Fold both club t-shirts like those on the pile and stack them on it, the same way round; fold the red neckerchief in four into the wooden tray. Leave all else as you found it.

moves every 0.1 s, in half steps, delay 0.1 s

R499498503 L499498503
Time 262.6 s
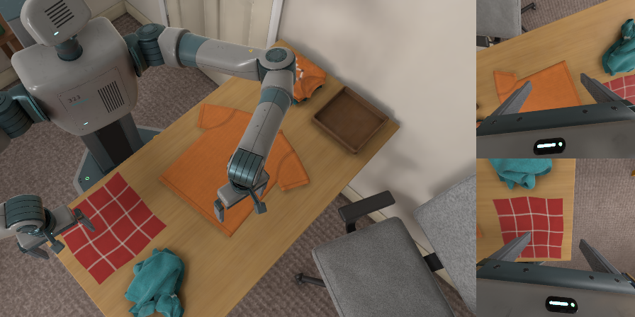C564 R391770313500600500419500442128e309714293 L512758338500600500419500442128e535702419

R499496503 L499496503
R499488503e502492499 L499488503e499492496
R499476503e502480499 L499476503e499482496
R499464503e503466498 L499464503e499468496
R499452503e503454498 L499452503e499456496
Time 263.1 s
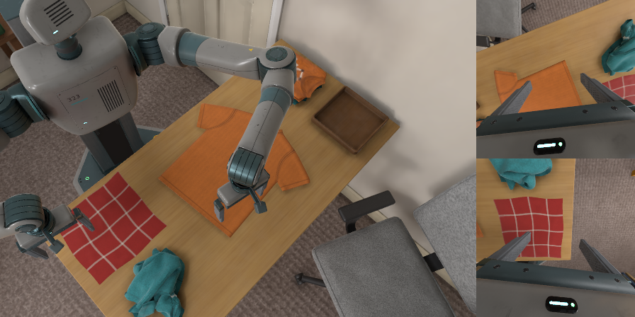C564 R391768313500600500419500442128e309713293 L512756338500600500419500442128e535701419

R499440503e503444498 L499440503e498444497
R501428502e504436499 L499428503e497436495
R501424502e504434499 L499424503e497434495
R501424502e504434499 L499426503e497436495
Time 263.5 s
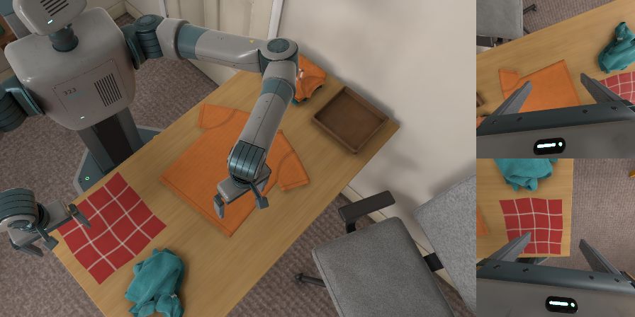C564 R391759313500600500419500442128e309705293 L512748338500600500419500442128e535693419

R499434503e503440498 L499434503e498440497
R499438503e502442499 L499438503e499442496
R499436503e502440499 L499436503e499440496
R499434503e502438499 L499434503e499438496
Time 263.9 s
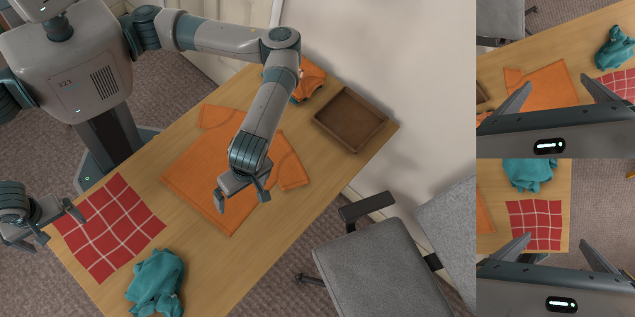C564 R391748313500600500419500442128e309695294 L512737338500600500419500442128e535683419

R499432503e502436499 L499432503e498438497
R499436503e503440498 L499436503e498442497
R499440503e503444498 L499440503e499444496
R501442502e503442498 L498442501e499444496
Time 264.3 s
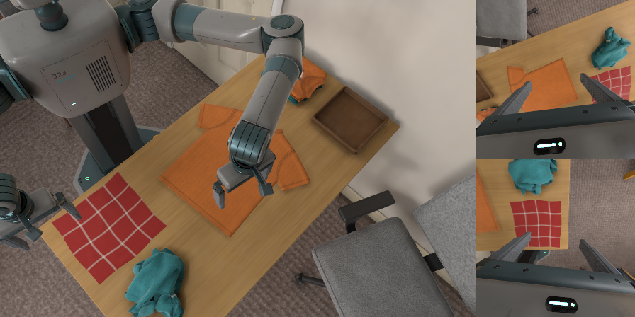C564 R391739313500600500419500442128e309685294 L512727338500600500419500442128e535673420

R501436502e503440498 L500438500e498440494
R499436503e503438498 L499436503e499438496
R499432503e502436499 L499432503e498438497
R499436503e502440499 L499436503e498440497
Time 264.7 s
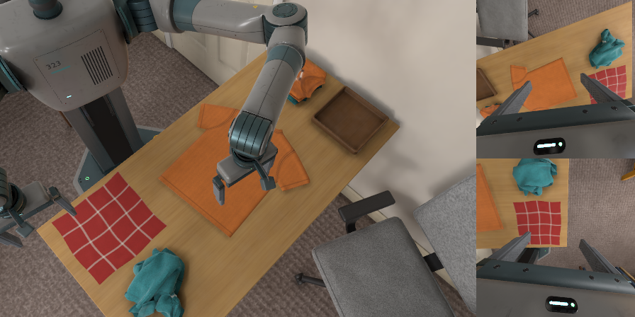C564 R391729313500600500419500442128e309676294 L512718338500600500419500442128e535664419

R499440503e502442499 L499440503e499444496
R499440503e503442498 L499440503e499444496
R499438503e503440498 L499438503e499442496
R499436503e503440498 L499436503e499440496
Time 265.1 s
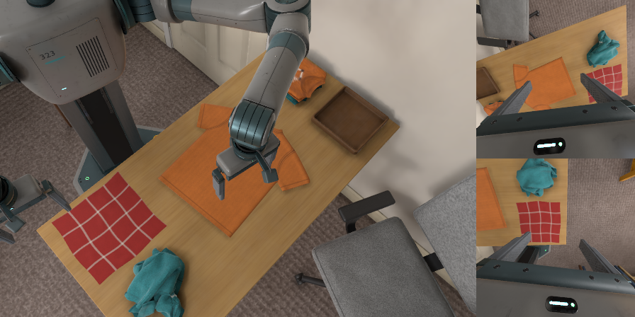C564 R391720313500600500419500442128e309667294 L512709338500600500419500442128e535654419

R499440503e503440498 L499440503e499440496
R499450503e502446499 L499450503e501446497
R499462503e502458499 L499462503e501460497
R499476503 L501476504
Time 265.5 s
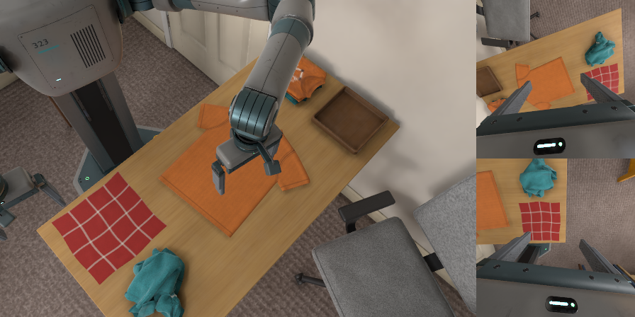C564 R391712313500600500419500442128e309657294 L512700338500600500419500442128e535645419

hold
hold
hold
B499501502
L499496503 B496510511
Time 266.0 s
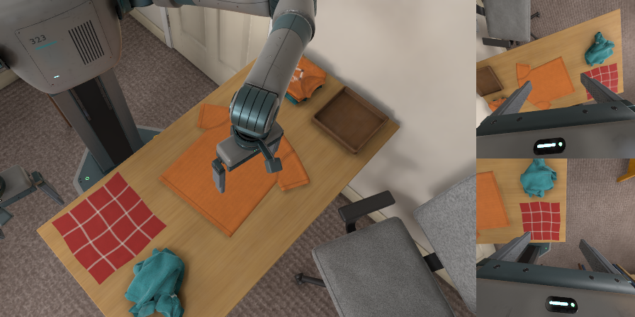C564 R391710312500600500419500442128e309654294 L512699338500600500419500442128e535642420

B490524525
B484538539
B479545548
B479546549
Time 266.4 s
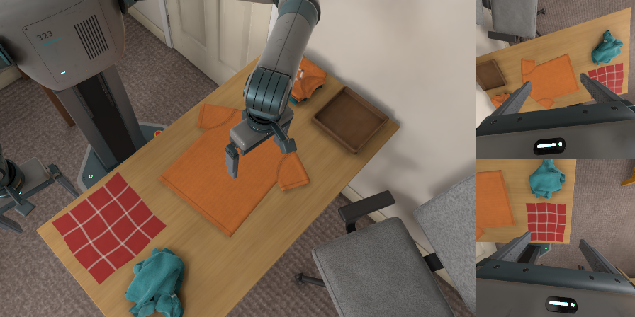C564 R403710319501600501422501437128e324654297 L522698352501600501422501437128e541642438

B483538540
B490523525
hold
R486506478
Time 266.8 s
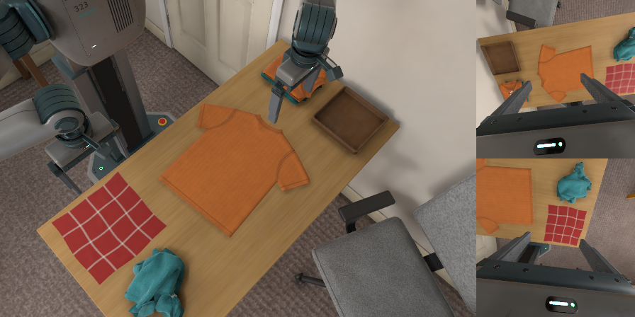C564 R427709342499600499430499428128e348654306 L543698389499600499430499428128e549642470

hold
hold
hold
hold
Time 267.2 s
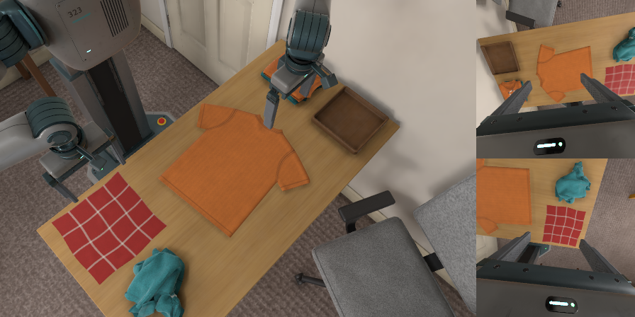C564 R425710337500600501430501428128e348654306 L540699384500600501430501428128e549642470

hold
hold
hold
hold
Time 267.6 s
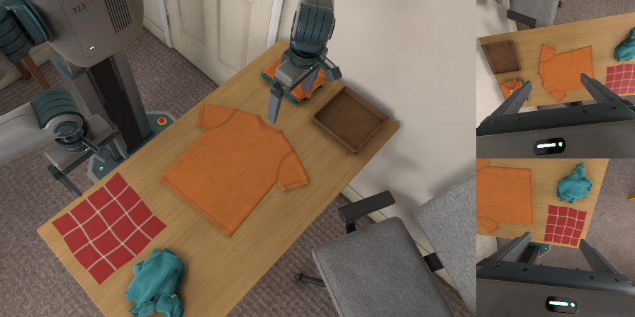C564 R426709340500600500430500428128e349654306 L541698387500600500430500428128e549642470

hold
hold
R524508503500508500460 L507512507500508500460
R548520500500518500460 L515528505500518500460
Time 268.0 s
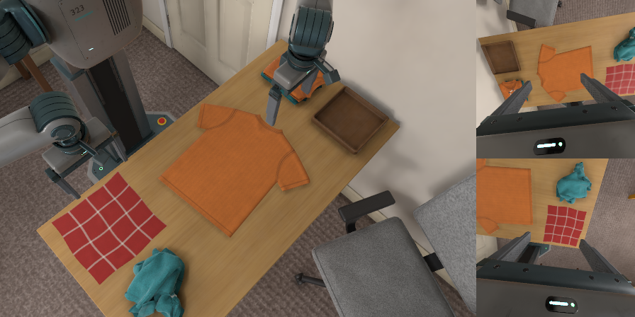C564 R426710339500600500430500428128e349654306 L541698386500600500430500428128e549642470

R580538495500530500460 L524552503500530500460
R605552493500538500460 L533570502500538500460
R618562494500544500460 L535584503500544500460
R621568495499548498485e618526497 L537588505498548501480
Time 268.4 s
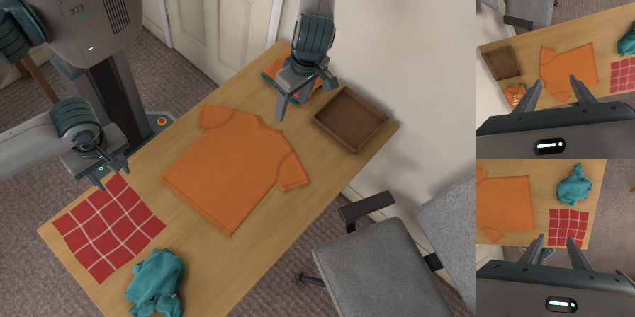C564 R435714338500600501422500437048e358655305 L544704386500600501422500437058e550646471

R618572494497550499500e615528501 L537592505498550501500
R614576495497550499500e608532503 L534592504499550498500
R609578495499550498500e606534509 L533596502499550498500
R607582495499550498500 L532598501499550498500
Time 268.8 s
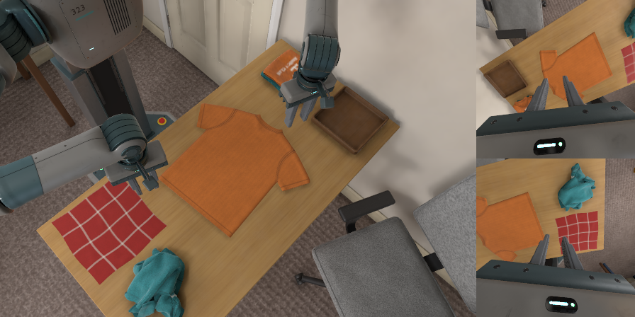C564 R454725337499600501409499459033e376659304 L549719386499600500409500459038e552655472

R601586493498550497500 L531600499500548500500
R597588494498550497500 L529602500500548500500e501554494
R590590496498550497500 L528602499500548500500e500554488
R586592496499550498500 L527602497499550498500e500552486
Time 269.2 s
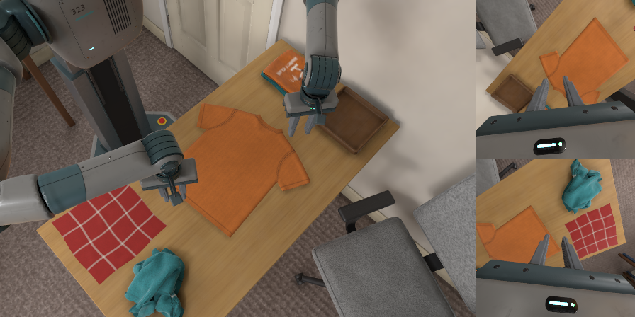C564 R470738336499600500401499484033e390665306 L555734386500600501401500484038e553663471

R580594495499548498500 L525604498499550498500
R576598495499548498500 L525606498499550498500
R572600496499550498500 L524608496497550499500
R567600497499550498500 L523610495497550499500
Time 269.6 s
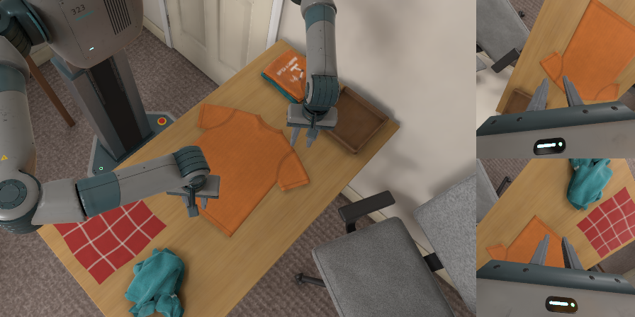C564 R483753335499600501401499510033e403674310 L559750385500600501401500511038e553671470

R563602497498550497500 L521610496500548500500
R560604496498550497500 L520610494499548498500e485562467
R553604496498550497500 L519612492499548498500e482560469
R550606496499548498500 L516612492499548498500
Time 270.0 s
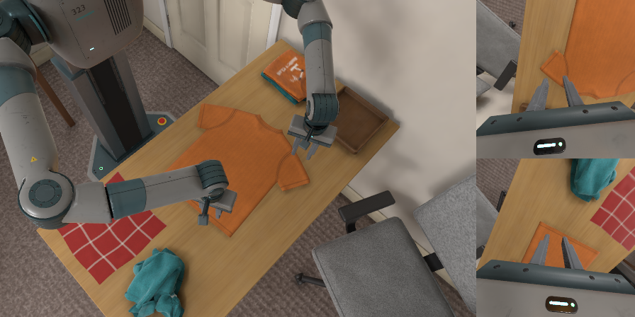C564 R493768335499600500407499536033e412684315 L563767384499600500407499536038e551681467

R544606498499544498500 L516614492499544498500
R542608499499538498500 L515614490499538498500
R535608499499526498500 L513610491499526498500
R528602499 L512604492
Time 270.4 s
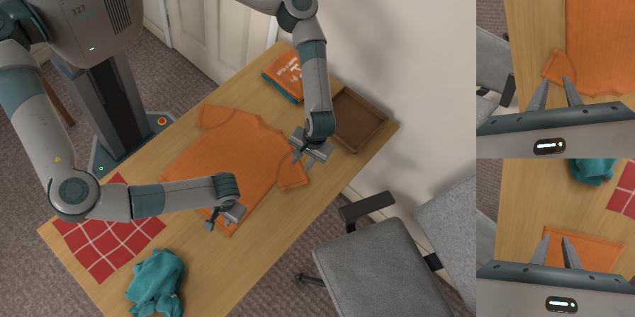C564 R501785334499600501418499557033e420694321 L566785383499600500418499557038e548691462

R519588500499506498500 L508586495
R512568500 L507568496
R506544501 L503542498
hold
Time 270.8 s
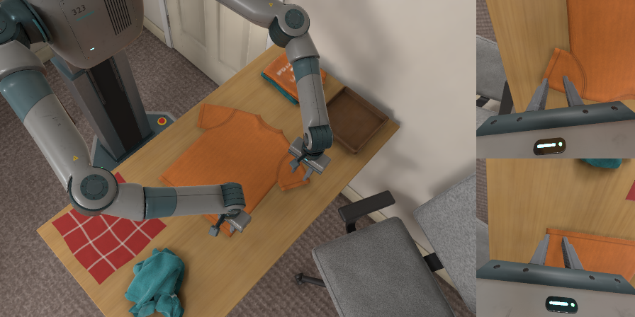C564 R505800334499600501422499562033e425703328 L568800382499600500422499562038e544700458

R498508501
hold
hold
hold
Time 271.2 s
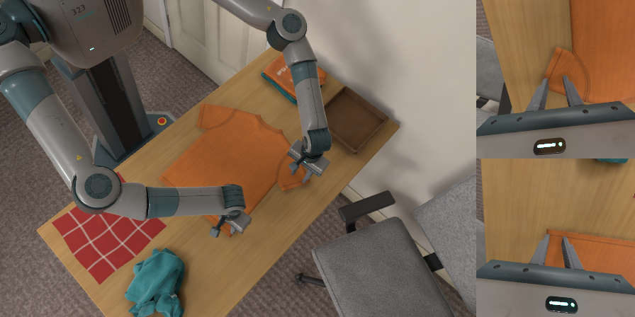C564 R505803334499600500422499562033e425705329 L568803381500600500422500562038e543702457

hold
R496496501 L496496501
L494494502e496496491
hold
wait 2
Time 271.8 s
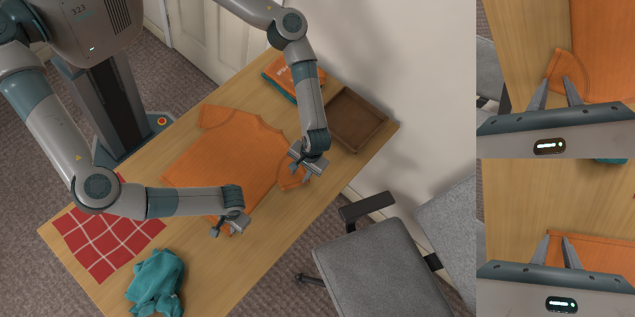C564 R505802334500600500422500562033e425704329 L568803381500600500422500562038e543701457

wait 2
R498500501 L498500501
R498502501 L498502501
R498504501 L498504501
R496506501 L496506501
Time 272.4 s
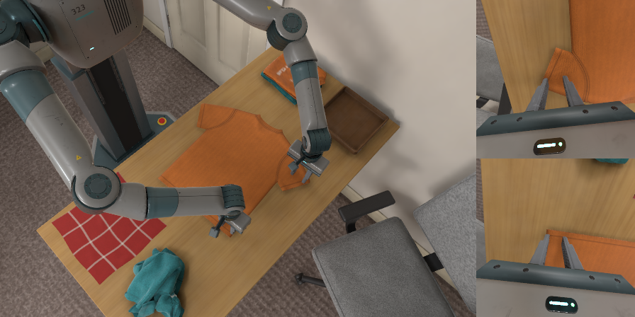C564 R505803334500600500422499562033e425704329 L568803381500600500422500562038e543701456

R496506501 L496506501
R496508501 L497506502
R497508499 L498506501
R498508501 L498506501
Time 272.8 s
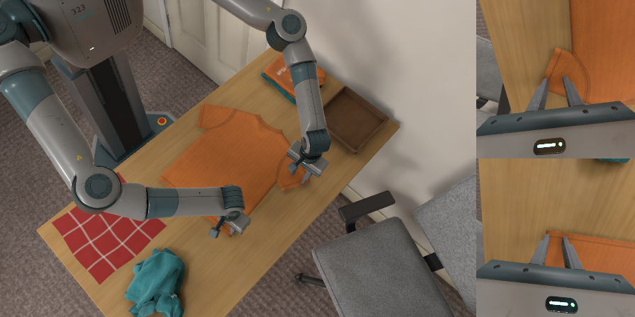C564 R505804334500600500422499562033e425705329 L567804381500600500422500562038e543702456

R498506501 L498506501
R498506501 L498506501
R498506501
hold
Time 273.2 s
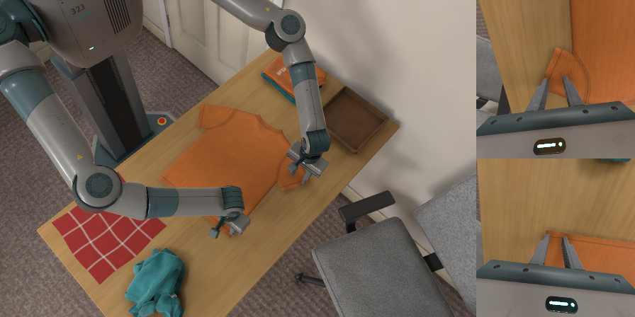C564 R505805334500600500422500562033e426706330 L568805381500600500422500562038e542703456

hold
R498506501500500500496 L498506501500500500496
R498504501
R498504501500500500496 L497504502500500500496
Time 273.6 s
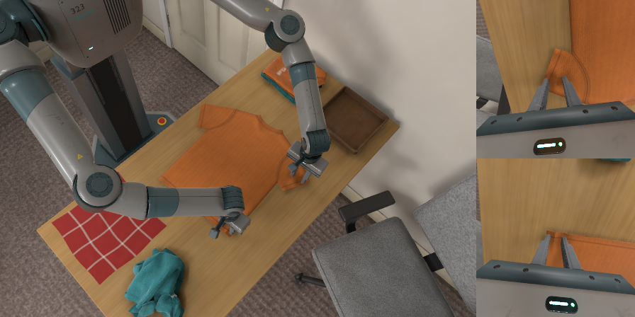C564 R505805334499600500422499562029e426706330 L568805381500600500422500562034e542703455

hold
R498504501500500500496 L497504502501500502496
hold
R497504502499500498496 L497504502500500500496
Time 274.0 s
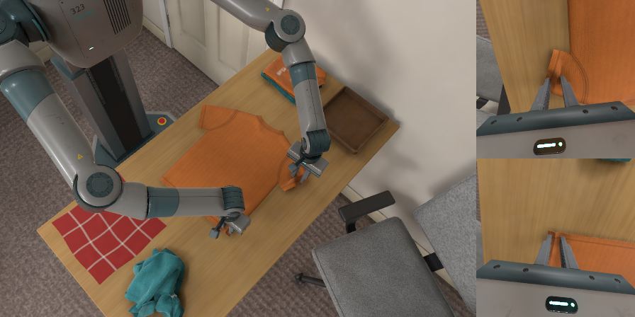C564 R505805334499600500422499562021e426706330 L568805381500600500422500562027e542703456

hold
R497504502500500500496 L497504502500502500496
R498504501500500500500
R498504501500500500496 L497502502503500501496
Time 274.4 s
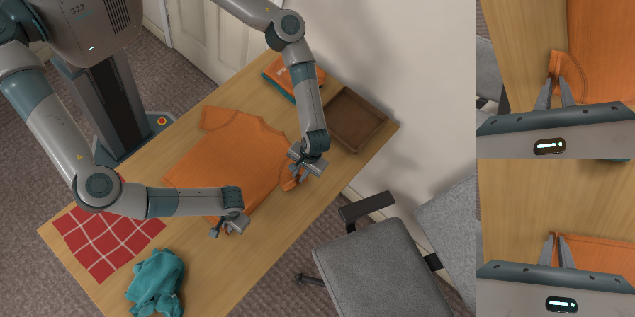C564 R505805334500600500422500562014e426706330 L568805381500600499422500562019e542703456

hold
R498506501500500500497 L497504502502500499496
hold
R497504502500500500497 L498504504500500500497
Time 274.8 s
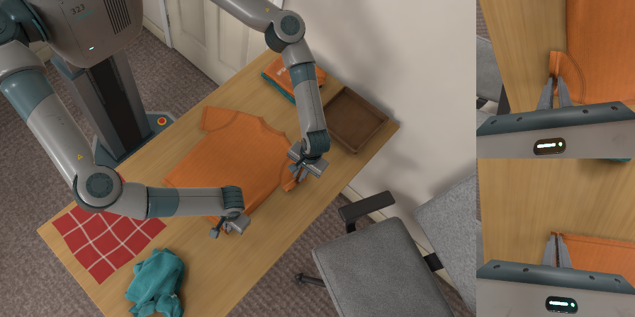C564 R505805334500600500422500562005e426706330 L568805381500600500422500562012e542703455

hold
L498504504500500500497
hold
R496506501
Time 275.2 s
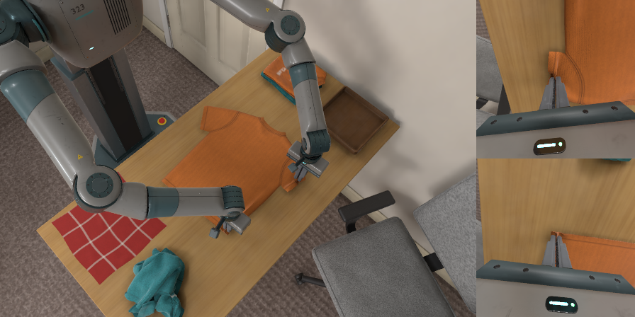C564 R505805334500600500422500562003e426706330 L568805381500600500422500562004e542703455

R496506501500500500505
R496504501
R497504502500500500505 L497504502500500500505
hold
R497506502
hold
hold
R497504502
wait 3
R497500502499500498504 L498494504499500498504
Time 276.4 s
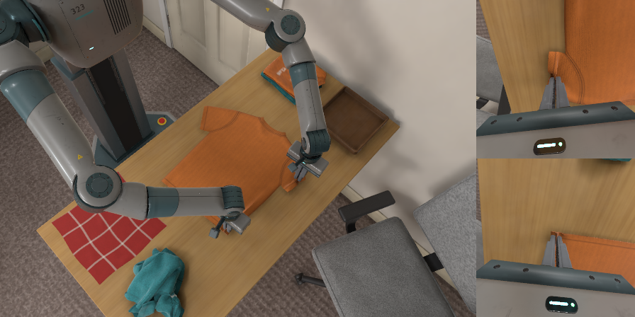C564 R505805334500600500422500562004e426706330 L568805381500600499422500562004e542703456

R497494502498500497500 L496480505498500497500
R495488503496500493500 L493462507496500493500
R493478504492500491500 L488444510493500490500
R492472505491500489500 L481436515491500489500
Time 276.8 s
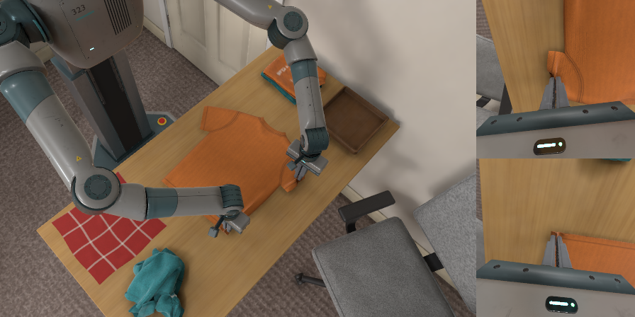C564 R505804334501600499422502562004e425705329 L567802382502600498422503562004e544701458

R490470507491500489500 L476434518491500489500
R490472507492500488500 L471436521491500489500
R488474508492500488500 L467440526491500489500
R487476509492500488500 L462446530491500489500e522464552
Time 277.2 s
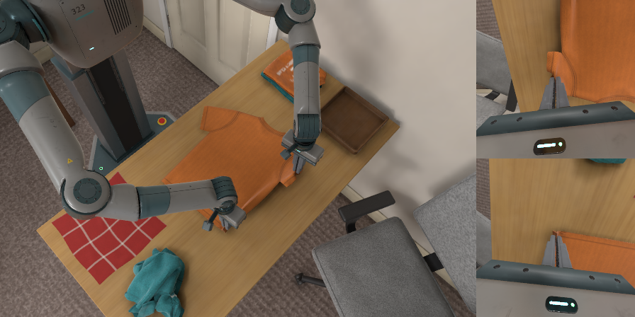C564 R504800335507600494422510562004e421703325 L564792384509599493422511562004e549695467

R485478510492500491500 L458450535492500491500
R484480513492500491500 L455456537492500491500
R484482513492500491500 L451460539492500491500
R483484514491500489500 L450468540492500491500
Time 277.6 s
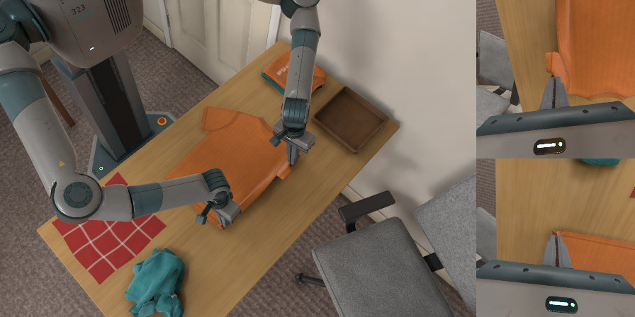C564 R502797336512599489423516561004e417701322 L558785389514598488423518561004e552690476

R483486514492500488500 L448474541491500489500
R481488515492500488500 L445480543491500489500
R481490515493500490500 L443484545491500489500
R481494515492500491500 L443488545492500488500
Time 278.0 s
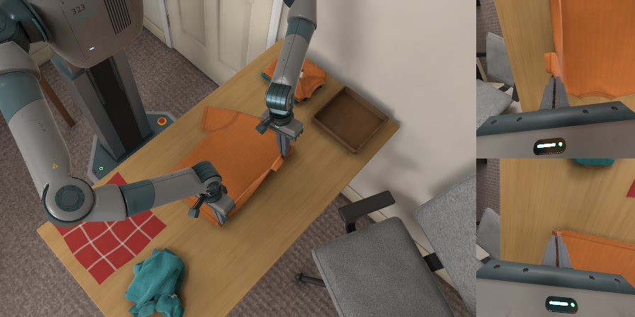C564 R499795338518597485424524561004e413700319 L550781395520597483424526560004e554688484

R481496515492500491500 L443494545493500490500e501506528
R481500515491500489500 L445500543492500491500e501510531
R481500515491500489500 L445508543491500489500e499516527
R483502514492500488500 L445514543491500489500
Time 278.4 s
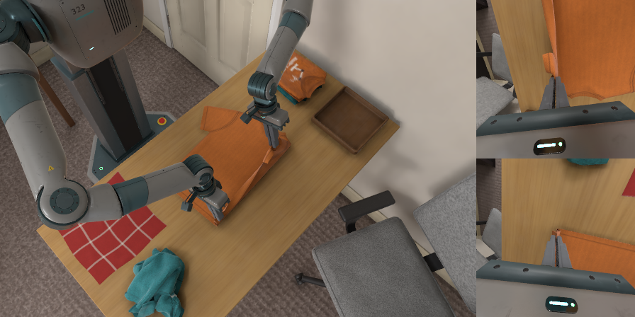C564 R497795341523595481425530559004e410701318 L542780402525595479426533559004e554689490

R483502514492500488500 L446520545491500489500
R483506514492500488500 L448524541492500488500
R483510514491500489500 L450532540492500488500
R484512513492500491500 L454538535491500489500
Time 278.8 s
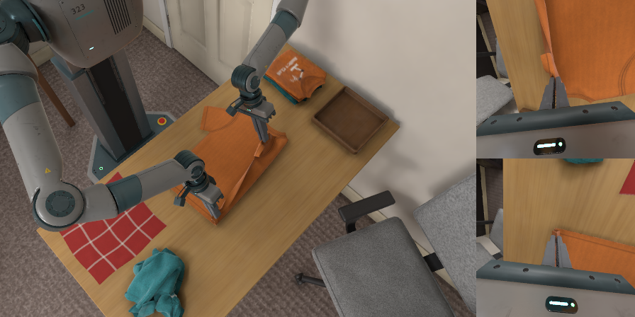C564 R494796343529593477427537558004e407703317 L534784408530592475428539557004e553693495

R486514512492500491500 L458544535492500491500
R487516509 L463550531493500493500
R488518508496500493500 L467554526
R490518507 L473556520498500497500
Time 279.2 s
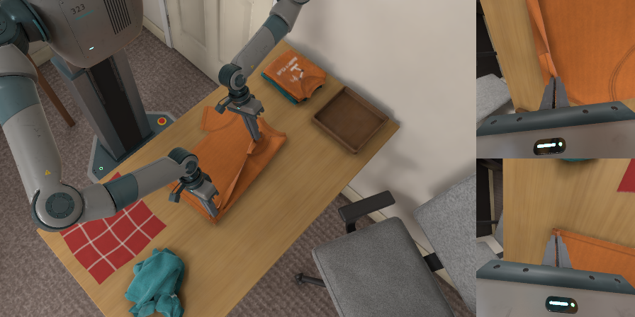C564 R493798344532591473429542557004e405706318 L528791413535589471430545556004e552700497

R493518504 L480552513498500497500
R495516503 L487544509e491528494
R497512502e505506504 L492536505
Re507500503 L495522503
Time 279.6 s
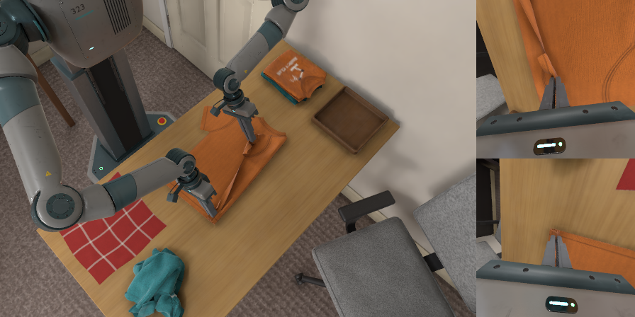C564 R492801345534590473430543556004e404709318 L525799416536588471431547555004e549707498

hold
hold
L498500501
hold
hold
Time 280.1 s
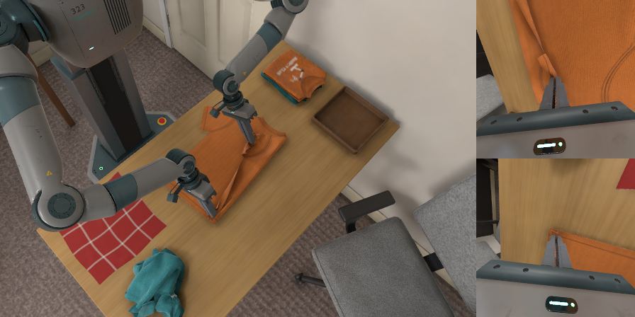C564 R492802345534590473430543556004e404709319 L525801416536588470431547555004e549708497

hold
R499498498500500500520 L498498501500500500520
L500496500
R499496498
L500494500
hold
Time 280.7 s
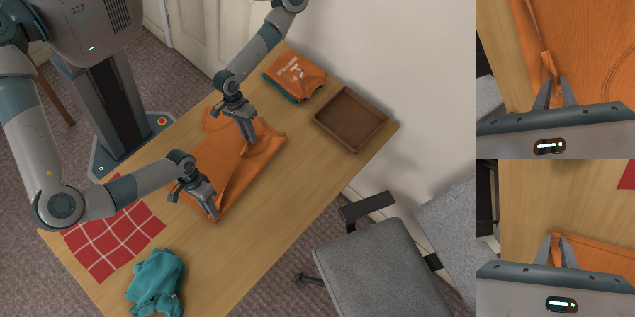C564 R492801345534590473430543556024e404709319 L525801416536588470431547555024e549708497

R498496501
hold
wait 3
R488498508 L488496508502500503500
R476496518501500502500 L476496518506500506500
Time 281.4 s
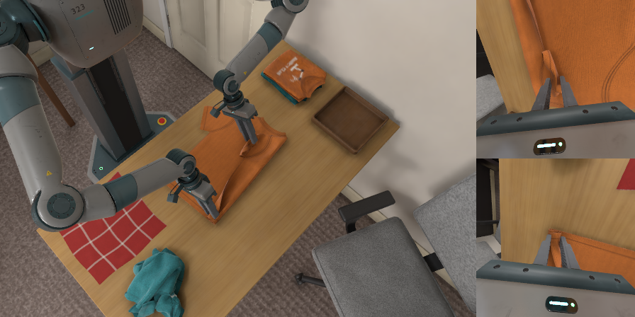C564 R492801345534590473430543556024e404708318 L525801416536588470431547555024e549708497

R460494531504500507500 L462494530509500511500
R450494540509500511500 L450494540512500514500
R443494547513500516500 L441494546514500517500
R439494550515500519500 L439494550516500521500
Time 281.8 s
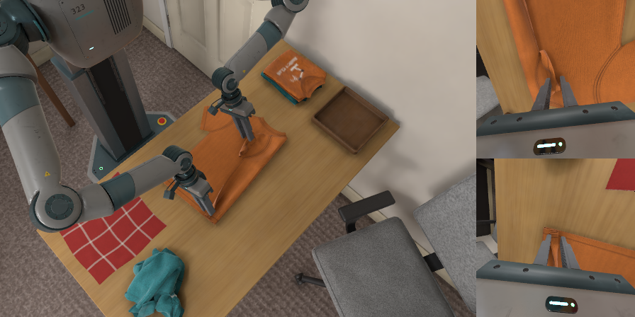C564 R487801348532591474429541557024e403708318 L521800419532591474429542557024e549707498

R438492551516500521500 L439492550518500520500
R438488551516500521500 L441490548518500520500e505486497
R436486549516500521500 L440486547518500520500
R436482549517500518500e495484492 L439484545518500520500
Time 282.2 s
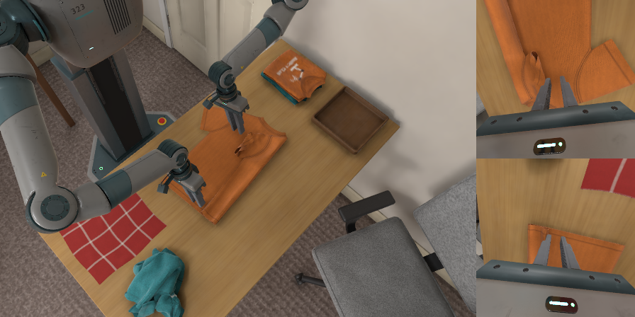C564 R478800356522596481425529560024e401707317 L512799426523596481425529560024e550706499

R435482547518500520500 L439484545516500521500
R435482547518500520500 L440484544516500521500
R437484546515500519500 L440486544515500519500
R440490547514500517500 L439490545514500517500
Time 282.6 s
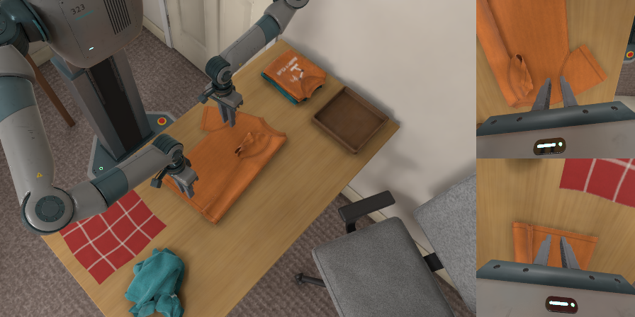C564 R469797363513599490423516562024e400705315 L503797433512599490423516562024e550705499

R441496546512500514500 L438496548512500514500
R444502546510500512500 L438502548510500512500
R446506542507500510500 L443508547508500509500
R453510538505500508500 L448510544507500507500e493518497
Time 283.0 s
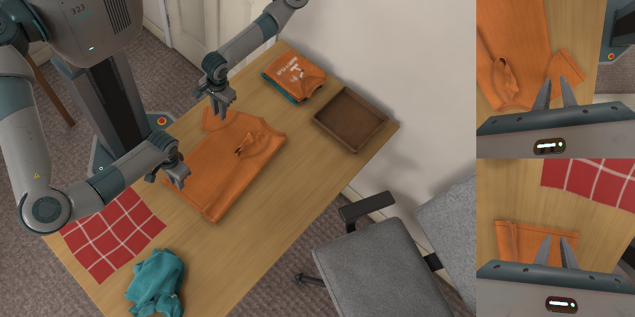C564 R460796370505600496422506562024e398706315 L494796440504600496422506562024e550706499

R462510530504500507500 L455510537506500506500
R470510524 L464508529
R481506515502500503500 L476506518
L488504510501500502500
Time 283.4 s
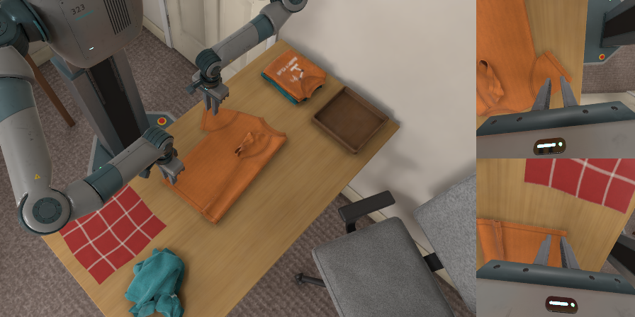C564 R454798375501600499422501562024e397708316 L487798446501600499422501562024e549709499

R495500503501500502500 L493500504501500502500
hold
L498498501
hold
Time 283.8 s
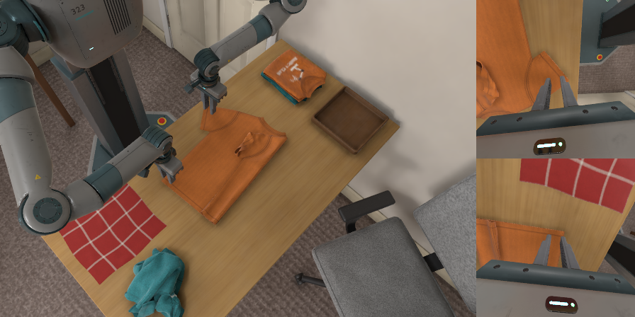C564 R453799376500600500422500562024e397709316 L486799447500600500422500562024e548710499

L502498499500500500493
L510494489
L524488475500500500494
L541482456
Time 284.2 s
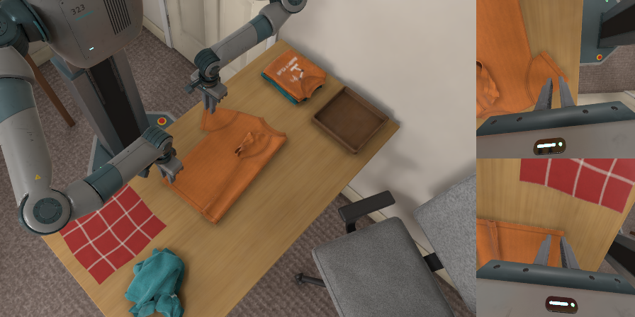C564 R453799376500600500422500562024e397709316 L486798447500600500422500562017e549709500

L555478442500500500496
L568478432
L573478428
L574482427e513456472
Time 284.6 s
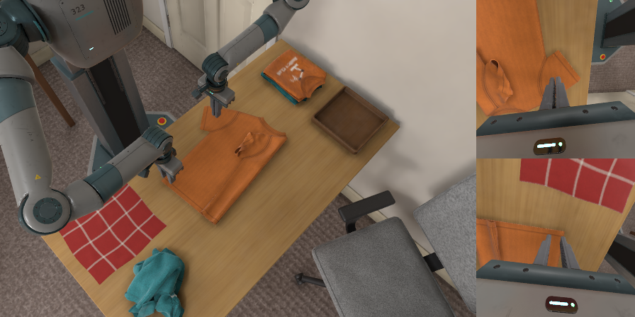C564 R453799376499600500422500562024e397709316 L493796439499600500422499562004e550705497

L574486427e509464470
L574492427e507470467
L576496426
L578500425
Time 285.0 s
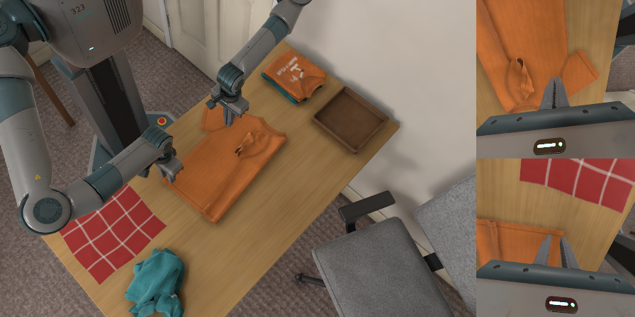C564 R453799376499600500422500562024e397708316 L505794428499600500422499563004e552699493

L579500427
L577504428
L573510433
L564524441
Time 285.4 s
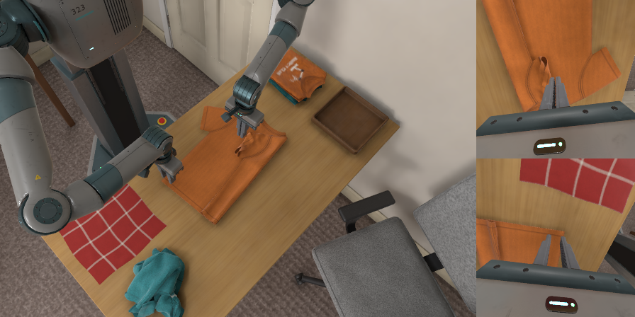C564 R453799376499600500422500562024e397709316 L517794417499600500422499562004e552697488

L552538452
L532546472e490520471
L513544487
L502530499
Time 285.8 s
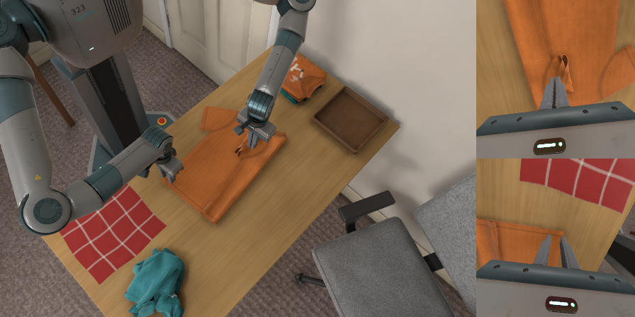C564 R453799376500600500422500562024e397709316 L526799409499600500422499562004e551698483

hold
hold
L498500501
hold
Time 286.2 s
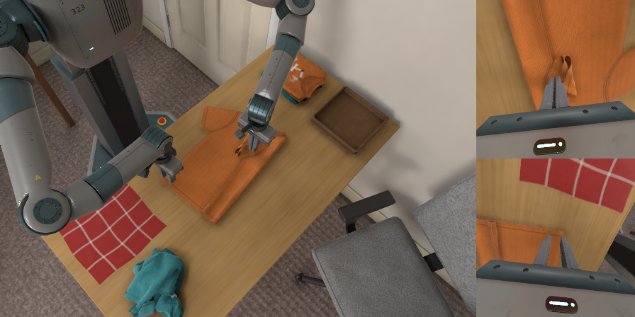C564 R453799376500600500422500562024e397708316 L527803409499600500422499562004e551700482

hold
L492498505
L484498513
L475500521
L467500526
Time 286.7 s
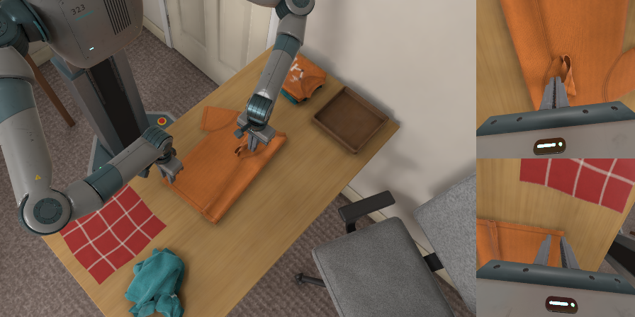C564 R453799376499600500422500562024e397708316 L526803409499600500422500562004e551700482

L463500531
L460500534
L458500535
L457500533
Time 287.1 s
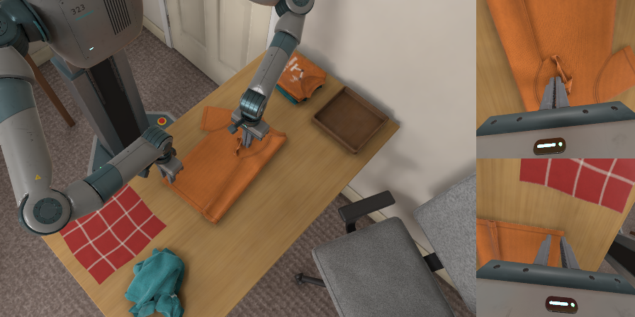C564 R453799376500600500422500562024e397708316 L521803414500600500422500562004e551701485

L458500535
L460498534
L460498534
L460498534
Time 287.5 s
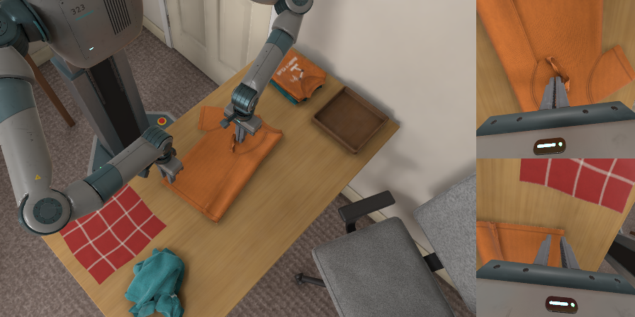C564 R453799376500600500422500562024e397708316 L514804419500600500422500562004e551702488

L458498535e500502507
L458498535e500502507
L460496534e500502507
L461494535e498508511
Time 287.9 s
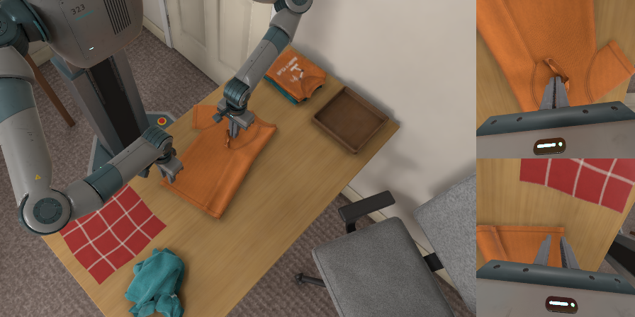C564 R453799376500600500422500562024e397708316 L508803424500600500422500562004e550703490

L461492535
L464488536
L467488534
L470486531
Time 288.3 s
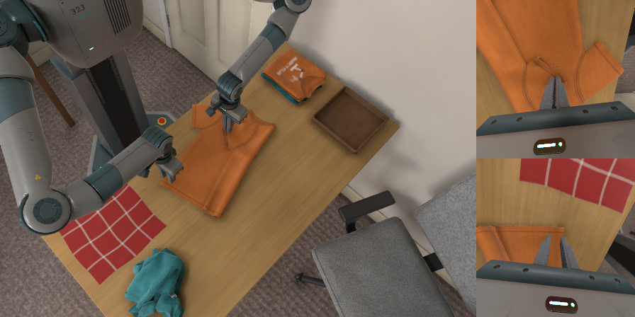C564 R453799376500600500422500562024e397709316 L503802429500600500422500562004e550704492

L474488526
L480490520
L487494516
hold
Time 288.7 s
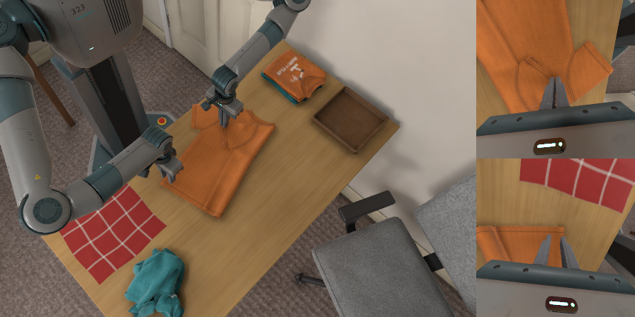C564 R453799376500600500422500562024e397708316 L499801433500600500422500562004e550705494

hold
hold
hold
R496500501500498500507 L487494506500492500528
R496502501500496500500 L474490512500484500500
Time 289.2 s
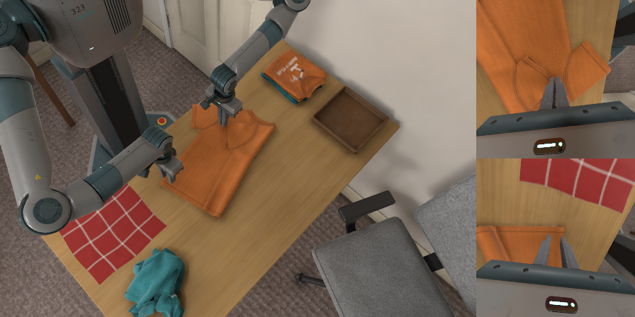C564 R453799376500600500422500562024e397708316 L499801434499600500422500562004e550705495

R494506499500492500500 L459488522500474500500
R494508499500488500500 L447488528500466500500
R494510499500486500500e502496499 L440490532500460500500
R494510499500484500500e502496499 L437492535500456500500
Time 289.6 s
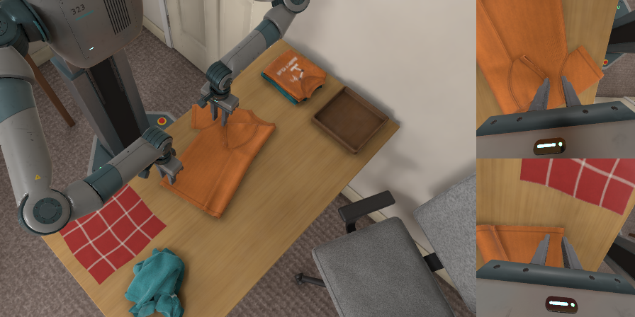C564 R452799375499600500420500560031e397709316 L494799436499600500416500554032e549707496

R496510498e502496499 L440496532500456500500
R496510498500490500500e500500500 L443500533500456500500
R496510498 L444508532502456499500
R496510501 L446514531500456500500
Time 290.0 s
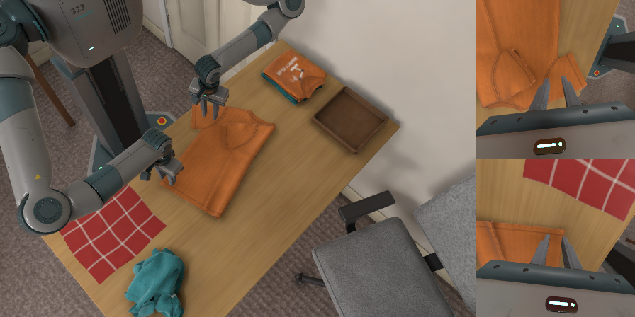C564 R452801375499600500416499554031e397708316 L485799441499600500405500533032e547714497

R496510501 L451518527500458500500
R497510499 L456520524500462500500
L464520519500468500500e481536503
R499506498 L474518515500476500500
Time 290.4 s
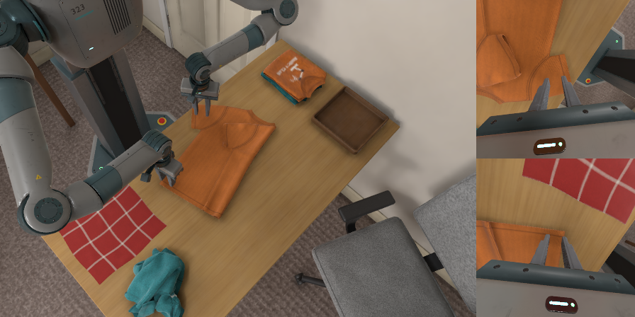C564 R451803375499600500415499553031e397709316 L477801445499600500401500511032e543722498

L483512511500484500500
hold
L495502503
hold
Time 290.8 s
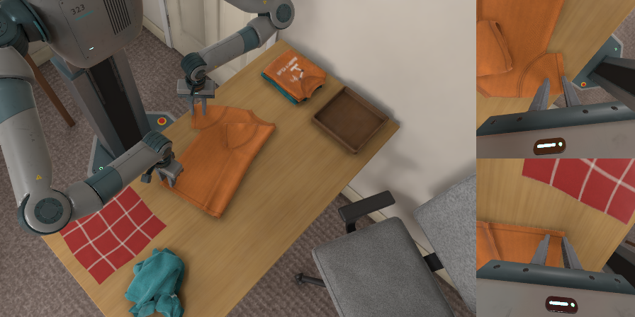C564 R451804375499600500415499553031e397710316 L474804447500600500400500500032e541725499

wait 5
L500500500
hold
hold
hold
hold
R498500501 L498500501
R498502501 L498502501
R498506501 L498504501
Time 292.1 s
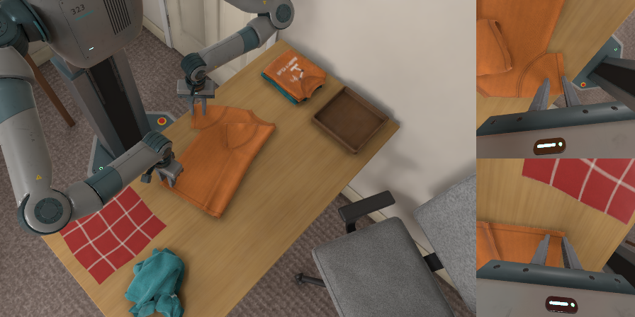C564 R451804375499600500415499553031e397710316 L474804447500600500400500499032e541725499

R498506501 L498506501500500500497
R498506501 L498506501500500500509
R498506501 L498506501
hold
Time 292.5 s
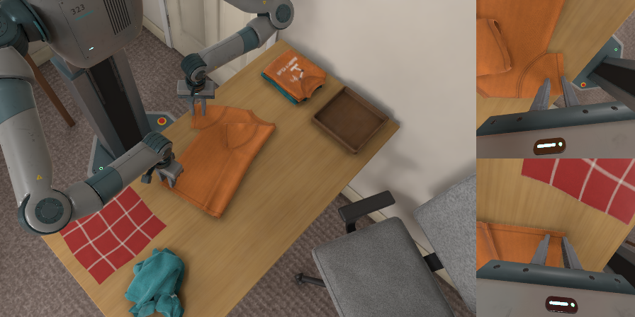C564 R451805375499600500415499553031e397710316 L474805447500600500400500499030e540726499

hold
hold
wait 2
R497504502500500500495 L498504501500500500495
hold
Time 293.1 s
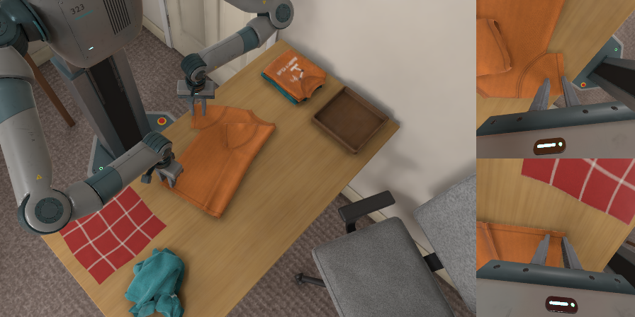C564 R451805375500600500415500553031e397710316 L474805447500600500400500499030e540726499

R497504502500500500495 L498504501500500500495
L498502501
R497502502500500500495 L498502501500500500495
hold
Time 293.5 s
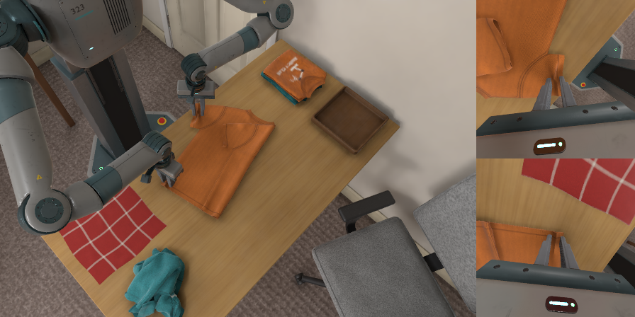C564 R452805375500600499415500553016e397710316 L474805447499600500400499499016e540726499

R497504502501500502495 L498502501500500500495
L498504501
R497504502501500502497 L498504501502500499497
L498502501
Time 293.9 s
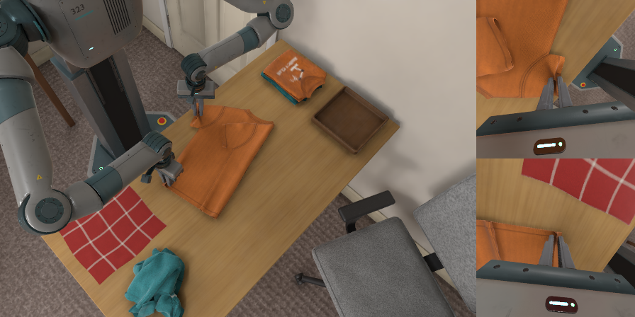C564 R452805375500600500415500553008e397710316 L474805447499600500400499499007e540726499

R496504501500500500497 L498502501502500499497
hold
hold
L498504501
hold
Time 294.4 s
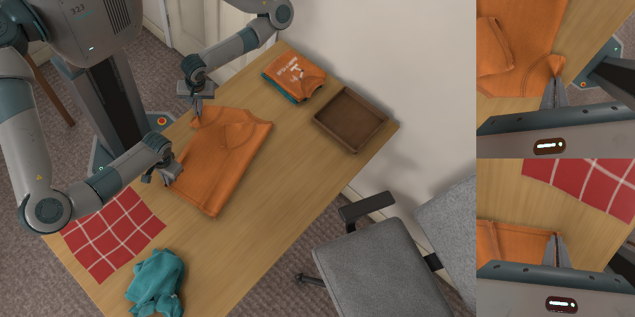C564 R452805375500600500415500553004e397710316 L474805447500600500400500499004e540726498

hold
L498502501
hold
hold
L498504501
hold
hold
L498502501
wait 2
R497498502502500503500 L498490501500504500500
R498492501 L500478500501510502500
R500484500504500507500 L503460498504516502500
R500474500505500508500 L507446496504522502500
R503470498505500508500 L512438492507526503500
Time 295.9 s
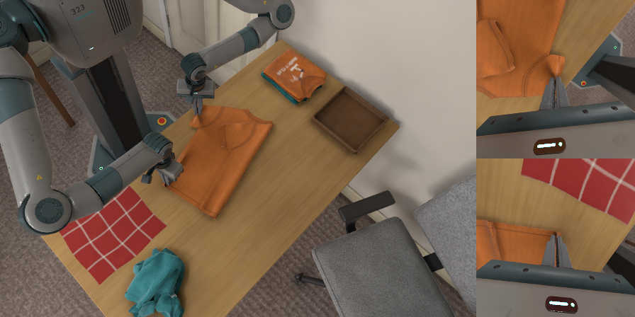C564 R451804375498600501415498553004e397710316 L474802447499600501400499503004e541725498

R505468497507500510500 L515436490508528504500
R508470495507500510500 L523438485508530504500
R510472493507500510500 L530440480506530506500
R512474492507500510500 L537446476506530506500
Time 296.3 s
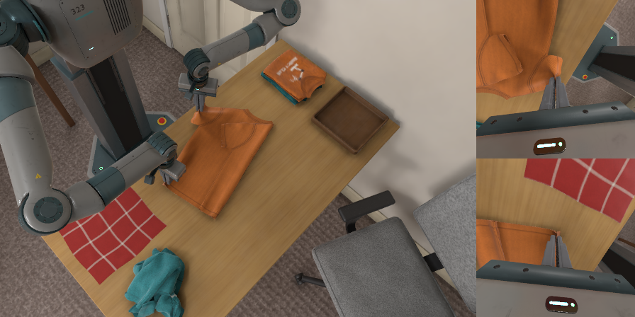C564 R452800374493600504415492553004e399707315 L477793445498600504401497517004e545717494

R512476492507500510500 L540450474507530507500
R514480493507500510500 L545458470507530507500e523434485
R516482492507500510500 L548462468506530506500e522436486
R518484488507500510500 L552470466506528506500
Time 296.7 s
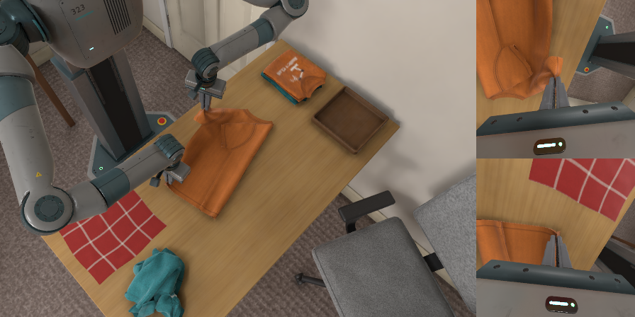C564 R454796373488599507416486552004e401704315 L483785441495600508406493532004e549708491

R518486488507500510500 L555476467504528507500
R517490486507500510500 L556482465504528507500
R518492488507500510500 L556486465504528507500
R519494490507500510500 L557492463504528507500
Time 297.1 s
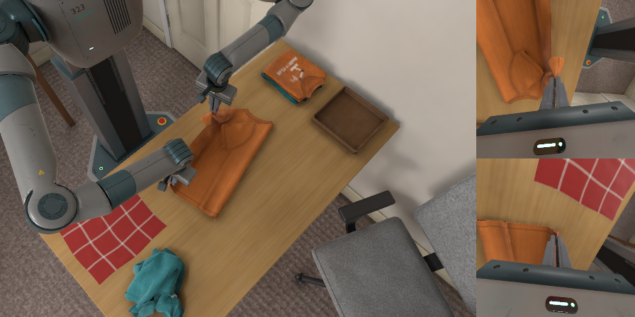C564 R457794371483598511417480552004e404702316 L491781436493599512412488546004e552700490

R519496490507500510500 L557500463504528507500
R518500488507500510500 L557506463504530507500
R518502488507500510500 L556512465504530507500
R518506488507500510500 L555518467505530508500
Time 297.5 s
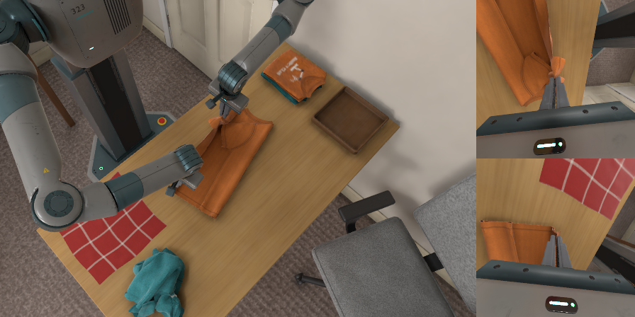C564 R461794369477596514418473551004e407702317 L500781431491598516420483558004e552696488

R517508489505500511500 L551524469504530509500
R515512490505500511500 L548532468504530509500
R513514491504500509500 L543540471501532509500
R512518492504500507500 L540548474501532509500
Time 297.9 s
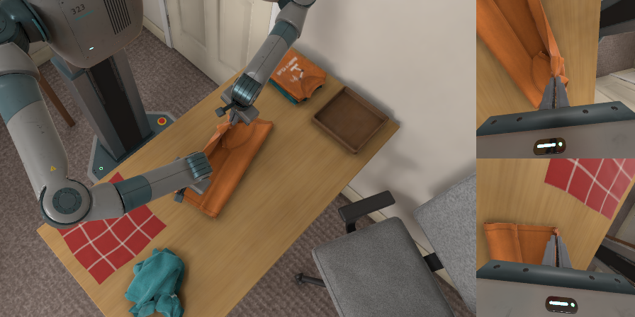C564 R464795367472594517420467550004e411703319 L509785426489597521432478570004e552696485

R512520492503500505500 L533552478500534507500
R508520495 L525554484498532508500
R505518497 L518552491497530507500e491520479
R501516497 L511544495496524505500
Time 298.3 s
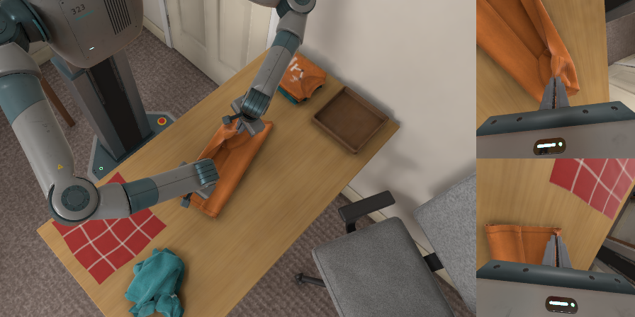C564 R466798366468593519421463549004e414705322 L515792422488597523446474580004e551699481

R499514498 L505534497497520502500
L502522499
hold
hold
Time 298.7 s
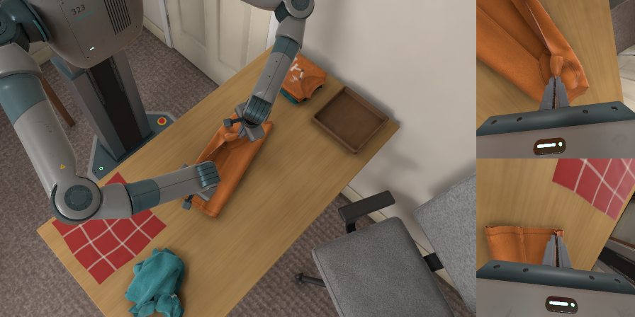C564 R466801366468593519421463549004e414707322 L516799421488597523456474586004e550701480

hold
hold
R497498502 L497502502494500499500
L494506506488500496500
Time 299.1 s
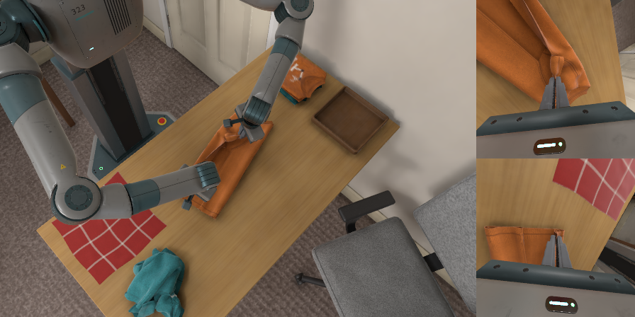C564 R466801365468593519421463549004e414707323 L516799421489597523457474587004e550702480

R495496503 L492508510483500492500
L490508511480500492500
L491504508
R496498501
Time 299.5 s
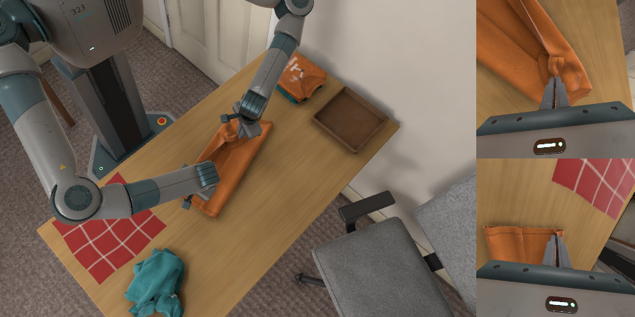C564 R466801366468593519421463549004e414707322 L516801422492599515456483588004e550702484

hold
hold
hold
hold
hold
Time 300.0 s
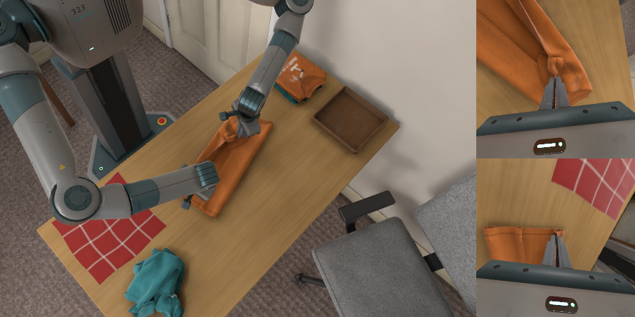C564 R466801366468593519421463549004e414707322 L515801422493599513456485589004e551702486

R498498501500500500518 L498498501499500498518
hold
hold
hold
hold
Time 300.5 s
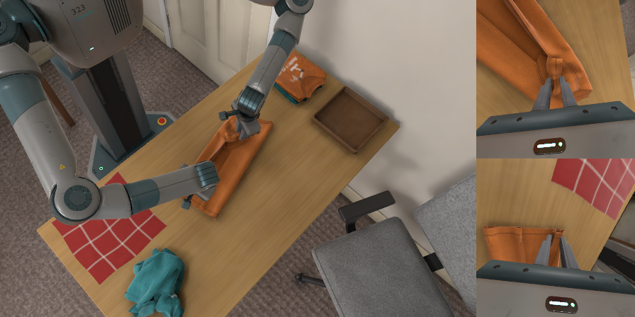C564 R466801366468593519421463549022e414707322 L515801422493599512456486589022e551702487

hold
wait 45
L500500500496500498500
R498496501 L502498496491500494500
R500496500 L505498489486500493500
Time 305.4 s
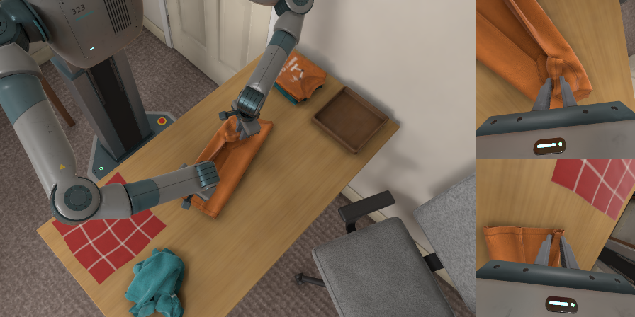C564 R466801366468593519421463549022e414707322 L515801422494599512456486589022e551702487

R502494499 L509498485482500490500
R507496496499500498500 L513498477483500492500
R512496492498500497500 L517498472486500493500
R518496488497500495500 L521498470
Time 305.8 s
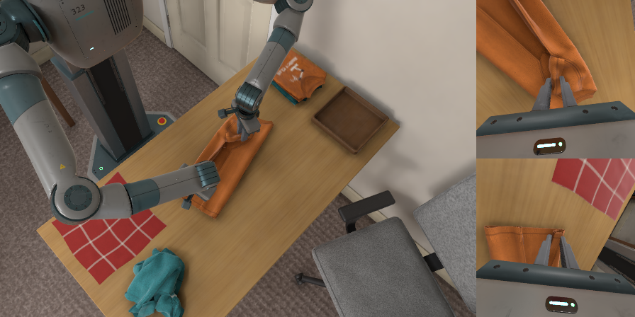C564 R466800366468593519421463549022e414706322 L517801420498600504455495589022e551703490

R523496485495500492500 L520496468
R525494484493500490500 L520496468
R527494482492500488500 L520494468
R527490482494500487500 L519494471
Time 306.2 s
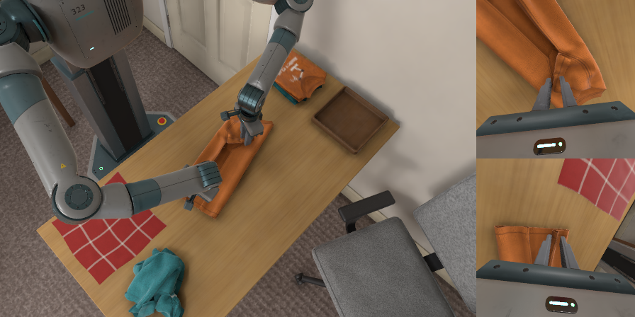C564 R470800364471594517420466550022e415705322 L520801416500600500455499590022e551702489

R527486482493500486500 L521492470
R525480484493500486500 L519488471
R520476487490500485500 L517484472
R512474492491500487500e494474487 L513480477e501484480
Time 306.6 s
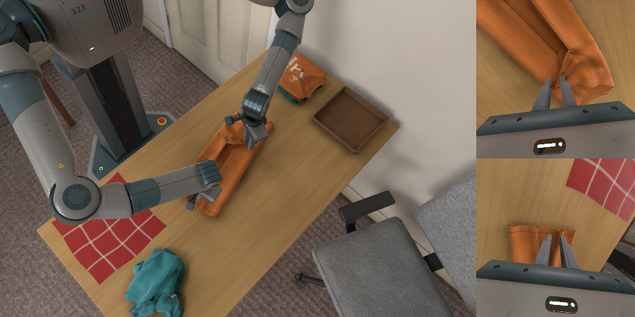C564 R474798361478596514418474551022e415704322 L524800411500600501455499590022e551702485

R504472495491500487500 L513476480
R499470498492500488500 L511472483
R497466499492500488500 L508468487
R497466502492500488500 L507466488
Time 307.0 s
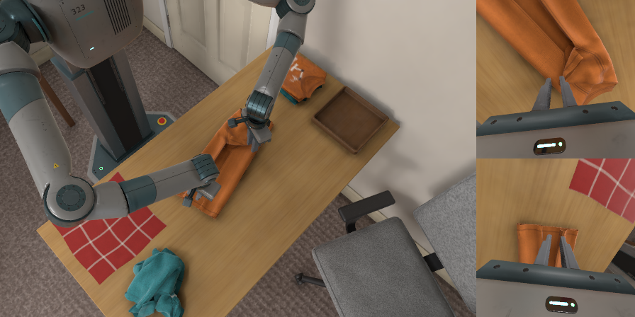C564 R476794360485598509417482552022e413700319 L526797408500600500455499590022e551700483

R498466501493500490500 L506466491
R498470501495500492500 L503470493
R498476501496500493500 L501474497
R498484501
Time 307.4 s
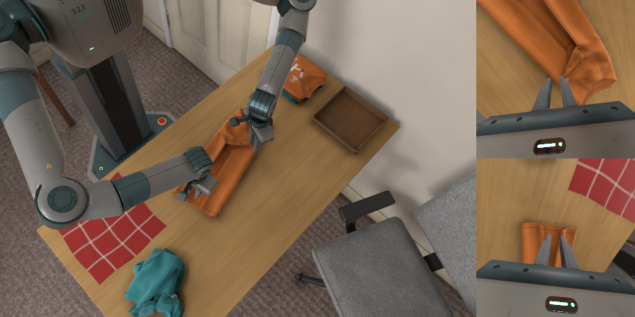C564 R476789360490599506416489553022e411696317 L527792406500600500455500590022e552697482

hold
L498494501
hold
hold
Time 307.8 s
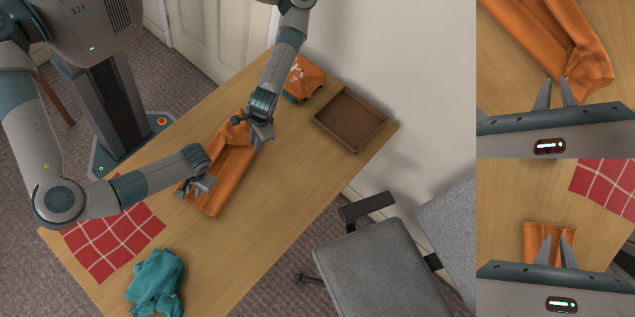C564 R476788360492600504416491553022e410695317 L527790406500600500455500590022e552696482

hold
R494498502499494498508 L496498508500492500508
R489498505497488495500 L492496517500482500500
R483498507495478492500 L486496530500468500500
R478498510493472490500 L483496540500458500500
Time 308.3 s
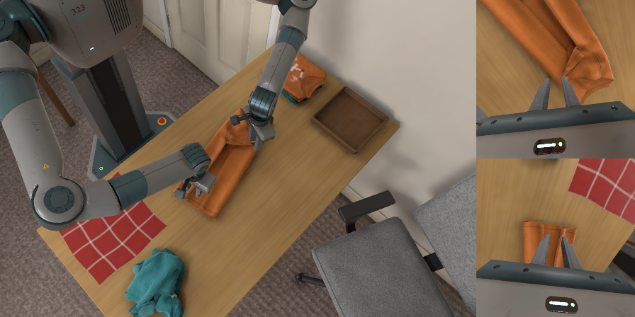C564 R475788360493600504414492551030e410695316 L527790406500600500453499588030e552696483

R476498511492468488500 L479496545500452500500
R477498513492466488500 L478496546500448500500
R477498513491464487500 L476498544500446500500
R476498511491464487500 L477498541500446500500
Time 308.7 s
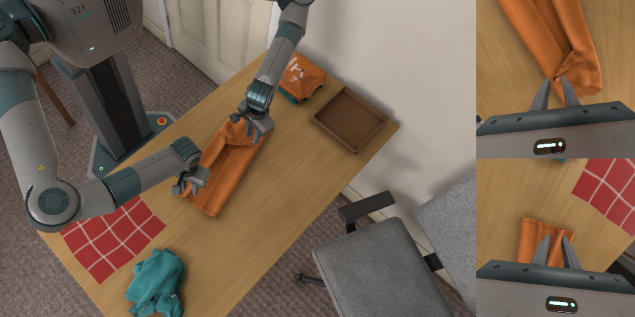C564 R472788361498600499407499537030e407695315 L524790412500600500434500575030e552697489

R477498513492464488500 L476498540500446500500e499508527
R478498514493464490500 L472498538500446500500
R478498514493464493500 L471502536500446500500
R478498514494462494500 L467506534500446500500
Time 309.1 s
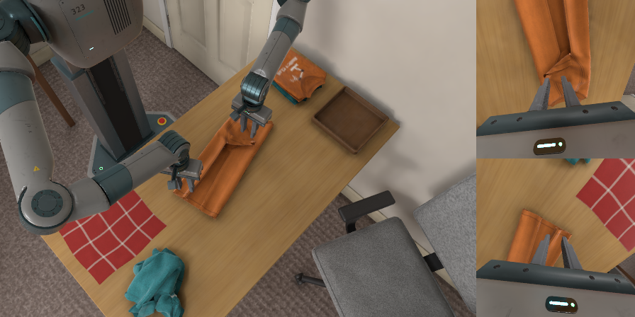C564 R469788363505600495402506519030e404694314 L521790419500600500415500553030e552699494

R479498516493460497500 L466510532500448500500
R479500516493460497500 L464514529500448500500
R483498514493460497500 L468518524500448500500
R488500510493460497500 L472522516500450500500
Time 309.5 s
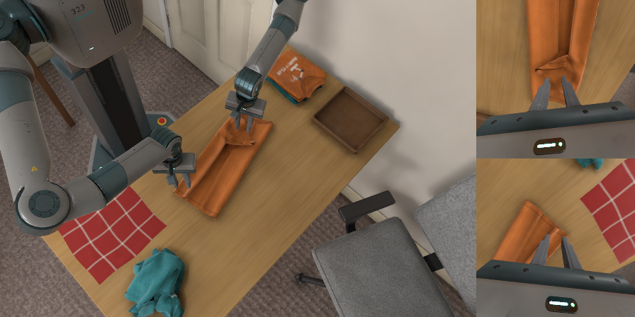C564 R466788365509599493400509498030e403693313 L516791423500600499404500527030e551702498

R492502505492460498500 L481528508500460500500
R495504503492460498500e510486501 L487534502500472500500
R497504502492466498500 L493536500500482500500
R497504502493472497500 L496532501500488500500
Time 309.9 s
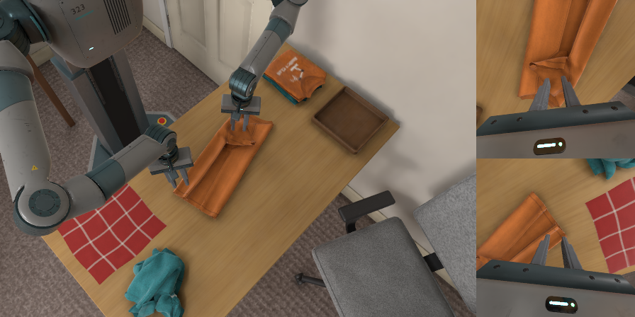C564 R465788366512599491403510477030e403692313 L513795425500600499400500504030e549707499

L497520499
R497502499497490499500 L496510501
hold
hold
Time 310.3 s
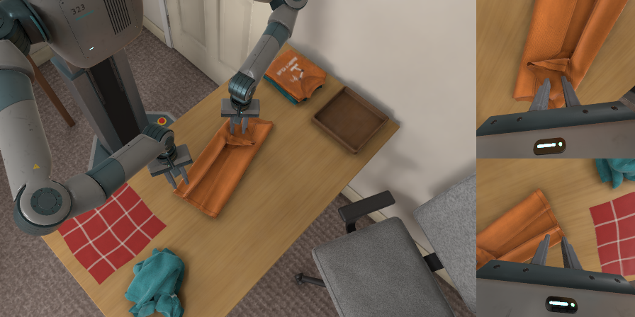C564 R465789366514599490407510465030e404691313 L513800425500600500400500499030e548709499

hold
hold
R497500502499496498500 L499500491
R497502502497490499500 L500500481
R495504503496480498500 L498500468
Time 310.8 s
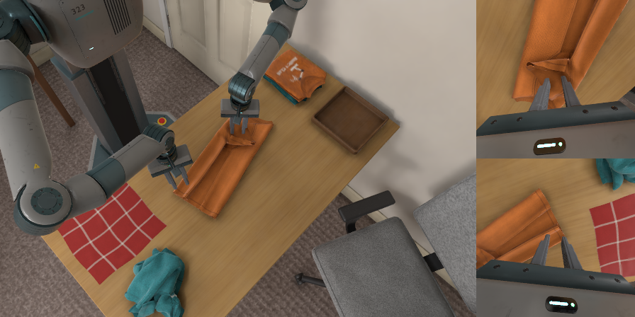C564 R465789366514598490407510464030e404691313 L513800425500600499400500499030e548710499

R497506502493474497500 L499500458
R495506503493470497500 L497500452e496502447
R497506502493468500500 L499500448
R497506502494468502500 L498498446
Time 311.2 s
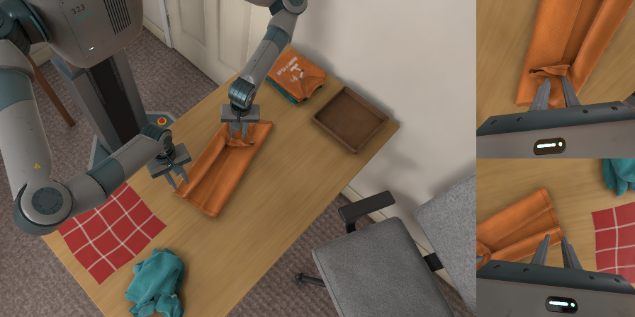C564 R465790366516598489412509453030e405691313 L513800419500600500400500499030e548710494

R497506502494468502500 L499498448
R497506502495466503500 L498498446500498500500
R498506504495466503500 L498496446
R497506502493464504500 L496494447500496500500
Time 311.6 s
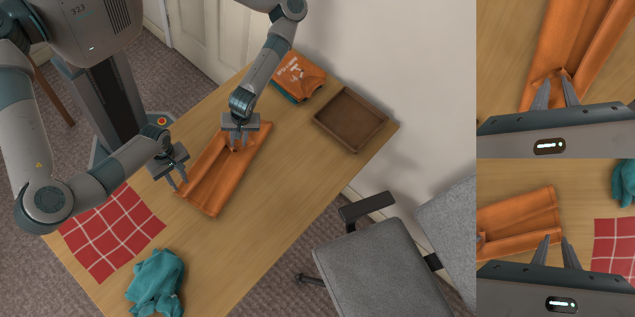C564 R464791367518598489422507438030e406689313 L513800411500600500400500499030e547711486

R498508501493466504500 L496490447500494500500
R498508501493470504500 L494488451500490500500
R498508501495474503500e515488505 L493484452500488500500
R498508501497478502500e512490504 L490478456499486498500
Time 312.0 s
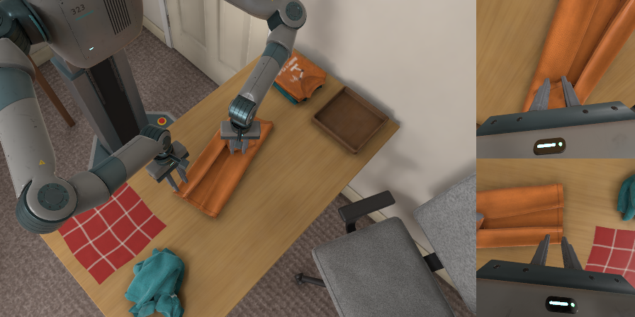C564 R464792367517598489434503425030e408687314 L513799403499600500400499496030e546711479

R500508500497482502500e508494502 L489472457499484498500
R498508501498484501500e509494503 L486468461499484498500
R498508501498486501500e506496501 L485466467500486500500
R497506499498488501500 L488468474500488500500
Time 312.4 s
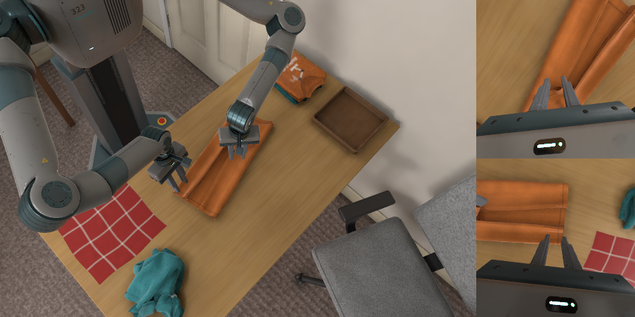C564 R464794367517598489443501418030e409686314 L511796396500600500401500488030e545711473

L490474481500490500500
R498502501 L492482488
hold
R498500501499498498500
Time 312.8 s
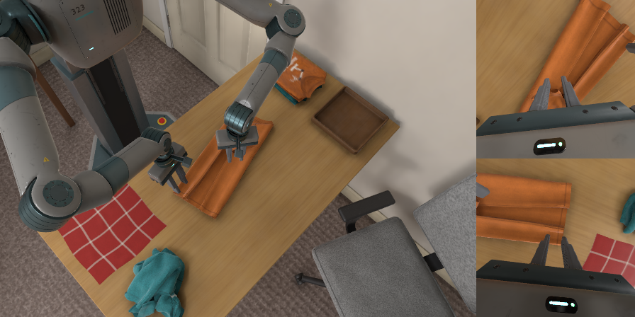C564 R464795367517598489447500415030e410686314 L510792392500600500402500482030e544710469

hold
hold
R498498501
hold
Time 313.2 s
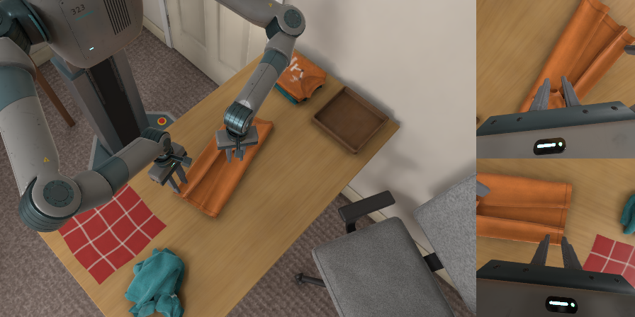C564 R464795367518598489447500415030e410686314 L510792392500600500402500482030e544710469

hold
R501498502
hold
hold
R499498503
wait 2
R498500501500500500506 L495498489500492500506
L492498474501482502500
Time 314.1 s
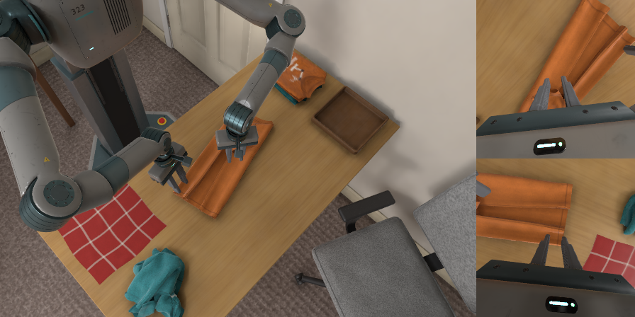C564 R465795367518598489447500415030e410686315 L510792392500600500402500482030e544710469

R499500503501500502500 L487498451504470502500
L482498436504460502500
L475498426504454502500
R501500502 L473498422504452502500e461510423
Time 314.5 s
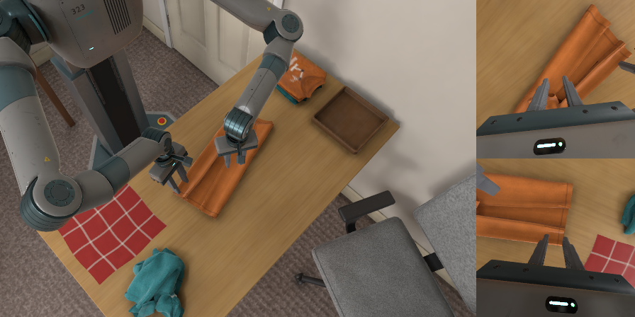C564 R465795367517598489447500415036e410686315 L509792386499600501405499469036e542711463

L470498422504450502500
R499502503501500502500 L468498423505450504500
R499504503 L467498424503450505500
L464498423502450503500
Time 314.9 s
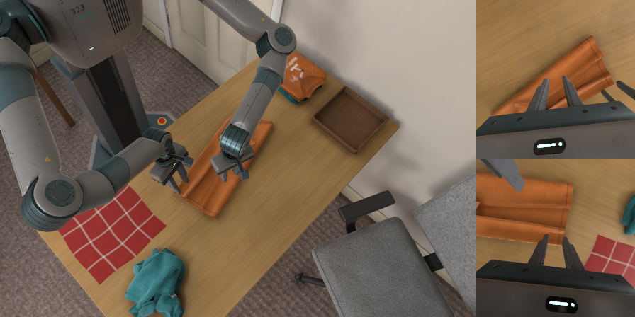C564 R465795367517598490448500415036e411686315 L505792374497600503416499446036e536713451

R500504500 L458502422504454502500
R500504500 L452506419503458501500
R500506500 L448516417503462501500
R498508501 L449524423502466499500
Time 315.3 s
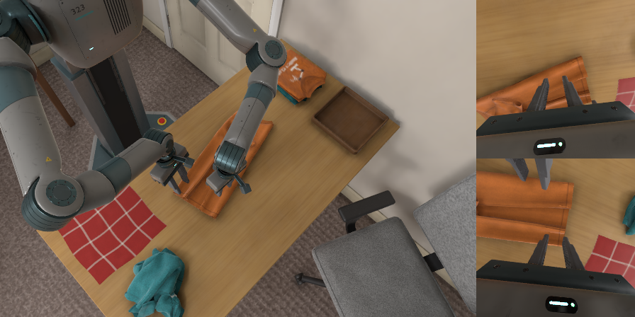C564 R465796367517598490447500415036e411686315 L499792362493600504432499426036e528715440

R499514503 L460534440502472499500e439512440
R499520503 L471538459500478500500
R499524503 L484542479
R501526502 L492540491
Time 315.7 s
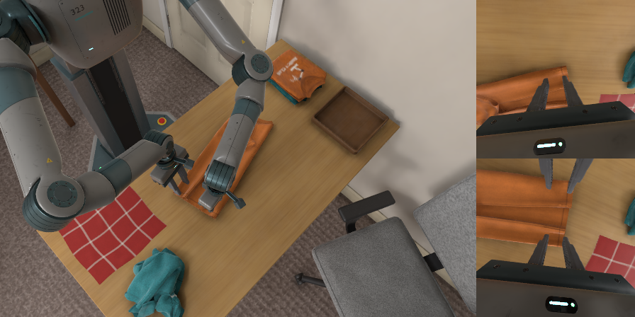C564 R465798367516598490447500415036e411688315 L492797351493600505445500416036e518717430

R501520502 L496530498
hold
hold
hold
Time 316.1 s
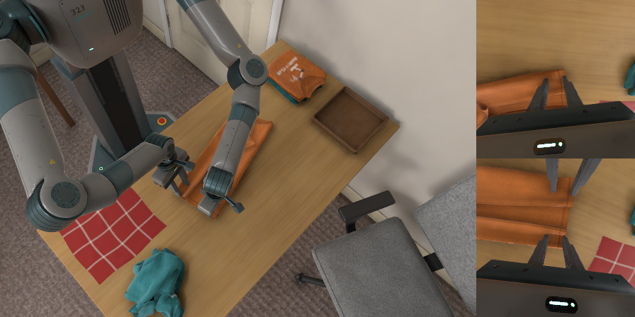C564 R465802367516598490447500415036e411691316 L491802350492600505448500415036e515719429

hold
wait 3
L501496504
hold
hold
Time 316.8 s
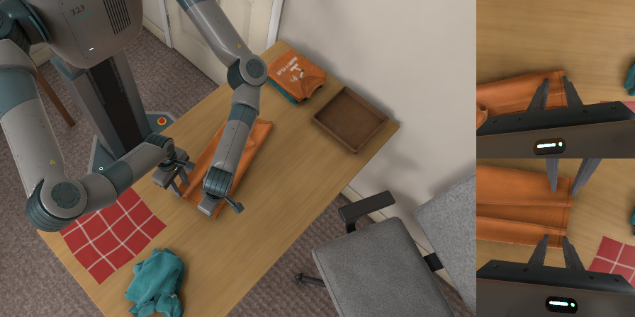C564 R465802367517598490447500415036e411691316 L491802350492600504447500415036e515719429

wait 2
L498500501
R499502503 L499502503
R499504503 L499506503
R501506502 L499508503
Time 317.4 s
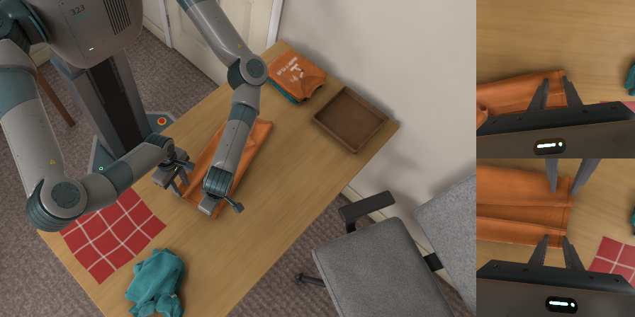C564 R465802367517598490447500415036e411691316 L491802350492600504448500415036e516719429

R501506502 L499508503
R501506502 L498508501
R501506502 L499508503
R500506500 L498508504
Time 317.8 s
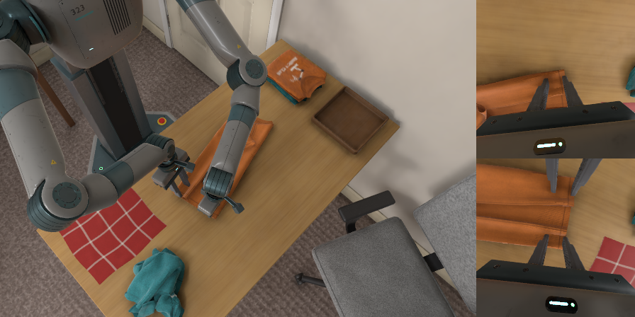C564 R465804367517598490447500415036e411692316 L491804350492600504447500415036e515720429

hold
R500504500
hold
hold
R501504502500500500494 L499506503500500500494
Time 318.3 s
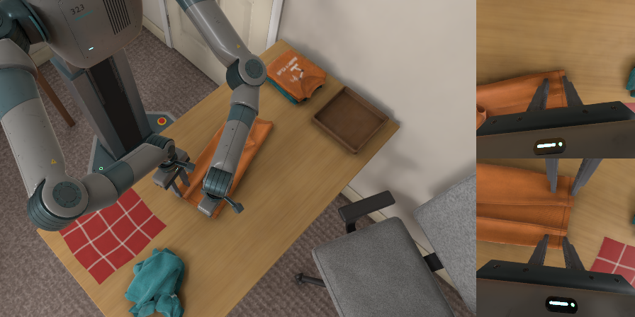C564 R465804367516598490447500415036e411692316 L491804350493600504448499415036e515720429

hold
R500502500500500500494
L498506504503500501494
R498504501500500500494
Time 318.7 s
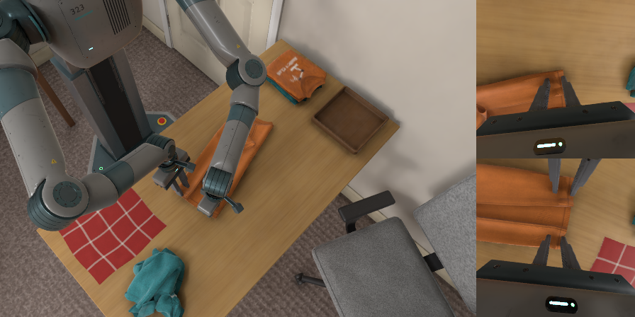C564 R465804367516598490448500415026e412692316 L491804350493600503447499415024e515720429

L499504506503500501494
R498504501500500500494
L501506504500500500494
R498504501500500500495
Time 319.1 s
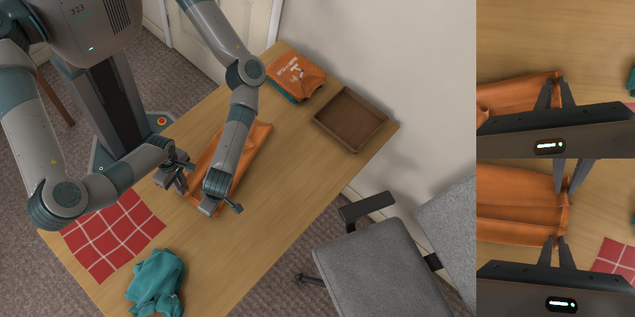C564 R465804367516598490448500415015e412692316 L491804350493600504447500415014e515720429

L501506504500500500495
R498504501500500500497 L501504504
L501506504501500502497
R499504503500500500497
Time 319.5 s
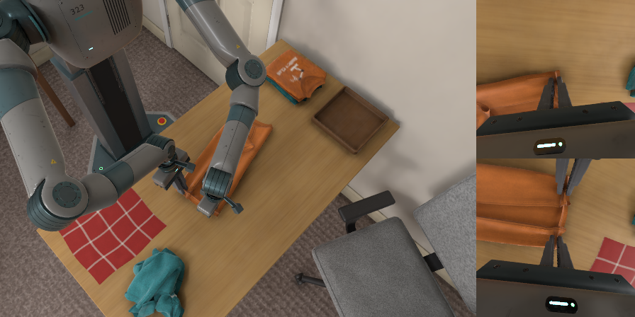C564 R465804367517598490448500415008e411692316 L491804350493600504447500415008e515720429

hold
hold
L501504504500500500497
R498506501 L501506504500500500504
hold
R498504501
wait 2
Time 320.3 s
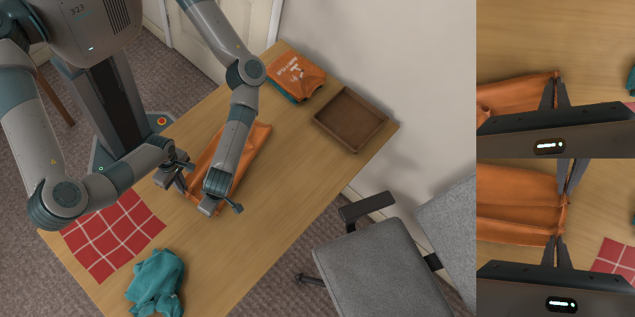C564 R465804367517598490448500415006e411692316 L491804350492600504447499415007e515720429

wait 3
R499492503498500501500 L502490506
R502474506497500502500 L503474508498500501500
R507452510495500503500 L505450511497498502500
R510432515493500504500 L507428514495500503500
R513420523493500504500 L510416522493500504500
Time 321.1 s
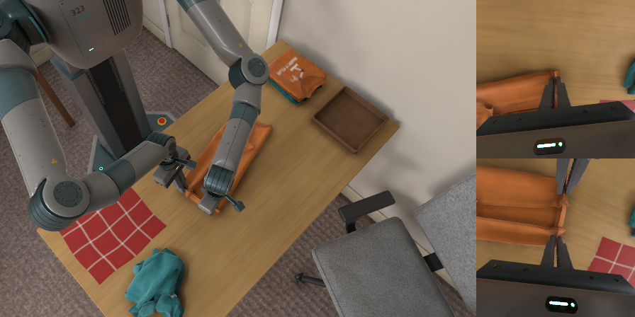C564 R466800367516598489448498415006e413690317 L492800350492600503447498415007e517720430

R514416529493500504500 L516412528493500504500
R519418536493500504500 L518416534
R523420538 L523420538495500503500e551466541
R523424542495500503500 L526422543495500503500
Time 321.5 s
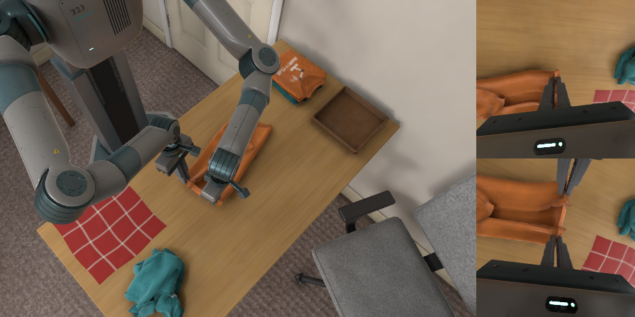C564 R468788371514598485448494415006e418682318 L494787354490600499448494415007e524716436

R525424546495502503500 L529424548495500503500
R529426551493500504500 L528426553496500505500
R531430554493500504500e566450543 L532430556496500505500
R533436557 L533436557496500505500
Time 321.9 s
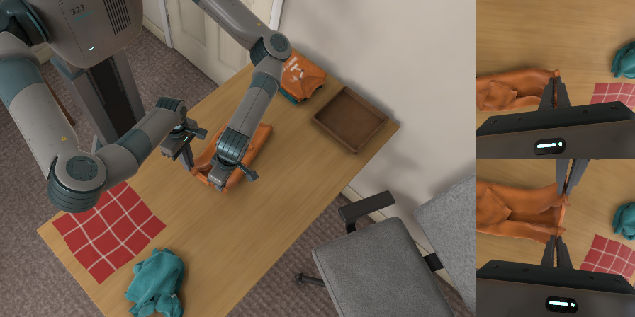C564 R473776378512598483448491415006e426675322 L498776361489599496448491415007e532711443

R535442561495500503500 L535442561496500505500
R536450562495500503500 L536448562495500503500e542476568
R538456566493500504500 L538454566495500503500
R540460567 L541460569495500503500
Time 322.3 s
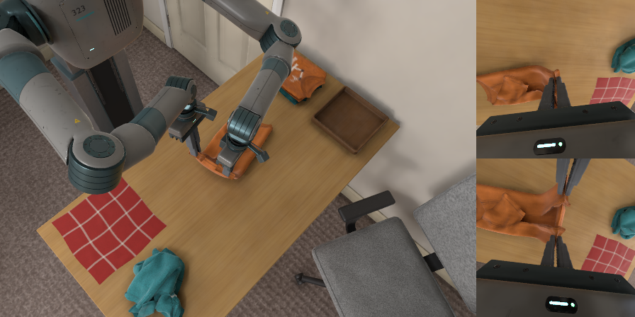C564 R478768387510597480448488415006e436668330 L504767370486599494448488415007e539708453

R541464569495500503500 L542464571495500503500
R541470569495500503500 L539470570496500505500
R538476566495500503500 L538474566
R530482557 L532482556497500502500
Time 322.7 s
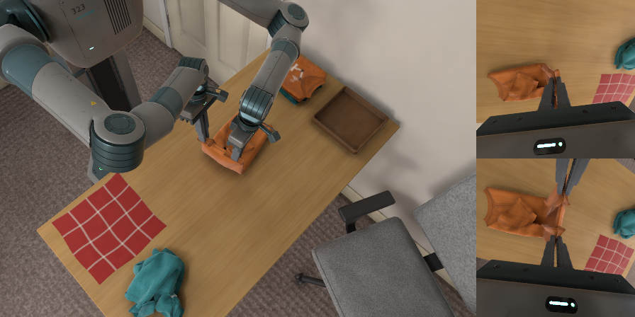C564 R485762397508597477448484416006e446665340 L510762381485598491448484416007e545705466

R524486544 L524488544
R513492527 L514492529
hold
R499498506
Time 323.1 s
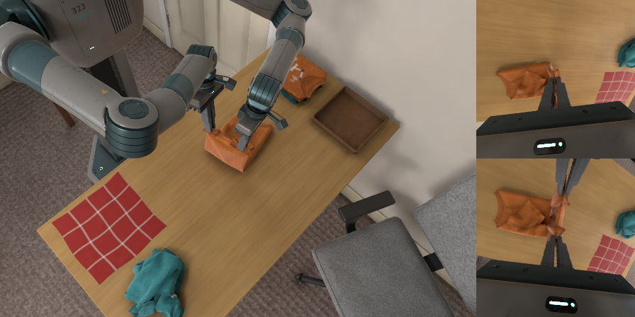C564 R489761404507597476448483416006e452664348 L515760388484598489449482416007e548704475

hold
hold
hold
R498498501498500501500
L496498498
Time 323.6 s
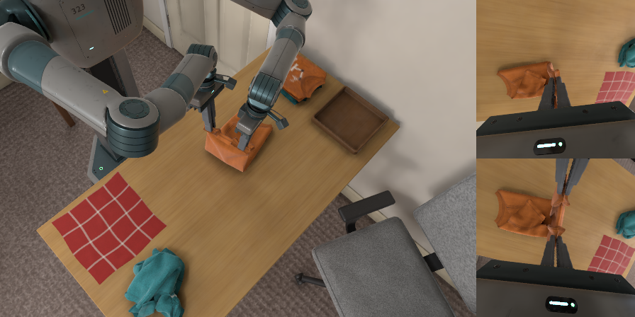C564 R489761404508597476448483416006e453665348 L515760388484598490448483416007e548704476

hold
hold
hold
hold
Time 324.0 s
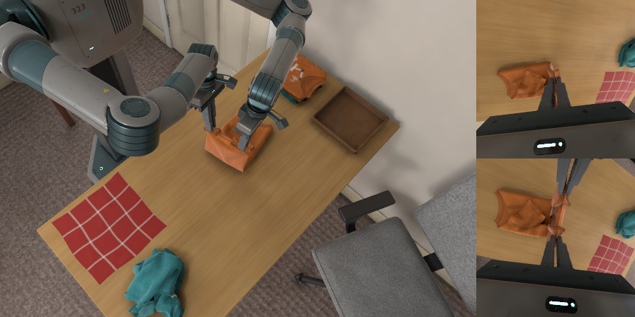C564 R489761404507597475449482416006e453664349 L515760388484598490448483416007e548704476

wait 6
R496498498 L494498499
R494498494500502500500 L492498496500502500500 B500500502
R492498491 L489498490 B500500505
R491498489500504500500 L488498486500504500500 B500500507
R487498487499504498500 L486498483500504500500 B500500509
R485498484499506498500 L483498478500506500500 B500500511
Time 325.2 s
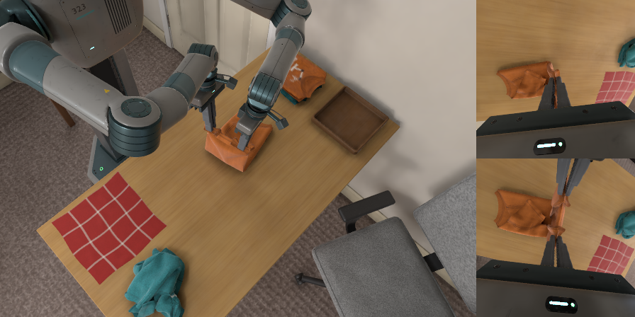C564 R489761404507597475449482416006e454664349 L515760388484598490449483416007e548704476

R482498480500506500500 L481498474498506501500 B500500513
R480498477500508500500 L476498470498508501500 B500500514
R480498473500508500500 L474498467500508500500 B500500516
R477498469500510500500 L470498462500510500500 B500500517
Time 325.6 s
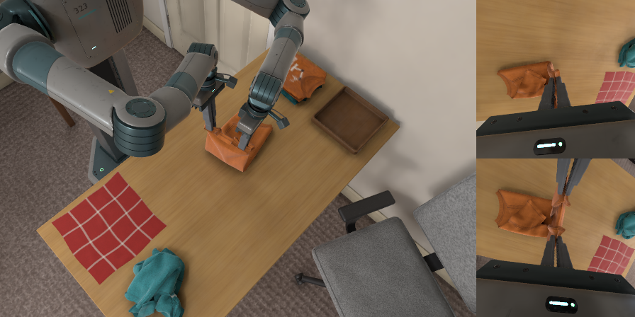C564 R489760405507597475449482416006e456664348 L515760389483598489449482416007e546704477

R476498468500510500500 L470498458500510500500 B500500519
R472498465500512500500 L468498454499510498500 B500500520
R471498464500512500500 L465498454499512498500 B500500522
R470498462500512500500 L464498452499512498500e486494442 B500500522
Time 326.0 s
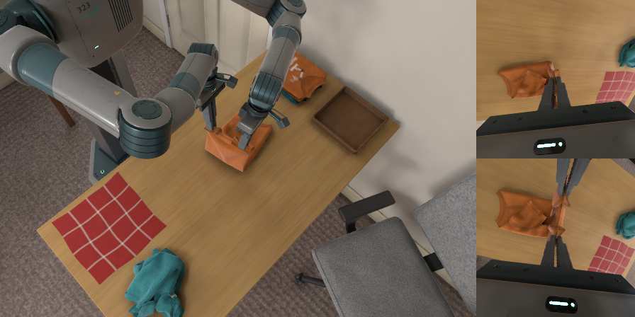C564 R490760405507597475449482416006e459664347 L515760389483598490449482416007e544705478

R469498460500512500500 L463498450500512500500 B500500523
R468498459500512500500 L460498447500512500500 B500500524
R469498456500514500500 L459498445498512501500 B500500525
R466498455500514500500 L458496444498514501500 B500500525
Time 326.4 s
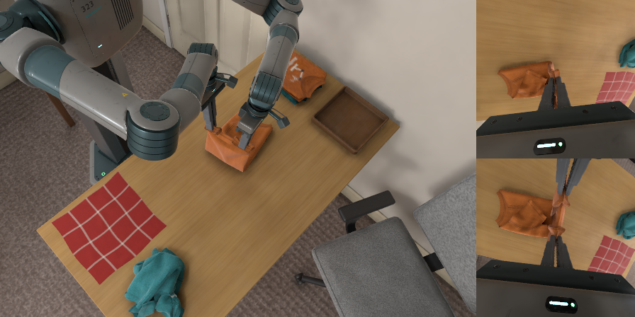C564 R490760405508597476449483416006e463664346 L515760389484598490449483416007e541704479

R468500454498514501500 L458496444497514499500 B500500526
R466500455498514501500 L458498444499514498500 B500500526
R466500455498514501500 L458498444499514498500 B500500526
R467498457500514500500 L458498444500514500500 B500500525
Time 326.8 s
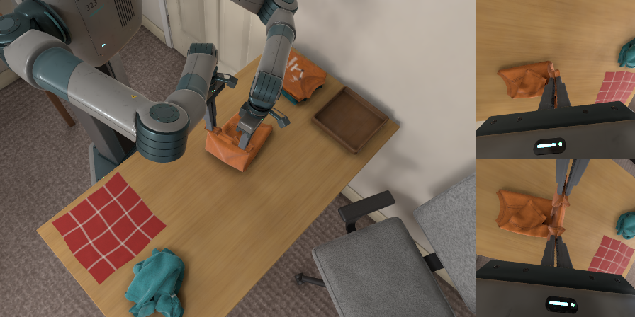C564 R490761405507597475449482416006e468664345 L515760389484598489449482416007e538704480

R467498457500514500500e470492458 L458498444500514500500 B500500525
R467498457500514500500 L459498445500514500500 B500500524
R468498459500512500500 L460498447500512500500 B500500524
R469498460500512500500 L461498449499512498500 B500500523
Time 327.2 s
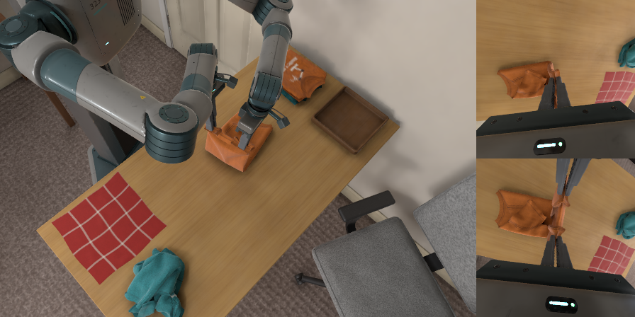C564 R490761405507597475449482416006e473663345 L515760389483598490449482416007e533704480

R470498462500512500500 L465498451499512498500 B500500522
R471498464500512500500 L465498454499512498500 B500500521
R472498465498512501500 L469498456500510500500 B500500520
R475498469498510501500 L468498459500510500500 B500500518
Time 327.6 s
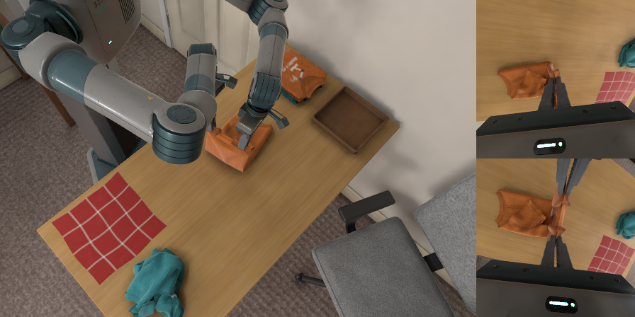C564 R489760405508597476449483416006e476663344 L515760389484598490449483416007e530703480

R479498471500510500500 L473498463500510500500 B500500517
R480498473500508500500 L474498467 B500500515
R482498476500508500500 L477498469498508501500e489492464 B500500513
R482500480500506500500 L478498474 B500500511
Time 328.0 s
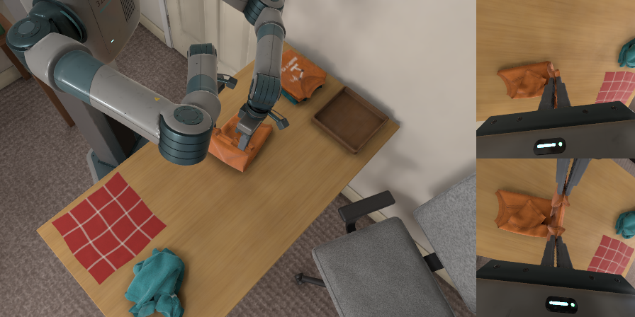C564 R489760404507597475449482416006e479663343 L515760388484598490449483416007e526703480

R486500483500506500500 L483496478500506500500 B500500510
R487498487 L486496483500504500500 B500500508
R491498489500504500500 L488496486499504498500 B500500506
L490498492 B500500504
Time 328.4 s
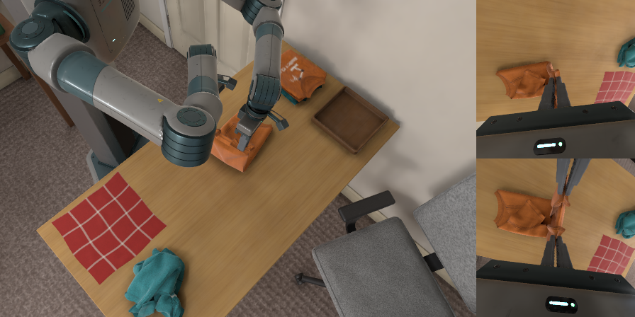C564 R489761404507597476448483416006e481663343 L514760388483598490449483416007e525702479

R495498496 L492498496
L494498499500502500500
hold
hold
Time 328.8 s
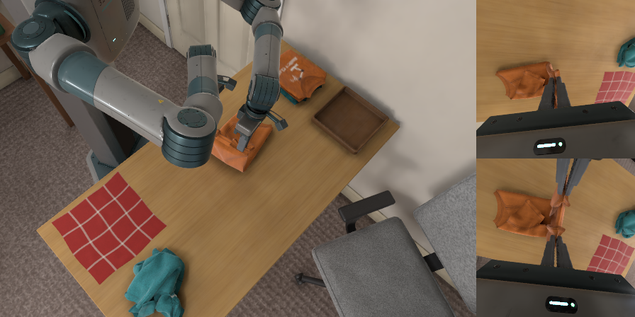C564 R489761404507597476448483416006e481663342 L514760387484598489448483416007e524702479

hold
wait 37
R505498516 L505498516
R514500529498500501500 L514500529498500501500
R526504547497500502500 L527504549497500502500
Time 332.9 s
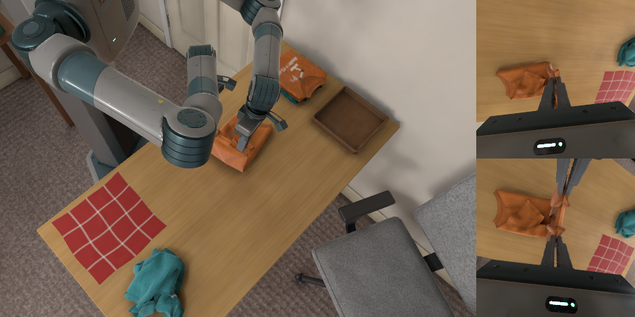C564 R489760404507597476448483416006e481663342 L514760387484598490448483417007e524701479

R533508562495500503500 L536508562495500503500
R539512570494500502500 L542514571495500503500
R540516572 L543518572495498503500
R538520568496498501500 L541522569495500503500
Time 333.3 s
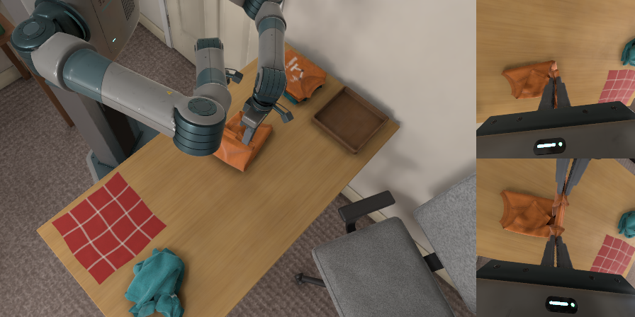C564 R493762411505596474448480417006e487665351 L519761395483598488448480417007e527703488

R537524567497498502500 L538526568495500503500
R537530564495498503500 L537530564495500503500
R536534562 L536536562495500503500
R534542559494500502500 L535544561495500503500
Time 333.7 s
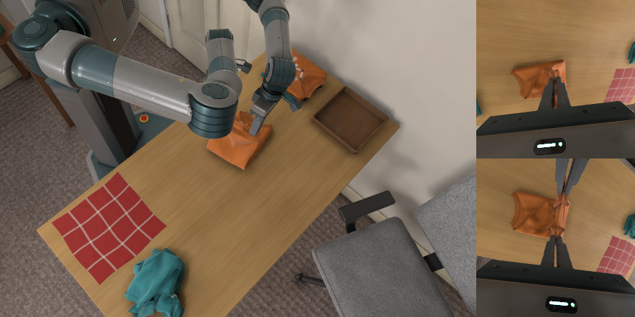C564 R499765422504596471449477417006e492668363 L525765405481597485449477417007e529707500

R533550557 L533550557495500503500
R531556554494500502500 L532556556495500503500e495526558
R529560551 L529560551495500503500
R526562547495500503500 L527564549495500503500
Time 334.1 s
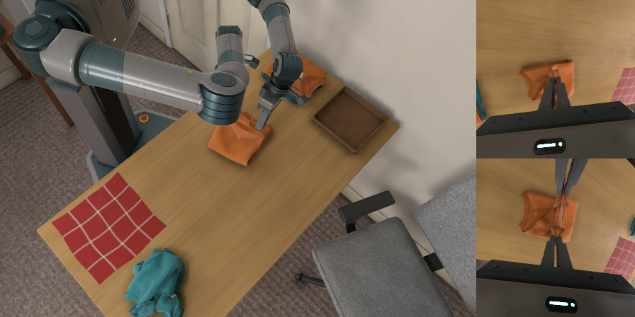C564 R505773431503595468449474418006e496675375 L531773414479596483449474418007e528711509

R526564543 L524566544495498503500
R523568538495500503500 L522570541494498502500
R520570535 L520570535494500502500
R516570528494498502500 L516570528494500502500
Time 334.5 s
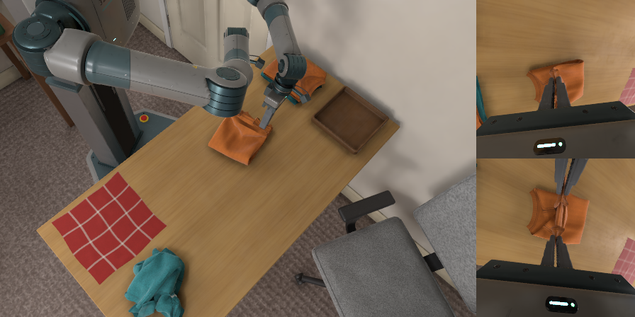C564 R509783438501594466450471419006e498683385 L535783421477595480450471419007e526716517

R513564523494498502500 L512566521492500503500
R505556516494498502500 L507556514
R504542509497500502500 L505544511495500503500
R501526504 L502528506
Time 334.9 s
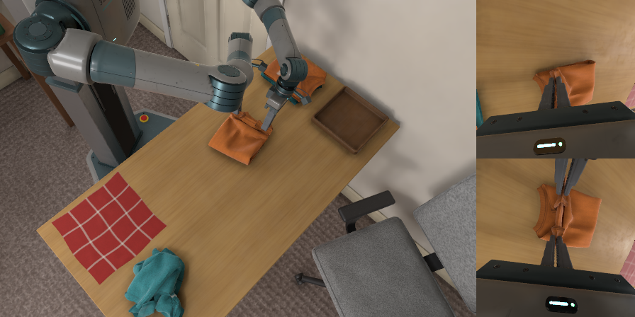C564 R511793442499593462451467420006e498691393 L537794425475594476450467420007e524721520

hold
hold
hold
hold
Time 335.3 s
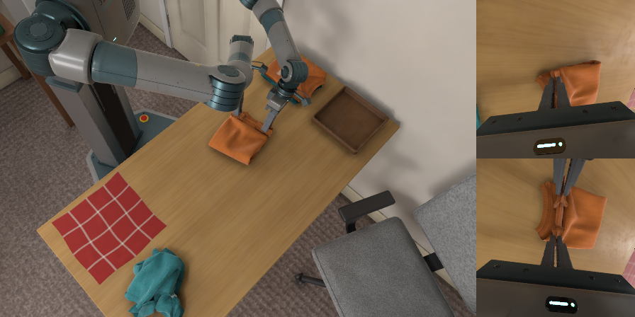C564 R512797442499592462451466420006e497693395 L538797426474593475451465420007e523723521

R499502503502500499500 L499500503503500498500
R503504508505500497500 L503502505507500496500
R504506509508500495500 L505504508510500493500
R505506508510500493500 L507504510510500493500
R504504507508500495500 L504504507508500495500
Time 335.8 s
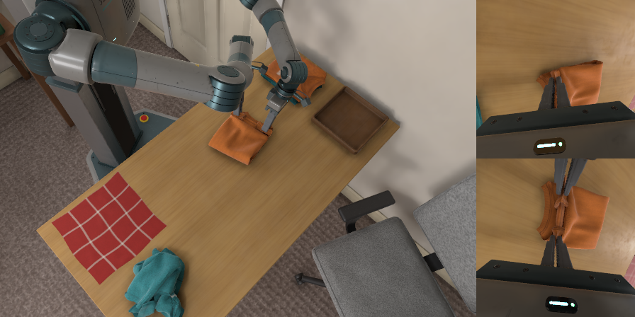C564 R512797443500593463450468419006e497694395 L538798427476594478450468419007e523723520

hold
hold
hold
L498498501
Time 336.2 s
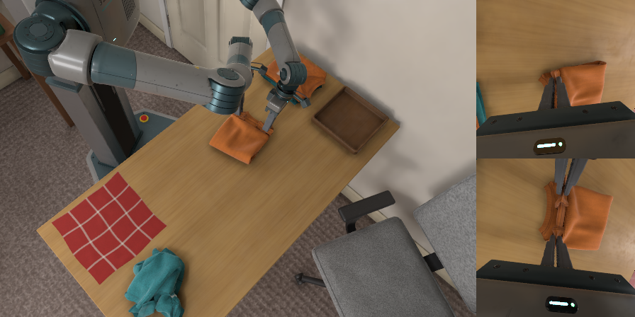C564 R513798444502594467450472418006e497694393 L539798428478596481449472418007e523722519

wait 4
R498498497
hold
hold
hold
R497498499500500500518 L497498499500500500517
hold
hold
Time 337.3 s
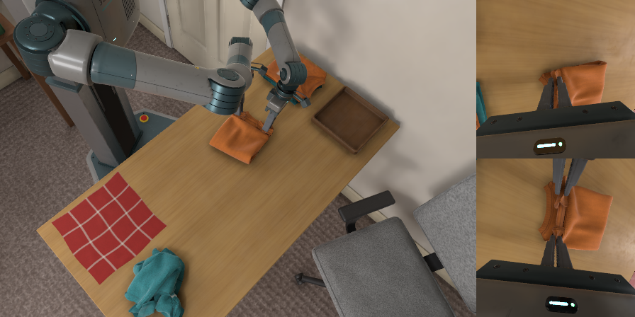C564 R513798444502594467450472418015e497694393 L539798428478596481449472418023e523722519

hold
R497498499502500499500 L499498498502500499500
R499498503507500496500 L501498502505500497500
R502498506512500492500 L502498506512500492500
R505500511517500489500 L505498511517500489500
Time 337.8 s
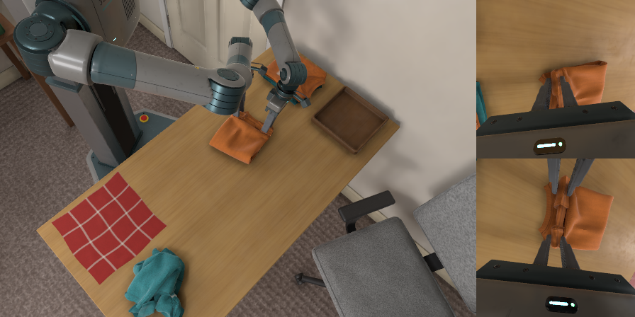C564 R513798444502595467449473418024e497694393 L539798428478596482449473418024e523722519

R507500514520500487500 L506498513520500487500e511478473
R509502518522500486500e495498463 L509500518523500485500
R512502521522500486500 L512502521522500486500
R515500526520500487500 L515500526520500487500
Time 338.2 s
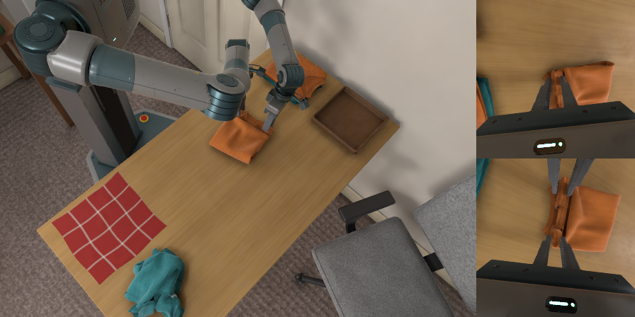C564 R514798446508597476448484416024e496694388 L541799430484598491448484416024e525719516

R517500530517500489500 L517500530517500489500
R516500532515500490500 L516500532515500490500
R518500534512500492500 L519498533512500492500
R520498535508500495500 L520498535508500495500
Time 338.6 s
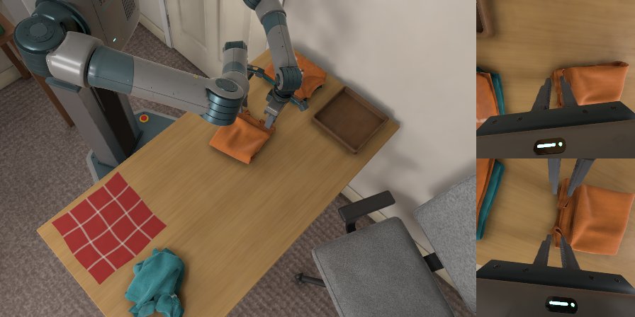C564 R517799450514598486447495415024e496694385 L543799434490600500447495415024e526717515

R520496535 L520496535
R518492531503500498500 L518494531
R514488524 L513488527
R509480518 L508480519
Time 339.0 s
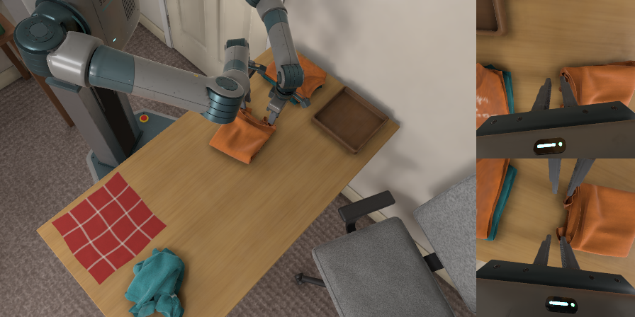C564 R520799456516598489447499415024e496695388 L547799440492600504447499415024e526716517

R505474511 L505474511
R504468507 L503468508
R501466504 L501466504
R499468503 L498466501
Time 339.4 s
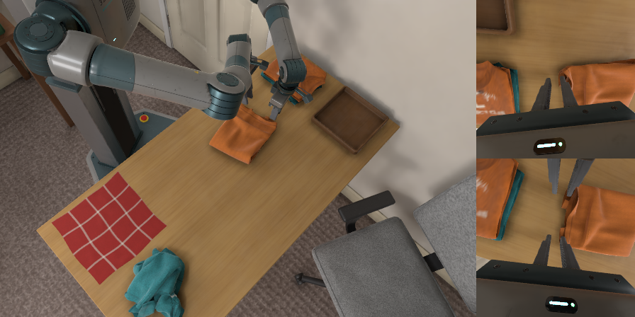C564 R522796458516598490447500415024e497693389 L548796442493600504447499415024e527714520

R498474501 L499474498
L499482498
hold
hold
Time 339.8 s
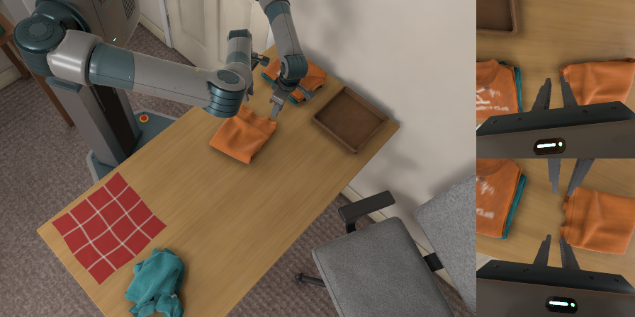C564 R522791458516598490447500415024e497690389 L548792442493600504447499415024e528712520

hold
R488498486500500500528 L487498487502500499528
R480498470499500498500 L476500475
R469500453 L463500458
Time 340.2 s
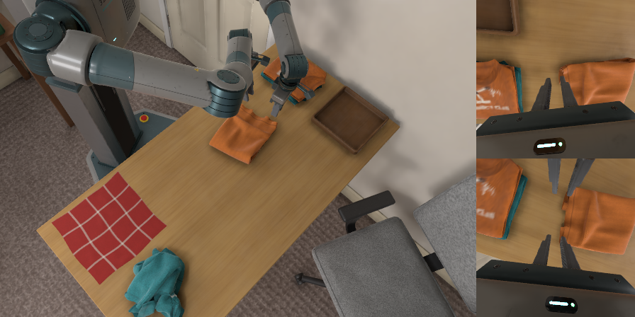C564 R522791458516598490447500415039e497690389 L548791442493600504448499415036e528712520

R464504445498500497500 L457502449500500500500e496506457
R465508447498500497500 L458504451
R470514455497500495500 L465510458
R478524467 L476522470
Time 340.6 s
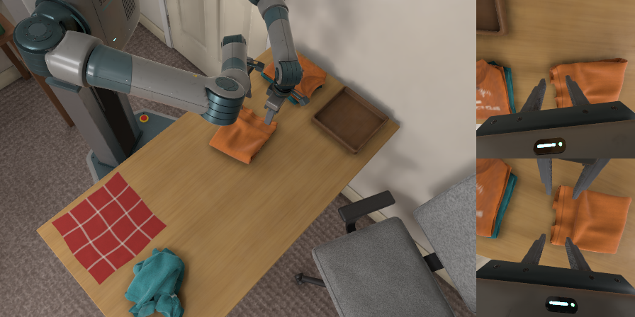C564 R518792451518598489447500415052e496690382 L543792436493600504447500415052e528713515

R484536479 L482534480
R490540488 L490538488
R493538493 L494536494
L495526496
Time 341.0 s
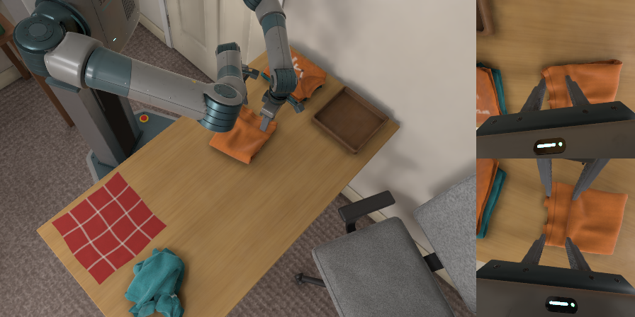C564 R515796447519597488447500415052e495693379 L540796432493600504448500415052e526716511

R496514498
hold
hold
hold
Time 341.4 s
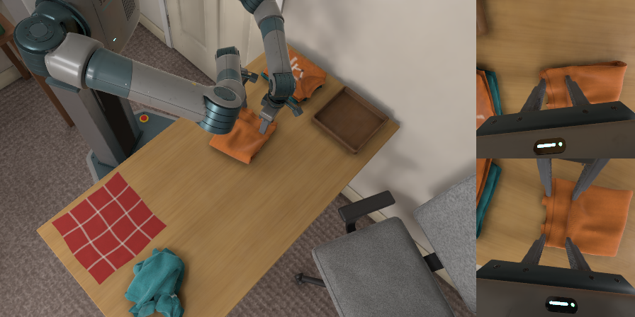C564 R515800446519597488447500415052e495695380 L539800431493600504448500415052e525718510

hold
R497500495498500501500 L497500495498500501500
R495502492495500503500 L495502492497500502500
R493506490 L492506491495500503500
R493508493495500503500 L493510493495500503500
R494508494 L494510494
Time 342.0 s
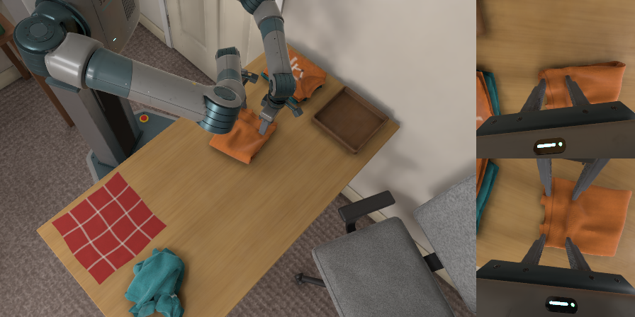C564 R514800445518597486447498415052e495695380 L539800430492600503447498415052e525718510

hold
hold
hold
hold
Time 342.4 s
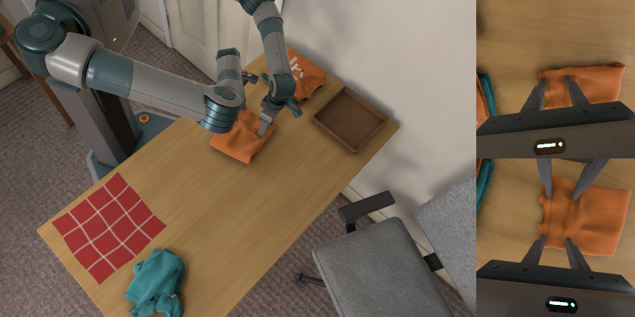C564 R514801445517597485447496415052e495696381 L539802430491600501448496415052e524719510

hold
R499502498 L498502501
R499504498 L496506501
R499508498 L496508501
R499508498 L496510501
R499508498 L497510499
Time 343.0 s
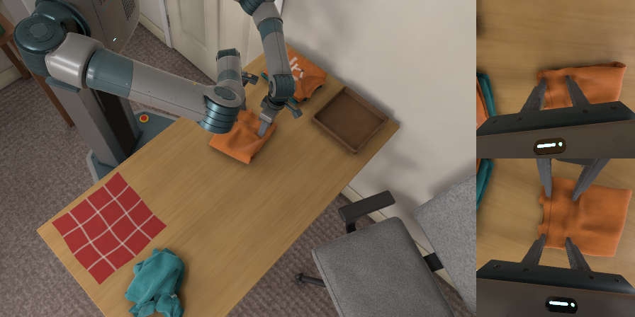C564 R514802445517597485447496415052e494696381 L538803430491600501448496415052e524720510

R500506500
R500506500
hold
hold
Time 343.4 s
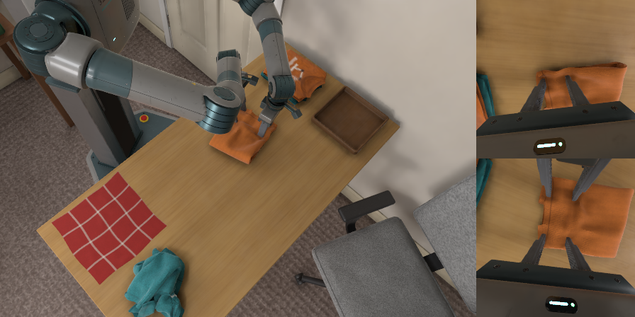C564 R514803445517597485447496415052e494697381 L538803430491600501448496415052e524720510

R499502498
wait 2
R499502498500500500493 L497504502500500500493
R499504498
R499504498500500500493 L497506502500500500493
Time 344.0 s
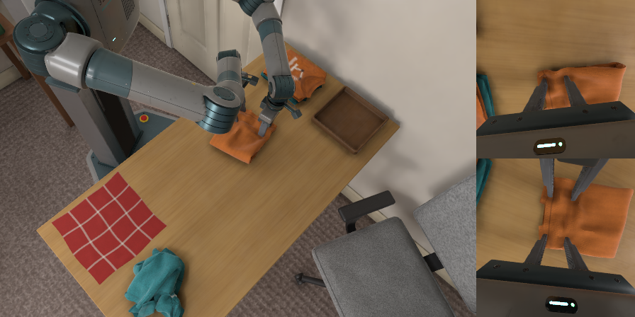C564 R514803445517597485447496415045e494697381 L538803430491600501447496415045e524720510

hold
R499504498502500499493 L498506501501500502493
hold
R499506498502500499493 L498506501501500502493
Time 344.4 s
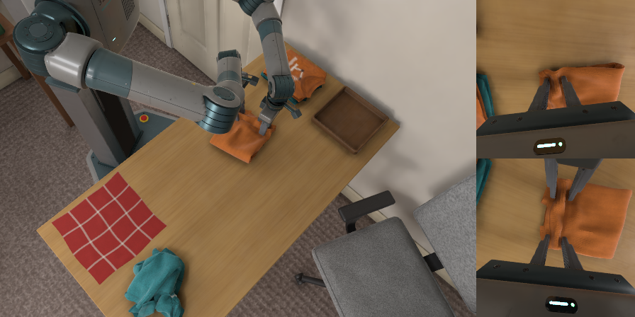C564 R514803444517597485447496415032e494697381 L538803430491600501447496415032e524720510

hold
R498504501500500500493 L498506501502500499493
hold
R499506498500500500493 L498504501500500500493
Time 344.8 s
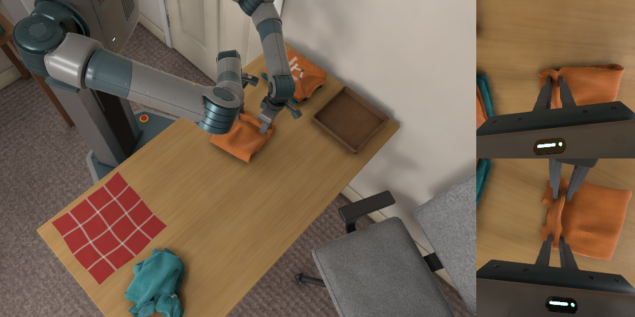C564 R514803444517597485447496415019e494697380 L538803430491600501447496415019e524720510

R499506498 L498506501500500500500
R499506498500500500495 L498506501500500500495
R497504499
R497506499500500500496 L498506501500500500497
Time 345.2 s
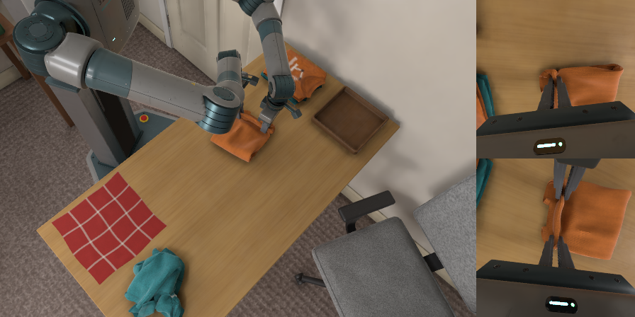C564 R514803445517597485447496415011e494697381 L538803430491600501447496415008e524720510

hold
L498504501500500500497
R496504498
R498504497500500500497 L497506499
R498506497 L497506499500500500504
hold
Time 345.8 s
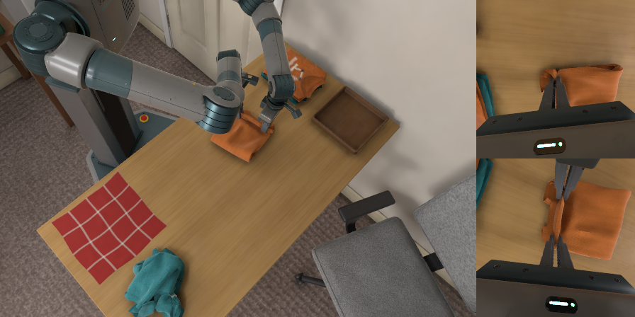C564 R514803445518597485448497415008e494697381 L538803430491600501447496415005e524720510

hold
R496504498
hold
R498506497
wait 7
R496504498500500500540 L498504501501500502540
R497500499500500500540 L498500501501500502540
R498494501500500500538 L501494502501500502537
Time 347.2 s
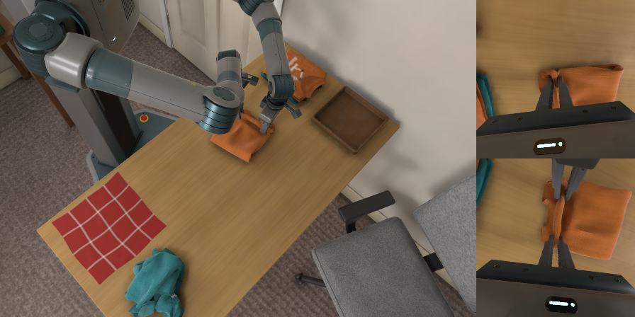C564 R514803445518597485448497415027e494697381 L538803430491600501447496415029e524720510

R504490509 L507492510
R509490521 L512492518
R513492527 L515492526
R513494527 L515494526
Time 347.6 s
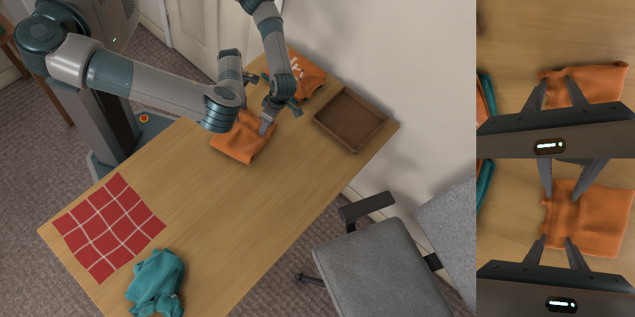C564 R515802446517597485448497415050e495696381 L540802431490600501447496415050e524720511

R513492523 L513492523
R508488516 L509488518
R507472510 L505472511
R503456505 L502456506
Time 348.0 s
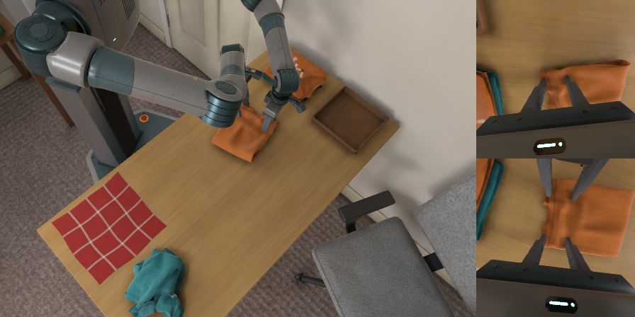C564 R517801450517597485448496415050e495696385 L542801435490600501447496415050e525719514

R495440496 L495438496
R490434488 L491430487
R488448486 L488444486
R492468488
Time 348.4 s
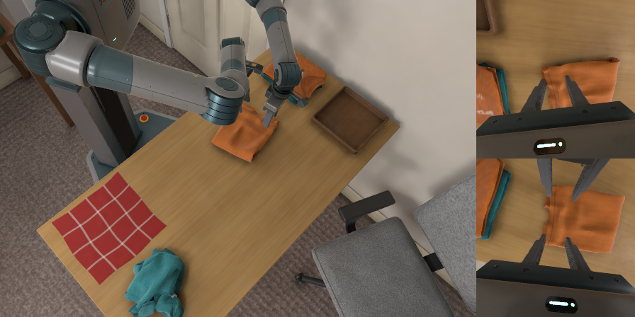C564 R517793449518597485448497415050e496691384 L542793434490600501447496415050e526716516

L494486494
hold
hold
hold
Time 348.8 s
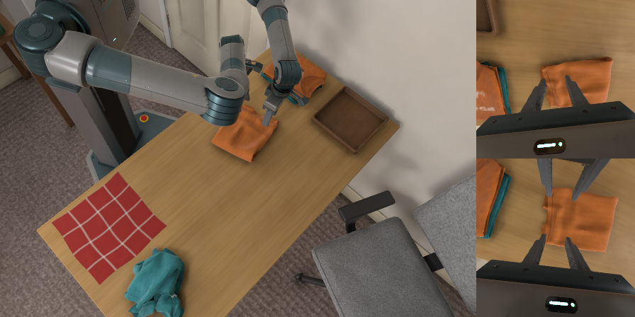C564 R517790448517597485448497415050e496688382 L541790433490600501447496415050e527714515

R482490483 L497494495501500497500
R464482464502500499500 L495492492
R439472437 L490488485502500496500
R422466415504500499500 L487484480
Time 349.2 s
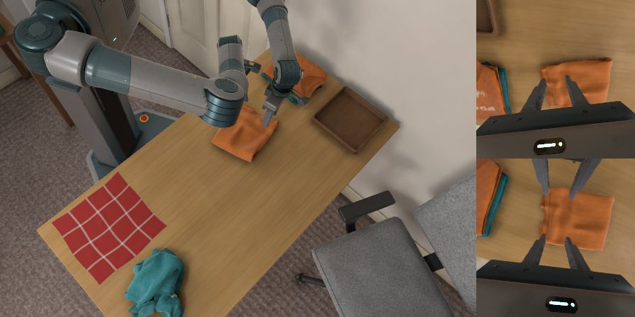C564 R514789446518597486448497415050e496688380 L541790433491600501447496415050e527714514

R412462400 L484482475502500496500
R408460393506500501500 L481482474502500496500
R411460391 L476484475502500496500e501490473
R413460390504502502500 L472486475502500496500
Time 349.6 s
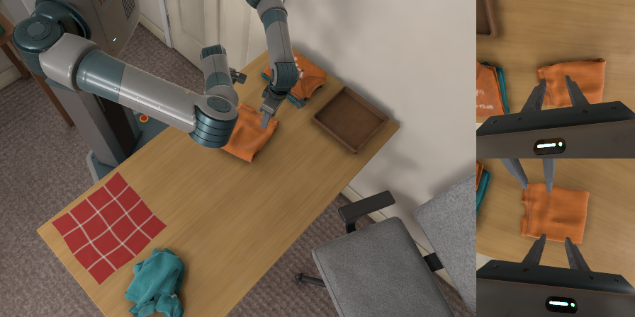C564 R502783431518598488448499415050e492684364 L539787429493600503447498415050e527713511

R418462386503504505500e435460380 L467488476
R421462384504506507500 L462490475501500497500
R425462379504508507500 L458490473498500497500
R429460377504508507500 L454488470
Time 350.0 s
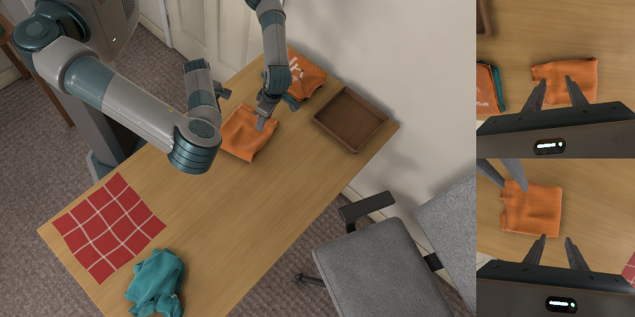C564 R490778413516598490446501416050e483678345 L534786425494600503447500415050e527712508

R432462375503508508500e387450371 L451490470
R434462374503508508500e374448377 L450490468499500498500e494506480
R436464374504508509500e362446385 L449492469499500498500
R436466374504508509500e338466381 L451494470
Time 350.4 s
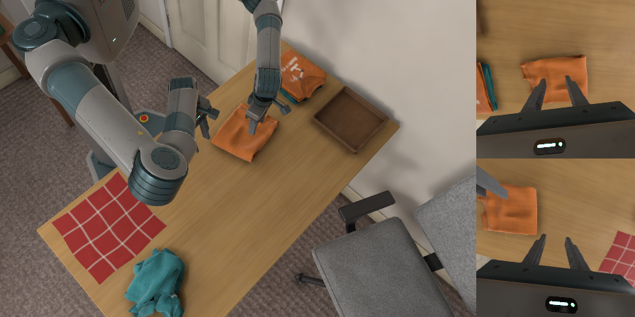C564 R481773396513599492443501418050e466671325 L528784421496600502447500415050e527713504

R439466375505508508500e320482391 L451494470498500497500
R436468374505508508500 L455496472
R436470374504508507500e301496416 L458498473498500497500
R438472373504508507500e299502434 L459498474
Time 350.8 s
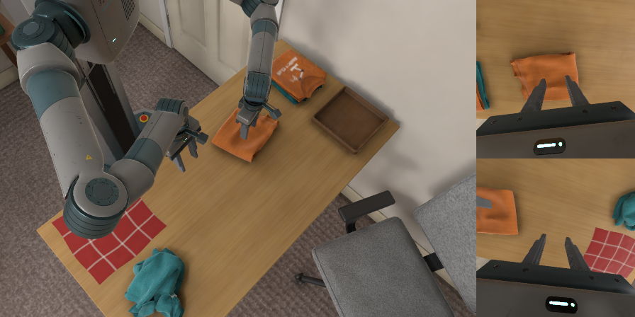C564 R471767374508600495440501420050e440667307 L520784416497600502447500415050e526714500

R438472373505508508500e301506452 L460498476498500497500
R440474372505508508500e309504468 L463498476
R443474380505508508500 L466498477498500497500
R448478388504508507500 L470498479
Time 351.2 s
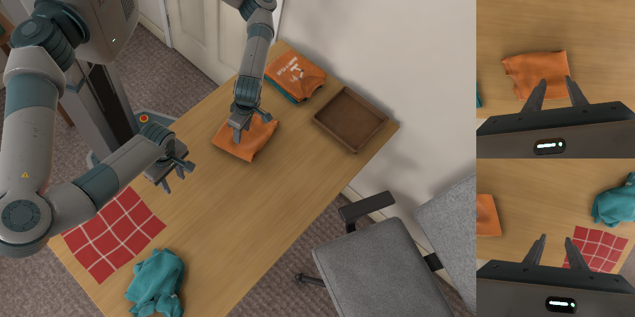C564 R462763354504600498436501423050e408667297 L514784411499600501447500415050e524715496

R457482409502506506500 L473498484
R467486431501504504500 L481498489
R479490457 L487498494
R488494479499502503500 L494498499499500498500
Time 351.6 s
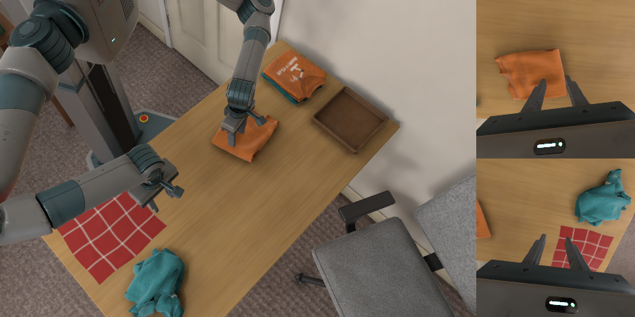C564 R455761339501600500434501425050e387668296 L510784408500600500447500415050e523716493

hold
hold
R498498501
hold
hold
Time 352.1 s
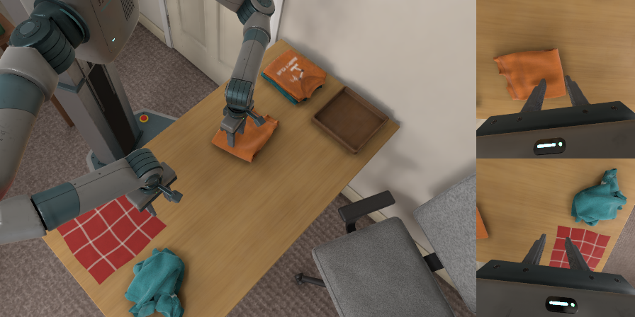C564 R455760337500600500433500425050e384669297 L510784408500600500447500415050e523716492

hold
hold
R499498506 L499498506
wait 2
R501496504
L499500503
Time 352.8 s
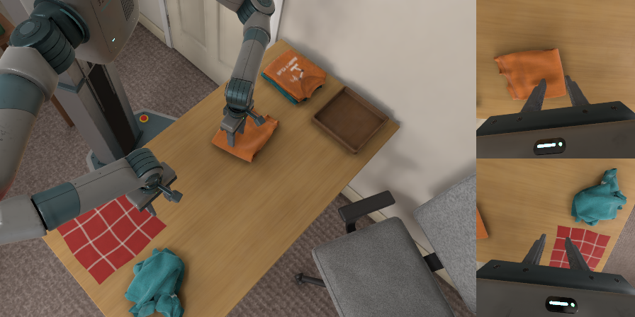C564 R455760338500600500433500425050e384669297 L510784408500600500447500415050e523716493

hold
hold
L496508501500498500508
L493518497
L489532495
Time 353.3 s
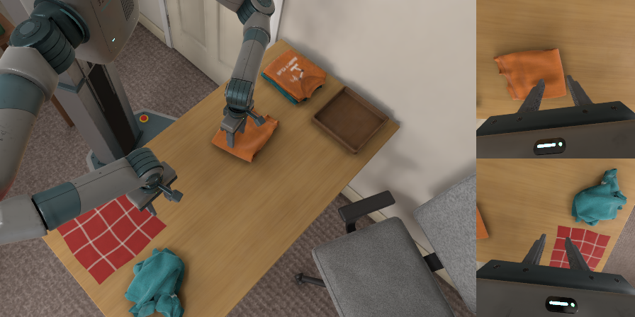C564 R455760338500600500433500425050e385669297 L510784408500600500448500415058e523717493

L488544493498496501500
L489552495
L493554497
L494554499
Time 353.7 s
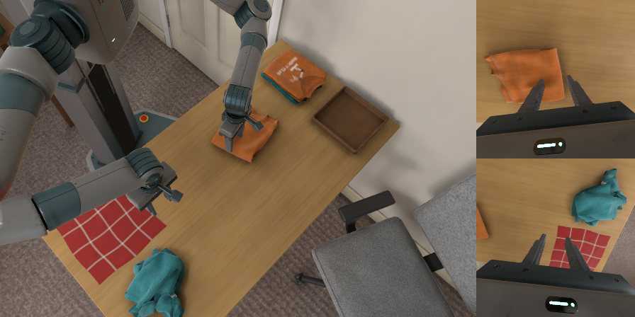C564 R455760338500600500433500425050e385669297 L509791407500600500449500414058e521720492

L496550501
L497540499
L498532501
hold
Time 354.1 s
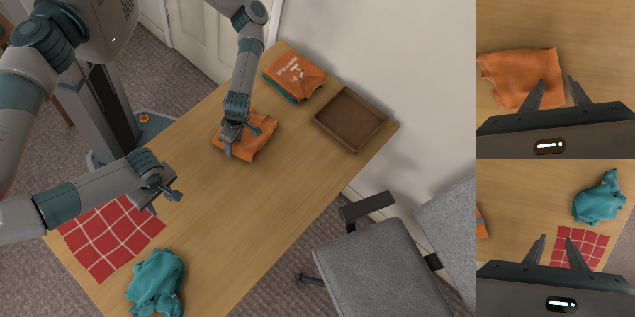C564 R455760338500600500433500425050e385669297 L508799407500600500449500414058e518724492

hold
L499502503
hold
hold
hold
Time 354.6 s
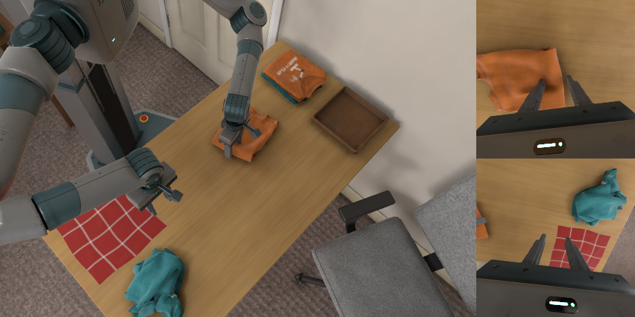C564 R455760338500600500433500425050e385669297 L508801407500600500449499414058e517725492

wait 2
L498500501
L498502501
hold
L499504503
L499504503
L499504503
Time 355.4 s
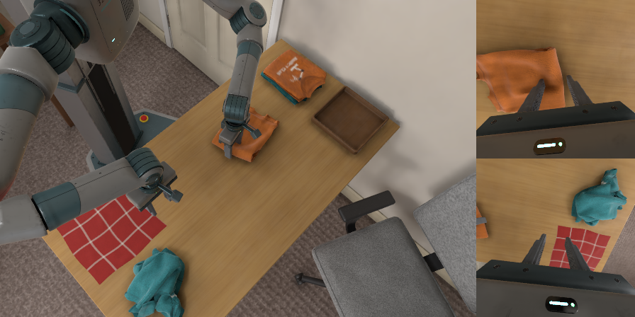C564 R455760338500600500433500425050e385669297 L508801407500600500449499414058e517726491

L499504503
hold
hold
L498502501
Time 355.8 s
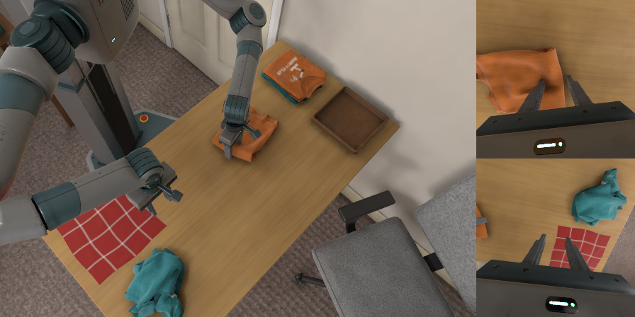C564 R455760338500600500433500425050e385669297 L508802407500600500449499414058e517726492

hold
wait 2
L501498509500500500493
L504498514
L505498516
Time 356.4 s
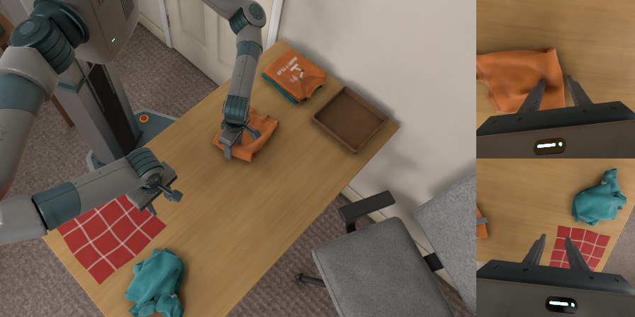C564 R455760338500600500433500425050e385669297 L508802407500600500449500414058e517726491

hold
L503500508
L501500504500500500493
hold
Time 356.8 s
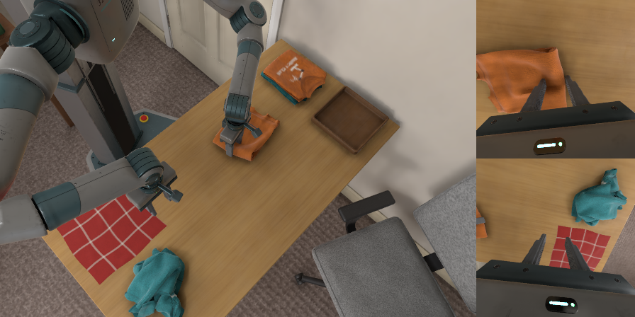C564 R455760338500600500433500425050e385669297 L509802408500600500449500414051e517726493

L499498503500500500497
hold
hold
hold
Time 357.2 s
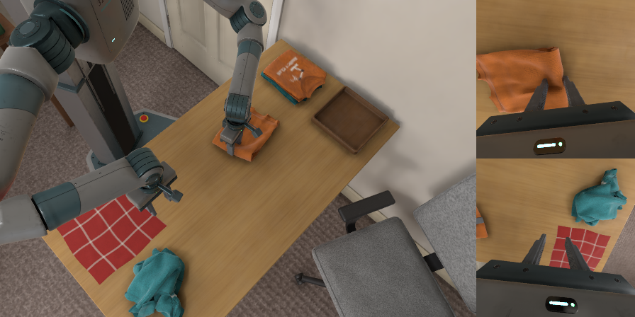C564 R455760338500600500433500425050e385669297 L509802409500600500449500414041e517726493

hold
L502500506500500500493
L505500511
L503500512500500500493
L503498512
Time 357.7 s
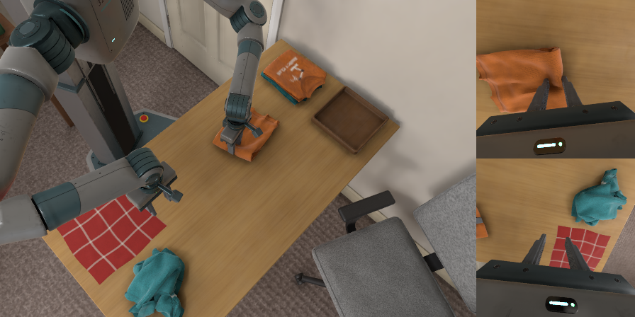C564 R455760338500600500433500425050e385669297 L510802409500600500449500414027e517726493

L503498508500500500497
hold
L499500503
hold
hold
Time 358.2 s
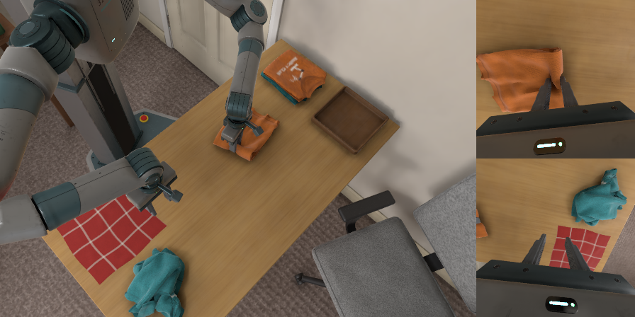C564 R455760338500600500433500425050e385669297 L510802410500600500449500414025e518726495

L503500508499500498493
L506500513
L505500516500500500493
hold
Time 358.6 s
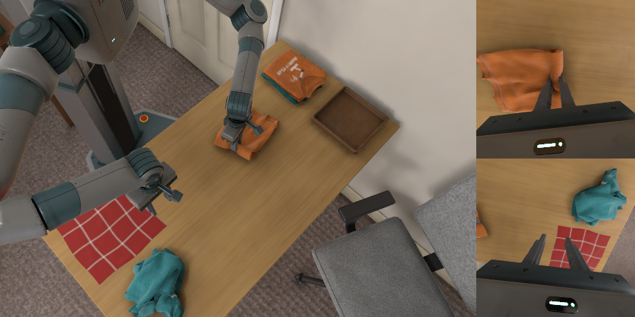C564 R455760338500600500433500425050e385669297 L511802411500600500449500414012e518726495

L503500508500500500496
hold
L501500504500500500497
hold
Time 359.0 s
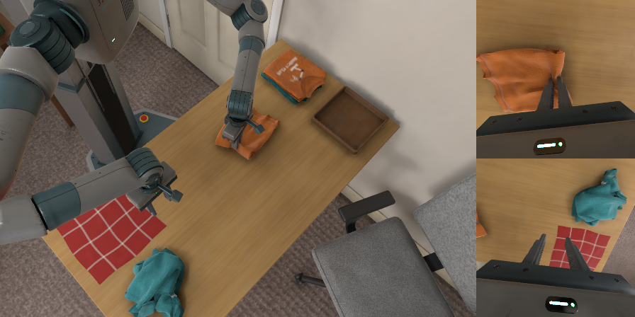C564 R455760338500600500433500425050e385669297 L511802412500600500449500414009e518726496

L499500503500500500497
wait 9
L501486504
L501470504
L503450508
L504434509
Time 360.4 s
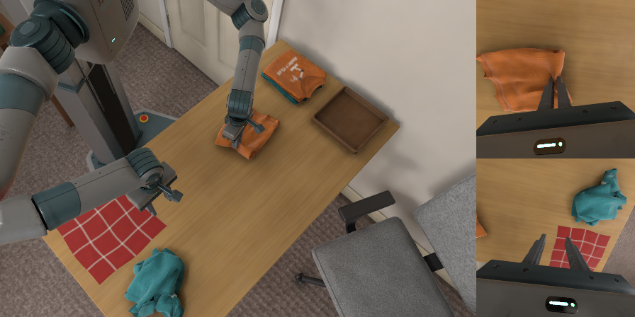C564 R455760338500600500433500425050e385669297 L511801412500600500449500414008e519726497

L506424513500498500500
L507420517
L510422522500496500500e525460517
L513422527
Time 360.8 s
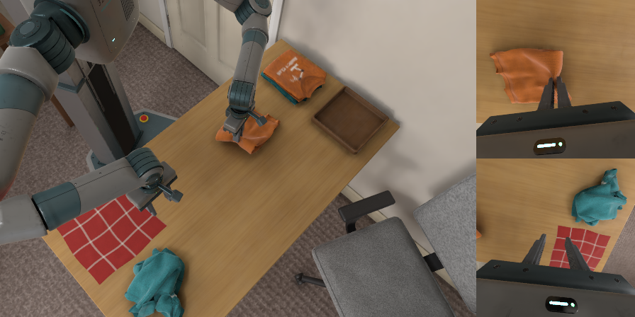C564 R455760338500600500433500425050e385669297 L512791414500600500450500413008e522721498

L516424532500496500500
L520426537500496500500
L521428539500496500500
L522428541500494500500
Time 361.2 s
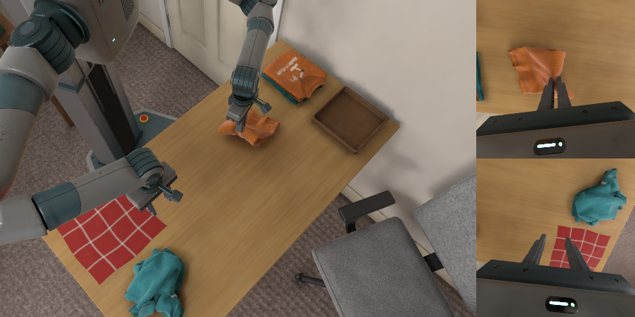C564 R455760338500600500433500425050e385669297 L515780418500600500452500412008e525715502

L522430541501494502500
L523430542501490502500
L523428542500488500500
L521428543500484500500
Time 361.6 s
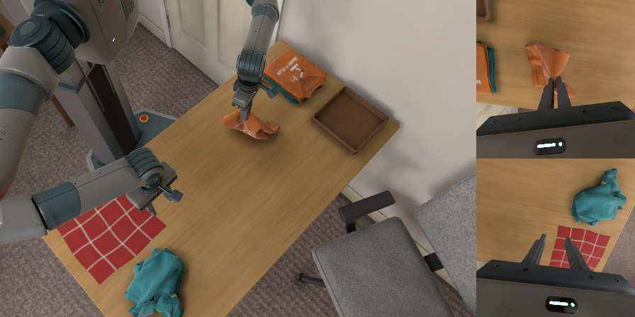C564 R455760338500600500433500425050e385669297 L518769424500600500454500411008e528710508

L522428545500482500500e520452537
L524428544500480500500e525430538
L527430545500480500500e524426540
L529434543500480500500
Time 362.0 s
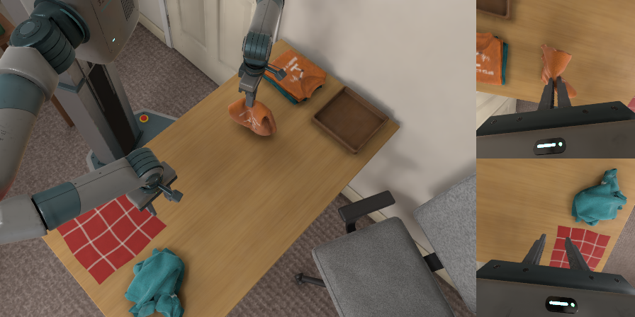C564 R455760338500600500433500425050e384669297 L522758430500600499462500407008e531703514

L531438540501478502500
L537444538501474502500e512448533
L540450536501470502500e512440533
L545454535500466500500e510442534
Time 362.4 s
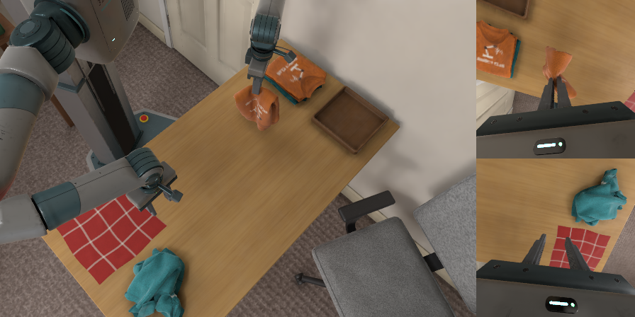C564 R455760338500600500433500425050e384669297 L526749436500600500473500404008e534694520

L546456534500464500500
L548460533500462500500
L549464530500464500500
L545470528500466500500
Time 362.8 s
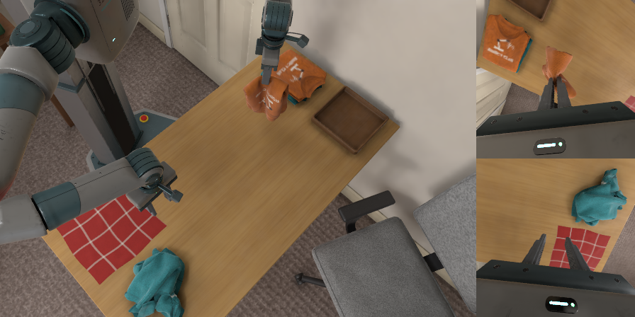C564 R455760338500600500433500425050e384669297 L534742441500600500491500400008e535686525

L540476524500472500500
L531482518500478500500
L520488513
hold
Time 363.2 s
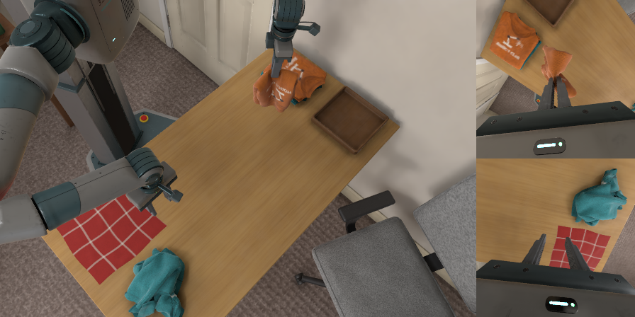C564 R455760338500600500433500425050e384669297 L540738444500600500507500400008e535684529

L503496505501496497500
hold
hold
hold
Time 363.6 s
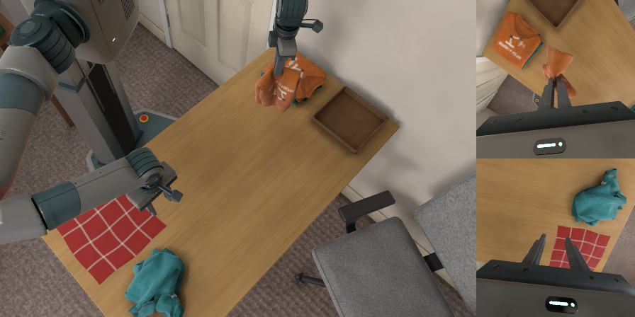C564 R455760338500600500433500425050e384669297 L542738445500600500510500401008e535684529

hold
hold
hold
L499498503498500501500
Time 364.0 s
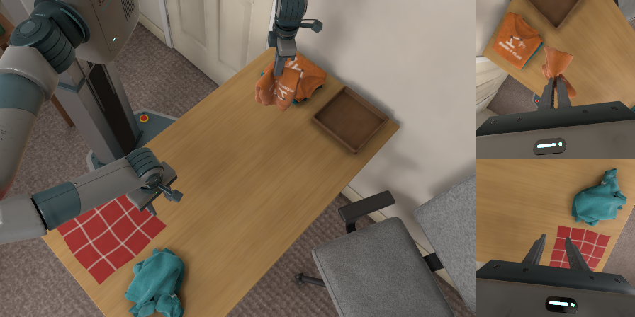C564 R455760338500600500433500425050e384669297 L542738445501600500510500401008e535684529

hold
hold
hold
hold
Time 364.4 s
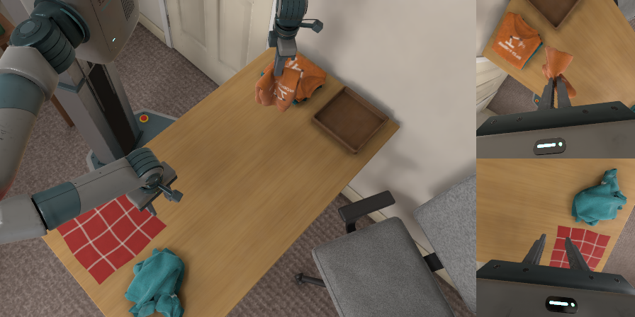C564 R455760338500600500433500425050e384669297 L542738445500600500510500400008e535684529

hold
hold
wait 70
B499498500
B496490502
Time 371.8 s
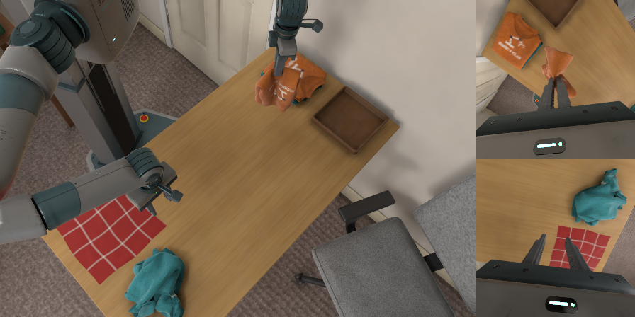C564 R455760338500600500433500425050e384669297 L542738445500600500510500400008e535684529

B491476505
B487463508
B485459508
B487465506
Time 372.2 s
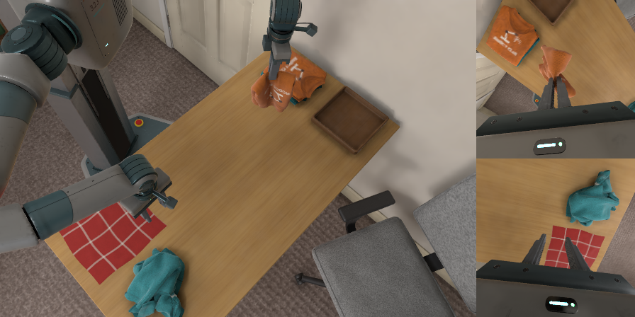C564 R450760331500600499435499424050e381669289 L536738440500600499512499401008e529684524

B493480503
hold
hold
hold
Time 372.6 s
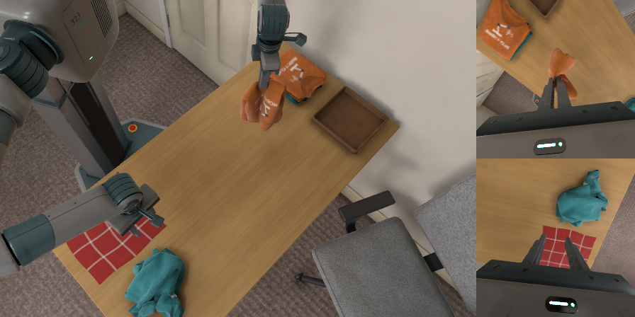C564 R446760323500600500435500424050e377668281 L530738433500600500512500401008e522684518

hold
hold
hold
R497500499
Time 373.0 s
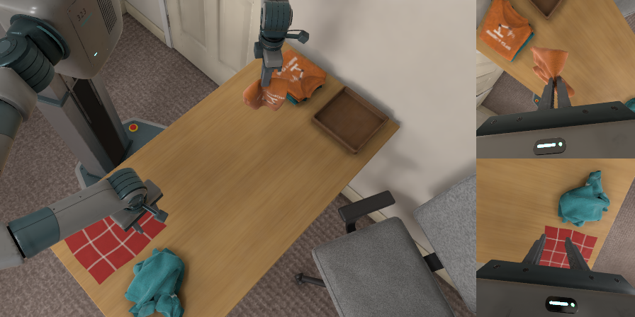C564 R446760324500600500435500424050e377669282 L531738434500600500512500401008e522684518

hold
hold
hold
hold
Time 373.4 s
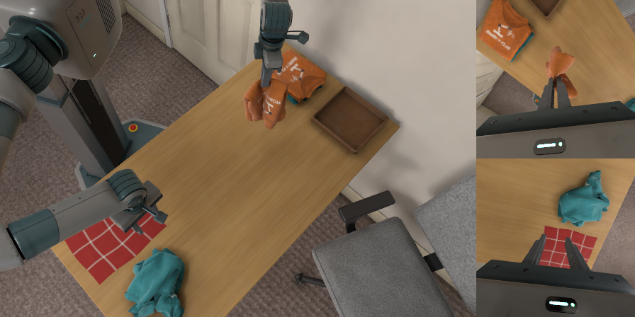C564 R447760324500600500435500424050e377669281 L531738434500600500512500401008e522684518

hold
hold
hold
hold
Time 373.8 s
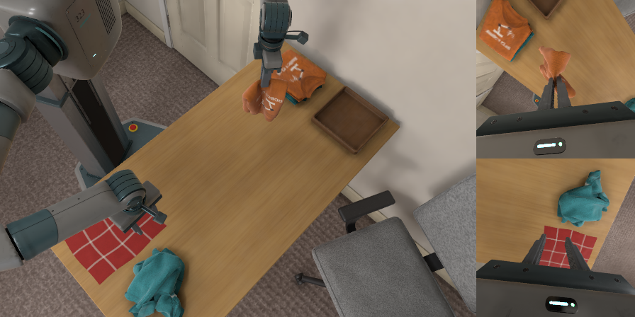C564 R446760324500600500435500424050e377669281 L531738433500600500512500401008e522684518

hold
L511496510499496498500
L524494515497492499500
L543490522496486498500
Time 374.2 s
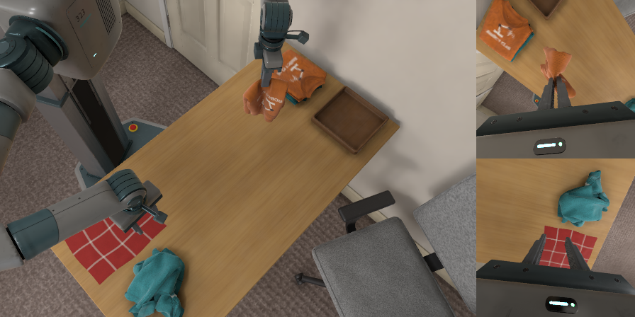C564 R446760324500600500435500424050e377669281 L532738434500600500513499401008e522684518

L558488529494482499500
L567486533493480497500
L571486535493478497500
L572486537493478497500
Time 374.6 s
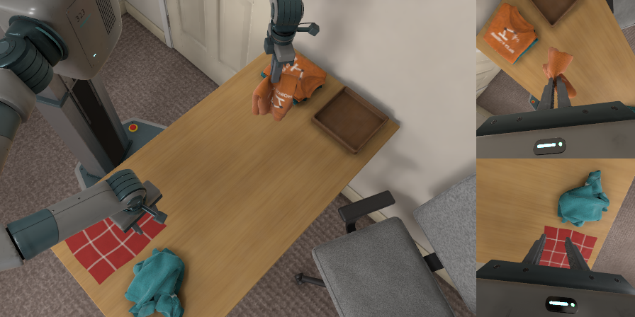C564 R446760324500600500435500424050e377669281 L540736438501600497521497402008e522683522

L572488537493478497500
L572488537493478497500
L572490537493478497500
L572492537493478497500
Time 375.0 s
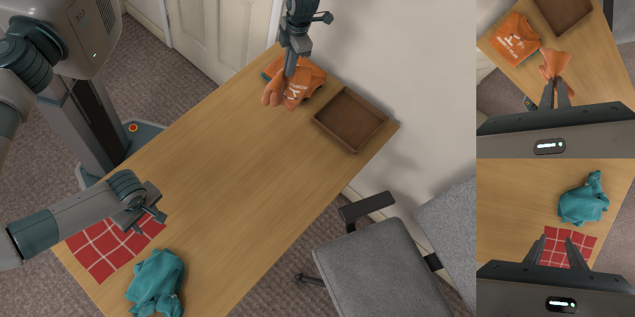C564 R446760324500600500435500424050e377669281 L551735443502600494532493406008e521682526

L570494538493478497500
L571496539493476497500
L571496539492476496500
L573498538492476496500
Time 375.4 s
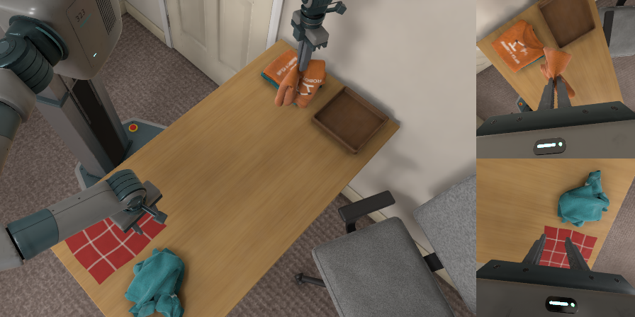C564 R446760324500600500435500424050e377669281 L562734448504600491543490410008e520682529

L573498538493476493500e498496511
L573498538493476493500e500492507
L574498540493476493500
L572498541494478494500
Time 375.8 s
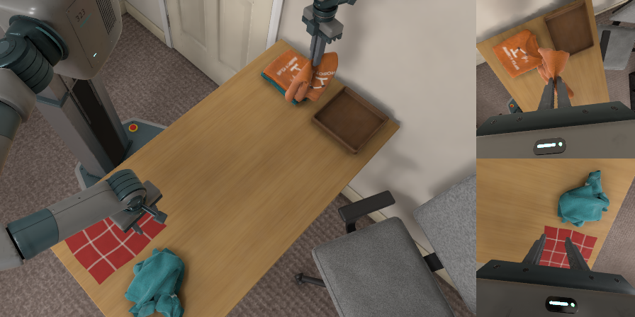C564 R446760324500600500435500424050e377669281 L574734454508599488553485417008e520682531

L571498542492478496500
L567498544492478496500
L565500544493478493500
L560504544493480493500
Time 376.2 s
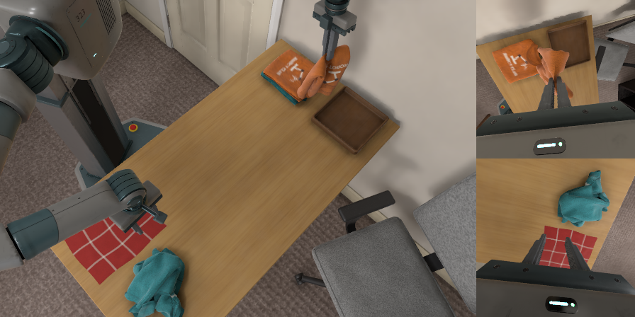C564 R446760324500600500435500424050e377669281 L585734460512598485562481424008e520681532

L554508541495482492500
L543510536496486493500
L533510529497488495500
L519508518
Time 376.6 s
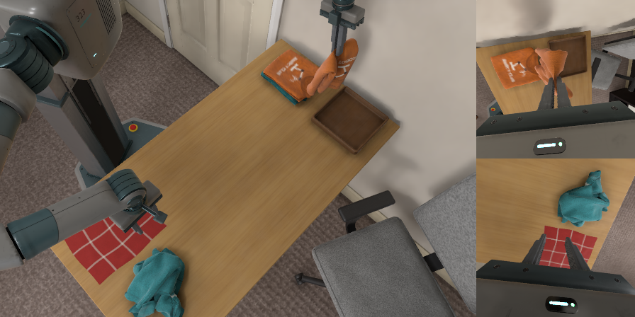C564 R446760324500600500435500424050e377669281 L593735466516597484568477430008e519682533

hold
hold
hold
hold
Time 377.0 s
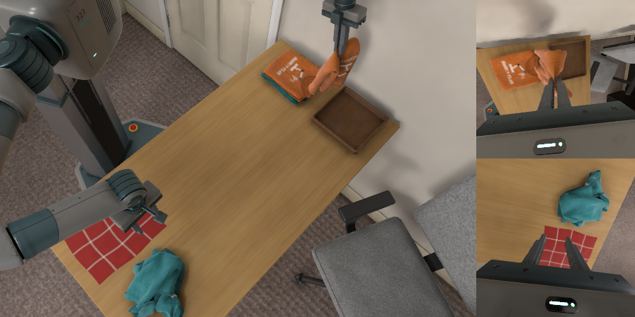C564 R446760324500600500435500424050e377669281 L595736468517597484570476432008e519683534

hold
hold
hold
hold
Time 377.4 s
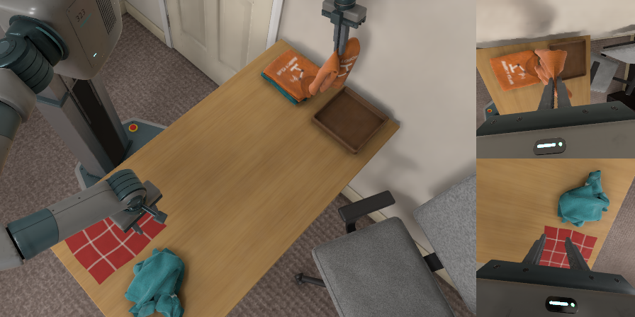C564 R446760324500600500435500424050e377669281 L595736468518597484570476432008e519683534

hold
hold
hold
hold
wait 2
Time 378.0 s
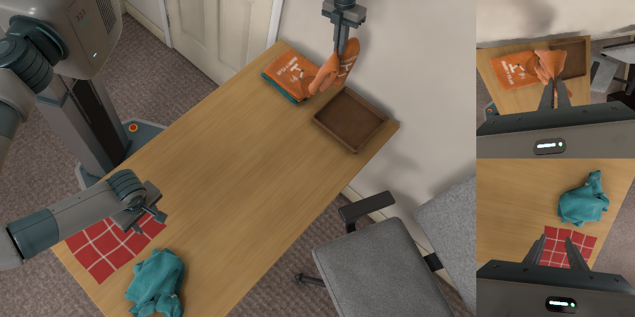C564 R446760324500600500435500424050e377669281 L595736468518597484570476432008e519683534

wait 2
L494506506497500499500
L489516509
L485528517496500498500
L479536523495500496500
L474536526494500494500
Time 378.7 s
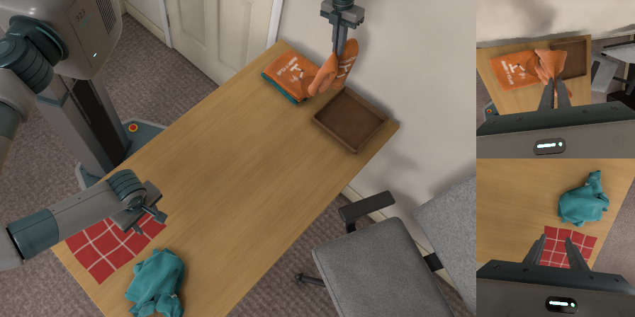C564 R446760324500600500435500424050e377669281 L594739468518597483569475432008e518684536

L469534530494500494500
L464530533494498494500
L462526537494498494500e470516563
L460522538493500493500
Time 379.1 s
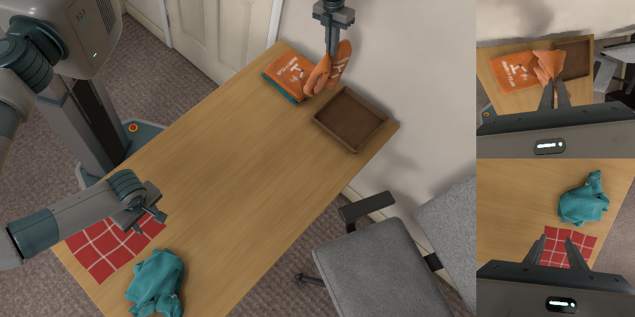C564 R446760324500600500435500424050e377669281 L590744472521596480568471433008e514689544

L460522541491500494500
L459522539491500494500
L460522541492500496500
L459524539494500494500
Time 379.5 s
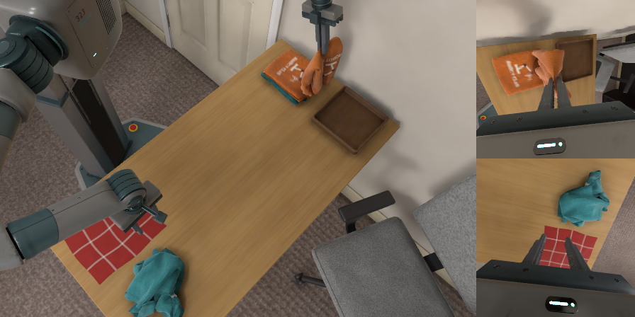C564 R446760324500600500435500424050e377669281 L584748478524594477567466434008e509691555

L460522538494500494500
L460524538493500493500
L460524538491500494500
L462526537491500494500
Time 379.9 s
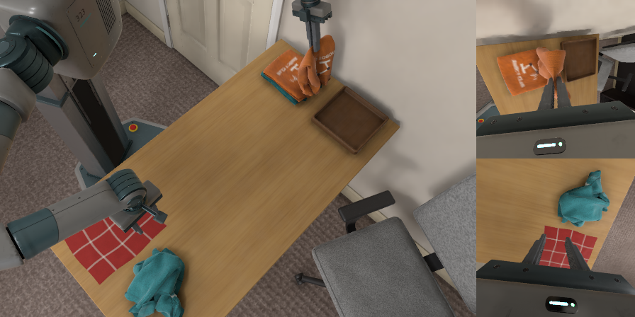C564 R446760324500600500435500424050e377669281 L579752484527593474566462435008e502693564

L462528537494500494500
L464530536494500494500
L464532533494500494500
L466534532493500493500
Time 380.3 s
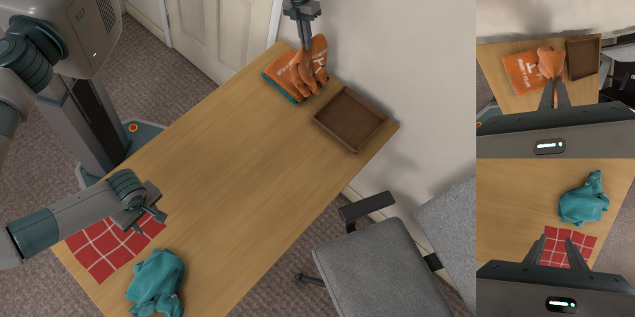C564 R446760324500600500435500424050e377669281 L573756489530591471565458437008e495694572

L468534531493500493500
L469534530493500493500
L473532528494500494500
L475528521495500496500
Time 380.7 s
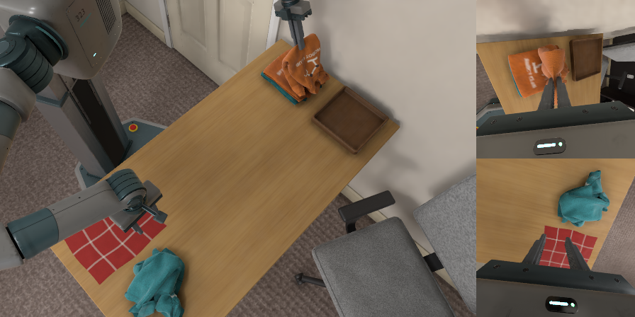C564 R446760324500600500435500424050e377669281 L568762494534588468563453438007e489695579

L482522517495500496500
L488514510
hold
hold
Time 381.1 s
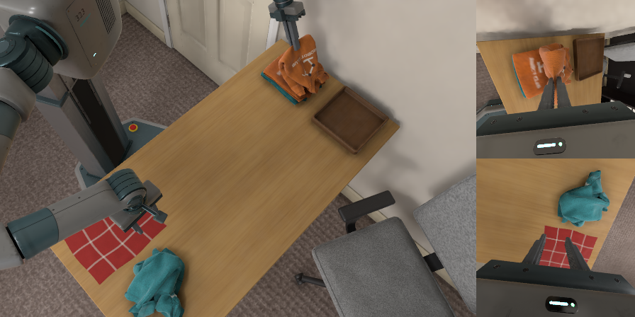C564 R446760324500600500435500424050e377669281 L565766497536587465562450439007e484696583

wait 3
R498498501
L497498499
hold
hold
L492504503499500498500
L487512509498500497500
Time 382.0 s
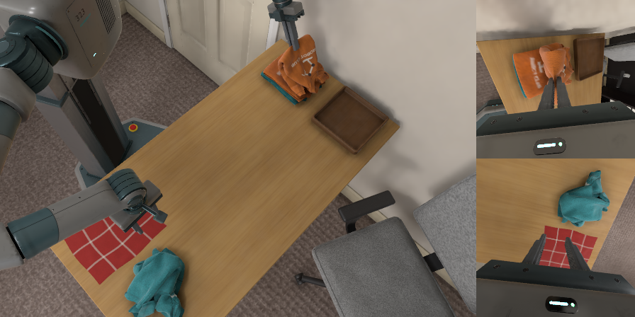C564 R447760324500600500435500424050e377669281 L565766497536587465562450440007e484696583

L482522517494500494500
L477528523493500493500
L476534525492500491500
L473536525492500491500
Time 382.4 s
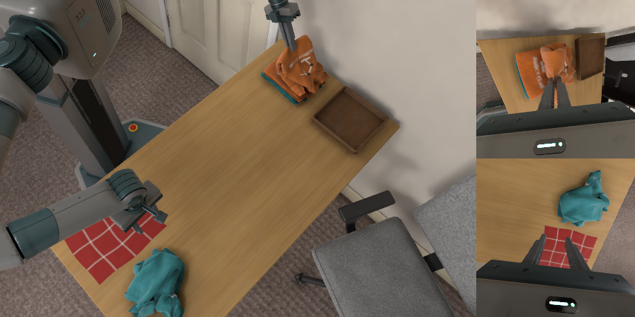C564 R447760324500600500435500424050e377669281 L563770499538585463561447441007e481696585

L475540524492500491500e471498521
L477540523492500491500
L477542523489500490500
L477542520489500490500
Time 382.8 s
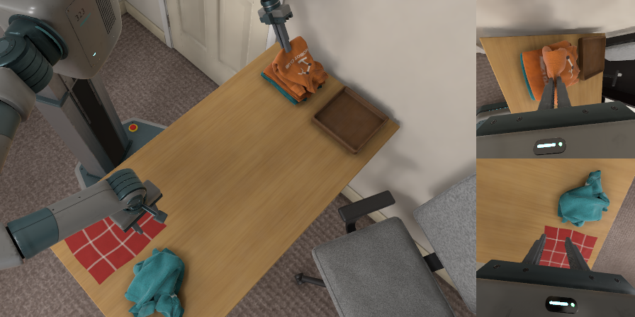C564 R447760324500600500435500424050e377668281 L559776502542581459558442443007e476696589

L478544521489500490500
L479544519491500489500
L480544518492500491500
L483540514492500491500
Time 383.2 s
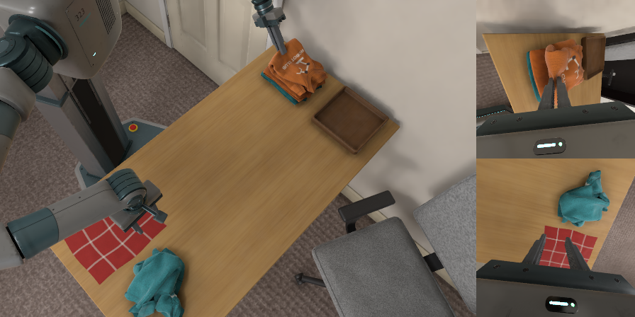C564 R447760324500600500435500424050e377668281 L556783506546577455555436446007e472697592

L488532510
L491524508495498496500
L493516504
hold
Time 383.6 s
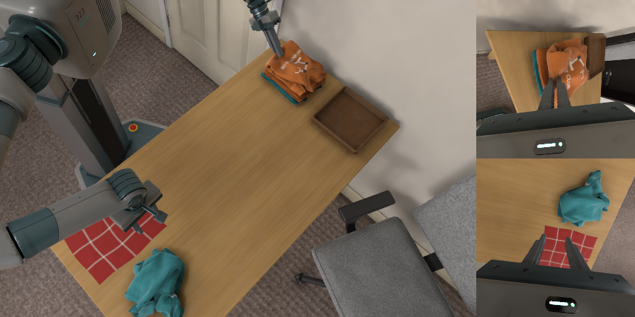C564 R447760324500600500435500424050e377668281 L554788507548574453553433449007e469699593

L496502501499500498500
hold
L498498501
hold
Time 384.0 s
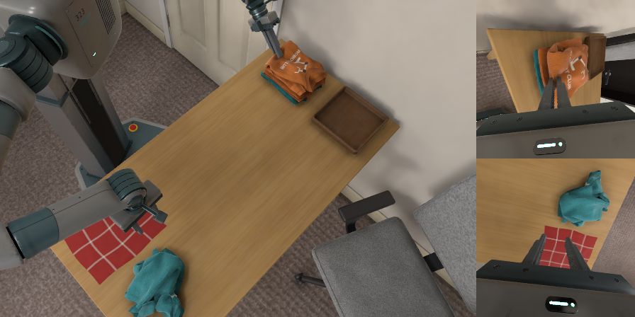C564 R447760324500600500435500424050e377668281 L554789507549573453553432449007e469699593

L498498501500500500525
L498498501
L499500503
L498500504
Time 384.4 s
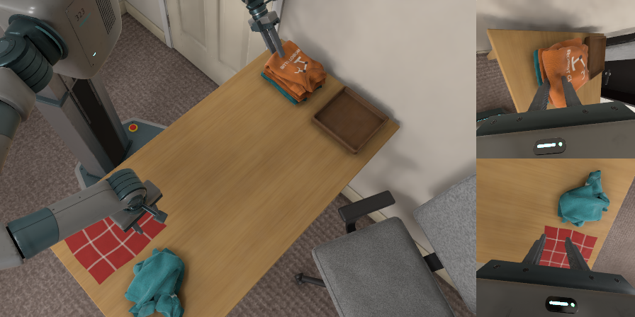C564 R447760324500600500435500424050e377668281 L554789507549573453553432449032e469699593

L494498506
L487494513
L478488521
L466478532501500502500
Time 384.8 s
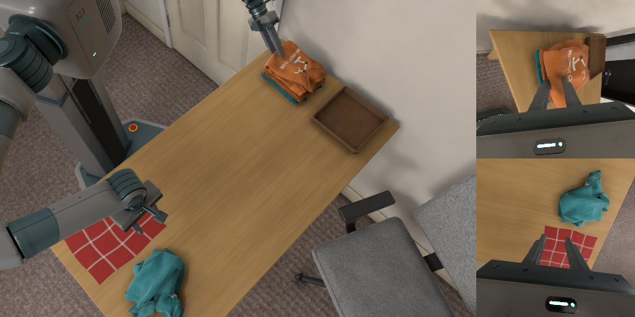C564 R447760324500600500435500424050e377668281 L553789509549573453553432449032e468699593

L460470534
L465474528
L478484517501500502500
hold
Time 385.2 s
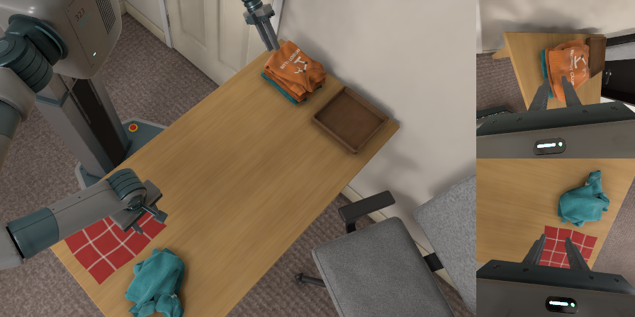C564 R446760325500600500435500424050e377668281 L548786513548574453553433449032e464693597

hold
hold
hold
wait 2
L489478498505504504500
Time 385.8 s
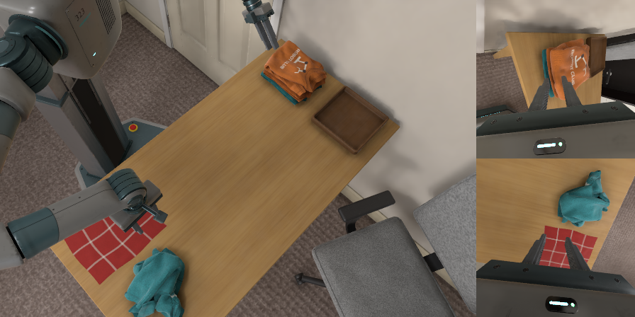C564 R447760324500600500435500424050e377668281 L548785514548574453554433448032e464692598

L478460495510510508500
L465440487515518512500
L455432475520526516500
L453434457523532516500
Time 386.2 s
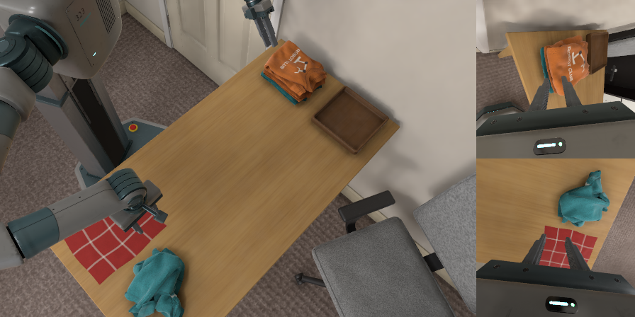C564 R447760325500600500435500424050e377668281 L545780513543578455553438442032e463689598

L454440441525534517500
L459448424525536517500
L465456410525536517500e577530447
L470460403524536515500e590534433
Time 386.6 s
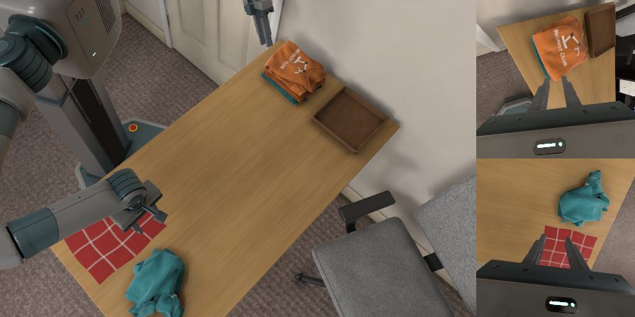C564 R446760324500600500435500424050e377668281 L539771504528587459547451426032e468688596

L472464399524536515500e600534420
L473464398525536512500
L475466397525536510500
L477468396524534508500
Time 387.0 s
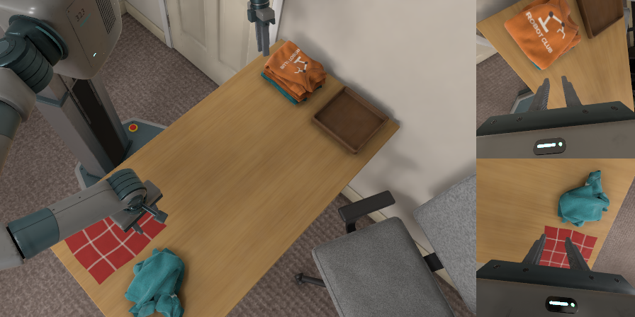C564 R447760324500600500435500424050e377669281 L535766489514593467534464413032e481693586

L479470392523534506500
L484470388522532505500
L486472385522532505500
L490476387521532503500e591502359
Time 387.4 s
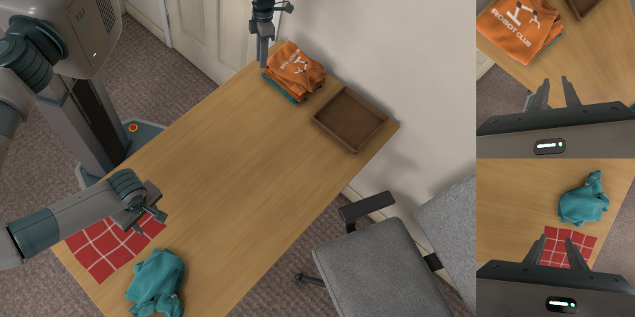C564 R447760324500600500435500424050e377669281 L532761472506597477519477405032e497697570

L491478396521530503500
L494482411516524502500
L495486431513518501500
L498492456
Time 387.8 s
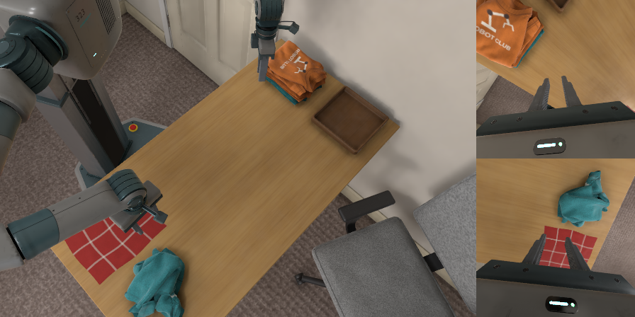C564 R447760324500600500435500424050e377668281 L531758456501599487505487401032e510697549

hold
hold
L498498501
L498498501500500500500
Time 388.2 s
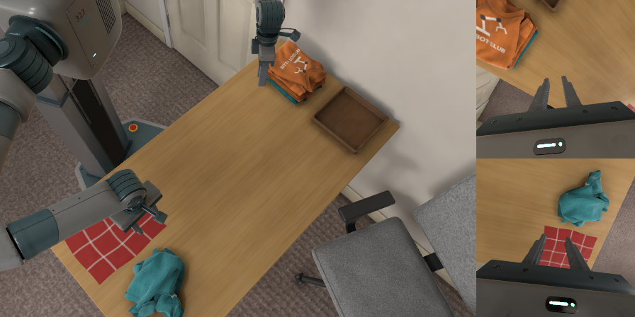C564 R446760324500600500435500424050e377669281 L531758452500599490501490401032e513697542

hold
L501498504500502500480
L514504515502508499500
L532512527504516499500
L555522543506526498500
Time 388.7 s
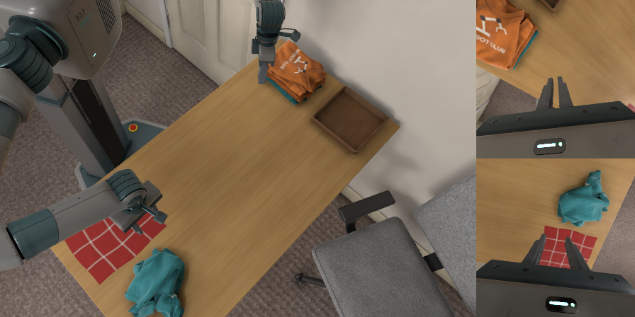C564 R446760324500600500435500424050e377669281 L531758452500599490500490401012e513697542

L572528555509534499500
L585534564511540498500
L590536568511542498500
L592536571509544496500
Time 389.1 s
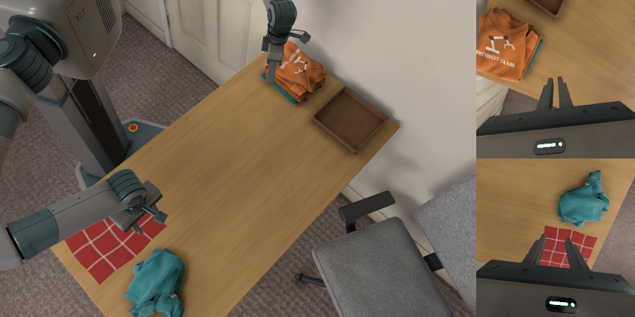C564 R446760324500600500435500424050e377669281 L541762459499600494485494401012e513696543

L592536571509544496500
L594534574507544496500
L597532578505542497500e501492502
L598532579503542498500e503490498
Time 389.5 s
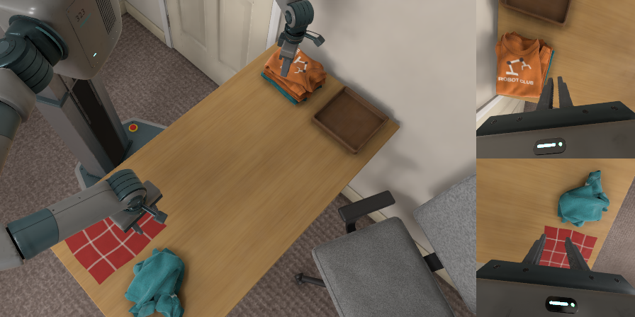C564 R446760324500600500435500424050e377669281 L555768469499600499462499407012e513696544

L598532579501542497500
L591538572501540497500
L579546565499538498500
L560560551501532497500
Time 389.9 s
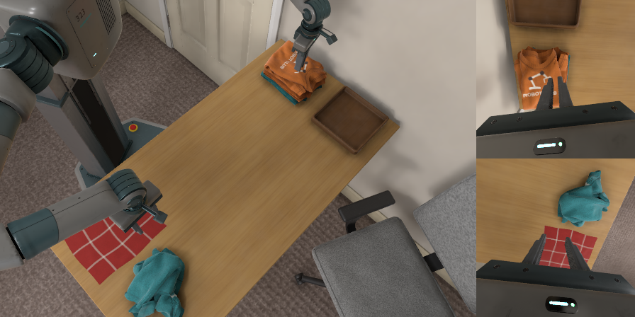C564 R447760324500600500435500424050e377669281 L570773481499600500443500418012e513695544

L544572538501526497500
L527572523
L513562513
L503540505
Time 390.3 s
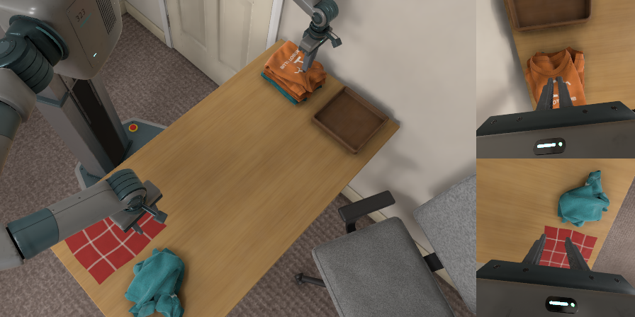C564 R447760324500600500435500424050e377669281 L579783488500600500431500427012e513699540

hold
hold
hold
hold
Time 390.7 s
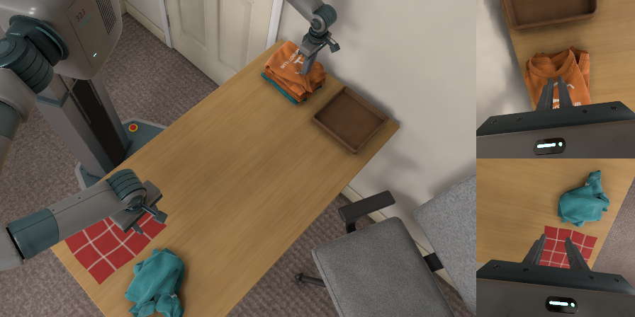C564 R446760324500600500435500424050e377669281 L579788489500600500430500428012e513701539

L498500501
L498504501
L498508501
L498512501
L498514501
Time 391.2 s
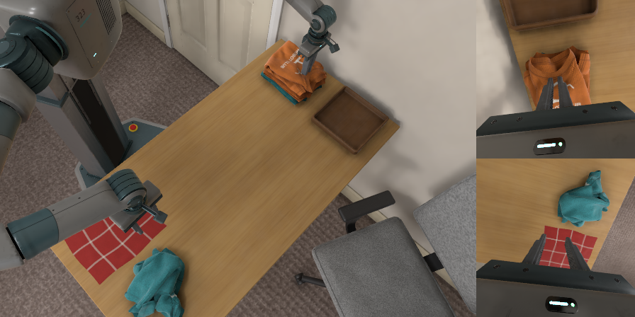C564 R447760324500600500435500424050e377669281 L579789488500600500430500428012e513702539

L498514501
L498512501
L498512501
L498512501
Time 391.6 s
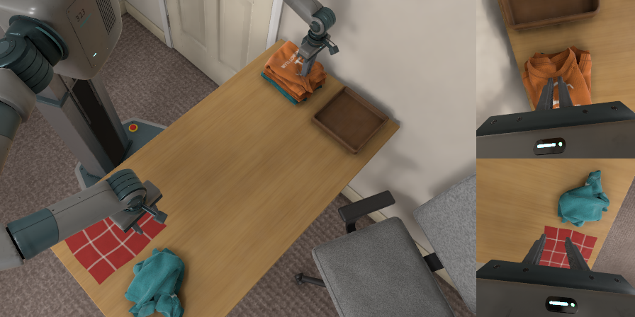C564 R446760324500600500435500424050e377669281 L579791488500600500430500428012e513703538

L498514501
L498514501
L497514502
L497496502
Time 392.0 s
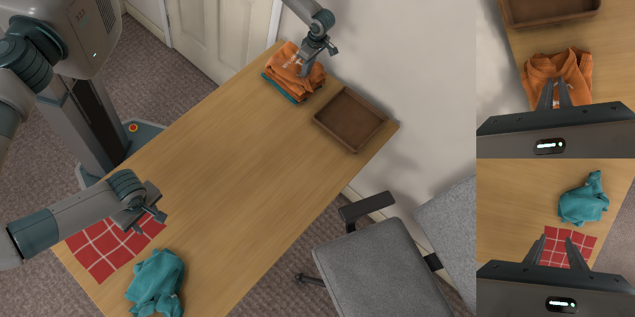C564 R446760324500600500435500424050e377669281 L580793488500600500430500428012e513704538

hold
hold
hold
hold
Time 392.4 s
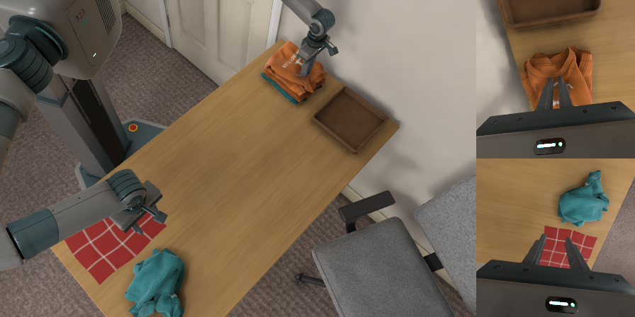C564 R447760324500600500435500424050e377669281 L580792488500600500430500428012e513704538

hold
L497496502500500500523
L498492504
hold
hold
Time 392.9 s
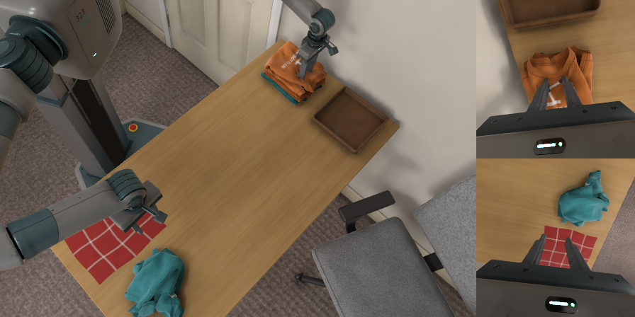C564 R446760324500600500435500424050e377669281 L579792489500600500430500428035e513703538

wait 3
L498498501
hold
hold
L498498501500500500527
hold
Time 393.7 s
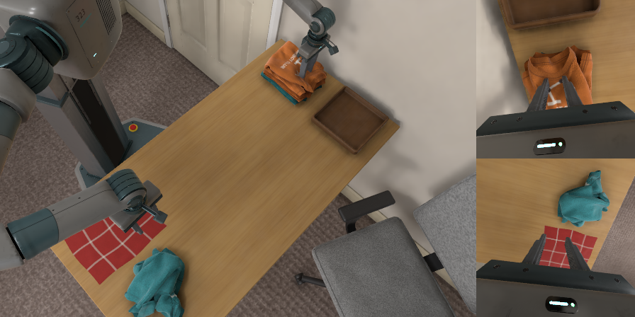C564 R447760324500600500435500424050e377669281 L579791489500600500430500428035e513703538

hold
hold
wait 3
L498498501500500500530
L498496501
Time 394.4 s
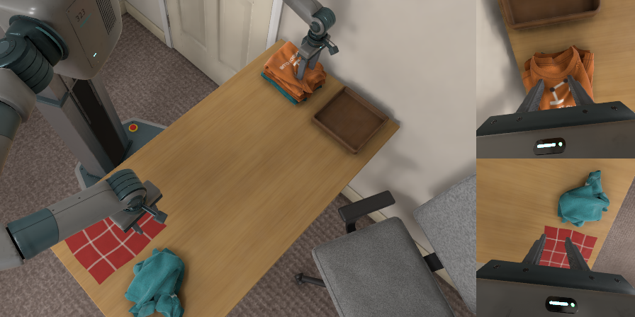C564 R446760324500600500435500424050e377669281 L579791489500600500430500428062e513703538

L498492501
L498490501
L498490501
hold
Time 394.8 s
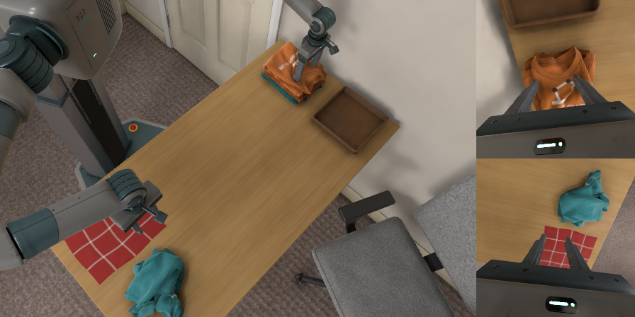C564 R447760324500600500435500424050e377669281 L579790489500600500430500428092e513703538

hold
hold
hold
L496474501
L493450497
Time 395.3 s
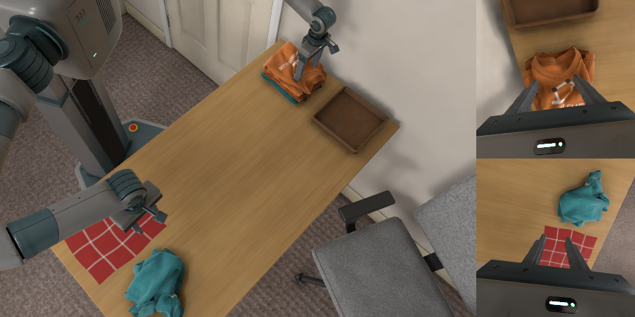C564 R447760324500600500435500424050e377669281 L579790489500600500430500428092e513702539

L485424488500498500500
L474410474500496500500
L454410451498494501500
L436416432498490501500e508470502
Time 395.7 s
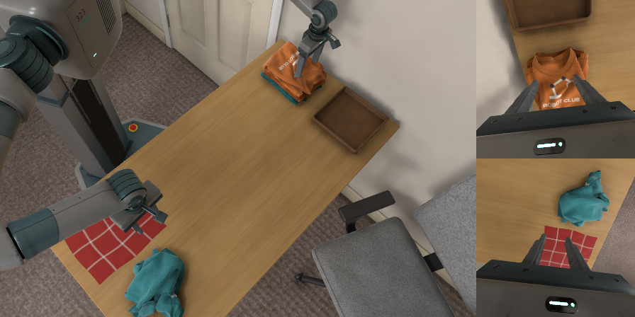C564 R447760324500600500435500424050e377669281 L578781487500600500431501428092e513699541

L423426419498490501500e510474493
L416436412501490502500
L415442410500490500500
L415448410501490502500
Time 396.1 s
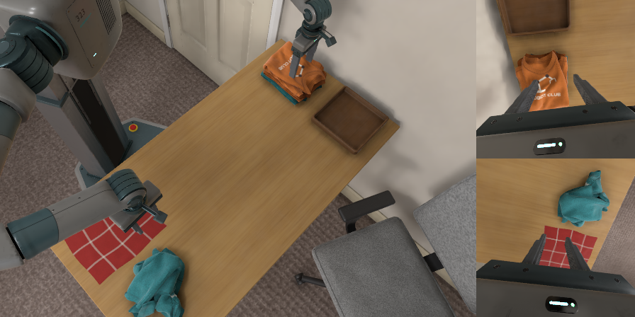C564 R446760324500600500435500424050e377669281 L568769476501600500435500424092e514694542

L415452410498490501500
L415454407498492501500
L414458406498492501500
L414462406499492503500e520492439
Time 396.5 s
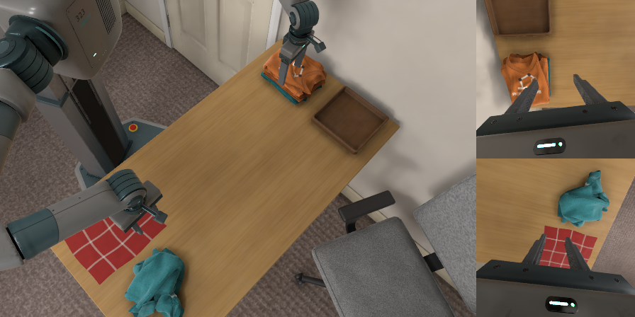C564 R446760324500600500435500424050e377669281 L555762462501600500439501421092e516693538

L416470409499492503500
L422476417501492502500
L433484431
L448488446500496500500
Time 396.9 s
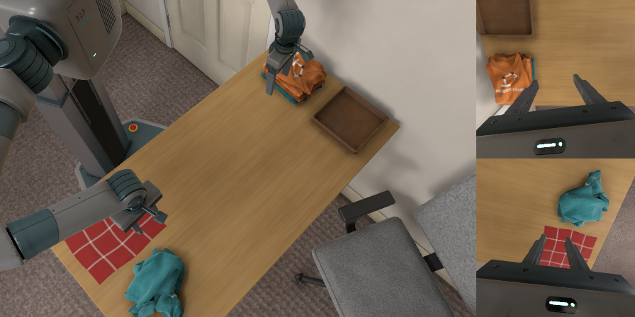C564 R446760324500600500435500424050e377669281 L543757447500600500442500418092e518693529

L466492467
hold
hold
L494498499
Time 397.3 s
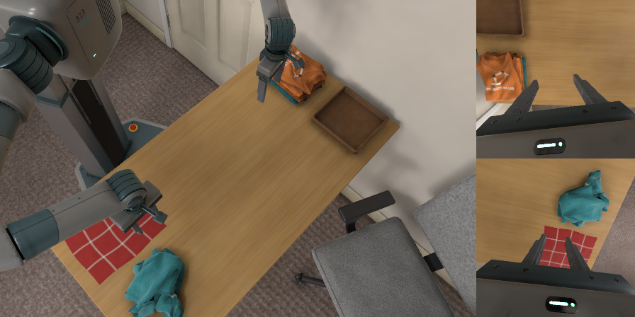C564 R446760324500600500435500424050e377669281 L537755440501600501444501417092e520693523

hold
hold
B500500499
B500500492
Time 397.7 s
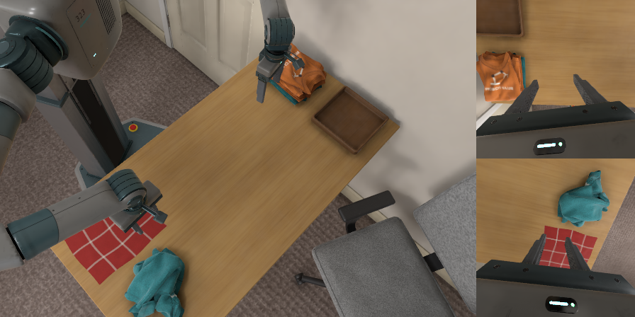C564 R447760324500600500435500424050e377669281 L536755440500600500444501417092e520693523

B500500479
B501501463
B501501449
L498498501 B501501438
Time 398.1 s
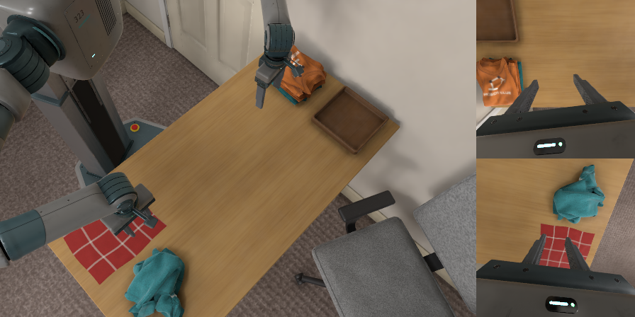C564 R440760321500600500431500428050e368669282 L536755431500600500439500421092e524693515

B501501430
B501501425
B501501423
B501501426
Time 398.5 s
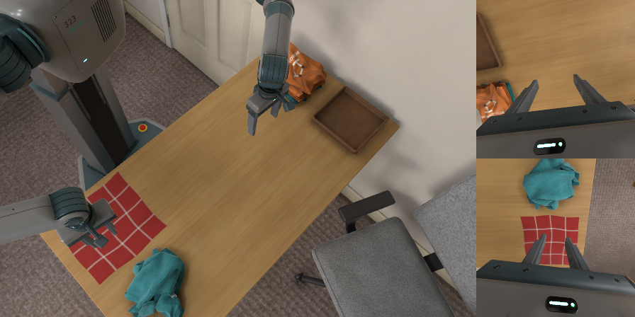C564 R414760313500600500418500442050e336669288 L530755403500600500425500434092e534693488

B501501433
B501501443
B501501455
B500501470
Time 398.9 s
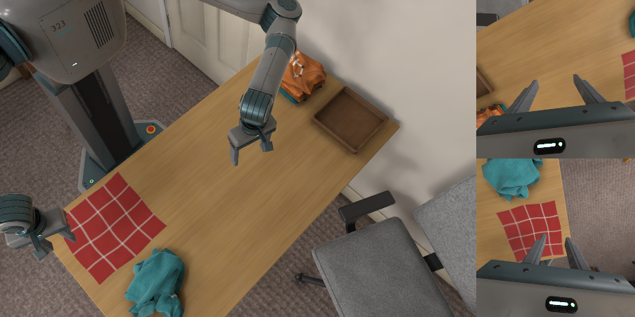C564 R387760310500600500409500459050e306669301 L518755375501600500414501450092e539693458

B500500486
hold
hold
hold
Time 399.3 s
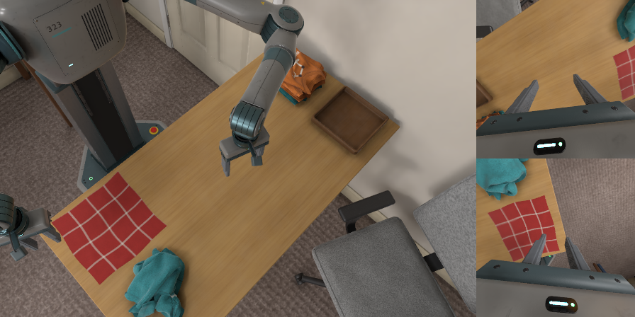C564 R380760310500600500407500464050e298669305 L514755368501600500411501454092e539693450

hold
hold
R522498493499494498493
R545498480496488498500
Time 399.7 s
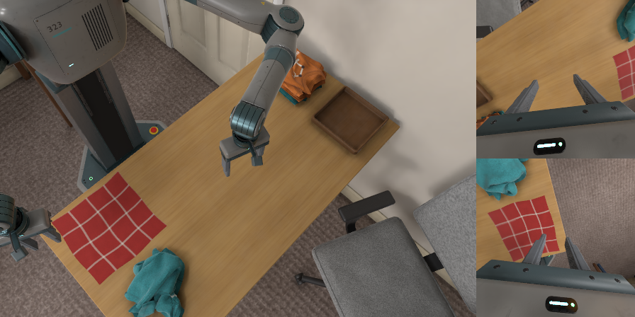C564 R380760310500600500407500464050e298669305 L514755368501600500411501454092e539693450

R578500463495480496500
R604502451493472497500
R619504441492468496500e622478446
R625506439492466496500
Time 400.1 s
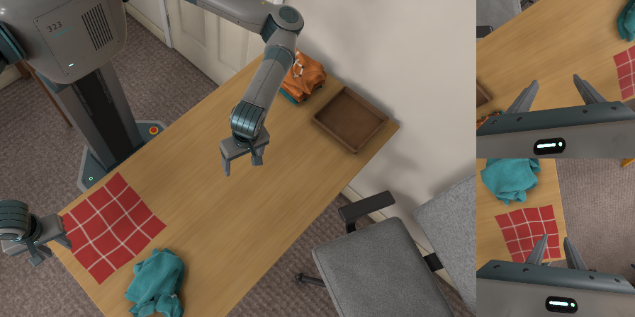C564 R391761304501600498411500454043e307667300 L514755368501600500411501454092e539693450

R627506438491466494500
R627508438491466494500
R629510437491468494500
R629512434491472494500e619498474
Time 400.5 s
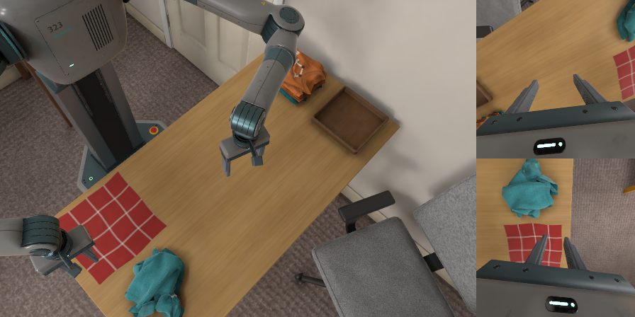C564 R411762294504600495421500439043e326664293 L514755368501600500411501454092e539693450

R634516431493474493500e623502479
R636518430493476493500e626510484
R636524430493478493500e625518490
R631528433493478493500e621528495
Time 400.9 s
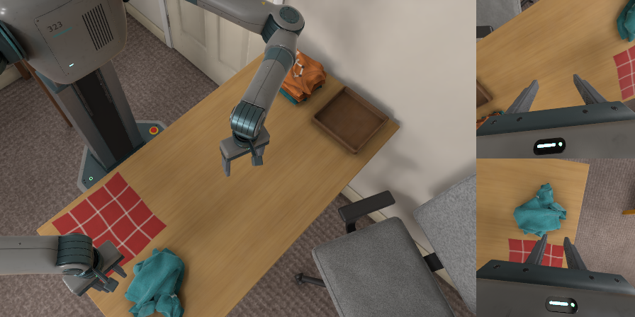C564 R431765284508599493430500428043e344665290 L514755368501600500411501454092e539693450

R619536436492478491500e610532500
R606544440492478491500
R586556448493480493500 L499498503
R565568457495482496500
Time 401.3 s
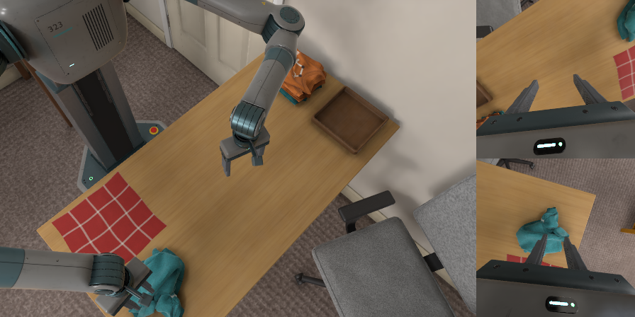C564 R449771274512599491439500421043e362669289 L514755368501600500411500454092e539693450

R545572470498484497500
R527566480499488498500
R514546488
R504524495497496499500
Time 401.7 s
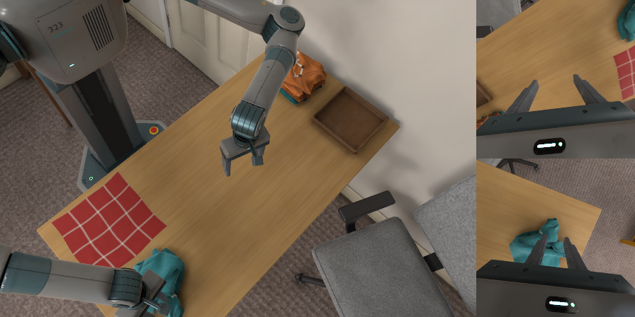C564 R457782269514599492446501416043e371676291 L514755368500600500411500454092e539693450

hold
hold
hold
hold
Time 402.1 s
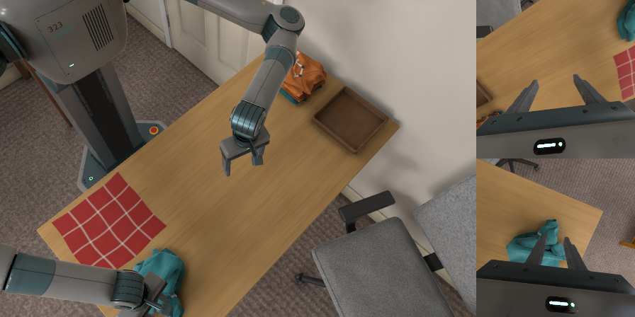C564 R457784268515598491447500415043e373678291 L514755369500600500411500454092e539693450

hold
hold
R497498502
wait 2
R498512501
R500526500
R500540500
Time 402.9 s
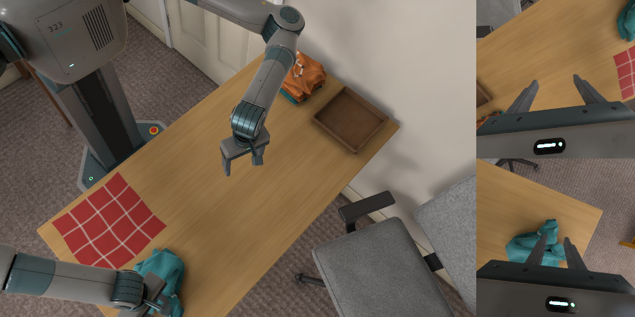C564 R457785268515598491447500415043e373679291 L514755369500600500411500454092e539693450

R501542502
R499532503
hold
hold
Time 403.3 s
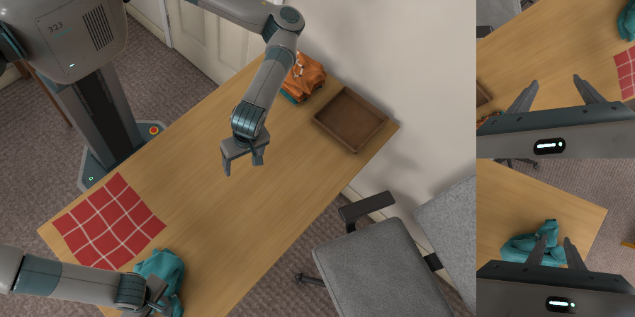C564 R457791268514599491447500415043e374683292 L514755368500600500411500454092e539693450

hold
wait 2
R499502503
R499506503
R499510503
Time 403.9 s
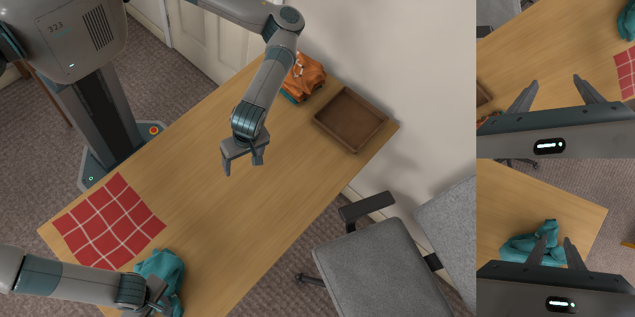C564 R457792268515598491447500415043e374683292 L514755369500600500411500454092e539693450

R498512501
R498514501
R498514501
R501514502
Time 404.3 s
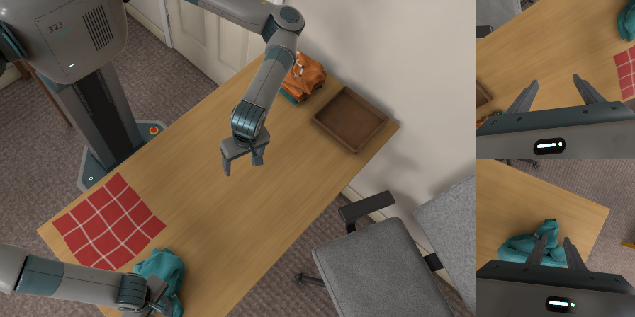C564 R457794268514599491447500415043e375685292 L514755369500600500411500454092e539693450

R501514502
R499514503
R499514503
R499514503
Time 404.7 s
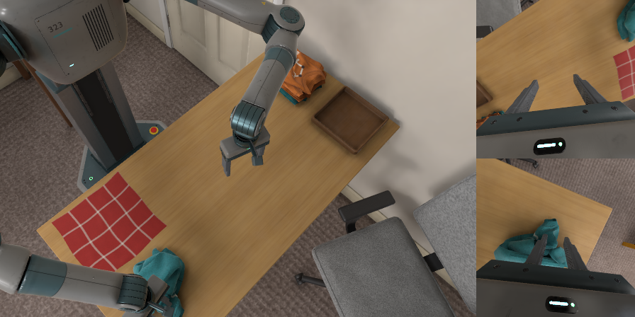C564 R457796268515598491447500415043e376686293 L514755369500600500411500454092e539693450

R499514503
R498514501
R498514501
R498514501
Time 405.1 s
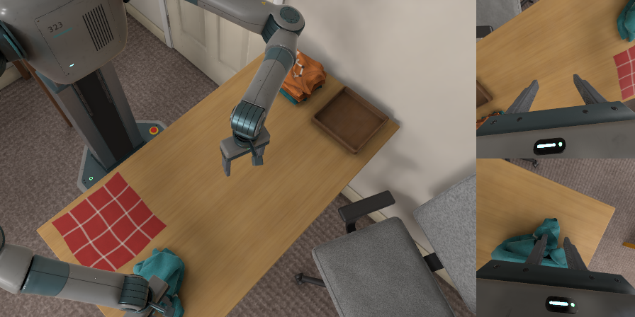C564 R457799268514599491447500415043e376688293 L514755369500600500411500454092e539693450

R499510503
R499506503
hold
hold
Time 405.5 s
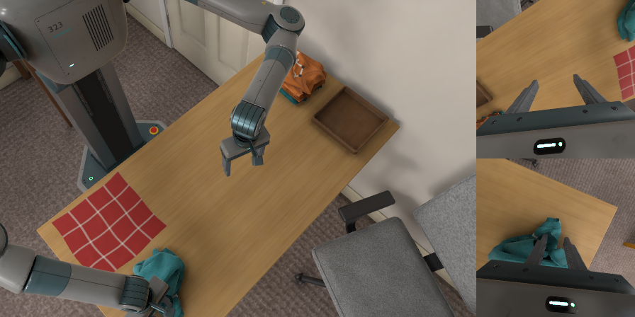C564 R457801268515598491447500415043e377689293 L514755369500600500411500454092e539693450

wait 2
R499502503
R499504503
R499506503
R499508503
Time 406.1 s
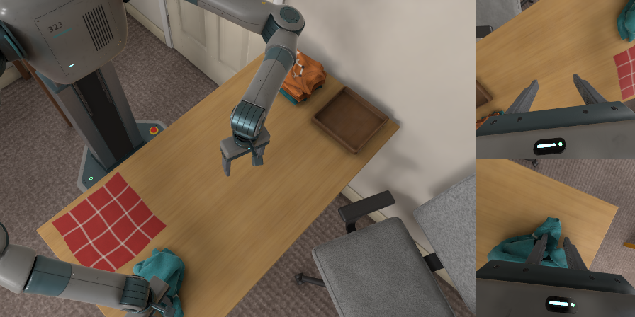C564 R457801268515598491447500415043e377690294 L514755369500600500411500454092e539693450

R499508503
R499506503
R499504503
hold
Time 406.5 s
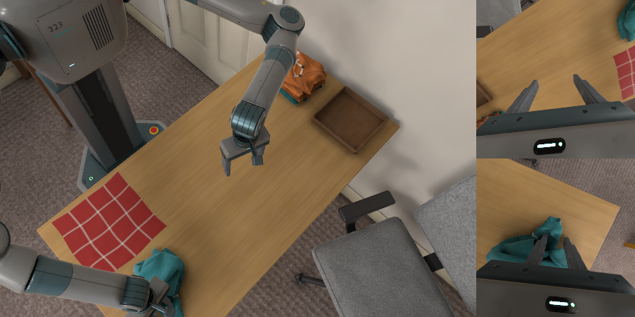C564 R458803268515598491447500415043e377691294 L514755369500600500411500454092e539693450

R499498503
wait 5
R500498507500500500492
R502498511
R503500512
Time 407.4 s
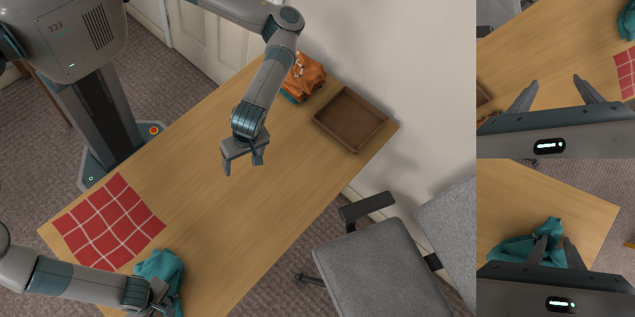C564 R458802268515598491447500415041e377691294 L514755369500600500411500454092e539693450

R503500508500500500492
R502500506
R499498503500500500497
hold
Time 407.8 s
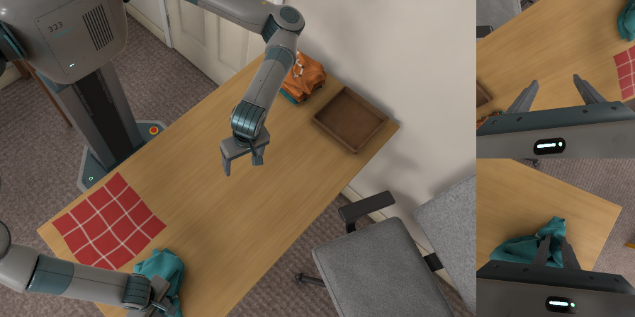C564 R458802269515598491447500415027e378691294 L514755369500600500411500454092e539693450

hold
hold
R502500506498500501492
R504500509
R504500509498500501493
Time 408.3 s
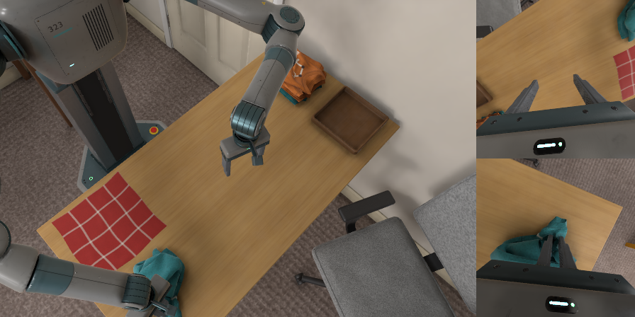C564 R458802270515599491447500415016e378690294 L514755369500600500411500454092e539693450

R503498508
R502498506500500500497
hold
R501500504500500500497
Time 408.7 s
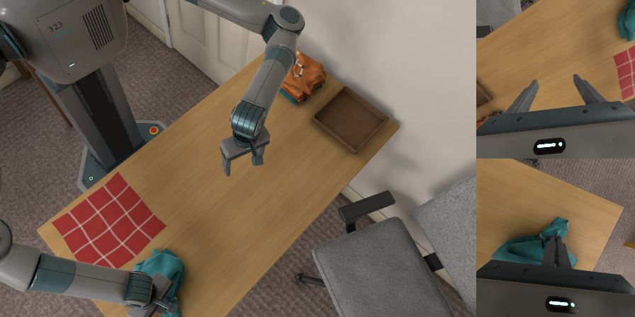C564 R459802270514599491447500415004e378690294 L514755369500600500411500454092e539693450

hold
hold
hold
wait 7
R505490504 L503494512500492500478
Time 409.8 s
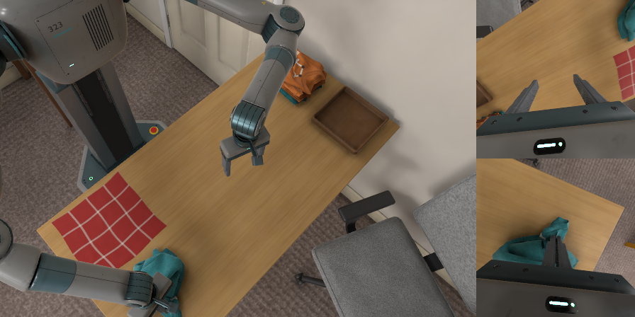C564 R459802271514599491447500415003e379690294 L514755369500600500411500454092e539693450

R512480507 L508490523500484500500
R522466512 L518482538500472500500
R533454517 L523478550498462501500
R539444522 L526474555498456501500
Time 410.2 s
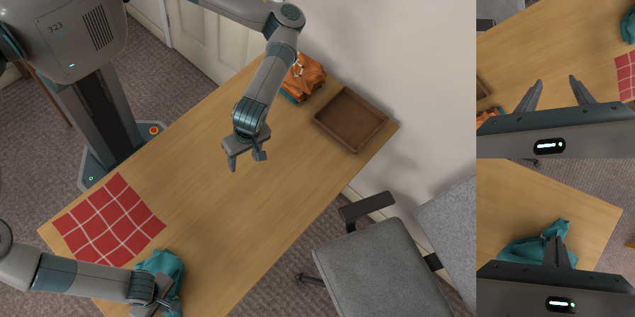C564 R461800272514599491447500415003e379689294 L516754372501600500415501447070e540693452

R542438527499500498500 L527472556499454503500
R545432532497496499500 L530470552502456506500
R547430539496492498500 L531470551502458511500
R552424542493490497500 L532470548502462513500
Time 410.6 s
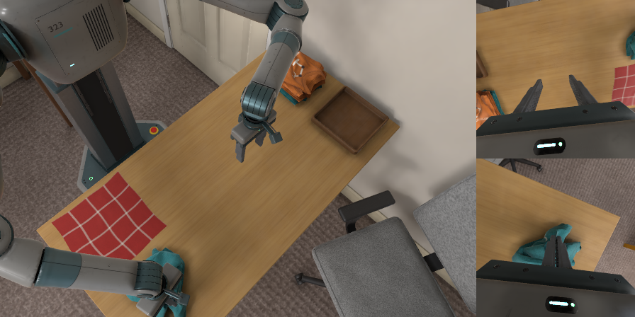C564 R468791275515598490447499415003e382685294 L520750380499600500430499428070e542692461

R553420549493490497500 L532470548503464515500
R557414554492488498500 L531468547503464515500
R557412558492488498500 L530468545502464518500
R557410561492488498500e544444512 L530468542502464518500
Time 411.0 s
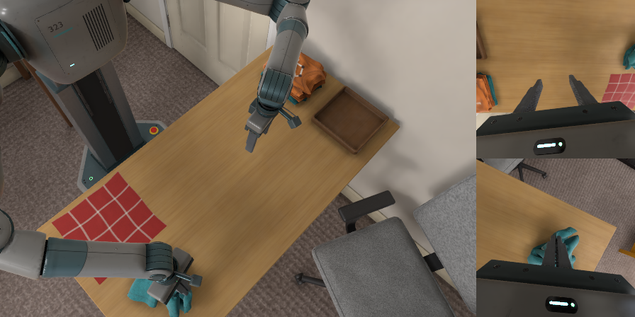C564 R476779283517598487452497412003e386678294 L525745387491600500446495416070e544690470

R554408560492488498500 L529470541501464516500
R550408558492486498500 L524470537501466516500
R547410557491486497500 L523470535500468514500
R542410556489484495500 L519470533498470516500
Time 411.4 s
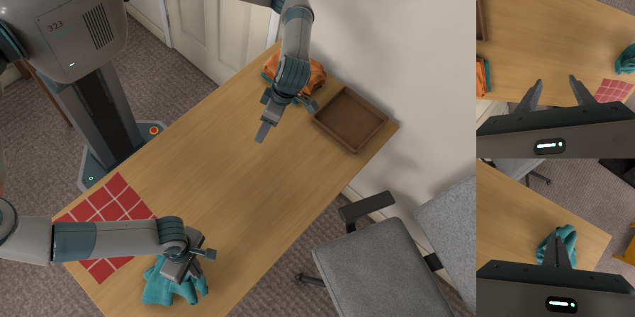C564 R485765292519597484458493409003e392669296 L529741393482598498464491407070e545689478

R538408558489482495500 L518468531497472514500
R534408559489482495500 L515468531497472514500
R532406560489482495500 L515468531497472514500
R531406561489482495500 L514470529497472514500
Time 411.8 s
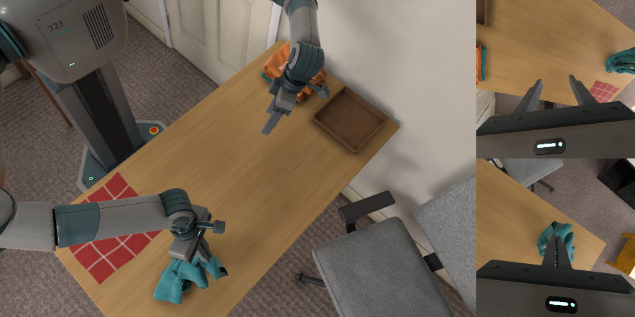C564 R491752300523595481466489407003e395661297 L533737398476597493479488403070e545687485

R527406563488480493500 L513470527495474515500
R526406562488480493500 L512470526495474515500
R523406561488480493500e518442520 L513468523495474515500
R521404561488482493500e520440523 L512468521495472515500
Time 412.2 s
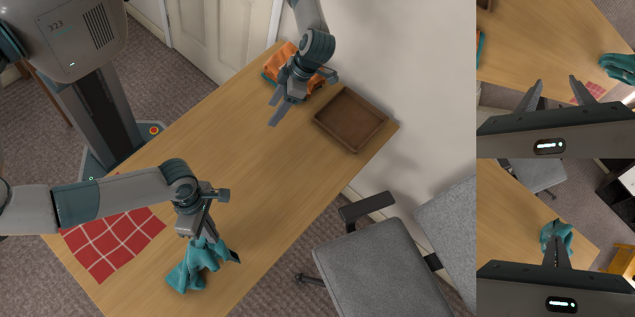C564 R496738310529593477475484404003e397653300 L535732402469594487494484401070e545686493

R521404561489482495500e515440523 L512468518495474515500e496490531
R517402558491480494500e512442521 L513468516495474515500
R517402556491478494500 L510468512493476514500
R516400557491478494500 L511468510491476515500
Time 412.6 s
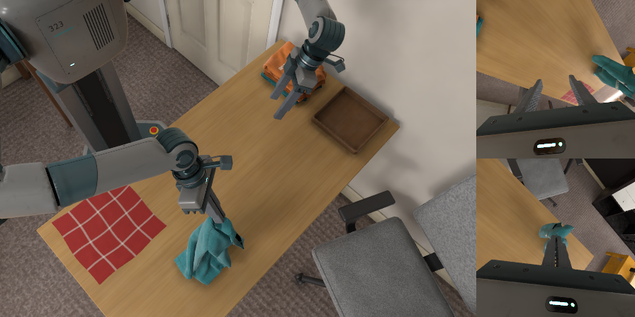C564 R499723319534591475484480403003e399643303 L537728405464591480509482402070e544685499

R515400555490478492500 L511468510490476514500
R515400555490478492500 L513466508490476514500
R512398554492478491500 L514466507490478514500
R511398553493478493500 L513466506488478515500
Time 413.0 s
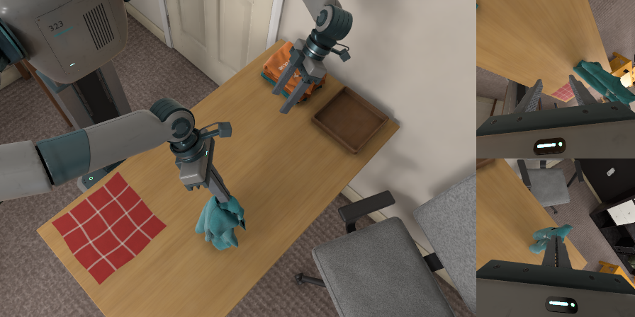C564 R502708327540588475494475403003e400634306 L540723406461587471523478405070e543684505

R508398552493478493500 L511464502488478515500
R507398551493478493500 L508462502488476515500
R506394549492478491500e491448523 L507460500488476515500
R503394548493478493500 L506454498484476515500
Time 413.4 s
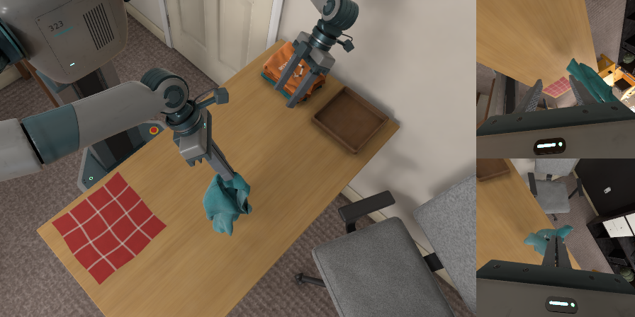C564 R504693335546586477504472404003e399627309 L542718407458582461536475410070e542683510

R501394545493480493500 L507450496479476516500
R497400543494482494500 L507446493477476515500
R496408538496484493500 L507446493477476513500
R495422529497488495500 L504452492479480512500
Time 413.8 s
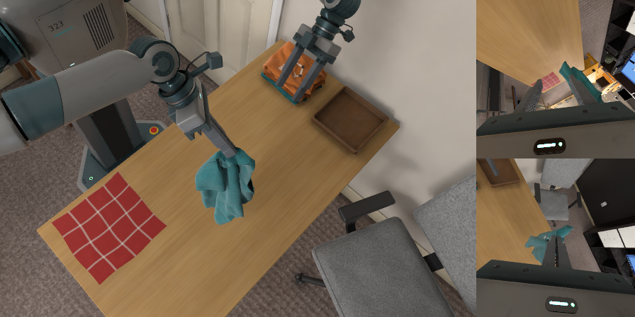C564 R504677342552583479513468406003e396619312 L543711406458574447549470418070e540683517

R495440522498490497500 L503462493485484510500
R496460512 L501474494490490507500
R497478507499496498500
hold
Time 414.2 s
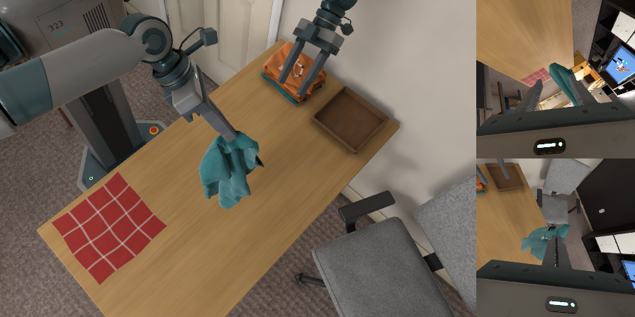C564 R504668346554582480517466407003e395615314 L544706405459567438557466425070e538682522

R496496501 L497496499
hold
hold
hold
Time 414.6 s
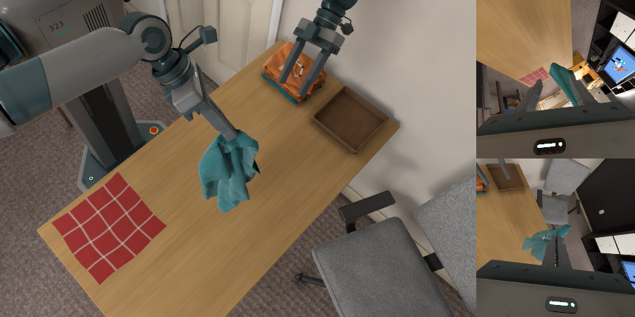C564 R504668346555582481518466408003e395614314 L544705405459567438558466426070e538682522

hold
R494498499 L494498499
hold
hold
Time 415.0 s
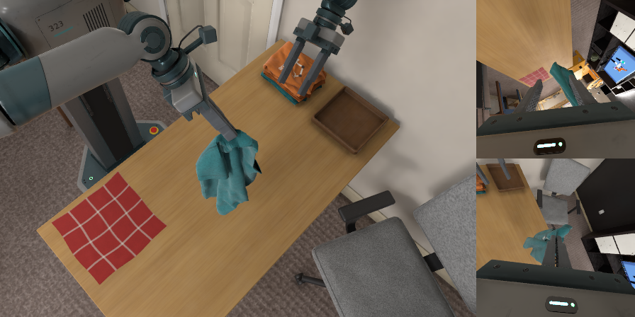C564 R504668346555582481518466408003e395614314 L544705405459567438558466426070e538682522

hold
R496498501
hold
hold
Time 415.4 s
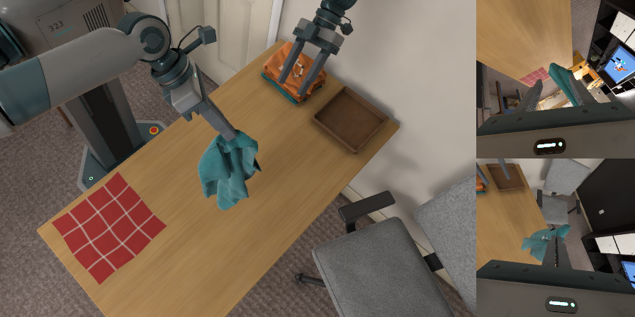C564 R504668346555582481518466408003e394614314 L544705405459567438558466426070e538682522

hold
hold
hold
hold
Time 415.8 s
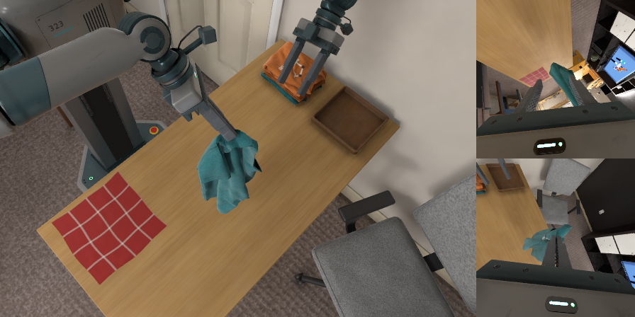C564 R504668346555582481518466408003e394614314 L544705405459567438558466426070e538682522

hold
hold
hold
hold
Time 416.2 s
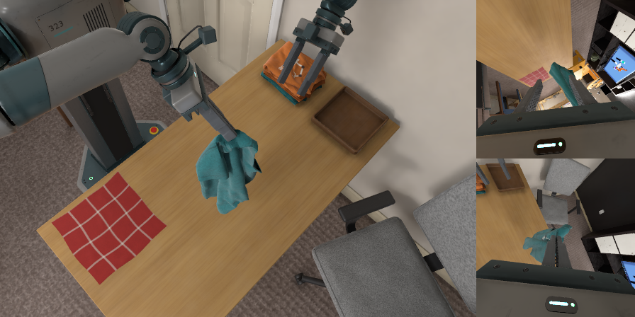C564 R504668346555582481518466408003e394614314 L544705405459567438558466426070e538682522

hold
hold
hold
hold
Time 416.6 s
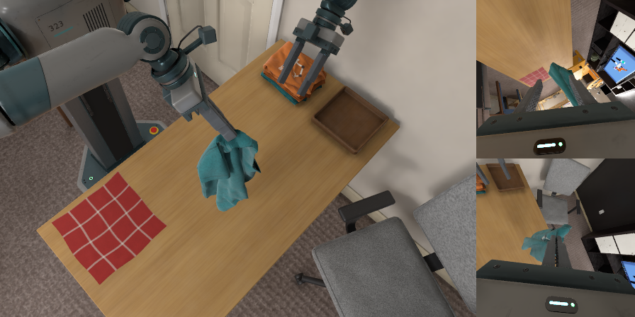C564 R504668346555582481518466408003e394614314 L544705405459567438558466426070e538682522

hold
hold
hold
hold
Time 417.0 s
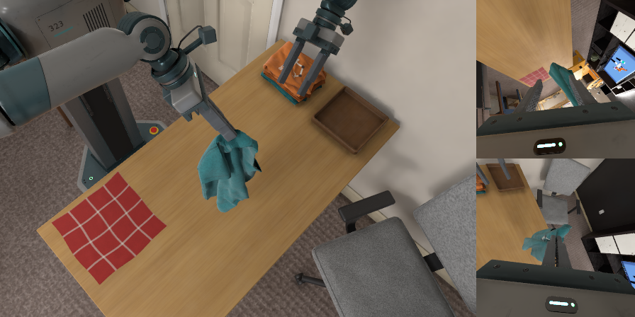C564 R504668346555582481518466408003e394614314 L544705405459567438558466426070e538682522

hold
hold
hold
hold
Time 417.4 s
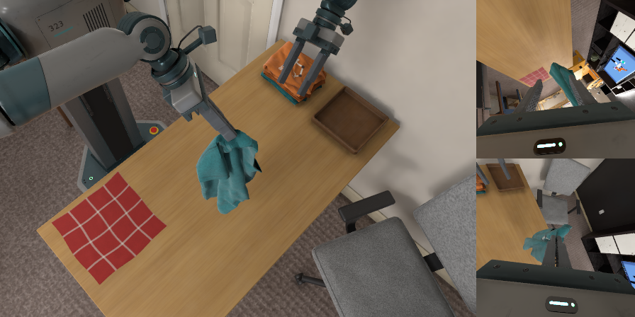C564 R504668346555582481518466408003e394614314 L544705405459567438558466426070e538682522

hold
hold
hold
hold
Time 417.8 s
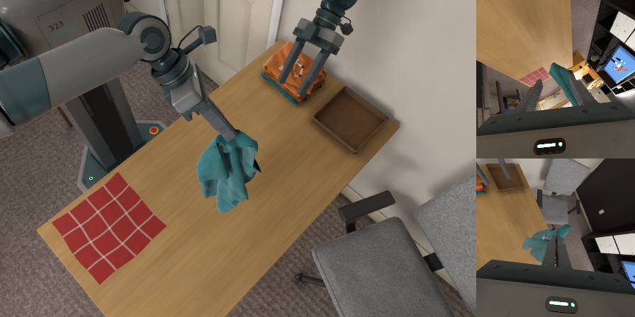C564 R504668346555582481518466408003e394614314 L544705405459567438558466426070e538682522

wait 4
R488498508499498498500 L491498497499504503500
R479498516499494498500 L484498494500510507500
R467498526501490497500 L476498489502516513500
R457498533503486498500e472500487 L468498485504520517500
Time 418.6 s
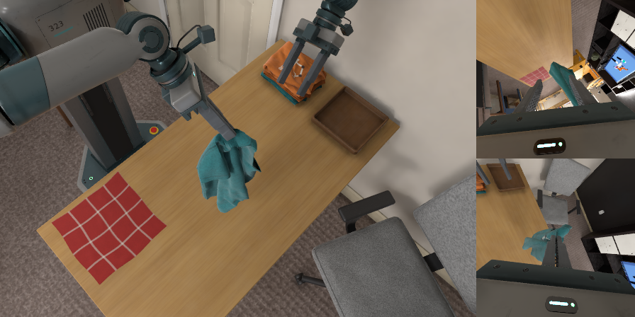C564 R503668346555581481518466408003e394614313 L544705404457566438557467425070e538683521

R451498539503484498500 L465500483503524519500
R446498542505484497500 L459500481503526519500
R446498545505484497500 L459502481503526519500
R446498545503484498500 L459502481503526519500
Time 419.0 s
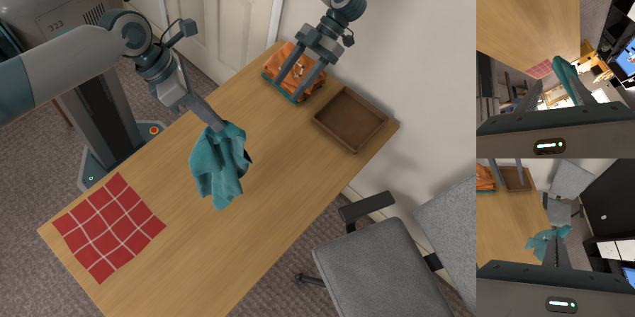C564 R497668352557581486524467409003e389614311 L539705402444562445551473418070e540685514

R446498545504484499500 L459500481504524521500
R447498547504484499500 L456502481504524521500
R447498547504484499500 L455502479504524521500
R446498545504484499500e469504489 L452502479504526521500
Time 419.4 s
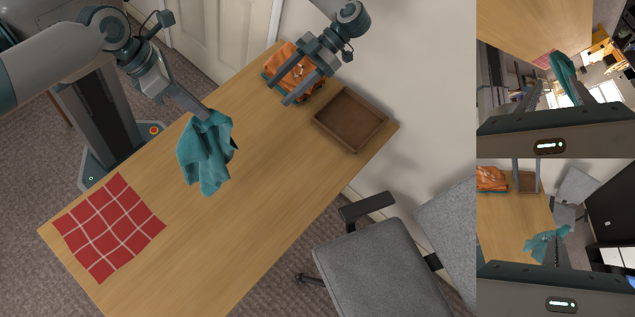C564 R489668358559580492531468410003e384614309 L533706399431556454542480412070e542688504

R446498545506486498500e470502491 L452502479507524522500e507516426
R446498545506486498500 L452502479507524522500
R446498545506488498500 L451502477509524521500
R446498545504488499500 L450504475509524521500
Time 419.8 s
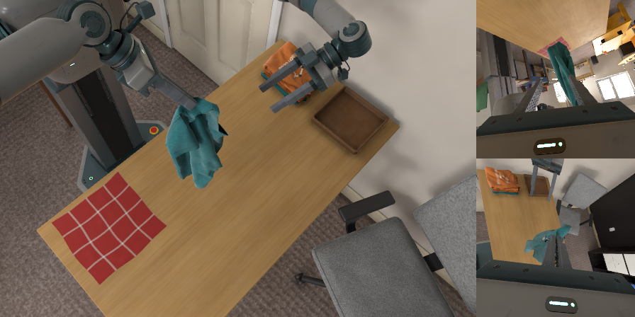C564 R482668365560580499538470412003e379614308 L527707396420549465532487406070e544691494

R446498545504488499500 L447504475509524521500
R446500545504486499500 L449506476509524521500
R448500544504488499500e478502495 L450506478509522521500
R451498542504488499500e478500495 L452506479508520519500
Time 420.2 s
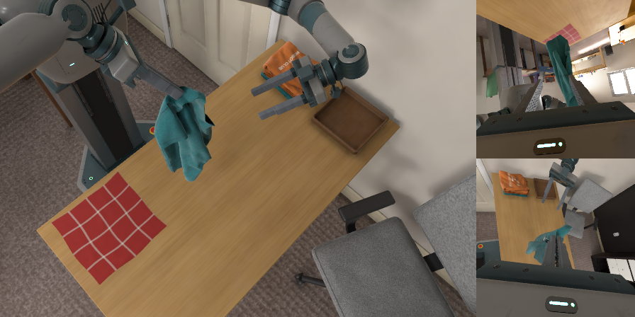C564 R474668372561579504543472414003e375614307 L520708392411541478521494402070e544694483

R458498535 L459502481505516516500
R468498528503492501500 L467502486505512511500
R478498517 L478500493503508508500
hold
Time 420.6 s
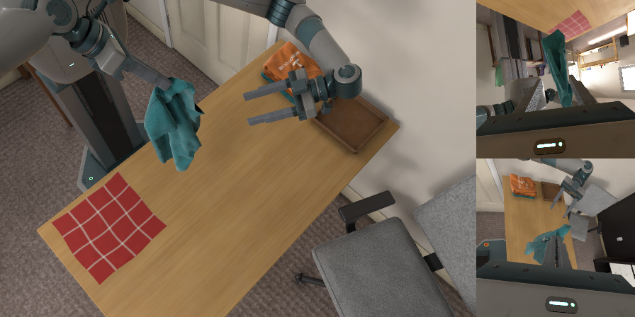C564 R467668377561579509547473416003e372614307 L514709389406533488512499401070e542698474

R493498504
hold
hold
hold
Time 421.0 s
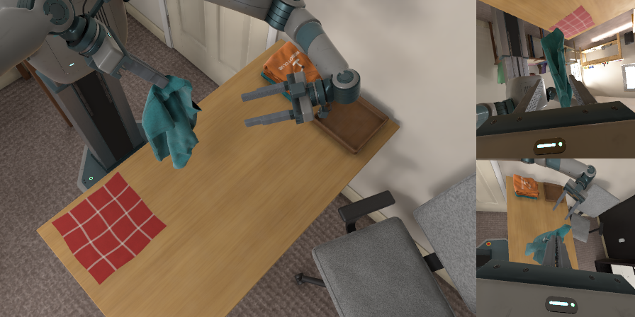C564 R466668379560579510548474416003e372614306 L512709388405531490510500401070e542698473

hold
R498498501
hold
hold
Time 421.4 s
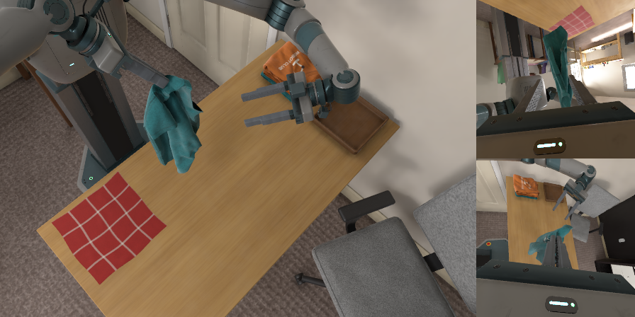C564 R466668379560579510548474416003e372614306 L512709388405531490510500401070e542698473

hold
hold
hold
hold
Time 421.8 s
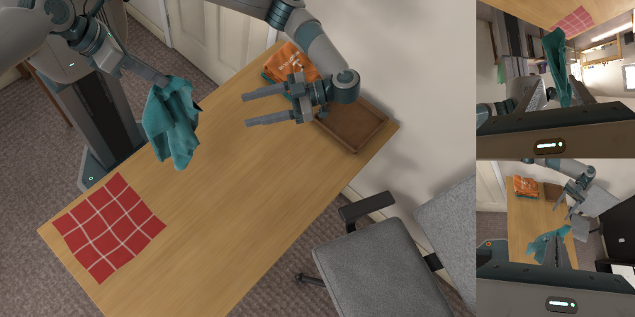C564 R466668379560579510548474416003e372614307 L512709388405531490510500401070e542698473

hold
hold
hold
hold
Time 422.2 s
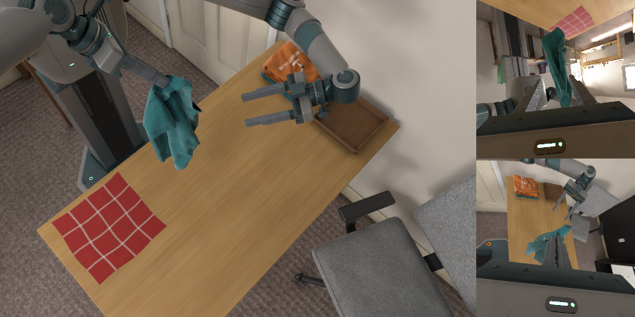C564 R466668379560579510548474416003e372614307 L512709388405531490510500401070e542698473

hold
hold
hold
hold
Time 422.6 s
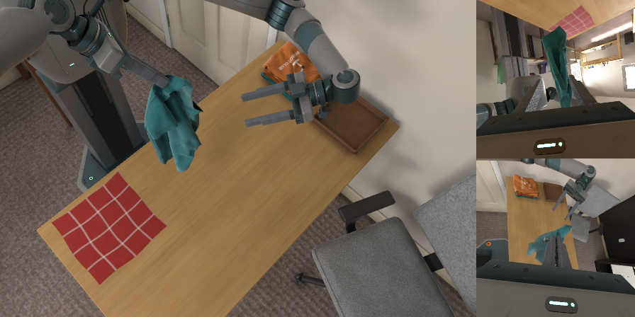C564 R466668379560579510548474416003e372614307 L512709388405531490510500401070e542698473

hold
hold
hold
hold
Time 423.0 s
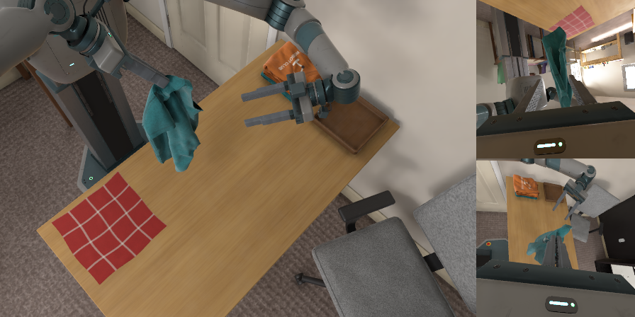C564 R466668379560579510548474416003e372614307 L512709388405531490510500401070e542698473

hold
hold
hold
hold
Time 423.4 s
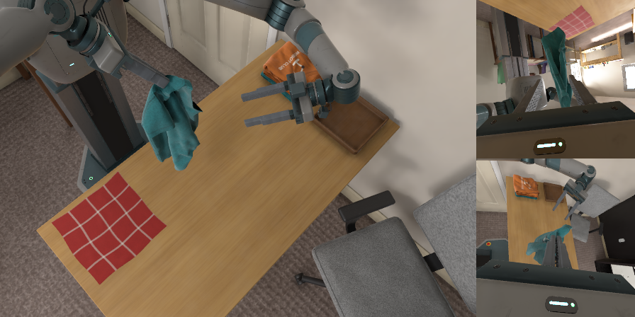C564 R466668379560579510548474416003e372614307 L512709388405531490510500401070e542698473

hold
hold
hold
hold
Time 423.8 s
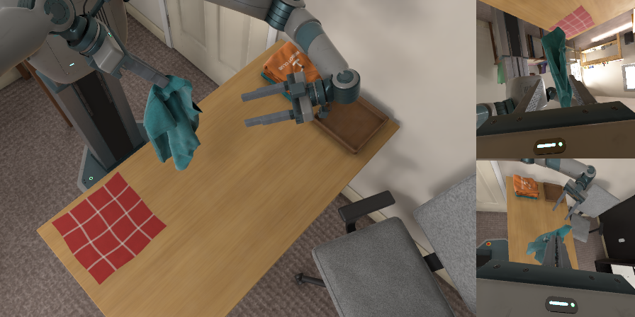C564 R466668379560579510548474416003e372614307 L512709388405531490510500401070e542698473

hold
hold
hold
hold
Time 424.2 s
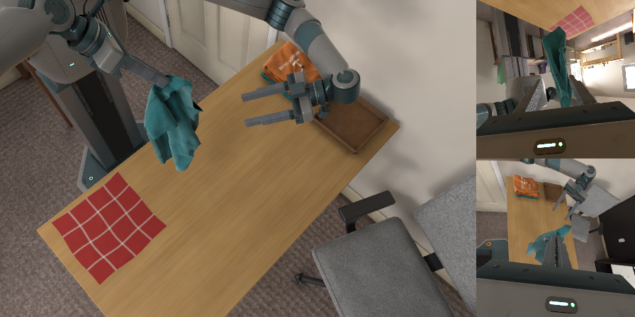C564 R466668379560579510548474416003e372614307 L512709388405531490510500401070e542698473

hold
hold
hold
hold
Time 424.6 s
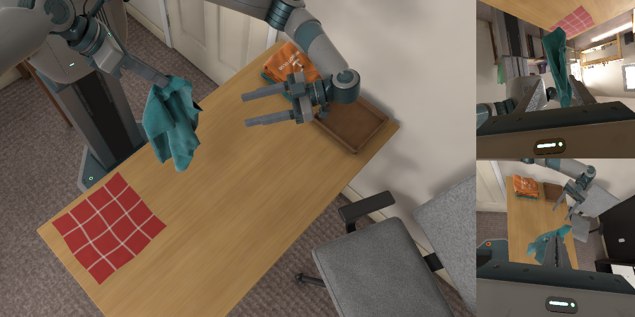C564 R466668379560579510548474416003e372614307 L512709388405531490510500401070e542698473

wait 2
L488498496500502500470
L480498492501504502500
L468498488499506503500
L460500483501508504500
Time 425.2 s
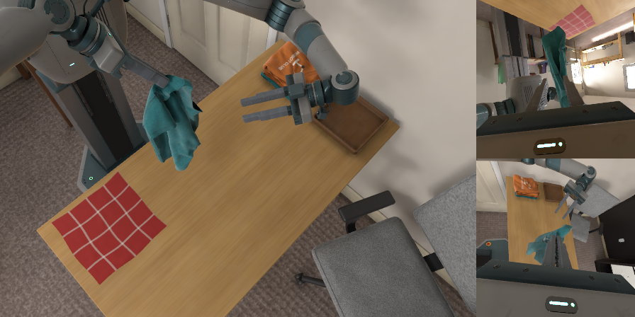C564 R466668379560579510548474416003e372614307 L511709388405531491509500400040e542699472

L453500483499510506500
L451500484501510504500
L451498487499510506500
L450498490501510504500
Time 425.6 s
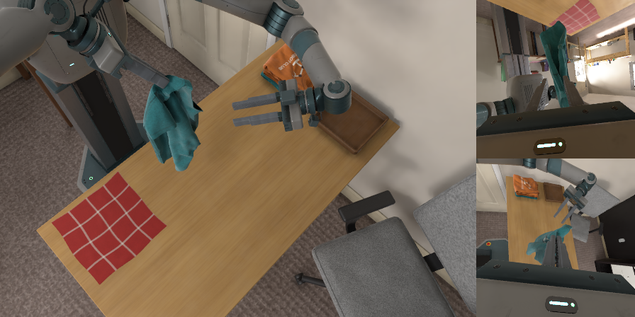C564 R466668379560579510548474416003e372614307 L505709385404528496504500400040e541700468

L451498491499510506500
L450500492499510506500
L451500494499510506500
L452500496501510504500
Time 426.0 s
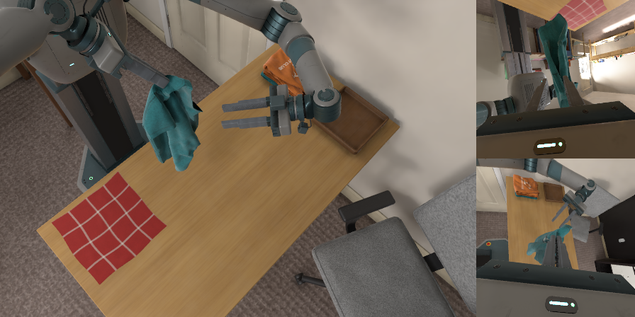C564 R466668379560579510548474416003e372614307 L498709383403525501499500400040e540703464

L452500500501510504500
L450500504501510504500e493510483
L449500507501510504500e495508484
L451500509501510504500
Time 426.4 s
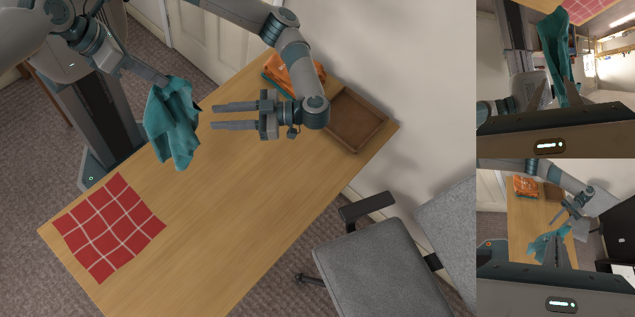C564 R466668379560579510548474416003e372614307 L490710383403523506493500400040e539705462

L449500510501508504500
L449502507
L452502507
L457500507
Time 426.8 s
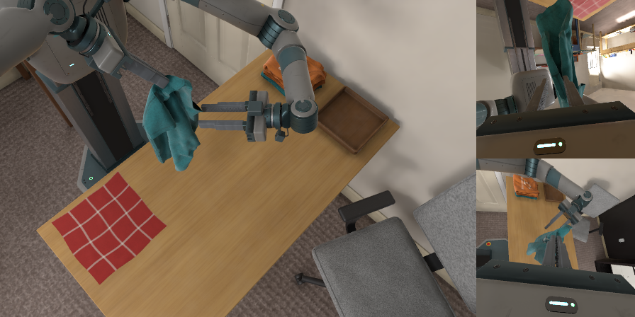C564 R466668379560579510548474416003e372614307 L483710384403521510489500401040e538706461

L463500505
L472500504
L481500503
hold
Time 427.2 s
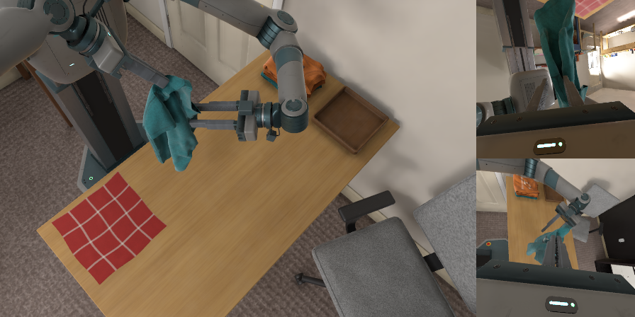C564 R466668379560579510548474416003e372614307 L478710385403521511489500401040e537708462

hold
hold
hold
hold
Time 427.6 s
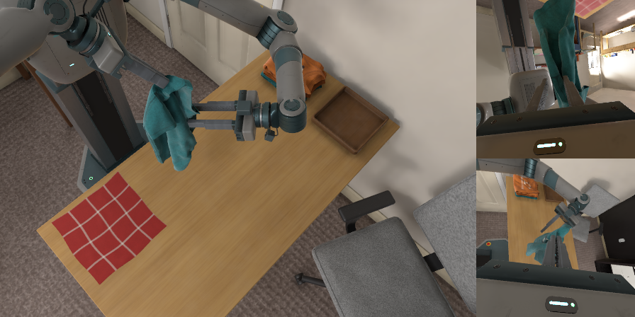C564 R466668379560579510548474416003e372614307 L477710385403521511489500401040e537708462

L498498501
L499498503
hold
hold
L498498501
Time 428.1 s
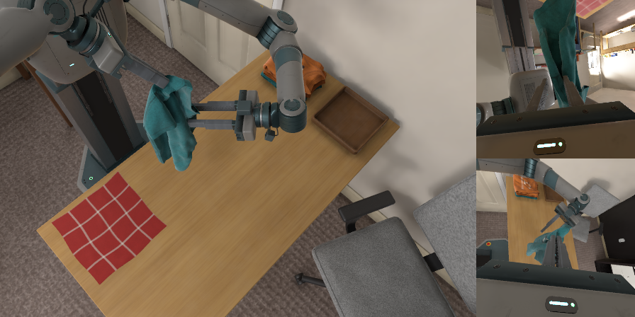C564 R466668379560579510548474416003e372614307 L477710385403521510489500401040e537708462

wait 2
L492498503
L487500506
L486500507
hold
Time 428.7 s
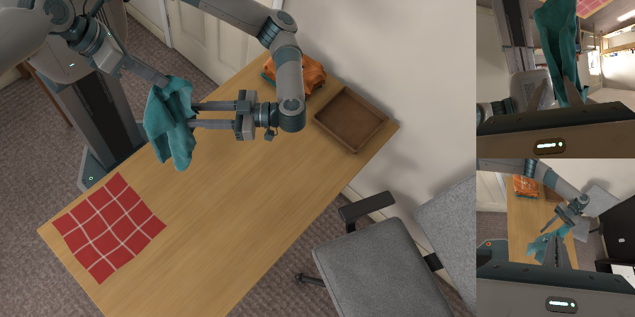C564 R466668379560579510548474416003e372614307 L476710385403521511489500401040e537708462

hold
hold
hold
hold
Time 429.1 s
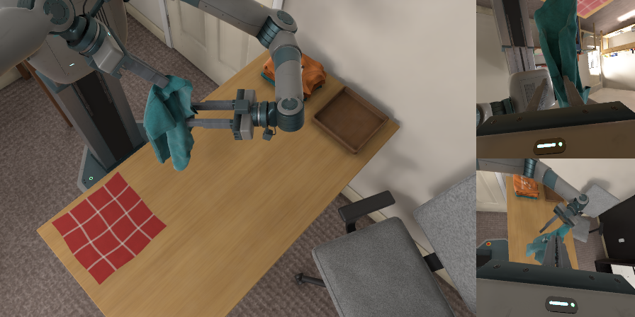C564 R466668379560579510548474416003e372614307 L476711385403521511489500401040e537709463

L497498502500500500492
hold
L497498502500500500492
hold
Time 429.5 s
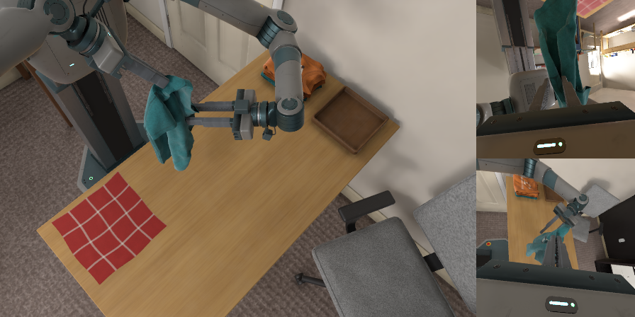C564 R466668379560579510548474416003e372614307 L476711386403521511489500401024e537709463

L498498501500500500492
hold
L498498501500500500493
hold
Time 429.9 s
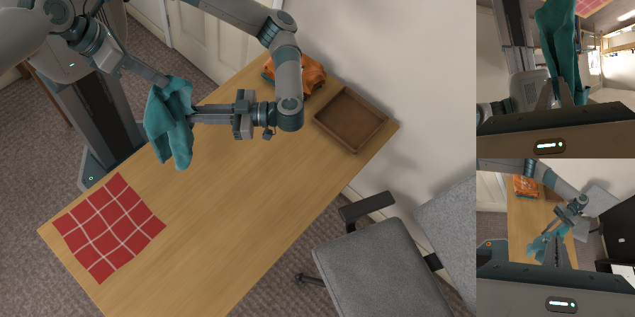C564 R466668379560579510548474416003e372614307 L476711386403521511489500401009e537709463

L498498501500500500497
hold
L498500501500500500497
hold
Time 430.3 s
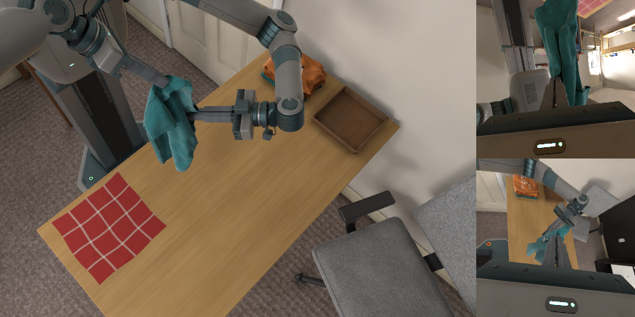C564 R466668379560579510548474416003e372614307 L476710385403521511489500401003e537709463

hold
hold
hold
hold
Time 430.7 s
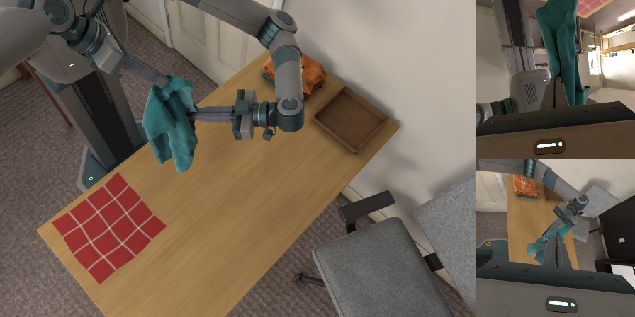C564 R466668379560579510548474416003e372614307 L476711385403520511489500401003e537709463

hold
hold
hold
hold
hold
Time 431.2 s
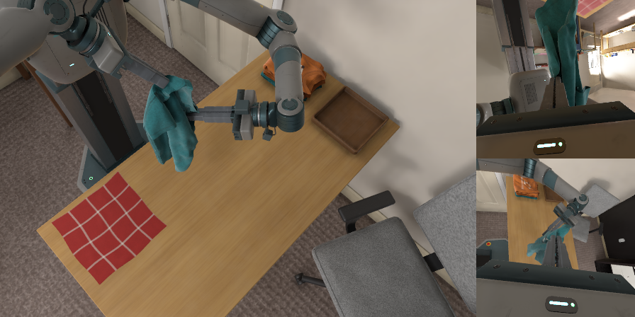C564 R466668379560579510548474416003e372614307 L476711385403520511489500401003e537709463

hold
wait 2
R497500502502506503500 L507494493497502495500
R497502502504512507500 L521490484493502490500
R498504501507520510500 L536484471487504484500
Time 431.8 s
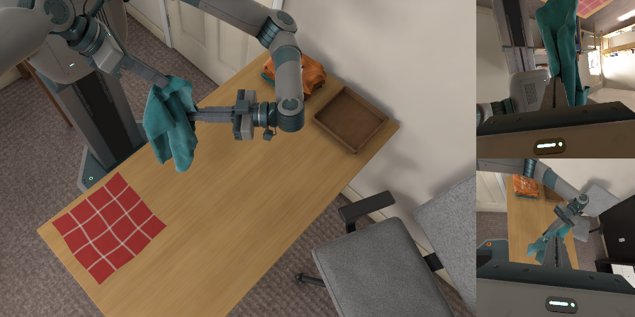C564 R466668379560579510547475416003e372614307 L476711385403521511489500401003e537709463

R498506501509528513500 L548480464484506479500
R498506501510532515500 L554478458482508476500
R497506502510534515500 L554474458484508475500
R497506502510534515500e526472526 L550474455482508473500
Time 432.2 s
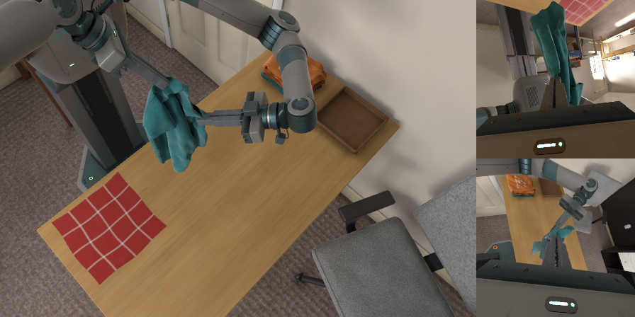C564 R467669378555583505536481409003e375611309 L484708379406532512485493401003e538703456

R497508502511534517500 L544474457482508473500
R497506502513536516500 L538474456480510473500
R497506502515534516500 L532474457478510474500
R497508499516534513500 L527472458475510473500
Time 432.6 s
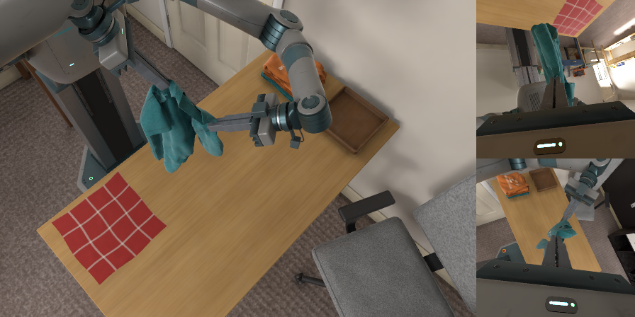C564 R466670379549587500520489403003e379606313 L491704373412545512480486403003e538694448

R497510499519534514500 L525472457474510474500
R496510498519534511500 L522470457474510474500e496434464
R497508499519534511500e508502502 L521470460474510474500e497426471
R498508497519534511500e507502503 L520470461474510474500e498426475
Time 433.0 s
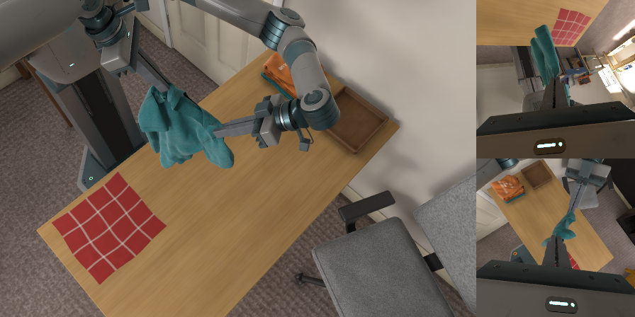C564 R466672378542591501503500400003e381605315 L495700366419558510472477407003e537686441

R498508497519534511500 L516468463472510473500
R498510497520534513500 L514468462471510474500e495440482
R498510497520534513500 L514468462471510474500e497436488
R498512497520534513500 L514468462472510475500e495438484
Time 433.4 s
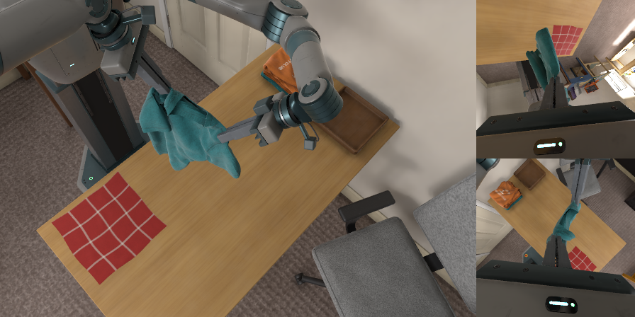C564 R466673378537593503484510402003e382605315 L498696360429570505463469412003e537676438

R498510497519534511500 L513468465474510474500
R496512498520534508500 L511468466475508476500
R496512498519534507500 L509466466473508477500
R498512497519534504500 L505464463472508480500
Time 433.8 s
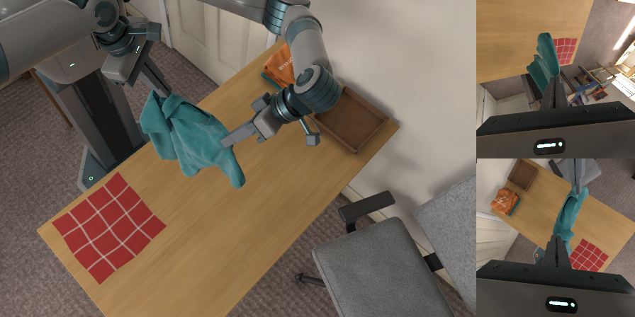C564 R466675377532594507466518408003e383606315 L501691354438579498455462419003e536667436

R498512497520536501500 L502464463472508480500
R498512497520536501500e488510489 L499464462472508480500
R497512495520536501500e486508490 L497464463473508482500
R498512497518532502500 L494464466473508482500
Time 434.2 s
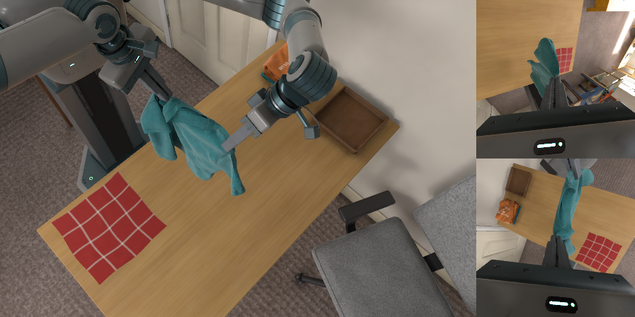C564 R466678376532594511450527418003e381608313 L501686348447584489447457427003e535662435

R498512497517530501500 L494466468477508484500
R499510498514526500500 L493470476481506486500
R497508499510520501500 L494478480485506488500
hold
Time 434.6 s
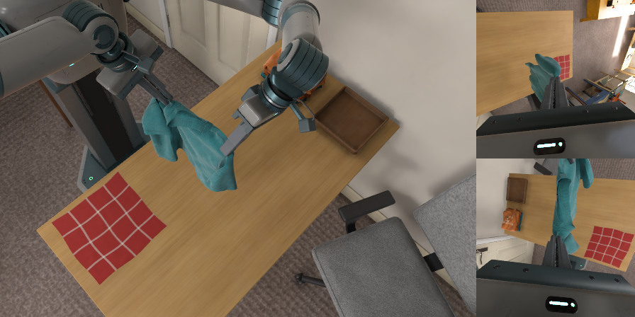C564 R466680375534593514437533429003e379608312 L501681343453586481440454435003e535659434

R498502501504506502500 L497490495
hold
L498496501
hold
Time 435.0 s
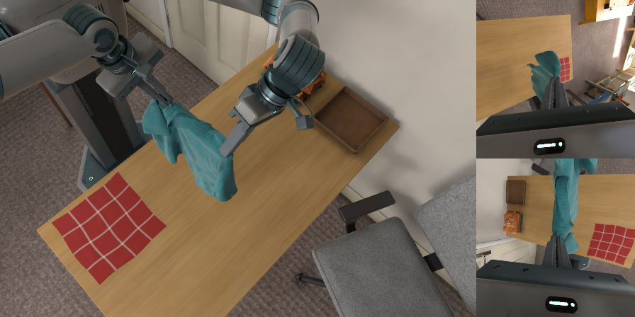C564 R466680375533593514435534432003e379609311 L501680342455587479438453437003e534657433

hold
hold
hold
hold
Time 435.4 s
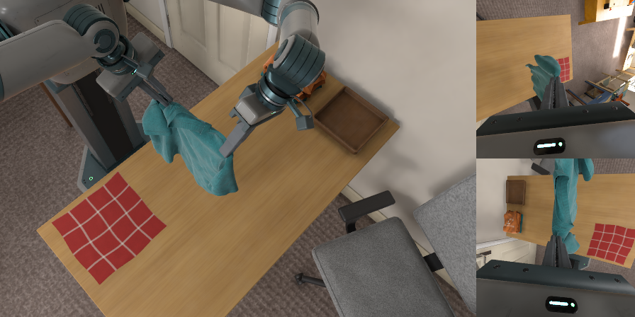C564 R466680375533593515434534433003e379609311 L501680342455587479438453437003e534657433

hold
hold
R497498502
hold
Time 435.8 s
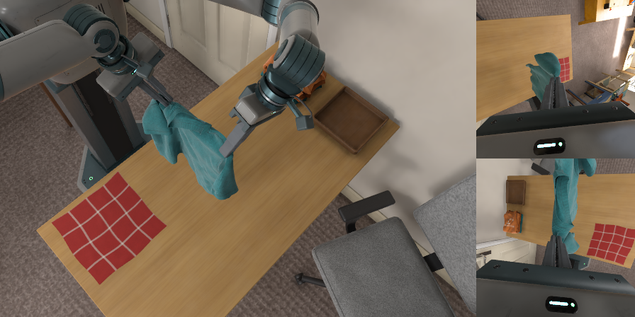C564 R466680375533593515434534432003e379609311 L501680342455587479438453437003e534657433

hold
hold
hold
hold
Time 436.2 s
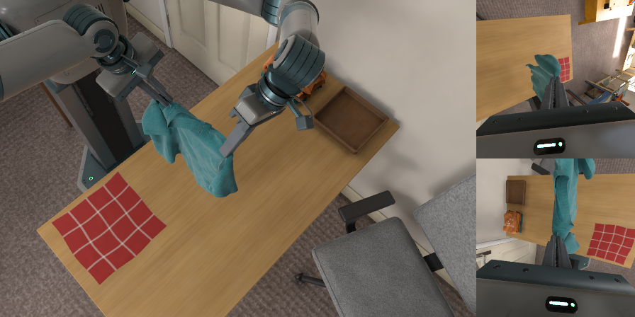C564 R466680375533593515434534432003e379609311 L501680342455587479438453437003e534657433

hold
hold
hold
hold
hold
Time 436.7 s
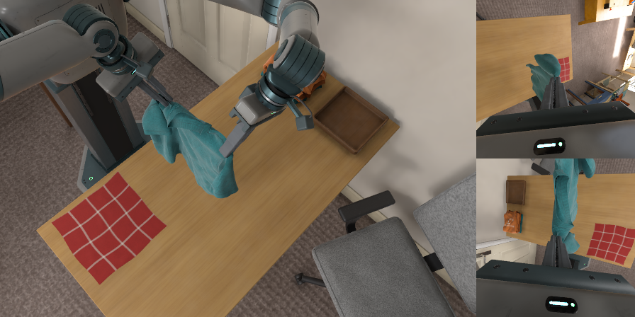C564 R466680375533593515434534432003e379609311 L501680342455587479438453437003e534657433

hold
hold
hold
hold
hold
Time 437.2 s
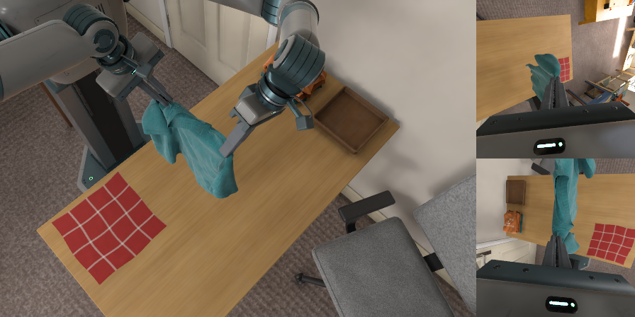C564 R466680375533593515434534432003e379609311 L501680342455587479438453437003e534657433

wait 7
R496498501 L494498499 B500501500
R492498498 L492498496 B500503501
R488498493 L487498492 B500505501
R485498491500502500500 L485498491 B501507501
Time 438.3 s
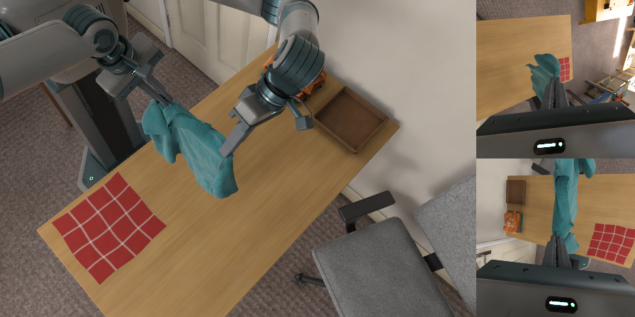C564 R466680375533593515435534432003e379609311 L501680342455587479438453437003e534657433

R480498487 L480498487 B501509502
R476498482 L476498482 B501511502
R472498480500502500500 L473498477498502501500 B501512502
R469498478e461512485 L467498476 B501514502
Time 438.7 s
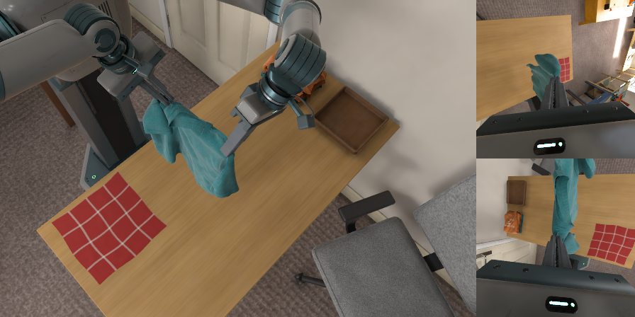C564 R467680375534593515435534433003e379610312 L501680343455587479439453436003e536657434

R465500475e457512485 L462498472 B501515503
R462500472500502500500 L461498470 B501515503
R462498472 L460496469499502498500e475490462 B501516504
R460498469 L458498465e473488458 B501517504
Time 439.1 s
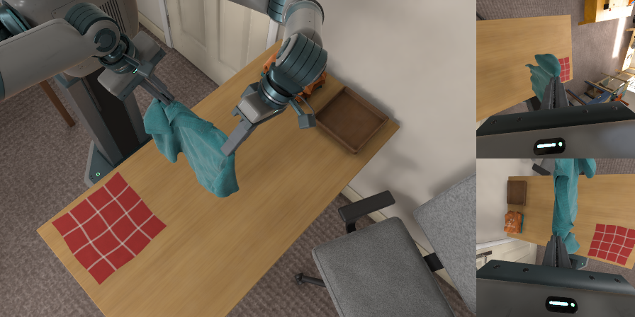C564 R467680376534593515435534433003e378611314 L501680343455587479439453437003e538657434

R459498467501502502500 L456498466e473490458 B501517503
R459498470 L457498468498502501500e473494458 B501517503
R457498468501502502500 L456498466e471496457 B501517503
R459498470 L459498467498502501500e472494461 B502517503
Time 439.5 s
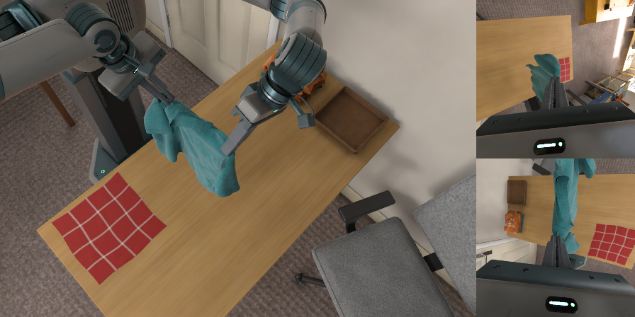C564 R467680376534593515435534432003e376614316 L501680343455587479439453437003e539655435

R462498472500502500500 L460498469 B502516503
R465500473 L463498469 B501515503
R466500474498502501500 L465498473499502498500 B501513503
R467498479498502501500 L465498475 B501512503
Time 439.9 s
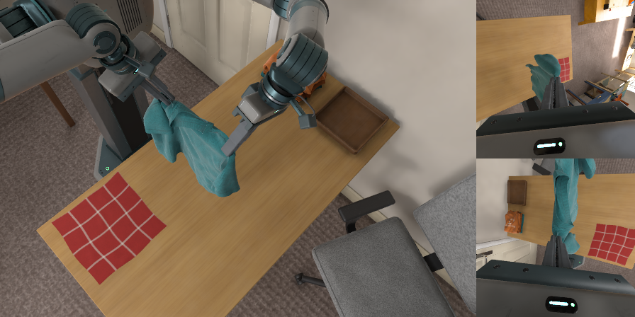C564 R468680376534593515435535433003e375617318 L502680343455587479439453437003e541654436

R470498479 L469496478 B501511502
R476498482500502500500 L473498482 B500509502
R480498487 L481498486 B500507501
R485498491 L483498489 B500506501
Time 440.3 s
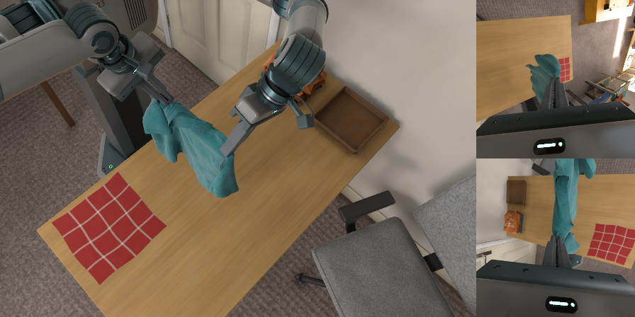C564 R467680375534593515435534432003e373620319 L501680342456587479438453437003e541654435

R487498494
L493498497
hold
hold
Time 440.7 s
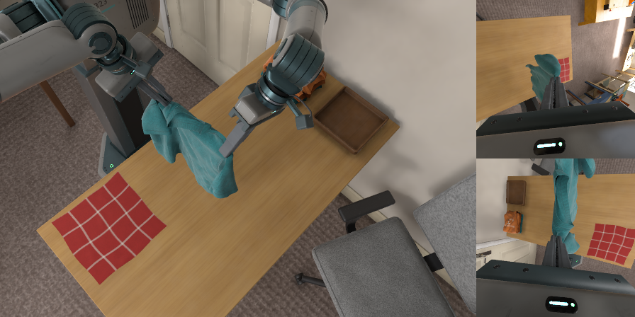C564 R466680375534593514435534433003e372621320 L500680342456587479439453437003e541653435

hold
hold
hold
hold
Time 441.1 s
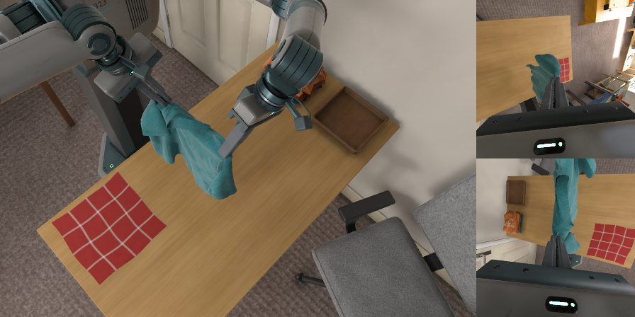C564 R466680375534593515435534433003e372621320 L500680342456587479438453437003e540653435

R499498503
hold
hold
hold
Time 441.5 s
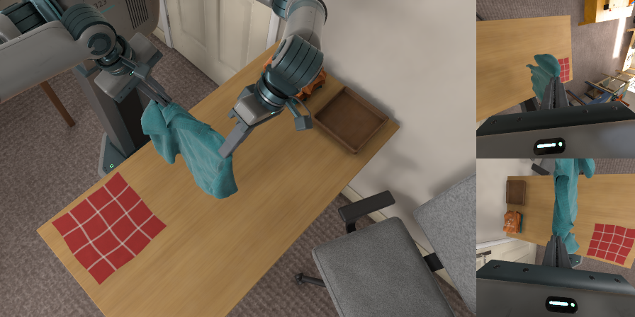C564 R466680375534593515435534433003e372621320 L500680342456587479439453437003e540653435

hold
hold
hold
hold
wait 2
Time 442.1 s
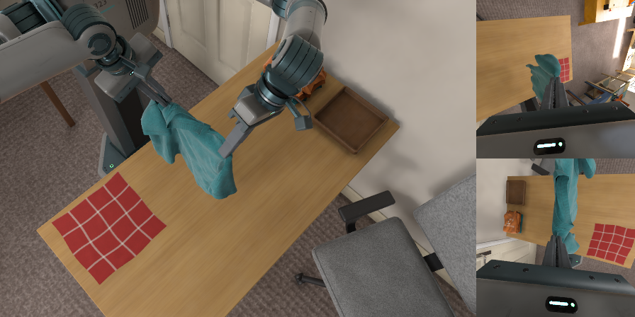C564 R466680375534593515435534433003e372621320 L500680342456587479439453437003e540653435

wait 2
R492506498 L493500497
R485516491501500502500 L487504487499500498500
R473530482 L477510477496498498500
R465542473502500503500 L471516467495498496500
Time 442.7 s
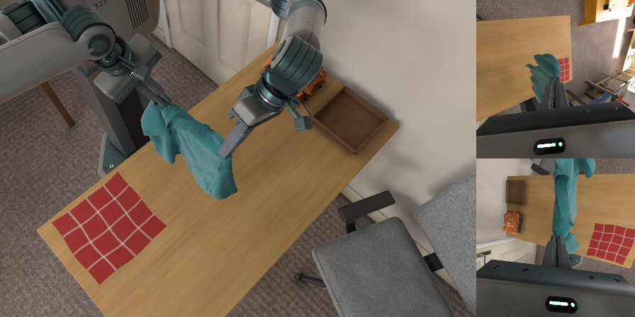C564 R465681374533593515435534433003e371622319 L500680341456587479439453437003e540653434

R460550469 L468522462494496494500
R460552469502498503500 L466526460494496494500
R459554470502498503500 L466530463494496494500
R461556470e453548490 L467534464
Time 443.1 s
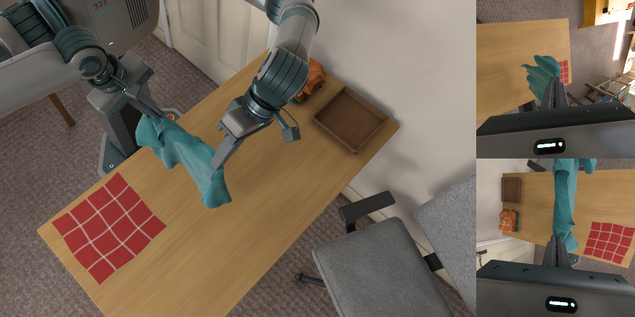C564 R460688369532593516434534433003e365629317 L495684335458588476438453437003e536655430

R461558470501500504500 L466540467496498498500
R464558471 L466546467
R465554473499500506500 L469550470
R469550475496500505500 L471550474497500499500
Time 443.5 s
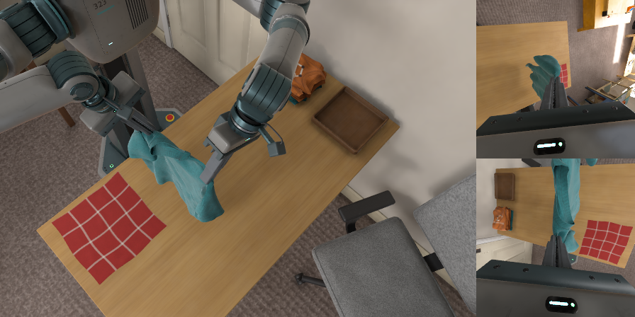C564 R454697364531594516434534433003e357637315 L490690329460588474438453437003e533657426

R475542480 L477544479
R481534486 L481536486
L488522493
R493510497
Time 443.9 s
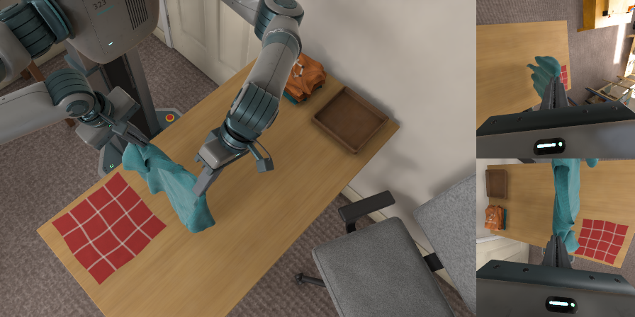C564 R450704360530594515434532432003e353642315 L486697325460588474438453437003e530662423

R497502502
hold
hold
hold
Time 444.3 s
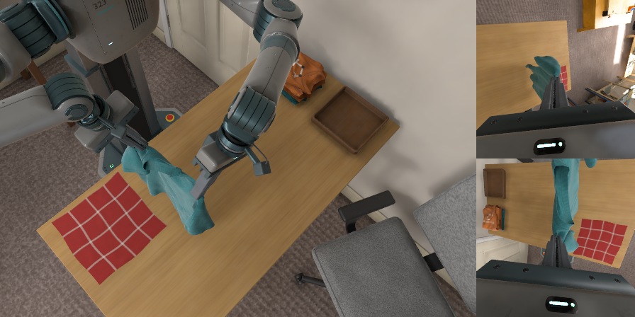C564 R449706359529594515434531432003e352643315 L485699324460588474438453437003e530663423

hold
hold
hold
hold
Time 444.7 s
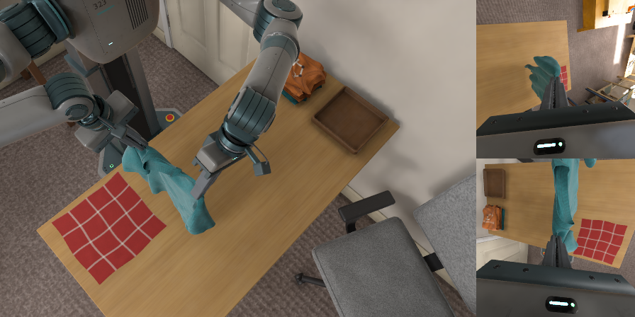C564 R449706359529594515434531432003e352643315 L485699324460588474438453437003e530663423

hold
hold
hold
hold
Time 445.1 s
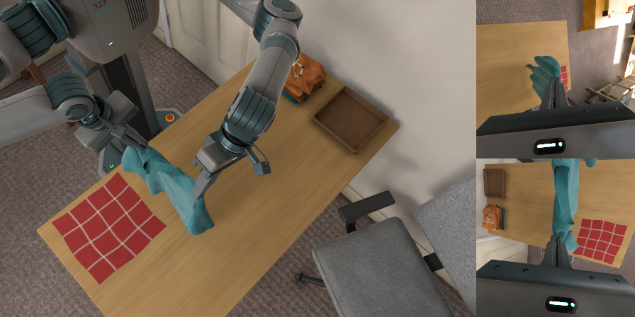C564 R449706359529594515434531432003e352643315 L485699324460588474438453437003e530663423

hold
hold
hold
hold
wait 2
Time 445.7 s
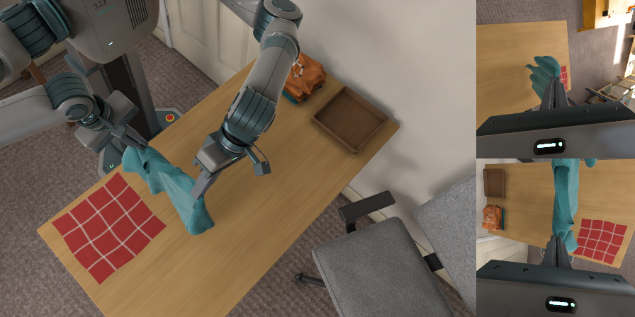C564 R449706359529594515434531432003e352643315 L485699324460588474438453437003e530663423

hold
R509510513499500503500 L510510512e508500504
R518522524 L520522523501500497500e518512517
R534540537499500506500e573484488 L535540539e533522531
R546552549497500507500 L546552551501500497500
R553558556496500508500 L556562559502500496500
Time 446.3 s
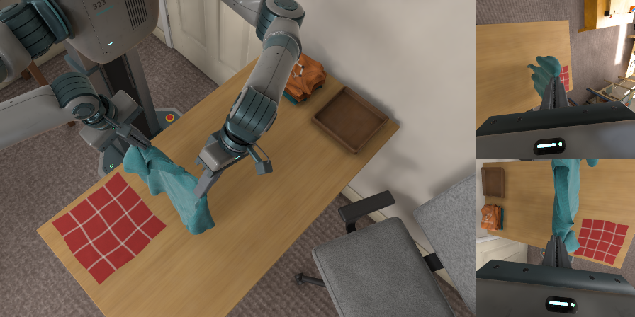C564 R451709361528595514433530432003e357642314 L487702327461588474438454437003e533664425

R554562560494500506500 L558566562502500496500
R555564562496500505500 L557568565504500495500
R555564562496498505500e629502496 L557568565
R555564562e632508504 L557568565503500493500
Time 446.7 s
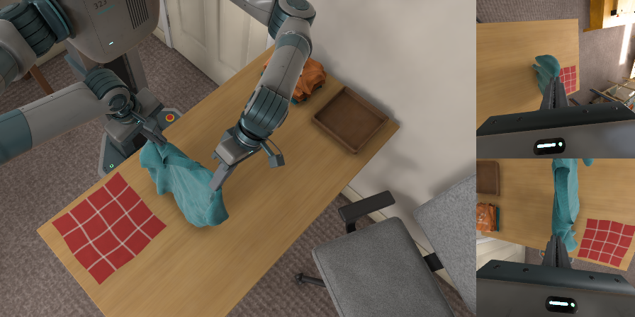C564 R460718369524596512432526431003e375639312 L496712335462589475437455436003e541670433

R555564562496500505500e635510509 L559566564
R556564564496500505500e637516515 L560566566503500493500
R556564564496500505500e639524521 L560566566
R557562565496500505500e636528525 L559566564504500495500
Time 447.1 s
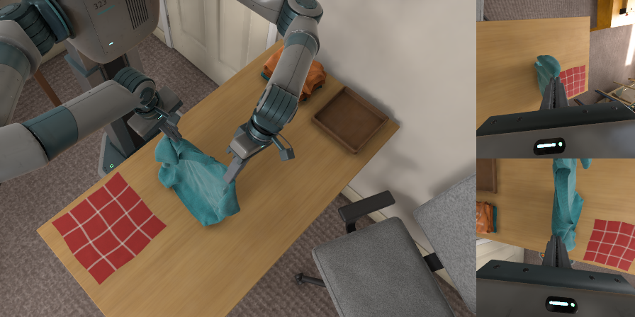C564 R468728377522597510432522430003e395640313 L504722344465591476436458435003e548676442

R558562562498500504500e626532527 L559566564502500496500
R556564564499500506500 L559566564504500495500
R557564561499500506500 L559568564503500493500
R555564562497500507500 L558566562e526528557
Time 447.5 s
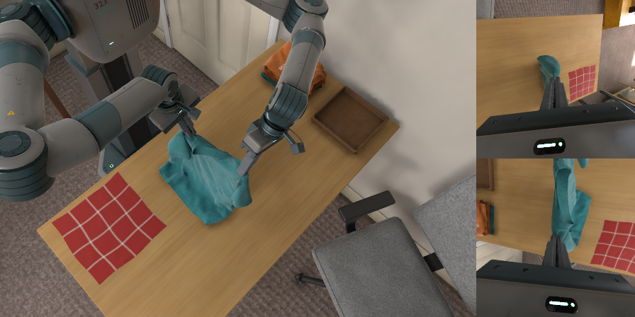C564 R477738386519598508431519430003e415644318 L513733354467592477436461434003e553682452

R554564560 L557568561501498494500
R554566560498500504500 L557568561
R553566559498500504500 L557570561
R552566557 L557570561501500497500
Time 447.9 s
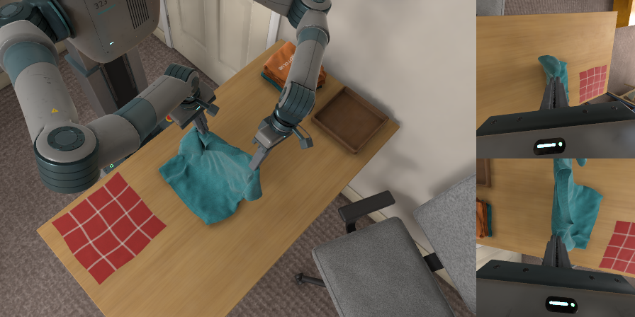C564 R485748395516599507431516430003e432651324 L522743363469593478435463434003e557687462

R552566557498500504500e585550552 L556570559499500496500
R552566557498500504500e582550556 L556570559
R552566557498498504500 L556570559499500496500
R552564557498500504500 L556570559499498496500
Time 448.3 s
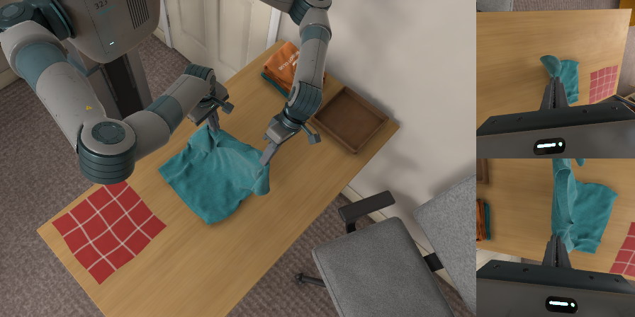C564 R493758404513599506431513429003e446658332 L531754372471593478435464434003e560692472

R551566555498500504500 L556570559501498494500
R551566555498500504500 L555572557
R551566555499500506500 L555570557
R551568555 L555572557498500497500e503526548
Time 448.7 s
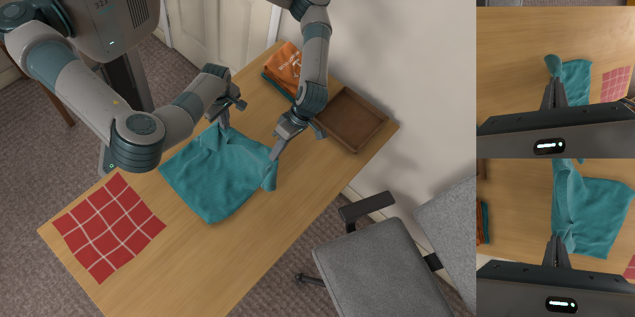C564 R501768412510599504430510429003e457666341 L540765381473594478435465433003e561697481

R551568555501500504500 L555570557
R550568554499500503500 L555570557
R550566554498500504500 L555570557498498497500
R550564554498500504500 L556570559
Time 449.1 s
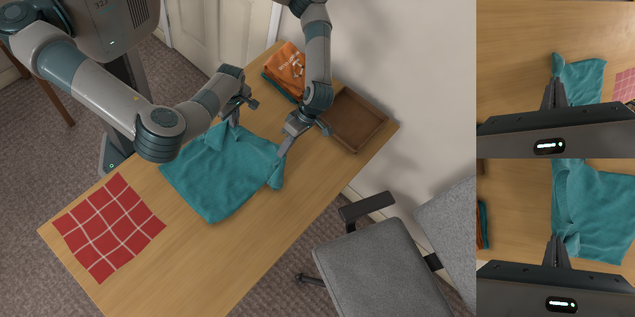C564 R509779420507600504430508429003e465676351 L549777390473594477434465433003e561701490

R551564555498500504500 L555570557
R551564555498500504500 L556570559
R551562555496500505500 L555568557498500497500
R547558553497500507500 L553564556
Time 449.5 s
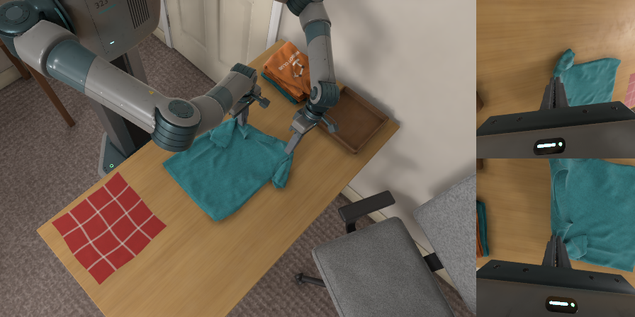C564 R517789428505600503430505429003e471684363 L557788399474594476435465433003e561706497

R545550550497500507500 L551556552497498495500
R536540541496500505500e517558570 L541546545
R528530532e510554556 L532534534
R516520521498500501500e504540536 L519520521501500497500
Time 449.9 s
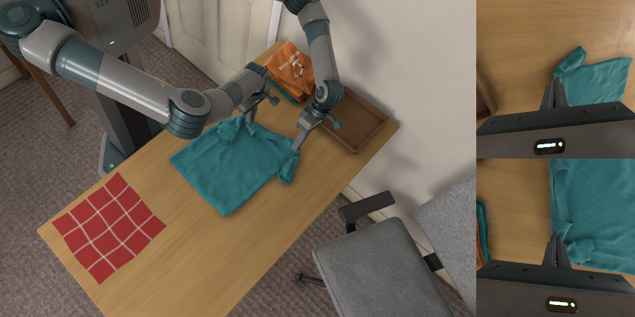C564 R525797436501600501430501429003e476693375 L565797407475594475435465433003e560709503

Re502526521
hold
hold
hold
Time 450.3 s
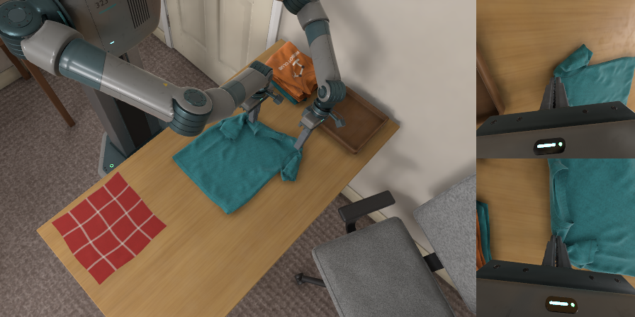C564 R527800438500600500430500429003e476697379 L568800410476594475434465433003e559710504

hold
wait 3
R499502503502500499500 L501502504498500501500
R503504505505500497500 L503506508497500502500
R506508506507500496500 L505510511495500503500
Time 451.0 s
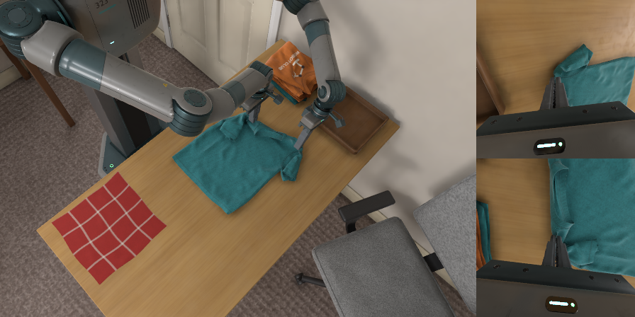C564 R527800438500600500430500429003e476698379 L568800410476594475434465433003e559710504

R507508507506500494500 L506510513
hold
R502502503502500496500
R498500501502500499500
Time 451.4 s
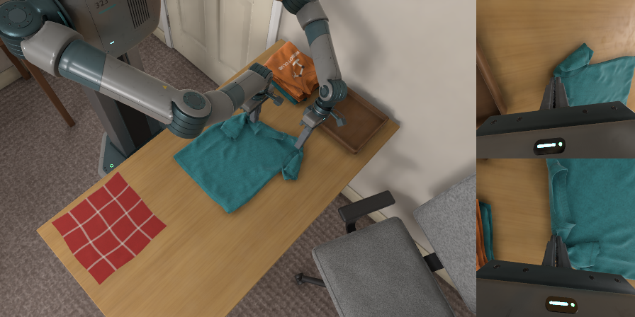C564 R528802439503600503430504429003e475699379 L569802412474593473435463434003e559711506

hold
L498498501500500500500
hold
hold
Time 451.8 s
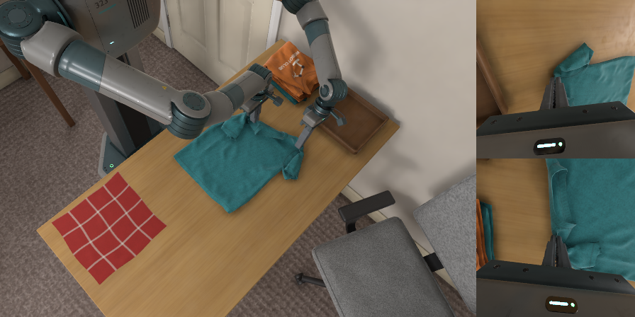C564 R529802439503600504430505429003e475699378 L569802412474593473435463434003e559712506

R498498501500500500519
hold
hold
R497498499
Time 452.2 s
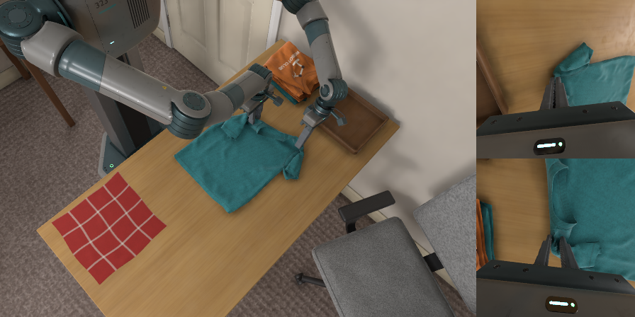C564 R529802440503600504430505429022e475699379 L569802412474593473435462434003e559712506

L497498499
R503498505502500496500
R509498511506500494500
R519500521510500489500
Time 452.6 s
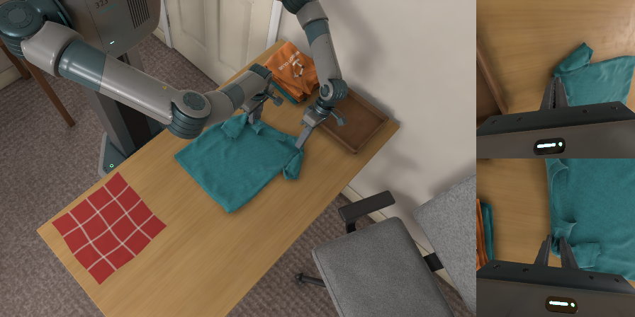C564 R529802440504600504430505429022e475699379 L569802412474593473435462434003e559712506

R526500528513500487500
R532500534515500486500
R534498537516500485500
R535496539516500485500
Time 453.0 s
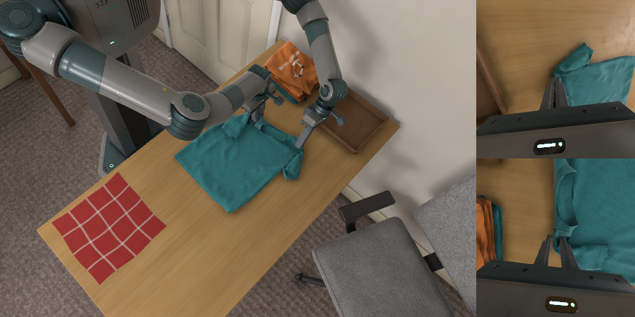C564 R532802443509599509431513429022e475701378 L569802412474593473435462434003e559712506

R535494539515500486500
R532492534515500486500
R524488530513500487500
R513476520510500489500
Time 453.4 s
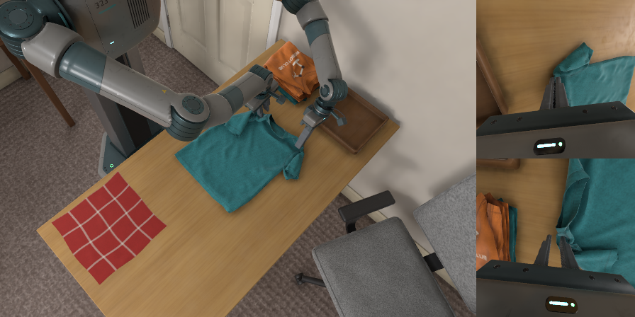C564 R538802449516597517432524431022e474703379 L569802412474593473435462434003e559712506

R503462512
R497450507504500495500
R495446503
R493448500500504500500
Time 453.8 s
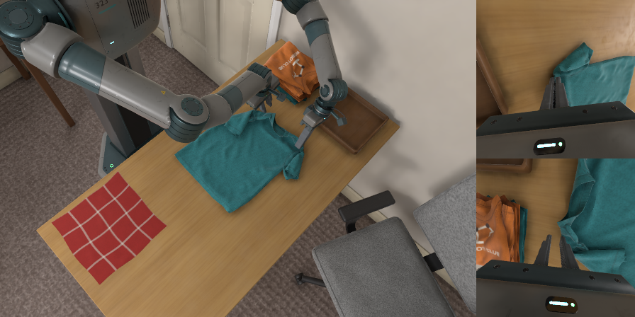C564 R540797452521596521433530432022e474702377 L569802412474593473435462434003e559712506

R489452498497508502500
R484456494496510505500
R478460488496512505500
R470462484496512505500
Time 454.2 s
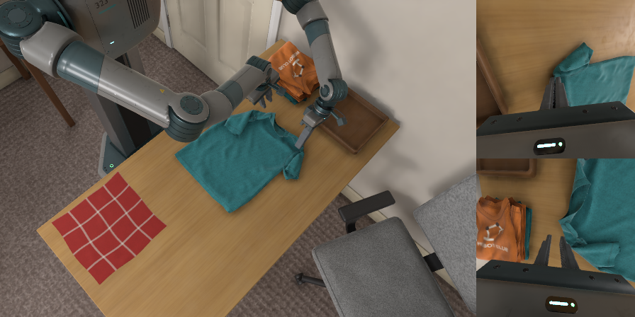C564 R539790452521596520431529433022e475697375 L569802412474593473435462434003e559712506

R465464480494512506500
R459466477494512506500
R455470475494512506500
R454472470496512505500
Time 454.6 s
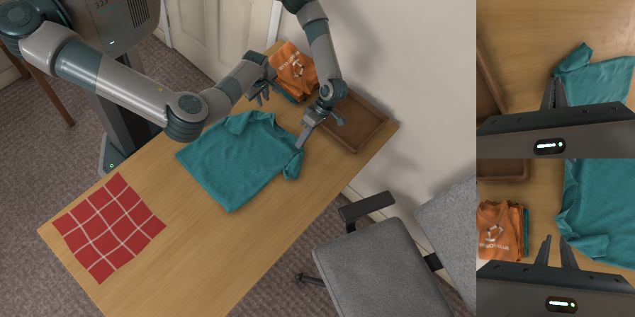C564 R535785449519597516426525437022e474693372 L569802412474593473435462434003e559712506

R455476472496512505500
R460482476
R468486480498508504500
R478492488
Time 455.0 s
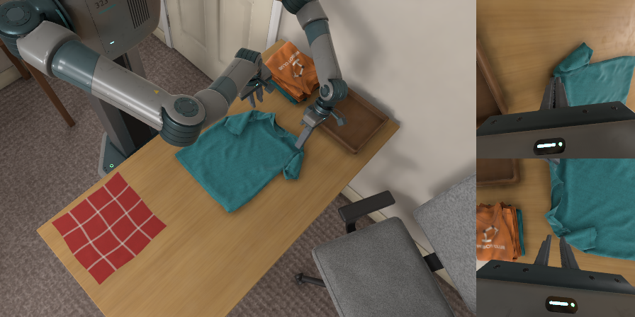C564 R528781445518597513422522442022e473689367 L569802412474593473435462434003e559712506

R486496493499502503500
R493498497
R496498498
hold
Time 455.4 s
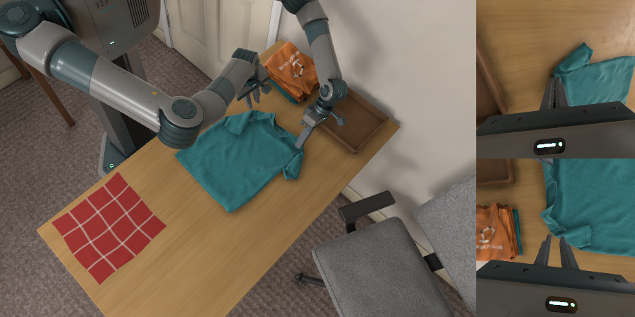C564 R526780443517598512421521443022e472688366 L569802412474593473435462434003e559712506

hold
R491500494498508501530
R487500487499518503500
R480504480499532506500
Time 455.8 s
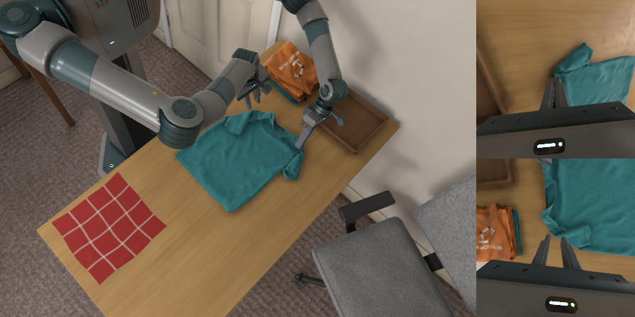C564 R525780443517598512420520444043e472688366 L569802412474593473435462434003e559712506

R474506474497542507500
R471510471498548508500
R469512470497552509500
R471514471497552509500
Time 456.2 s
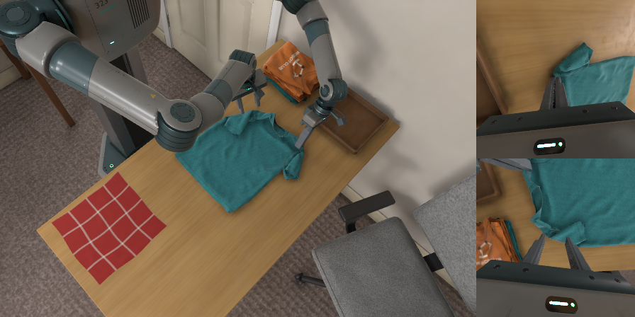C564 R522782439515599508409517462052e471689364 L569802412474593473435462434003e559712506

R473516470497552509500
R473518470497552509500
R474518472498554508500
R476520470498554508500
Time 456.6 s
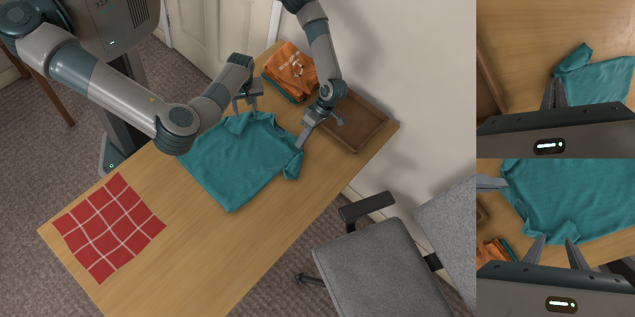C564 R518784434511599502401511489052e470692363 L569802412474593473435462434003e559712506

R477520472498552508500
R479522471501552509500
R479524471501552509500
R479526471504552509500
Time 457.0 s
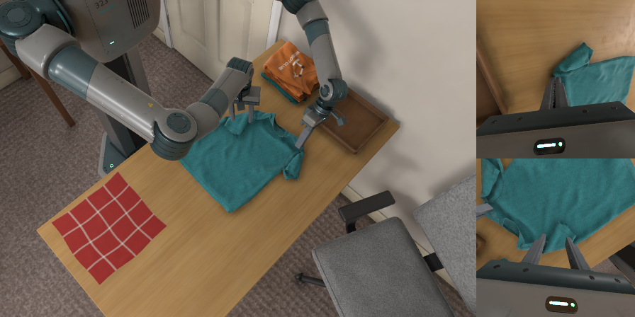C564 R515788430507600499402507517052e468695361 L569802412474593473435462434003e559712506

R481530472501552509500
R485534477503552508500
R487540484503548508500
R491546489502538506500
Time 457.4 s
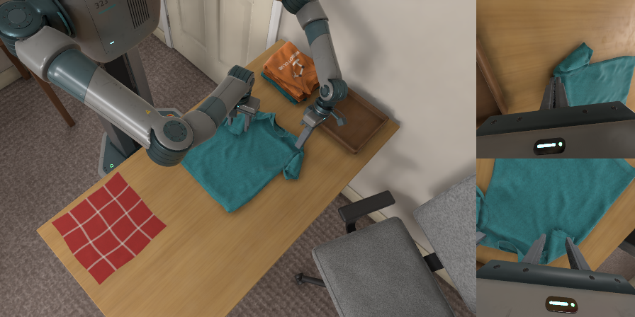C564 R513793426502600500410502543052e465700359 L569802412474593473435462434003e559712506

R492552496501524504500
R495550496500514500500
R497542499
R497528499
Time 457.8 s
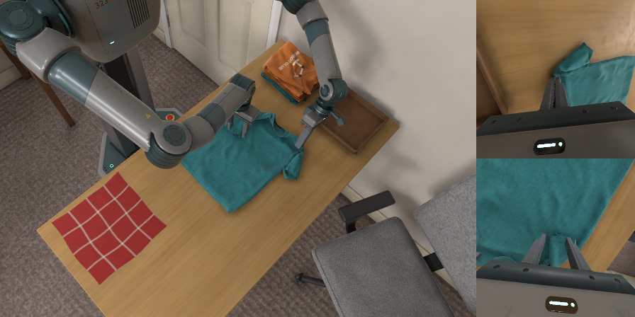C564 R512801425499600500417499555052e464706360 L569802412474593473435462434003e559712506

R497514499500502500500
hold
hold
hold
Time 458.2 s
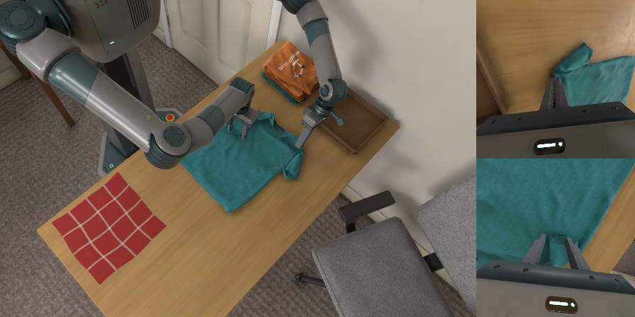C564 R512803425499600500417499556052e463708361 L569802412474593473435462434003e559712506

hold
R497502499
R497504499
R498506501
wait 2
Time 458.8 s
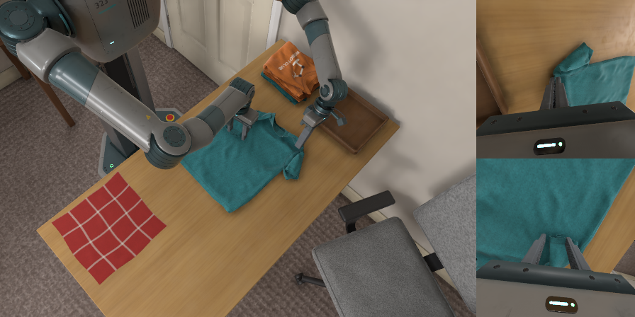C564 R512804425499600500417499556052e463709361 L569802412474593473435462434003e559712506

hold
hold
R492500503499500498492
R489498505
R487500506499500498492
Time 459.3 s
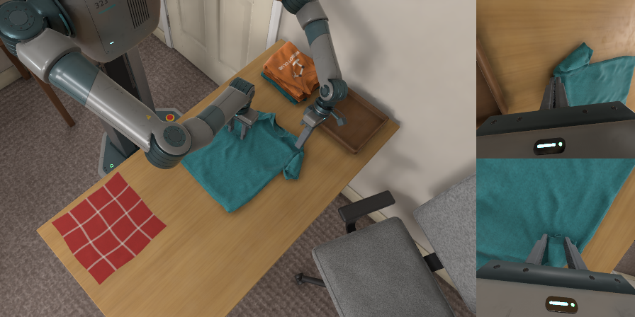C564 R512804425500600500417500556044e463709361 L569802412474593473435462434003e559712506

hold
R492500503500500500497
hold
hold
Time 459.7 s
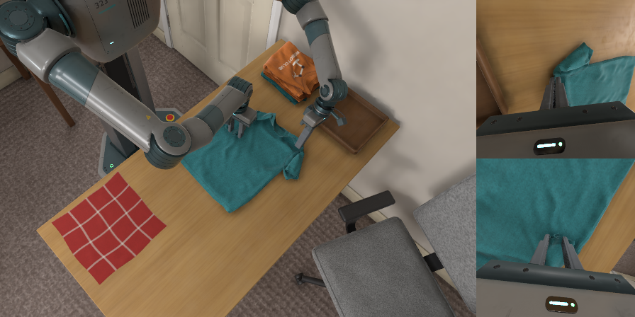C564 R511804426500600500417500556033e463709361 L569802412474593473435462434003e559712506

hold
R492500503500500500492
R489498505
R489500505500500500492
hold
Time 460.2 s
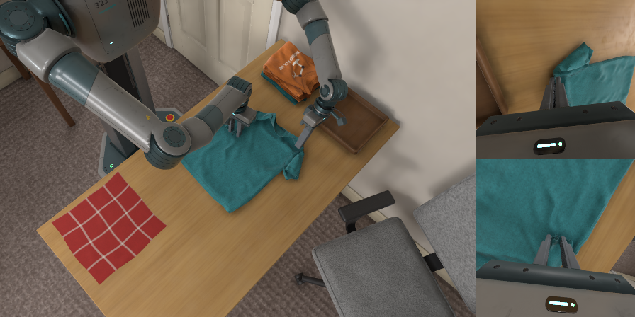C564 R510804426500600500417500556017e463709361 L569802412474593473435462434003e559712506

R494500502
hold
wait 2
R497500502500500500493
R493500504
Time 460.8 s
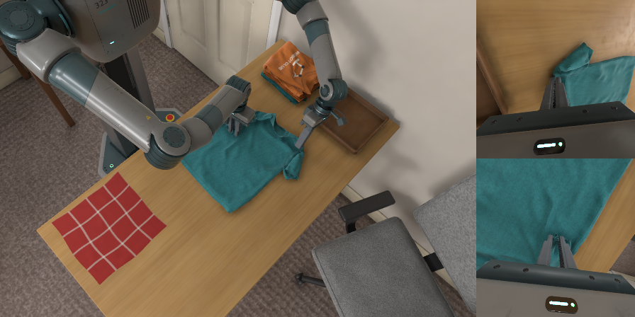C564 R509804427500600500417500556017e463709361 L569802412474593473435462434003e559712506

hold
R494500502500500500496
hold
R496500501500500500497
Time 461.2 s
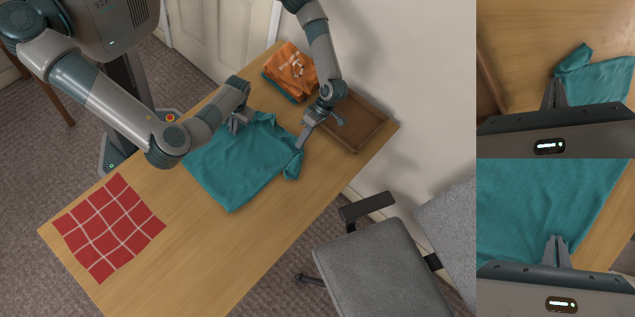C564 R509804427500600500417500556005e463709361 L569802412474593473435462434003e559712506

hold
hold
hold
R495488503502504499500e503490498
R494476506502508499500
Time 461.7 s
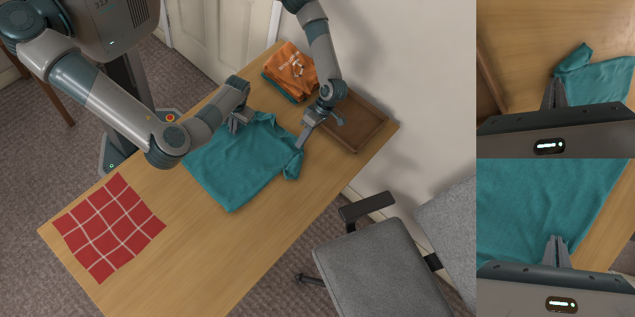C564 R509804427499600500417500556004e463709361 L569802412474593473435462434003e559712506

R490460511503512498500
R489450517506516498500
R487446523507522500500
R487448528509526499500
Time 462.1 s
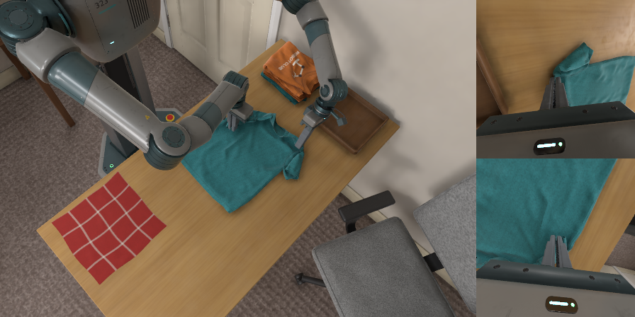C564 R508799429500600502421499561004e463707360 L569802412474593473435462434003e559712506

R487454535510530501500
R486458540512534500500
R484462544512536500500
R483466547512538500500
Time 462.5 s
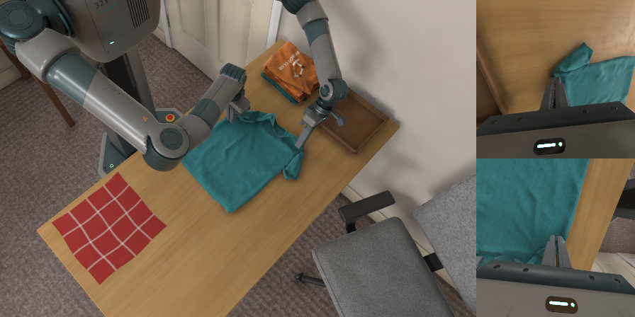C564 R506792434501600507432496573004e462706358 L569802412474593473435462434003e559712506

R484474549513538501500
R484484549513538501500
R486492548514538503500
R485500546514536503500
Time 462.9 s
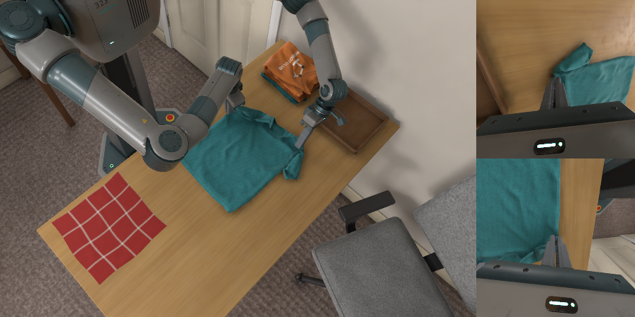C564 R504788441503599513448490585004e462708359 L569802412474593473435462434003e559712506

R484506544514536503500
R485510543514536503500
R485512543514538503500
R485516543515538505500
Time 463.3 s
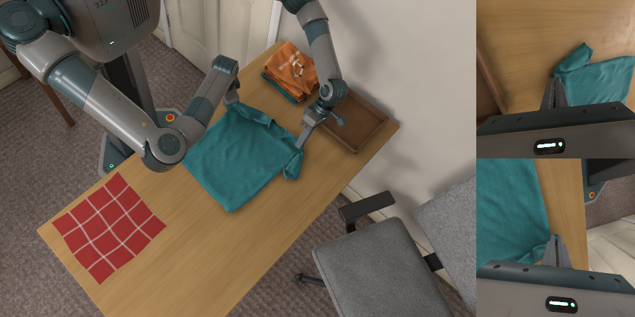C564 R502789448504598519465483592004e460714360 L569802412474593473435462434003e559712506

R485518543513538506500
R487518542513536506500
R487520542513536506500
R489522541513536506500
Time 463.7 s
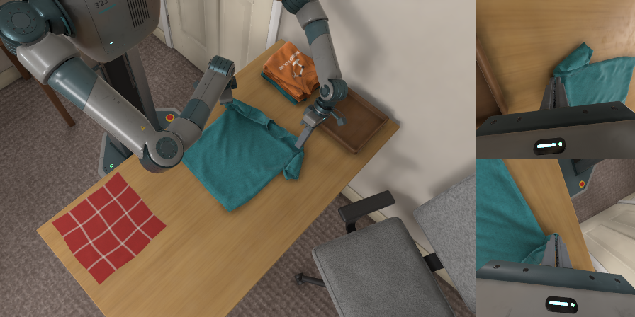C564 R500792455506597525484476596004e457721362 L569802412474593473435462434003e559712506

R486526540512538507500
R488530539512538507500
R488532537510536508500
R489532534510532508500
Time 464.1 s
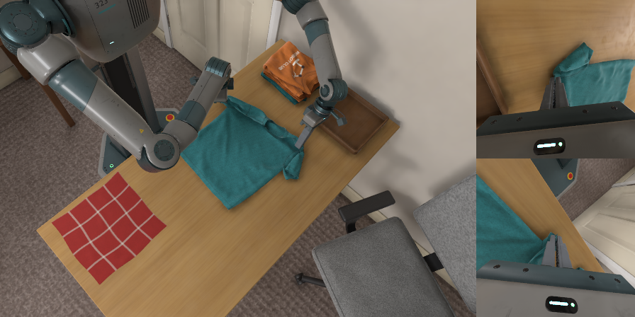C564 R498796461507595530504470595004e453729366 L569802412474593473435462434003e559712506

R492528527509526506500
R493522522506520506500
R494514513
hold
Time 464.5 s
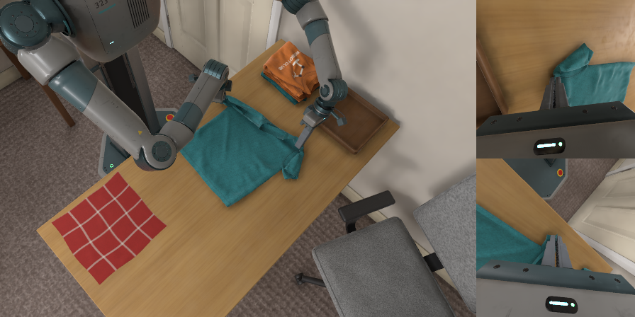C564 R498801465508594533518466592004e450735369 L569802412474593473435462434003e559712506

hold
hold
hold
hold
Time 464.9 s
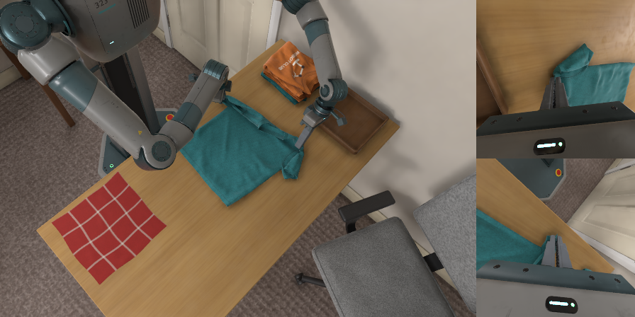C564 R497801465508594533519466592004e449736370 L569802412474593473435462434003e559712506

hold
R498498501500502500518 L497498499500500500520
hold
hold
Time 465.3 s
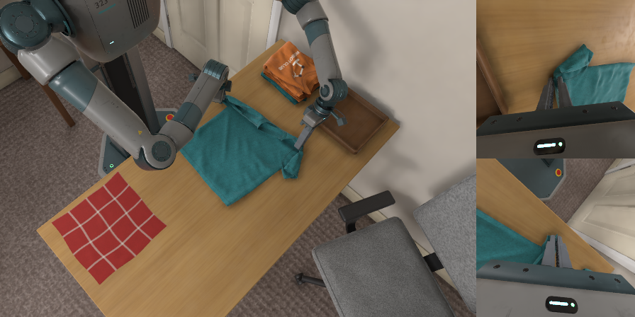C564 R497801466508594533520466592019e449736370 L569802412474593473435462434023e559712506

R497498499
hold
hold
hold
hold
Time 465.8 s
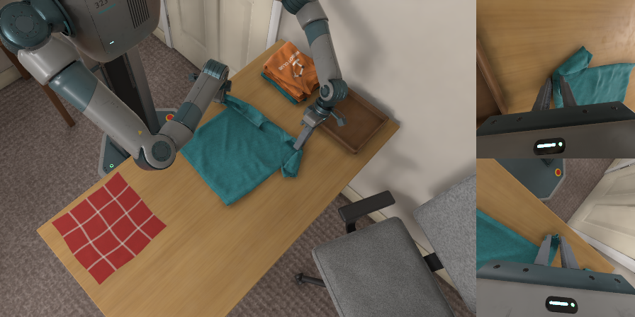C564 R497801466508594533520466592022e449737370 L569802412474593473435462434023e559712506

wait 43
R499498498 L498496501502500496500e503492491
R502500499 L498496501506500494500
R503500501 L499496503510500489500
R505500504 L501496504515500486500
R507500507502502499500 L504498507518500483500
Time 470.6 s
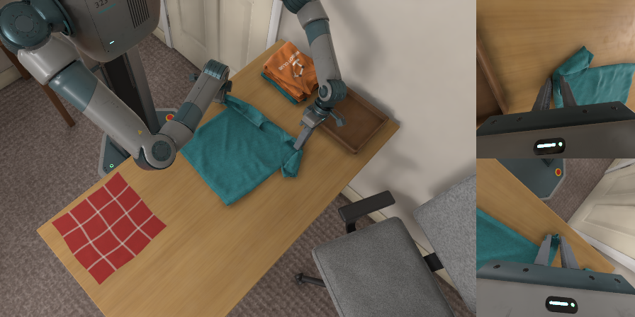C564 R498802465508594533520466592022e449736370 L569802412477594476434466433023e559710505

R510500512502504499500 L508498512520500482500
R514500517502506499500 L512498514518500481500
R515498523502508499500 L516500521518500481500
R520498527503508498500e513502523 L521498525517500482500
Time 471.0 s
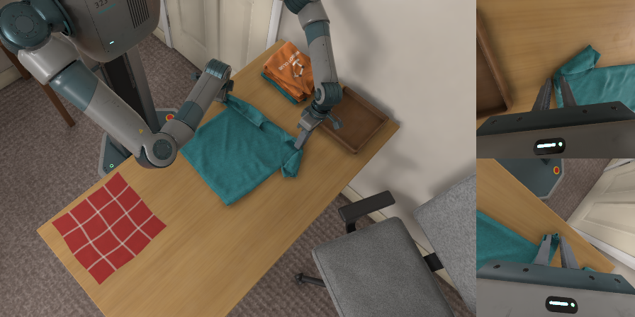C564 R500802467509594533522465591022e450737371 L571802414485598485432479430023e560708502

R523498531505508497500 L524498530518500483500
R524498532505508497500 L526496533516500485500
R523498535505506497500 L531496532515500486500
R524496532505506497500 L531494532511500488500
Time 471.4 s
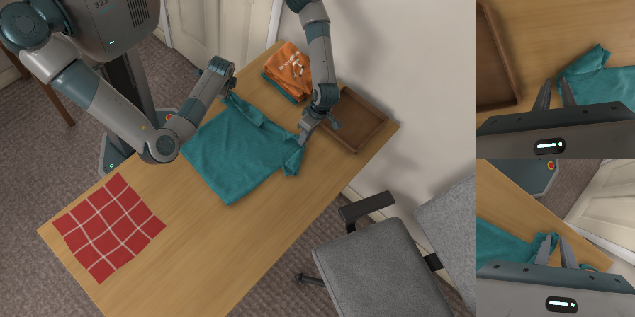C564 R503802472512593535525463589022e452738375 L575802418494600494430491429023e561706500

R520494530507506496500 L531494532510500489500
R515490523507506496500 L523490528507500493500
R509486513 L512486521
R503480505 L500478512503500498500
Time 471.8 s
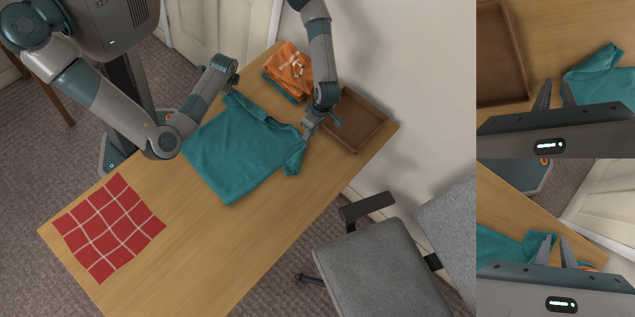C564 R507801476514592538527460587022e452739379 L579802423499600499430498428023e561705501

R499470498 L493472507e506482506
R498464494 L489464505
R499458491 L486460504
R499460491 L486462504
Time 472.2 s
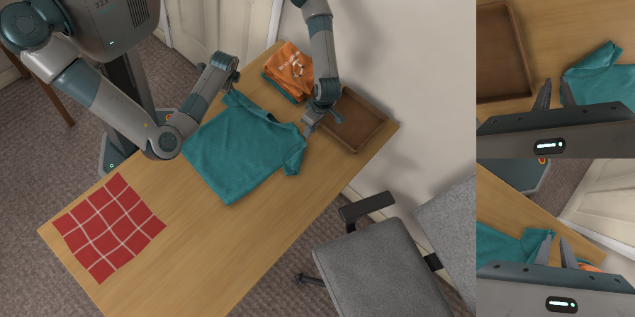C564 R507797476515591538528459587022e453738378 L579798424500600500430500428023e562702503

R499464491 L487466502
R497474495 L490476499
hold
L494492499
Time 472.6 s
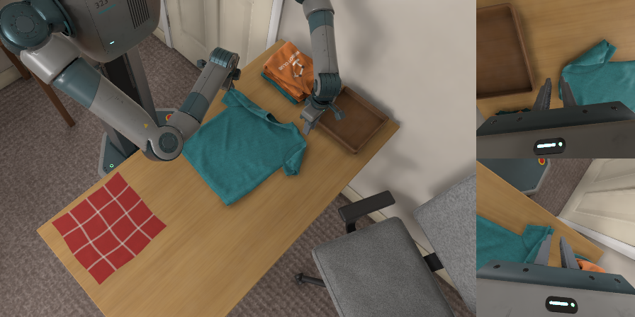C564 R507792475515591538528459587022e454736377 L578793424500600500430500428023e563700504

hold
hold
R497498499
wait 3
R499498498
hold
hold
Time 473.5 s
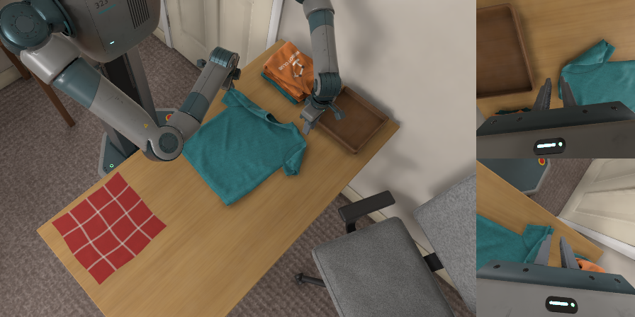C564 R507792475515591538528459587022e454735376 L577793424500600500430500428023e563699504

R497498499
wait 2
R488488482496494498500 L493492497500506500500
R476478460492488498500 L489488495500512500500
R464462430487478499500 L484482494500520500500
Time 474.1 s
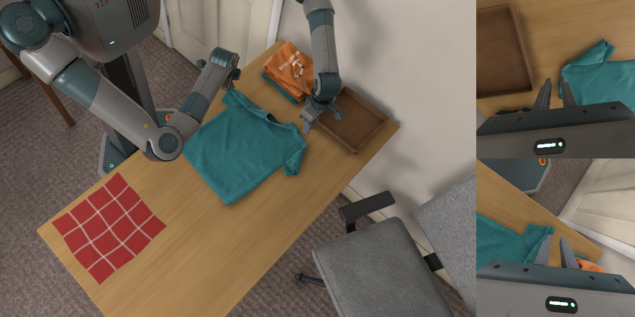C564 R507791474515592537527460588022e454735376 L577793424500600500429500429023e563699504

R453454411483470499500e504436426 L478478493499526498500
R450450394480464499500 L476476492499530498500
R448452388480460499500 L476476492500530500500
R449458383480460499500 L475478495500532500500
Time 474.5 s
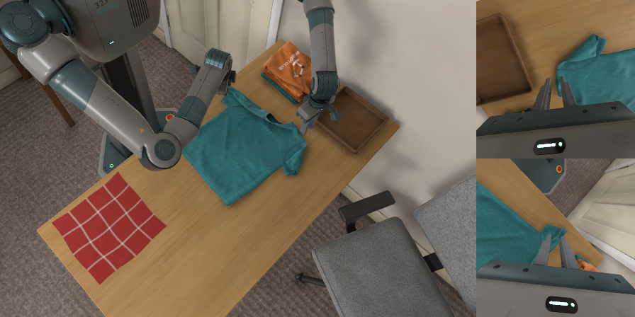C564 R501785461511594531513467594022e455728366 L574790423500600499421500439023e563698504

R451466379481462500500 L475482495500532500500
R452472376483464499500 L473484496500532500500
R453476373486466500500 L473486496500532500500
R456478371487466499500 L473488499500532500500
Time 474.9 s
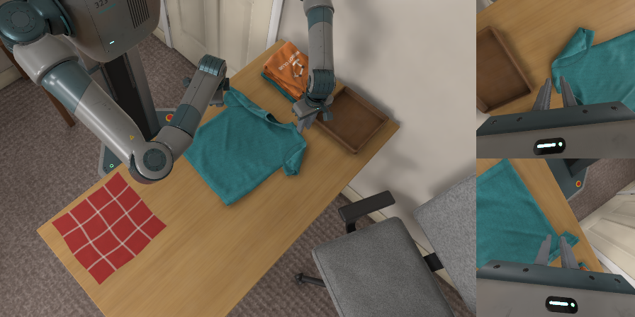C564 R494780442506597524493477597022e452717352 L571787422500600500411500454023e564697504

R459482369487468499500 L471490500500532500500
R463484367487468499500 L471490500500532500500
R463486367487468499500e436440420 L471490500500532500500
R467486366486468497500 L469492501500532500500e503492493
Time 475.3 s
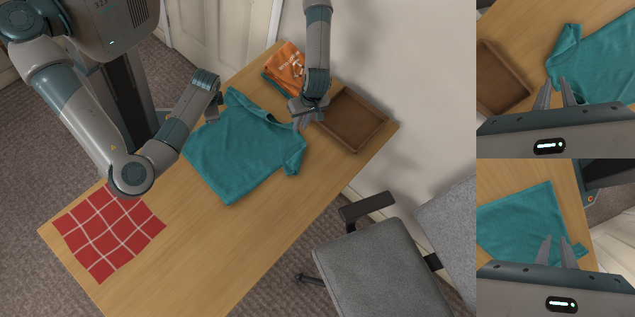C564 R488777422504598518476483596022e443709339 L567786422500600500405500469023e564696504

R471488366486468497500 L468494502500532500500
R477492367487470499500 L466494503500534500500
R483496368487472499500 L466494503500536500500
R487500367488474500500 L462496504500538500500
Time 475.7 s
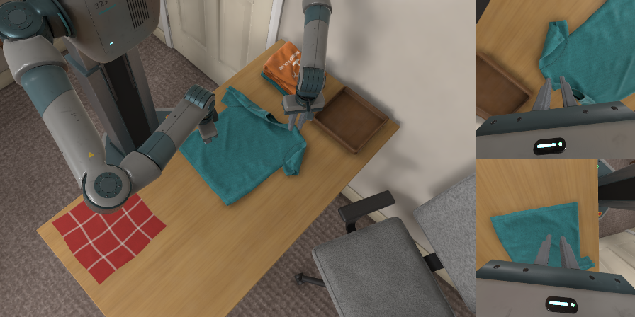C564 R485776401503599512460490591022e433701328 L563785422500600500401500486023e564695504

R491506367488474500500 L460498505500540500500
R498510365488476500500 L456498505500544500500
R501514367488476500500 L454498506500544500500
R505516372489478502500e461474478 L454498506500542500500
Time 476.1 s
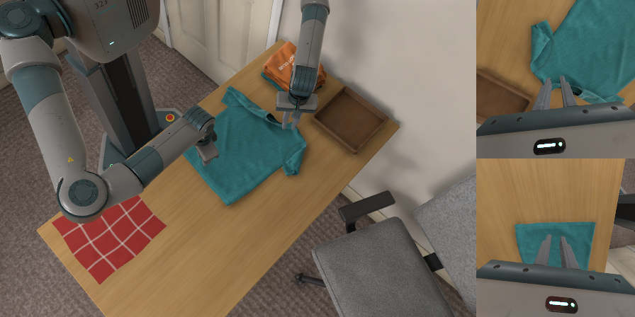C564 R484777381501600507448495585022e423695321 L557785422500600500400500508023e564695505

R507518383489480502500e470480484 L457498507500540500500
R508516404491484501500e481482489 L464498507500532500500
R508514425493488500500 L470498505500526500500
R504508452494492499500 L479498504
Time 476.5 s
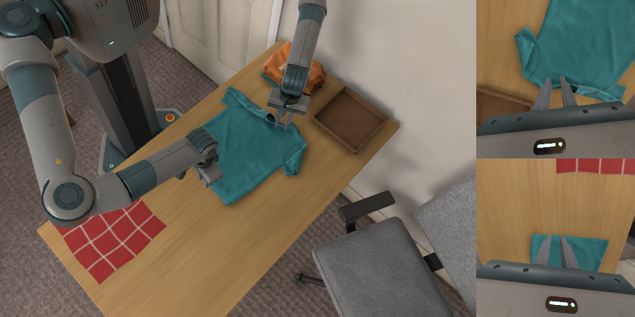C564 R485779364500600502440498580022e417692317 L551785423500600500404500528023e564695505

hold
R499500491497498499500 L494498502
hold
hold
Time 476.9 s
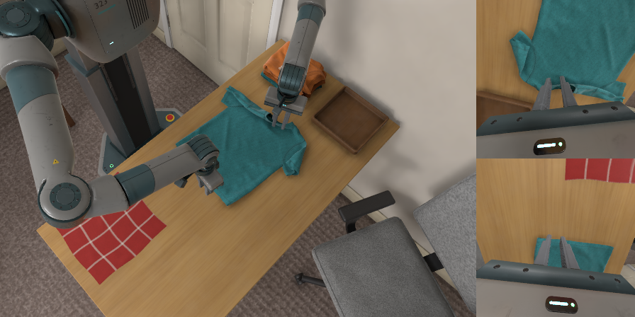C564 R486780359500600501438500578022e415691317 L549785424500600500406500533023e564695505

hold
hold
hold
R499498503
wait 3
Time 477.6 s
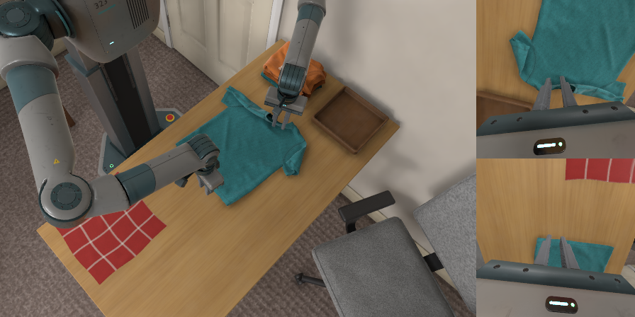C564 R486780359500600500437500578022e416691317 L549785424500600500406500533023e564695505

hold
L484500508502508499538
L470502517505516497500
L450508530507528496500
L435512540510536493500
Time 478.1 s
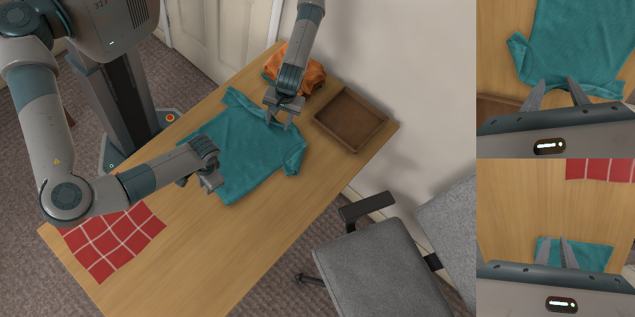C564 R486780359500600500438500578022e416691317 L547786425500600501407500537061e564695505

L428518547510542493500e497506485
L424522552513542494500
L425524554513540494500
L423528558513536491500
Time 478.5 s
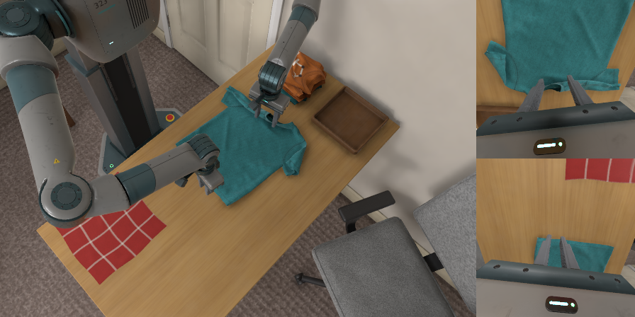C564 R486780359500600500438500578022e416691317 L536788432505600506417501555061e564696503

L424532562513532491500
L426538563514528488500
L440542554512524490500
L455546541512518490500
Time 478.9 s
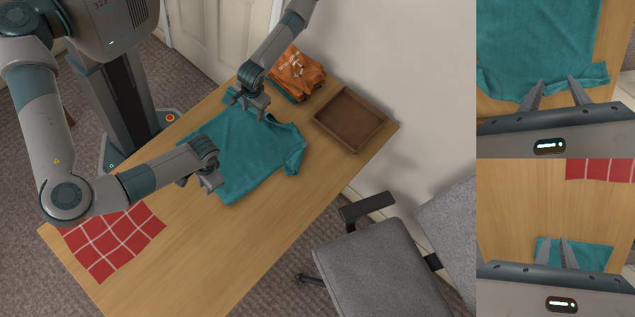C564 R486780359500600500437500578022e416691317 L525794441511599511428500569061e563700501

L477544527511512491500
L490542518509506492500
L498530511
hold
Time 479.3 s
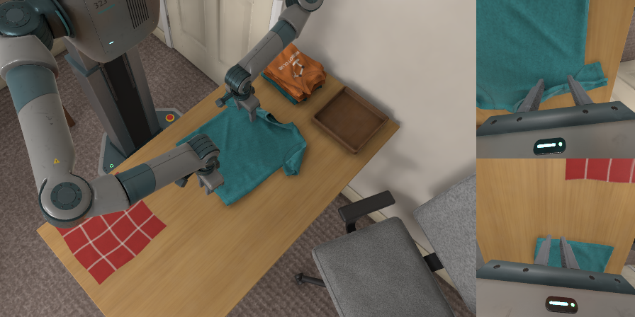C564 R486780359500600500438500578022e416691317 L521801445517597516432500574061e560706496

hold
hold
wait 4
L501498502
hold
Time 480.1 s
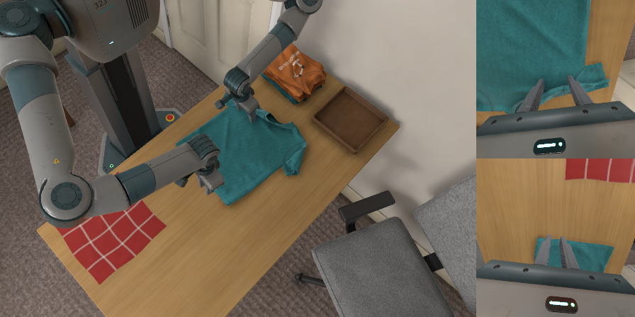C564 R486780359500600500438500578022e416691317 L521802445518597517432500574061e560707496

hold
L498498501
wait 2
L504498507
L512500514
L524500525501500497500
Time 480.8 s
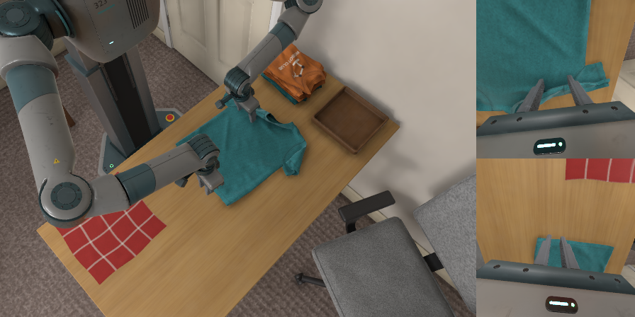C564 R486780359500600500438500578022e416691317 L522802446518597517432500574061e560707496

L531500532502500496500
L537498538504500495500e508482531
L540498539e509480535
L540498539504500495500e508482533
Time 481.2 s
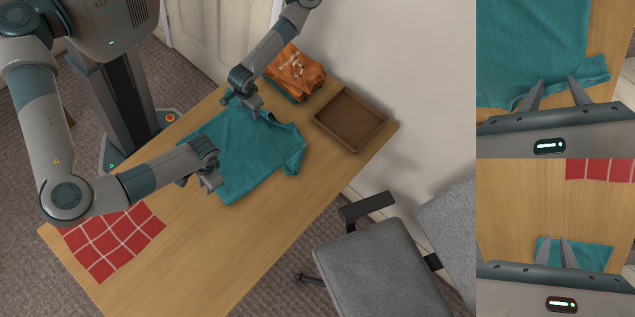C564 R486780359500600500437500578022e416691317 L526802450519597518432500574061e561706501

L540498539e506482534
L540498539504500495500
L541498540
L541498537502500496500
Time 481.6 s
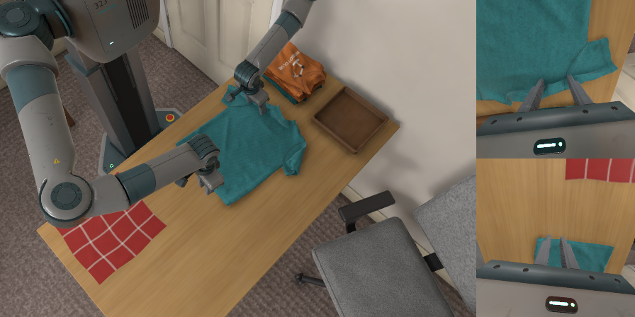C564 R486780359500600500438500578022e416691317 L532802456521596519432500574061e562703506

L542498539502500496500
L545498540504500495500
L547498543
L542496539504500495500
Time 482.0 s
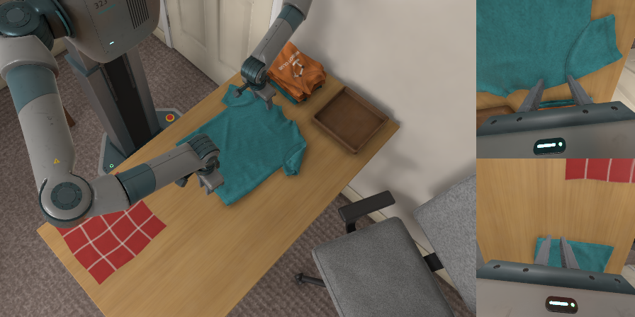C564 R486780359500600500438500578022e416691317 L539802462523595521432500574061e562700513

L535494532504500495500
L524482518
L515468505
L509452492502500499500
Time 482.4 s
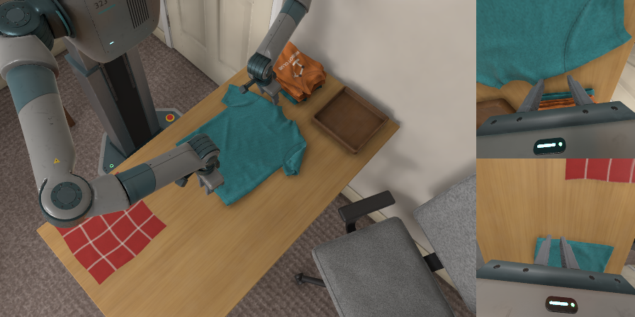C564 R486780360500600500438500578022e416691317 L545802467525594522432500574061e562698518

L506442484
L505446478500500500500
L505454475498498504500
L505464471496498505500e507476488
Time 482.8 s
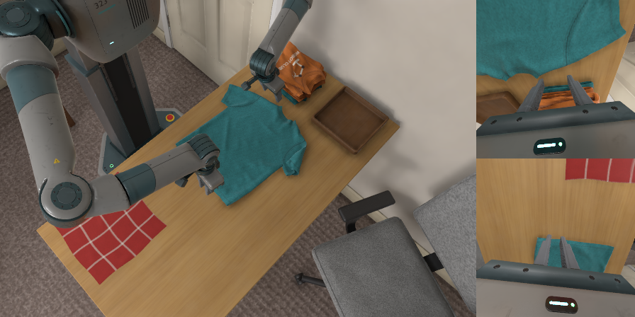C564 R486780359500600500438500578022e416691317 L547794465525594523432500574061e563694518

L504470469494496506500
L504474462494496506500
L500476457494496506500
L499478451494496506500
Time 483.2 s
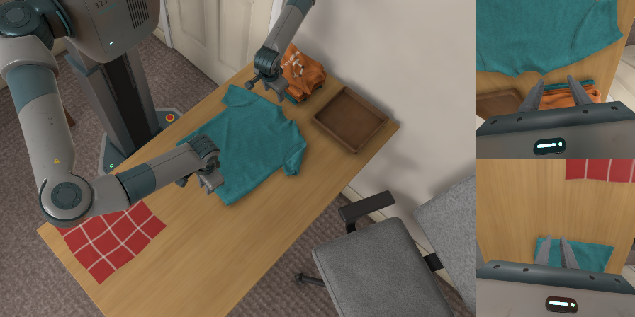C564 R486780359500600500438500578022e416691317 L548790460522595521431500573061e564691517

L497480445494498506500
L495482441494498506500
L495484438493498504500
L494488437493496504500
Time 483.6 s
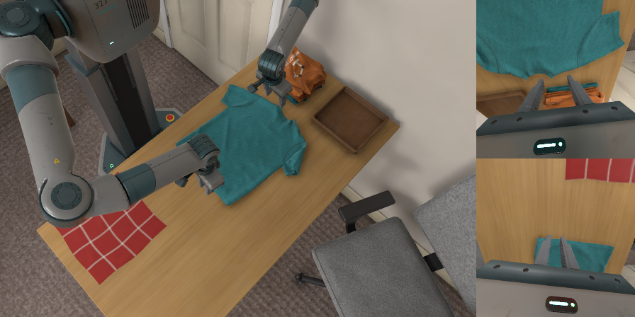C564 R486780359500600500438500578022e416691317 L548787452518597519430499571061e565690513

L494490439493496504500
L495492446
L496494457495498503500
hold
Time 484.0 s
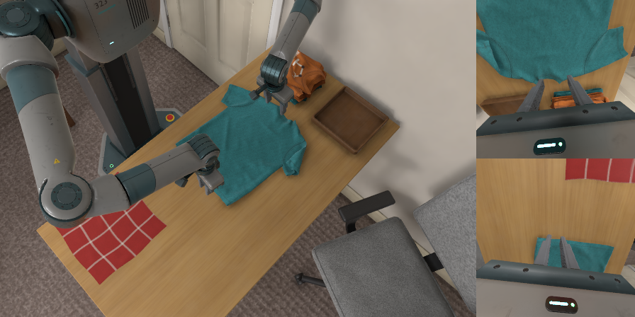C564 R486780359500600500437500578022e416691317 L547785443516597516429500570061e565690507

L498498487
hold
hold
L497498499
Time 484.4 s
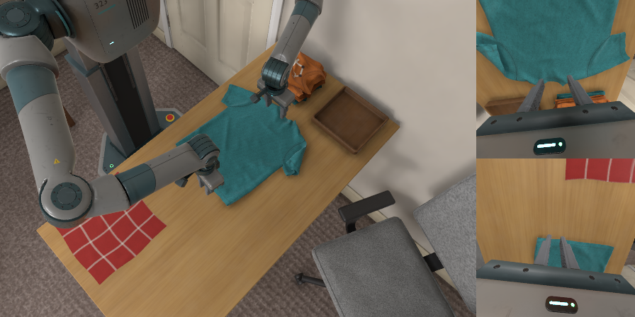C564 R486780359500600500437500578022e416691317 L547785440515598515428500570061e565690505

hold
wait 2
R500498500500500500511 L498498487499506503492
R503500501 L497500471498510504500
R506502501 L498502449494518506492
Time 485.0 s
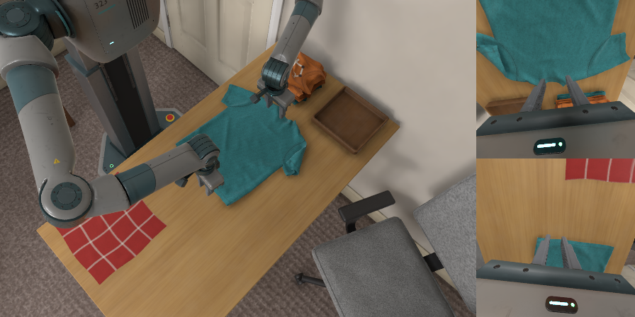C564 R486780359500600500438500578033e416691317 L547785439514598514429500571053e565690505

R508504502 L497506433493524507500e499500458
R510504501 L497510426491528508492e498500453
R510504501 L499514422489530509500
R510504501 L502518422489530509492
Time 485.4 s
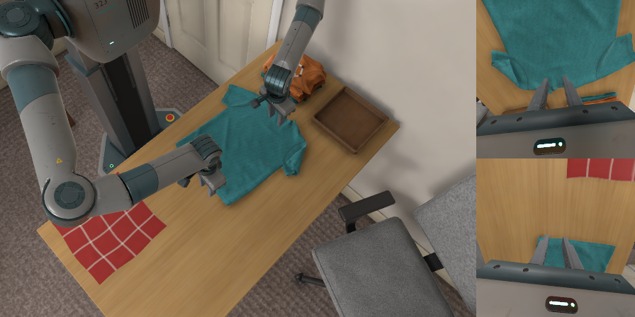C564 R488781359500600500438500578033e417691317 L547787429512599510438500579037e565690499

R510504501 L504520426489530509500
R511506502 L506524429489530509496
R513506501 L508526432488530508500
R513506501 L512530435490530507500
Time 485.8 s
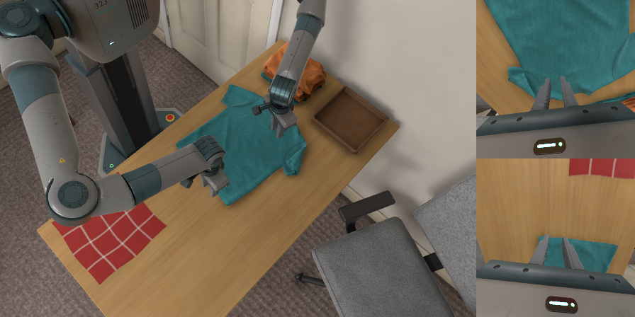C564 R490782359500600500438500578033e419692318 L548790418507600503452501587025e564692493

R513504501 L511534437494532506500
R511504502 L514542441498534504500
R512504500 L515546442499536503500
R512506500 L525548447501534502500
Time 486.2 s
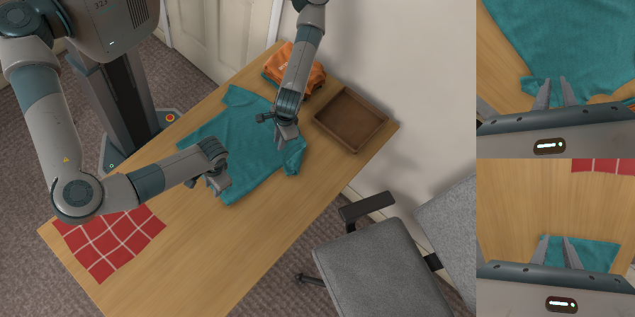C564 R492783360500600500438500578033e420692319 L550796408504600499467502594025e563695487

R513506501 L535544455500530500500
R513506501 L548530464500522500500
R513504501 L560516470499516498500
R511502502 L568504472498510497500
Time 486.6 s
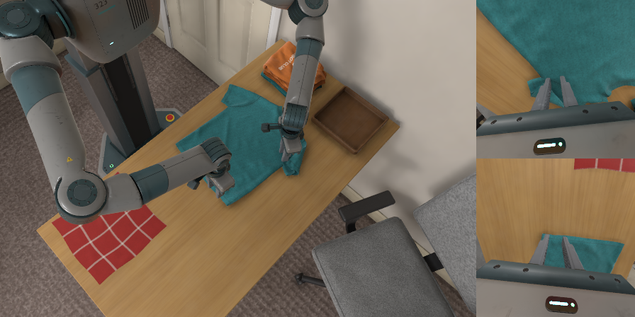C564 R494784359500600500438500578033e422693320 L556802401503600500482501598025e560699479

R508502502 L572498474497508495500e493498471
R507502500 L573496476498506494500
R507502500 L574494475497504492500
R507502500 L574494475497502492500
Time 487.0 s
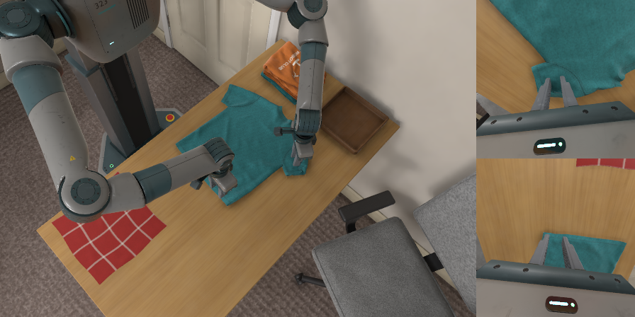C564 R496785360500600500437500578033e424694321 L567803397505600499487502599025e559699476

R507502503 L574496475496500491500
R507502503 L574496475496500491500
R508502502 L577496476496500491500
R507504500 L580494476498500489500
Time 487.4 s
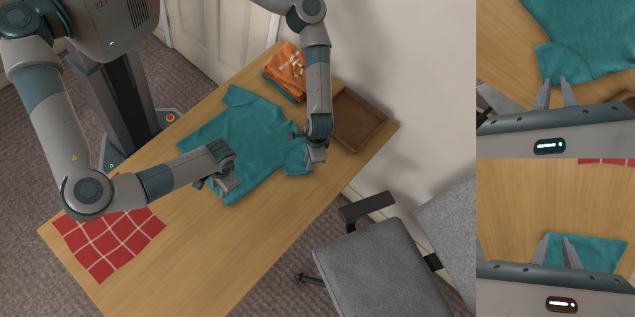C564 R497786360500600500438500578033e425694321 L579803393509600497487504599025e558699472

R509504499 L576492477498500489500
R510504501 L559480478496500491500
R513504501 L537466480
R511504502 L516448485e503474486
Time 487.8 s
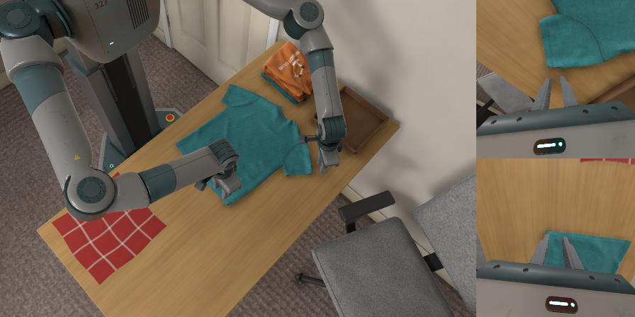C564 R499786359500600500438500578033e426695322 L590801389513599496487505599025e556700467

R511504502 L498438489499500498500e508466490
R510504501 L478440493501500502500e508464495
R510504501 L458446491502500503500
L441458494502500506500
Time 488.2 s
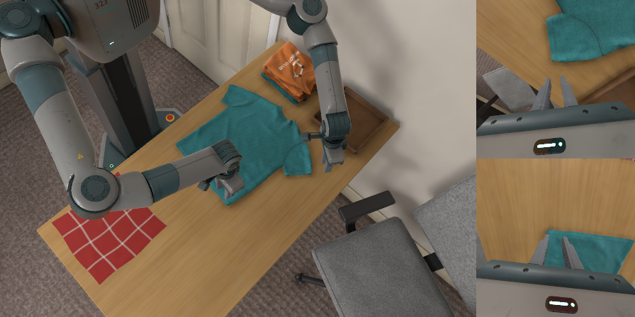C564 R501787360500600500437500578033e428695323 L590793387514599496487506599025e557695467

R506500501 L433466493502500506500
R503500501 L434478498
L442486500502500503500
L460492500502500503500
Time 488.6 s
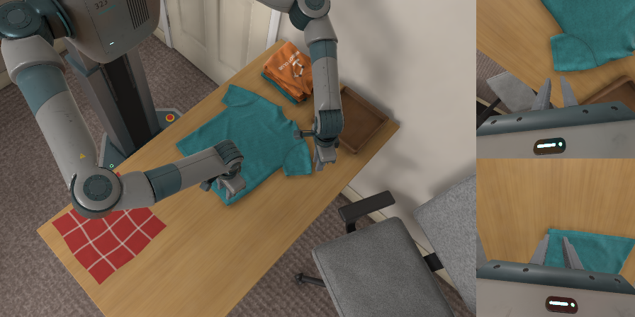C564 R502788360500600500437500578033e429696324 L582789386511599496487505599025e559692468

hold
hold
hold
hold
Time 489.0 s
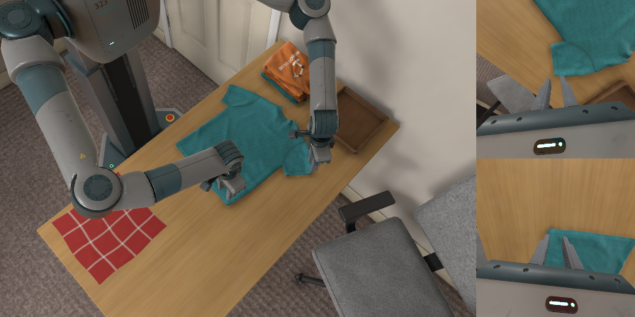C564 R502788359500600500438500578033e429696324 L577788386510599497487504599025e559691468

hold
R501504502 L489504505501500502509
R504512502 L479512509501500504500
R507526503 L468524514503500508500
R509536503 L463534517502500511500
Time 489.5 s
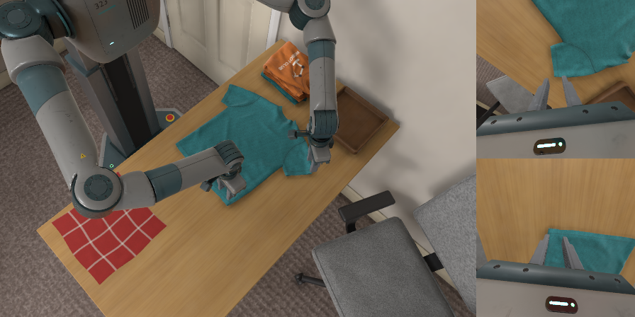C564 R503789360500600500438500578033e429696324 L576788386509600497487504599034e559692468

R509544503 L463542517503502512500
R507548503 L469548515503502512500
R504548502 L476548511
R501548502 L482550509502500506500
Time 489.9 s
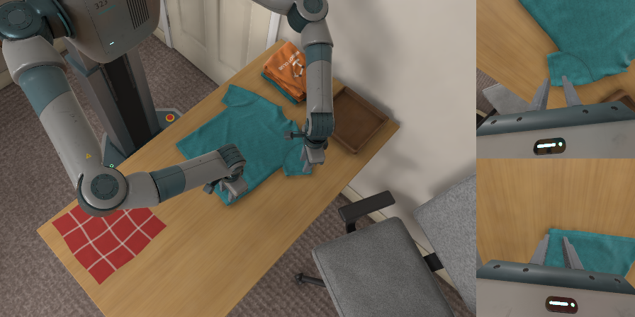C564 R504795360500600500437500578033e431700326 L571794389503600499488502599034e558696468

R501542502 L490542507502500503500
R500534500 L493534504e486520483
R498522501 L495520503501500502500
hold
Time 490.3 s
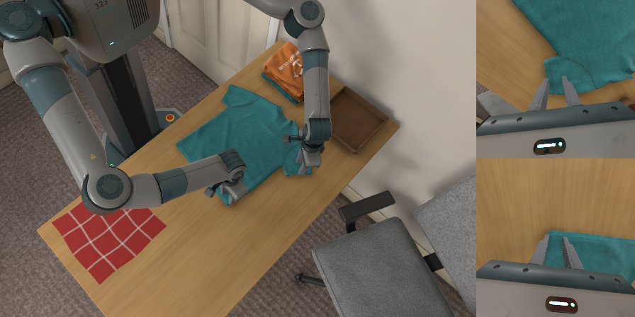C564 R504802360500600500438500578033e431704328 L569802390500600500488500599034e556700467

hold
L498498501
hold
hold
R498500501 L498500501
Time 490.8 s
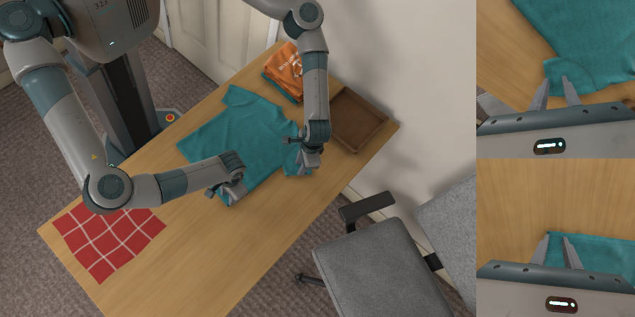C564 R505803360500600500438500578033e431705329 L569803390500600500488500599034e556700467

R498502501 L498502501
R498504501 L498504501
R498506501 L498506501
R498506501 L498506501
R498508501 L497506502
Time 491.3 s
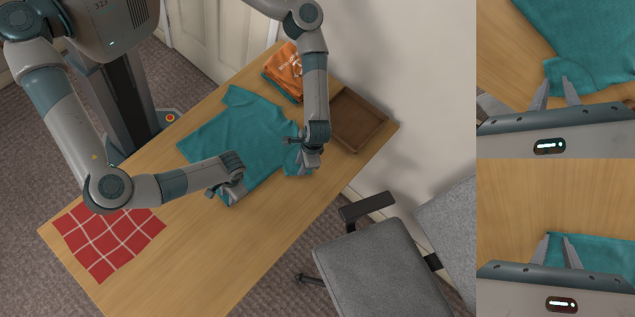C564 R505804360500600500437500578033e431705329 L569804390500600500488500599034e556701466

R498508501 L497506502
R498508501 L497506502
R498508501
hold
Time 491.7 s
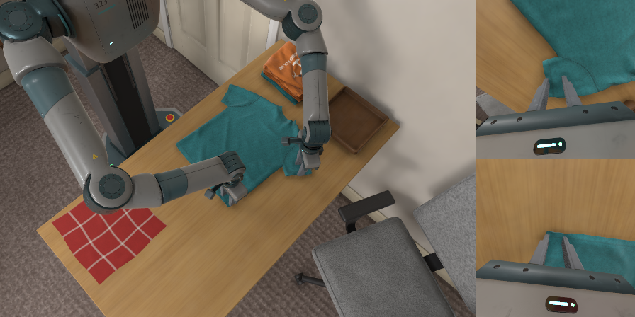C564 R505805360500600500437500578033e432706329 L569805390500600500488500599034e555702466

hold
R498508501500500500493 L497506502500500500493
R498506501
R497506499500500500493 L497504502
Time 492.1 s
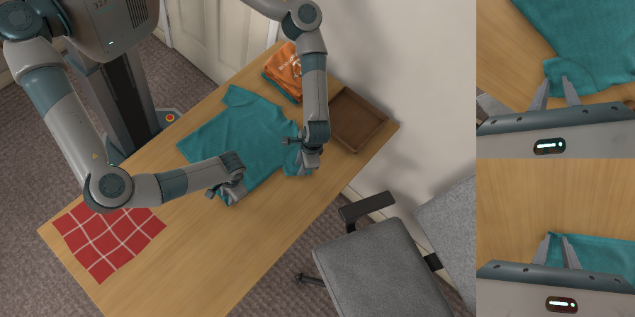C564 R505805360500600500437500578027e432706329 L569805390500600500488500599034e555702466

R497504499 L497504502501500502493
R497504499500500500493
L499504503500500500493
R496504501500500500495
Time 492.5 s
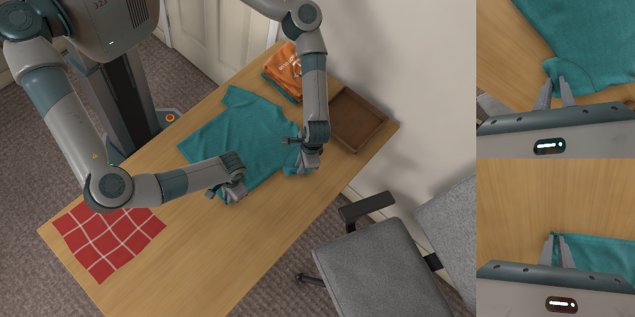C564 R505805360500600500437500578013e432706329 L569805389500600500488500599020e555702466

L498504504500500500495
R496504501500500500497
L498504504502500499497
R497506499
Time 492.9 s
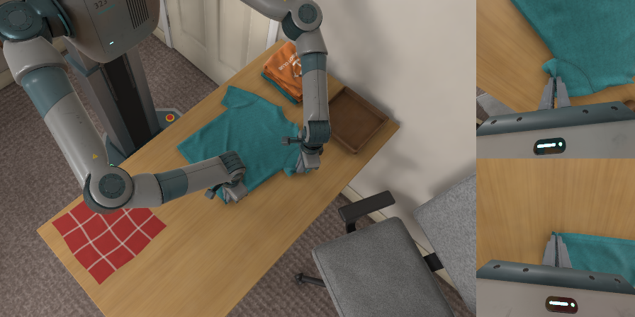C564 R505805360500600500437500578003e432706329 L569805389500600499488501599007e555702466

hold
R497504499500500500497 L498506504
L498504504501500502497
hold
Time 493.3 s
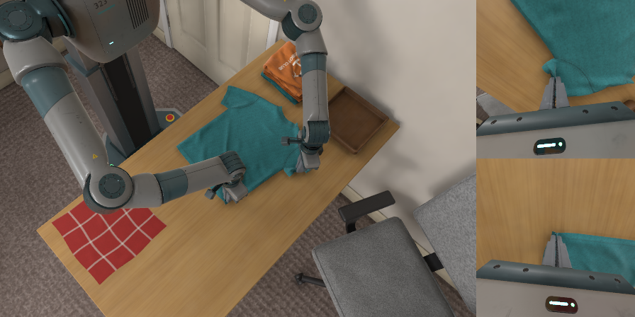C564 R505805360500600500437500578003e432706329 L569805389500600500488500599004e555702466

R497504499500502500504 L498506504
L498506504500500500504
R497506499
L498504504
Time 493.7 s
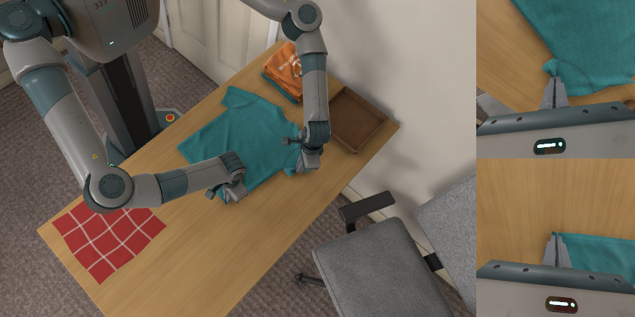C564 R505805360500600501437499578003e432706329 L569805389500600500488500599004e555702466

R497504499
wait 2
R496498501497500499500 L498492504500494500500
R497490502496500498500 L496478505499490498500
R495478503494500494500 L493460507495482496500
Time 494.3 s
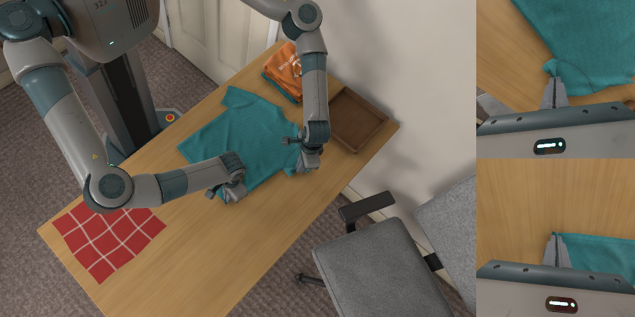C564 R505805360500600500438500578003e432706329 L569805389500600499488501599004e555702467

R496468505493500493500 L489442509492476496500
R493464507490500492500 L484432515491472494500
R490464511490500492500 L479430523489468495500
R489468512490500492500 L475436531489468495500
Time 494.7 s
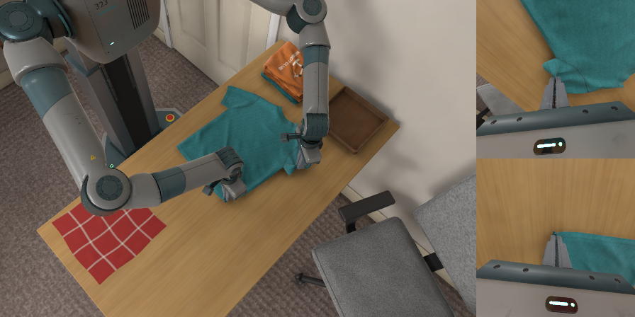C564 R504801361503600497438504578003e431704328 L568798391503600496477504597004e559698472

R487472513491500494500 L471442536489468495500e523466557
R485474514491500494500 L465448542489468495500
R485476517491500494500 L461454547488468496500
R484478520490500492500 L458460549489470498500
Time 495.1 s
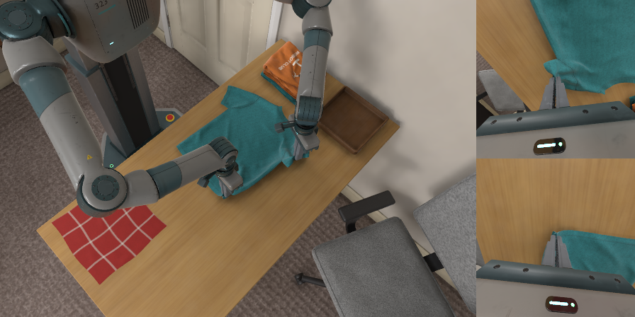C564 R503797362507599492438510578003e429702326 L564789395507599491461511592004e562692481

R483482521490500492500 L458468552489470498500
R483486521490500492500 L454474554489470498500
R483490521491500494500 L454482557489470498500
R481492522491500494500 L452488558487470499500
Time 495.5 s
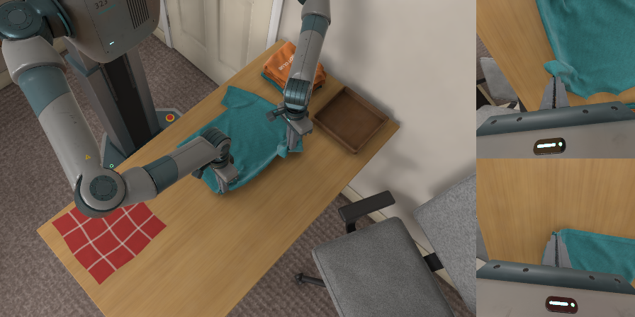C564 R501794365511599487438517577003e429701326 L558783403511599486447517583004e565690492

R481496522491500494500 L452494558487470499500
R479498523490500492500 L454502557487470499500
R481502522490500492500 L451510556487470499500e496520553
R480504520490500492500 L455518556486470500500
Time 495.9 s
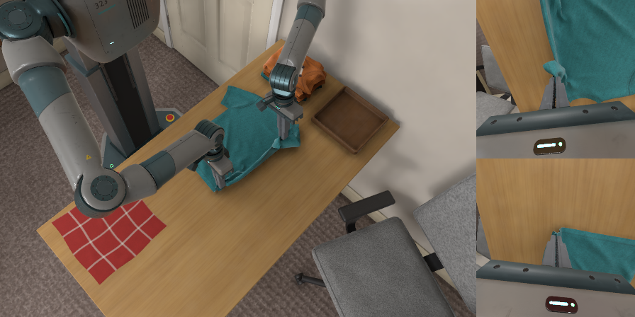C564 R498793368513598483439522576003e429702326 L552782411514597482436522574004e565692502

R483508521490500492500 L454522554486470500500
R482512519490500492500 L458532552486470500500
R484514520490500492500 L460538548486468500500
R487516516493500493500 L465548542487468502500
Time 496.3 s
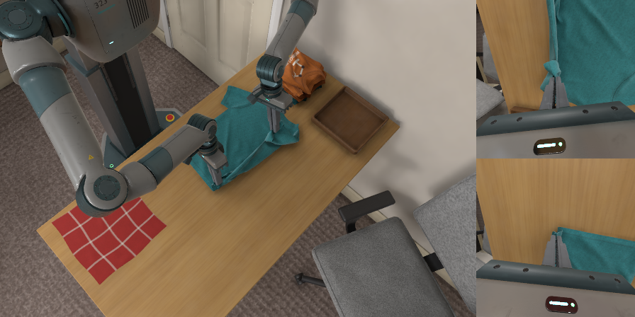C564 R495795372518596477440529575003e429704327 L544786420518596477425528559004e563696510

R487518513 L468552535488466503500
R489520509498500497500 L475556528489468505500
R491520508 L480554520490470507500
R493518504 L487546513492474505500
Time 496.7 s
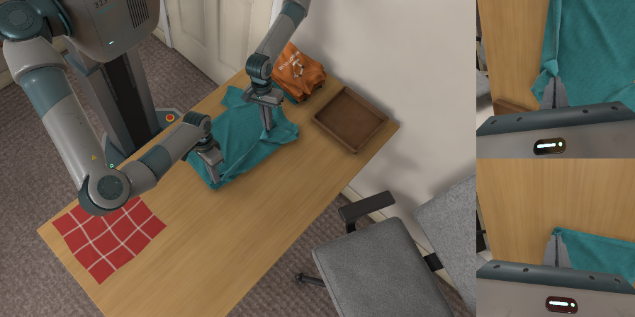C564 R494797374521594474441533574003e429708328 L540793426521594474415531543004e561704516

R497514502499500498500 L493538507494480506500
L495524503
L496512501498494501500
hold
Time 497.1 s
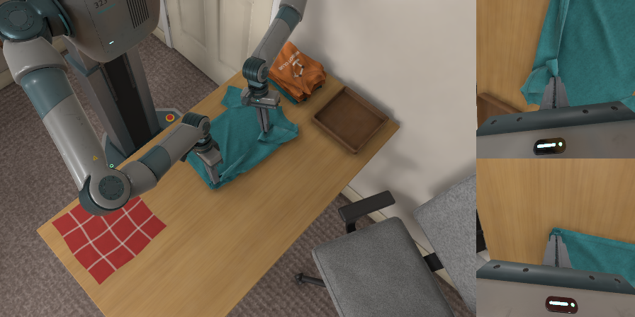C564 R493800375521594474441534573003e429710329 L538800428521594473410529532004e558709518

hold
hold
hold
R496500501506500506520 L497498502506500506520
R497498502511500510500e503484493 L497498502514500510500
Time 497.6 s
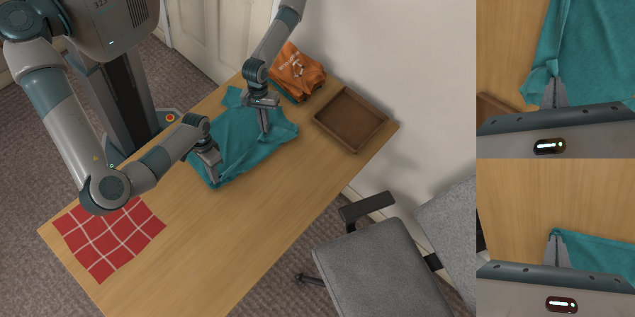C564 R493800375521594474441534573003e429710329 L538801427521594473410529531004e558710518

R495498503516500513500 L494498502519500514500e513480465
R494496506520500516500 L491498501520500516500
R493498507520500516500 L491498504520500516500
R491498508520500516500 L486498504520500516500
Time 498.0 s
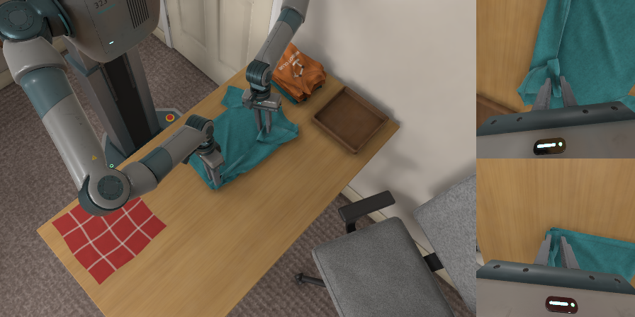C564 R493800375516597480439525575023e429708328 L538801428516597480408522533024e560708514

R491500508515500512500
L492498503509500506500
hold
hold
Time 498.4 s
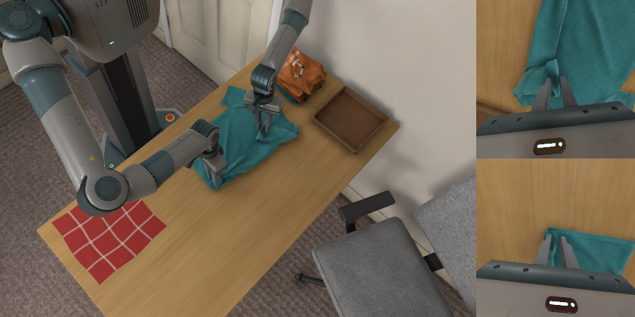C564 R492800376509599488438514577023e429706328 L537801428509599488407513534024e560706510

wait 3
R497498499
hold
R497498499
hold
hold
R491500508504500502500 L486500504504500502500
R483500518509500506500 L475500509509500506500
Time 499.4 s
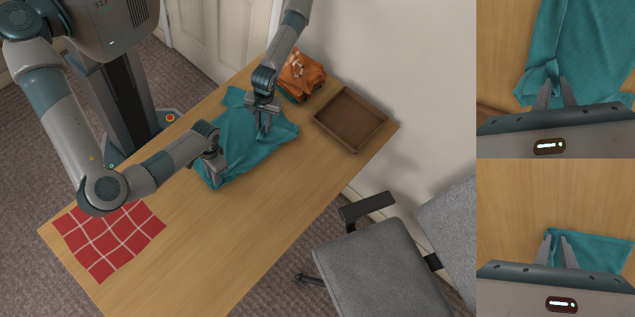C564 R492800376508599489438514577023e428706327 L536801428509599489407512534024e561706510

R471502533513500508500 L459502515511500510500
R464502543513500508500 L448502520514500510500
R458504549510500508500 L439502523
R458500552509500506500 L436498523509500506500
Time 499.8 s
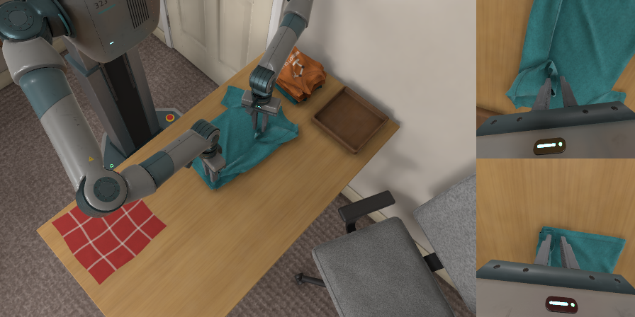C564 R489801380505600494438508578023e428707327 L532801430505600494406507535024e560707508

R459490551 L436488523e498504487
R461478547505500504500 L441476520505500504500
R464464540504502502500 L451462520
R466454532504504502500 L462452523504502502500
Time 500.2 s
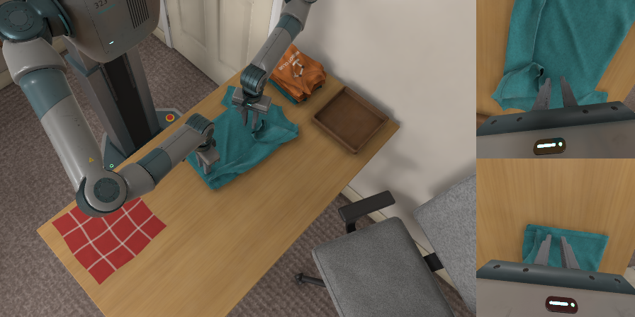C564 R483800387502600498437503578023e427709328 L523801433502600497406503535024e560708506

R469450523504506502500e501476490 L470448524504504502500
R472450516502508503500 L478450524504506502500
R477456508 L482456519
R481464503501506502500 L488464515502504503500
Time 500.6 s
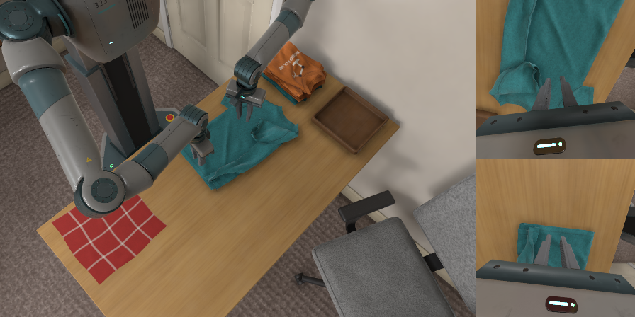C564 R478793392501600499439501580023e427706327 L518793437501600499407501536024e561706507

R486476500 L491476508
L494486506
hold
hold
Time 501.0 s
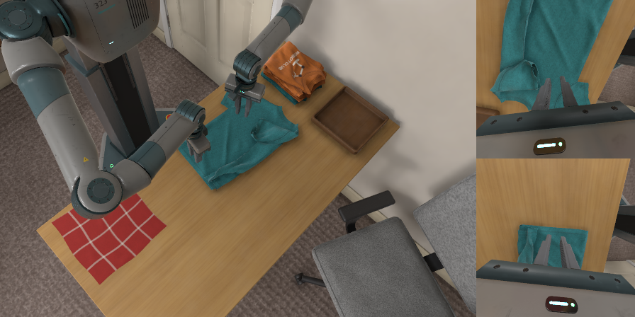C564 R476789392500600500442500581023e426704325 L516789438500600500407500538024e562703508

hold
B499500501
B490498509
R498498501 B476494523
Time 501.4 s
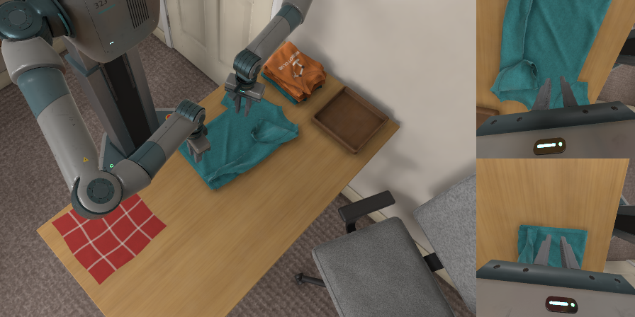C564 R476789392500600500441500581023e426704325 L516789439499600500407499538024e562703508

R496496505500500500500 B462489536
B458488541
B463490536
B478494522
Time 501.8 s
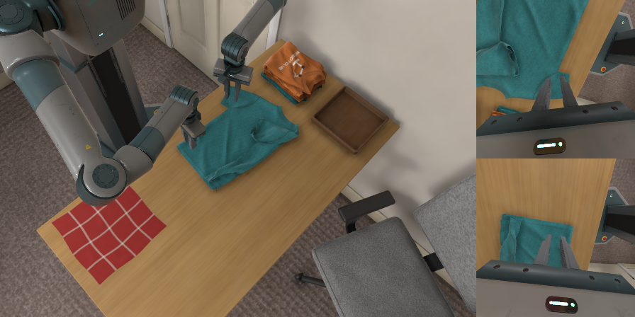C564 R469788407500600500434500575023e427704334 L504788458500600500404500528024e546703528

hold
hold
hold
hold
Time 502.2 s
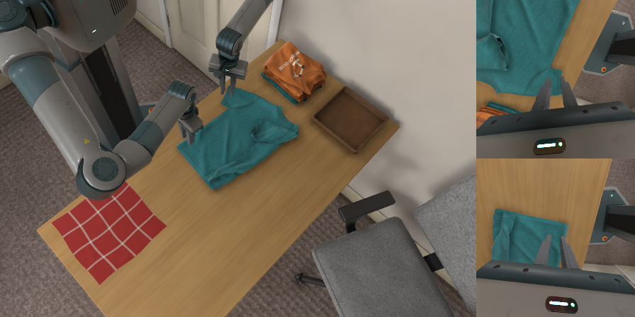C564 R469789409499600500432499573023e427704337 L503789460499600500403499526024e538703535

hold
hold
hold
hold
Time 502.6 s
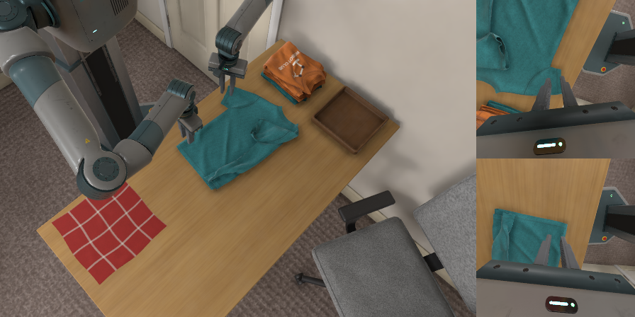C564 R468788410500600500432500573023e427704337 L502789461500600500403500526024e539703535

hold
hold
R496498501
hold
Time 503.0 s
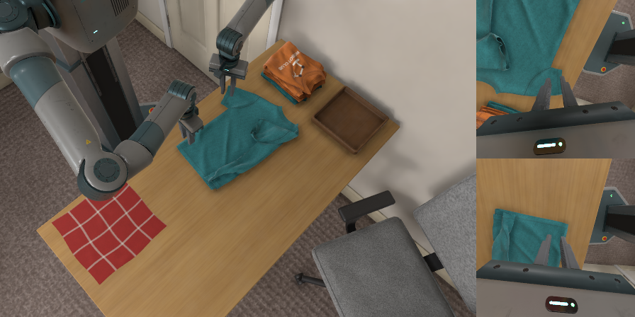C564 R468789409500600500432500573023e427704337 L502789461499600500403499526024e539703535

hold
R497500499500500500508 L498500501500500500510
R493504500 L501504509500502500500
R486512500 L505510518500506500500
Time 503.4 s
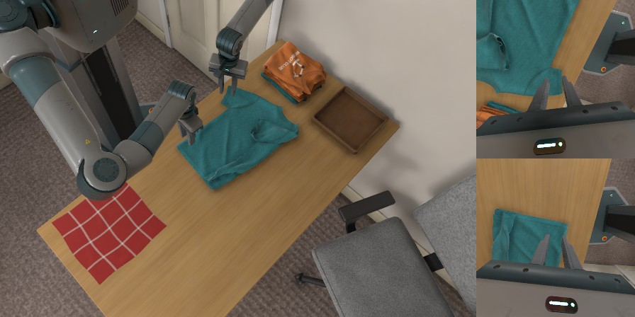C564 R468789409500600500432500573031e427704337 L502789461499600500403499526034e539703535

R477522501500502500500 L507522529500510500500
R472532501 L510532534499514498500
R472542501500504500500 L510540534499516498500
R475546502 L508544531501514497500
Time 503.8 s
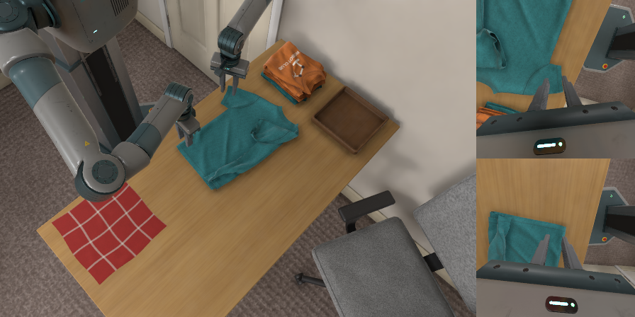C564 R465792409499600500432500574031e426706337 L504793465499600500405500531034e538704539

R482548502499504498500 L504546521502512499500
R487546502499504498500 L503544515
R491540501 L501540509500504500500
R494532499 L499532506
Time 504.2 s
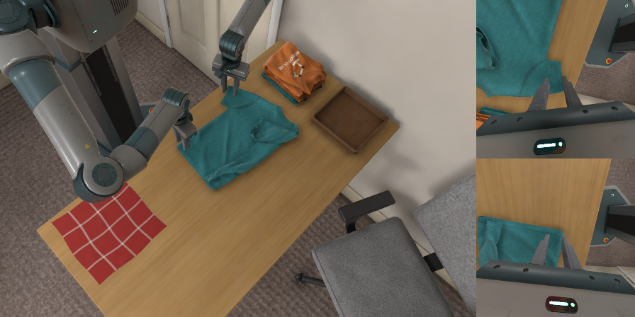C564 R463800410500600500434500575031e423711338 L505800468500600500407500537034e536706542

R496520501502502499500
L497510502500502500500
hold
hold
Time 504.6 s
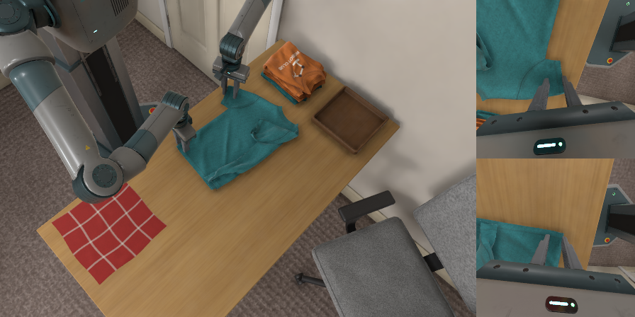C564 R462803410500600500435500576031e422714338 L505803469500600500407500537034e535708543

R497500499500500500500
hold
L498498501
R498500501 L498500501
R498504501 L498502501
R498506501 L498504501
R497506499 L497504499
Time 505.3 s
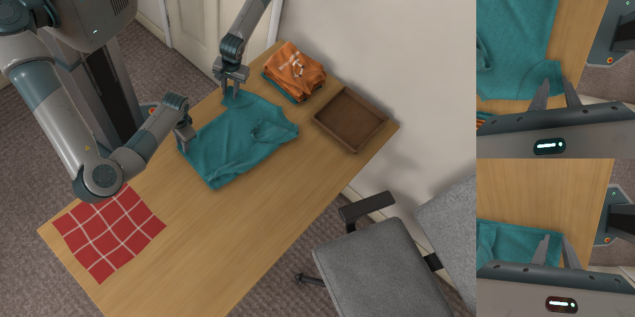C564 R462804410500600500435500576031e422714338 L505804469500600500407500538034e535708543

R497506499 L497504499
R497506499 L499504498
R497506499 L499506498
R498506501
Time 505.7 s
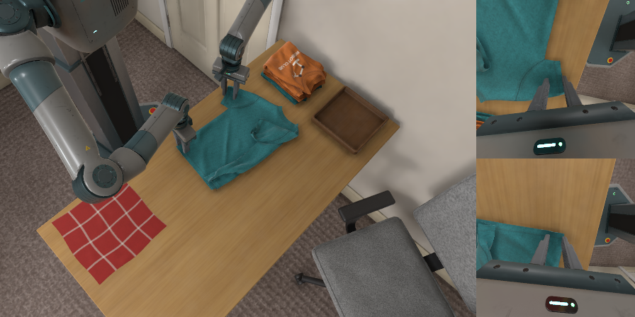C564 R462805409500600500435500576031e422715338 L505804469500600500407500538034e535708542

L498504501
hold
hold
R497504499500500500493 L497504499500500500493
hold
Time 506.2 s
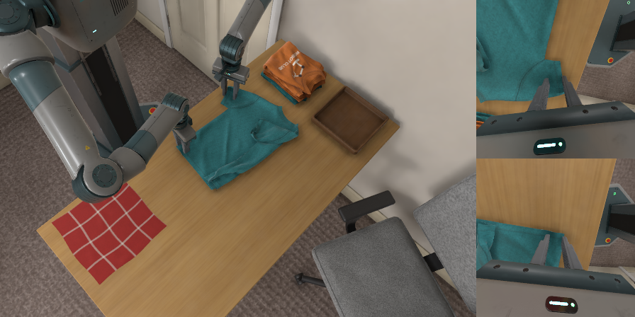C564 R462805410500600500435500576031e422715339 L505805469500600500407500538034e535708542

R497504499501500502493 L497502499
L498502501500500500493
R497504502501500502493
L498504501500500500493
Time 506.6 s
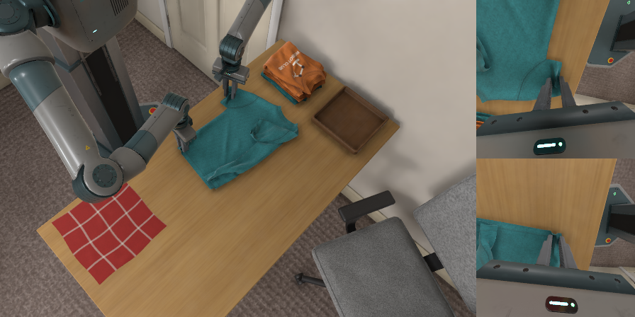C564 R462805409500600500435500576017e422715339 L505805469500600500407500538020e535709542

R497504502500500500496
L498502501500500500495
R496504501500500500497
L498502501500500500497
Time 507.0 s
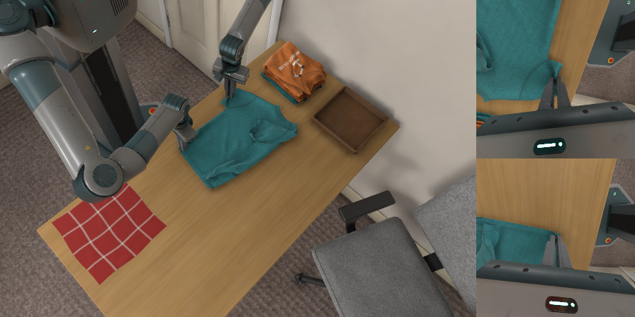C564 R463805409500600500435500576005e422715339 L505805469500600500408500538007e535708542

hold
L498504501
hold
R496502501500500500504 L498504501500500500497
hold
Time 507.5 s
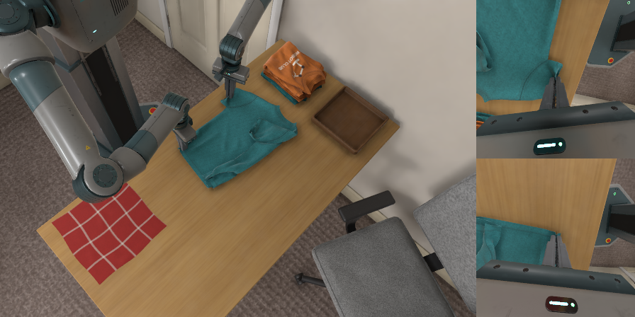C564 R462805409500600499435500576003e422715339 L505805469500600500408500538004e535708543

R496504501
L498502501500500500504
hold
hold
L498504501
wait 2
R497498499504500502500 L498492501503504501500
R497492499 L500478500504508502500
R499484498506502506500 L502458496505514504500
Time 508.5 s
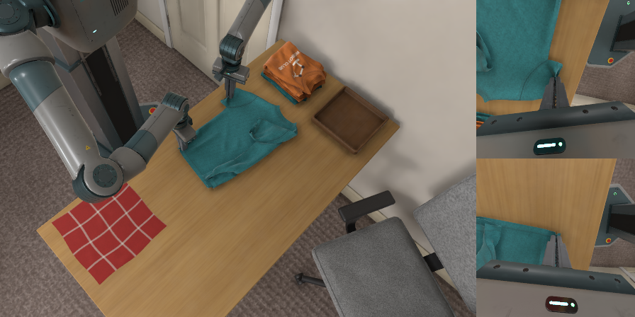C564 R462805409500600500435501576003e422715339 L505804469500600500408500538003e535708543

R501474497508502504500 L503442491506518506500
R502470496509502506500 L507434486507522507500
R501470494509502506500 L511432481509526506500
R504472492509502506500 L517436472507528507500
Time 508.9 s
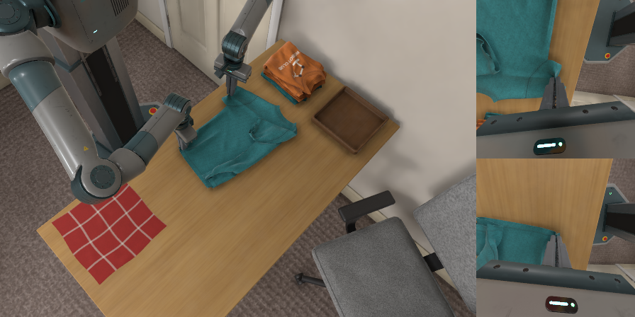C564 R463802409498600503435496576003e421713337 L506798468497600503411497546003e537704541

R506472491509502506500 L521438467508528509500
R507476488509502506500 L525444462508526509500
R507478488509502506500 L530448459508526509500
R508480487509502506500 L532454455508526509500
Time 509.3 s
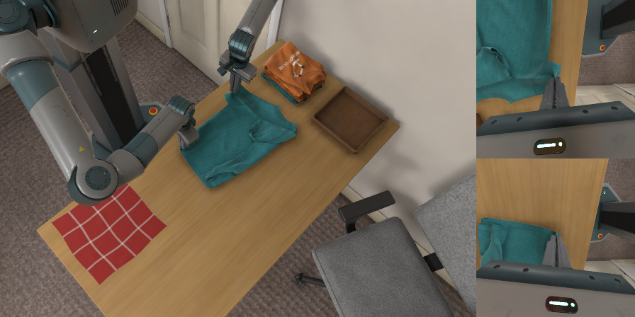C564 R464798408494600508436490577003e420710335 L509788463494600507419491558003e540698535

R510482486509502506500 L535458451505526508500
R509484485509500506500 L535466448505526508500
R511488483507500507500 L537472447505526508500e509478437
R511490483507502507500 L539480446505526508500e507482433
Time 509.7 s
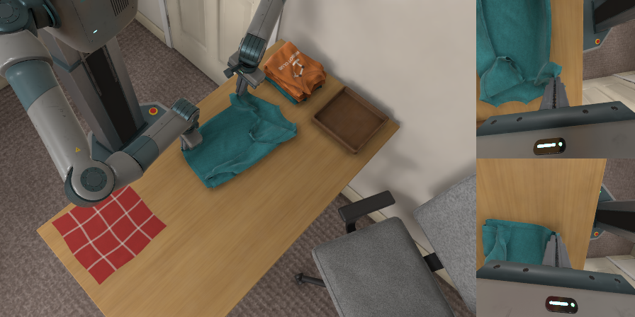C564 R465795406491599512438485577003e419708334 L514782456490599512428485568003e542694527

R511492483507502507500 L542484444504526509500e504484430
R511494483509502506500 L541492442505526511500
R511496483509502506500 L542498444505526511500
R511500483509502506500 L542504444505526511500
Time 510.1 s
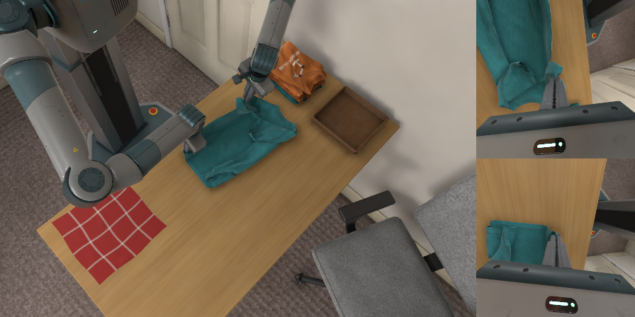C564 R467794403487598516439479576003e419707333 L521779448487598517439479577003e543691517

R509502485510502508500 L542510444504526509500
R509504485510502508500 L539518446502526511500
R509506485510502508500 L537524447503526512500
R510510486509502506500 L535532451503528512500
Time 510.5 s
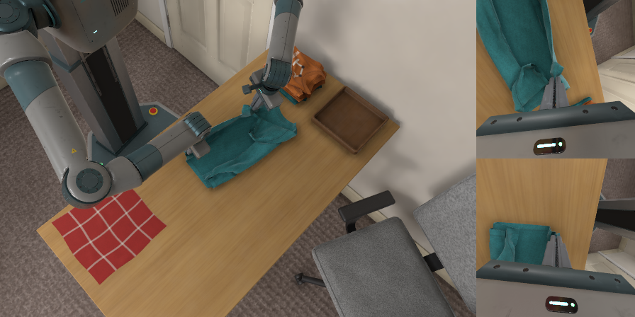C564 R469794401484597521440474576003e418707333 L527780440484596521450474583003e542692507

R508514487507502507500 L534538454503528512500
R507516488506502506500 L529548460500530512500
R506518491 L526554466498530508500
R504518492 L518556473496528508500
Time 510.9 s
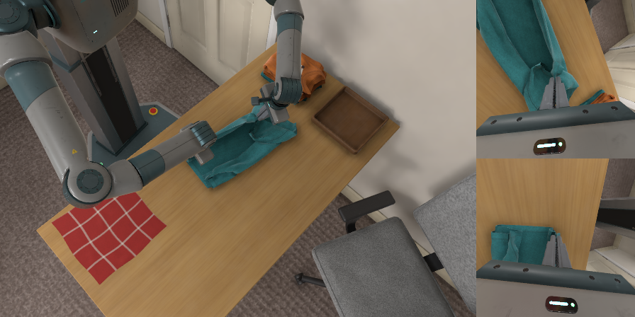C564 R471796399480595525442468575003e418708333 L533786432480595525465469588003e539696495

R504518495501502502500 L514554481494526506500
R501516497 L508546490494522506500
R500512500 L504536495495518503500
L502522499
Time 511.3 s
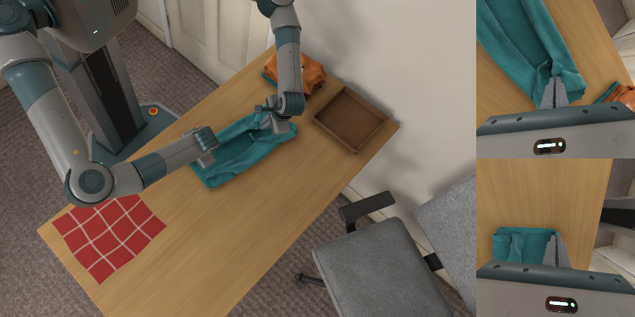C564 R472799397479594527444466575003e418710334 L536795428479594527481469593003e536702489

L500512500498506501500
hold
R498500501
hold
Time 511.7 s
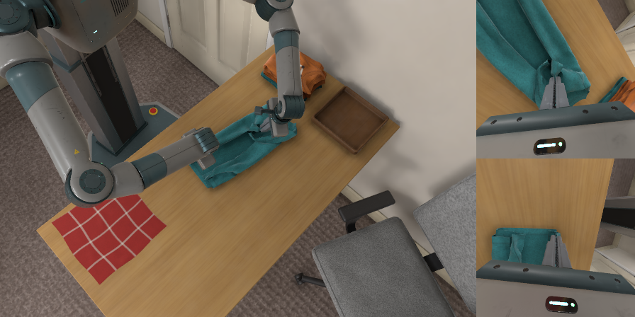C564 R472800397479594527444466575003e418710334 L536798428479594527486470594003e535703488

hold
hold
hold
R499498503
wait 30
R500498500494500494520 L497498499494500494520e505492504
R501498497487500492500 L499498498487500492500
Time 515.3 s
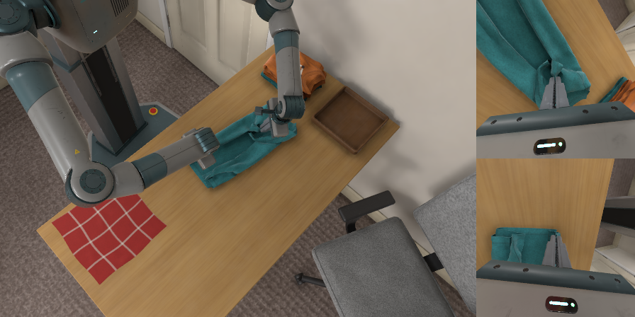C564 R472801397479594527444466575003e419710334 L536798428479594527486470594003e535703488

R502498496482500488500 L501498497482500488500
R501498494480500484500e505486497 L499498496480500484500
R503500493479500483500 L498498494480500484500
R506500491480500484500 L499498491480500484500
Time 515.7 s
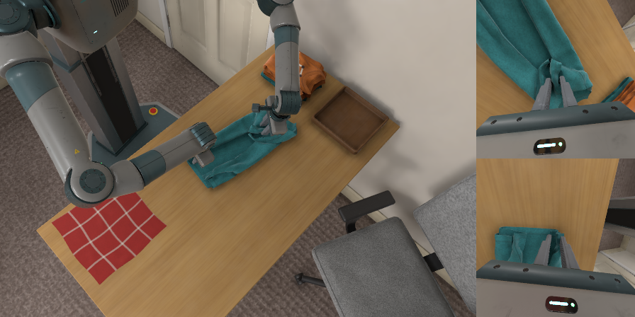C564 R472801397484597520442474578023e419709334 L537798427485597520485478596023e537702493

R504500492485500488500
L499500496489500495500
hold
L497498499497500499500
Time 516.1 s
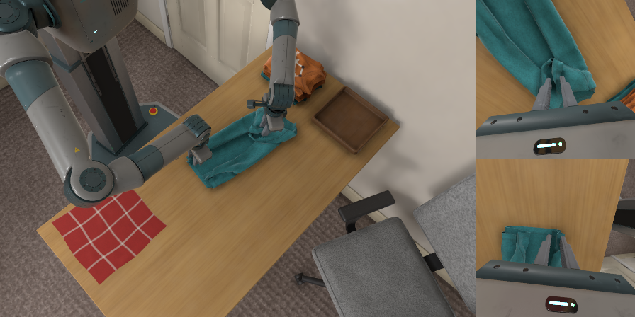C564 R473801396491599512441485579023e419708333 L537798426491599512483487598023e539701497

hold
hold
L498498501
R500498500 L499498498
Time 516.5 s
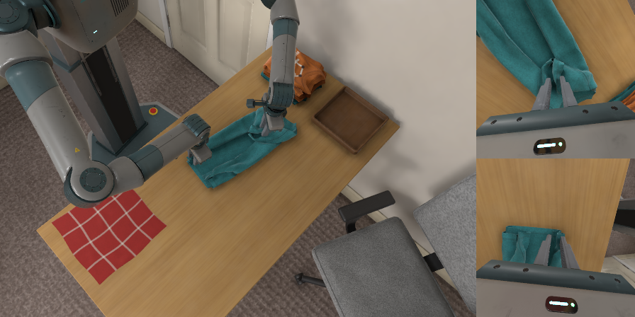C564 R473801395491599511441486579023e419708333 L537798426491599511483488598023e539701498

R510500486494500494500 L503500486494500494500
R522500471487500492500 L504500469489500490500
R531502456485500488500 L507500452485500488500
R536500450486500490500 L509498444486500490500
R535498451489498490500 L509494441489496490500
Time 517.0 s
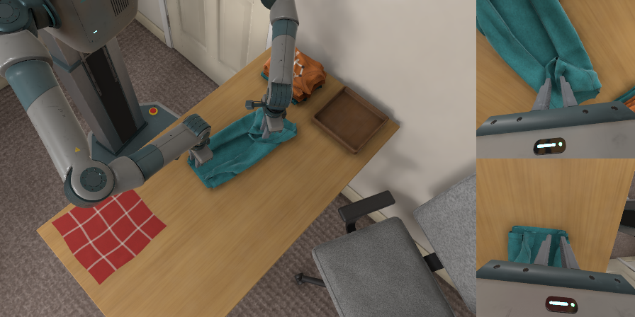C564 R476801392495600507440491580023e420707333 L538799422495600507483493598023e539701498

R530490459491496494500 L510488446491492494500
R522472469494490494500 L508470454494486494500
R516456480495488496500 L506456462495482496500
R508458490495488496500 L503458476495484496500
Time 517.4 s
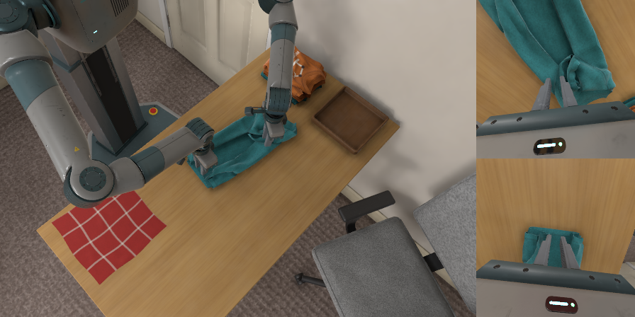C564 R481800385498600502439498579023e420705333 L539797413498600502480498598023e538701493

R502472496 L501472487
hold
L500494500500498500500
hold
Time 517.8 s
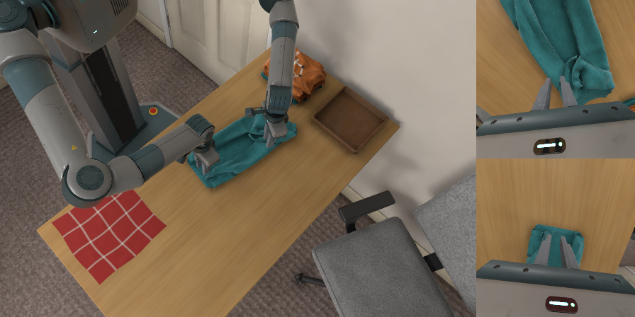C564 R482795384500600500435500576023e420702332 L540792410500600500473500596023e538699492

L498498501
R498496501500500500513 L498498501500498500513
R498494504500494500500 L497494507500492500500
R496492505498488501500 L497492514500482500500e503494505
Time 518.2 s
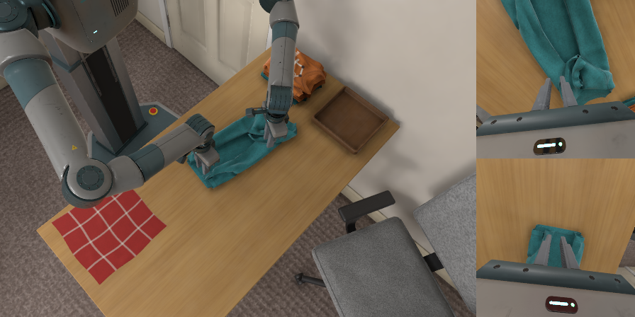C564 R482795384500600500435500576032e420702332 L540792410500600500473500596032e538699492

R494488509498480501500 L497486524500470500500
R490484511498474504500e517480503 L494482530500460500500
R490482511498468504500 L493482536500454500500
R490482511495466503500 L491482537500450500500
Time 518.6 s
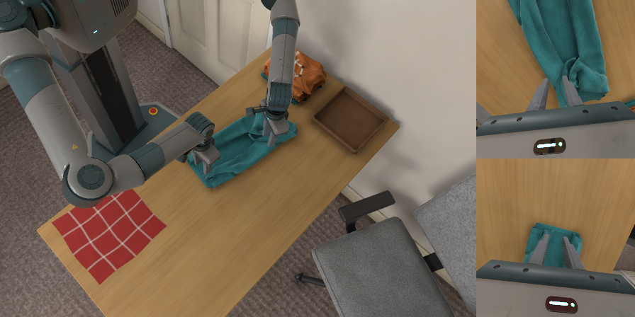C564 R482794385499600499429500570036e421700332 L540791413500600500461500592036e539698495

R492482513495466503500 L492484539500448500500
R490484514495466503500 L491486537500448500500
R490484511495466503500 L491490537500448500500
R490486511495466503500 L489492538500450500500
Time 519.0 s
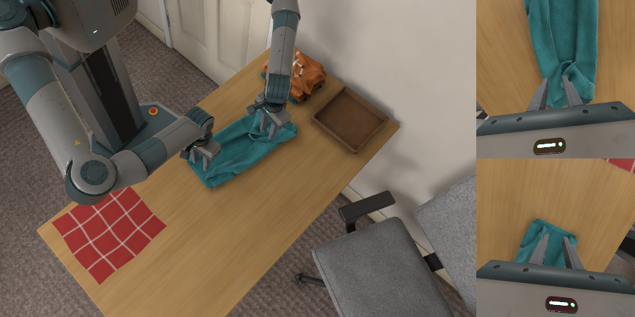C564 R480791386498600496417500556036e424697332 L539789418500600499438500578036e540698501

R490488511497466502500 L488496539500450500500
R490490511497468502500 L486496540500450500500
R490490511497468502500 L484500544501448502500
R490490511496468501500 L483500547503448501500e503504537
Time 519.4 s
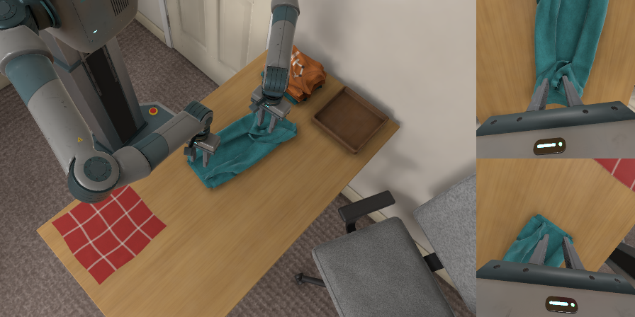C564 R479790388498600494409500540036e426695333 L537788424500600499419501559036e541698507

R490490511496468501500 L483502547503448501500e503504537
R489490509496468501500 L485502546502448499500e501504535
R489492509494470502500 L484504542500448500500
R489492509494470502500 L484506537500450500500
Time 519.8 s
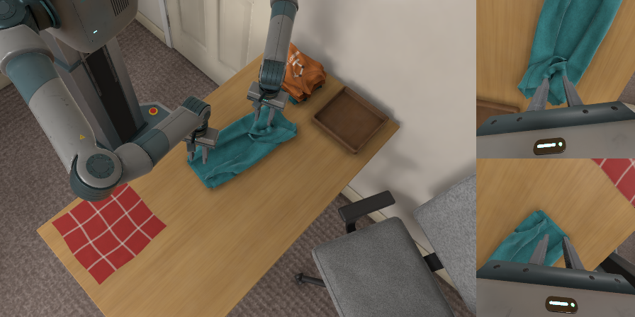C564 R478788390498600491403501524036e428693334 L535788431500600500406500534036e541699513

R490494511494470502500 L486508530500450500500
R490496511496468501500 L491514523500450500500
R492498510496468501500 L493530514500450500500
R489498509496468501500 L495546503500452500500
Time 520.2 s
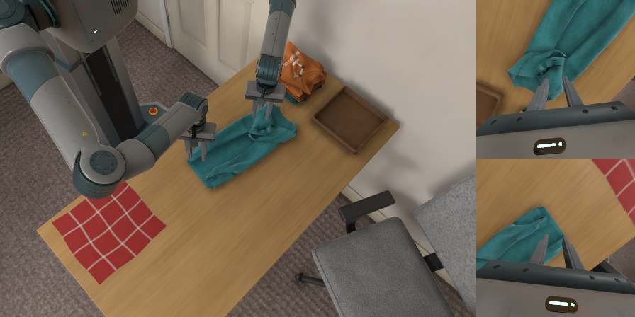C564 R477788391499599488400500508036e430692335 L533790436500600500400500508036e541701518

R489498509496468501500 L498548489500462500500
R489498509496468501500 L501540473500474500500
R490498511496468501500 L505526453500486500500
R489498512496468501500e514488507 L508516440
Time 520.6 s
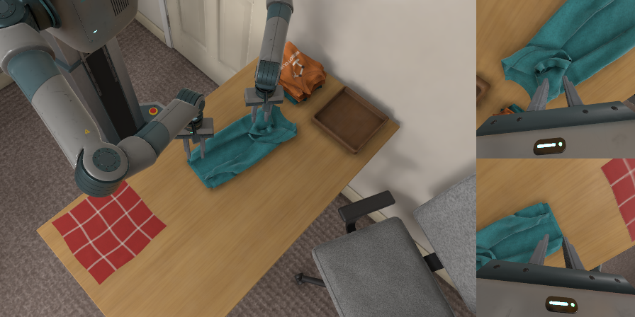C564 R476788392501599486400500491036e431691336 L533797435500600500401500486036e539706517

R490498511494468499500e513486506 L509510430
R490498511494468499500 L510506429
R489498509496466498500 L510502429499498498500
R489498512496466498500 L509496430499494498500
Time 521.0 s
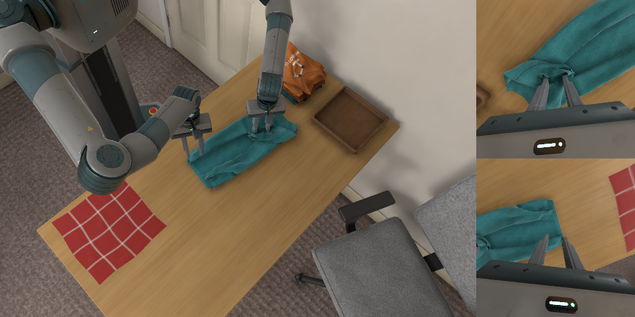C564 R475788394504599484403500474036e433689337 L535799426500600500401500483036e538709508

R489498509496468498500 L509486434499488498500e489494433
R489498509496472498500 L508476440500484500500
R491498508496474498500 L508462450500480500500
R493498507497478499500 L501454458500478500500
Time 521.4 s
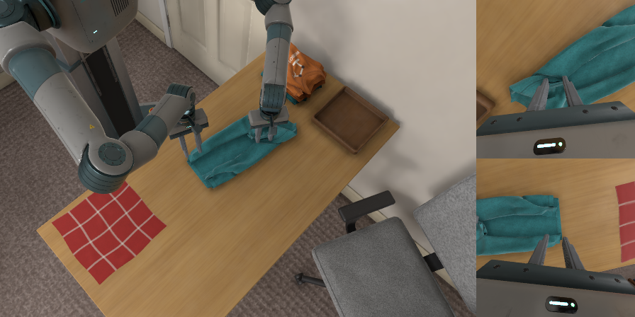C564 R473787395508598483409500458036e434688337 L537798415500600500402500478036e536708498

R493498507497482499500 L494454461500478500500
R494498506497488499500 L486460464503480501500
R496498505499492498500 L473470463504482502500
R498500504500494500500 L463476458506484501500
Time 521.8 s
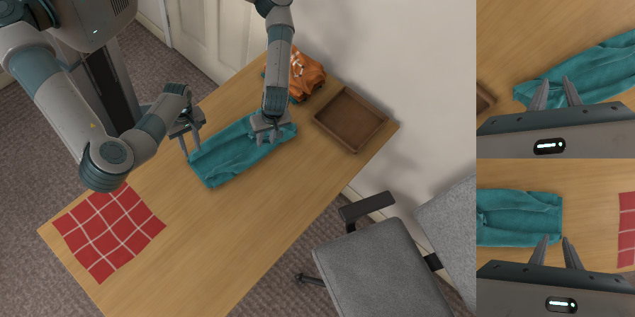C564 R472787396511598482414500449036e435687337 L537792409500600501405500467036e536706492

R497500502500494500500 L455478453506482501500
R497498502500494500500 L450480449506482501500
R497498502499494498500 L444482448504482502500
R498498504499494498500 L440484449504484502500e473498434
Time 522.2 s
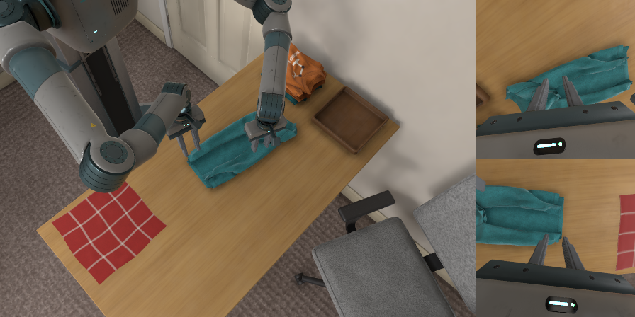C564 R472788397511598482416500446036e435687337 L531789402498600503409500459036e533705483

L437488448504484502500e470498433
R498498504498494501500 L435490449506484501500
R497498502498494501500 L435492452504482502500
R497498502500494500500 L436494454504484502500
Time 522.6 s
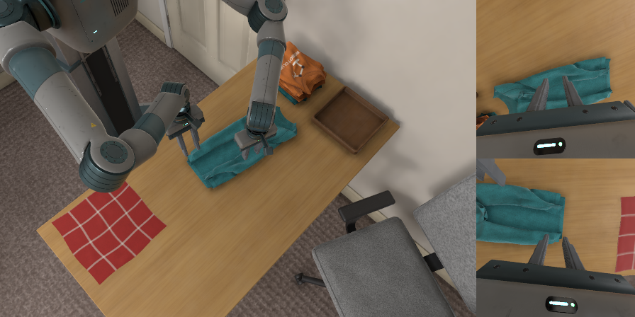C564 R472788397512598482418500443036e435687337 L522787394497600506413500451036e529705474

L438494457504486502500
R497498502499496498500 L440496460504488502500
R498498504499496498500 L439498461504490502500
L441498465504492502500
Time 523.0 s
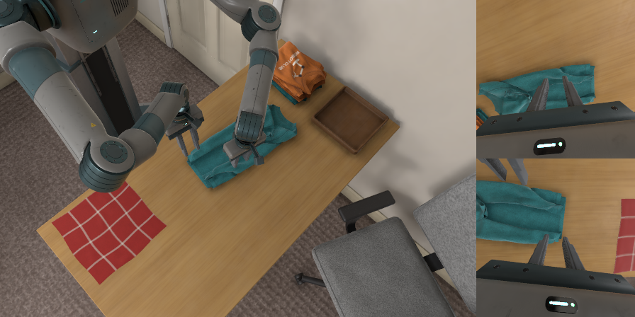C564 R472787397513598482419500441036e435686337 L512786386495600508417500444036e524706465

R498498504500496500500 L442498466504492502500
L447498470
L456498476501494502500
R499500503500498500500 L464498481
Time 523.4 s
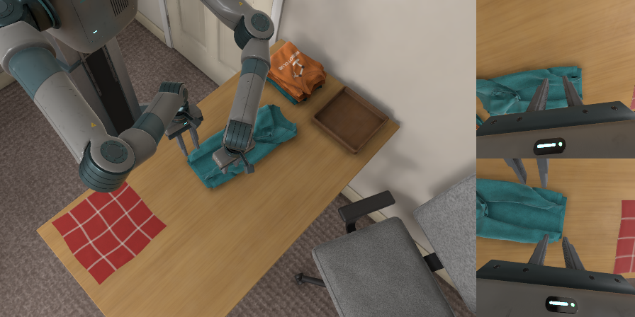C564 R472787397514598482420500440036e435686337 L504786381493599510420500440036e519707458

hold
L487498494500498500500
R499498503
L497498502
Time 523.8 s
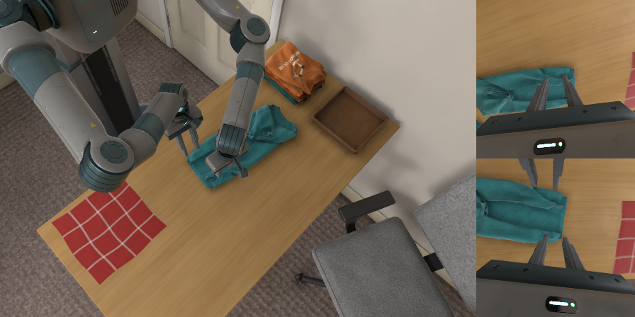C564 R472788397514598483421500439036e435686337 L500786378493599510421500439036e516708455

hold
hold
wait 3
L501498504
hold
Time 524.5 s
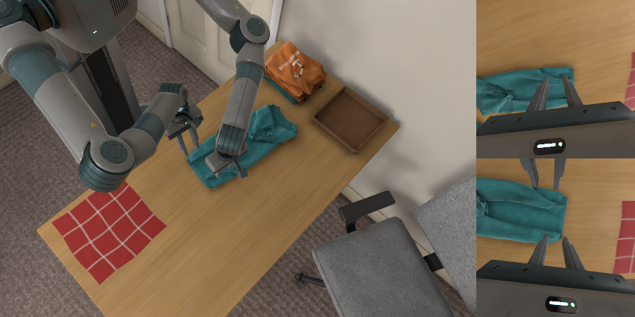C564 R472788397514598483421500439036e435686337 L499786378493599510421500439036e516708455

hold
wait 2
R499504503 L492504498
R502512503 L482512495e488504489
R506522506 L472526490497500499500e482510483
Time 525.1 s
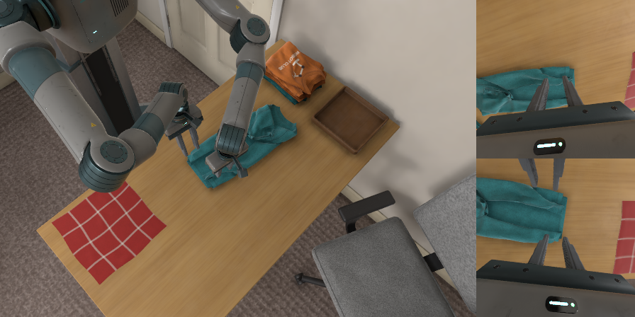C564 R472788397514598483421500439036e435686337 L499786378493599510421500439036e516708455

R509530506501500502500 L468536488
R507538507 L469546489
R507544507 L473550492
R504546507 L481550496499500498500
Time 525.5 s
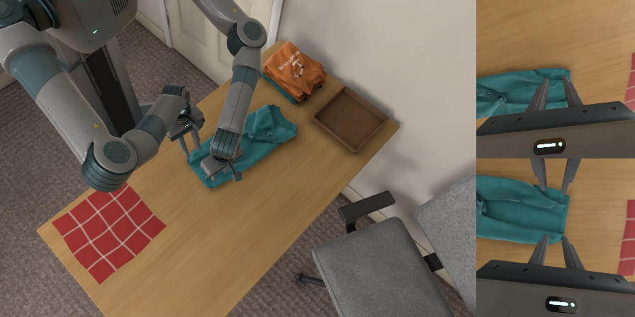C564 R473792398513598483421500439036e436689339 L495791376493599509421500439036e514710453

R503546505 L486548500
R502540503 L491542501
R501532504 L496532501
R501520502 L497520502
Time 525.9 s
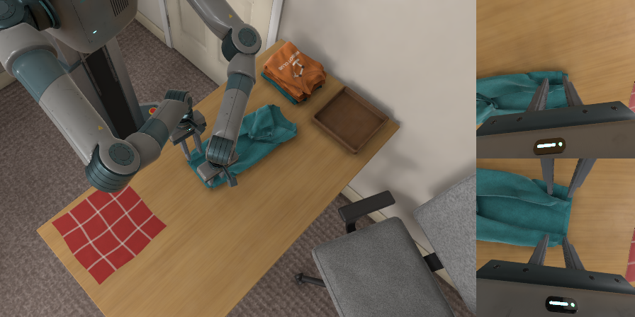C564 R473799399513598483421500439036e436695340 L493799376493599509421500439036e510714452

R499510503
hold
hold
hold
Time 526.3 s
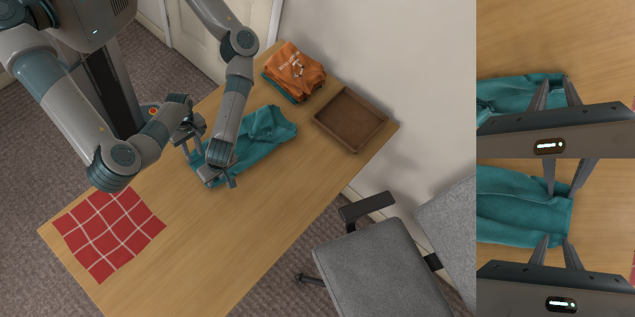C564 R474802399513598483421500439036e436697341 L492802376494599509421500439036e509715452

hold
R499500503 L499500503
R499502503 L499504503
R501504502 L499506503
R500506500 L499508503
R500506500 L499506503
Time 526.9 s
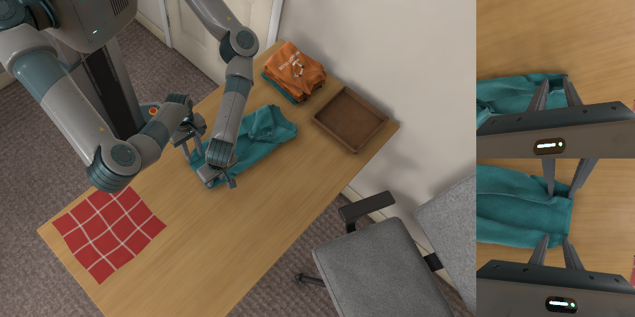C564 R474802399513598483421500439036e436697341 L492803376494599509421500439036e509716452

R500506500 L498508504
R500506500 L498508504
R500506500 L498508504
hold
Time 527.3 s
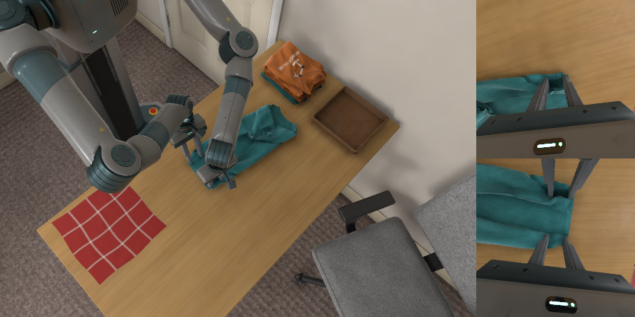C564 R474803398513598483421500439036e436698341 L492804376494599509421500439036e508717452

hold
hold
R500502500500500500492 L498504504500500500492
hold
R500502500500500500492 L498504504500500500492
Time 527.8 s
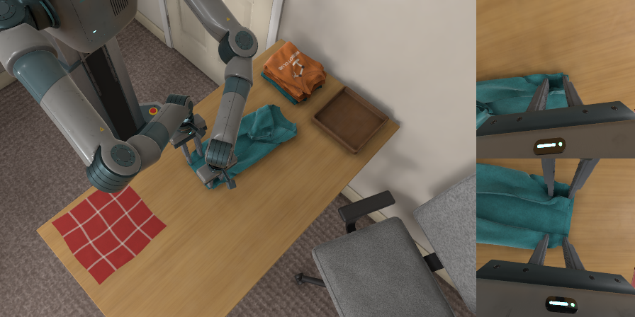C564 R474804398513598483421500439030e436698341 L492804376494599509421500439029e508717452

hold
R501504502500500500492 L499504503498500501492
hold
R499504503500500500494 L498506501500500500495
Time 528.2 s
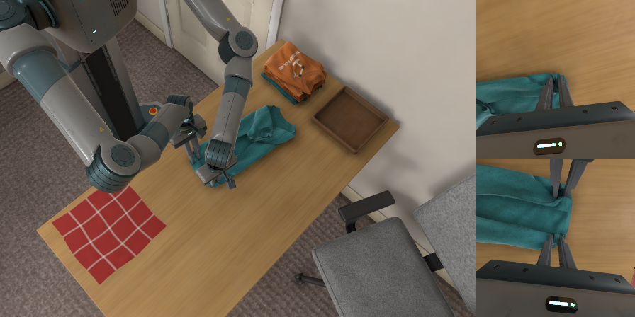C564 R474804398513598483421500439015e436698341 L492804376494599509421501439014e508717452

hold
R498504501500500500496 L497504502500500500497
hold
R498504501501500502497 L498504504499500503497
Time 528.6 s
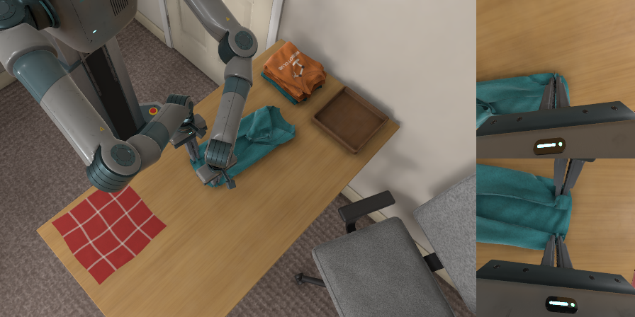C564 R474804398513598483421500439006e436698341 L492804376494599508421501439004e508717452

hold
hold
L498506504500500500500
hold
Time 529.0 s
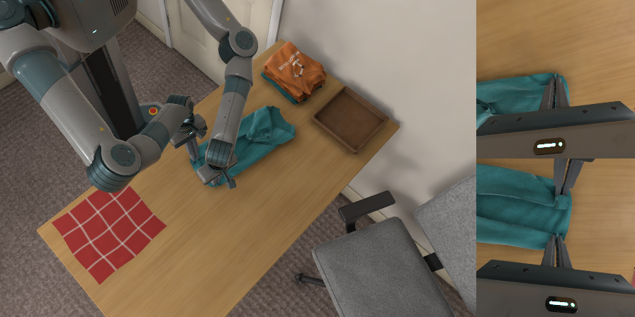C564 R474804398512598483421500439005e436698341 L492804376494599508421500439004e508717452

L498504504
hold
hold
hold
L499506503
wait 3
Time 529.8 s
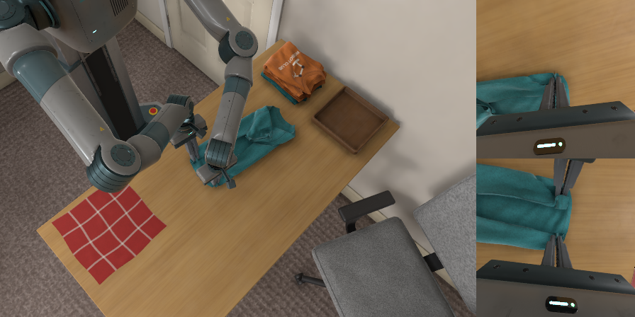C564 R474804398512598483421500439005e436698341 L492804376494599508421500439004e508717452

R501492502 L499492503499500503500
R502478503498500501500 L502478506
R506458506498500504500 L505458508498500504500
R509440511496500505500 L509440511496500505500
R514430515496500505500 L513430513494500506500
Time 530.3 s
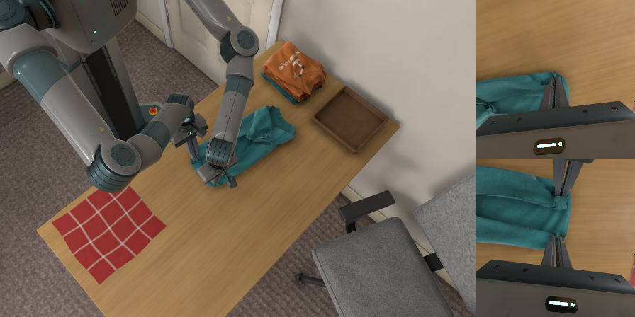C564 R474802398512598483421499439005e436696341 L493802376493599508421499439004e510716453

R518428517494500506500 L517426518
R523430521 L521428522497500507500
R527430523494500506500 L526430521497500507500
R528432525 L530434523497500507500
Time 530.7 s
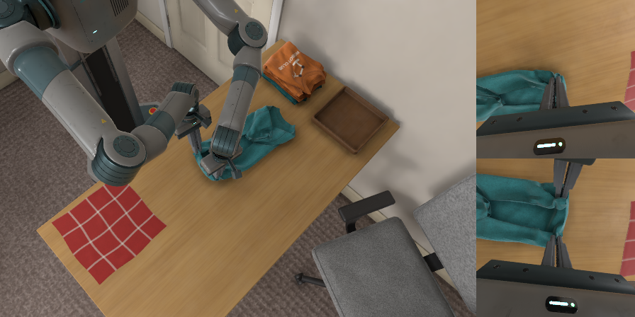C564 R477791400509598481421496439005e441689343 L495792378491599505421496439004e516712458

R532434527496500505500 L532436527496500505500e539470534
R533436529496500505500 L534436530496500505500e540466536
R537438531496500505500 L537436531496500505500
R539440534496500505500 L538440532
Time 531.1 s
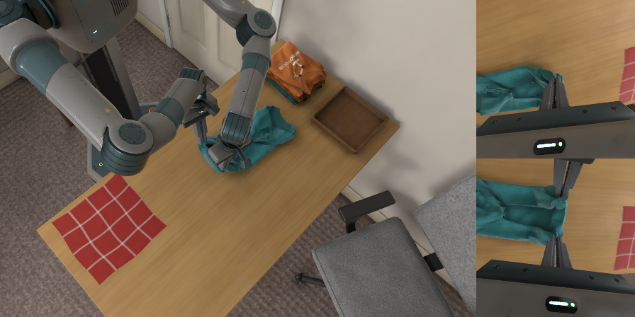C564 R482781404507598479421493439005e446682347 L500782382488599503421493439004e522707463

R542444535496500505500 L542444535496502505500
R543450536496500505500 L543450536
R544454538496500505500 L544454538496500505500
R547460539 L547460539496500505500
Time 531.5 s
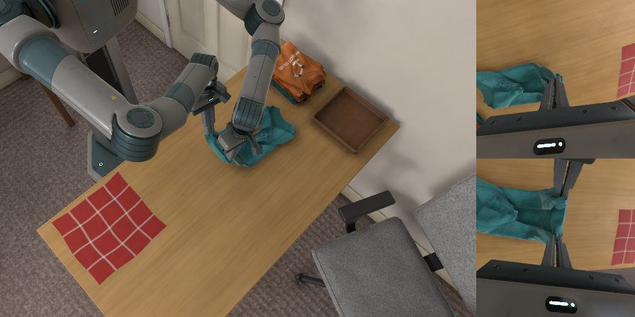C564 R488772409504597477421489439005e452677353 L506773387486599502421490439004e528703470

R549462542498500504500 L548464540496500505500
R552466542498500504500 L551466541496500505500
R554470541495500503500 L552470542499500506500
R554474541495500503500 L552474542499500506500
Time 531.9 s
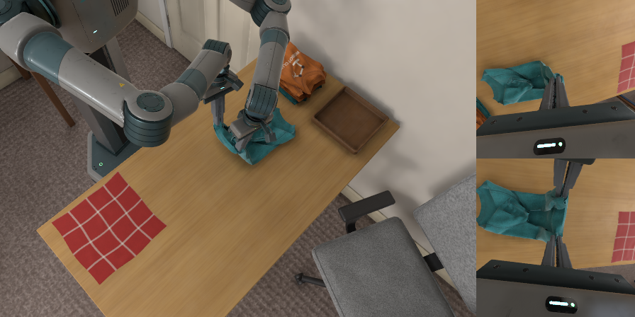C564 R496767415502597476422486440005e458674360 L514767392483599499422486439004e532701478

R550478539 L550478539498500504500
R541484533497500502500 L541484533498500504500
R532488527 L532488527
R519492518 L518492517
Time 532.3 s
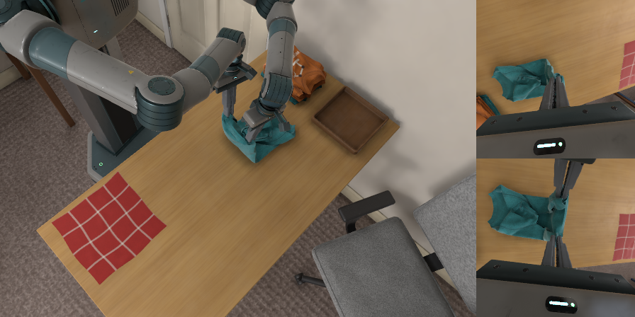C564 R504763421500596473422483440005e463672369 L522764399481598498422484439004e536699485

hold
hold
hold
hold
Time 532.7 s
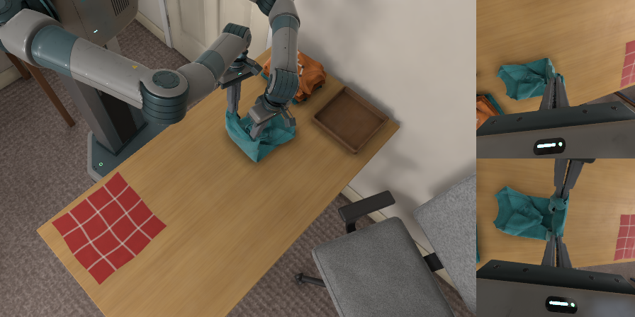C564 R507763424500596473422483440005e465672372 L525763401480598498422483440004e537699487

hold
hold
L494498499
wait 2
L496498498
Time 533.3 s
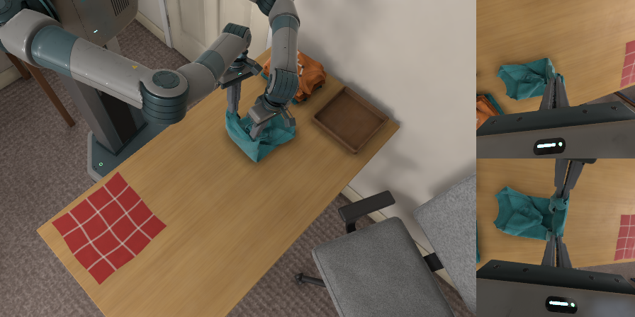C564 R507763424500596473422483440005e465672373 L524763401480598498422483440004e537699487

L497498499498500501500
hold
hold
hold
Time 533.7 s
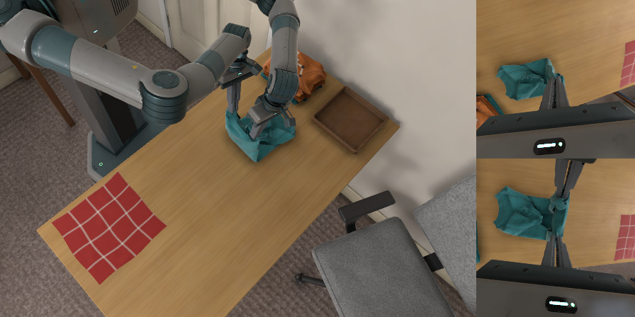C564 R507763424500596473422483440005e465672373 L524763401480598498422483440004e537699487

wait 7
R496498498 L493498497 B500500501
R493498497 L492498496500502500500 B501499503
R491498494501502502500 L490498492 B501498506
R489498490501504502500 L488498489500504500500 B502498508
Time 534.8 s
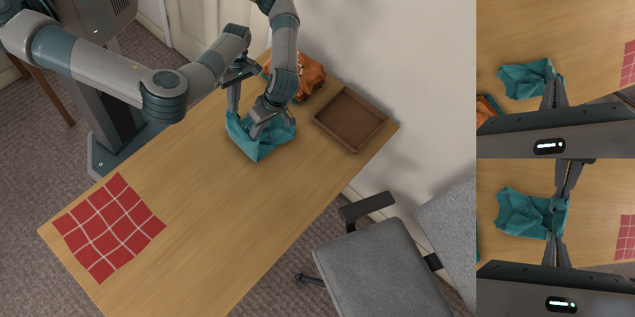C564 R507763424500596473422483440005e465672372 L524763401480598498422482439004e537699487

R487498487501506502500 L483498485500504500500e496494479 B502497509
R484498487500506500500e494494487 L479498483500506500500 B503496511
R483498485500506500500e494492487 L477498479500508500500 B503496514
R479498483500508500500e492494484 L473496477500508500500 B504496516
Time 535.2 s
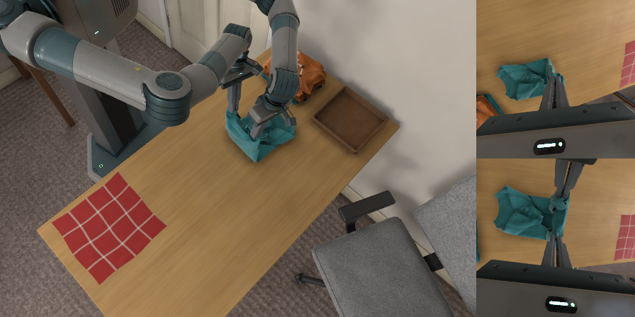C564 R507763424499596474422483440005e467672371 L525764401480598498423482439004e536698487

R478498481498510501500e491500482 L472496475499510498500 B504495517
R476498478498510501500 L468498473499510498500 B505494519
R474498474498510501500 L466498470500512500500 B505494520
R472498473500512500500 L462498468500512500500 B505494521
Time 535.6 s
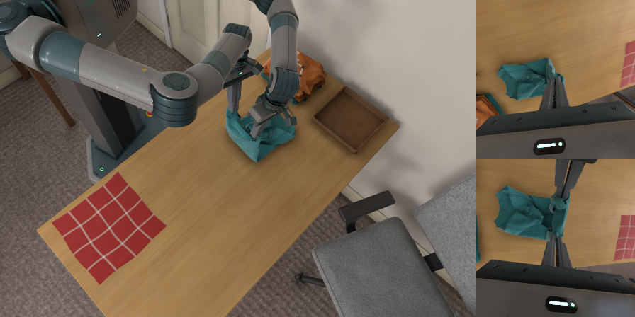C564 R507763424499596473423482439005e471671370 L525763401480598498423483439004e535698488

R471498474500512500500 L461498466500512500500 B505493522
R470498472500514500500 L458498465500512500500 B506493524
R470498472500514500500 L459498463500512500500 B506493525
R469498470500514500500 L458498461498514501500 B506493525
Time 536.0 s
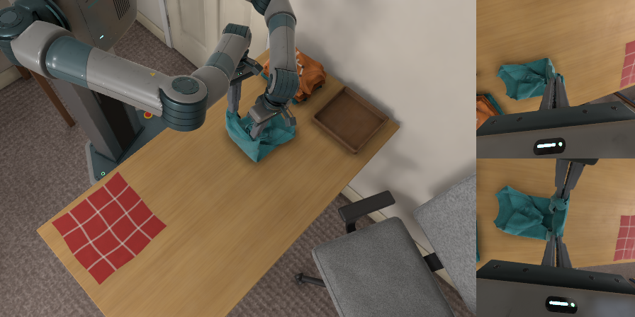C564 R507762424499596473423483439005e477671367 L525763401480598498423483439004e532698487

R469498470500514500500 L459498463498514501500 B506493525
R466498470500514500500 L456498462500514500500 B507493525
R467498469498514501500 L456498462500514500500 B507492525
R469498470498514501500 L456498462500514500500 B506492525
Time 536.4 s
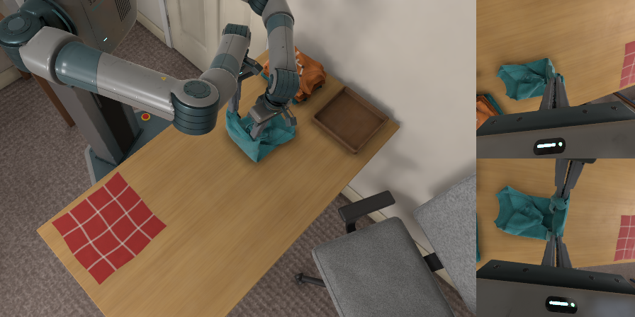C564 R507762424500596473422483439005e483671365 L525763401480598498423483439004e530699487

R467498469498514501500 L456498462500514500500 B506493525
R469498470500514500500 L456496462499514498500 B506493524
R470498472500514500500 L458498465499514498500 B506493524
R472500473500512500500 L461498466500512500500 B505493523
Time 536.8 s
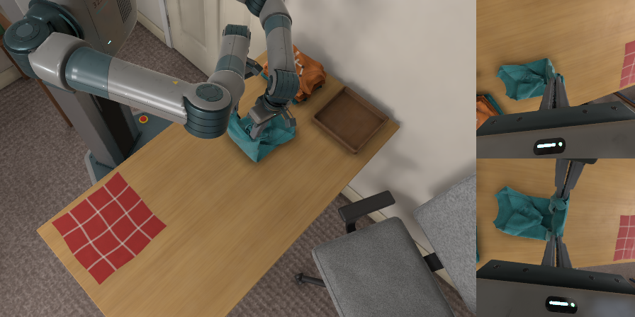C564 R507762423499596473422483440005e490671363 L525763400480598498422483439004e528699486

R471500474500512500500 L462498468498512501500 B505494521
R473498477500512500500 L463498469498512501500 B505494520
R476498478500512500500 L467498471500512500500e490494466 B505495519
R478498481499510503500 L469498475500510500500 B504495517
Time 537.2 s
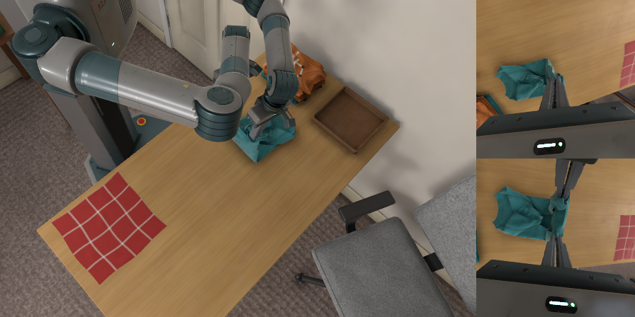C564 R507763423500596473422483440005e495671362 L524763400480598498422483440004e526699486

R479498483498508501500 L472498475500508500500 B504496515
R480498484498508501500 L474498479500508500500 B503496514
R481498486500506500500 L476498482 B503496512
R485498488500506500500 L481498486500506500500 B502497509
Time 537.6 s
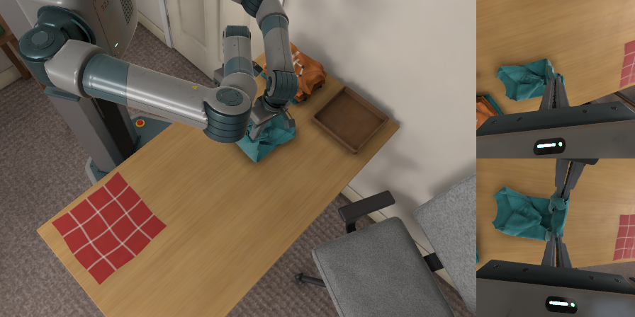C564 R507763423499596473422482440005e500671361 L524763400480598498422483440004e525698485

R489498490 L485498488 B502498507
R491498494500504500500 L487498492498504501500 B501499505
R493498497 B501499503
hold
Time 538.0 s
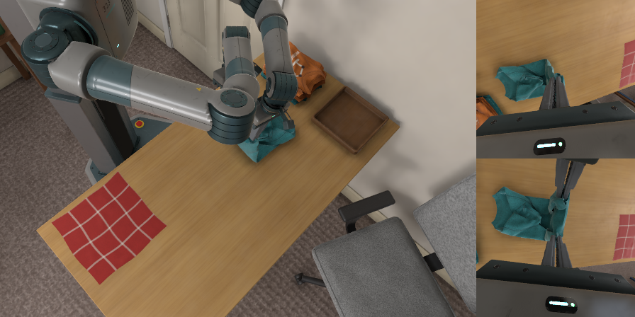C564 R506763422499596473422483440005e502671360 L524763399480598498422483440004e524698484

hold
L497498499
hold
hold
Le502492499
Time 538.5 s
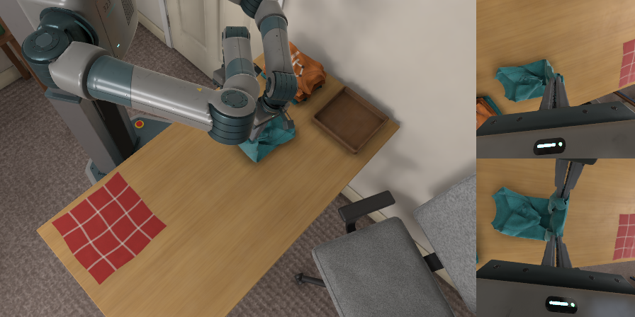C564 R506762422499596473421482441005e502671360 L523763399480598498421482441004e524699484

Le508470497
Le513444498
Le516424499
Le514418493
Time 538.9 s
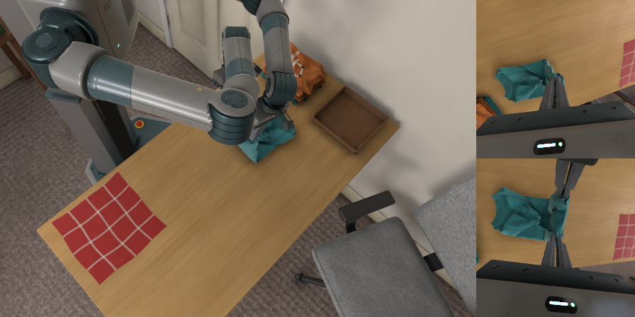C564 R506763422499596473421482441005e502671360 L523764399480598498421483441004e525695484

Le511420491
Le507418488
Le503420483
R503498505 L504496507e501428487
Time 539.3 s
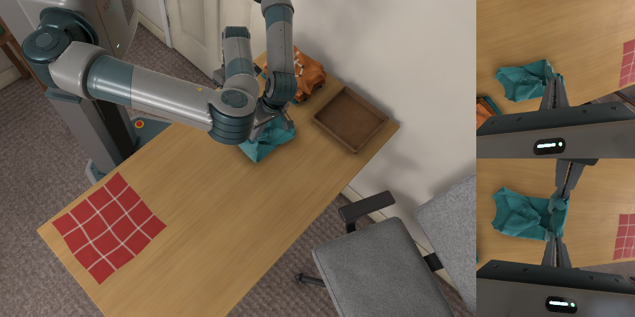C564 R506762422499596473421482441004e502671360 L523764399480598498421482441004e527682483

R512498514 L514498515498500501500
R525500524498500501500 L528498527
R539506537498498504500 L542504539498498504500
R549508545496498505500 L552508547496498505500
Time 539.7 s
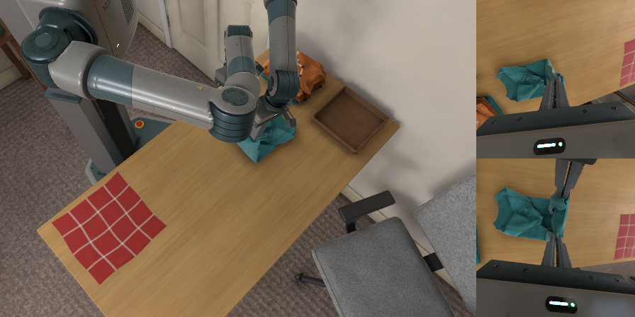C564 R508763424498596473421482441004e503671362 L526763401479598498421482441004e527673483

R555512550 L556512549
R553514549497498502500 L555514550496500505500
R554518546497498502500 L553516549
R553520544497498502500 L554520546498498504500e504518528
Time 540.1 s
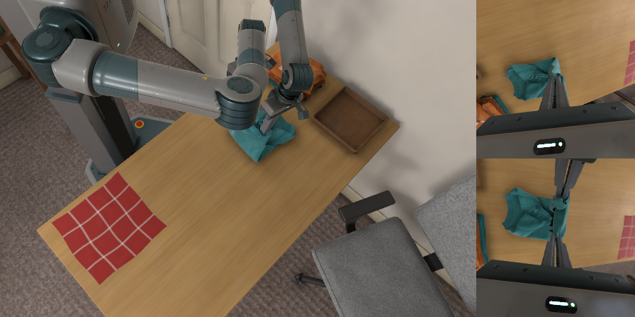C564 R516765431496596471423479440004e505673370 L534766408477597496422479441004e529676489

R552524542498500504500 L552524542498498504500e503522522
R548530540498500504500 L551530541496498505500
R547538539496500505500 L548538540495500503500
R546544537 L546544537495500503500
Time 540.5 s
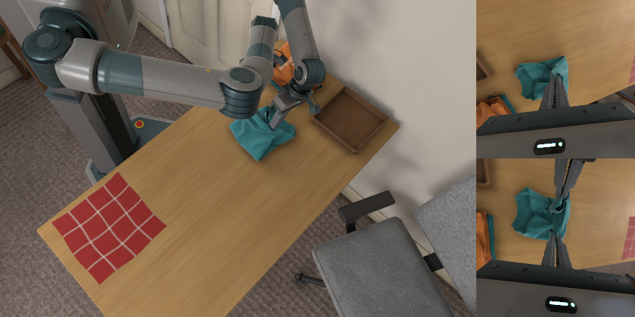C564 R524769438493595470423476441004e507676380 L543769415474596494423476440004e530679494

R545552535495500503500 L543550536495500503500
R541556533497500502500 L539556534496500505500e493536497
R539558530497498502500 L537558531e493530486
R535560527497498502500 L535560527496500505500e492526477
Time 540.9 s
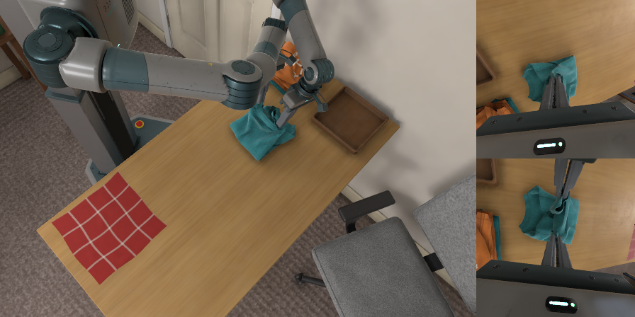C564 R532777443491594467424472442004e507683390 L549777420472596491424472441004e529685497

R533562524495498503500 L531562525e491530472
R526564521496500505500 L527562523495500503500e490534471
R522562519496500505500 L521560517495500503500e488538467
R514556515496500505500 L516554513495500503500e487538466
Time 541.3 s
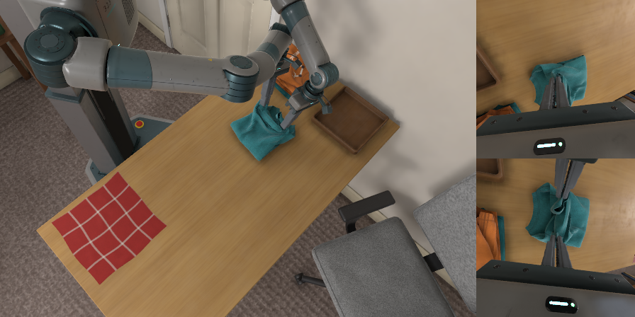C564 R537787447488593465425469442004e506690401 L555787424469595490425469442004e528688494

R508546509 L510546508496500505500e482538466
R505532504497500502500 L506532506e486530468
R501518502 L501518502
hold
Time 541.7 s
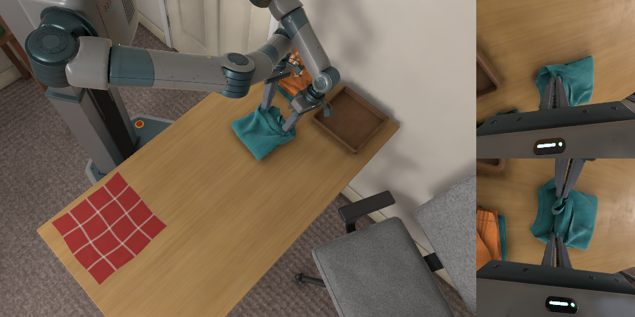C564 R539794449486592463426466443004e504697408 L557794426467594488426466442004e527693490

hold
hold
L496498501
hold
R499500498503500498521 L496498501501500497522
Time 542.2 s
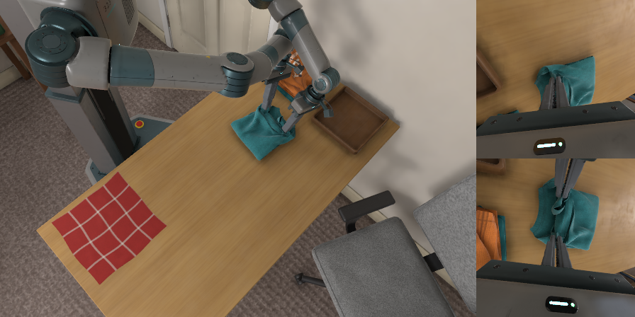C564 R539795449486592463426466443004e503698410 L557795426467593488426466442004e526693489

R500502500506500491500 L498500501506500491500
R500502500512500485500 L499502503510500486500
R501504502514500481500 L501504502514500481500
R503504501516500480500 L502504503516500480500
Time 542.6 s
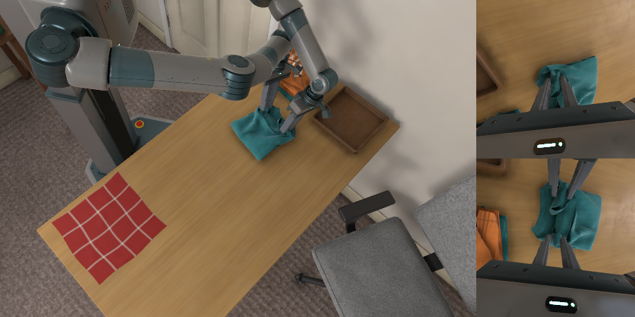C564 R539795449491594466424471442025e504697407 L557796426471595491424471441026e527692490

R505504504516500480500 L505504504515500478500
R503504505515500483500 L505504504514500481500
hold
R499500503506500494500
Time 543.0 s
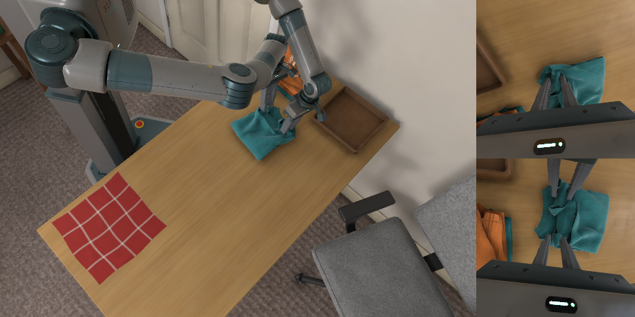C564 R540796449500596474422484440025e505696399 L558797426481598498422484440026e527688488

hold
hold
hold
R506502506502500496500 L504500507502500496500
R515504512504500492500 L513502513504500492500
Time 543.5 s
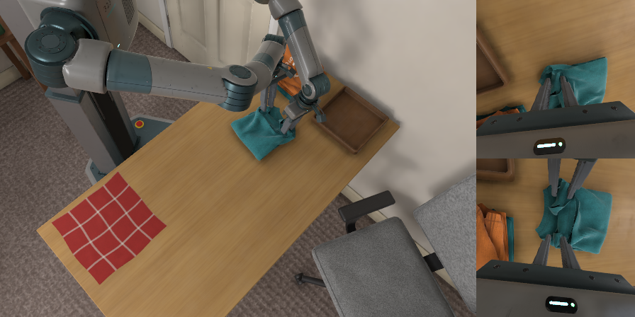C564 R540796450502597475422486439025e505695397 L558797427482598500422486439026e527687487

R527506523510500489500 L527504523510500489500e495516496
R539506530510500486500 L537506531510500486500e496520501
R546506537510500486500 L544506538510500486500e497524502
R550504539508500487500 L549504542508500487500
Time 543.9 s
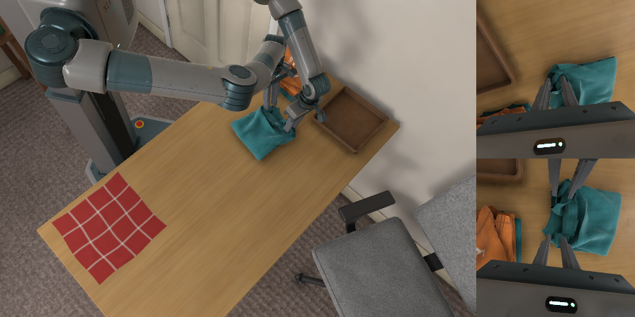C564 R545798453507598479421492439025e505696398 L562798430488599504421492439026e527688487

R548498540508500490500 L548500540508500490500
R545490535506500491500 L545492535507500493500
R538474528 L536474529504500495500
R529456522 L529456522
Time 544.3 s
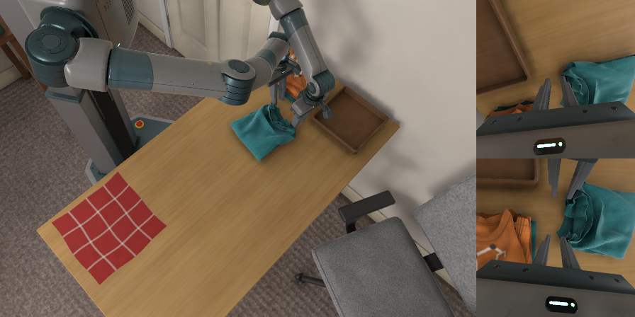C564 R552798459511598483421498439025e504697403 L570798436493599508421499439026e527689488

R515446512 L516444513
R502442503 L505440504
R488444493 L496442493
R480446484 L489444483e503466491
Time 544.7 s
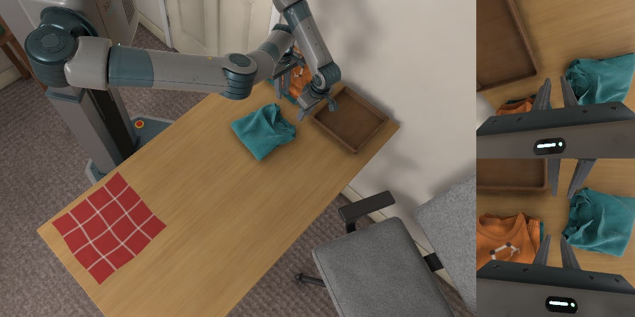C564 R555790461513598483421500439025e505693405 L573791438493599508421500439026e528685491

R470450477 L484448475
R462456472 L477454472
R462464472 L477462472
R465472475 L476470475
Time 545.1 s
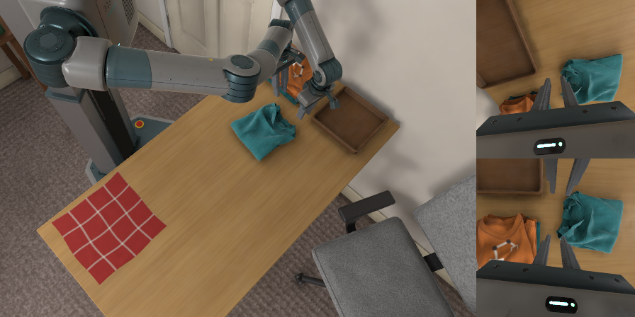C564 R551783458513598483421500439025e506688399 L571783435494599508421500439026e529679491

R476480482 L483480482
hold
hold
L497496499
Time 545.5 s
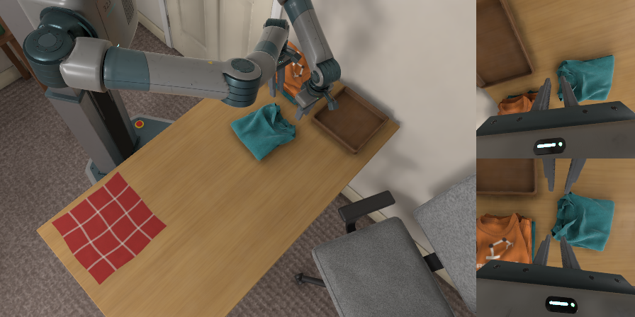C564 R548780455513598483421500439025e507685394 L569780432494599508421500439026e529676490

hold
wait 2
R485496491500500500504 L496498501500500500492
R471492481501502502500 L494498499
R453486464503504501500 L491498497500500500492
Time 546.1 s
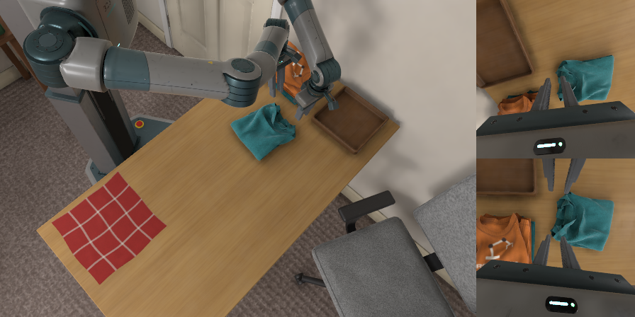C564 R547780455513598483421500439029e507684393 L569780432493599508421500439020e529676490

R439482454503506501500 L489498495499500498500
R430480445503508501500 L486498493499500498495
R425480441501508502500 L482498495
R424480440502508503500 L480498494
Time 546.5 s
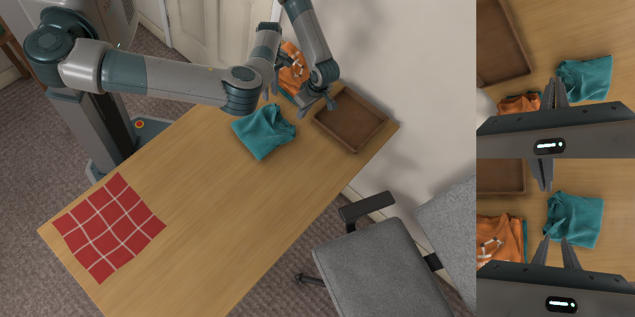C564 R540778449512598484419501441029e507682384 L568780431494600508421500439004e529676490

R426482439502508503500 L480496494
R428482437502510503500 L477496494499500498500
R428484437502510503500 L476496492
R429484436502510503500 L474498493
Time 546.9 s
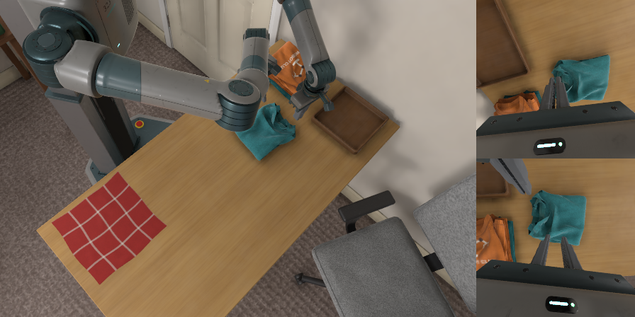C564 R529775440511598485417501444029e505680372 L565780430494600507421500439004e529675491

R429484436502510503500 L471500493497500499500e500494500
R430486434502512503500e476488427 L467502493496500498500
R432486432503514505500 L462502494
R434486429505514504500 L457504493496500498500
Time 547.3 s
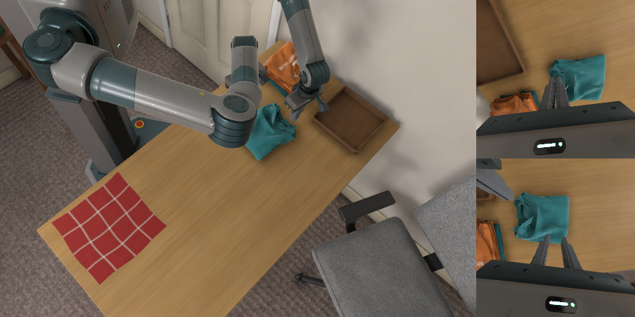C564 R519773430509599486414501449029e502678360 L561780429495600506421500439004e529673492

R437486426505514504500 L455506494
R439486425505514504500 L452508493496500498500
R441488424505514504500 L451510494
R442490423504514502500 L452512496496500498500
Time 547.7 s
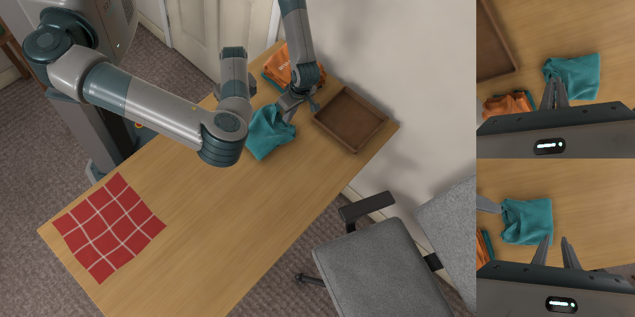C564 R509771419506599488410501456029e496677347 L555782428496600505421500439004e530671493

R442492423504514502500 L451514499496500498500
R444494422504514502500e441494414 L453516497
R445496424505516504500e438494416 L451520499496500498500e501522516
R447498423505518504500e432494415 L451526499496500498500e501530516
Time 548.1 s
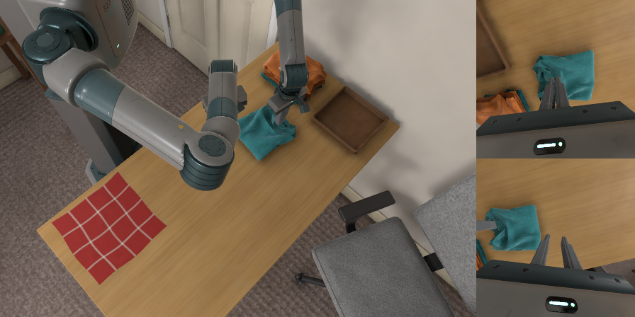C564 R501770407505599490407501462029e488676334 L548784427498600503421500439004e530670494

R448500421505518504500 L451532501496500498500e502534513
R450500420507518503500 L459538503496500498500e499526503
R451498418507518503500 L468542506496500498500e499528498
R452498416506520501500 L484548513
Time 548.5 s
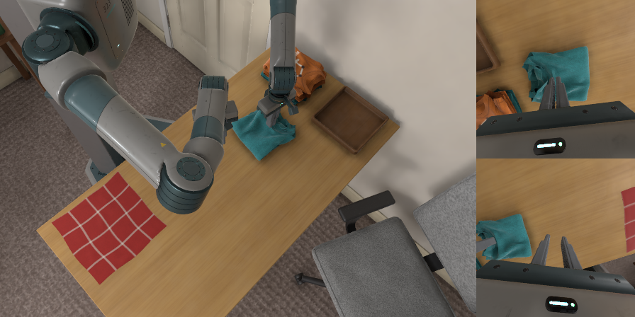C564 R493770395502600493404500471029e477675320 L541789427499600501421500439004e530673496

R453498418506522501500 L500552522
R459500424506524501500 L526546536
R468498430506526501500 L545538550e501556549
R472498439506526501500 L561528560
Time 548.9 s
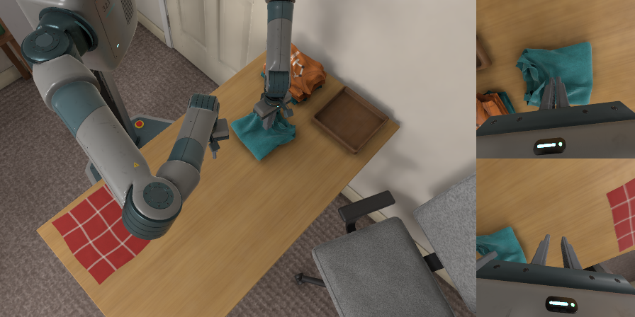C564 R486770381501600497402501482029e462675307 L540796429500600500421500439004e530678497

R473498448504526502500 L564522565500500500497
R474498457503524501500 L572516565
R476498463503524501500e447494475 L573510564499500498506
R478498467500522500500 L574506561
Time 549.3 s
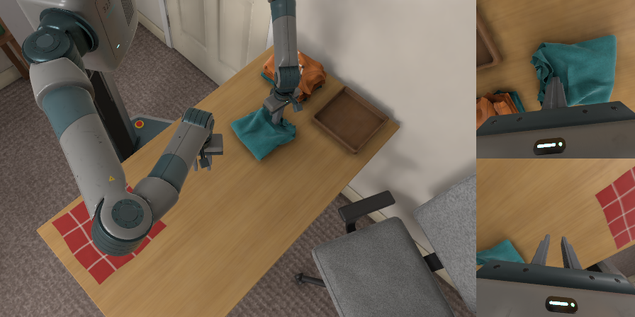C564 R483770373500600499400500495029e449675300 L550800438499600500421499439000e530684506

R482498469500522500500 L569496558
R486498471500520500500 L555474548
R489498472500518500500 L540446536
R491498475500516500500 L512426511e508454512
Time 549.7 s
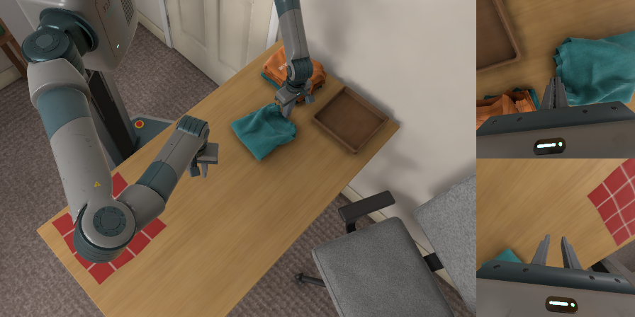C564 R480770367500600500400500507029e442675296 L560801447500600500421499439002e530686512

R494498480500512500500 L483418489e507442503
R497498488500510500500 L457424471
R499498491500508500500 L441436457
R499498496500508500500 L432456451
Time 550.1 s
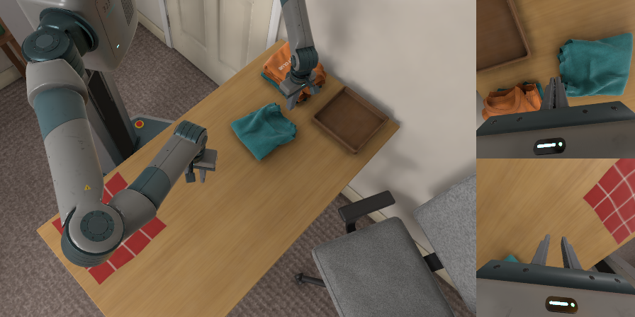C564 R479770364500600500401500515029e438674295 L561789447500600499421500439002e531678514

L429474451
L428486449501500502500
L427494447e498496453
R498498504498502501500 L424500447e496498447
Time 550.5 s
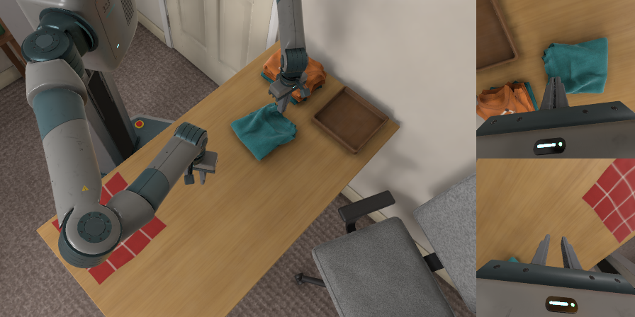C564 R479770363500600501402500518029e437674294 L551784439500600500421500439002e531673510

L424502447
L424502447
R498498501500502500500 L429504451
R498498501 L439504459
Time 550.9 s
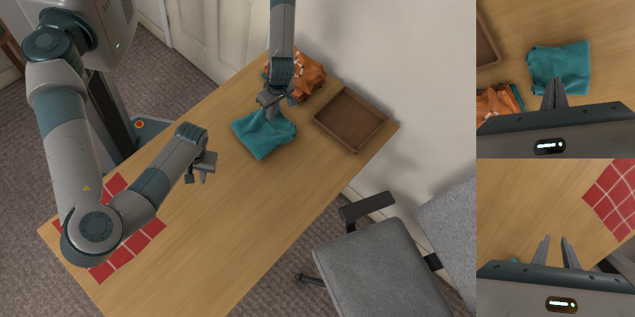C564 R479770363499600500402500519029e438674295 L540784430500600500421500439002e531672503

L452502467
L468502480
L482500490
R498498504
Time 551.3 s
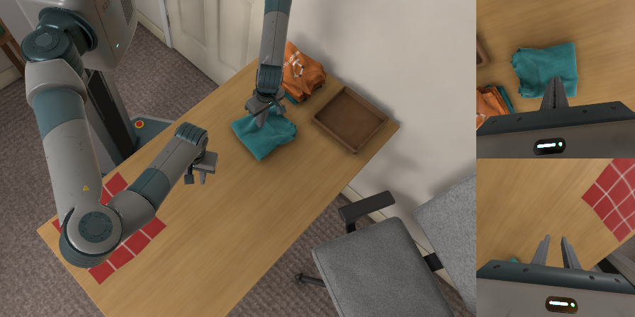C564 R479770363500600500402499519029e437674295 L532785424500600500421500439002e530673497

hold
hold
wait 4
R498498504 L499498506
hold
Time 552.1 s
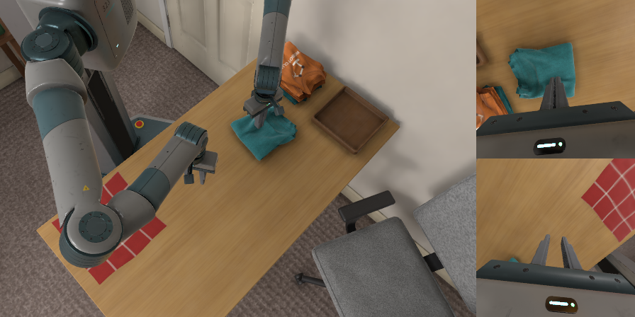C564 R479770363500600500402499519029e437674295 L531785423500600500421500439002e530674497

hold
L499498503
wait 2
L489502495500500500540
L481506489500500500540
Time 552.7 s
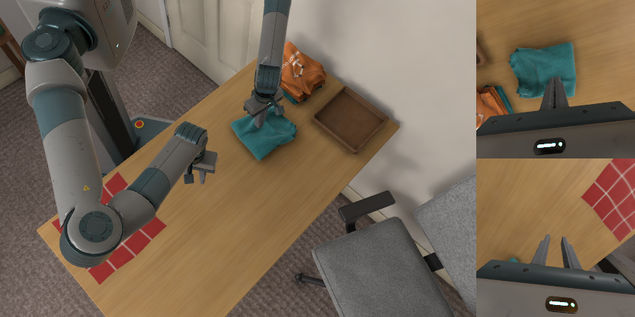C564 R479770363500600500402499519029e438674295 L531785424500600500421500439002e530674497

L468512480500500500540e495510470
L462518475500502500521e492512462
L462526475
R499496503 L466530477
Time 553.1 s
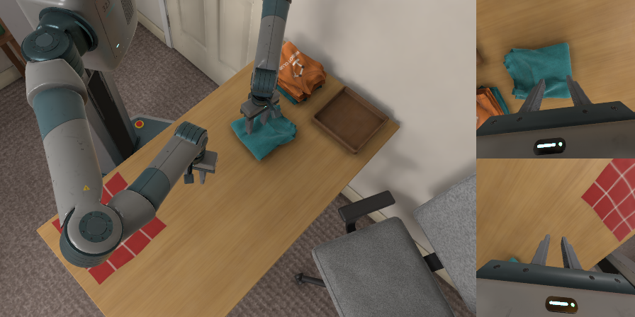C564 R479770363500600500402499519029e437675295 L527787421500600500421500439056e530675494

L472536483
L477540487
L485544491
L487544494
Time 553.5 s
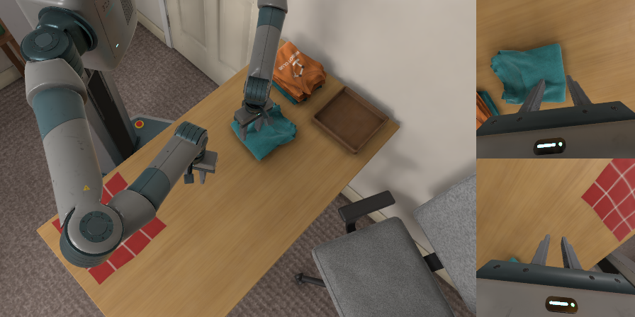C564 R479770363500600500402499519029e438674295 L523792418499600500420500439056e528678489

L491540497
L494530499499500498500
L496520501
hold
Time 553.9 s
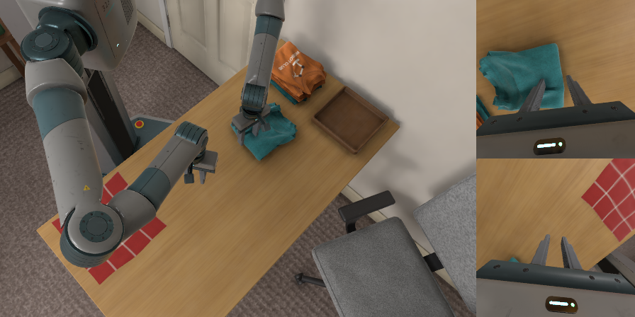C564 R479770363500600500402499519029e438674295 L522799417500600500420500439056e527684487

hold
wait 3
L499500503
L499502503
L499504503
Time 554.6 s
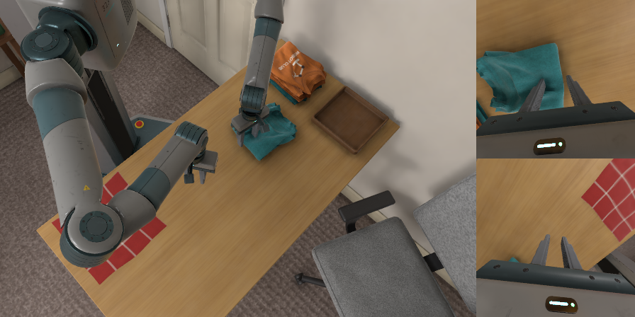C564 R479770363500600500402499519029e438674295 L521800417500600500420500439056e527685487

L498506501
hold
L498504501
L499504503
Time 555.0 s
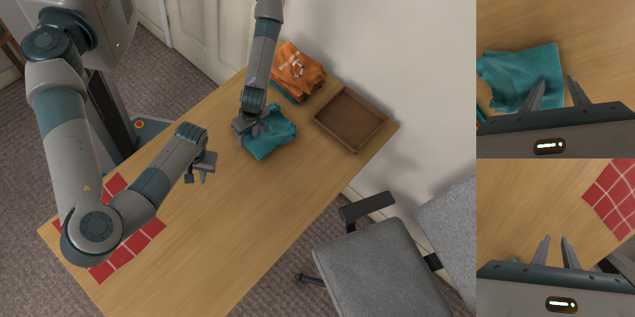C564 R479770363500600500402499519029e438674295 L522801417500600500420500439056e527685487

L498506504
hold
L497504502
hold
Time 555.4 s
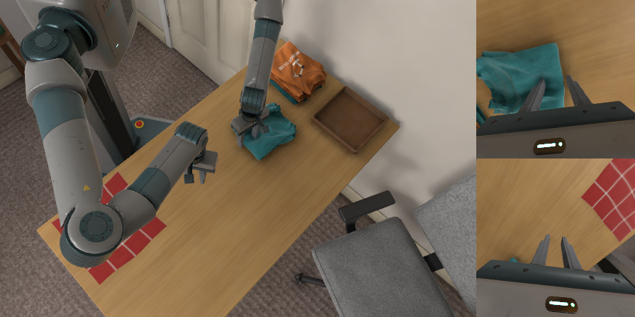C564 R479770363500600500402499519029e438674295 L522802417500600500420500439056e527686487

hold
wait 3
L499500503
L499502503
hold
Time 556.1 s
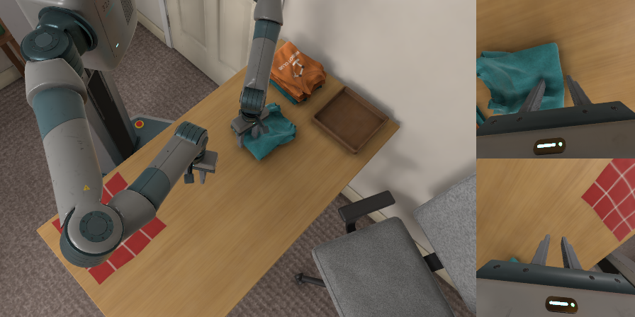C564 R479770363500600500402499519029e438674295 L521803417500600500420500439056e527686486

hold
L498502501
hold
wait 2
L502500506500500500492
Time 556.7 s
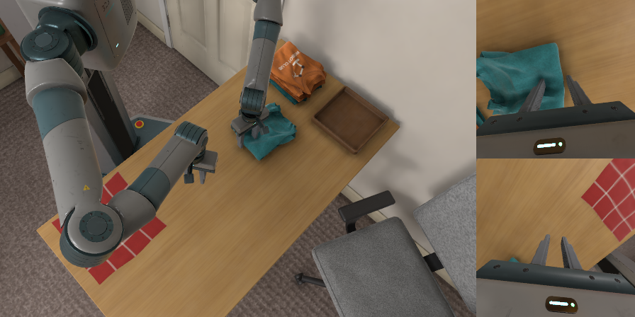C564 R479770363500600500402500519029e438674295 L522803417500600500420500439056e527687486

L505500508
L507500510500500500492
L505500508
L504500507
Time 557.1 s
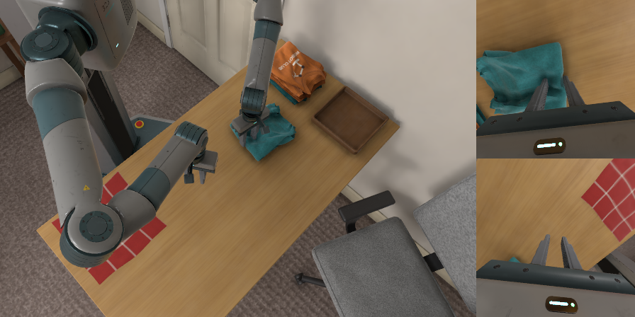C564 R479770363500600500402499519029e438674295 L522803417500600500420500439040e527687487

hold
hold
hold
L499500503
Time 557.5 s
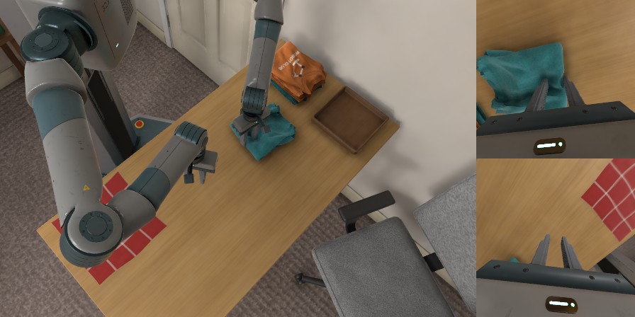C564 R479770363500600500402499519029e438674295 L523803418500600500420500439040e527687487

hold
L499500503498500501492
L504500507
L508500509498500501492
L508500509500500500500
hold
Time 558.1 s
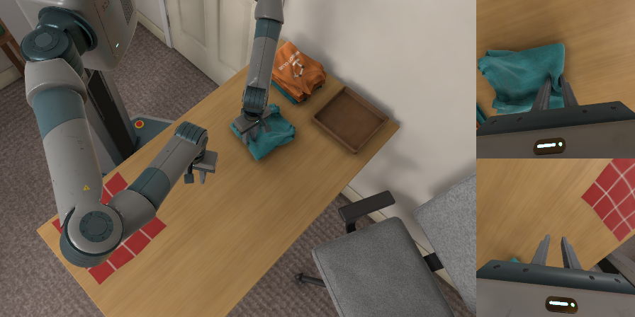C564 R479770363500600500402500519029e438674295 L523803418500600500420500439025e527687488

L503500505
hold
hold
L505500508500500500492
L509500511
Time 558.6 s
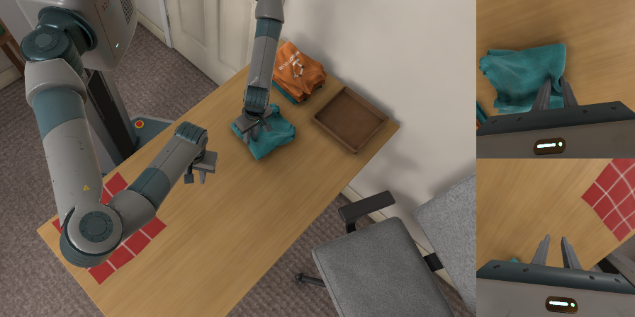C564 R479770363500600500402500519029e438674295 L524803419500600500420500439025e527687489

L512500511
L508500509500500500493
hold
L503500505500500500496
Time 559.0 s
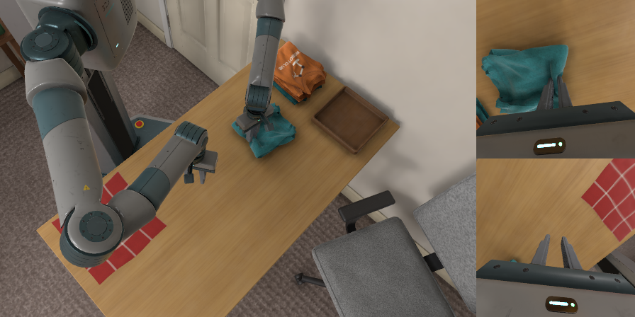C564 R479770363500600500402500519029e438674295 L525803420500600500420500440011e528687490

hold
L502502503499500498497
hold
L499502503
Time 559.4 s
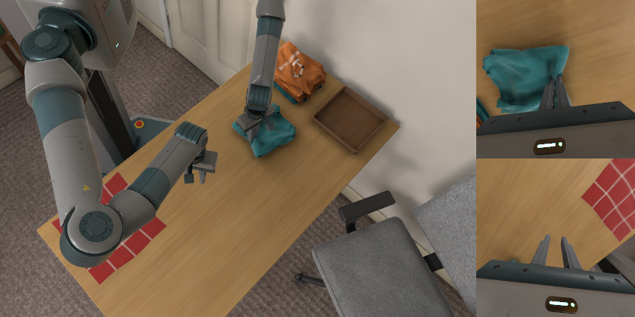C564 R479770363500600500402500519029e438674295 L526803420499600500420500440005e528687490

hold
hold
L502484503
L503466505
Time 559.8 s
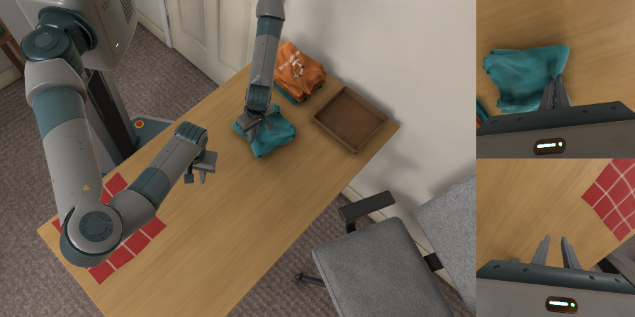C564 R479770363500600500402500519029e438674295 L526803420500600500420500440005e528687490

L508442509
L511422510
L517410515e512438521
L522408519e511434524
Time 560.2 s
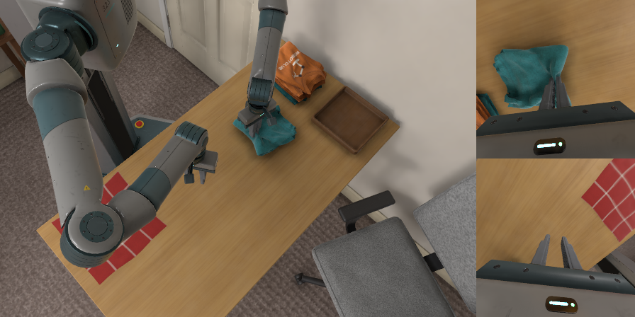C564 R479770363499600500402499519029e438674295 L527796421500600499420500440005e529682492

L530408523
L533410529
L537410531
L538412532501498502500
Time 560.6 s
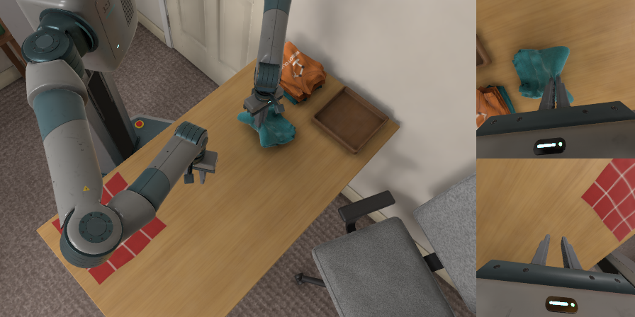C564 R479770363500600500402499519029e437675295 L532781424500600500420500440005e530672497

L538414532
L542414535500496500500e501448535
L542416535500496500500
L543416536500496500500
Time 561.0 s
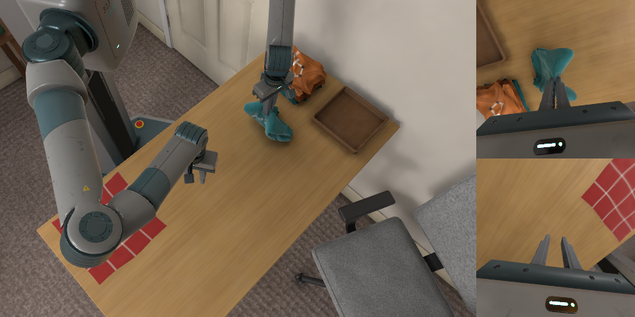C564 R479770363500600500402499519029e437675295 L538768429500600500421500439005e531664504

L540416536500494500500
L539416534498492501500
L537412531498488504500
L533412529498484504500e493456533
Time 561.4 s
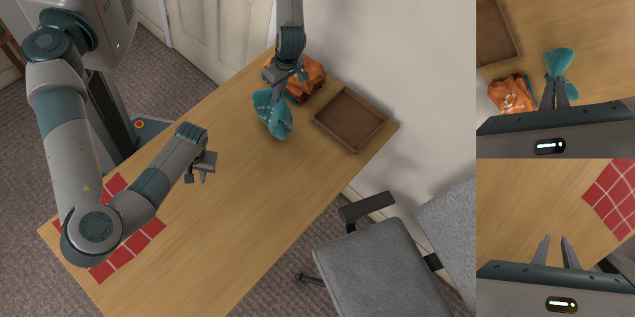C564 R479770363500600500402499519029e437674295 L545756434500600499423499436005e531656511

L529414526496482505500
L524420522496482505500
L519432518496486505500
L514446515498488504500
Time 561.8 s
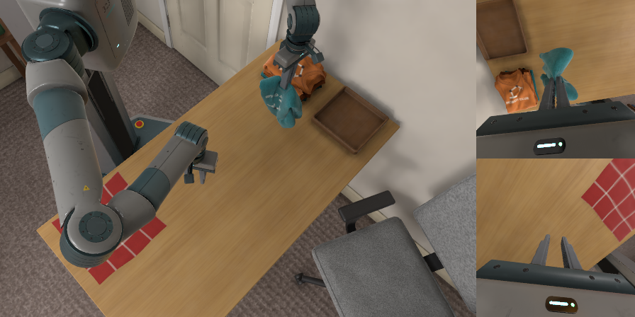C564 R479770363500600500402499519029e437675295 L549743437497600497429496430005e530649517

L509466511
L503480505
hold
hold
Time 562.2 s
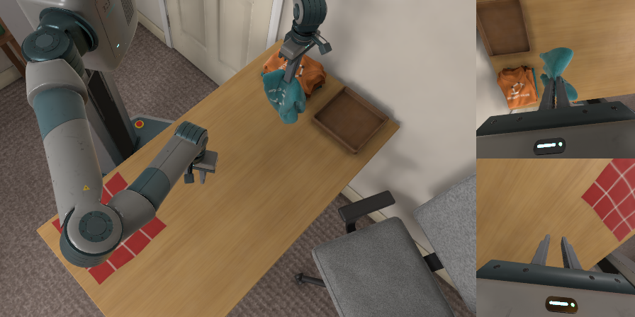C564 R479770363500600500402499519029e437675295 L551738439496600496432495427005e529647520

hold
hold
hold
L499498503
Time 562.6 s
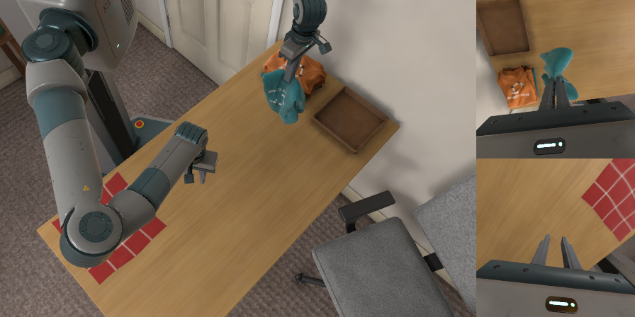C564 R479770363500600500402499519029e437675295 L551737439496600497432495427005e529647520

hold
hold
hold
hold
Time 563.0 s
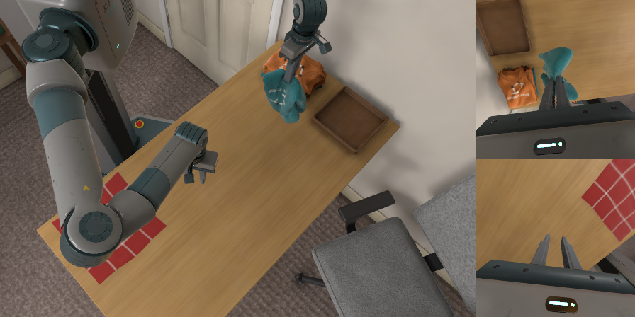C564 R479770363500600500402499519029e437675295 L551738439496600497432495427005e529647520

hold
hold
hold
hold
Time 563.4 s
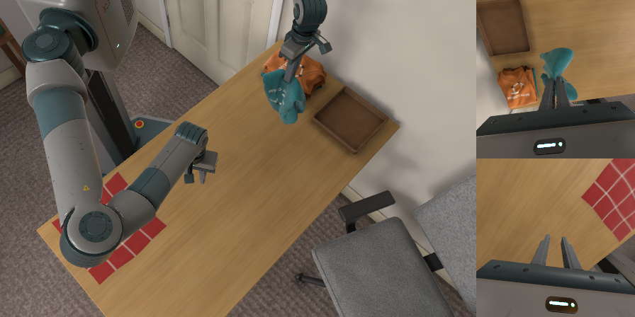C564 R479770363500600500402499519029e437675295 L551738439496600497432495427005e529647520

hold
hold
hold
hold
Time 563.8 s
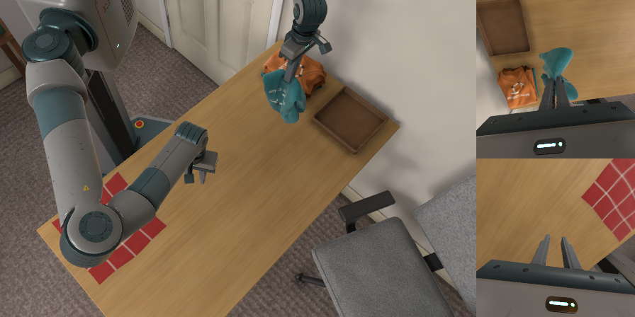C564 R479770363500600500402499519029e437675295 L551738439496600497432495427005e529647520

hold
hold
hold
L499498506
L504498509 B498498499
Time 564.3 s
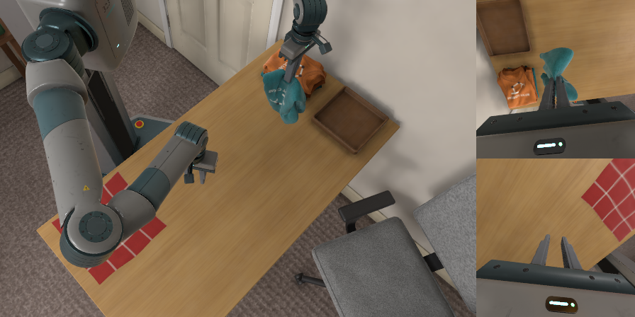C564 R479770363500600500402499519029e437675295 L551738439496600497432495427005e529647520

L508498516 B496496498
L514498522500498500500 B494493497
L518496527 B493491496
L524498532499496498500 B491490495
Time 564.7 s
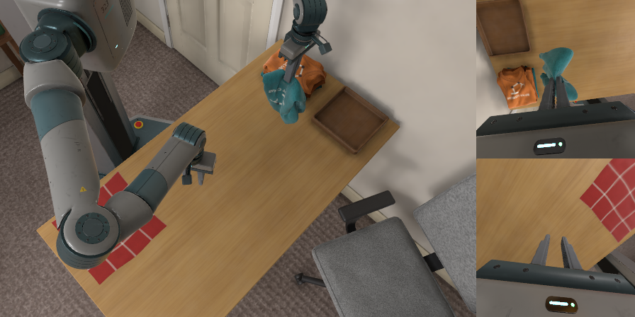C564 R477770362499600500402499520029e435675293 L551738438496600496432495427005e528647519

L529498536e500504522 B490489495
L532498541499496498500e499506524 B490489495
L533496543500496500500e499502520 B490489495
L531498540 B491490495
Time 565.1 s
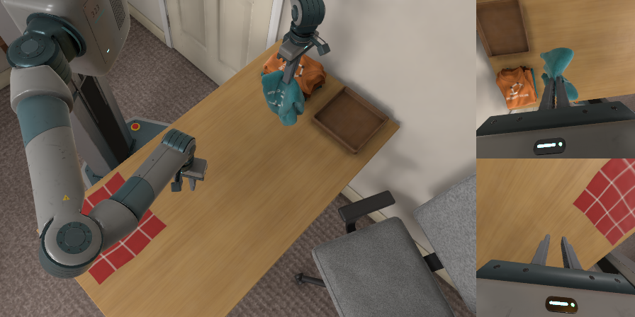C564 R471770357500600500402500521029e428674289 L550738438497600496432495427005e524647518

L529498536 B492491496
L523498531500498500500 B494493497
L518500524 B495495497
L511498517
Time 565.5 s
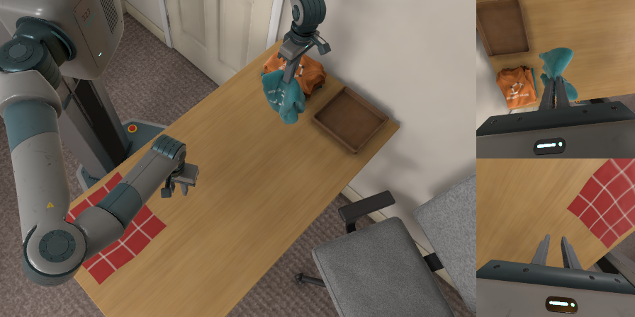C564 R466770353500600500403500522029e422674286 L550737438496600496432495427005e520648516

hold
hold
hold
hold
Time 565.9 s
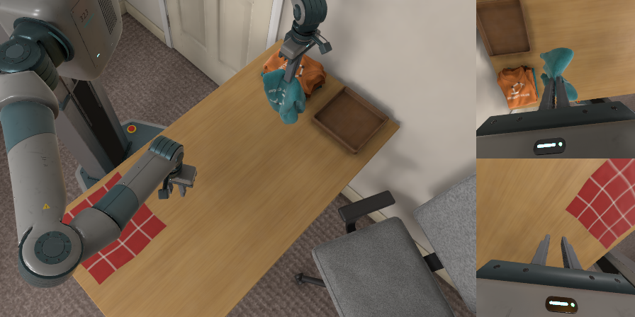C564 R465770352500600500403499523029e421674285 L551738439496600496432495427005e519648517

hold
hold
hold
hold
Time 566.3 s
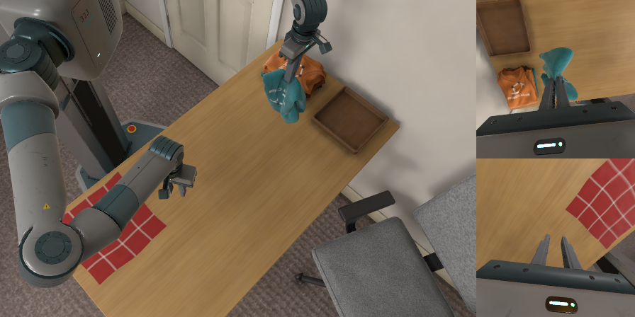C564 R465770352500600500403500523029e421674285 L551737439496600496432495427005e519648517

L503492505498492501500
L508484509498484501500
L518474512498472501500
L523468516497464502500
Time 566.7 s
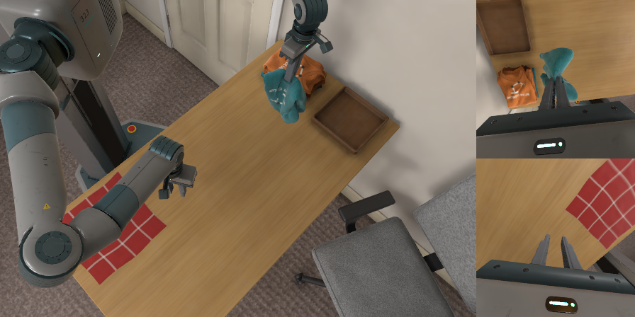C564 R465770352500600500403499523029e421674285 L552737439496600496434494425005e519648517

L528466517496458501500
L530466521496454501500
L533468521496454501500
L533470521497454502500e496488508
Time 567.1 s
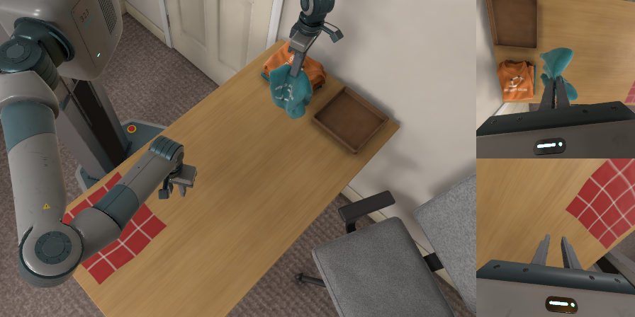C564 R465770352500600500403499523029e421674285 L556732441496600493450492413005e519646520

L536474522497454502500e496490508
L537478524496454501500e497490507
L539480527496454501500
L540484529496454501500
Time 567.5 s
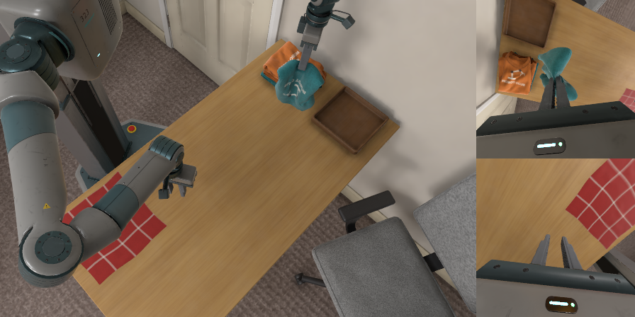C564 R465770352500600500403499523029e421674285 L561728444497600491473490404005e518644521

L543484529496454501500
L546486530494454499500
L546488530496454498500
L547488531496454498500
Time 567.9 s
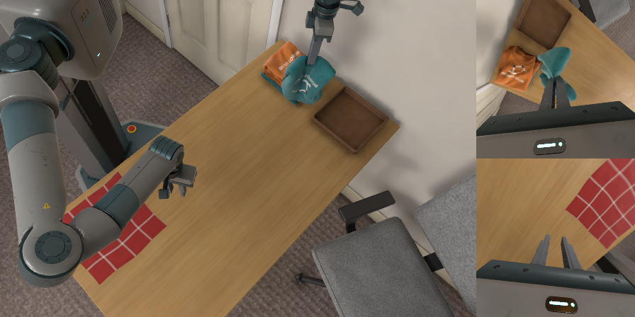C564 R465770352500600500403500523029e421674285 L568726448500599488496488401005e517644524

L548490533496454498500e500498500
L549490535494454499500
L549494535494454499500
L547496536494454499500
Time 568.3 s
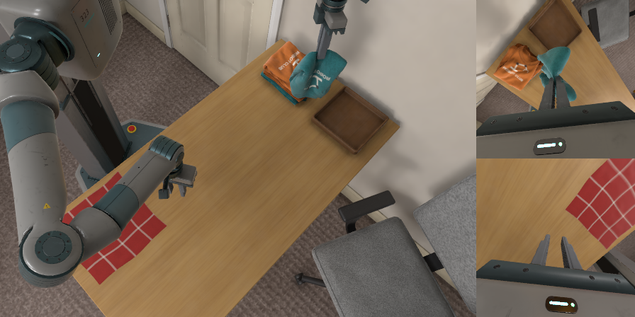C564 R465770352500600500403499523029e421674285 L575725453503599486520486403005e517643525

L547496536496454498500
L545498535496454498500
L546498537495454496500
L544498538495454496500
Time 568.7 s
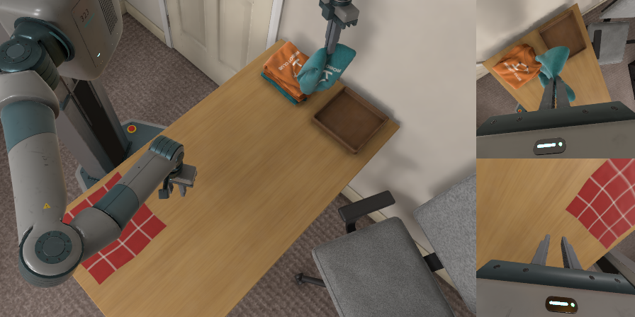C564 R465770352500600500403499523029e421674285 L583725458507599485543483411005e517644527

L543500536495456496500e502504499
L539500534495460496500e502502496
L532500527498468497500
L524498522498474497500
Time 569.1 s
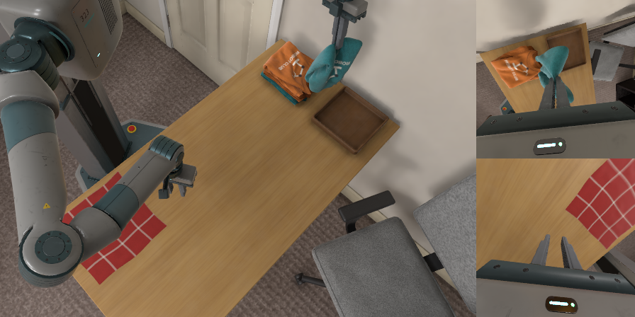C564 R465770352500600500403500523029e421674285 L589725463512598485560481422005e517644528

L514498515
hold
L501498504500496500500
hold
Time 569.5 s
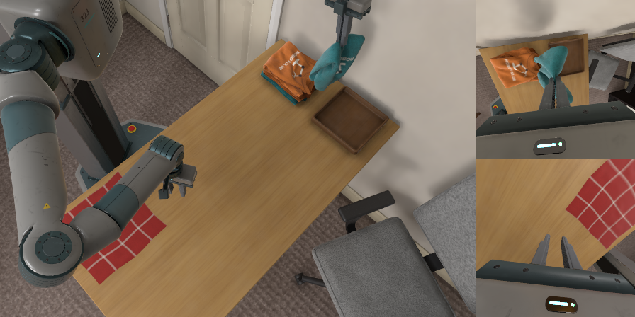C564 R465770352500600500403499523029e421674285 L593725466515598486569479431005e516644528

hold
hold
hold
hold
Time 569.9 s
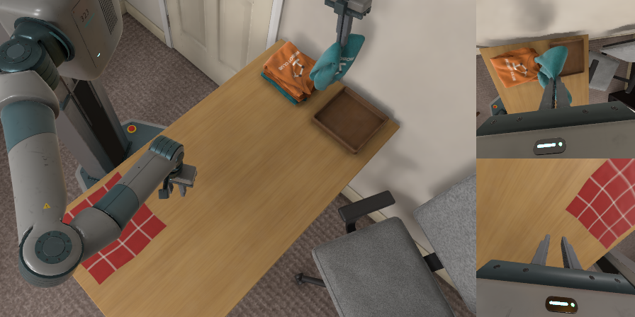C564 R465770352500600500403499523029e421674285 L593725466515598486570479432005e517644528

hold
hold
hold
hold
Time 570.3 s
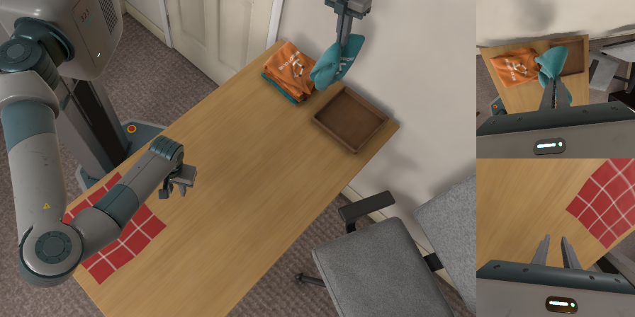C564 R465770352500600500403499523029e421674285 L593725466515598486570479432005e517644528

hold
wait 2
L503506501497500499500
L511516498496500498500
L517532496494500494500
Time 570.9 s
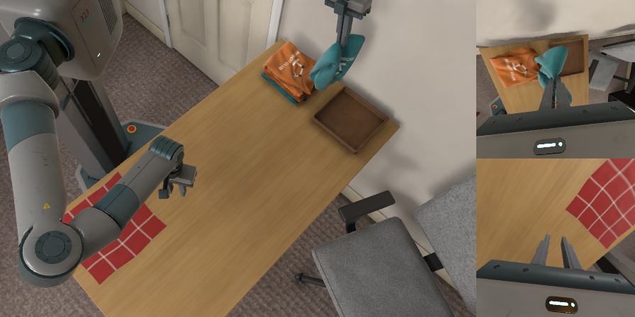C564 R465770352500600500403499523029e421674285 L593725466515598486570479432005e517644528

L521544496492500491500
L519552497491498489500
L513556498491498489500
L506558501491498489500
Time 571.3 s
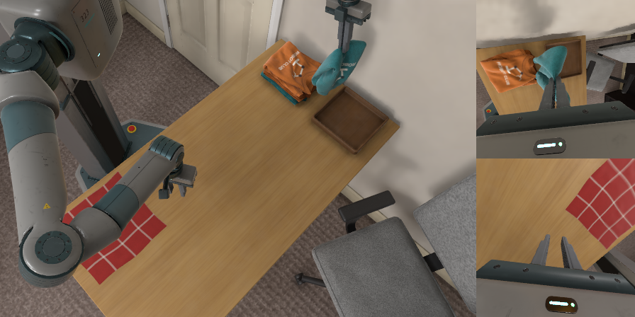C564 R465770352500600500403499523029e421674285 L597732465519597482569474433005e517649528

L499562503489500490500e500534522
L493558507489500490500
L489554512489500490500
L478542521491500489500
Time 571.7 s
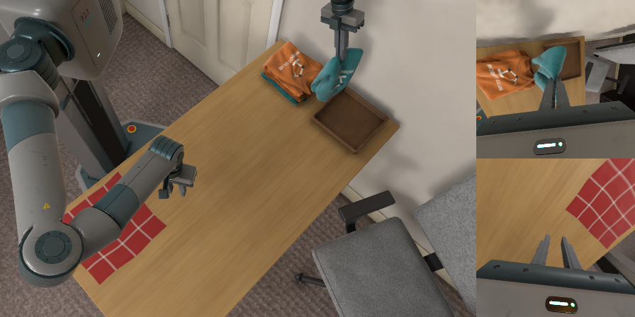C564 R465770352500600500403500523029e421674285 L597742465524594477568467434005e517653532

L468534531491500489500
L460526541492500491500
L455520544490500492500
L452516544491500494500
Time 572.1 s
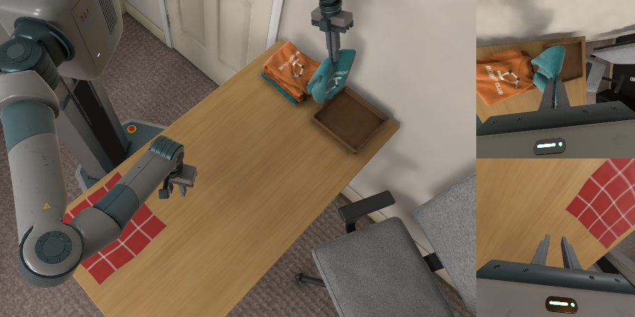C564 R465770352500600500403499523029e421674285 L593748470529592473566461436005e515655541

L452514544492500496500
L452512544492500496500e470524570
L454512542494500494500
L453514545494500494500
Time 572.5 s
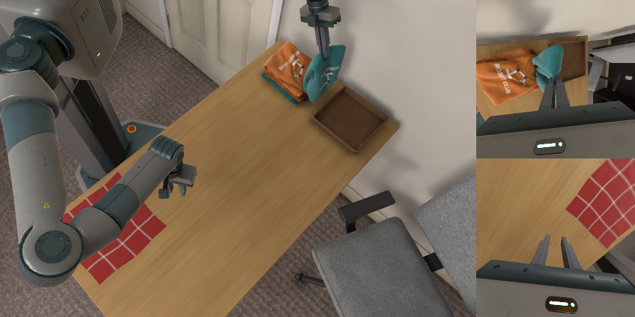C564 R465770352500600500403499523029e421674285 L586750476532590470564456437005e510656552

L455514544493500493500
L455516544494500494500
L454518542494500494500
L454520542494500494500
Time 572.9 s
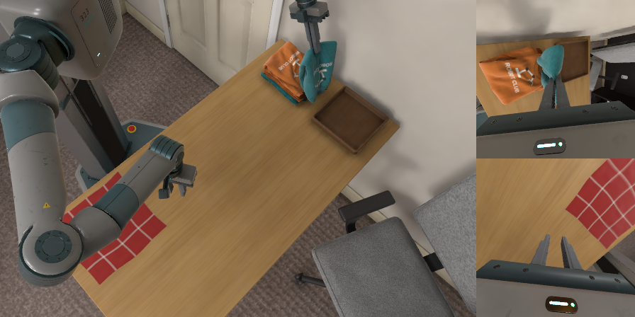C564 R465770353500600500403499523029e421674285 L580753483535588467563452439005e504659562

L455522541494500494500
L455522541493500493500e460538555
L457524540491500494500e459540554
L457526540493500493500
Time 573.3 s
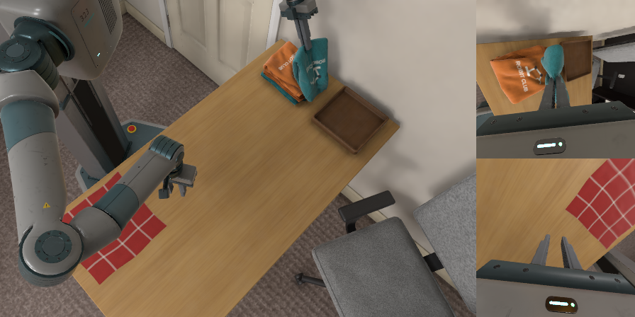C564 R465770352500600500403499523029e421674285 L573756489537586464561448440005e498662571

L457528540493500493500
L458530537493500493500
L459532536494500494500
L461534535494500494500
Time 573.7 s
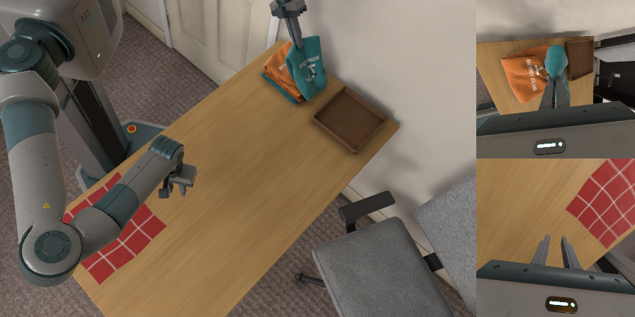C564 R465770353500600500403499523029e421675285 L567761495541583461559444442005e491667580

L463536534494500494500
L463538534493500493500
L464540533493500493500
L466542532493500493500
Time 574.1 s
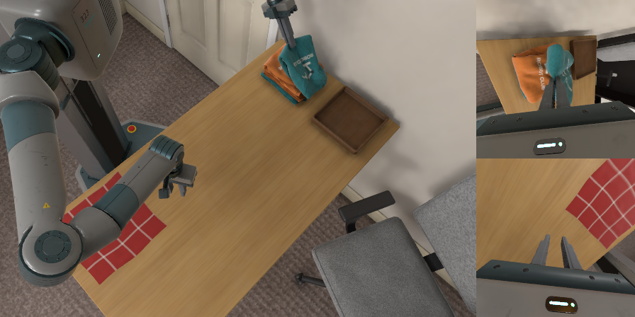C564 R465770353500600500403499523029e421675285 L562767500543580459557440444005e485672585

L467544529493500493500
L468546528493500493500
L470548527493500493500
L473546525493500493500
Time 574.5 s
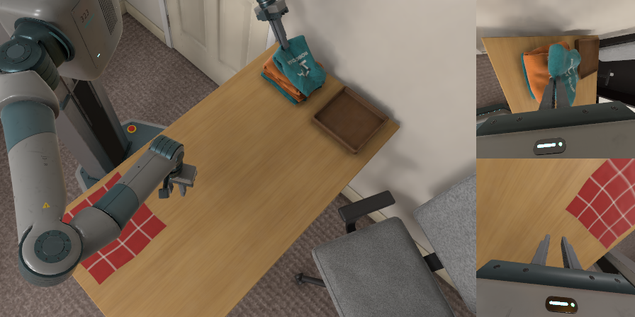C564 R465770353500600500403499523029e421675285 L557774505546577456555436446005e479677590

L477544523493500493500
L480536518494500494500
L484528513495500496500
L490516507
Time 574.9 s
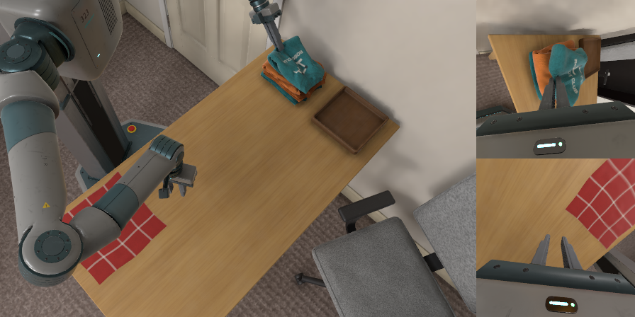C564 R465770353500600500403499523029e421675285 L554781508548574453553433449005e475682592

hold
hold
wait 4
L499498498
hold
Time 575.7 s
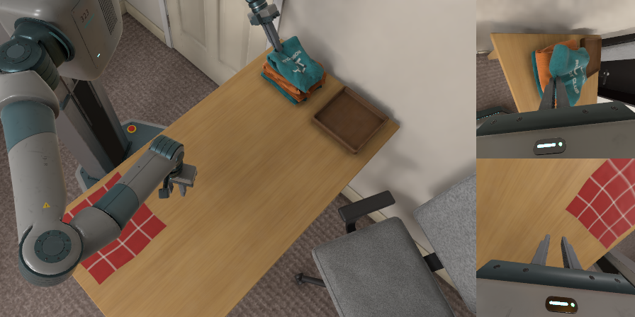C564 R465770353500600500403499523029e421675285 L553782509549573452553432449005e474684593

hold
L499498498500500500525
L501496497
hold
L501494494
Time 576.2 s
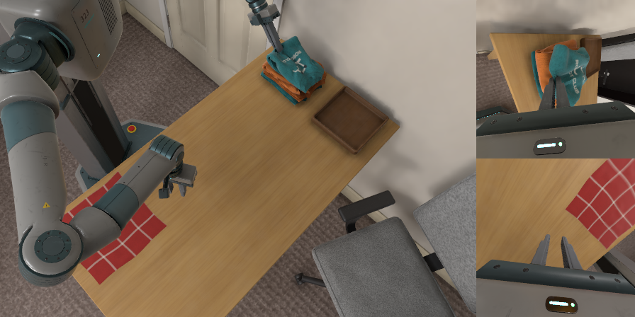C564 R465770353500600500403499523029e421675285 L553782509549573452553432449005e474684592

L501494494
L501492494
hold
L499496498
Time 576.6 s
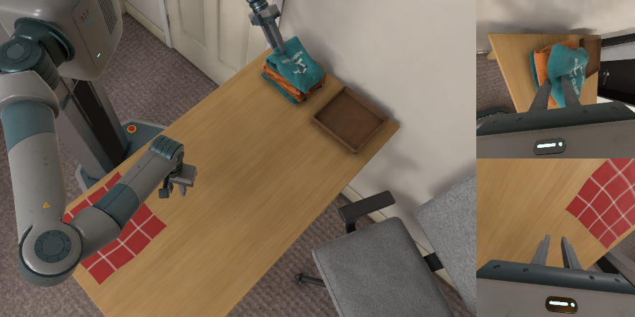C564 R465770353500600500403499523029e421675285 L554782508549573452553432449030e475683592

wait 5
L492488505
L484474513e488478510
L473456525504500502500
L466442532508500504500
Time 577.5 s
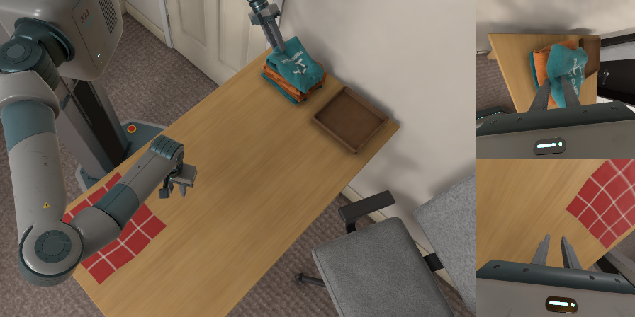C564 R465770353499600500403499523029e421675285 L553781508549573452553432449030e474682593

L467432526512502511500
L470426517518504517500
L475420502523506523500e504456499
L477420491526510526500e521462488
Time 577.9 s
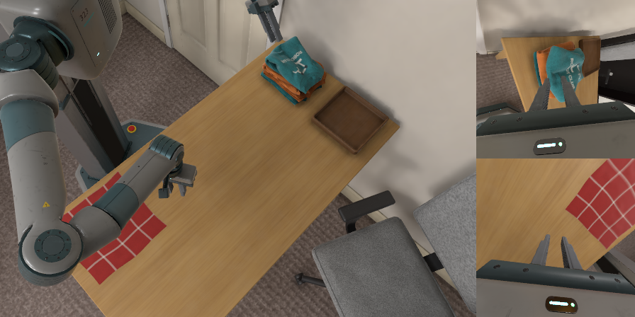C564 R465770353500600500403500523029e421674285 L549771513546577456555437446030e469675596

L479424475528514527500
L482430462526518526500
L489440447527520523500
L495450438525520520500
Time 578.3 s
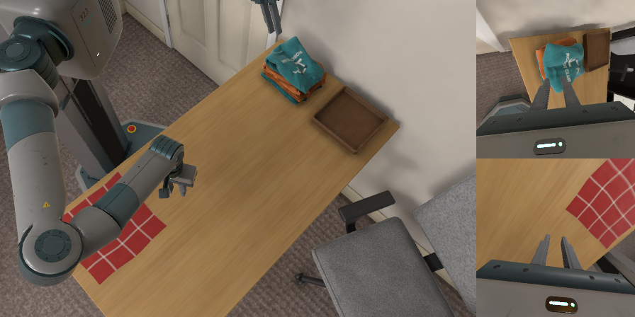C564 R465770353500600500403499523029e421674285 L546760511532588465559452435030e473669594

L499462441521518517500
L502472448516514513500
L500484467
hold
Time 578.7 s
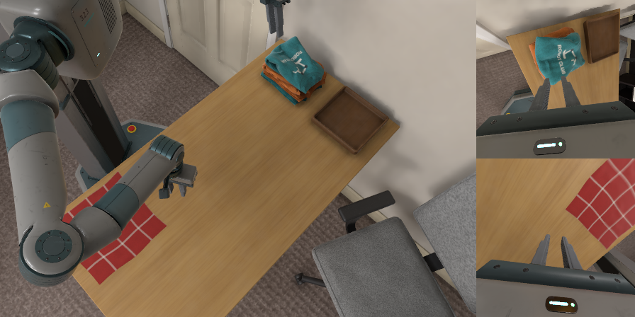C564 R465770352499600500403499523029e421674285 L546754502520594473556466424030e484664586

hold
hold
L499498498
L499498498
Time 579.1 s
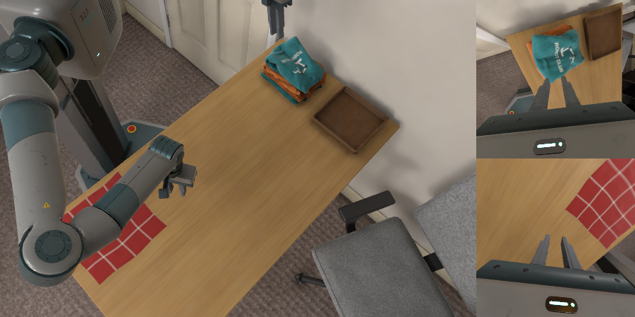C564 R465770353500600500403500523029e421674285 L546753500518595475555469423030e487663583

hold
hold
L502498499503508501492
L508498497504518502500
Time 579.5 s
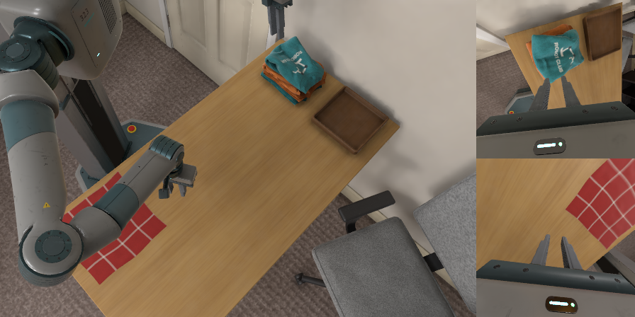C564 R465770352499600500403499523029e421674285 L546753499518595475555469423030e487663583

L517500493507530503500e531490467
L524500493509540503492
L528502491511546502500
L526504492512550504500
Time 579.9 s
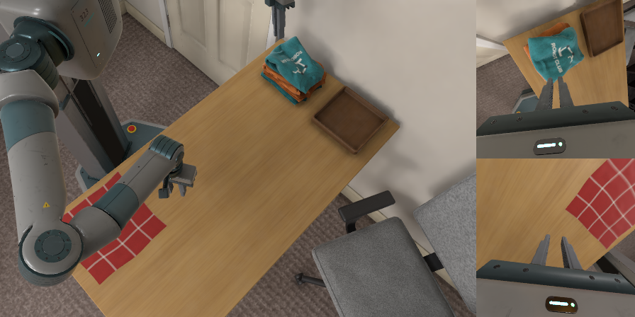C564 R465770353500600500403499523029e421675285 L549753499514596476546472416014e490662580

L526504492512550504500
L524506493512550504500
L524508493514550503500
L522508493513550501497
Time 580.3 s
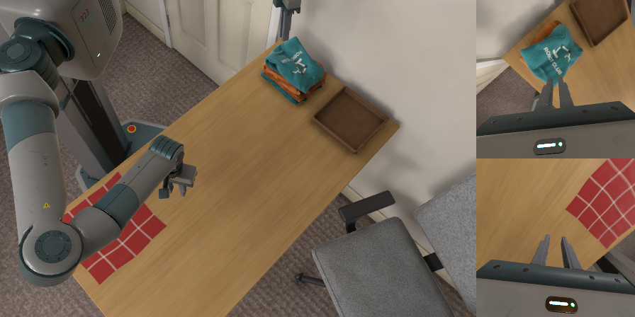C564 R465770353500600500403499523029e421675285 L553754498506598479523479405014e496662573

L522510493513550501500e538498449
L521512496512552500500
L521516496511552498500
L519518497509552496500
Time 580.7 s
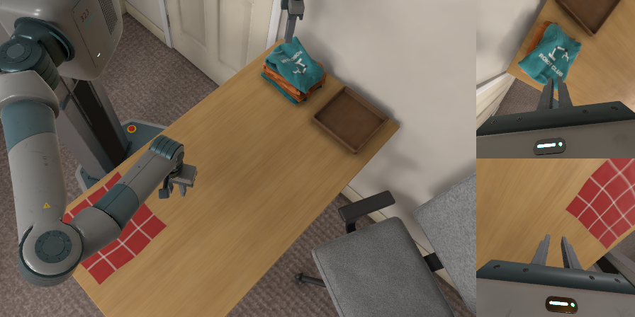C564 R465770352500600500403500523029e421675285 L557756497500599485496485401011e502662566

L518520495509552496500
L518524498509550496500
L517528496509550496500
L515532497509550496500e524514460
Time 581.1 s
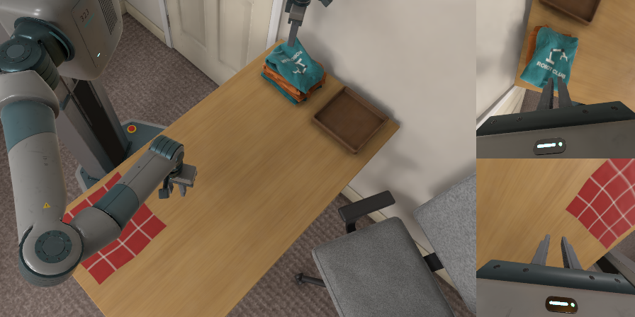C564 R465770352500600500403500523029e421675285 L560759496498600490469490405011e506663561

L512534497509548496500e522514461
L511538498508546495500e520516465
L509550499507540496500e520526465
L508558497507534496500
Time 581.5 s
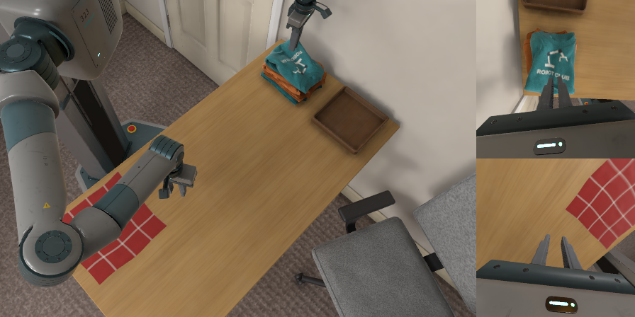C564 R465770352500600500403499523029e421675285 L562764496498600496446495416011e509666556

L504568499505526497500
L502570499504522495500
L500568500
L500562500
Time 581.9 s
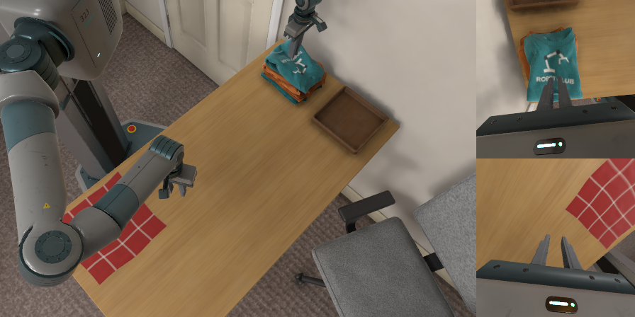C564 R465770352500600500403499523029e421675285 L564774495499600499433499426011e511670552

L498550501
L498538501
L498522501
hold
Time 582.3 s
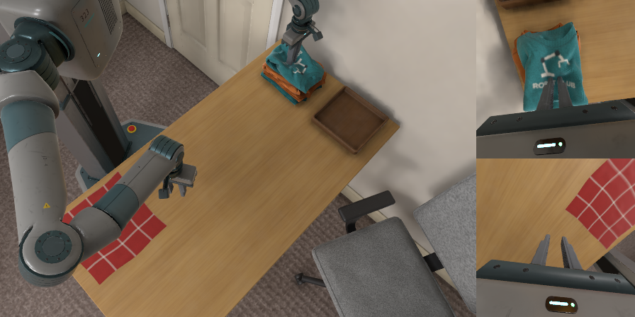C564 R465770352500600500403500523029e421674285 L564783495500600500430500428011e512676550

hold
L498500501
hold
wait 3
L498498501500500500534
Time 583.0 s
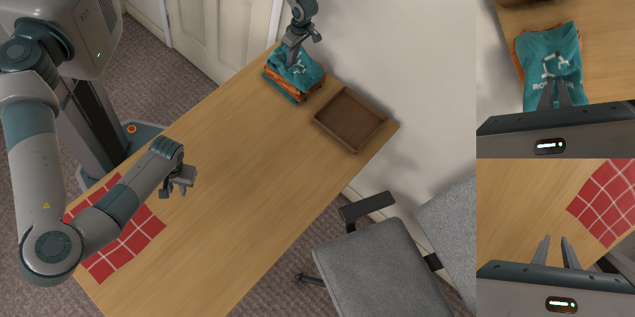C564 R465770352500600500403499523029e421675285 L564785495500600500430500428011e512677550

hold
hold
hold
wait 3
L498498501500500500535
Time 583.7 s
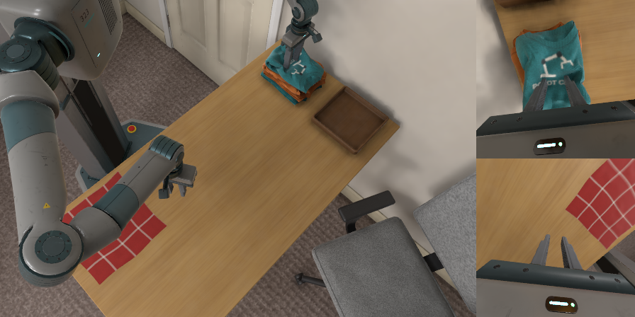C564 R465770352500600500403499523029e421675285 L564785495500600500430500428045e512677550

hold
hold
hold
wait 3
L497498499500500500532
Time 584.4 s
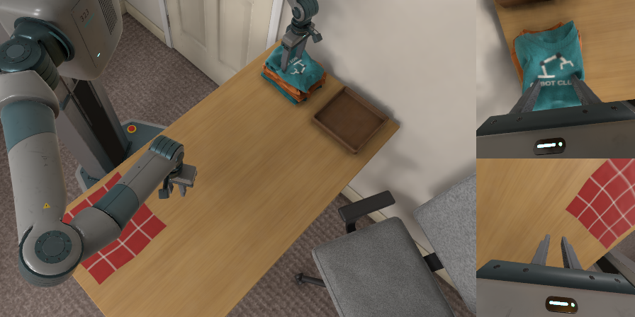C564 R465770352500600500403499523029e421675285 L564784495500600500430500428080e512677550

hold
hold
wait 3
L498496501
L498486501e502490496
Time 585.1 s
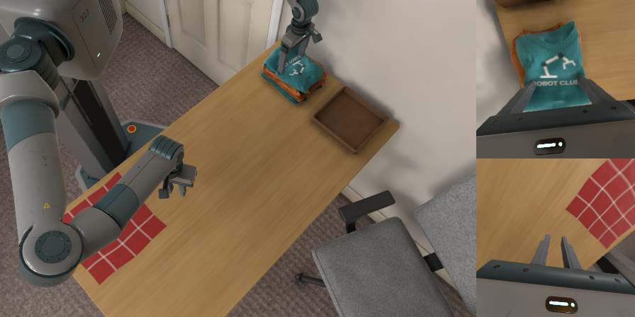C564 R465770352500600500403499523029e421675285 L564784495500600500430500428112e512677550

L498470501e502482499
L497448499e501468502
L493432497500502500500
L490418492500506500500
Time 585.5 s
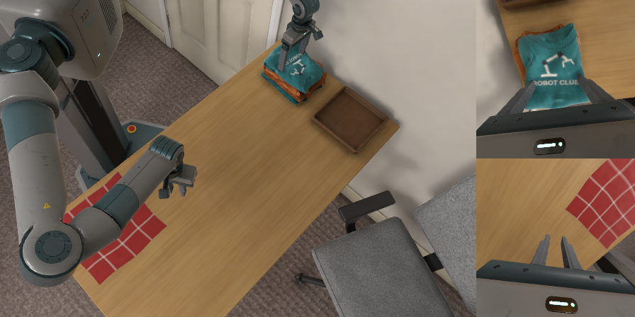C564 R465770352499600500403499523029e421675285 L564780495500600500430500428112e512674550

L482414488500510500500
L478416481500514500500
L473424477500516500500
L467438469500522500500
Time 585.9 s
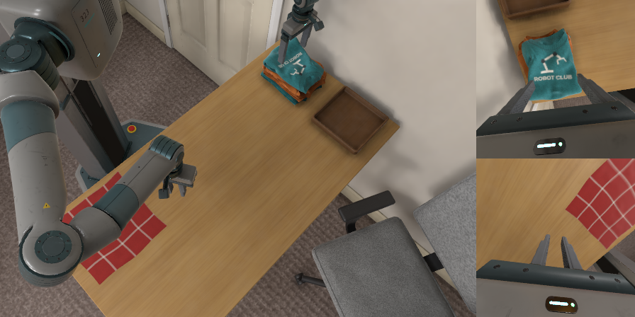C564 R465770352500600500403499523029e421675285 L562767493500600500427500432112e510667553

L462448460500526500500
L455460453501528502500e506476484
L453468450501526502500e511480476
L458480454500522500500e508482480
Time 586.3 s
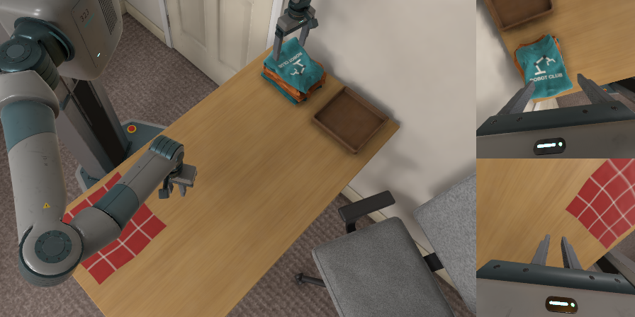C564 R465770352499600500403499523029e421675285 L556760487501600500418500442112e510663553

L463488462500518500500
L475492476
hold
hold
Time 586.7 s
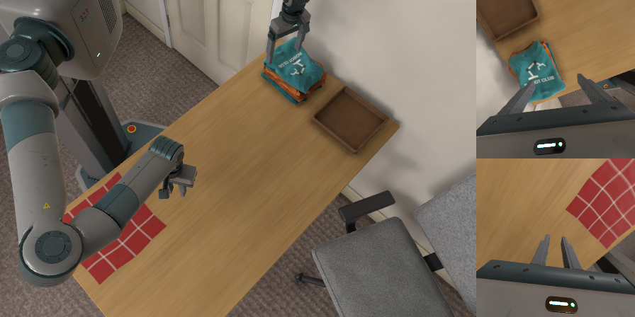C564 R465770352500600500403499523029e421674285 L551758481501600500413501450112e511660551

L497498499
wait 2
R504504514500498500500 L481500489500504500492
R511510528500496500500 L461502478500510500500
R520520549500494500500 L433506460500518500492
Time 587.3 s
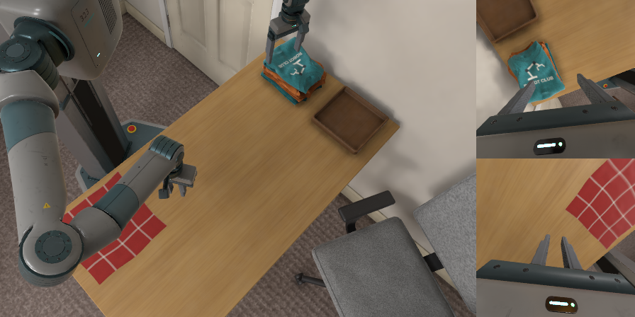C564 R465770353500600500403499523029e421674285 L551758481500600500413500450104e511660550

R526526562500492500500 L415510448500522500500
R529530570499490498500 L402516442500526500492
R530530571499488498500 L396518439498526501500e514504467
R528528568499488498500e585524545 L394522441498528501492e517506460
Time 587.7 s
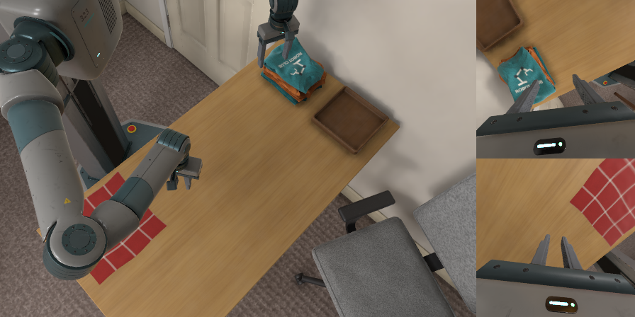C564 R468774361499600500402499519029e432678290 L540759474501600500409501459088e512660548

R526526565502488499500e575522544 L393524443498526501500
R525524560502490499500e570516545 L394528445500526500492
R523524557502492499500e561520541 L394532445500524500500
R522522555500492500500 L396536447500522500492
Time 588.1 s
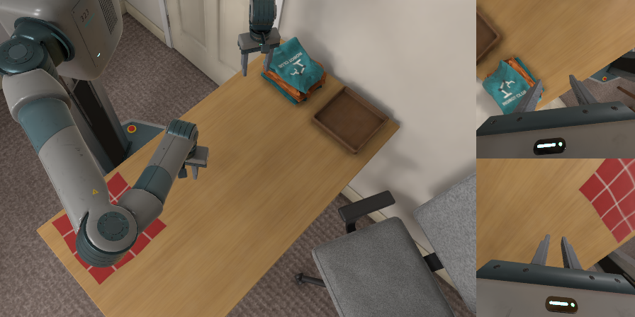C564 R473778371500600500401500513029e444681297 L524763464501600500404501473072e515661542

R520522552 L396542451499520503500
R520520549500494500500 L395548454499520503492
R519520547499494498500 L395554457498520501500
R520518545501492497500 L394558459500522500492
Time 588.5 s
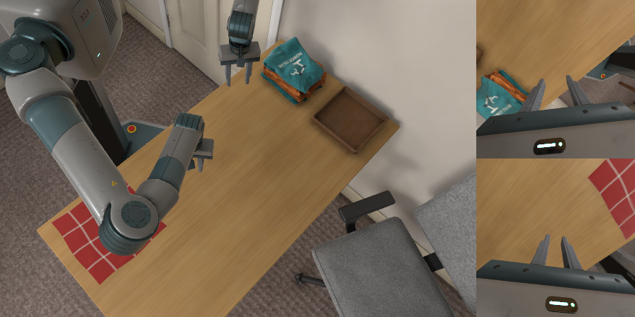C564 R476782379499600500400499509029e452685303 L509769456500600500401500484056e518666533

R517516541 L397560463500522500500
R514514536502494499500 L401560467500520500492e510562424
R514512532500494500500 L410558468498518501500e505562432
R509508525 L424550476498514501492e502554441
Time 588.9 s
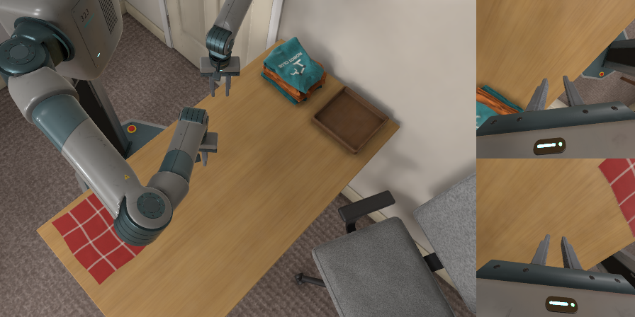C564 R479785385500600500400500506029e458688308 L494779450500600500400500495040e521675521

R506506520500496500500 L440540482498512501500
L463526491
hold
hold
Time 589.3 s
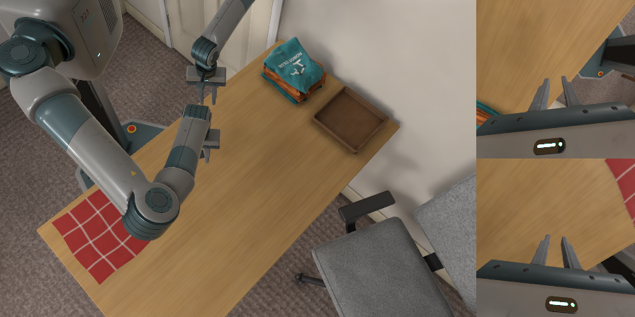C564 R481786388500600500400500503029e461689311 L484786447500600500400500502032e521682513

hold
hold
hold
B498498494
B495496484
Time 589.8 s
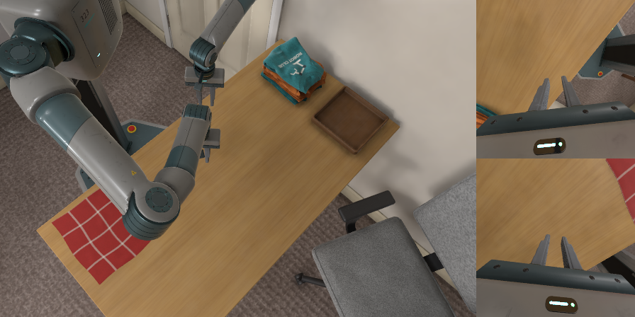C564 R481786388500600500400500503029e461689312 L483787446500600500400500503032e521683513

R497498499 B490492471
B486489459
B483486449
B480484440
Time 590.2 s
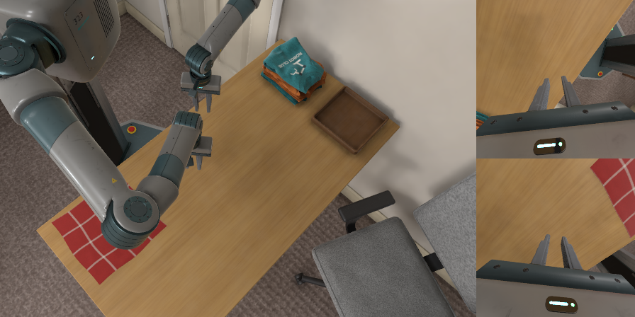C564 R472786380500600500401500511029e447689304 L479787438500600499401500510032e521683501

B477482431
B474481425
B473481421
B472480418
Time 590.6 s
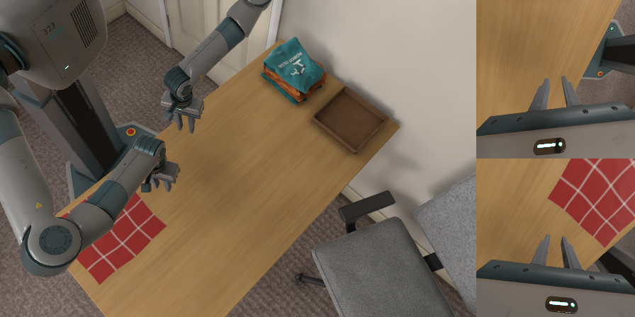C564 R447786360500600500404500529029e407689291 L464787415500600500404500529032e518683469

B472479417
B472479419
B473481422
B475482427
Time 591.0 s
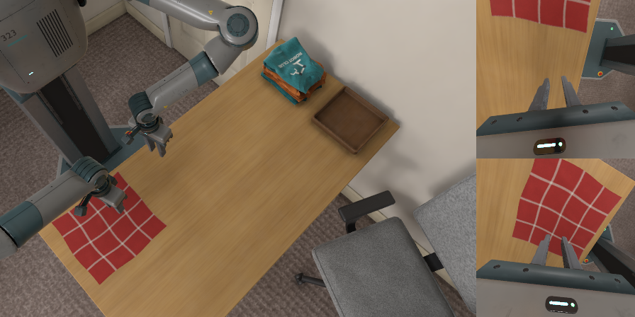C564 R411786343500600500414500551029e356689285 L440786393500600500414500550032e506683433

B478483434
B481485443
B485488453
B488491464
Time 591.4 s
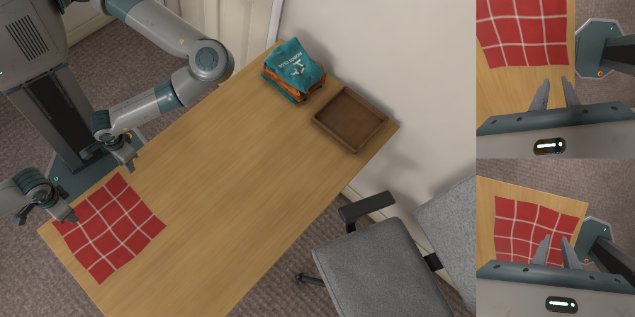C564 R379786335500600500425500566029e315689289 L417786379500600500425500566032e489683406

B492494476
B496497489
hold
hold
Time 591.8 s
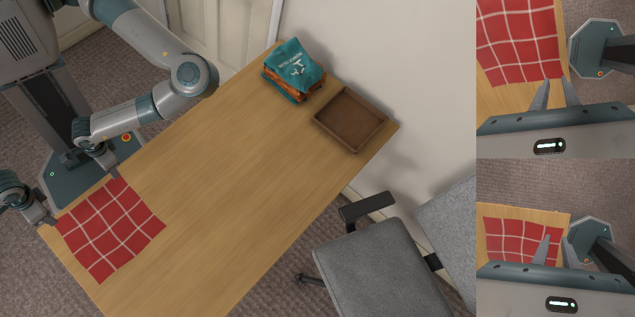C564 R366786334500600500430500572029e298689293 L407786375500600500430500571032e482683396

hold
L497498502
hold
hold
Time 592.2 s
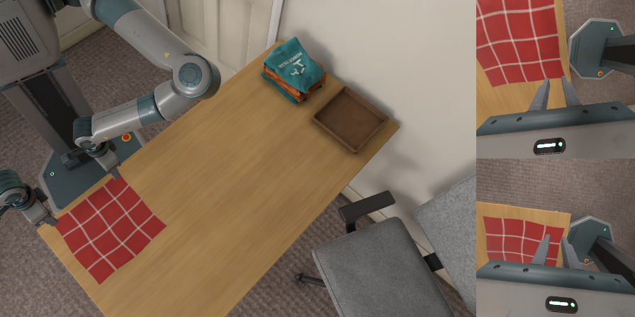C564 R366786334500600500430500572029e299689293 L408787375500600500430500571032e482683396

hold
hold
R499508503 L499508503
R499520506 L496520505
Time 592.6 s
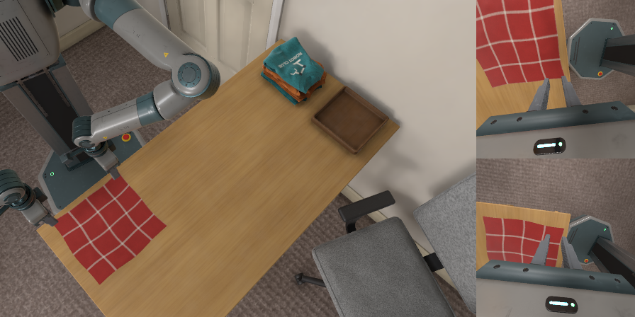C564 R366786334500600500430500572029e299689293 L408787375500600500430500571032e482683396

R498534508 L496534508
R498546508 L494546509
R498554508 L496554508
R498556508 L496558508
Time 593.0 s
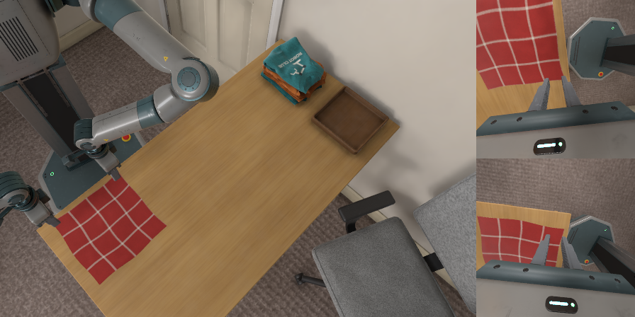C564 R366792335500600500430500572029e299692293 L407792375500600500430500571032e481687396

R498556508 L497554507
R499550506 L496550505
R501542504 L498540504
R499532503 L498532504
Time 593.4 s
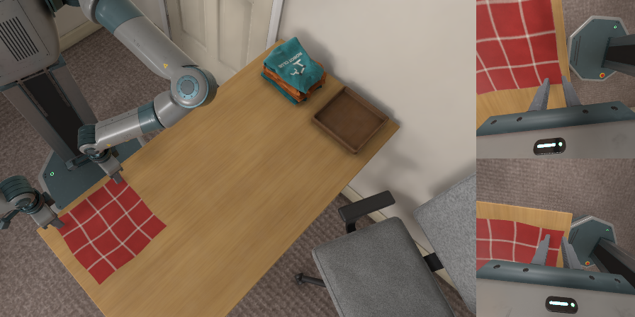C564 R366800336500600500430500572029e300698295 L407800376500600500430500571032e480694396

L499520503
hold
R499502503
hold
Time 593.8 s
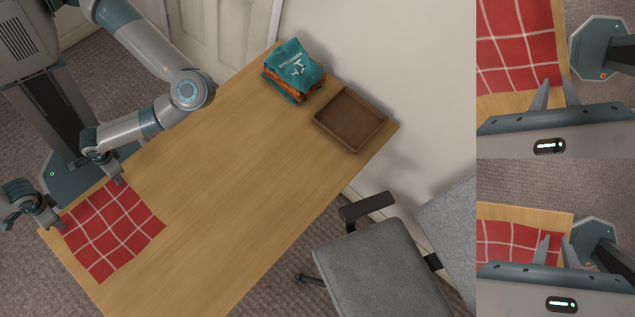C564 R366804336500600500430500572029e300701295 L406804376500600500430500571032e479697397

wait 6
R500500500
R500502500 L501502502
R500504500 L501504502
R499506503 L499506503
R499506503 L498506501
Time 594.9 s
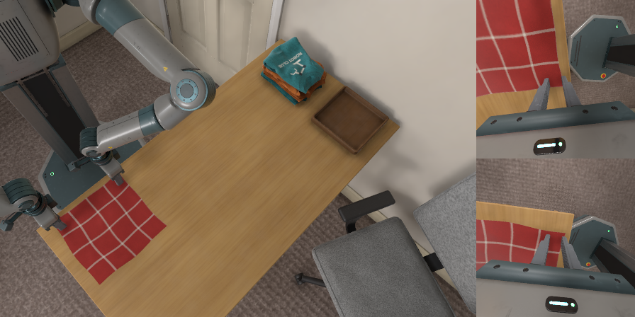C564 R366804336500600500430500572029e300702296 L407804376500600500430500571032e479697397

R499506503 L498506501
R498506501 L498506501
R498506501 L499506503
R498506501 L499506503500500500497
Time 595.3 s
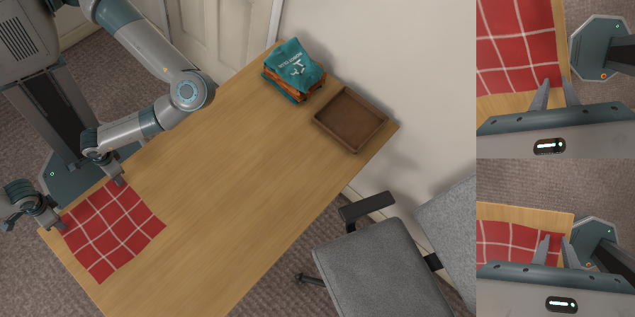C564 R366805336500600500430500572029e300702296 L407805376500600500430500571032e479698397

hold
hold
hold
hold
R498506501500500500495 L499504503500500500495
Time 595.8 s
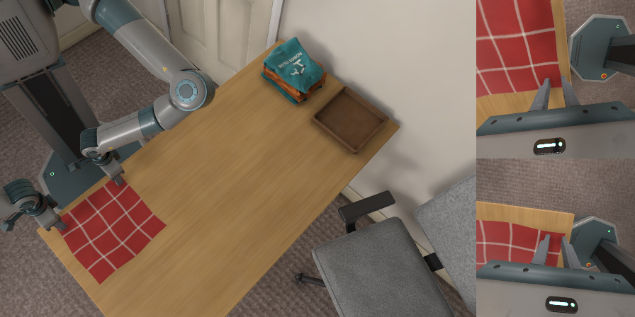C564 R366805336500600500430500572029e300702296 L407805376500600500430500571029e478698397

R498504501
R498504501500500500495 L499504503500500500495
R498502501500500500495
R498502501500500500495 L499502503500500500495
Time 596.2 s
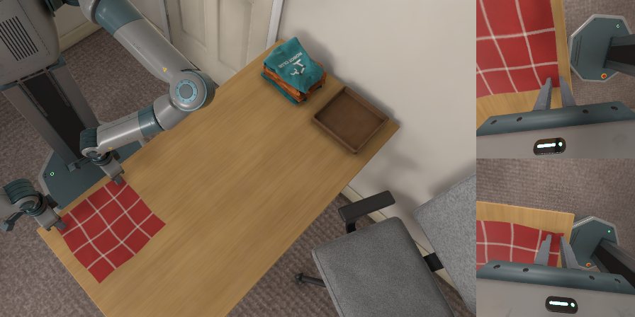C564 R366805336500600500430500571020e300702296 L406805376500600500430500571020e478698397

R498504501500500500495
R498504501500500500495 L501502502500500500495
R498504501500500500495
R498502501500500500495 L501504502500500500497
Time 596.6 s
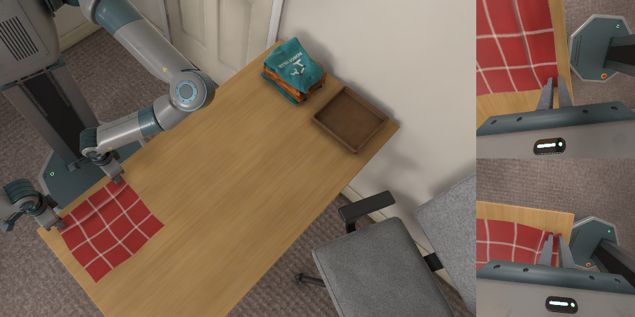C564 R366805336500600500430500571012e300702296 L406805376500600500430500571011e478698397

hold
R498504501500500500497 L499504503500500500497
hold
hold
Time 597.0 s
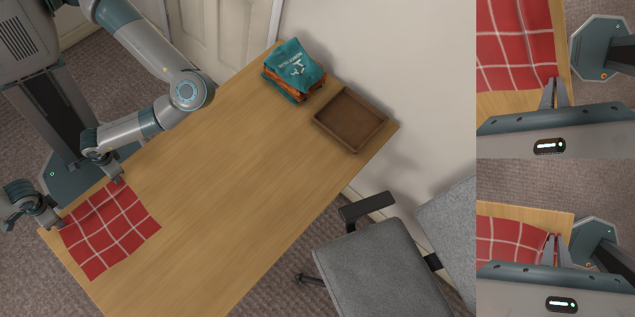C564 R366805336500600500430500571008e300702296 L406805376500600500430500571007e478698397

hold
R498504501500500500497 L499502503500500500497
L499504503500500500504
L502504503502500499504
R497502499
hold
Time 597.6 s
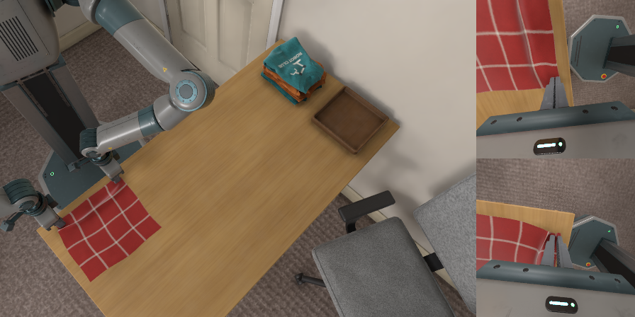C564 R366805336501600500430500571006e300702296 L406805376500600500430500571002e478698397

R497504499 L502504503500500500500
hold
hold
hold
hold
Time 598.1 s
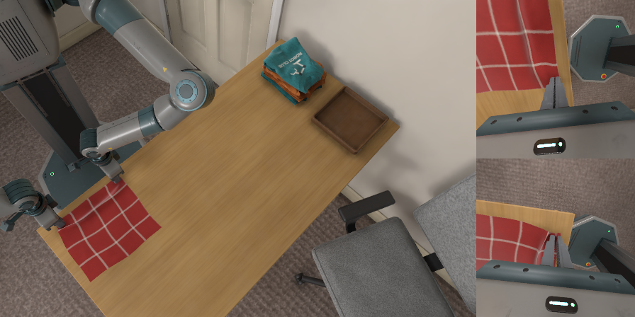C564 R366805336501600500430500571006e300702296 L406805376499600500430500571002e478698397

R497498499
R498492501
R498484501
R498480501
hold
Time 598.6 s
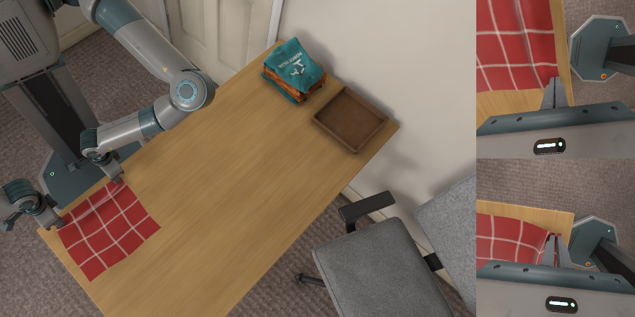C564 R366804336501600501430500571006e300702296 L406805376499600500430500571002e479698397

R498490501
hold
hold
hold
R499496498498500501535
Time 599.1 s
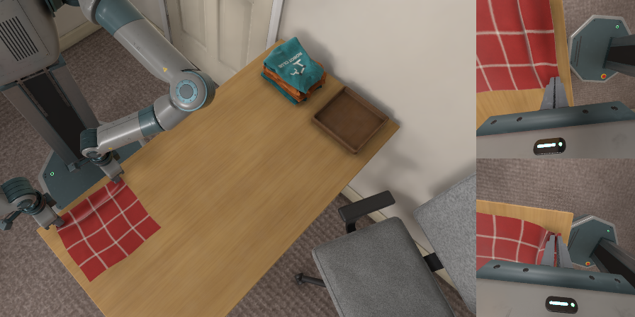C564 R366803336501600501430500571006e300701295 L406805376499600500430500571002e479698397

R499492498
R501490497
R502490499
R503492501
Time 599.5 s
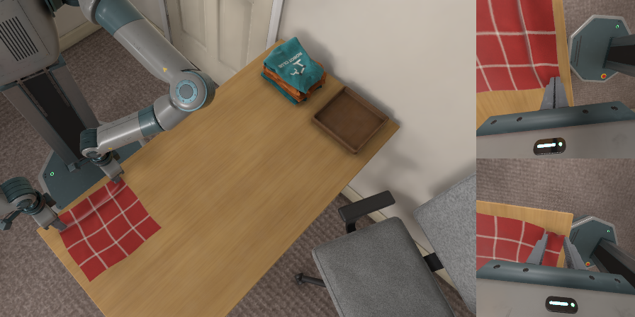C564 R366802336500600500430500571041e300701295 L406805376500600500430500571002e479698397

hold
hold
hold
R499498506500504500495
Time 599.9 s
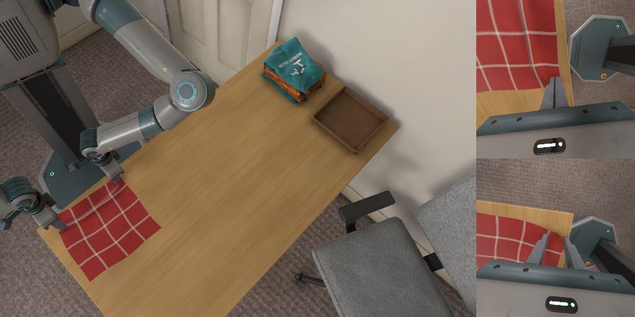C564 R366801336500600500430500571041e300700295 L406805376500600500430500571002e479698397

R497500509500508500500
R496504512500512500500
R497508514500514500500
R496510512500512500500
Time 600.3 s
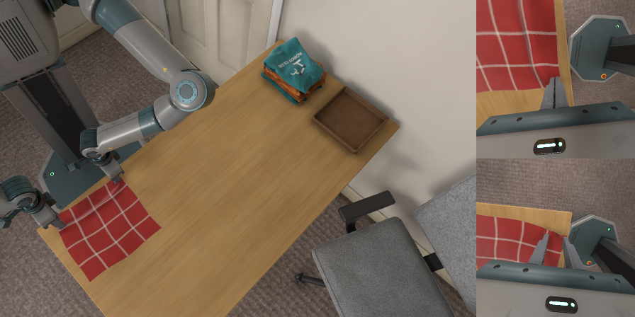C564 R366801337500600500433500574036e300701295 L406805376500600500430500571002e479698397

R498512511500510500500
R498510508500508500497
R501510504500506500500
hold
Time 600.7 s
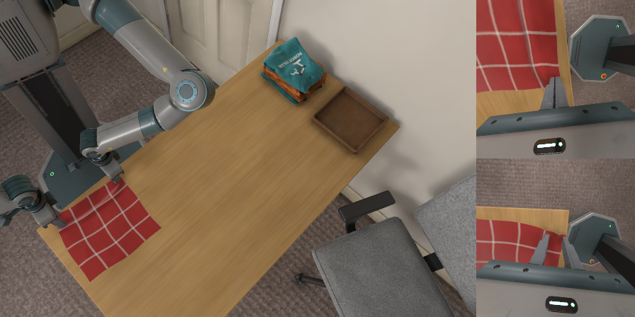C564 R366803338500600500437500578033e299703296 L406805376500600500430500571002e479698397

hold
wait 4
R499500503
R499502503
R499504503
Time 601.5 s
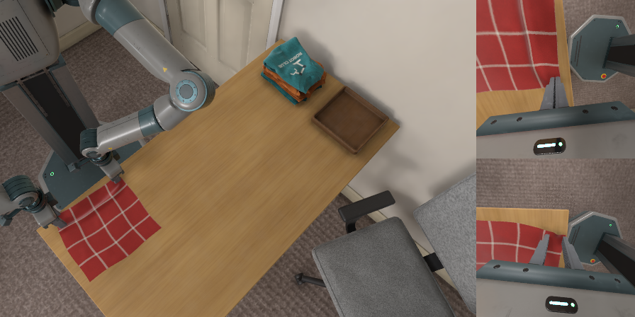C564 R366804338500600500438500578033e299704296 L406805376500600500430500571002e479698397

R498506501
R500506500
R500506500
R501506502
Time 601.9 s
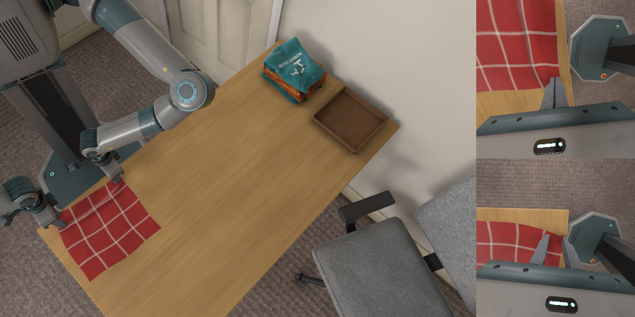C564 R366805338500600500438500578033e299705297 L406805376500600500430500571002e479698397

hold
hold
R499504503500500500497
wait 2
R501502502500500500496
R501502502500500500508
R501504502
R499504503500500500497
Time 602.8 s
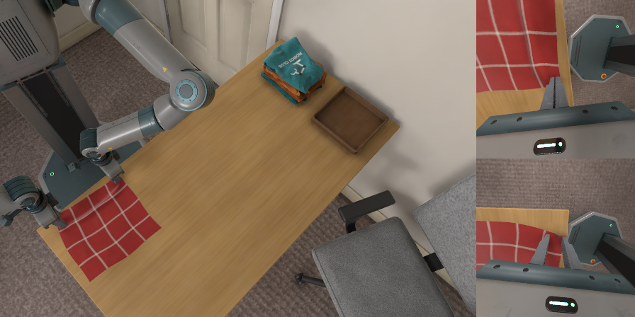C564 R366805338500600500438500578031e300705297 L406805376500600500430500571002e479698397

hold
R498502501500500500497
hold
R498504501500500500497
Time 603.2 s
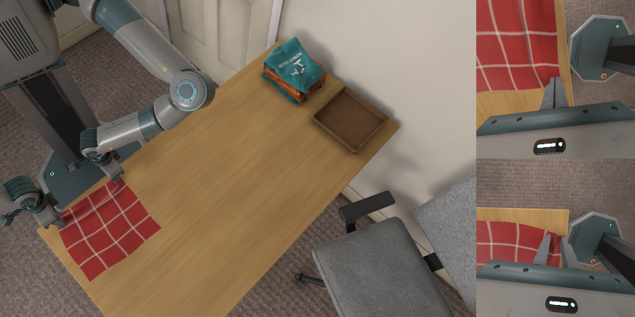C564 R366805338500600500438500578026e300705297 L406805376500600500430500571002e479698397

hold
R499504503500500500497
hold
R499502503500500500497
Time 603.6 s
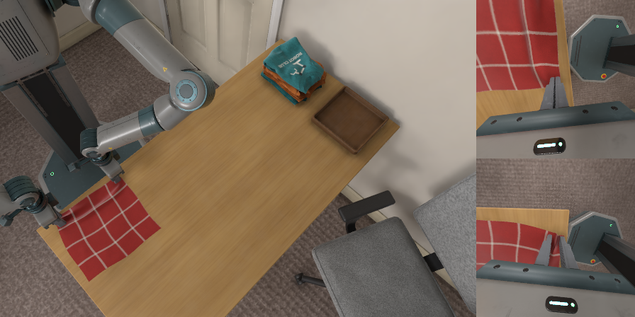C564 R366805338500600500438500578020e299705297 L406805376500600500430500571002e479698397

hold
R498504501500500500497
hold
R498504501500500500497
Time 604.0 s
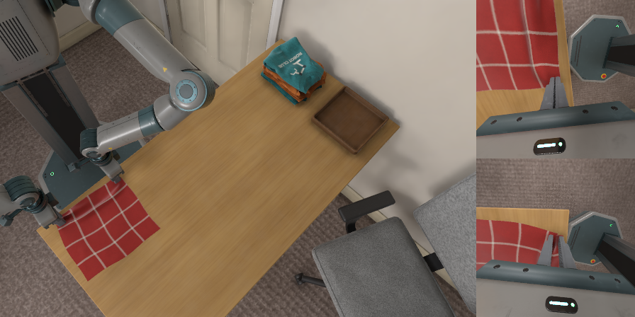C564 R366805338500600500438500578015e299705297 L406805376500600500430500571002e479698397

hold
R498502501500500500497
hold
R498504501500500500497
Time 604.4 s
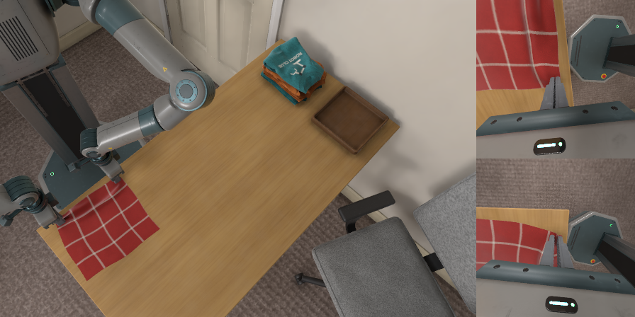C564 R366805338500600500438500578008e299705297 L406805376500600500430500571002e479698397

hold
hold
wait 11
R500492500501500502497 L502494503503506501500
R502482499502500503500 L503482501504510502500
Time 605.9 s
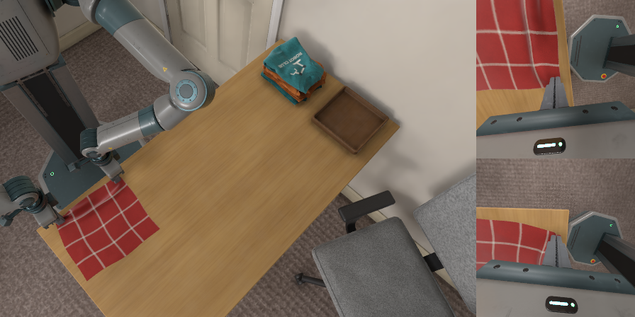C564 R366805338500600500438500578002e299705297 L406805376500600500430500571002e479698397

R504468495506498506500 L505466497506514506500
R506454494507498507504 L509450492507516507500
R510448489509498506500 L511444488507512507500
R512448485509500506500 L517442482509508506500
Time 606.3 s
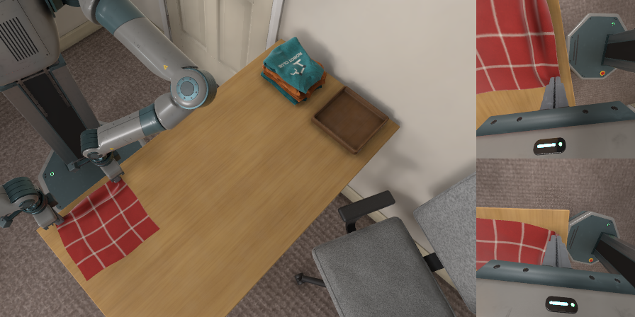C564 R366802337498600503437497578002e300702296 L407801375498600502434497575002e480694397

R514452481509500506500 L519444478509502506500
R516452477507500507500 L520446472509500506500
R518454473507500507500 L523450470507500507500
R522456471507500507500 L525452469507500507500
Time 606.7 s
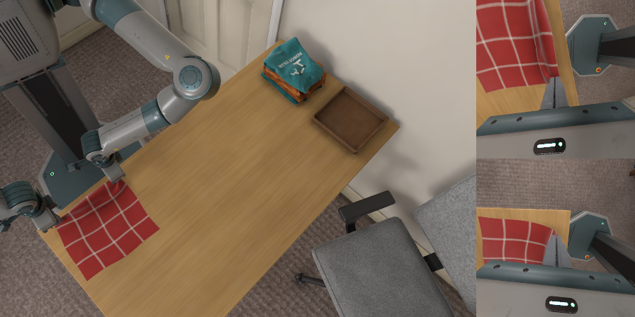C564 R368794335495600507437491577002e301697294 L410793372494600507437491577002e482685397

R523462470507500507500 L530456466506500506500e508458504
R525466469506500506500 L531462463506500506500
R526470466506500506500 L534466461508500504500
R526474464506500506500 L533472459509500506500
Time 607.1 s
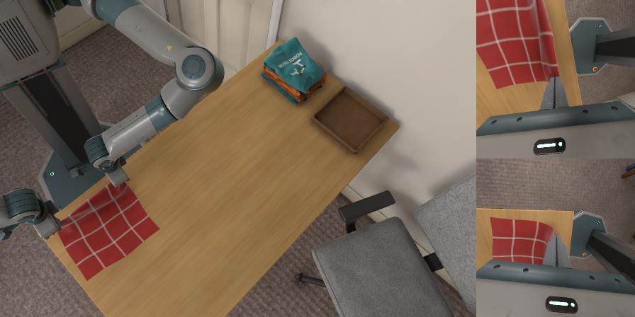C564 R372788330491599511438486577002e304692293 L414786367491599510437486577002e484679398

R530476461508500504500 L535474455509500506500
R531480460508500504500 L537478454506500506500
R530486461507500507500 L540484455506500506500
R530492461507500507500 L540492455506500506500
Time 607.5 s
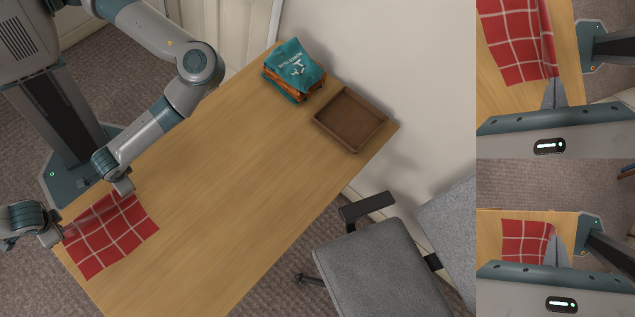C564 R376785325489598514438482576002e307690293 L419782361488598514438481576002e485676399

R530498461506500506500e543496503 L540500455506500506500
R531504460506500506500e542502506 L540506455508500504500e490514485
R530510459506500506500 L537512454508500504500e485520484
R530512459506500506500 L537514454508500504500e482522480
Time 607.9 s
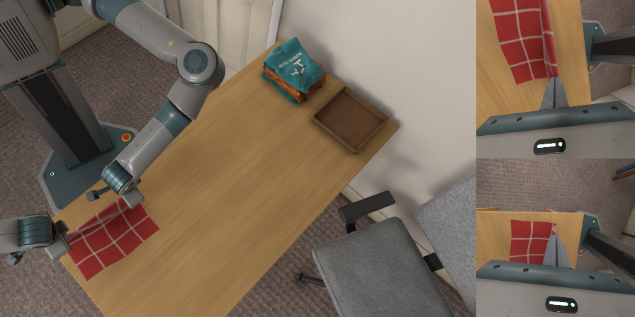C564 R381784318485597519439476575002e312689293 L426782353485597518439476575002e484677399

R527516461506500506500 L535520455506500506500e481530482
R526522464506500506500 L535526458506500506500e479534478
R524526467506500506500 L532530462506500506500
R524532467506500506500 L532536465508500504500
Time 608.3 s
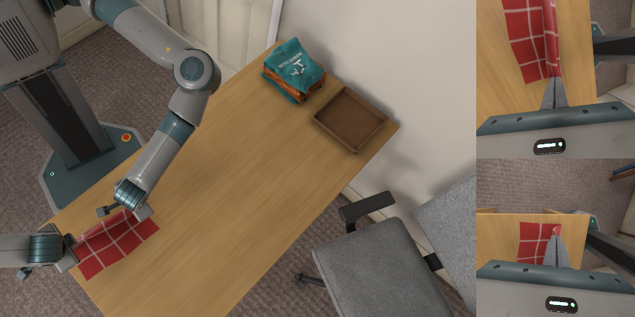C564 R386787312482596523440471574002e318691295 L431784345481596522440471574002e482681396

R521534470506500506500 L529542467508500504500
R519538471507500507500 L528544470508500504500
R515538476507500507500 L523546473506500506500
R513536480506498506500 L520544480506500506500
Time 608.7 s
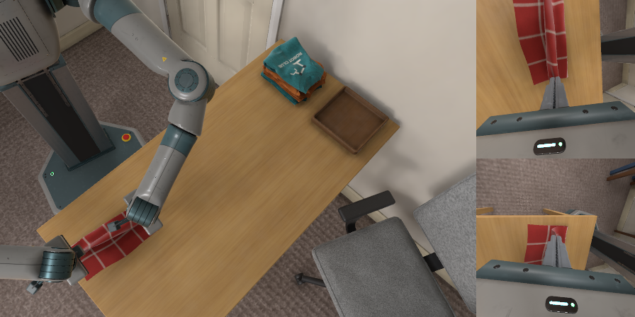C564 R390792307479594527441466573002e325695297 L436791340478594526441466573002e478687393

R509532485503498505500 L515538486505500504500
R504526492502498503500 L511530491504500502500
R501516494
R499508498501500502500
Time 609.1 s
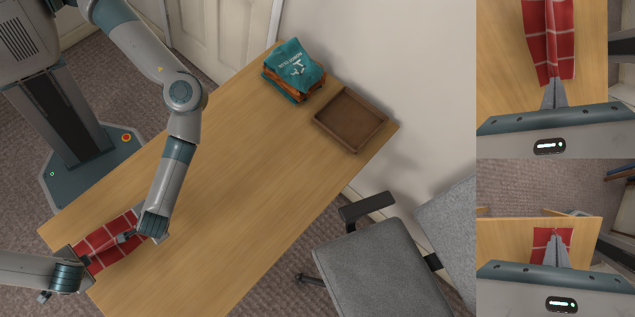C564 R392797304476592530441462572002e331700301 L439797337475592529442461572002e474694390

L501502502
hold
hold
R496498501498500501500
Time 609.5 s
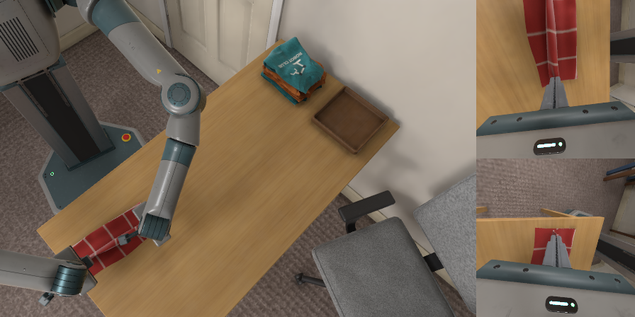C564 R392798304476592531442461571002e332701301 L439798336475592529442461571002e473695390

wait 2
R494492502497500499500 L497490507
R491484504 L496482508499500498500
R487476509496500498500 L492470513497500495500e511472502
R484470513495500496500 L488462518
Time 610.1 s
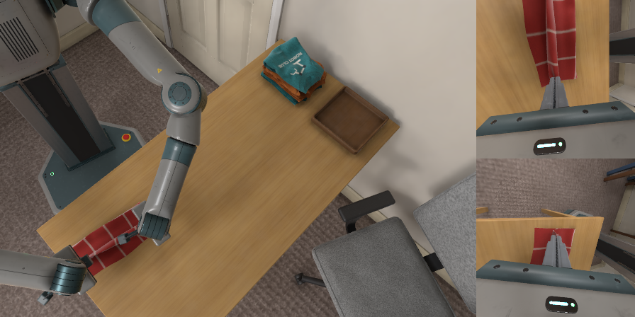C564 R392798304476592530442462572002e332700301 L439797336475592529442462572002e473695390

R482468517492500496500 L485458522496500493500
R479468519492500496500 L482458527494500494500
R478470524492500496500 L478460529493500493500
R474472526491500494500 L476462533493500493500
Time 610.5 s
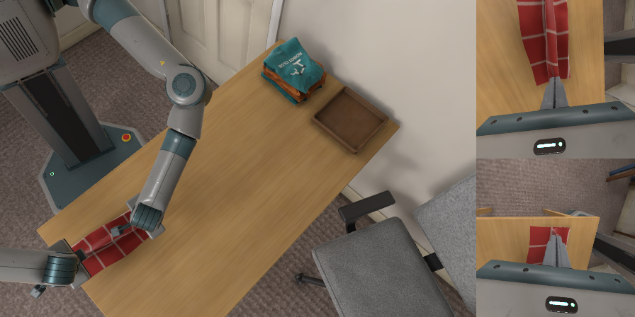C564 R390793306479594526441466573002e326697298 L436791339478594526441465573002e477689392

R474476529491500494500 L475468535492500491500
R474480529491500494500 L472474538493502493500
R473494532 L471490540494502494500e512482511
R473506532 L472504538e506494506
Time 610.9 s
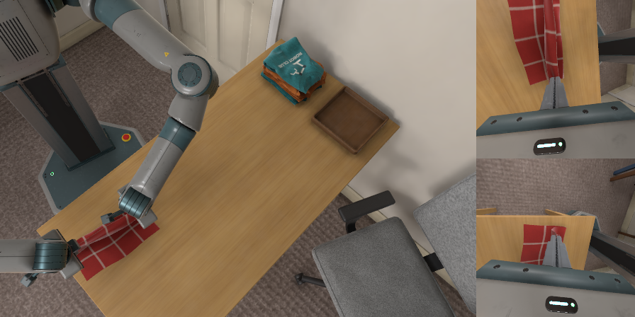C564 R386790310482596522440471574002e320693296 L432787344481596522439471574002e481683395

R479518526501500502500 L479518530501500502500e500506500
R488524515505500504500 L489524517505500504500e492524496
R495522503506500506500 L499524506508500504500e488530493
R501518497506500506500 L504522499508500504500e486528490
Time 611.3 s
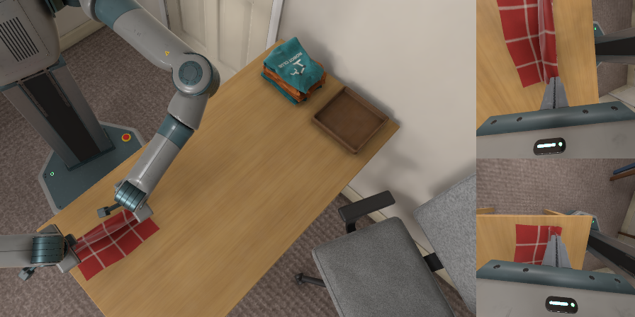C564 R383793313482596523440470574002e317695295 L429789347481596522440470574002e482683396

R501512497
L501508502
hold
hold
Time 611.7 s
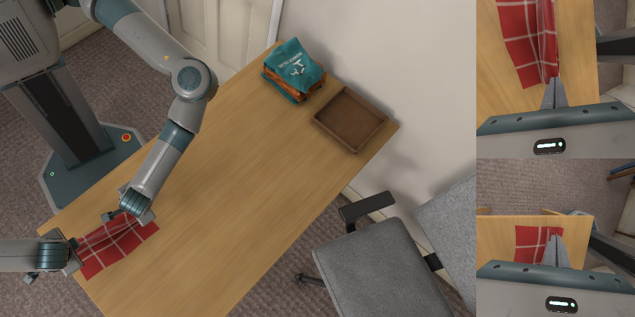C564 R384795313480595525440468573002e319697296 L430792347479595525440467573002e480686395

hold
hold
R497494502497500499500 L498488504499500498500
R494486506496500498500 L497478507498500497500
R491476508495500496500 L493464512494500494500
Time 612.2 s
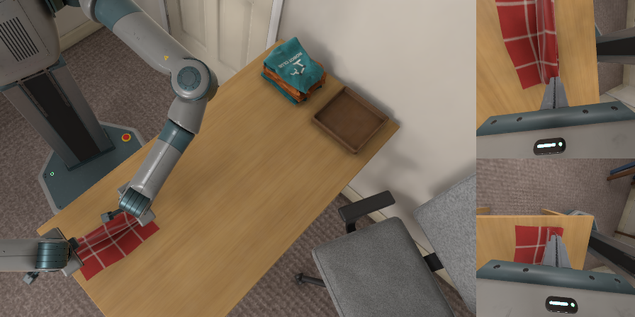C564 R384795313480595525440468574002e319697296 L430792347479595525440468573002e480686395

R490470514492500496500 L491454515493500493500
R487466516491500494500 L486450519493500493500
R486464519491500494500 L484450523493500493500
R483464521490500492500 L480452528493500493500
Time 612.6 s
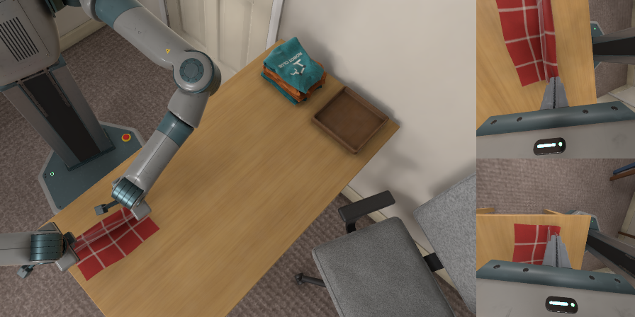C564 R383791315483596521439472575002e316694295 L428786349482596521439472575002e482681396

R482464524490500492500 L476456533490500492500
R480464525490500492500 L472460538490500492500e511458510
R482466527490500492500e476472492 L470466539490500492500
R483480521 L474484534493500493500
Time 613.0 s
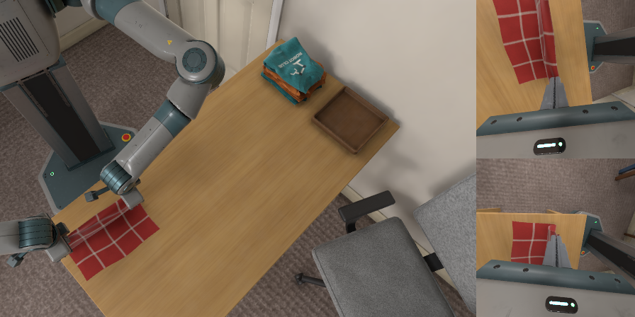C564 R380786318487598516438479576002e311690294 L425779353486598516438479576002e484675398

R489494512495500496500 L482502524
R495510503500500500500 L494522509500500500500
R504518495505500504500 L507532496505500504500
R512522485507500507500 L518534481509500506500
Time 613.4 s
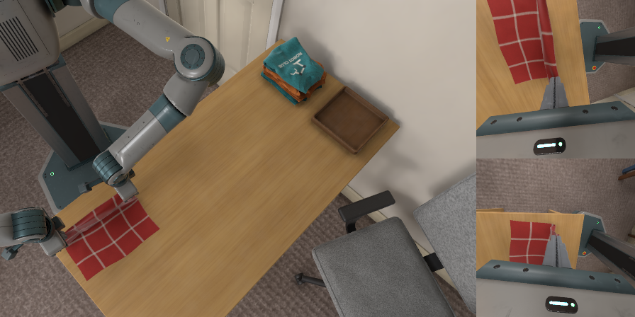C564 R379785320489598514438482576002e309688293 L422779356488598514438482576002e484672398

R517522479508500509500 L525532472510500508500
R518524476511500510500 L528532470511500510500
R517524475511500510500 L525534469511500510500
R518526476511500510500 L526534471511500510500
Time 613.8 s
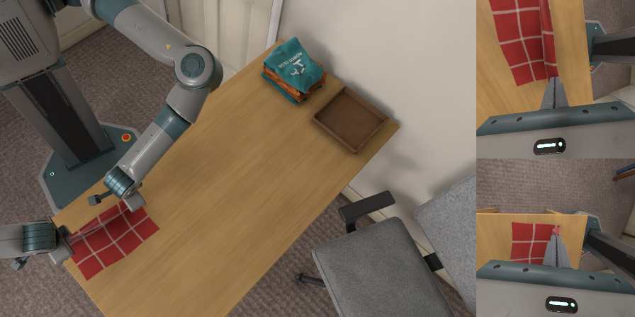C564 R381789316484597520439474575002e313691294 L426785352484597520439474575002e483678397

R518526476510500508500 L525536472511500510500
R518526476510500508500 L526536471510500508500
R516526477508500509500 L525536472509500506500
R518526476507500507500 L525534469509500506500
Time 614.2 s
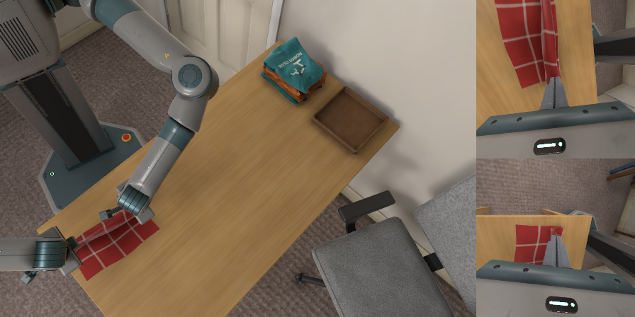C564 R384793312480594526441467573002e319695296 L430791347478594525440467573002e481685395

R517526475507498507500 L525534472508500504500
R520526475506500506500 L526534471508500504500
R517526475506500506500 L525536472508500504500
R518526476503500505500 L525532472
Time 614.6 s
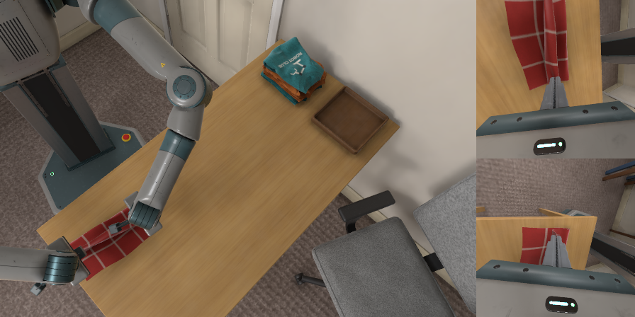C564 R387797309476593530442462572002e325699298 L433796343476592529442462572002e477691393

R516524477503500505500 L522530476505500504500
R512520482 L520524480
R510514486502498503500 L515518486
R504508492 L509510492
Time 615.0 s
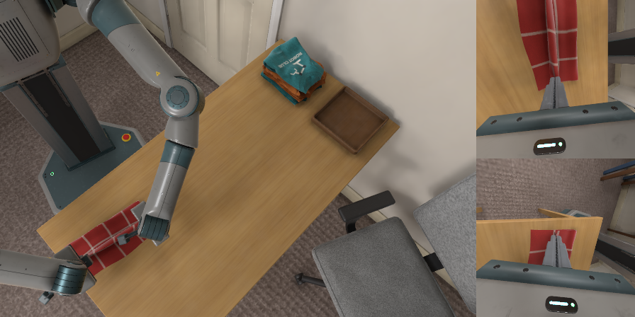C564 R390801305474591532443458571002e332702302 L437801338473591532443458570002e472697390

hold
hold
hold
hold
R497498499497500499520 L501498502501502497520
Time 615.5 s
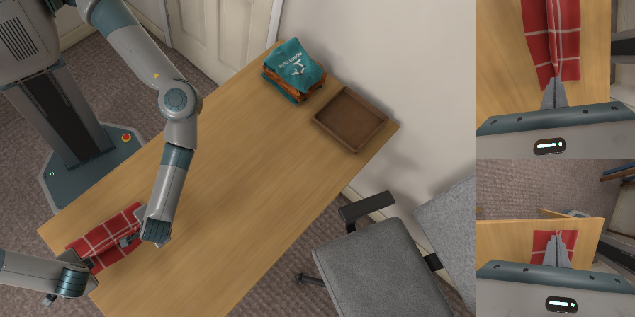C564 R391802304473591533443458570002e334703303 L438802337473591532443458570002e471699389

R497500499494500494500 L501500502496502493500e499490498
R497498499487500492500 L501498502489500490500e510480501
R500498500484500487500 L500498500484500487500
R501498502480500484500 L500498500480500484500
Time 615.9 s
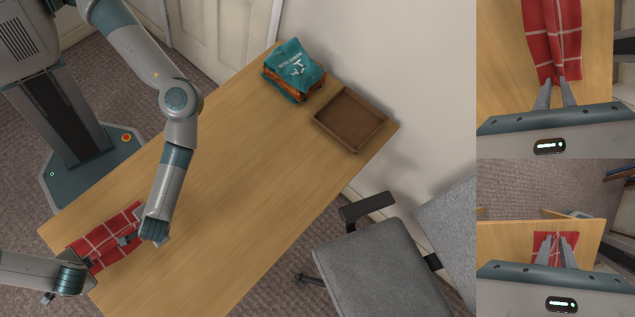C564 R391802304475592529442462572022e333703302 L438802337476592530442462572022e471697389

R502498499479500483500 L502498499479500483500
R503498501479500483500 L502500499479500483500
R503500498480502484500 L502498496480500484500
R503500498482502483500 L503500498481500486500
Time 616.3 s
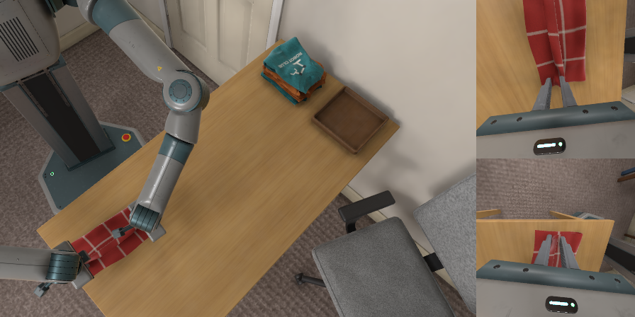C564 R391802304484597519439475575022e326700299 L439802336484597520439475575022e475692391

R503500498487500487500 L502498496486500490500
L502498499491500494500
hold
hold
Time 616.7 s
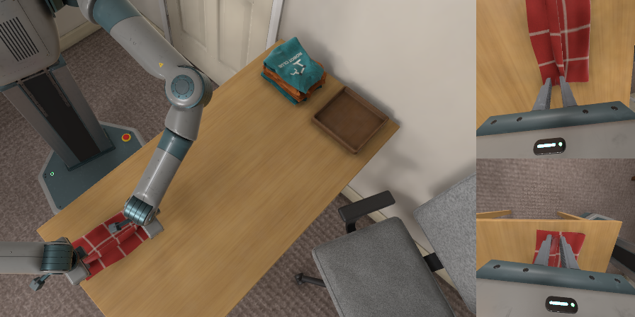C564 R392803303490599512438484576022e322699297 L439802336490599513438484576022e477689392

hold
hold
R504498495496500498500 L502498496496500498500
R511498488494500494500 L505500489492500496500
R519500478490500492500 L513502480489500490500
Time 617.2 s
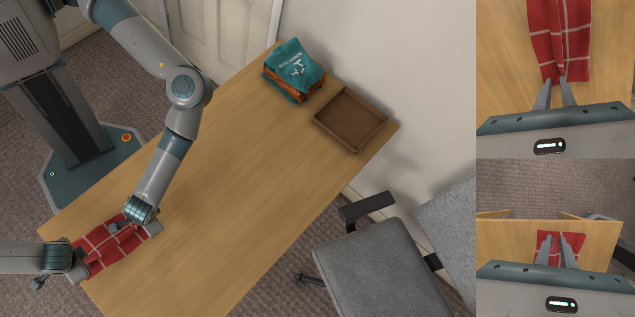C564 R392803303491599511437485577022e321699297 L439803335490599512437485577022e477689392

R523500470486500490500 L517502475486500490500
R529500464486500490500 L522500469486500490500
R531500460489500490500 L524500467489500490500e491496489
R533500459490500492500e523498506 L527500465490500492500e488498486
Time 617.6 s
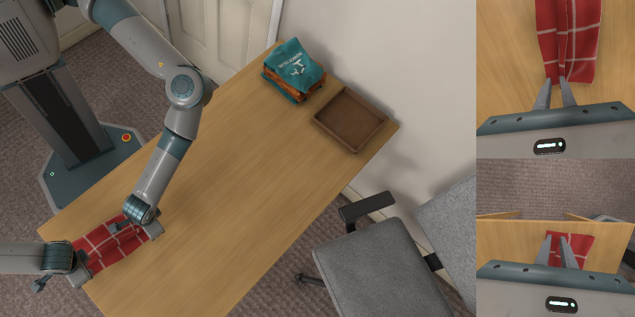C564 R396803298495600505437493577022e322698297 L442803331495600505437493577022e477689392

R533498459493500493500 L527498465493500493500
R530498461494500494500 L527498468494500494500
R527494465494500494500 L525494469495500496500
R526484471 L523484473
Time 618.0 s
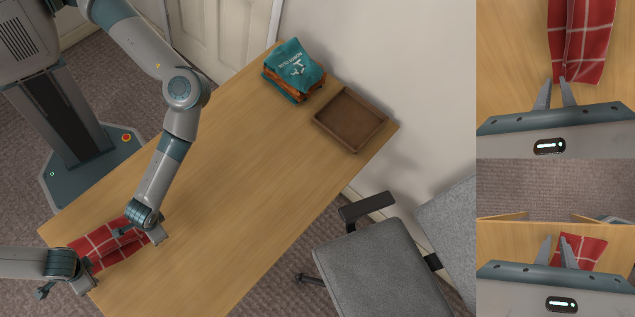C564 R401803292499600502437498577022e325698298 L446803326499600502437498577022e475688390

R521470474 L520470475496500498500
R514458481 L513458484
R505454489 L506452491
R495454496 L497454499
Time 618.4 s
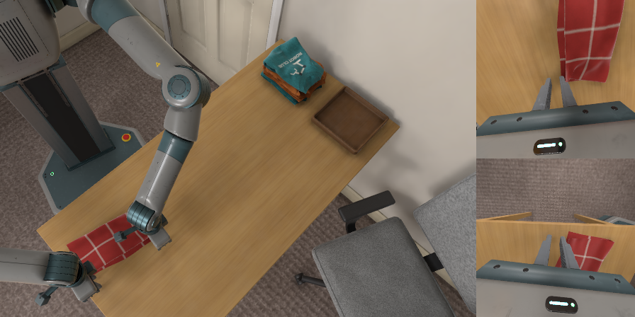C564 R404799288500600500437500577022e327696298 L449799322500600500437500578022e475687390

R488456500 L492456505
R486462504 L488462508
R487470506 L488470510
R492480505 Le499486498
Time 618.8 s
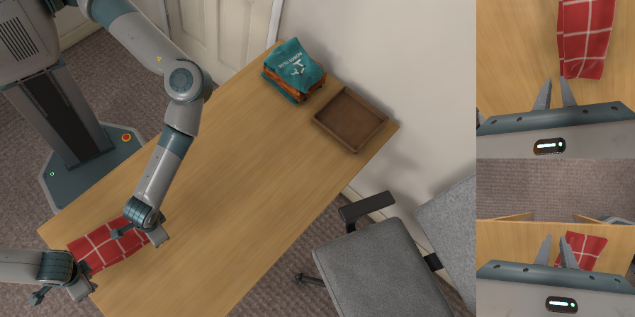C564 R403793287500600500437500577022e325692297 L449793322500600500437500577022e477682391

L494488506
hold
hold
hold
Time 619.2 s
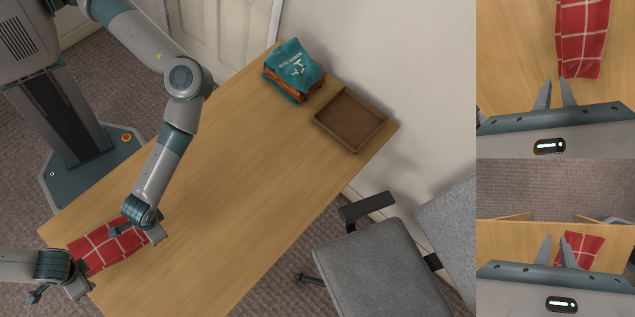C564 R402791288500600500437500577022e323691296 L448791323500600500437500577022e477680391

hold
R499494503500492500518 L494494509498492501518
R499488503502484499500 L488490518498484501500
R499484503503472498500 L480486528497472502500
R501480504505462497500 L473482535495462503500
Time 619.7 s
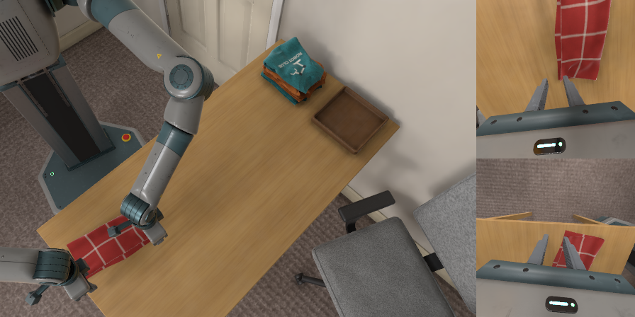C564 R402791288500600500434500575040e323691296 L447791324500600499435500576040e478679391

R501480509505456497500 L468480538495454503500
R502480511505452497500 L466480539493452504500
R503482512505452497500 L463482539494452506500e514486515
R505484511507452496500 L465486537494452506500
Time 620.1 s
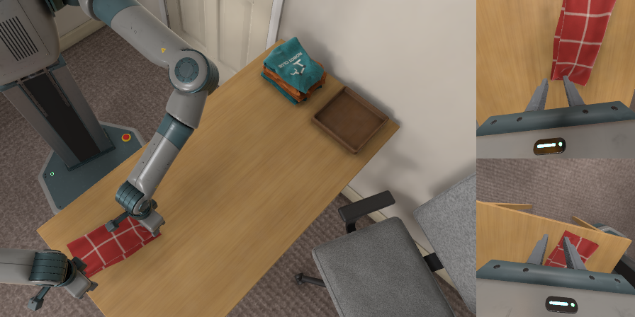C564 R402788288502600503420499560040e322689296 L443788329499600496420501560040e481677394

R506488513507452496500 L463488534496452505500
R507490514507450496500 L463492534495452503500
R508494519507450496500 L460494531495450503500
R508496523508452497500 L458496530492450503500
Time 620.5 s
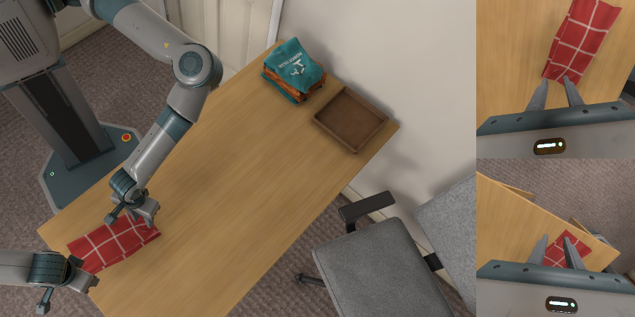C564 R403787290502600507407499538040e322689295 L437787334498600493407501538040e483675397

R510500529509452499500 L451498527491452501500
R513502537510452501500 L447502525490452499500
R516504542510452501500 L439504521490452499500e483522482
R518506546510452501500 L437506517490452499500
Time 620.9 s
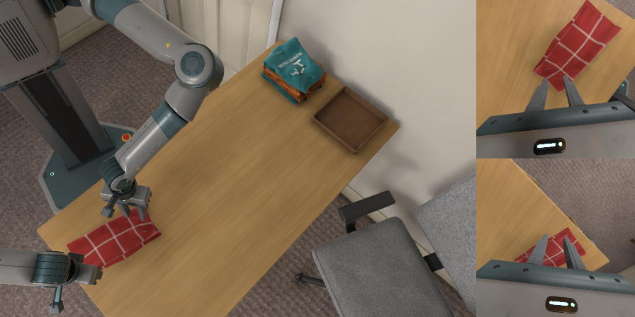C564 R405787294501599512401499512040e324691296 L431787338500599488401501513040e483676397

R521506551510452501500 L434506512490452499500
R522508552510452501500 L433508508490452499500
R526508555510452501500 L435510502488452500500
R528512553510452501500 L440512496488452500500
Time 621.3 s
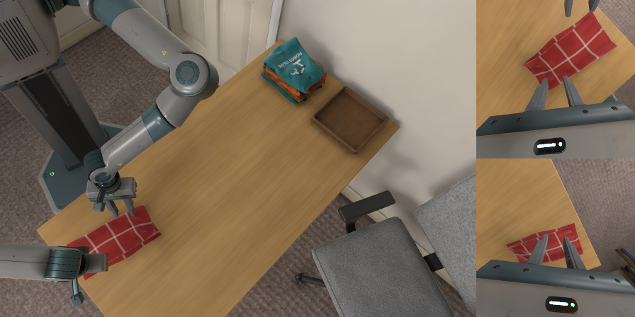C564 R408788301497598517401499487040e330693298 L421788340504599483401502487040e480681394

R529514551507454500500 L445516489491452501500e458546465
R532520548507456500500 L451520480493454500500
R535532546506458501500 L452534471494458499500
R536544541504460502500 L458544465494462499500
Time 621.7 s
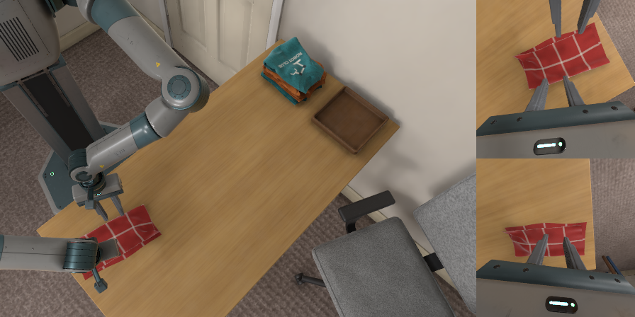C564 R413790309492598520407500463040e338695302 L412790338508598480407500462040e474688389

R529554533503470501500 L467554471496470498500
R519556526501478502500 L480554480497478499500
R508550516 L490548488
R504538509 L496540493
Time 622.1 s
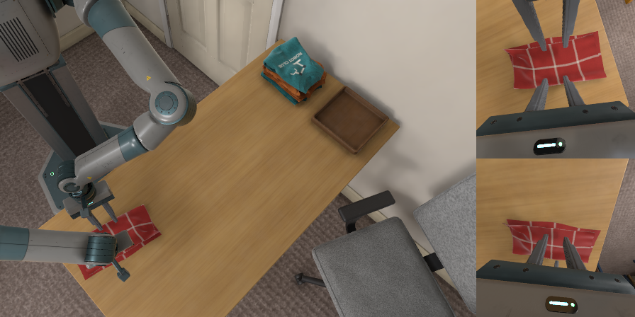C564 R417798314487597521416500447040e347701308 L407798334513597480416500446040e466697384

R499524506
R499512503 L498514501
hold
L498500501
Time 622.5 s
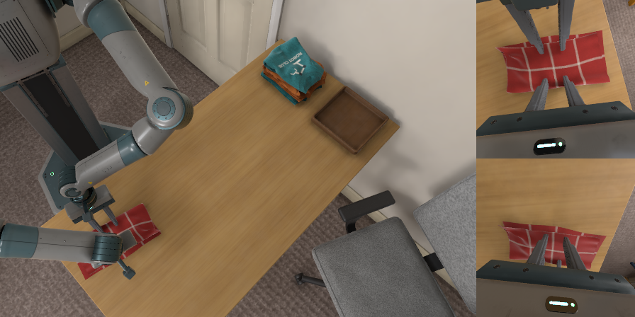C564 R418803315486597520417500444040e349704310 L407803333513597480417500444040e464701384

Le498494497
hold
hold
hold
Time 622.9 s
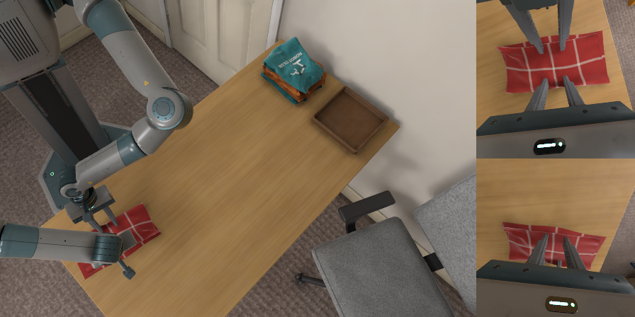C564 R418803315486597520417500444040e349704310 L407803333513597480417500444040e464701384

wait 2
R498500504 L500500500
R498504504 L500502500
R498506504 L500506500
R498508504
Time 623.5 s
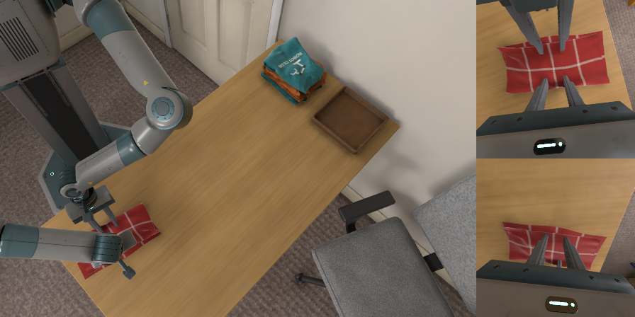C564 R418803315486597520417500444040e349704310 L407803332513597480417500444040e464701383

R498508504 L500506500
R498508504 L500506500
R496508505
L499504503
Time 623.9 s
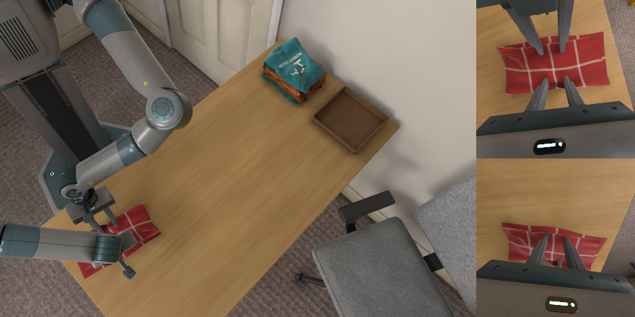C564 R418804315486597520417500445040e349705310 L407804332513597480417500444040e464701384

hold
hold
hold
R498506504500500500497 L499502503500500500497
R498506504500500500496
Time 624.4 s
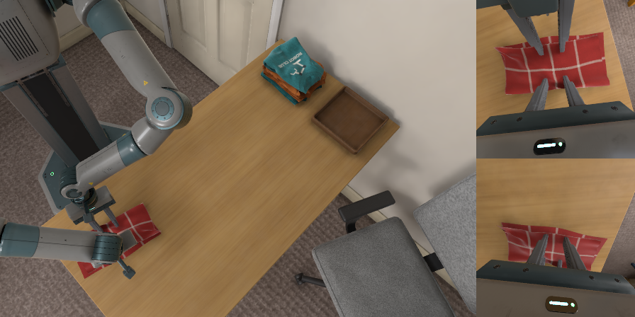C564 R418804315487597520417500445040e349705310 L407804332513597480417499444040e464701384

R497504502 L499504503502500499497
R497504502500500500497
L499504503502500499497
R497504502501500502497
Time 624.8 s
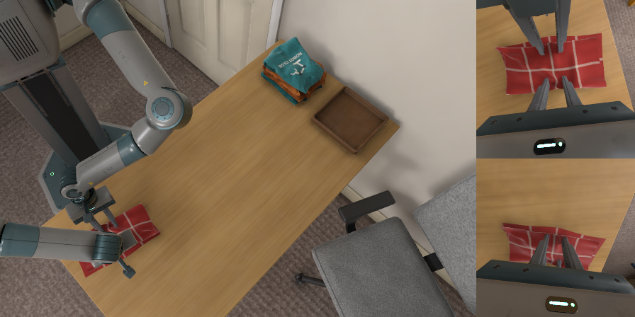C564 R418804315487597520417500445033e349705310 L407804332513597480417500444034e464701384

L501504502499500498497
R497504502501500502497
R497504502500500500500 L499504503500500500497
R497504502500500500497
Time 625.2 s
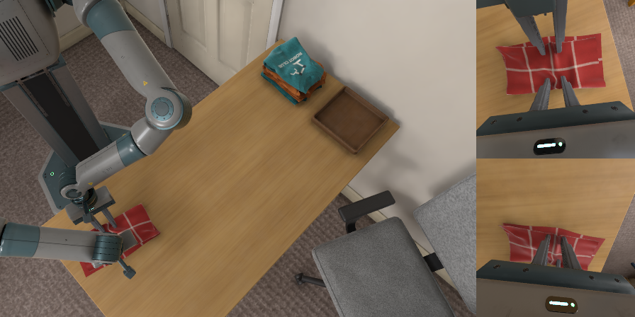C564 R418804315486597520417500445028e349705311 L407804332513597479417500445028e464701384

L501504504502500499497
R497506502500500500497
L502504503500500500497
R497504502500500500497
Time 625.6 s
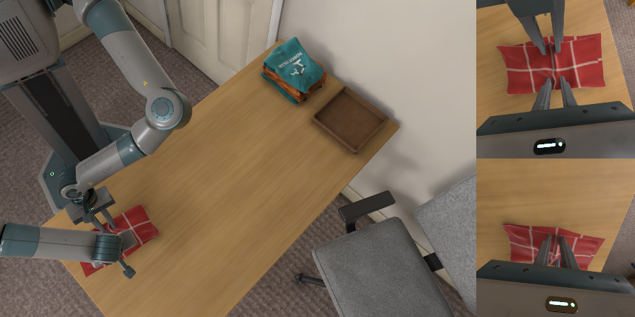C564 R418804315487597520417500445023e349705310 L407804332513597480417500445023e464701383

L501504502500500500497
R497504502500500500497
L499504503502500499497
R497504502500500500497
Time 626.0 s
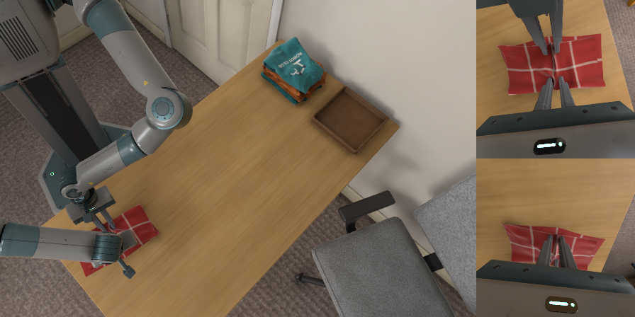C564 R418804315487597520417500445017e349705310 L407804332513597479417499445017e464701384

L499504503500500500497
R497504502500500500497
L499504503500500500497
R497504502501500502497
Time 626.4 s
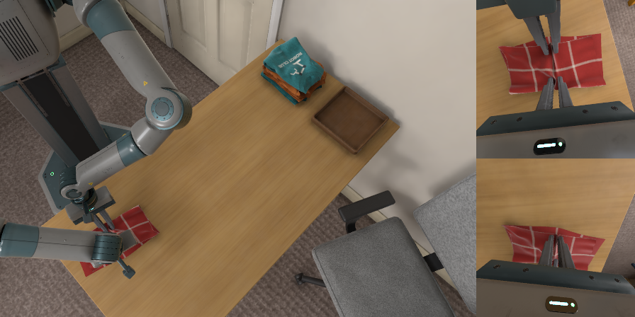C564 R418804315487597520417500445012e349705310 L407804332513597480417500445012e464701384

L499504503500498500497
R497504502501500502497
R497506502500500500500 L499506503
L499504503500500500500
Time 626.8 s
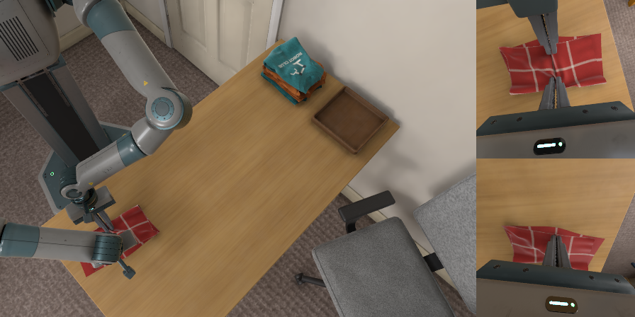C564 R418804315486597520417500445002e349705310 L407804332513597480417500444005e464701384

R497504502
L499504503500500500508
hold
L499506503
hold
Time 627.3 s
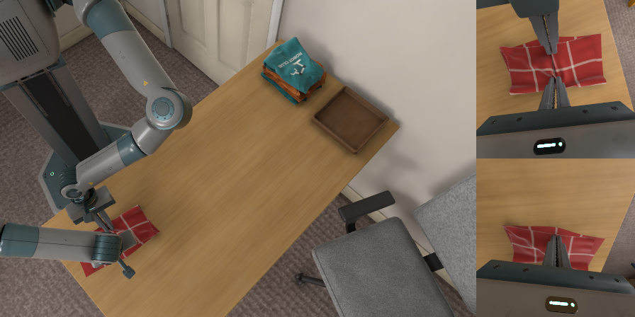C564 R418804315487597520417500445002e349705310 L407804332513597479417499444006e464702384

L499504503
hold
hold
R497506502
hold
R497504502
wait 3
R498498501
R498494501
R498488501
R500482500
hold
hold
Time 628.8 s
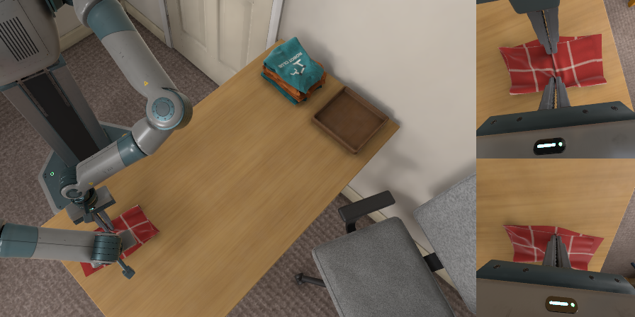C564 R418803315487597520417500445002e348704310 L407804332513597479417499444006e464702384

hold
hold
hold
R500494500500500500536
R502492496500502500500
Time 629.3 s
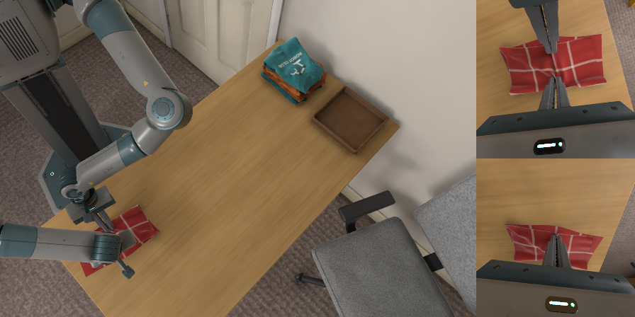C564 R418802315487597520417500445002e348704310 L407804332513597479417499444006e464702384

R506492494500504500500
R510494489499504498500
R512496485497504499500
R511498483496504498500
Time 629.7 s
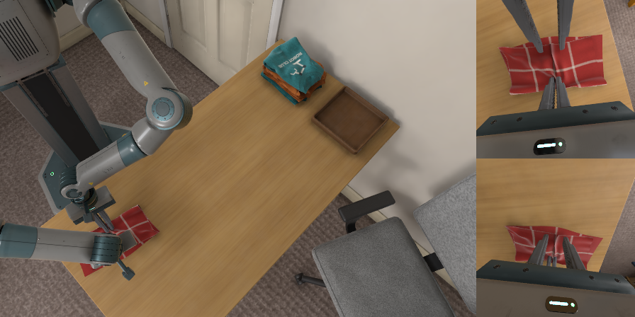C564 R419801314487597521416500446038e349703310 L407804332513597479417499444006e464702384

R510502486
R505504489
R503508493
R501508497
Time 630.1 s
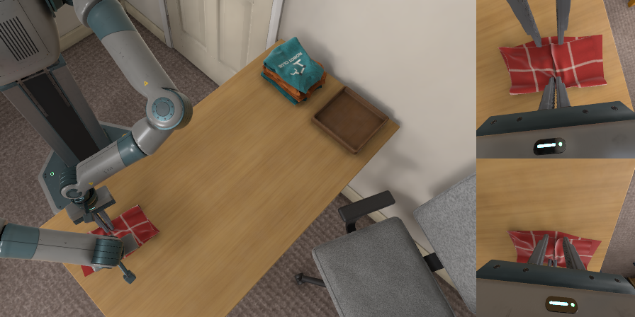C564 R420802312488597519415500447038e350703311 L407804332513597479417499444006e464702384

hold
hold
hold
hold
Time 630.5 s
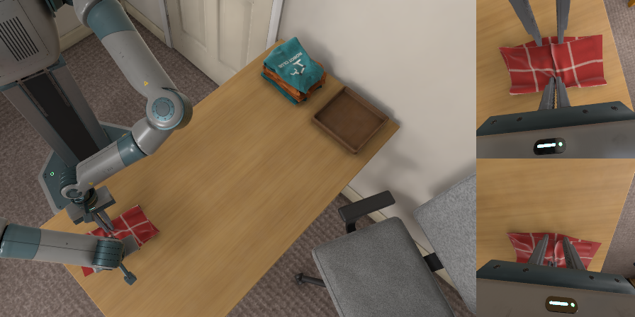C564 R421803311488597519415500447038e351704311 L407804332513597479417499444006e464702384

R498500504
R498504504
R498506504
R497508502
R497508502
R498508504
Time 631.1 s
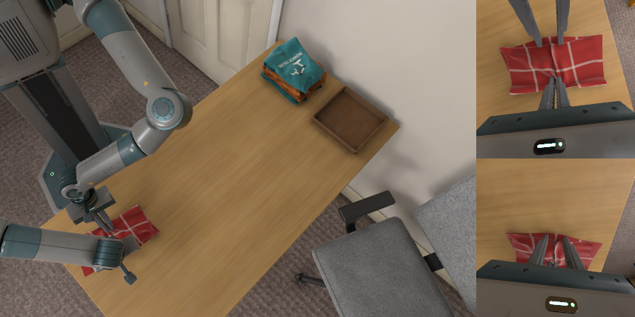C564 R421804311488597519415500447038e351705311 L407804332513597479417499444006e464702384

R498506504
hold
hold
R498504504500500500497
hold
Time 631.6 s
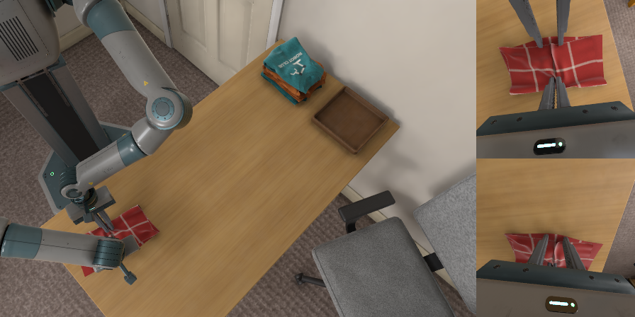C564 R420804312488597519415500447038e351705312 L407804332513597479417499444006e464702384

hold
R498504504500500500497
hold
R497504502500500500497
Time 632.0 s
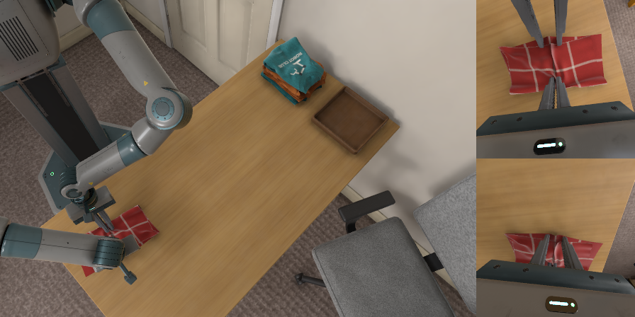C564 R421805312488598519415500447032e351705312 L407804332513597479417499444006e464702384

hold
R497504502500500500497
hold
R498504501501500502497
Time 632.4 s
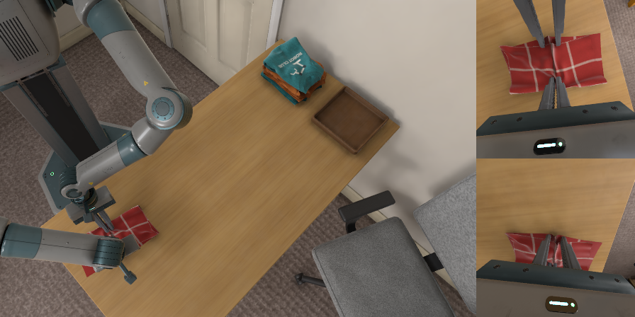C564 R420805312488598519415500447027e351705311 L407804332513597479417499444006e464702384

hold
R498504501500500500497
R497504502500500500500
R497504502500500500497
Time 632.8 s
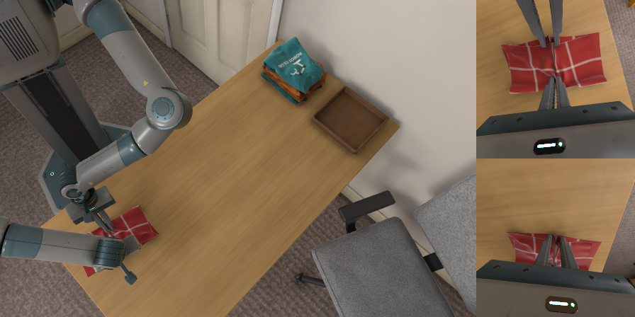C564 R421804312488597519415500447021e351705312 L407804332513597479417499444006e464702384

hold
R497504502500500500497
hold
R498504504500500500497
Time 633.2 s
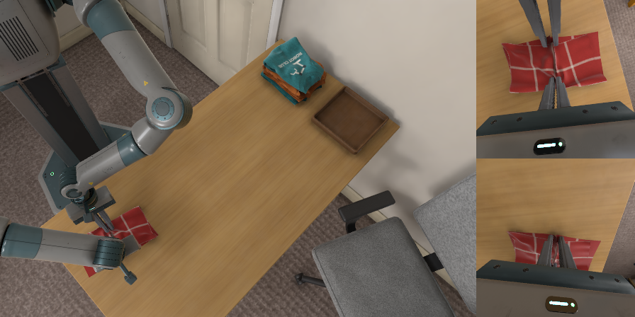C564 R421805312488597519415500447015e351705312 L407804332513597479417499444006e464702384

hold
R498504504500500500497
hold
R497504502500500500497
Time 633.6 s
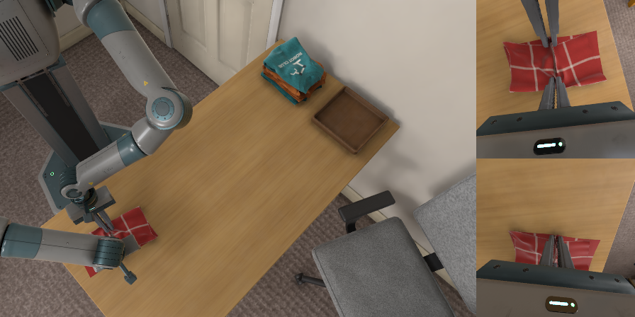C564 R421805312488598519415500447010e351705312 L407804332513597479417499444006e464702384

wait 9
R497506502
hold
R497504502
hold
hold
hold
hold
R497504502500500500497 L499506503502500499504
hold
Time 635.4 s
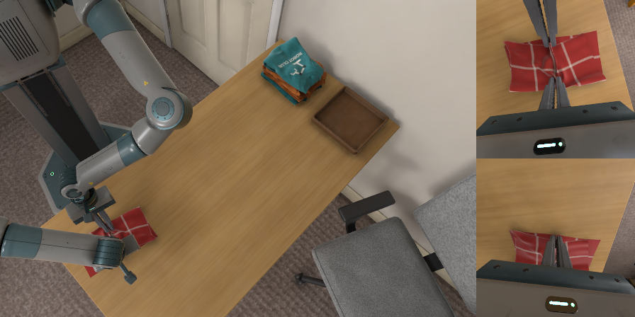C564 R421804312488598519415500447005e351705312 L407804332513597479417499444006e464702384

hold
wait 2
R498504501500500500504
hold
hold
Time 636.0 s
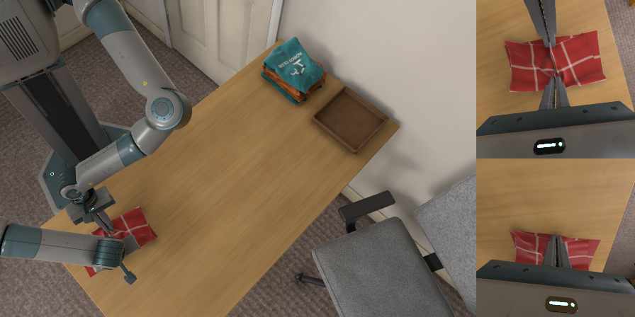C564 R421804312488597519415500447002e351705312 L407804332514597480417500444005e464702383

hold
R497494502 L499496503
R497484502500498500500 L499484503
R498466501500496500500 L499468503501500502500
R498452501500494500500 L497450502501500502504
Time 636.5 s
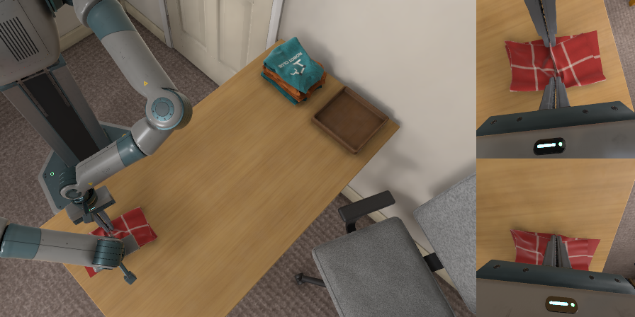C564 R421804312488597519415500447002e350705311 L407803332514597480417500444004e464701384

R499440503500494500500 L498442504
R499436503500494500500 L498438504503500501504e511458495
R499436503 L499438503e511456495
R498436501500500500500 L498438501503500501500e511454495
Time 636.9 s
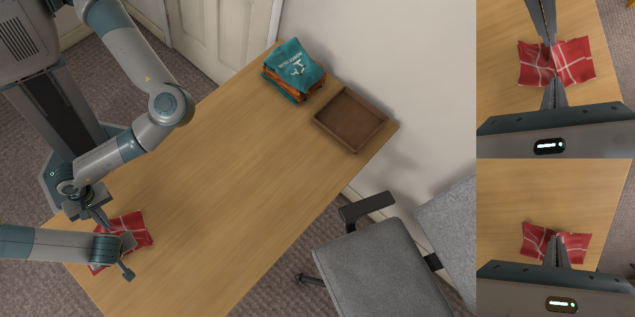C564 R421795312488597519417500445002e349700309 L407795332513597481417500444002e466697384

R498436501 L499438503503502501500
R497436502 L499438503
R497436502500504500500 L499436503501504502500
R497436502 L499436503501504502500
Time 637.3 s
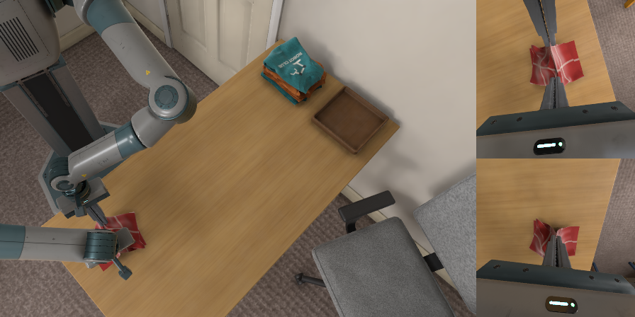C564 R420786312488598519417500445002e347694306 L407786332512597482417500445002e467690383

R498436501501504502500 L501438502501504502500
R497436499501506502500 L501438502503506501500e510454501
R496438498501508502500 L504438502503508501500
R498438497500512500500 L504438502500512500500
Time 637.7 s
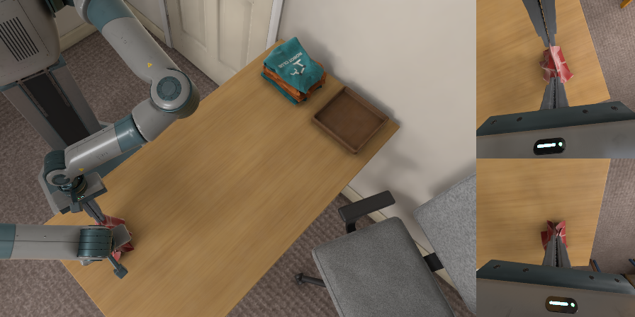C564 R420776312488597519415500447002e346689304 L407776332511598482415500447002e469684383

R497442495500514500500 L507442503500514500500
R497446495500514500500 L508446502500514500500
R497454495500512500500 L508456502500512500500
R498464497 L507464500
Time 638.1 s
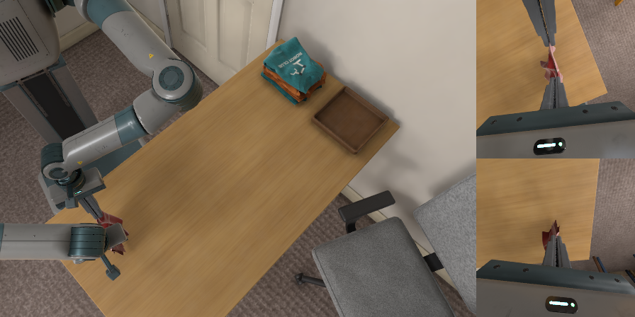C564 R420768311490597520412500453002e344684302 L408768332510598481412500453002e472677385

R499476498500506500500 L503478501500506500500
L501488502
hold
hold
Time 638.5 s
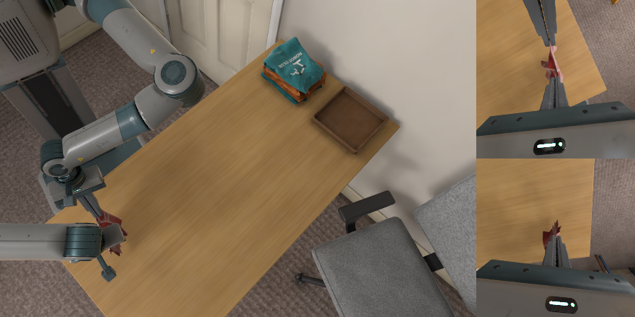C564 R420764310490597520410500456002e343682301 L409764332509598481410500456002e473674386

hold
hold
hold
hold
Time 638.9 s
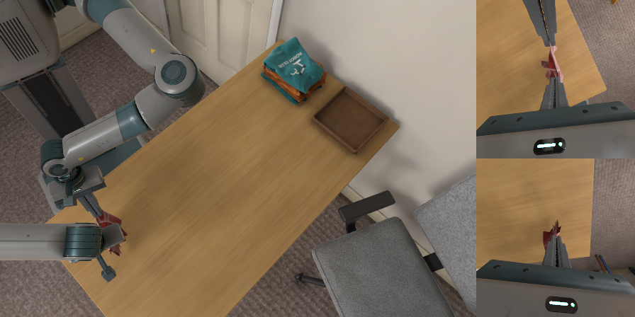C564 R420764310490597520410500456002e343682301 L409764332509598481410500456002e473674386

hold
hold
hold
hold
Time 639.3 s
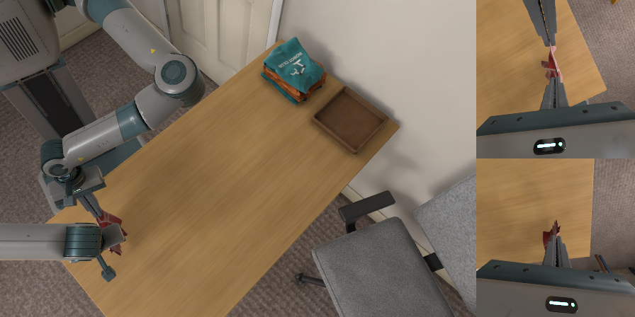C564 R420764310490597520410500456002e343682301 L409764332509598481410500456002e473674386

hold
hold
hold
hold
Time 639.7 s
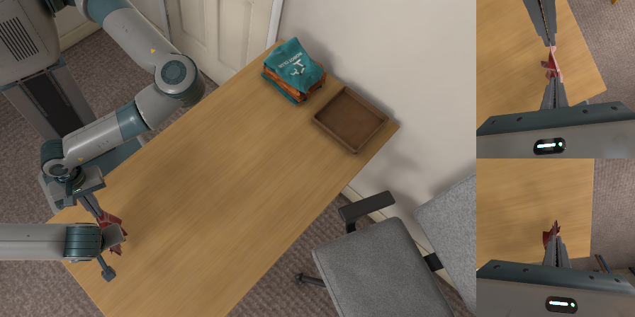C564 R420764310490597520410500456002e343682301 L409764332509598481410500456002e473674386

hold
R497494499500508500500 L504494502500506500500
R493490497500516500500 L507490503503516501500
R490486492503528501500 L514486500503528501500
R490482488503536501500 L519482500504536502500e522476519
R488482486506542501500 L524482496504542502500
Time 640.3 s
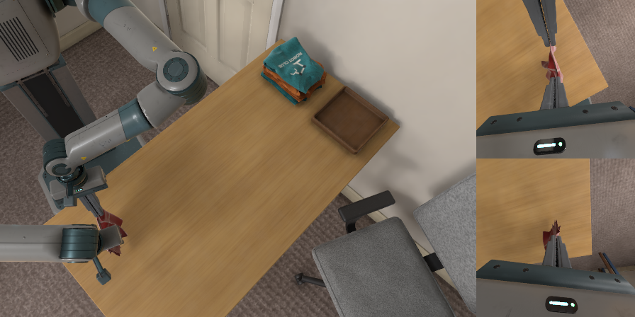C564 R419763309492597522407500464002e341681301 L411763332507598481407500464002e474673387

R489482483506544501500 L526482495506544501500
R491486482504546499500 L528486491504546499500
R492488481505546497500 L530488487505546497500
R494490480505546497500 L532490484505546497500
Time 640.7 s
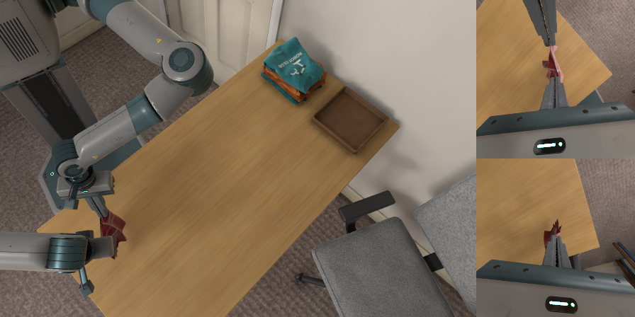C564 R418761307497597525401500486002e337681299 L415761331503598482401500486002e478669390

R494490480506546494500 L535492480506546494500
R496492476506546494500 L537492476506544494500
R496492476506544494500e465502490 L537494473504544492500
R496494476504546492500e459500489 L536492471504544492500
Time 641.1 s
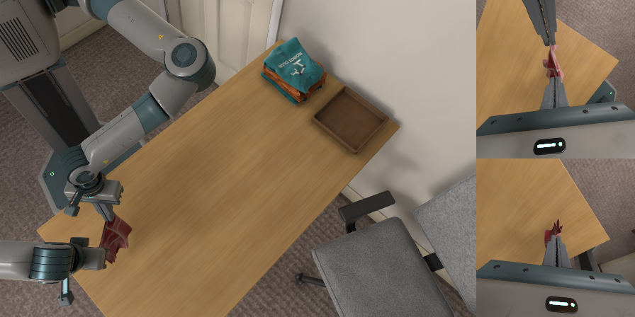C564 R417760303506596528401503511002e331681296 L420760328501599485401503511002e479667392

R497492478504546492500 L535492470504546492500
R496492479504546492500 L534492468504546492500
R497490481503544491500 L533492466503546491500e492494491
R497490481503544491500 L533492466502546492500e491494489
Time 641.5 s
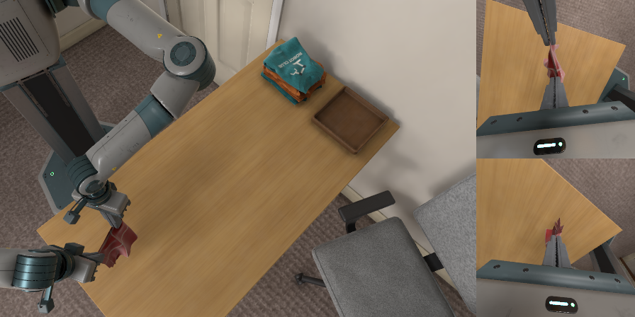C564 R417759299516595528406506534002e324681294 L426759323502599487406506534002e479666392

R498492482503546491500 L532494465502546492500e486492485
R497494485503546491500 L532494465502546492500e485496484
R499496484502546492500 L531496463502544492500e485504484
R499494484502544492500 L531494460501544490500
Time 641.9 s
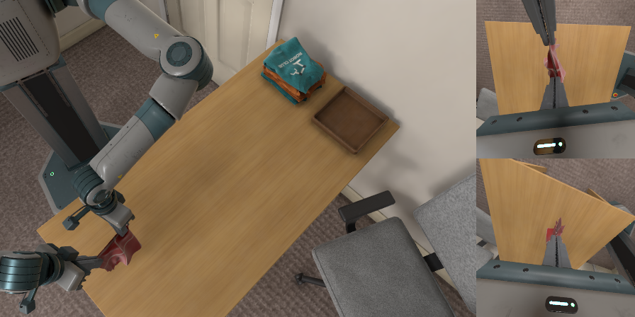C564 R417758297527593524418509556002e316681293 L431758317503599488418509556002e477664390

R501496483502546492500 L530498459501544490500
R502496484502546492500 L532498457501546490500
R503496486501546490500 L531498456501546490500
R504496488501544490500 L531498456499546491500
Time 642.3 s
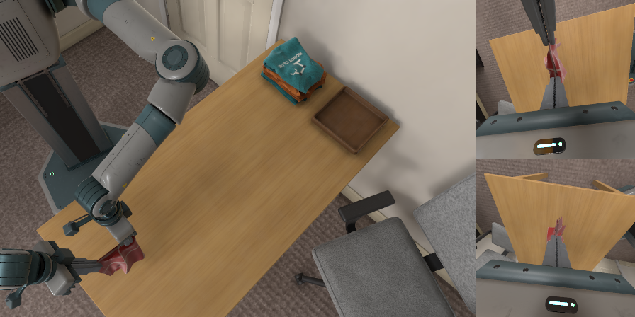C564 R417758294536592517434512574002e310681292 L435758310504599488434512574002e475665388

R506498487499544491500 L530500454499546491500
R506498487500546493500 L530500454499546491500
R508496487498546494500 L529498452498544489500
R508496487498544494500 L525498455496542491500e477506479
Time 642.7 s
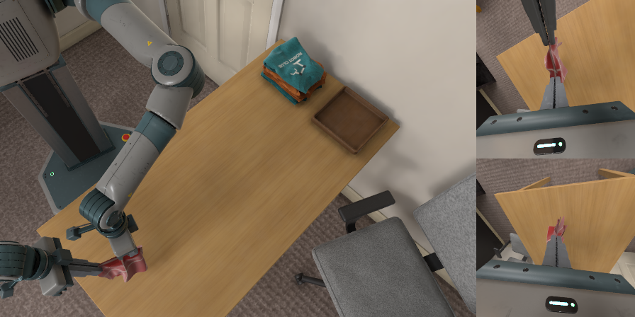C564 R418758291543590508454514588002e306681292 L440758303505599487454514588002e473667386

R507496488497540495500e500498500 L522498457496538491500
R506498491497532495500e504494499 L517498465497532492500e480506480
R504496492498526497500e506496501 L515496471498526494500
R503498498498516497500e503498501
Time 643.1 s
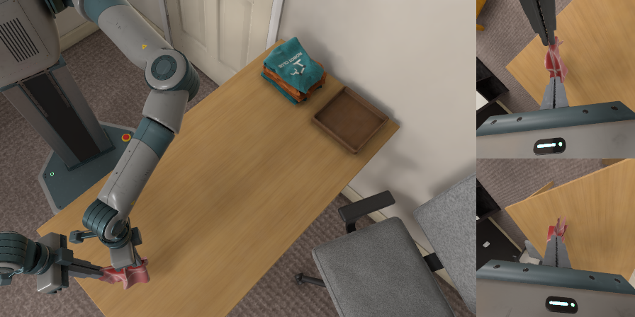C564 R420758289546589497473517595002e305680291 L443758296507599485473517595002e470666383

hold
L503498498
hold
hold
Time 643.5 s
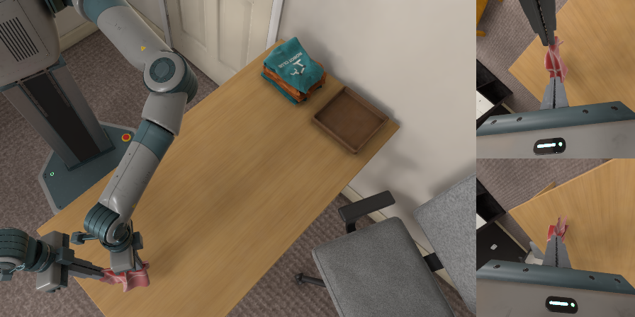C564 R420758289547588494478517596002e305680292 L444758294507599484478517596002e469667382

hold
hold
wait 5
B504502506
B510506516
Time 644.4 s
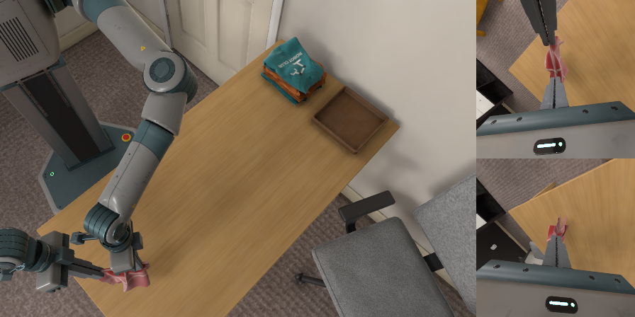C564 R420758289547588495478517596002e305680292 L444758294507598484478517596002e469667382

B517510528
B523515539
B530519550
B536524560
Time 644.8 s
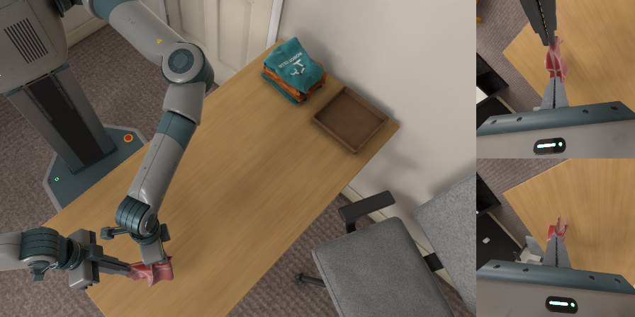C564 R442758293547588499470517594002e323680287 L465758300509598485470517594002e479668388

B540527568
B543529574
B545531579
B547533582
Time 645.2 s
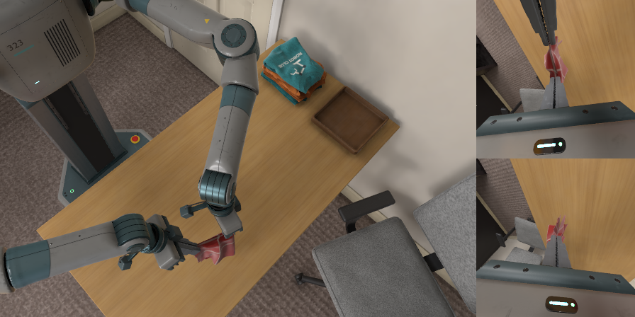C564 R489758309546588508452517586002e371680279 L510758321511598487452517586002e506668409

B548533583
B548533582
R497496502 B546532580
B544530576
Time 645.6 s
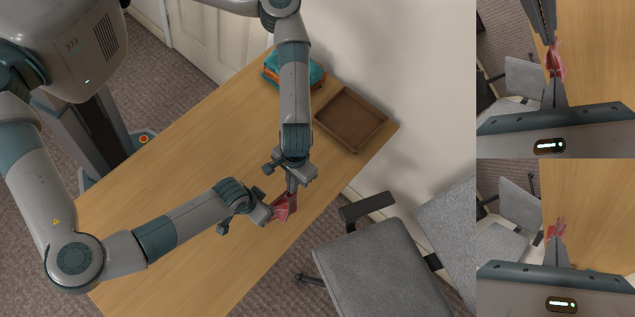C564 R539758339543588519433517572002e431680283 L557758356514599490433517572002e532667441

B540527570
B536524562
B531520553
B525516543
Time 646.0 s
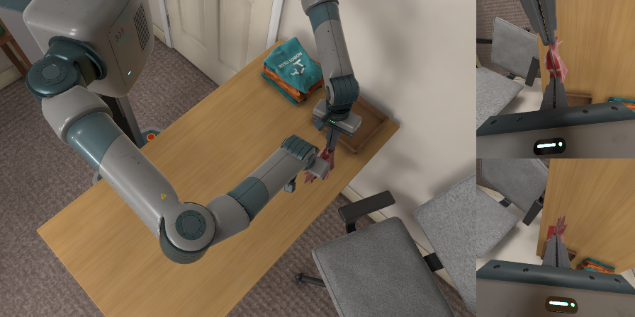C564 R574758373538588526420517558002e480680297 L588758393515598492420517558002e548667472

B519512532
B512507520
hold
hold
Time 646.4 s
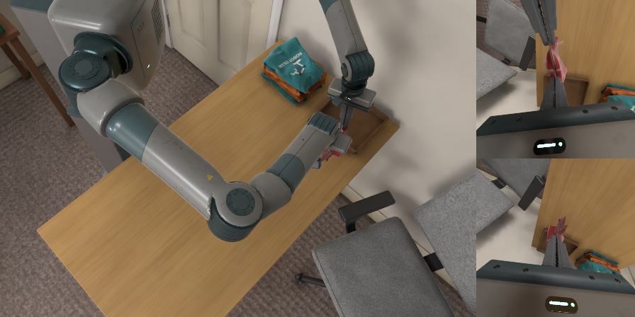C564 R587758390536589529416517551002e503680308 L599758410516598493416517551002e553667489

hold
hold
hold
hold
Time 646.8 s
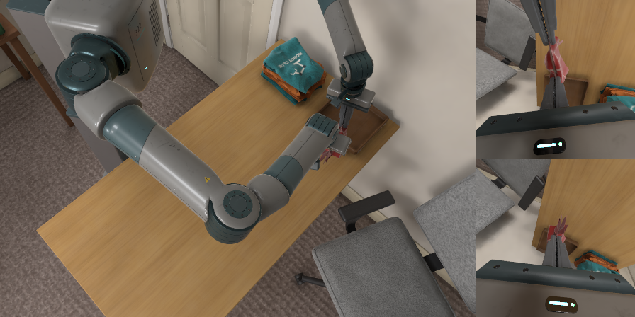C564 R585758388537588530416517551002e504680308 L598758409516598494416517551002e553667489

hold
hold
hold
hold
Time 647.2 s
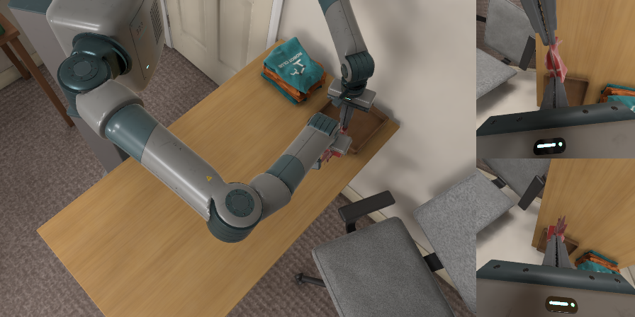C564 R586758389536588530416517551002e504680308 L599758410516598494416517551002e553667489

hold
hold
hold
hold
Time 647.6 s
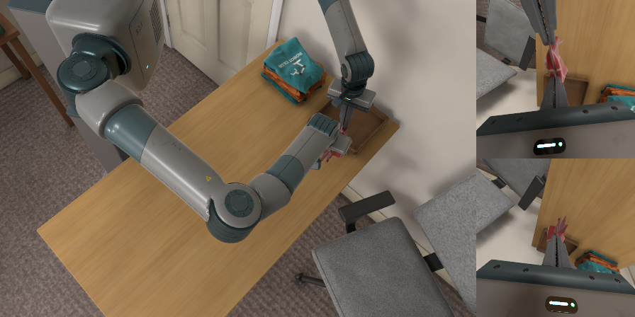C564 R586758389536588530416517551002e504680308 L599758409516598494416517551002e553667489

hold
hold
hold
R507498507499502498500 L509498506499502498500
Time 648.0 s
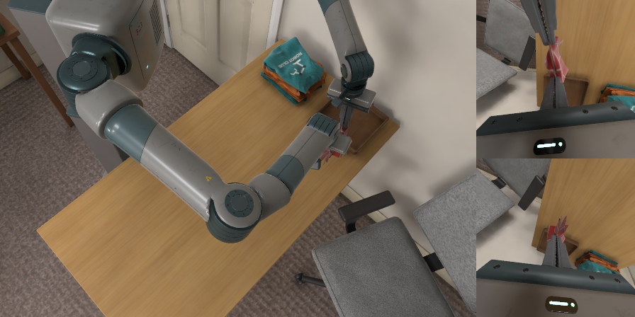C564 R586758389536588530416517551002e504680308 L599758409516598494416517551002e553667489

R519498514498504497500 L520498513498502497500
R534498523494506494500 L538498521496504493500
R547498531491506494500 L551500526493506493500
R554498534490508492500 L560500530492508491500
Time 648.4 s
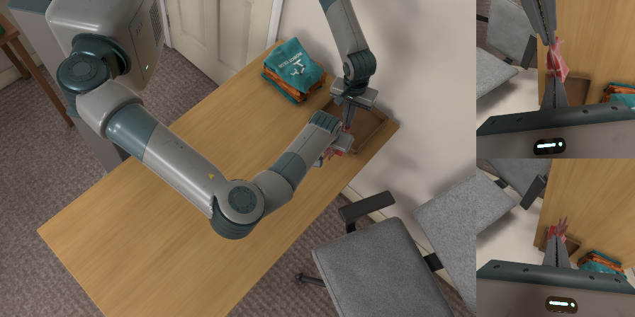C564 R589758390538588528417519553002e506680310 L602758411518598492417519552002e553668490

R558498534489508490500 L563502530491508489500
R560500533491508489500 L565502529492508488500
R560500530491508489500 L565500526492508488500
R559500528491508489500 L566500524492508488500
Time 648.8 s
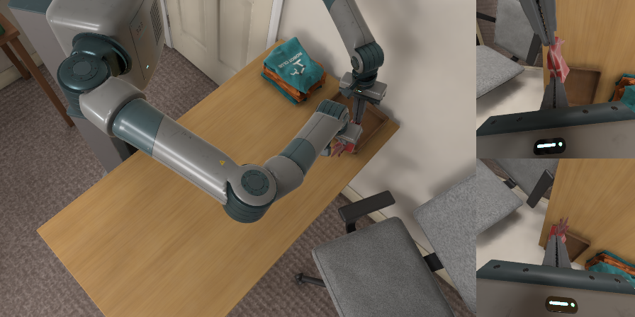C564 R598758395543588521420525555002e512680319 L612758415522597487420525555002e553670494

R561500527491508489500 L566500524492508488500e501522504
R561500527489510490500 L568502523491508489500e499524503
R561500524489510490500 L566502521490508488500e499524503
R563500523488508489500 L568502520490508488500e499528498
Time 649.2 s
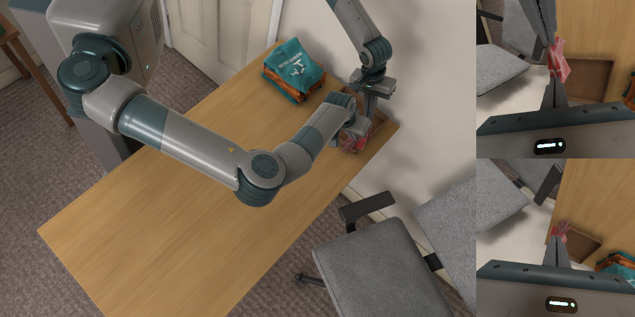C564 R608759400548587515424532557002e517681328 L622759419526595482424532557002e553673496

R564500520488508486500 L569502517488508486500
R565502519488508486500 L569502514488508486500
R566504517488508486500 L570504512488508486500
R565504512488508486500 L571504510488508486500
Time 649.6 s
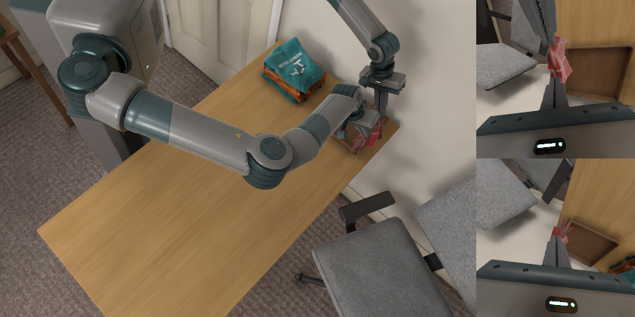C564 R618760403553584508429540558002e522682338 L633760421531592475429540558002e553677497

R563506511487508487500 L568506508487508487500
R560508508487508487500 L567508507487506487500
R558512508487508487500 L563514504488506486500
R552524506488508486500 L558526505487506484500
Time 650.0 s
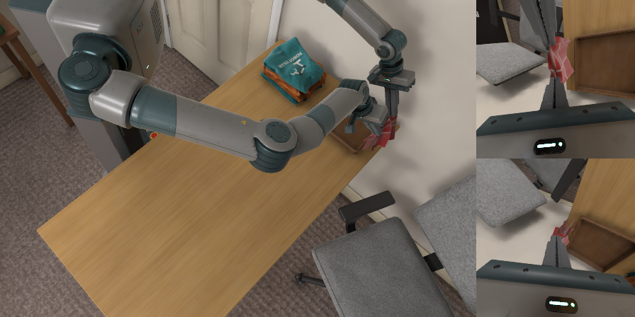C564 R628761405559581500434548558002e525684349 L644761423535588468434548558002e553683495

R547538505488506486500 L548540504488504486500
R531552504492504488500 L531554504491502489500
R517562503 L515562505
R501562504 L497562507499500496500
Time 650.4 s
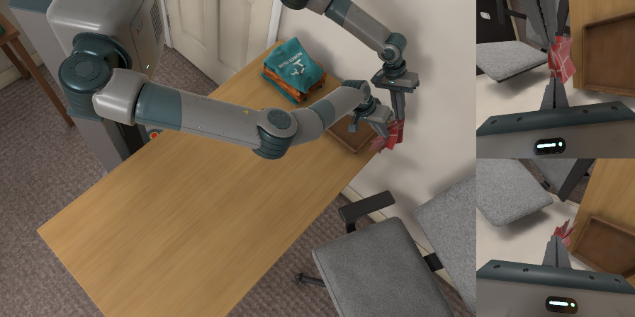C564 R636767406563577494439555557002e527689360 L652767423539584462439555557002e551691488

R488558510 L487556513
R474548522501500502500 L473546525503500501500
R461540535502500503500e498520518 L459538536504500502500e501510552
R450534545503500505500 L449532546505500504500
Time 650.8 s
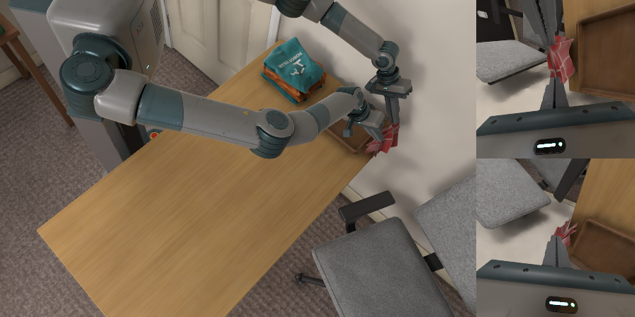C564 R634776408564577494439555557002e526695364 L651777425540583462439555557002e550697487

R447532547505500504500 L445530551505500504500
R447530547505500504500 L444528549503500505500
R448530544505500504500 L445528548503500505500
R449528543503500505500 L447528547503500505500
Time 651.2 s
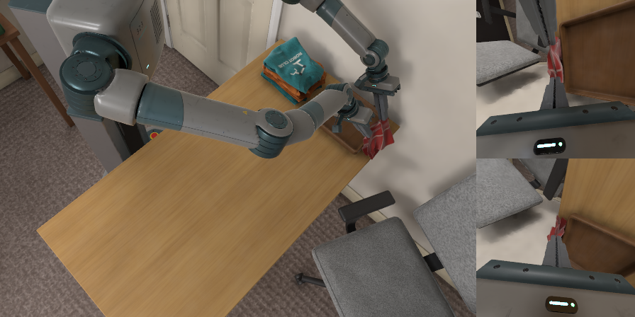C564 R627782415562578496438553559002e526697365 L644782432539585464438553558002e550696500

R450530545503500505500 L449530546504500507500
R452530544503500505500 L449530546
R452532544503500505500 L450532545505500504500
R452532544505500504500 L449532543505500504500e491504542
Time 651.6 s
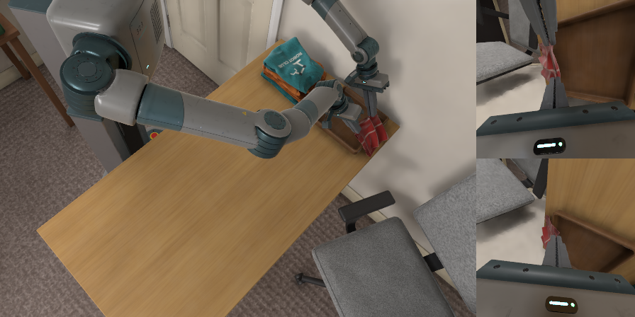C564 R620787422560580497437550559002e525700366 L637787439536587466437550559002e549696510

R452534544505500504500 L451532542505500504500e493504536
R451534542505500504500 L453532541505500504500e494504530
R453534541505500504500 L452534544506500506500
R454532542506500506500 L452534544504500507500
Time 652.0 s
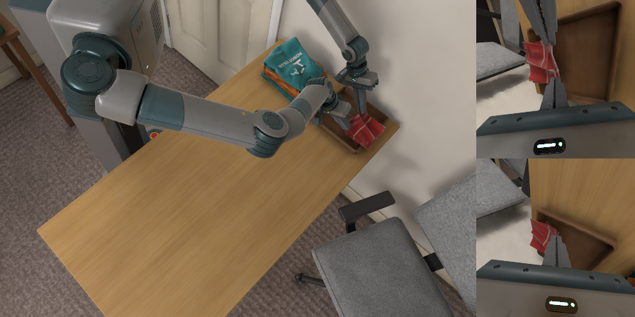C564 R613792428558581499436547561002e524703368 L630792446535588468436547560002e548696518

R452530544506500506500 L452532544504502507500
R454526542 L453526541503502505500
R456522539502500503500 L456522539505500504500
R463516531502500503500 L462516532504500502500
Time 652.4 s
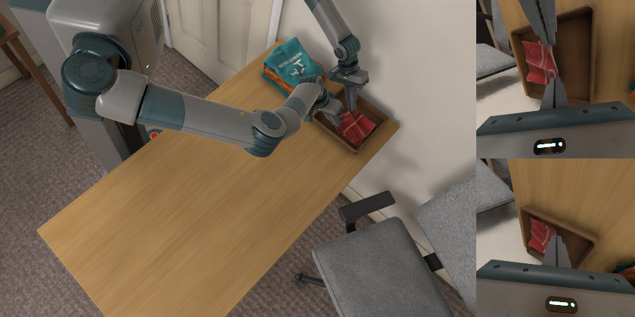C564 R606797435556583501435544562002e523707370 L623797453532590469434544561002e546697524

R470512524 L469512525
R481508515 L479506516
R488502508
hold
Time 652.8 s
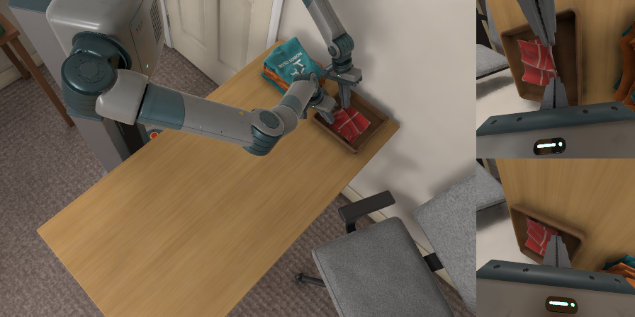C564 R602799439555583501434542562002e522709372 L619799457531590471434543562002e544697529

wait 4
R498496497
R497496495
hold
hold
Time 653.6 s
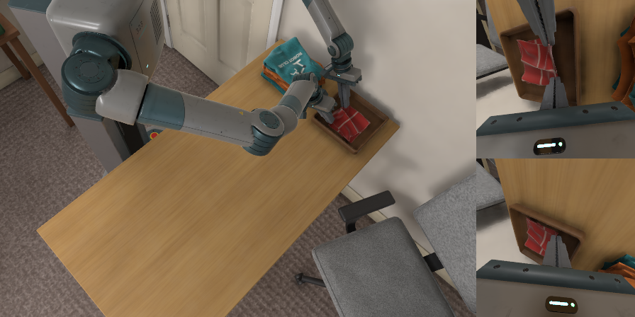C564 R602799439555583501434542562002e522709372 L618799457531590471434543562002e544697529

hold
hold
R497496499500500500518 L497498499501500502518
L497496499
R496496501503500501500
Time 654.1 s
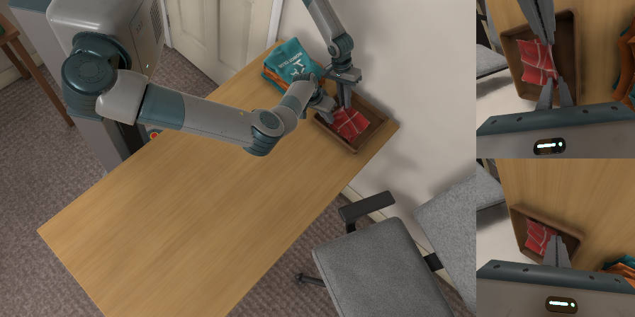C564 R602799439555584501434542562017e522709372 L619800457531591471434542562020e544697529

L496496501503500501500
R496496501 L496496501
R496496501501500502500 L496496501503500501500
R496496501501500502500
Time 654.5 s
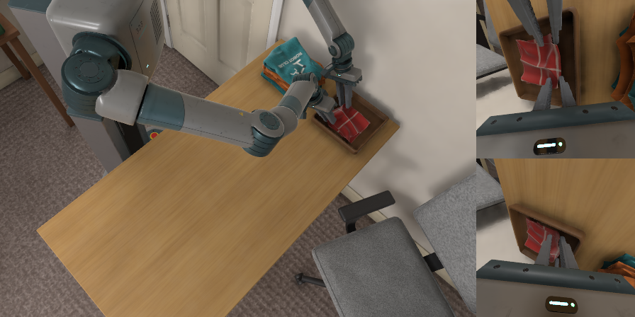C564 R602799439555584502434541563020e522709371 L618799457530591472434541562020e544697529

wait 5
L496496498
L496494498
hold
hold
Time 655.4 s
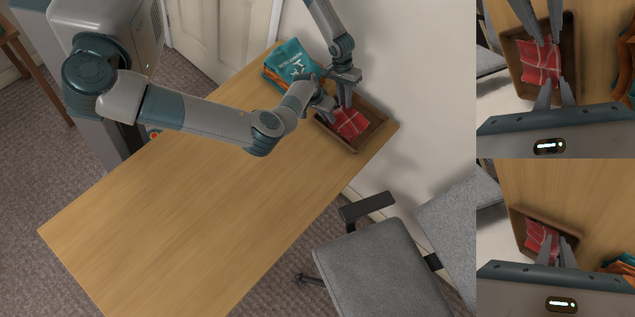C564 R602799439554584503434541563020e522709371 L618799457530591472433541563020e544697529

hold
hold
R491494504505500504500 L489494505503500505500
R483488511507500507500 L482488512507500507500
R476476518512500511500 L474476519512500511500
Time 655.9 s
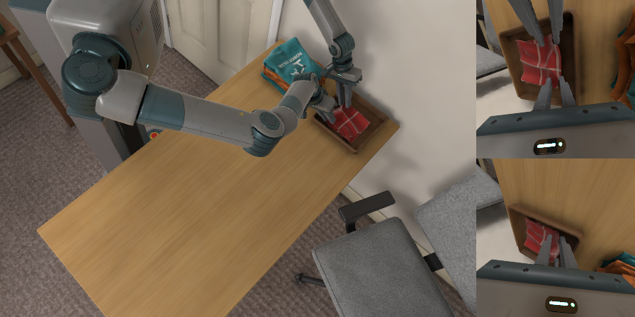C564 R601799440553585503433540563020e522709371 L618799457529592473433540563020e544696529

R472464523513500513500 L472464523513500513500
R473452520512500511500 L473452520513500513500e507460503
R475444516509500511500 L475444516509500511500e508458504
R479438509508500509500 L479438509508500509500
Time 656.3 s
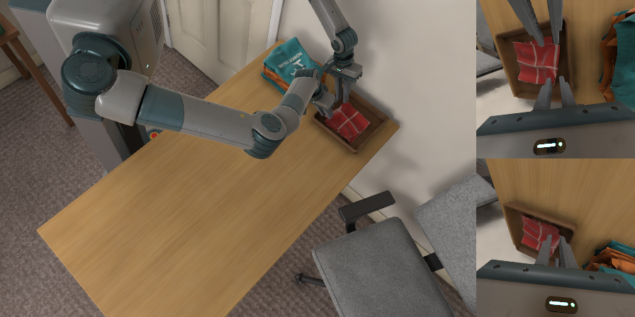C564 R598795443549587508431532565020e523706369 L615795460524595478431533565020e545692530

R483436504507500507500 L482438505508500509500
R481438496505498508500 L482438498507500507500
R481440489504498507500 L481438493506500506500
R475442483e507460467 L478440488
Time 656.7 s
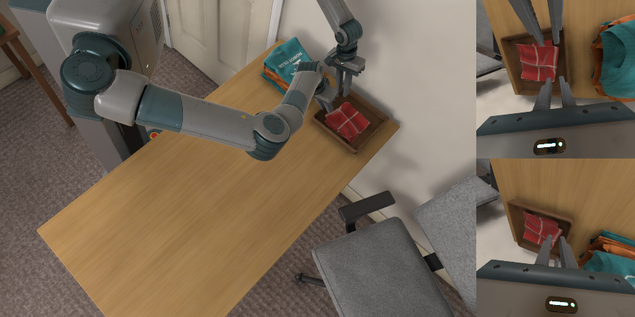C564 R595785444544589512430526566020e524701365 L612785461519596482430526566020e546685531

R471444478503500505500 L476442485503498505500
R465444473503500505500 L471446481503498505500
R463448469502498506500 L470448479503498505500e508468487
R461452466502498506500 L469454478505498504500
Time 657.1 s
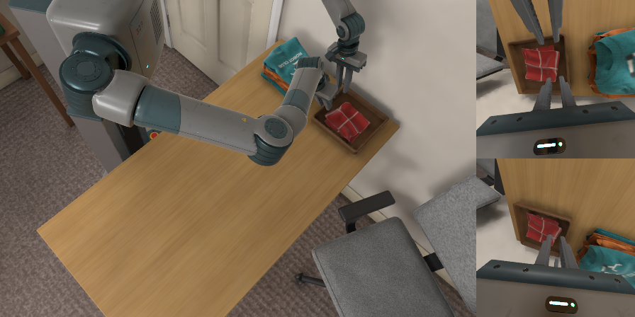C564 R591776440542590513429524566020e525695359 L608776459517597484428524566020e546680532

R459458467 L467456476
R459462467502498506500 L467462476505498504500
R458468465502498506500 L467466479
R457470464500498507500 L466470477503496505500
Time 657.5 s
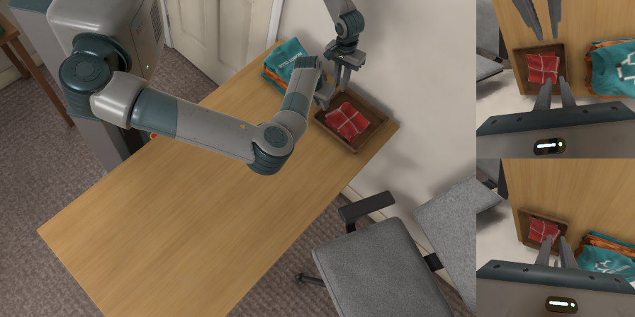C564 R585770436540591515428521566020e524691351 L604770456516598486427521566020e547675531

R459472460500498507500 L466472477503496505500
R458474461500496507500 L466472474503496505500
R455476458500496507500 L466474474503496505500
R454478456498496508500 L465476473
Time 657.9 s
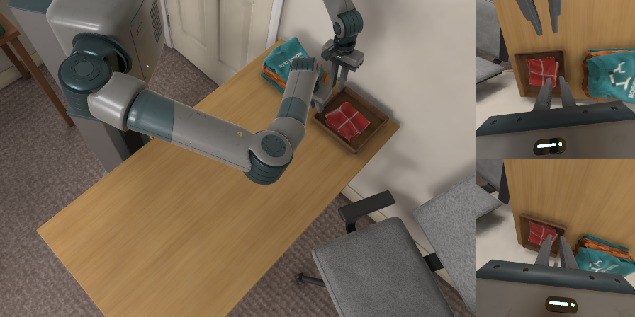C564 R579766430536592515426518565020e523688343 L599766453514598488426518564020e548672530

R453480454498498508500 L462480472502496503500
R456484455500498507500 L464482474504496502500
R458486458500498507500 L466486474504496502500
R464490464 L471490478504498502500
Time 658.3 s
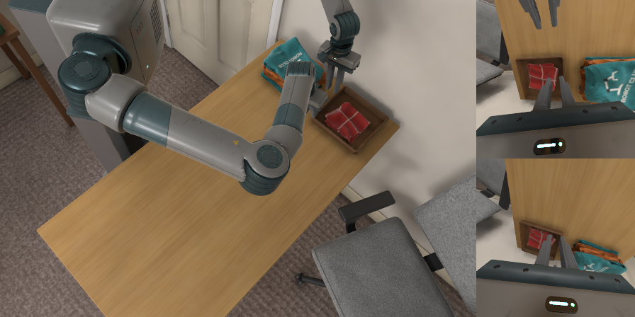C564 R573763423533593515424516563020e520685336 L594763449512599490424516563020e548670528

R471494471499498506500 L477494484502498503500
R481496482 L483496489
R489498490
hold
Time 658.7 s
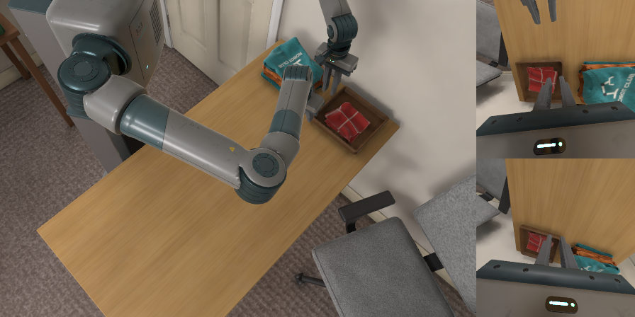C564 R569762419530594515423514563020e518684331 L591763446511599491423514563020e549669526

hold
hold
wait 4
R487492484499498503540 L487492492500498500540
R475486466498494504540e487482473 L475484483501494502540e502486482
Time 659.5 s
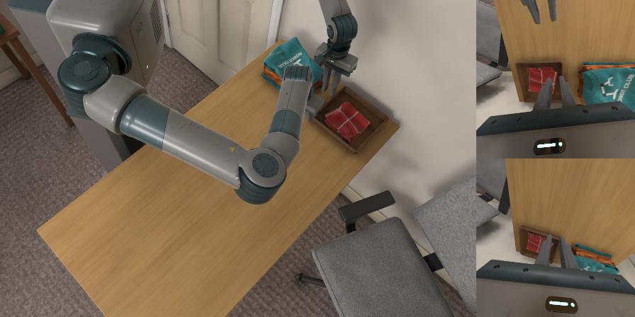C564 R569762419530594515423514563021e518684330 L591762446511599491423514562021e549669526

R459474441496490508540 L457474471502490503540
R444468422493488512540 L444466462504486502540
R435464409493486514540 L434462457505484504540
R428464406491484515519 L430462455505482504520
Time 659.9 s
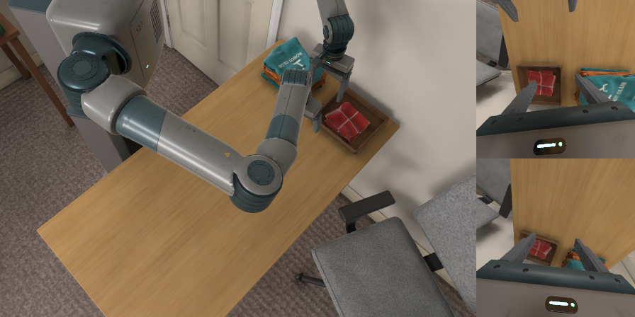C564 R563759410525596514420512559114e515681324 L585759442510599492420513558114e550666524

R427464407491484515500 L430464455503482505500
R423464409491484515500 L430466455503482505500
R422466410489482517500e452464438 L428466456502480506500
R420468411488480515500e449460438 L426468457503480508500
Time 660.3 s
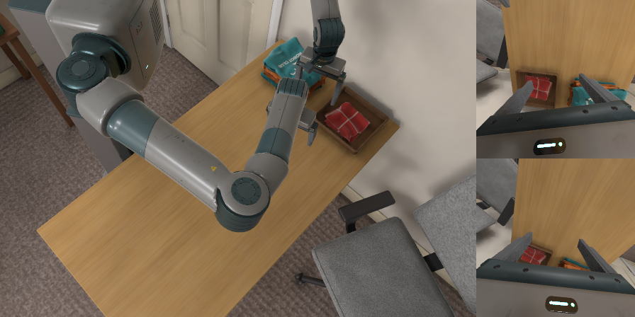C564 R552754396517598512415509551120e508675313 L575754435509600495414510551120e551663519

R418470412487478513500 L423470460503478508500
R417472413489476512500 L421472463503478508500e505478456
R415474415489476512500 L419472465503476508500
R413474416489476512500 L419474467503476508500
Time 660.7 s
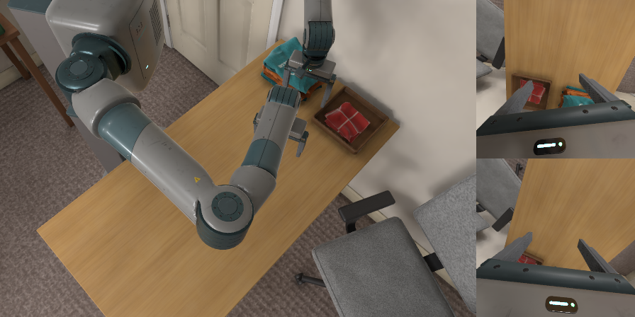C564 R540750382509599507409506540120e499670303 L563749428505600497409506540120e551660513

R417476421489478512500 L421476471503478508500
R422480429489480512500 L427480476504480507500
R435484442490484511500 L439484480503484505500
R447488456491488508500 L452488486502486506500
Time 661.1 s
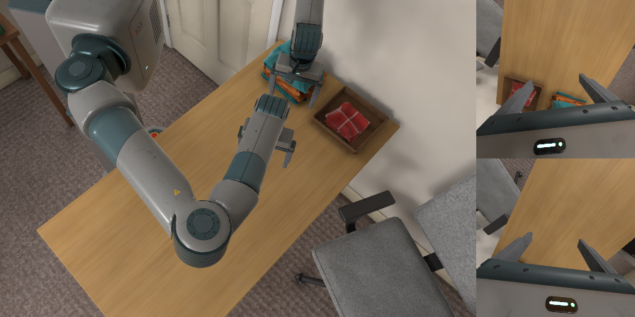C564 R528746370503600503404502529120e489666294 L552746424502600499404502529120e552656507

R465492473494492506500 L468492492
hold
hold
hold
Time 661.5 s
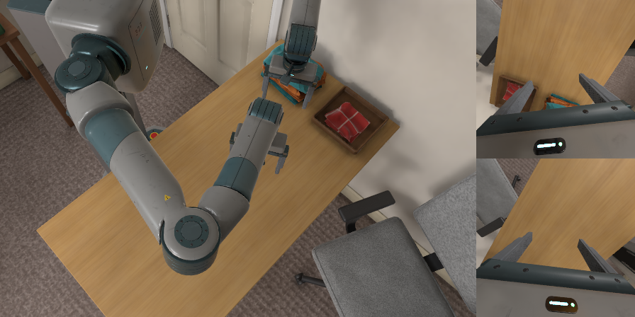C564 R523745365500600500403500525120e485665290 L547745422500600500403500525120e552656504

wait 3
R498498504
R499498506 L499500506
hold
hold
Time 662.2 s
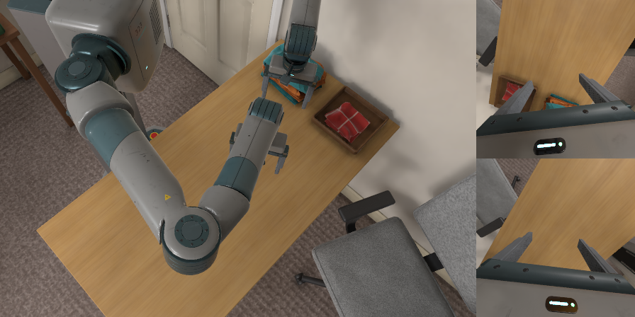C564 R523745365500600500403500525120e485665290 L547745422500600500403500525120e552656504

hold
hold
L498498501
hold
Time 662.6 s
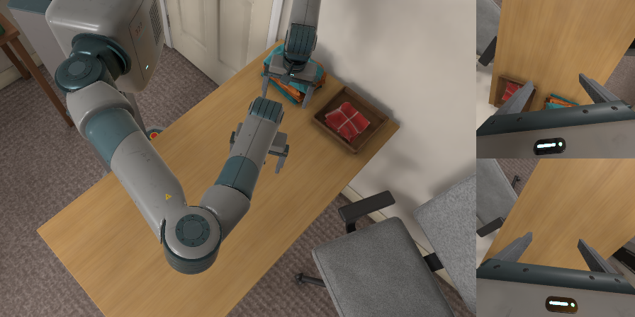C564 R523745365500600500403500525120e485665291 L547745422500600500403500525120e552656505

hold
hold
hold
hold
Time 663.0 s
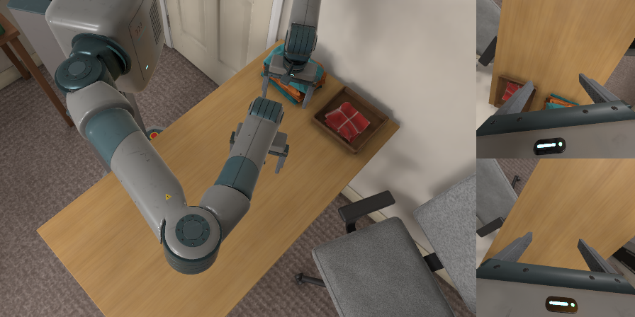C564 R523745365500600500403500525120e485665291 L547745422500600500403500525120e552656504

done
